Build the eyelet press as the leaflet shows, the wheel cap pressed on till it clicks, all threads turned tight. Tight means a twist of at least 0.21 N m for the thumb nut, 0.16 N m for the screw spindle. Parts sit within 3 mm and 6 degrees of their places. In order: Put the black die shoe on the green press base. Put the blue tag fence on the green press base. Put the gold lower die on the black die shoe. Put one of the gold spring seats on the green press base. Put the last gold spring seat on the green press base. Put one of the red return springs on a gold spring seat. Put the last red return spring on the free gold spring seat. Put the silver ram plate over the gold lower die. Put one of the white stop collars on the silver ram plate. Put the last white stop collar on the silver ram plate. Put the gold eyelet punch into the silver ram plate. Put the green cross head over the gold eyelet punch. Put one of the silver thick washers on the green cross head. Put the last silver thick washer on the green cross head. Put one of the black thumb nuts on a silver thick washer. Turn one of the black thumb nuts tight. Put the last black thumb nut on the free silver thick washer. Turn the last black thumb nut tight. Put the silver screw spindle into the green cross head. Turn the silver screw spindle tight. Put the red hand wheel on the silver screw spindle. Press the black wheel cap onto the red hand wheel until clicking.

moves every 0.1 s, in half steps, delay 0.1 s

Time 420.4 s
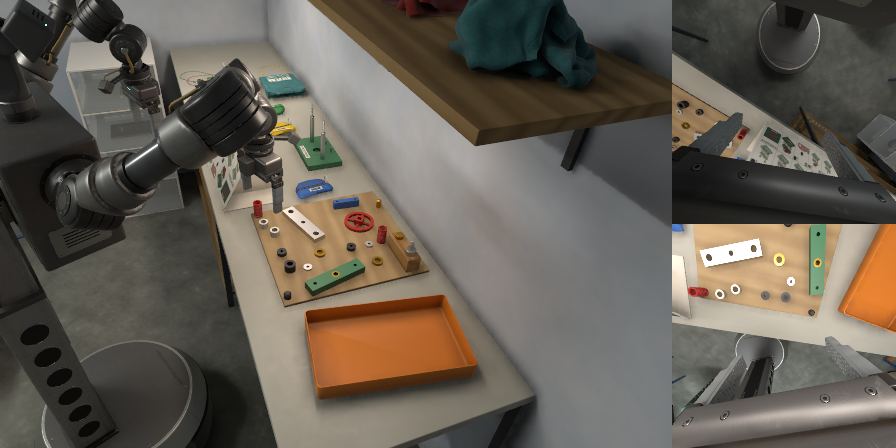C539 R457669474500600500568500427110e455584413 L378654525500600500432500573110e340576576

hold
L509518499500488500500e508502495
L523548496500470500500e523510490
L539582494500450500500e551532490
L550606493500436500500e574558492
L554618493500428500500e586576494
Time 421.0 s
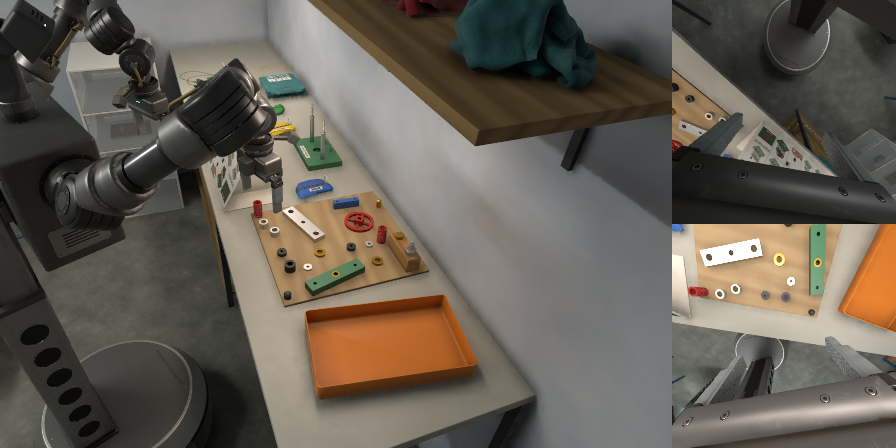C539 R457669474500600500568500427110e455584413 L383664525500600500417500556110e344579574

L555622491500424500500
L555622491501424498500
L555622491501426498500
L555622491501426498500
L555622491501426498500
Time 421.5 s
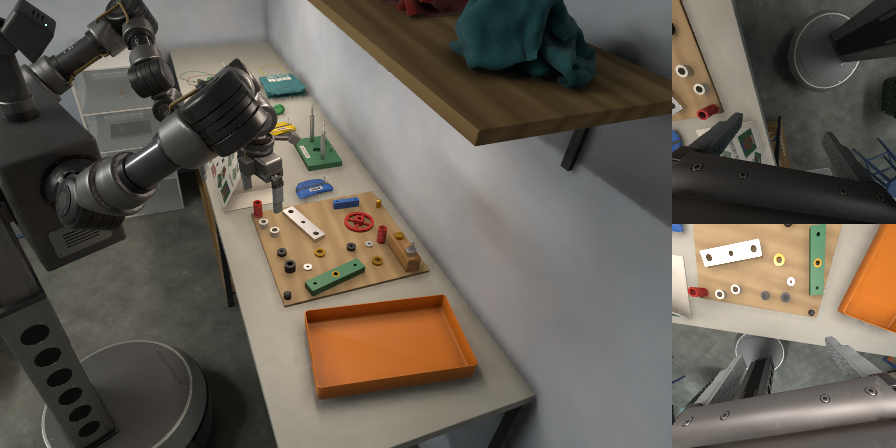C539 R457669474500600500568500427110e455584413 L396693523499600500400499498110e364599572

L550612493501432498500
L543598495499442497500
L529566496499460497500
L516532498
hold
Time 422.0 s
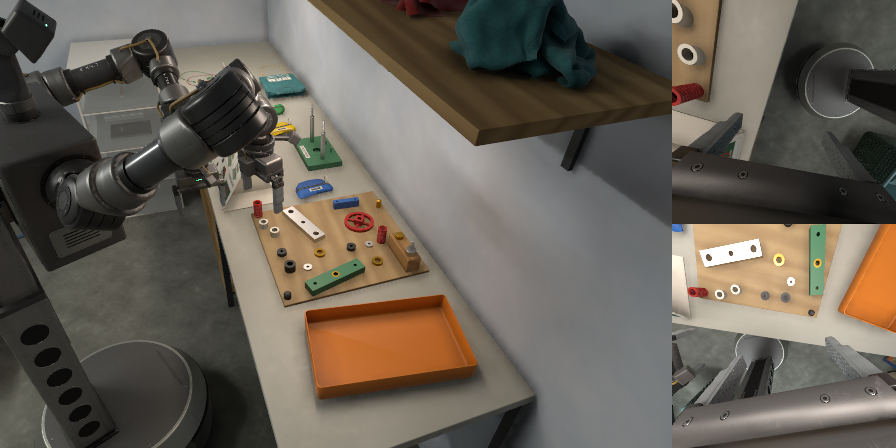C539 R457669474500600500568500427110e455584413 L406716521500600500411500453110e375620568

L500500500
hold
hold
R500496500
R500490500e500490500 L500502500e503494497
R498482499e500482500 Le504492495
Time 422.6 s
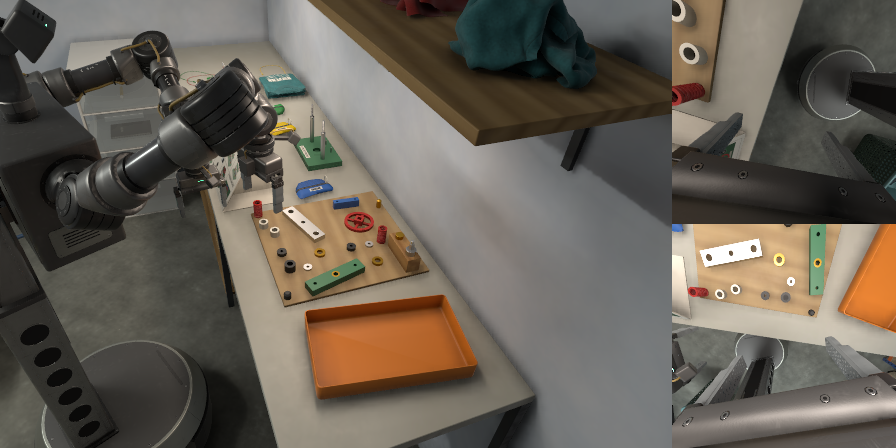C539 R457669474500600500568500427110e455584413 L406716522500600500412500453110e376621568

R498476499e502476501 Le506490496
R498474499e502472501 Le505494498
R499466502e500466500 Le507492498
R499462502e499462502 Le507492498
R500458500e500458500 Le508492497
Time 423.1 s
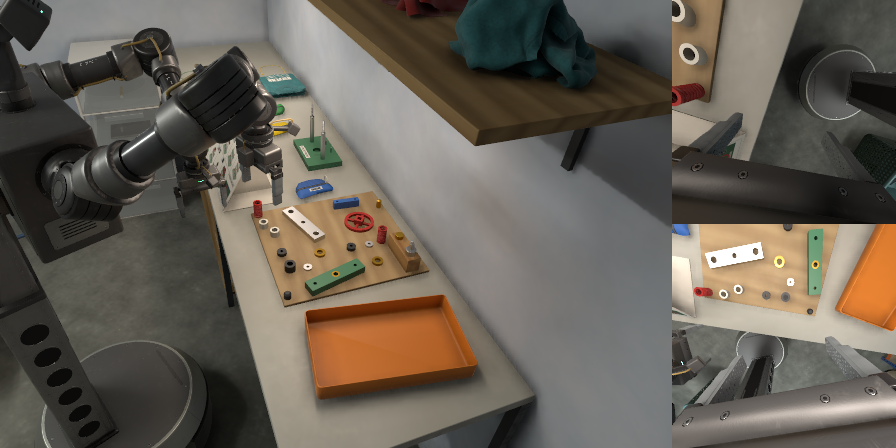C539 R457662474500600500568500427110e455578413 L406716521500600500412500453110e377619568

R500454500e500454500 Le508490497
R500452500e500452500 Le508490497
R500452500e500452500 Le506490496
R500452500e500454500 Le506490496
R500452500e500454500 Le506488496
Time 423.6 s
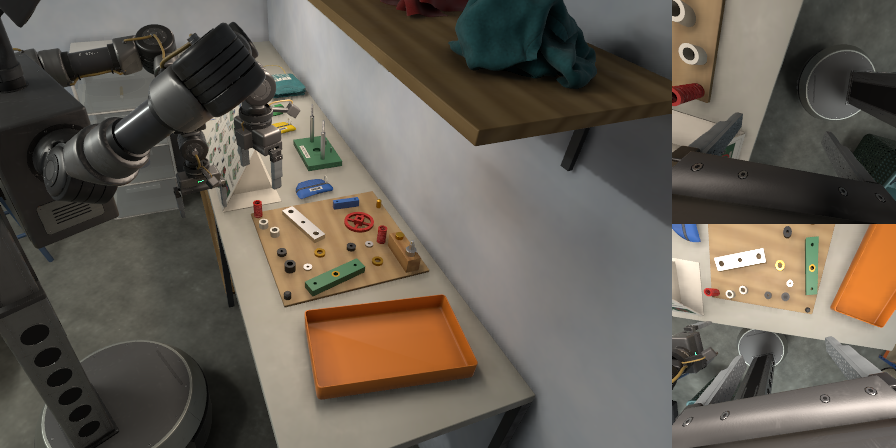C539 R457651474500600500568500427110e455567413 L406716521500600500412500453110e379617567

R500454500e500454500 Le504488495
R498458499e502456501 Le504490495
R498462499e502458501 Le504490495
R500466500e502464501 L498498499e502492494
R500470500e500470500 Le501492496
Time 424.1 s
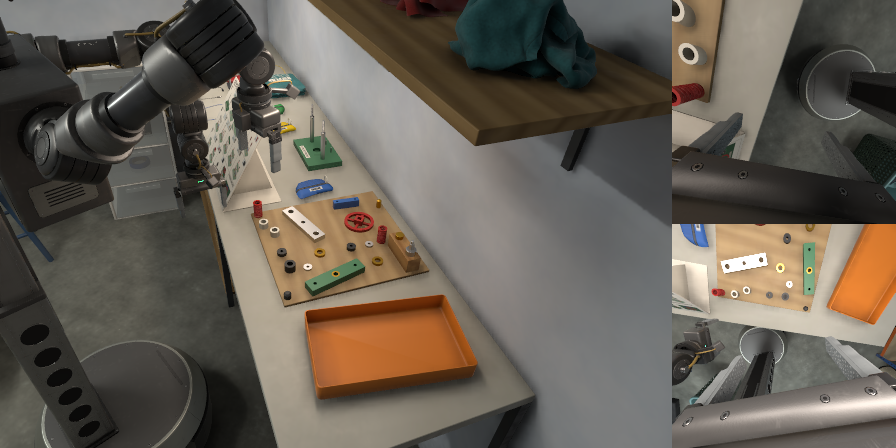C539 R457641474500600500568500427110e455557413 L406716522500600500412500453110e380614566

R499476502e500478500
R499482502e500484500
R500490500
R500494500
hold
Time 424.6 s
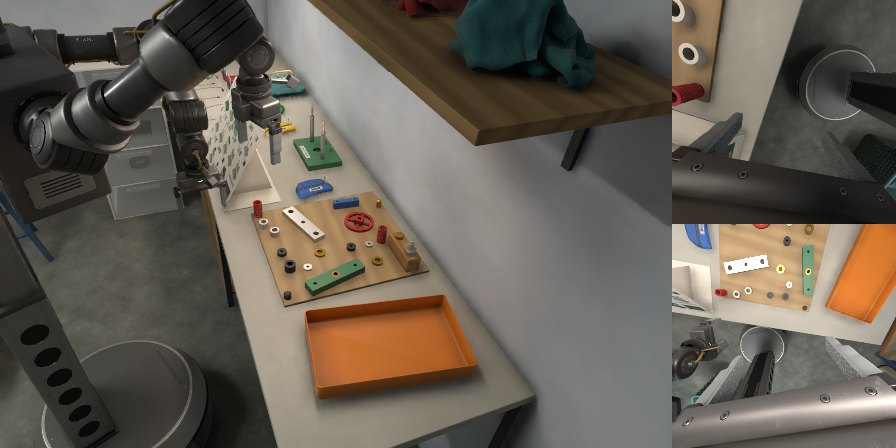C539 R457636474500600500568500427110e455552413 L406716521500600500412500453110e380613565

hold
B500500499
B500500490
B500500474
R500500496 L501498498 B500500455
B500500443
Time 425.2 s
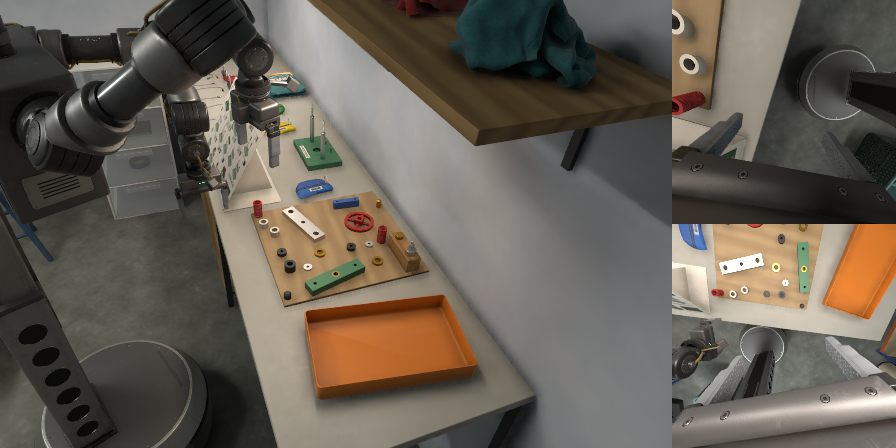C539 R457636468500600500565500424110e454552409 L408716518500600500410500457110e383613564

L502498494 B500500441
B500500449
B500500465
B501500484
R498498510 B509500488
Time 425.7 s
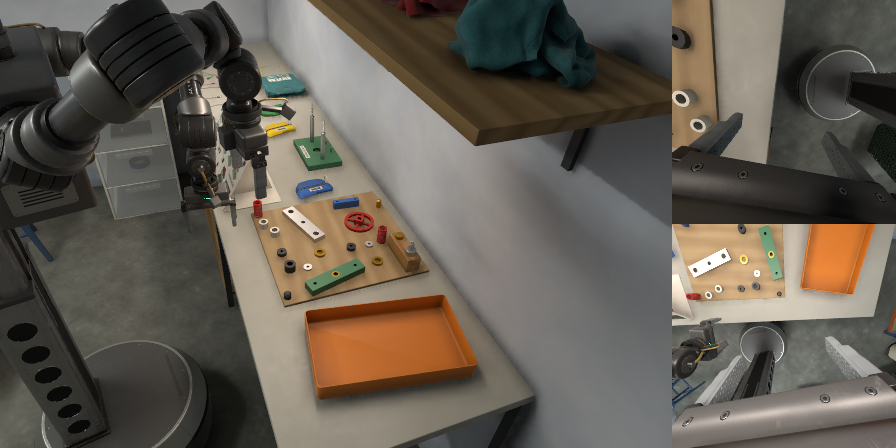C539 R455636444500600501551500414110e441552386 L416716502500600500404500473110e400613551

L499500506 B522500478
L504502503 B536499460
R512506498 B548498445
B557497435
L504502496 B563496429
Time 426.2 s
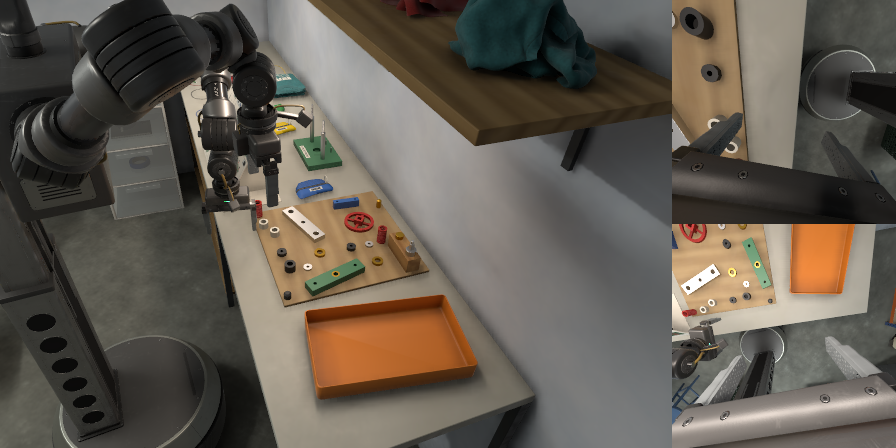C539 R466636436500600500540500408110e443552381 L434716499500600500401500486110e420613549

R500500498 B563496429
B561496432
B553497441
B542498453
R496498501 B529499469
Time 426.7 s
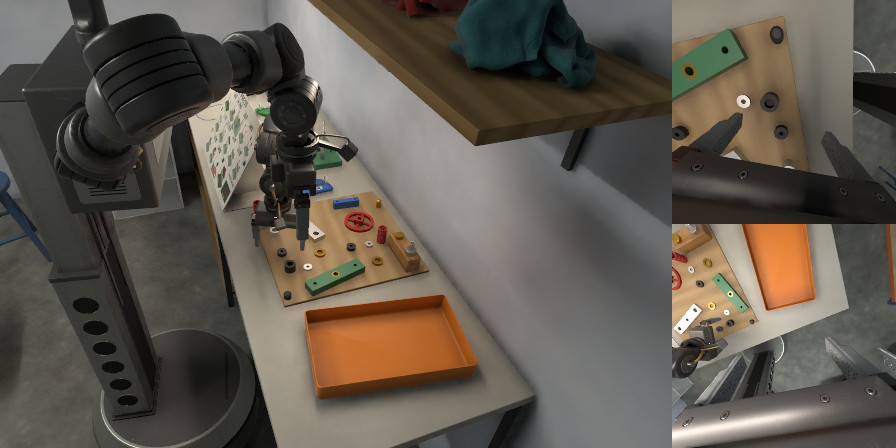C539 R483637416500600500517500401110e447552367 L467716484500600500400500509110e466613536

B515499484
R491494506 L493496506
L493496506
hold
hold
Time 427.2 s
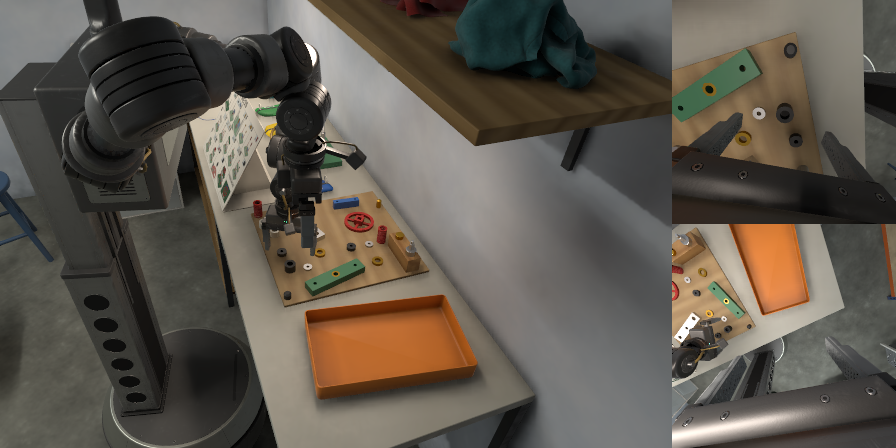C539 R485636413500600500513500401110e448552364 L472716481500600500401500514110e476613532

hold
hold
hold
hold
hold
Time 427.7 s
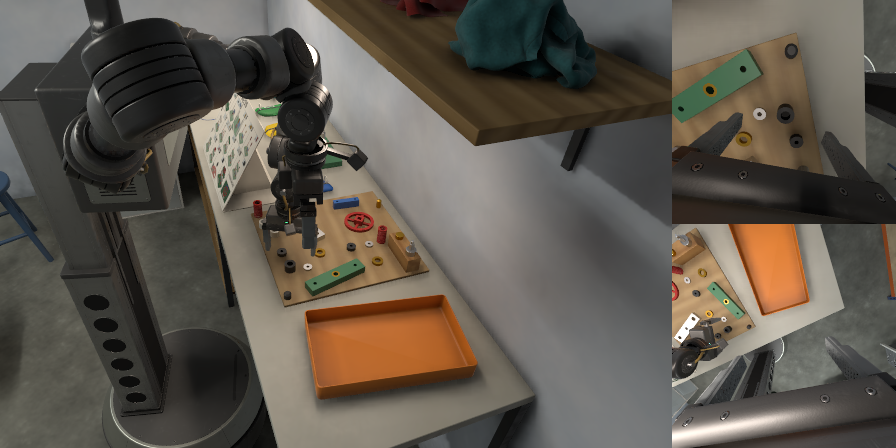C539 R486636412500600500513500401110e448552364 L472716481500600500401500514110e476613532

hold
R494512470500510500500 L502506499500474500460 B500500500
R487522441500520500500 L499512498500446500460
R475532412500530500500e451530438 L498522499500420500460
R467536397500534500500e438526438 L497526497500416500500
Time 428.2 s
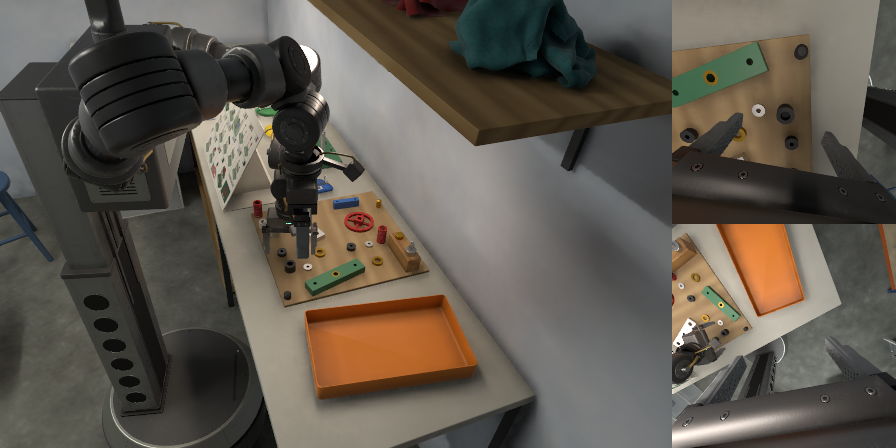C539 R484639406500600500505500400110e446554360 L472717481500600500400500492102e476615532

R462540392500538500500e427520441 L499534496500434500460
R460540395500538500500e423524444 L500534500500458500465
R461536405498536501500e428524453 L500526500
R464532418498530501500e437518465 L501510502500494500500
R471524437498524501500e451506478
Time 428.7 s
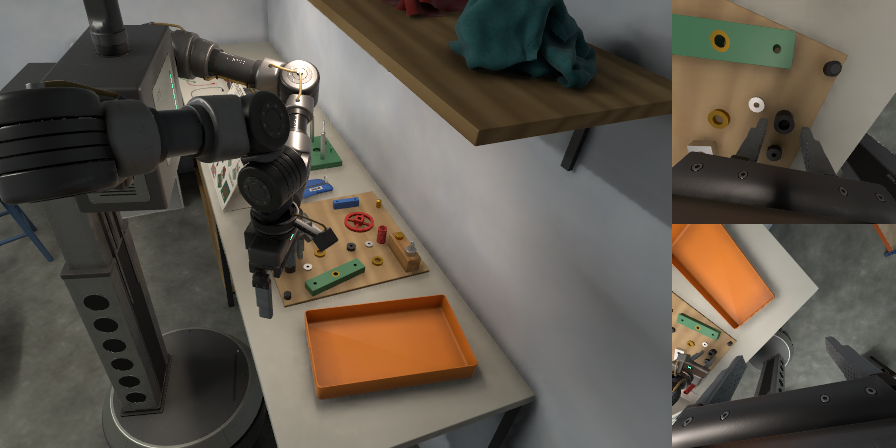C539 R475648381500600501475501403110e430560346 L472724480500600500412500453045e475624533

R477518452498518501500e464508482
R487508472e479506489
R493504489500504500500e490504494
Re498498501
hold
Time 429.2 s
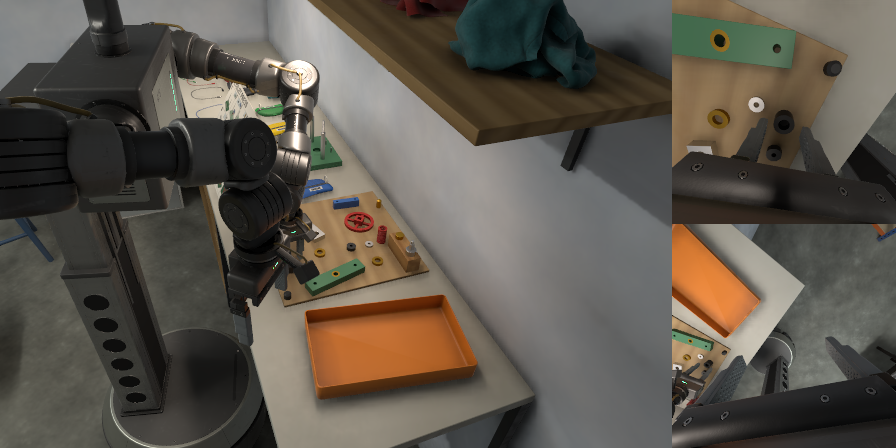C539 R471651373500600501465501406110e422563341 L472724480500600500412500453045e475624533

hold
L498512501
L498524501
L499532502
L501528502e495532503
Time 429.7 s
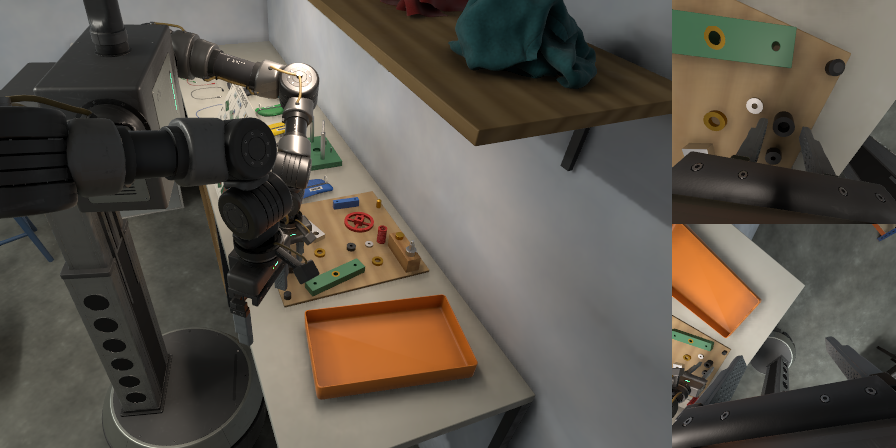C539 R471651373500600501465500406110e422562341 L471726481500600500412500453045e475625532

L499518502
hold
L500500500
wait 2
L500500500500500500460
L500500500500500500460
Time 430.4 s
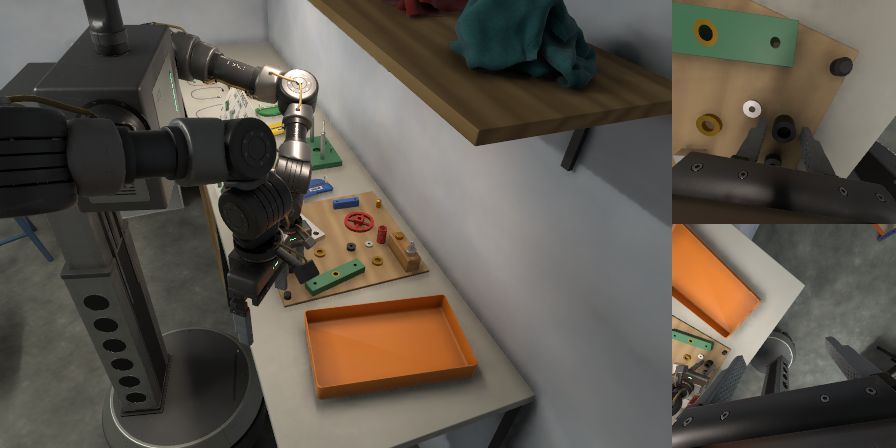C539 R471651373500600501465501406110e422563341 L471730481500600500412500453045e474630533

L501500502500500500460
L500500500500500500460
L500500500500500500470
L500500500
L500482500
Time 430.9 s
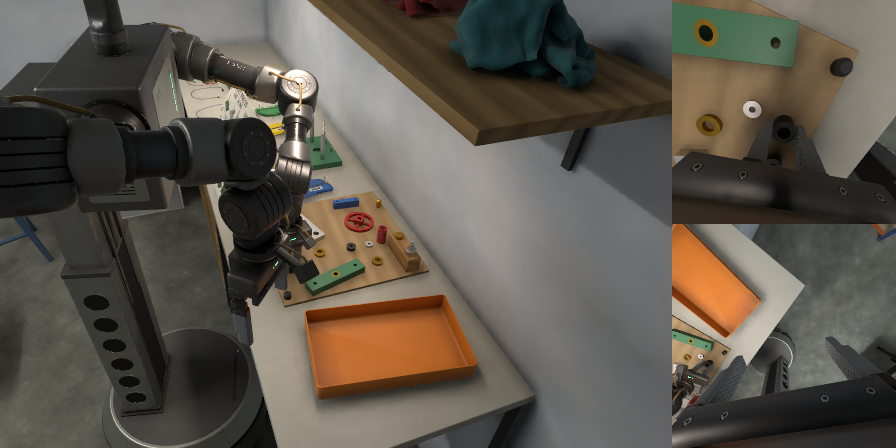C539 R471651373500600501465500406110e422563341 L472730481500600500412500453030e474630533

L500448500
L500412500
L501390502
L500384515
Re500500500 L500382539e511398541
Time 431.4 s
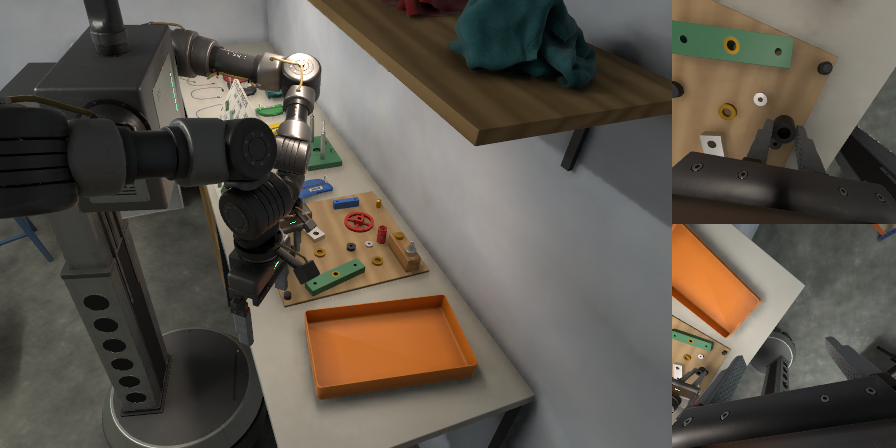C539 R471651373500600501465500406110e422563341 L472714481500600500412500453030e476620535

L499404575500498500500e508394570
L500438610
L499472632501496502500
L500492643501496502500
L500500643
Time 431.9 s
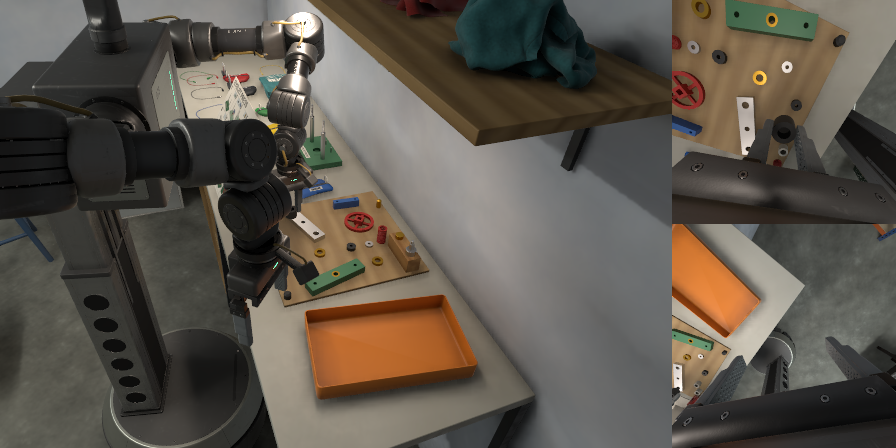C539 R471651373500600501465501406110e422562341 L471697499500600500412500452030e478601553

L500504641502496499500
L500506641
L500506641502496499500e452496632
L500510641e441502637
L500514641500496500500e430514634
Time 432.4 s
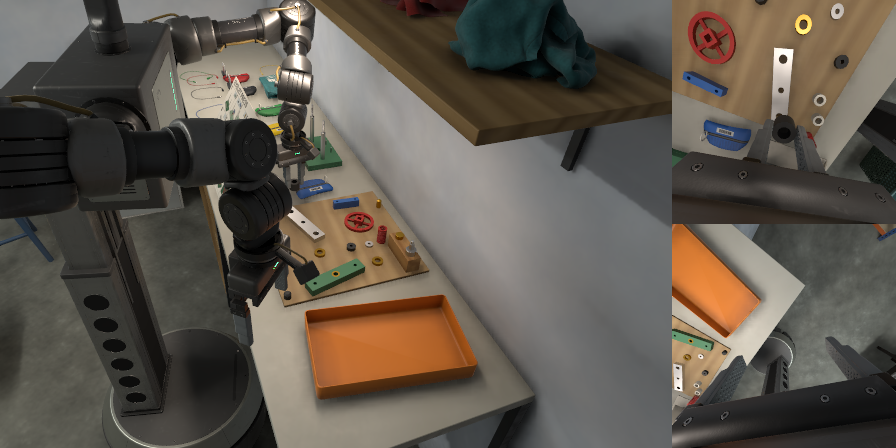C539 R471651373500600501465501406110e422562341 L471699536500600500414500449030e470601586

L500516641e420518630
L500520641500496500500e415514617
L500520641
L500520636502496499500
L499522639
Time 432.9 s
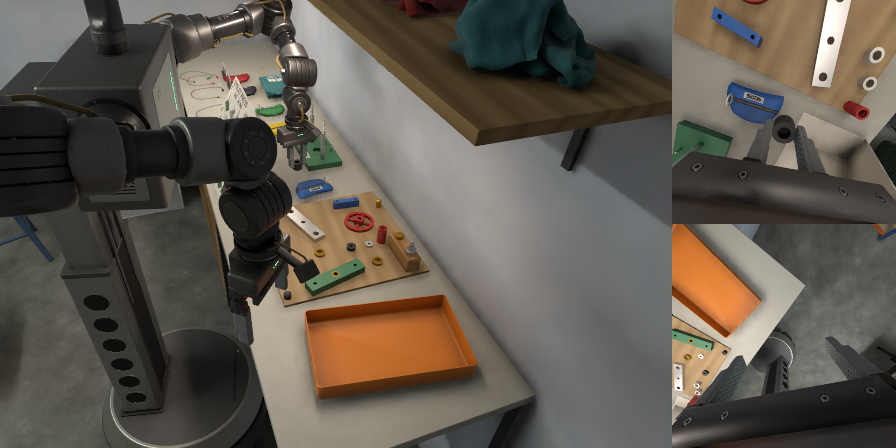C539 R471651373500600501465501406110e422562341 L471703569500600500415500447030e451604616

R500500500 L499522639500496500500
L499522639
L502520640500496500500e424502549
L501520638e433510538
L501520638502496499500
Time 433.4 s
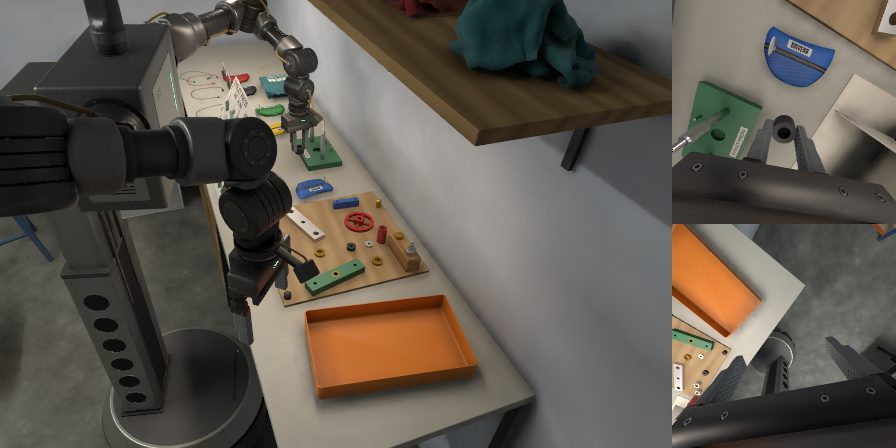C539 R471651373500600501465500406110e422562341 L471708603500600499417499445030e430607632

L506524635
L518528632
L540536614502498499500
L569544583
L574550547
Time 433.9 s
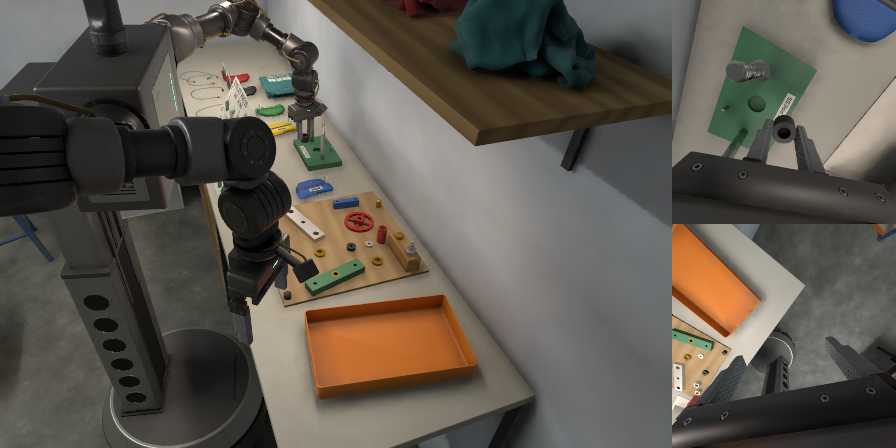C539 R471651373500600500465500406110e422563341 L475715633500600500418499443030e423611636

L557550520
L530540505
L510520499
L501504498499500498500
hold
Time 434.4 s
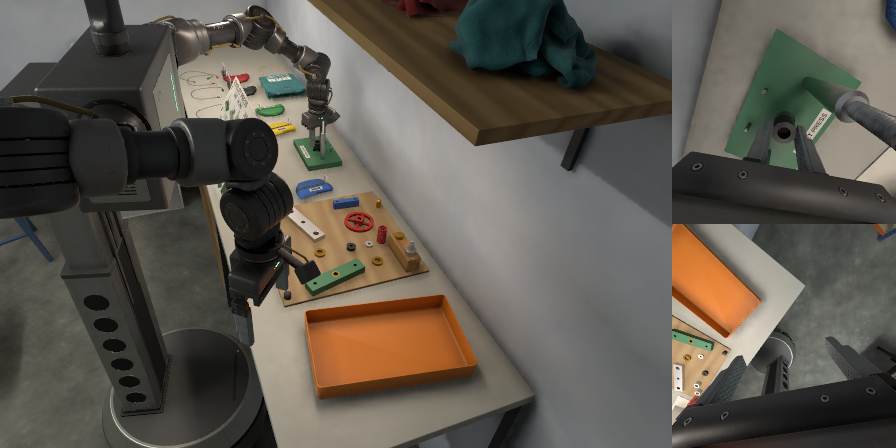C539 R472651373500600501465500406110e422563341 L485724638500600500418500443030e435618629

hold
hold
hold
hold
L500498500
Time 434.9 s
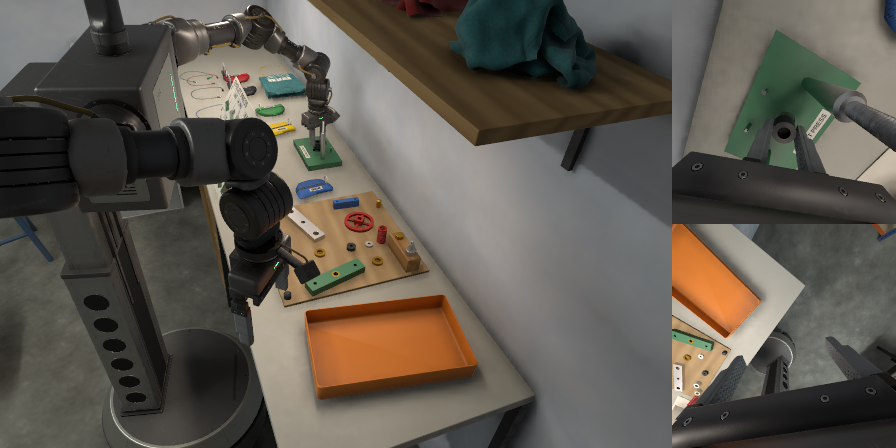C539 R472651373500600501465500406110e422562341 L485724638500600500418500443030e435618629

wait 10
L498500501
hold
hold
hold
hold
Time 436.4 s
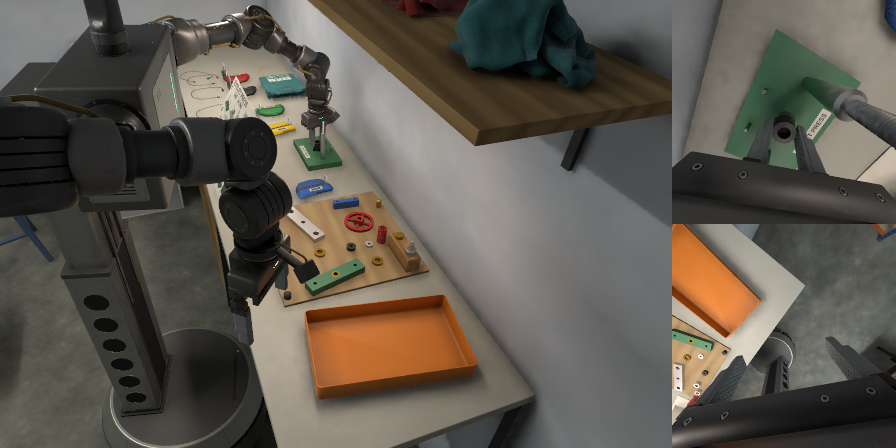C539 R471651373500600501465500406110e422562341 L485724638500600500418500443030e435618629

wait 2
L499508498
L499516498
L499520498501500502500
L500518500
L500516500
L500514500
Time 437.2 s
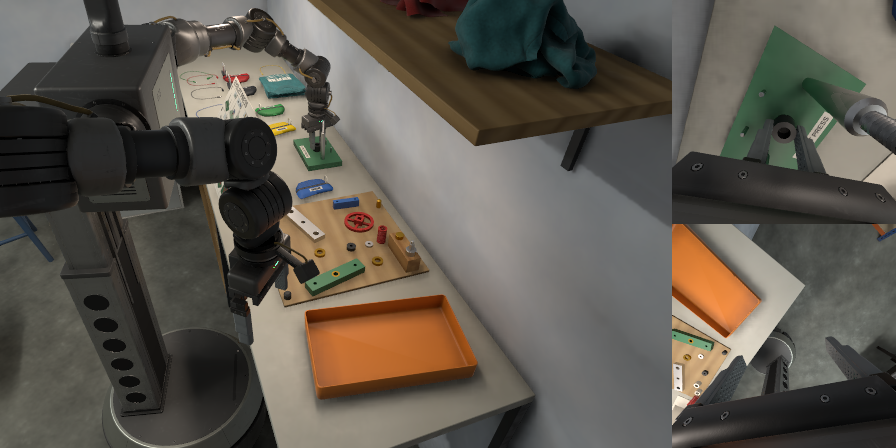C539 R471651373500600501465500406110e422562341 L485727638500600500418500443030e436621628

L500510500
hold
hold
hold
L499498498500500500511
hold
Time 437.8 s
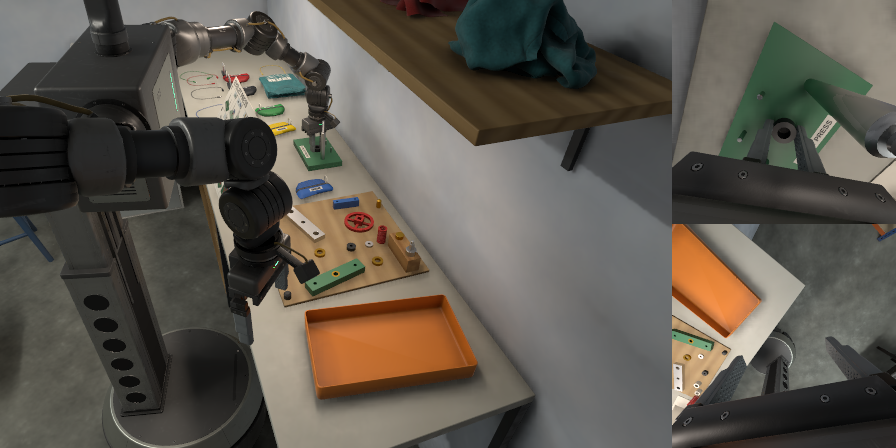C539 R471651373500600501465500406110e422562341 L485730638499600500418500443030e437622627

hold
hold
hold
hold
L494484500
L482454494
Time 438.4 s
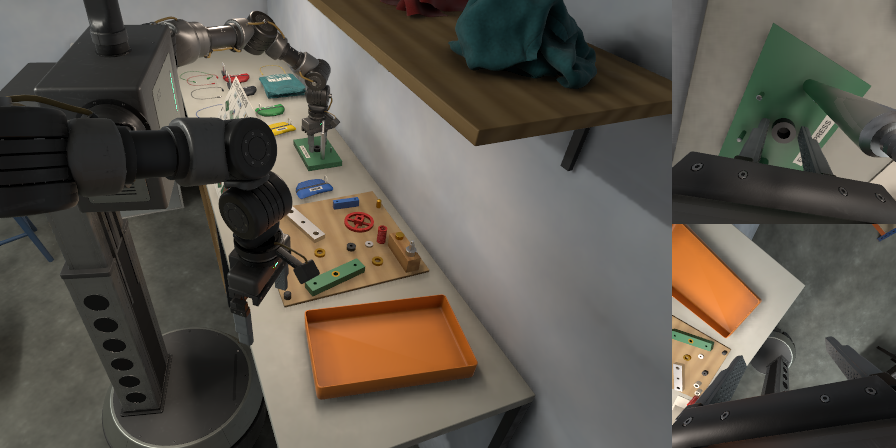C539 R471651373500600501465500406110e422562341 L485730637499600500418500443041e437622627

L459428484
L430418471e420436550
L428426446500490500500
L458438418498474501500
L501454394498458501500
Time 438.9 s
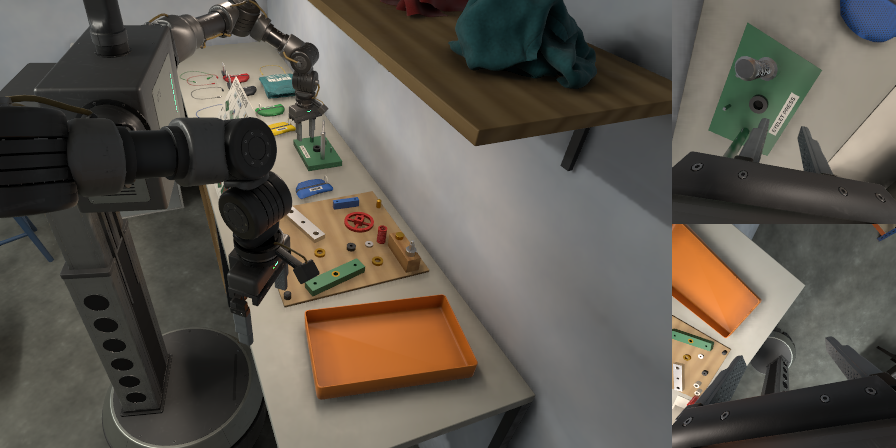C539 R471651373500600501465500406110e422563342 L474715632500600501419500441041e423611636

L538472385498450501500
L560486381501446502500
L566490379501446502500
L566490381500444500500e594498440
L564488382498444501500
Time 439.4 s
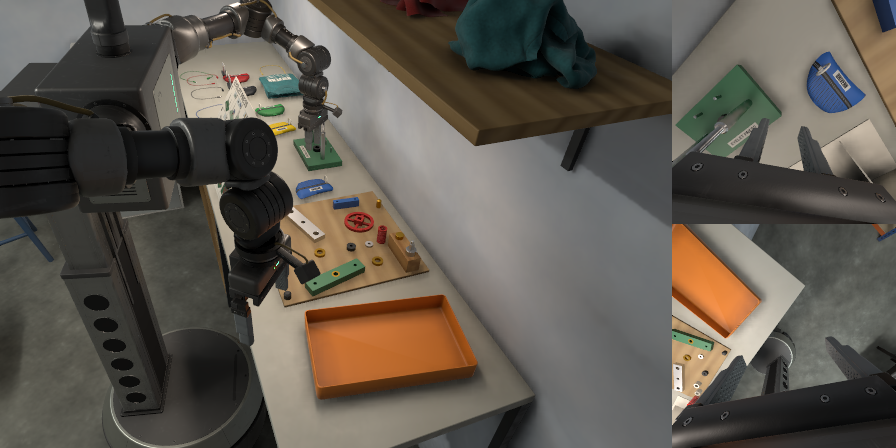C539 R472651373500600500465500406110e422563342 L483708603500600501451500413041e434610630

L567488383498446499500
L566488381500446500500
L567490383500446500500
L567488383500444500500
L564500388500446500500
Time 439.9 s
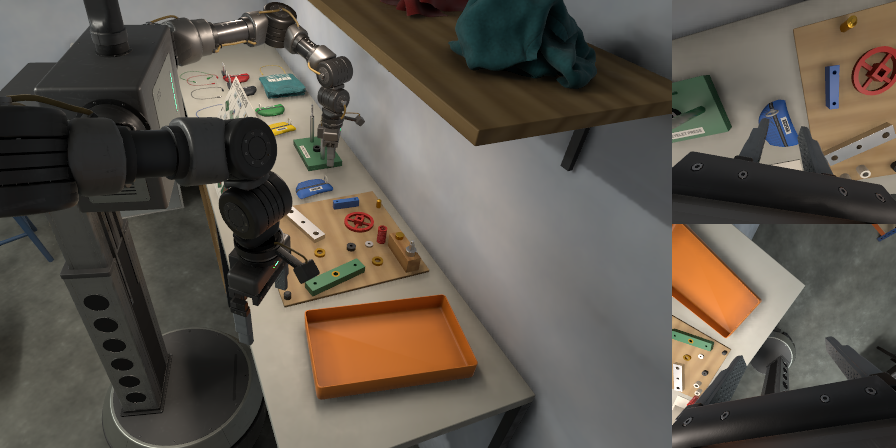C539 R471651373500600500465500406110e422562341 L499705575500600500495500400041e455611612

L559522392500446500500
L546550416499458498500
L528572449499476498500
L513580480
L503574497
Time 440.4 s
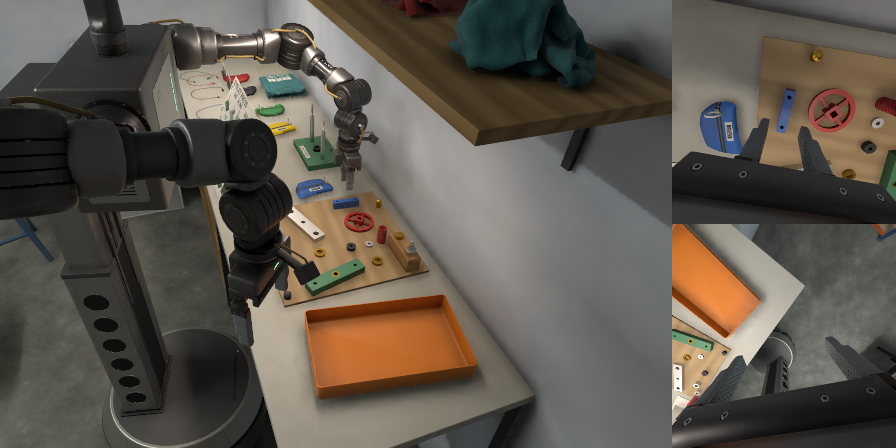C539 R471651373500600501465501406110e422562341 L511715555500600500528500404041e468619592

L501550502
L499526502
hold
hold
hold
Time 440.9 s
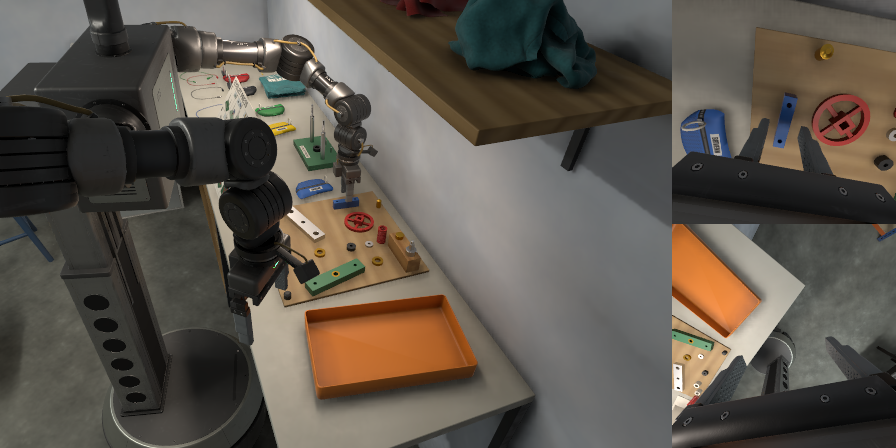C539 R471651373500600501465500406110e422562341 L511723555500600500527500404041e468626588

hold
L500514500500500500491
L499528498
L497538497
L499534498
L498524501
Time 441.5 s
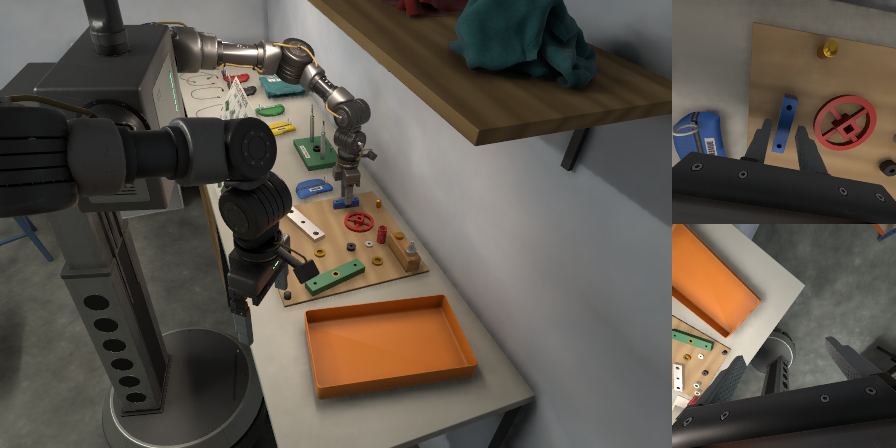C539 R471651373500600501465500406110e422563341 L511727555500600500527500404032e468629587

hold
L500500500500500500500
L500500500
hold
hold
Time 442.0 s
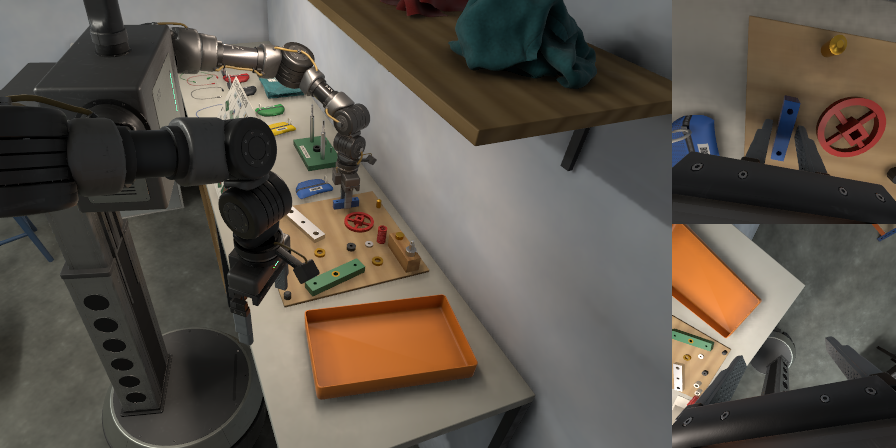C539 R471651373500600501465500406110e422562341 L511731555500600500527500404032e468631586

hold
L500500500500500500468
hold
hold
hold
L499494502
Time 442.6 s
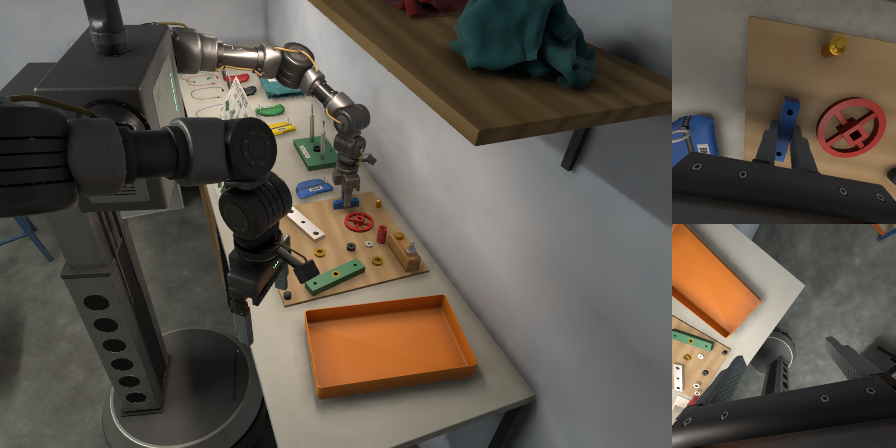C539 R471651373500600501465500406110e422562341 L511731555500600500527500404018e468631586

L492468510500506500500e499470519
L482438525500514500500
L464420551500526500500
L445420574500538500500
L436420589500546500500
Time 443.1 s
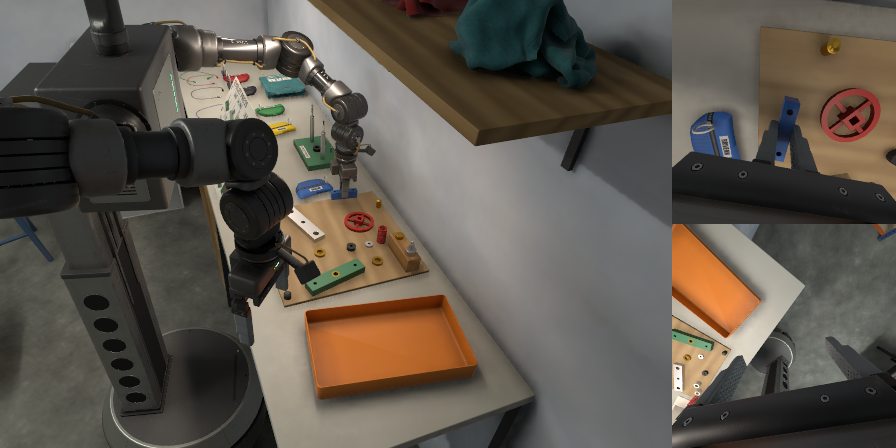C539 R472651373500600501465501406110e422562341 L508722559500600500519500402017e466623593

L435422591501548502500
L435422591501546502500
L435422591501546502500
L435422591501548502500
L435422591501548502500
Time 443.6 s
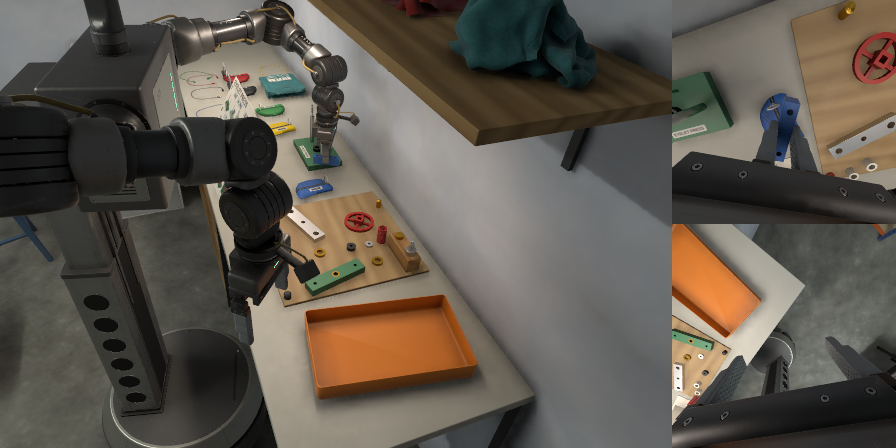C539 R471651373500600501465500406110e422563341 L492703580501600500482500402017e451608616

L436422593500548500500e408434566
L439424592500548500500e406434558
L452428601501552502500e411448548
L473434608501554502500e421470539
L506450616501556502500e454480520
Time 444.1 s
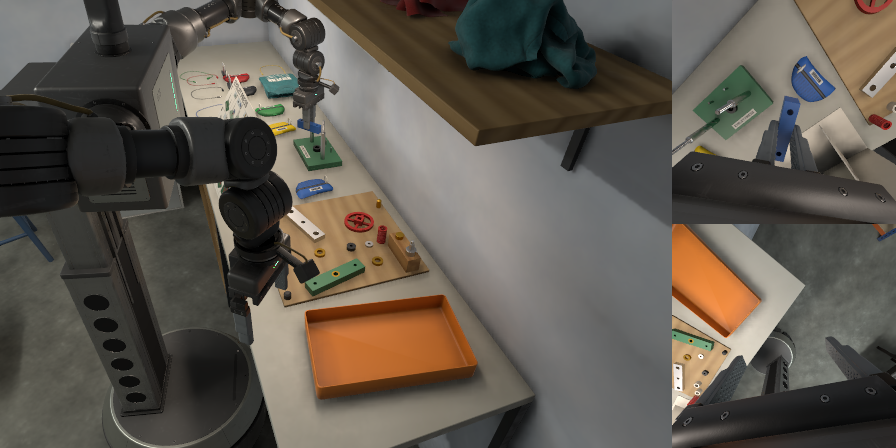C539 R471651373500600501465500406110e422562341 L478685602501600500444501417017e429595632

L535466619500556500500e486484504
L561482616502554499500
L576496610502550499500
L579524597502546499500
L571552583502540499500
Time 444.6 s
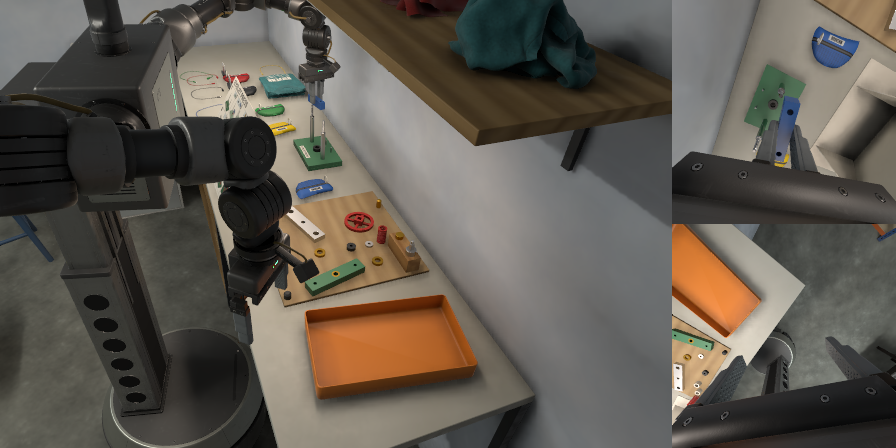C539 R471651373500600500465500406110e422562341 L483677627500600499416500446017e427592632

L547576554504526499500
L524586529
L507588511
L501584502
L499582498
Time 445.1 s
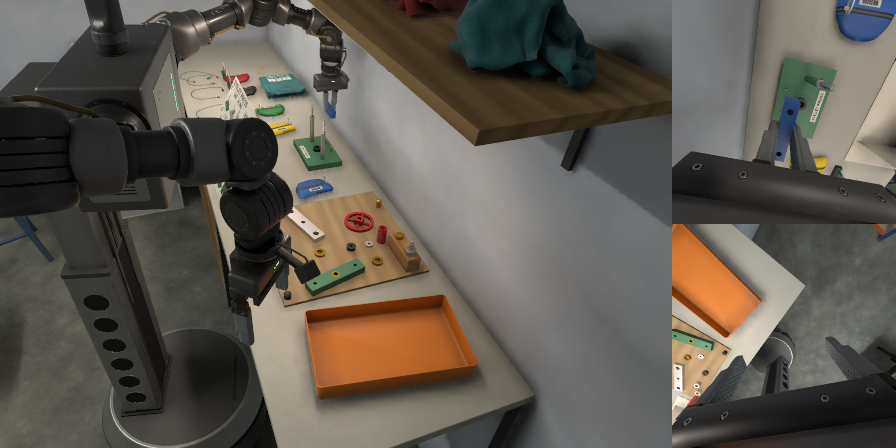C539 R472651373500600501465500406110e422562341 L495693642500600500406500466017e439601626

L501580498
L502580499
L502576499
L500564500
L498550499
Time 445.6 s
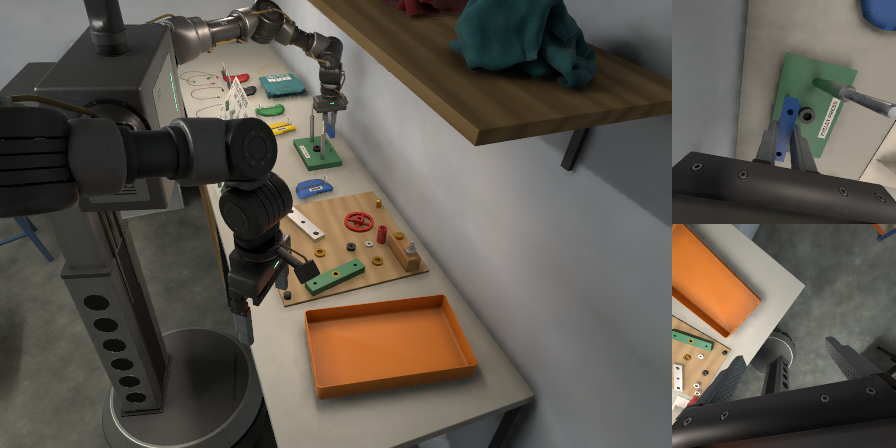C539 R471651373500600501465500406110e422562341 L495713641500600500406500466017e443613623

L499528498
hold
hold
L498498501
hold
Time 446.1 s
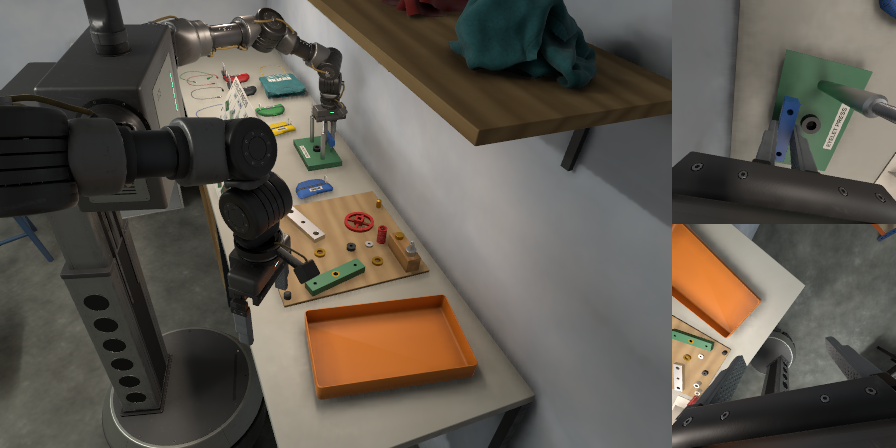C539 R471651373500600501465500406110e422562341 L495720641500600500406501466017e444618622

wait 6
L500508500498500501500
L500518500
L498524501
L500520500
L500518500
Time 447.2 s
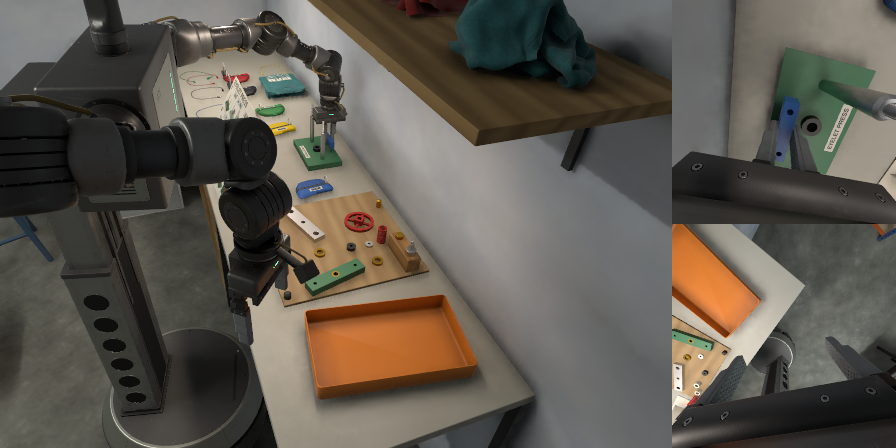C539 R471651373500600501465500406110e422562341 L495722641500600500406500466017e445620621

L500518500
L500516500
L500514500
L500510500
hold
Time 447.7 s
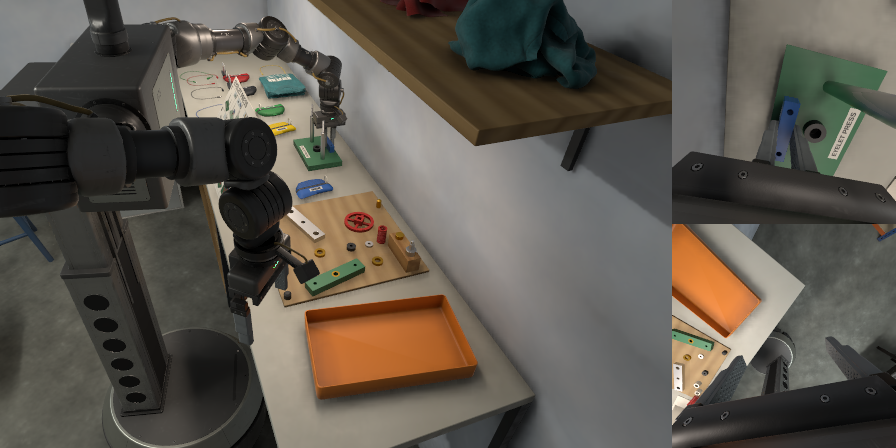C539 R471651373500600501465500406110e422562341 L495727641500600500406500466017e446624619

hold
hold
L500500500500500500513
hold
hold
hold
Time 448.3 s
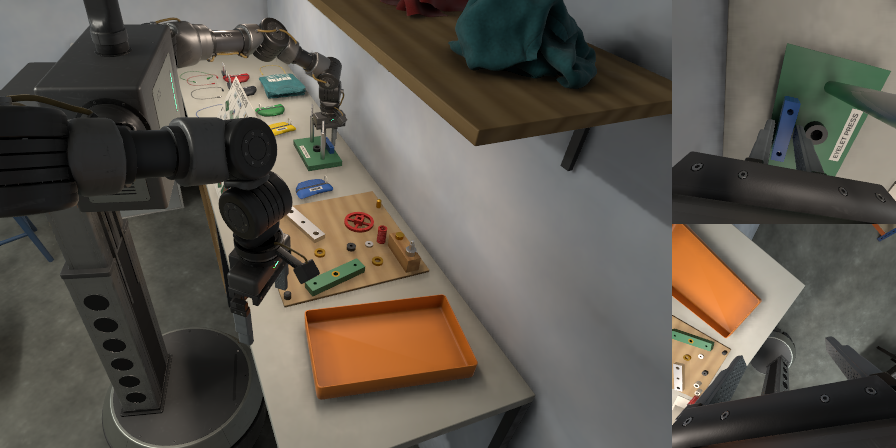C539 R471651373500600501465500406110e422562341 L495727641500600500406500466030e446624619

L499482498
L500448500
L500414500
L498396501
L498390499
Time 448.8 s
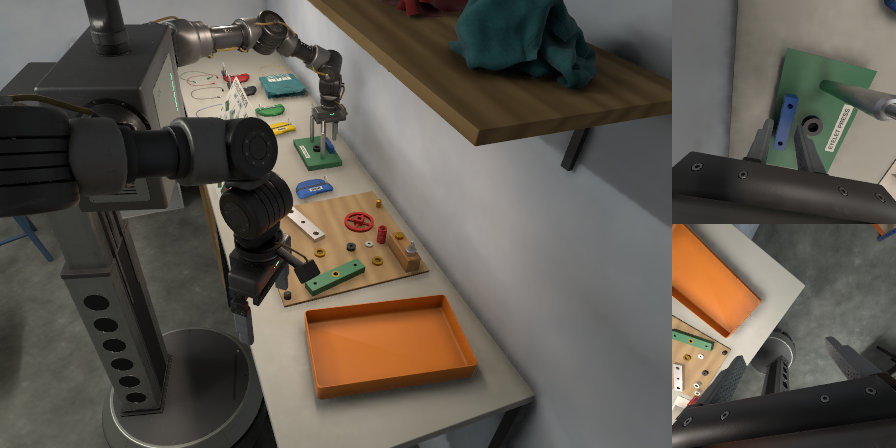C539 R472651373500600500465500406110e422562341 L495719642500600500406500466030e444618622

L498388501
L501390489498498501500
L506388469498496501500
L512410437494488500500
L521446399486476495500
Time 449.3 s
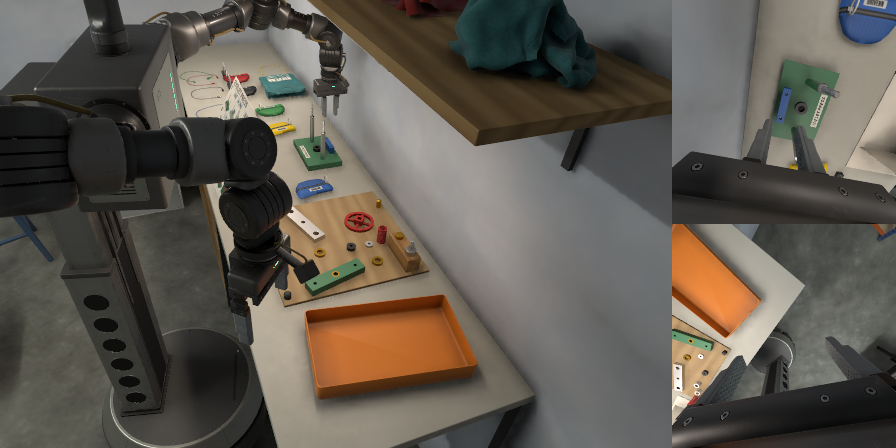C539 R471651373500600500465500406110e422562341 L496693639501600499406500465030e439601626

L525488374484468494500
L529512364483466492500
L531522364483468492500
L529524364483468490500
L530522362482468488500
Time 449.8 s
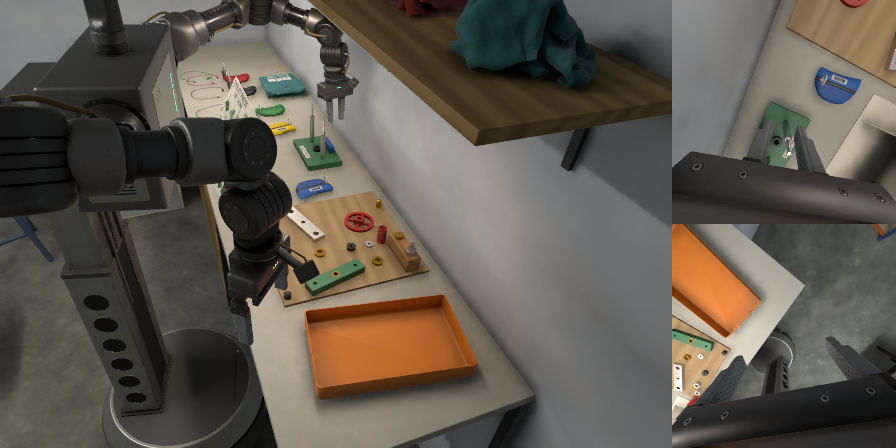C539 R471651373500600501465500406110e422562341 L501688612507599489417500445030e439600626

L528522362484468488500
L531524364486468487500e531528475
L534526367486466487500
L544534377486466485500
L559544387487466483500
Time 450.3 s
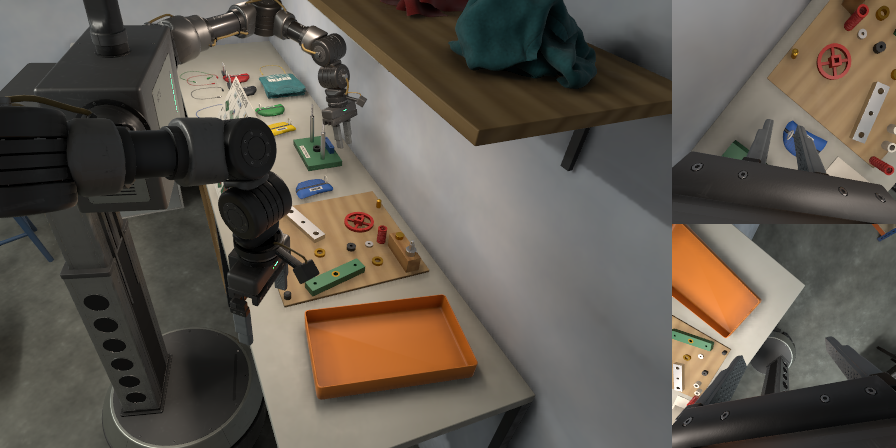C539 R471651373500600500465500406110e422563342 L509694580521596482434500425030e445607622

L575560406489464482500
L589572429489464482500
L596580450489466482500
L598582464492468484500
L583576476496474485500
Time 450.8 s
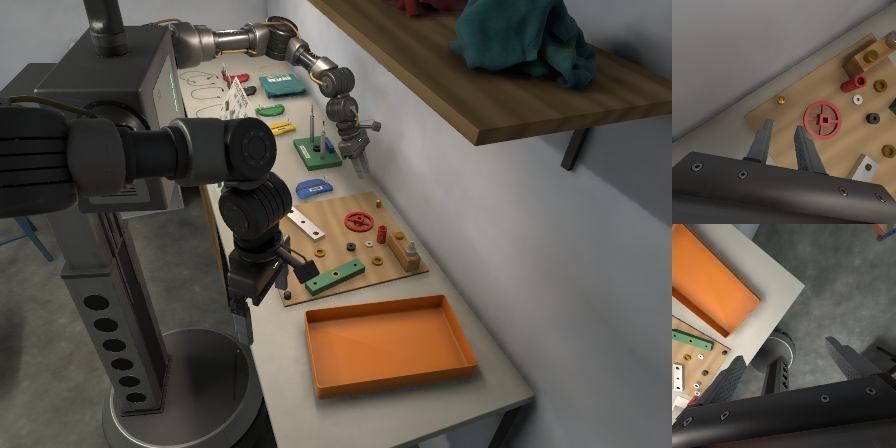C539 R471651373500600501465500406110e422563342 L527708559539590482458499409030e456622609

L556564485497482488500
L530546496
hold
L503506503
hold
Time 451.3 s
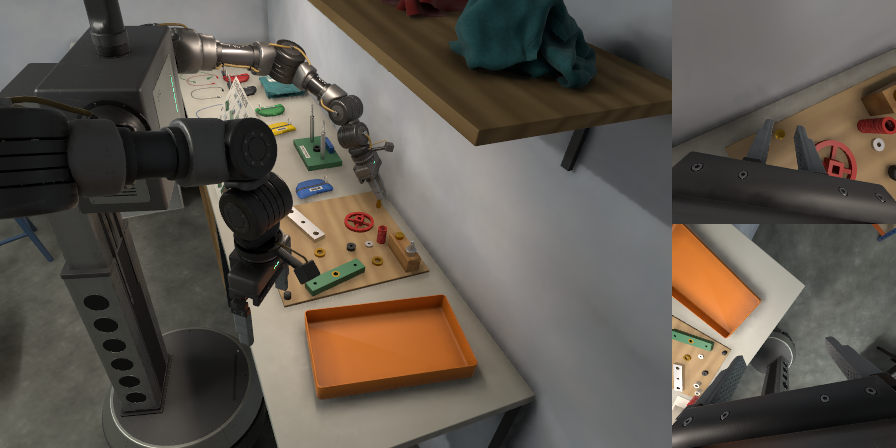C539 R471651373500600501465500406110e422563342 L539721555547587485471499404030e461633599

hold
hold
L499514502502498499500
L497528503
L497538503
L501532502
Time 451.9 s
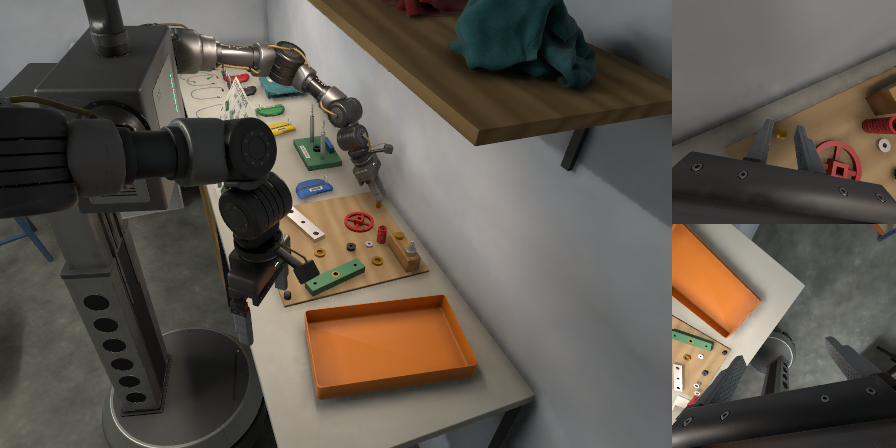C539 R471651373500600501465500406110e422563342 L539724555548587486471500404030e461635598

L500522500
hold
hold
hold
L499500502500500500470
L501500502
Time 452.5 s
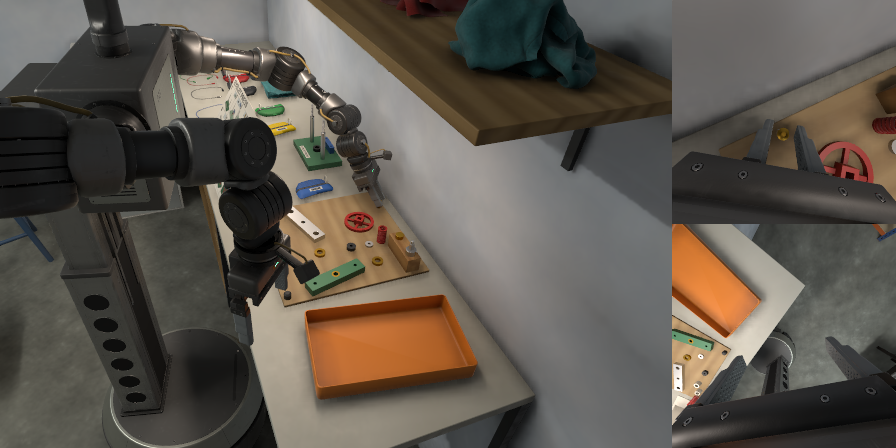C539 R471651373500600501465500406110e422563342 L539728555548587486471500404030e461638597

hold
hold
hold
hold
L493486506
L480462520500496500500
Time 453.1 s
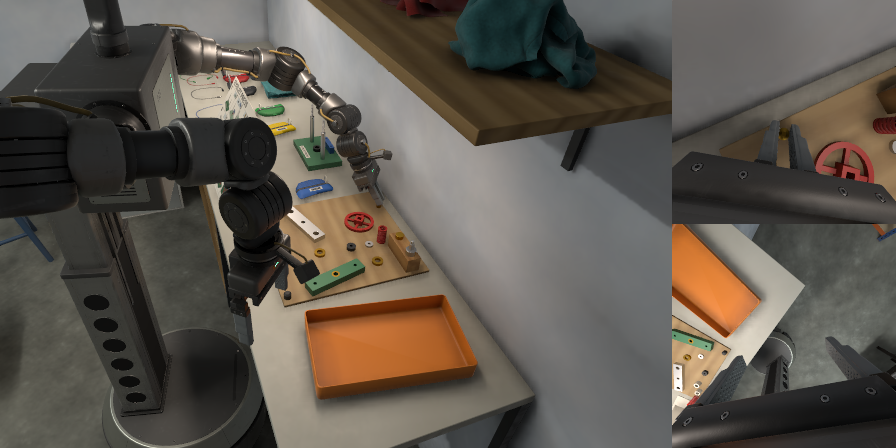C539 R471651373500600501465500406110e422563342 L539728555548587486471500404015e461638597

L460448546500490500500e471458561
L434452571500482500500
L415464593500478500500
L408470598500476500500
L408470600500476500500
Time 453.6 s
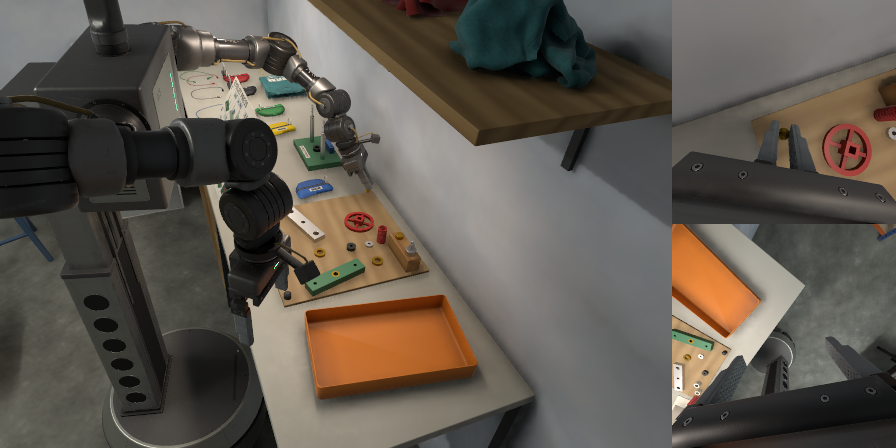C539 R471651373500600501465501406110e422562341 L530720565549587490479501402015e452631611

L410472598500476500500
L408472600500476500500
L406472601500476500500
L406470601498478501500e398468562
L408470599498478501500
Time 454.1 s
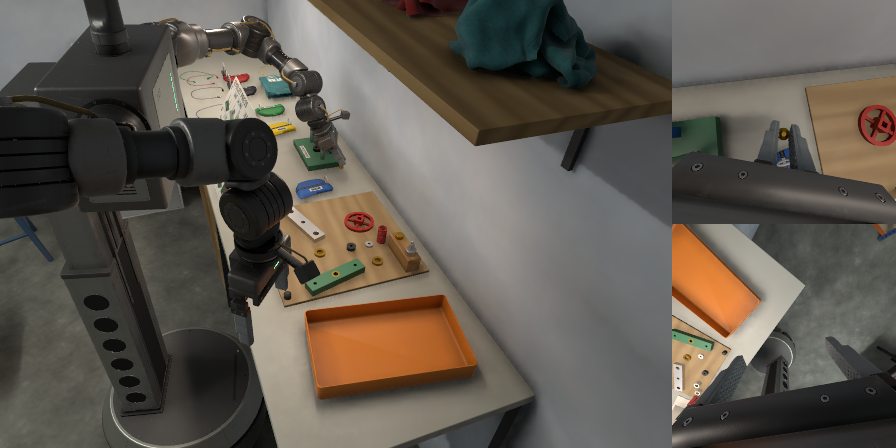C539 R471651373500600501465501406110e422562341 L508713588551586500499501400015e430625631

L408470600501476502500
L408472599501476502500
L408472598500476500500
L408472598500476500500
L431486599500478500500
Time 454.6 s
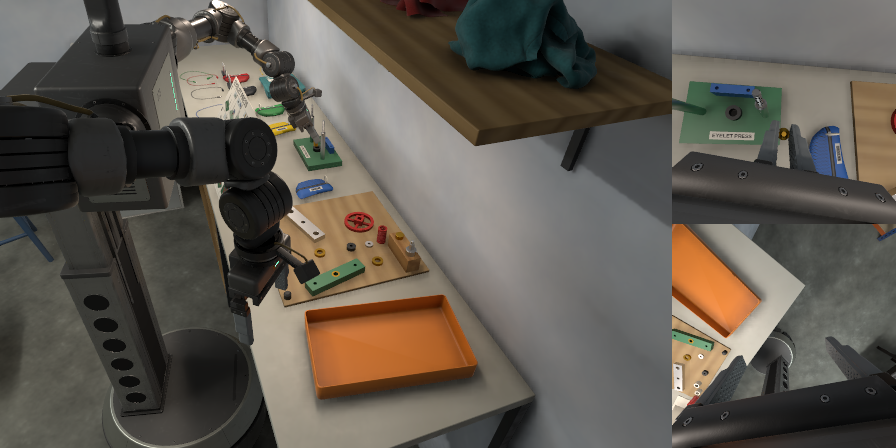C539 R471651373500600501465501406110e422562341 L484705614549587510520500402015e403618642

L467510602500480500500
L516538587500486500500
L555558562
L567564534
L550558516502498499500e559522489
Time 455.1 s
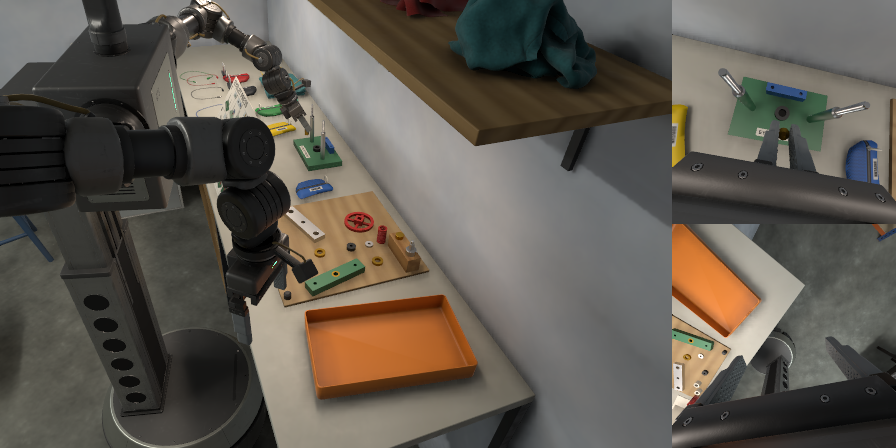C539 R471651373500600501465501406110e422562341 L478709636547587516533500406015e394618644

L524540506
L506518500
hold
hold
hold
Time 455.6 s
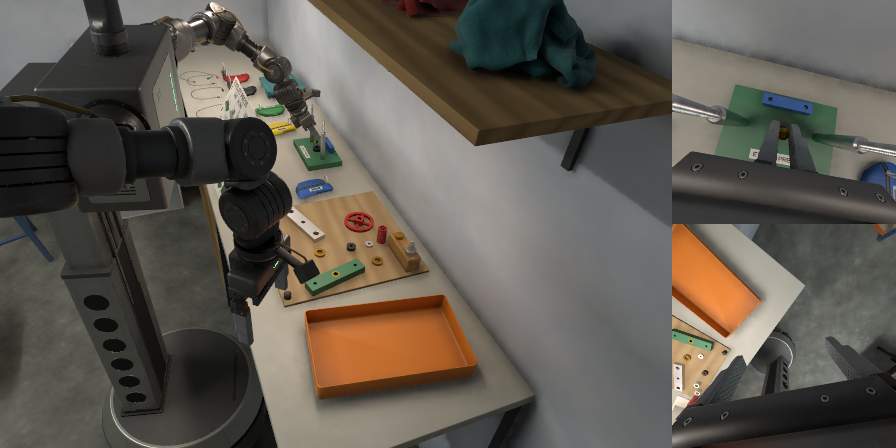C539 R471651373500600501465500406110e422563341 L485717638547586518534500406015e402621642

hold
hold
hold
hold
hold
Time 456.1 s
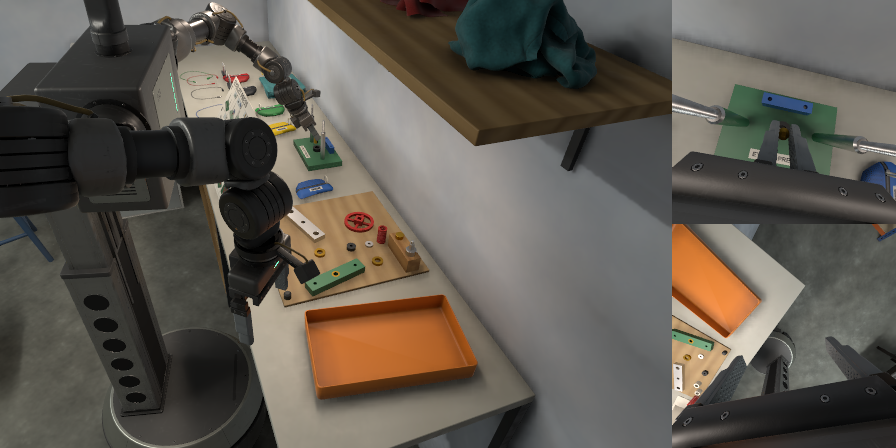C539 R471651373500600501465500406110e422563341 L485717638547586517534500406015e403621642

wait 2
L504512499
L506522500
L508526500499500502500
L506522500
L502520499
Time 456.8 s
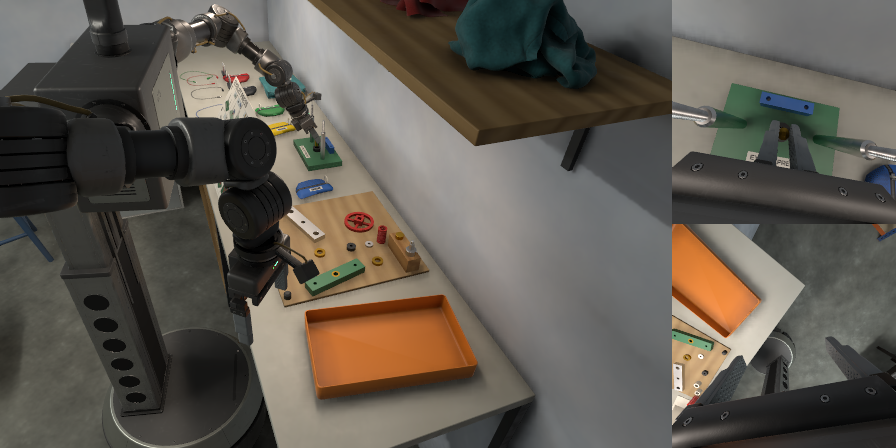C539 R471651373500600501465500406110e422563341 L486720638547587517534500406015e405623641

L498518501
L500516500
L500516500
hold
hold
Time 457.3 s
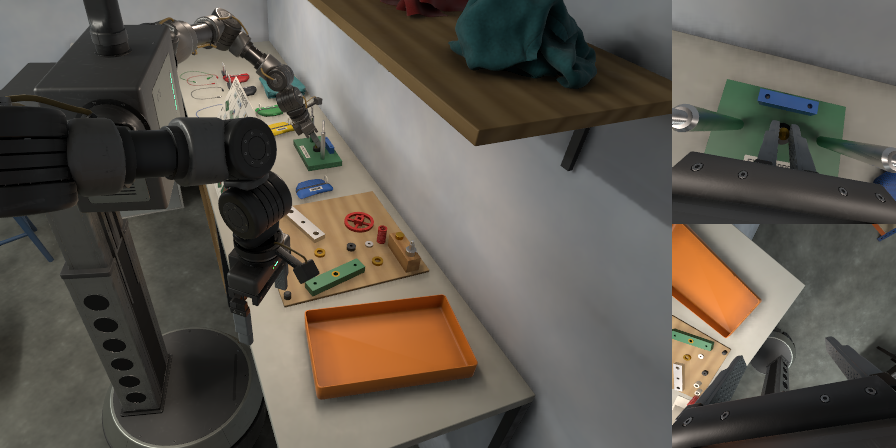C539 R471651373500600501465500406110e422563341 L486725638546587517534500406015e407625640

hold
L500500500500500500531
hold
hold
hold
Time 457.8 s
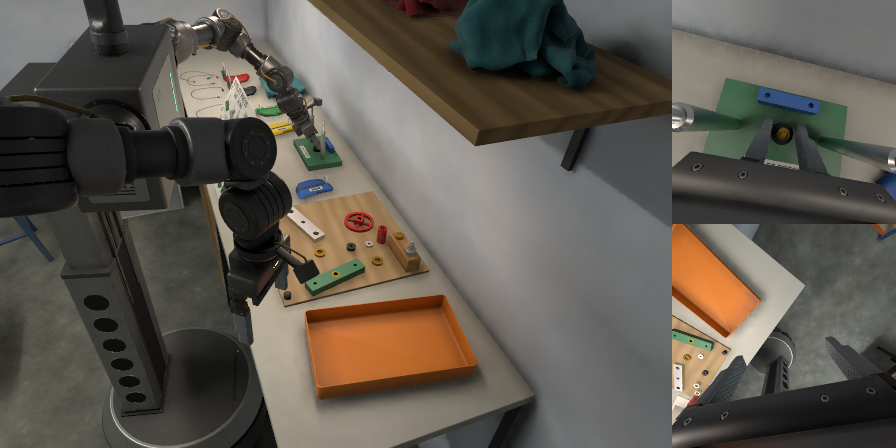C539 R471651373500600501465500406110e422563341 L486725638546587517534500406033e407625640

hold
hold
L500494500
L500464500
L500430500
L500400500
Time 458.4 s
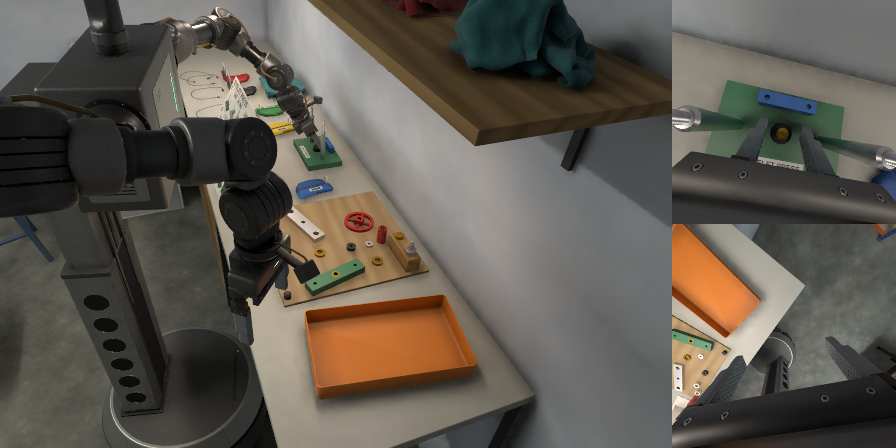C539 R471651373500600500465500406110e422563341 L486722638546587517534500406046e406624641

L499390498
L500386500
L501386496500502500500
L505388470500512500500
L509396438501524498500
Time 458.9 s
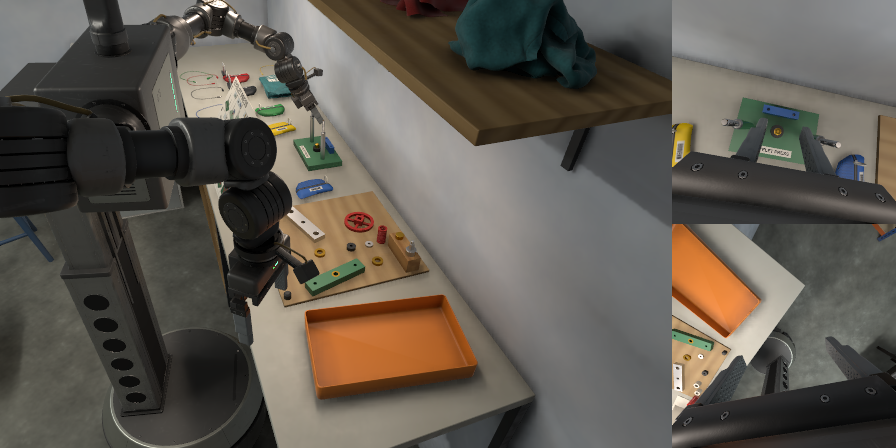C539 R471651373500600500465500406110e422563341 L486696637547587517533500406046e399615643

L513434399501542496500e506480498
L516476372500556494500e516490498
L518508355500564494500
L517518351498564492500
L517522351498564492500
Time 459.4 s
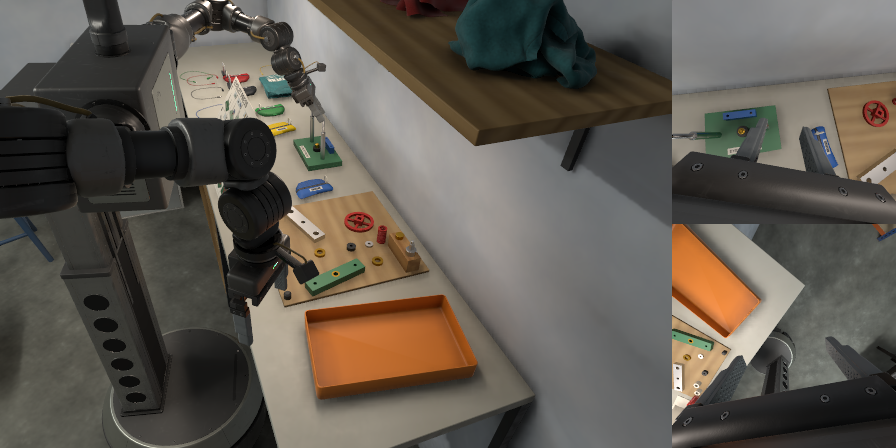C539 R471651373500600501465500406110e422563341 L490686611554584498495501400046e400611643

L515522351496564493500
L512522350496562493500
L512522350496562493500e574518474
L509526351496564493500
L507532353494564493500
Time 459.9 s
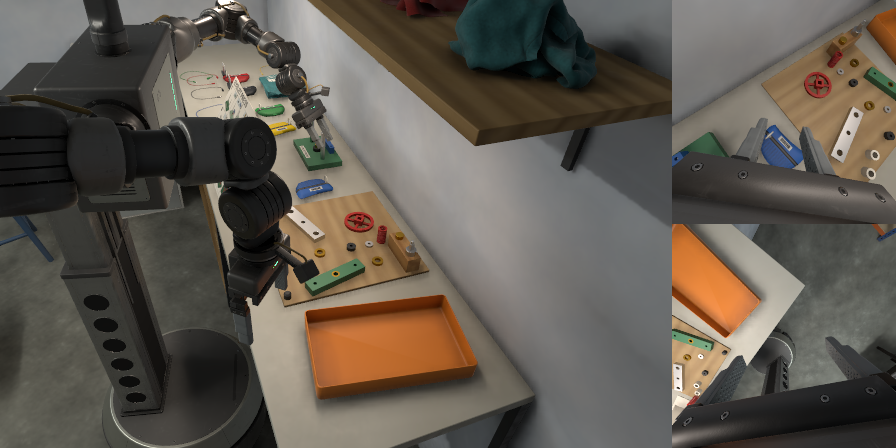C539 R471651373500600500465500406110e422562341 L493691576550581469446501416046e414616639

L504538356493564496500
L503540361493562496500
L500544364493562496500e590536439
L495550363493562496500e593538428
L492556366493562498500e592540418
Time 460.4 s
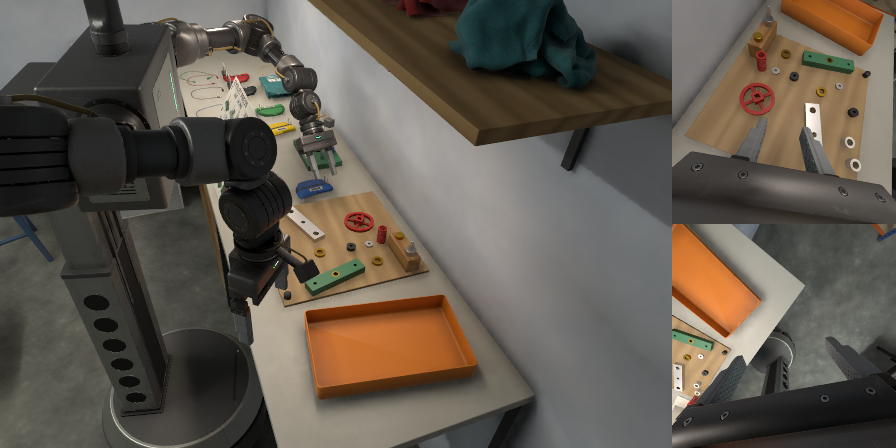C539 R471651373500600500465500406110e422562341 L494700542529577443411500454046e435624628

L491560370493562498500e589544406
L487562373491562498500e588542394
L488564375492562500500
L487564379492560500500
L490558389494554500500
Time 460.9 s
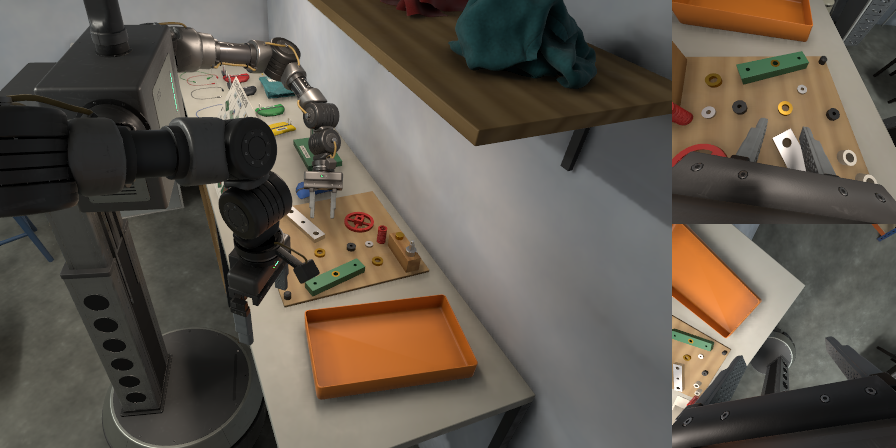C539 R471651373500600500465500406110e422563341 L492715511497573431400500504046e457634605

L490556416496542499500
L495548448498526501500
L496530478
hold
hold
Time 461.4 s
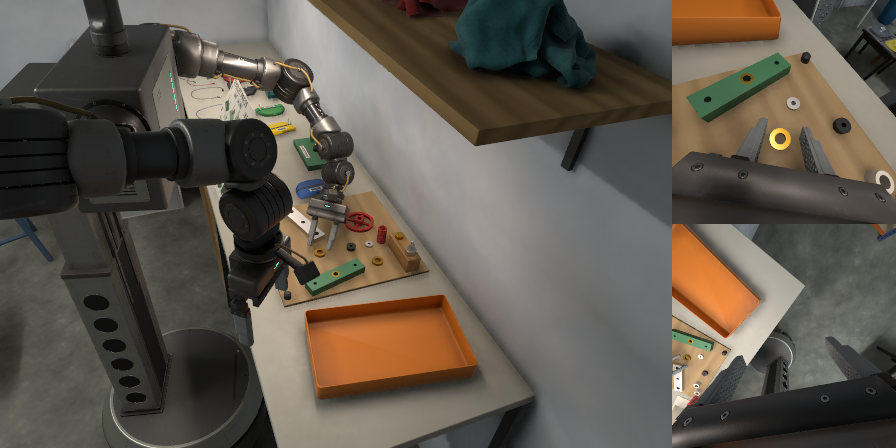C539 R471651373500600501465500406110e422562341 L491726495479571432405500530046e467641581

L501500502
hold
hold
hold
L501510502
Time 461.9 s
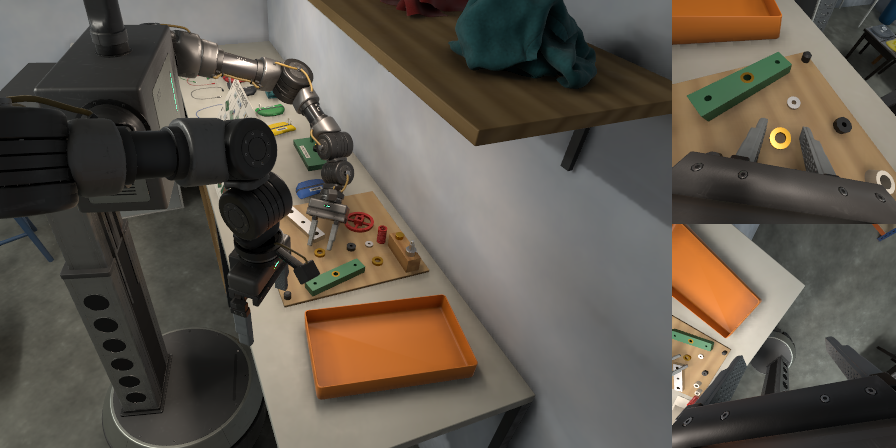C539 R471651373500600501465501406110e422563341 L491726496479571432404500529046e467641581

L501522502
L501530502
L502526499
L500516500
L500508500
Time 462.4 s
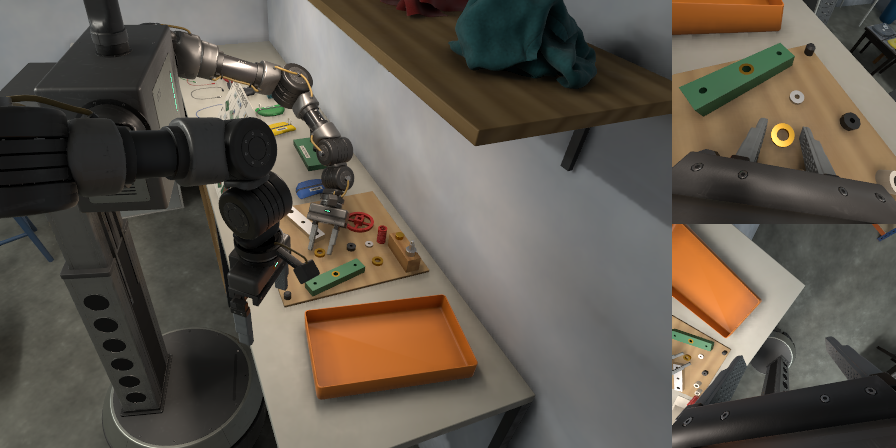C539 R471651373500600501465500406110e422563341 L491730496479571432404500529046e467644579

hold
hold
hold
L500498500500502500495
hold
hold
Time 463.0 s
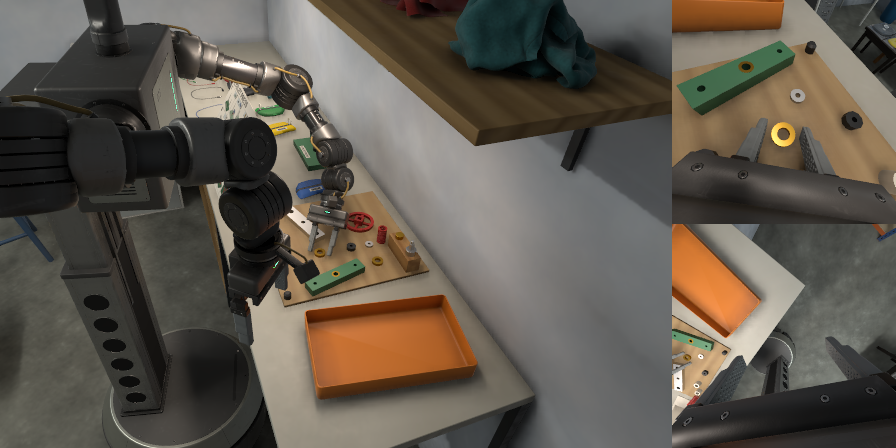C539 R471651373500600501465500406110e422563341 L491731496479571432404500529046e467644579

L498500501500500500495
hold
L500500500500500500495
L500500500
L500500500500500500495
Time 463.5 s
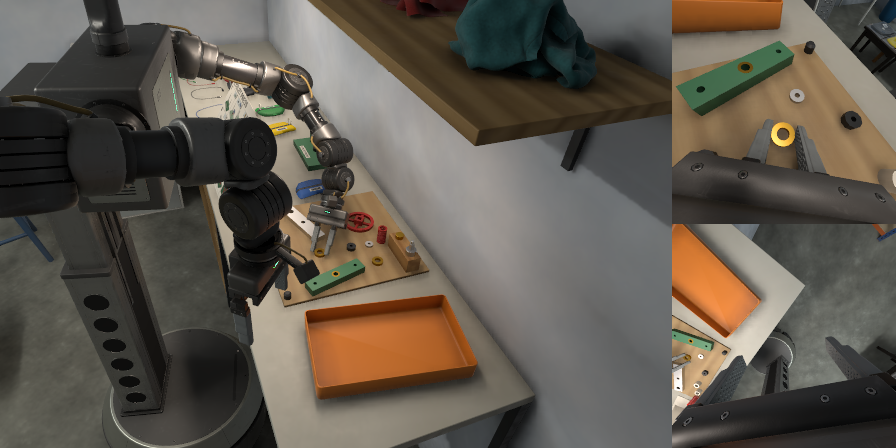C539 R471651373500600501465500406110e422563341 L491731496479571433405500530031e467644579

hold
hold
L500484508500494500500
L502456522500486500495
L507432550499468498500
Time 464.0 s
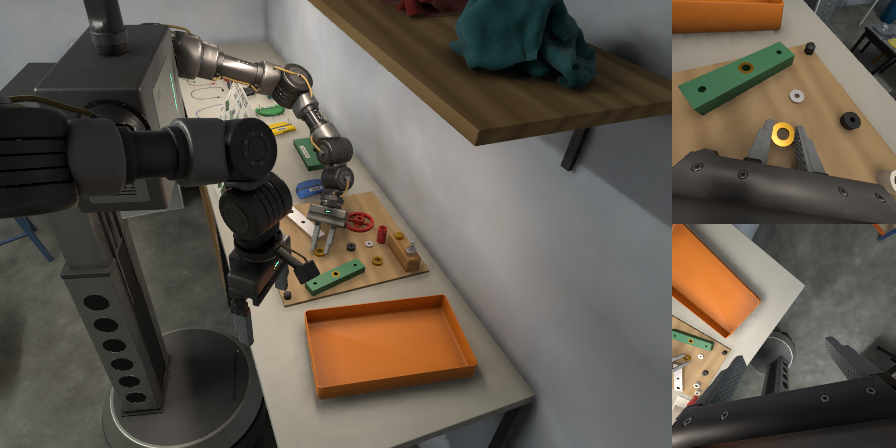C539 R471651373500600501465501406110e422563341 L491730497480571432404500528029e467644579

L509426582498450501500
L512428609498434501500
L513430621498428501500
L513432621500426500500
L513434621500426500500
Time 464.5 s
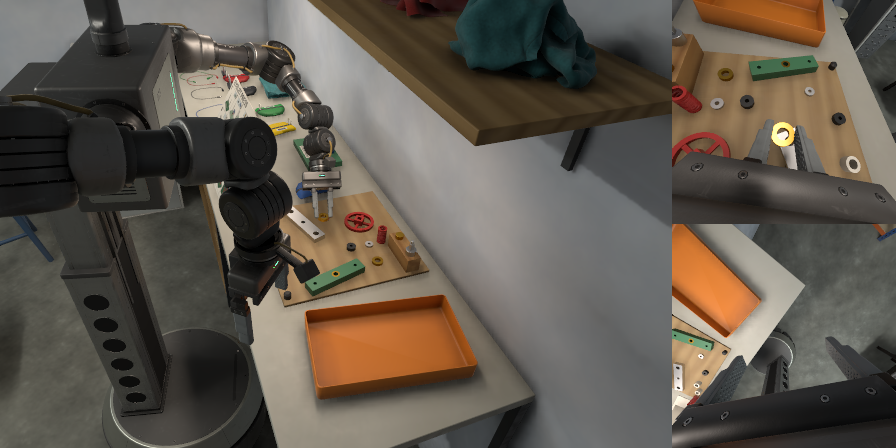C539 R471651374500600501465500406110e422563341 L494713519513571430402500482029e452638609

L511436623500426500500
L506442627500426500500e401464582
L503446631500426500500e405462570
L502450636499426498500e410460559
L499456639500426500500e415466547
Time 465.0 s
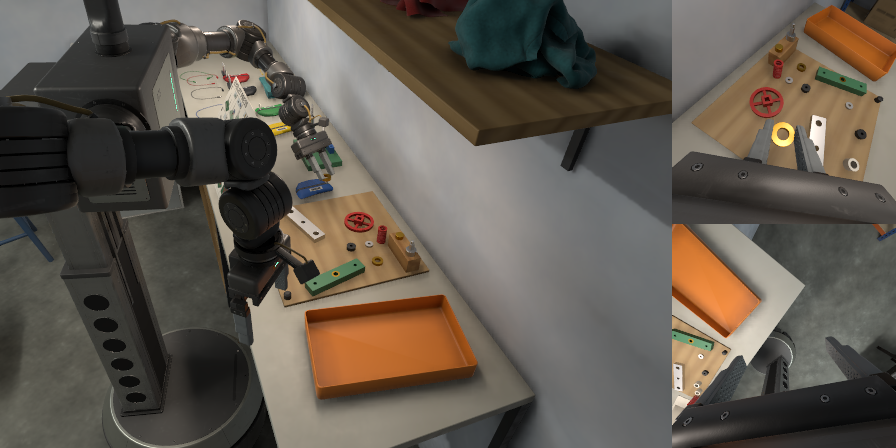C539 R471651373500600501465501406110e422562341 L495698549551571451430500428029e428630631

L496460642500424500500e419468540
L491466641500424500500e430470531
L487472642500426500500
L484478645502426499500
L483480647502426499500
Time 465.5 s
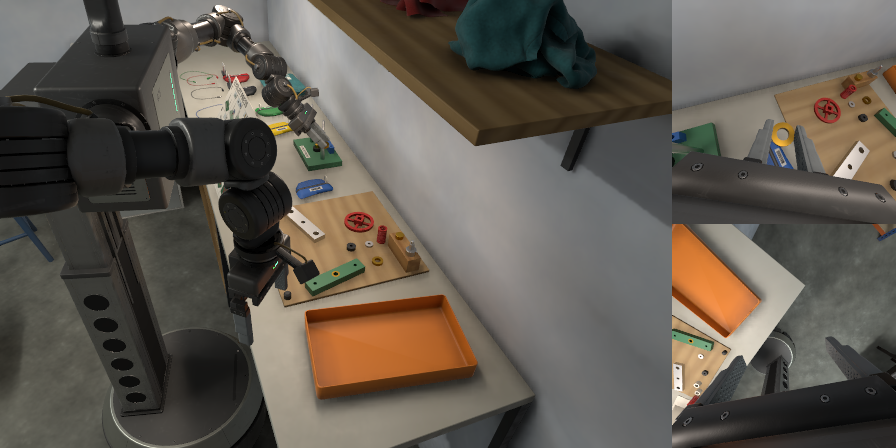C539 R471651373500600501465501406110e422562341 L493690583570570489485500401029e409622640

L481480648502426501500
L479480648501426502500
L478480646501426502500
L476482647501424502500e524476498
L474482645501424502500
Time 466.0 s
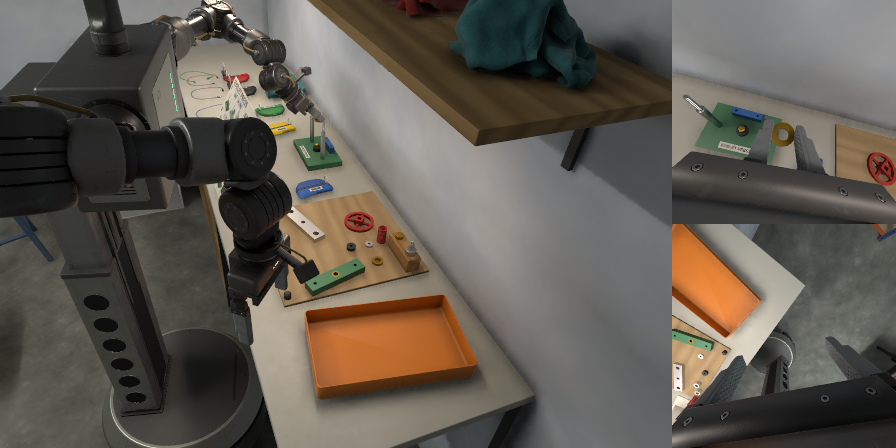C539 R471651373500600501465500406110e422562341 L487685617564571531544499410029e402617642

L474480645502426501500
L472488640502428501500e539484490
L473498627501430502500e546478488
L478516597501444502500e546478488
L488532557
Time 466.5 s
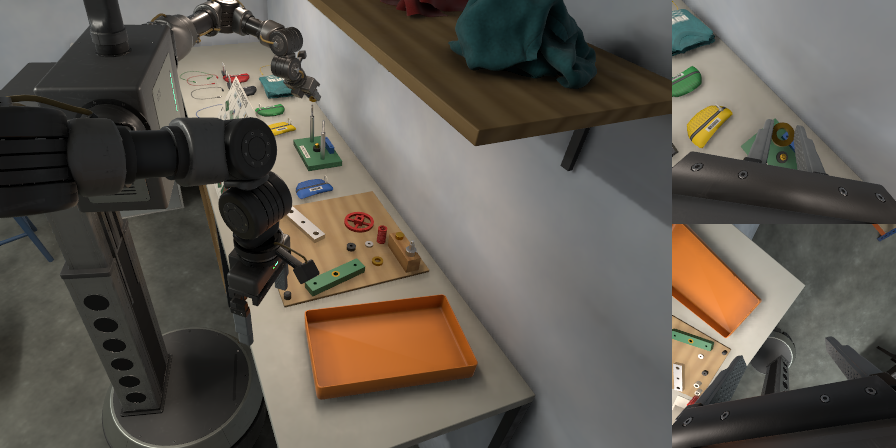C539 R471651373500600501465500406110e422563341 L481682649536571561586499450029e409612641

L496534524
L497522505
L498506501501500502500
hold
hold
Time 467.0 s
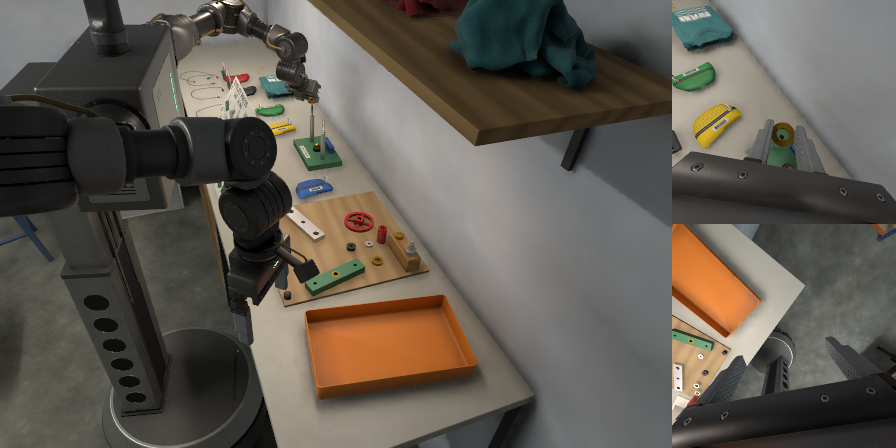C539 R471651373500600500465500406110e422562341 L480687655531571564590500457029e412612640

hold
hold
hold
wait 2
L500510500499500498500
L502522499
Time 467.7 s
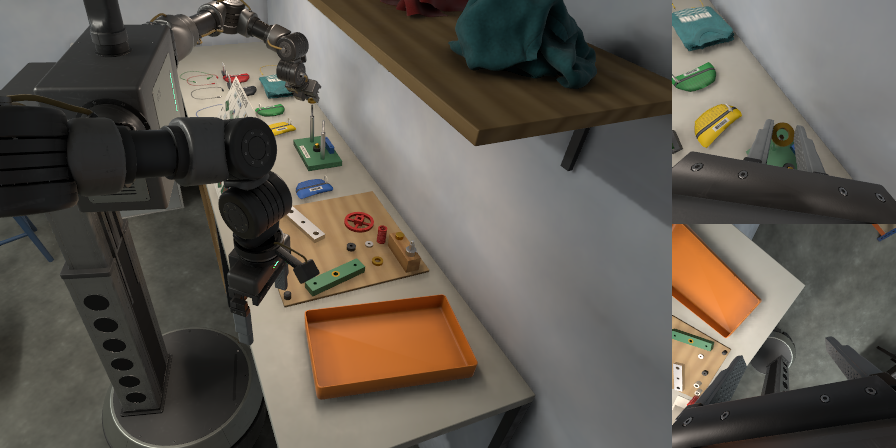C539 R471651373500600501465500406110e422562341 L480687654530571564590501457029e412612640

L500540500
L500550500
L500564500
L499570498
L499574498
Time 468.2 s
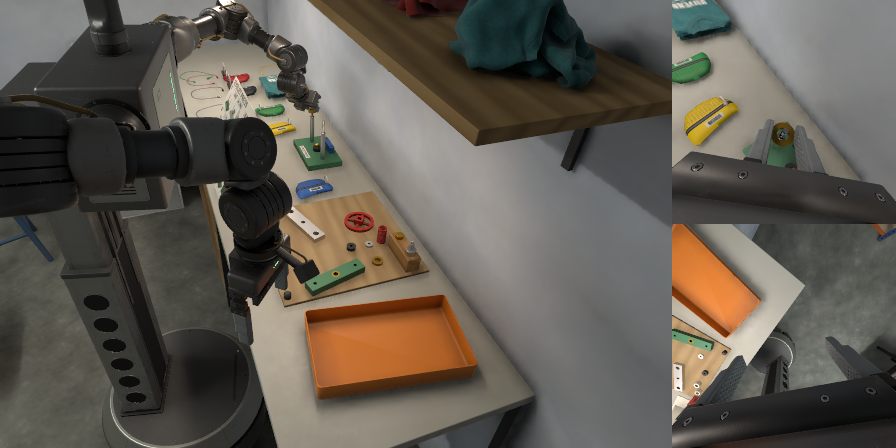C539 R471651373500600501465500406110e422562341 L480698655530570564590500457029e413616640

L499574498
L500574500e516528492
L500574500e522526488
L500572500
L499570498
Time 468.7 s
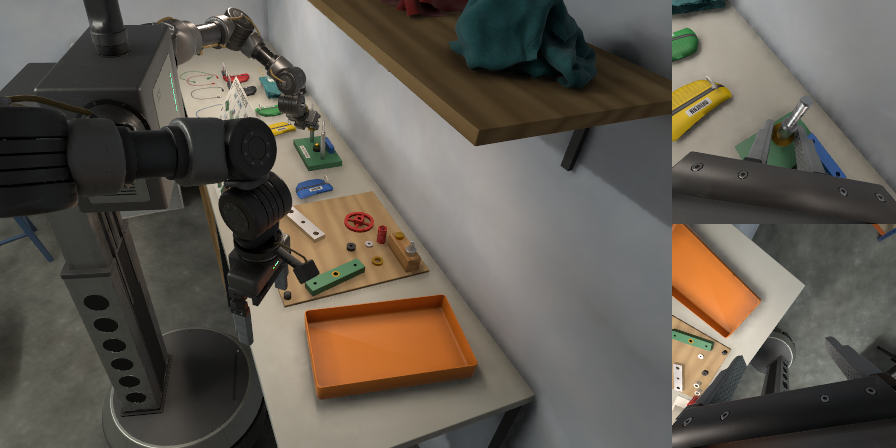C539 R471651373500600501465500406110e422563341 L480716654530570564590500457029e417623637

L499562498
L499550498
L500528500
hold
hold
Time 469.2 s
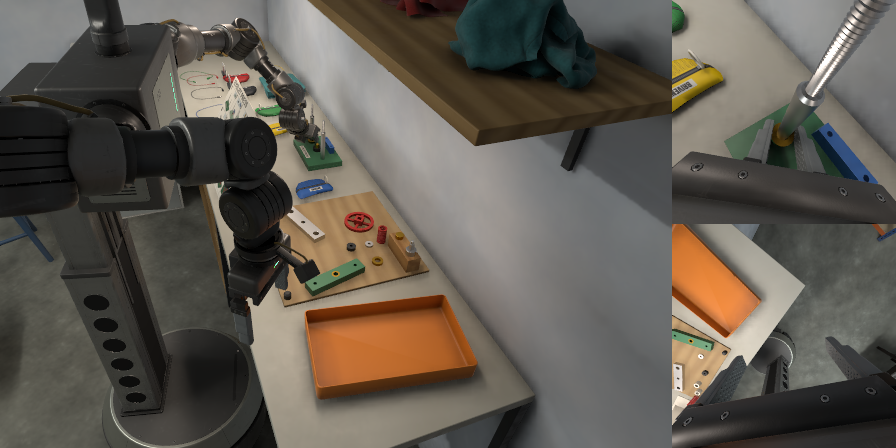C539 R471651373500600501465500406110e422563341 L480728654531570564590500457029e421630634

hold
hold
L498500501498500501517
hold
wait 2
L502500499e492506502
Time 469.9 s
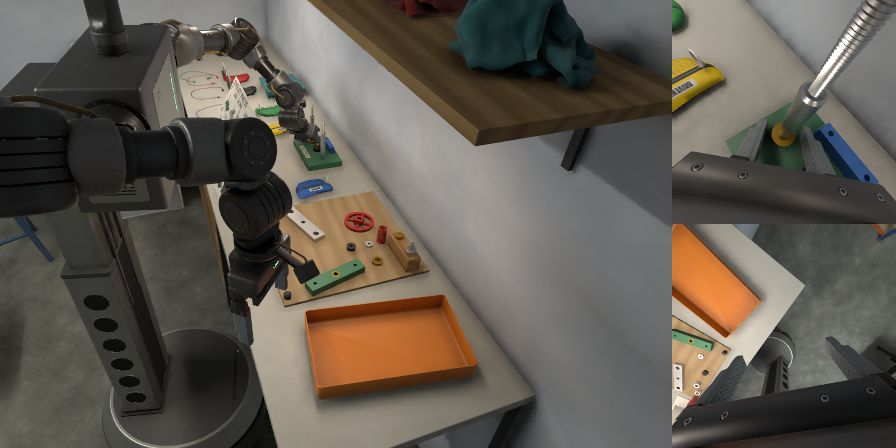C539 R471651373500600501465500406110e422563341 L480728654531571564590500457046e421630635

Le482518503
Le469528506
Le462534506
Le464534503
Le464532503
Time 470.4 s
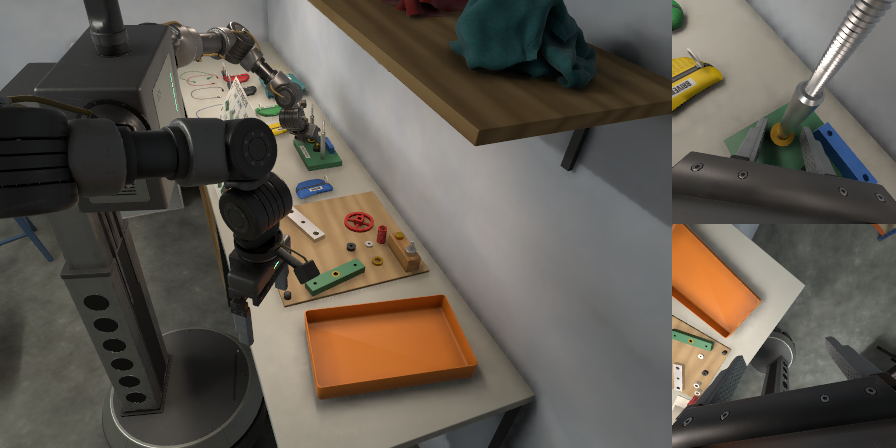C539 R471651373500600501465500406110e422563341 L480728654530571563590500457046e416634635

Le465534501
Le465532501
Le467532498
Le468534496
Le470534495
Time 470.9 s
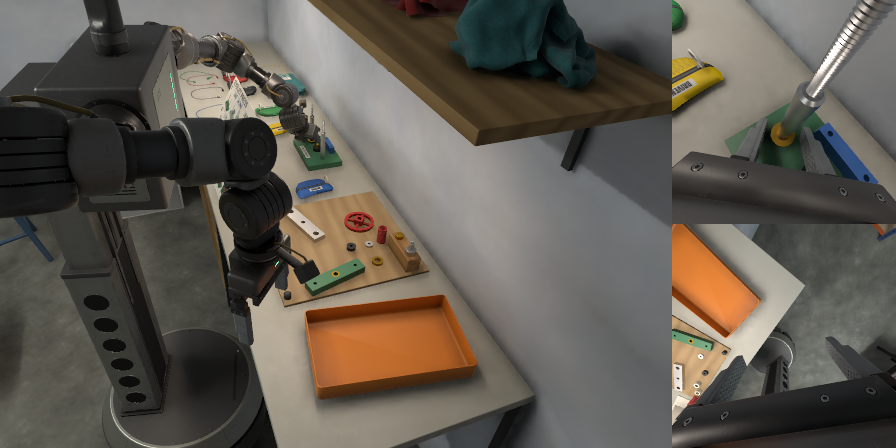C539 R471651373500600501465500406110e422562341 L480728654530571563590500457046e408642636

Le469536494
Le469536492
Le468538490
Le470538487
Le469542485
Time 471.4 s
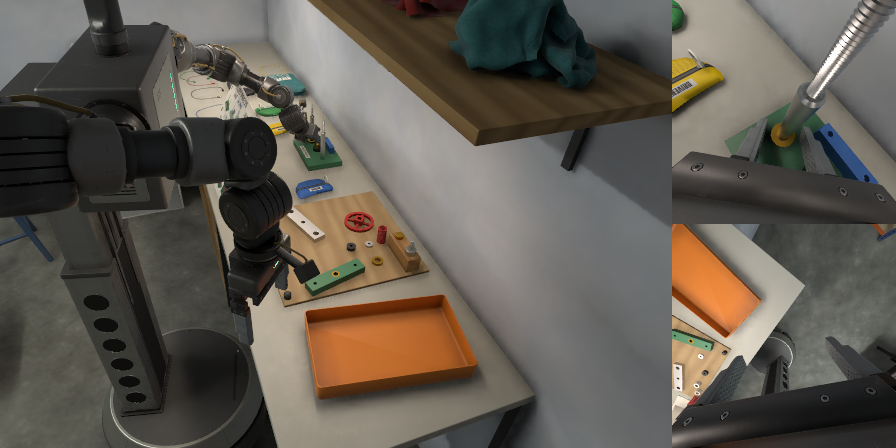C539 R471651373500600501465500406110e422562341 L480728655531571564590500457046e401650634

Le470546481
Le470548479
R501496510 L500508506498500501500e500500500
hold
L500508508498500501500
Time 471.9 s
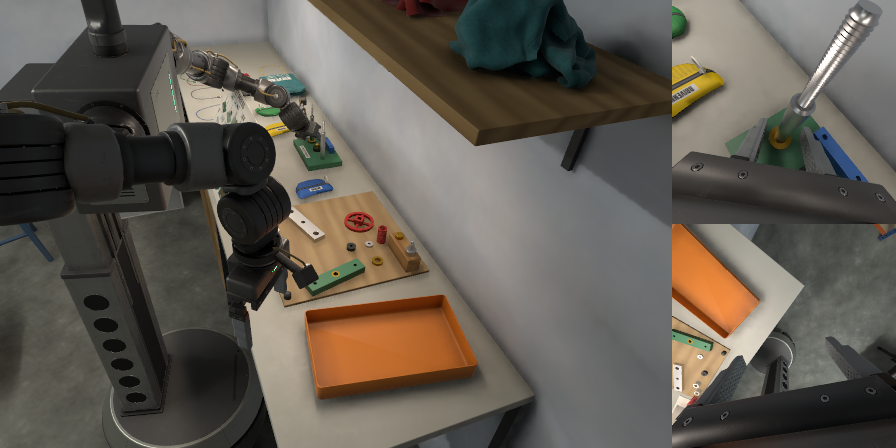C539 R471652372500600501465501406110e422563341 L481726655531570564590499457046e396655632

hold
hold
L501510510498500501500
L500510508e505492503
Le510486506
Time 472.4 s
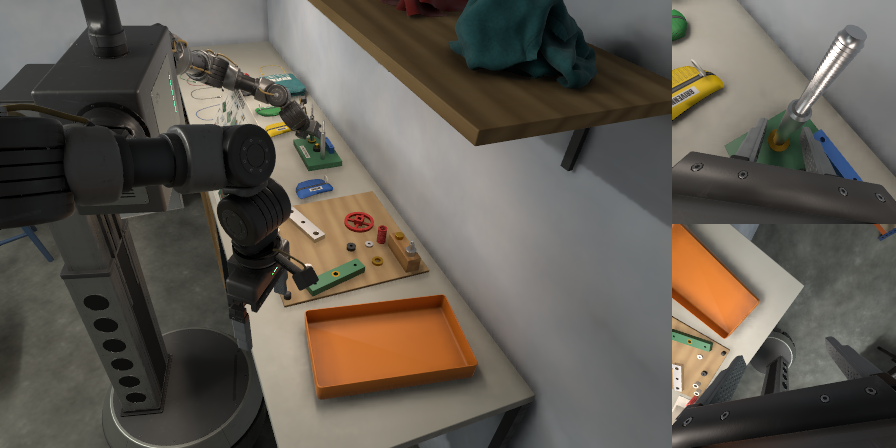C539 R471652372500600501465501406110e422563341 L481724655531570565590499457046e396655632

hold
Le507488504
hold
hold
hold
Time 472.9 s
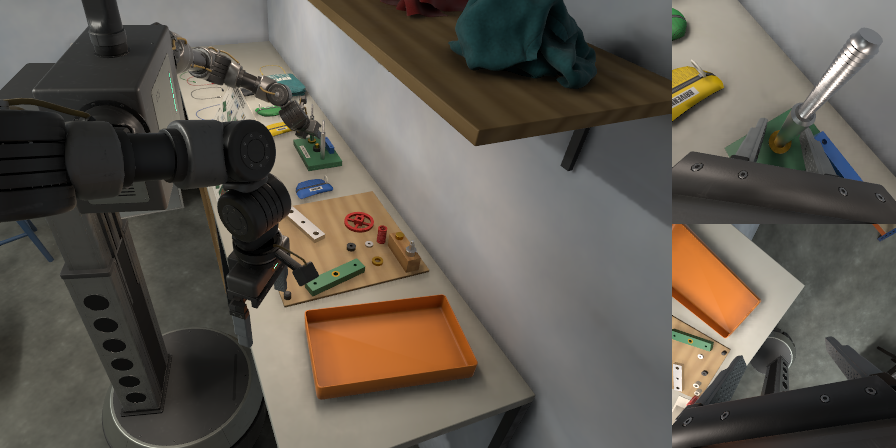C539 R471652373500600501465501406110e422563341 L481725656531570564591499458046e398652633

L501504504
Le507490504
Le517478508
L501504502e523468510
Le528462511
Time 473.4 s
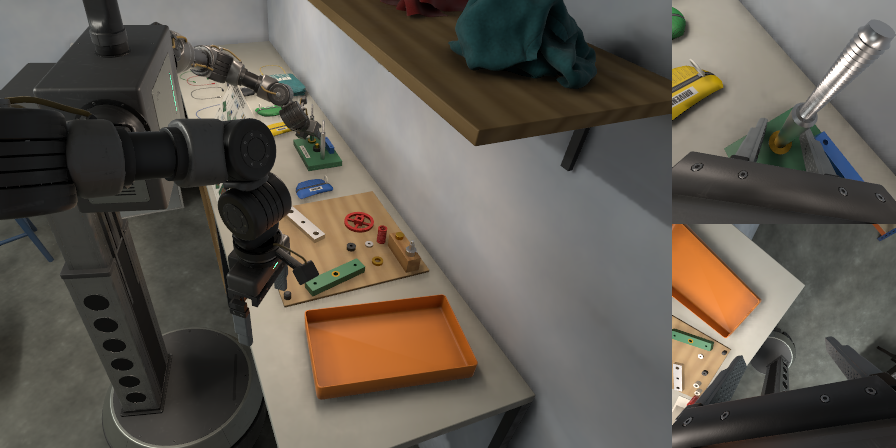C539 R471651373500600501465500406110e422563341 L481726656531570564590499457046e400651634

Le529462509
Le529464507
Le528466505
Le528468505
Le530470503
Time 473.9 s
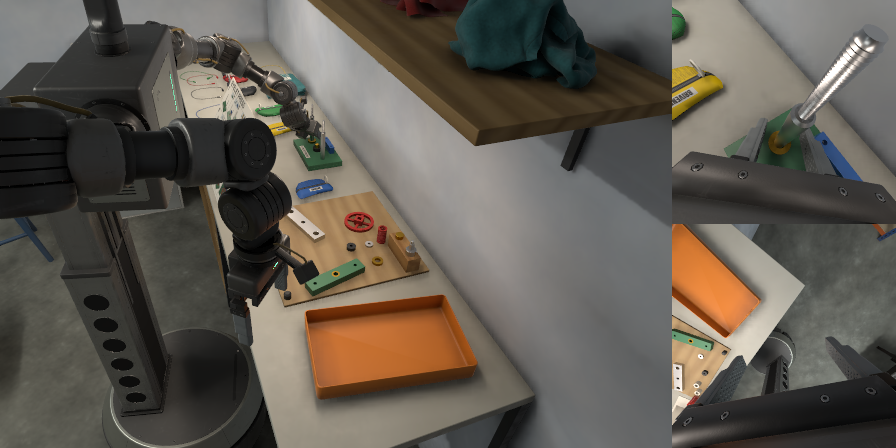C539 R471651373500600501465501406110e422562341 L481725656531570564590499457046e406642636

Le530468503
Le531468500
Le531470498
Le531470498
Le534470495
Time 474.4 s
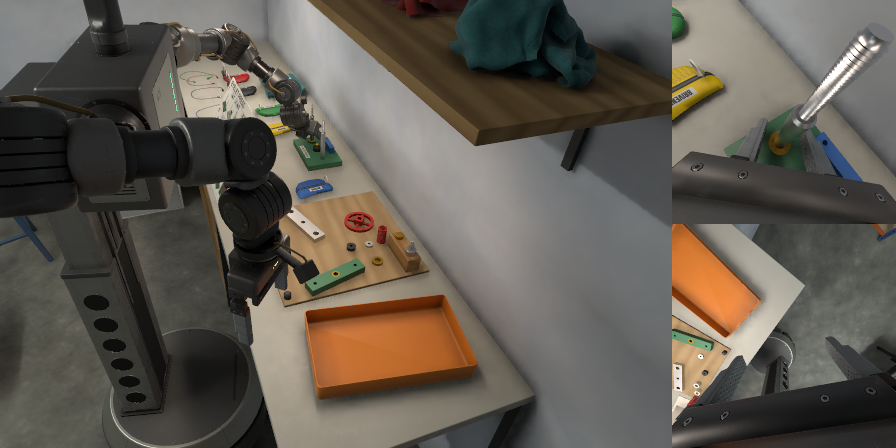C539 R471651373500600501465500406110e422562341 L481725656531570564590499457046e413635636

Le539468492
Le537468492
hold
hold
hold
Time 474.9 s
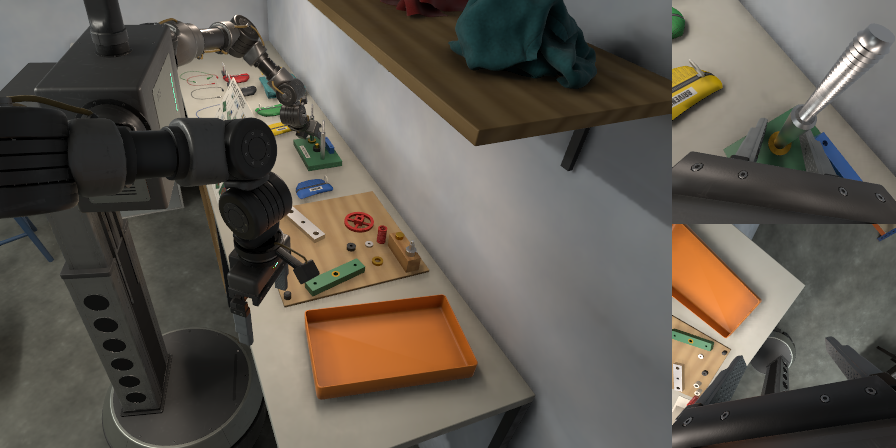C539 R471651373500600501465500406110e422563341 L481725656531570564591499458046e421628635

hold
hold
L497496497
L488476478
L479448460
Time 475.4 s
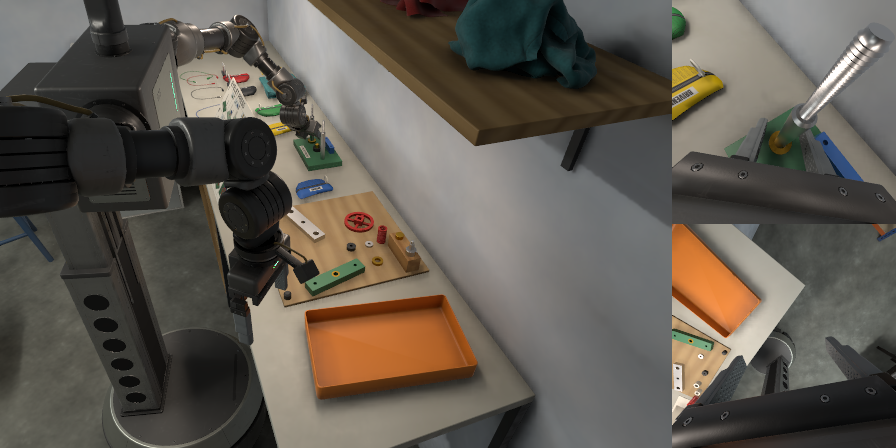C539 R471651373500600500465500406110e422563341 L481725656531570564591499458046e421628635

L481412459500506500500e475458515
L489386472500510500500e466444519
L497368488500514500500
L500364494500514500500
L503362495500516500500
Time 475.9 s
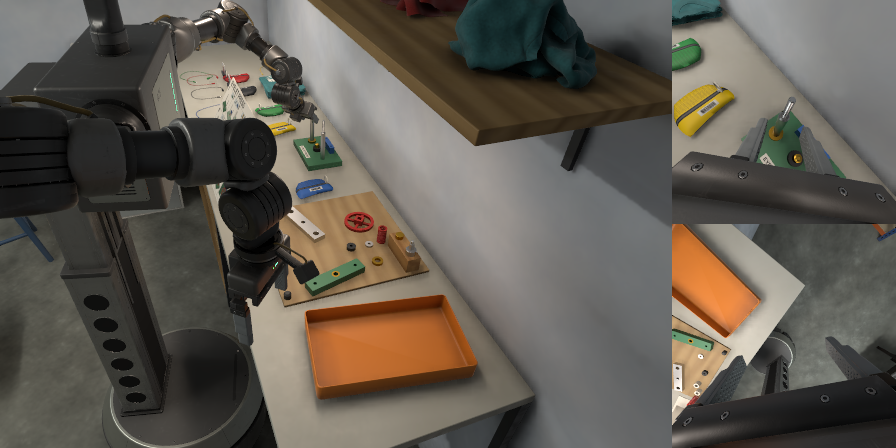C539 R471651373500600501465500406110e422562341 L478701649536570562587498451046e413618639

L508368483500518500500
L518396452501520502500e506454498
L532430415502522501500e555446480
L543476387502522501500e606440462
L547512378501520502500e633438440
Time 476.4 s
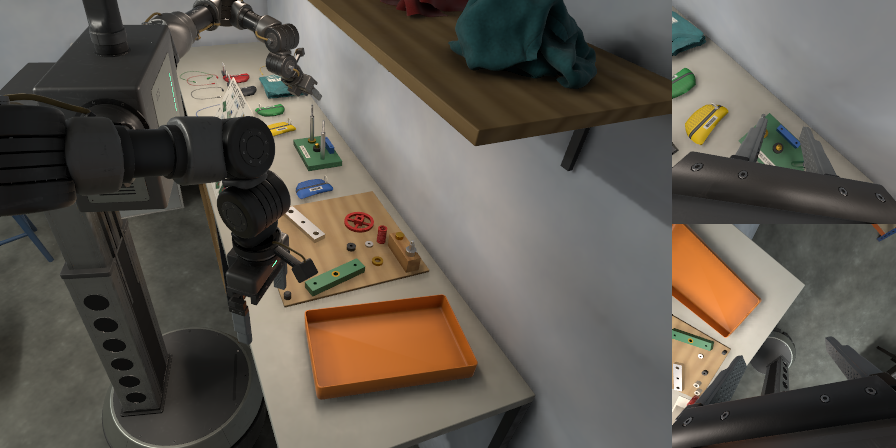C539 R471651373500600500465500406110e422563341 L482677638545570555578499438046e410606641

L547534372501516502500e647446422
L544542375500516500500e649466405
L543540373500516500500e640482395
L541540373500516500500e631490383
L543540373501516502500e617502378
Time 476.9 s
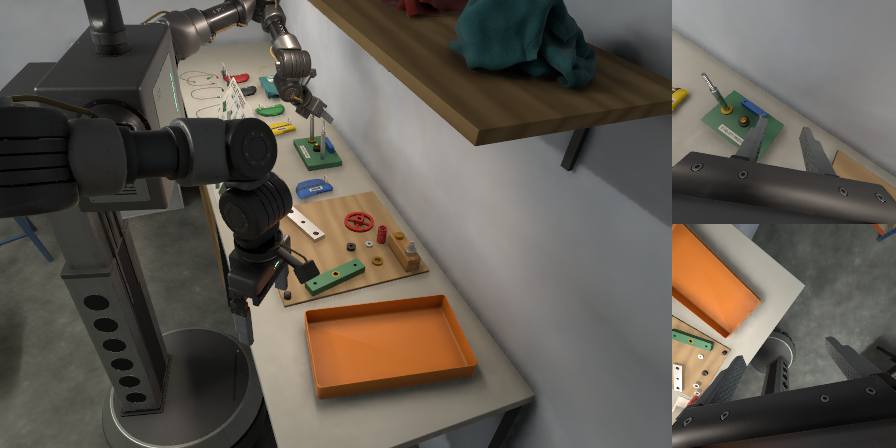C539 R471651373500600500465500406110e422562341 L493685608553570548568499427046e443596622

L543542373501516502500e606510369
L543542373500516500500e590512369
L542542375498516501500e573520376
L542540375498516501500
L541540373500516500500
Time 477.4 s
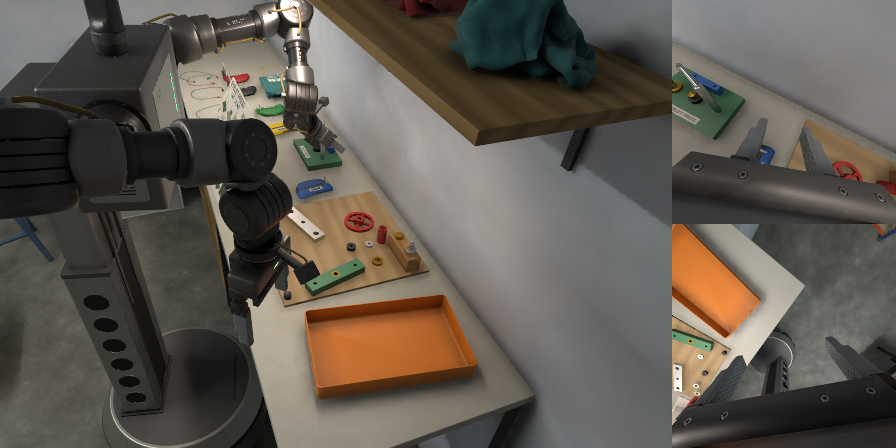C539 R471652373500600500465500406110e422563341 L504695578558570541558500419046e468599592

L541540373500518500500
L543542373500518500500
L544540375500516500500e523540407
Re500500500 L542540375500516500500e517538407
R500500500 L542540375500518500500e509546417
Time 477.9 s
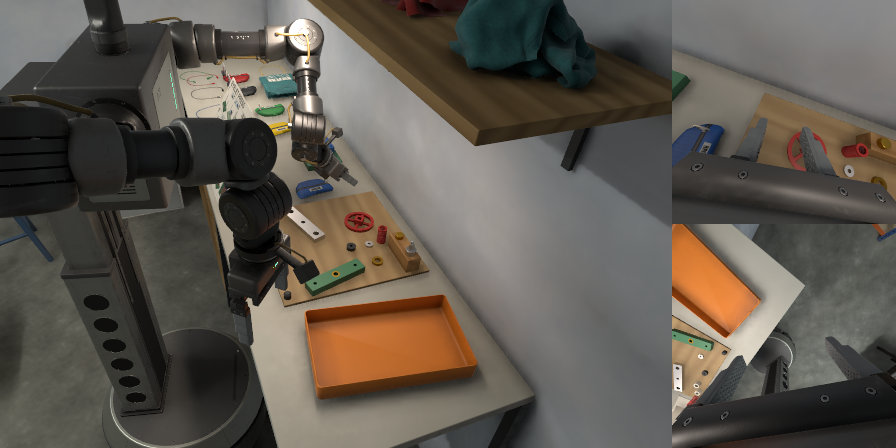C539 R471651373500600500465500406110e422562341 L514704548563570534547500412046e476609568

L540542376498518501500
L544538375498516501500
L542540375500516500500e496550420
L541540373499518498500e489568435
L541538373499518498500e483578444
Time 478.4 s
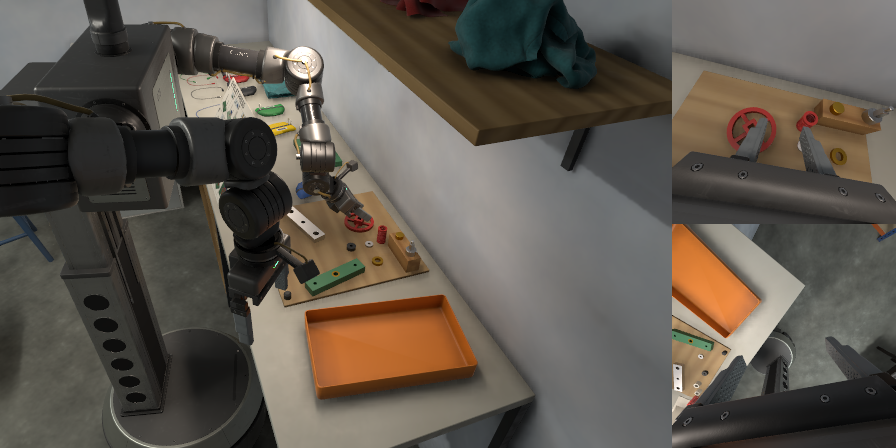C539 R471651373500600500465500406110e422562341 L525714518566571525535500406046e477620547

L541538382499516498500e479574443
L540536390500516500500e476564440
L530538418500512500500e477554450
L519538447499508498500e480548472
L508526477499504498500e488532493
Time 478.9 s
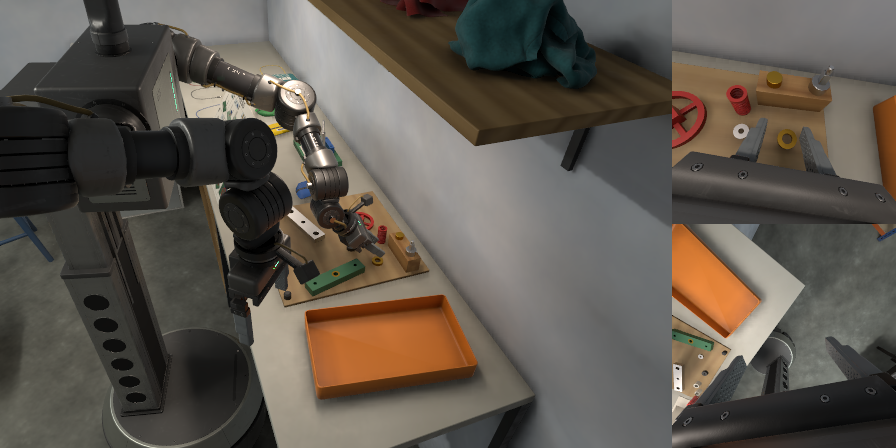C539 R471651373500600501465500406110e422562341 L533723493568571517524501403046e473637532

Le496512499
hold
hold
hold
hold
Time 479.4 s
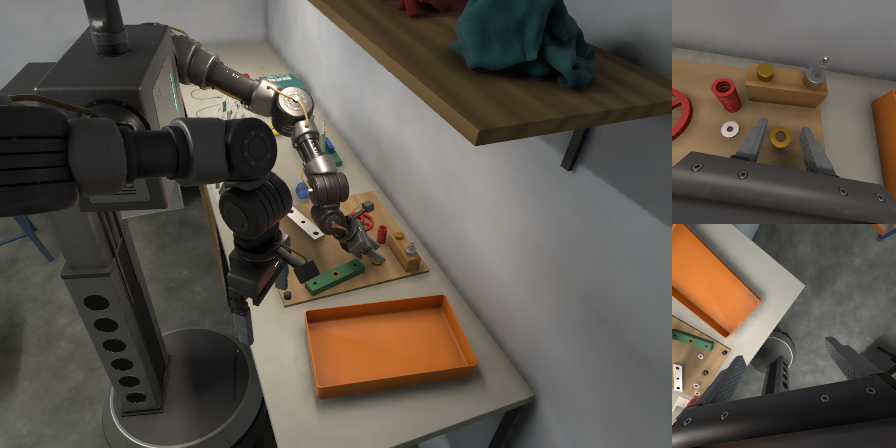C539 R471651373500600501465500406110e422562341 L534726491569571516523500403046e471640531

hold
hold
L499502504
hold
hold
hold
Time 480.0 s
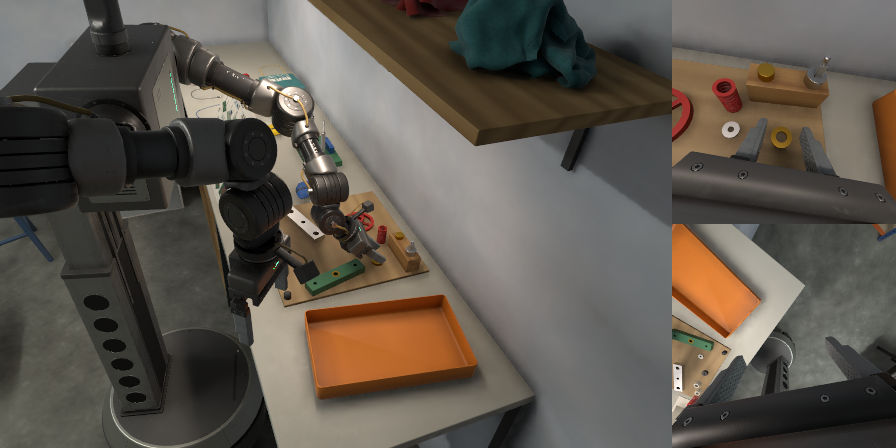C539 R471651373500600501465500406110e422562341 L534726492569570516523500403046e471640531

L500510500
L501522502
L500528500
L502524499498500501500e492522502
L500516500
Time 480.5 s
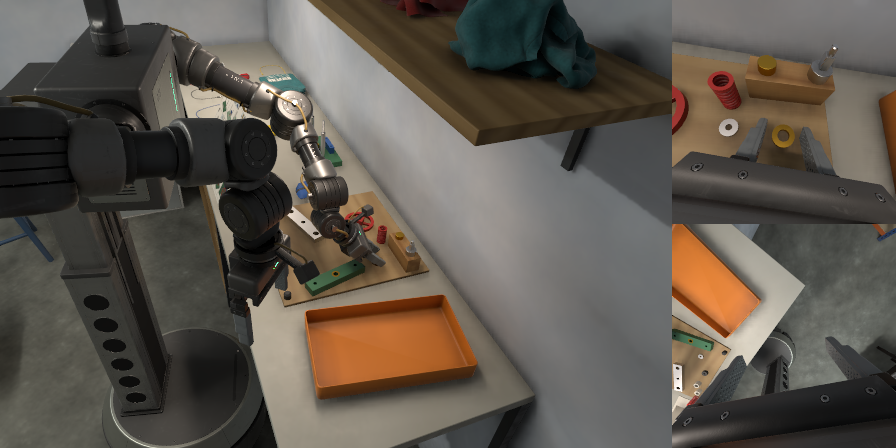C539 R471651373500600501465500406110e422562341 L534730492569570516523500403046e470643530

hold
hold
hold
L500498500500500500495
hold
hold
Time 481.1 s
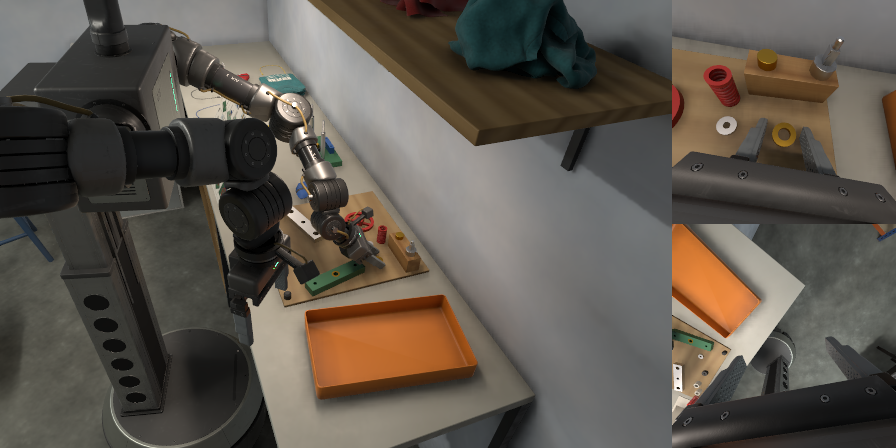C539 R471651373500600501465500406110e422562341 L534731492569571516523500403046e469645531

L500500500500500500495
hold
L500500500500500500495
hold
L500500500500500500495
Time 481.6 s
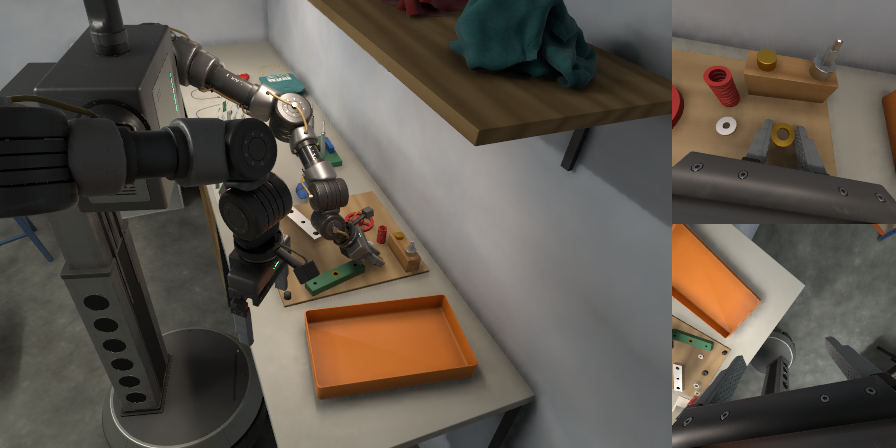C539 R471651373500600501465500406110e422562341 L534731492569571516523500403031e469645531

hold
hold
L499496502500500500505
L492474519500498500500
L484448541500494500500
L471440580500490500500
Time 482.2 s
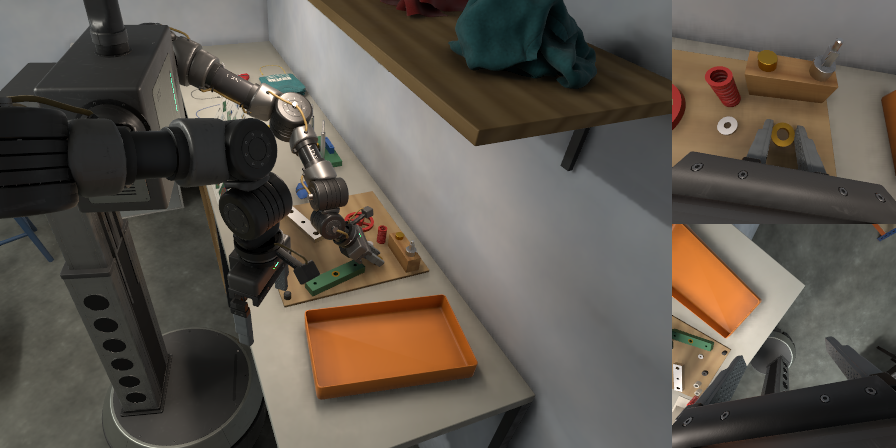C539 R471652373500600501465501406110e422563341 L534730492569571516523500403031e470644532

L459448610500484500500
L451456631500482500500
L450458633502480499500e505486598
L452458632502480499500e508460578
L453458630502480499500e513430559
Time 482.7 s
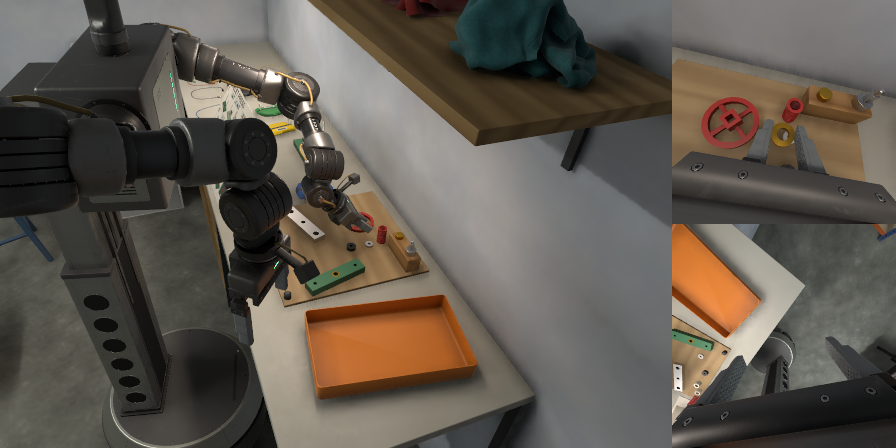C539 R471651373500600501465501406110e422563341 L524718516567571523534499406031e473639555

L453458630502480501500e517404549
L454458632502480501500e515392542
L455458636501480502500e507382535
L454458640501480502500e498394548
L458458639501480502500e489420569
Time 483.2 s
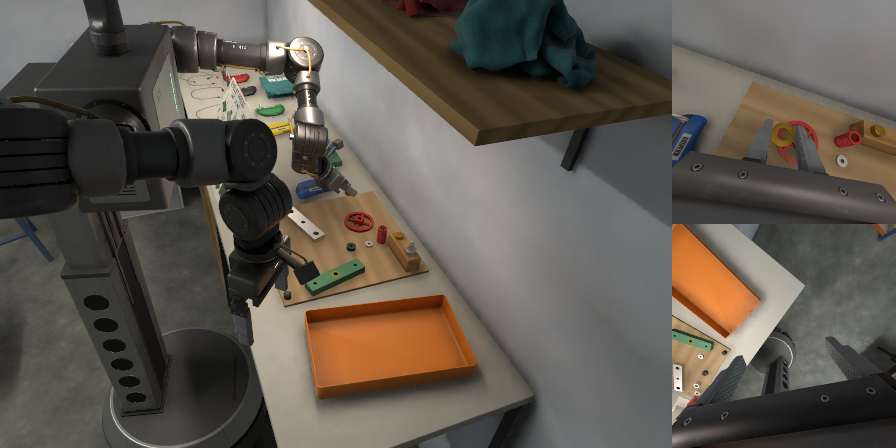C539 R471652373500600501465501406110e422563341 L513708547563570533547499412031e476618568

L458458639502478501500e471442588
L462458638501478502500e465452602
L464458638501480502500
L464460638500482500500
L465458633502482499500
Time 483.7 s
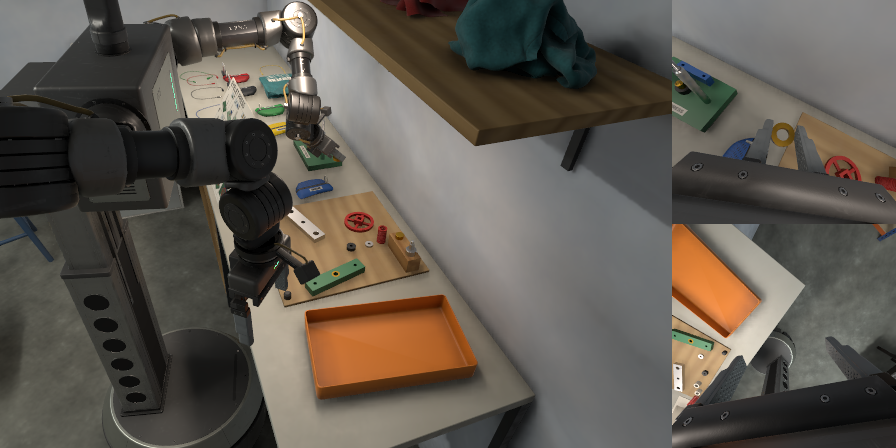C539 R471652373500600501465501406110e422563341 L503698579556571543561500421031e469603589

L465458635502480499500
L467458633500480500500
L467460626500482500500
L469464618500484500500
L476484589502488499500e419504571
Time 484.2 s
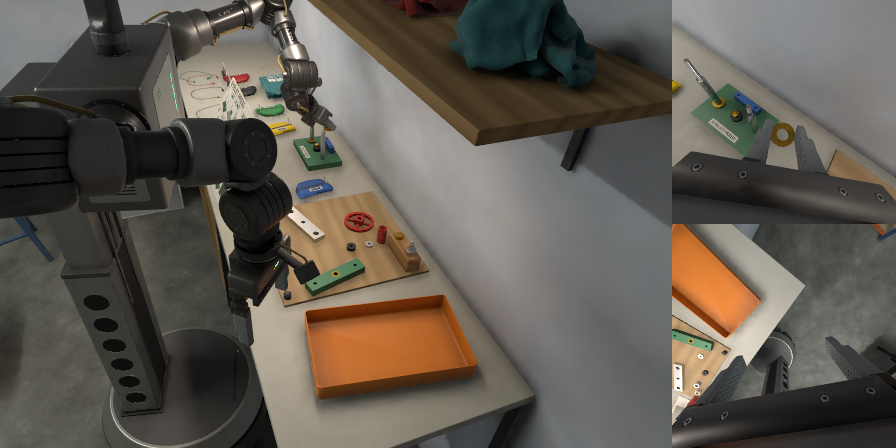C539 R471651373500600501465501406110e422563341 L495688610549571551572500431031e449595616

L484502558500492500500e443526550
L493510527
hold
hold
hold
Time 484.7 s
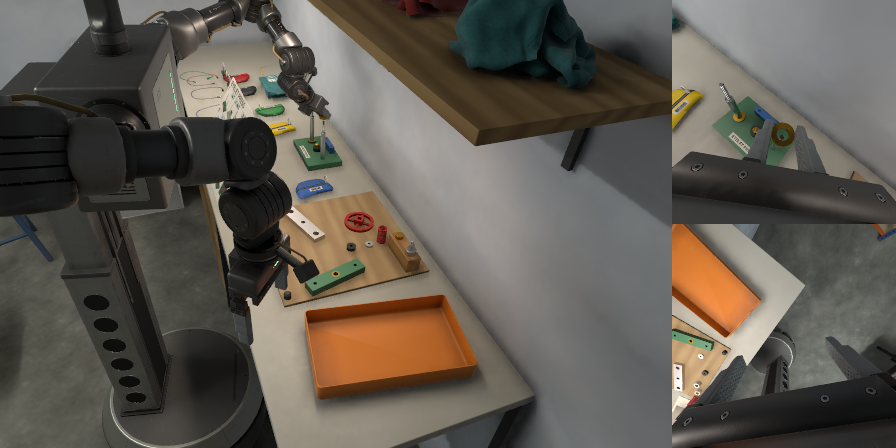C539 R471651373500600501465500406110e422562341 L491687624546571554576500435031e436598627

hold
hold
hold
hold
hold
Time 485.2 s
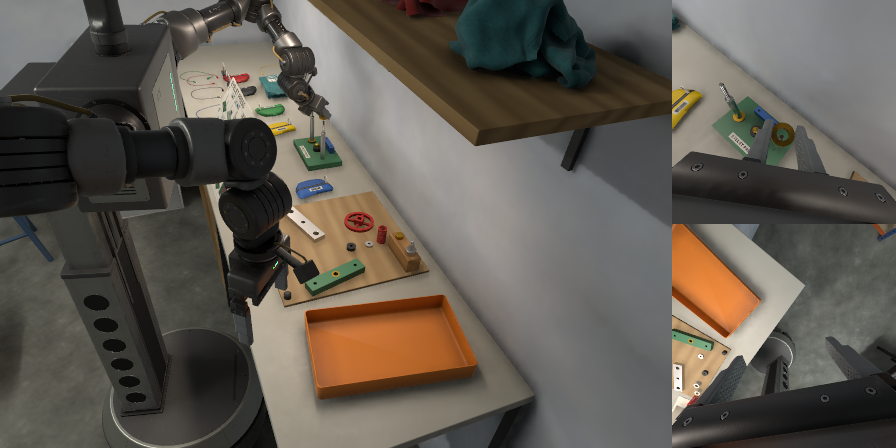C539 R471651373500600500465500406110e422562341 L491687624546571554576500435031e437598627

L499498498
hold
hold
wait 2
L500510500
L500524500e495526505
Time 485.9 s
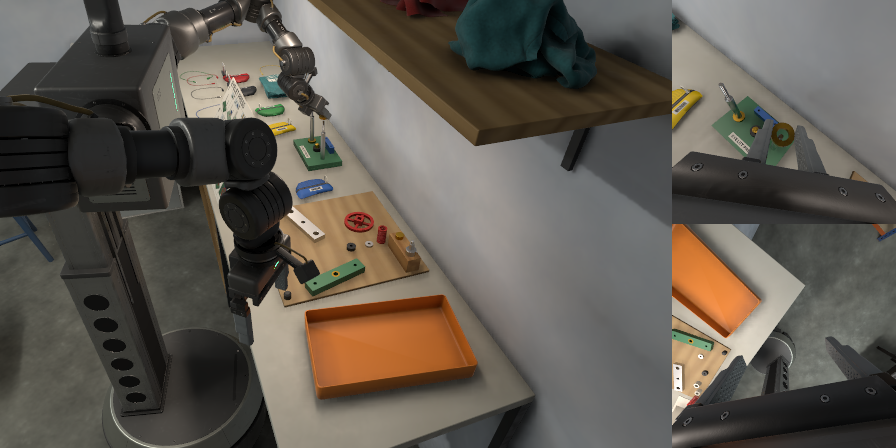C539 R471651373500600501465500406110e422562341 L491687623546571554576500435031e437598627

L501540502e494544508
L499552502e496552507
L498562501499500498500e496558507
L499570498e489570505
L500574500e486572508
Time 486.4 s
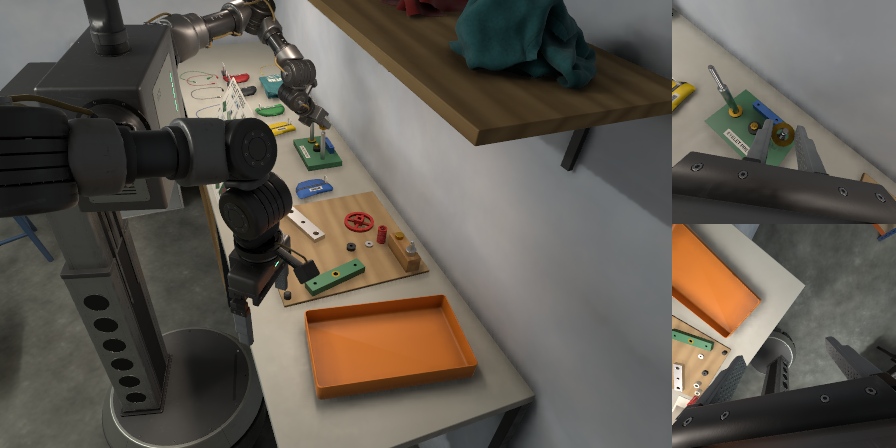C539 R471651373500600501465500406110e422562341 L491698624546571554576500436031e436607628

L500574500
L500574500500502500505
L500576500
L500576500
L500572500e496548493
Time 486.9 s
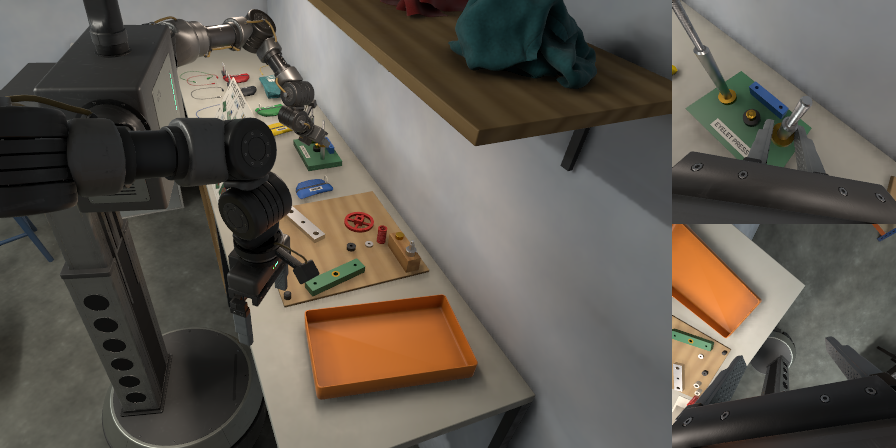C539 R471651373500600501465501406110e422563341 L491716624546571554576500435029e436621628

L500562500e493544496
L500548500e497532495
L500528500
hold
hold
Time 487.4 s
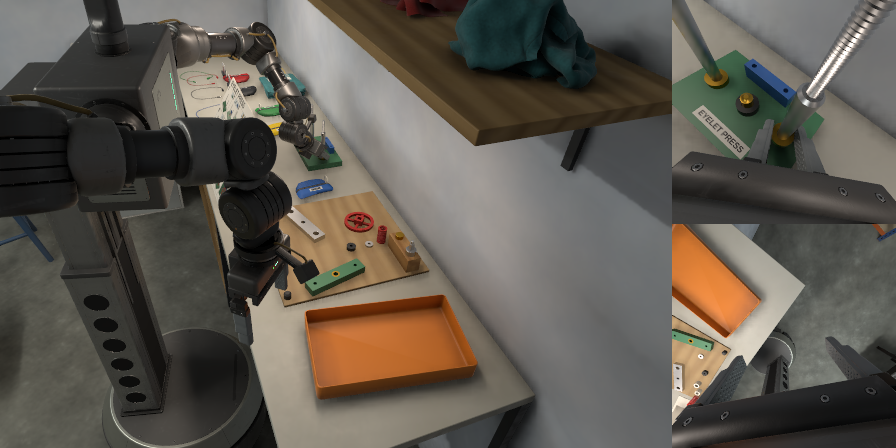C539 R471651373500600501465500406110e422562341 L491728624546570554576500435029e436630626

hold
hold
L500502500498500501513
hold
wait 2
L499484496500498500500
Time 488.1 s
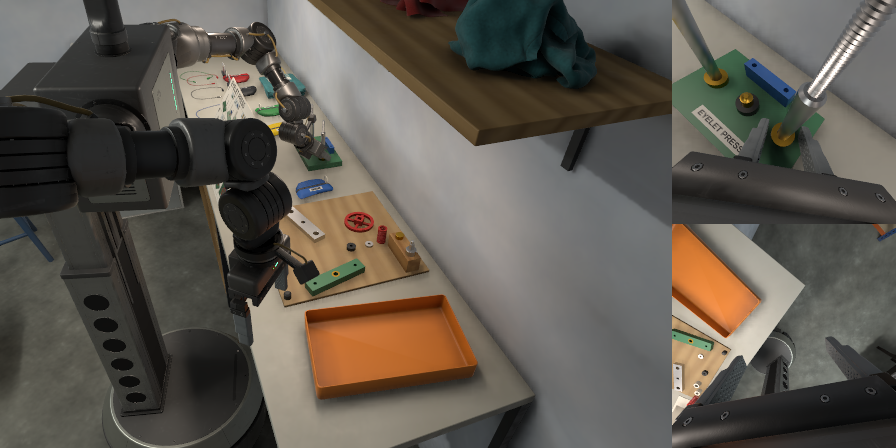C539 R471651373500600501465500406110e422562341 L491728624546571554576500435042e435630626

L498454492500496500500
L494446483495484503500e514488492
L485466473486464508500e544500464
L479492460481446513500e575506439
L477502442481440513500e591494422
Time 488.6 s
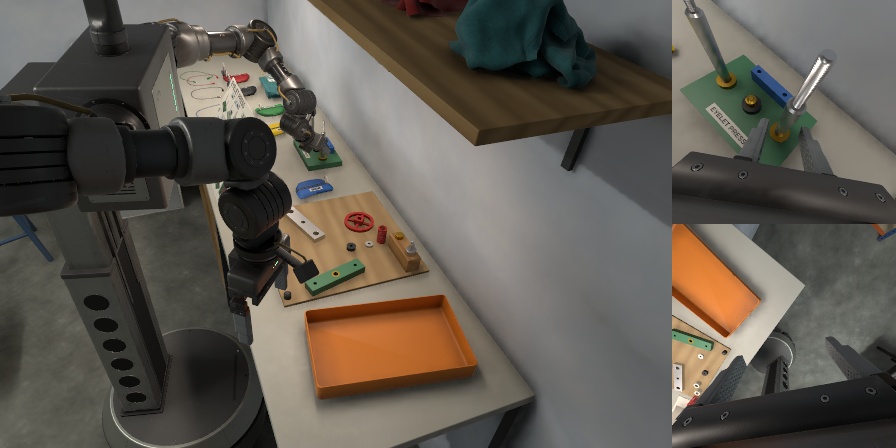C539 R471651373500600500465500406110e422562341 L490721621539574555582499443042e438628625

L475500422482442511500e597478411
L476496399487458507500e596464402
L477488382495478503500e592462393
L479484371e590458377
L478484369e583456367
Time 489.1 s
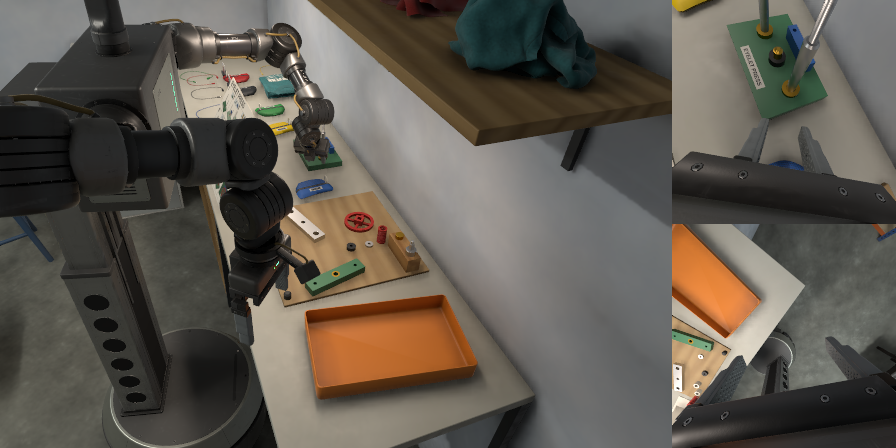C539 R471651373500600500465500406110e422562341 L485720601513583554597499477042e459623605

L480484369e575456350
L481486371501498502500e561456346
L477484372e548452336
L469484374e533460341
L449486385498496501500e518470357
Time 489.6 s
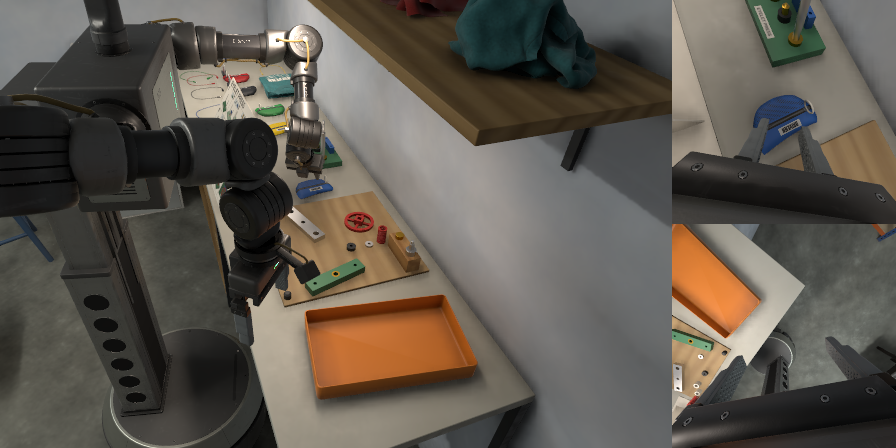C539 R472651373500600500465500406110e422562341 L480717570513583555598500478042e476613570

L426488399496492501500e506486389
L405490420494486502500e501500417
L387494439492482502500e498502428
L379494457492480502500e495500433
L379492465492480502500e494506437
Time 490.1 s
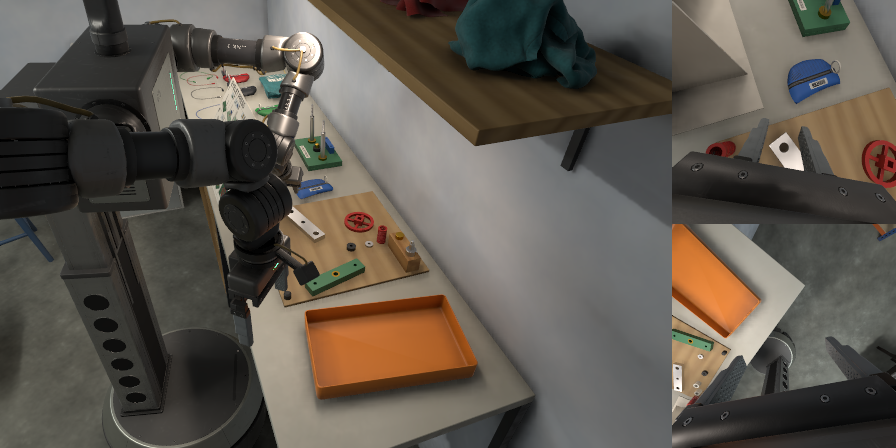C539 R471652373500600501465500406110e422563341 L462714547508584553599499486042e478610544

L400506474495484503500
L434520484496490501500
L465524493496494501500
hold
hold
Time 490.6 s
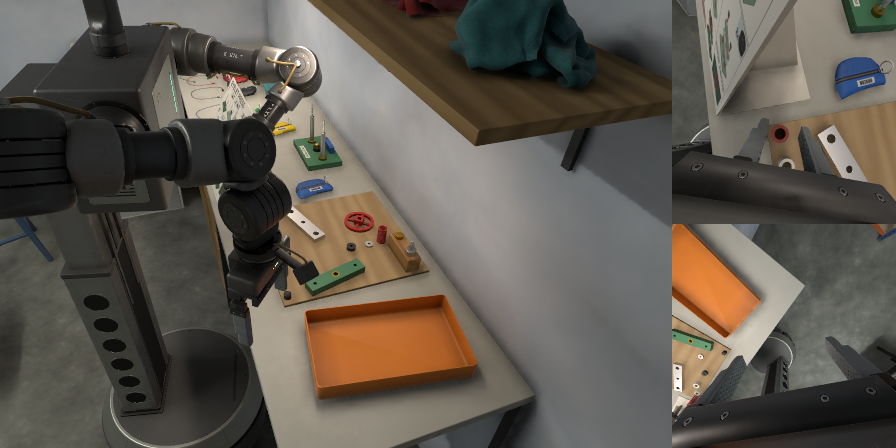C539 R471651373500600501465501406110e422563342 L443715542503587550600499496042e476615533

hold
hold
hold
L500504500
L502518499502502501500
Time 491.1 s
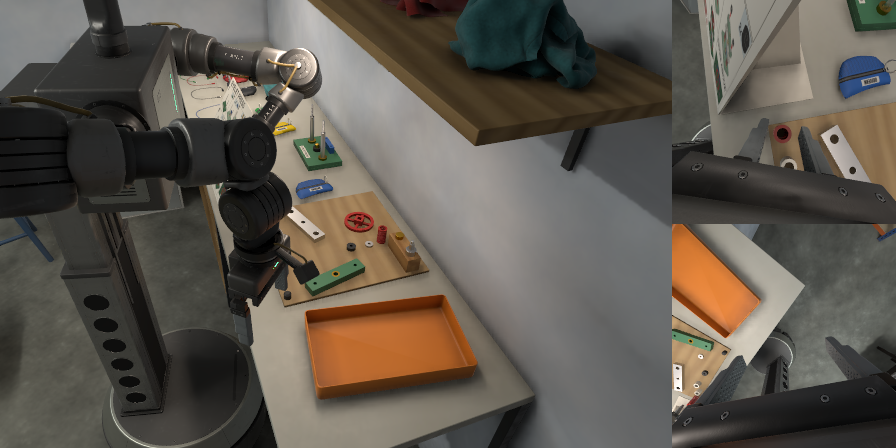C539 R471651373500600501465501406110e422563342 L442716541502587549600500497042e476616534

L502534499
L501542498
L502540499
L500526500
hold
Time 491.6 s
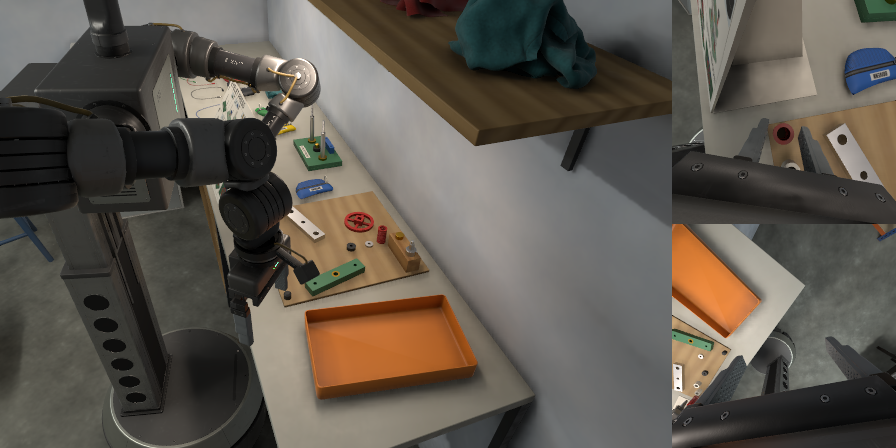C539 R471651373500600501465500406110e422563342 L442723541501586550600500496042e476623533

hold
L500500500
hold
L500500500500500500460
L500500500500500500460
L500500500500500500463
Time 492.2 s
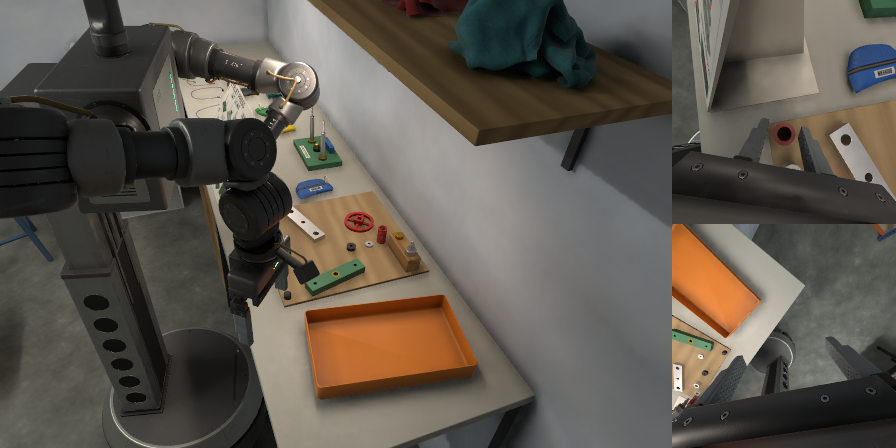C539 R471651373500600501465500406110e422563342 L442725541502587550600500496037e476624533

hold
hold
hold
L502480499
L504446501
L523420502500514500500e506420498
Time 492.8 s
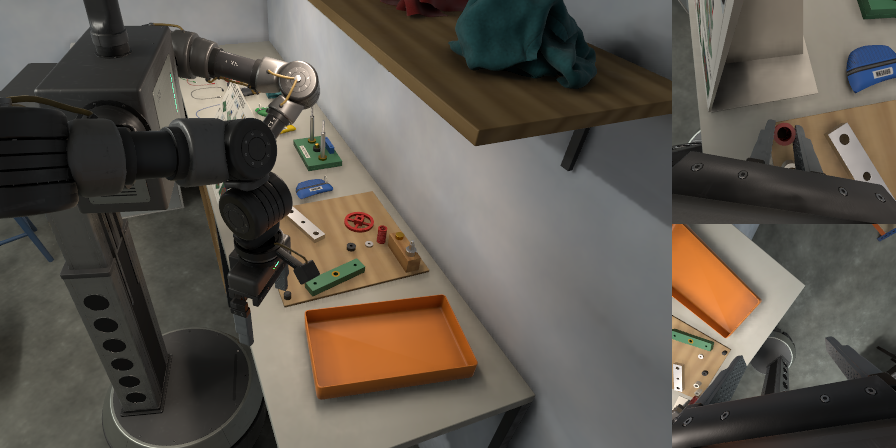C539 R471651373500600501465500406110e422563342 L442723541502587550600500496025e476623533

L552416503500538500500e503404495
L585434501500566500500
L612460500500586500500
L628478498500598500500
L634486498499600498500
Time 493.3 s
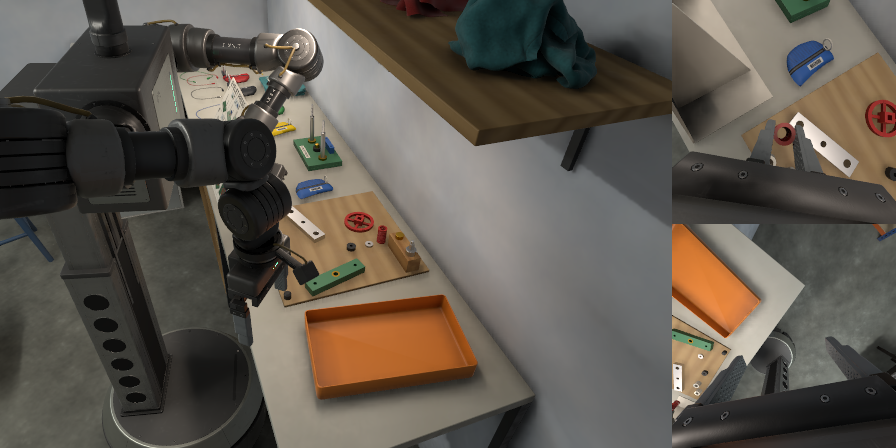C539 R471652373500600501465501406110e422563342 L456708541519587546592501460025e477605534

L624488501499598498500e505470598
L606488503499588498500e501472622
L588490506498580499500e491480649
L573488510498574499500
L562488515498570499500
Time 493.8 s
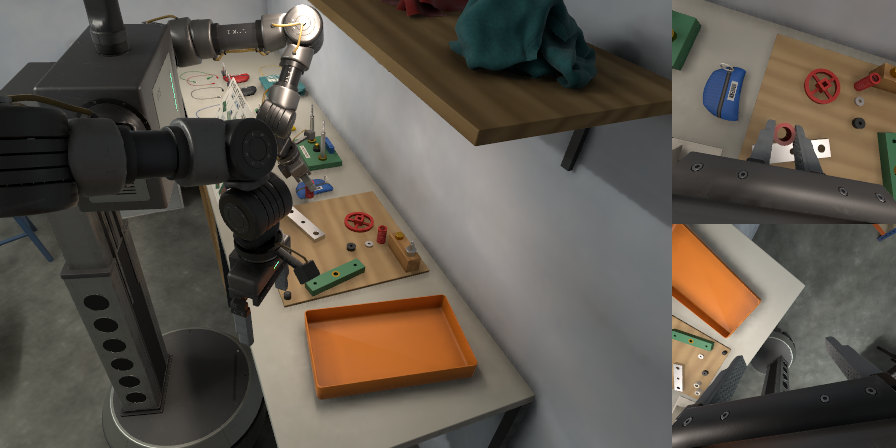C539 R471651373500600501465501406110e422562341 L485705541546587518534501406025e477598558

L553486519498568499500
L551482538498564499500
L551474559498560499500
L543466584498554499500e381516678
L525462603498546499500e360532669
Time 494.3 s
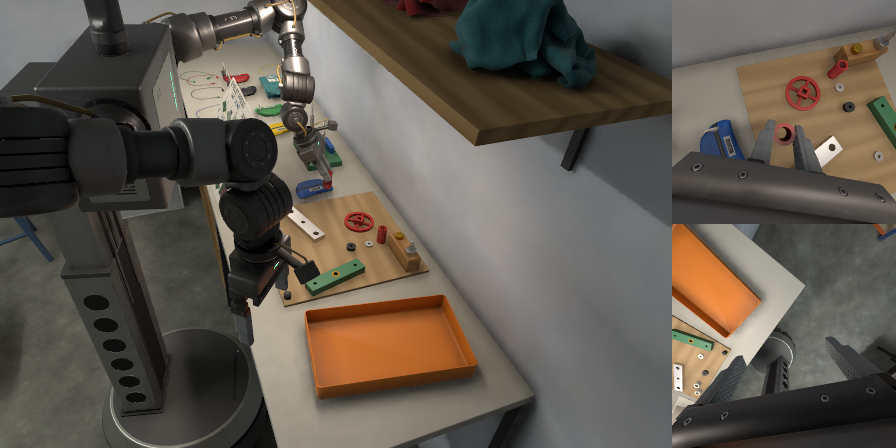C539 R471651373500600501465501406110e422562341 L498701550549587492482501402025e463598600

L505460621498540499500e349538651
L488460627499534498500e355528618
L478460630500532500500e363514592
L475460626500530500500
L475460626500532500500
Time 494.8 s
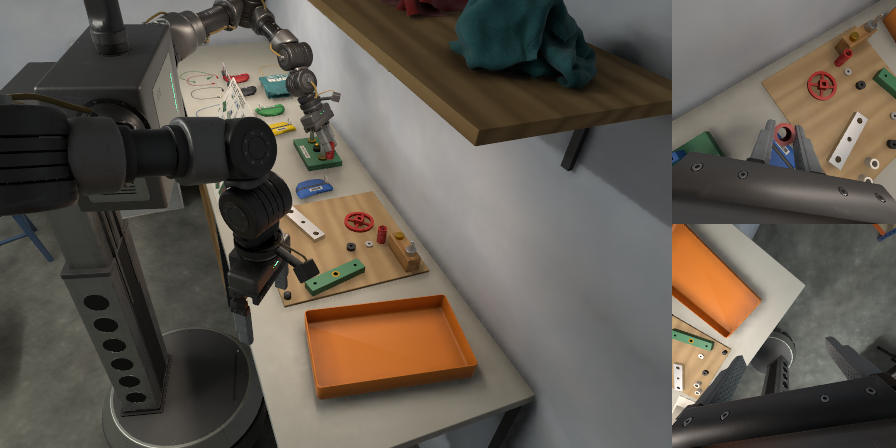C539 R471651374500600501465501406110e422562341 L497691579544587476453500412025e429603632

L477462624500532500500
L477462624500530500500
L477462624502530499500
L475464624502530499500
L473468627502530501500
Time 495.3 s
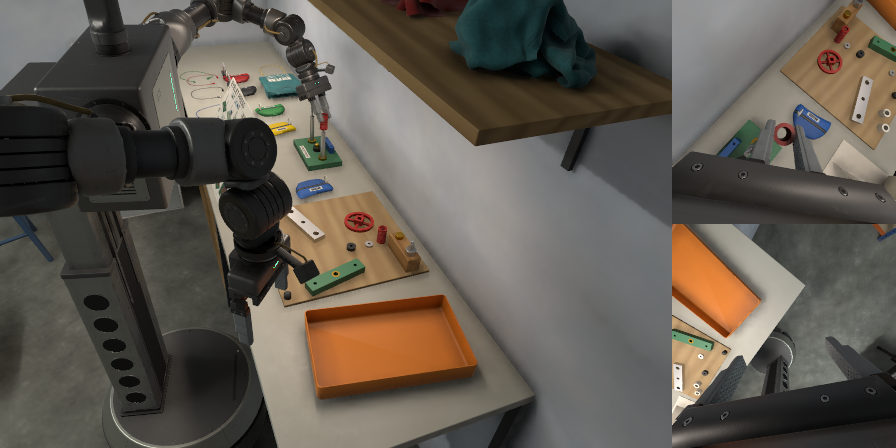C539 R471651373500600501465500406110e422562341 L491682609537586466432500427025e407603641

L471476627501526502500
L470484630501520502500
L467492626501514502500
L468496622502512501500
L473506602502510501500
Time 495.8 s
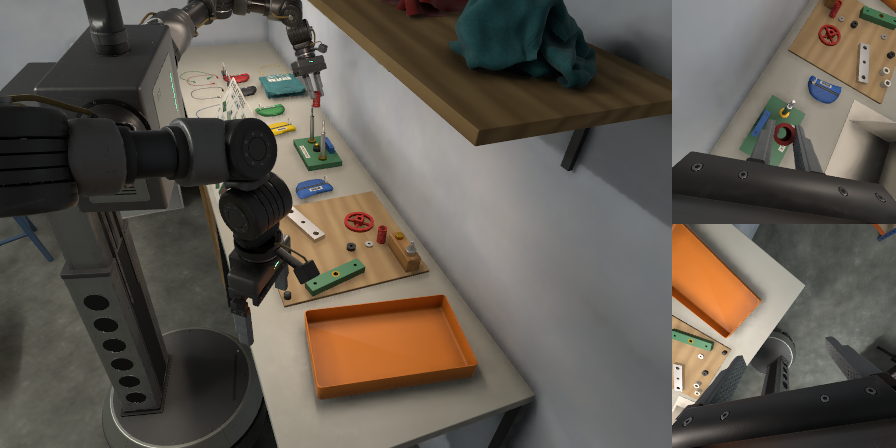C539 R471651373500600501465500406110e422562341 L484677639530586459420499439025e405601642

L484520566
L493528535502504501500
L497520513
hold
hold
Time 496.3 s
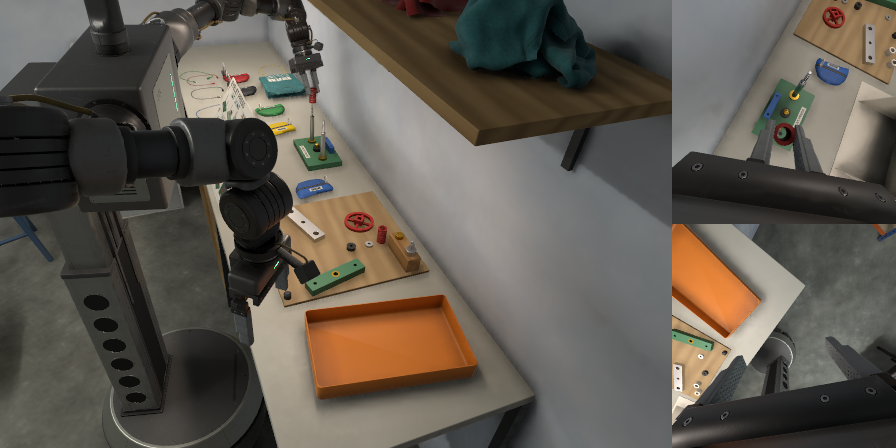C539 R472651373500600501465500406110e422562341 L480681651528586459418500443025e412601640

hold
hold
hold
hold
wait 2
L498508501
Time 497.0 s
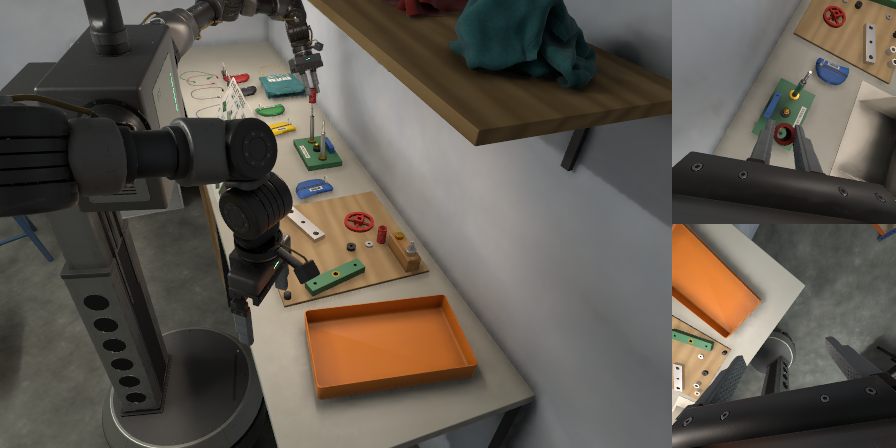C539 R471651373500600501465500406110e422562341 L480681651528587459418500443025e412601640

L499520502499500498500
L499536502
L499548502
L498560501
L500566500
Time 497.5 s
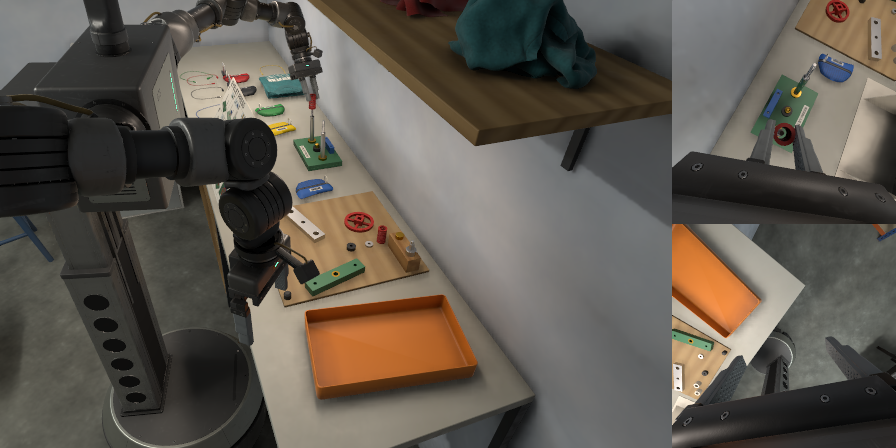C539 R471651373500600501465500406110e422562341 L480688652529586458418500443025e413605640

L499570498
L500570500
L500570500
L500570500
L500572500
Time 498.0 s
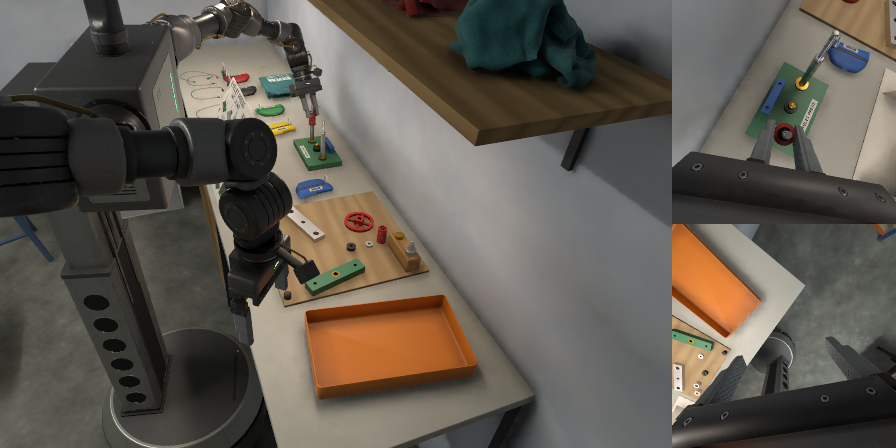C539 R471651373500600501465500406110e422562341 L480705651529586458418500443025e416614639

L500568500
L500560500
L498546501
L498526501
hold
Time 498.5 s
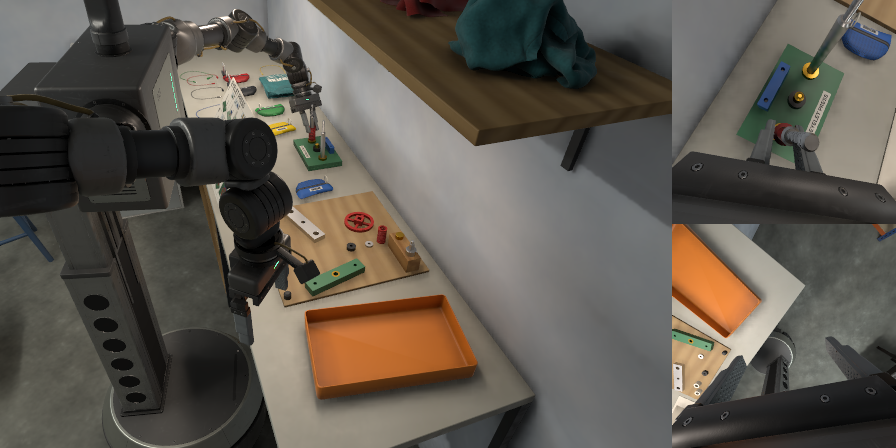C539 R471651373500600501465500406110e422562341 L480718651529586458418500443025e420624636

hold
hold
hold
L500500500500500500516
hold
hold
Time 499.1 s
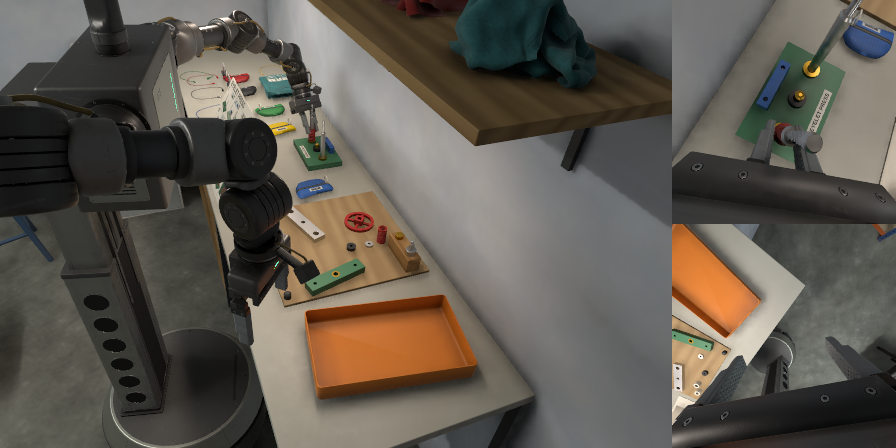C539 R471651373500600501465500406110e422562341 L480720651529586459418500443032e420625636

hold
L496482507
L487454522
L480418528
L483390523
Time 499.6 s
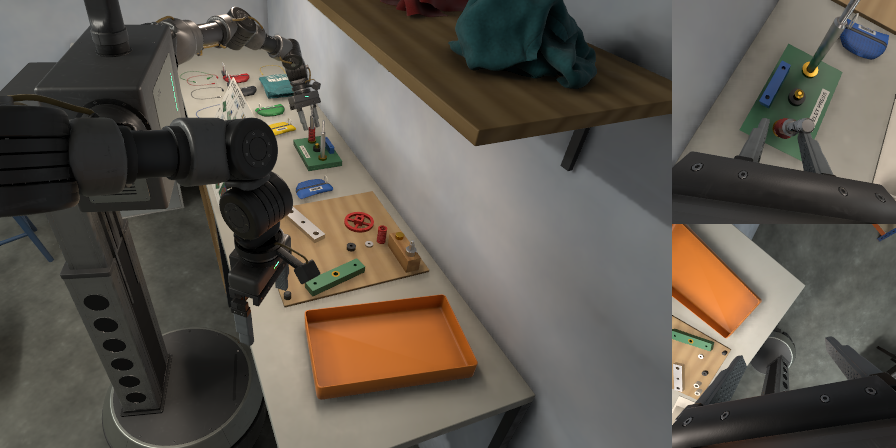C539 R472651373500600500465500406110e422562341 L479715654529586459418500443041e419622637

L491372506500502500500
L501368487
L516388457500504500500
L529424420501504502500
L542464390
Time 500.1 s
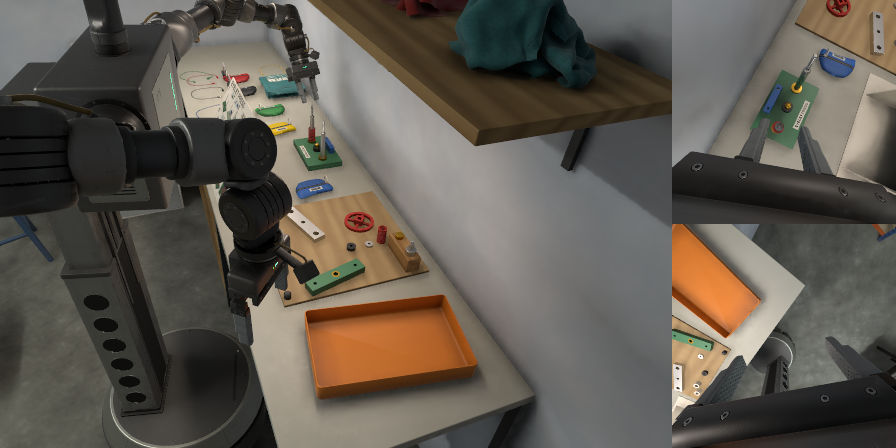C539 R471651373500600500465500406110e422562342 L479687651529586459417501444041e411605640

L544494377501504502500
L547508372
L547512372
L549512369498502499500e532502489
L547512370498504499500e545498484
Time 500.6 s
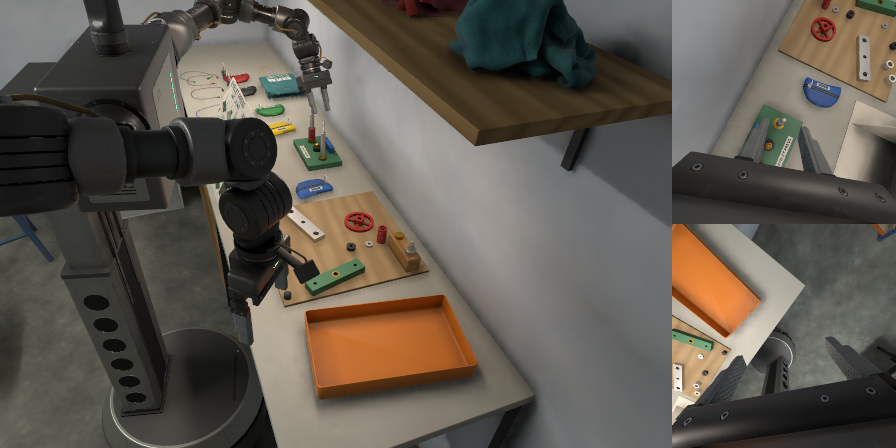C539 R471651373500600500465500406110e422562341 L490686622527587459416500446041e410604640

L547512372
L549512371
L547516372500502500500
L548514374
L548516374500504500500
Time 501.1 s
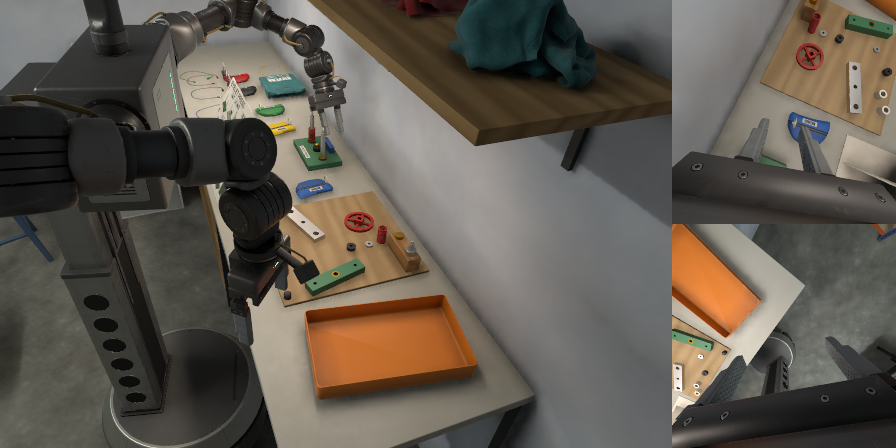C539 R471651373500600500465500406110e422562341 L501689592526587458415500448041e424605635

L548518376
L550522375e586514440
L551526377499502498500e585512430
L553530377e586518426
L552534381500502500500
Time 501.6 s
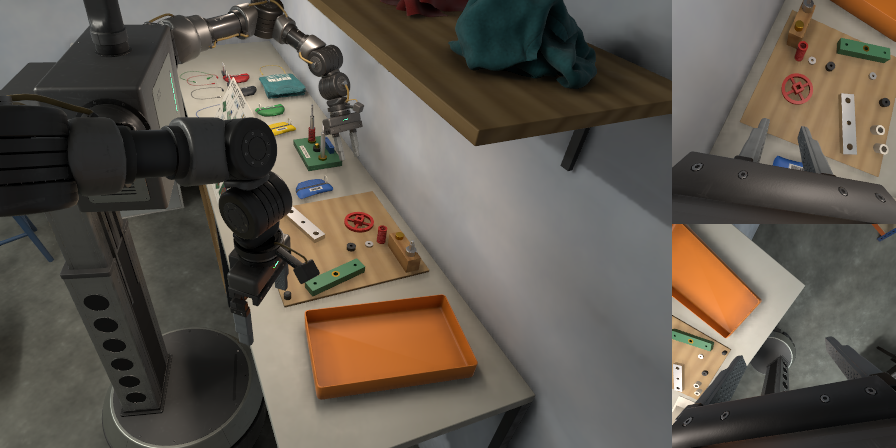C539 R471651373500600500465500406110e422562341 L513695562525587457414500450041e444608622

L554536383500502500500
L555540384
L556544384499502498500
L557546386500504500500
L555546386
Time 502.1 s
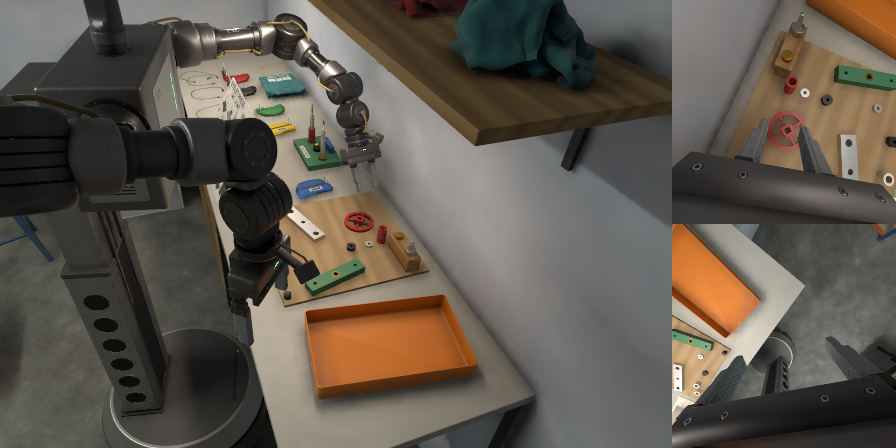C539 R471651373500600500465500406110e422562341 L527704534524587457413500451041e463615601

L553544393
L543544410499500498500
L530542440
L517534471
L508518490
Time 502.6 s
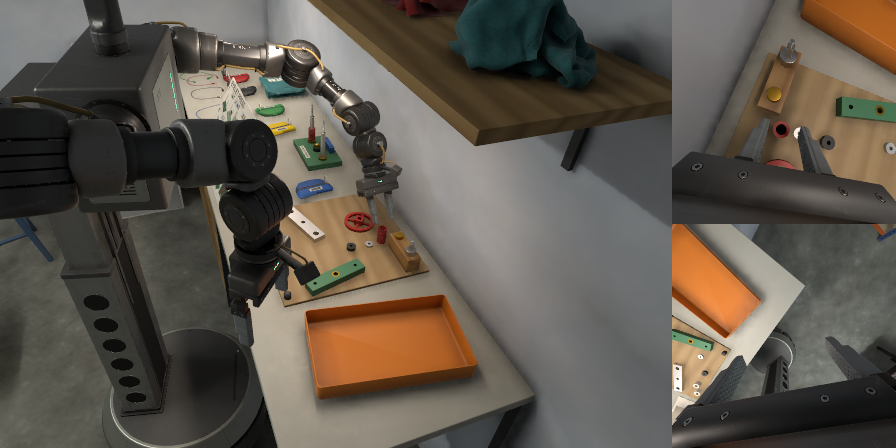C539 R471652373500600501465501406110e422562341 L537715513524587456412500452041e473625576

hold
hold
L500500500500502500500
L500500500
hold
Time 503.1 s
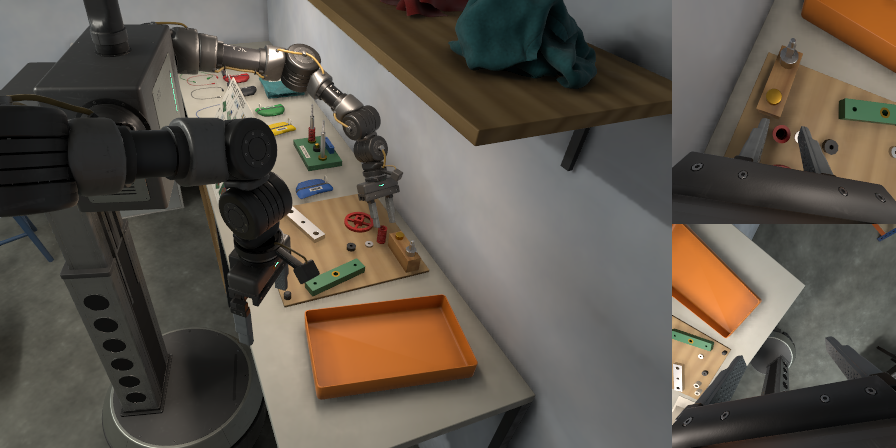C539 R471651373500600501465500406110e422562341 L538716512524587456412500453041e473627573

L501502502
L499516502
L499532502
L498544501
L500540500
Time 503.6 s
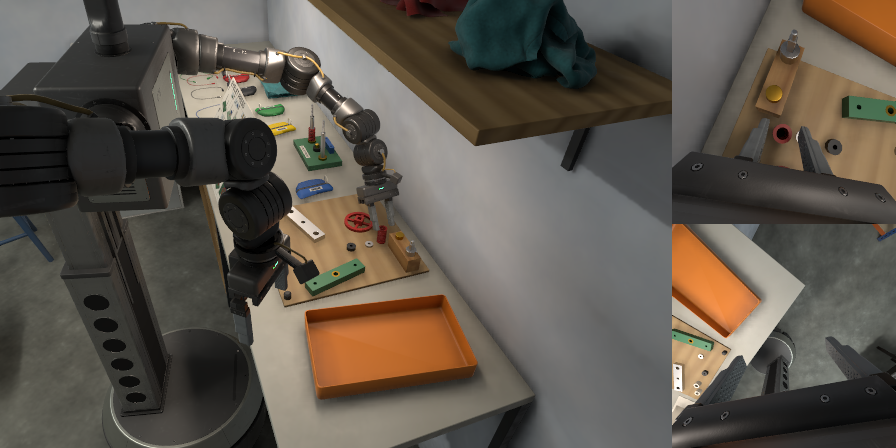C539 R471651373500600501465500406110e422562341 L537719512524587456412500453041e473629572

L500528500
hold
L498502501
hold
hold
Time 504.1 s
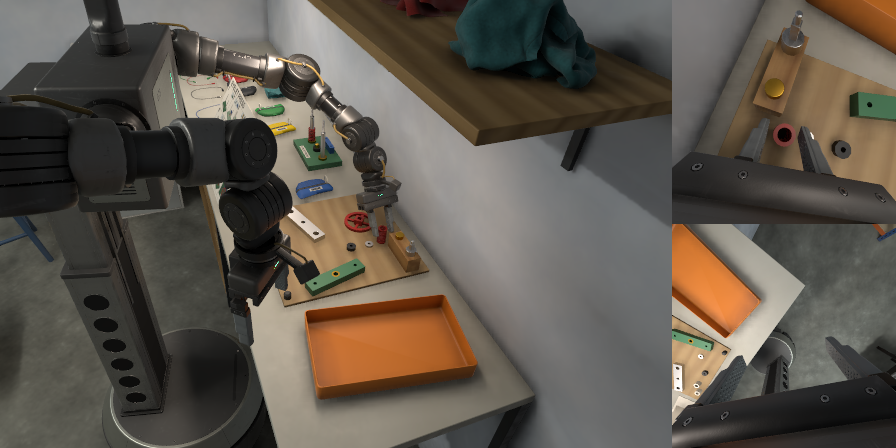C539 R471651373500600501465500406110e422562341 L537725512524587456412500453041e473633570

L500500500500500500460
hold
hold
hold
hold
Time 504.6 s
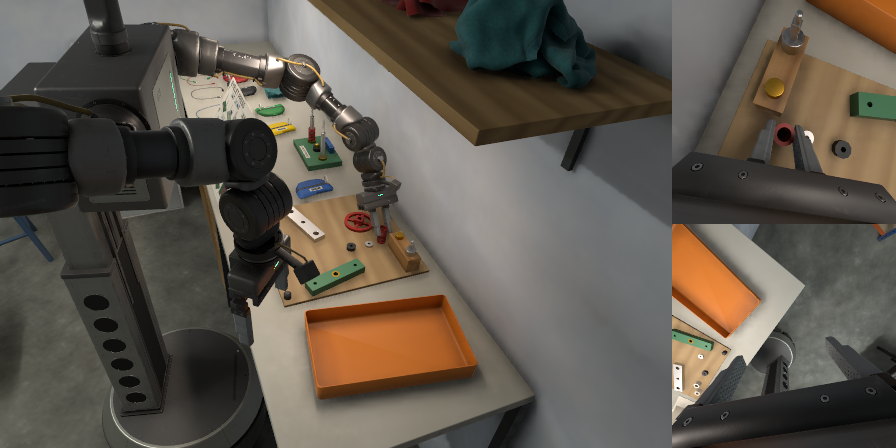C539 R471651373500600501465500406110e422562341 L537725512524587456412500453025e473633570

hold
L496484507
L490458523
L479440553500502500500
L463440588
L453448612500504500500
L449452623498504501500
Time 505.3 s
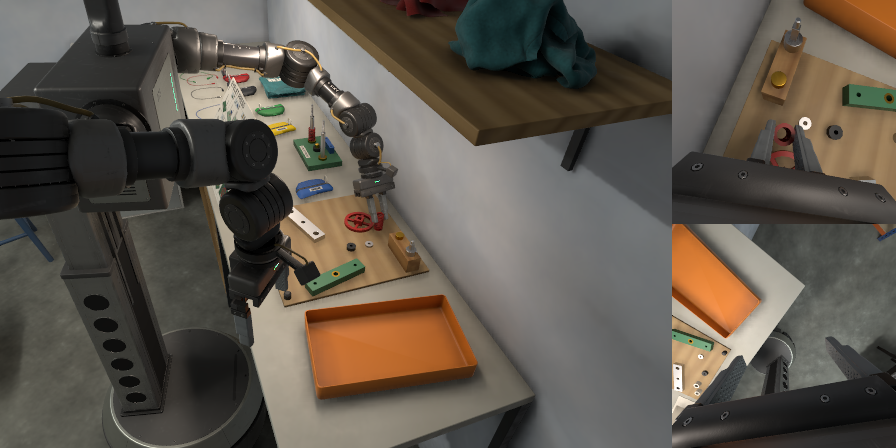C539 R471652373500600501465501406110e422562341 L534716521523587456411501454025e471626582

L447452623498506501500
L447454623501506502500e442450602
L449454621501506502500e441452592
L449454621e436454587
L449454621500504500500
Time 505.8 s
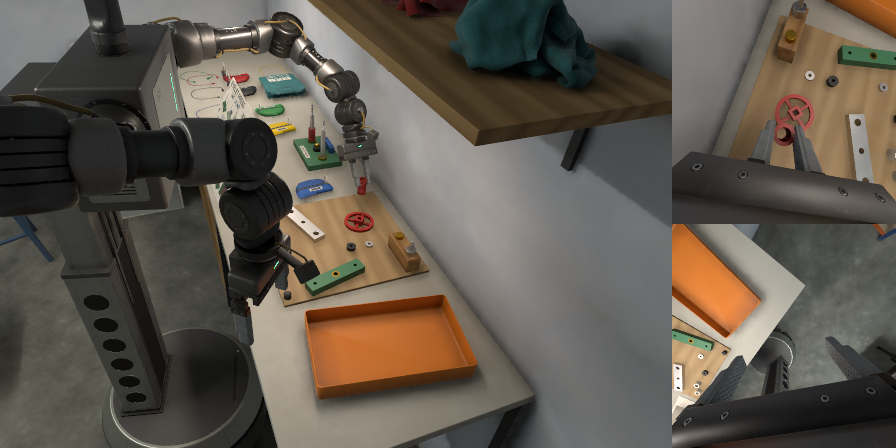C539 R471651373500600501465500406110e422563341 L521705550522587455410501457025e458615608

L449454621500506500500
L449454621
L448454619500506500500
L448454619
L449454621501504502500
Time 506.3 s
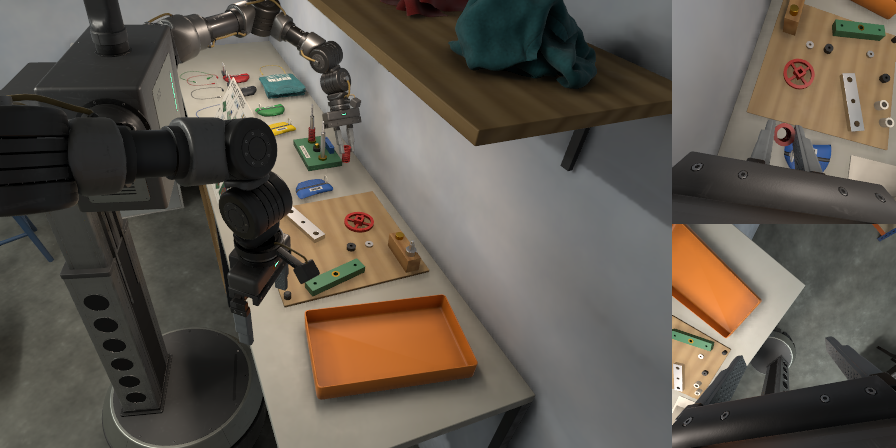C539 R471651373500600501465500406110e422562341 L510695575520587454408500460025e440606626

L451454620501504502500
L451454620501506502500
L452456618
L455458611500504500500
L464470590500504500500
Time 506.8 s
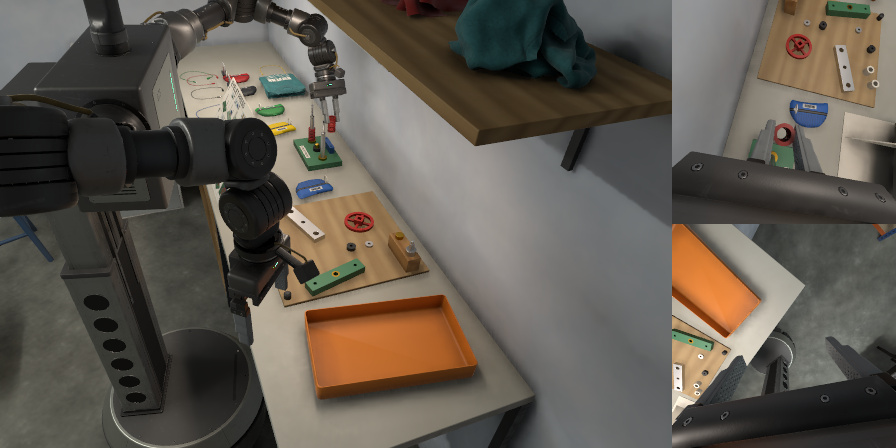C539 R471651373500600501465500406110e422562341 L497683607518587454407500464025e424600635

L474492565
L486506535
L496508516
hold
L500500500
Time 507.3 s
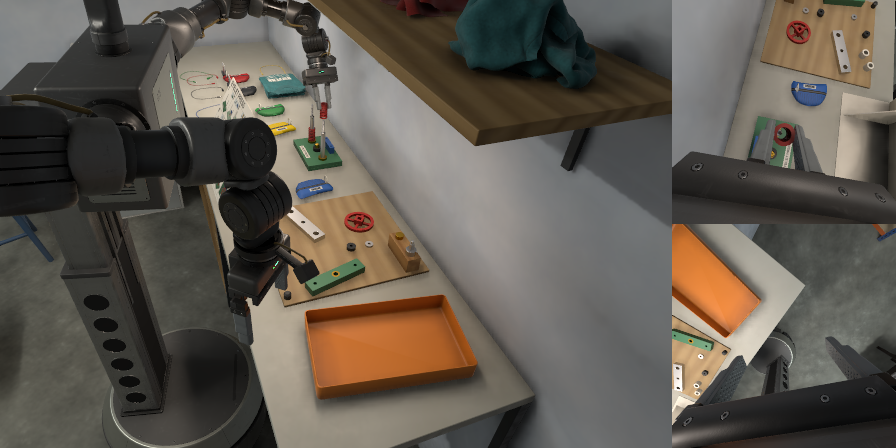C539 R471651373500600501465500406110e422562341 L491680621517587453406500466025e419599637

hold
hold
hold
hold
hold
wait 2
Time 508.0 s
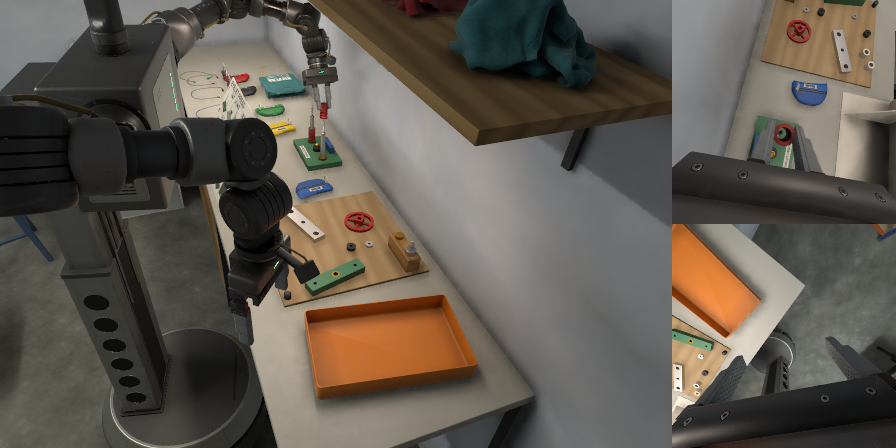C539 R471651373500600501465500406110e422562341 L491680621517587453406500466025e419599637

L499510498
L499522498
L499538498
L500546500
L500558500
L500566500
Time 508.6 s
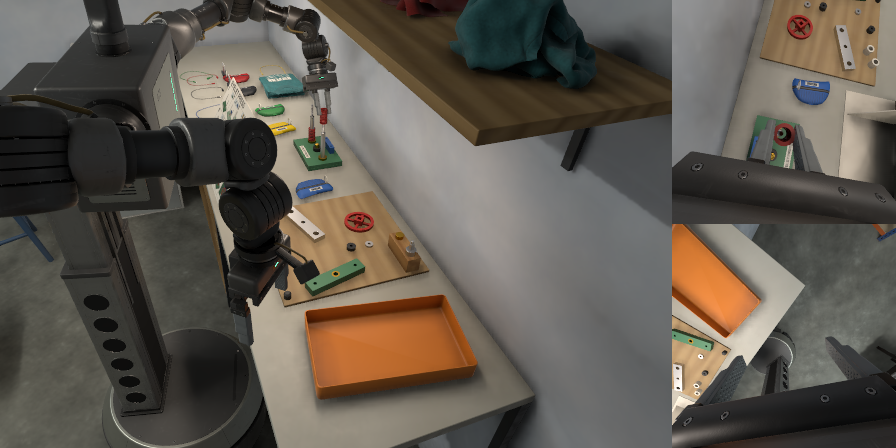C539 R471651373500600501465500406110e422562341 L491687620517587453406500466025e420602637

L500570500
L500570500
L498572501
L498570501
L500570500
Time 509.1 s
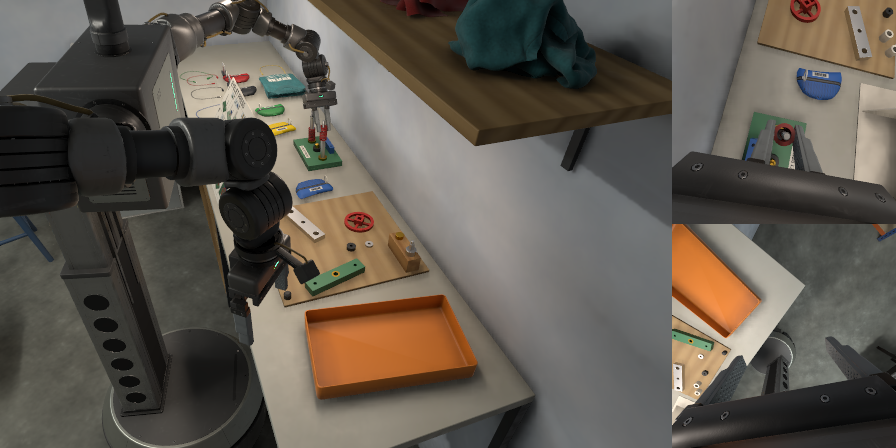C539 R471651373500600501465500406110e422562341 L491703620517587453406500466025e424610635

L500568500
L500560500
L500546500
L500526500
hold
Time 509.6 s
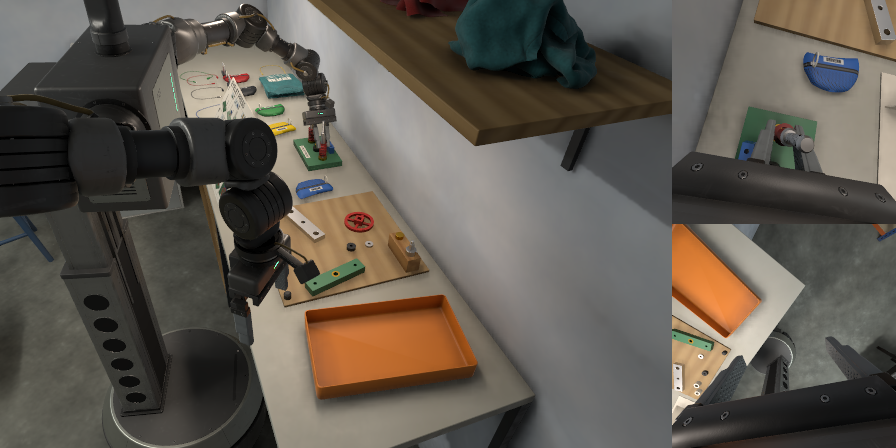C539 R471651373500600501465500406110e422562341 L491718620517587453406500466025e428619633

hold
hold
hold
L500500500500500500529
hold
hold
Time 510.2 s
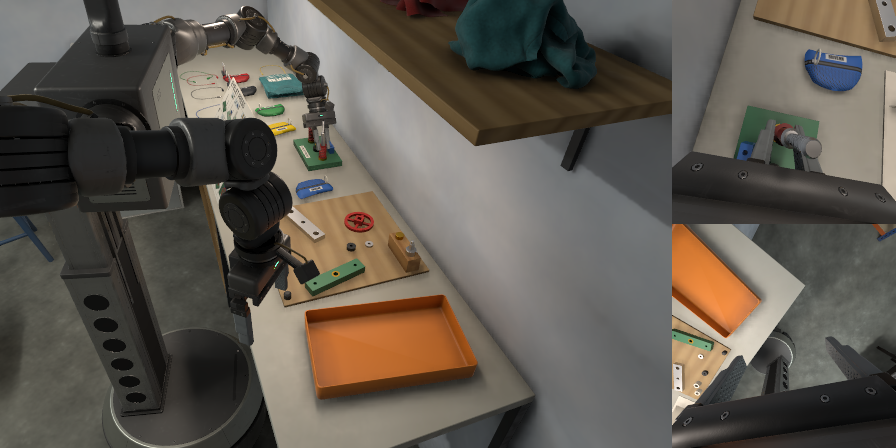C539 R471651373500600501465500406110e422562341 L491720620517587453406500466025e428620632

hold
hold
hold
L496482509
L490452525
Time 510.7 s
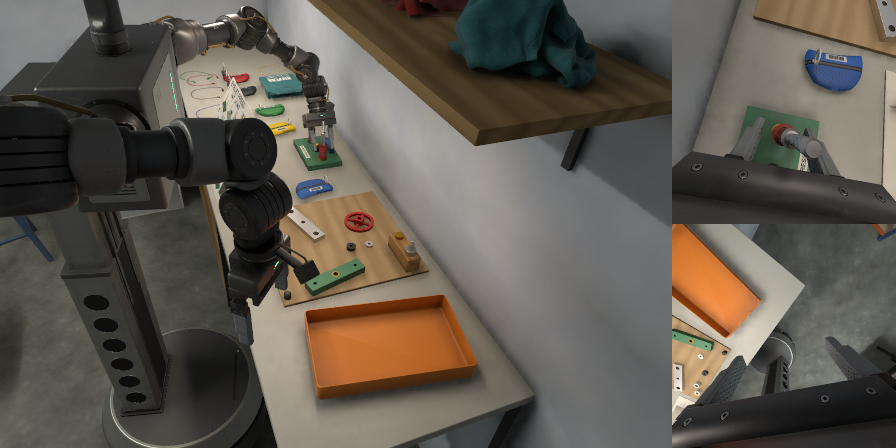C539 R471651373500600501465500406110e422562341 L491720620517587453406500466054e428620632

L489418530502498501500
L494392518507494504500
L509404481512492505500
L530450432516490506500
L544498393517490508500
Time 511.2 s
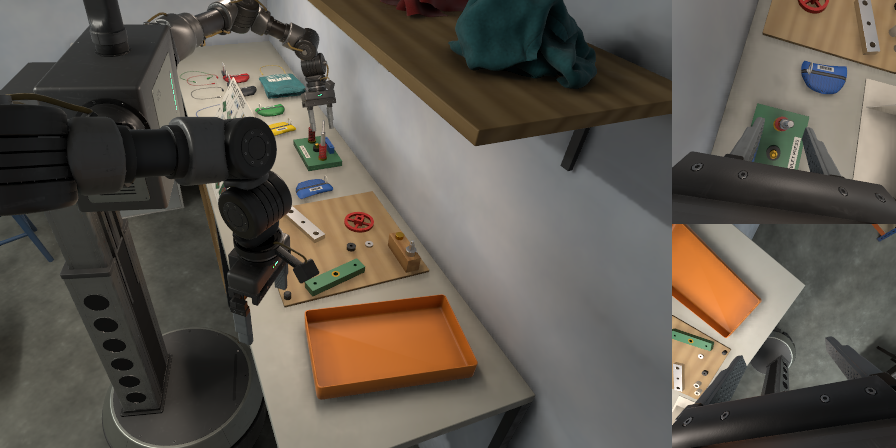C539 R471651373500600500465500406110e422562342 L490700622517589459408500462054e423609636

L553522377517490508500
L544530377517488508500
L531532372517488508500
L512532373515488509500e572508450
L493532372515490509500
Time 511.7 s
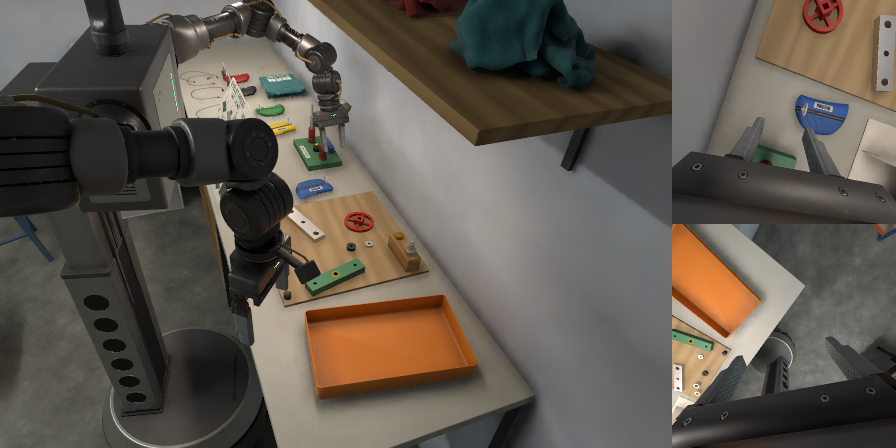C539 R472651373500600500465500406110e422562341 L500706593514595473412500453054e436609629

L477532372515490509500
L461532374515490509500
L452532378515490509500
L446532380515490509500
L445532378513490509500e570524411
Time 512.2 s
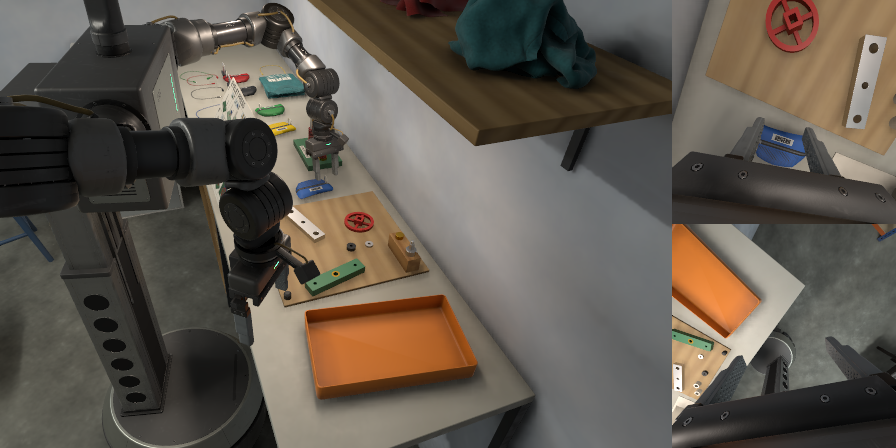C539 R471651373500600500465500406110e422562342 L493714564509599486416500446054e452613615

L444532380513488509500e569524401
L446530382513488509500e568528387
L447530386513490509500e560532383
L456528404510492508500e546530393
L466536434508494506500
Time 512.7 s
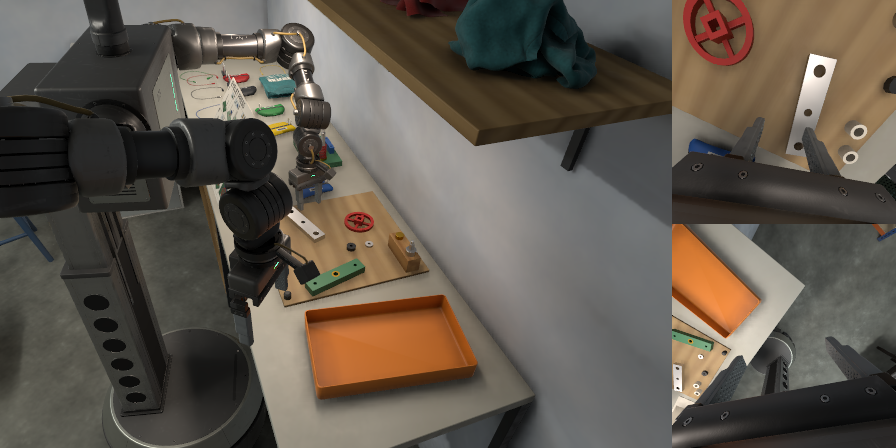C539 R471651373500600500465500406110e422562342 L481721535502600497421500439054e468619591

L482530463
L492518486
hold
hold
hold
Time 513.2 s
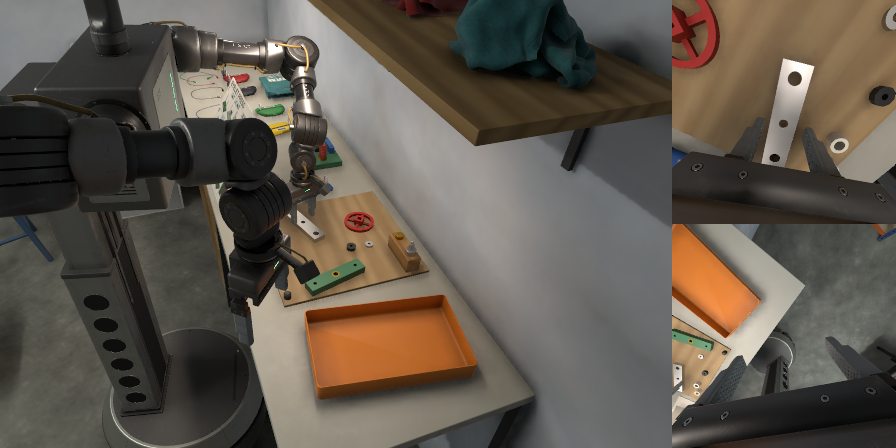C539 R471651373500600500465500406110e422562341 L478726528500600500422500437054e472624580

hold
L500514500501500502500
L501528502
L501538502
L502532501
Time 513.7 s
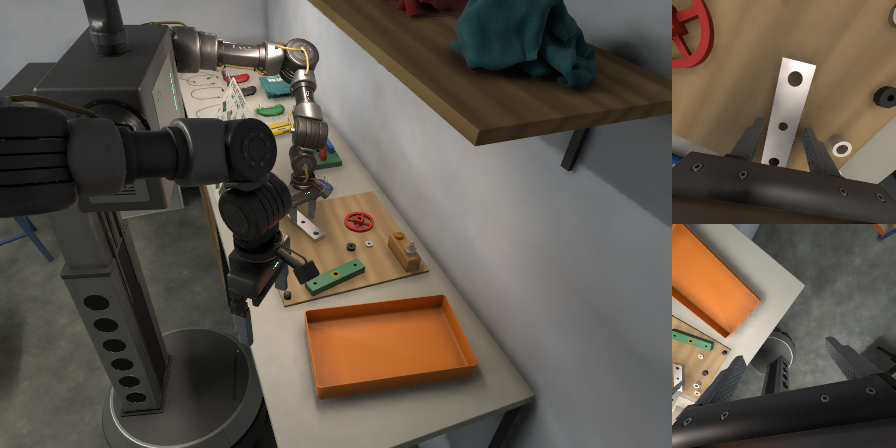C539 R471651373500600501465501406110e422562341 L477729528499600500422499437054e472626579

L500522500
hold
hold
hold
L501500502500498500460
L501500502500498500460
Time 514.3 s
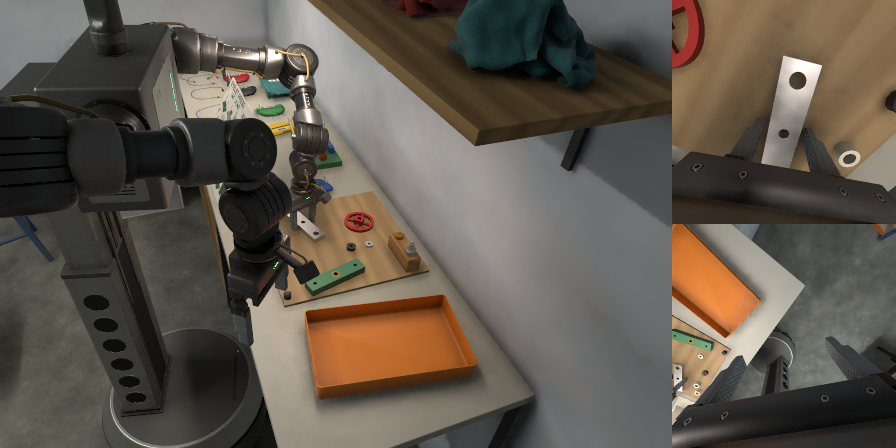C539 R471651373500600501465501406110e422562341 L478733528499600500422500437054e471629579

L500500500500500500460
L500500500500500500460
L500500500500500500490
L500500500500500500490
L501494502500500500490
L502466508
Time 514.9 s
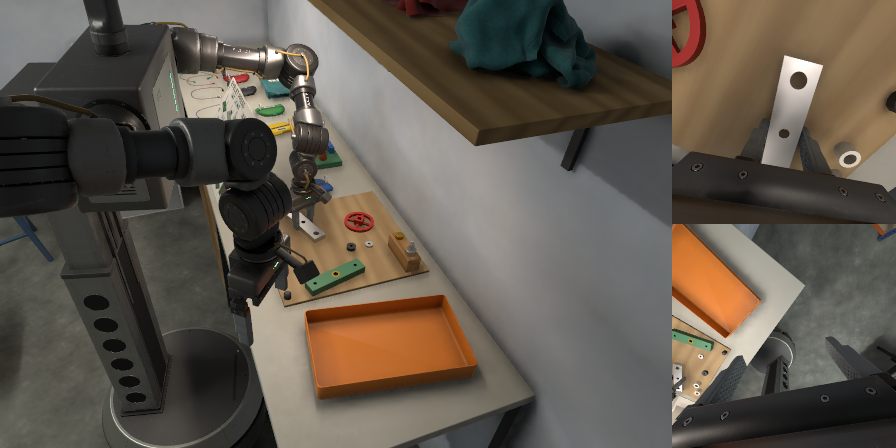C539 R471651373500600501465500406110e422562341 L478733529500600500423500437040e471629579

L506436523500502500500
L513426557500506500500
L520434594500508500500
L526444615500510500500
L528446623499510498500
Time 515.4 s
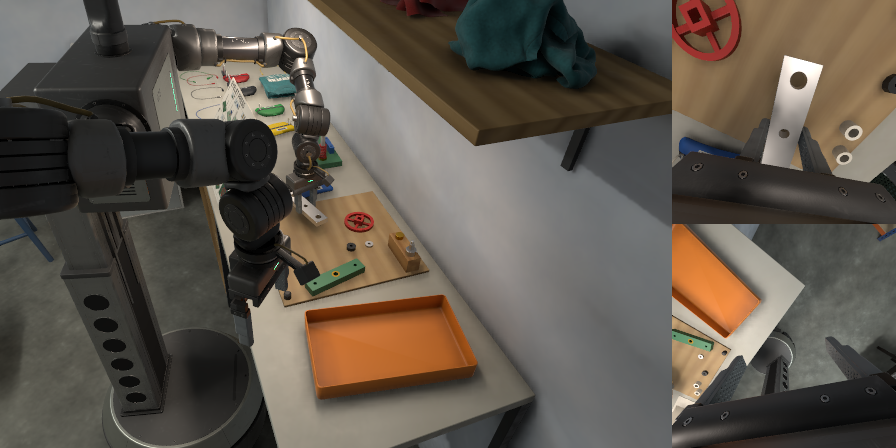C539 R471652373500600501465501406110e422562341 L480721538500600500421500439040e469620589

L524448622499510498500e448444592
L519446621500510500500e442446587
L513446621500510500500e438448580
L505446623500510500500
L497448623500508500500
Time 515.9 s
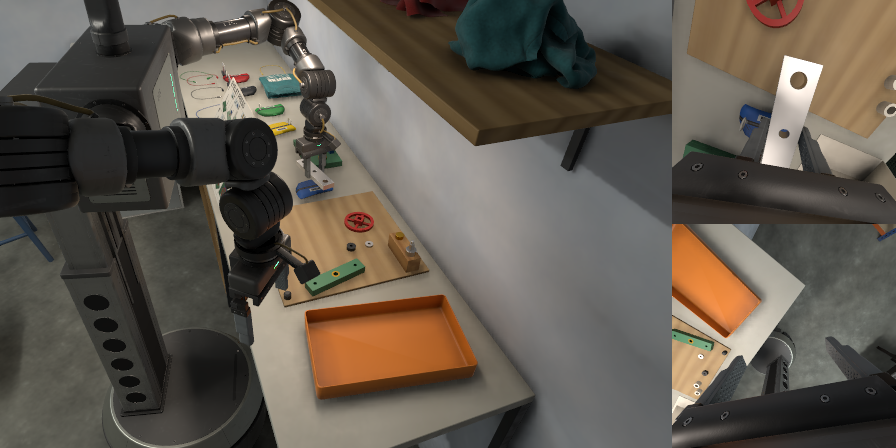C539 R471651373500600501465501406110e422562341 L485708567500600499416500446040e456607611

L492448626502508499500
L487448623502508499500
L484448622500508500500
L482450620500506500500
L485450624501506502500e433474538
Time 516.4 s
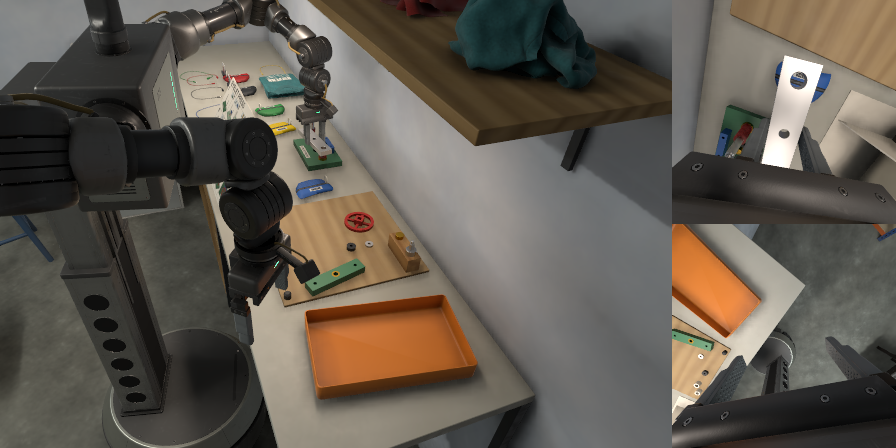C539 R471651373500600501465500406110e422562341 L483697594501600500412500452040e437599627

L493454624502510501500e449476526
L504460625502512499500e465478515
L515470620502514499500
L523480610502514499500
L523500579502512499500
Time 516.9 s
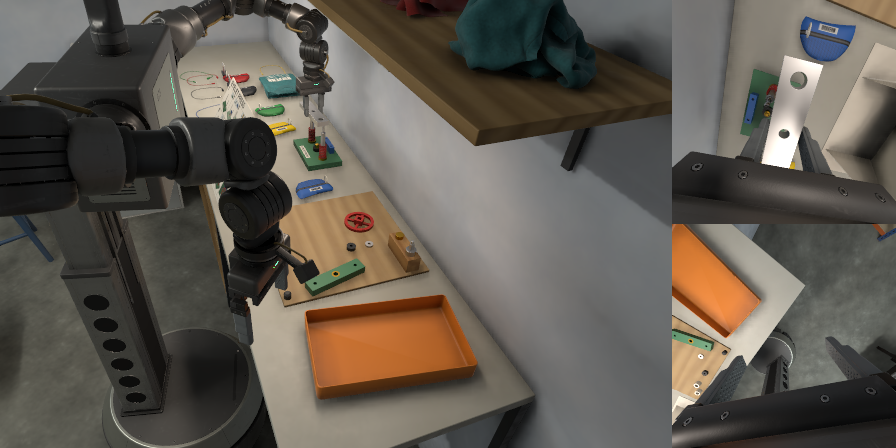C539 R471651373500600501465500406110e422562341 L482687626500600499408500460040e425594633

L514518546502508499500
L506518517
hold
hold
hold
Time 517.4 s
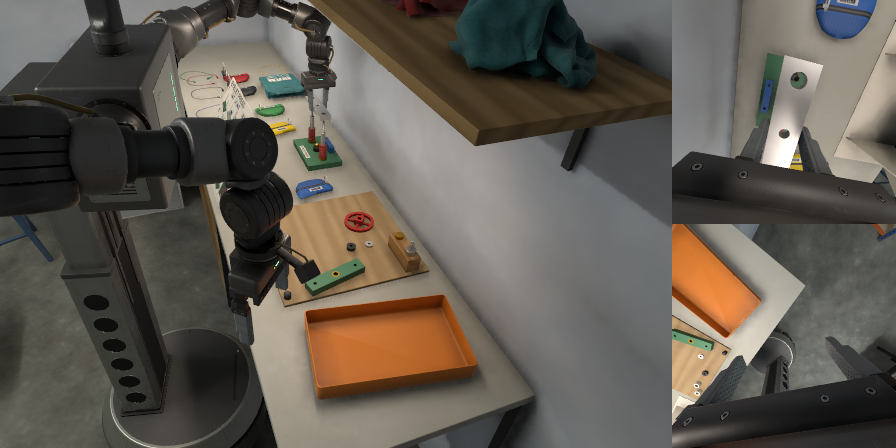C539 R472651373500600500465500406110e422562341 L485689638500600500406500465040e428596632

L500498500
hold
hold
hold
hold
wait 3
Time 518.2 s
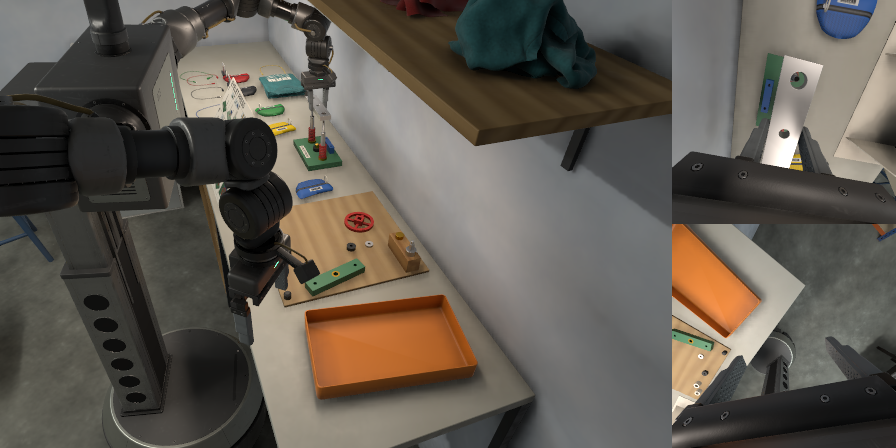C539 R471651373500600500465500406110e422562341 L485688638500600500406500465040e428596632

L499508498501500502500
L499520498
L499536498
L500548500e508536500
L500560500e508544500
L498568501
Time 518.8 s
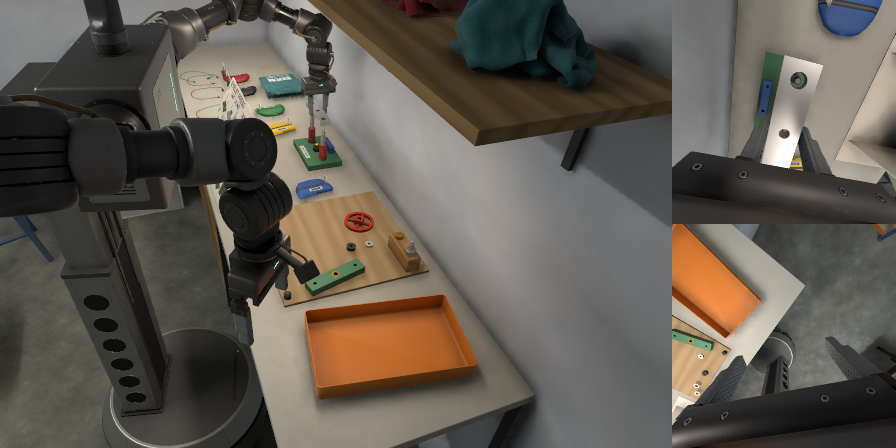C539 R471651373500600501465500406110e422562341 L485695637499600500406499465040e430599632

L498572501
L499570498
L499560498
L499546498
L500524500
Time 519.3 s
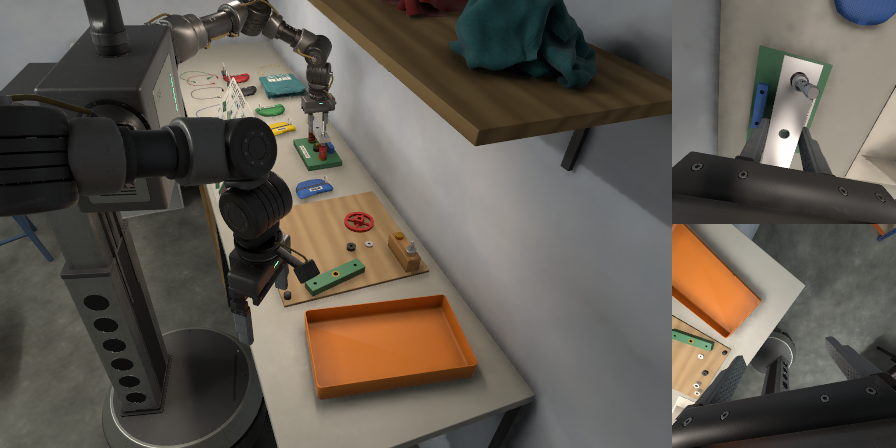C539 R471651373500600500465500406110e422563342 L485710637499600500406499465040e433610631

hold
L500498500
hold
hold
L500498500500500500510
hold
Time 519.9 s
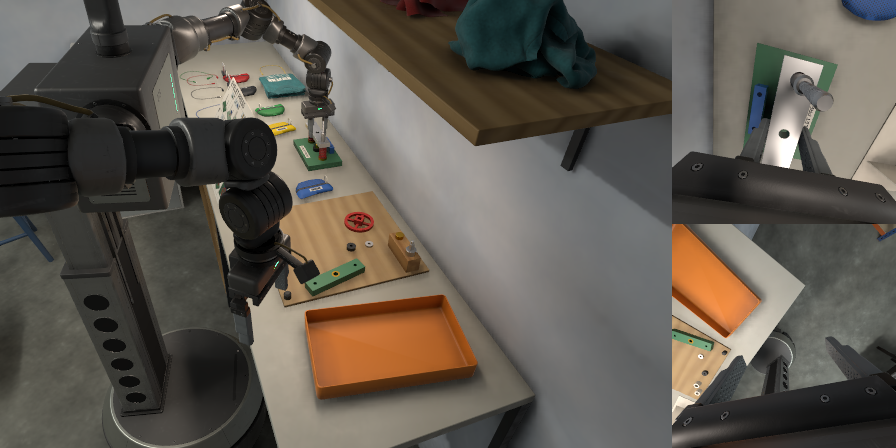C539 R471651373500600501465500406110e422563342 L485715637499600500406500465040e434612630

hold
hold
L501482496
L502450491
L512434466
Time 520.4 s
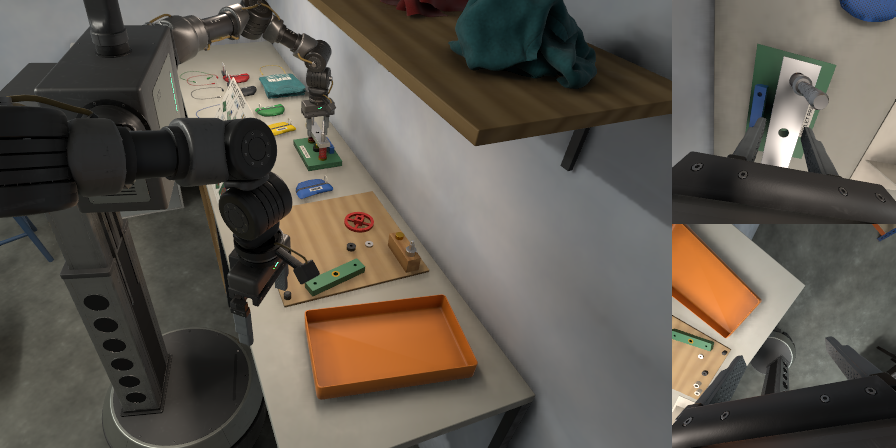C539 R471651373500600500465500406110e422563342 L485713637500600500406500465050e433611630

L523448430500498500500
L535476396
L541500380499496502500
L544514375
L544518375498496501500
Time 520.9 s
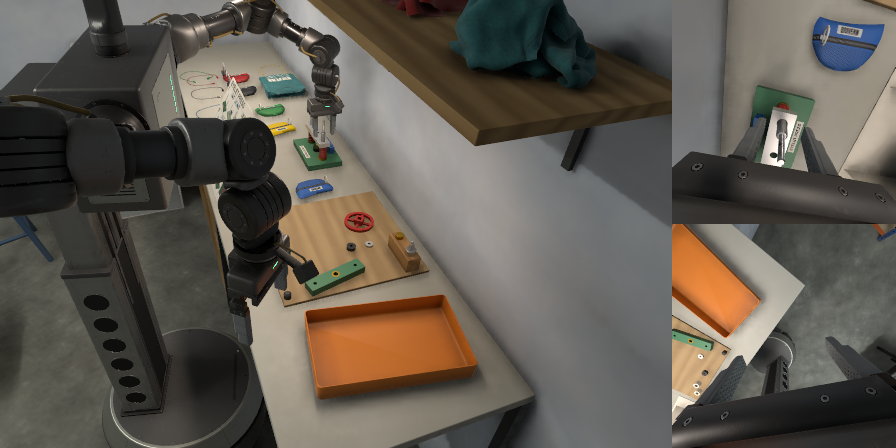C539 R471651373500600501465500406110e422563342 L492705617499600500407499464050e438606627

L540516378
L535516375500496500500e567508439
L529518373500496500500
L518520371500496500500
L499520370500496500500
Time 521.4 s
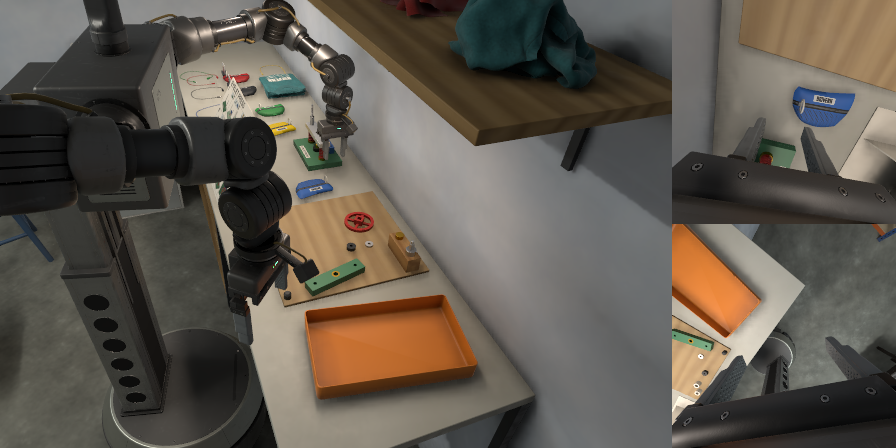C539 R471651373500600500465500406110e422562341 L501709587499600500408499461050e453609614

L482520375499496498500
L460520380499496498500
L442520387498496499500
L425520396498496501500
L412520407
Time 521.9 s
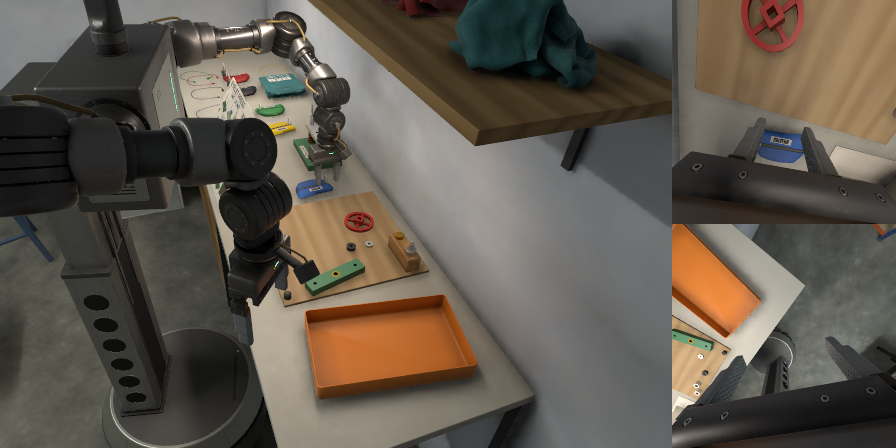C539 R471651373500600500465500406110e422562341 L493714558500600500409500458050e462614602

L400518419500496500500
L392518425500496500500e518524464
L389516430500496500500
L387516432
L389516432499496502500
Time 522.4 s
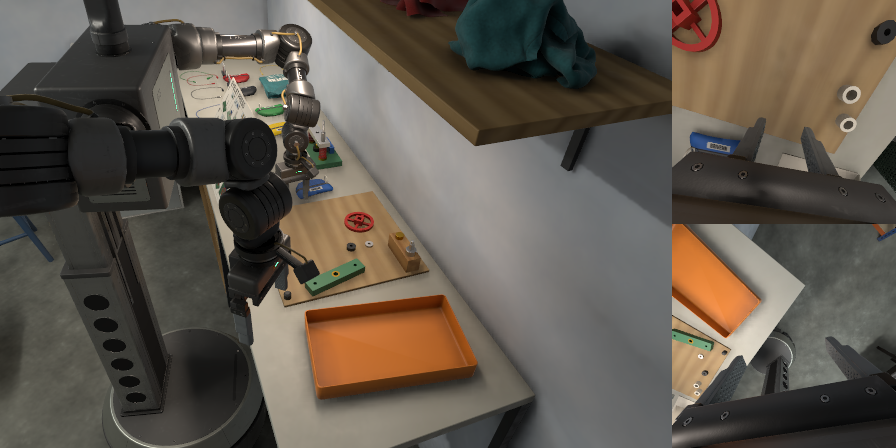C539 R471651373500600500465500406110e422562342 L469719539500600500411500455050e466621594

L396516436
L412520447
L438526462500498500500
L466526480
hold
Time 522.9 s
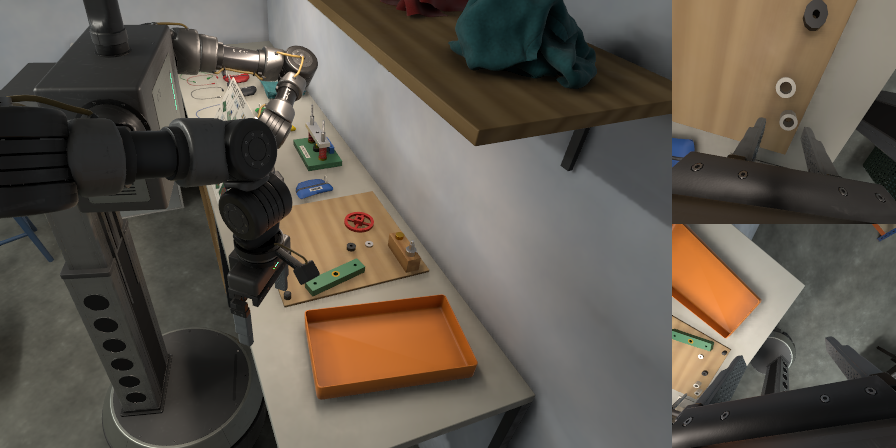C539 R471651373500600501465500406110e422562342 L449723526500600500412500453050e471631579

hold
hold
L500500500
hold
hold
L500514500500500500492
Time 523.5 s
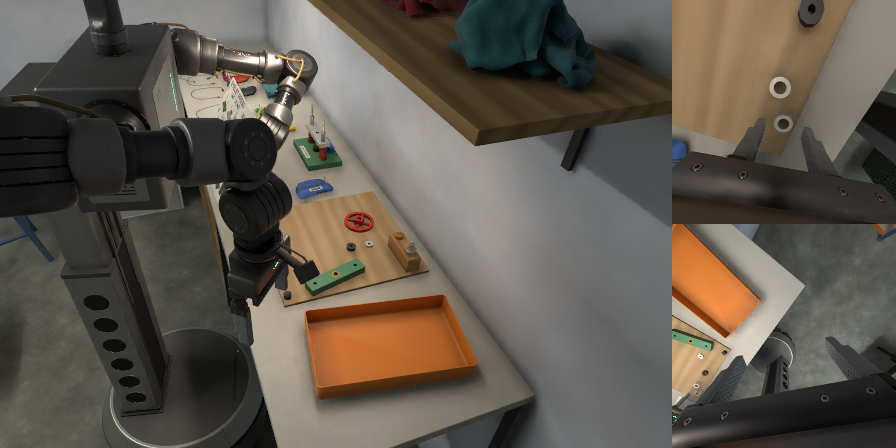C539 R471651373500600501465500406110e422562341 L448725526500600500412500453050e471633578

L501528502
L499538502
L501534502
L500522500
hold
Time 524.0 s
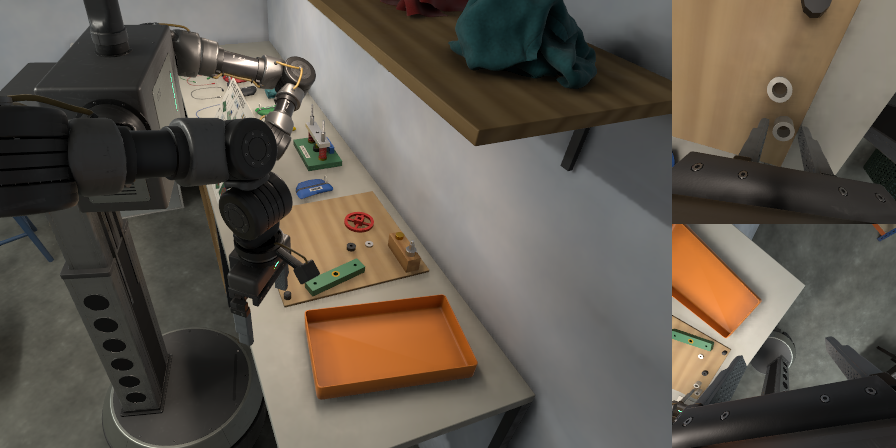C539 R471651373500600501465500406110e422562341 L448731526500600500412499453042e469638578

hold
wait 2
L500500500502500499460
L500500500502500499460
L500500500500500500460
L501500502500500500465
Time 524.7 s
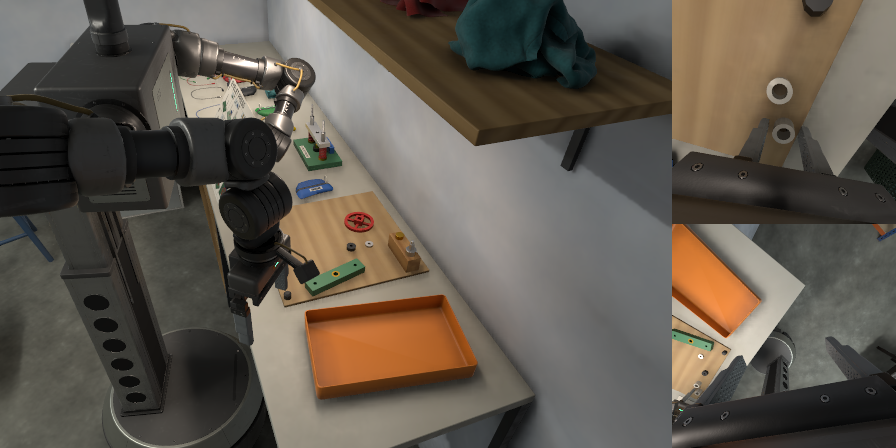C539 R471651373500600501465500406110e422562341 L448732526500600500412500453035e469639578

hold
hold
L500494500
L508468506e509466504
L522444515500498500500
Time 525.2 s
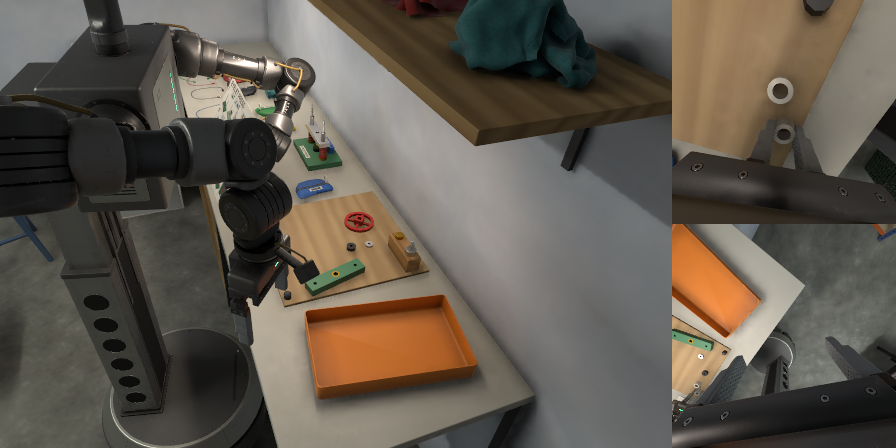C539 R471651373500600501465500406110e422562341 L448732526500600500412500453025e469639578

L554442540500496500500
L583462563500494500500
L600474583500492500500
L601478587500492500500
L589474597499494498500
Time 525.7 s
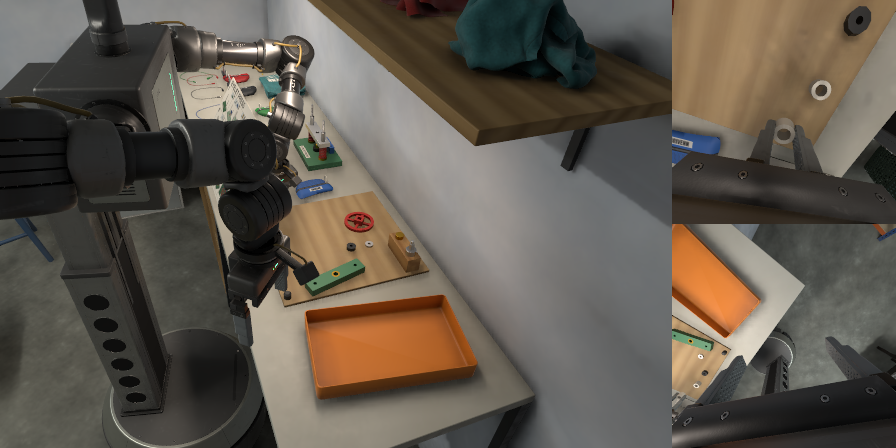C539 R471652373500600501465501406110e422562341 L462721536500600500413500450025e467626591

L575470604499494498500
L551466617e448452584
L532466624
L515464628
L503464631
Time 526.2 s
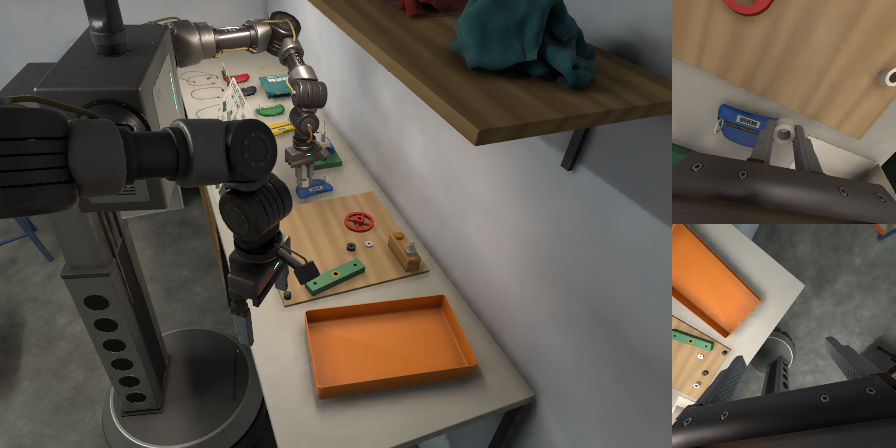C539 R471652373500600501465501406110e422562341 L478714562500600500415500447025e456615611

L499464631
L497464631
L497464629
L497466629
L497466631e435474538
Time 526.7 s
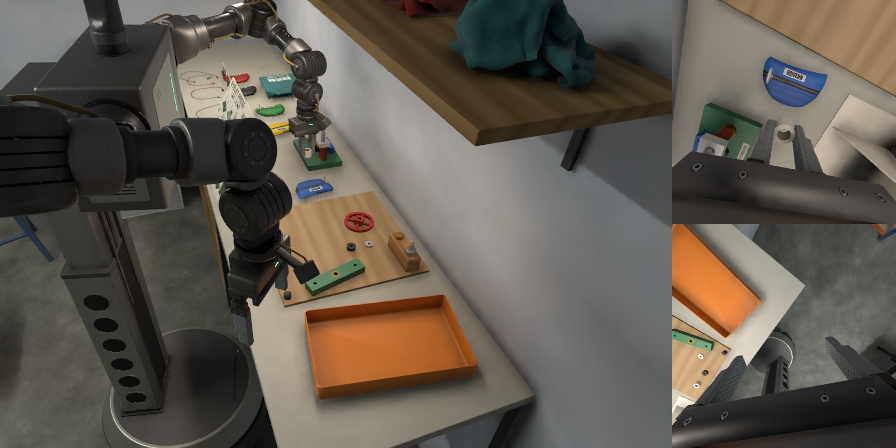C539 R471651373500600501465501406110e422562341 L478706593500600500415500447025e436609628

L499464631
L498462629
L498460629
L502456628502498499500
L507450622502496499500
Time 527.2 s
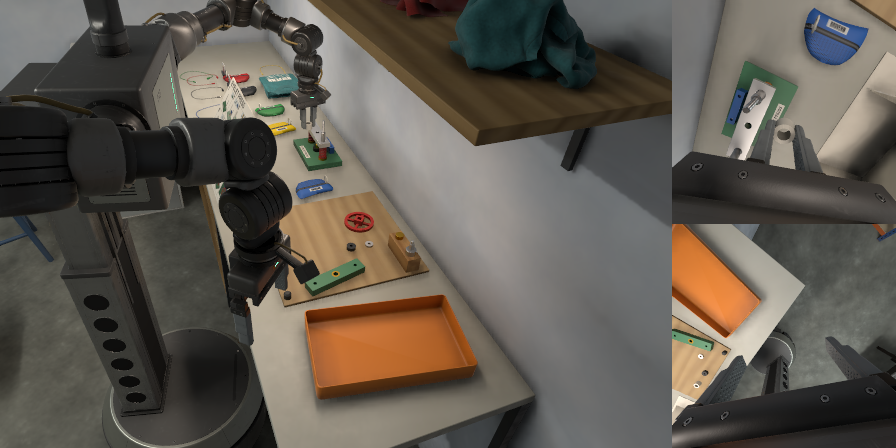C539 R471651373500600501465500406110e422563342 L477697624500600499415500447025e422604636

L511446615502494499500
L512450602502492501500
L511474576
L508498547
L504510522
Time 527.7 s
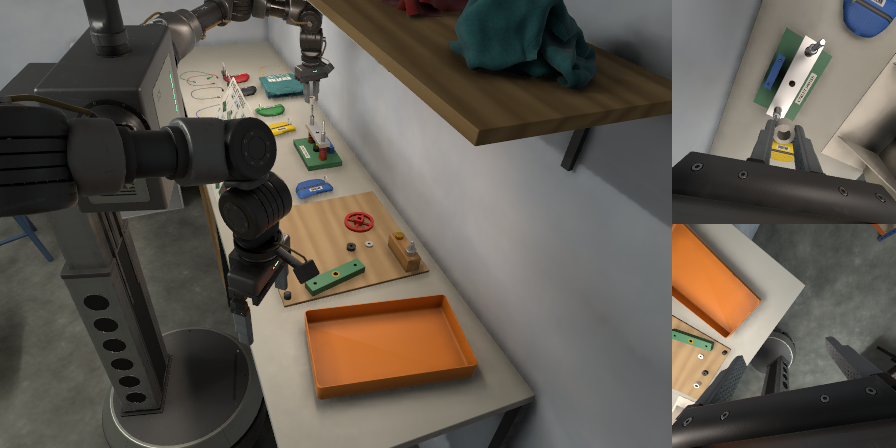C539 R471651373500600501465500406110e422563342 L479686650501600500418500443025e422600636

hold
L500502500
hold
hold
hold
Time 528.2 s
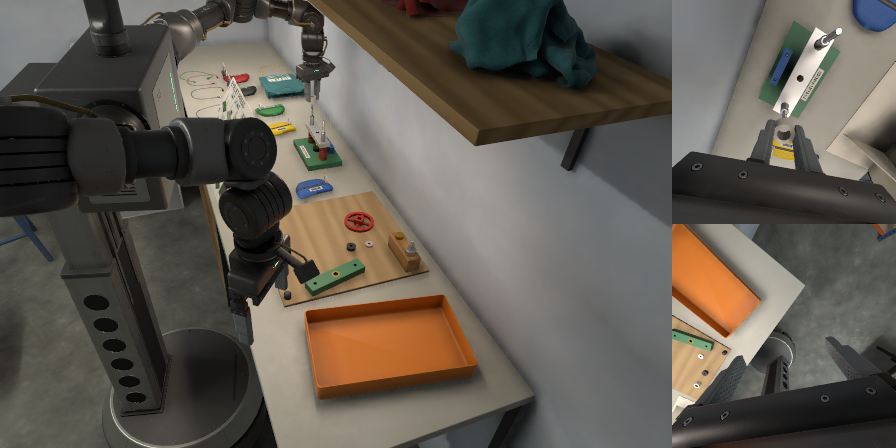C539 R471651373500600501465500406110e422563342 L479687653500600501418500443025e423601635

hold
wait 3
L499510498498500501500
L499520498
L499532498
L502538499
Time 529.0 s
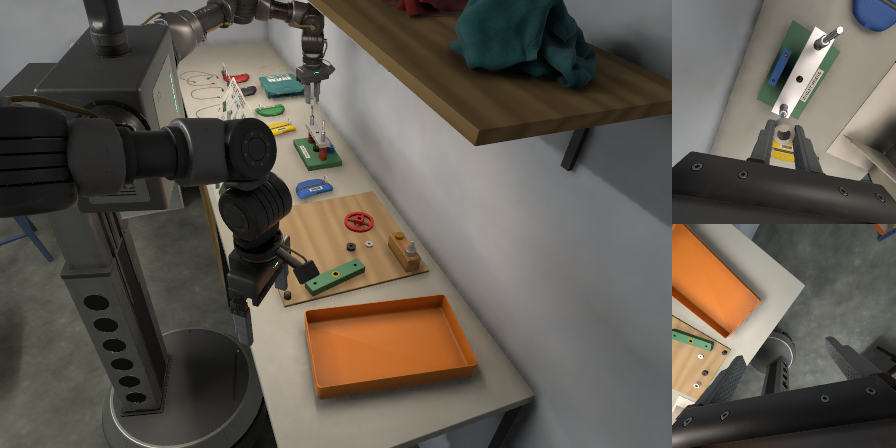C539 R471651373500600501465500406110e422563342 L479689653500600500418500443025e424602635

L500550500
L500560500
L500564500
L500564500
L500554500
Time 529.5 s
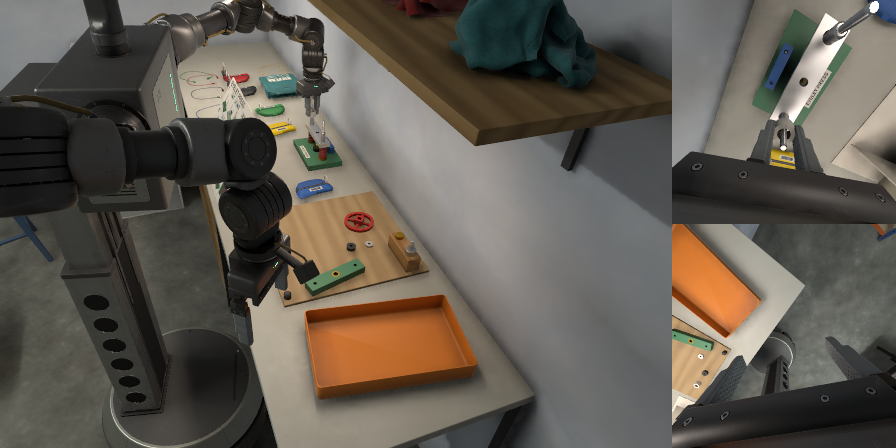C539 R471651373500600501465500406110e422563342 L479703653500600500418500443025e426608634

L500542500
L500522500
hold
hold
L500500500500498500517
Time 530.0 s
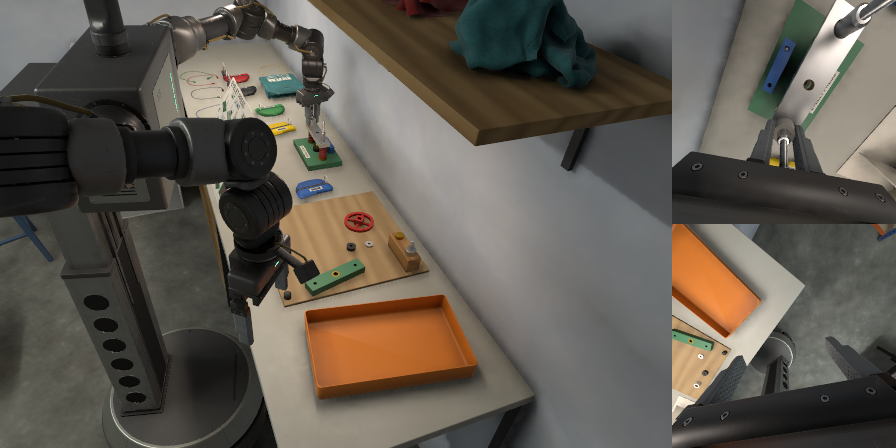C539 R471651373500600501465500406110e422563342 L479710653500600500418500443025e428613634

hold
hold
hold
L500494500
L500466500e497472503
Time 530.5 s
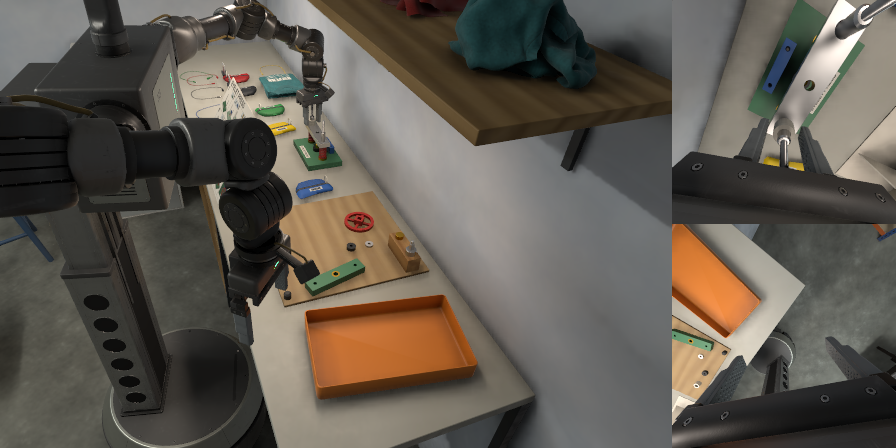C539 R471651373500600501465500406110e422563342 L479710653500600500418500442042e428613634

L499432498e487458505
L500400492e480442509
L500392477
L506406443498502501500
L511436408499504502500
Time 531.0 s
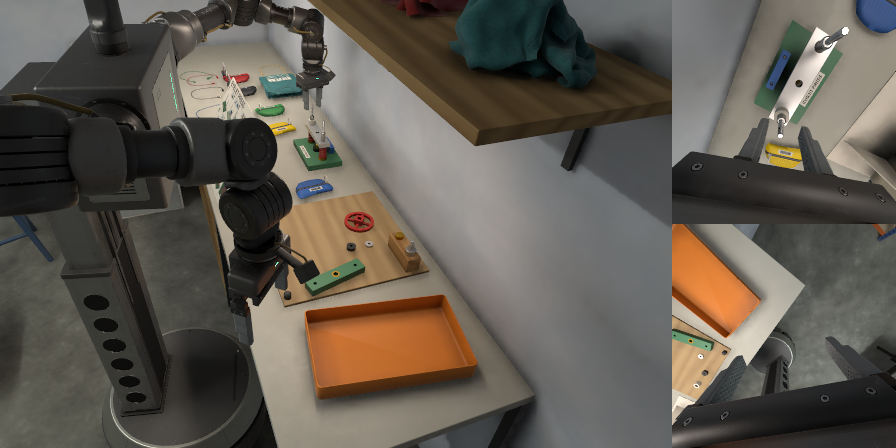C539 R471651373500600501465500406110e422562341 L479691650500600500418500442042e424603635

L517472382
L518498371501504502500
L519512367e531496484
L516516365e543484474
L515516368500502500500
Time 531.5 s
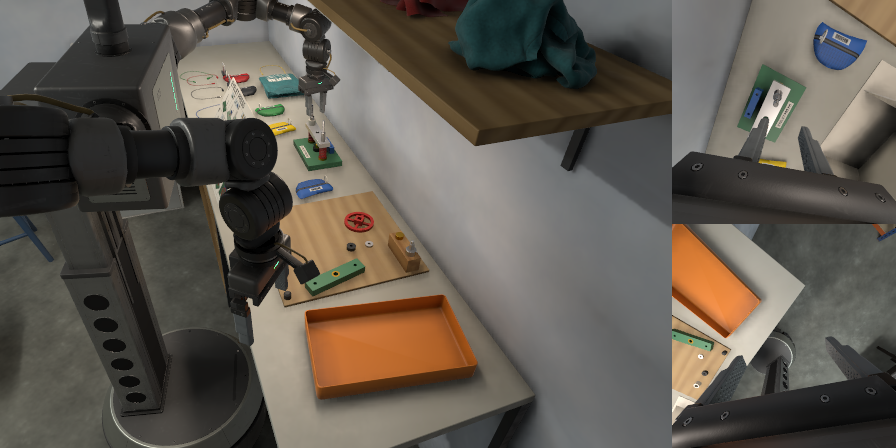C539 R471651373500600500465500406110e422562341 L484687622500600500417500445042e426599634

L515514368500504500500
L517516367498504501500
L517516367
L516516365498502501500e570504444
L511516369500504500500e572502436
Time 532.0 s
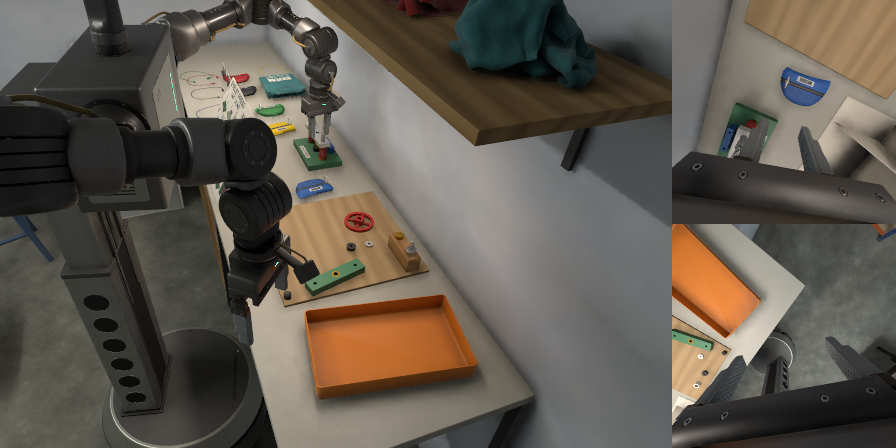C539 R471651373500600500465500406110e422562342 L488691590499600500416499446042e441598624

L505520368
L495524369500504500500
L481530371
L470534376498504499500
L455540384
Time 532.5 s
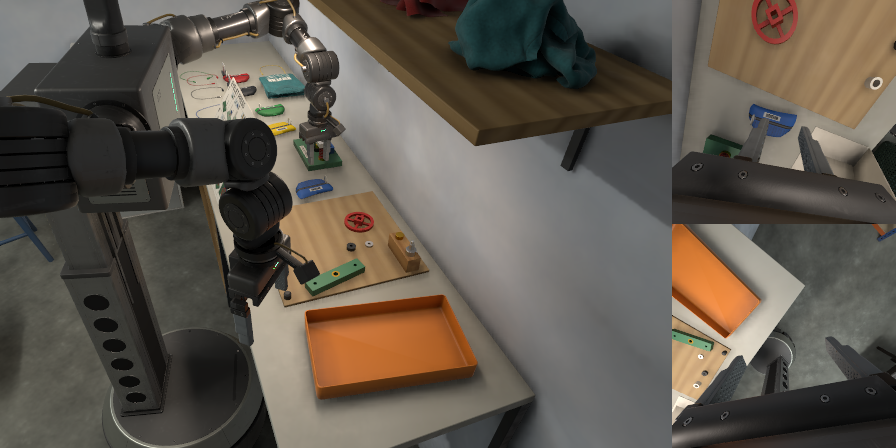C539 R471651373500600500465500406110e422562342 L487696559499600500414500449042e458601608

L444544389498504501500
L432548398e544538424
L425550402500504500500
L418552408
L417554410500504500500
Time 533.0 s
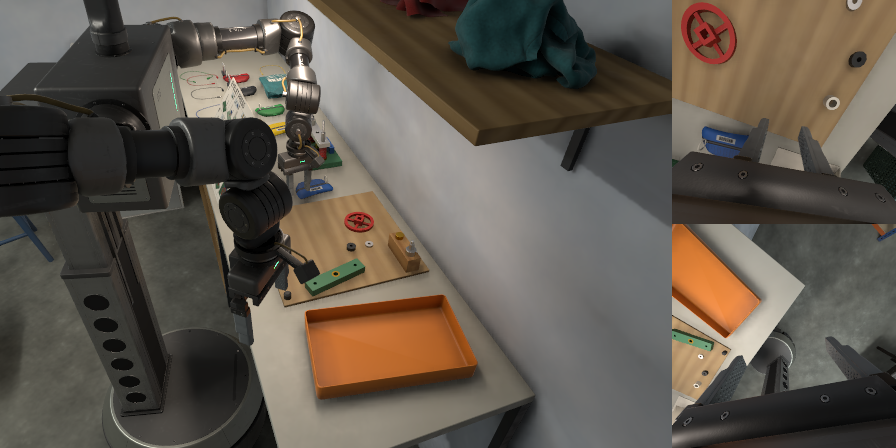C539 R471651373500600500465500406110e422562342 L472708533500600500413500451042e469610590

L423558421
L437562432
L457562455
L477556477
L495534495
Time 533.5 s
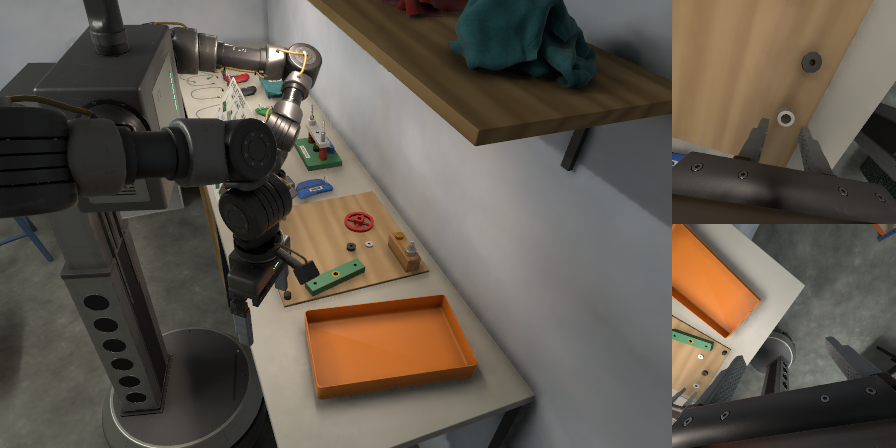C539 R471652373500600501465501406110e422562342 L458722517500600500412500452042e474626570

hold
L501502502
L498500501500502500500
hold
hold
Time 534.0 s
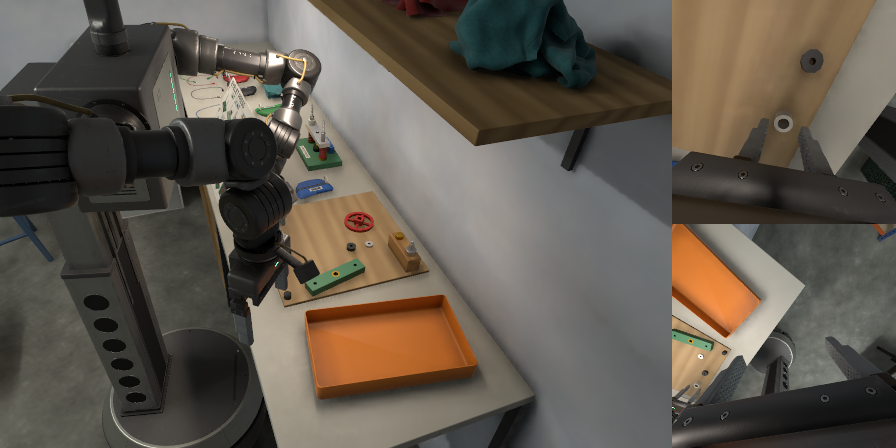C539 R471651373500600501465500406110e422562341 L457725517500600500412500453042e474630569

hold
L500514500
L500526500
L500536500
L502532501
L501522502
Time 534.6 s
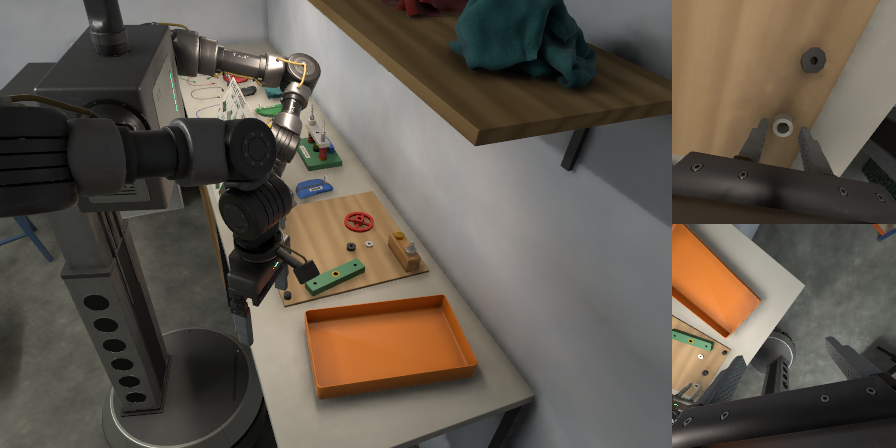C539 R471651373500600501465500406110e422562341 L457728517500600500412500453042e473633569

hold
hold
hold
L500498500500500500460
L500498500500500500460
L500500500500500500460
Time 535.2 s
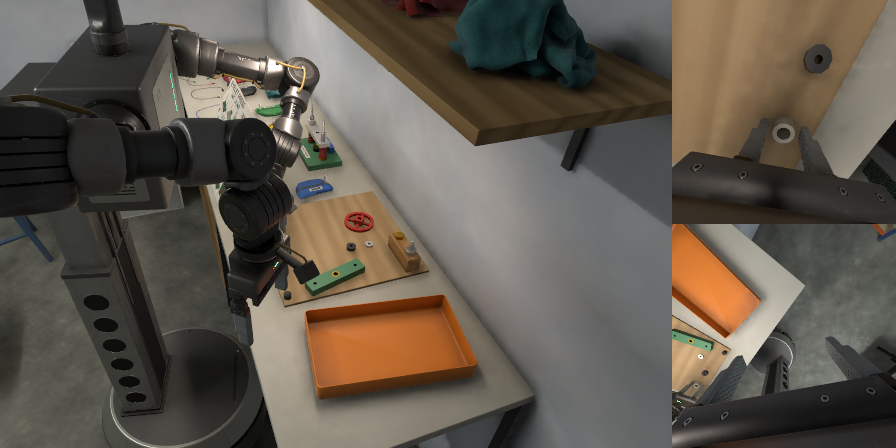C539 R471651373500600501465500406110e422562341 L457732517500600500412500453042e473635569

L500500500500500500466
hold
hold
L500482500
L501450504
L509420520e511428520
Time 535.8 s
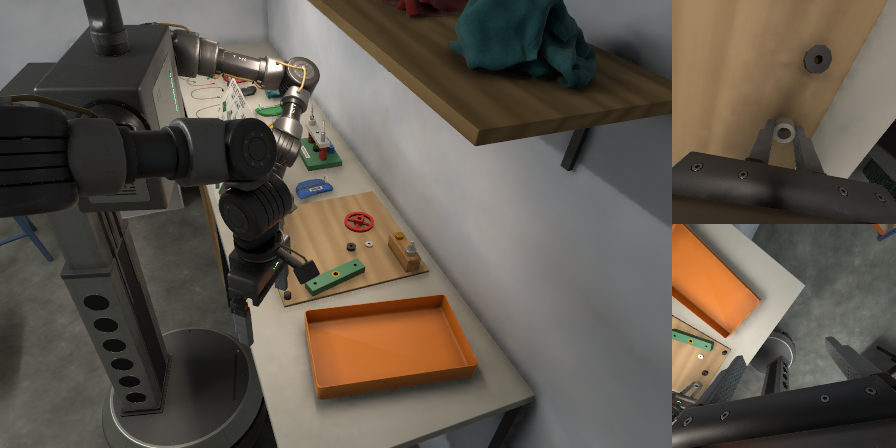C539 R471651373500600501465500406110e422562341 L457731517500600500412500453027e473635569

L520406546
L531406570500502500500
L537414585
L539420595
L538426600500502500500
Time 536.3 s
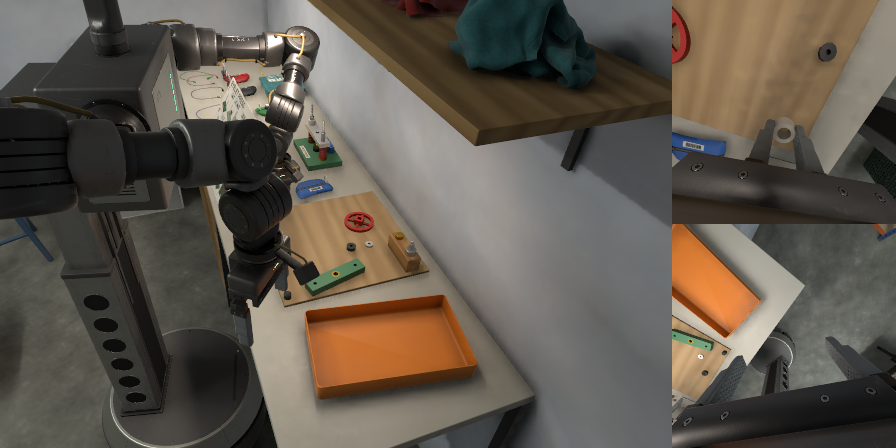C539 R471652373500600501465501406110e422562341 L462710528500600500411500454027e472616582

L536434604
L533446609500502500500e434448604
L528458617500502500500e427460600
L524474624500504500500e420474597
L519490627500504500500e417492592
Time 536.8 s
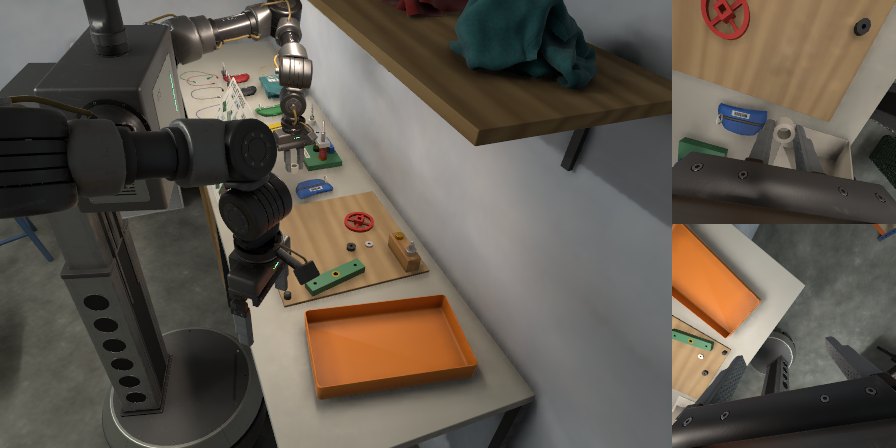C539 R471652373500600501465501406110e422563341 L471696553500600499411500455027e458602608

L513506629500506500500e418502581
L509512628
L509516630502506499500
L515510628
L527496625502506499500
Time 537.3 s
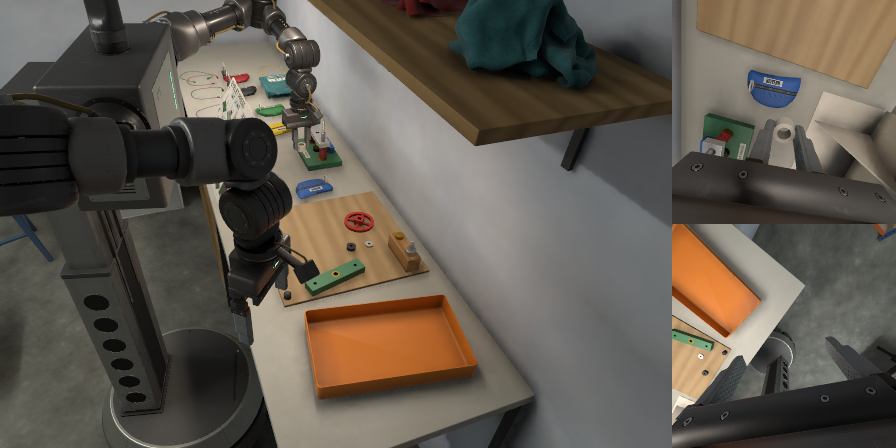C539 R471651373500600501465501406110e422562341 L474696584500600499409499459027e438602627

L539478618502506499500
L549462609502508499500
L556450597502508499500
L558446586e512468489
L549462568502506499500
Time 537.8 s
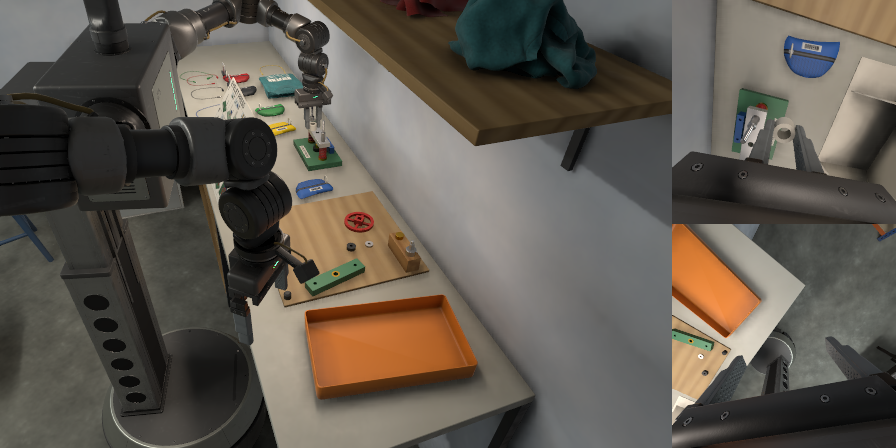C539 R471651373500600501465500406110e422562341 L483691612500600499407500464027e430600632

L535490547
L519510524
hold
hold
hold
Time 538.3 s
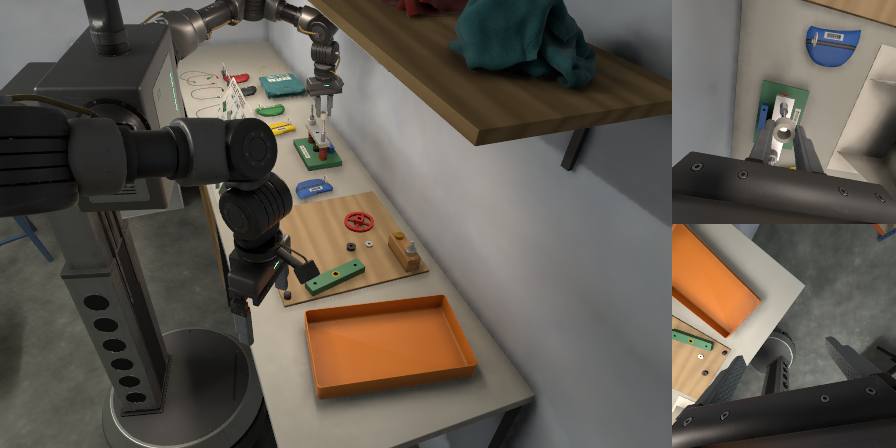C539 R471651373500600501465500406110e422562341 L490687622500600500406500466027e433598629

hold
hold
hold
hold
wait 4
L501510502
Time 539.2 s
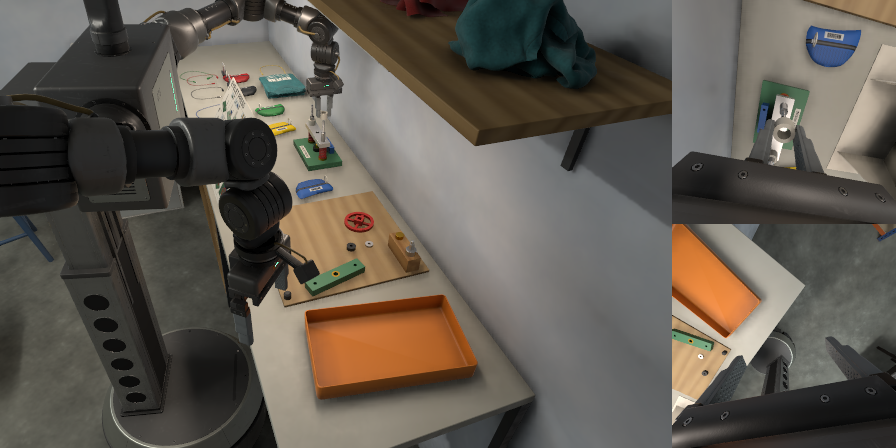C539 R471651373500600501465500406110e422562341 L490687622500600500406500466027e433598629

L501520502
L501532502
L500538500
L500550500
L500560500
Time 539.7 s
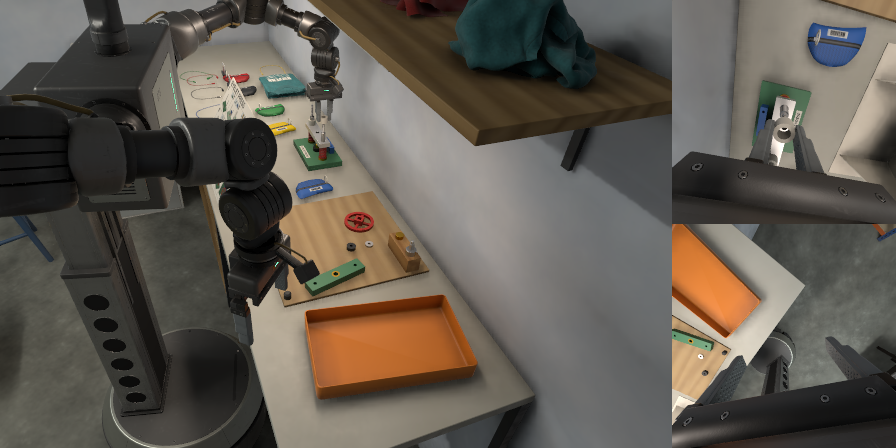C539 R471651373500600501465500406110e422562341 L490692622500600500406500466027e434600629

L500564500
L500564500498500501500
L500554500
L498542501500500500500
L500522500
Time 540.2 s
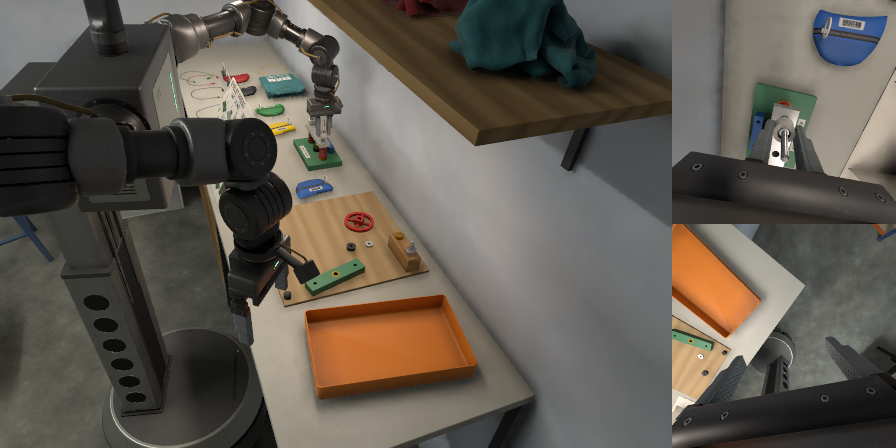C539 R471651373500600501465500406110e422562341 L490707622499600499406499466027e437608628

hold
hold
hold
hold
L500500500500500500511
hold
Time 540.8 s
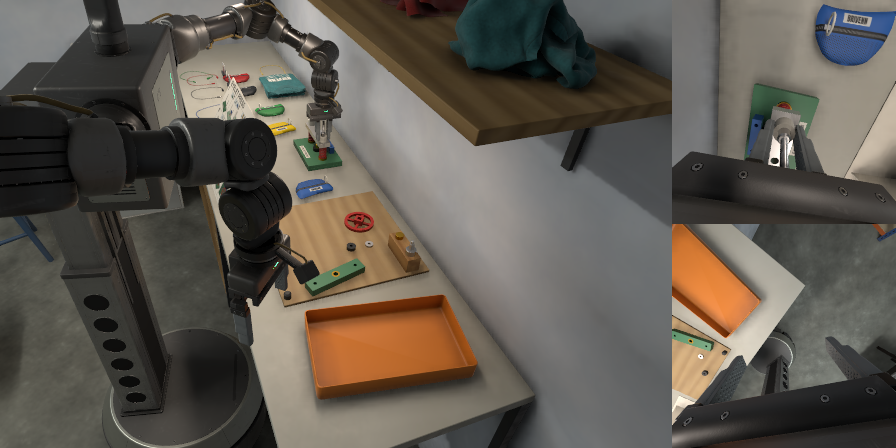C539 R471651373500600501465500406110e422562341 L490710622500600500406499466027e437610628

hold
hold
L500486492
L502462475500496500500
L507452440500492500500
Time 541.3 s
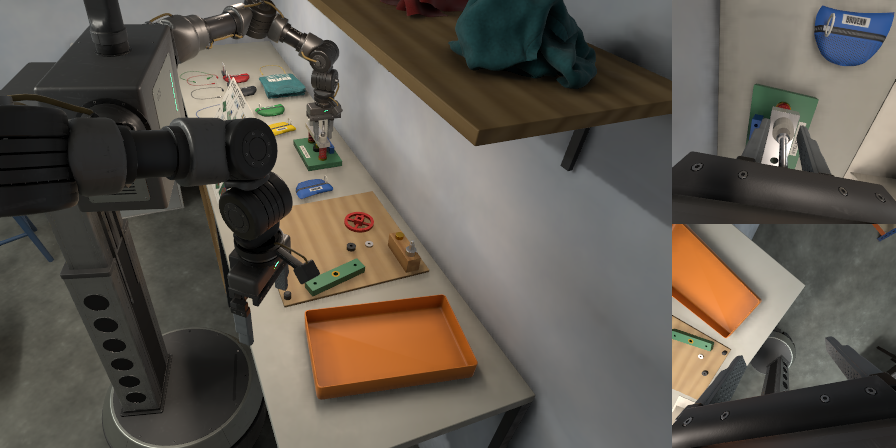C539 R471651373500600500465500406110e422562341 L490708621500600500406499466038e437610628

L509468400500488500500
L514490370500484500500e543492468
L513502360500482500500
L514506358500482500500
L513510360500484500500
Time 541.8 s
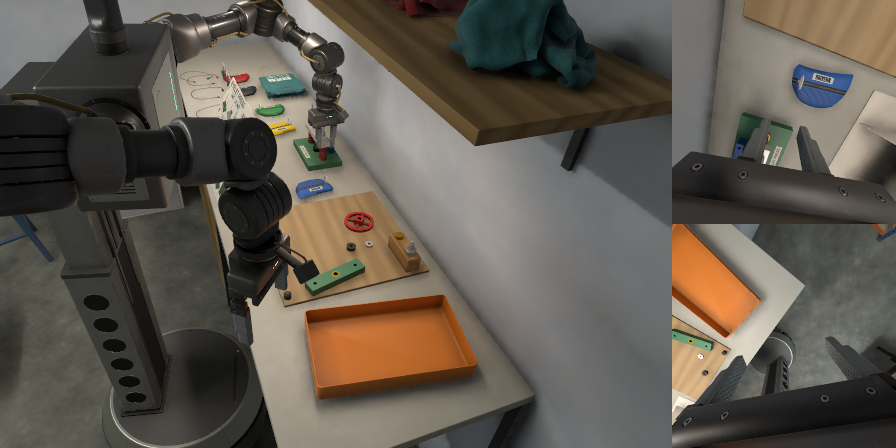C539 R471651373500600500465500406110e422562341 L493703596500600500411500455038e444606623

L513512360500484500500
L511516361500482500500
L513516358498482501500
L513518360498482501500e563518409
L514518362500482500500
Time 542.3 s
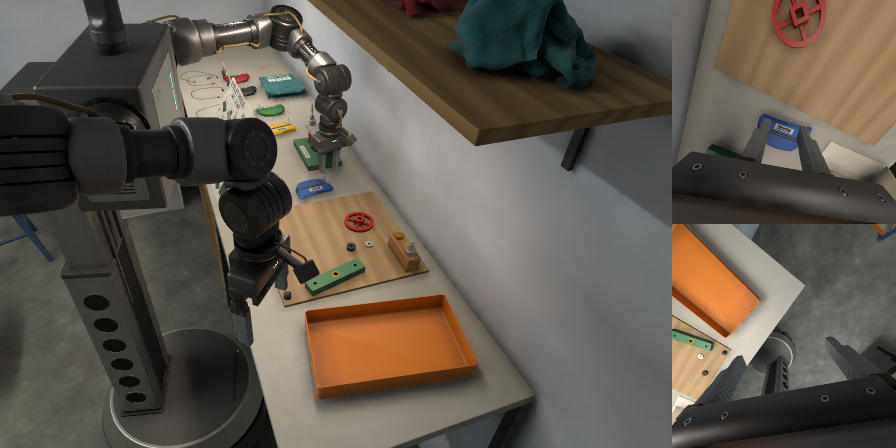C539 R471651373500600500465500406110e422562341 L496707562500600500418500443038e459611606

L512518363500482500500
L511514369500484500500
L511514385499486498500
L507510417499490498500
L504506460
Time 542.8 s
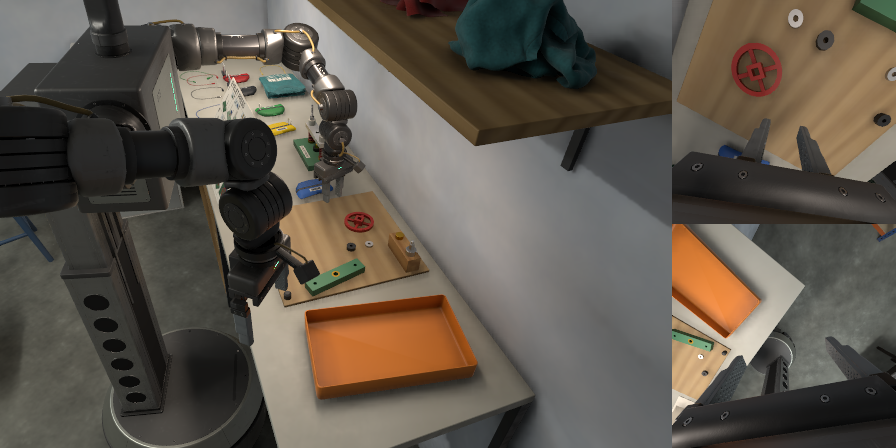C539 R471651373500600500465500406110e422562342 L499711532500600500426500433038e472616582

L501500489
hold
hold
hold
L500500500
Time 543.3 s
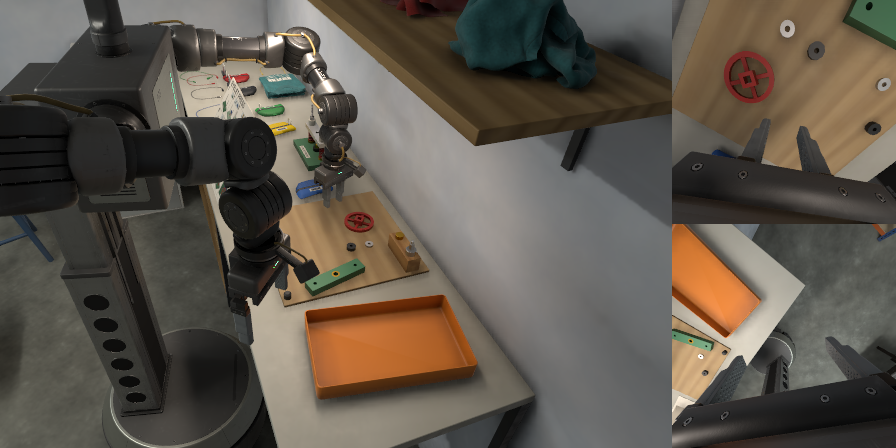C539 R471651373500600500465500406110e422563342 L500711529500600500427500432038e474617578

B500500498
B500500491
B500500481
R498500499 B500500470
B500500460
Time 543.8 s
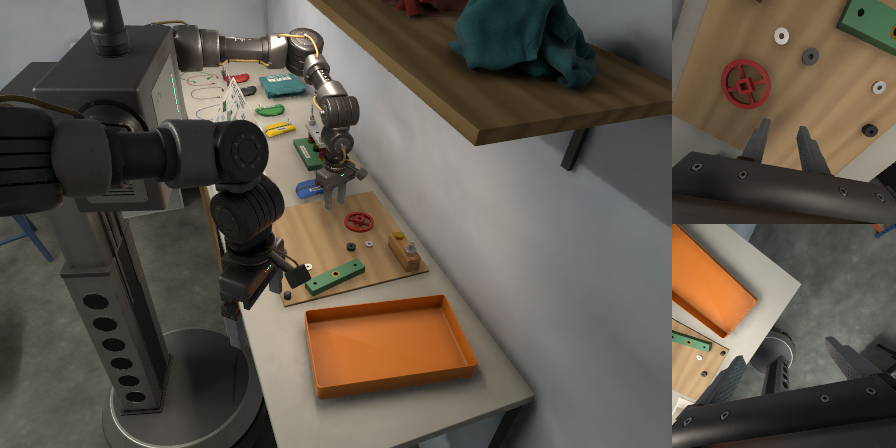C539 R468651370500600500462500408110e418563341 L501711525500600500425500434038e476617575

L499498496 B500500450
L499500496 B500500442
R497500499 B500500435
L500500500 B500500429
R497498499 B500500424
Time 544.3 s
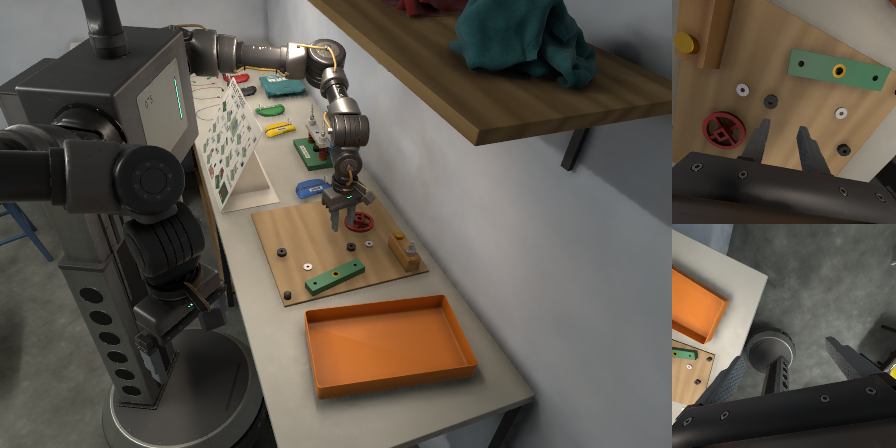C539 R443652354500600501444500417110e391563335 L507711498500600500413500450038e491617555

L499498498 B500500420
L499498498500502500500 B500500417
B500500415
R498500501 L500500500 B500500415
B500500416
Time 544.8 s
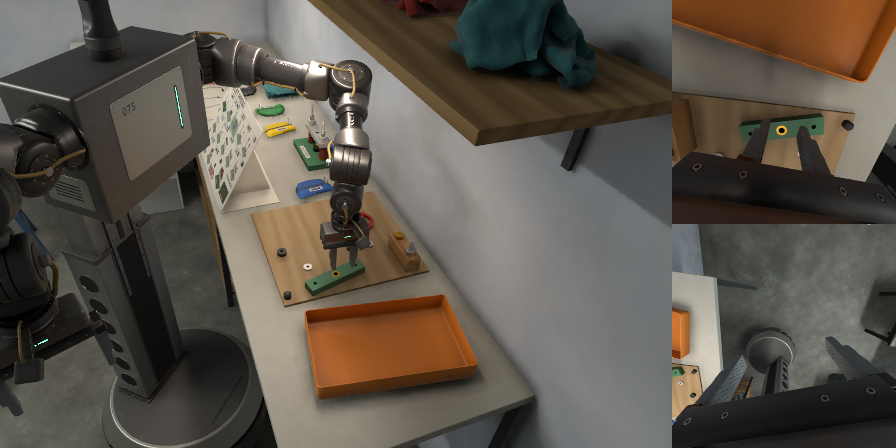C539 R402651339500600501423501437110e348563336 L506711459500600500402500479038e507617518

B500500419
B500500423
B500500428
L501500503 B500500435
B500500443
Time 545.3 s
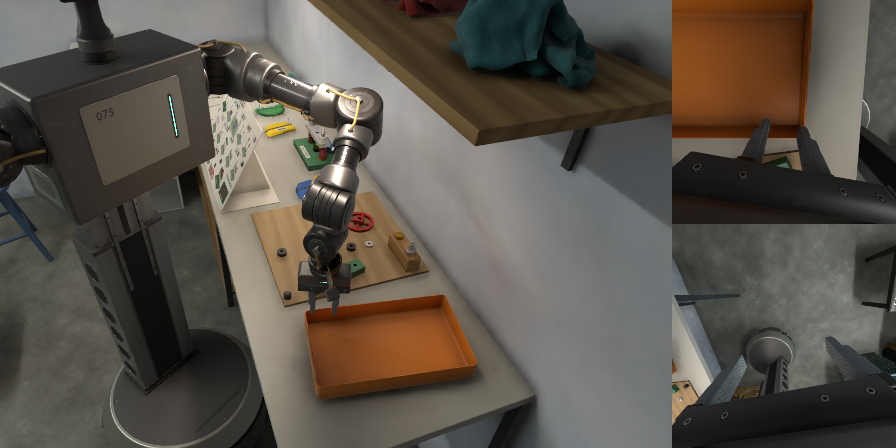C539 R361652337500600501408501460110e307563349 L494711423500600500400500506038e511617479

B500500451
R504498502 B500500460
L503500503500498500500 B500500469
B500500480
R504500501 B500500491
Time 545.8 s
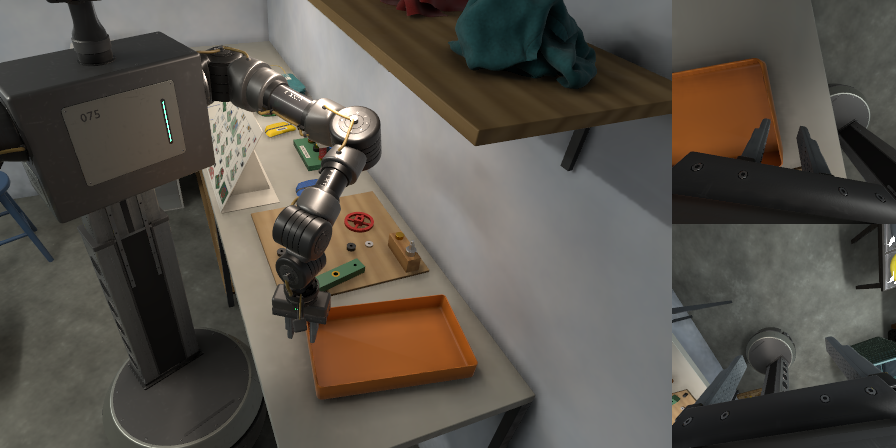C539 R340651340501600500403501475110e286563362 L484711406500600500402500521038e509617457

B506500498
B518500500
R505500498 B534500500
B547500500
L507506492 B557500500
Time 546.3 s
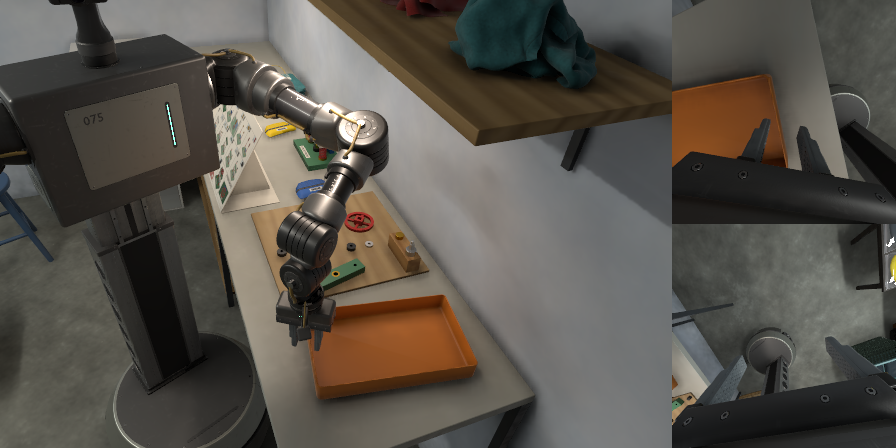C539 R344651335501600500403501476110e289563359 L488710400501600499402501521038e513617450

B562500499
B561500499
B556500499
B547500499
B534500499
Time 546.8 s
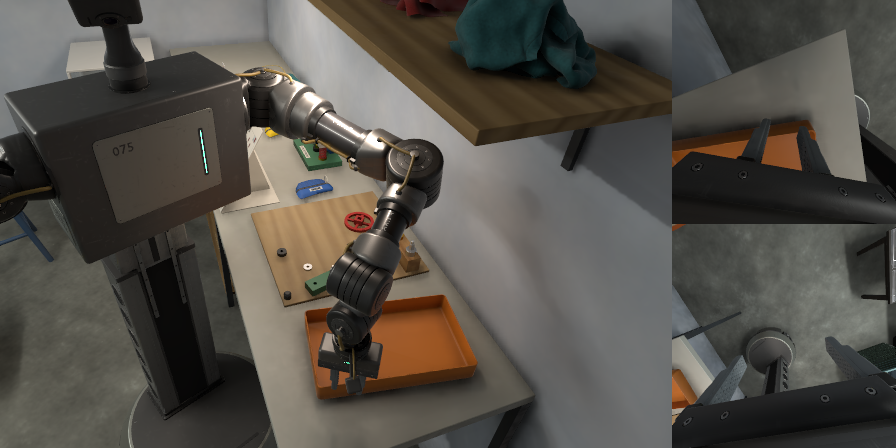C539 R365652311500600501403500476110e309563336 L510711376500600500402500522038e533617427

B518500500
B505500503
B499500510
B499500520
R502498501 L501500503 B500500531
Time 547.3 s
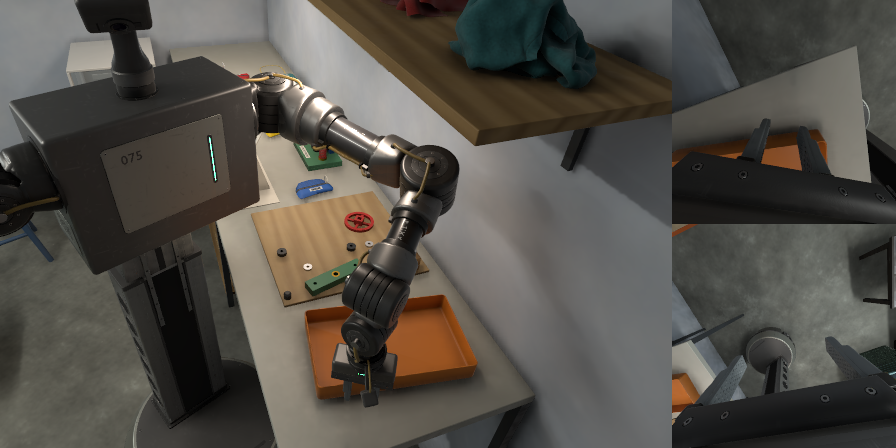C539 R371651306501600500403501474110e316563329 L514711373500600500402500520038e539617421

B500500541
L507504499 B500500550
R504500502 B500500558
L499498506 B500500564
B500500570
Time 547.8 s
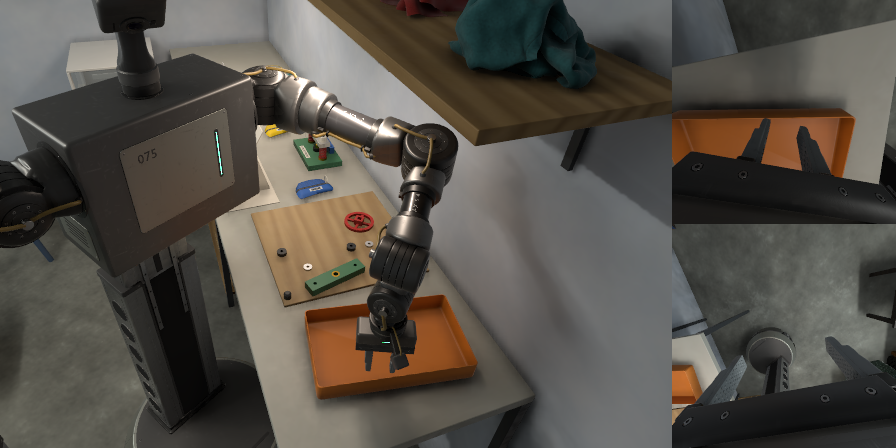C539 R396652302500600501409501459110e335562317 L526711392500600500400500503038e542617442

R502498501 B500500575
B500500581
B500500584
L500498503 B500500586
R499498504 B500500586
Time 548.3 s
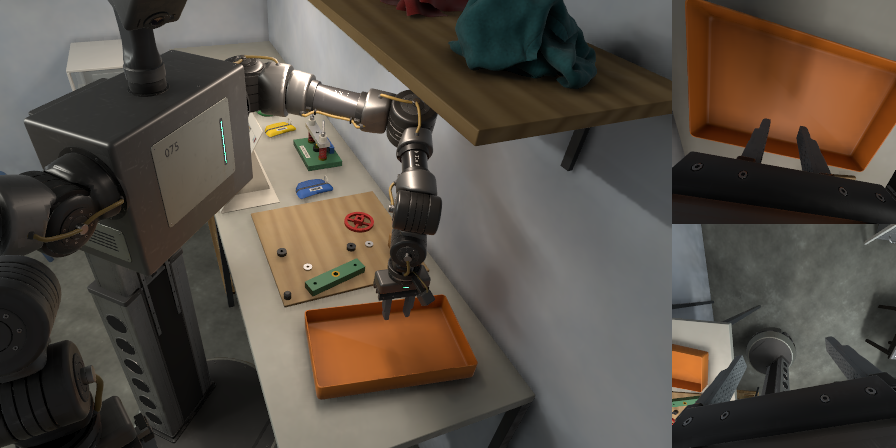C539 R438652305500600501424500435110e374562303 L537711428500600500403500475038e539617480

B500500585
B500500583
B500500578
B500500574
B500500569
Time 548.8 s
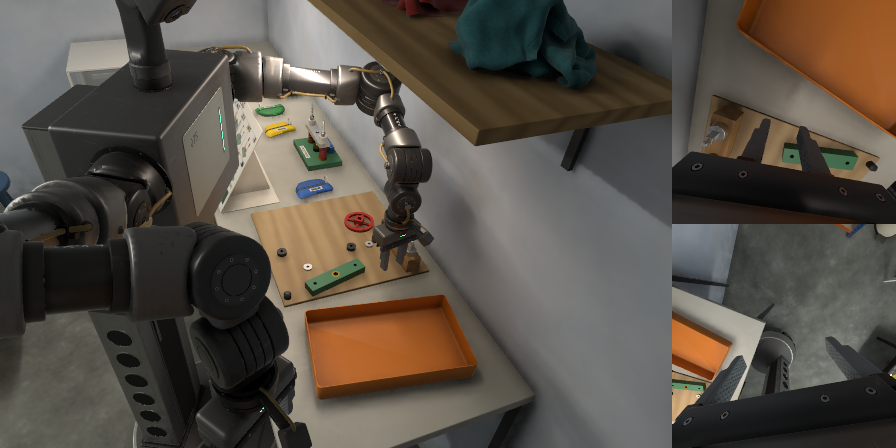C539 R474651320500600501444500417110e419562300 L538711465500600500413500450038e523617518

B500500562
L500500500 B500500554
R497500499 L499500498 B500500545
B500500536
L499500496 B500500526
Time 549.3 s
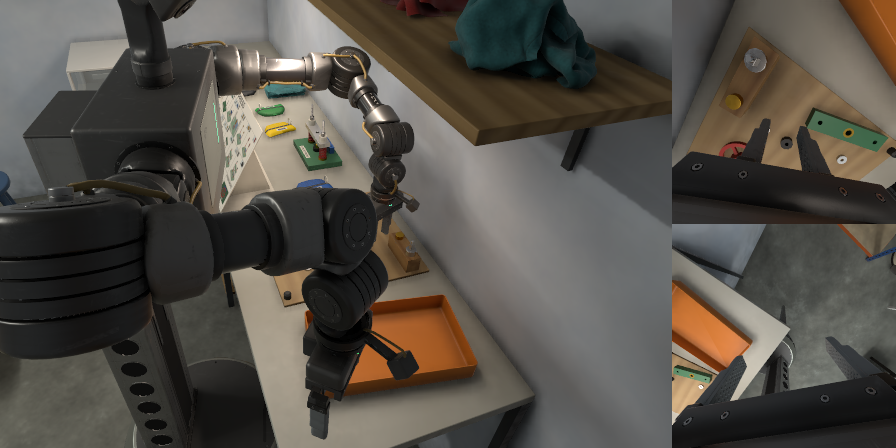C539 R502651339500600500464500407110e450562307 L530711495500600500427500432038e506617542

B500500516
R497500497 L501500498
hold
L500498498
hold
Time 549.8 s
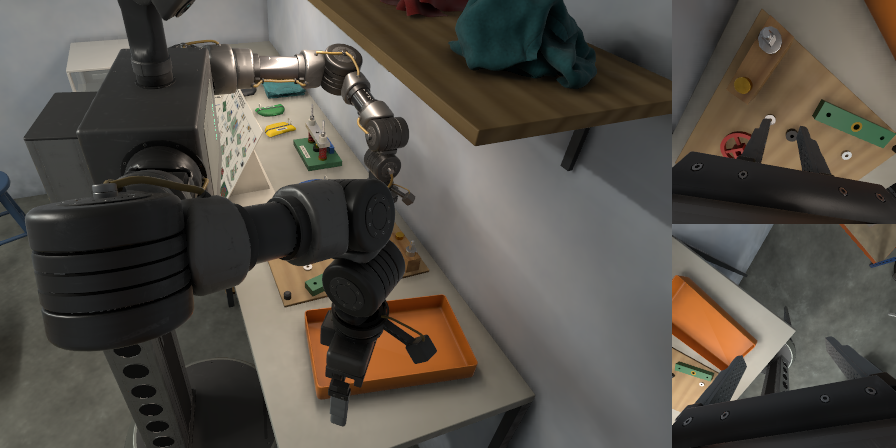C539 R506651342500600501468500405110e457563309 L529711499500600500429500429038e501617547

hold
hold
hold
R500506500e500506500 L500498500e500502502
R500516500e500516500 Le500504502
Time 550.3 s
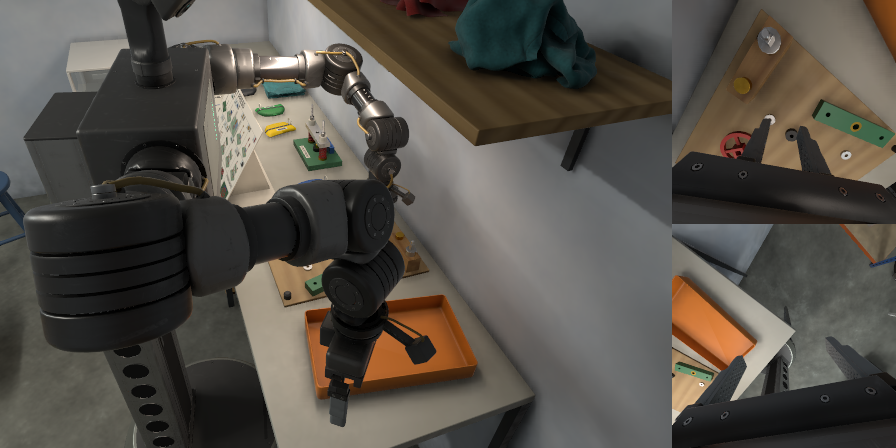C539 R506651342500600501468500405110e457563309 L529711499500600500429500429038e501617547

R500524500e500526500 Le501508504
R500524500e500526500 L500500500e501508504
R500518500e500518500 Le500508502
hold
hold
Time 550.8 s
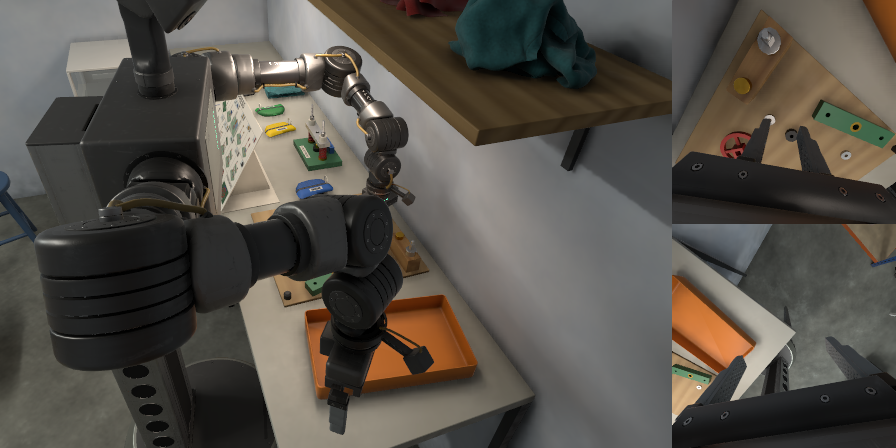C539 R506656342500600501468500405110e457567309 L529711499500600500429500429038e501619547

R498500500
hold
hold
L527500508500502500500e504480489
L555502518e509474477
L584504526500504500500
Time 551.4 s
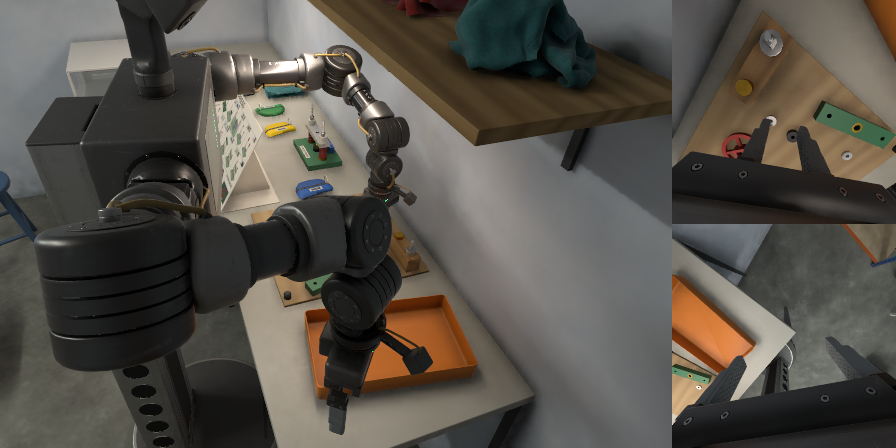C539 R505656342500600501468500405110e457568309 L531711500500600500429500430038e501618547

L590510527500504500500
L575520522500504500500
L547526516
L520522508500502500500
hold
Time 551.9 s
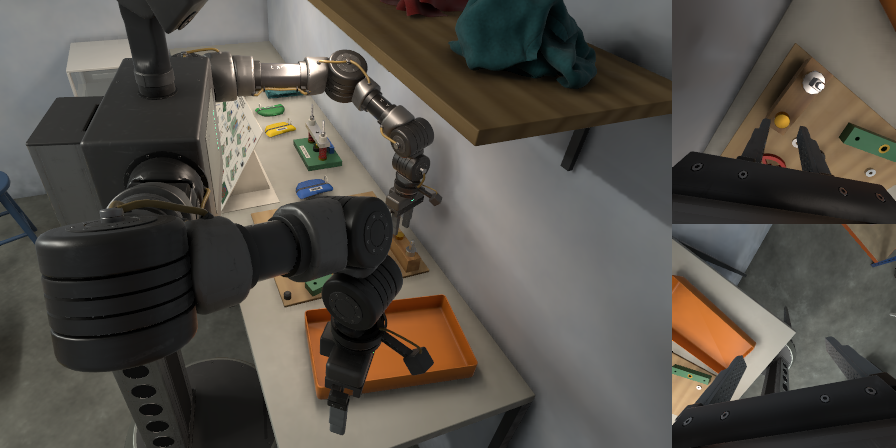C539 R506657342500600501468500405110e457568309 L547714505499600500427500431038e504618538

hold
hold
hold
L500512500
L498524502500500498500
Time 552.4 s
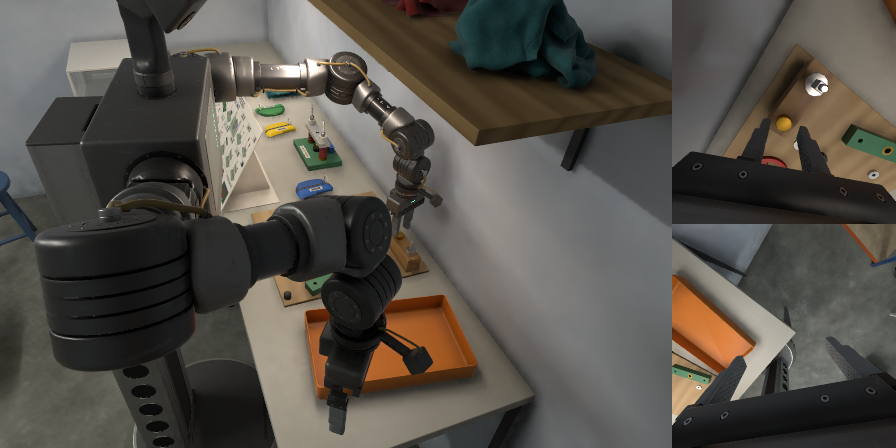C539 R505656342500600501468500405110e457568309 L548716505500600500427500432038e504619537

L496532501
L498528502
L500518500
hold
hold
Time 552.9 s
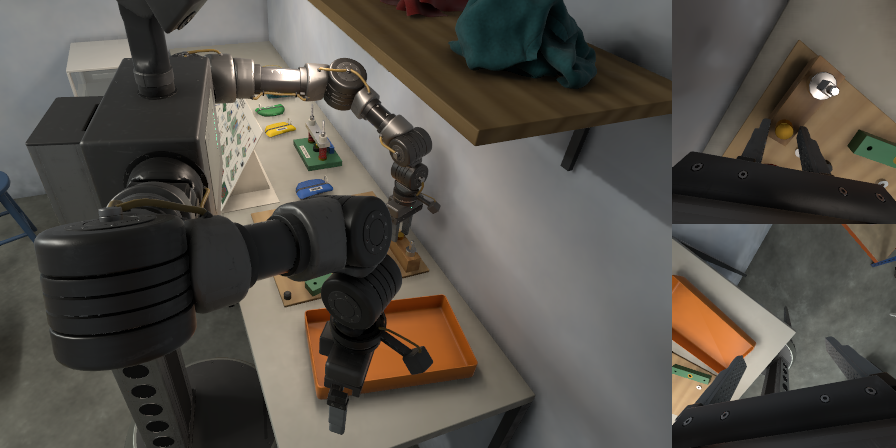C539 R505656342500600501468500405110e457568309 L548721505500600500427500432038e504623537

hold
L500500500500500500462
hold
hold
hold
hold
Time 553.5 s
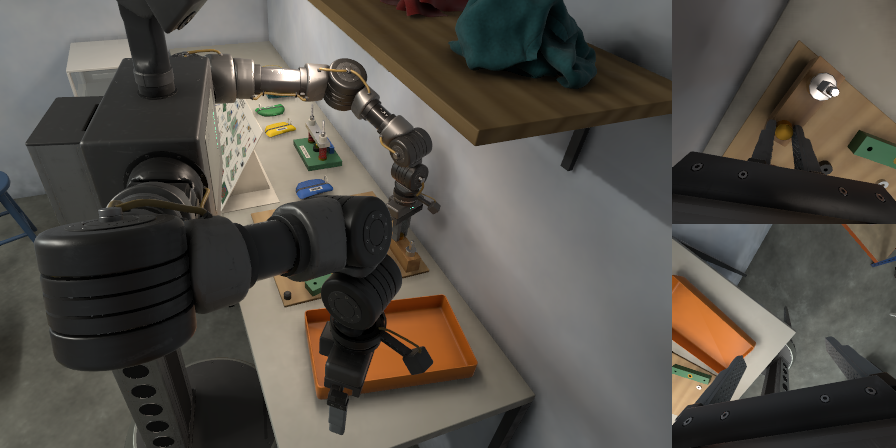C539 R505656342500600501468500405110e457568309 L548721505500600500427500432023e504623537

hold
L498482500
L498450500
L497420507
L489404517
L473420543
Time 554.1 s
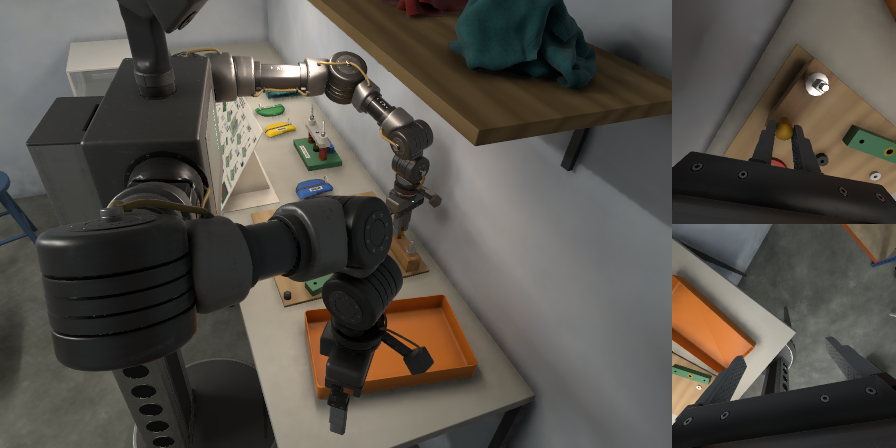C539 R506657342500600501468500405110e457567309 L548714505501600500427500432023e503618539

L452452577500498502500
L438482604
L432494616
L430494616
L430494614
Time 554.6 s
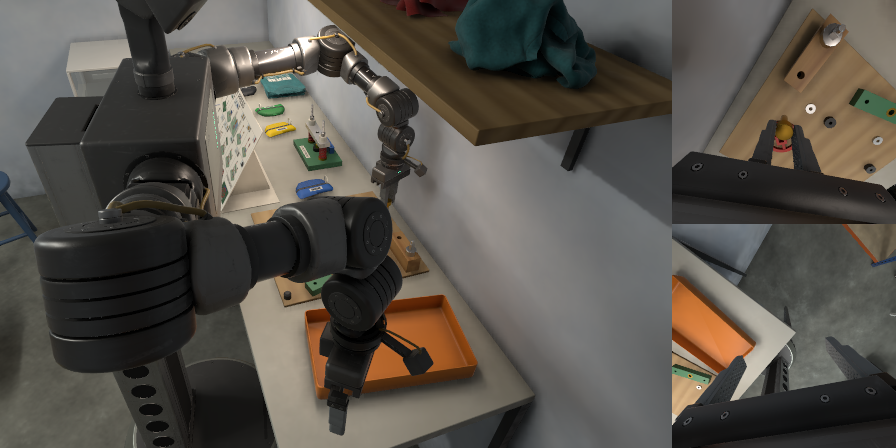C539 R506656342500600501468501405110e457568309 L537703523500600500427500431023e495609560

L429492612500498500500
L433492612e419484594
R500500500 L434492615
L439490618
L445486621
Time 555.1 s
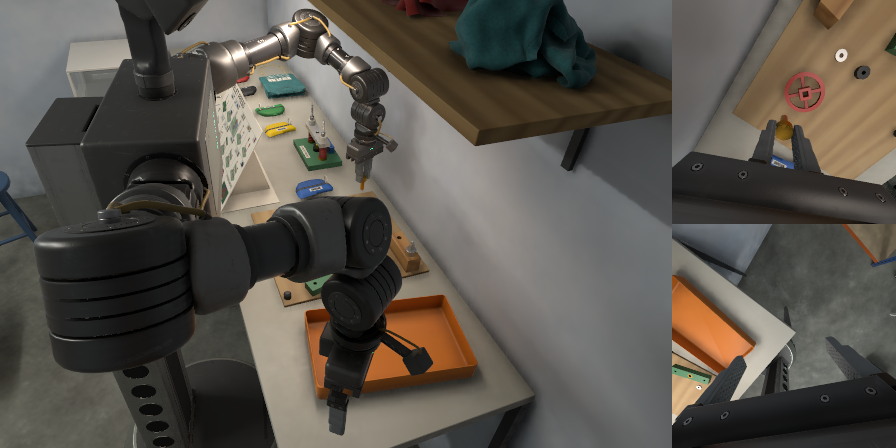C539 R505657342500600501468501405110e457568309 L520701550501600500428500431023e476606585

L452484622500498502500
L458480622500496502500
L465478625500494500500
L470474628502494500500e430488536
L474474629502494500500e443488527
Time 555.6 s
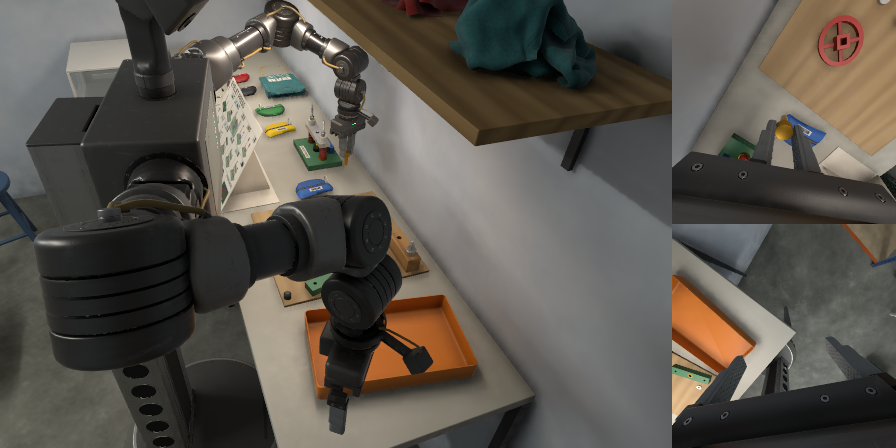C539 R505656342500600501468501405110e457568309 L509697579500600499429500429023e456605599

L478472628502494500500e457488518
L478472628500494502500
L473474625502494502500
L462474623502494500500
L445482617
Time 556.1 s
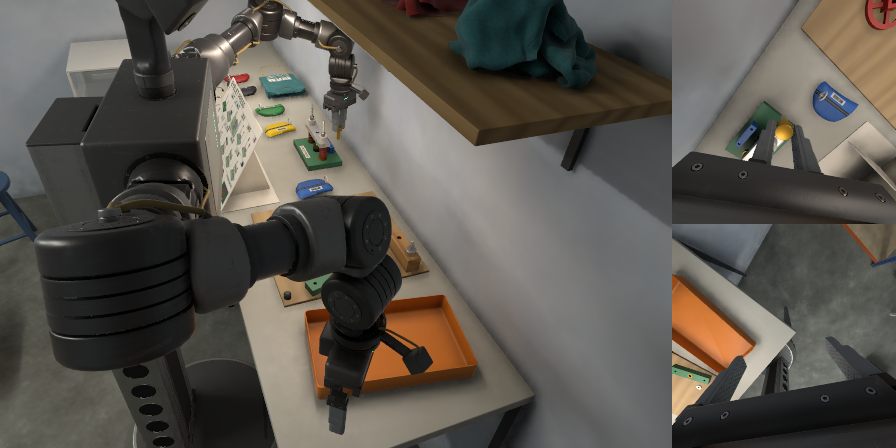C539 R505657342500600501468500405110e457568309 L502691610500600499433499426023e445603604

L429488611500496500500
L425508595500496502500
L437534576502496502500
L458554550
L479554525
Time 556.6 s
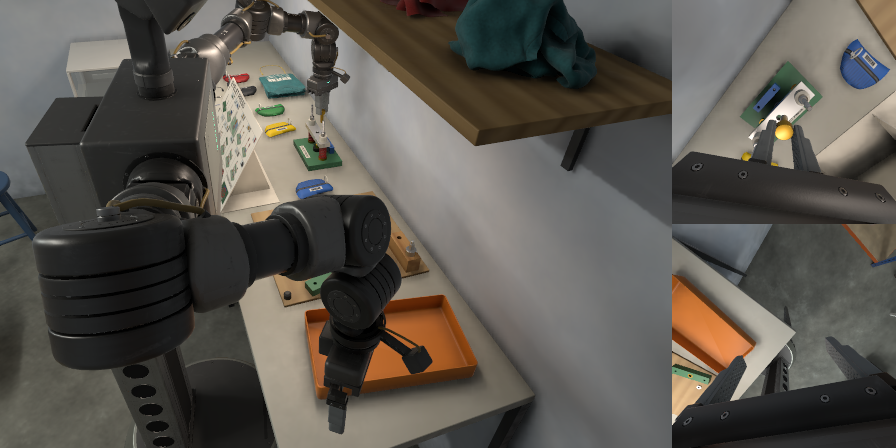C539 R505656342500600501468501405110e457568309 L487691634500600500436499424023e436606607

L494540508
L498520500
hold
hold
hold
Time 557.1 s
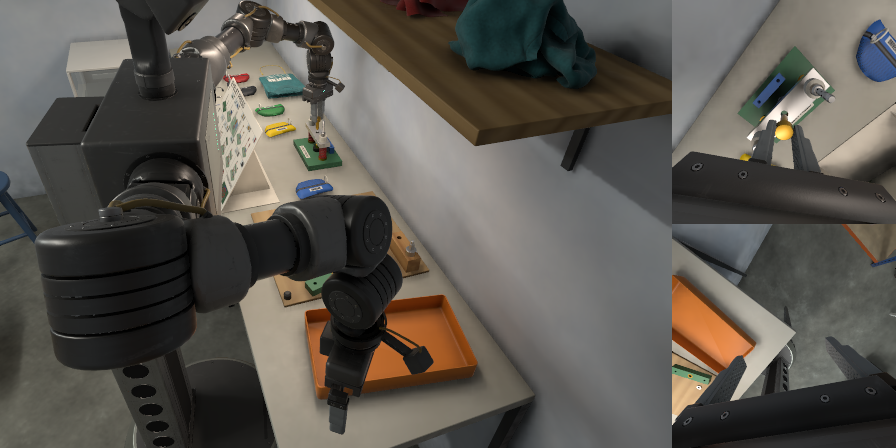C539 R506656342500600501468500405110e457568309 L484699638499600501436500423023e435609607

hold
hold
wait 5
L502510500498500498500
L502520498
L502536498
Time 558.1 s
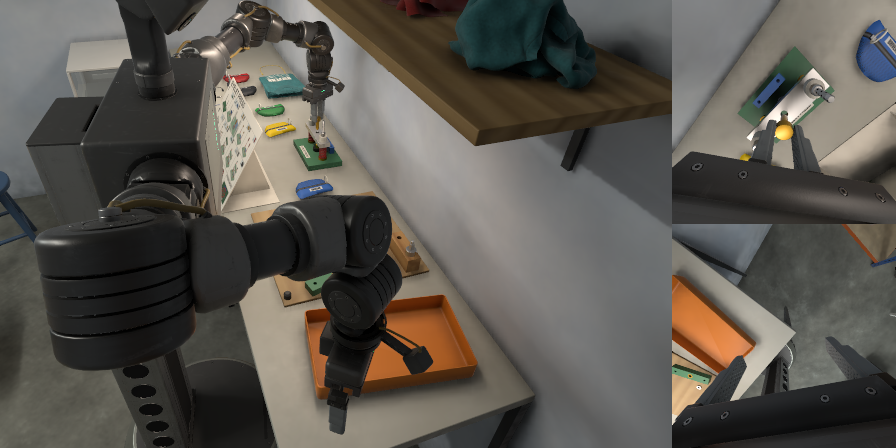C539 R505656342500600501468500405110e457568309 L485700638500600500436500423023e436610607

L502546500500500498500
L500548500
L500542500
L500526500
hold
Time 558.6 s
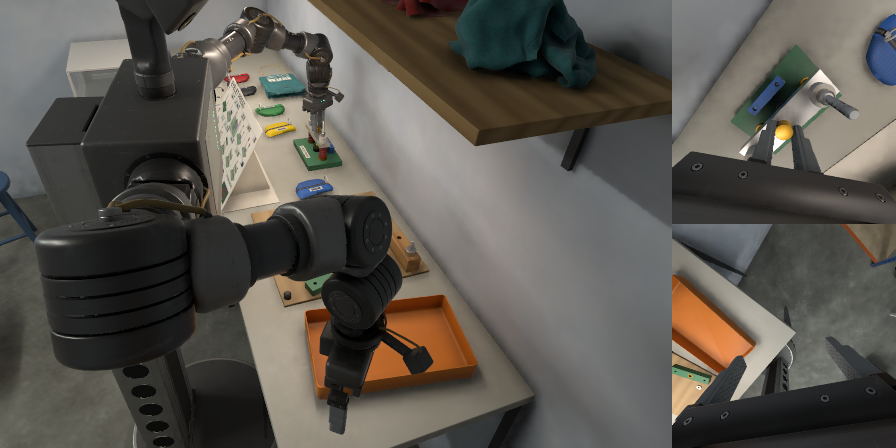C539 R506656342500600500468500405110e457568309 L485710637501600499436500423023e437614607

hold
hold
hold
L500498500500500500532
hold
hold
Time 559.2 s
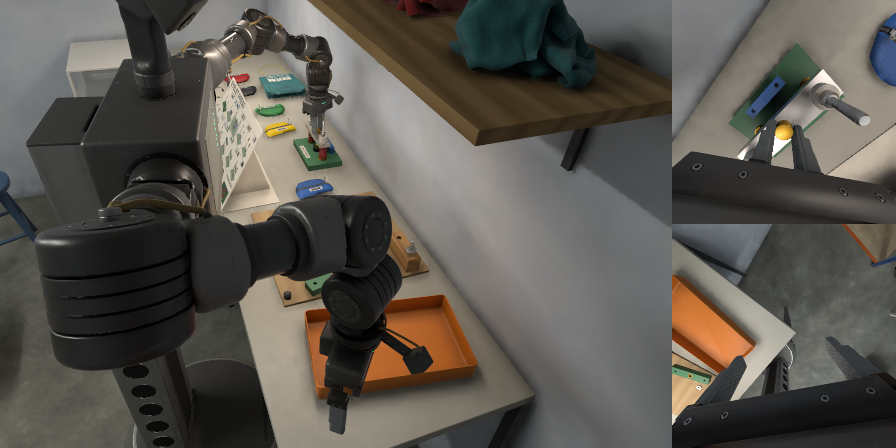C539 R505656342500600500468500405110e457568309 L485711637501600499436500423025e438615607

hold
hold
hold
L500496500
L500466500
L500432498
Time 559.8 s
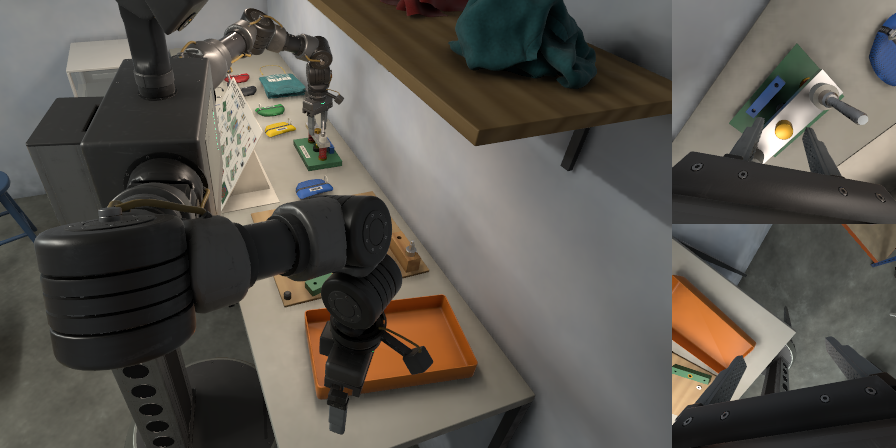C539 R505656342500600500468500405110e457568309 L485710637501600499436500423055e438615607

L504400489
L508390472500498500500
L521410438500488502500
L532442405500476502500
L541480382500470502500
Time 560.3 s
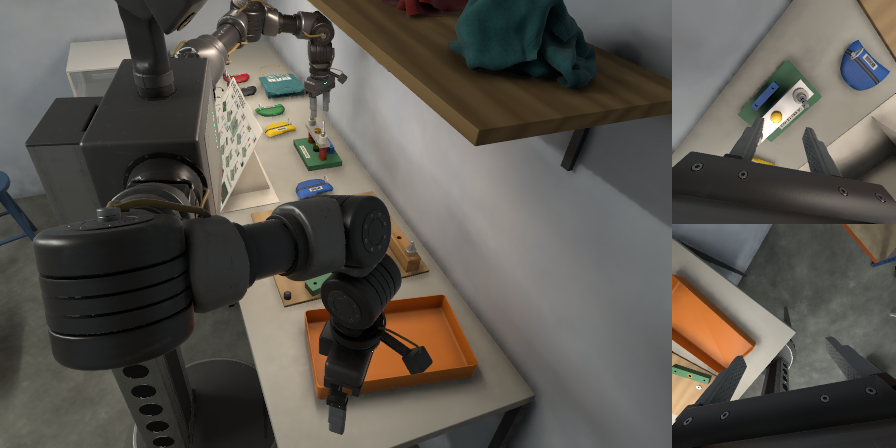C539 R505656342500600500468500405110e457568309 L487689630501600500439500420055e433607608

L545500375500470500500e523486493
L545514373498470500500e540482487
L543514371498470500500e548488485
L540516368498470500500e557496481
L540518368498470500500
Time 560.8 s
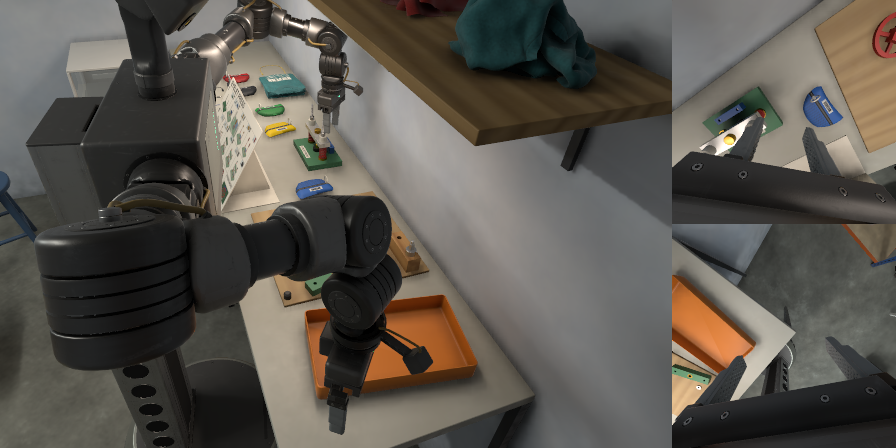C539 R505656342500600500468500405110e457568309 L498690601501600500461501408055e439603606

L536520369498470500500
L532522368498470500500
L525524367500470500500
L521526368500470500500e581506457
L515526367498470500500e581508451
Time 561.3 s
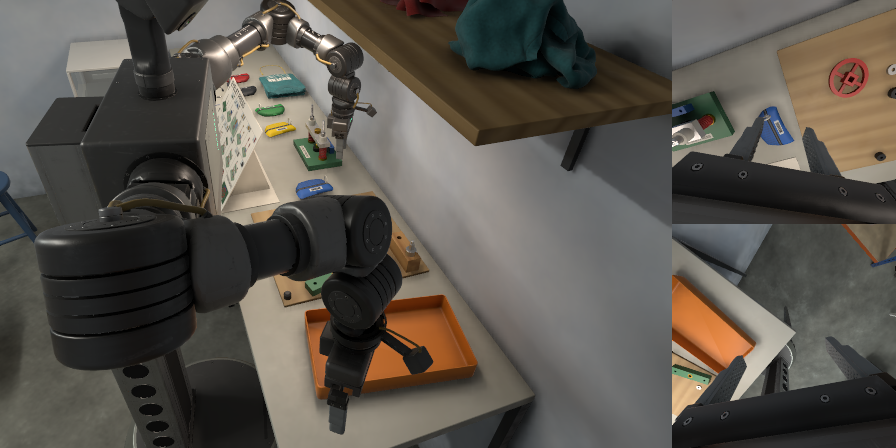C539 R505656342500600500468500405110e457568309 L506695569500600501485501401055e455604599

L511528366498470500500e584512444
L505532368498470500500e582518438
L501534369500470500500
L495536370500470500500
L491536371500470500500
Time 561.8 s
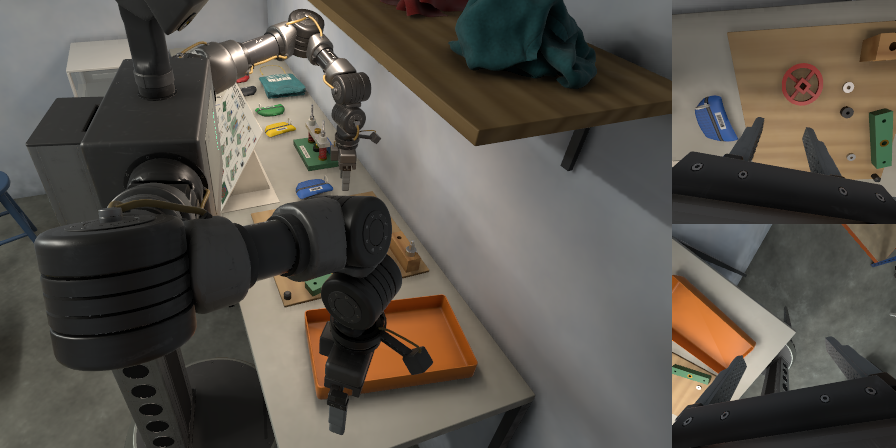C539 R505657342500600500468500405110e457568309 L508702538500600501509501400055e476608585

L489538369498470500500
L487538372498472500500
L487538370498472500500e566536395
L489538371500470500500e562532383
L487536372500470500500e557514372
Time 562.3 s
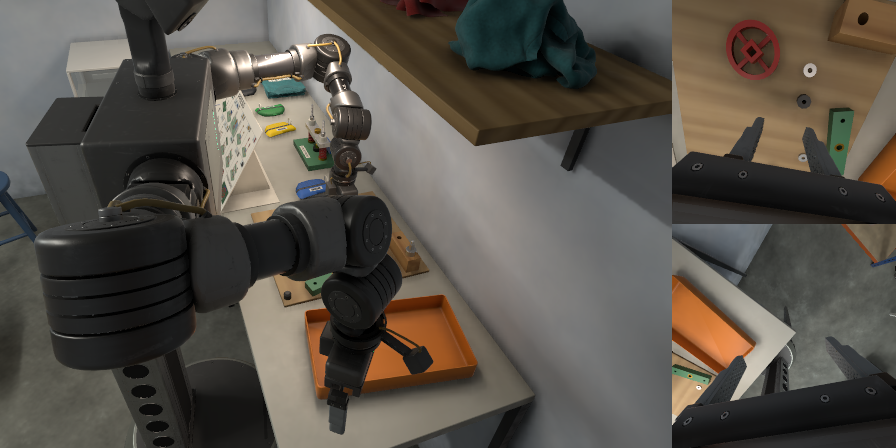C539 R506656342500600500468500405110e457568309 L505711507500600500532500405055e494617563

L487538372500470500500e547520372
L488536376500472498500e535530375
L488534386500474500500e523540392
L491536414498480500500e512540415
L494536446498488500500
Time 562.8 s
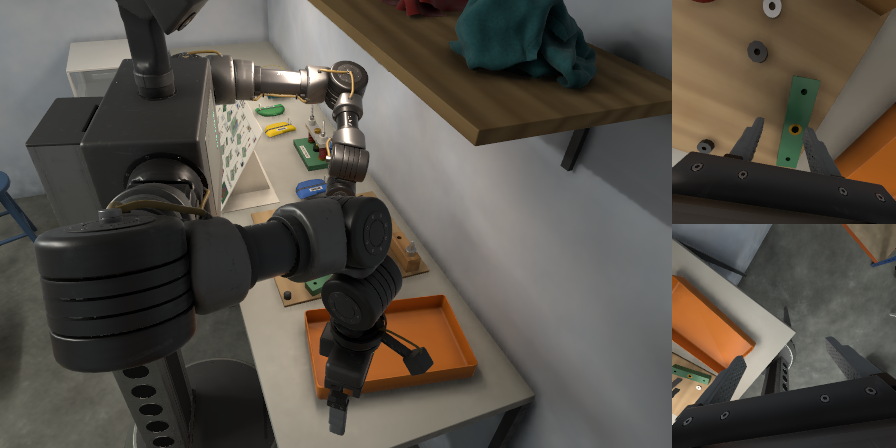C539 R505657342500600500468500405110e457568309 L503719480500600500552501414055e504623534

L497526476
L499512494
L500502500500500498500
hold
hold
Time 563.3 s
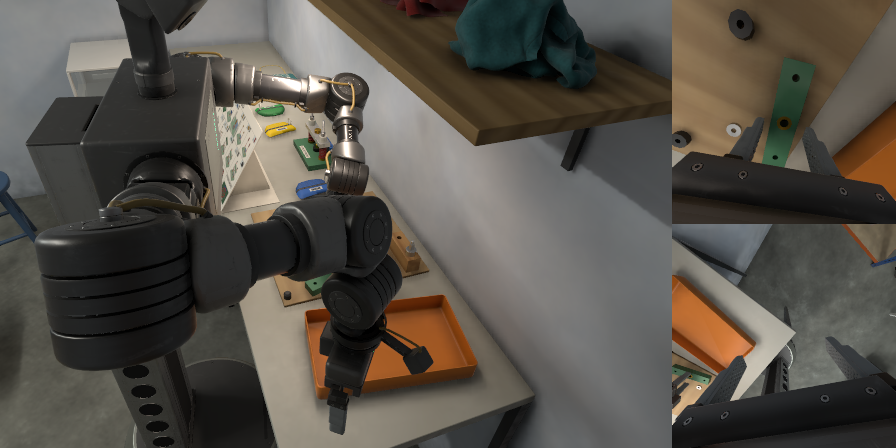C539 R505656342500600500468500405110e457568309 L502724472500600500557500418055e505628527

hold
hold
hold
L502498502
hold
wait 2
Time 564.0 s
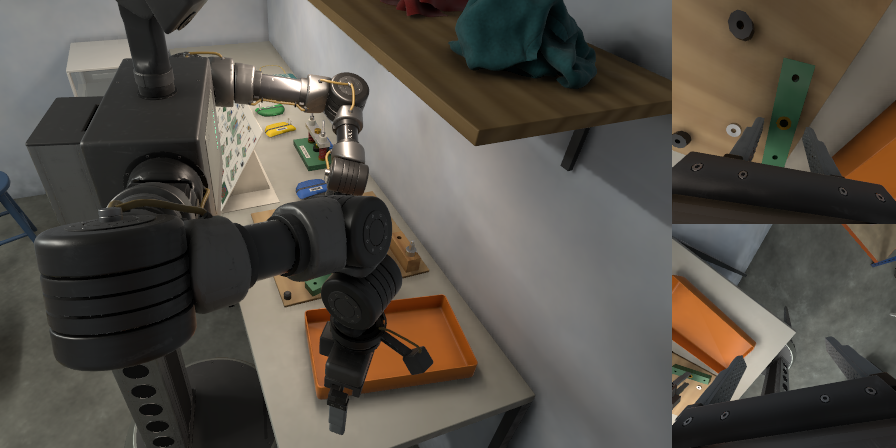C539 R505656342500600501468500405110e457568309 L503724472500600500556500417055e505628527

L500516502
L500532502
L500542502
L500538500
L500524502
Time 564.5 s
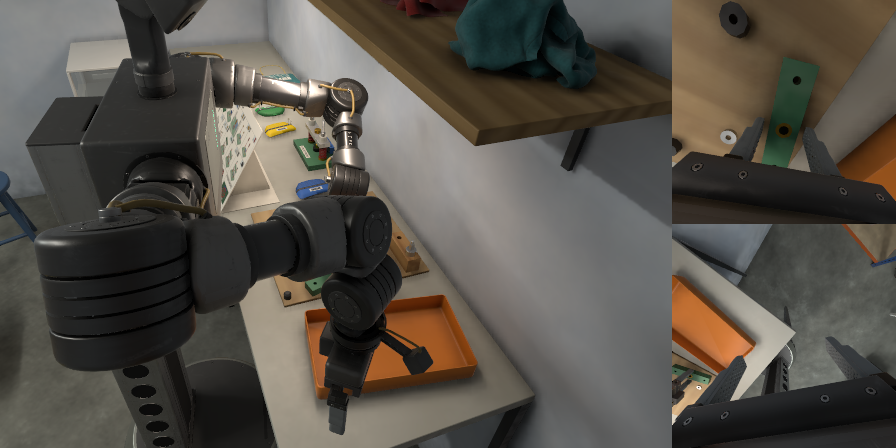C539 R505656342500600501468500405110e457568309 L503730473500600500556500417055e504632526

hold
hold
hold
L500498500500500500460
L500500500500500500460
L500500500500500500460
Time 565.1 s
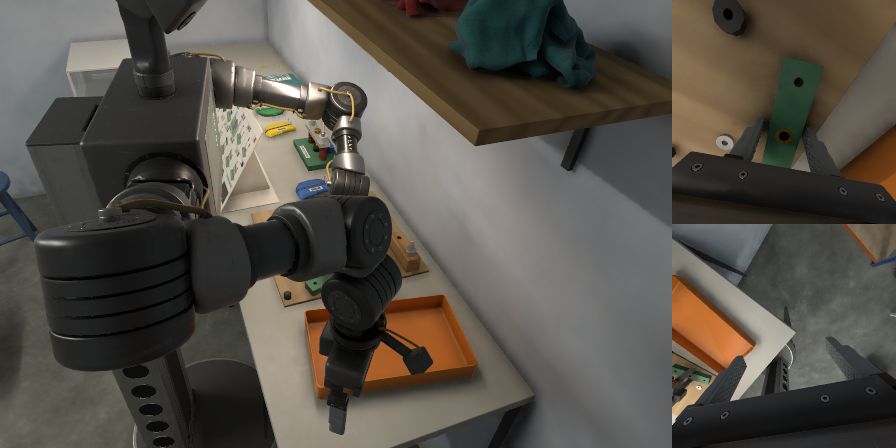C539 R505656342500600501468500405110e457568309 L503732473500600500556500417052e504634526

L500500500500500500460
L500496502
L499472515500496500500
L496446536500492500500
L492434572500482500500
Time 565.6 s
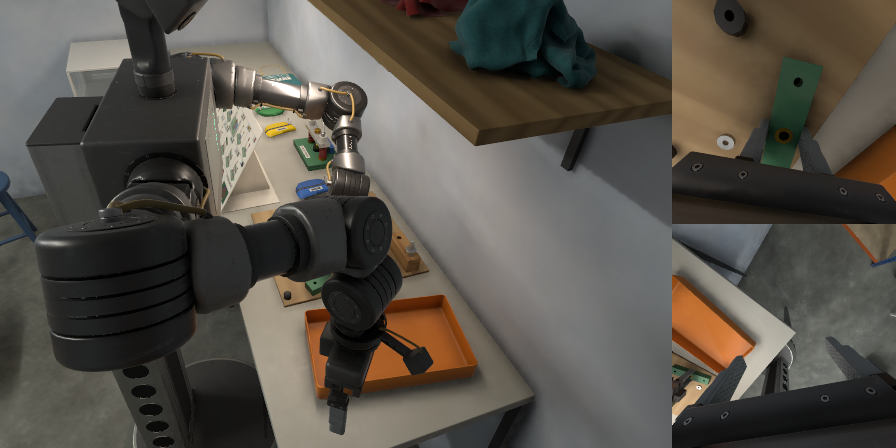C539 R506657342500600501468500405110e457568309 L503731473500600500557500418040e504633527

L487440604500476500500
L487446624500472502500e473450623
L488448628500472502500e462450623
L488450626500470502500e452454622
L486450626502470500500e441456622
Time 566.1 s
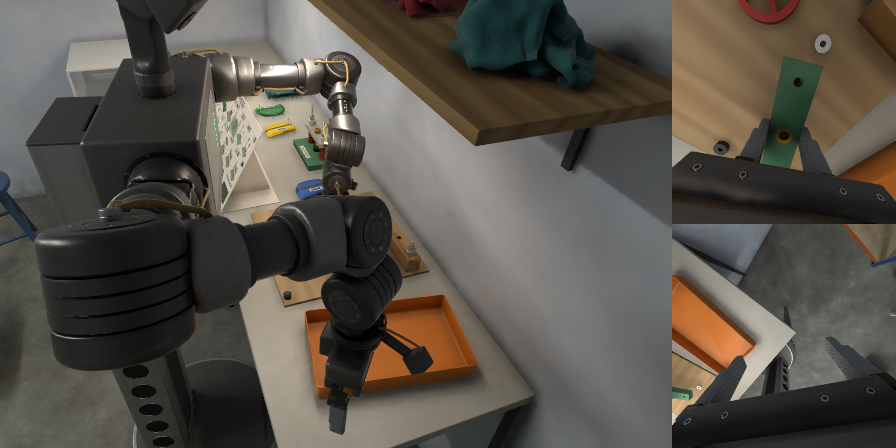C539 R506656343500600501468500405110e457568309 L500717497500600500571500430040e499622551

Re500500500 L487450624500470500500e430454618
L486450626500470500500e419454615
L487448626500470500500e411460606
L486450626502472500500e404460602
L488450626502472500500e398464593
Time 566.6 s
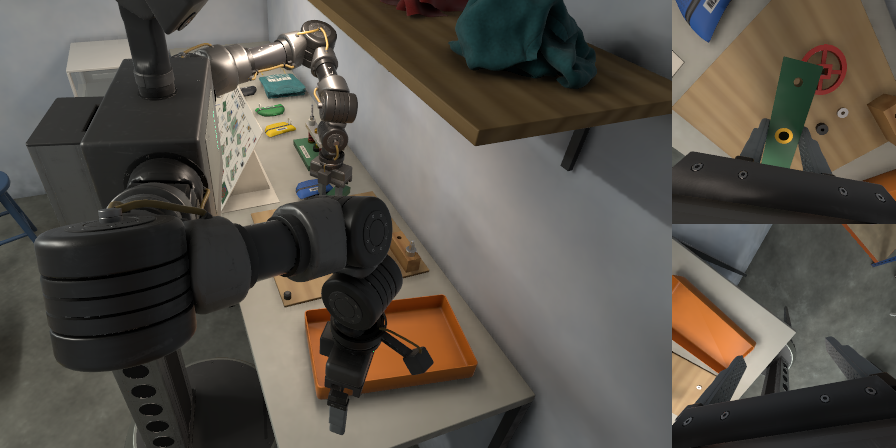C539 R506656342500600501468501405110e457568309 L497705526500600500586500450040e482611579

L487450624500470500500e395456579
L487448624500470500500e393452569
L487450624500470500500e393462561
L486454626500470500500
L486460628502470502500
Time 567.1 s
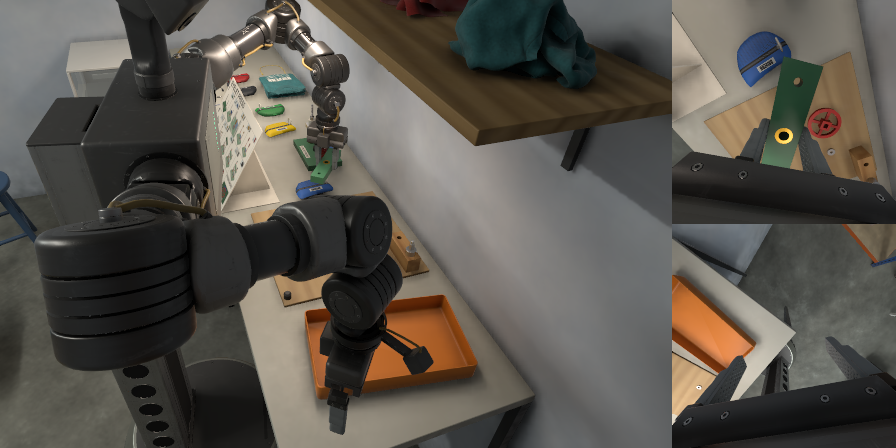C539 R506656342500600501468500405110e457568309 L494694556500600499596500472040e456602598

L486466630502470502500
L488470630502470500500
L487476632502470500500e433506521
L487480632502472500500e442506517
L485486635502470500500e459502509
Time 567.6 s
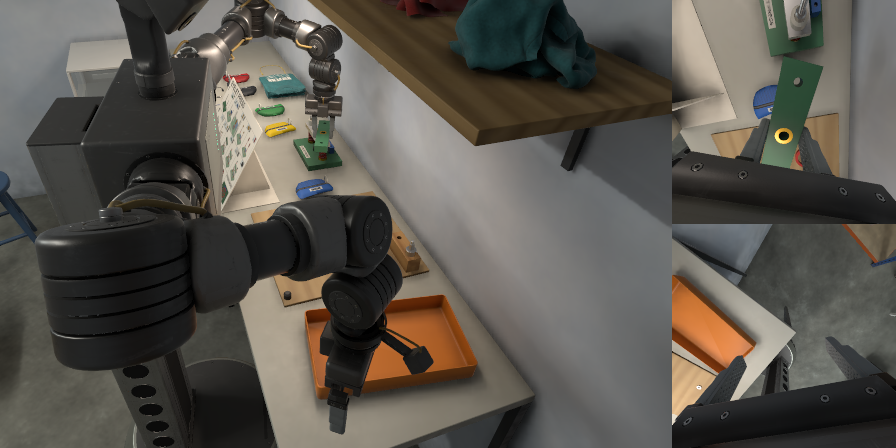C539 R506656342500600501468500405110e457568309 L491687584500600499600500494040e435603607

L487490634502470500500
L487494634502470500500
L487496632502472500500
L488498628502472502500
L490498617502474502500
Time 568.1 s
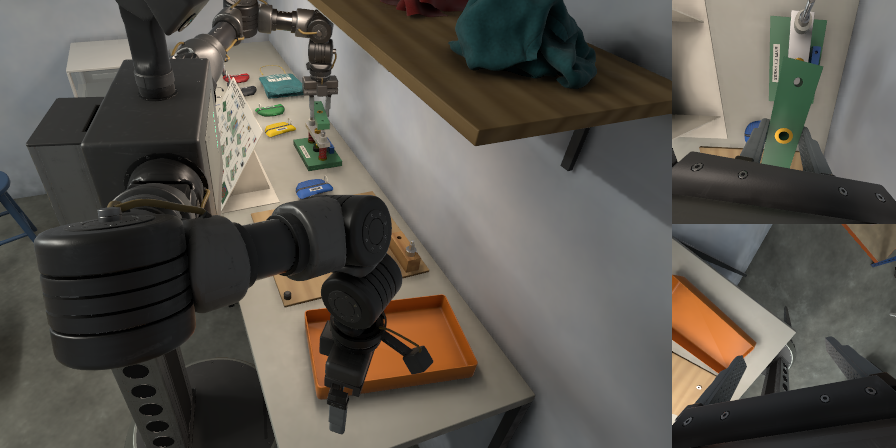C539 R505656342500600500468500405110e457568309 L486685619500600499598500521040e428604609

L495508585502482502500
L497518552502490500500
L501514522504496499500
L501504506
hold
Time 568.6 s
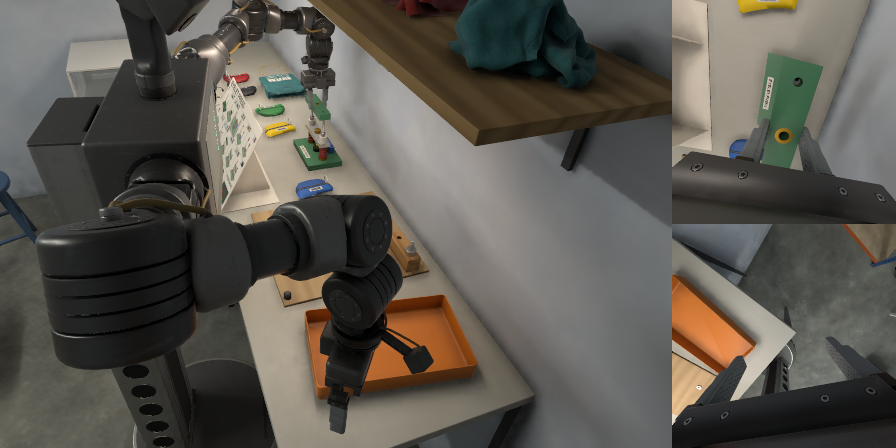C539 R506656343500600500468500405110e457568309 L484687637500600499594501534040e434606608

hold
hold
hold
hold
L500496498
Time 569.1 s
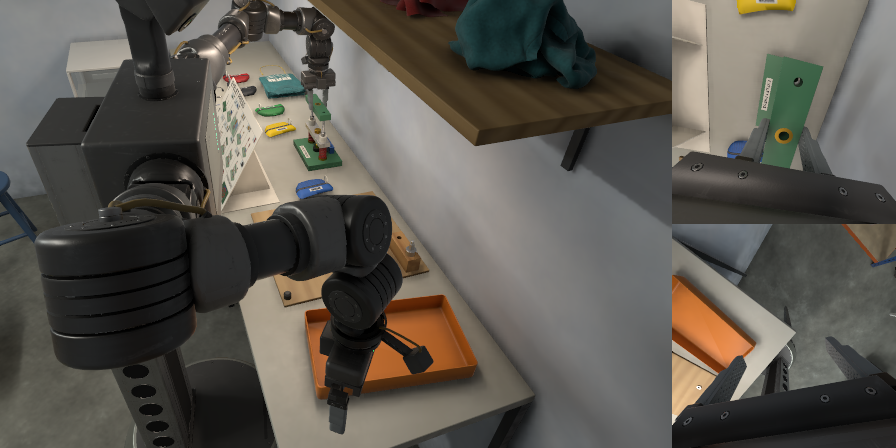C539 R506656343500600500468500405110e457568309 L485688638500600500594500534040e433606608

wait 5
L500496498
hold
hold
hold
L500506500498498500500
L498516500
L498526500
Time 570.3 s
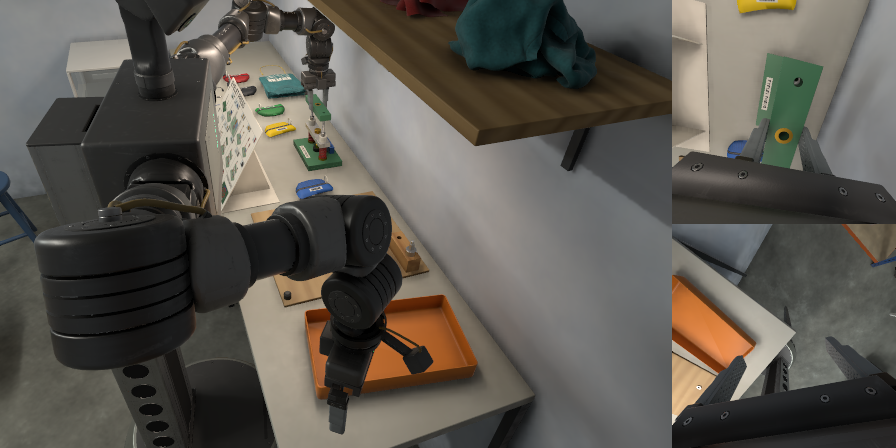C539 R505656342500600500468500405110e457568309 L485689637500600500594500535040e434606608

L500528500
L498538498
L500546498
L498544498e508512498
L500534500
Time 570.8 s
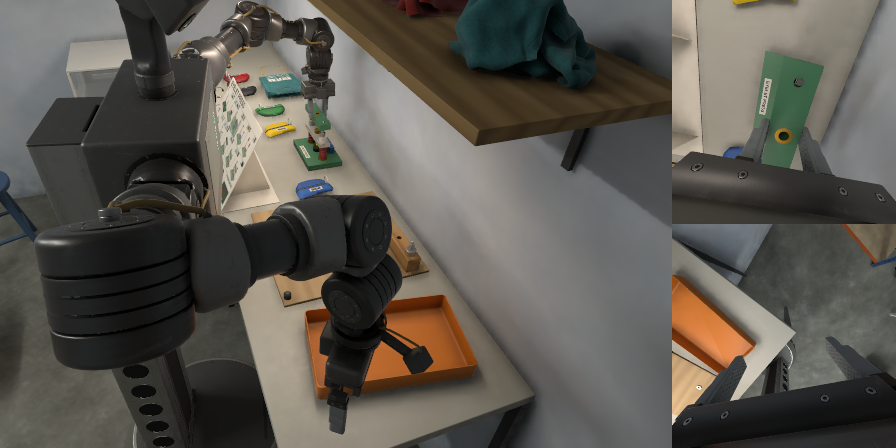C539 R505656342500600500468500405110e457568309 L484698637500600500594500535040e435610608

L500518500
hold
hold
hold
hold
L498500500500500500510
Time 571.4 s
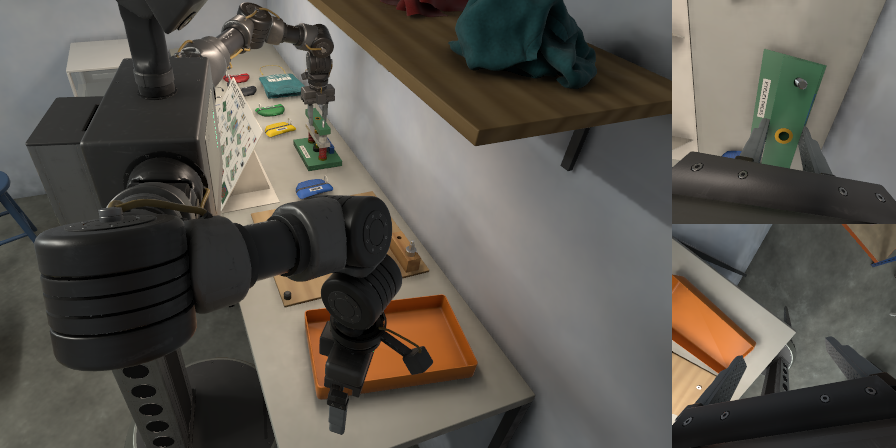C539 R505657342500600501468500405110e457568309 L485702637500600499594500535040e436611607

hold
hold
hold
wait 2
L503480495
L504446489
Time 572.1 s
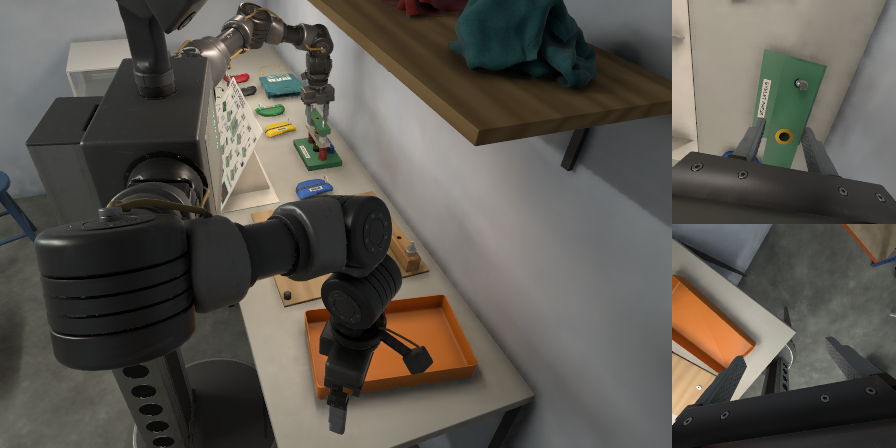C539 R505656342500600500468500405110e457568309 L484702638500600499594500535050e436611608

L512432464
L526452424500498500500
L538486389500496502500
L545512375
L545526371500496500500e533500491
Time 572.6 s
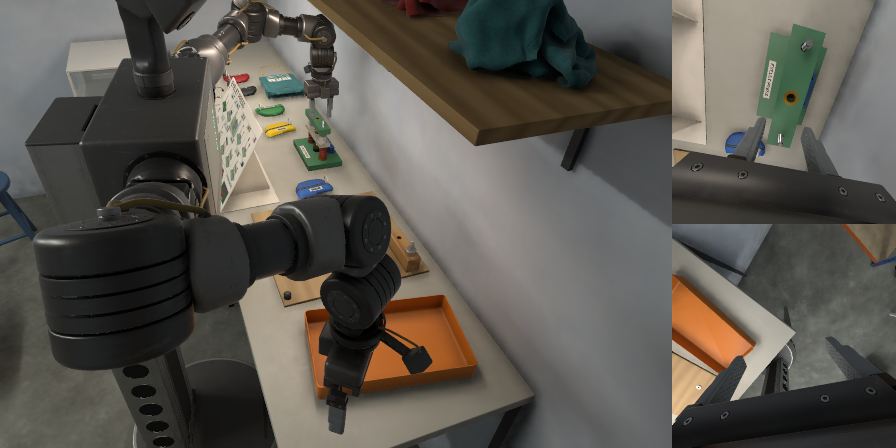C539 R505656342500600500468500405110e457568309 L488692628500600500594500535050e433607608

L542530369e539500489
L535530367498496500500e548502485
L529532366e557504481
L522534364498496500500
L514530363
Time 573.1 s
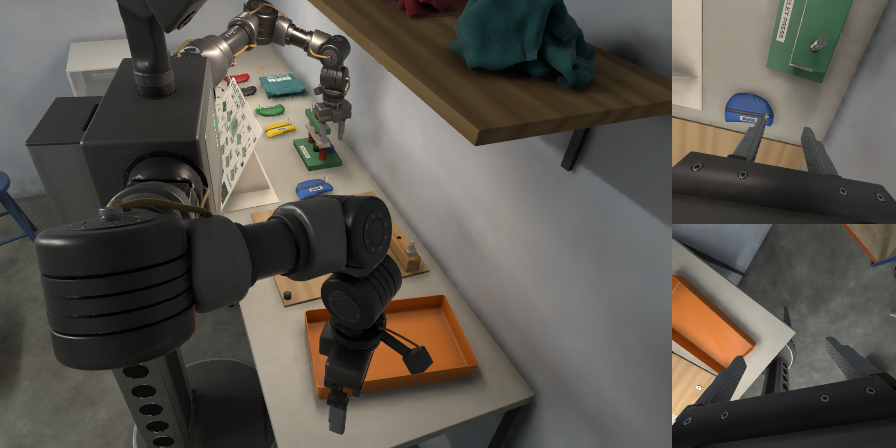C539 R505657342500600500468500405110e457568309 L498699595499600500592501538050e443608605

L504532364500496500500
L496532364
L486532366498496500500e569516462
L480530365e570518457
L474530366498496500500e577516450
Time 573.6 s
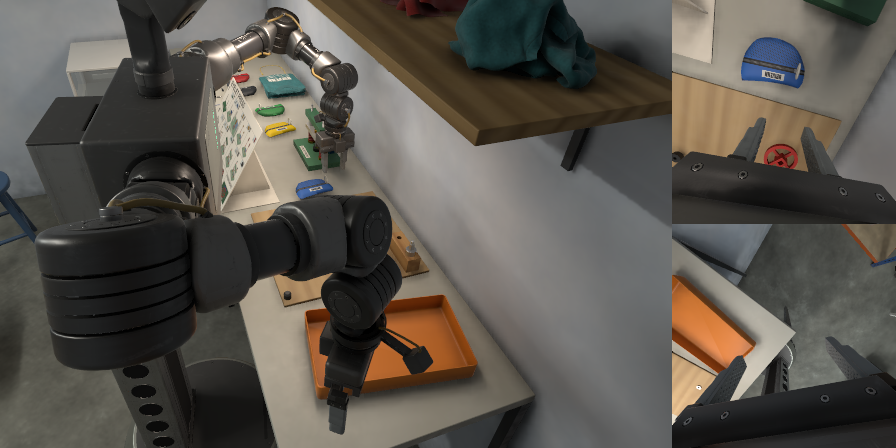C539 R505656342500600500468500405110e457567309 L500705565500600501591500540050e459611598

L472530367
L472530369500496500500
L472532367
L472530367500496500500
L470530367e588538390
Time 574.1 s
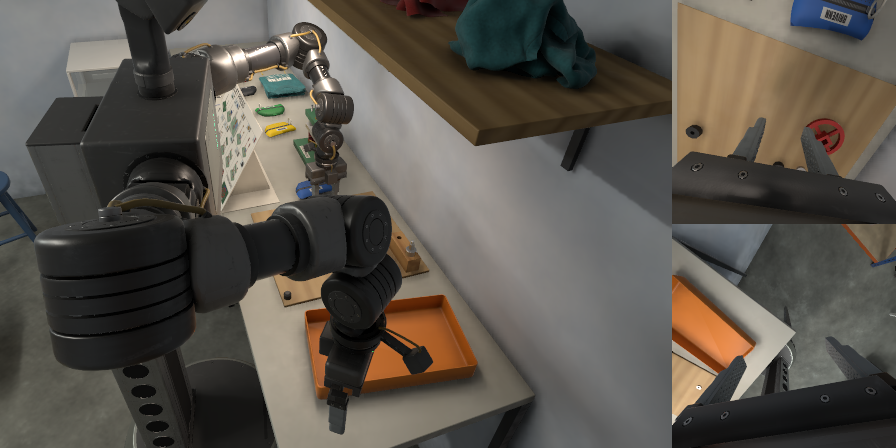C539 R505656342500600500468500405110e457568309 L493713531500600501590500543050e479617582

L470530369498496500500e579538378
L470532367e571542369
L472530369500496500500e563540363
L471530373e555526354
L478530394500498500500e539514372
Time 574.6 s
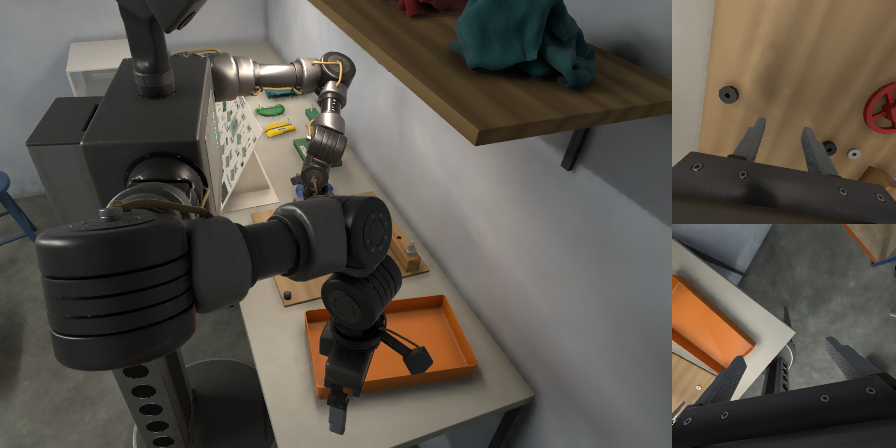C539 R505657342500600500468500405110e457568309 L487721499499600500589500546050e498627553

L484534428e519520412
L491528461e506522454
L495516485e502512483
hold
hold
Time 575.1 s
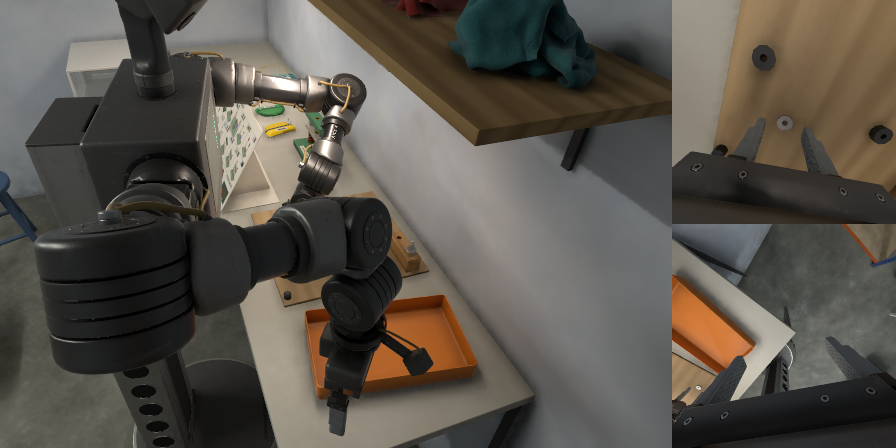C539 R505657342500600501468501405110e457568309 L483728483499600501589500546050e504631533

hold
hold
L502512502500498498488
L503522503
L503530503
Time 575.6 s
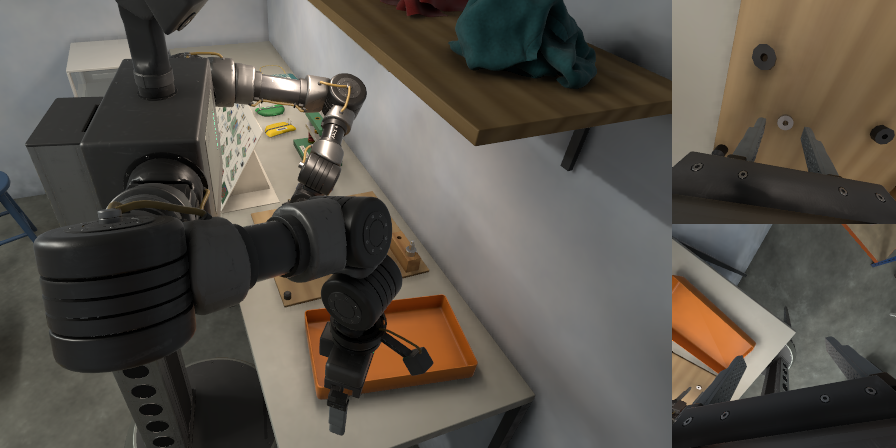C539 R505657342500600501468501405110e457568309 L483728482500600500588500547050e503631533

L502526502
L500518500
hold
hold
hold
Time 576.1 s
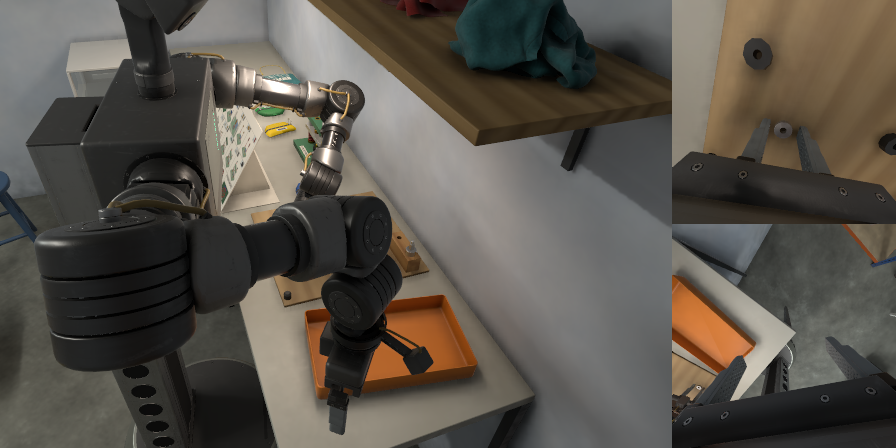C539 R506656342500600501468500405110e457568309 L484733483500600500588500547038e503636533

hold
hold
L500500500500500500462
hold
hold
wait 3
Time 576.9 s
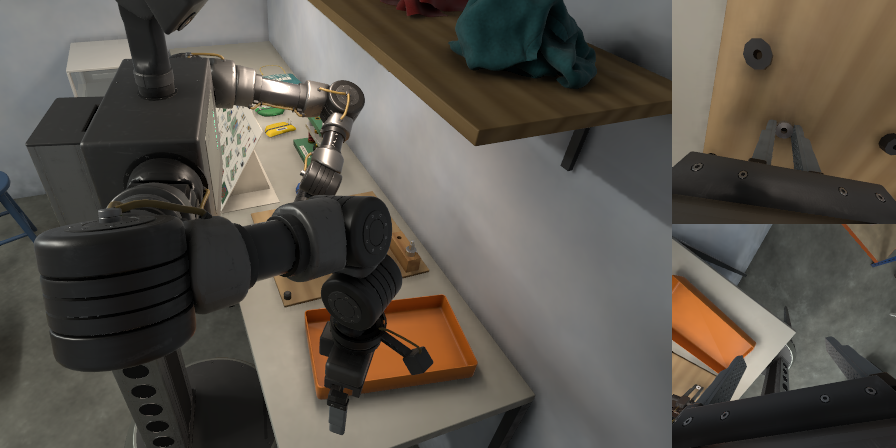C539 R505656342500600501468500405110e457568309 L484733483500600500588500547022e503636533

L500484510
L504458526
L507440556500498500500
L511442592
L513450620500498500500
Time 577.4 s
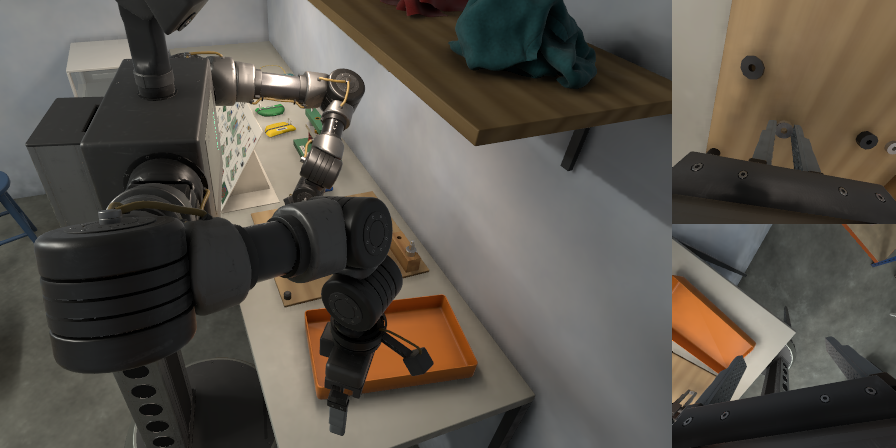C539 R506657342500600501468501405110e457568309 L485725489500600500588500548022e502630539

L516452632500496500500e447440639
L516452632e434440636
L515452628e423444630
L515452628500498500500e408446627
L515452628
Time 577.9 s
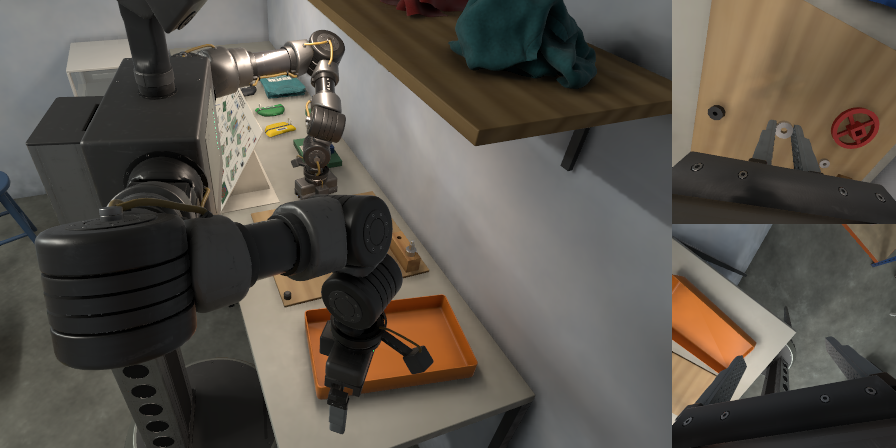C539 R506656342500600501468501405110e457568309 L488714520500600500587500549022e489617570

L513452630500496500500
L513454630
L515454630502496500500
L517454627e401470561
L517452629502498500500e403472553
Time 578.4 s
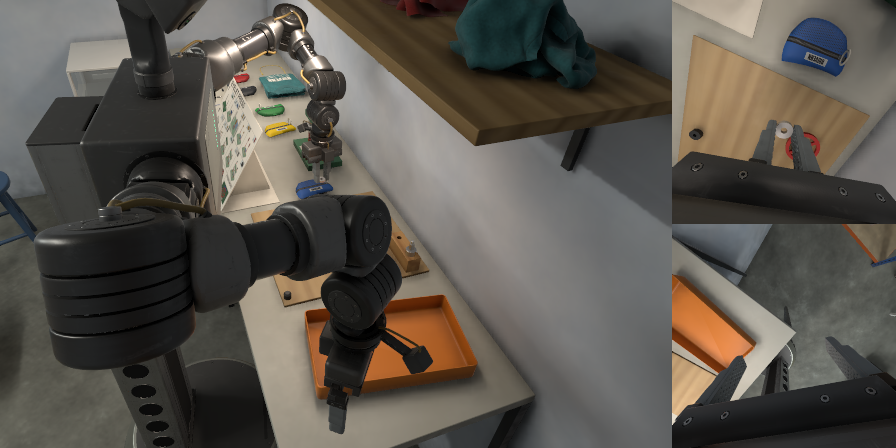C539 R505656343500600501468501405110e457568309 L491703551500600499586500552022e464607595

L515452628500498500500e416478537
L513452628500496500500
L511454631
L507458632502498500500
L503462633502498502500
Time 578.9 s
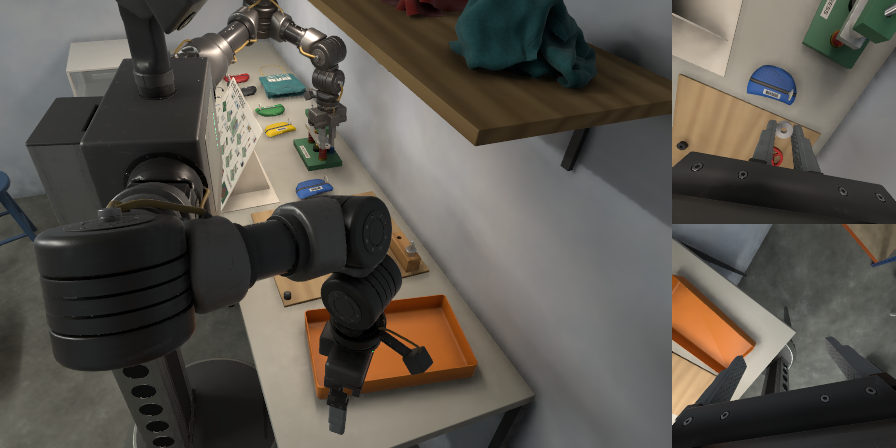C539 R505656342500600501468501405110e457568309 L494692578501600499585500553022e443603605

L497470632
L489474634502496500500e473492506
L481482635
L474486637502496500500
L467494635
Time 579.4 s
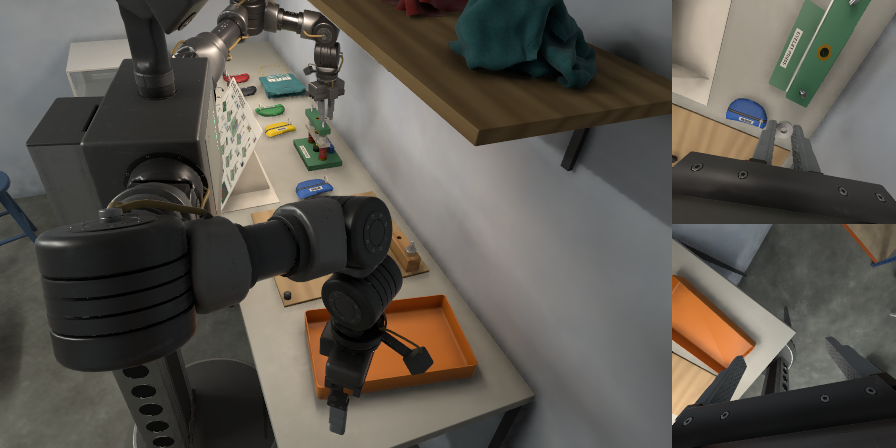C539 R505657342500600501468501405110e457568309 L492685613501600498583500555022e433602607

L463498634502498502500
L464500629504498501500
L464500623
L472506601
L479518570502498502500
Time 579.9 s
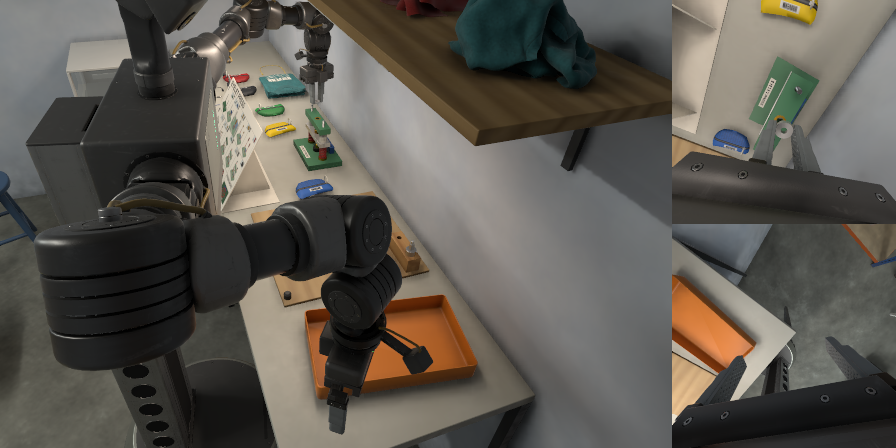C539 R505656342500600501468501405110e457568309 L482684644501600499582500557022e435603607

L490520539
L498514517
hold
hold
hold
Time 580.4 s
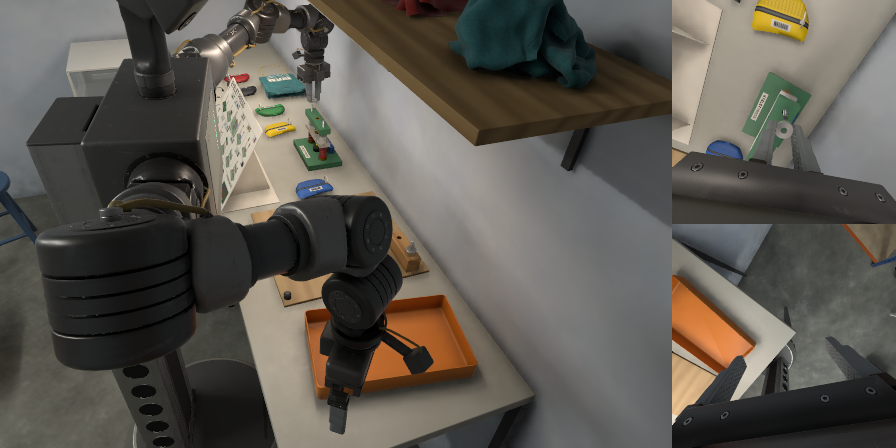C539 R506656342500600501468500405110e457568309 L480687651500600500582500557022e441606605

hold
hold
hold
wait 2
L497510505
L492522510
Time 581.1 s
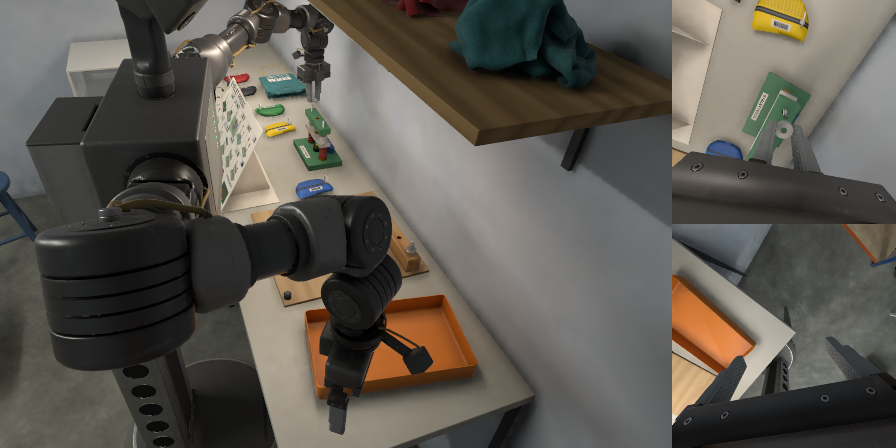C539 R505656342500600501468500405110e457568309 L480687651500600500582500557022e441606605

L492530510
L495532507
L498536502502500498500
L500538500
L500528500
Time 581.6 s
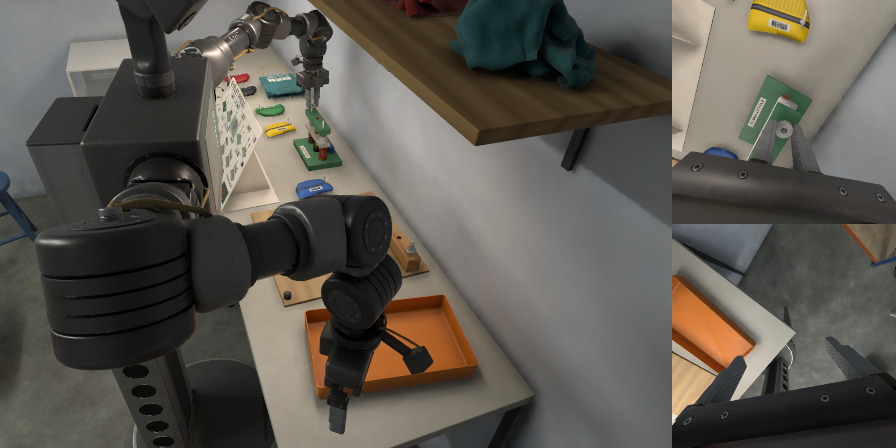C539 R506656342500600501468500405110e457568309 L479695653500600500582500557022e442609605

hold
L500502500
hold
hold
L498500500500500502517
hold
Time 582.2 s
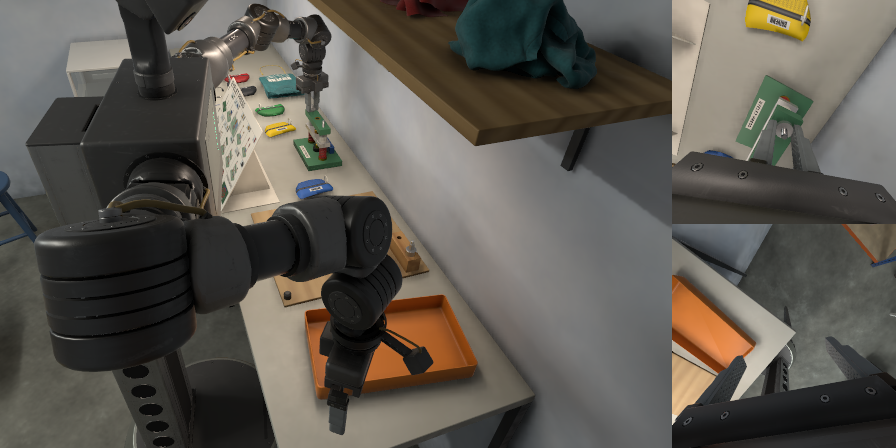C539 R505657342500600501468500405110e457568309 L479697653501600500582499557021e441611606

L500500500
hold
hold
hold
L501482496
L504450489
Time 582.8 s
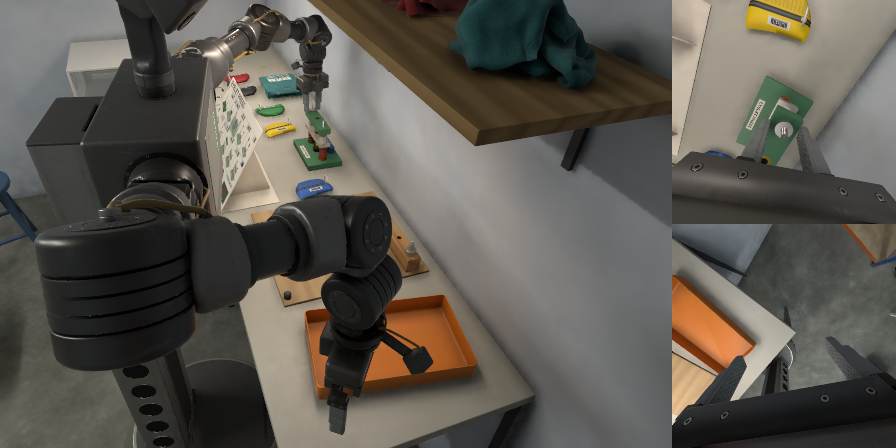C539 R505656342500600501468500405110e457568309 L479697653500600501582500557038e442611606

L513434460
L525448421498502500500
L534474388498504500500
L539490374500504500500
L543500371500504500500
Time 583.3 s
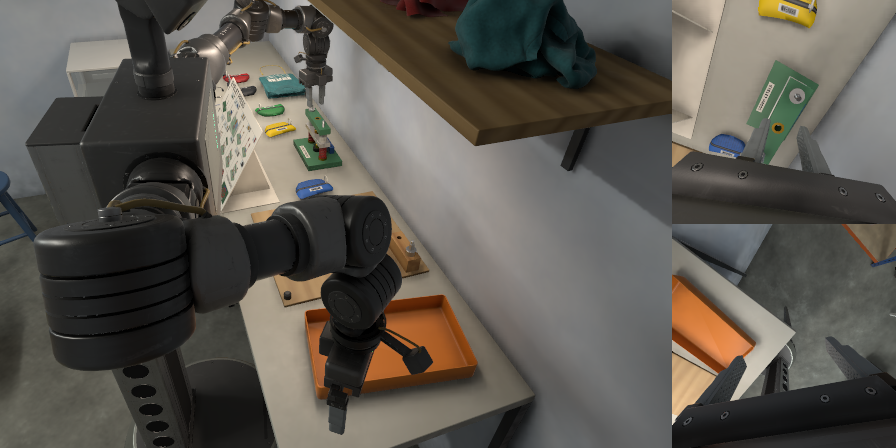C539 R505656342500600501468500405110e457568309 L483687640500600500582500557038e434605608

L543504371e504496499
L542510369498502500500e525490492
L542514369498502500500
L542522369498504500500
L542526369
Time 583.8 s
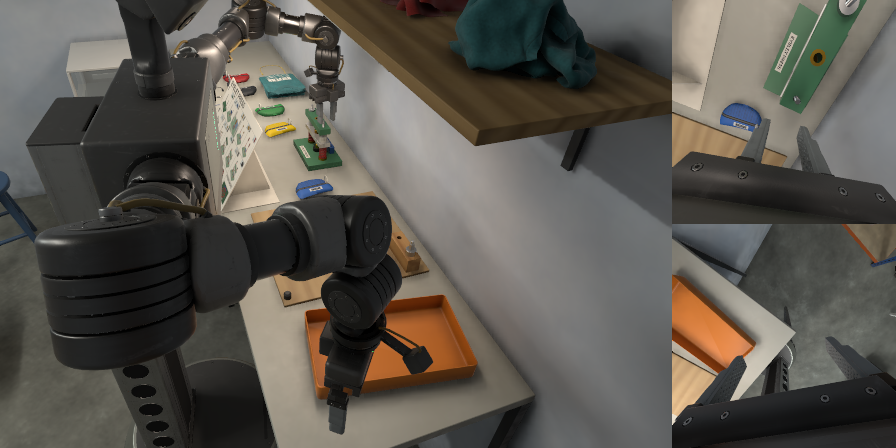C539 R505657342500600500468500405110e457568309 L494688610500600501584499555038e435604607

L541536372496504501500
L539540374
L540544376498502500500e582508465
L540546376498502500500e589510457
L538550377498504500500
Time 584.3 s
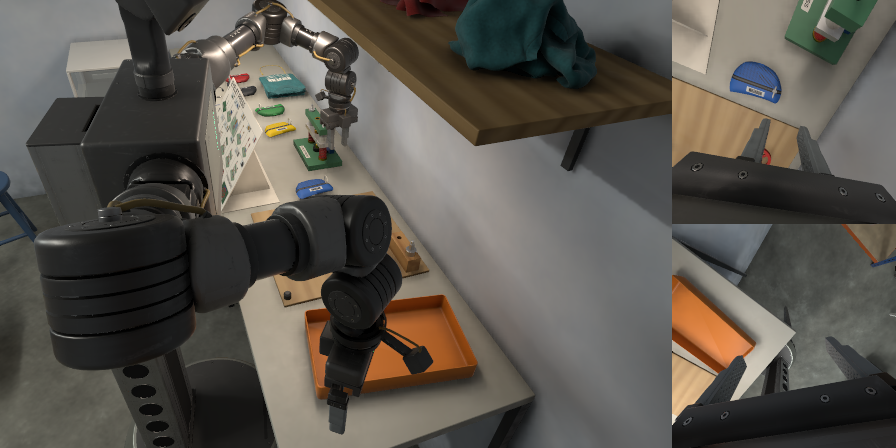C539 R505656342500600500468500405110e457568309 L502695583500600500585500553038e451606602

L539550381
L538550379500504500500
L539548381
L538548379498504500500e588528425
L539548381
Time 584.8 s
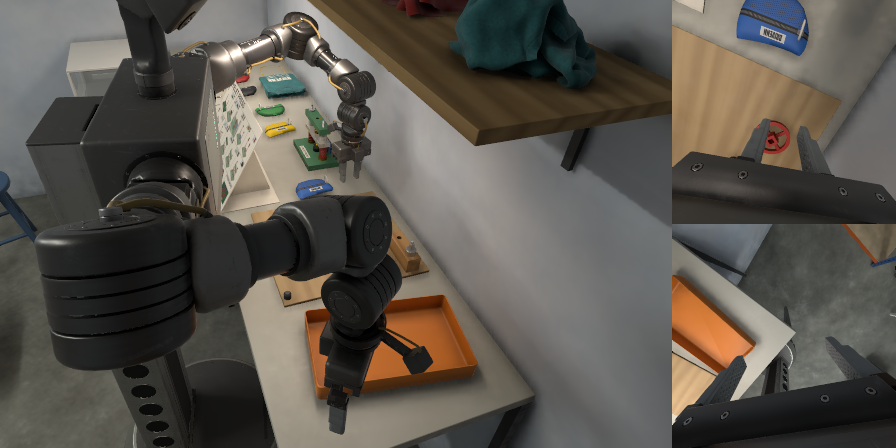C539 R505656342500600500468500405110e457568309 L513707552500600501586500550038e473612588

L539546381500504500500
L539546381
L539546382500504498500
L536546387e554536404
L530544407
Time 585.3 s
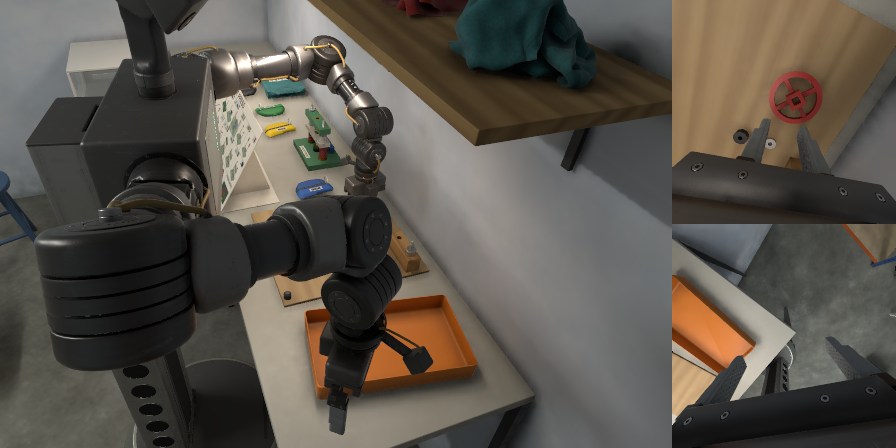C539 R505656342500600500468500405110e457568309 L522718526499600500588501548038e492621566

L520542436500502500500
L509534467
L503518487
hold
hold
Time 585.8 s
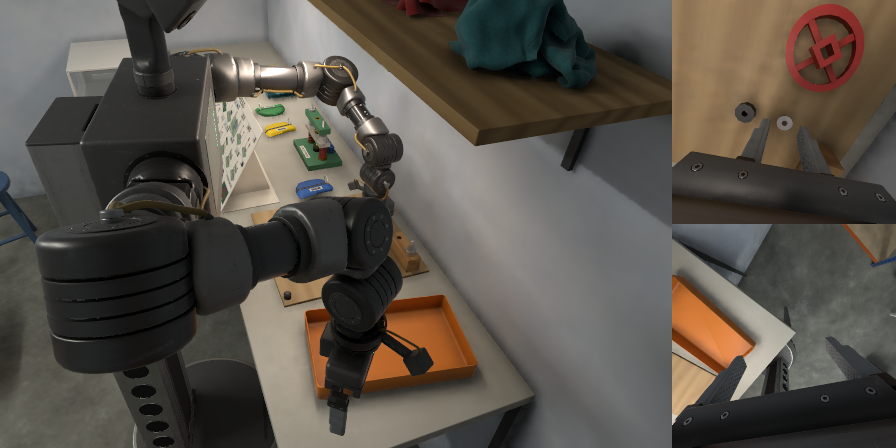C539 R506657342500600501468501405110e457567309 L527727509499600500588501547038e498627552

hold
hold
hold
hold
L500500502
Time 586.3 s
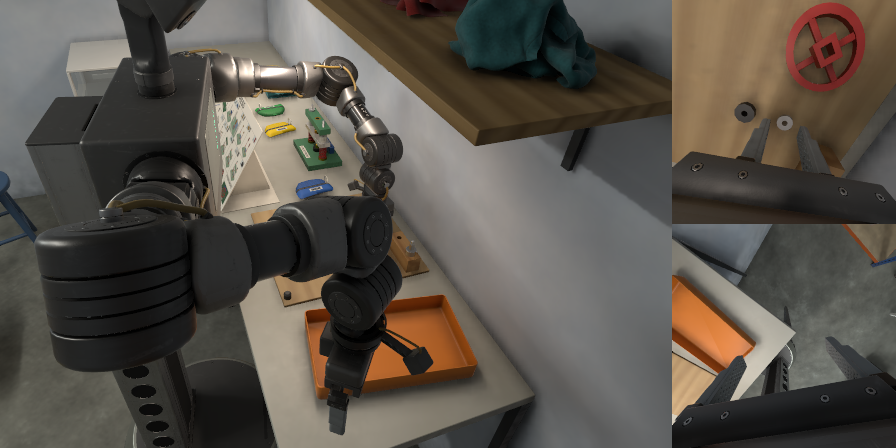C539 R505656342500600501468500405110e457567309 L527727509499600500588500547038e498627552

hold
L500500502
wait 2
L500512500
L500522500500500498500
L498530500
L500526500
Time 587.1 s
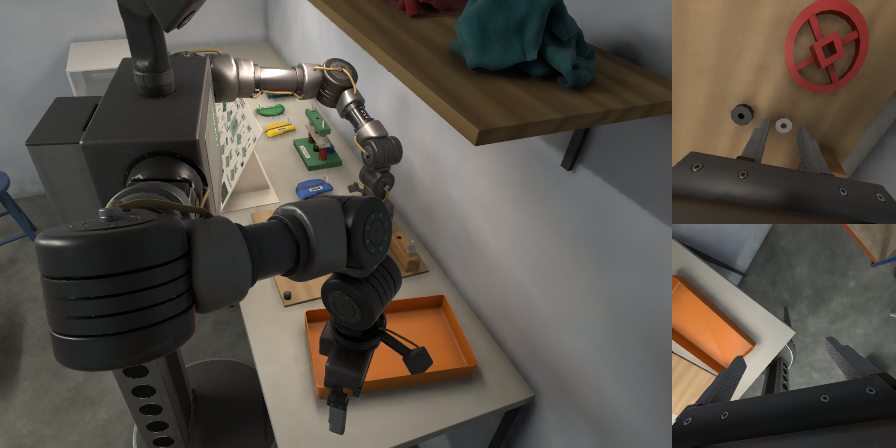C539 R505656342500600501468500405110e457567309 L527730509500600500588500547038e498629552

L500516500
L500506500
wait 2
L500500500
L500500500500500500462
hold
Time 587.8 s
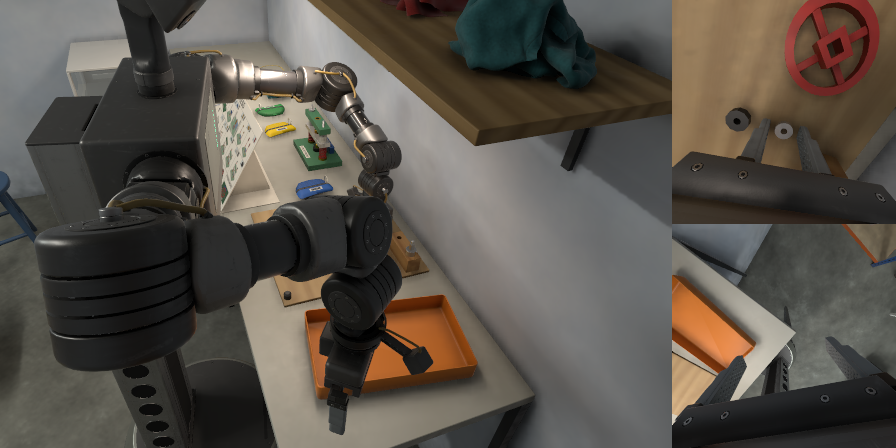C539 R505656342500600501468500405110e457567309 L527733509500600500588500547038e498631552

hold
hold
hold
hold
L498496502
L496472517
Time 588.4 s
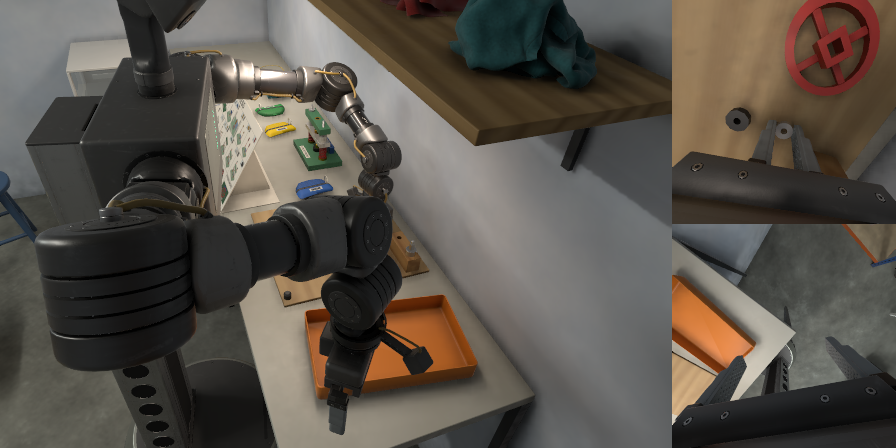C539 R505656342500600501468500405110e457567309 L527733509500600500588500547023e498631552

L490446537500498500500
L479436572
L466444602500496502500e457450592
L460452622e441450604
L461452626498496500500
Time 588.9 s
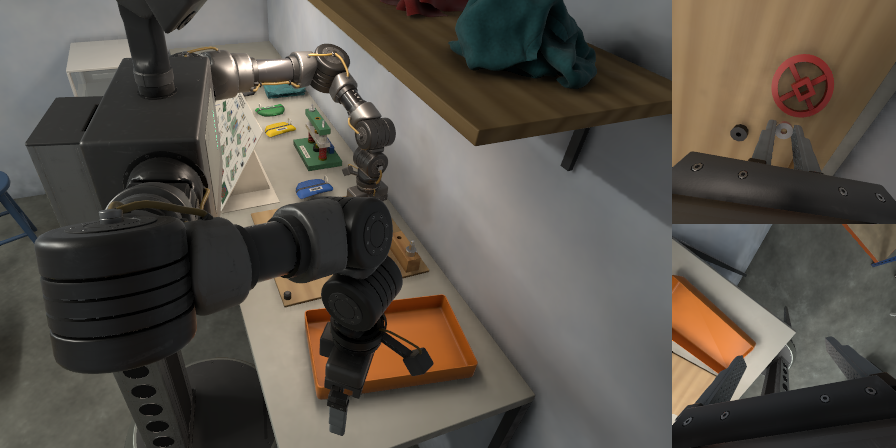C539 R506657342500600501468501405110e457568309 L524723521500600500588500548023e493623564

L462452623500496500500
L462454621500496500500
L460452622500496502500
L460452624500496502500e411464578
L461452626500496500500e412462565
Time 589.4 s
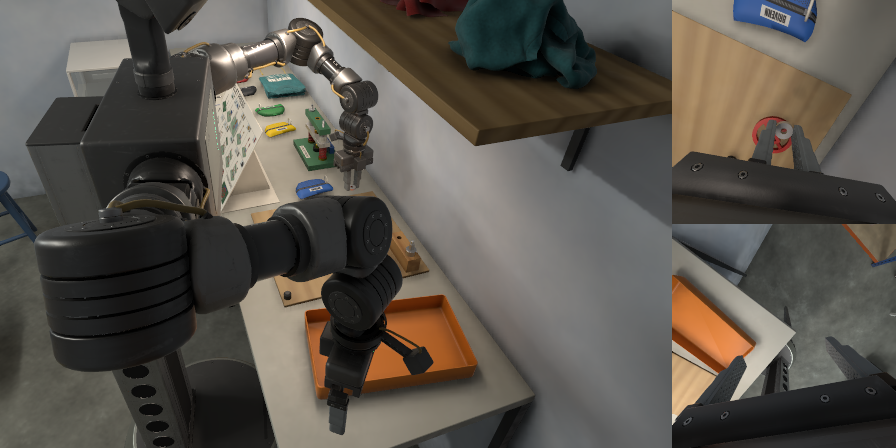C539 R505657342500600501468501405110e457568309 L513710553500600499586500551023e474614587

L460454624500496500500
L462452623502496500500
L462452623502496502500
L462452621502496502500
L462452621500496500500
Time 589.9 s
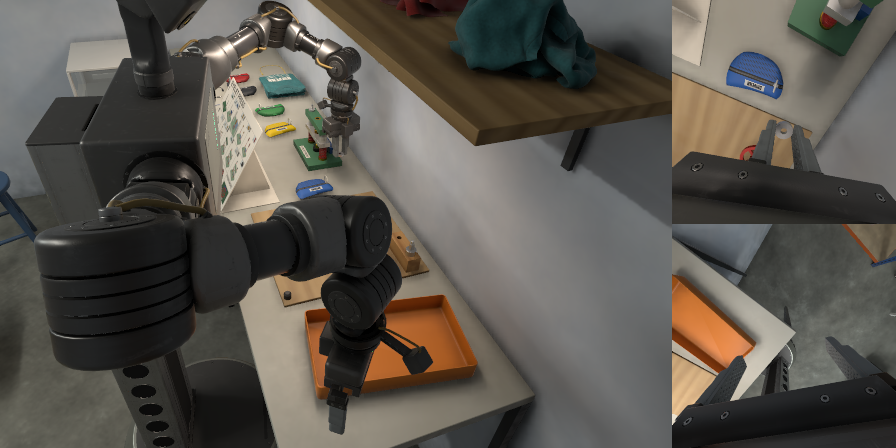C539 R505656342500600501468501405110e457568309 L504699583500600500584500554023e453607601

L460452624500496500500
L460452624500496500500
L463454617502496502500e456486512
L467462606502496502500e469484507
L477480579
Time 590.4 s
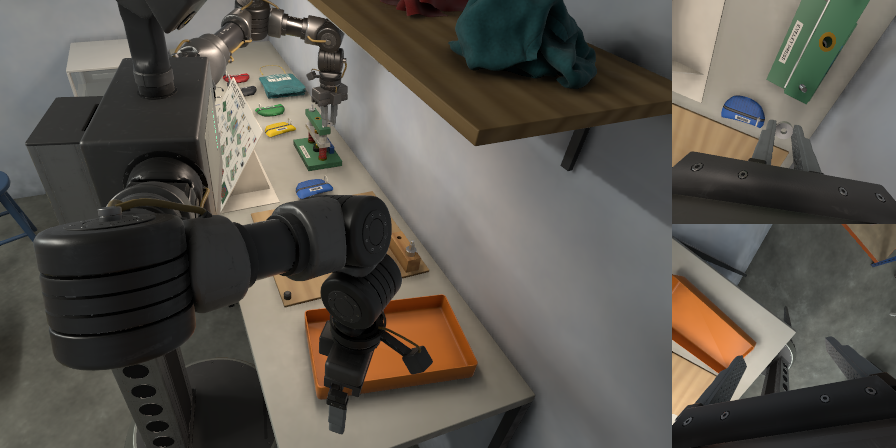C539 R505656342500600501468500405110e457568309 L494688611500600499583500556023e437605607

L485500551
L495510524
L498506511
hold
hold
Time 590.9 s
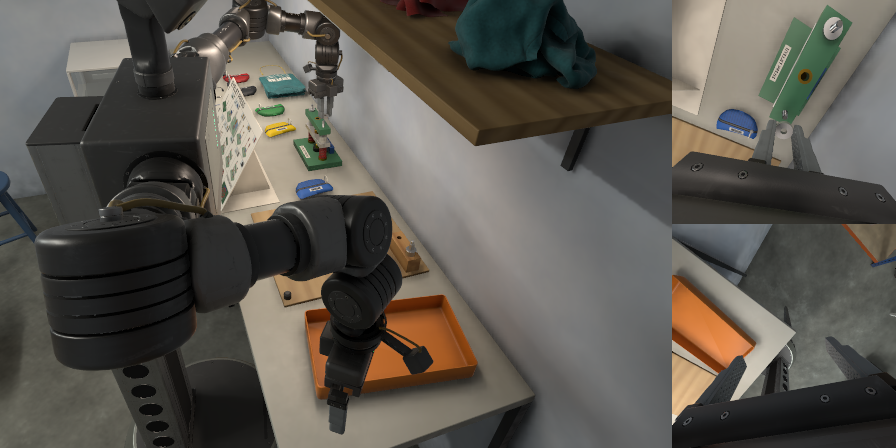C539 R506656342500600501468500405110e457568309 L491687621500600500582500557023e435604607

L500500498
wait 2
L500502498
hold
L500500498
hold
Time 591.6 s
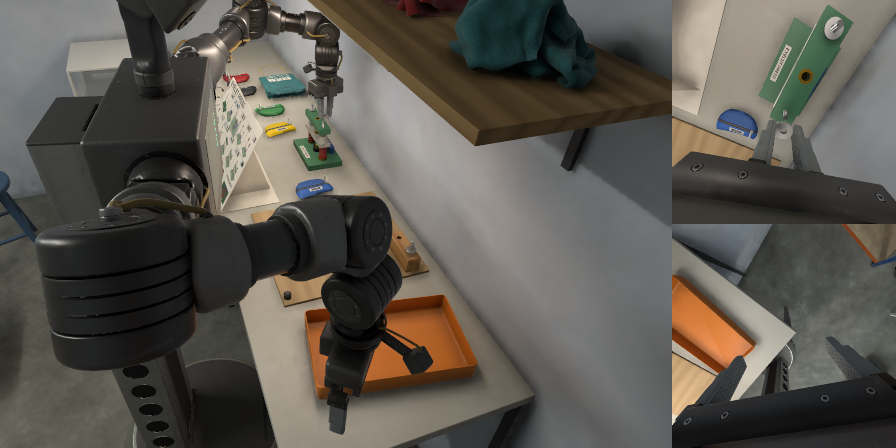C539 R505656342500600501468500405110e457568309 L491687620500600500582500557023e435604607

hold
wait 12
L495510507
L491520514500500498500
L491528514
L494530510
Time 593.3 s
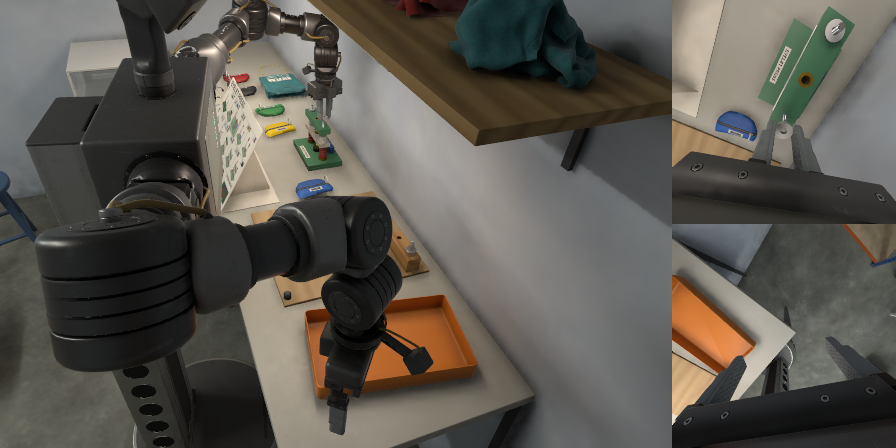C539 R506657342500600501468500405110e457568309 L490690622500600500582500557023e434605608

L498536502
L500540500
L500528500
L500512500
hold
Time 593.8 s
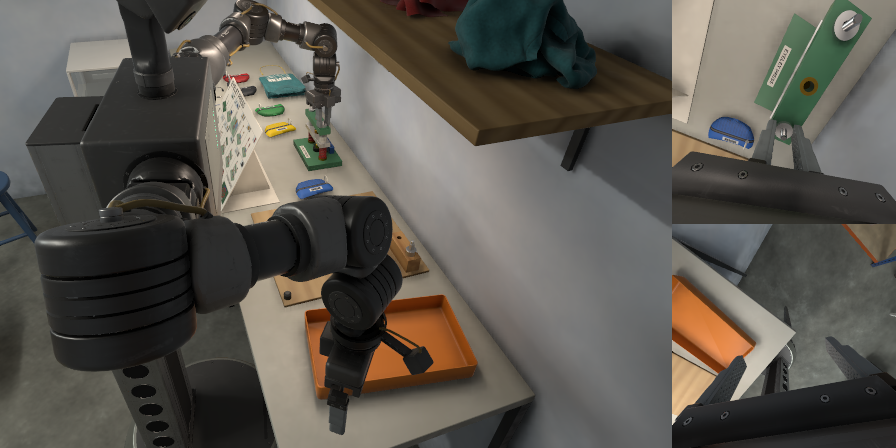C539 R506656342500600501468500405110e457568309 L490697623500600500582500557023e434608608

hold
hold
L500500500500500500518
hold
L500500500
hold
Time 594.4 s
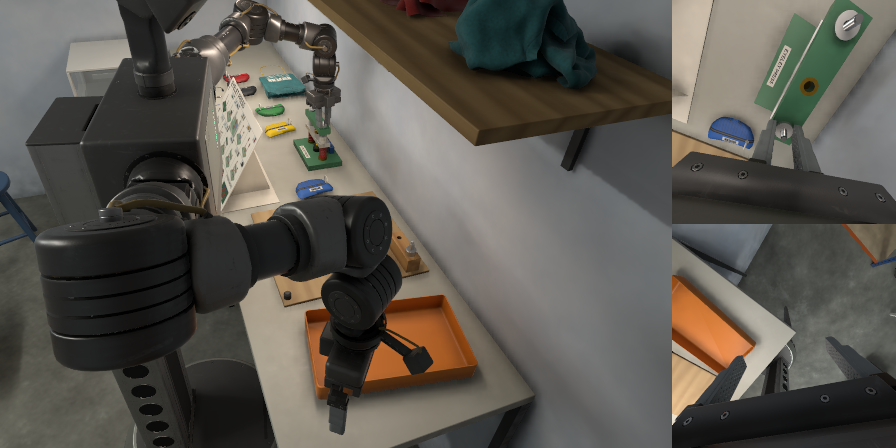C539 R505656342500600501468500405110e457568309 L490697622500600500582500557028e434609608

hold
hold
L501482494
L500450484
L502444454
L503472413500504500500
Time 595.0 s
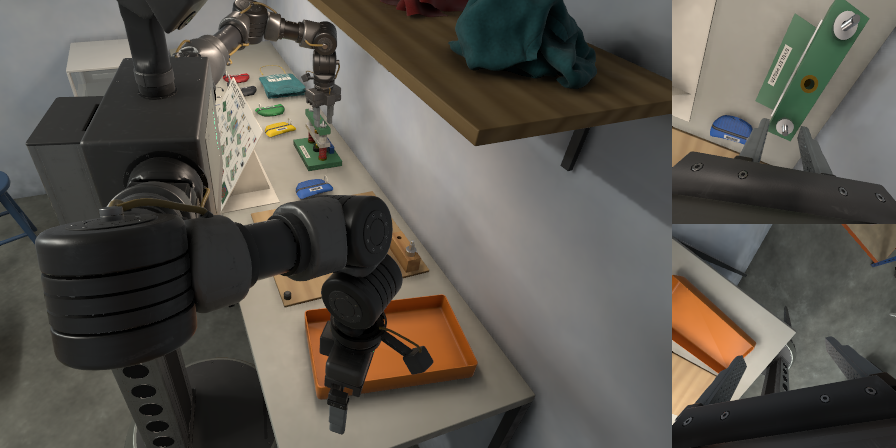C539 R506656342500600500468500405110e457568309 L490694621500600500582500557041e433607608

L502510381500506500500e500498500
L503530368500506500500e519500494
L504536364498506500500
L504538364498506500500
L500536363498506500500
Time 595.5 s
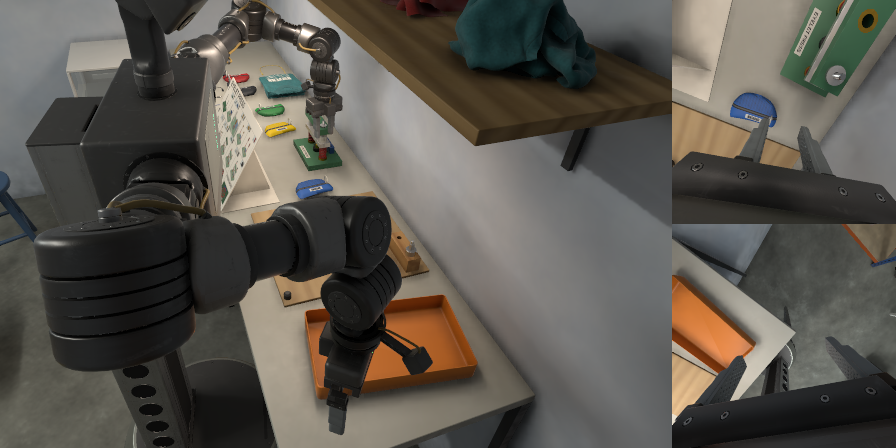C539 R505657342500600500468500405110e457568309 L491694596501600501584499554041e435606607

L496538364498506500500
L490538365498506500500e574506473
L486538366498506500500
L478538368500506500500
L472538369500506500500
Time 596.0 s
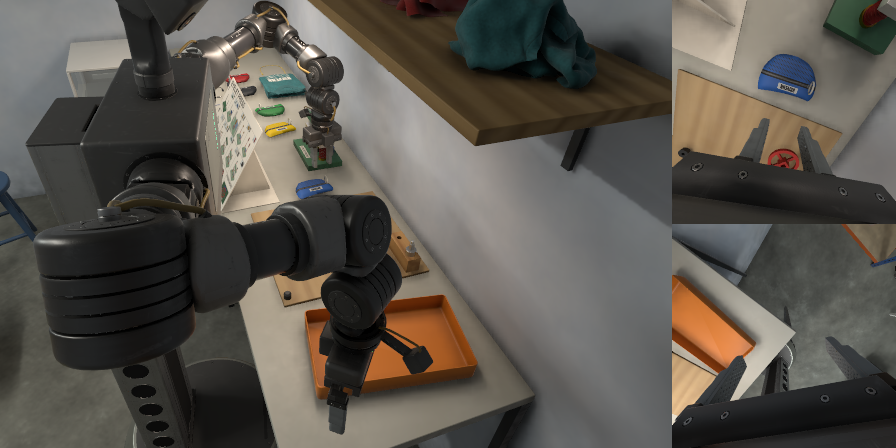C539 R505656342500600500468500405110e457568309 L490703564500600500587499550041e451608602

L465538371498508500500
L459536374498508500500e604530427
L453536375498506500500e607532412
L449536376498506500500
L445536377498506500500
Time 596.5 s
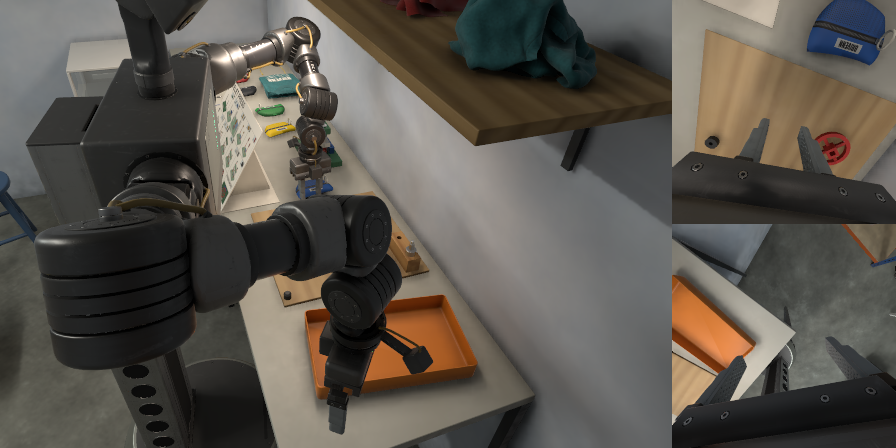C539 R505656342500600500468500405110e457568309 L482712533501600500590499545041e475615586

L444536379500506500500
L442534382500506500500
L445534385500506500500e578554330
L454534404e557536344
L466536432e533528384
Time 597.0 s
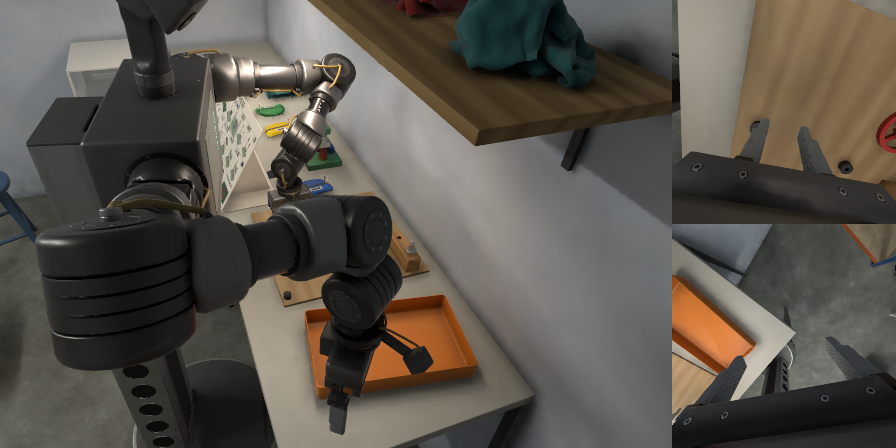C539 R506656342500600500468500405110e457568309 L469720505501600500592499540041e498628552

L482530465500502500500e513522440
L491518486e504518481
Le500504500
L500500502
hold
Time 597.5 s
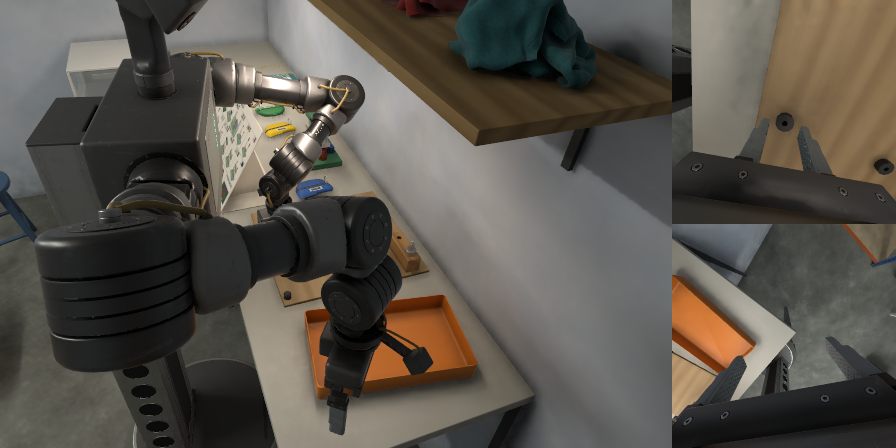C539 R505656342500600501468500405110e457568309 L464726495501600500592499539041e502633536

hold
hold
L500514502500498502500
L500526502
L500534502
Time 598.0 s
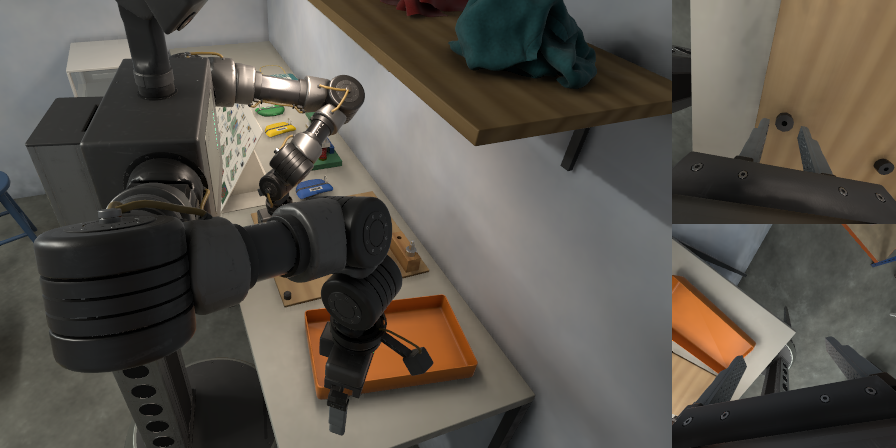C539 R505657342500600501468501405110e457568309 L464726495500600500592500539041e502634537

L500530500
L500520500
hold
hold
hold
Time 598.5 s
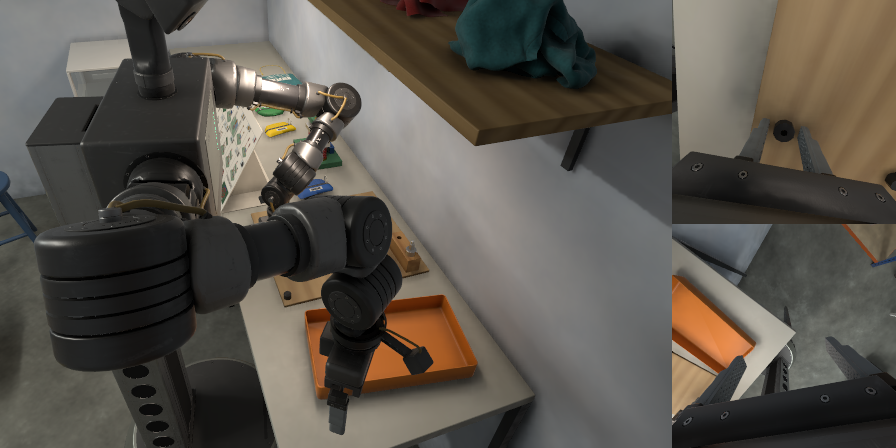C539 R505656342500600501468501405110e457568309 L465732495500600500592500539041e500639539

L500500500498500500460
hold
hold
hold
hold
hold
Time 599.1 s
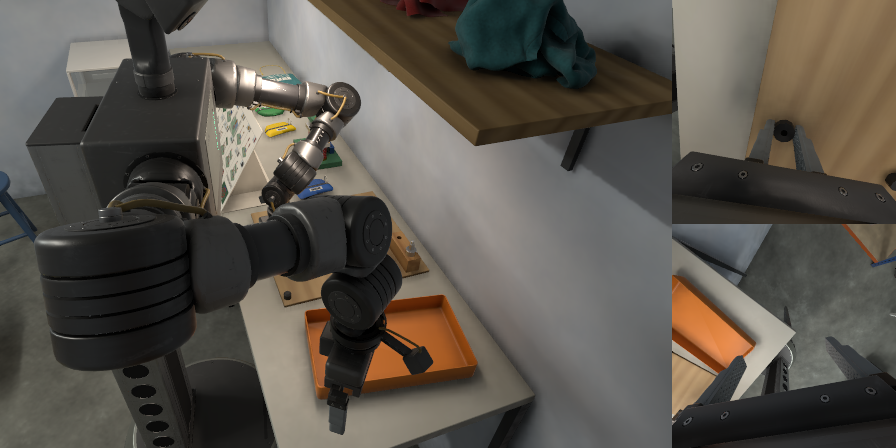C539 R505656342500600501468500405110e457568309 L465732495500600500592501539027e500639540

L502484510500496500500
L508458525500488500500
L520440553500472500500e497424560
L534442585500454500500e474416612
L541448610500442500500e444422652
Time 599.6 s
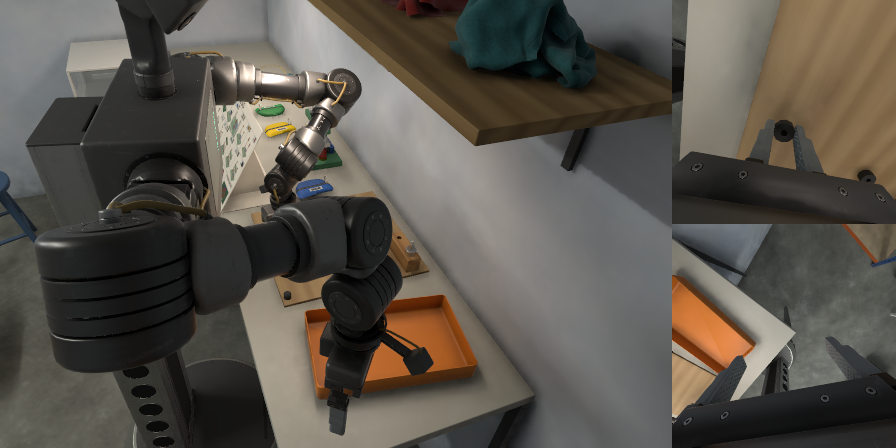C539 R506657342500600501468501405110e457568309 L467725502500600500587500550027e500632545

L544452623500438500500e417428668
L542452624500436500500e404428655
L544452621500436500500
L543452619502436500500
L548450620502436500500
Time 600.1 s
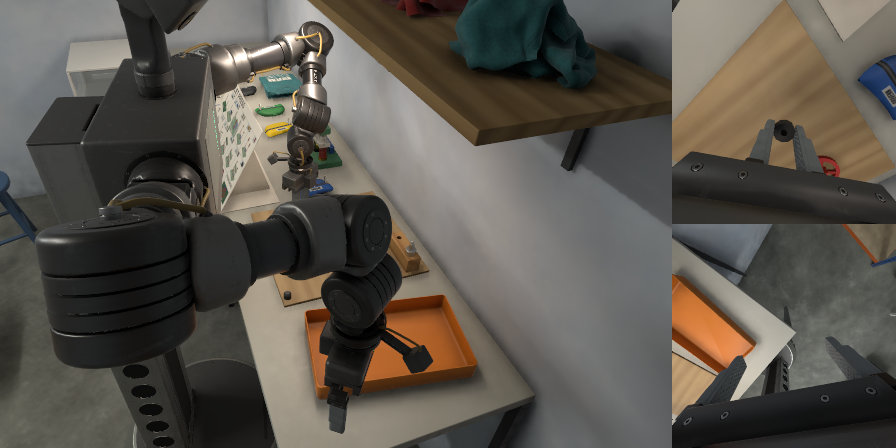C539 R505656343500600501468500405110e457568309 L477713530500600499550501586027e481614580

L546452621500436500500e382476586
L544454621500436500500e391486570
L544454621500436500500e409484549
L546452623502436500500e426476535
L545452619502438500500e442476523
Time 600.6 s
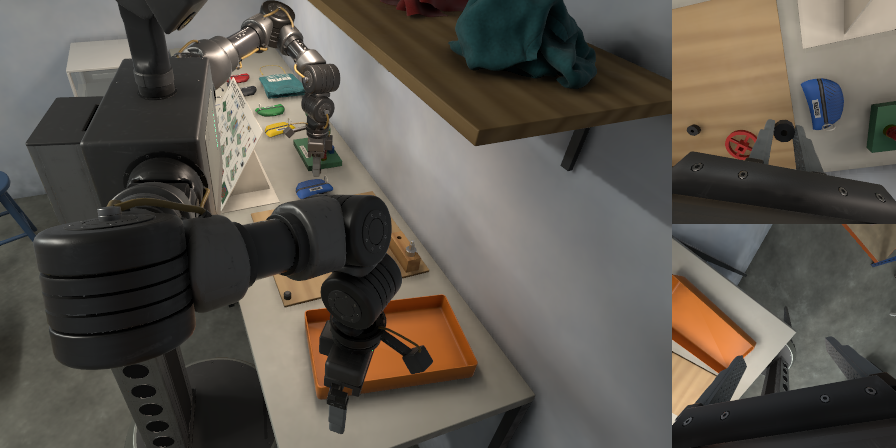C539 R505656343500600500468500405110e457568309 L488701559500600499499501600027e454607600

L546452621502436500500e453474517
L542452622502436500500
L538454625502434500500
L529458627502434500500
L517464631502432500500
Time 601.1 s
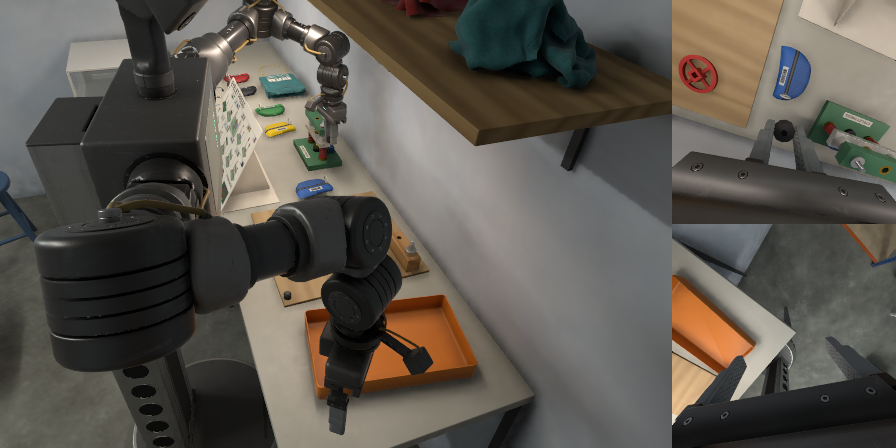C539 R505656342500600501468501405110e457568309 L497690588501600499448501585027e443602605

L501470633502432500500
L487476634502430502500e484494504
L473482633502430502500
L462488632502432502500
L451494628502434500500
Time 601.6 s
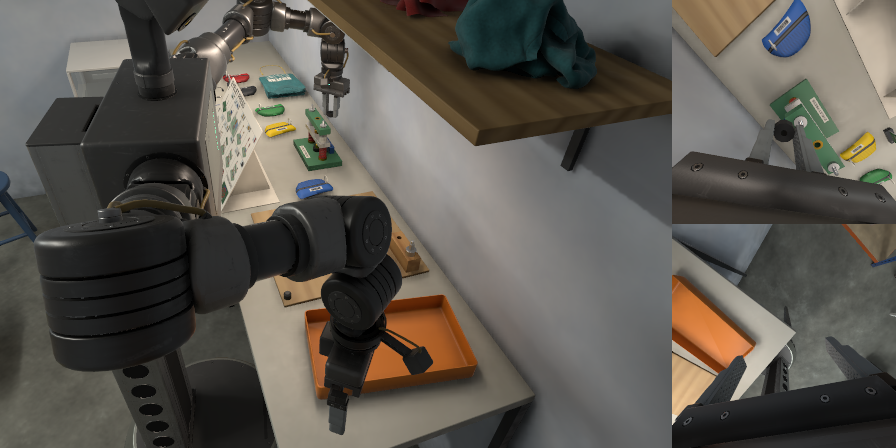C539 R505657342500600501468501405110e457568309 L495684620500600499410501543027e438601606

L442500626502436500500
L440502622502438502500
L442502614502442502500
L454506595502452502500
L468518565502466502500
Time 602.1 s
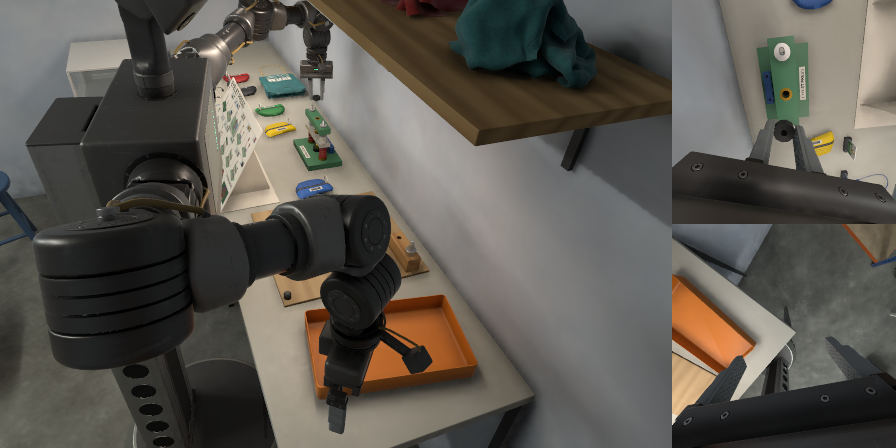C539 R505656342500600501468500405110e457568309 L482683649501600499400501493027e439604606

L486522536502482502500
hold
hold
hold
hold
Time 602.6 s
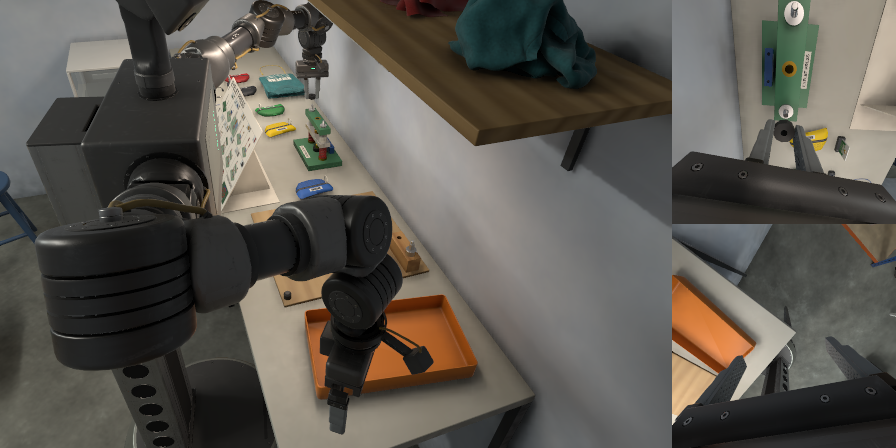C539 R506656342500600501468500405110e457568309 L479686655501600500402501481027e445608604

hold
hold
hold
L500502498
hold
L500500500
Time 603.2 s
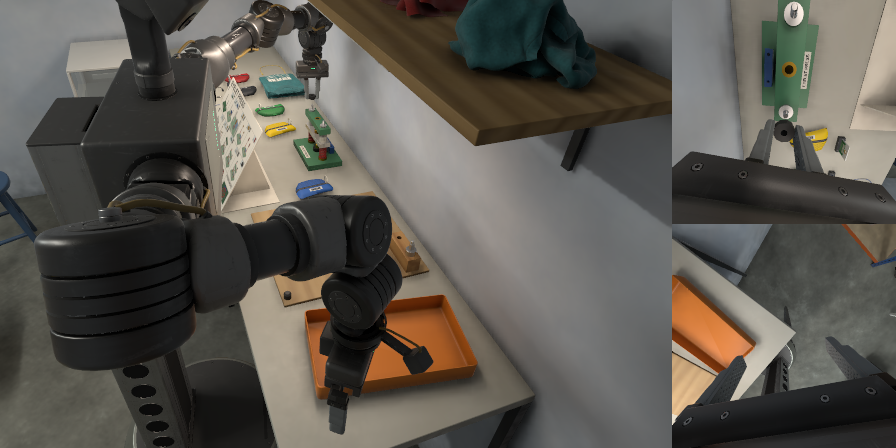C539 R505656342500600500468500405110e457568309 L479686655501600500402501481027e445608604

hold
hold
hold
hold
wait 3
L501510494
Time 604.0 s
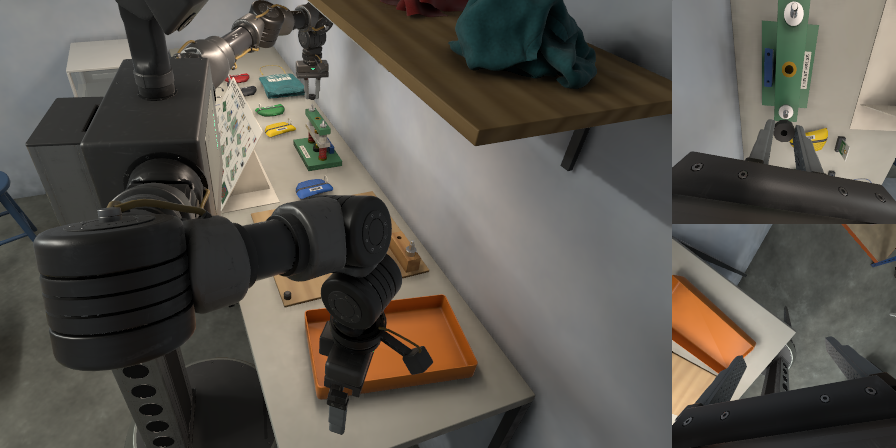C539 R505656342500600501468500405110e457568309 L479686655501600500402501481027e445608604

L501518487
L501524485498500500500
L502520489
L501518496
L502518498
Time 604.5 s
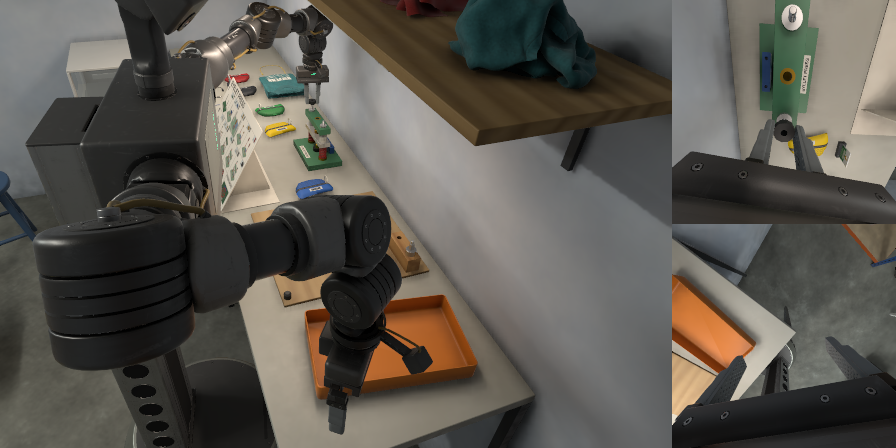C539 R505656342500600501468500405110e457568309 L479691653500600499402500481027e443610605

L500518500
L500516500
hold
hold
hold
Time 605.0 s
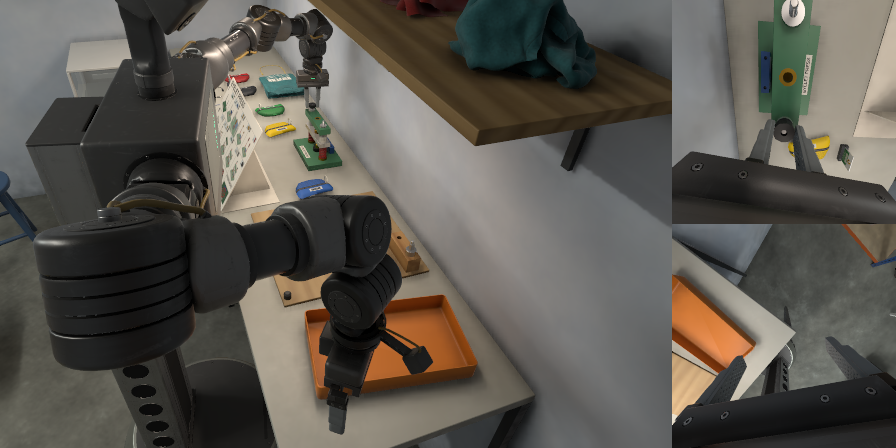C539 R505656342500600501468500405110e457568309 L479694653500600500402500481027e443612605

L500502500500550500500
L500502500500598500500e498482498
L500502500500632500500
L500502500500634500500e498490502
L500502500500634500500
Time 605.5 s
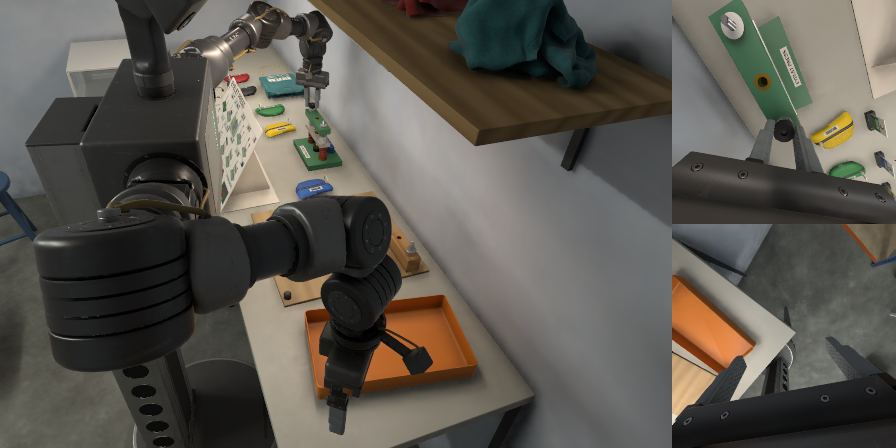C539 R505656342500600501468501405110e457568309 L479694653500600500409500542027e443609605

L500502500500634500500e500504502
L500502500500636500500
L500502500500636500500e498504502
L500502500500634500500
L500502500500634500500e497504503
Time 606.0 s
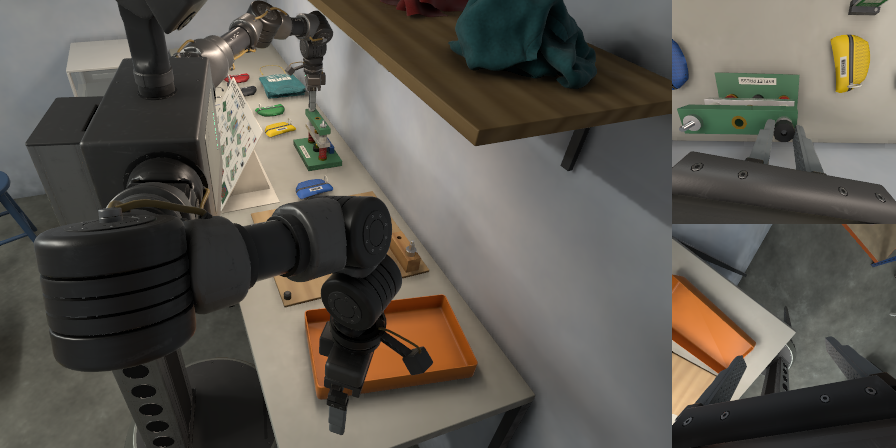C539 R505657342500600501468500405110e457568309 L479694653500600500497500600027e443609605

L500502500500634500500
L500502500500634500500e497500503
L500502500500634500500
L500502500500634500500e495504505
L500502500500636500500
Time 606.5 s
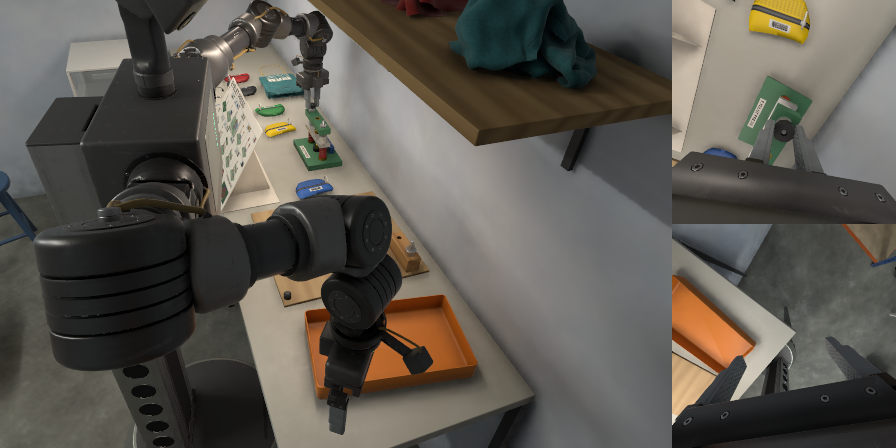C539 R505656342500600501468500405110e457568309 L479694653500600500588500548027e443609605

L500502500500634498500e494506501
L500502500500634498500
L500502500500634500500e498504500
L500502500500634500500
L500502500500636500500e500502498
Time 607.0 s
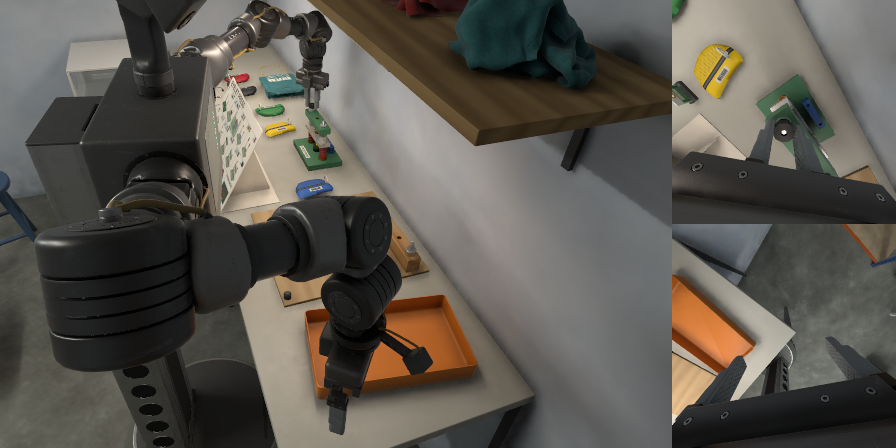C539 R505657342500600501468501405110e457568309 L479694653500600501583500444027e442609606

L500502500500636500500
L500502500500634500500e500502500
L500502500500634500500
L500502500500626500500e502506500
L500502500500586500500
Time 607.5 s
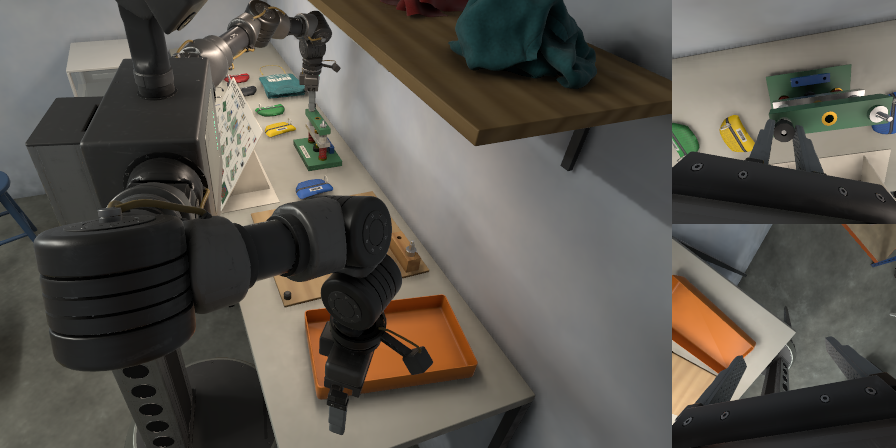C539 R505656342500600501468500405110e457568309 L479694653500600500486500401026e442609606

L500502500500538500500
hold
hold
L500502500500452500510
L500502500500404500508
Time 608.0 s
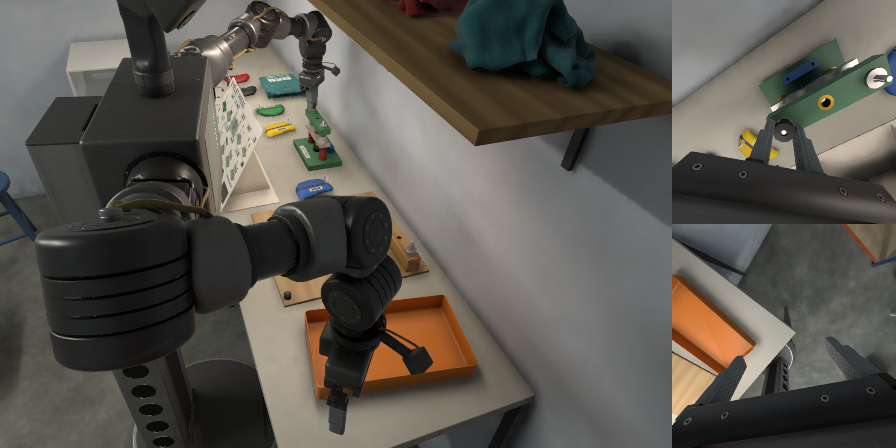C539 R505657342500600501468501405110e457567309 L479694653500600500461500408027e442609606

L500502500500372500500
L500500500500370500500
L500500500500370500500
L500500500500372500500
L500500500500372500500e502504502
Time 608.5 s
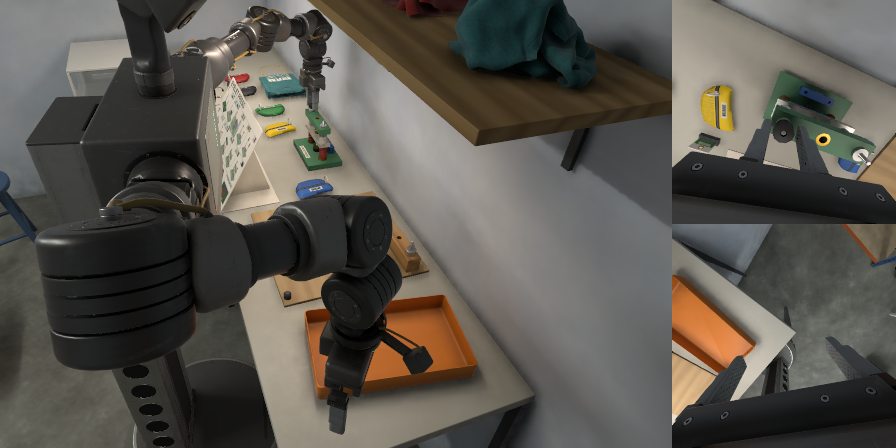C539 R505656342500600501468500405110e457567309 L479694653500600500558500418035e442612606

L500500500500372500500
L500498500500370500500e500498500
L500498500500370500500
L500498500500370500500e500494502
L498500498500370500500
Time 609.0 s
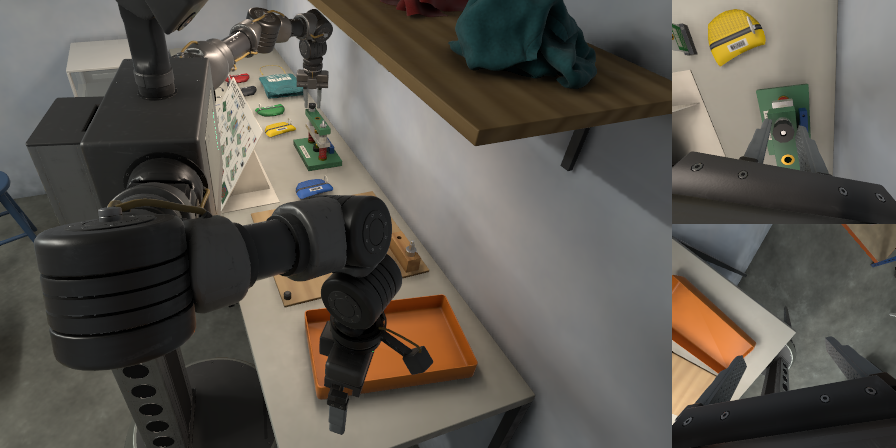C539 R505656342500600500468500405110e457568309 L479694653500600500599500511035e443613605

L500500498500370500500e498494502
L500500500500370500500
L500500500500370500500e504496499
L500502500500370500500
L500500500500370500500e502498500
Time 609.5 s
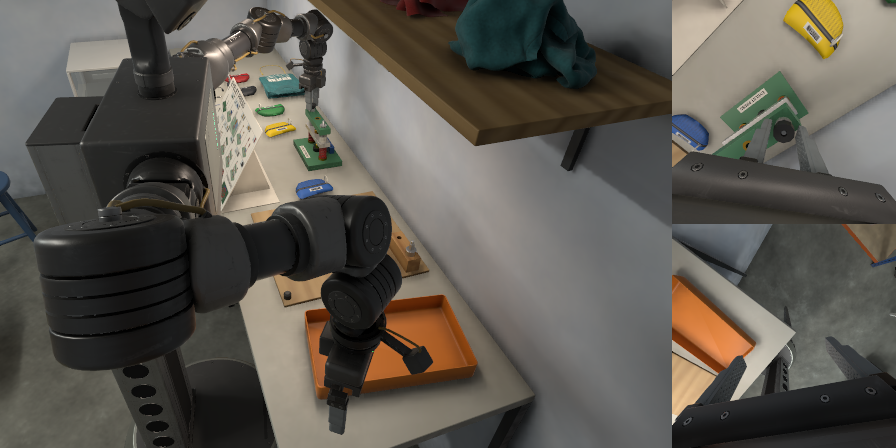C539 R505656342500600501468500405110e457568309 L479694653500600500539500592035e443613605

L500500498500370500500
L500498498500372500500e500500500
L500500498500370500500e500498502
L498500500500370500500
L500500500500370500500e502500502
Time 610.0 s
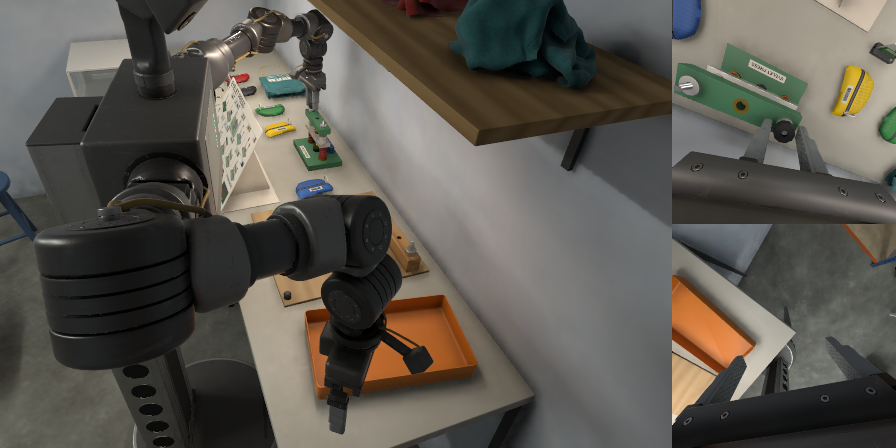C539 R505656342500600500468500405110e457568309 L479694653499600500438500578035e444613605

L500500500500370500500
L502500500500372500500e500496500
L500500500500372500500
L500498500500378500500
L498498500500416500500
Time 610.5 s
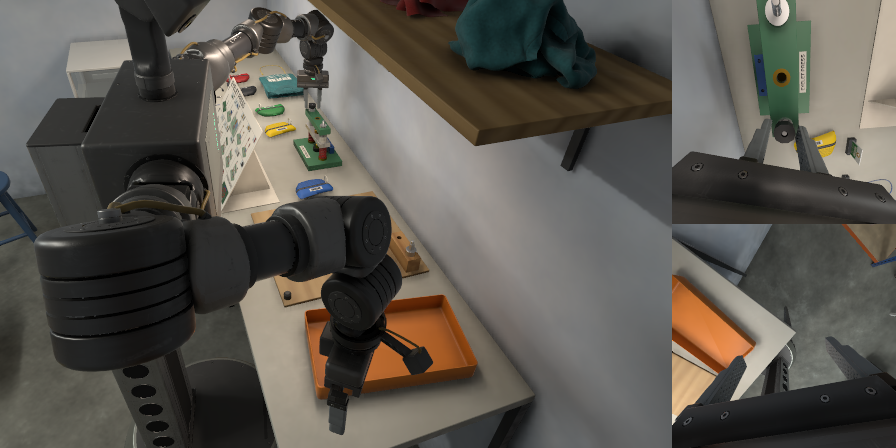C539 R505657342500600501468500405110e456568309 L479694653500600500401500484035e444613605

hold
hold
hold
hold
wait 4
L500498500500546500466
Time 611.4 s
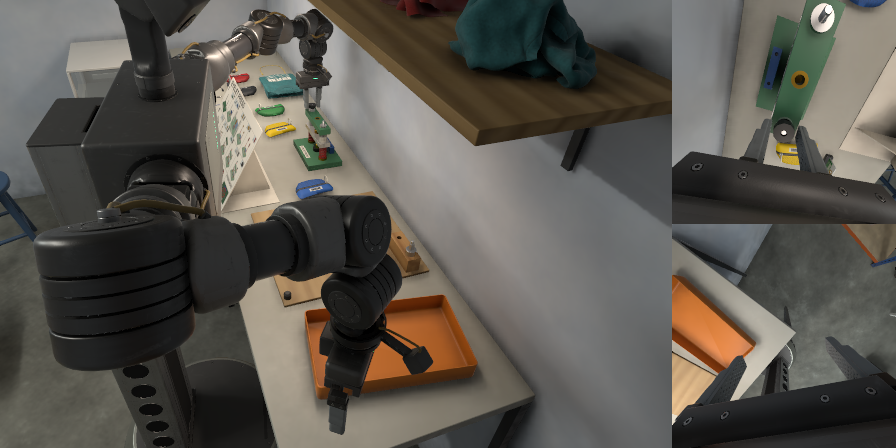C539 R505656342500600501468500405110e456568309 L479694653500600499409499459035e445614605

L500498500500594498500
L500500500500626498500
L498500498500628500500
L498500498500630500500
L498500498500630500500e492484502
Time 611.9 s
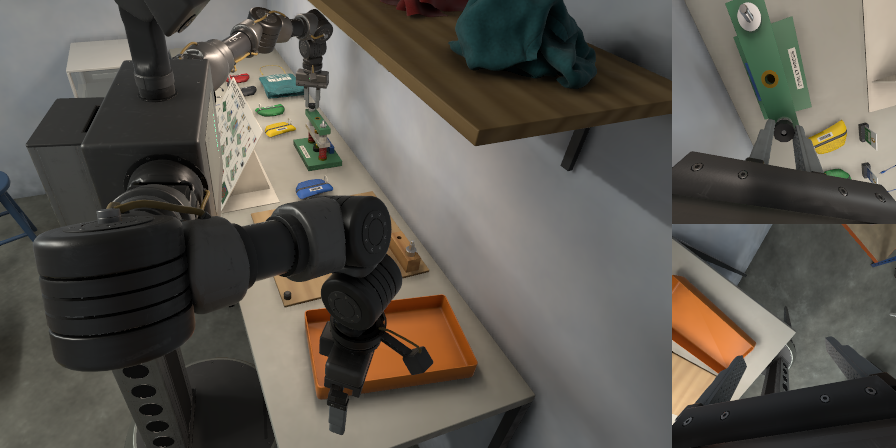C539 R505656342500600501468500405110e456568309 L479694653500600500404500527026e444613605

L498500500500630500500
L498500500500630500500
L500500500502630500500
L500500500502628500500
L500500500500628500500e498500502
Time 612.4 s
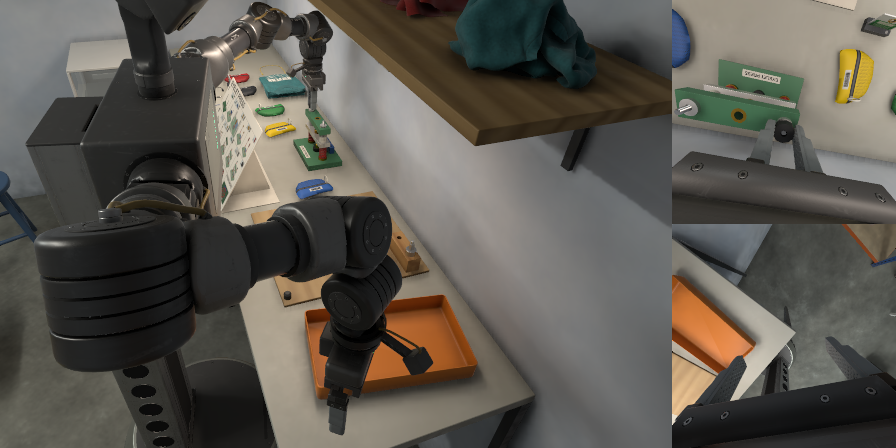C539 R505657342500600501468500405110e457568309 L479694653500600500478500597025e442609605

L500500500500630500500
L500500500500630500500
L500500500500632500500e500502502
L500500498500630500500
L500500498500630500500e498504500
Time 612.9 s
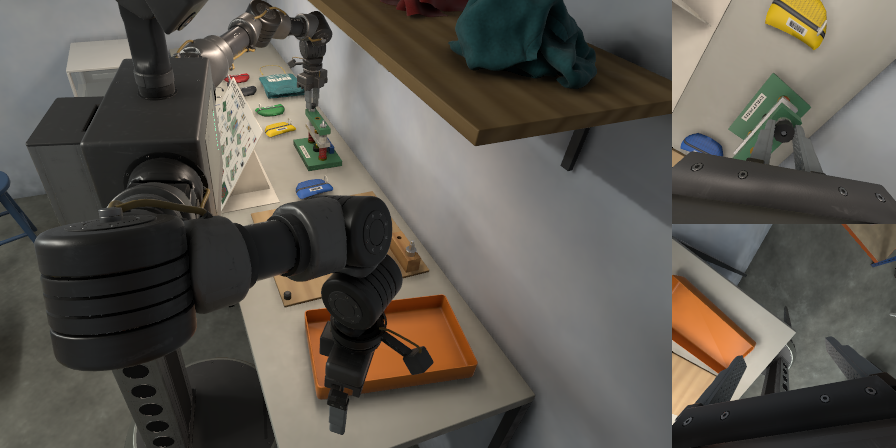C539 R506656342500600501468500405110e457568309 L479694653500600500574500567025e442609605

L500500498500628500500
L500500498500628500500e498504502
L500500498500630500500
L498500498500630500500e495502503
L498500498500630500500
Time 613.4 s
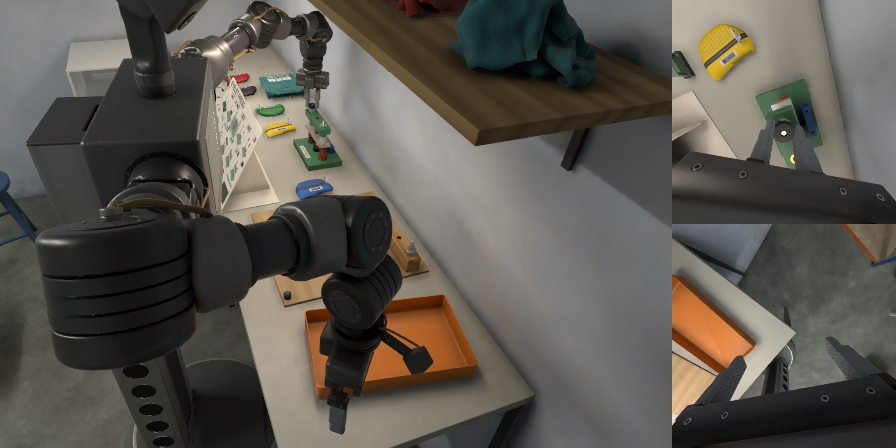C539 R506657342500600501468500405110e457568309 L479694653500600500595500468025e442609605

L498500498500630500500e497506503
L498500498500630500500
L498500498500630500500e498506500
L498500498500630500500
L498500498498630500500
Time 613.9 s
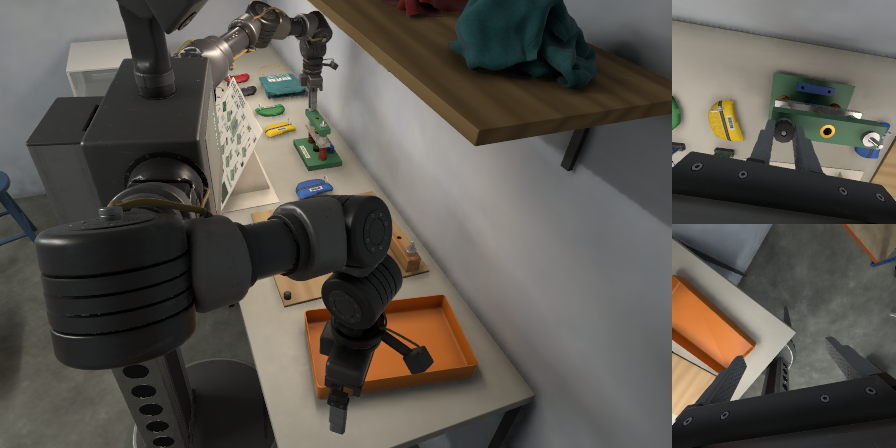C539 R506656342500600500468500405110e457568309 L479694653500600501517500401025e442609606

L498500498498630500500
L498500500498622500500
L498500500500584500500
hold
hold
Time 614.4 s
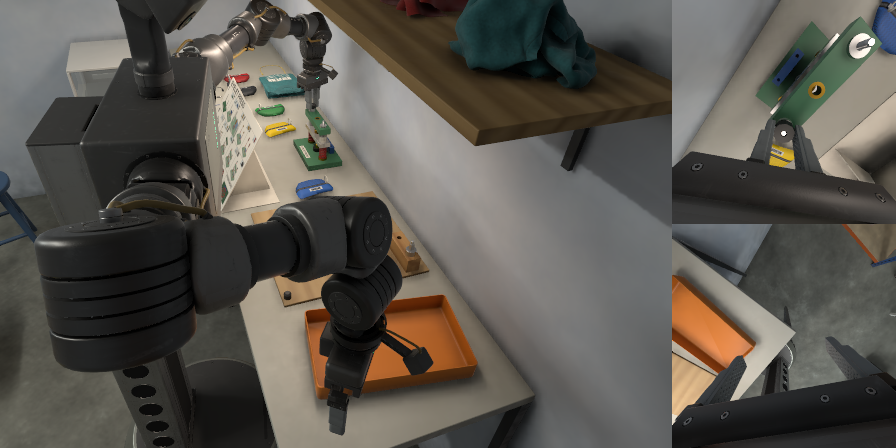C539 R505657342500600501468501405110e457568309 L479694653500600500428500431025e442607606

hold
hold
L498500500498452500510
L498500500498404500500
L498500500500372500500
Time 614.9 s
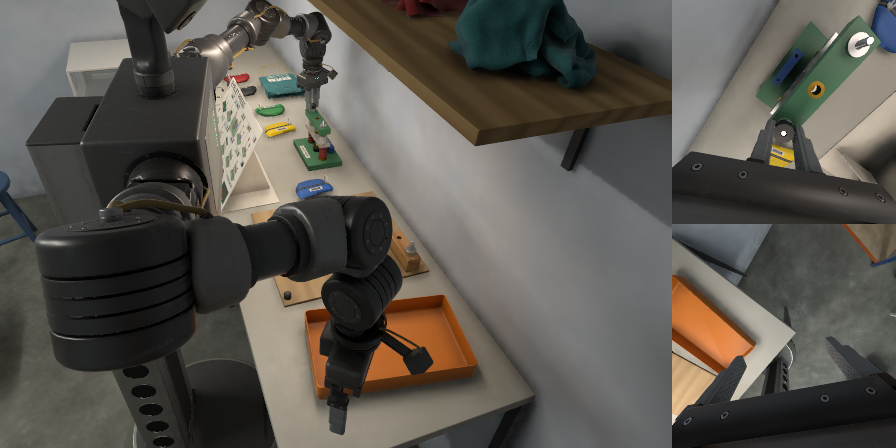C539 R506657342500600501468500405110e457568309 L479694653501600500437500422025e442607606

L498500500500370500500
L498500500500370500500
L500500500498370500500
L502500500500370500500
L502500498500372500500
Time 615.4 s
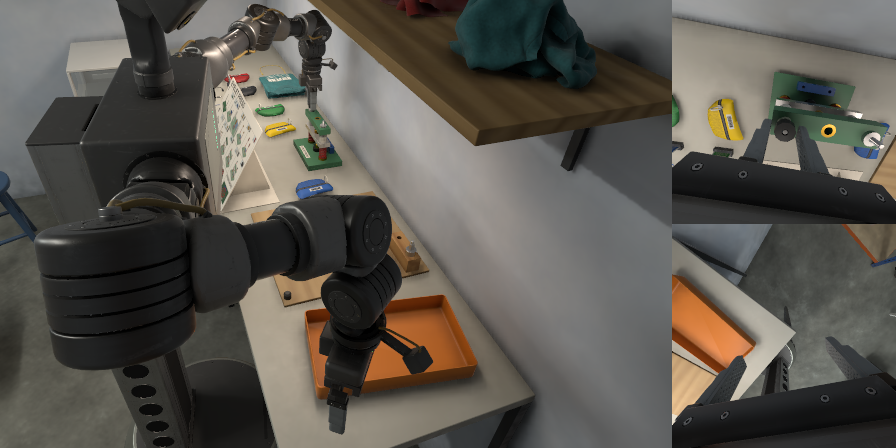C539 R505656342500600501468500405110e457567309 L479694653500600500539500408035e442611606

L498500498500372500500
L498500500500370500500e500498500
L500500500500370500500
L502498500500370500500
L500500500500370500500e502500500
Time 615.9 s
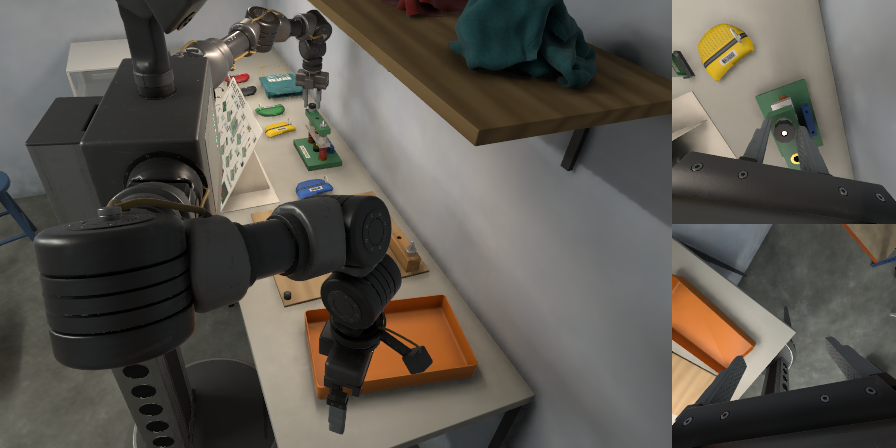C539 R505656342500600500468500405110e457568309 L479695653500600500597500478035e442613606

L500500500500370500500
L500500500500372500500e502496500
L498500500500370500500
L500500500500372500500e504498499
L498500498500370500500
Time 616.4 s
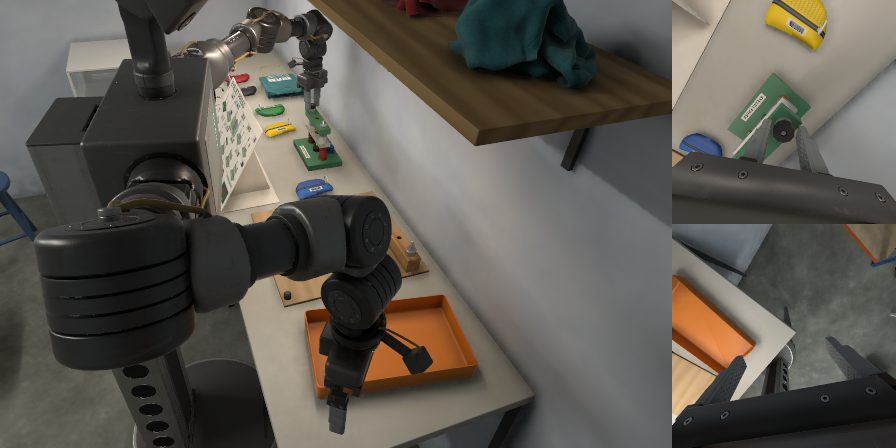C539 R505656342500600500468500405110e457568309 L479695653500600501558500582035e443613605

L500500498500372500500e500496498
L498500500500370500500
L500498500500370500500e505498497
L500500500500370500500e502496500
L502500498500372500500
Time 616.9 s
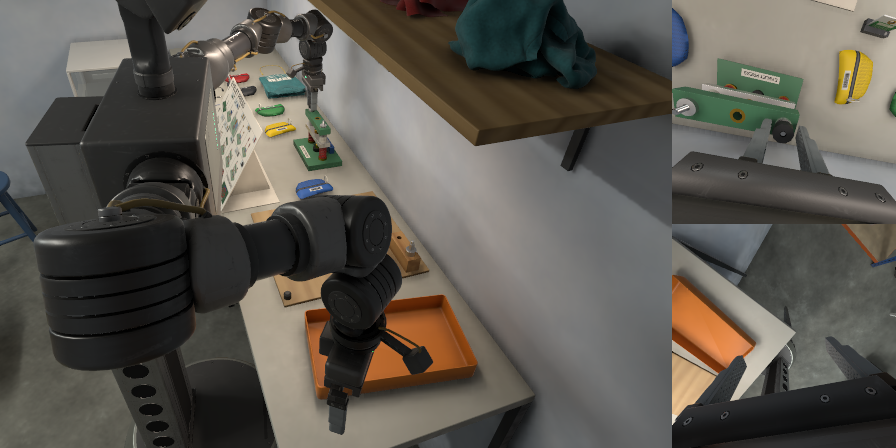C539 R505656342500600501468500405110e457568309 L479695653499600500457500590035e444613605

L500500500500370500500e502500500
L500500500500370500500
L500500500500372498500e496504501
L500498500500370498500
L498500500500376500500
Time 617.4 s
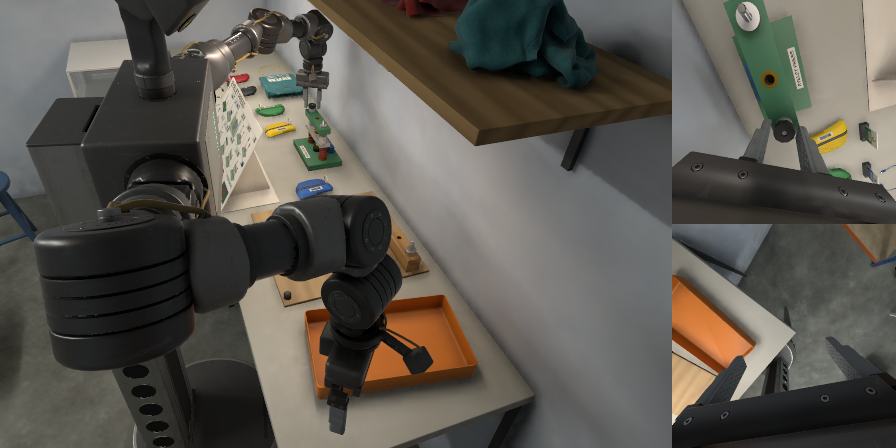C539 R506656342500600500468500405110e457568309 L479694653500600500400500507035e444614605

L500500498500416500500
L502500498
hold
hold
L498500500500548500465
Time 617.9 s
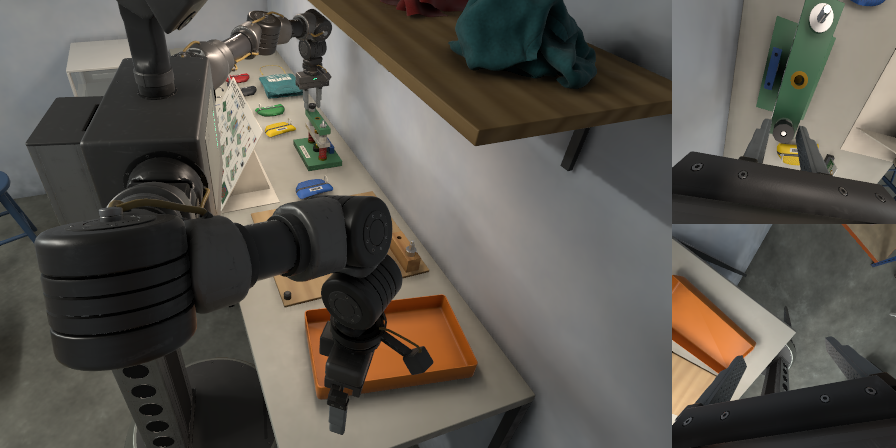C539 R505656342500600501468500405110e457568309 L479695653500600500408500460035e444615605

L500500500500596500500e498490500
L500500500500626500500
L498500500500630502500
L498500500500630500500e496484501
L498500500500630500500
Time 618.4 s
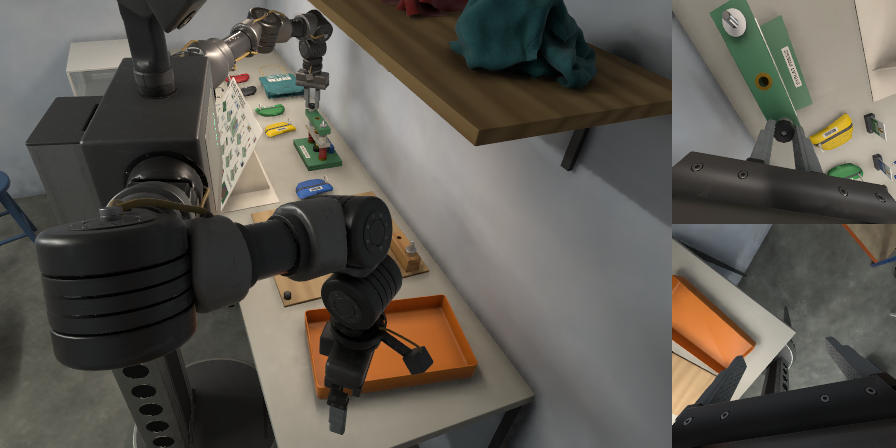C539 R505656342500600501468500405110e457567309 L479695653500600500404500529025e443613605

L498500500500630500500
L498500500500630500500
L498500500500630500500
L500500500500630500500e500496502
L500500500500630500500
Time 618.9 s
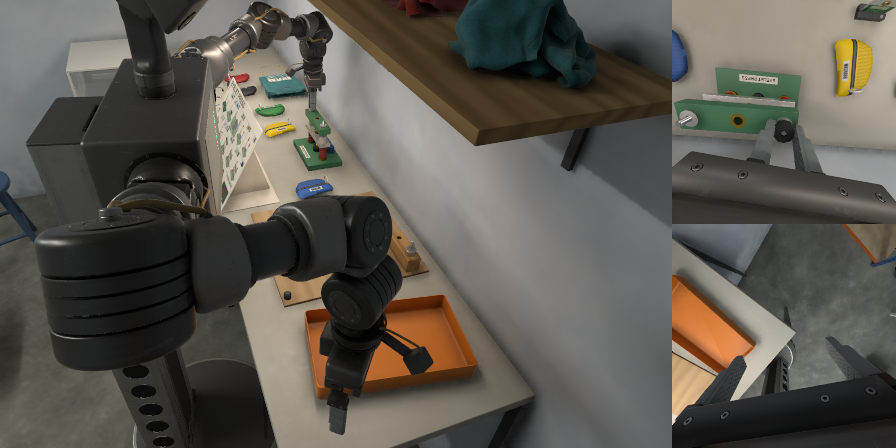C539 R506656342500600501468500405110e457568309 L479695653500600500490500599025e443610605

L500500500500630500500e498502502
L498500500502630500500
L498500500500630500500e497504503
L498500500500630500500
L498500500500630500500e500502502
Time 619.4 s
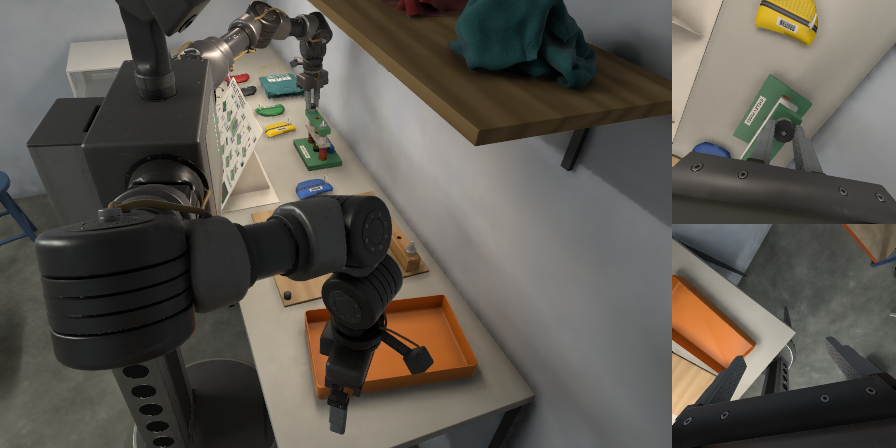C539 R506656342500600500468500405110e456568309 L479695653500600500575500566025e442609605

L500500500500632500500
L498500500500630500500e498502502
L498500500500630500500
L498500500500630500500e497504503
L498500500500632500500
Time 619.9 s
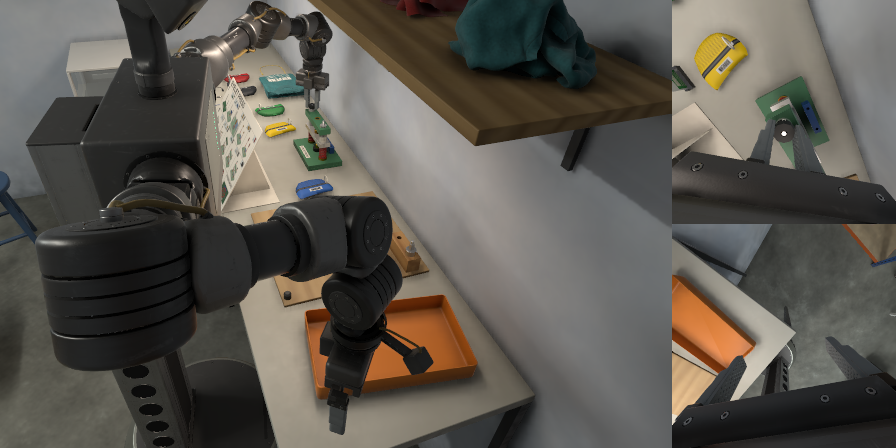C539 R506657342500600501468500405110e457568309 L479695653500600500590500456025e442609606

L498500500500630500500e498502502
L498500500500632500500
L498500500500630500500e498502502
L498500500500630500500
L498500500500630500500e500502500
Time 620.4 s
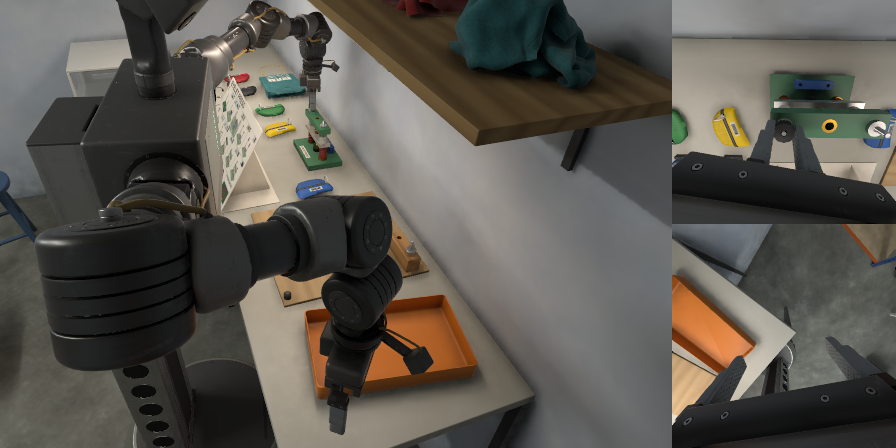C539 R506656342500600501468500405110e457568309 L479695653500600500514500401025e442609606

L498500500500630500500
L498500500500624500500
L498500500500584500500
hold
L498500500500508500500
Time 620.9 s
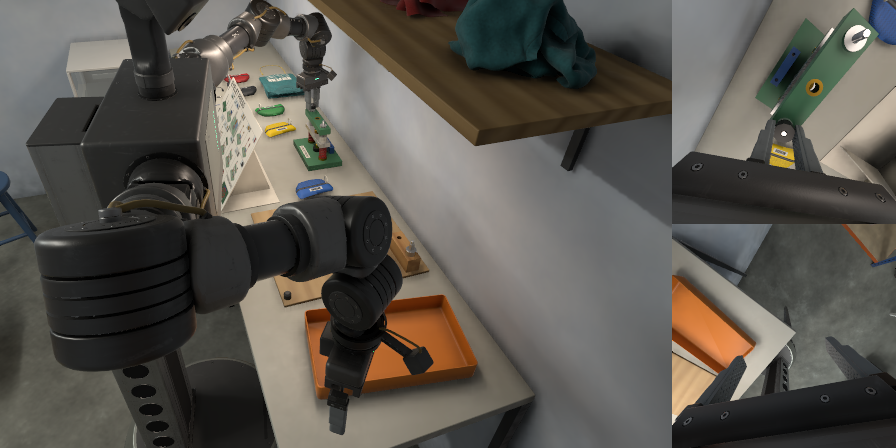C539 R506657342500600501468500405110e457568309 L479695653500600500425500434025e442608606

hold
hold
L500500500500452500510
L500500500498404500500
L498500500498372500500
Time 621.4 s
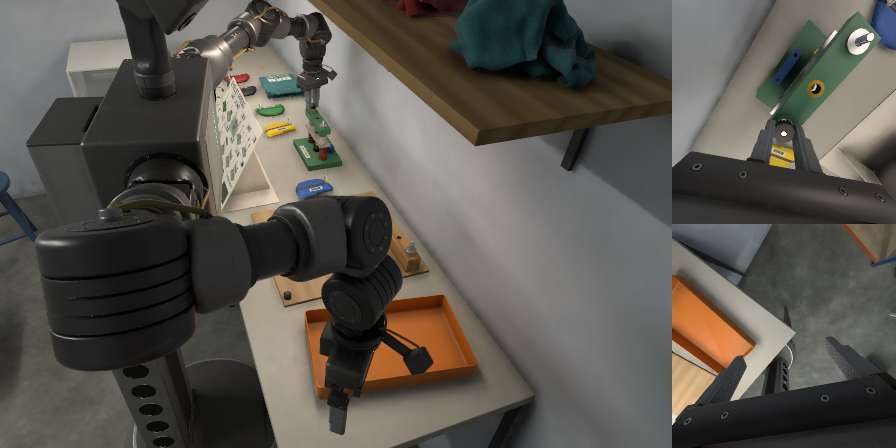C539 R506656342500600501468500405110e457568309 L479695653500600500436500423032e442608606

L500500500500370500500
L502500498500370500500
L500498498500372500500
L500498500500372500500
L498500500500370500500
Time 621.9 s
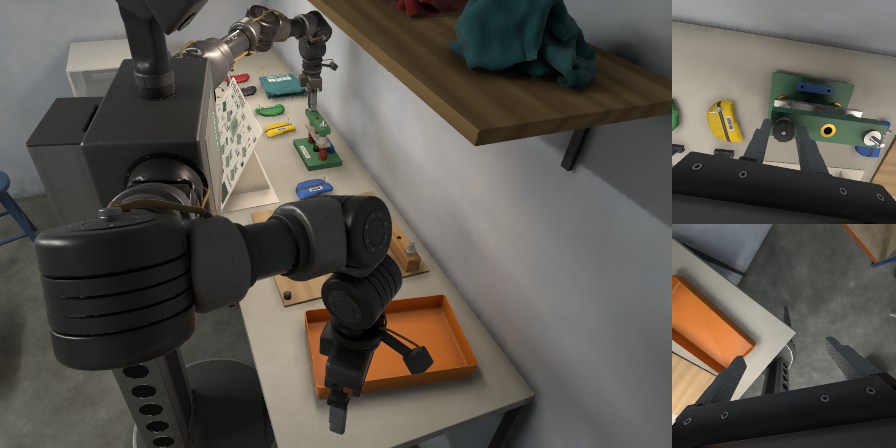C539 R506656342500600501468500405110e457568309 L479695653501600500536500407035e442612606

L500502500500370500500e500506500
L498500500500370500500
L502498500500370500500e500494500
L500500500500370500500
L500500500500370500500e502498500
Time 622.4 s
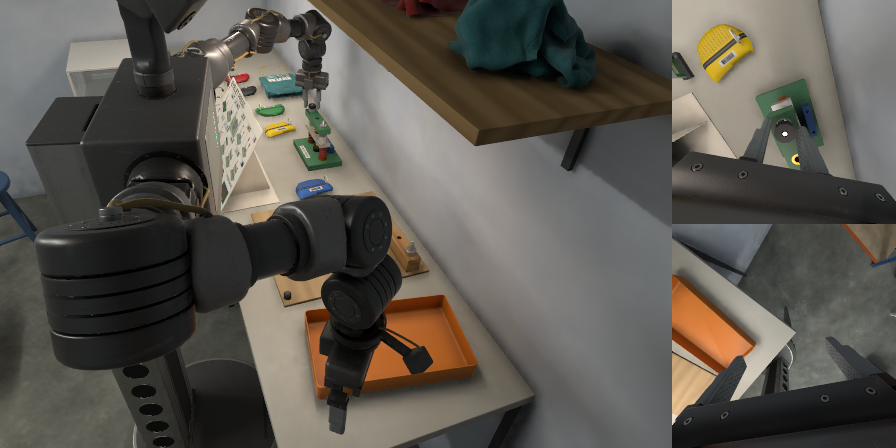C539 R505657342500600501468500405110e457568309 L479695653500600500599500487035e442613606

L500500500500370500500e502498498
L500500500500370500500
L500500498500370500500e504502499
Re500500500 L500498498500368500500e506498499
L500500500500368500500
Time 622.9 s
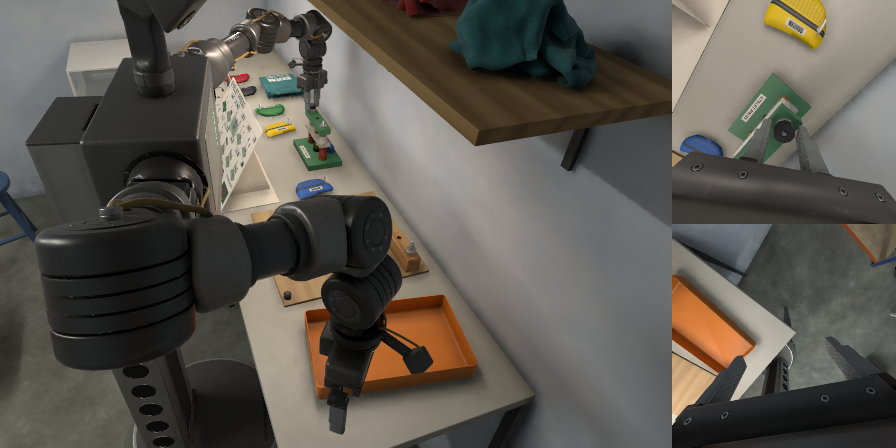C539 R505656342500600501468500405110e457567309 L479695653500600501559500581035e443614606

L500502500500370500500e502498500
L500498500500370500500
L500498500500370500500e504496501
L498500498500370500500
L500500500500370498500e498500500
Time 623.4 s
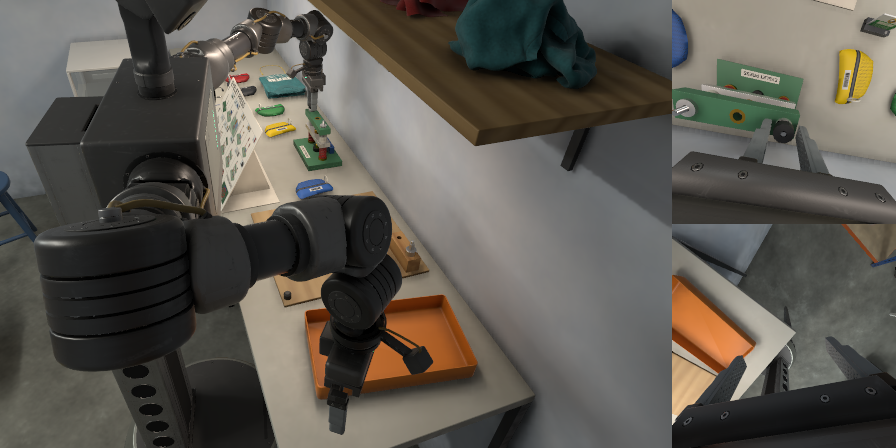C539 R505656342500600500468500405110e457568309 L479695653499600500457499590035e444613605

L498500500500370500500
L500500500500370500500e502496500
L502500498500372500500
L500498498500372498500
L500498500500378498500
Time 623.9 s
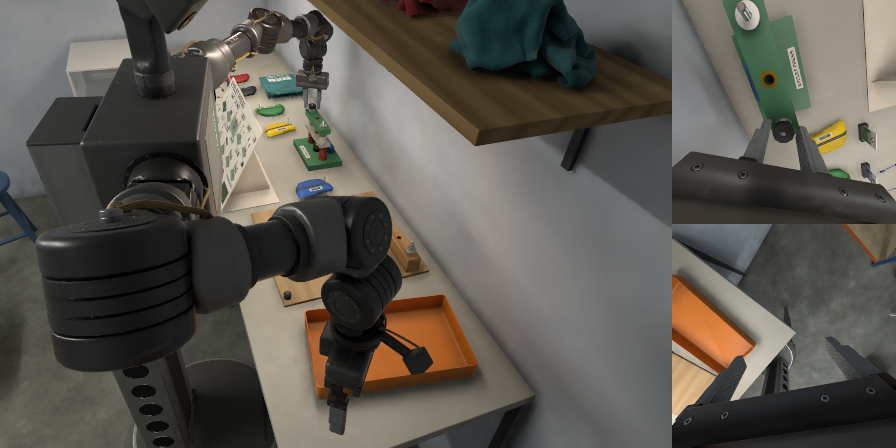C539 R506657342500600501468500405110e457568309 L479695653500600500400500506035e444613605

L498502500500416500500
L500502500500462500500
L500500500
hold
L500498500500500500500
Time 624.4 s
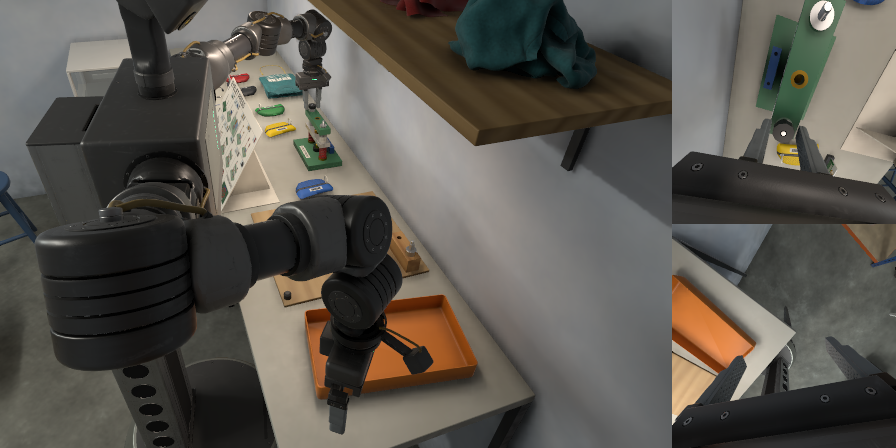C539 R506656342500600500468500405110e457568309 L479695653500600500408500460035e444615605

hold
hold
L500500500500548500465
L500500500500596500500
L500500500500626500500e494482501
L500500498500630500500
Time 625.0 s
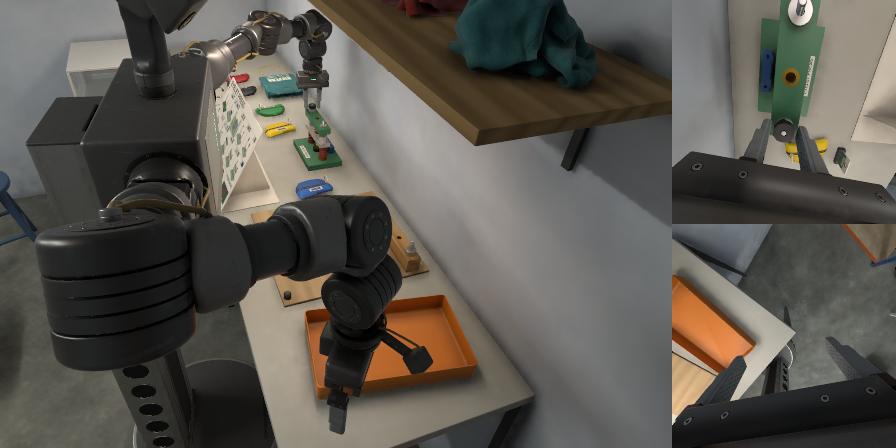C539 R505656342500600500468500405110e457568309 L479695653500600500403500476035e444615605

L498500498500630500500
L498500500500630500500
L498500500500630500500
L498500500500630500500
L500500500500630500500
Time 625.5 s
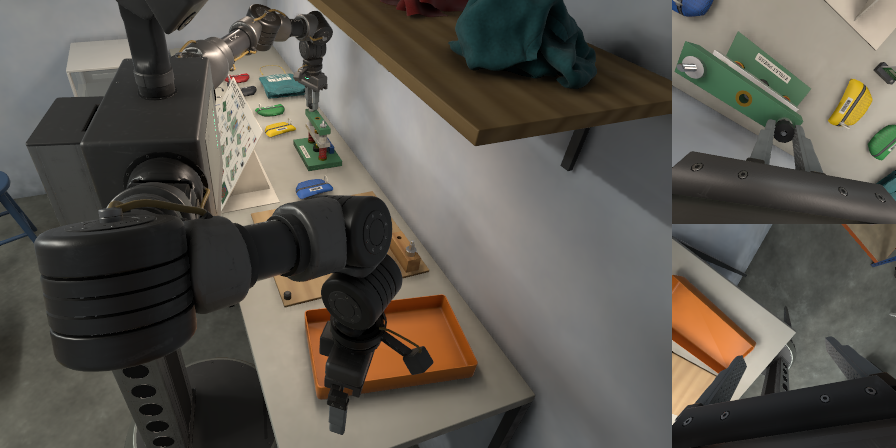C539 R505656342500600501468500405110e457568309 L479695653500600500440500580025e443611605

L500500500500630500500
L500500500500630500500e500496500
L500500500500630500500
L500500500500630500500e498504502
L500500500500628500500
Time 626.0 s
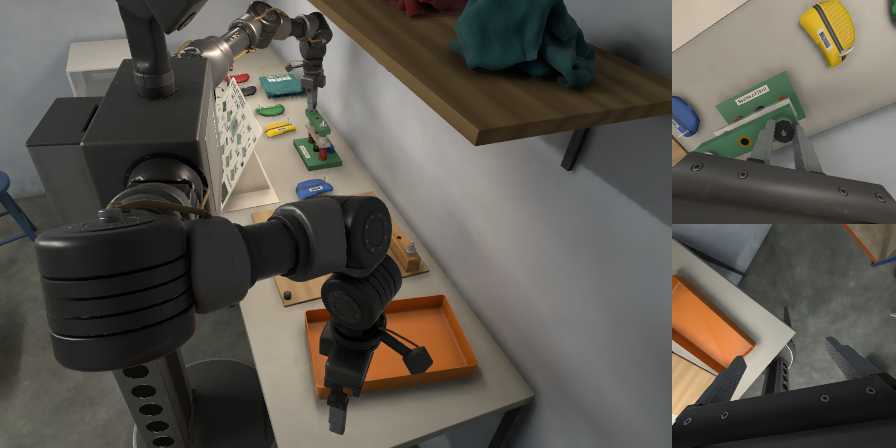C539 R505657342500600501468500405110e457568309 L479695653500600500542500591025e442609605

L498500500500628500500e498504502
L498500500500630500500
L498500500500630500500e497504503
L500500498500630500500
L500500498500630500500e498504502
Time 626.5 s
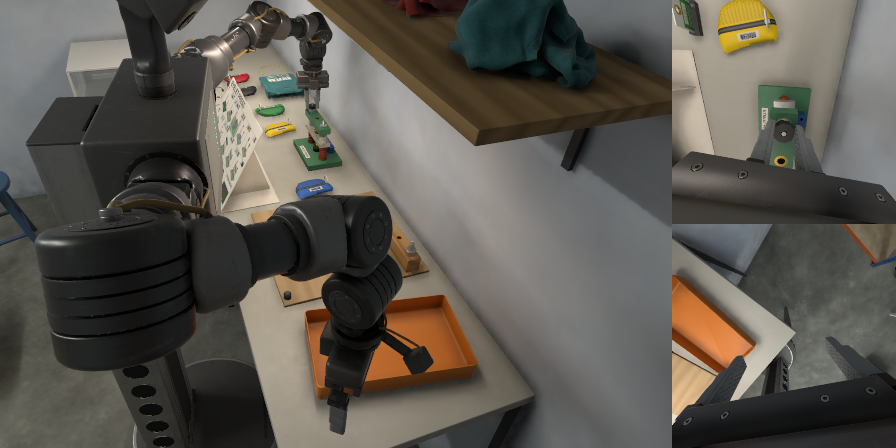C539 R506657342500600501468500405110e457568309 L479695653500600500600500507025e442609605

L500500498500630500500
L498500498500630500500e497502503
L498500498500630500500
L498500498500630500500e496502501
L498500498500630500500
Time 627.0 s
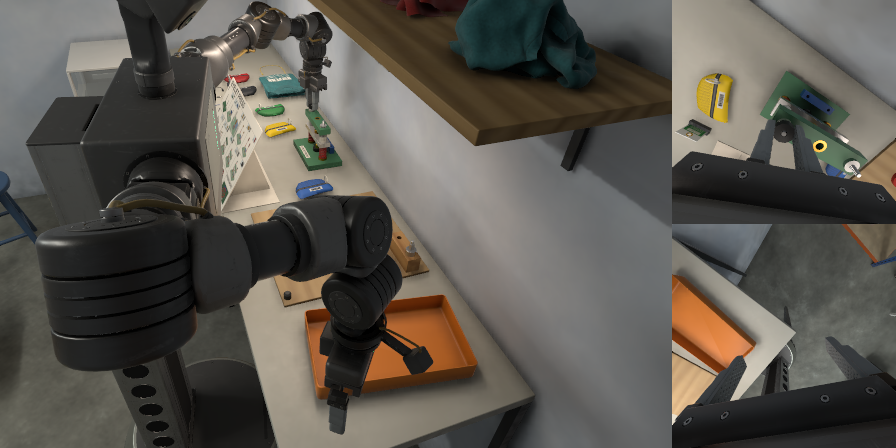C539 R505657342500600501468500405110e457568309 L479695653500600500563500423025e442609606

L498500498500632500500e500504498
L498500498500630500500
L498500500498628500500
L498500500498622500500
L498500500500584500500
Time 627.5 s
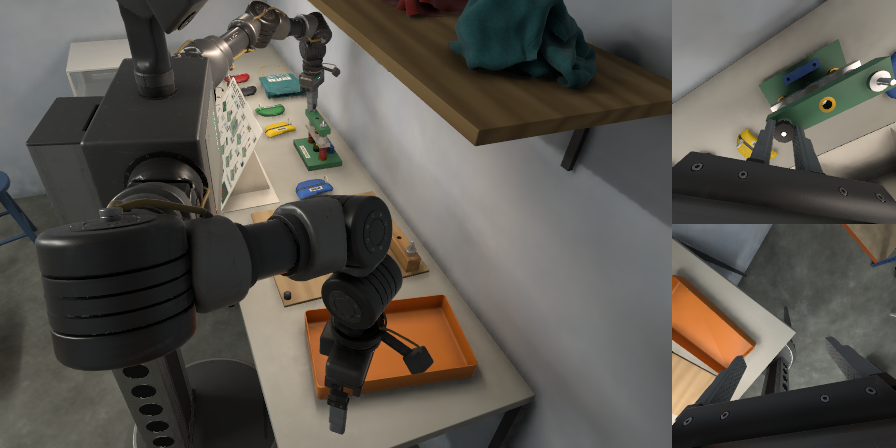C539 R506656342500600501468500405110e457568309 L479695653500600500453500412025e442609606

hold
L498500500500508500500
hold
hold
L498500500500450500510
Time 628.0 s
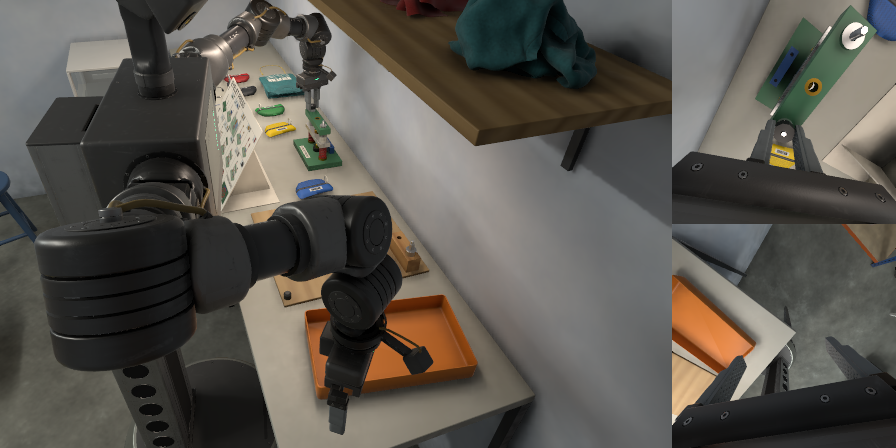C539 R505656342500600501468500405110e457568309 L479695653500600500424500435025e442608606

L498500500500402500500
L498500500500370500500
L500500500500366500500
L500500500500366500500
L502500500500368500500
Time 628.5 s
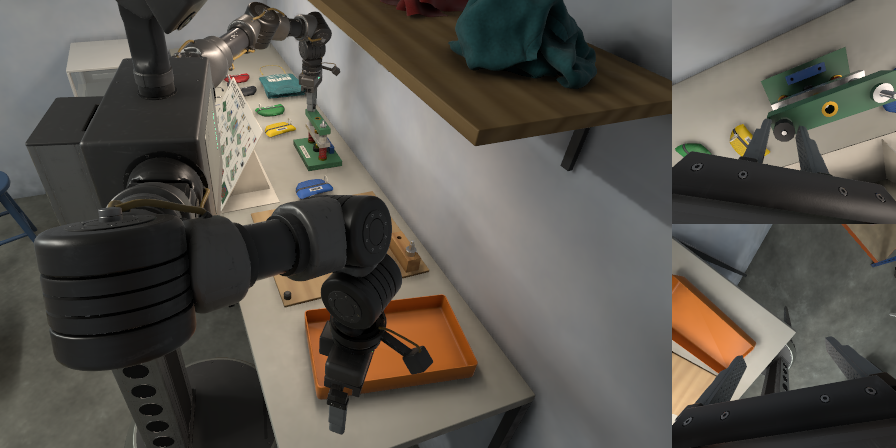C539 R505656342500600501468500405110e457568309 L479695653500600500475500403035e442610606

L500500498500368500500
L500500500500368500500
L500500500500366500500e502502502
L500500500500368500500
L500498498500368500500e500498498
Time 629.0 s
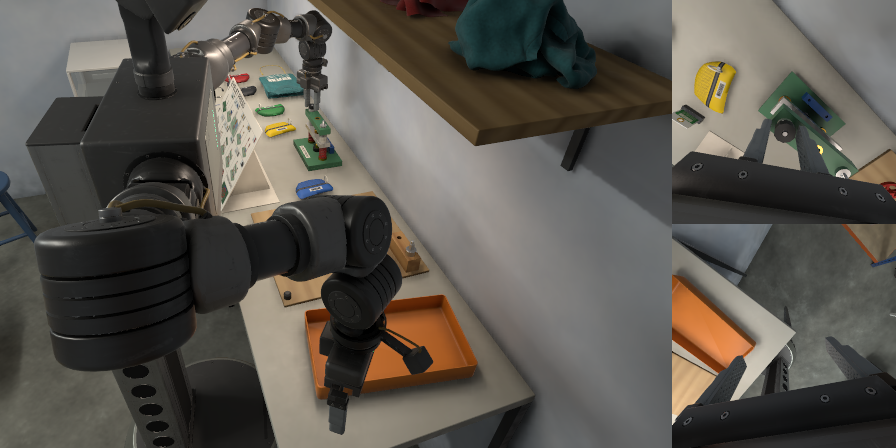C539 R505656342500600501468500405110e457568309 L479695653500600500575500434035e443613605

L500498500500366500500
L500500500500368500500e502496500
L500502500500366500500
L500500498500366500500e498496500
L500498498500366500500
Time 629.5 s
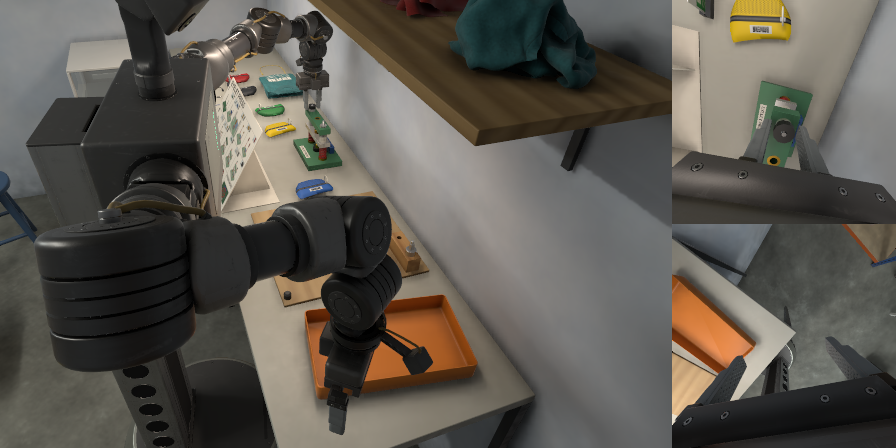C539 R505657342500600501468500405110e457568309 L479695653500600500593500536035e443613605

L500500500500368500500e502496500
L498500500500366500500
L500500500500366500500e500496502
L500500498500368500500
L500500500500368500500e502498498
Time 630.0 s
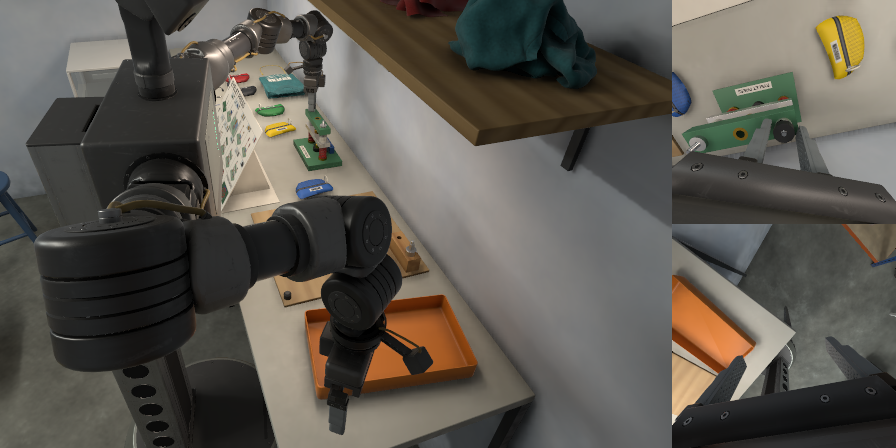C539 R505656342500600501468500405110e457568309 L479695653500600500499500600035e443613605

L500500500500366500500
L500498500500366500500e500498500
L500500498500366500500
L500500500500368500500e500500502
L500500500500376500500
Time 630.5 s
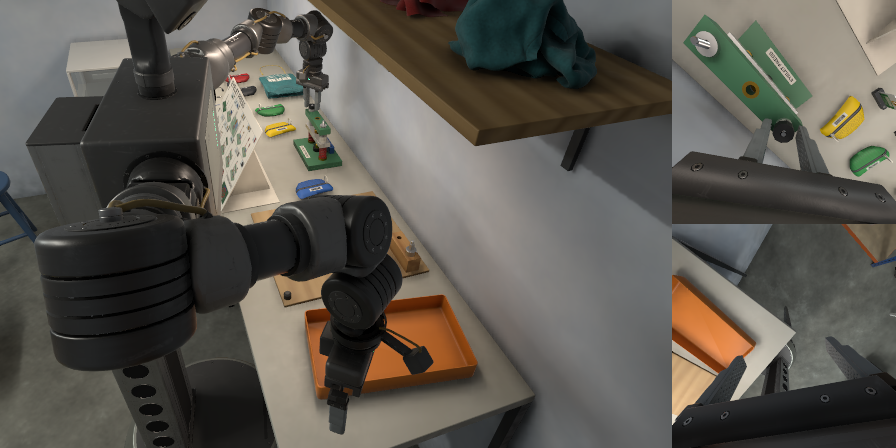C539 R506656342500600501468500405110e457568309 L479695653500600500411500545035e444614605

L500500500500414500500
hold
hold
hold
L500498500500548500465
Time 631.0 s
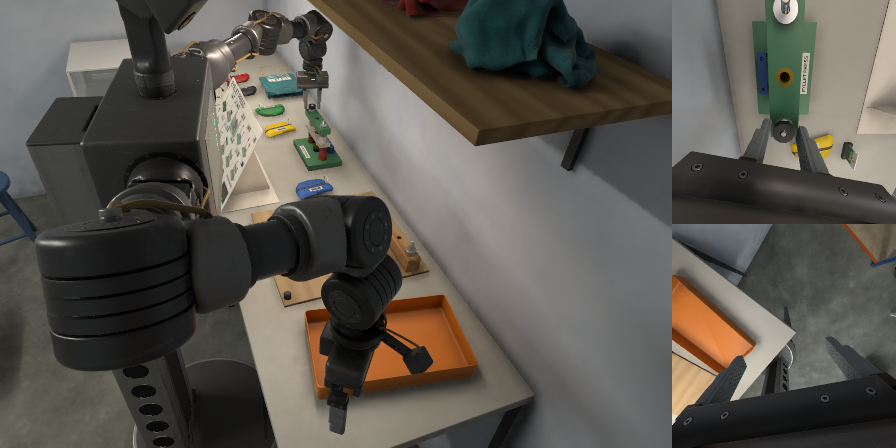C539 R505656342500600501468500405110e457568309 L479695653500600500401500487035e444615605

L500498500500598500500
L500500500500630500500
L500500500500632500500
L498500500500632500500e492482502
L498500500500626500500
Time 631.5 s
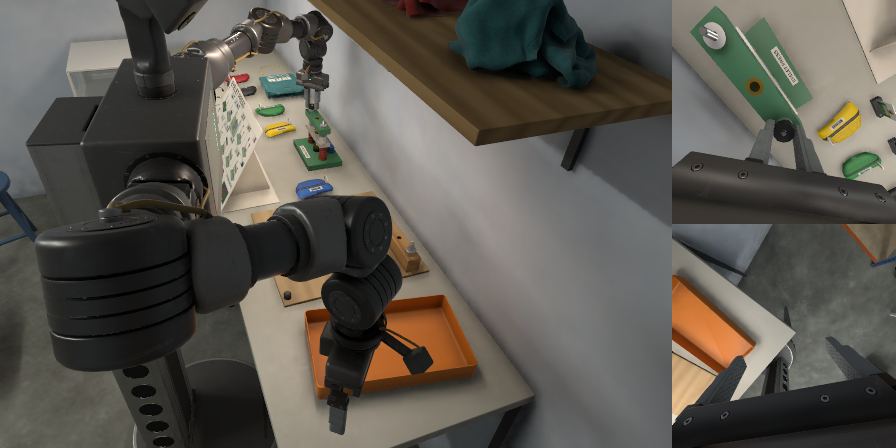C539 R505656342500600501468500405110e457568309 L479695653500600500417500556027e444613605

L498500500500600500500
L498500500500570500500
L498500500500550500500
L498500500500544500500
L498500500500544500500
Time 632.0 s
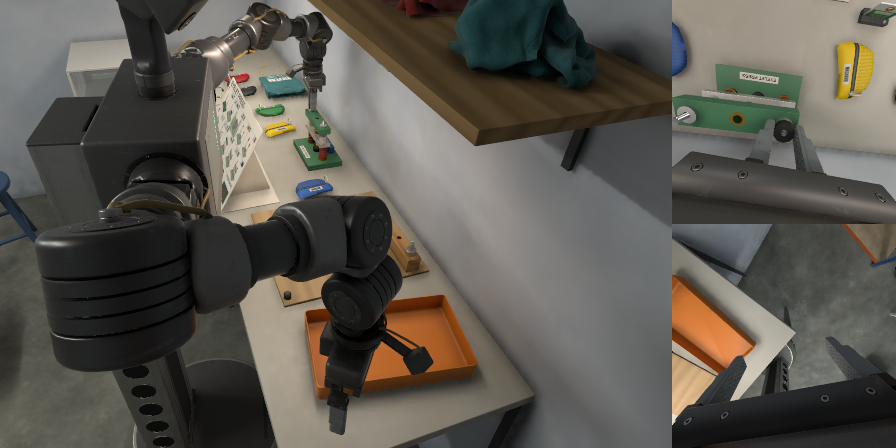C539 R506657342500600501468500405110e457568309 L479695653500600500478500598027e442610605

L498500500500548500500
L498500500500576500500e500504500
L498500500500606500500
L498500500500626500500
L498500500500632500500e500500500
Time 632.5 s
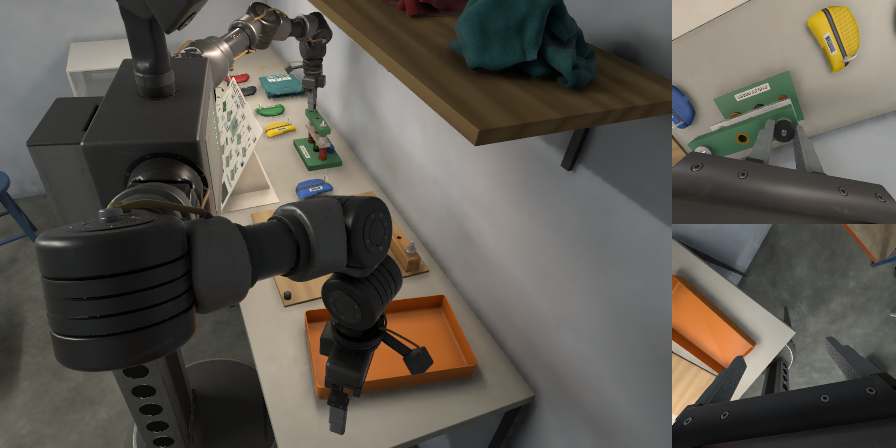C539 R506656342500600501468500405110e457568309 L479695653500600500532500595027e442610606

L498500500500634500500
L498500500500632500500e498502502
L498500500500634500500
L498500500502628500500e496504499
L498500500502602500500
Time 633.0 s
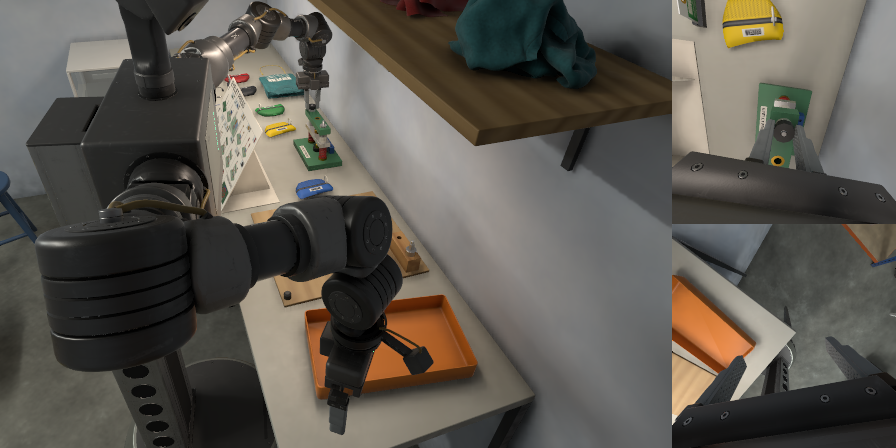C539 R506657342500600501468500405110e457568309 L479695653500600500597500526027e442609606

L498500500500570500500
L498500500500550500500
L498500500500544500500
L498500500500544500500
L498500500500544500500e498500502
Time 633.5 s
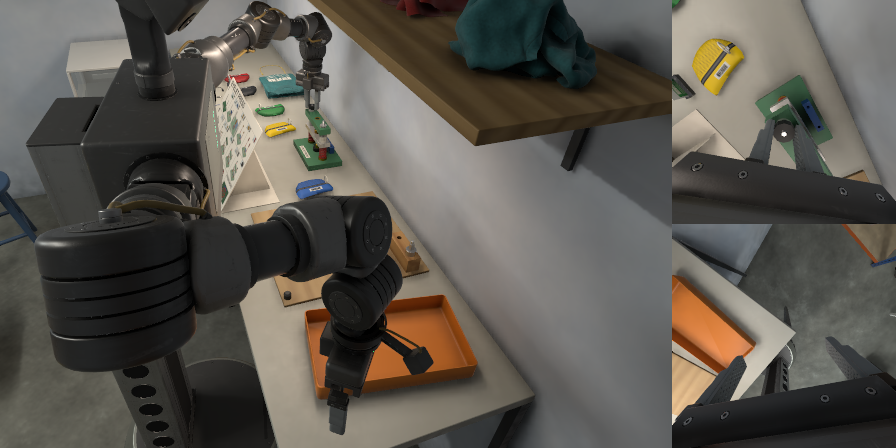C539 R506657342500600501468500405110e457568309 L479695653500600500591500458027e442609606

L498500500500544500500
L498500500500494500500
hold
hold
hold
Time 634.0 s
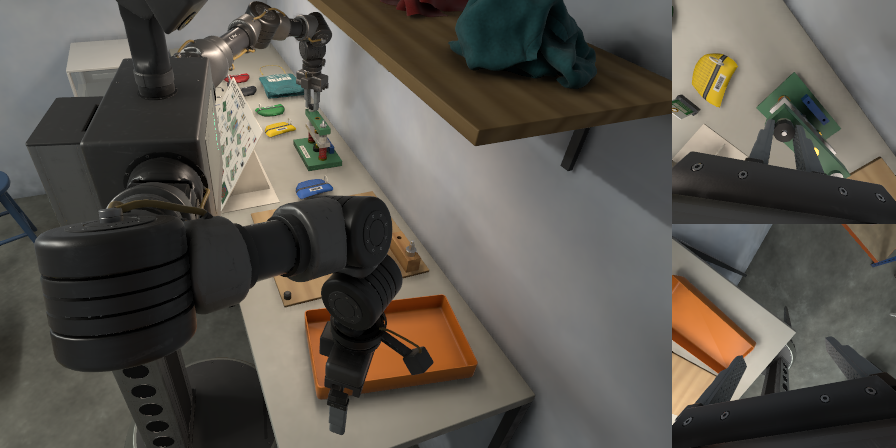C539 R505657342500600501468500405110e457568309 L479695653500600500583500444027e442610606

hold
L500500502500504500500
L500500502500510500500
hold
hold
hold
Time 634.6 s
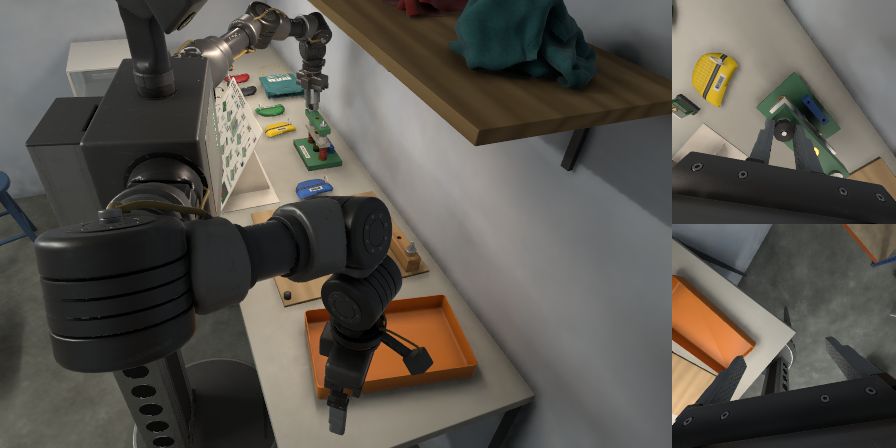C539 R505657342500600501468501405110e457568309 L479695653500600500581500442026e442610606

hold
hold
L500500502500512500500
L500500502500522500500
L500500502500520500500
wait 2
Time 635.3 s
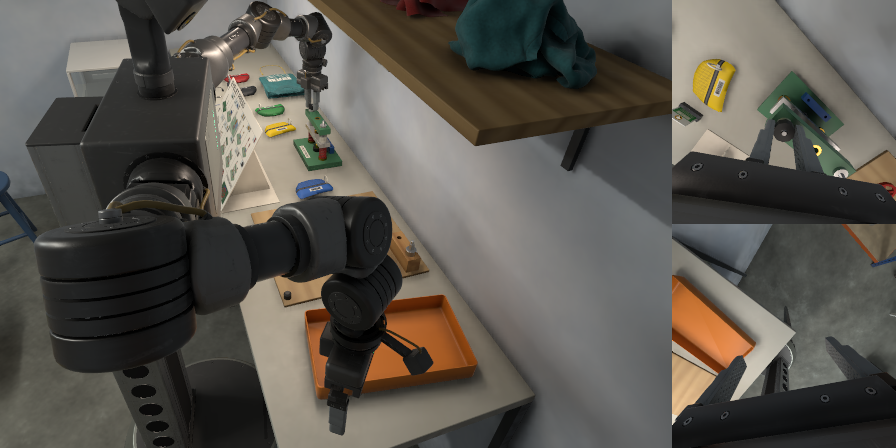C539 R505657342500600501468501405110e457568309 L479695653500600500576500435026e442610606

hold
hold
L500500502500508500500
L500500502500514500500
hold
hold
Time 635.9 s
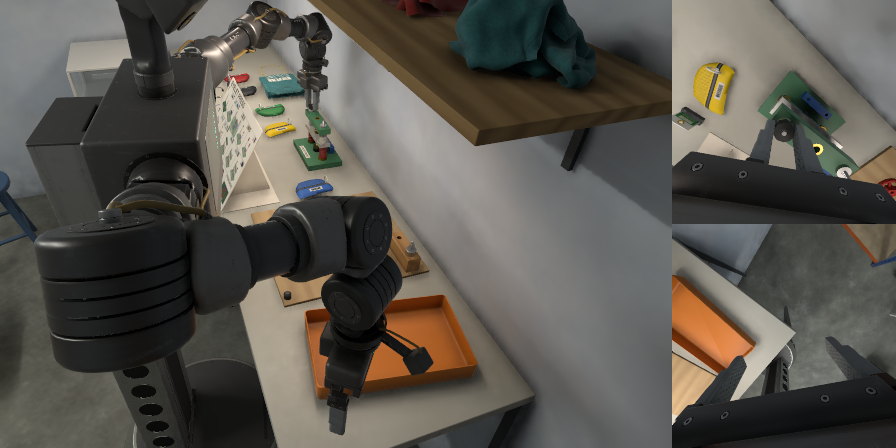C539 R505657342500600501468501405110e457568309 L479695653500600500573500431026e442609605

hold
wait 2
L500500502502502500514
hold
hold
L500500500500502500500
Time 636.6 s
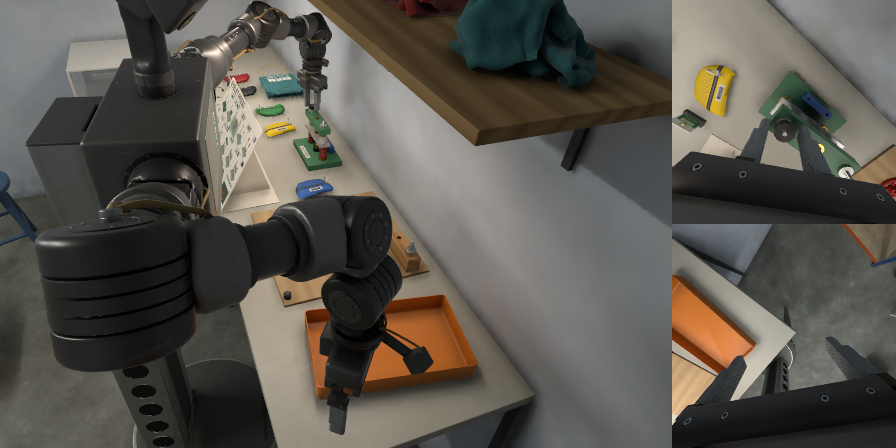C539 R505656342500600501468500405110e457568309 L479695653500600500572500430040e442609606

L501480496
L503446487
L512434460500490500500
L519452420500470500500
L527482385500456500500
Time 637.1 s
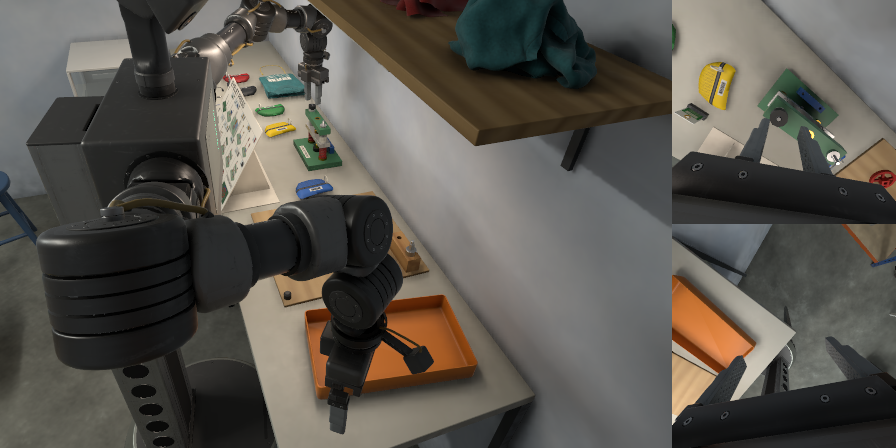C539 R506656342500600500468500405110e457568309 L480687648500600500574500433040e439605606

L531502372500450500500
L534514369498452500500
L533518367498450500500
L535518365498452500500
L533518363498450500500
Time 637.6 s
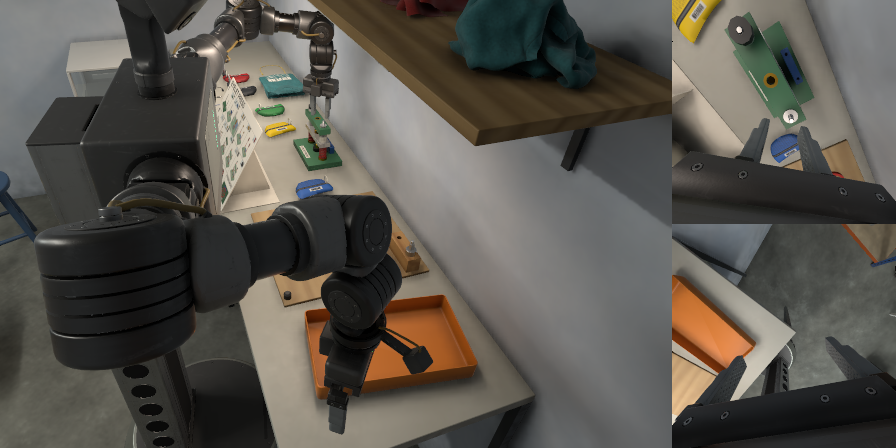C539 R505656342500600500468500405110e457568309 L488688619500600501594500467040e430605608

L533520365498452500500
L533520363498452498500e552486484
L533522365498452498500e565478477
L533520363498450500500
L533520363498450502500
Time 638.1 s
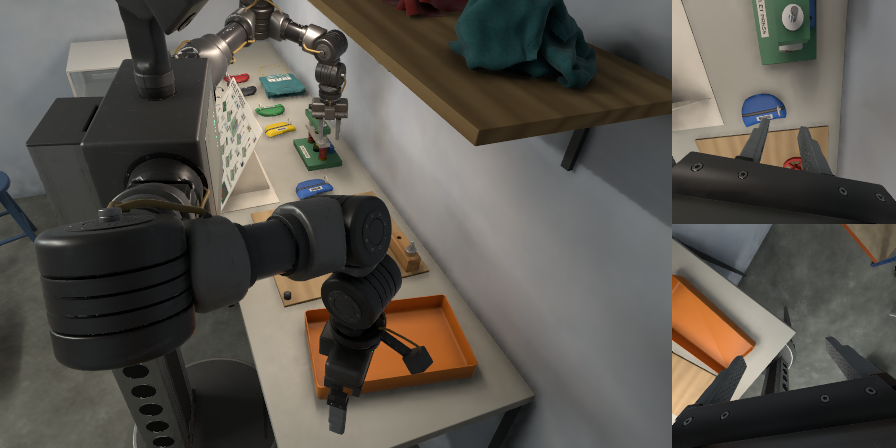C539 R505656342500600500468500405110e457568309 L496692587501600501600499506040e440604606

L533522363498450500500
L532526368498452500500
L530530368498450500500e596508445
L528534369498450500500e598514437
L526540371498450500500e597522429
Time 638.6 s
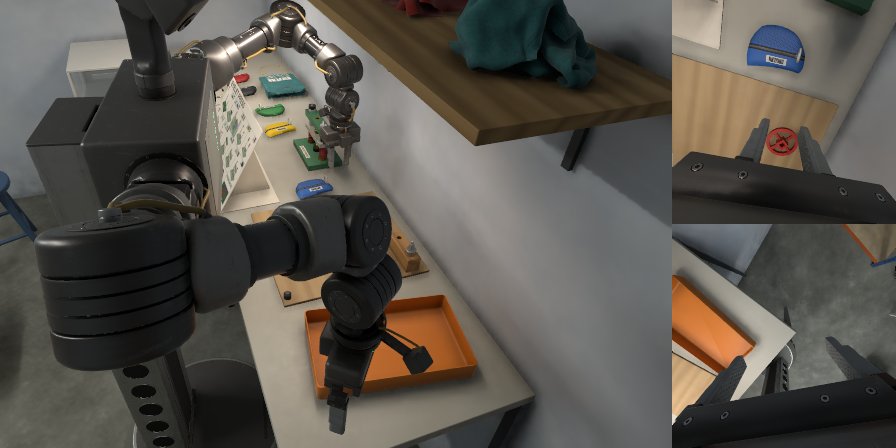C539 R505656342500600500468500405110e457568309 L503697559500600501591500541040e462605595

L525548373498452500500e594534419
L524556378500450500500e590542416
L522560378500450500500e584548411
L520562381498452498500
L519566385498452498500
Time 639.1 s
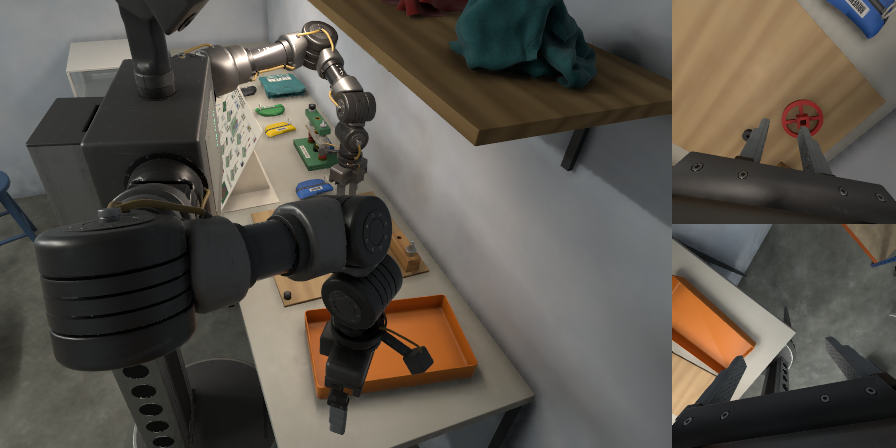C539 R506656342500600500468500405110e457568309 L510710526499600501564500577040e485612576

L518564389500454500500
L516558408500462500500
L510554436500474500500
L505542468500486498500
L501522487
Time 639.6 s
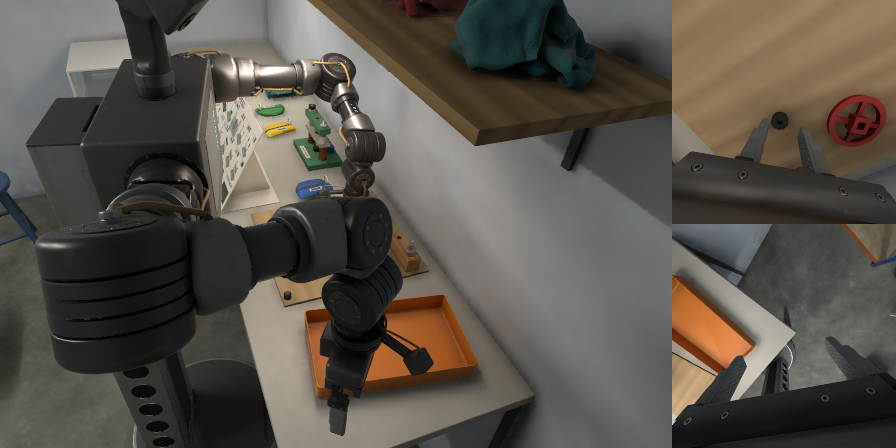C539 R506657342500600501468501405110e457568309 L514724504499600501538500592040e497627556

hold
hold
hold
hold
hold
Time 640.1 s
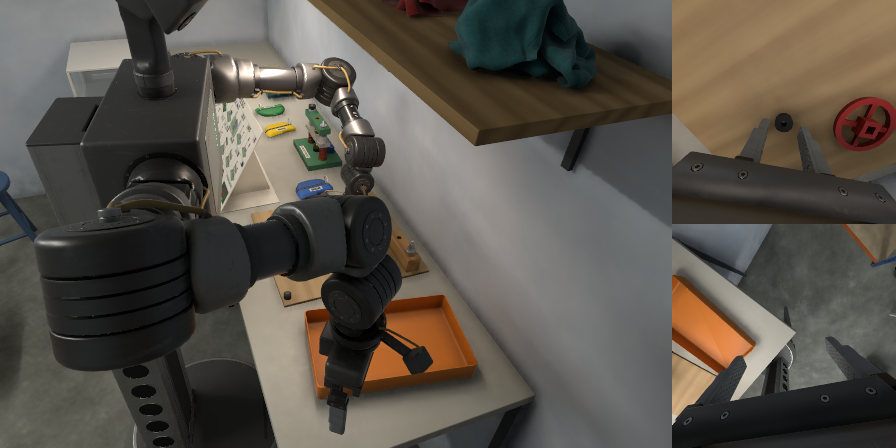C539 R505656342500600501468500405110e457568309 L514726503500600500537500593040e497629554

hold
L500500502
hold
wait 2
L500512500500498500500
L498526500e500510498
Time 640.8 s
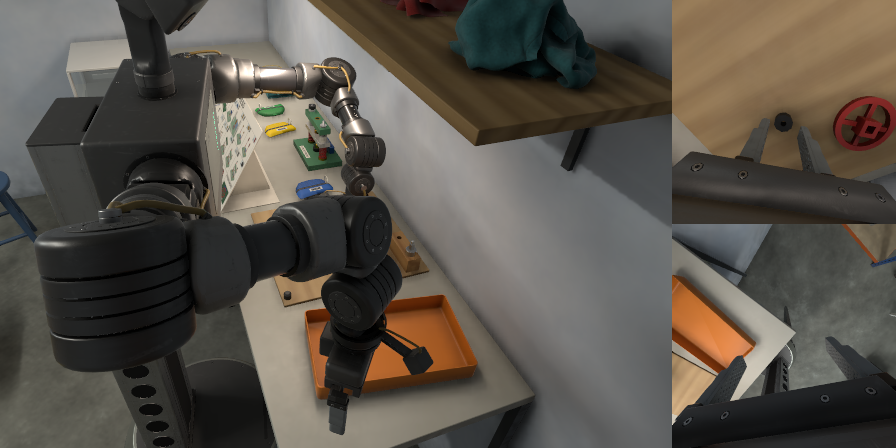C539 R505657342500600501468500405110e457568309 L514726503500600500537500593040e497629554

L498534500500498500500
L500530500
L500518500
hold
hold
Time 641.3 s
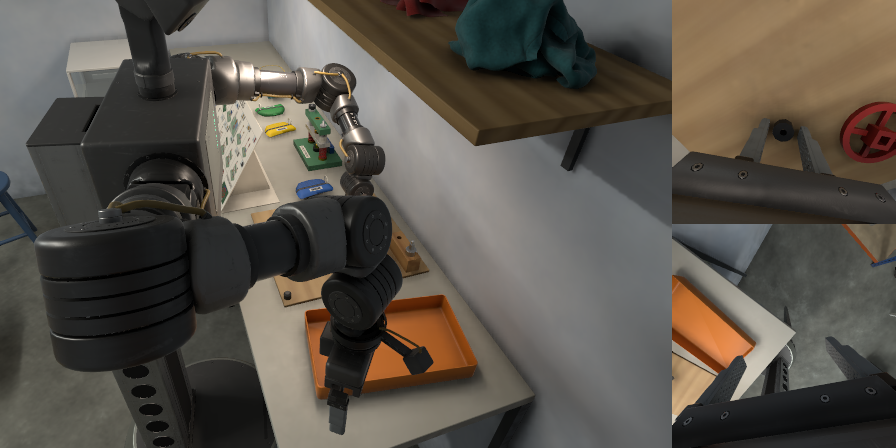C539 R506656342500600501468500405110e457568309 L514732504499600500536500593040e497632553

L500500500
hold
L500500500500500500460
hold
hold
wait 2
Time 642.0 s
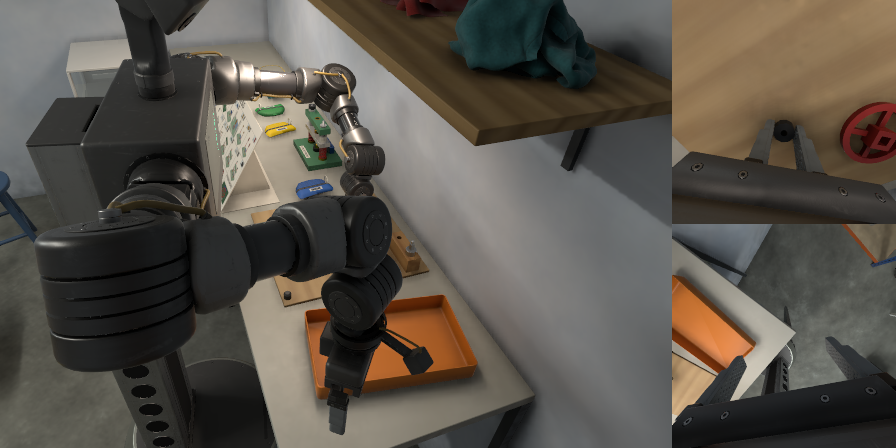C539 R506656342500600501468500405110e457568309 L514732504500600500536500593028e497633553

L500500500
L498486509500496500500
L497460521498492500500
L491444551498482498500
L485444586500468500500
L478452612500458500500
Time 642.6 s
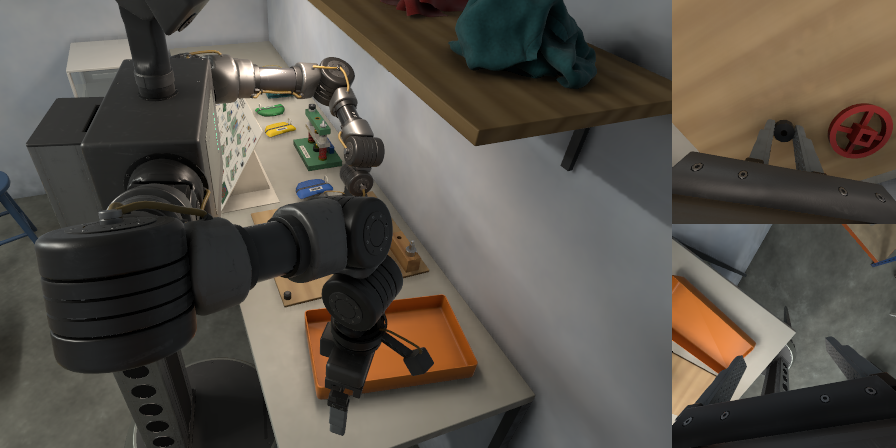C539 R506657342500600501468501405110e457568309 L513726507500600500531500595027e495629558

L479454624500454500500e435458603
L476458622500456500500
L478456622500456500500
L478456620500456502500
L478456622500454502500
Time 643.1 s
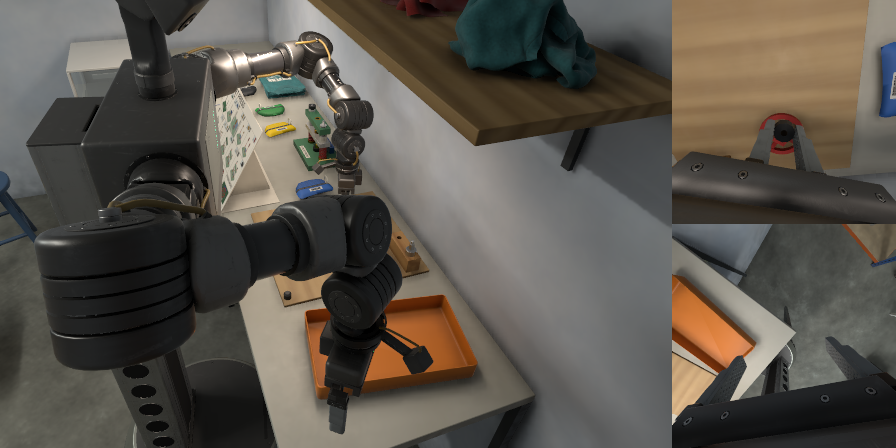C539 R505656342500600501468500405110e457568309 L509716532501600499500501600027e479620582

L478456622500454500500
Re500498500 L477458624500454500500e410470564
L476456622500456500500e413468552
L476456622502456500500
L478456620502456500500e426472533
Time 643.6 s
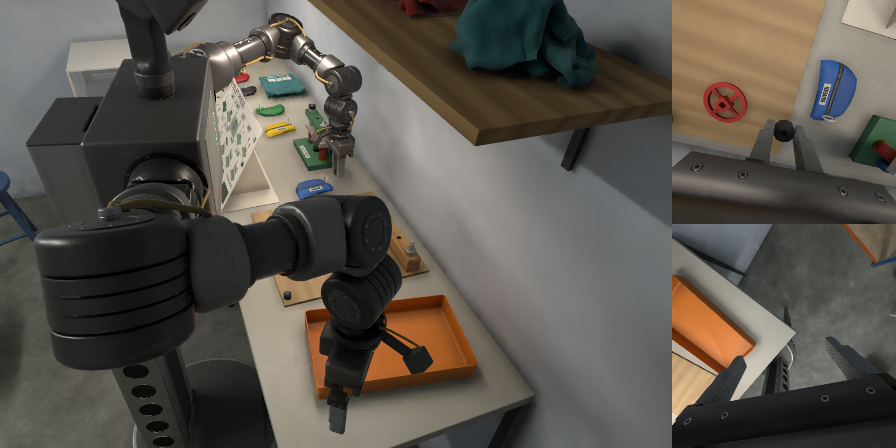C539 R505656342500600501468500405110e457568309 L502705564500600499459501591027e458613599

L478458622502454500500e430472528
L478456622500454500500
L479454624500454500500e441478520
L476458622500454502500e454476513
L478456622502456502500
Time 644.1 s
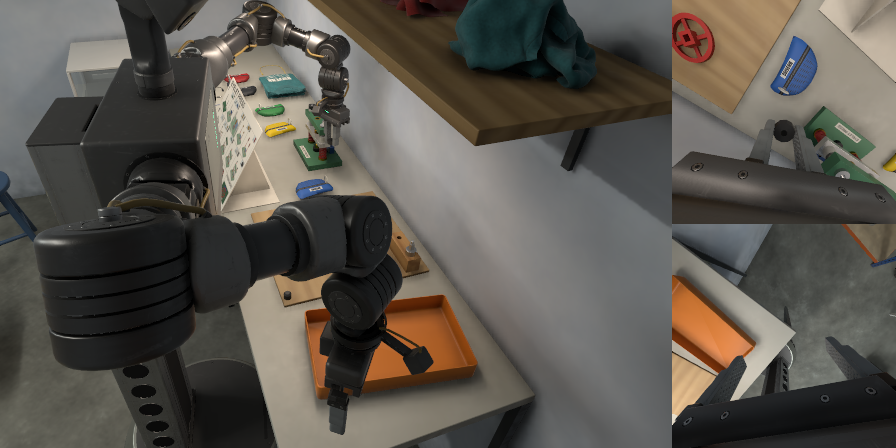C539 R505656342500600501468501405110e457568309 L497694593501600499429501570027e440608606

L479458617502456502500
L480460609502460500500
L483474590502466500500
L488494564502478500500
L496508536502488502500
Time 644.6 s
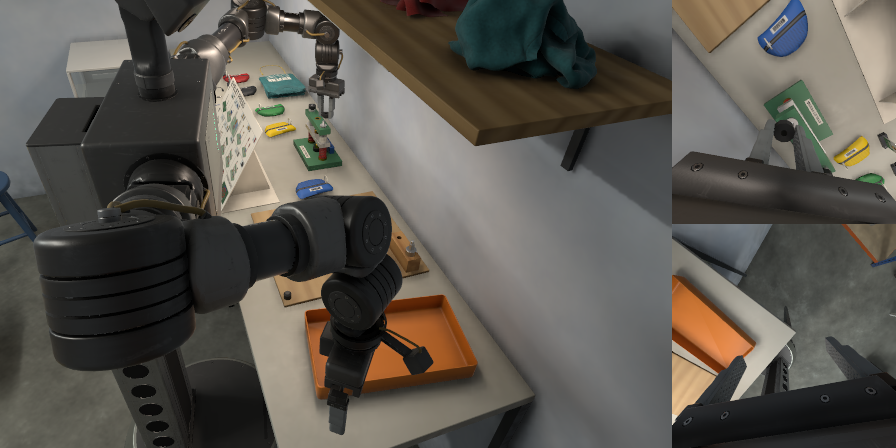C539 R505656342500600501468500405110e457568309 L492685620501600499409501542027e434605608

hold
hold
L500500498
hold
hold
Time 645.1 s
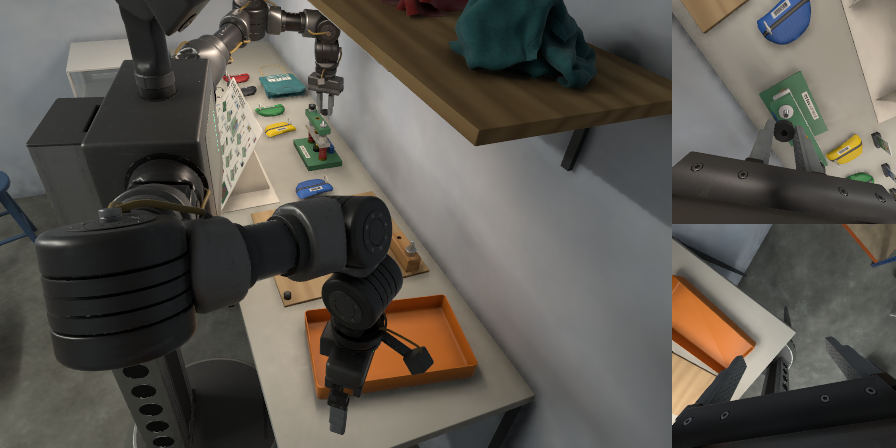C539 R506657342500600501468500405110e457568309 L491686624500600501407500537027e435605607

hold
hold
hold
hold
hold
L499508494
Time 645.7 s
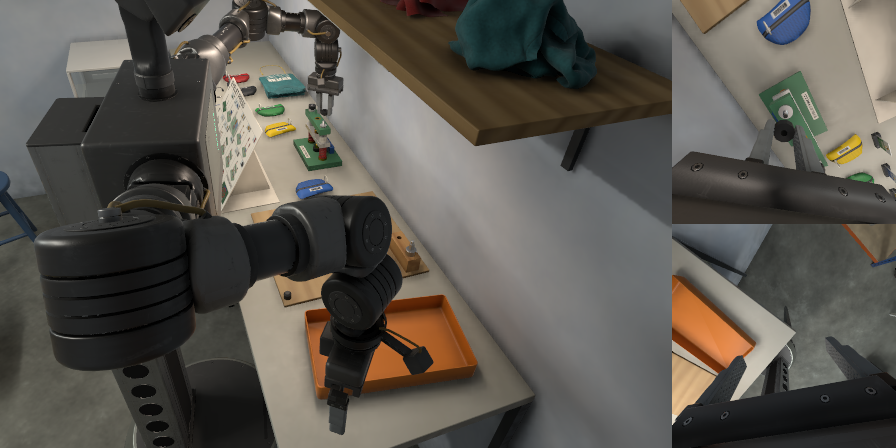C539 R505656342500600501468500405110e457568309 L491686624500600501407500537027e434605607

L495518489498500500500
L495524487
L496522491
L499518494
L500516498
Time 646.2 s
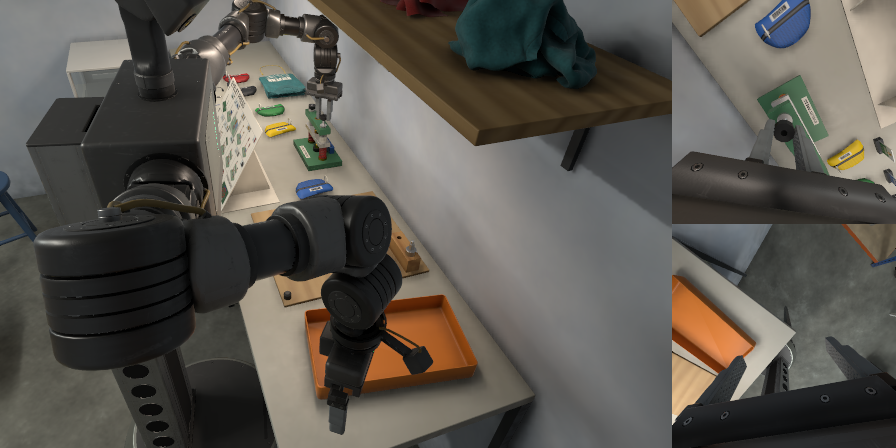C539 R505656342500600501468500405110e457568309 L490691622500600500407500537027e434607608

L500516500
L500516500
L500510500
L500504500
hold
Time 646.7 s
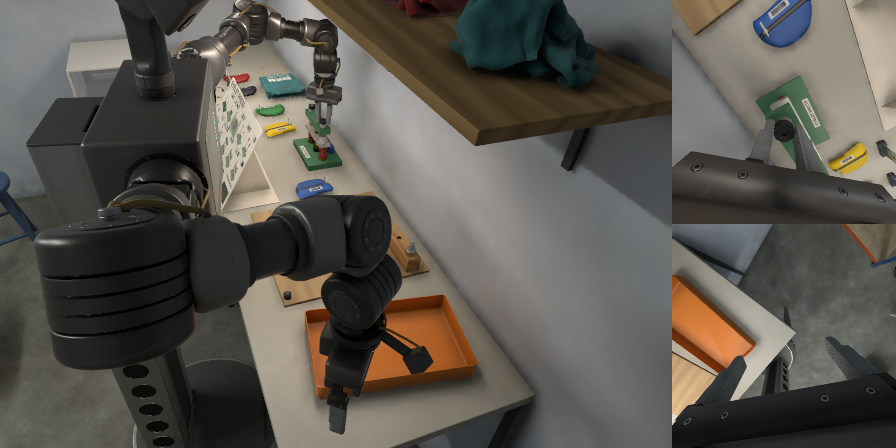C539 R505656342500600500468500405110e457568309 L490694622500600500407500537027e434608608

hold
hold
L500500500500546500500e500492500
L500500500500594500500
L500500500500626500500
L500500500500630500500e507486496
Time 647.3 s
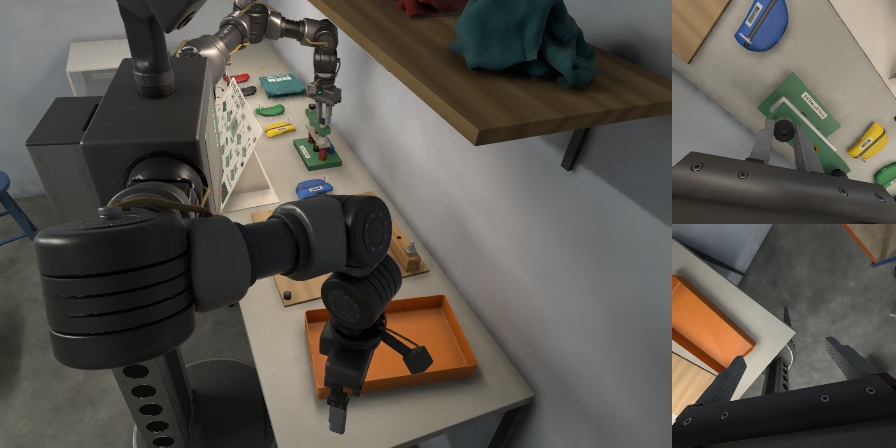C539 R505656342500600501468500405110e457567309 L490694622500600500427500569027e434607608

L500500500500632500500
L500500500500632500500
L500500500500630500500
L500500500500630500500
L500500500500630500500
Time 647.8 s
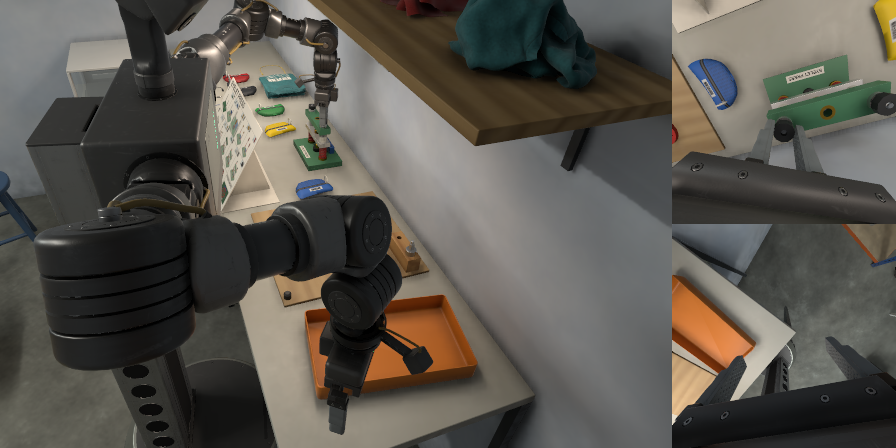C539 R505656342500600501468500405110e457568309 L490694622500600500526500597027e435605607

L500500500500630500500
L500500500500630500500
L500500500500630500500
L500500500500630500500
L500500500500632500500
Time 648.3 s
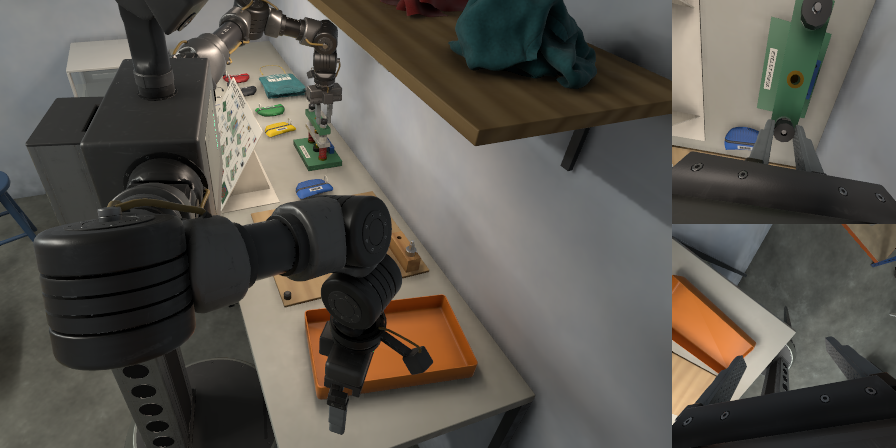C539 R505656342500600501468500405110e457568309 L490694622500600500597500524027e435604607

L500500500500630500500e500504500
L500500500500630500500
L500500500500630500500
L502500500502632500500e497506503
L502500500502632500500
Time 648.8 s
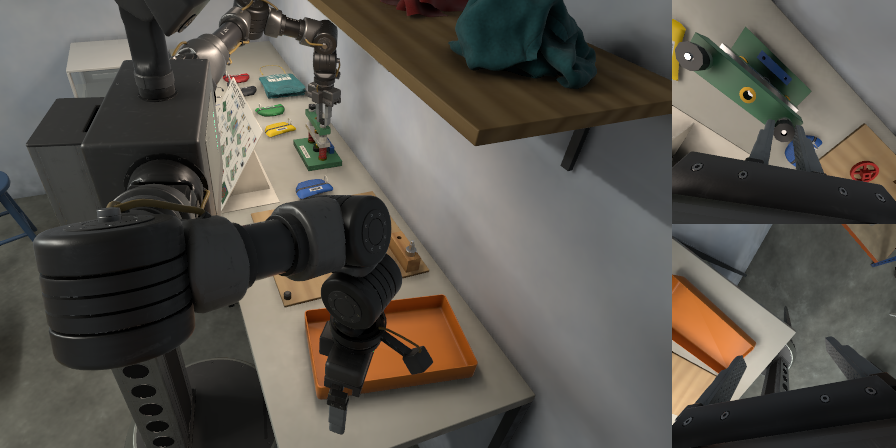C539 R505656342500600500468500405110e456568309 L490694622500600500567500426027e435604607

L502500500500630500500
L500500500500630500500
L500500500500632500500
L500500500500630500500
L500500500500632500500e498506500
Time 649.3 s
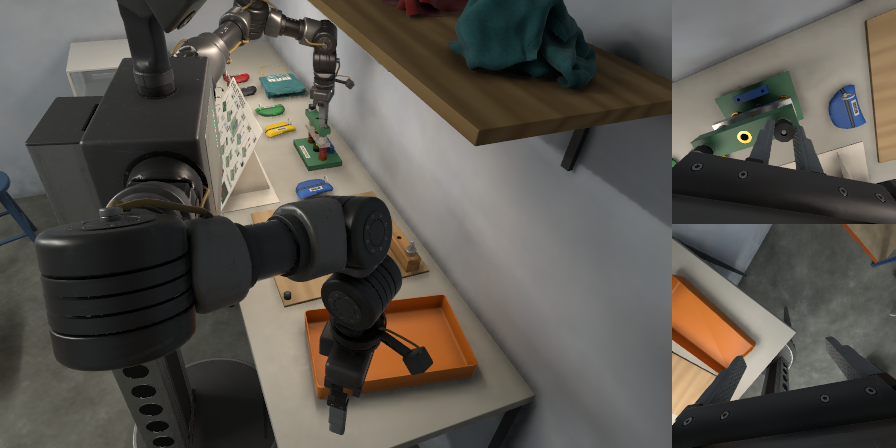C539 R505657342500600501468500405110e457567309 L490694622500600500467500406027e435604607

L500500500500630500500
L502500500500624500500
L502500500500582500500
L502500500500538500500
hold
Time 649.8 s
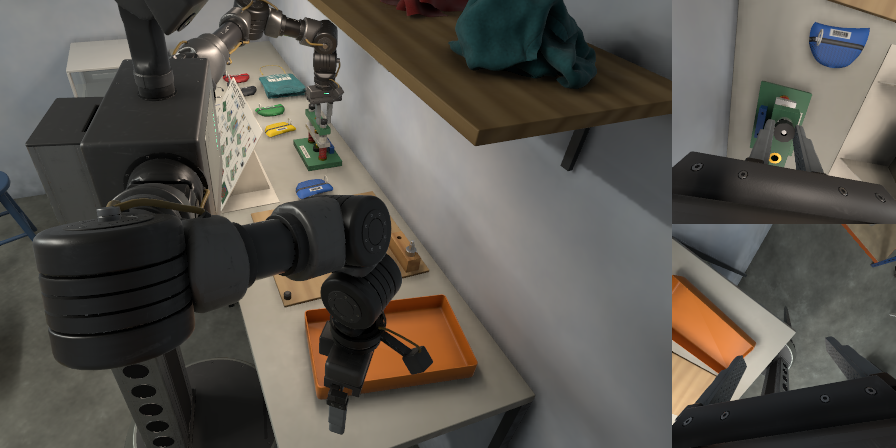C539 R505656342500600500468500405110e457568309 L490694622500600500406500466027e435604607

hold
hold
L500500500500452500510
L500500500500404500508
L500500500500370500500
L500500500500366500500
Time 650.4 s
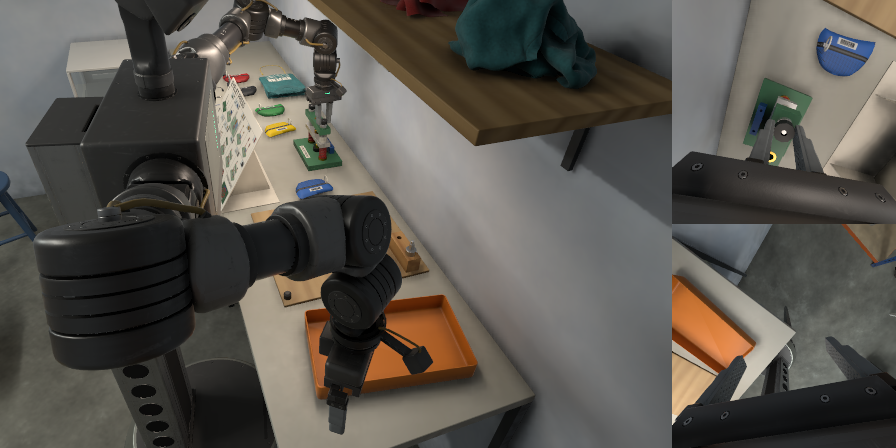C539 R505656342500600501468500405110e457568309 L490694622500600500418500443032e435605607

L500502500500368500500e498504500
L500500500500366500500
L500500500500366500500
L500498500500366500500
L498500500500366500500
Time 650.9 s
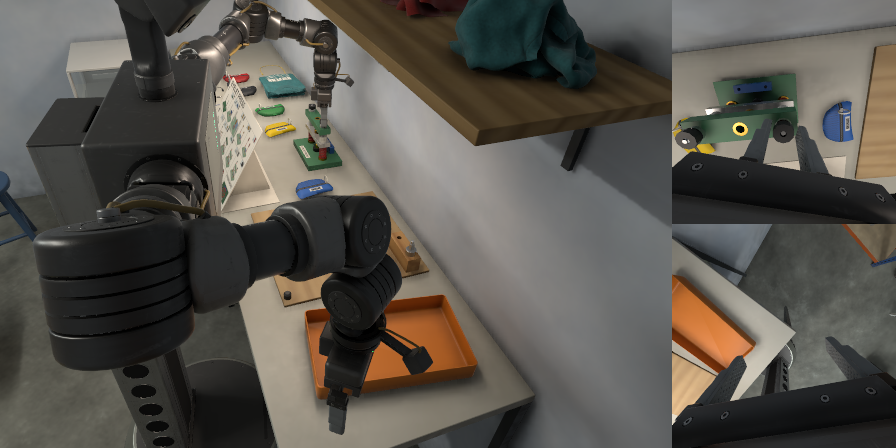C539 R505656342500600501468500405110e456568309 L491694622501600500502500400035e434607608

L500500500500366500500
L498500500500368500500e504506499
L500500500500368500500
L500500500500368500500e502494500
L498502500500366502500
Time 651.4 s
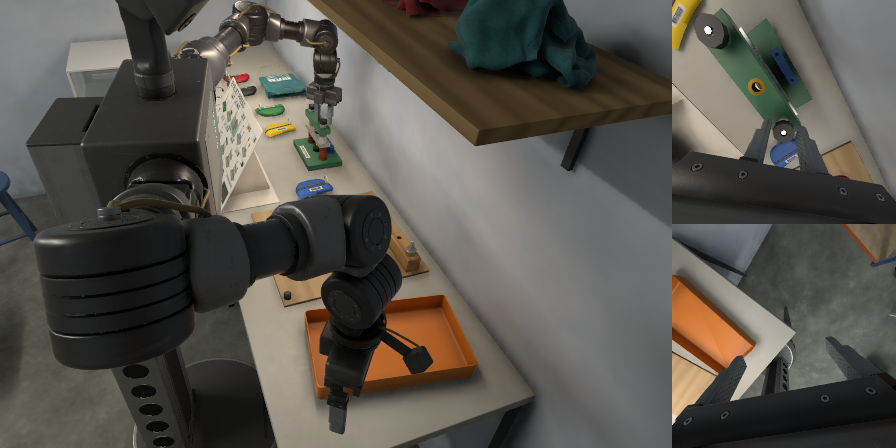C539 R505656342500600500468500405110e457568309 L490694622500600500594500466035e434609608

L500498500500366500500
L500500498500368500500e503496497
L500500500500366500500
L500498500500368500500
L500498500500366500500e504500499
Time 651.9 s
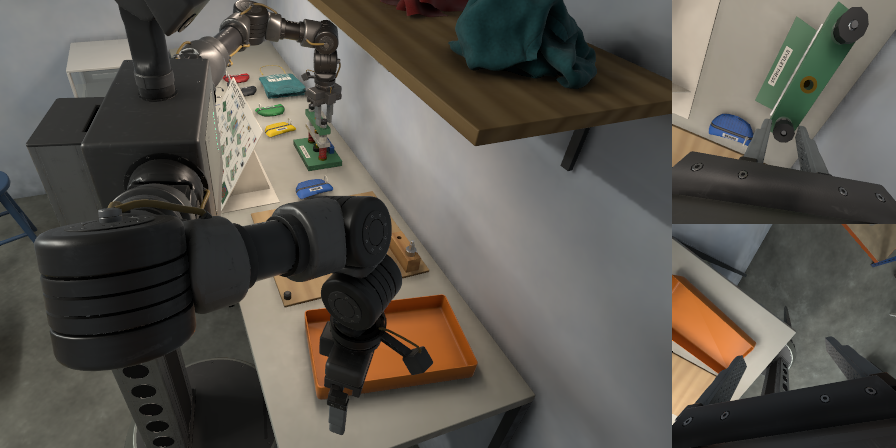C539 R505657342500600501468500405110e456568309 L490694622500600500573500568035e434609608

L500500498500368500500e502494500
L500500500500366500500
L500500500500366500500
L500500500500366500500e498502500
L500500500500366500500e498496500
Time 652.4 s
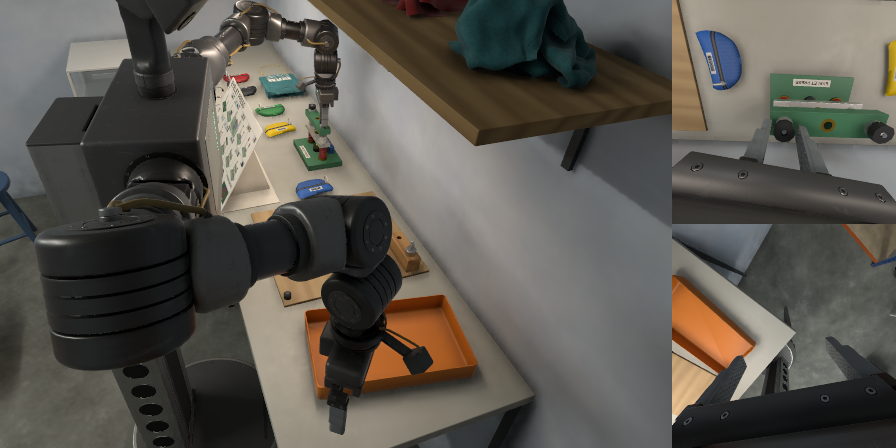C539 R505657342500600501468500405110e457568309 L490694622499600500473500596035e435609608

L500500500500368500500
L500500498500374500500
L500500500500416500500
L500500500500462498500
hold
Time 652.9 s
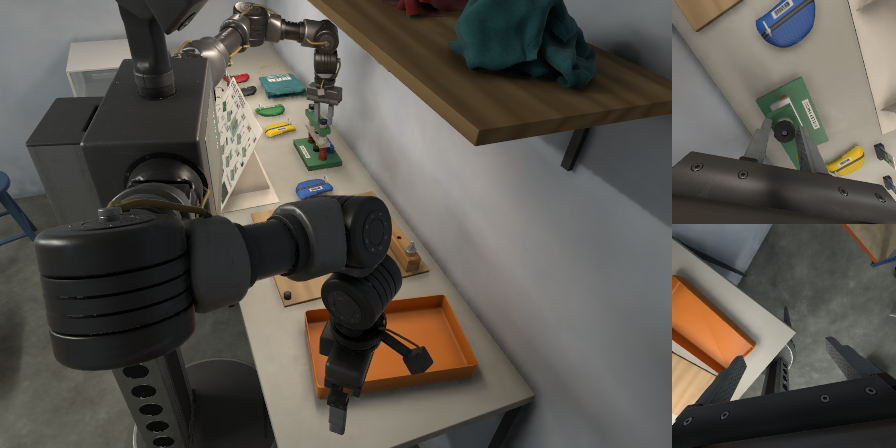C539 R505656342500600501468500405110e457568309 L490694622500600500404500529035e434610608

hold
hold
L500500500500548500466e505490497
L500500500500596500500
L500498500500630500500
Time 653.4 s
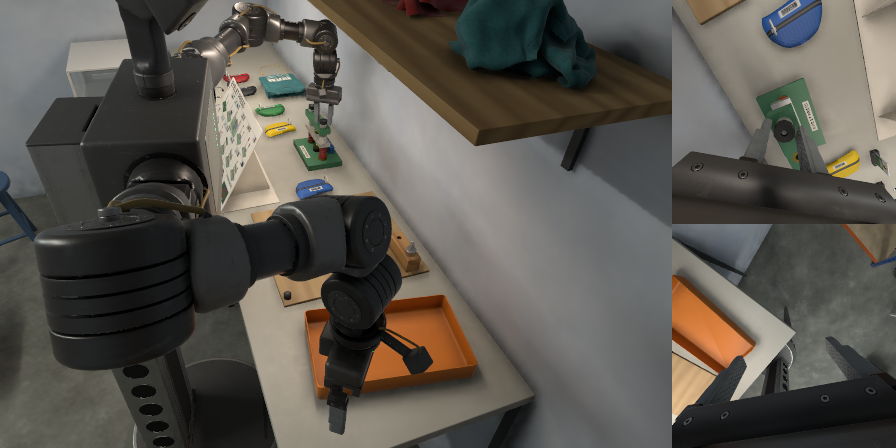C539 R505656342500600501468500405110e457568309 L490694622500600499406500533034e434610608

L500498500500634500500
L500498500500634500500e504490499
L500498500500632500500
L500498500500632500500
L500498500500632500500e503486497
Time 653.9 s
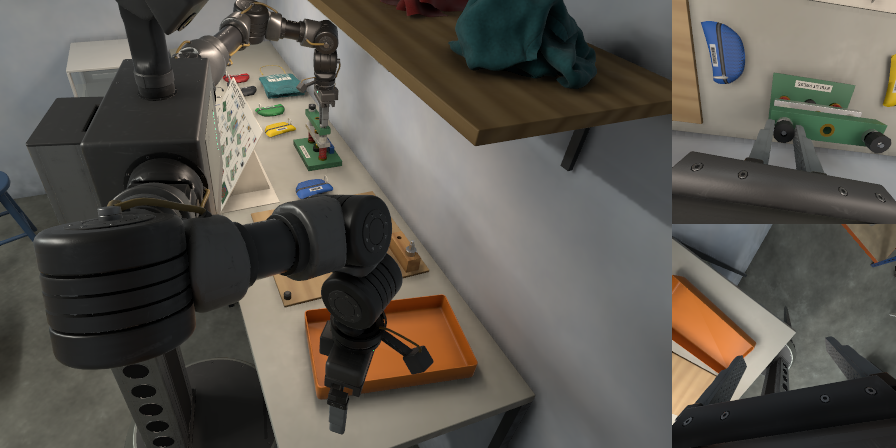C539 R506656342500600500468500405110e457567309 L490695622500600499484500599027e435608608

L500498500500632500500
L500498500500634500500
L500498500500634500500
L500498500500634500500
L500498500500632500500
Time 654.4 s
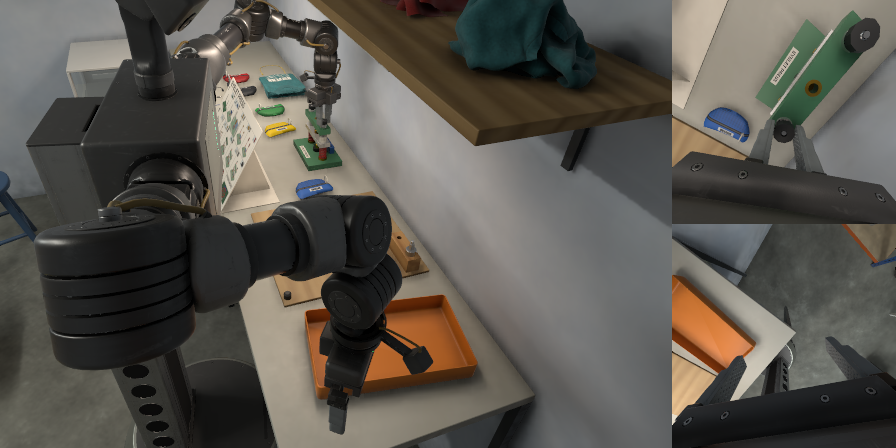C539 R505656342500600500468500405110e457568309 L490695622499600500580500560027e435605607

L500498500500632500500
L500498500500632500500
L500498500500634500500
L500498500500632500500
L502498500500632500500e496500501
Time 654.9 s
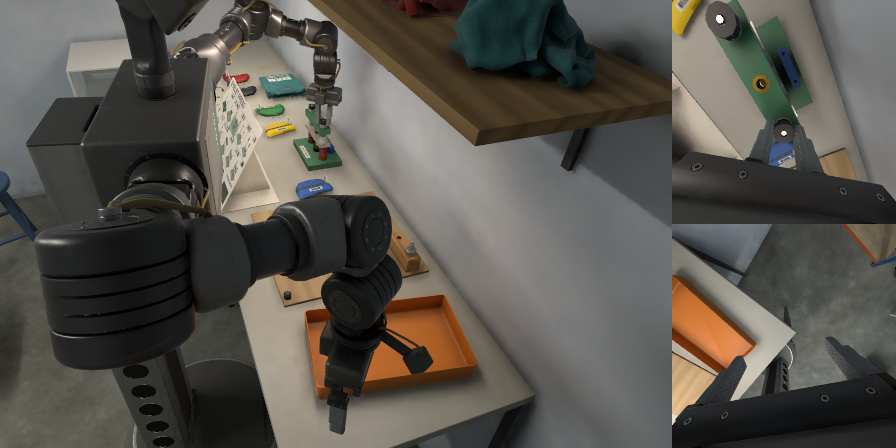C539 R505656342500600500468500405110e457568309 L490695622500600501590500457027e435604607

L502498500500634500500
L502498500500632500500
L500498500500634500500e496502501
L500498500500634500500
L500498500500634500500
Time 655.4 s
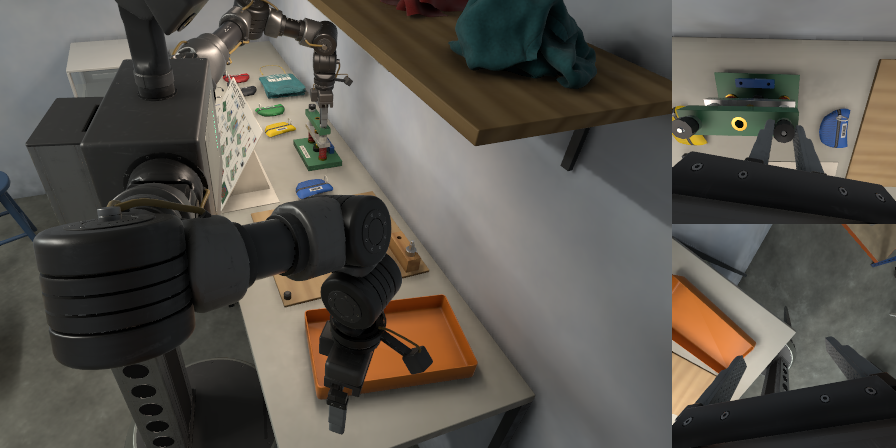C539 R505656342500600500468500405110e457568309 L490695622500600500504500400027e435604607

L500498500500632500500e500502500
L500498500500632500500
L500498500500624500500
L502498500500584500500
L502498500500538500500
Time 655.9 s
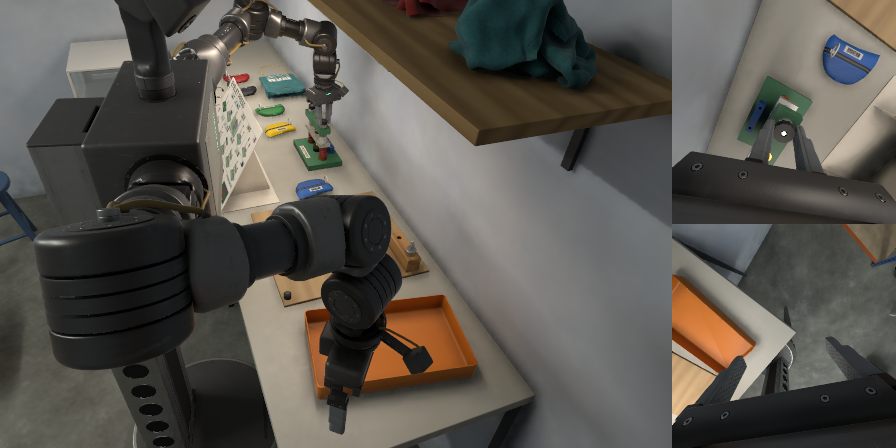C539 R505656342500600501468500405110e456568309 L490695622500600500413500450027e435604607

hold
hold
hold
L500498500500450500510
L500498500500402500508
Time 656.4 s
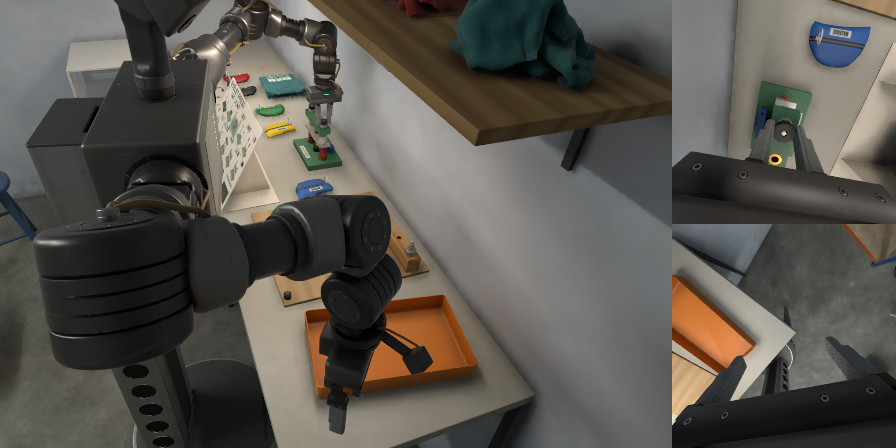C539 R505656342500600500468500405110e456568309 L490695622500600500406500465027e435604607

L500498500500370500500
L500498500500368500500
L500500500500368500500
L500500500500368500500
L498500500500368500500e497508503
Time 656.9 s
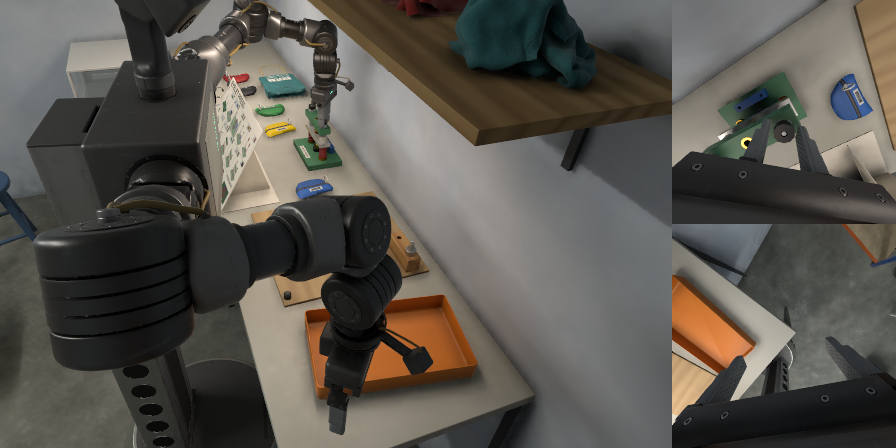C539 R505656342500600501468500405110e456568309 L491694622501600500462500407035e434607608

L498500500500368500500
L500500500500368500500
L500502500500368500500
L500500498500368500500e498504500
L498500500500368500500e500498500
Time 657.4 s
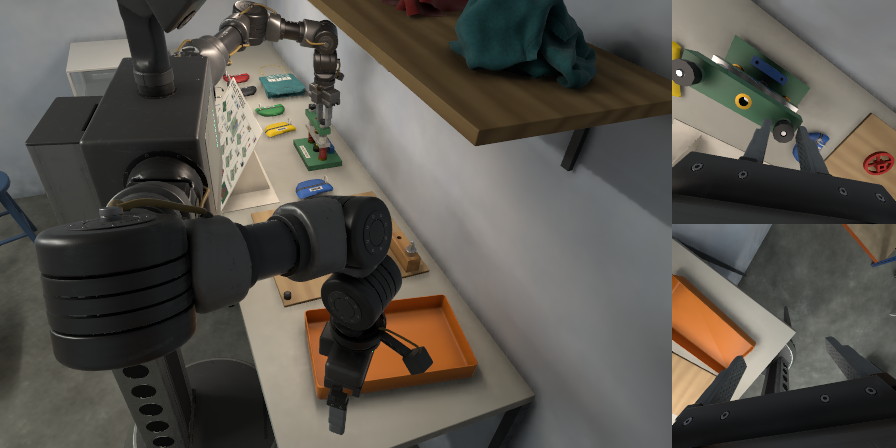C539 R505657342500600501468501405110e457567309 L490694622500600500573500431035e434609608

L500500500500368500500e505492497
L500498500500366500500
L500500498500368500500
L500498500500368500500e502496500
L498500500500368500500
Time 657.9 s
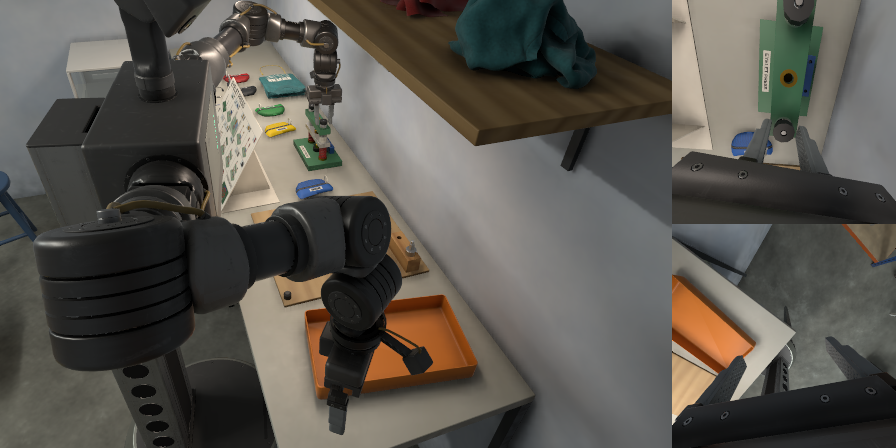C539 R505657342500600501468500405110e456568309 L490695622500600501598500522035e434609608

L500498500500368500500
L500502498500368500500e500502500
L500500498500366500500
L502498500500368500500e500496500
L500500500498366500500
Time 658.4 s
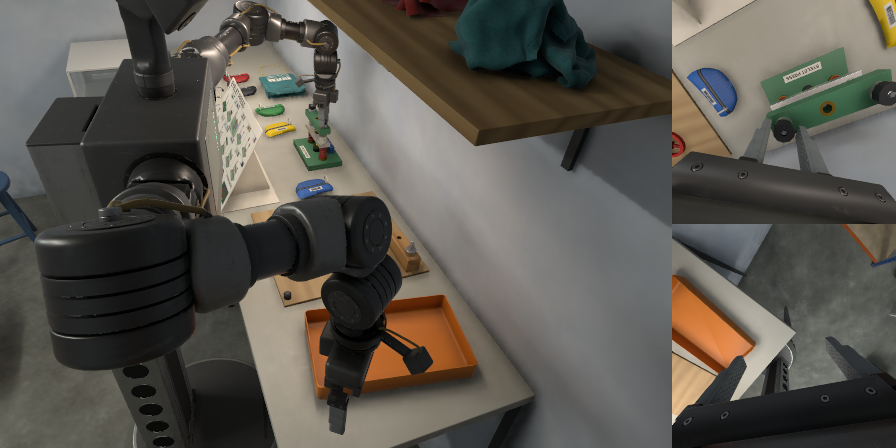C539 R505656342500600501468500405110e457568309 L490694622500600500516500599035e434609608

L500500500500368500500e498496500
L498500500500368500500
L500498500500368500500e496496501
L500500500500374500500
L500500500500416500500
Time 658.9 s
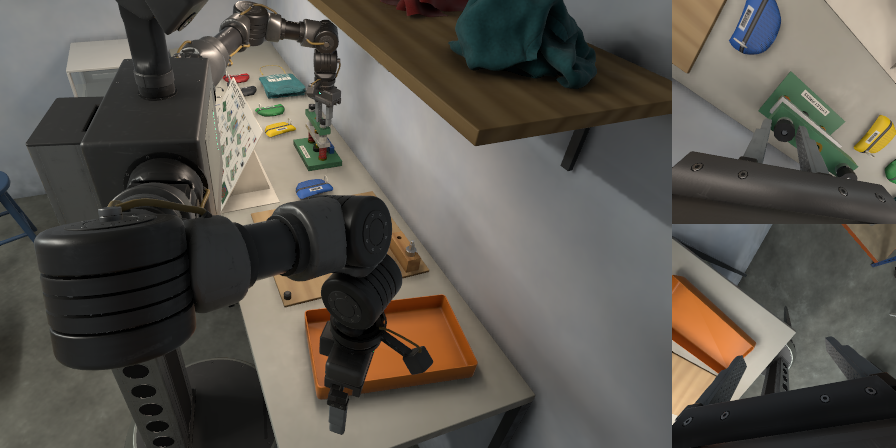C539 R505656342500600501468500405110e457568309 L490694622500600499420500559035e434609608

L500500500500462500500
L500500500
hold
hold
L500500500500548500465
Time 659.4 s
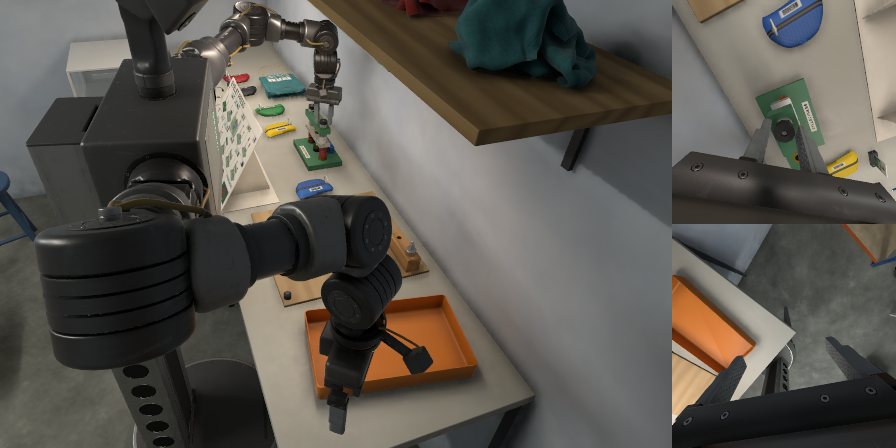C539 R505656342500600501468500405110e457568309 L490694622500600499403500526035e434610608

L500500500500596500500
L500500500500628500500
L500500500500632500500e500490500
L500500500500634500500
L500500500500634500500
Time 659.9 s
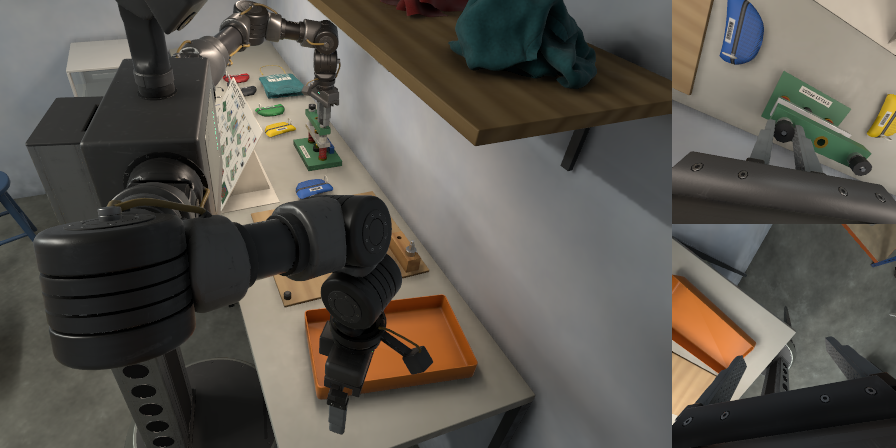C539 R505656342500600500468500405110e457568309 L490695622500600500443500582025e435609608

L500500500500634500500e505486497
L500500500500634500500
L500500500500634500500
L500500500500632500500
L500500500500632500500
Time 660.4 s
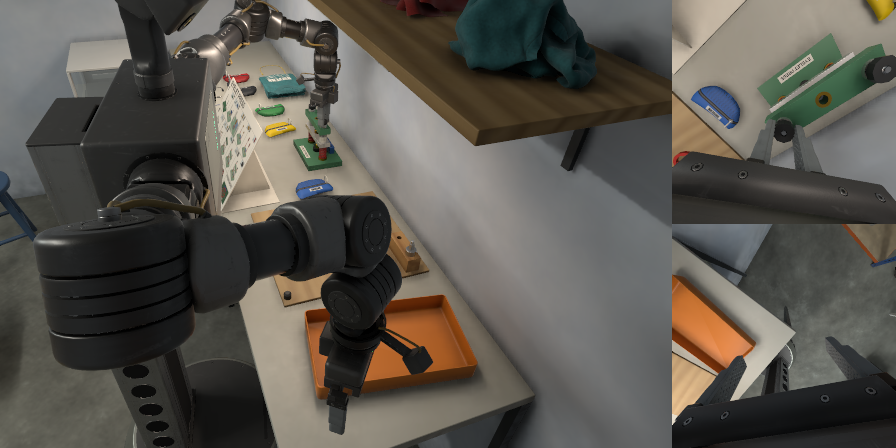C539 R505656342500600500468500405110e457568309 L490695622499600500557500582025e435606607

L500500500500632500500e502484498
L500500500500634500500e498494500
L500500500500634500500
L500500500500634500500
L500500500500632500500
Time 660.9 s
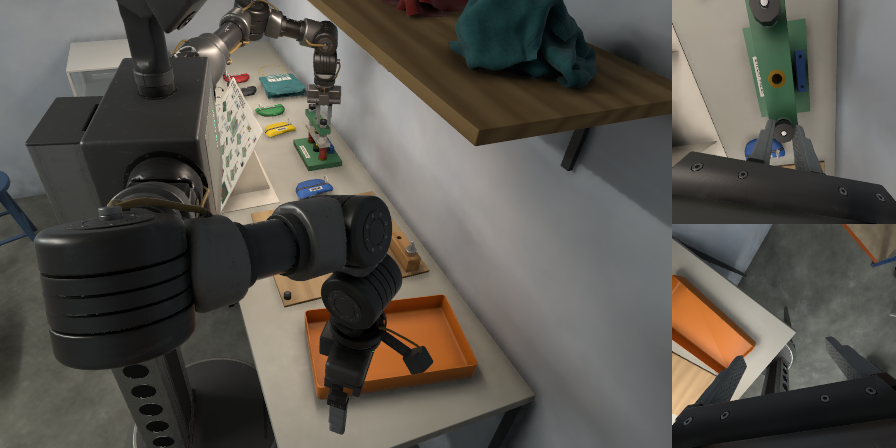C539 R505656342500600501468500405110e457567309 L490695622500600501600500499025e435605607

L500500500500632500500
L502500500500634500500
L502500500500634500500e498504500
L502500500500634500500
L500500500500632500500
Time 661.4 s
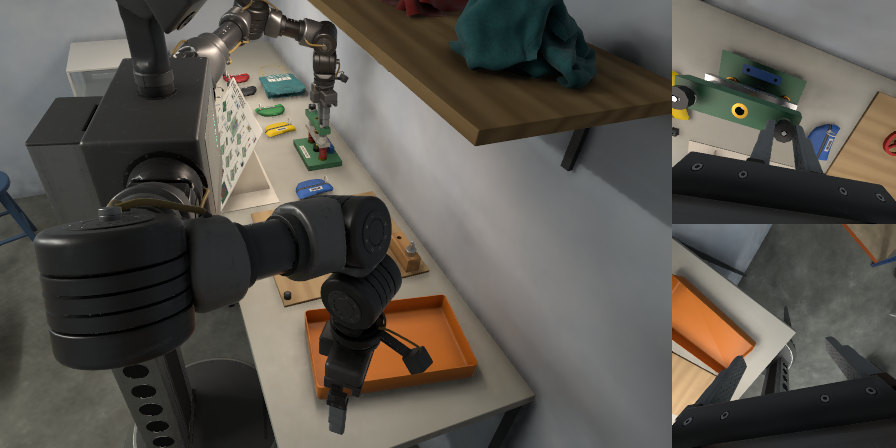C539 R505656342500600501468500405110e457568309 L490695622501600500535500406025e435604607

L500500500500632500500e498502500
L500500500500632500500
L500500500500632500500
L502500500500634500500e500500500
L502500500500626500500
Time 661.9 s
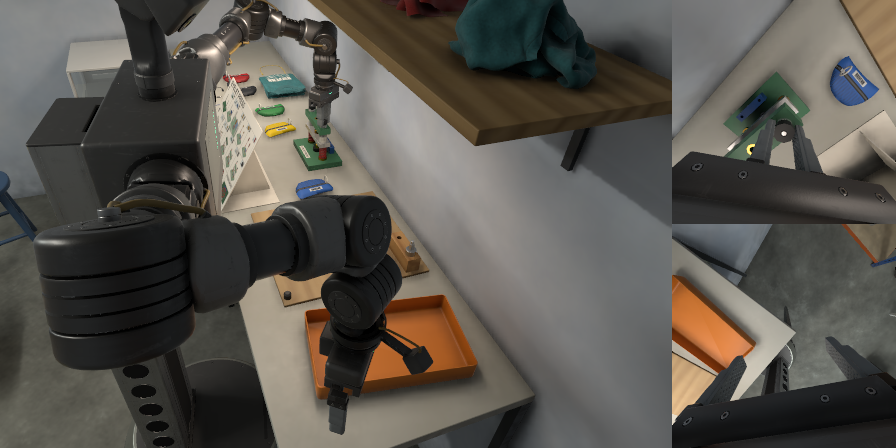C539 R505656342500600500468500405110e457568309 L490695622500600500434500425025e435605607

L502500500500586500500
hold
hold
hold
L500498500500452498510
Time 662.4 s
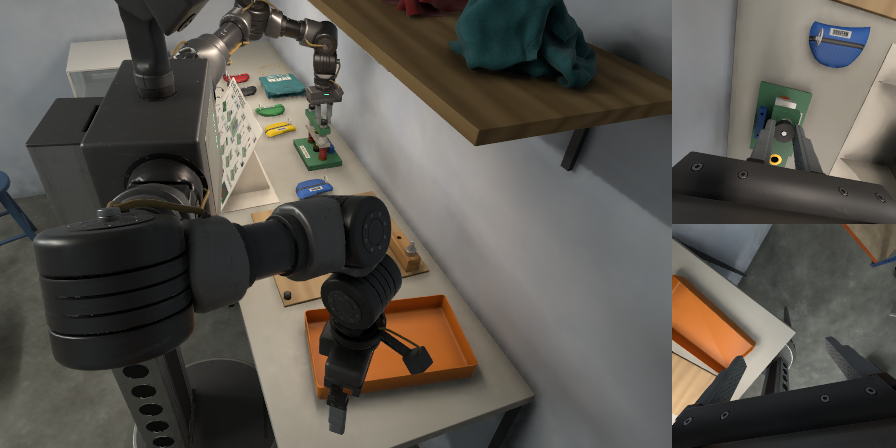C539 R505656342500600501468500405110e457568309 L490695622500600499406500465025e435605607

L500498500500404498500
L500498500500372500500
L500500500500368500500
L500500500500368500500
L500500500500368500500
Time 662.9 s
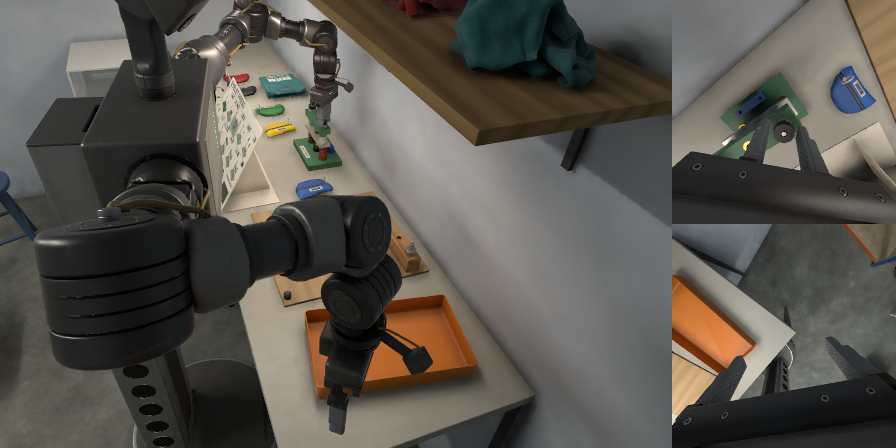C539 R505656342500600501468500405110e457568309 L491695622501600500462500407035e434607608

L500500500500368500500e502502500
L498502500500366500500
L500500500500368500500
L498500500500368500500
L498500500500368500500
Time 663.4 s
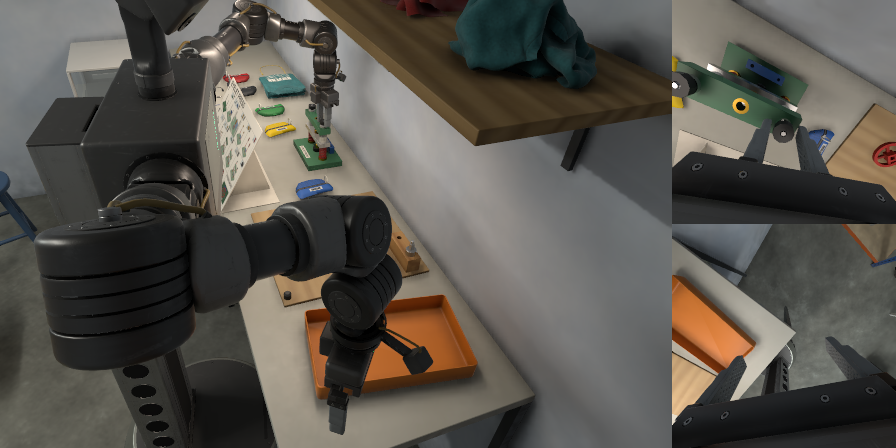C539 R505656342500600501468500405110e457568309 L490695622501600500564500423035e434609608

L500500500500366500500e502502500
L500500500500366500500e504496499
L500498500500368500500
L500500498500368500500e502502500
L498500498500366500500e505494497
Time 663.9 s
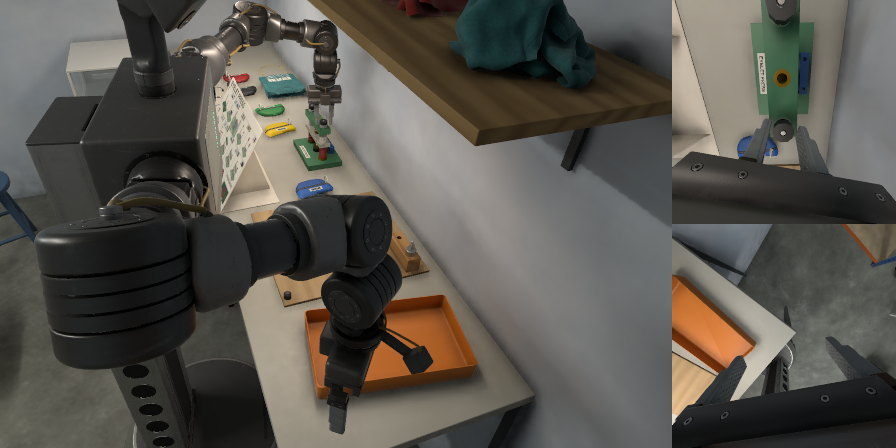C539 R505656342500600501468500405110e457567309 L490695622500600501598500521035e434609608

L500500500500366500500
L500500500498368500500
L500500500498368500500e502500500
L500500500500368500500
L500498500500368500500e498498500
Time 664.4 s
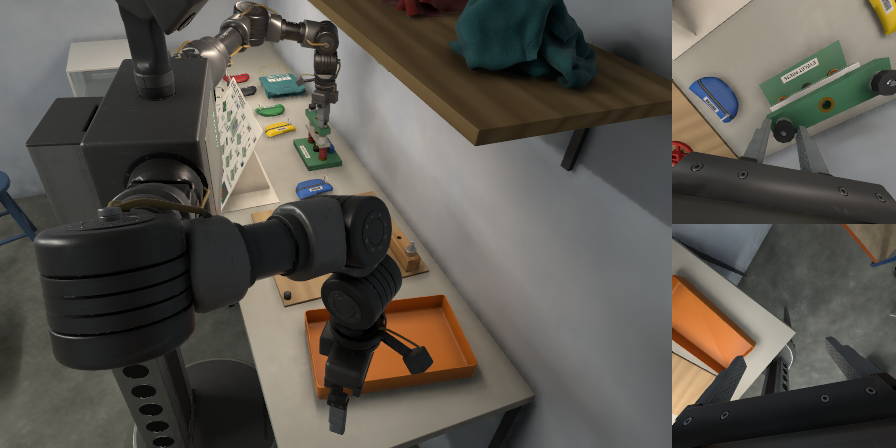C539 R505656342500600500468500405110e457568309 L490695622499600500526501597035e435610608

L500500498500368500500
L500500500500366500500e498496500
L500500500500366500500
L500498500500368500500
L500500500500376500500e498504500
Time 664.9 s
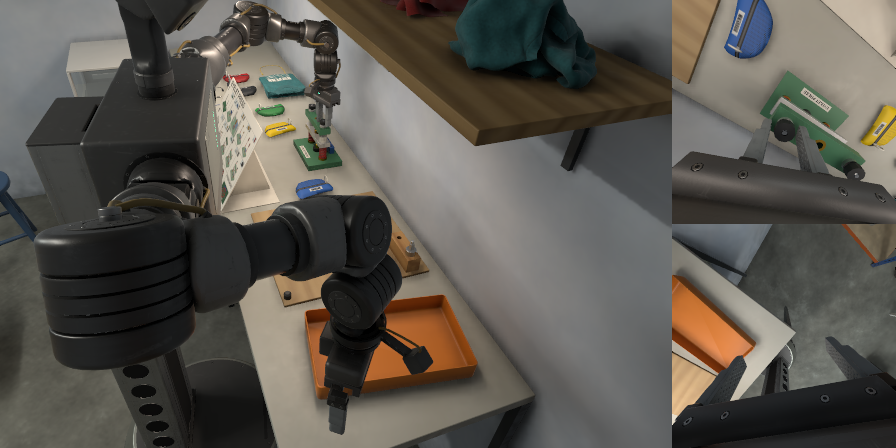C539 R505656342500600501468500405110e457568309 L490695622500600500426500568035e434609608

L500500500500416500500
L500500500500460500500
hold
hold
hold
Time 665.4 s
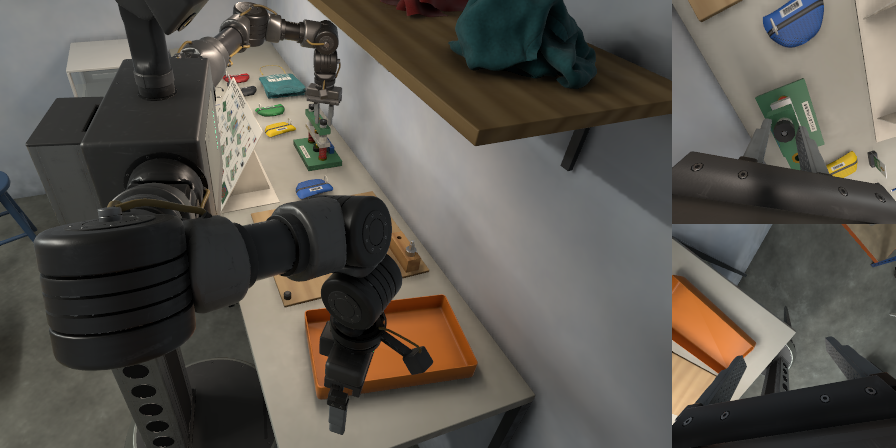C539 R505656342500600501468500405110e457568309 L490695622500600500403500525035e434610608

L500500500500550500465
L500500500500598500500
L500500500500630500500
L500500500500632500500e500490500
L500500500500632500500
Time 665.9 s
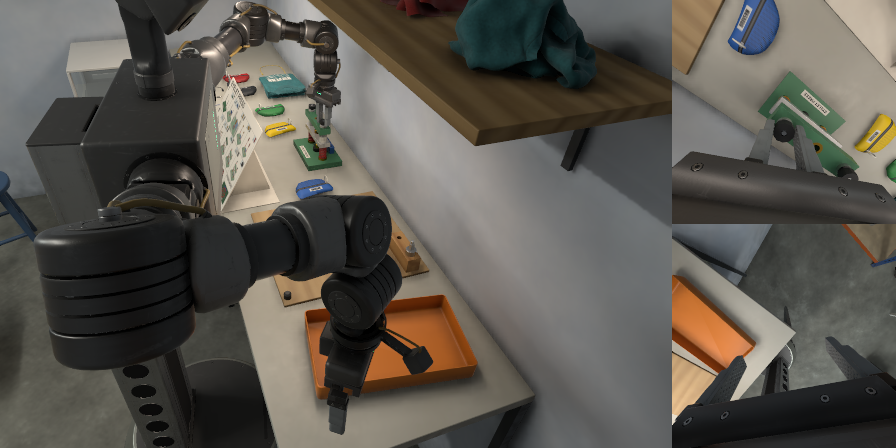C539 R505656342500600501468500405110e457568309 L490695622500600500427500569027e434610608

L500500500500632500500
L500500500500634500500e505486497
L500500500500634500500
L500500500500634500500
L500500500500632500500
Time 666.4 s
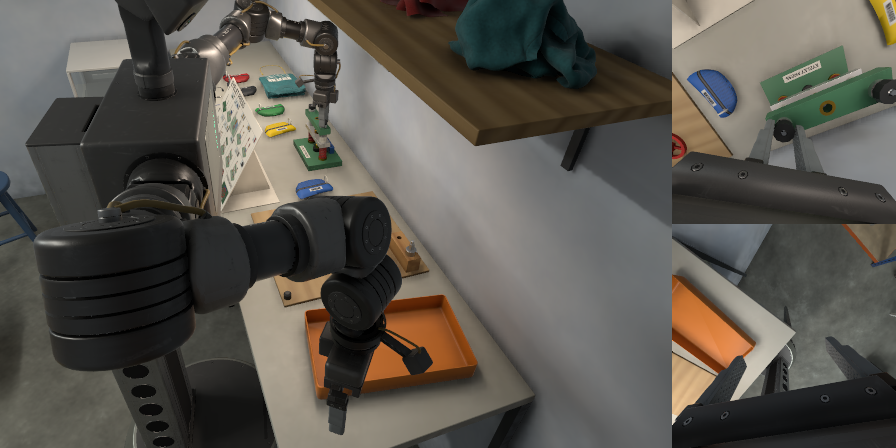C539 R505657342500600501468500405110e457568309 L490695622500600500538500593027e435607607

L500500500500634500500
L500500500500632500500e503484497
L500500500500632500500e500494500
L500500500500632500500
L500500500500632500500
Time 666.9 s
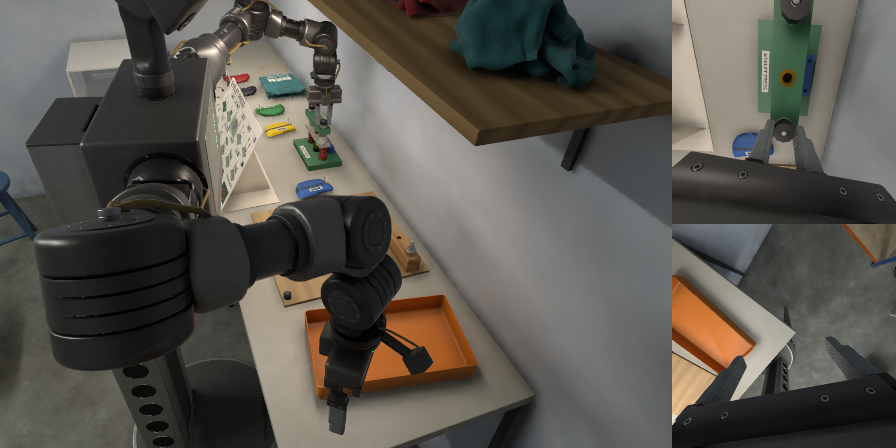C539 R505656342500600501468500405110e457568309 L490695622500600500600500509027e435605607

L500500500500632500500
L500500500500632500500
L502500500500632500500
L502500500500634500500e498504500
L502500500502634500500
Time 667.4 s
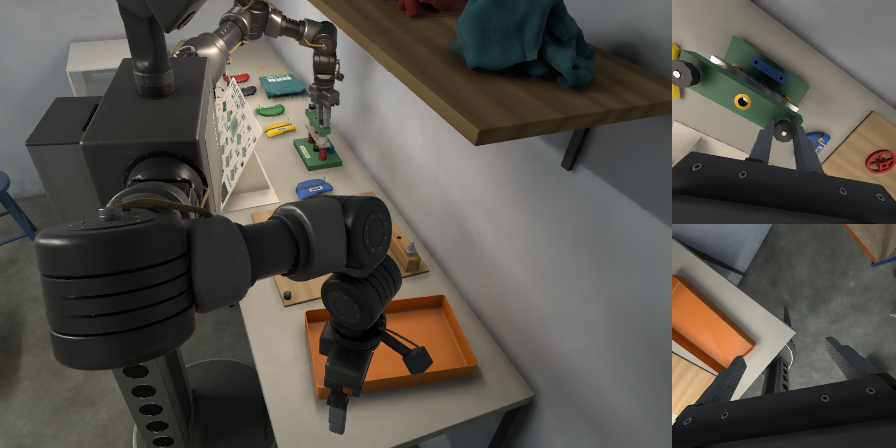C539 R505656342500600501468500405110e457567309 L490695622500600500554500416027e435604607

L502500500502634500500
L502500500500634500500e500502500
L502500500500632500500
L502500500500632500500
L502500500500634500500e500500500
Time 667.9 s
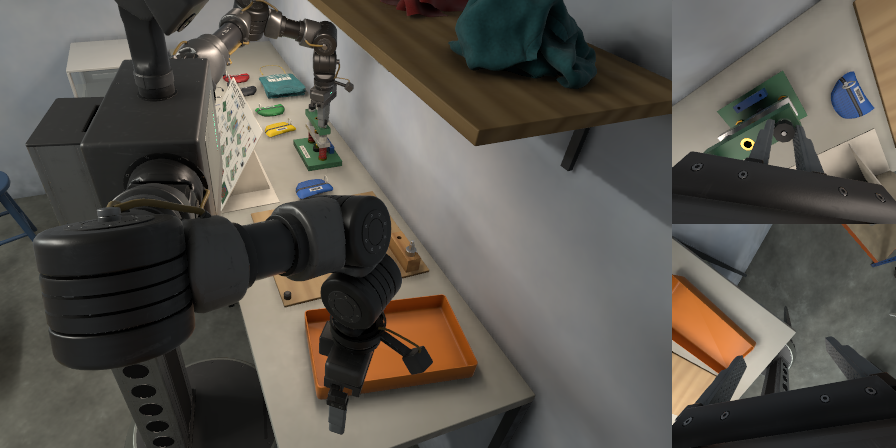C539 R505656342500600500468500405110e457568309 L490695622500600500451500413027e435605607

L502500500500626500500
L502500500500586500500
hold
hold
hold
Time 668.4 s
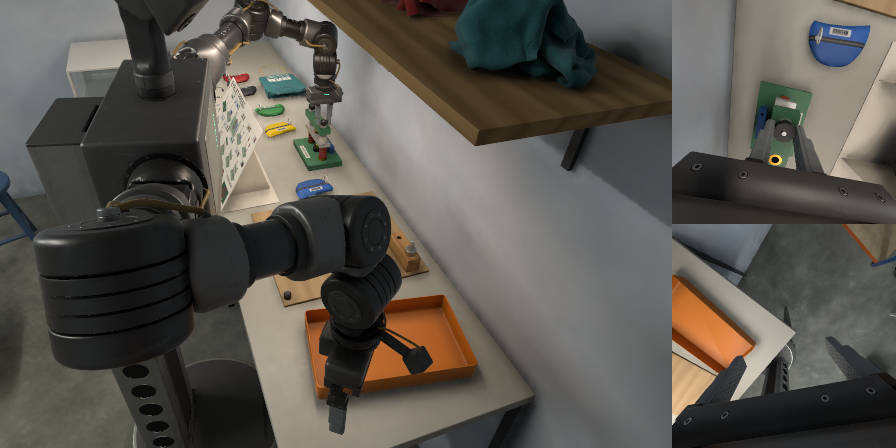C539 R505656342500600500468500405110e457568309 L490695622500600500406500466027e435605607

L502500500500454500510
L502500500500406500508
L502500500500376500500
L500500500500370500500
L498500500500372500500
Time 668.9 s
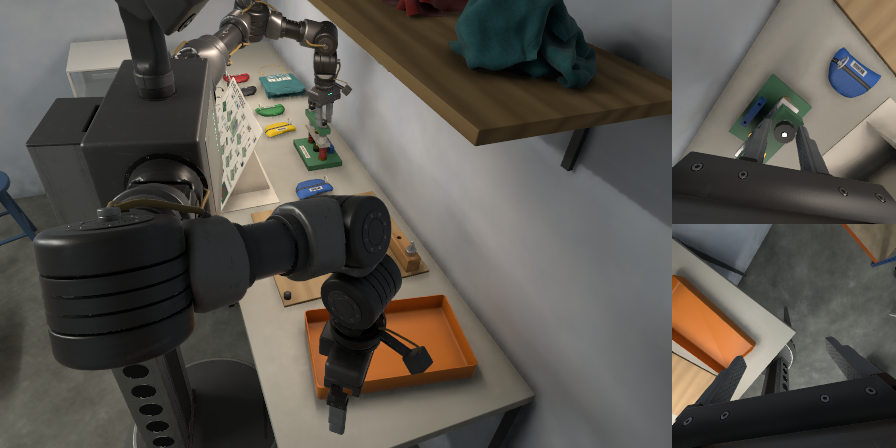C539 R505656342500600501468500405110e457568309 L491695622500600500431500427035e435606607

L498500500500372500500
L498500500500374500500e500502500
L500500500500372500500
L502498500500374500500
L500500500500372500500
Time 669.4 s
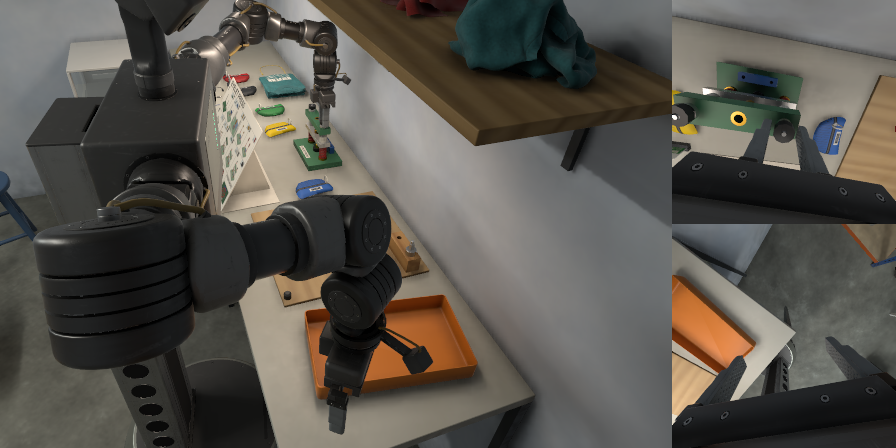C539 R505656342500600500468500405110e457568309 L490695622500600500539500408035e434608608

L498500500500372500500
L498500500500372500500e500502500
L500500498500372500500
L500498498500374500500e502496500
L500500498500372502500
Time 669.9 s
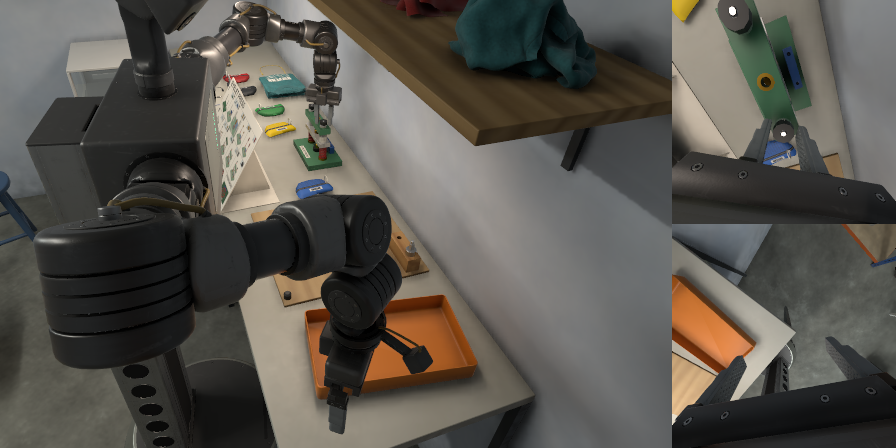C539 R505656342500600500468500405110e457568309 L490695622500600500599500488035e434610608

L500500500500372500500e505490497
L500502500500374500500
L500498500500374500500
L500498500500372500500
L498500500500372500500e500498500
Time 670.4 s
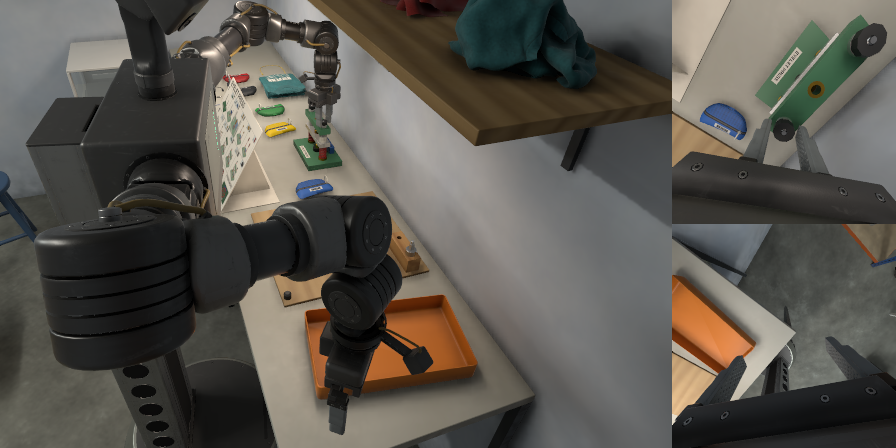C539 R505656342500600501468500405110e457568309 L490695622499600500561500580035e434609608

L500500500500372500500
L500500500500372500500
L500500498500372500500e498500500
L498500500500372500500
L500498500500374500500e498496500
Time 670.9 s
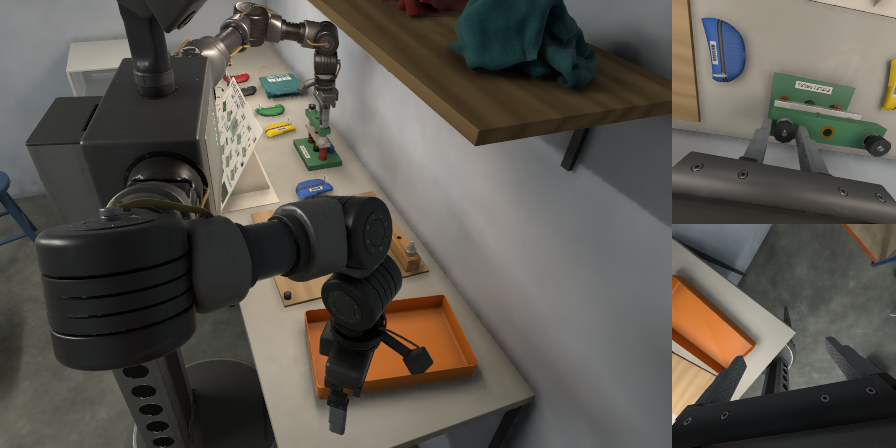C539 R505657342500600501468500405110e457567309 L490695622499600500461500592035e435610608

L500500500500380500500
L500500500500418500500
hold
hold
L500500500500500498500
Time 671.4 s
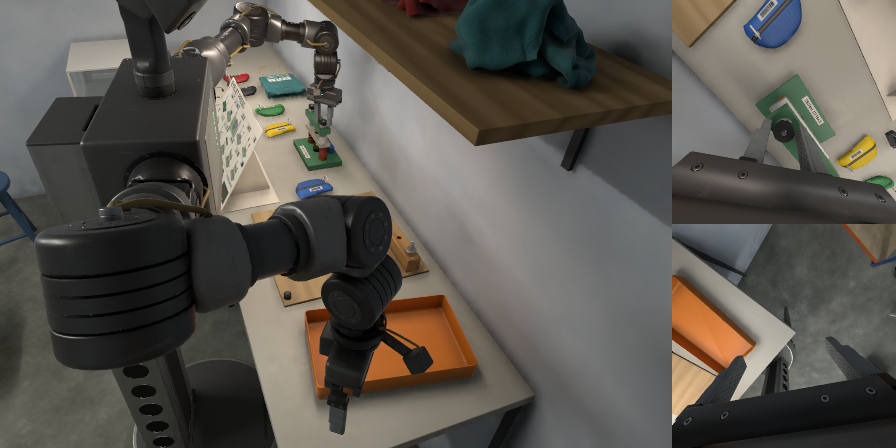C539 R505656342500600501468500405110e457567309 L490695622499600500412500548035e434610608

hold
hold
L500500500500546500465
L500500500500594500500e507490496
L500500500500624500500
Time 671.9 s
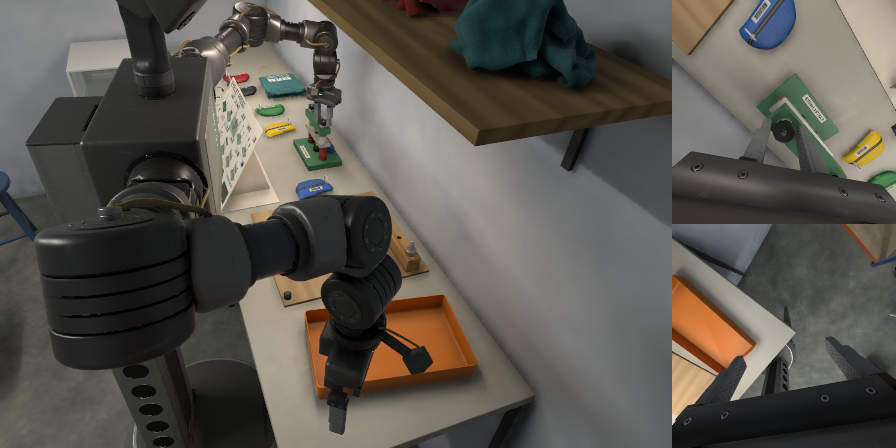C539 R505656342500600501468500405110e457567309 L490695622500600499421500561034e434610608

L500500500500628500500
L500500500500628500500
L500498500500628500500e507486496
L500498500500628500500
L500498500500622500500
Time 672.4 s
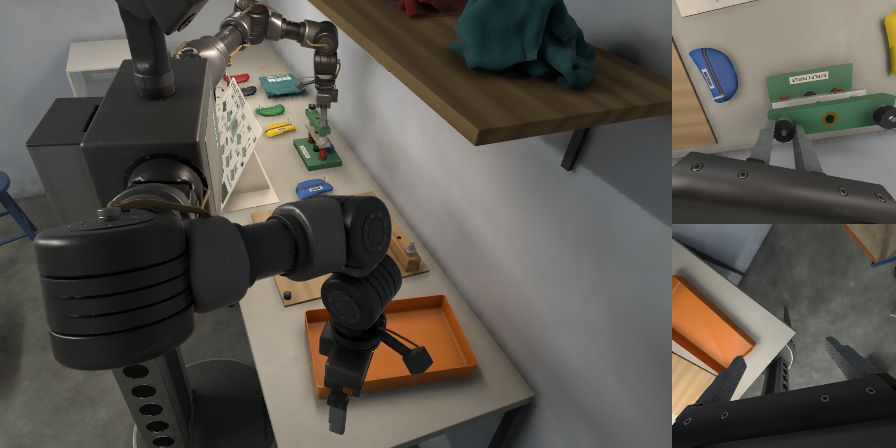C539 R505657342500600500468500405110e457568309 L490695622500600499514501599026e435608608

L500498500500596500500
L500498500500568500500
L500498500500548500500
L500498500500542500500
L500498500500542500500
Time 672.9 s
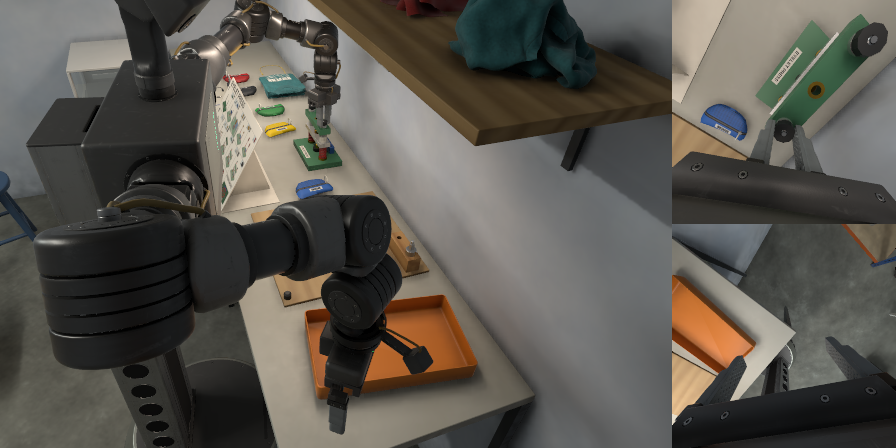C539 R505656342500600500468500405110e456568309 L490695622499600500572501570025e435606607

L500498500500546500500
L500498500502572500500e500490500
L500500500502602500500
L500500500500622500500
L500500500500622500500
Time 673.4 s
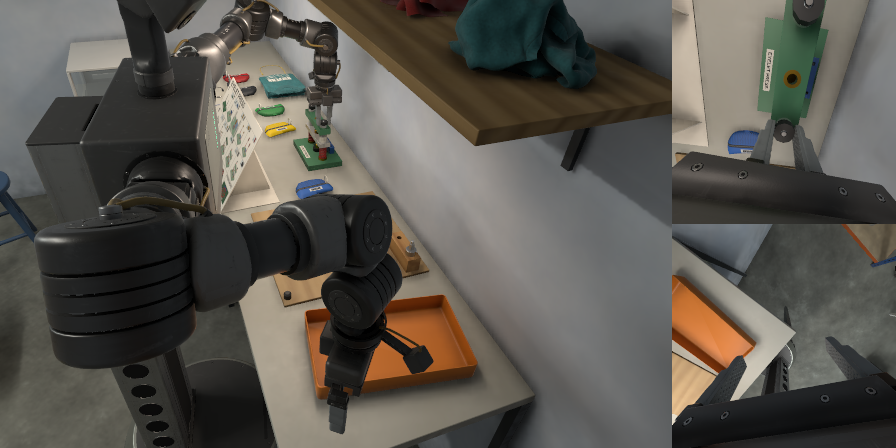C539 R505656342500600501468500405110e457567309 L490695622499600501598500518025e435605607

L500500500500596500500
L500498500500566500500
L500498500500548500500
L500498500500542500500
L500498500500542500500
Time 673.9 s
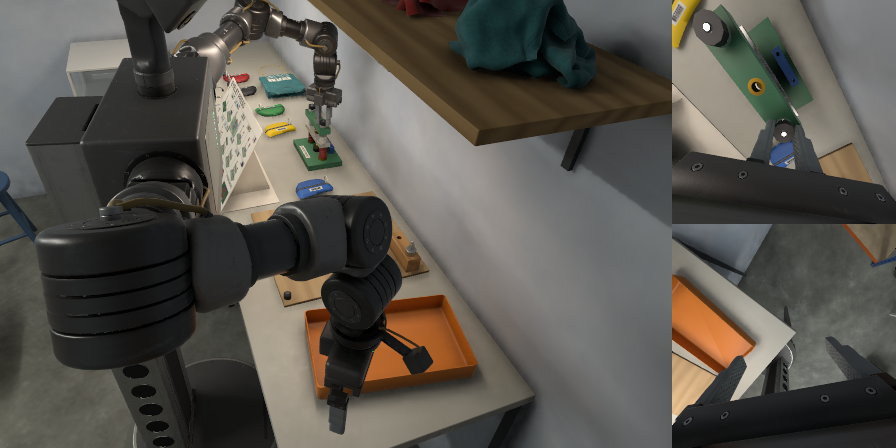C539 R505656342500600501468500405110e457567309 L490695622500600501589501454025e435604607

L502498500500546500500e496508501
L502498500500574500500
L502498500500602500500
L502498500500620500500
L502498500500626500500
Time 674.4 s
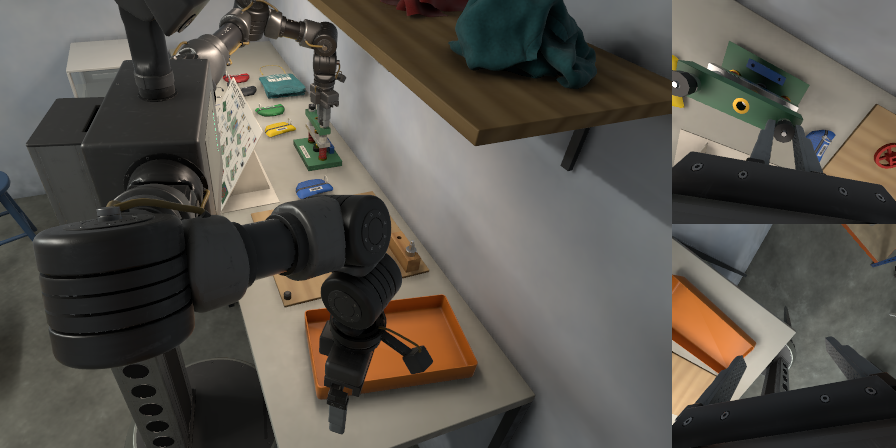C539 R505656342500600500468500405110e456568309 L490695622500600501548501412025e435605607

L502500500498628500500
L502500500498628500500e497510503
L500500500498628500500
L500500500500496500500e500500500
hold
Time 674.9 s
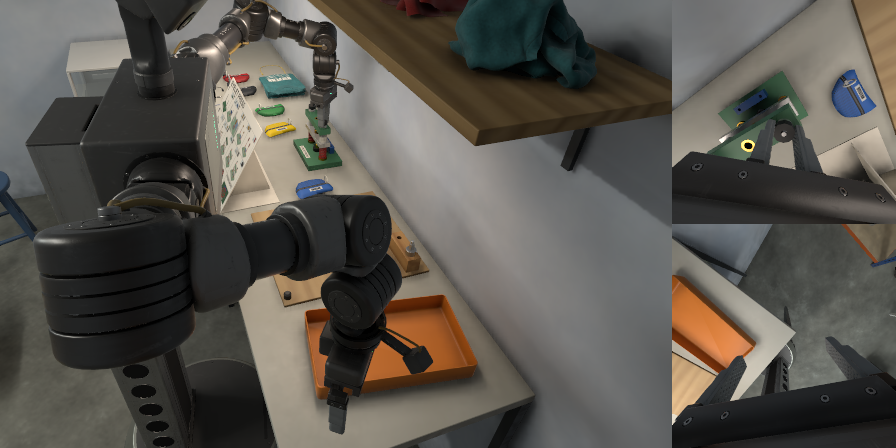C539 R505656342500600501468500405110e457567309 L490695622501600500458501409025e434606607

hold
hold
hold
L502500500500504500500
L502500500500510500500
hold
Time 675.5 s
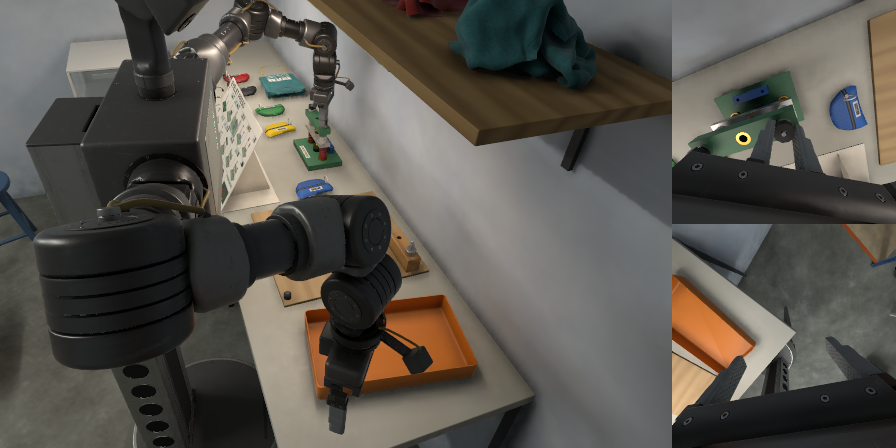C539 R505656342500600500468500405110e457568309 L490695622500600500478500402025e435605607

hold
hold
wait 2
L500500500500512500500
L500500500500520500500
hold
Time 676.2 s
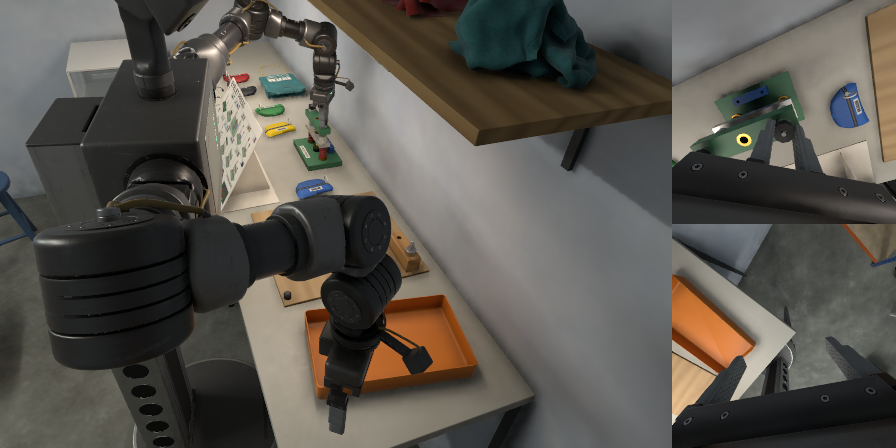C539 R505656342500600501468500405110e457568309 L490695622500600500473500404025e435605607

hold
hold
hold
hold
L502500500500514500500
L502500500500524500500
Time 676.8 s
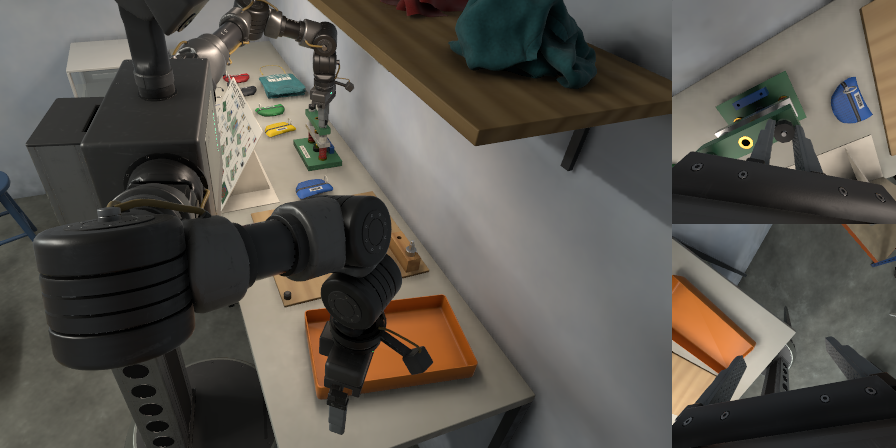C539 R505656342500600501468500405110e457568309 L490695622500600500467500406025e435604607

L502500500500522500500
hold
hold
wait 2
L500500500500502500518
hold
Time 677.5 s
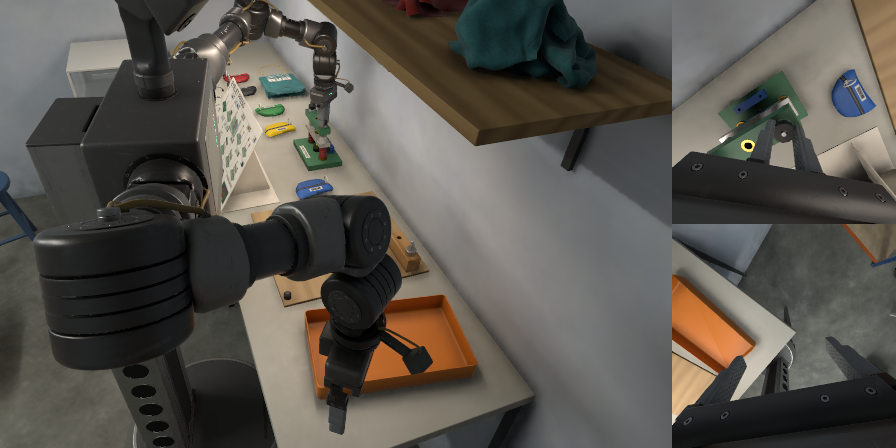C539 R505656342500600501468500405110e457568309 L490695622500600500457500409025e435604607

hold
hold
L500500500
hold
L501480496
L504448489
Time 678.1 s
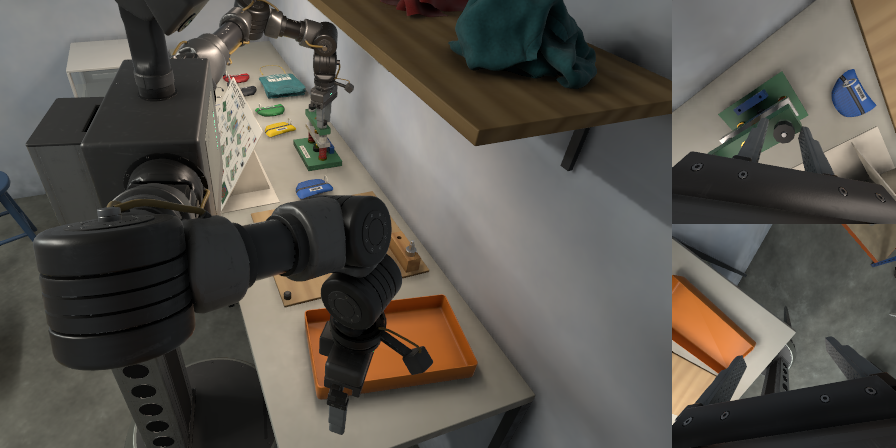C539 R505656342500600501468500405110e457568309 L490695622500600500457500410043e435604607

L514434462500488500500
L525452420500466500500
L538484387500448500500
L545506371500442500500
L547516371500442500500
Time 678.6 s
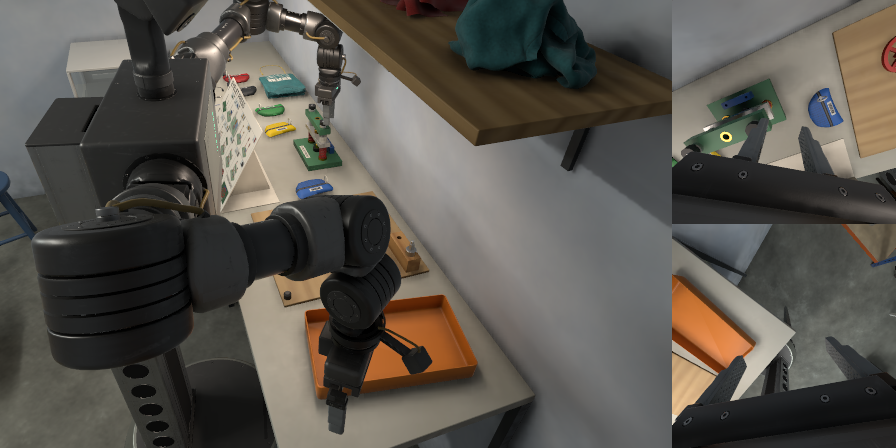C539 R505656342500600500468500405110e457568309 L496686606501600501479501402043e436601606

L546520369498444500500e570496474
L546520369498444500500e580494465
L548520370498444500500e589496457
L551518372498442500500
L555518373498442500500
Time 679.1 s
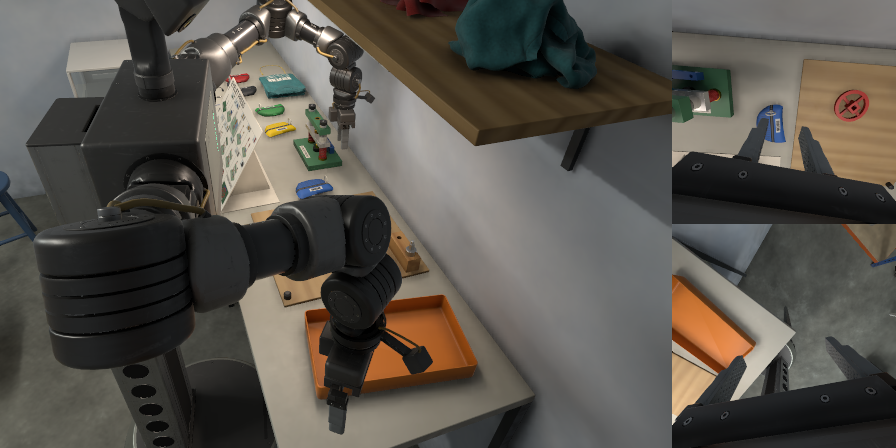C539 R505656342500600500468500405110e457568309 L506690579500600501520501402043e453600599

L556520375500444500500
L558520376500444500500
L560518378500444498500
L564518377498442498500e589512412
L565518379498444500500e587512402
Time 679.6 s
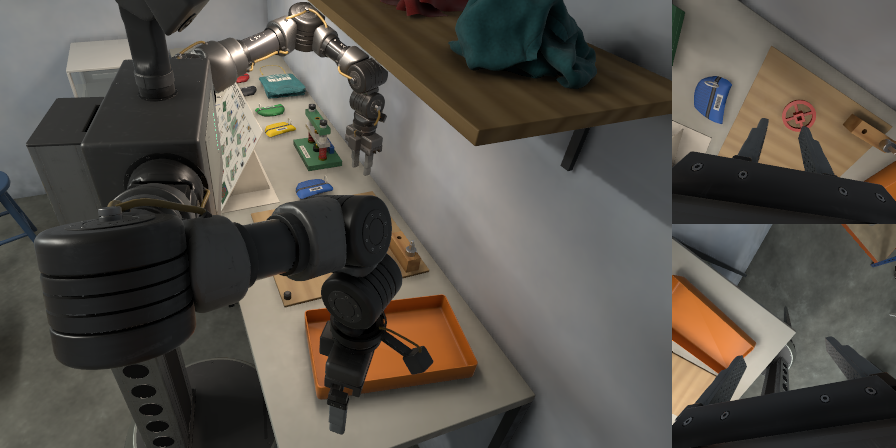C539 R505656342500600500468500405110e457568309 L521695546500600501565501424043e477603584

L565518381500444500500e582500391
L567518380500444500500e575506387
L568520382500444498500
L568518382500444498500
L565518381500444500500
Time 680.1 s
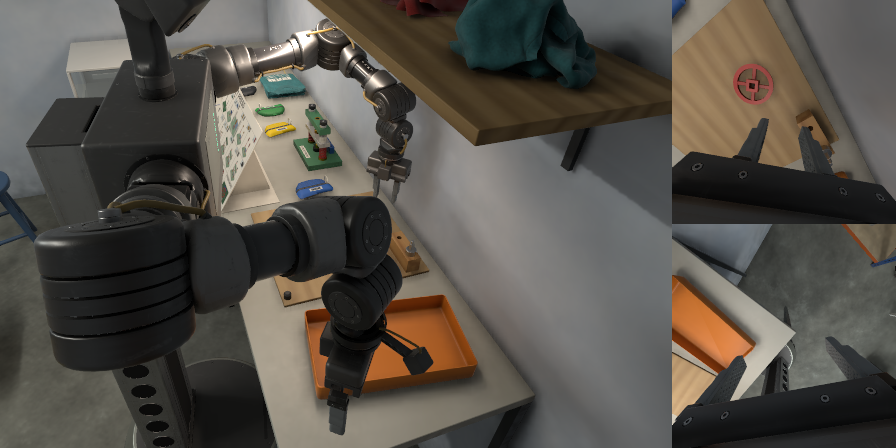C539 R506657342500600500468500405110e457568309 L538699518499600500592501462043e496605558

L566518383500446500500
L565518387500448498500
L554522404500456498500
L538528432500468498500
L521526465500482498500
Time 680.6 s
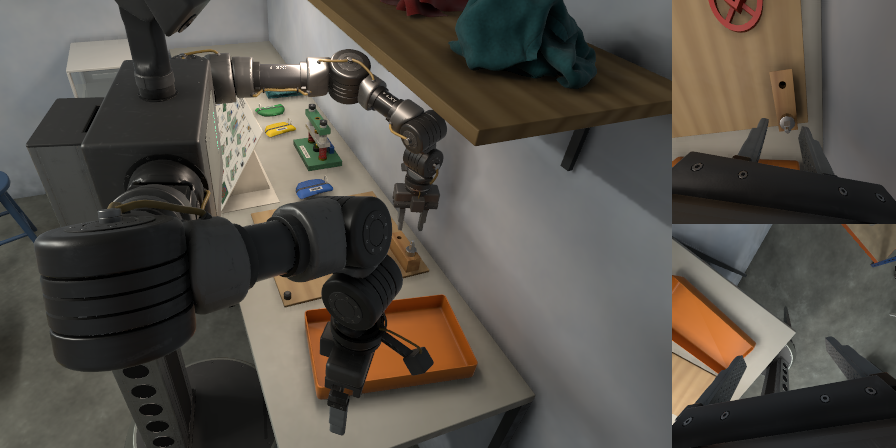C539 R506657342500600501468500405110e457568309 L552704491499600500600501502043e506614528

L508516488
hold
L500500502500500500500
hold
hold
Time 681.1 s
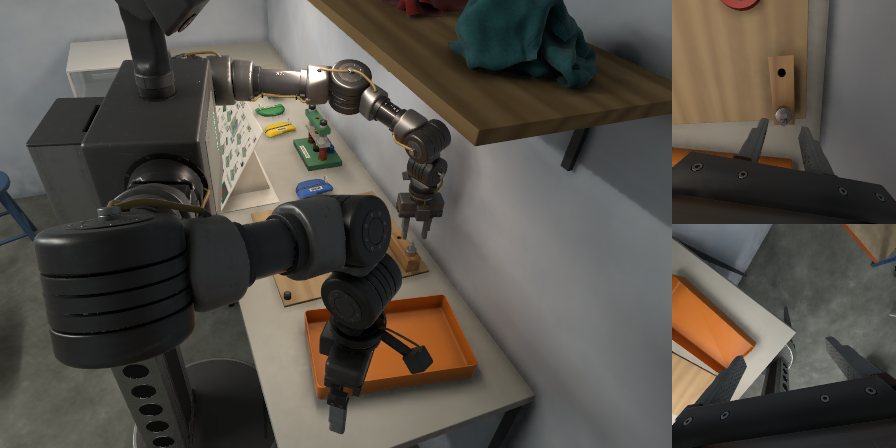C539 R505656342500600500468500405110e457568309 L554707489500600500600500508043e506618520

hold
L498518502500502500500
L498538502
L498552500500504500500
L502552500
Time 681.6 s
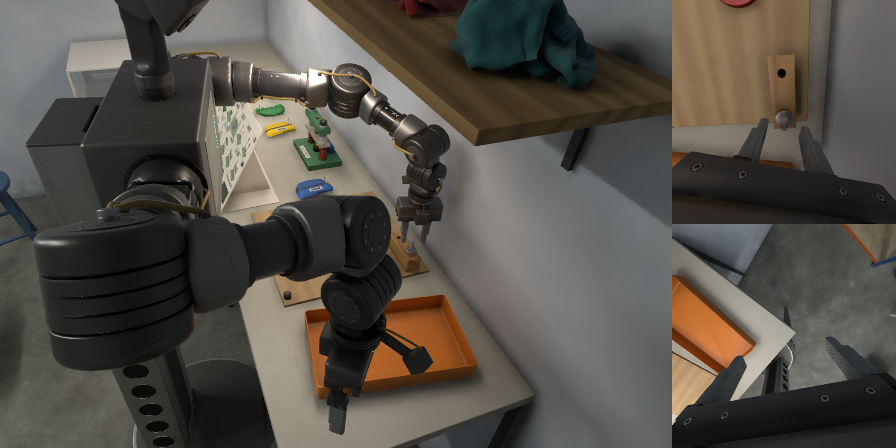C539 R505656342500600501468500405110e457568309 L554711489499600500600501507043e506620520

L500548498
L500544500
L498528500
L500512502
L500502500
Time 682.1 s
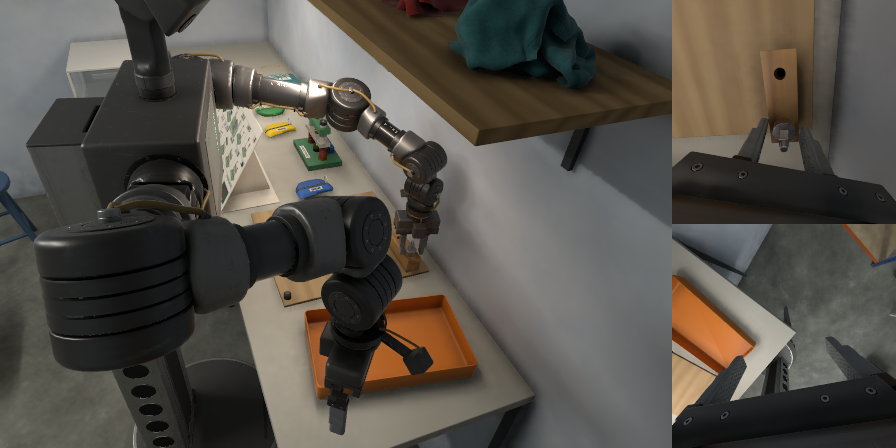C539 R506657342500600501468500405110e457568309 L554721489499600500600501506043e506627517

hold
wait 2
L500500500500500500460
L500500500500500500460
L500500500500500500460
L500498500500500500468
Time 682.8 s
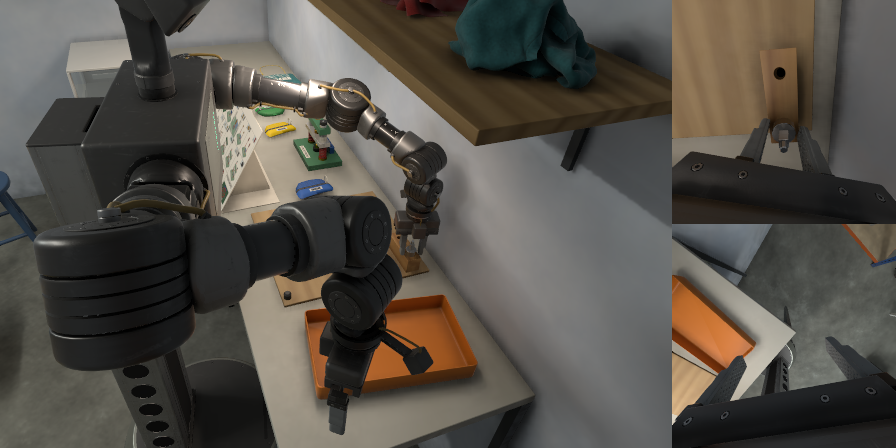C539 R505656342500600501468500405110e457568309 L554721488500600500600500506032e506628517

L500494500
L500464500
L498432502
L497400507e503422530
L493390514500496500500e500410535
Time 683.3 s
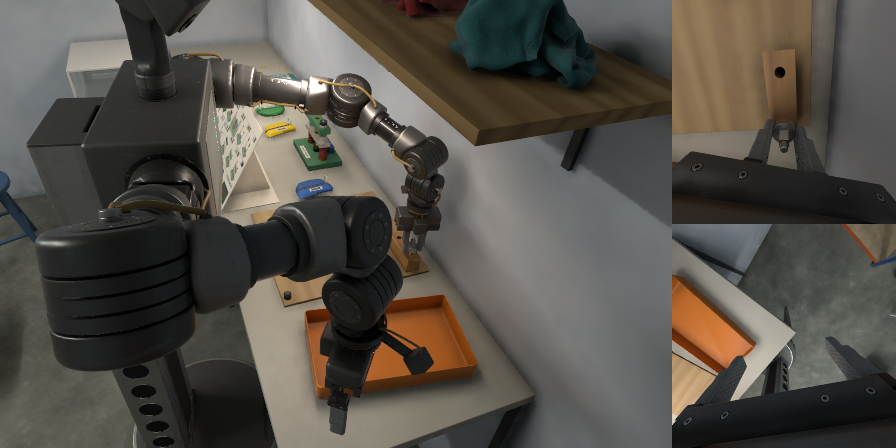C539 R506657342500600501468500405110e456568309 L554718488500600500600500506029e506624519

L480398546500476500500e493406567
L462420578500452500500e482422602
L451444610500436500500e471434626
L445464621500430502500e463454625
L442472626500428502500e455464625
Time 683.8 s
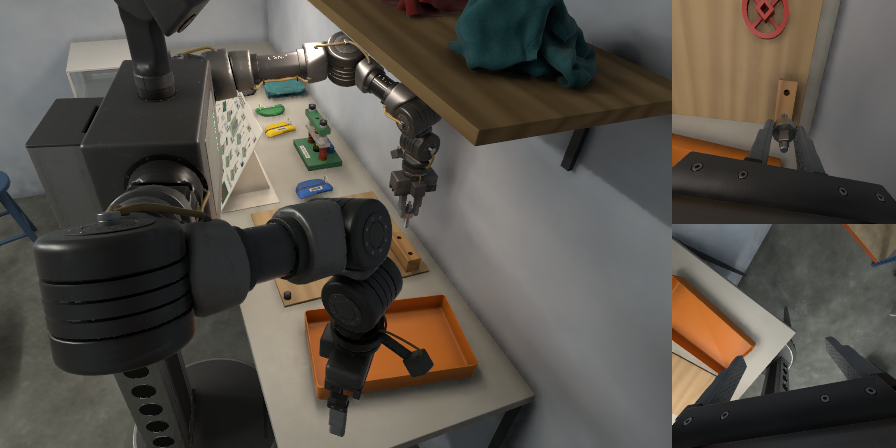C539 R505657342500600501468501405110e457568309 L548694501501600500595499530029e503604537

L442474624498428502500e447470621
L443474621500430500500e440474616
L443474621500430500500e433480612
L444474623500430500500e428476600
L444474623500430502500e426476591
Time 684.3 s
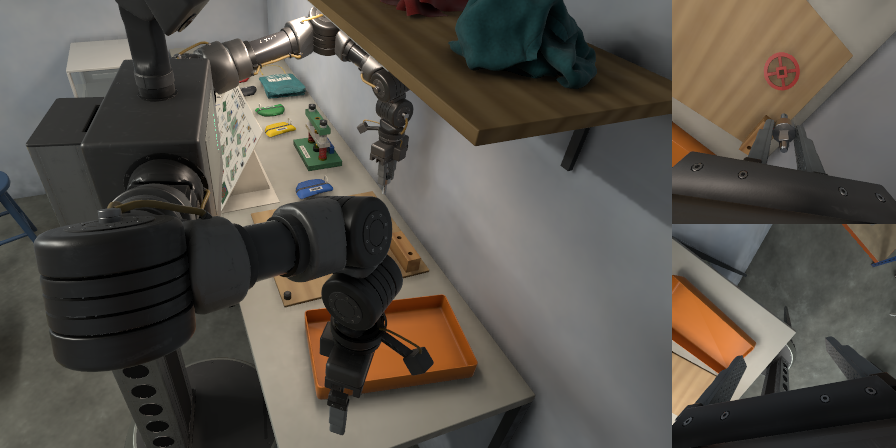C539 R506657342500600501468501405110e457568309 L535688530501600500563499578029e490597566

L444474623500430502500e423482585
L443474620500430502500e420492582
L443474622500428500500e413496579
L443474621500430500500e413484567
L444478623500430500500e413486559
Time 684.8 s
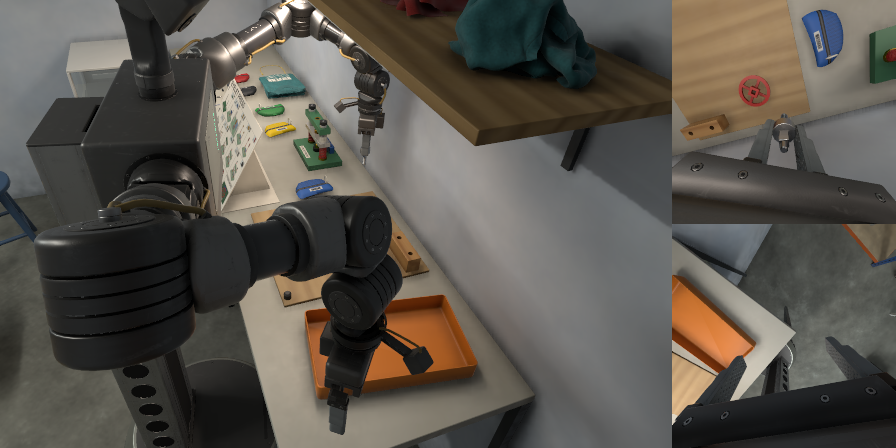C539 R506656342500600501468501405110e457568309 L521682559500600500509500600029e471593587

L444478623500430500500e417494552
L444484623500428502500e419508549
L444486623502428502500e422512544
L444490623502430500500e425518540
L444490623502430500500e431514532
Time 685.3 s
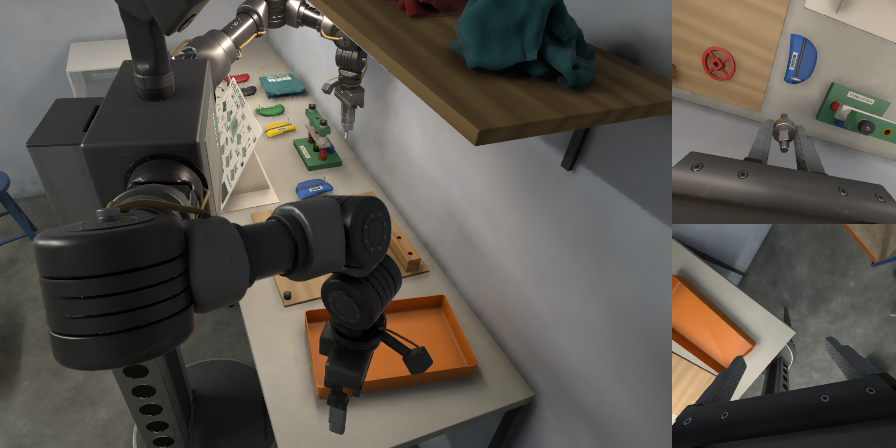C539 R505656342500600501468501405110e456568309 L508677588500600500452500588029e450593599

L442494626500430500500
L442496624500430502500
L442500624502430502500
L445502621502432502500e472512511
L450510614502436500500e481508506
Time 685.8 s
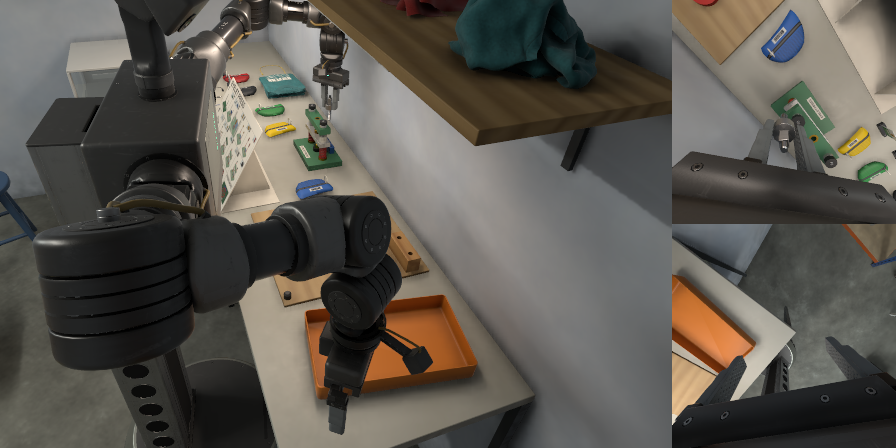C539 R505656342500600501468501405110e456568309 L494676618500600499412500547029e436598606

L459520598502442500500e497518505
L473534563502464500500e501524504
L487540532502484502500
L498530509
hold
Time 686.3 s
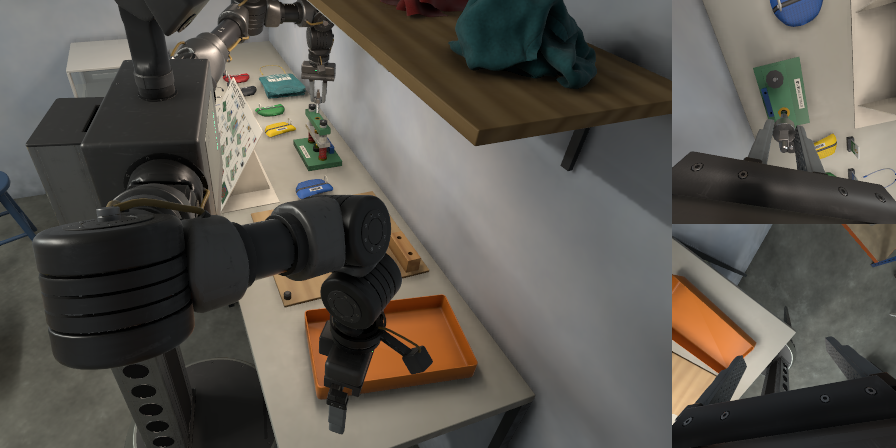C539 R505656343500600501468500405110e456568309 L485682637500600499400500510029e434602607

hold
hold
hold
hold
hold
hold
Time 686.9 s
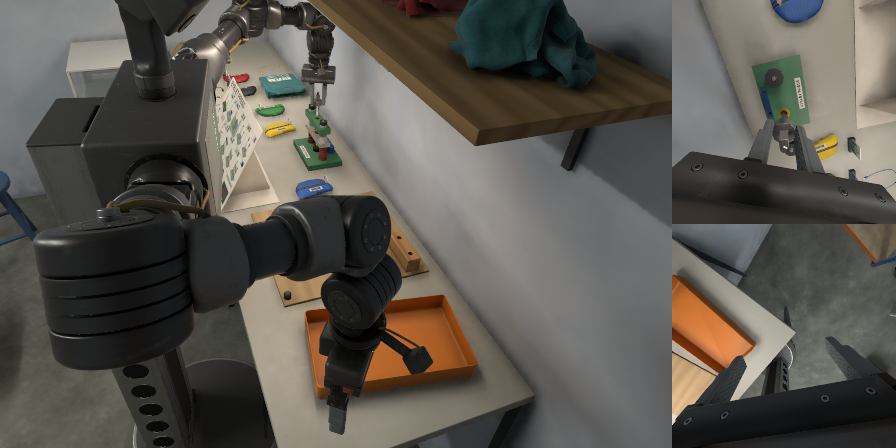C539 R505656342500600500468500405110e456568309 L485684637499600500401499510029e434602607

hold
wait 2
L500510500500500498500
L500522502
L498536500500500498500
L498542500
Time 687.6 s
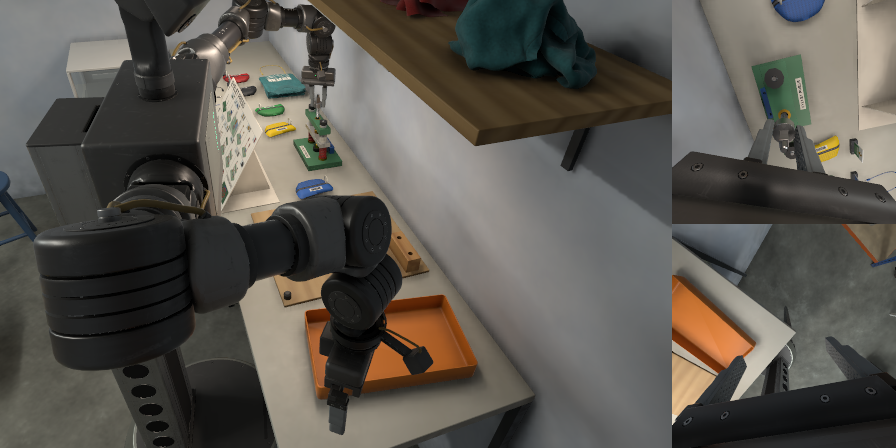C539 R505656342500600501468500405110e456568309 L485686637500600500401500510029e434603607

L498544500
L500538500
L500524500
hold
L500500500
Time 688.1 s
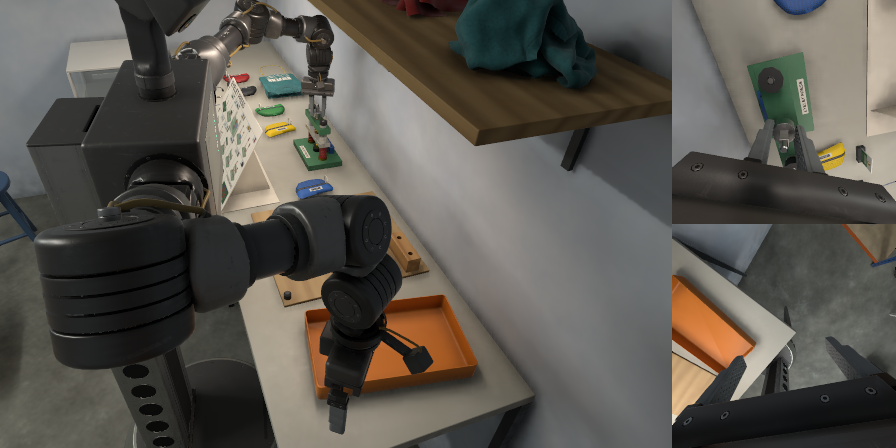C539 R506656342500600501468500405110e456568309 L485695637500600500401500510029e435607608

hold
hold
L500500500500548498500
L500500500500596498500
L500502500500628500500
L500502500500632500500
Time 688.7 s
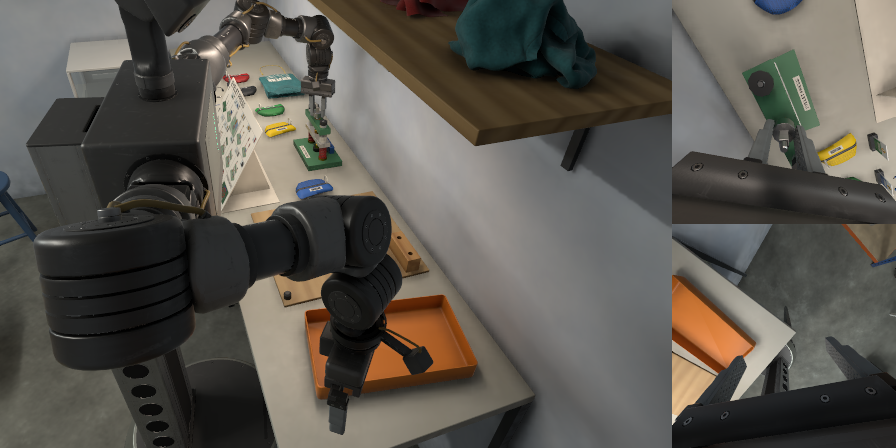C539 R506656342500600501468500405110e456568309 L485695637500600500407500538029e435607607

L500502500500634500500e504500499
L500502500500632500500
L500500500500632500500
L498500500500632500500e502500500
L498500500500632500500
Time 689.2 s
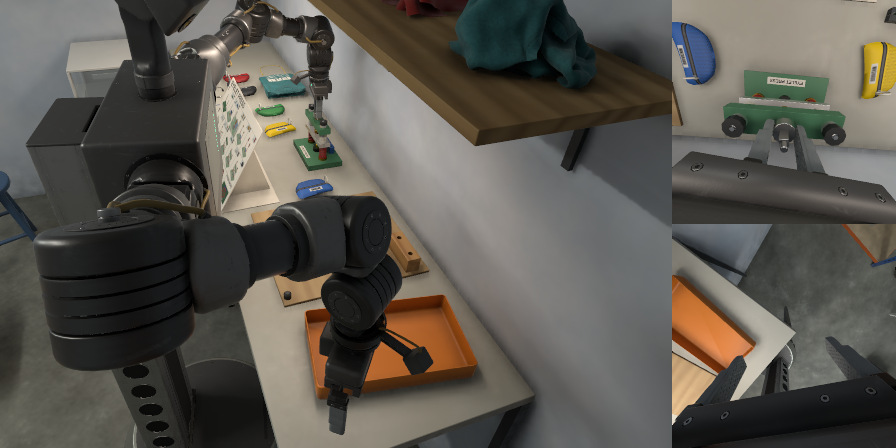C539 R505657342500600501468500405110e457568309 L485695637500600500490500599029e435606607

L498500500500632500500e500504500
L498500502500632500500
L498500502500634500500
L498502502500634500500e502498500
L500502502500632500500
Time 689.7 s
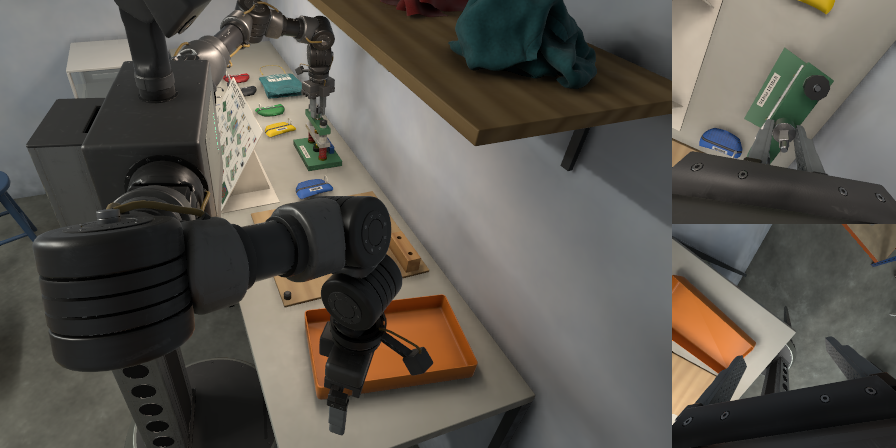C539 R505657342500600501468501405110e456568309 L485695637500600500584501555029e435606607

L500502502500634500500e502502500
L500502502500634500500e497508503
L500502502500634500500
L500502502500632500500
L500502502500634500500e498502500
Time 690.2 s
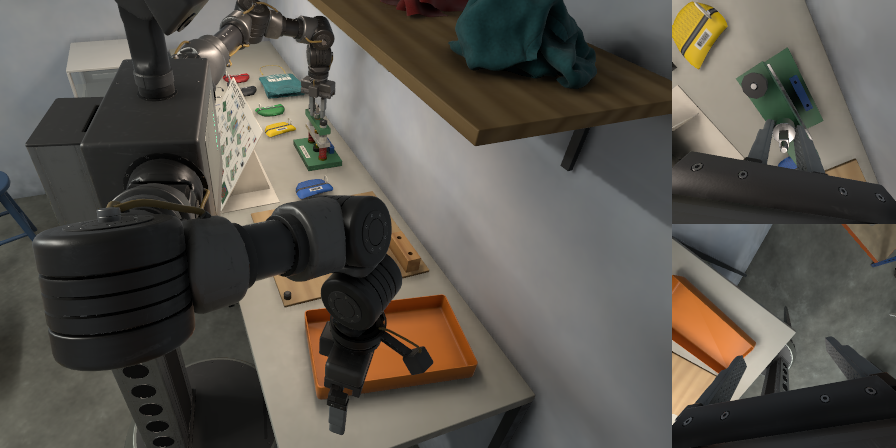C539 R506656342500600500468500405110e457567309 L485695637500600500587500451029e435607607

L500502502500634500500
L500502502500634500500
L500502502500634500500
L500502502500634500500e500502500
L502502502500632500500
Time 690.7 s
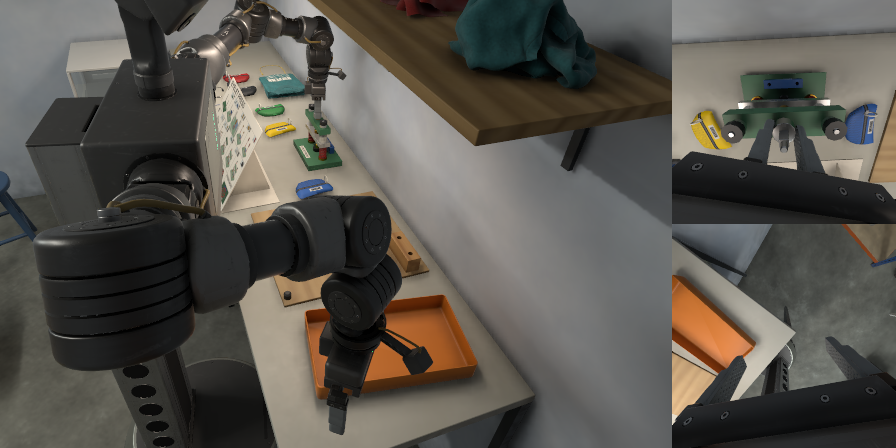C539 R505656342500600501468500405110e457568309 L484695637500600500497500400029e435606607

L502502502500632500500
L502502502500626500500
L502500500500586500500
hold
hold
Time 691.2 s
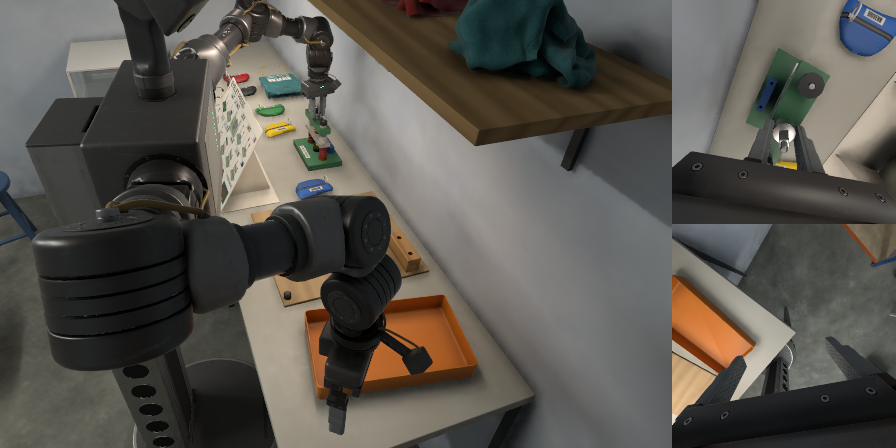C539 R505656342500600501468501405110e457568309 L485695637500600500415500448029e435606607

hold
hold
L500500500500450500510
L500500500500402500508
L500500500500368500500
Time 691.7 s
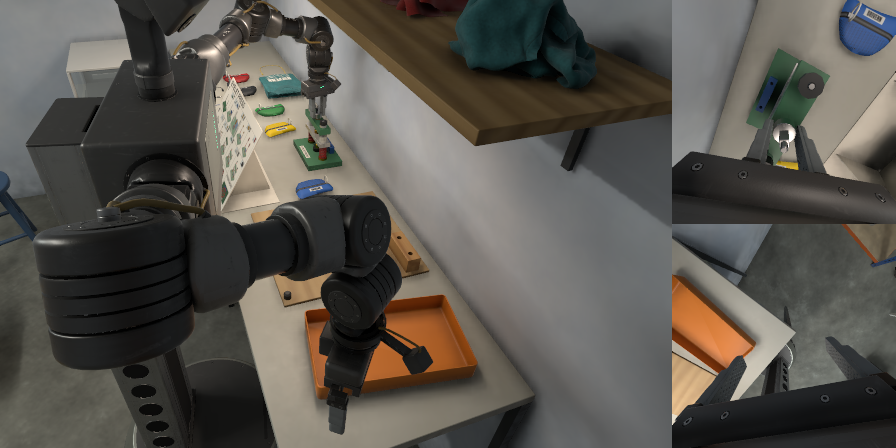C539 R505656342500600501468500405110e457568309 L485695637500600500423500437038e435606607

L500502500500364500500
L498500500500364500500
L500500500500364500500
L500500500500364500500
L500500500500366500500
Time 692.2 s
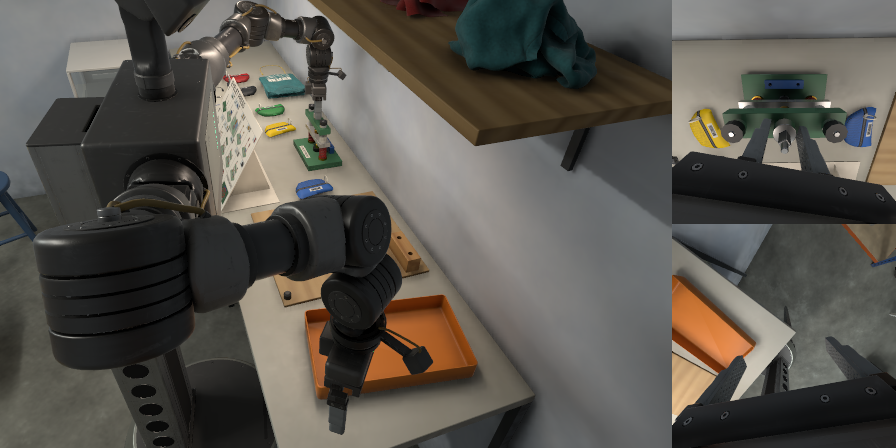C539 R505656342500600501468500405110e456568309 L485695638500600500523500403037e434609608

L500500500500366500500e500504500
L500500500500364500500
L500500500500364500500e502500500
L498500500500364502500
L500500500500364500500e503494497
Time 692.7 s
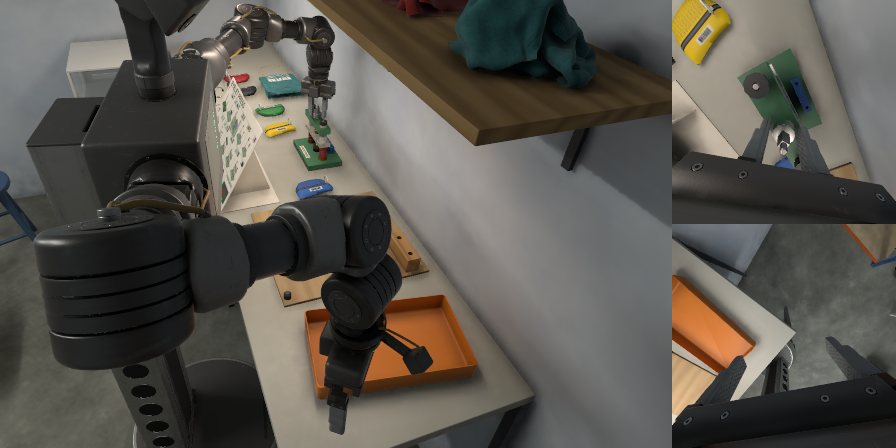C539 R505656342500600500468500405110e456568309 L485696638500600500597500477037e435611608

L500500498500366500500
L502498498500364500500
L498500500500364500500e502502498
L500500500500366500500
L500500500500366500500e502496498
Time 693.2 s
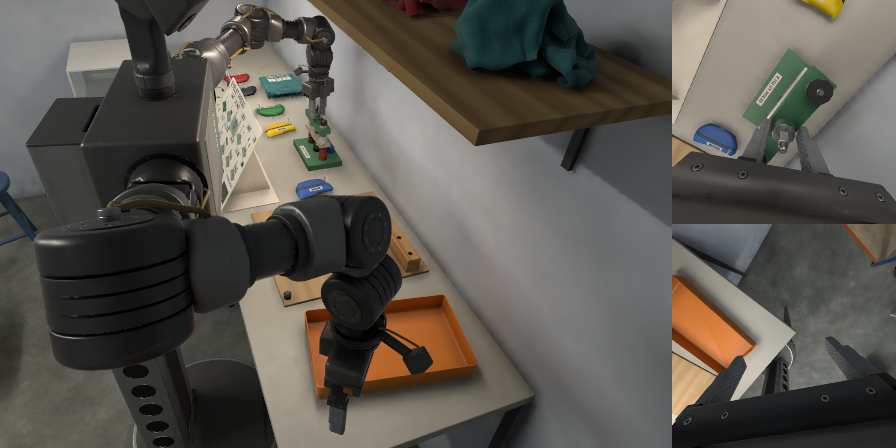C539 R505656342500600500468500405110e457568309 L485696638500600500564501577037e435611608

L500500498500366500500
L500500500500364500500e498498500
L500500500500364500500
L500498500500364500500e498496500
L500500500500364500500
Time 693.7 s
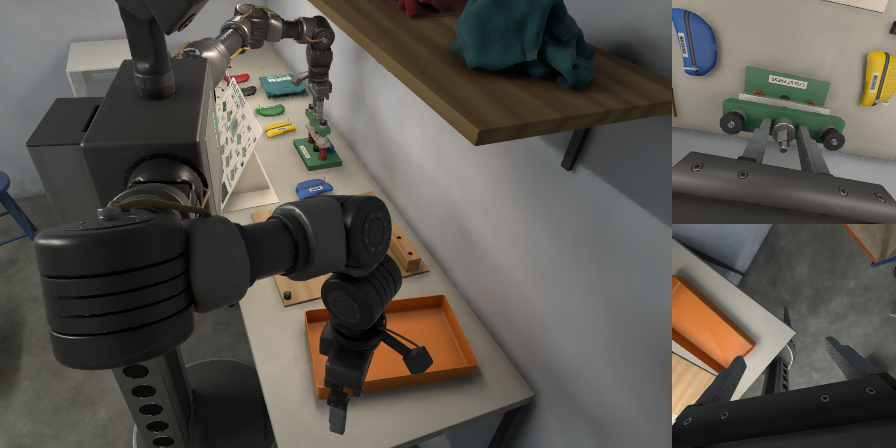C539 R505656342500600501468500405110e457568309 L485696637500600500459500591037e435611608

L500500500500366500500
L498500500500364500500
L498500500500372500500
L500500500500414498500
L500500500500460498500
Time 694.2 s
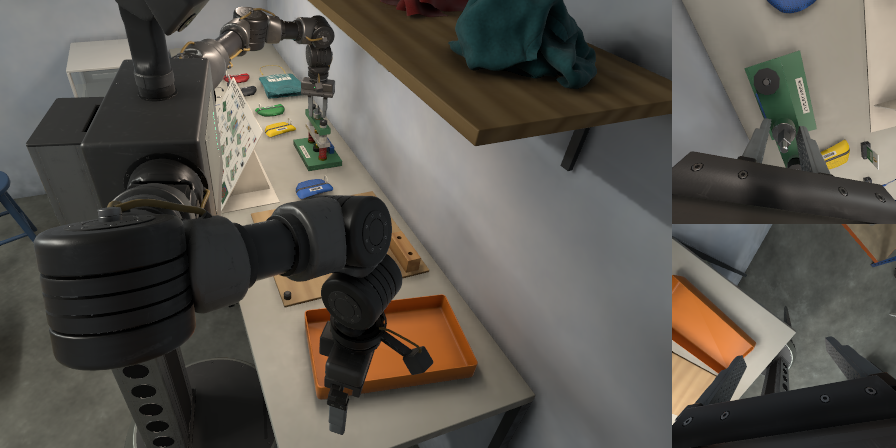C539 R505656342500600501468500405110e457568309 L485696637500600500400500508037e434613608

hold
L500498500500500500500
hold
L502500500500528500463e503490497
L502502498500574500500
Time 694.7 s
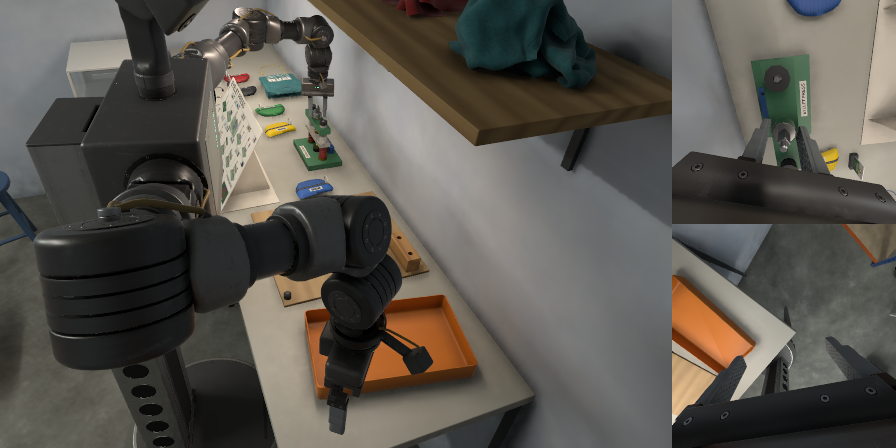C539 R505656342500600501468500405110e457568309 L485695638501600500400501500037e434614608

L500500498500614500500e503480497
L498500500500630500500
L500500500500634500500
L500500500500632500500
L500500500500634500500
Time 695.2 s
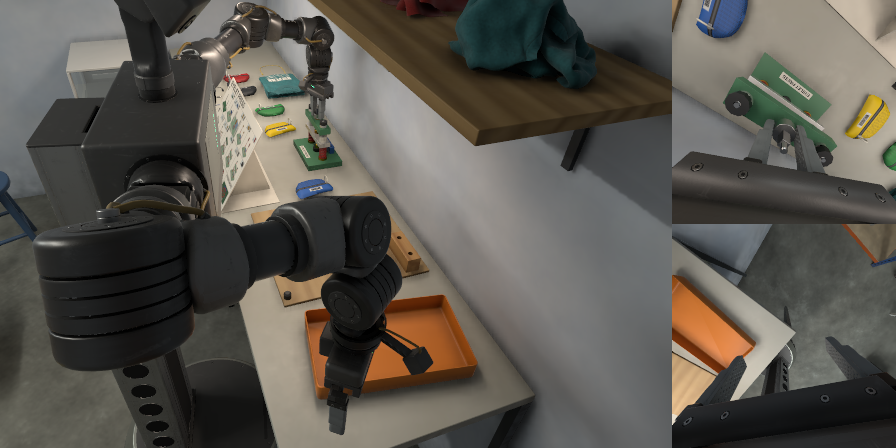C539 R505656342500600501468501405110e456568309 L485696637500600499441501580029e434610608

L500500500500634500500
L500500500500636500500e507484496
L500500500500636500500
L500500502500634500500
L500500502500634500500
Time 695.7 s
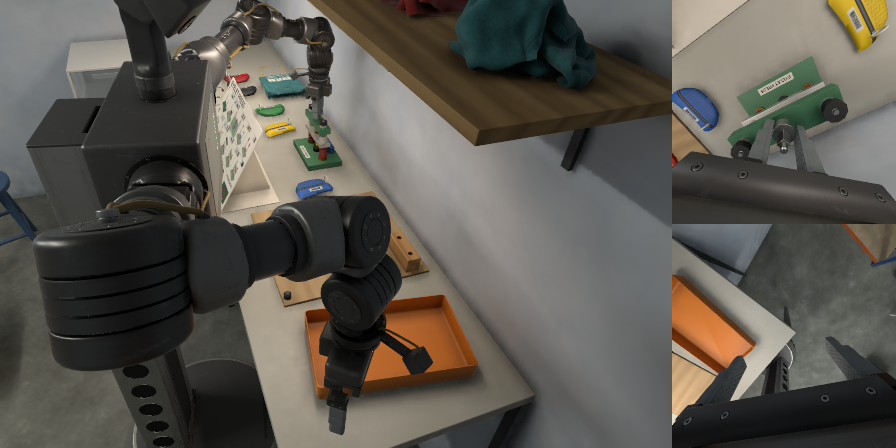C539 R505657342500600501468501405110e456568309 L485696637500600499545501589029e436608607

L500500502500634500500e500498500
L500500502500636500500
L500500502500634500500e495506503
L500500502500634500500
L500500502500634500500
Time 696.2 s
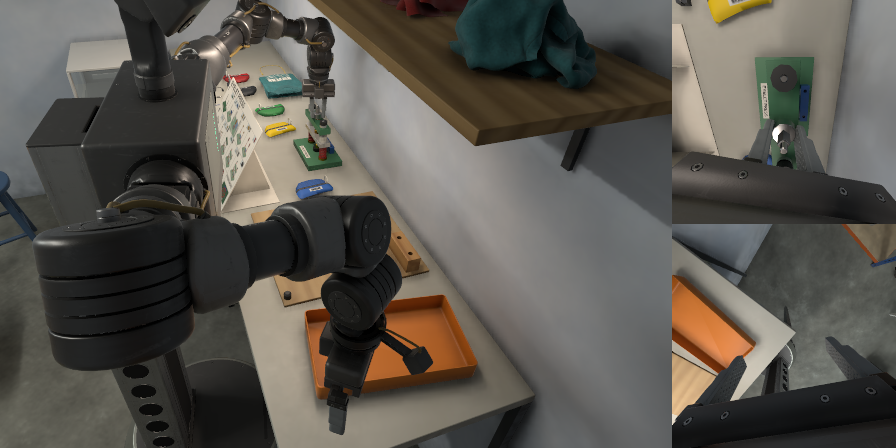C539 R505656342500600501468500405110e456568309 L485696637499600500600501500029e436607607

L500500502500634500500
L500500502500634500500e496502501
L500500502500634500500
L500500502500636500500
L500500502500634500500e498500500
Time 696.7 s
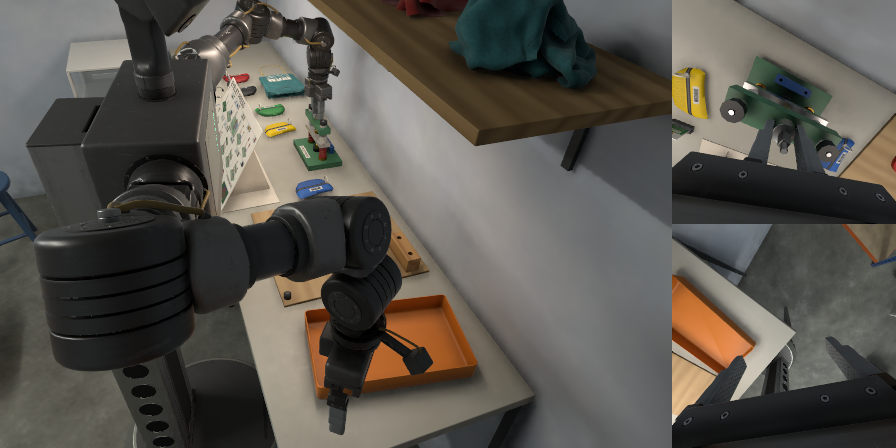C539 R505657342500600501468500405110e457568309 L485696637500600501545501411029e435607607

L500500502500634500500
L500500502500634500500e498504500
L500500502500634500500
L500500502500634500500
L500498502500608500500
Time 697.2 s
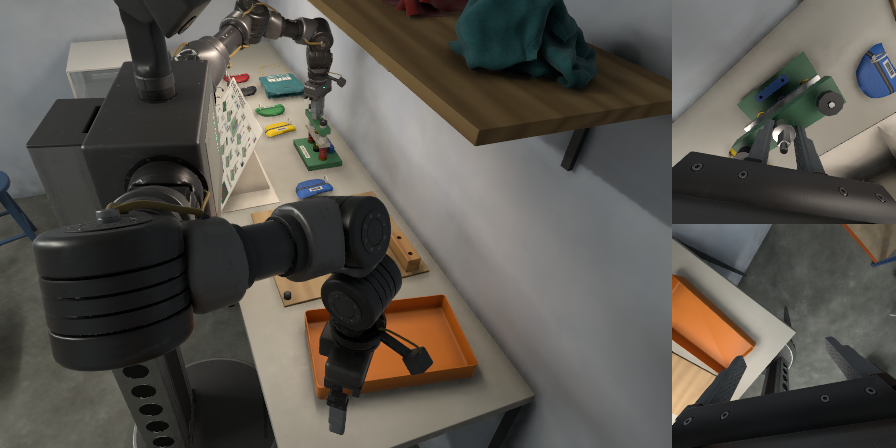C539 R505656342500600501468501405110e456568309 L485696637500600500441501419029e435607607

L500498502500562500500
hold
hold
hold
L500498502500450500510
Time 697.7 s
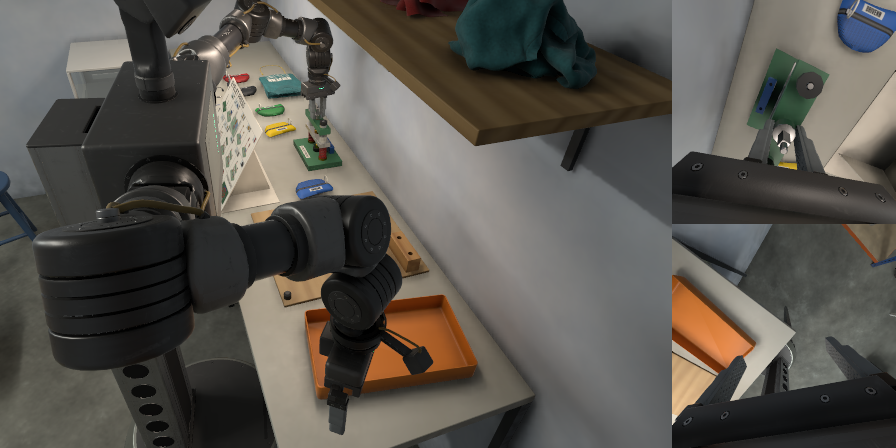C539 R505656342500600501468500405110e456568309 L485696637501600500415501447029e435606607

L500498502500400500508
L500498502500368500500
L500500500500364500500
L500500500500366500500
L500500498500366500500
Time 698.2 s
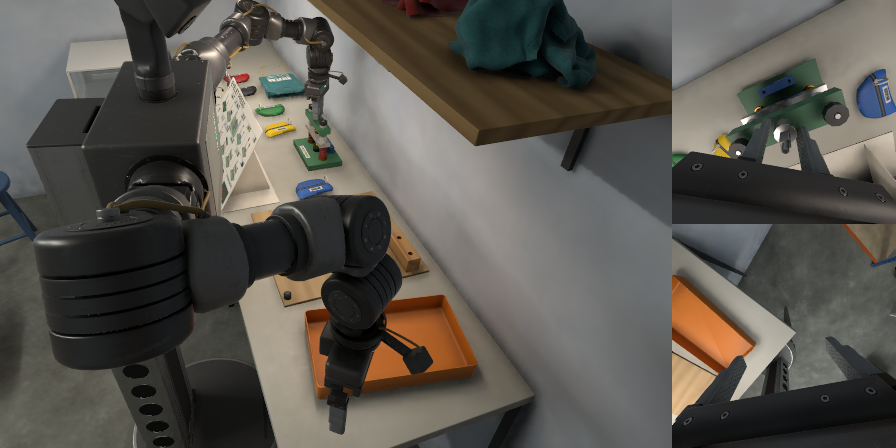C539 R505656342500600501468500405110e456568309 L485696638500600501482501402037e435609608

L498500498500366500500
L500500500500366500500e504502499
L498500500500364500500
L500500500500366500500
L500502498500366500500e500504500
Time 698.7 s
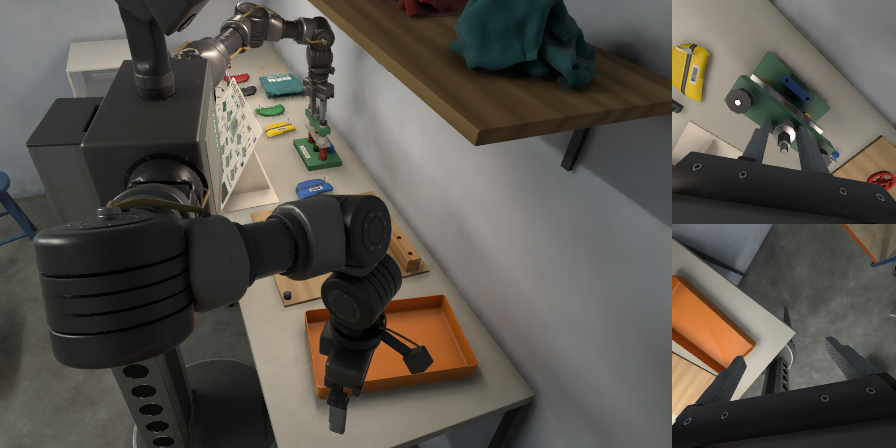C539 R505656342500600500468500405110e457568309 L485696638500600500580501440037e435610608

L500500500500366500500
L500498500500364500500
L500500500500364500500e503500497
L500500500500366500500
L500500500500366500500e500496500
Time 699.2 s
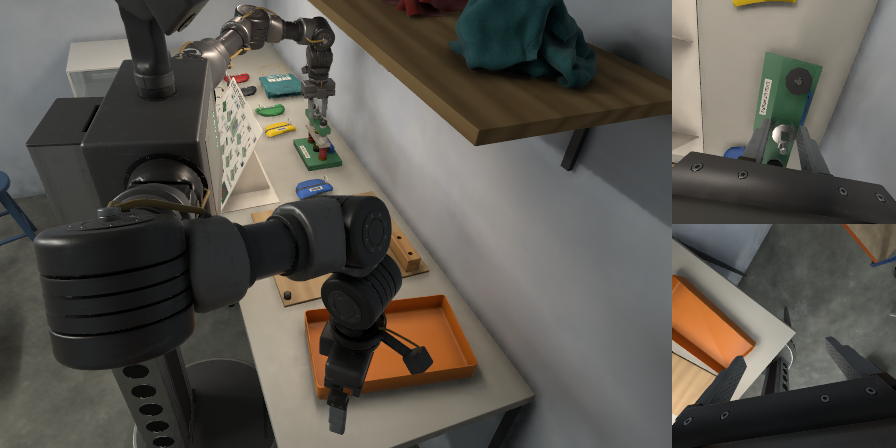C539 R505656342500600500468500405110e457568309 L485696638499600500590501545037e435612608

L500500498500366500500
L500500498500366500500e498502500
L500500500500364500500e498494500
L500498500500366500500
L500498500500366500500
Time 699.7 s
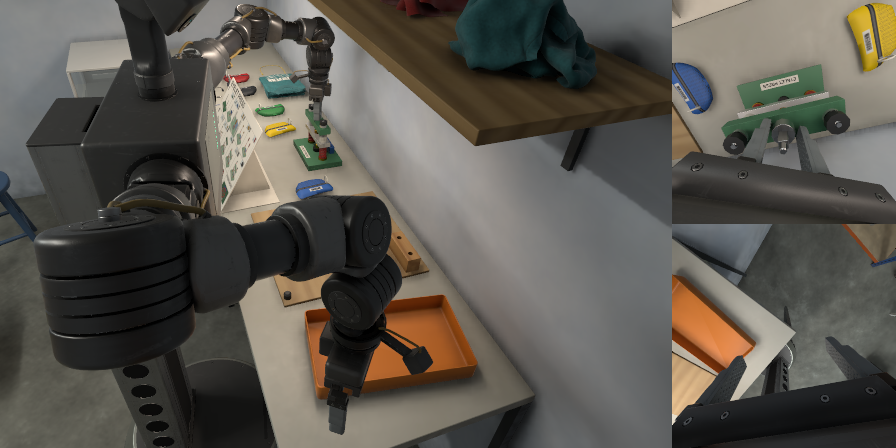C539 R505657342500600501468500405110e457568309 L485696637500600500501500600037e435612608

L500500500500366500500e498502500
L500500500500366500500
L500500500500366498500
L500500500500366498500
L498500500500372500500
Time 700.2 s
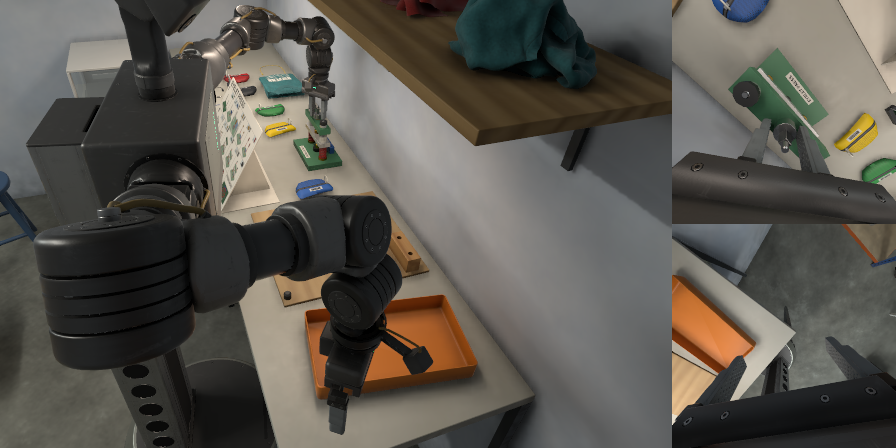C539 R506656342500600501468500405110e456568309 L485696637501600500411501546037e434612608

L500500500500414500500e500502500
L500500500500460500500
hold
hold
hold
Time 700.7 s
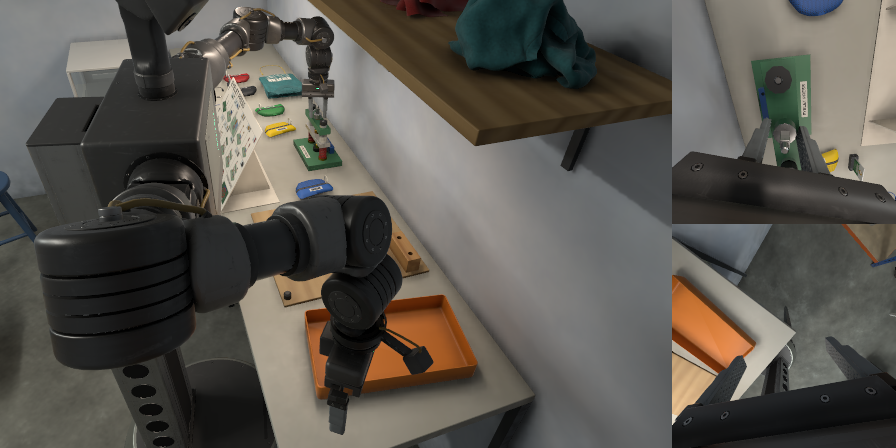C539 R505657342500600501468500405110e457568309 L485696637501600500400501498037e434613608

hold
L500500500500550500463
L500500500500600500500
L500500500500630500500
L500500500500634500500e505486497
L500500500500634500500
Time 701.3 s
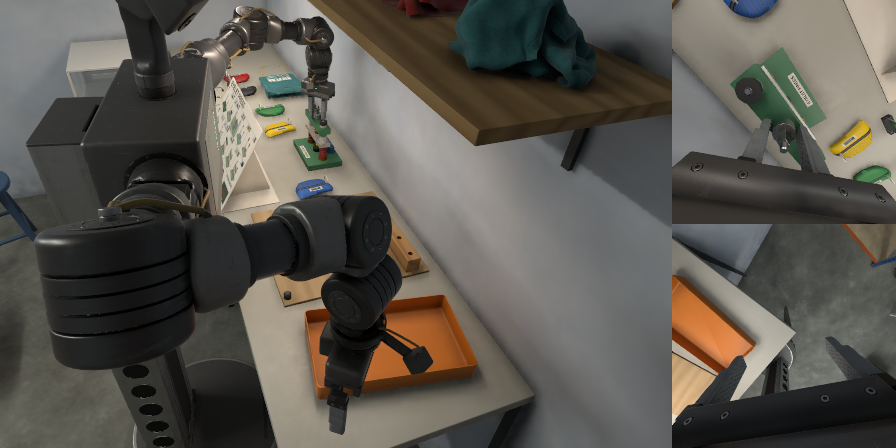C539 R505656342500600501468500405110e457568309 L485696638501600500418501557037e434613608

L500500500500634500500
L498500500500634500500
L498500500500634500500
L498500500500634500500e505484497
L498500500500636500500
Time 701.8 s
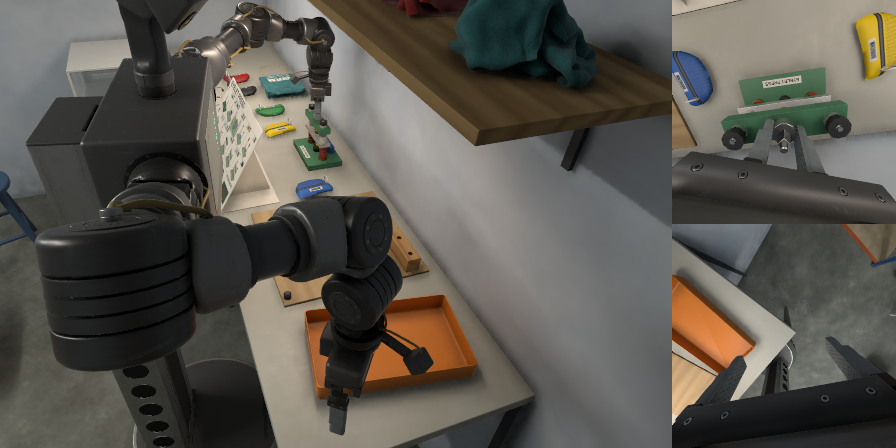C539 R506657342500600501468500405110e457567309 L485697637500600499514501599029e435610608

L498500502500636500500
L498500502500636500500
L498500502500634500500
L498500502502630500500
L499500504502602500500e498502500
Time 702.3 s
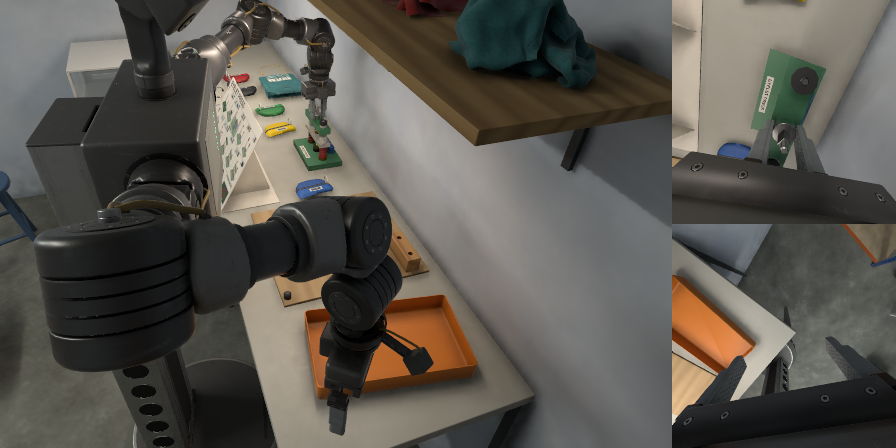C539 R506657342500600501468501405110e457568309 L485697637499600500595501532029e436607607

L499500504500572500500
L499500504500550500500
L501500504502544500500
L501498504502544500500
L501500504500550500500
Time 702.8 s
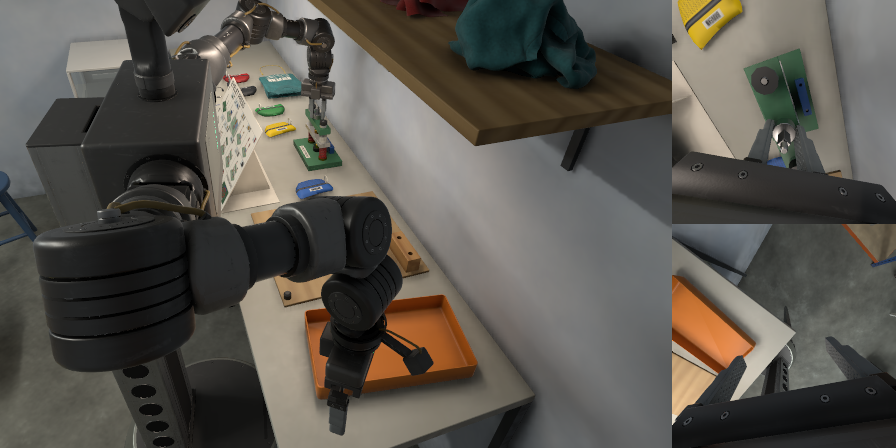C539 R506657342500600501468501405110e456568309 L485697637499600500597501477029e436607607

L501500504500578500500e500502500
L501500504502608500500
L501500504502628498500e491508504
L501500504500634498500
L501500504500634500500
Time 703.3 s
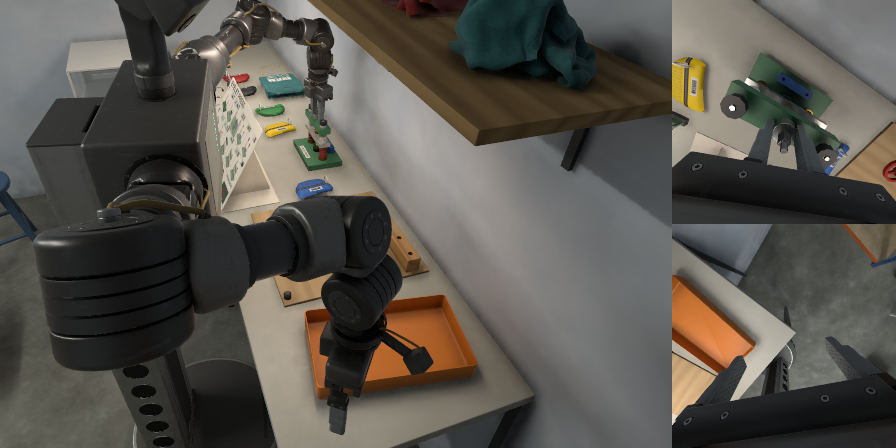C539 R506656342500600501468500405110e457568309 L484697637499600500553501415029e435608607

L503500503500630500500
L502500502500602498500e494504501
L502500502500572498500
L502498502500550498500
L502498502500544500500
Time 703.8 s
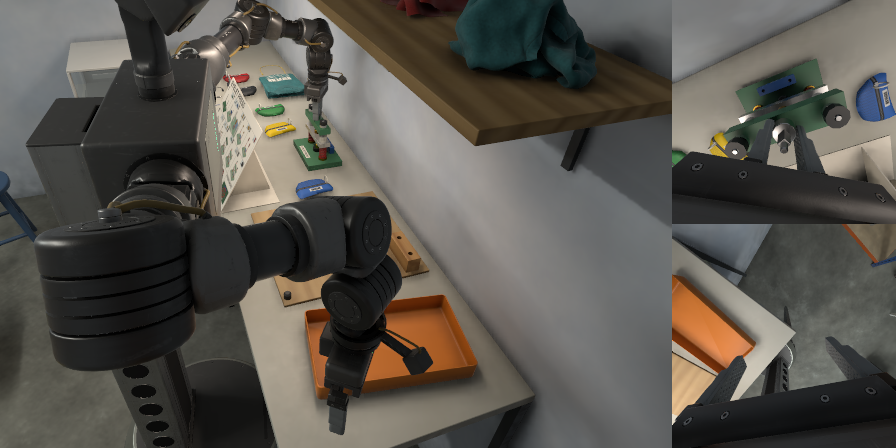C539 R505657342500600501468500405110e457568309 L484697637500600500472500404029e435608608

L502498502500544500500
L502498502500550500500
L502500500500578500500
L502500500500600498500
L502500500500580498500
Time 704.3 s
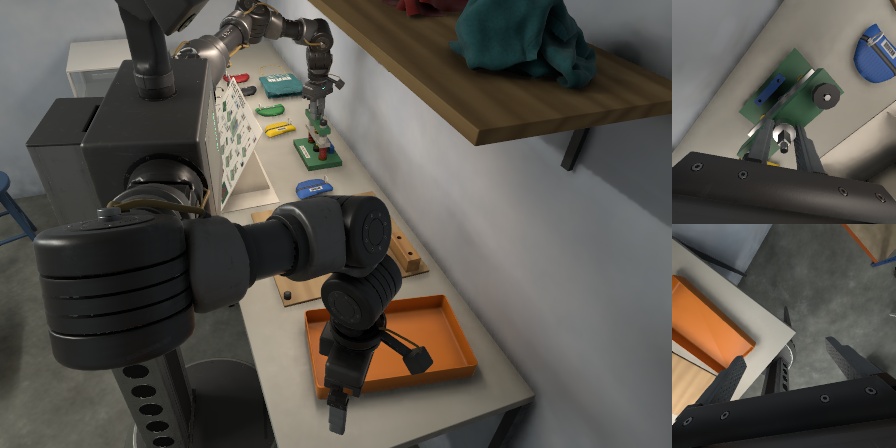C539 R505656342500600501468500405110e457568309 L484697637500600500437500423029e435607607

hold
L502498500500508500500
hold
hold
L502498500500454500510
L502498500500408500508
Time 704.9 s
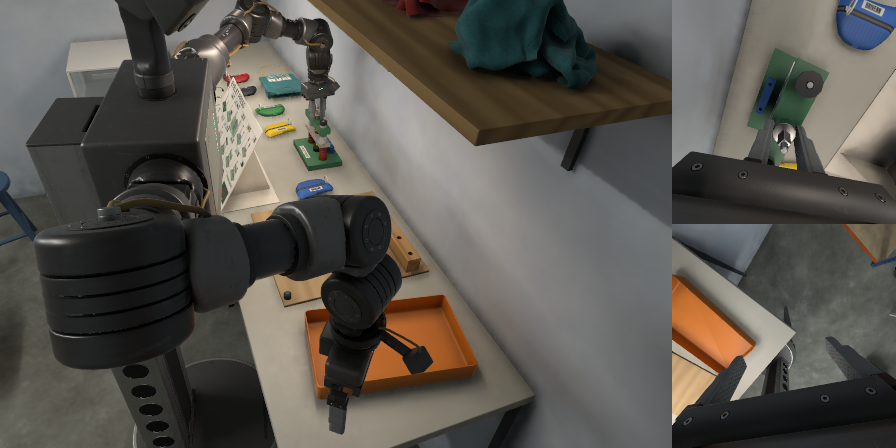C539 R505656342500600500468500405110e457568309 L484697638500600500414500449029e435606607

L502498500500376500500
L500500500500374500500
L498502500500374500500
L498502500500374500500
L498500500500374500500
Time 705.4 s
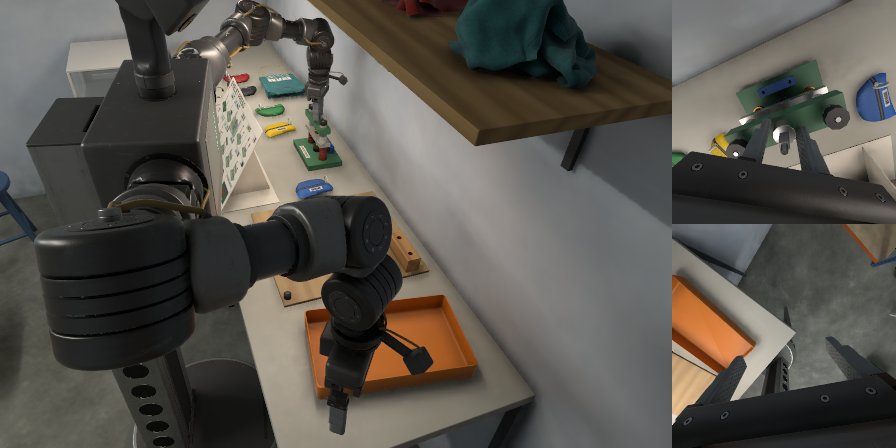C539 R506657342500600501468500405110e457568309 L485697637500600500485500401037e435609608

L500498500500374500500
L500500500500374500500
L500500498500374500500e500506500
L500500500500374500500
L500500500500374500500e503496497
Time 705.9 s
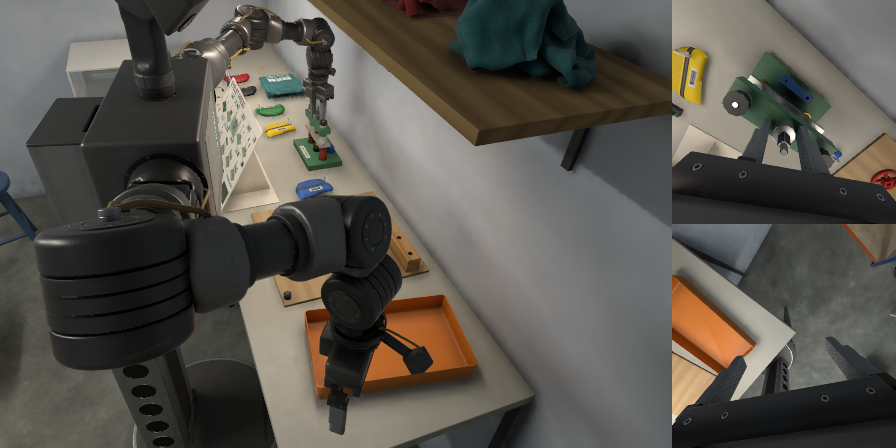C539 R505656342500600501468500405110e457568309 L485697637500600500577500437037e435612608

L498500500500374500500
L500498498500376500500
L500498500500374500500e502498498
L500500500500374500500
L500500500500374500500e502494498
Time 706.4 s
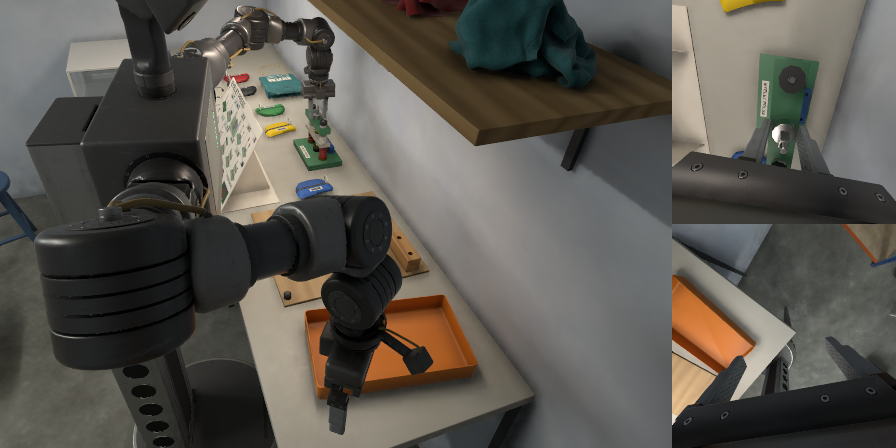C539 R505657342500600501468500405110e457568309 L485697637500600500594500534037e435612608

L500500498500382500500
L500500500500420500500
hold
L498500500498492500500
hold
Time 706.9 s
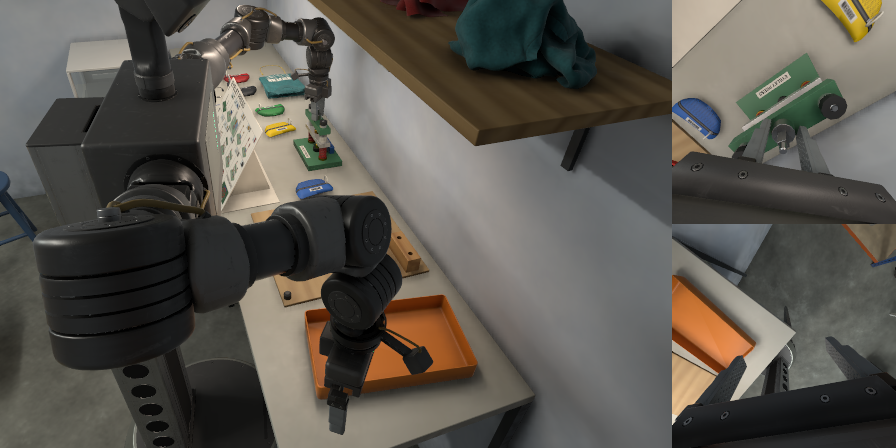C539 R505656342500600501468500405110e456568309 L485697638500600500544500590037e435612608

hold
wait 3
L500500498
hold
hold
hold
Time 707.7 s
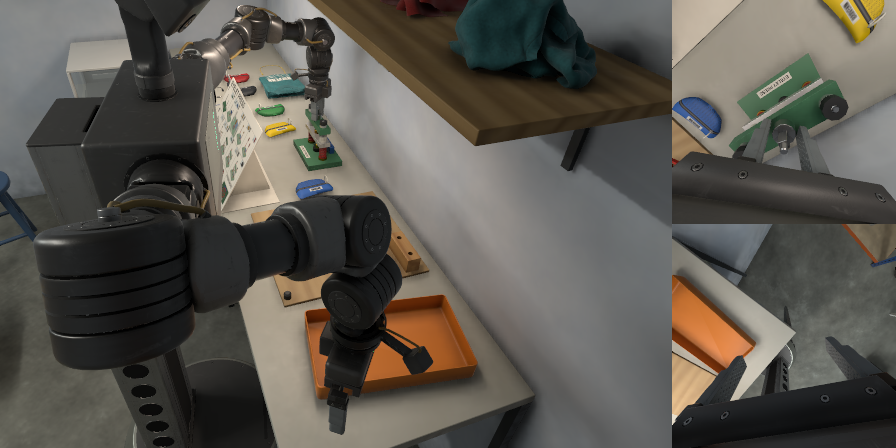C539 R505656342500600501468500405110e456568309 L484697637500600499544501590037e435612608

L500500500500546500463
L500500500500592500500
L500500500500624500500e502488500
L500500498500626500500
L500500498500626500500
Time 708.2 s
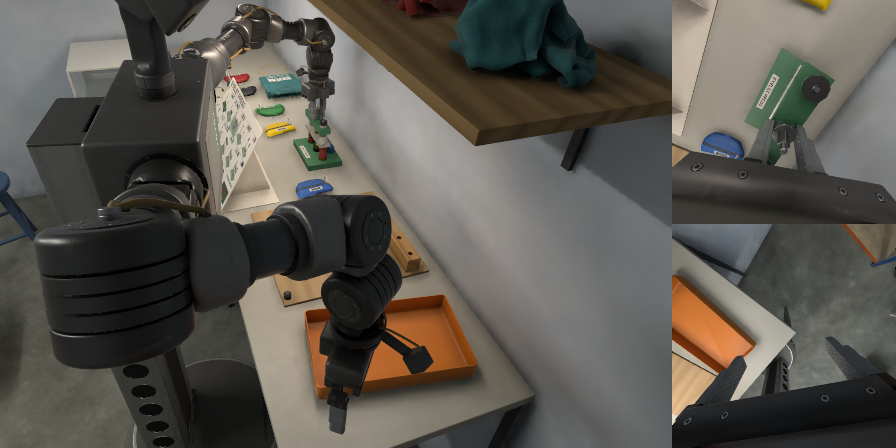C539 R506656342500600500468500405110e457568309 L485697637499600500586501551029e435611608

L500500498500624500500e498486500
L500500498500626500500
L500500498500622500500
L500500498500596500500
L498500498500566500500
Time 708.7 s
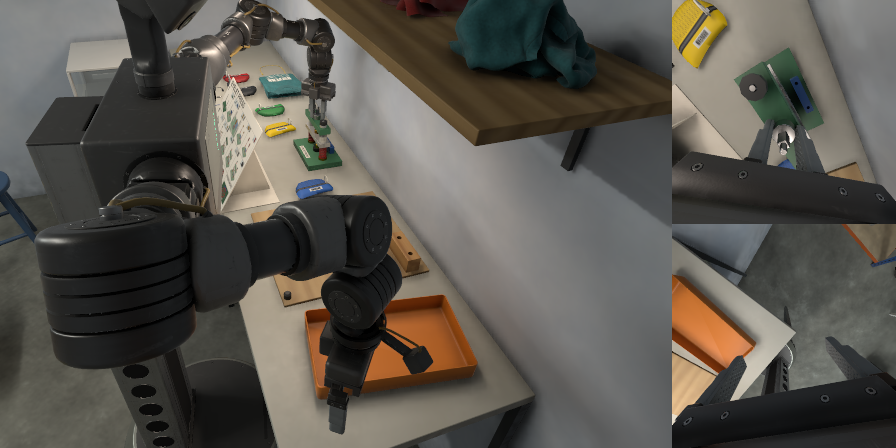C539 R505656342500600500468500405110e457567309 L485697637499600500589501455029e436608607

L498500498500548500500
L498500498500542500500
L498500498500540500500
L498500498500546500500
L498500498500572500500e496504501
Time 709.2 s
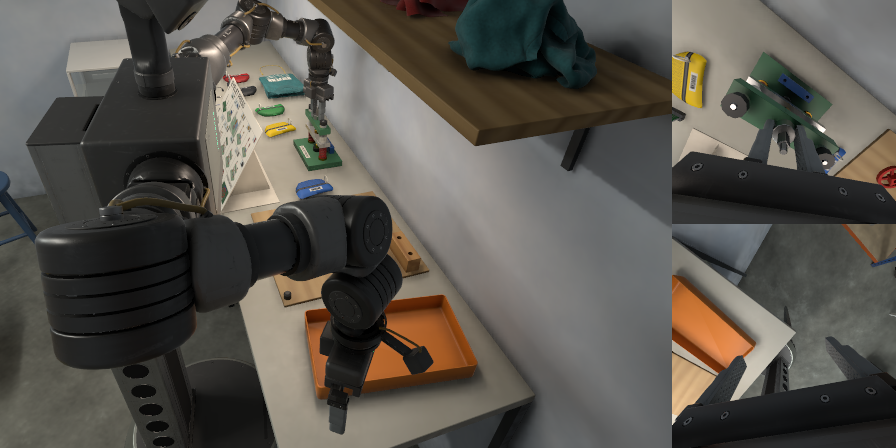C539 R506656342500600500468500405110e457567309 L485697637499600501564501424029e435608607

L498500500500602500500
L498500500500620500500
L498500500500626500500e498502500
L498500500500626500500
L498500500500626500500e498506500
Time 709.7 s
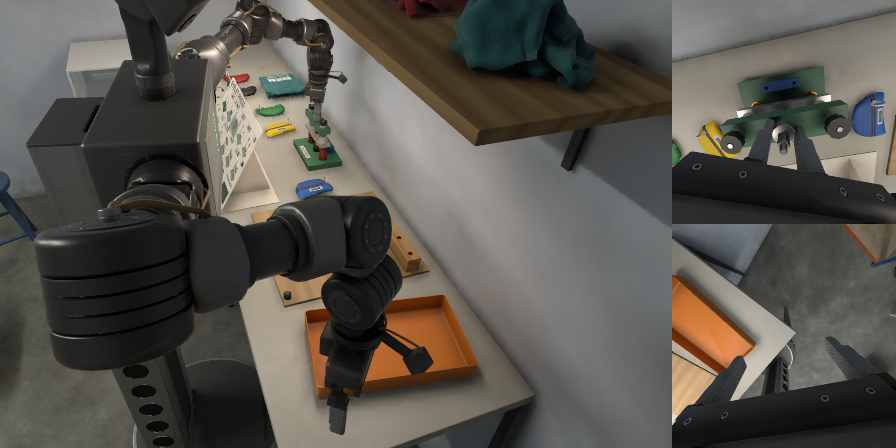C539 R505657342500600501468500405110e456568309 L485697637500600501483501401029e435608607

L500500500500500500500e500500500
hold
hold
hold
L500500500
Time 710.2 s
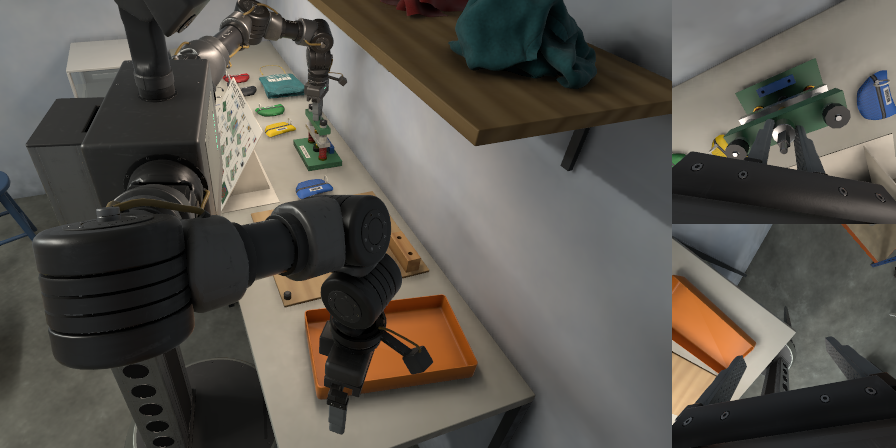C539 R505656342500600500468500405110e456568309 L485697637500600501473501404029e435608607

hold
L500500500500502500500
L500500500500508500500
L500500500500510500500
hold
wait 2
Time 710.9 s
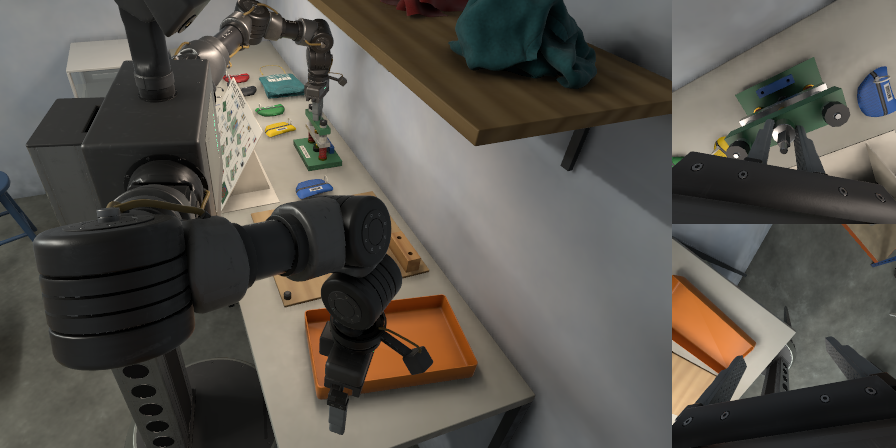C539 R505656342500600501468500405110e456568309 L485697637500600501469501405029e435608607

hold
L500500500500508500500
L500500500500514500500
hold
hold
hold
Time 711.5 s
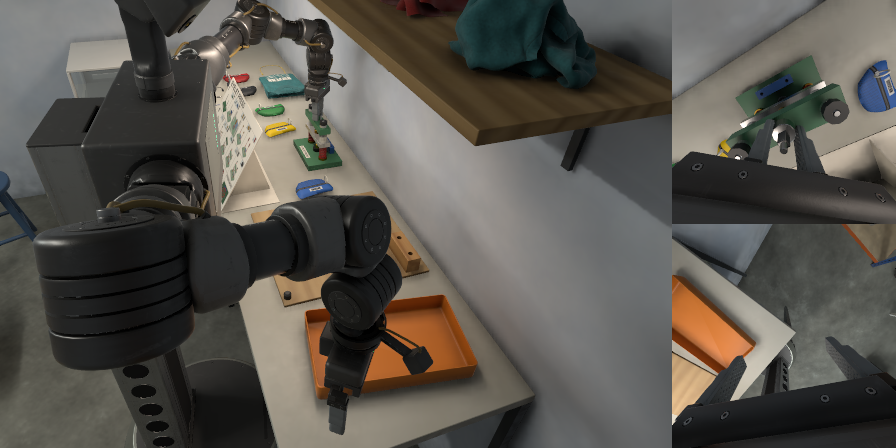C539 R505656342500600501468500405110e456568309 L485697637500600501464501407029e435608607

hold
hold
L500500500500508500500
L500500500500512500500
L500500500500512500500
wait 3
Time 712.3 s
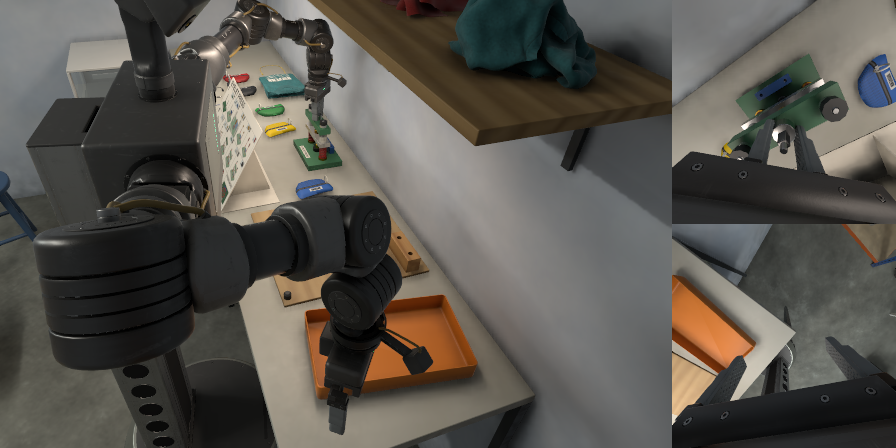C539 R505656342500600501468500405110e456568309 L485697637500600501459501409029e435608607

hold
L500500500500502500511
hold
hold
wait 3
L500480500
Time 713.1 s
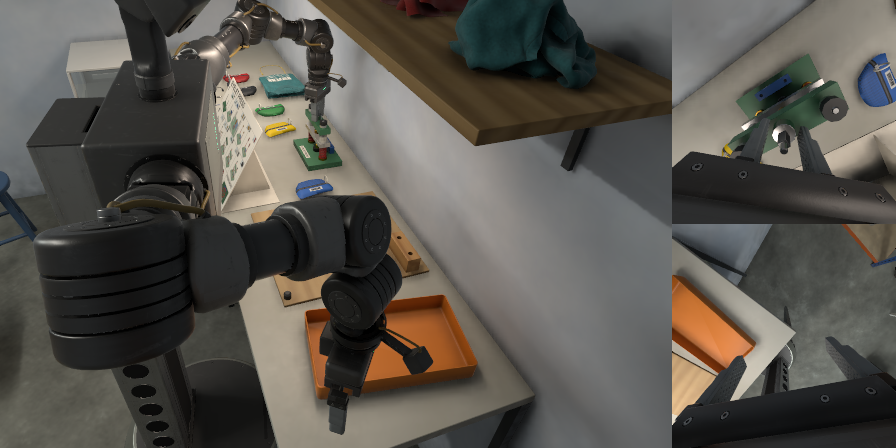C539 R505656342500600501468500405110e456568309 L485697637500600501458501409040e435608607

L500446500
L505420485
L513412458500498500500
L524442425
L535492400
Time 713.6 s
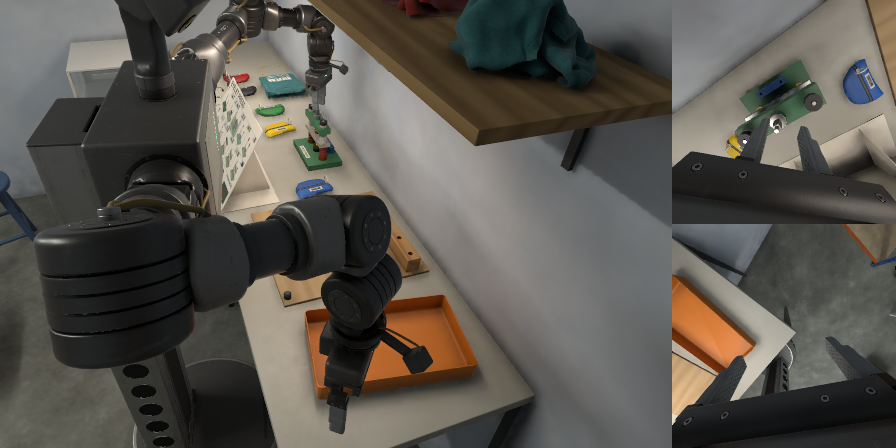C539 R505656342500600500468500405110e456568309 L486683633501600501459501409040e432603607

L541534384500498502500
L544552377
L545556375498498500500
L543556373498498498500
L543554373498496498500e563510480
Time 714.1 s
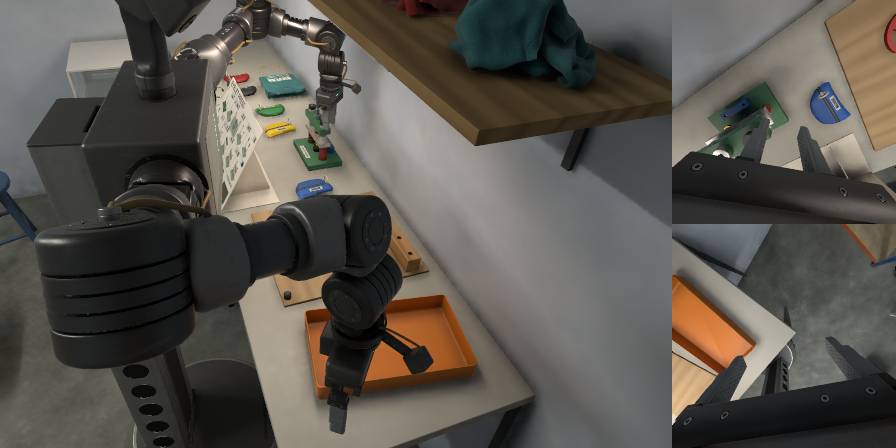C539 R506656342500600500468500405110e456568309 L496691605500600501460501408040e437604606

L541554374e572508473
L541554374
L543556373498498500500
L543556373
L544554375
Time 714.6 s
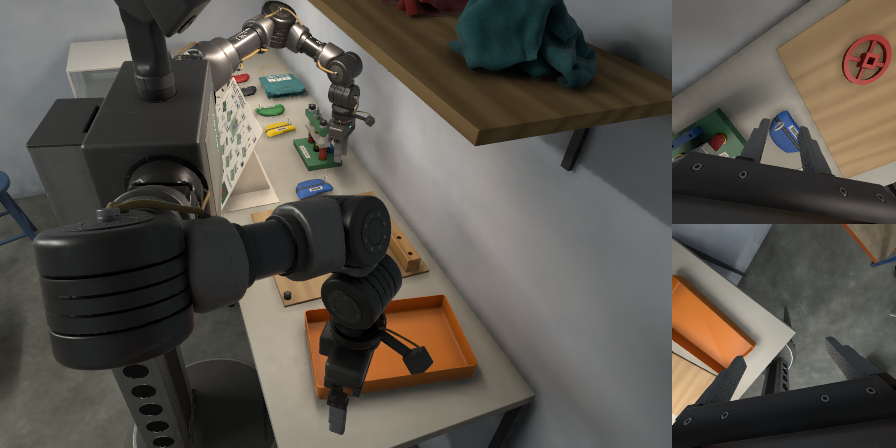C539 R505656342500600500468500405110e456568309 L506704576500600501462501408040e455607600

L542552376500498498500
L542552376e589532433
L542554376498496500500e591534422
L541552382
L533550402
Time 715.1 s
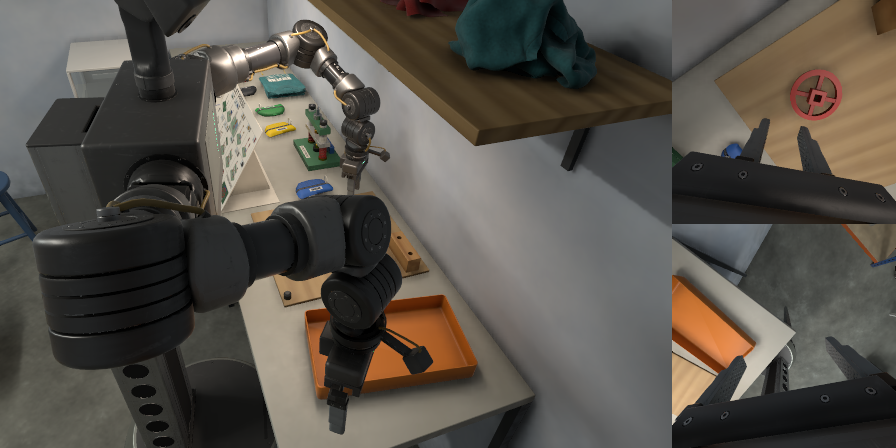C539 R505656342500600500468500405110e456568309 L517717546500600501464500407040e477615584

L523546431500500498500
L512536462
hold
L502504498
hold
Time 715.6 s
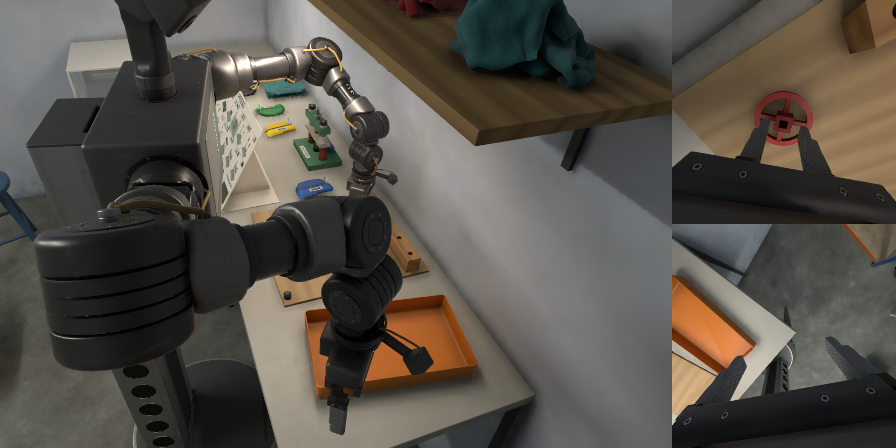C539 R506657342500600501468500405110e456568309 L521725534500600500464500407040e488622572

L500500500
hold
hold
L498512502500498500500
L498524502
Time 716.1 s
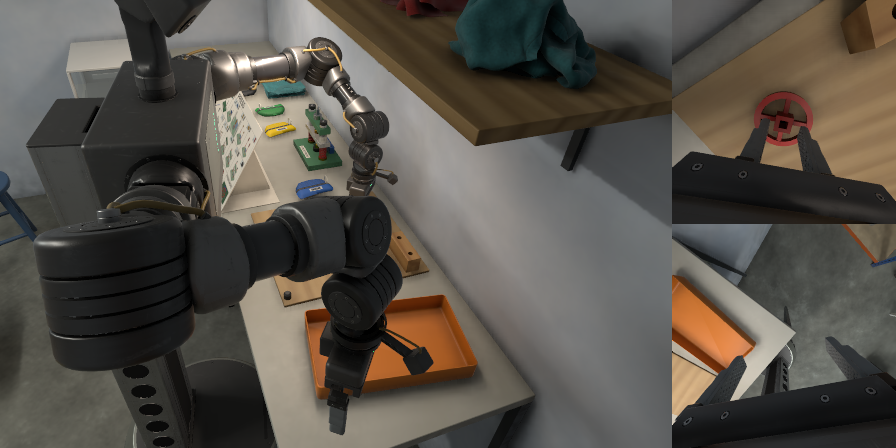C539 R506657342500600501468500405110e456568309 L521725534500600500464500407040e487622572

L498530502
L500526500
L500518500
hold
L500500500
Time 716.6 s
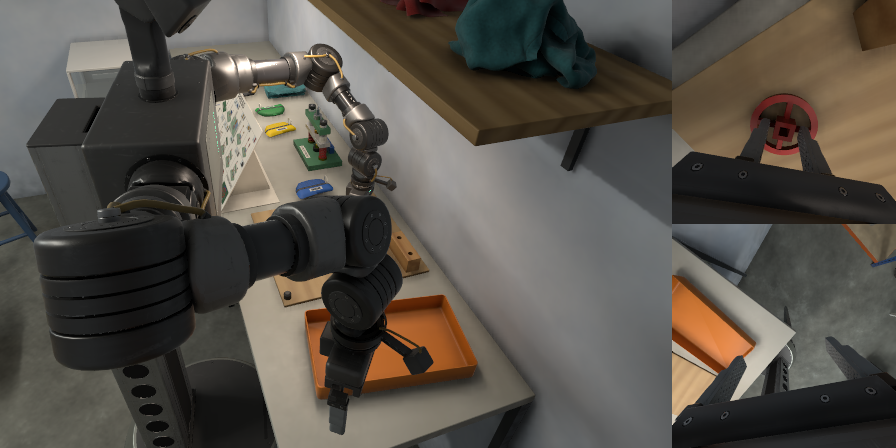C539 R506657342500600501468500405110e456568309 L521731534500600500465500406040e488626572

hold
hold
L500500500500500500460
hold
hold
hold
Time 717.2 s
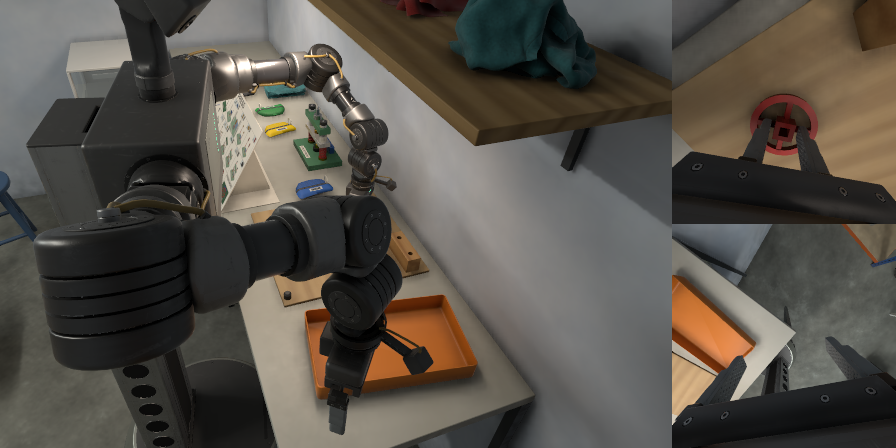C539 R505656342500600501468500405110e456568309 L521731534500600500465500406029e488626572

hold
hold
L497484507500498500500
L494454518500496500500
L485428542500490500500
L473420572498486500500
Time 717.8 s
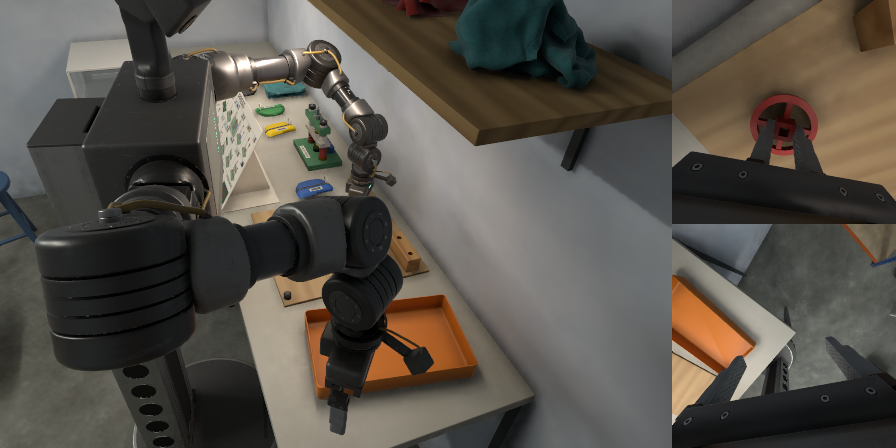C539 R506657342500600501468500405110e456568309 L520726536500600500466500406025e487624573

L464422596498480500500e429440578
L460424605500478500500
L460424605500478502500
L462424603500478502500
L464424603500478502500
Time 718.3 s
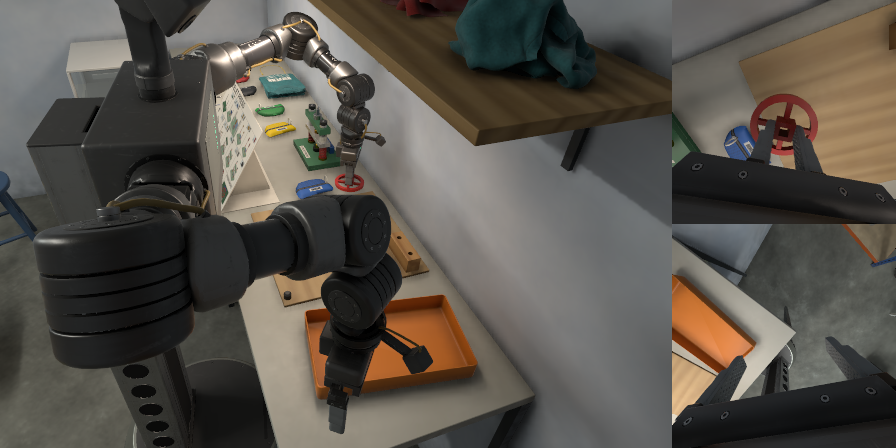C539 R505656343500600501468500405110e456568309 L512707559500600500482500402025e471611590

L462424603502478500500
L460424603500480500500
L460424603500480500500e418460535
L462428605500478502500e424458527
L461432607502478502500e431468522
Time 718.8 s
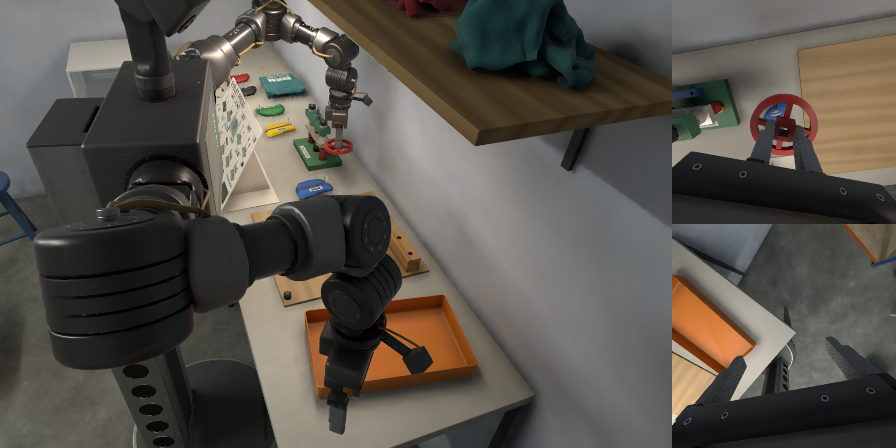C539 R505656342500600501468500405110e456568309 L502689583500600499500499400025e449603602

L460444612502478502500e435488521
L457456616500478500500e438494518
L456472621500478500500e449488511
L455484625500478500500
L456492623502478502500
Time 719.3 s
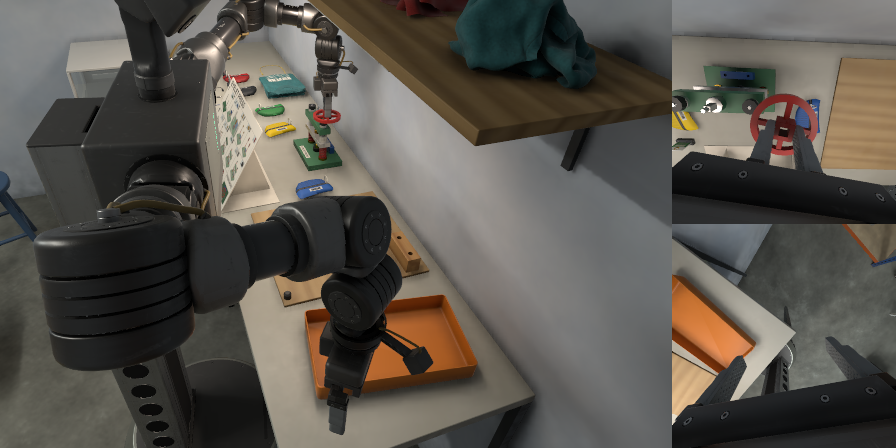C539 R505657342500600501468501405110e456568309 L492678610500600499518499402025e434598606

L459496616502480502500
L468506593502484502500
L478518565502490500500
L488522536502494500500
hold
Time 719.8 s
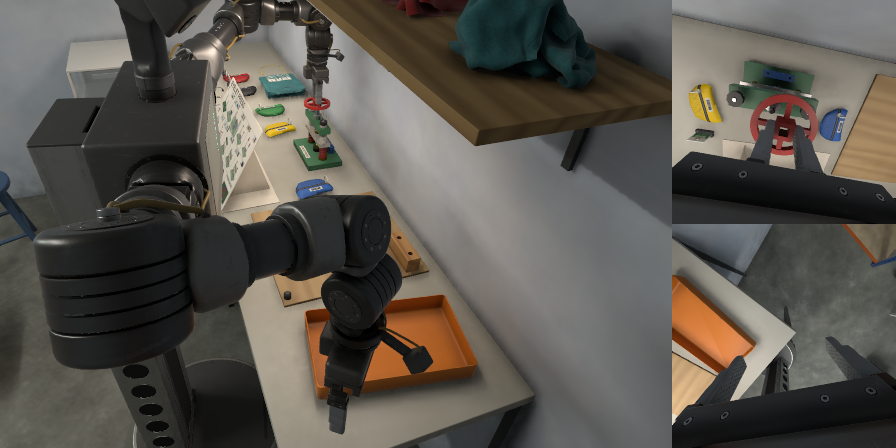C539 R505656342500600501468500405110e456568309 L484679631500600499531499405025e430600608

L499502504
hold
hold
hold
hold
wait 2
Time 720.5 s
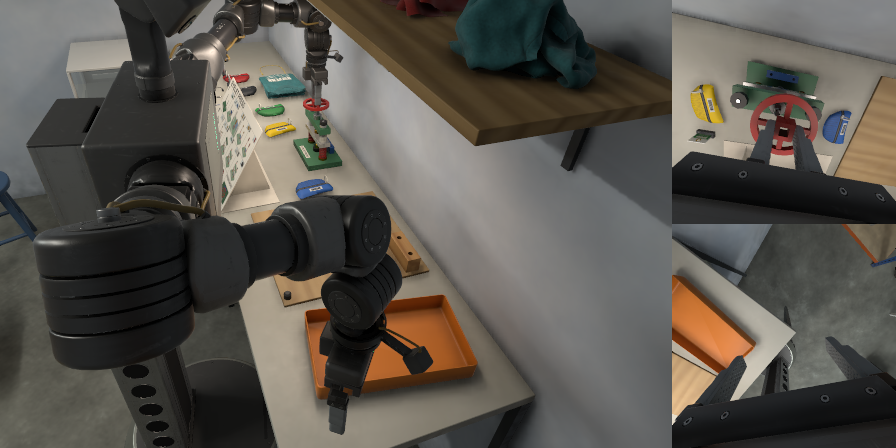C539 R505656342500600500468500405110e456568309 L483681633500600499532499405025e430601608

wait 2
L505506511
L507512521502500502500
L507518521
L507522515
L504526507
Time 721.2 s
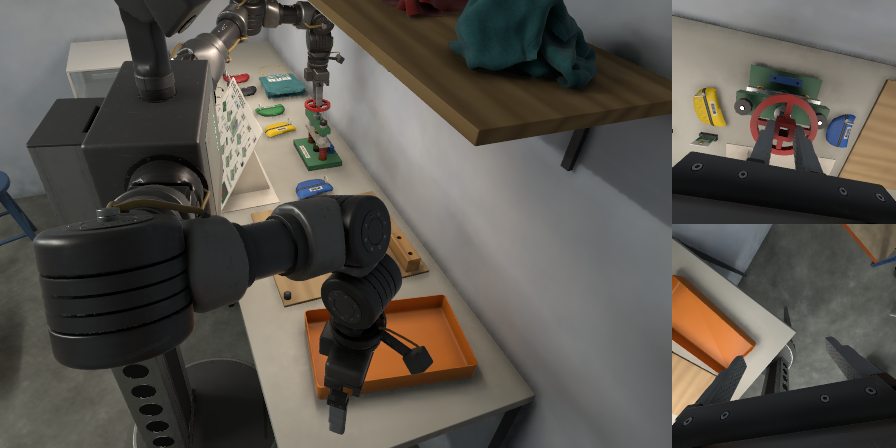C539 R506656342500600500468500405110e456568309 L485683637500600500532500405025e433601607

L500524502
hold
L498508498
hold
hold
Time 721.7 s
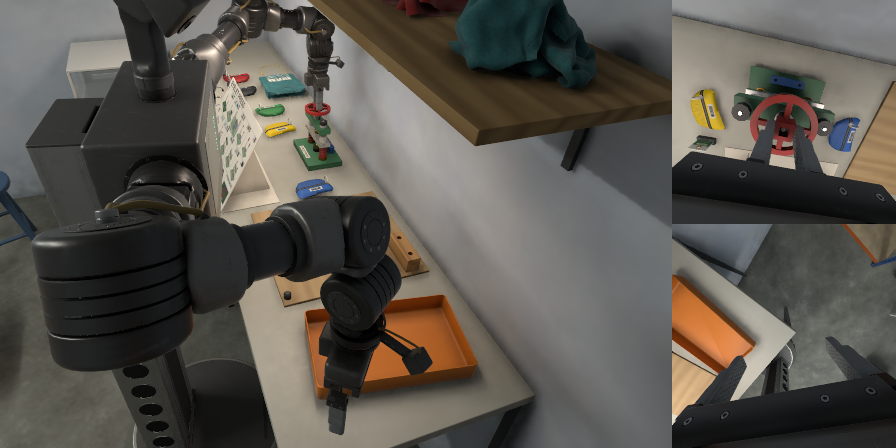C539 R505657342500600501468500405110e456568309 L485687637500600501532501405025e434603607

hold
hold
hold
hold
L502498500
hold
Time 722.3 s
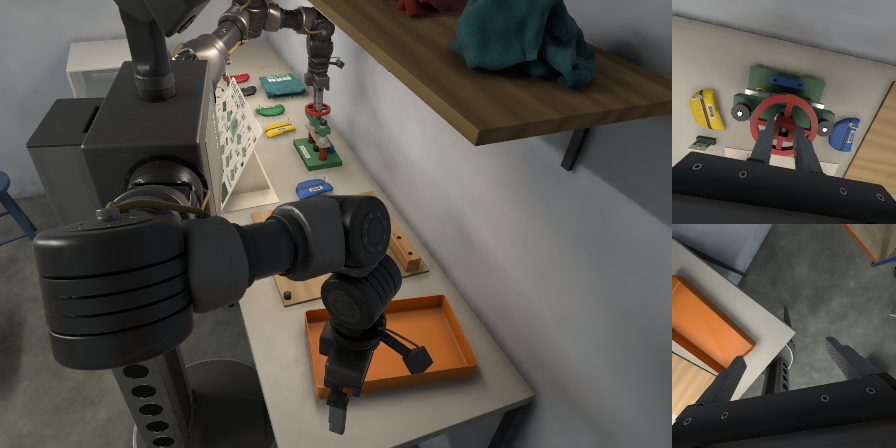C539 R505656342500600500468500405110e456568309 L485687637500600500532500405025e434603607

hold
hold
L498506498
L498514498
L498520498500502498500
L500518500
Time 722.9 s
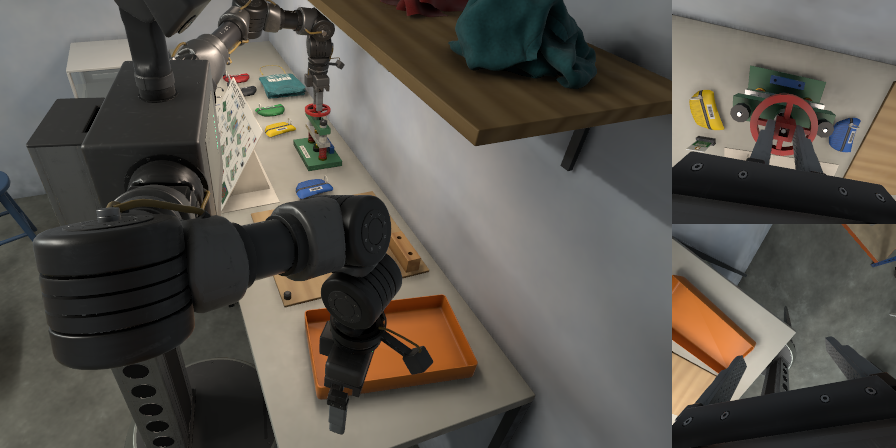C539 R505656342500600501468500405110e456568309 L485688637500600501532501405025e434604607

L500512500
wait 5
L500500500
hold
hold
L500500500500500500511
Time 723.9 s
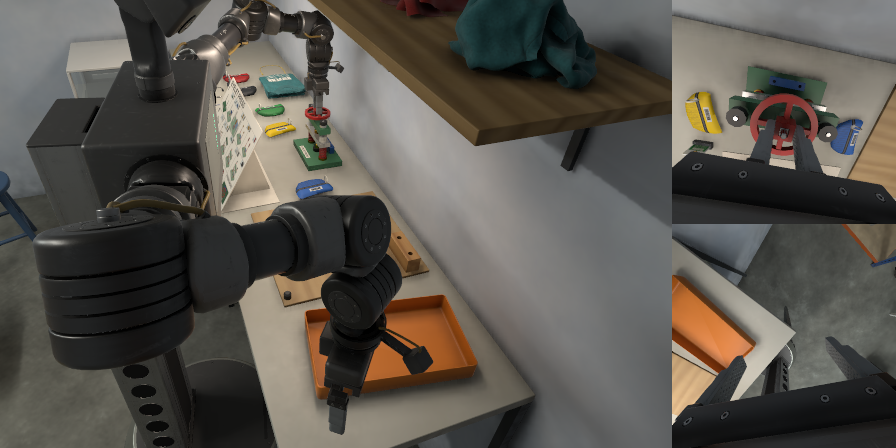C539 R505656342500600501468500405110e456568309 L485691637501600500531500405025e434605607

hold
hold
hold
L499482496
L499448488
L505440458500498500500e480472501
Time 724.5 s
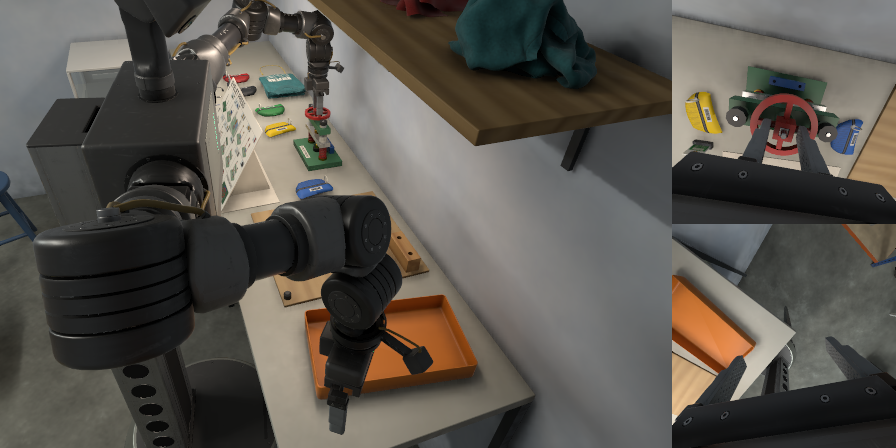C539 R505656342500600500468500405110e456568309 L485690637500600500531500405036e433605607

L507462414e474484504
L510498381500496500500e477500505
L511518366500496500500e484504504
L512530364498496500500e504504499
L512532364498496500500
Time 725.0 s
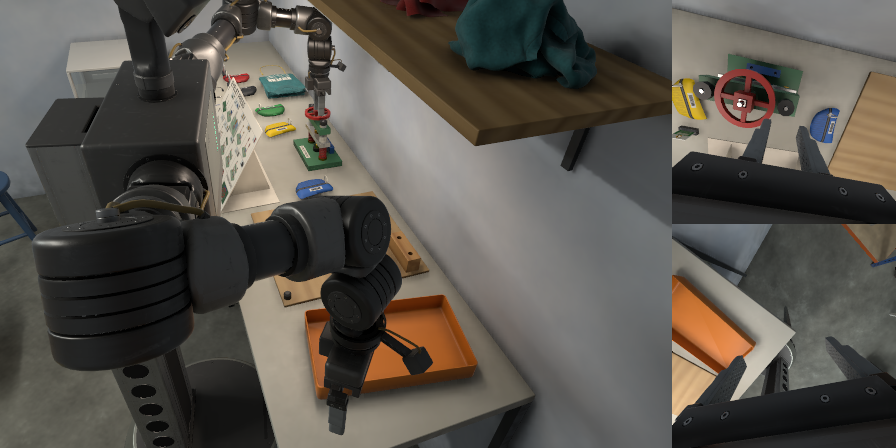C539 R505656342500600501468500405110e456568309 L486683621501600501533501405036e428602608

L513532366498496500500
L512532364498496500500
L510534362498496500500
L506532363e571494478
L504532362498496500500e582492471
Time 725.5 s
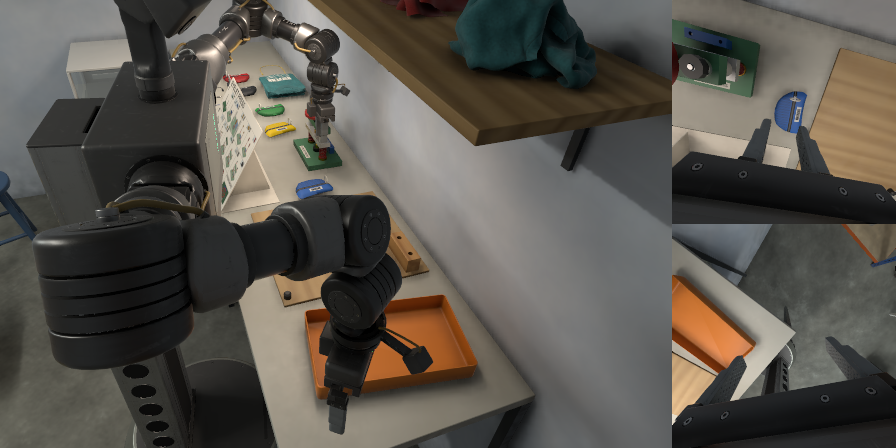C539 R505656342500600500468500405110e456568309 L489691586500600501536501407036e437602606

L502532362e592496463
L497534361498496500500e597504458
L493534362498496500500e603508448
L488532365498496500500e608510434
L486532364498496500500e613516421
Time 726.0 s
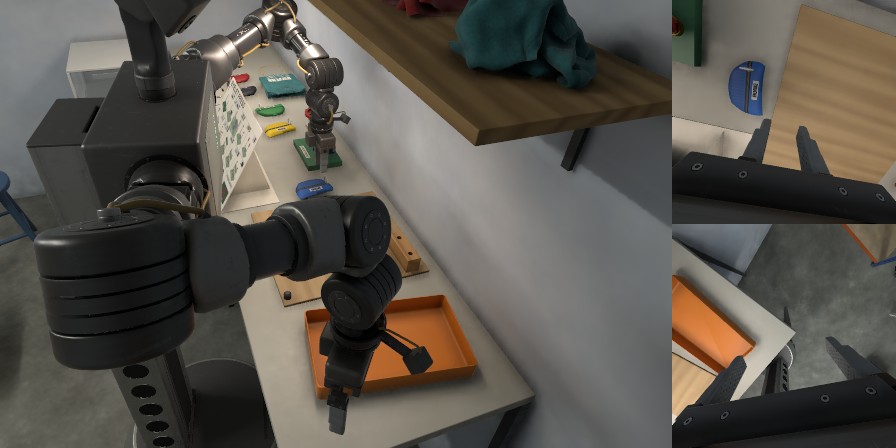C539 R505657342500600500468500405110e456568309 L490699553500600501539501408036e459602597

L482532365498496500500e615520408
L478532366498496500500e613528392
L476530368498496500500e606530380
L472532367498496500500e601532364
L472530369
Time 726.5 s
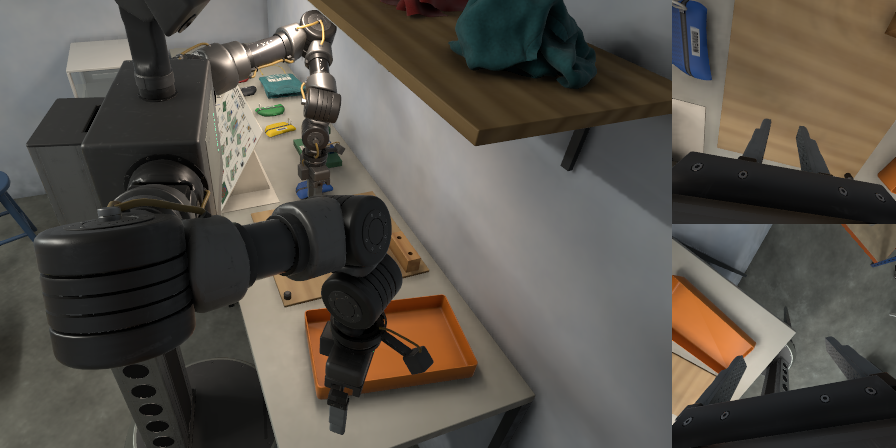C539 R506656342500600500468500405110e456568309 L486706525500600501541501409036e486607573

L470530369498496500500
L470532367
L470532369500496500500
L472530369500496500500
L472530367500496500500e517536340
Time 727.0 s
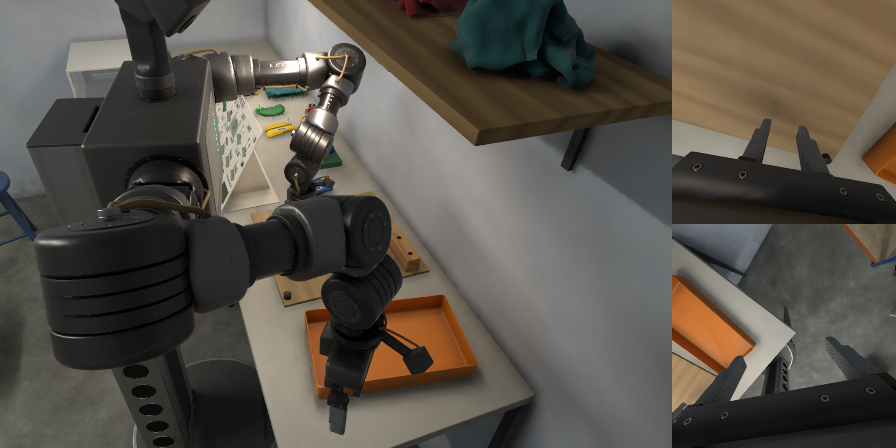C539 R506656342500600500468500405110e456568309 L479714490500600500544500410036e504616537

L473530371500496500500e506534355
L472528377e494532364
L477528397498496498500e488532394
L484534428
L492530463
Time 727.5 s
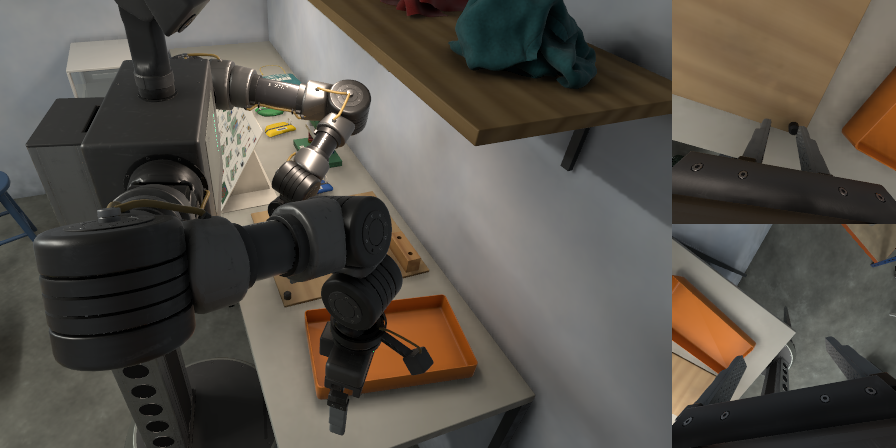C539 R505657342500600500468500405110e457568309 L473721460500600500547500412036e505625503

L499518486
hold
hold
hold
hold
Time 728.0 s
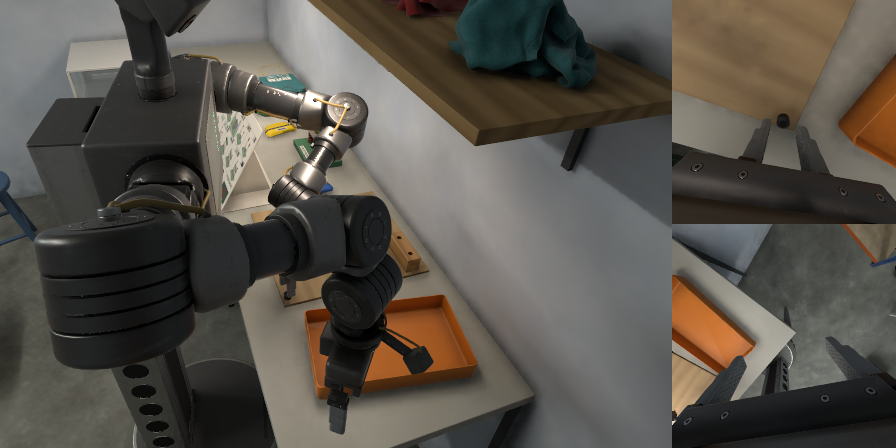C539 R506656342500600500468500405110e456568309 L472725455500600500547500412036e504629499

L498514502
L499528504502502502500
L499536504
L500532502
L500520500
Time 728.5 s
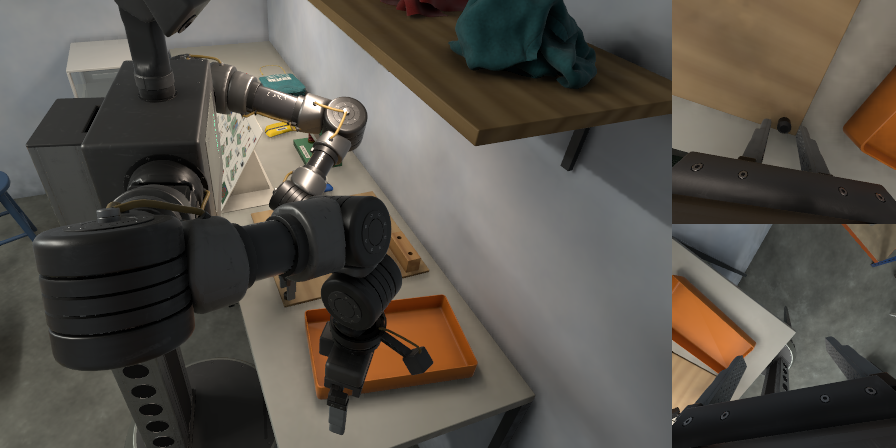C539 R505656342500600501468500405110e456568309 L472730456500600501547501412036e504632499

L500510500
hold
hold
L500498500
L500498500500500500464
hold
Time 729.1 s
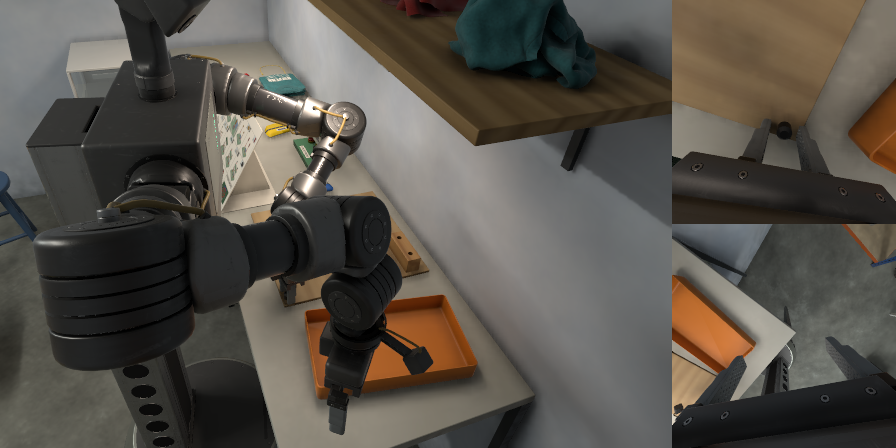C539 R505656342500600501468500405110e456568309 L472732456500600501547501412036e503634499

hold
hold
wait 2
L502486510
L506462525
L511446557500498500500
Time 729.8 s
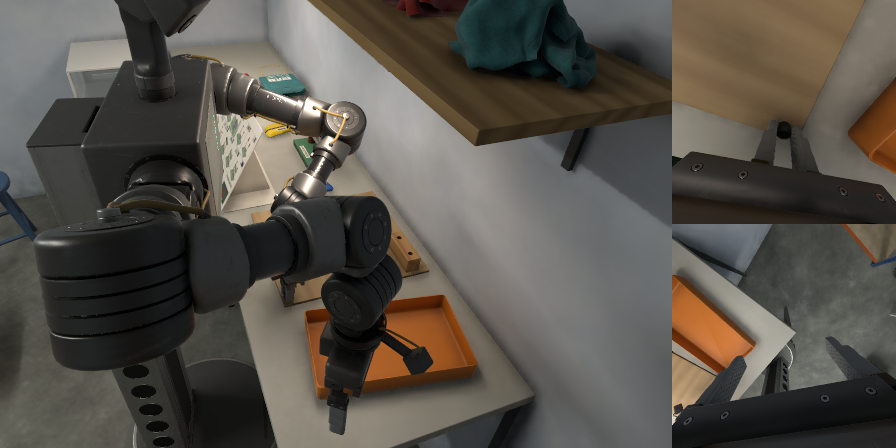C539 R505657342500600501468500405110e456568309 L472732456499600501547501412019e503634499

L519450594
L525458621500498500500
L528464633500498500500e504452643
L528466633500496500500e490452646
L527466629e479452650
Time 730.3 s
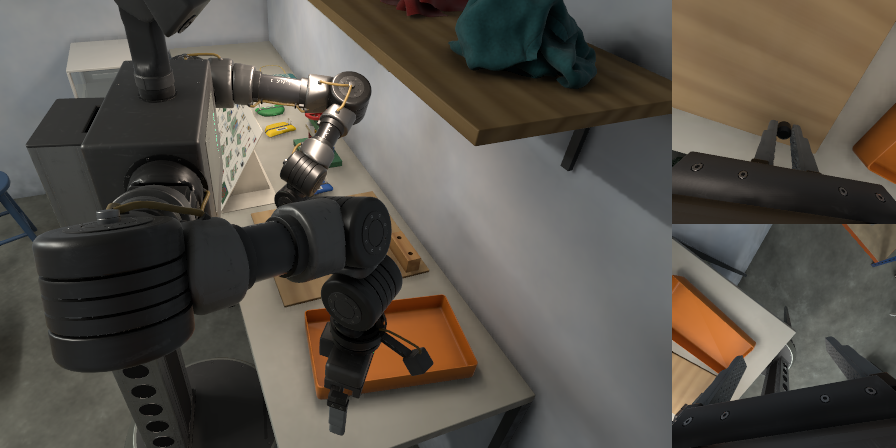C539 R506656342500600501468501405110e456568309 L476721477500600500548500412019e506623522

L527464629500498500500e462454658
L527464629500498500500e447454657
L525464630
L526466632500496500500
L525466630
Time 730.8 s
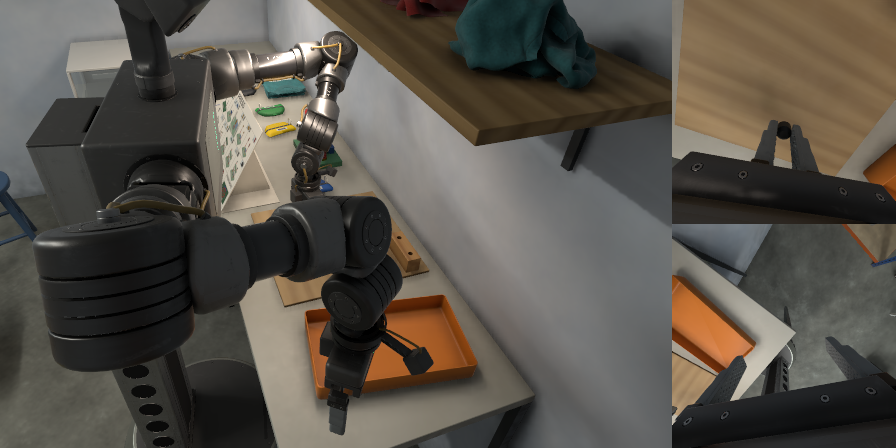C539 R506656342500600501468501405110e456568309 L483712508500600500550500413019e496612559

L525466630
L523464630502498500500e393464608
L519464631e389466597
L516462632502496500500e385472588
L511464631e388482575
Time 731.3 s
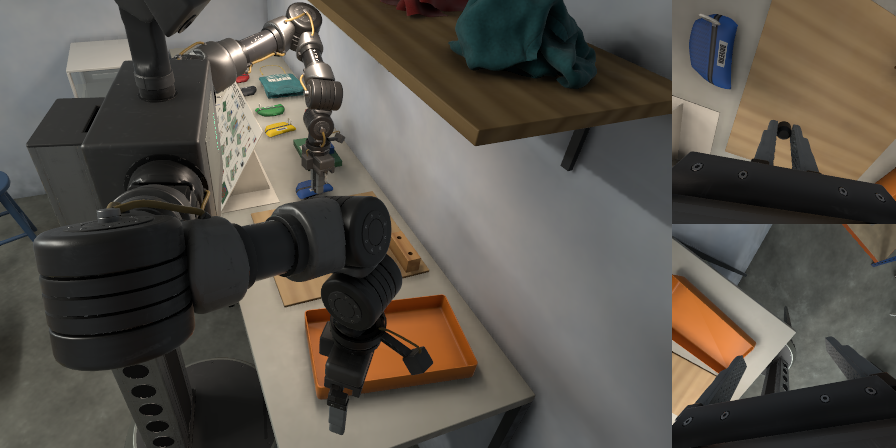C539 R505657342500600501468501405110e456568309 L488704540500600500551500414019e471603589

L507464632500496500500e391488562
L503464633e398494550
L501464633e406498540
L498464634502498500500e415500532
L493466633
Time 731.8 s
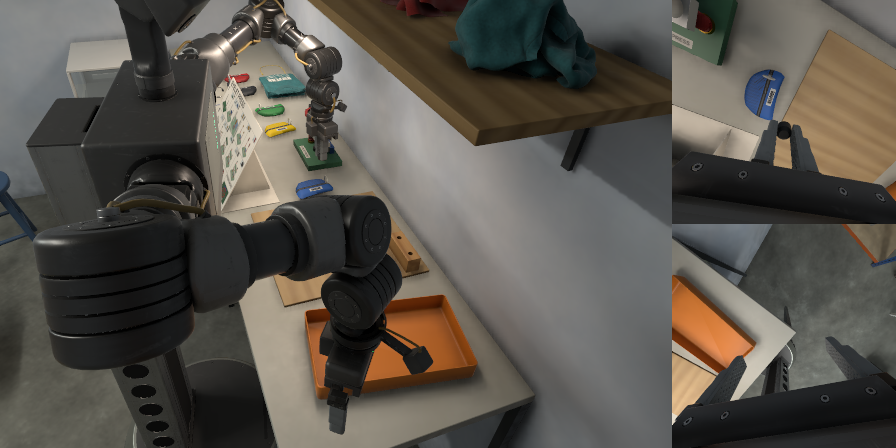C539 R505656342500600501468501405110e456568309 L490695571500600499553499415019e444601604

L491464631502496500500
L487464632
L487464632
L487464632502498502500
L487464632e490490500
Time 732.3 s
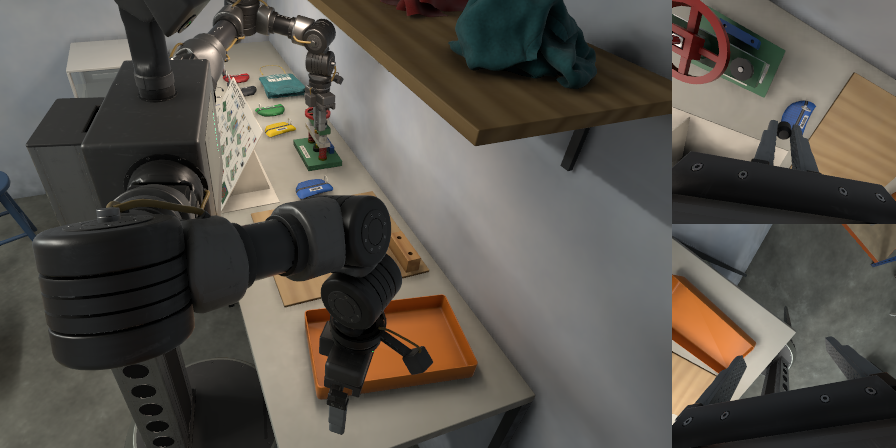C539 R505656342500600501468501405110e456568309 L487687602501600499555499417019e428603608

L488464628502498500500e503484497
L489466623502498500500e519480494
L490478603
L496498573504498501500
L499510539
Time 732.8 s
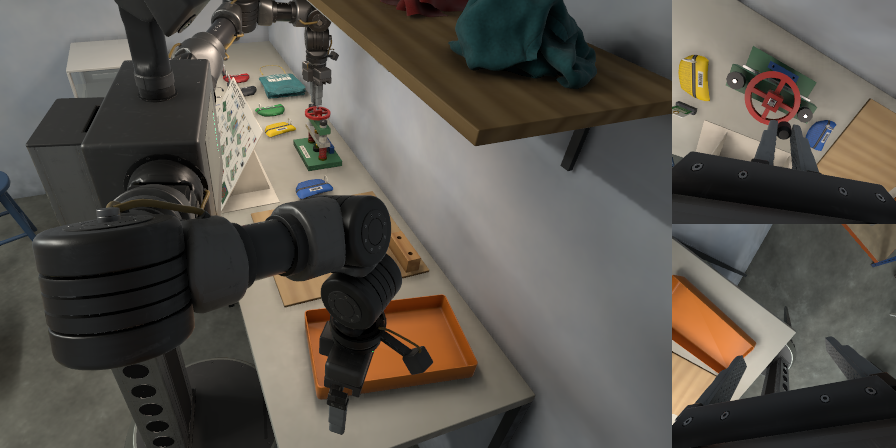C539 R505656342500600501468501405110e456568309 L483679632501600498557498418019e429600608

L502508516
hold
hold
L500500500
L500500500
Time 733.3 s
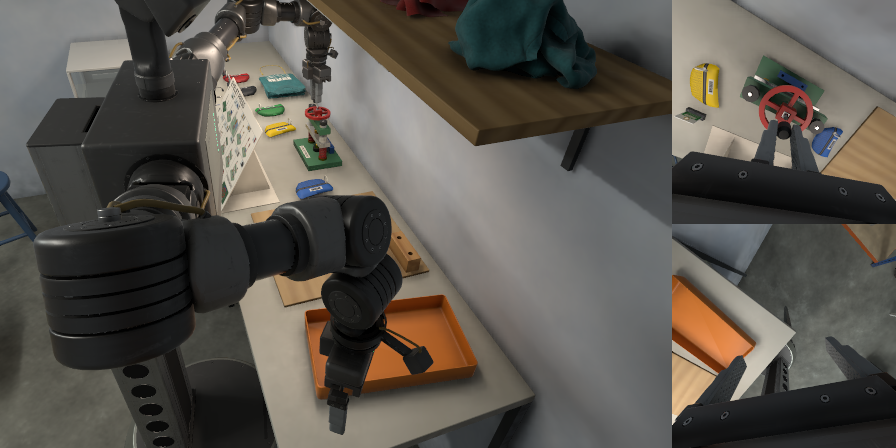C539 R505656342500600501468500405110e456568309 L483680637500600500557500418019e431600607

hold
hold
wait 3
L500502500
L502506502
L504510501
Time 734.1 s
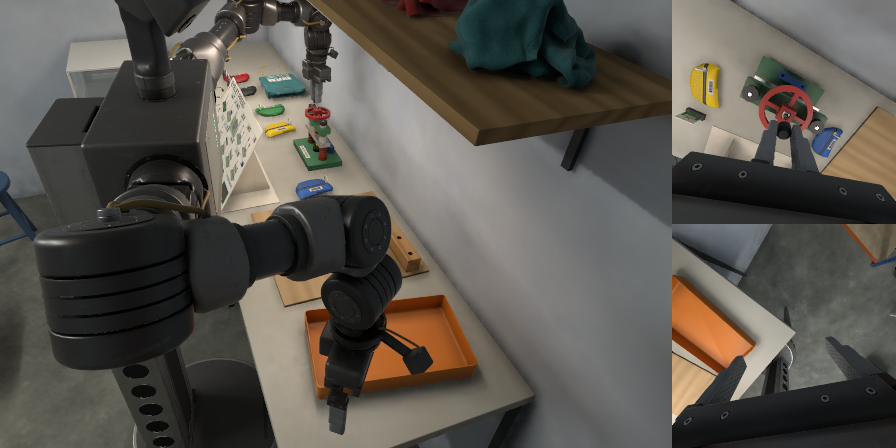C539 R505656342500600501468500405110e456568309 L483681637500600500557500418019e431600607

L507512503
L504512501
L504512501
L502512502500500502500
L502512502
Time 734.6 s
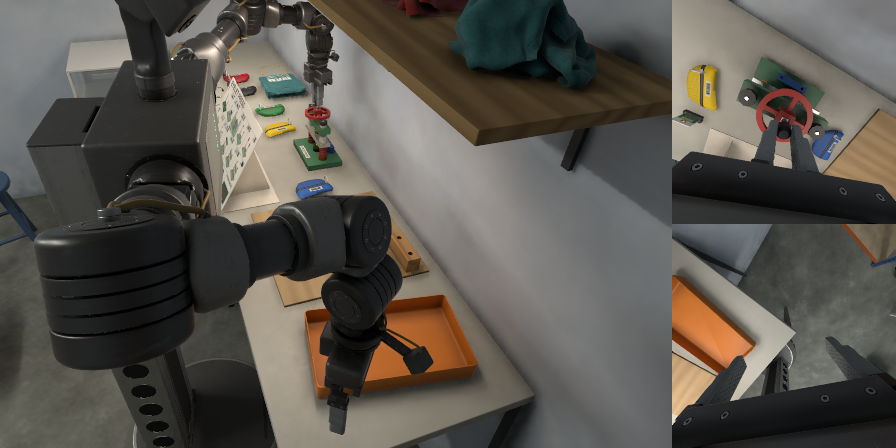C539 R505656342500600501468500405110e456568309 L484684637500600500557500418019e433601607

L502512502
L502512500
L500512500
L500512500
L500512500
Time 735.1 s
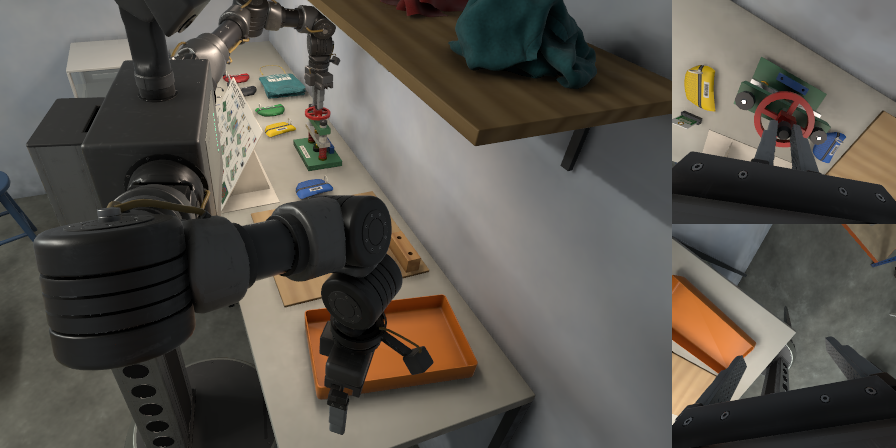C539 R505656342500600501468500405110e456568309 L485686637499600500557501418019e435602607

L500514500
L500516500
L500520500
L500526500
L500504502500500500500
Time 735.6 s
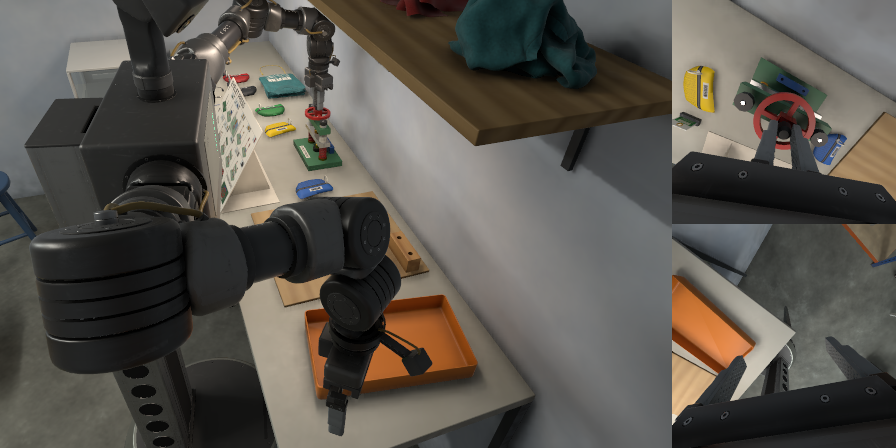C539 R505657342500600501468501405110e457568309 L485687637500600501557501418019e435603607

hold
hold
L500500500500500500500
hold
hold
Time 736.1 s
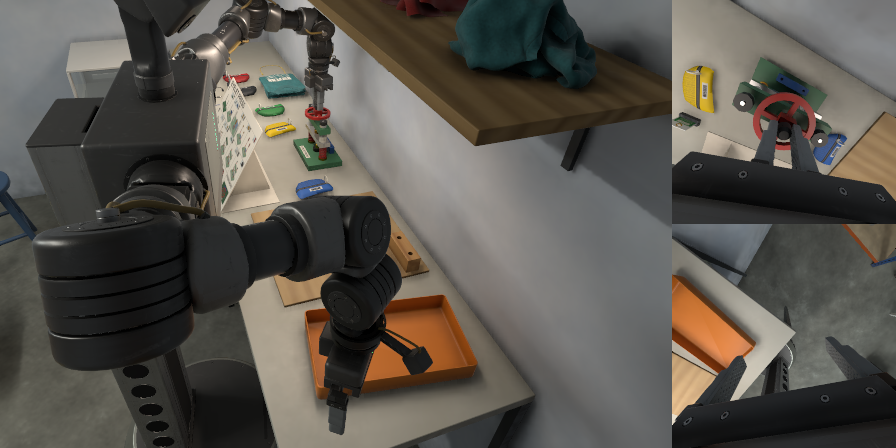C539 R505656342500600501468500405110e456568309 L485688637500600501557501418019e434603607

L500498500
hold
L500496498
hold
L500494498
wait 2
L500498498
hold
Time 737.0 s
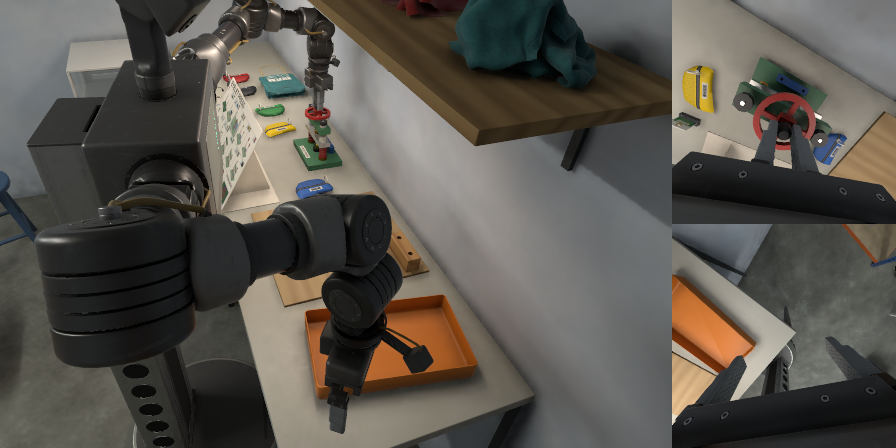C539 R506656343500600500468500405110e456568309 L485688637500600500557501418019e434603607

hold
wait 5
L500500500500500500531
hold
hold
hold
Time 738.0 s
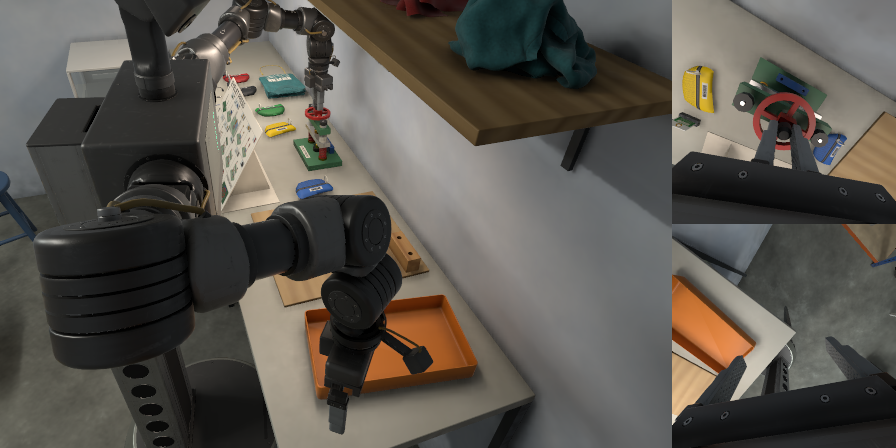C539 R505656342500600501468500405110e456568309 L485688637500600501557501418019e434603607

L500500500
hold
L500492498
L499462494
L502438483
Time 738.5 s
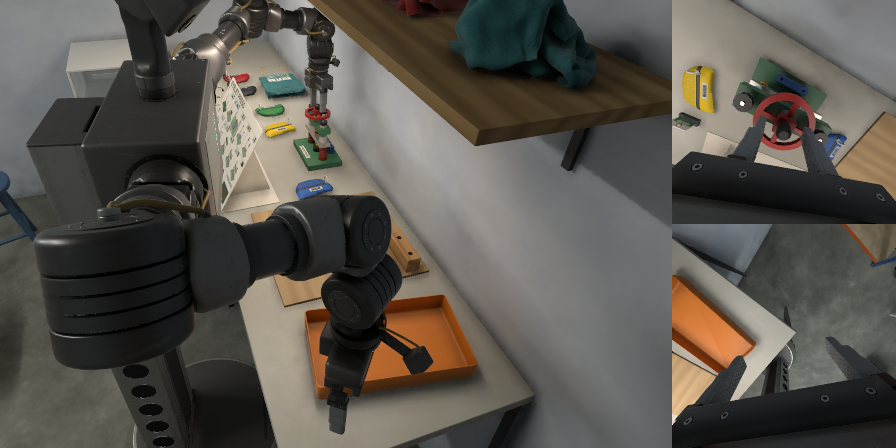C539 R505656342500600500468500405110e456568309 L485688637500600501557501418050e434603607

L512444446
L518470406
L521492383
L524502378
L526512377e515490495
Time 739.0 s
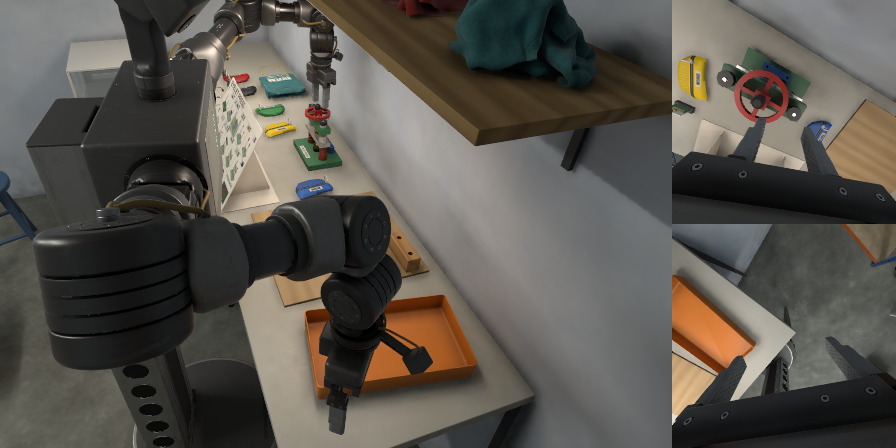C539 R505656342500600500468500405110e456568309 L488678623500600501557501418050e431600607

L526520377
L524528378
L522534380
L522540380
L523542384
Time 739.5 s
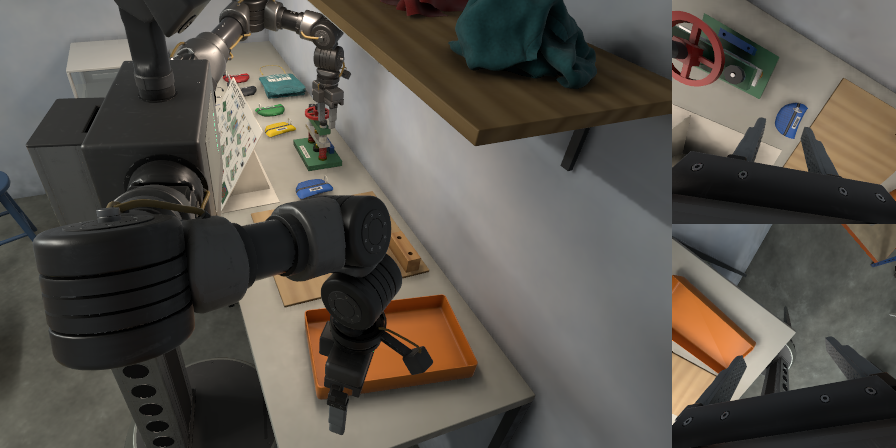C539 R505656342500600500468500405110e456568309 L494683594500600502557501418050e437599606

L520540389e568500474
L518534399e566498473
L515526421
L510520444
L506510470
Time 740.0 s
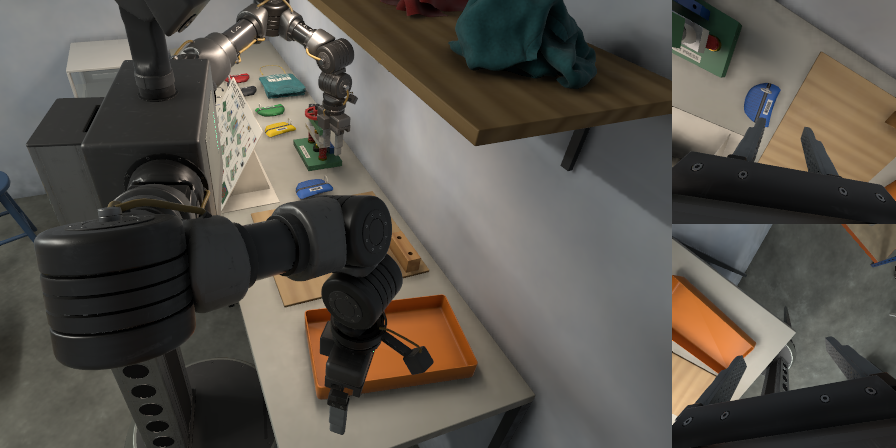C539 R506656342500600500468500405110e457568309 L498691571500600501557501418050e452599600

L502504489
L500500500498500500500
hold
hold
hold
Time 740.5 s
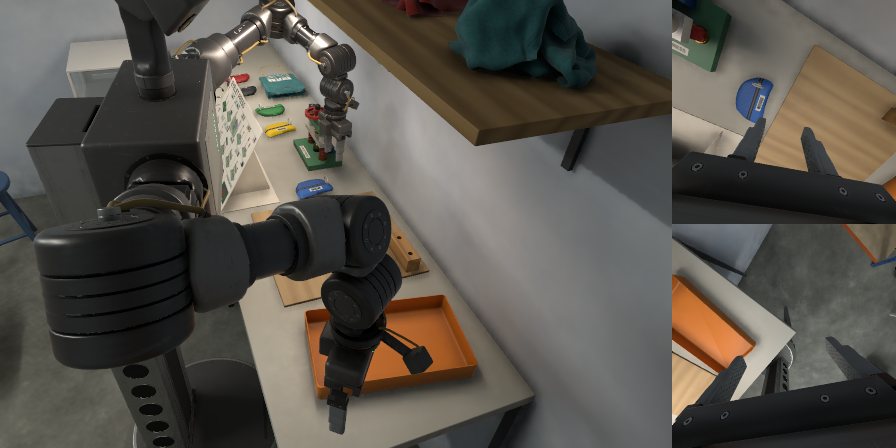C539 R505656342500600500468500405110e457568309 L499693566499600500557501418050e455600599

hold
hold
hold
hold
hold
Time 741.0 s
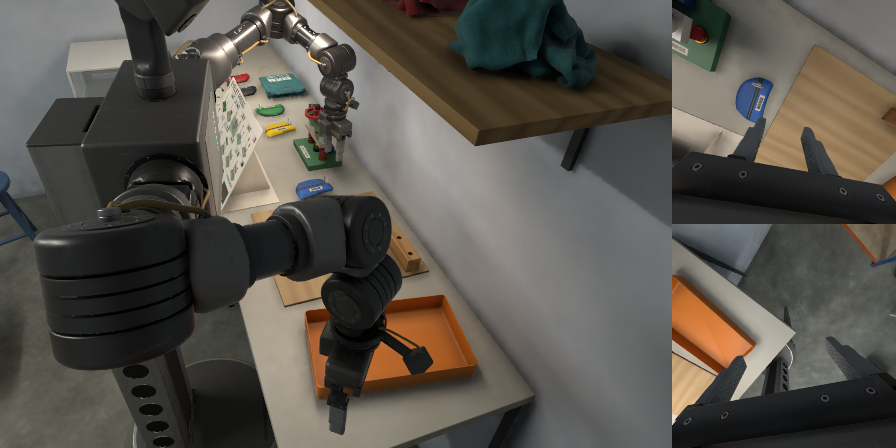C539 R505656342500600501468500405110e456568309 L499693566499600500557501418050e455600599

hold
hold
hold
hold
hold
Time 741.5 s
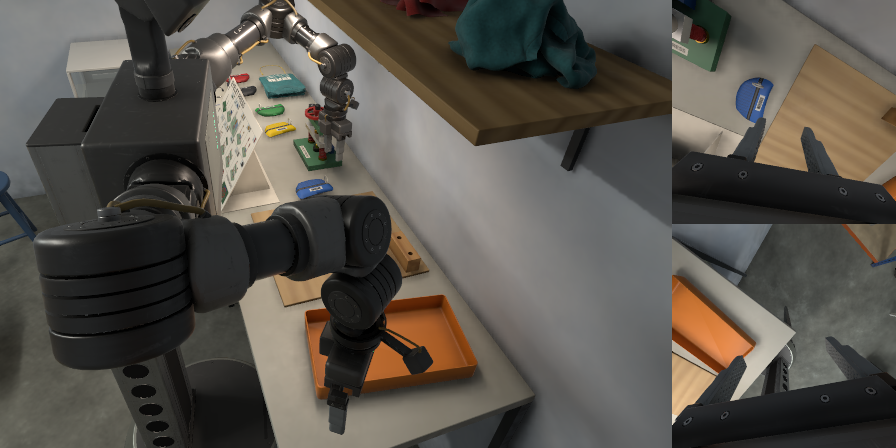C539 R505656342500600501468500405110e456568309 L499693566499600500557501418050e455600599

done
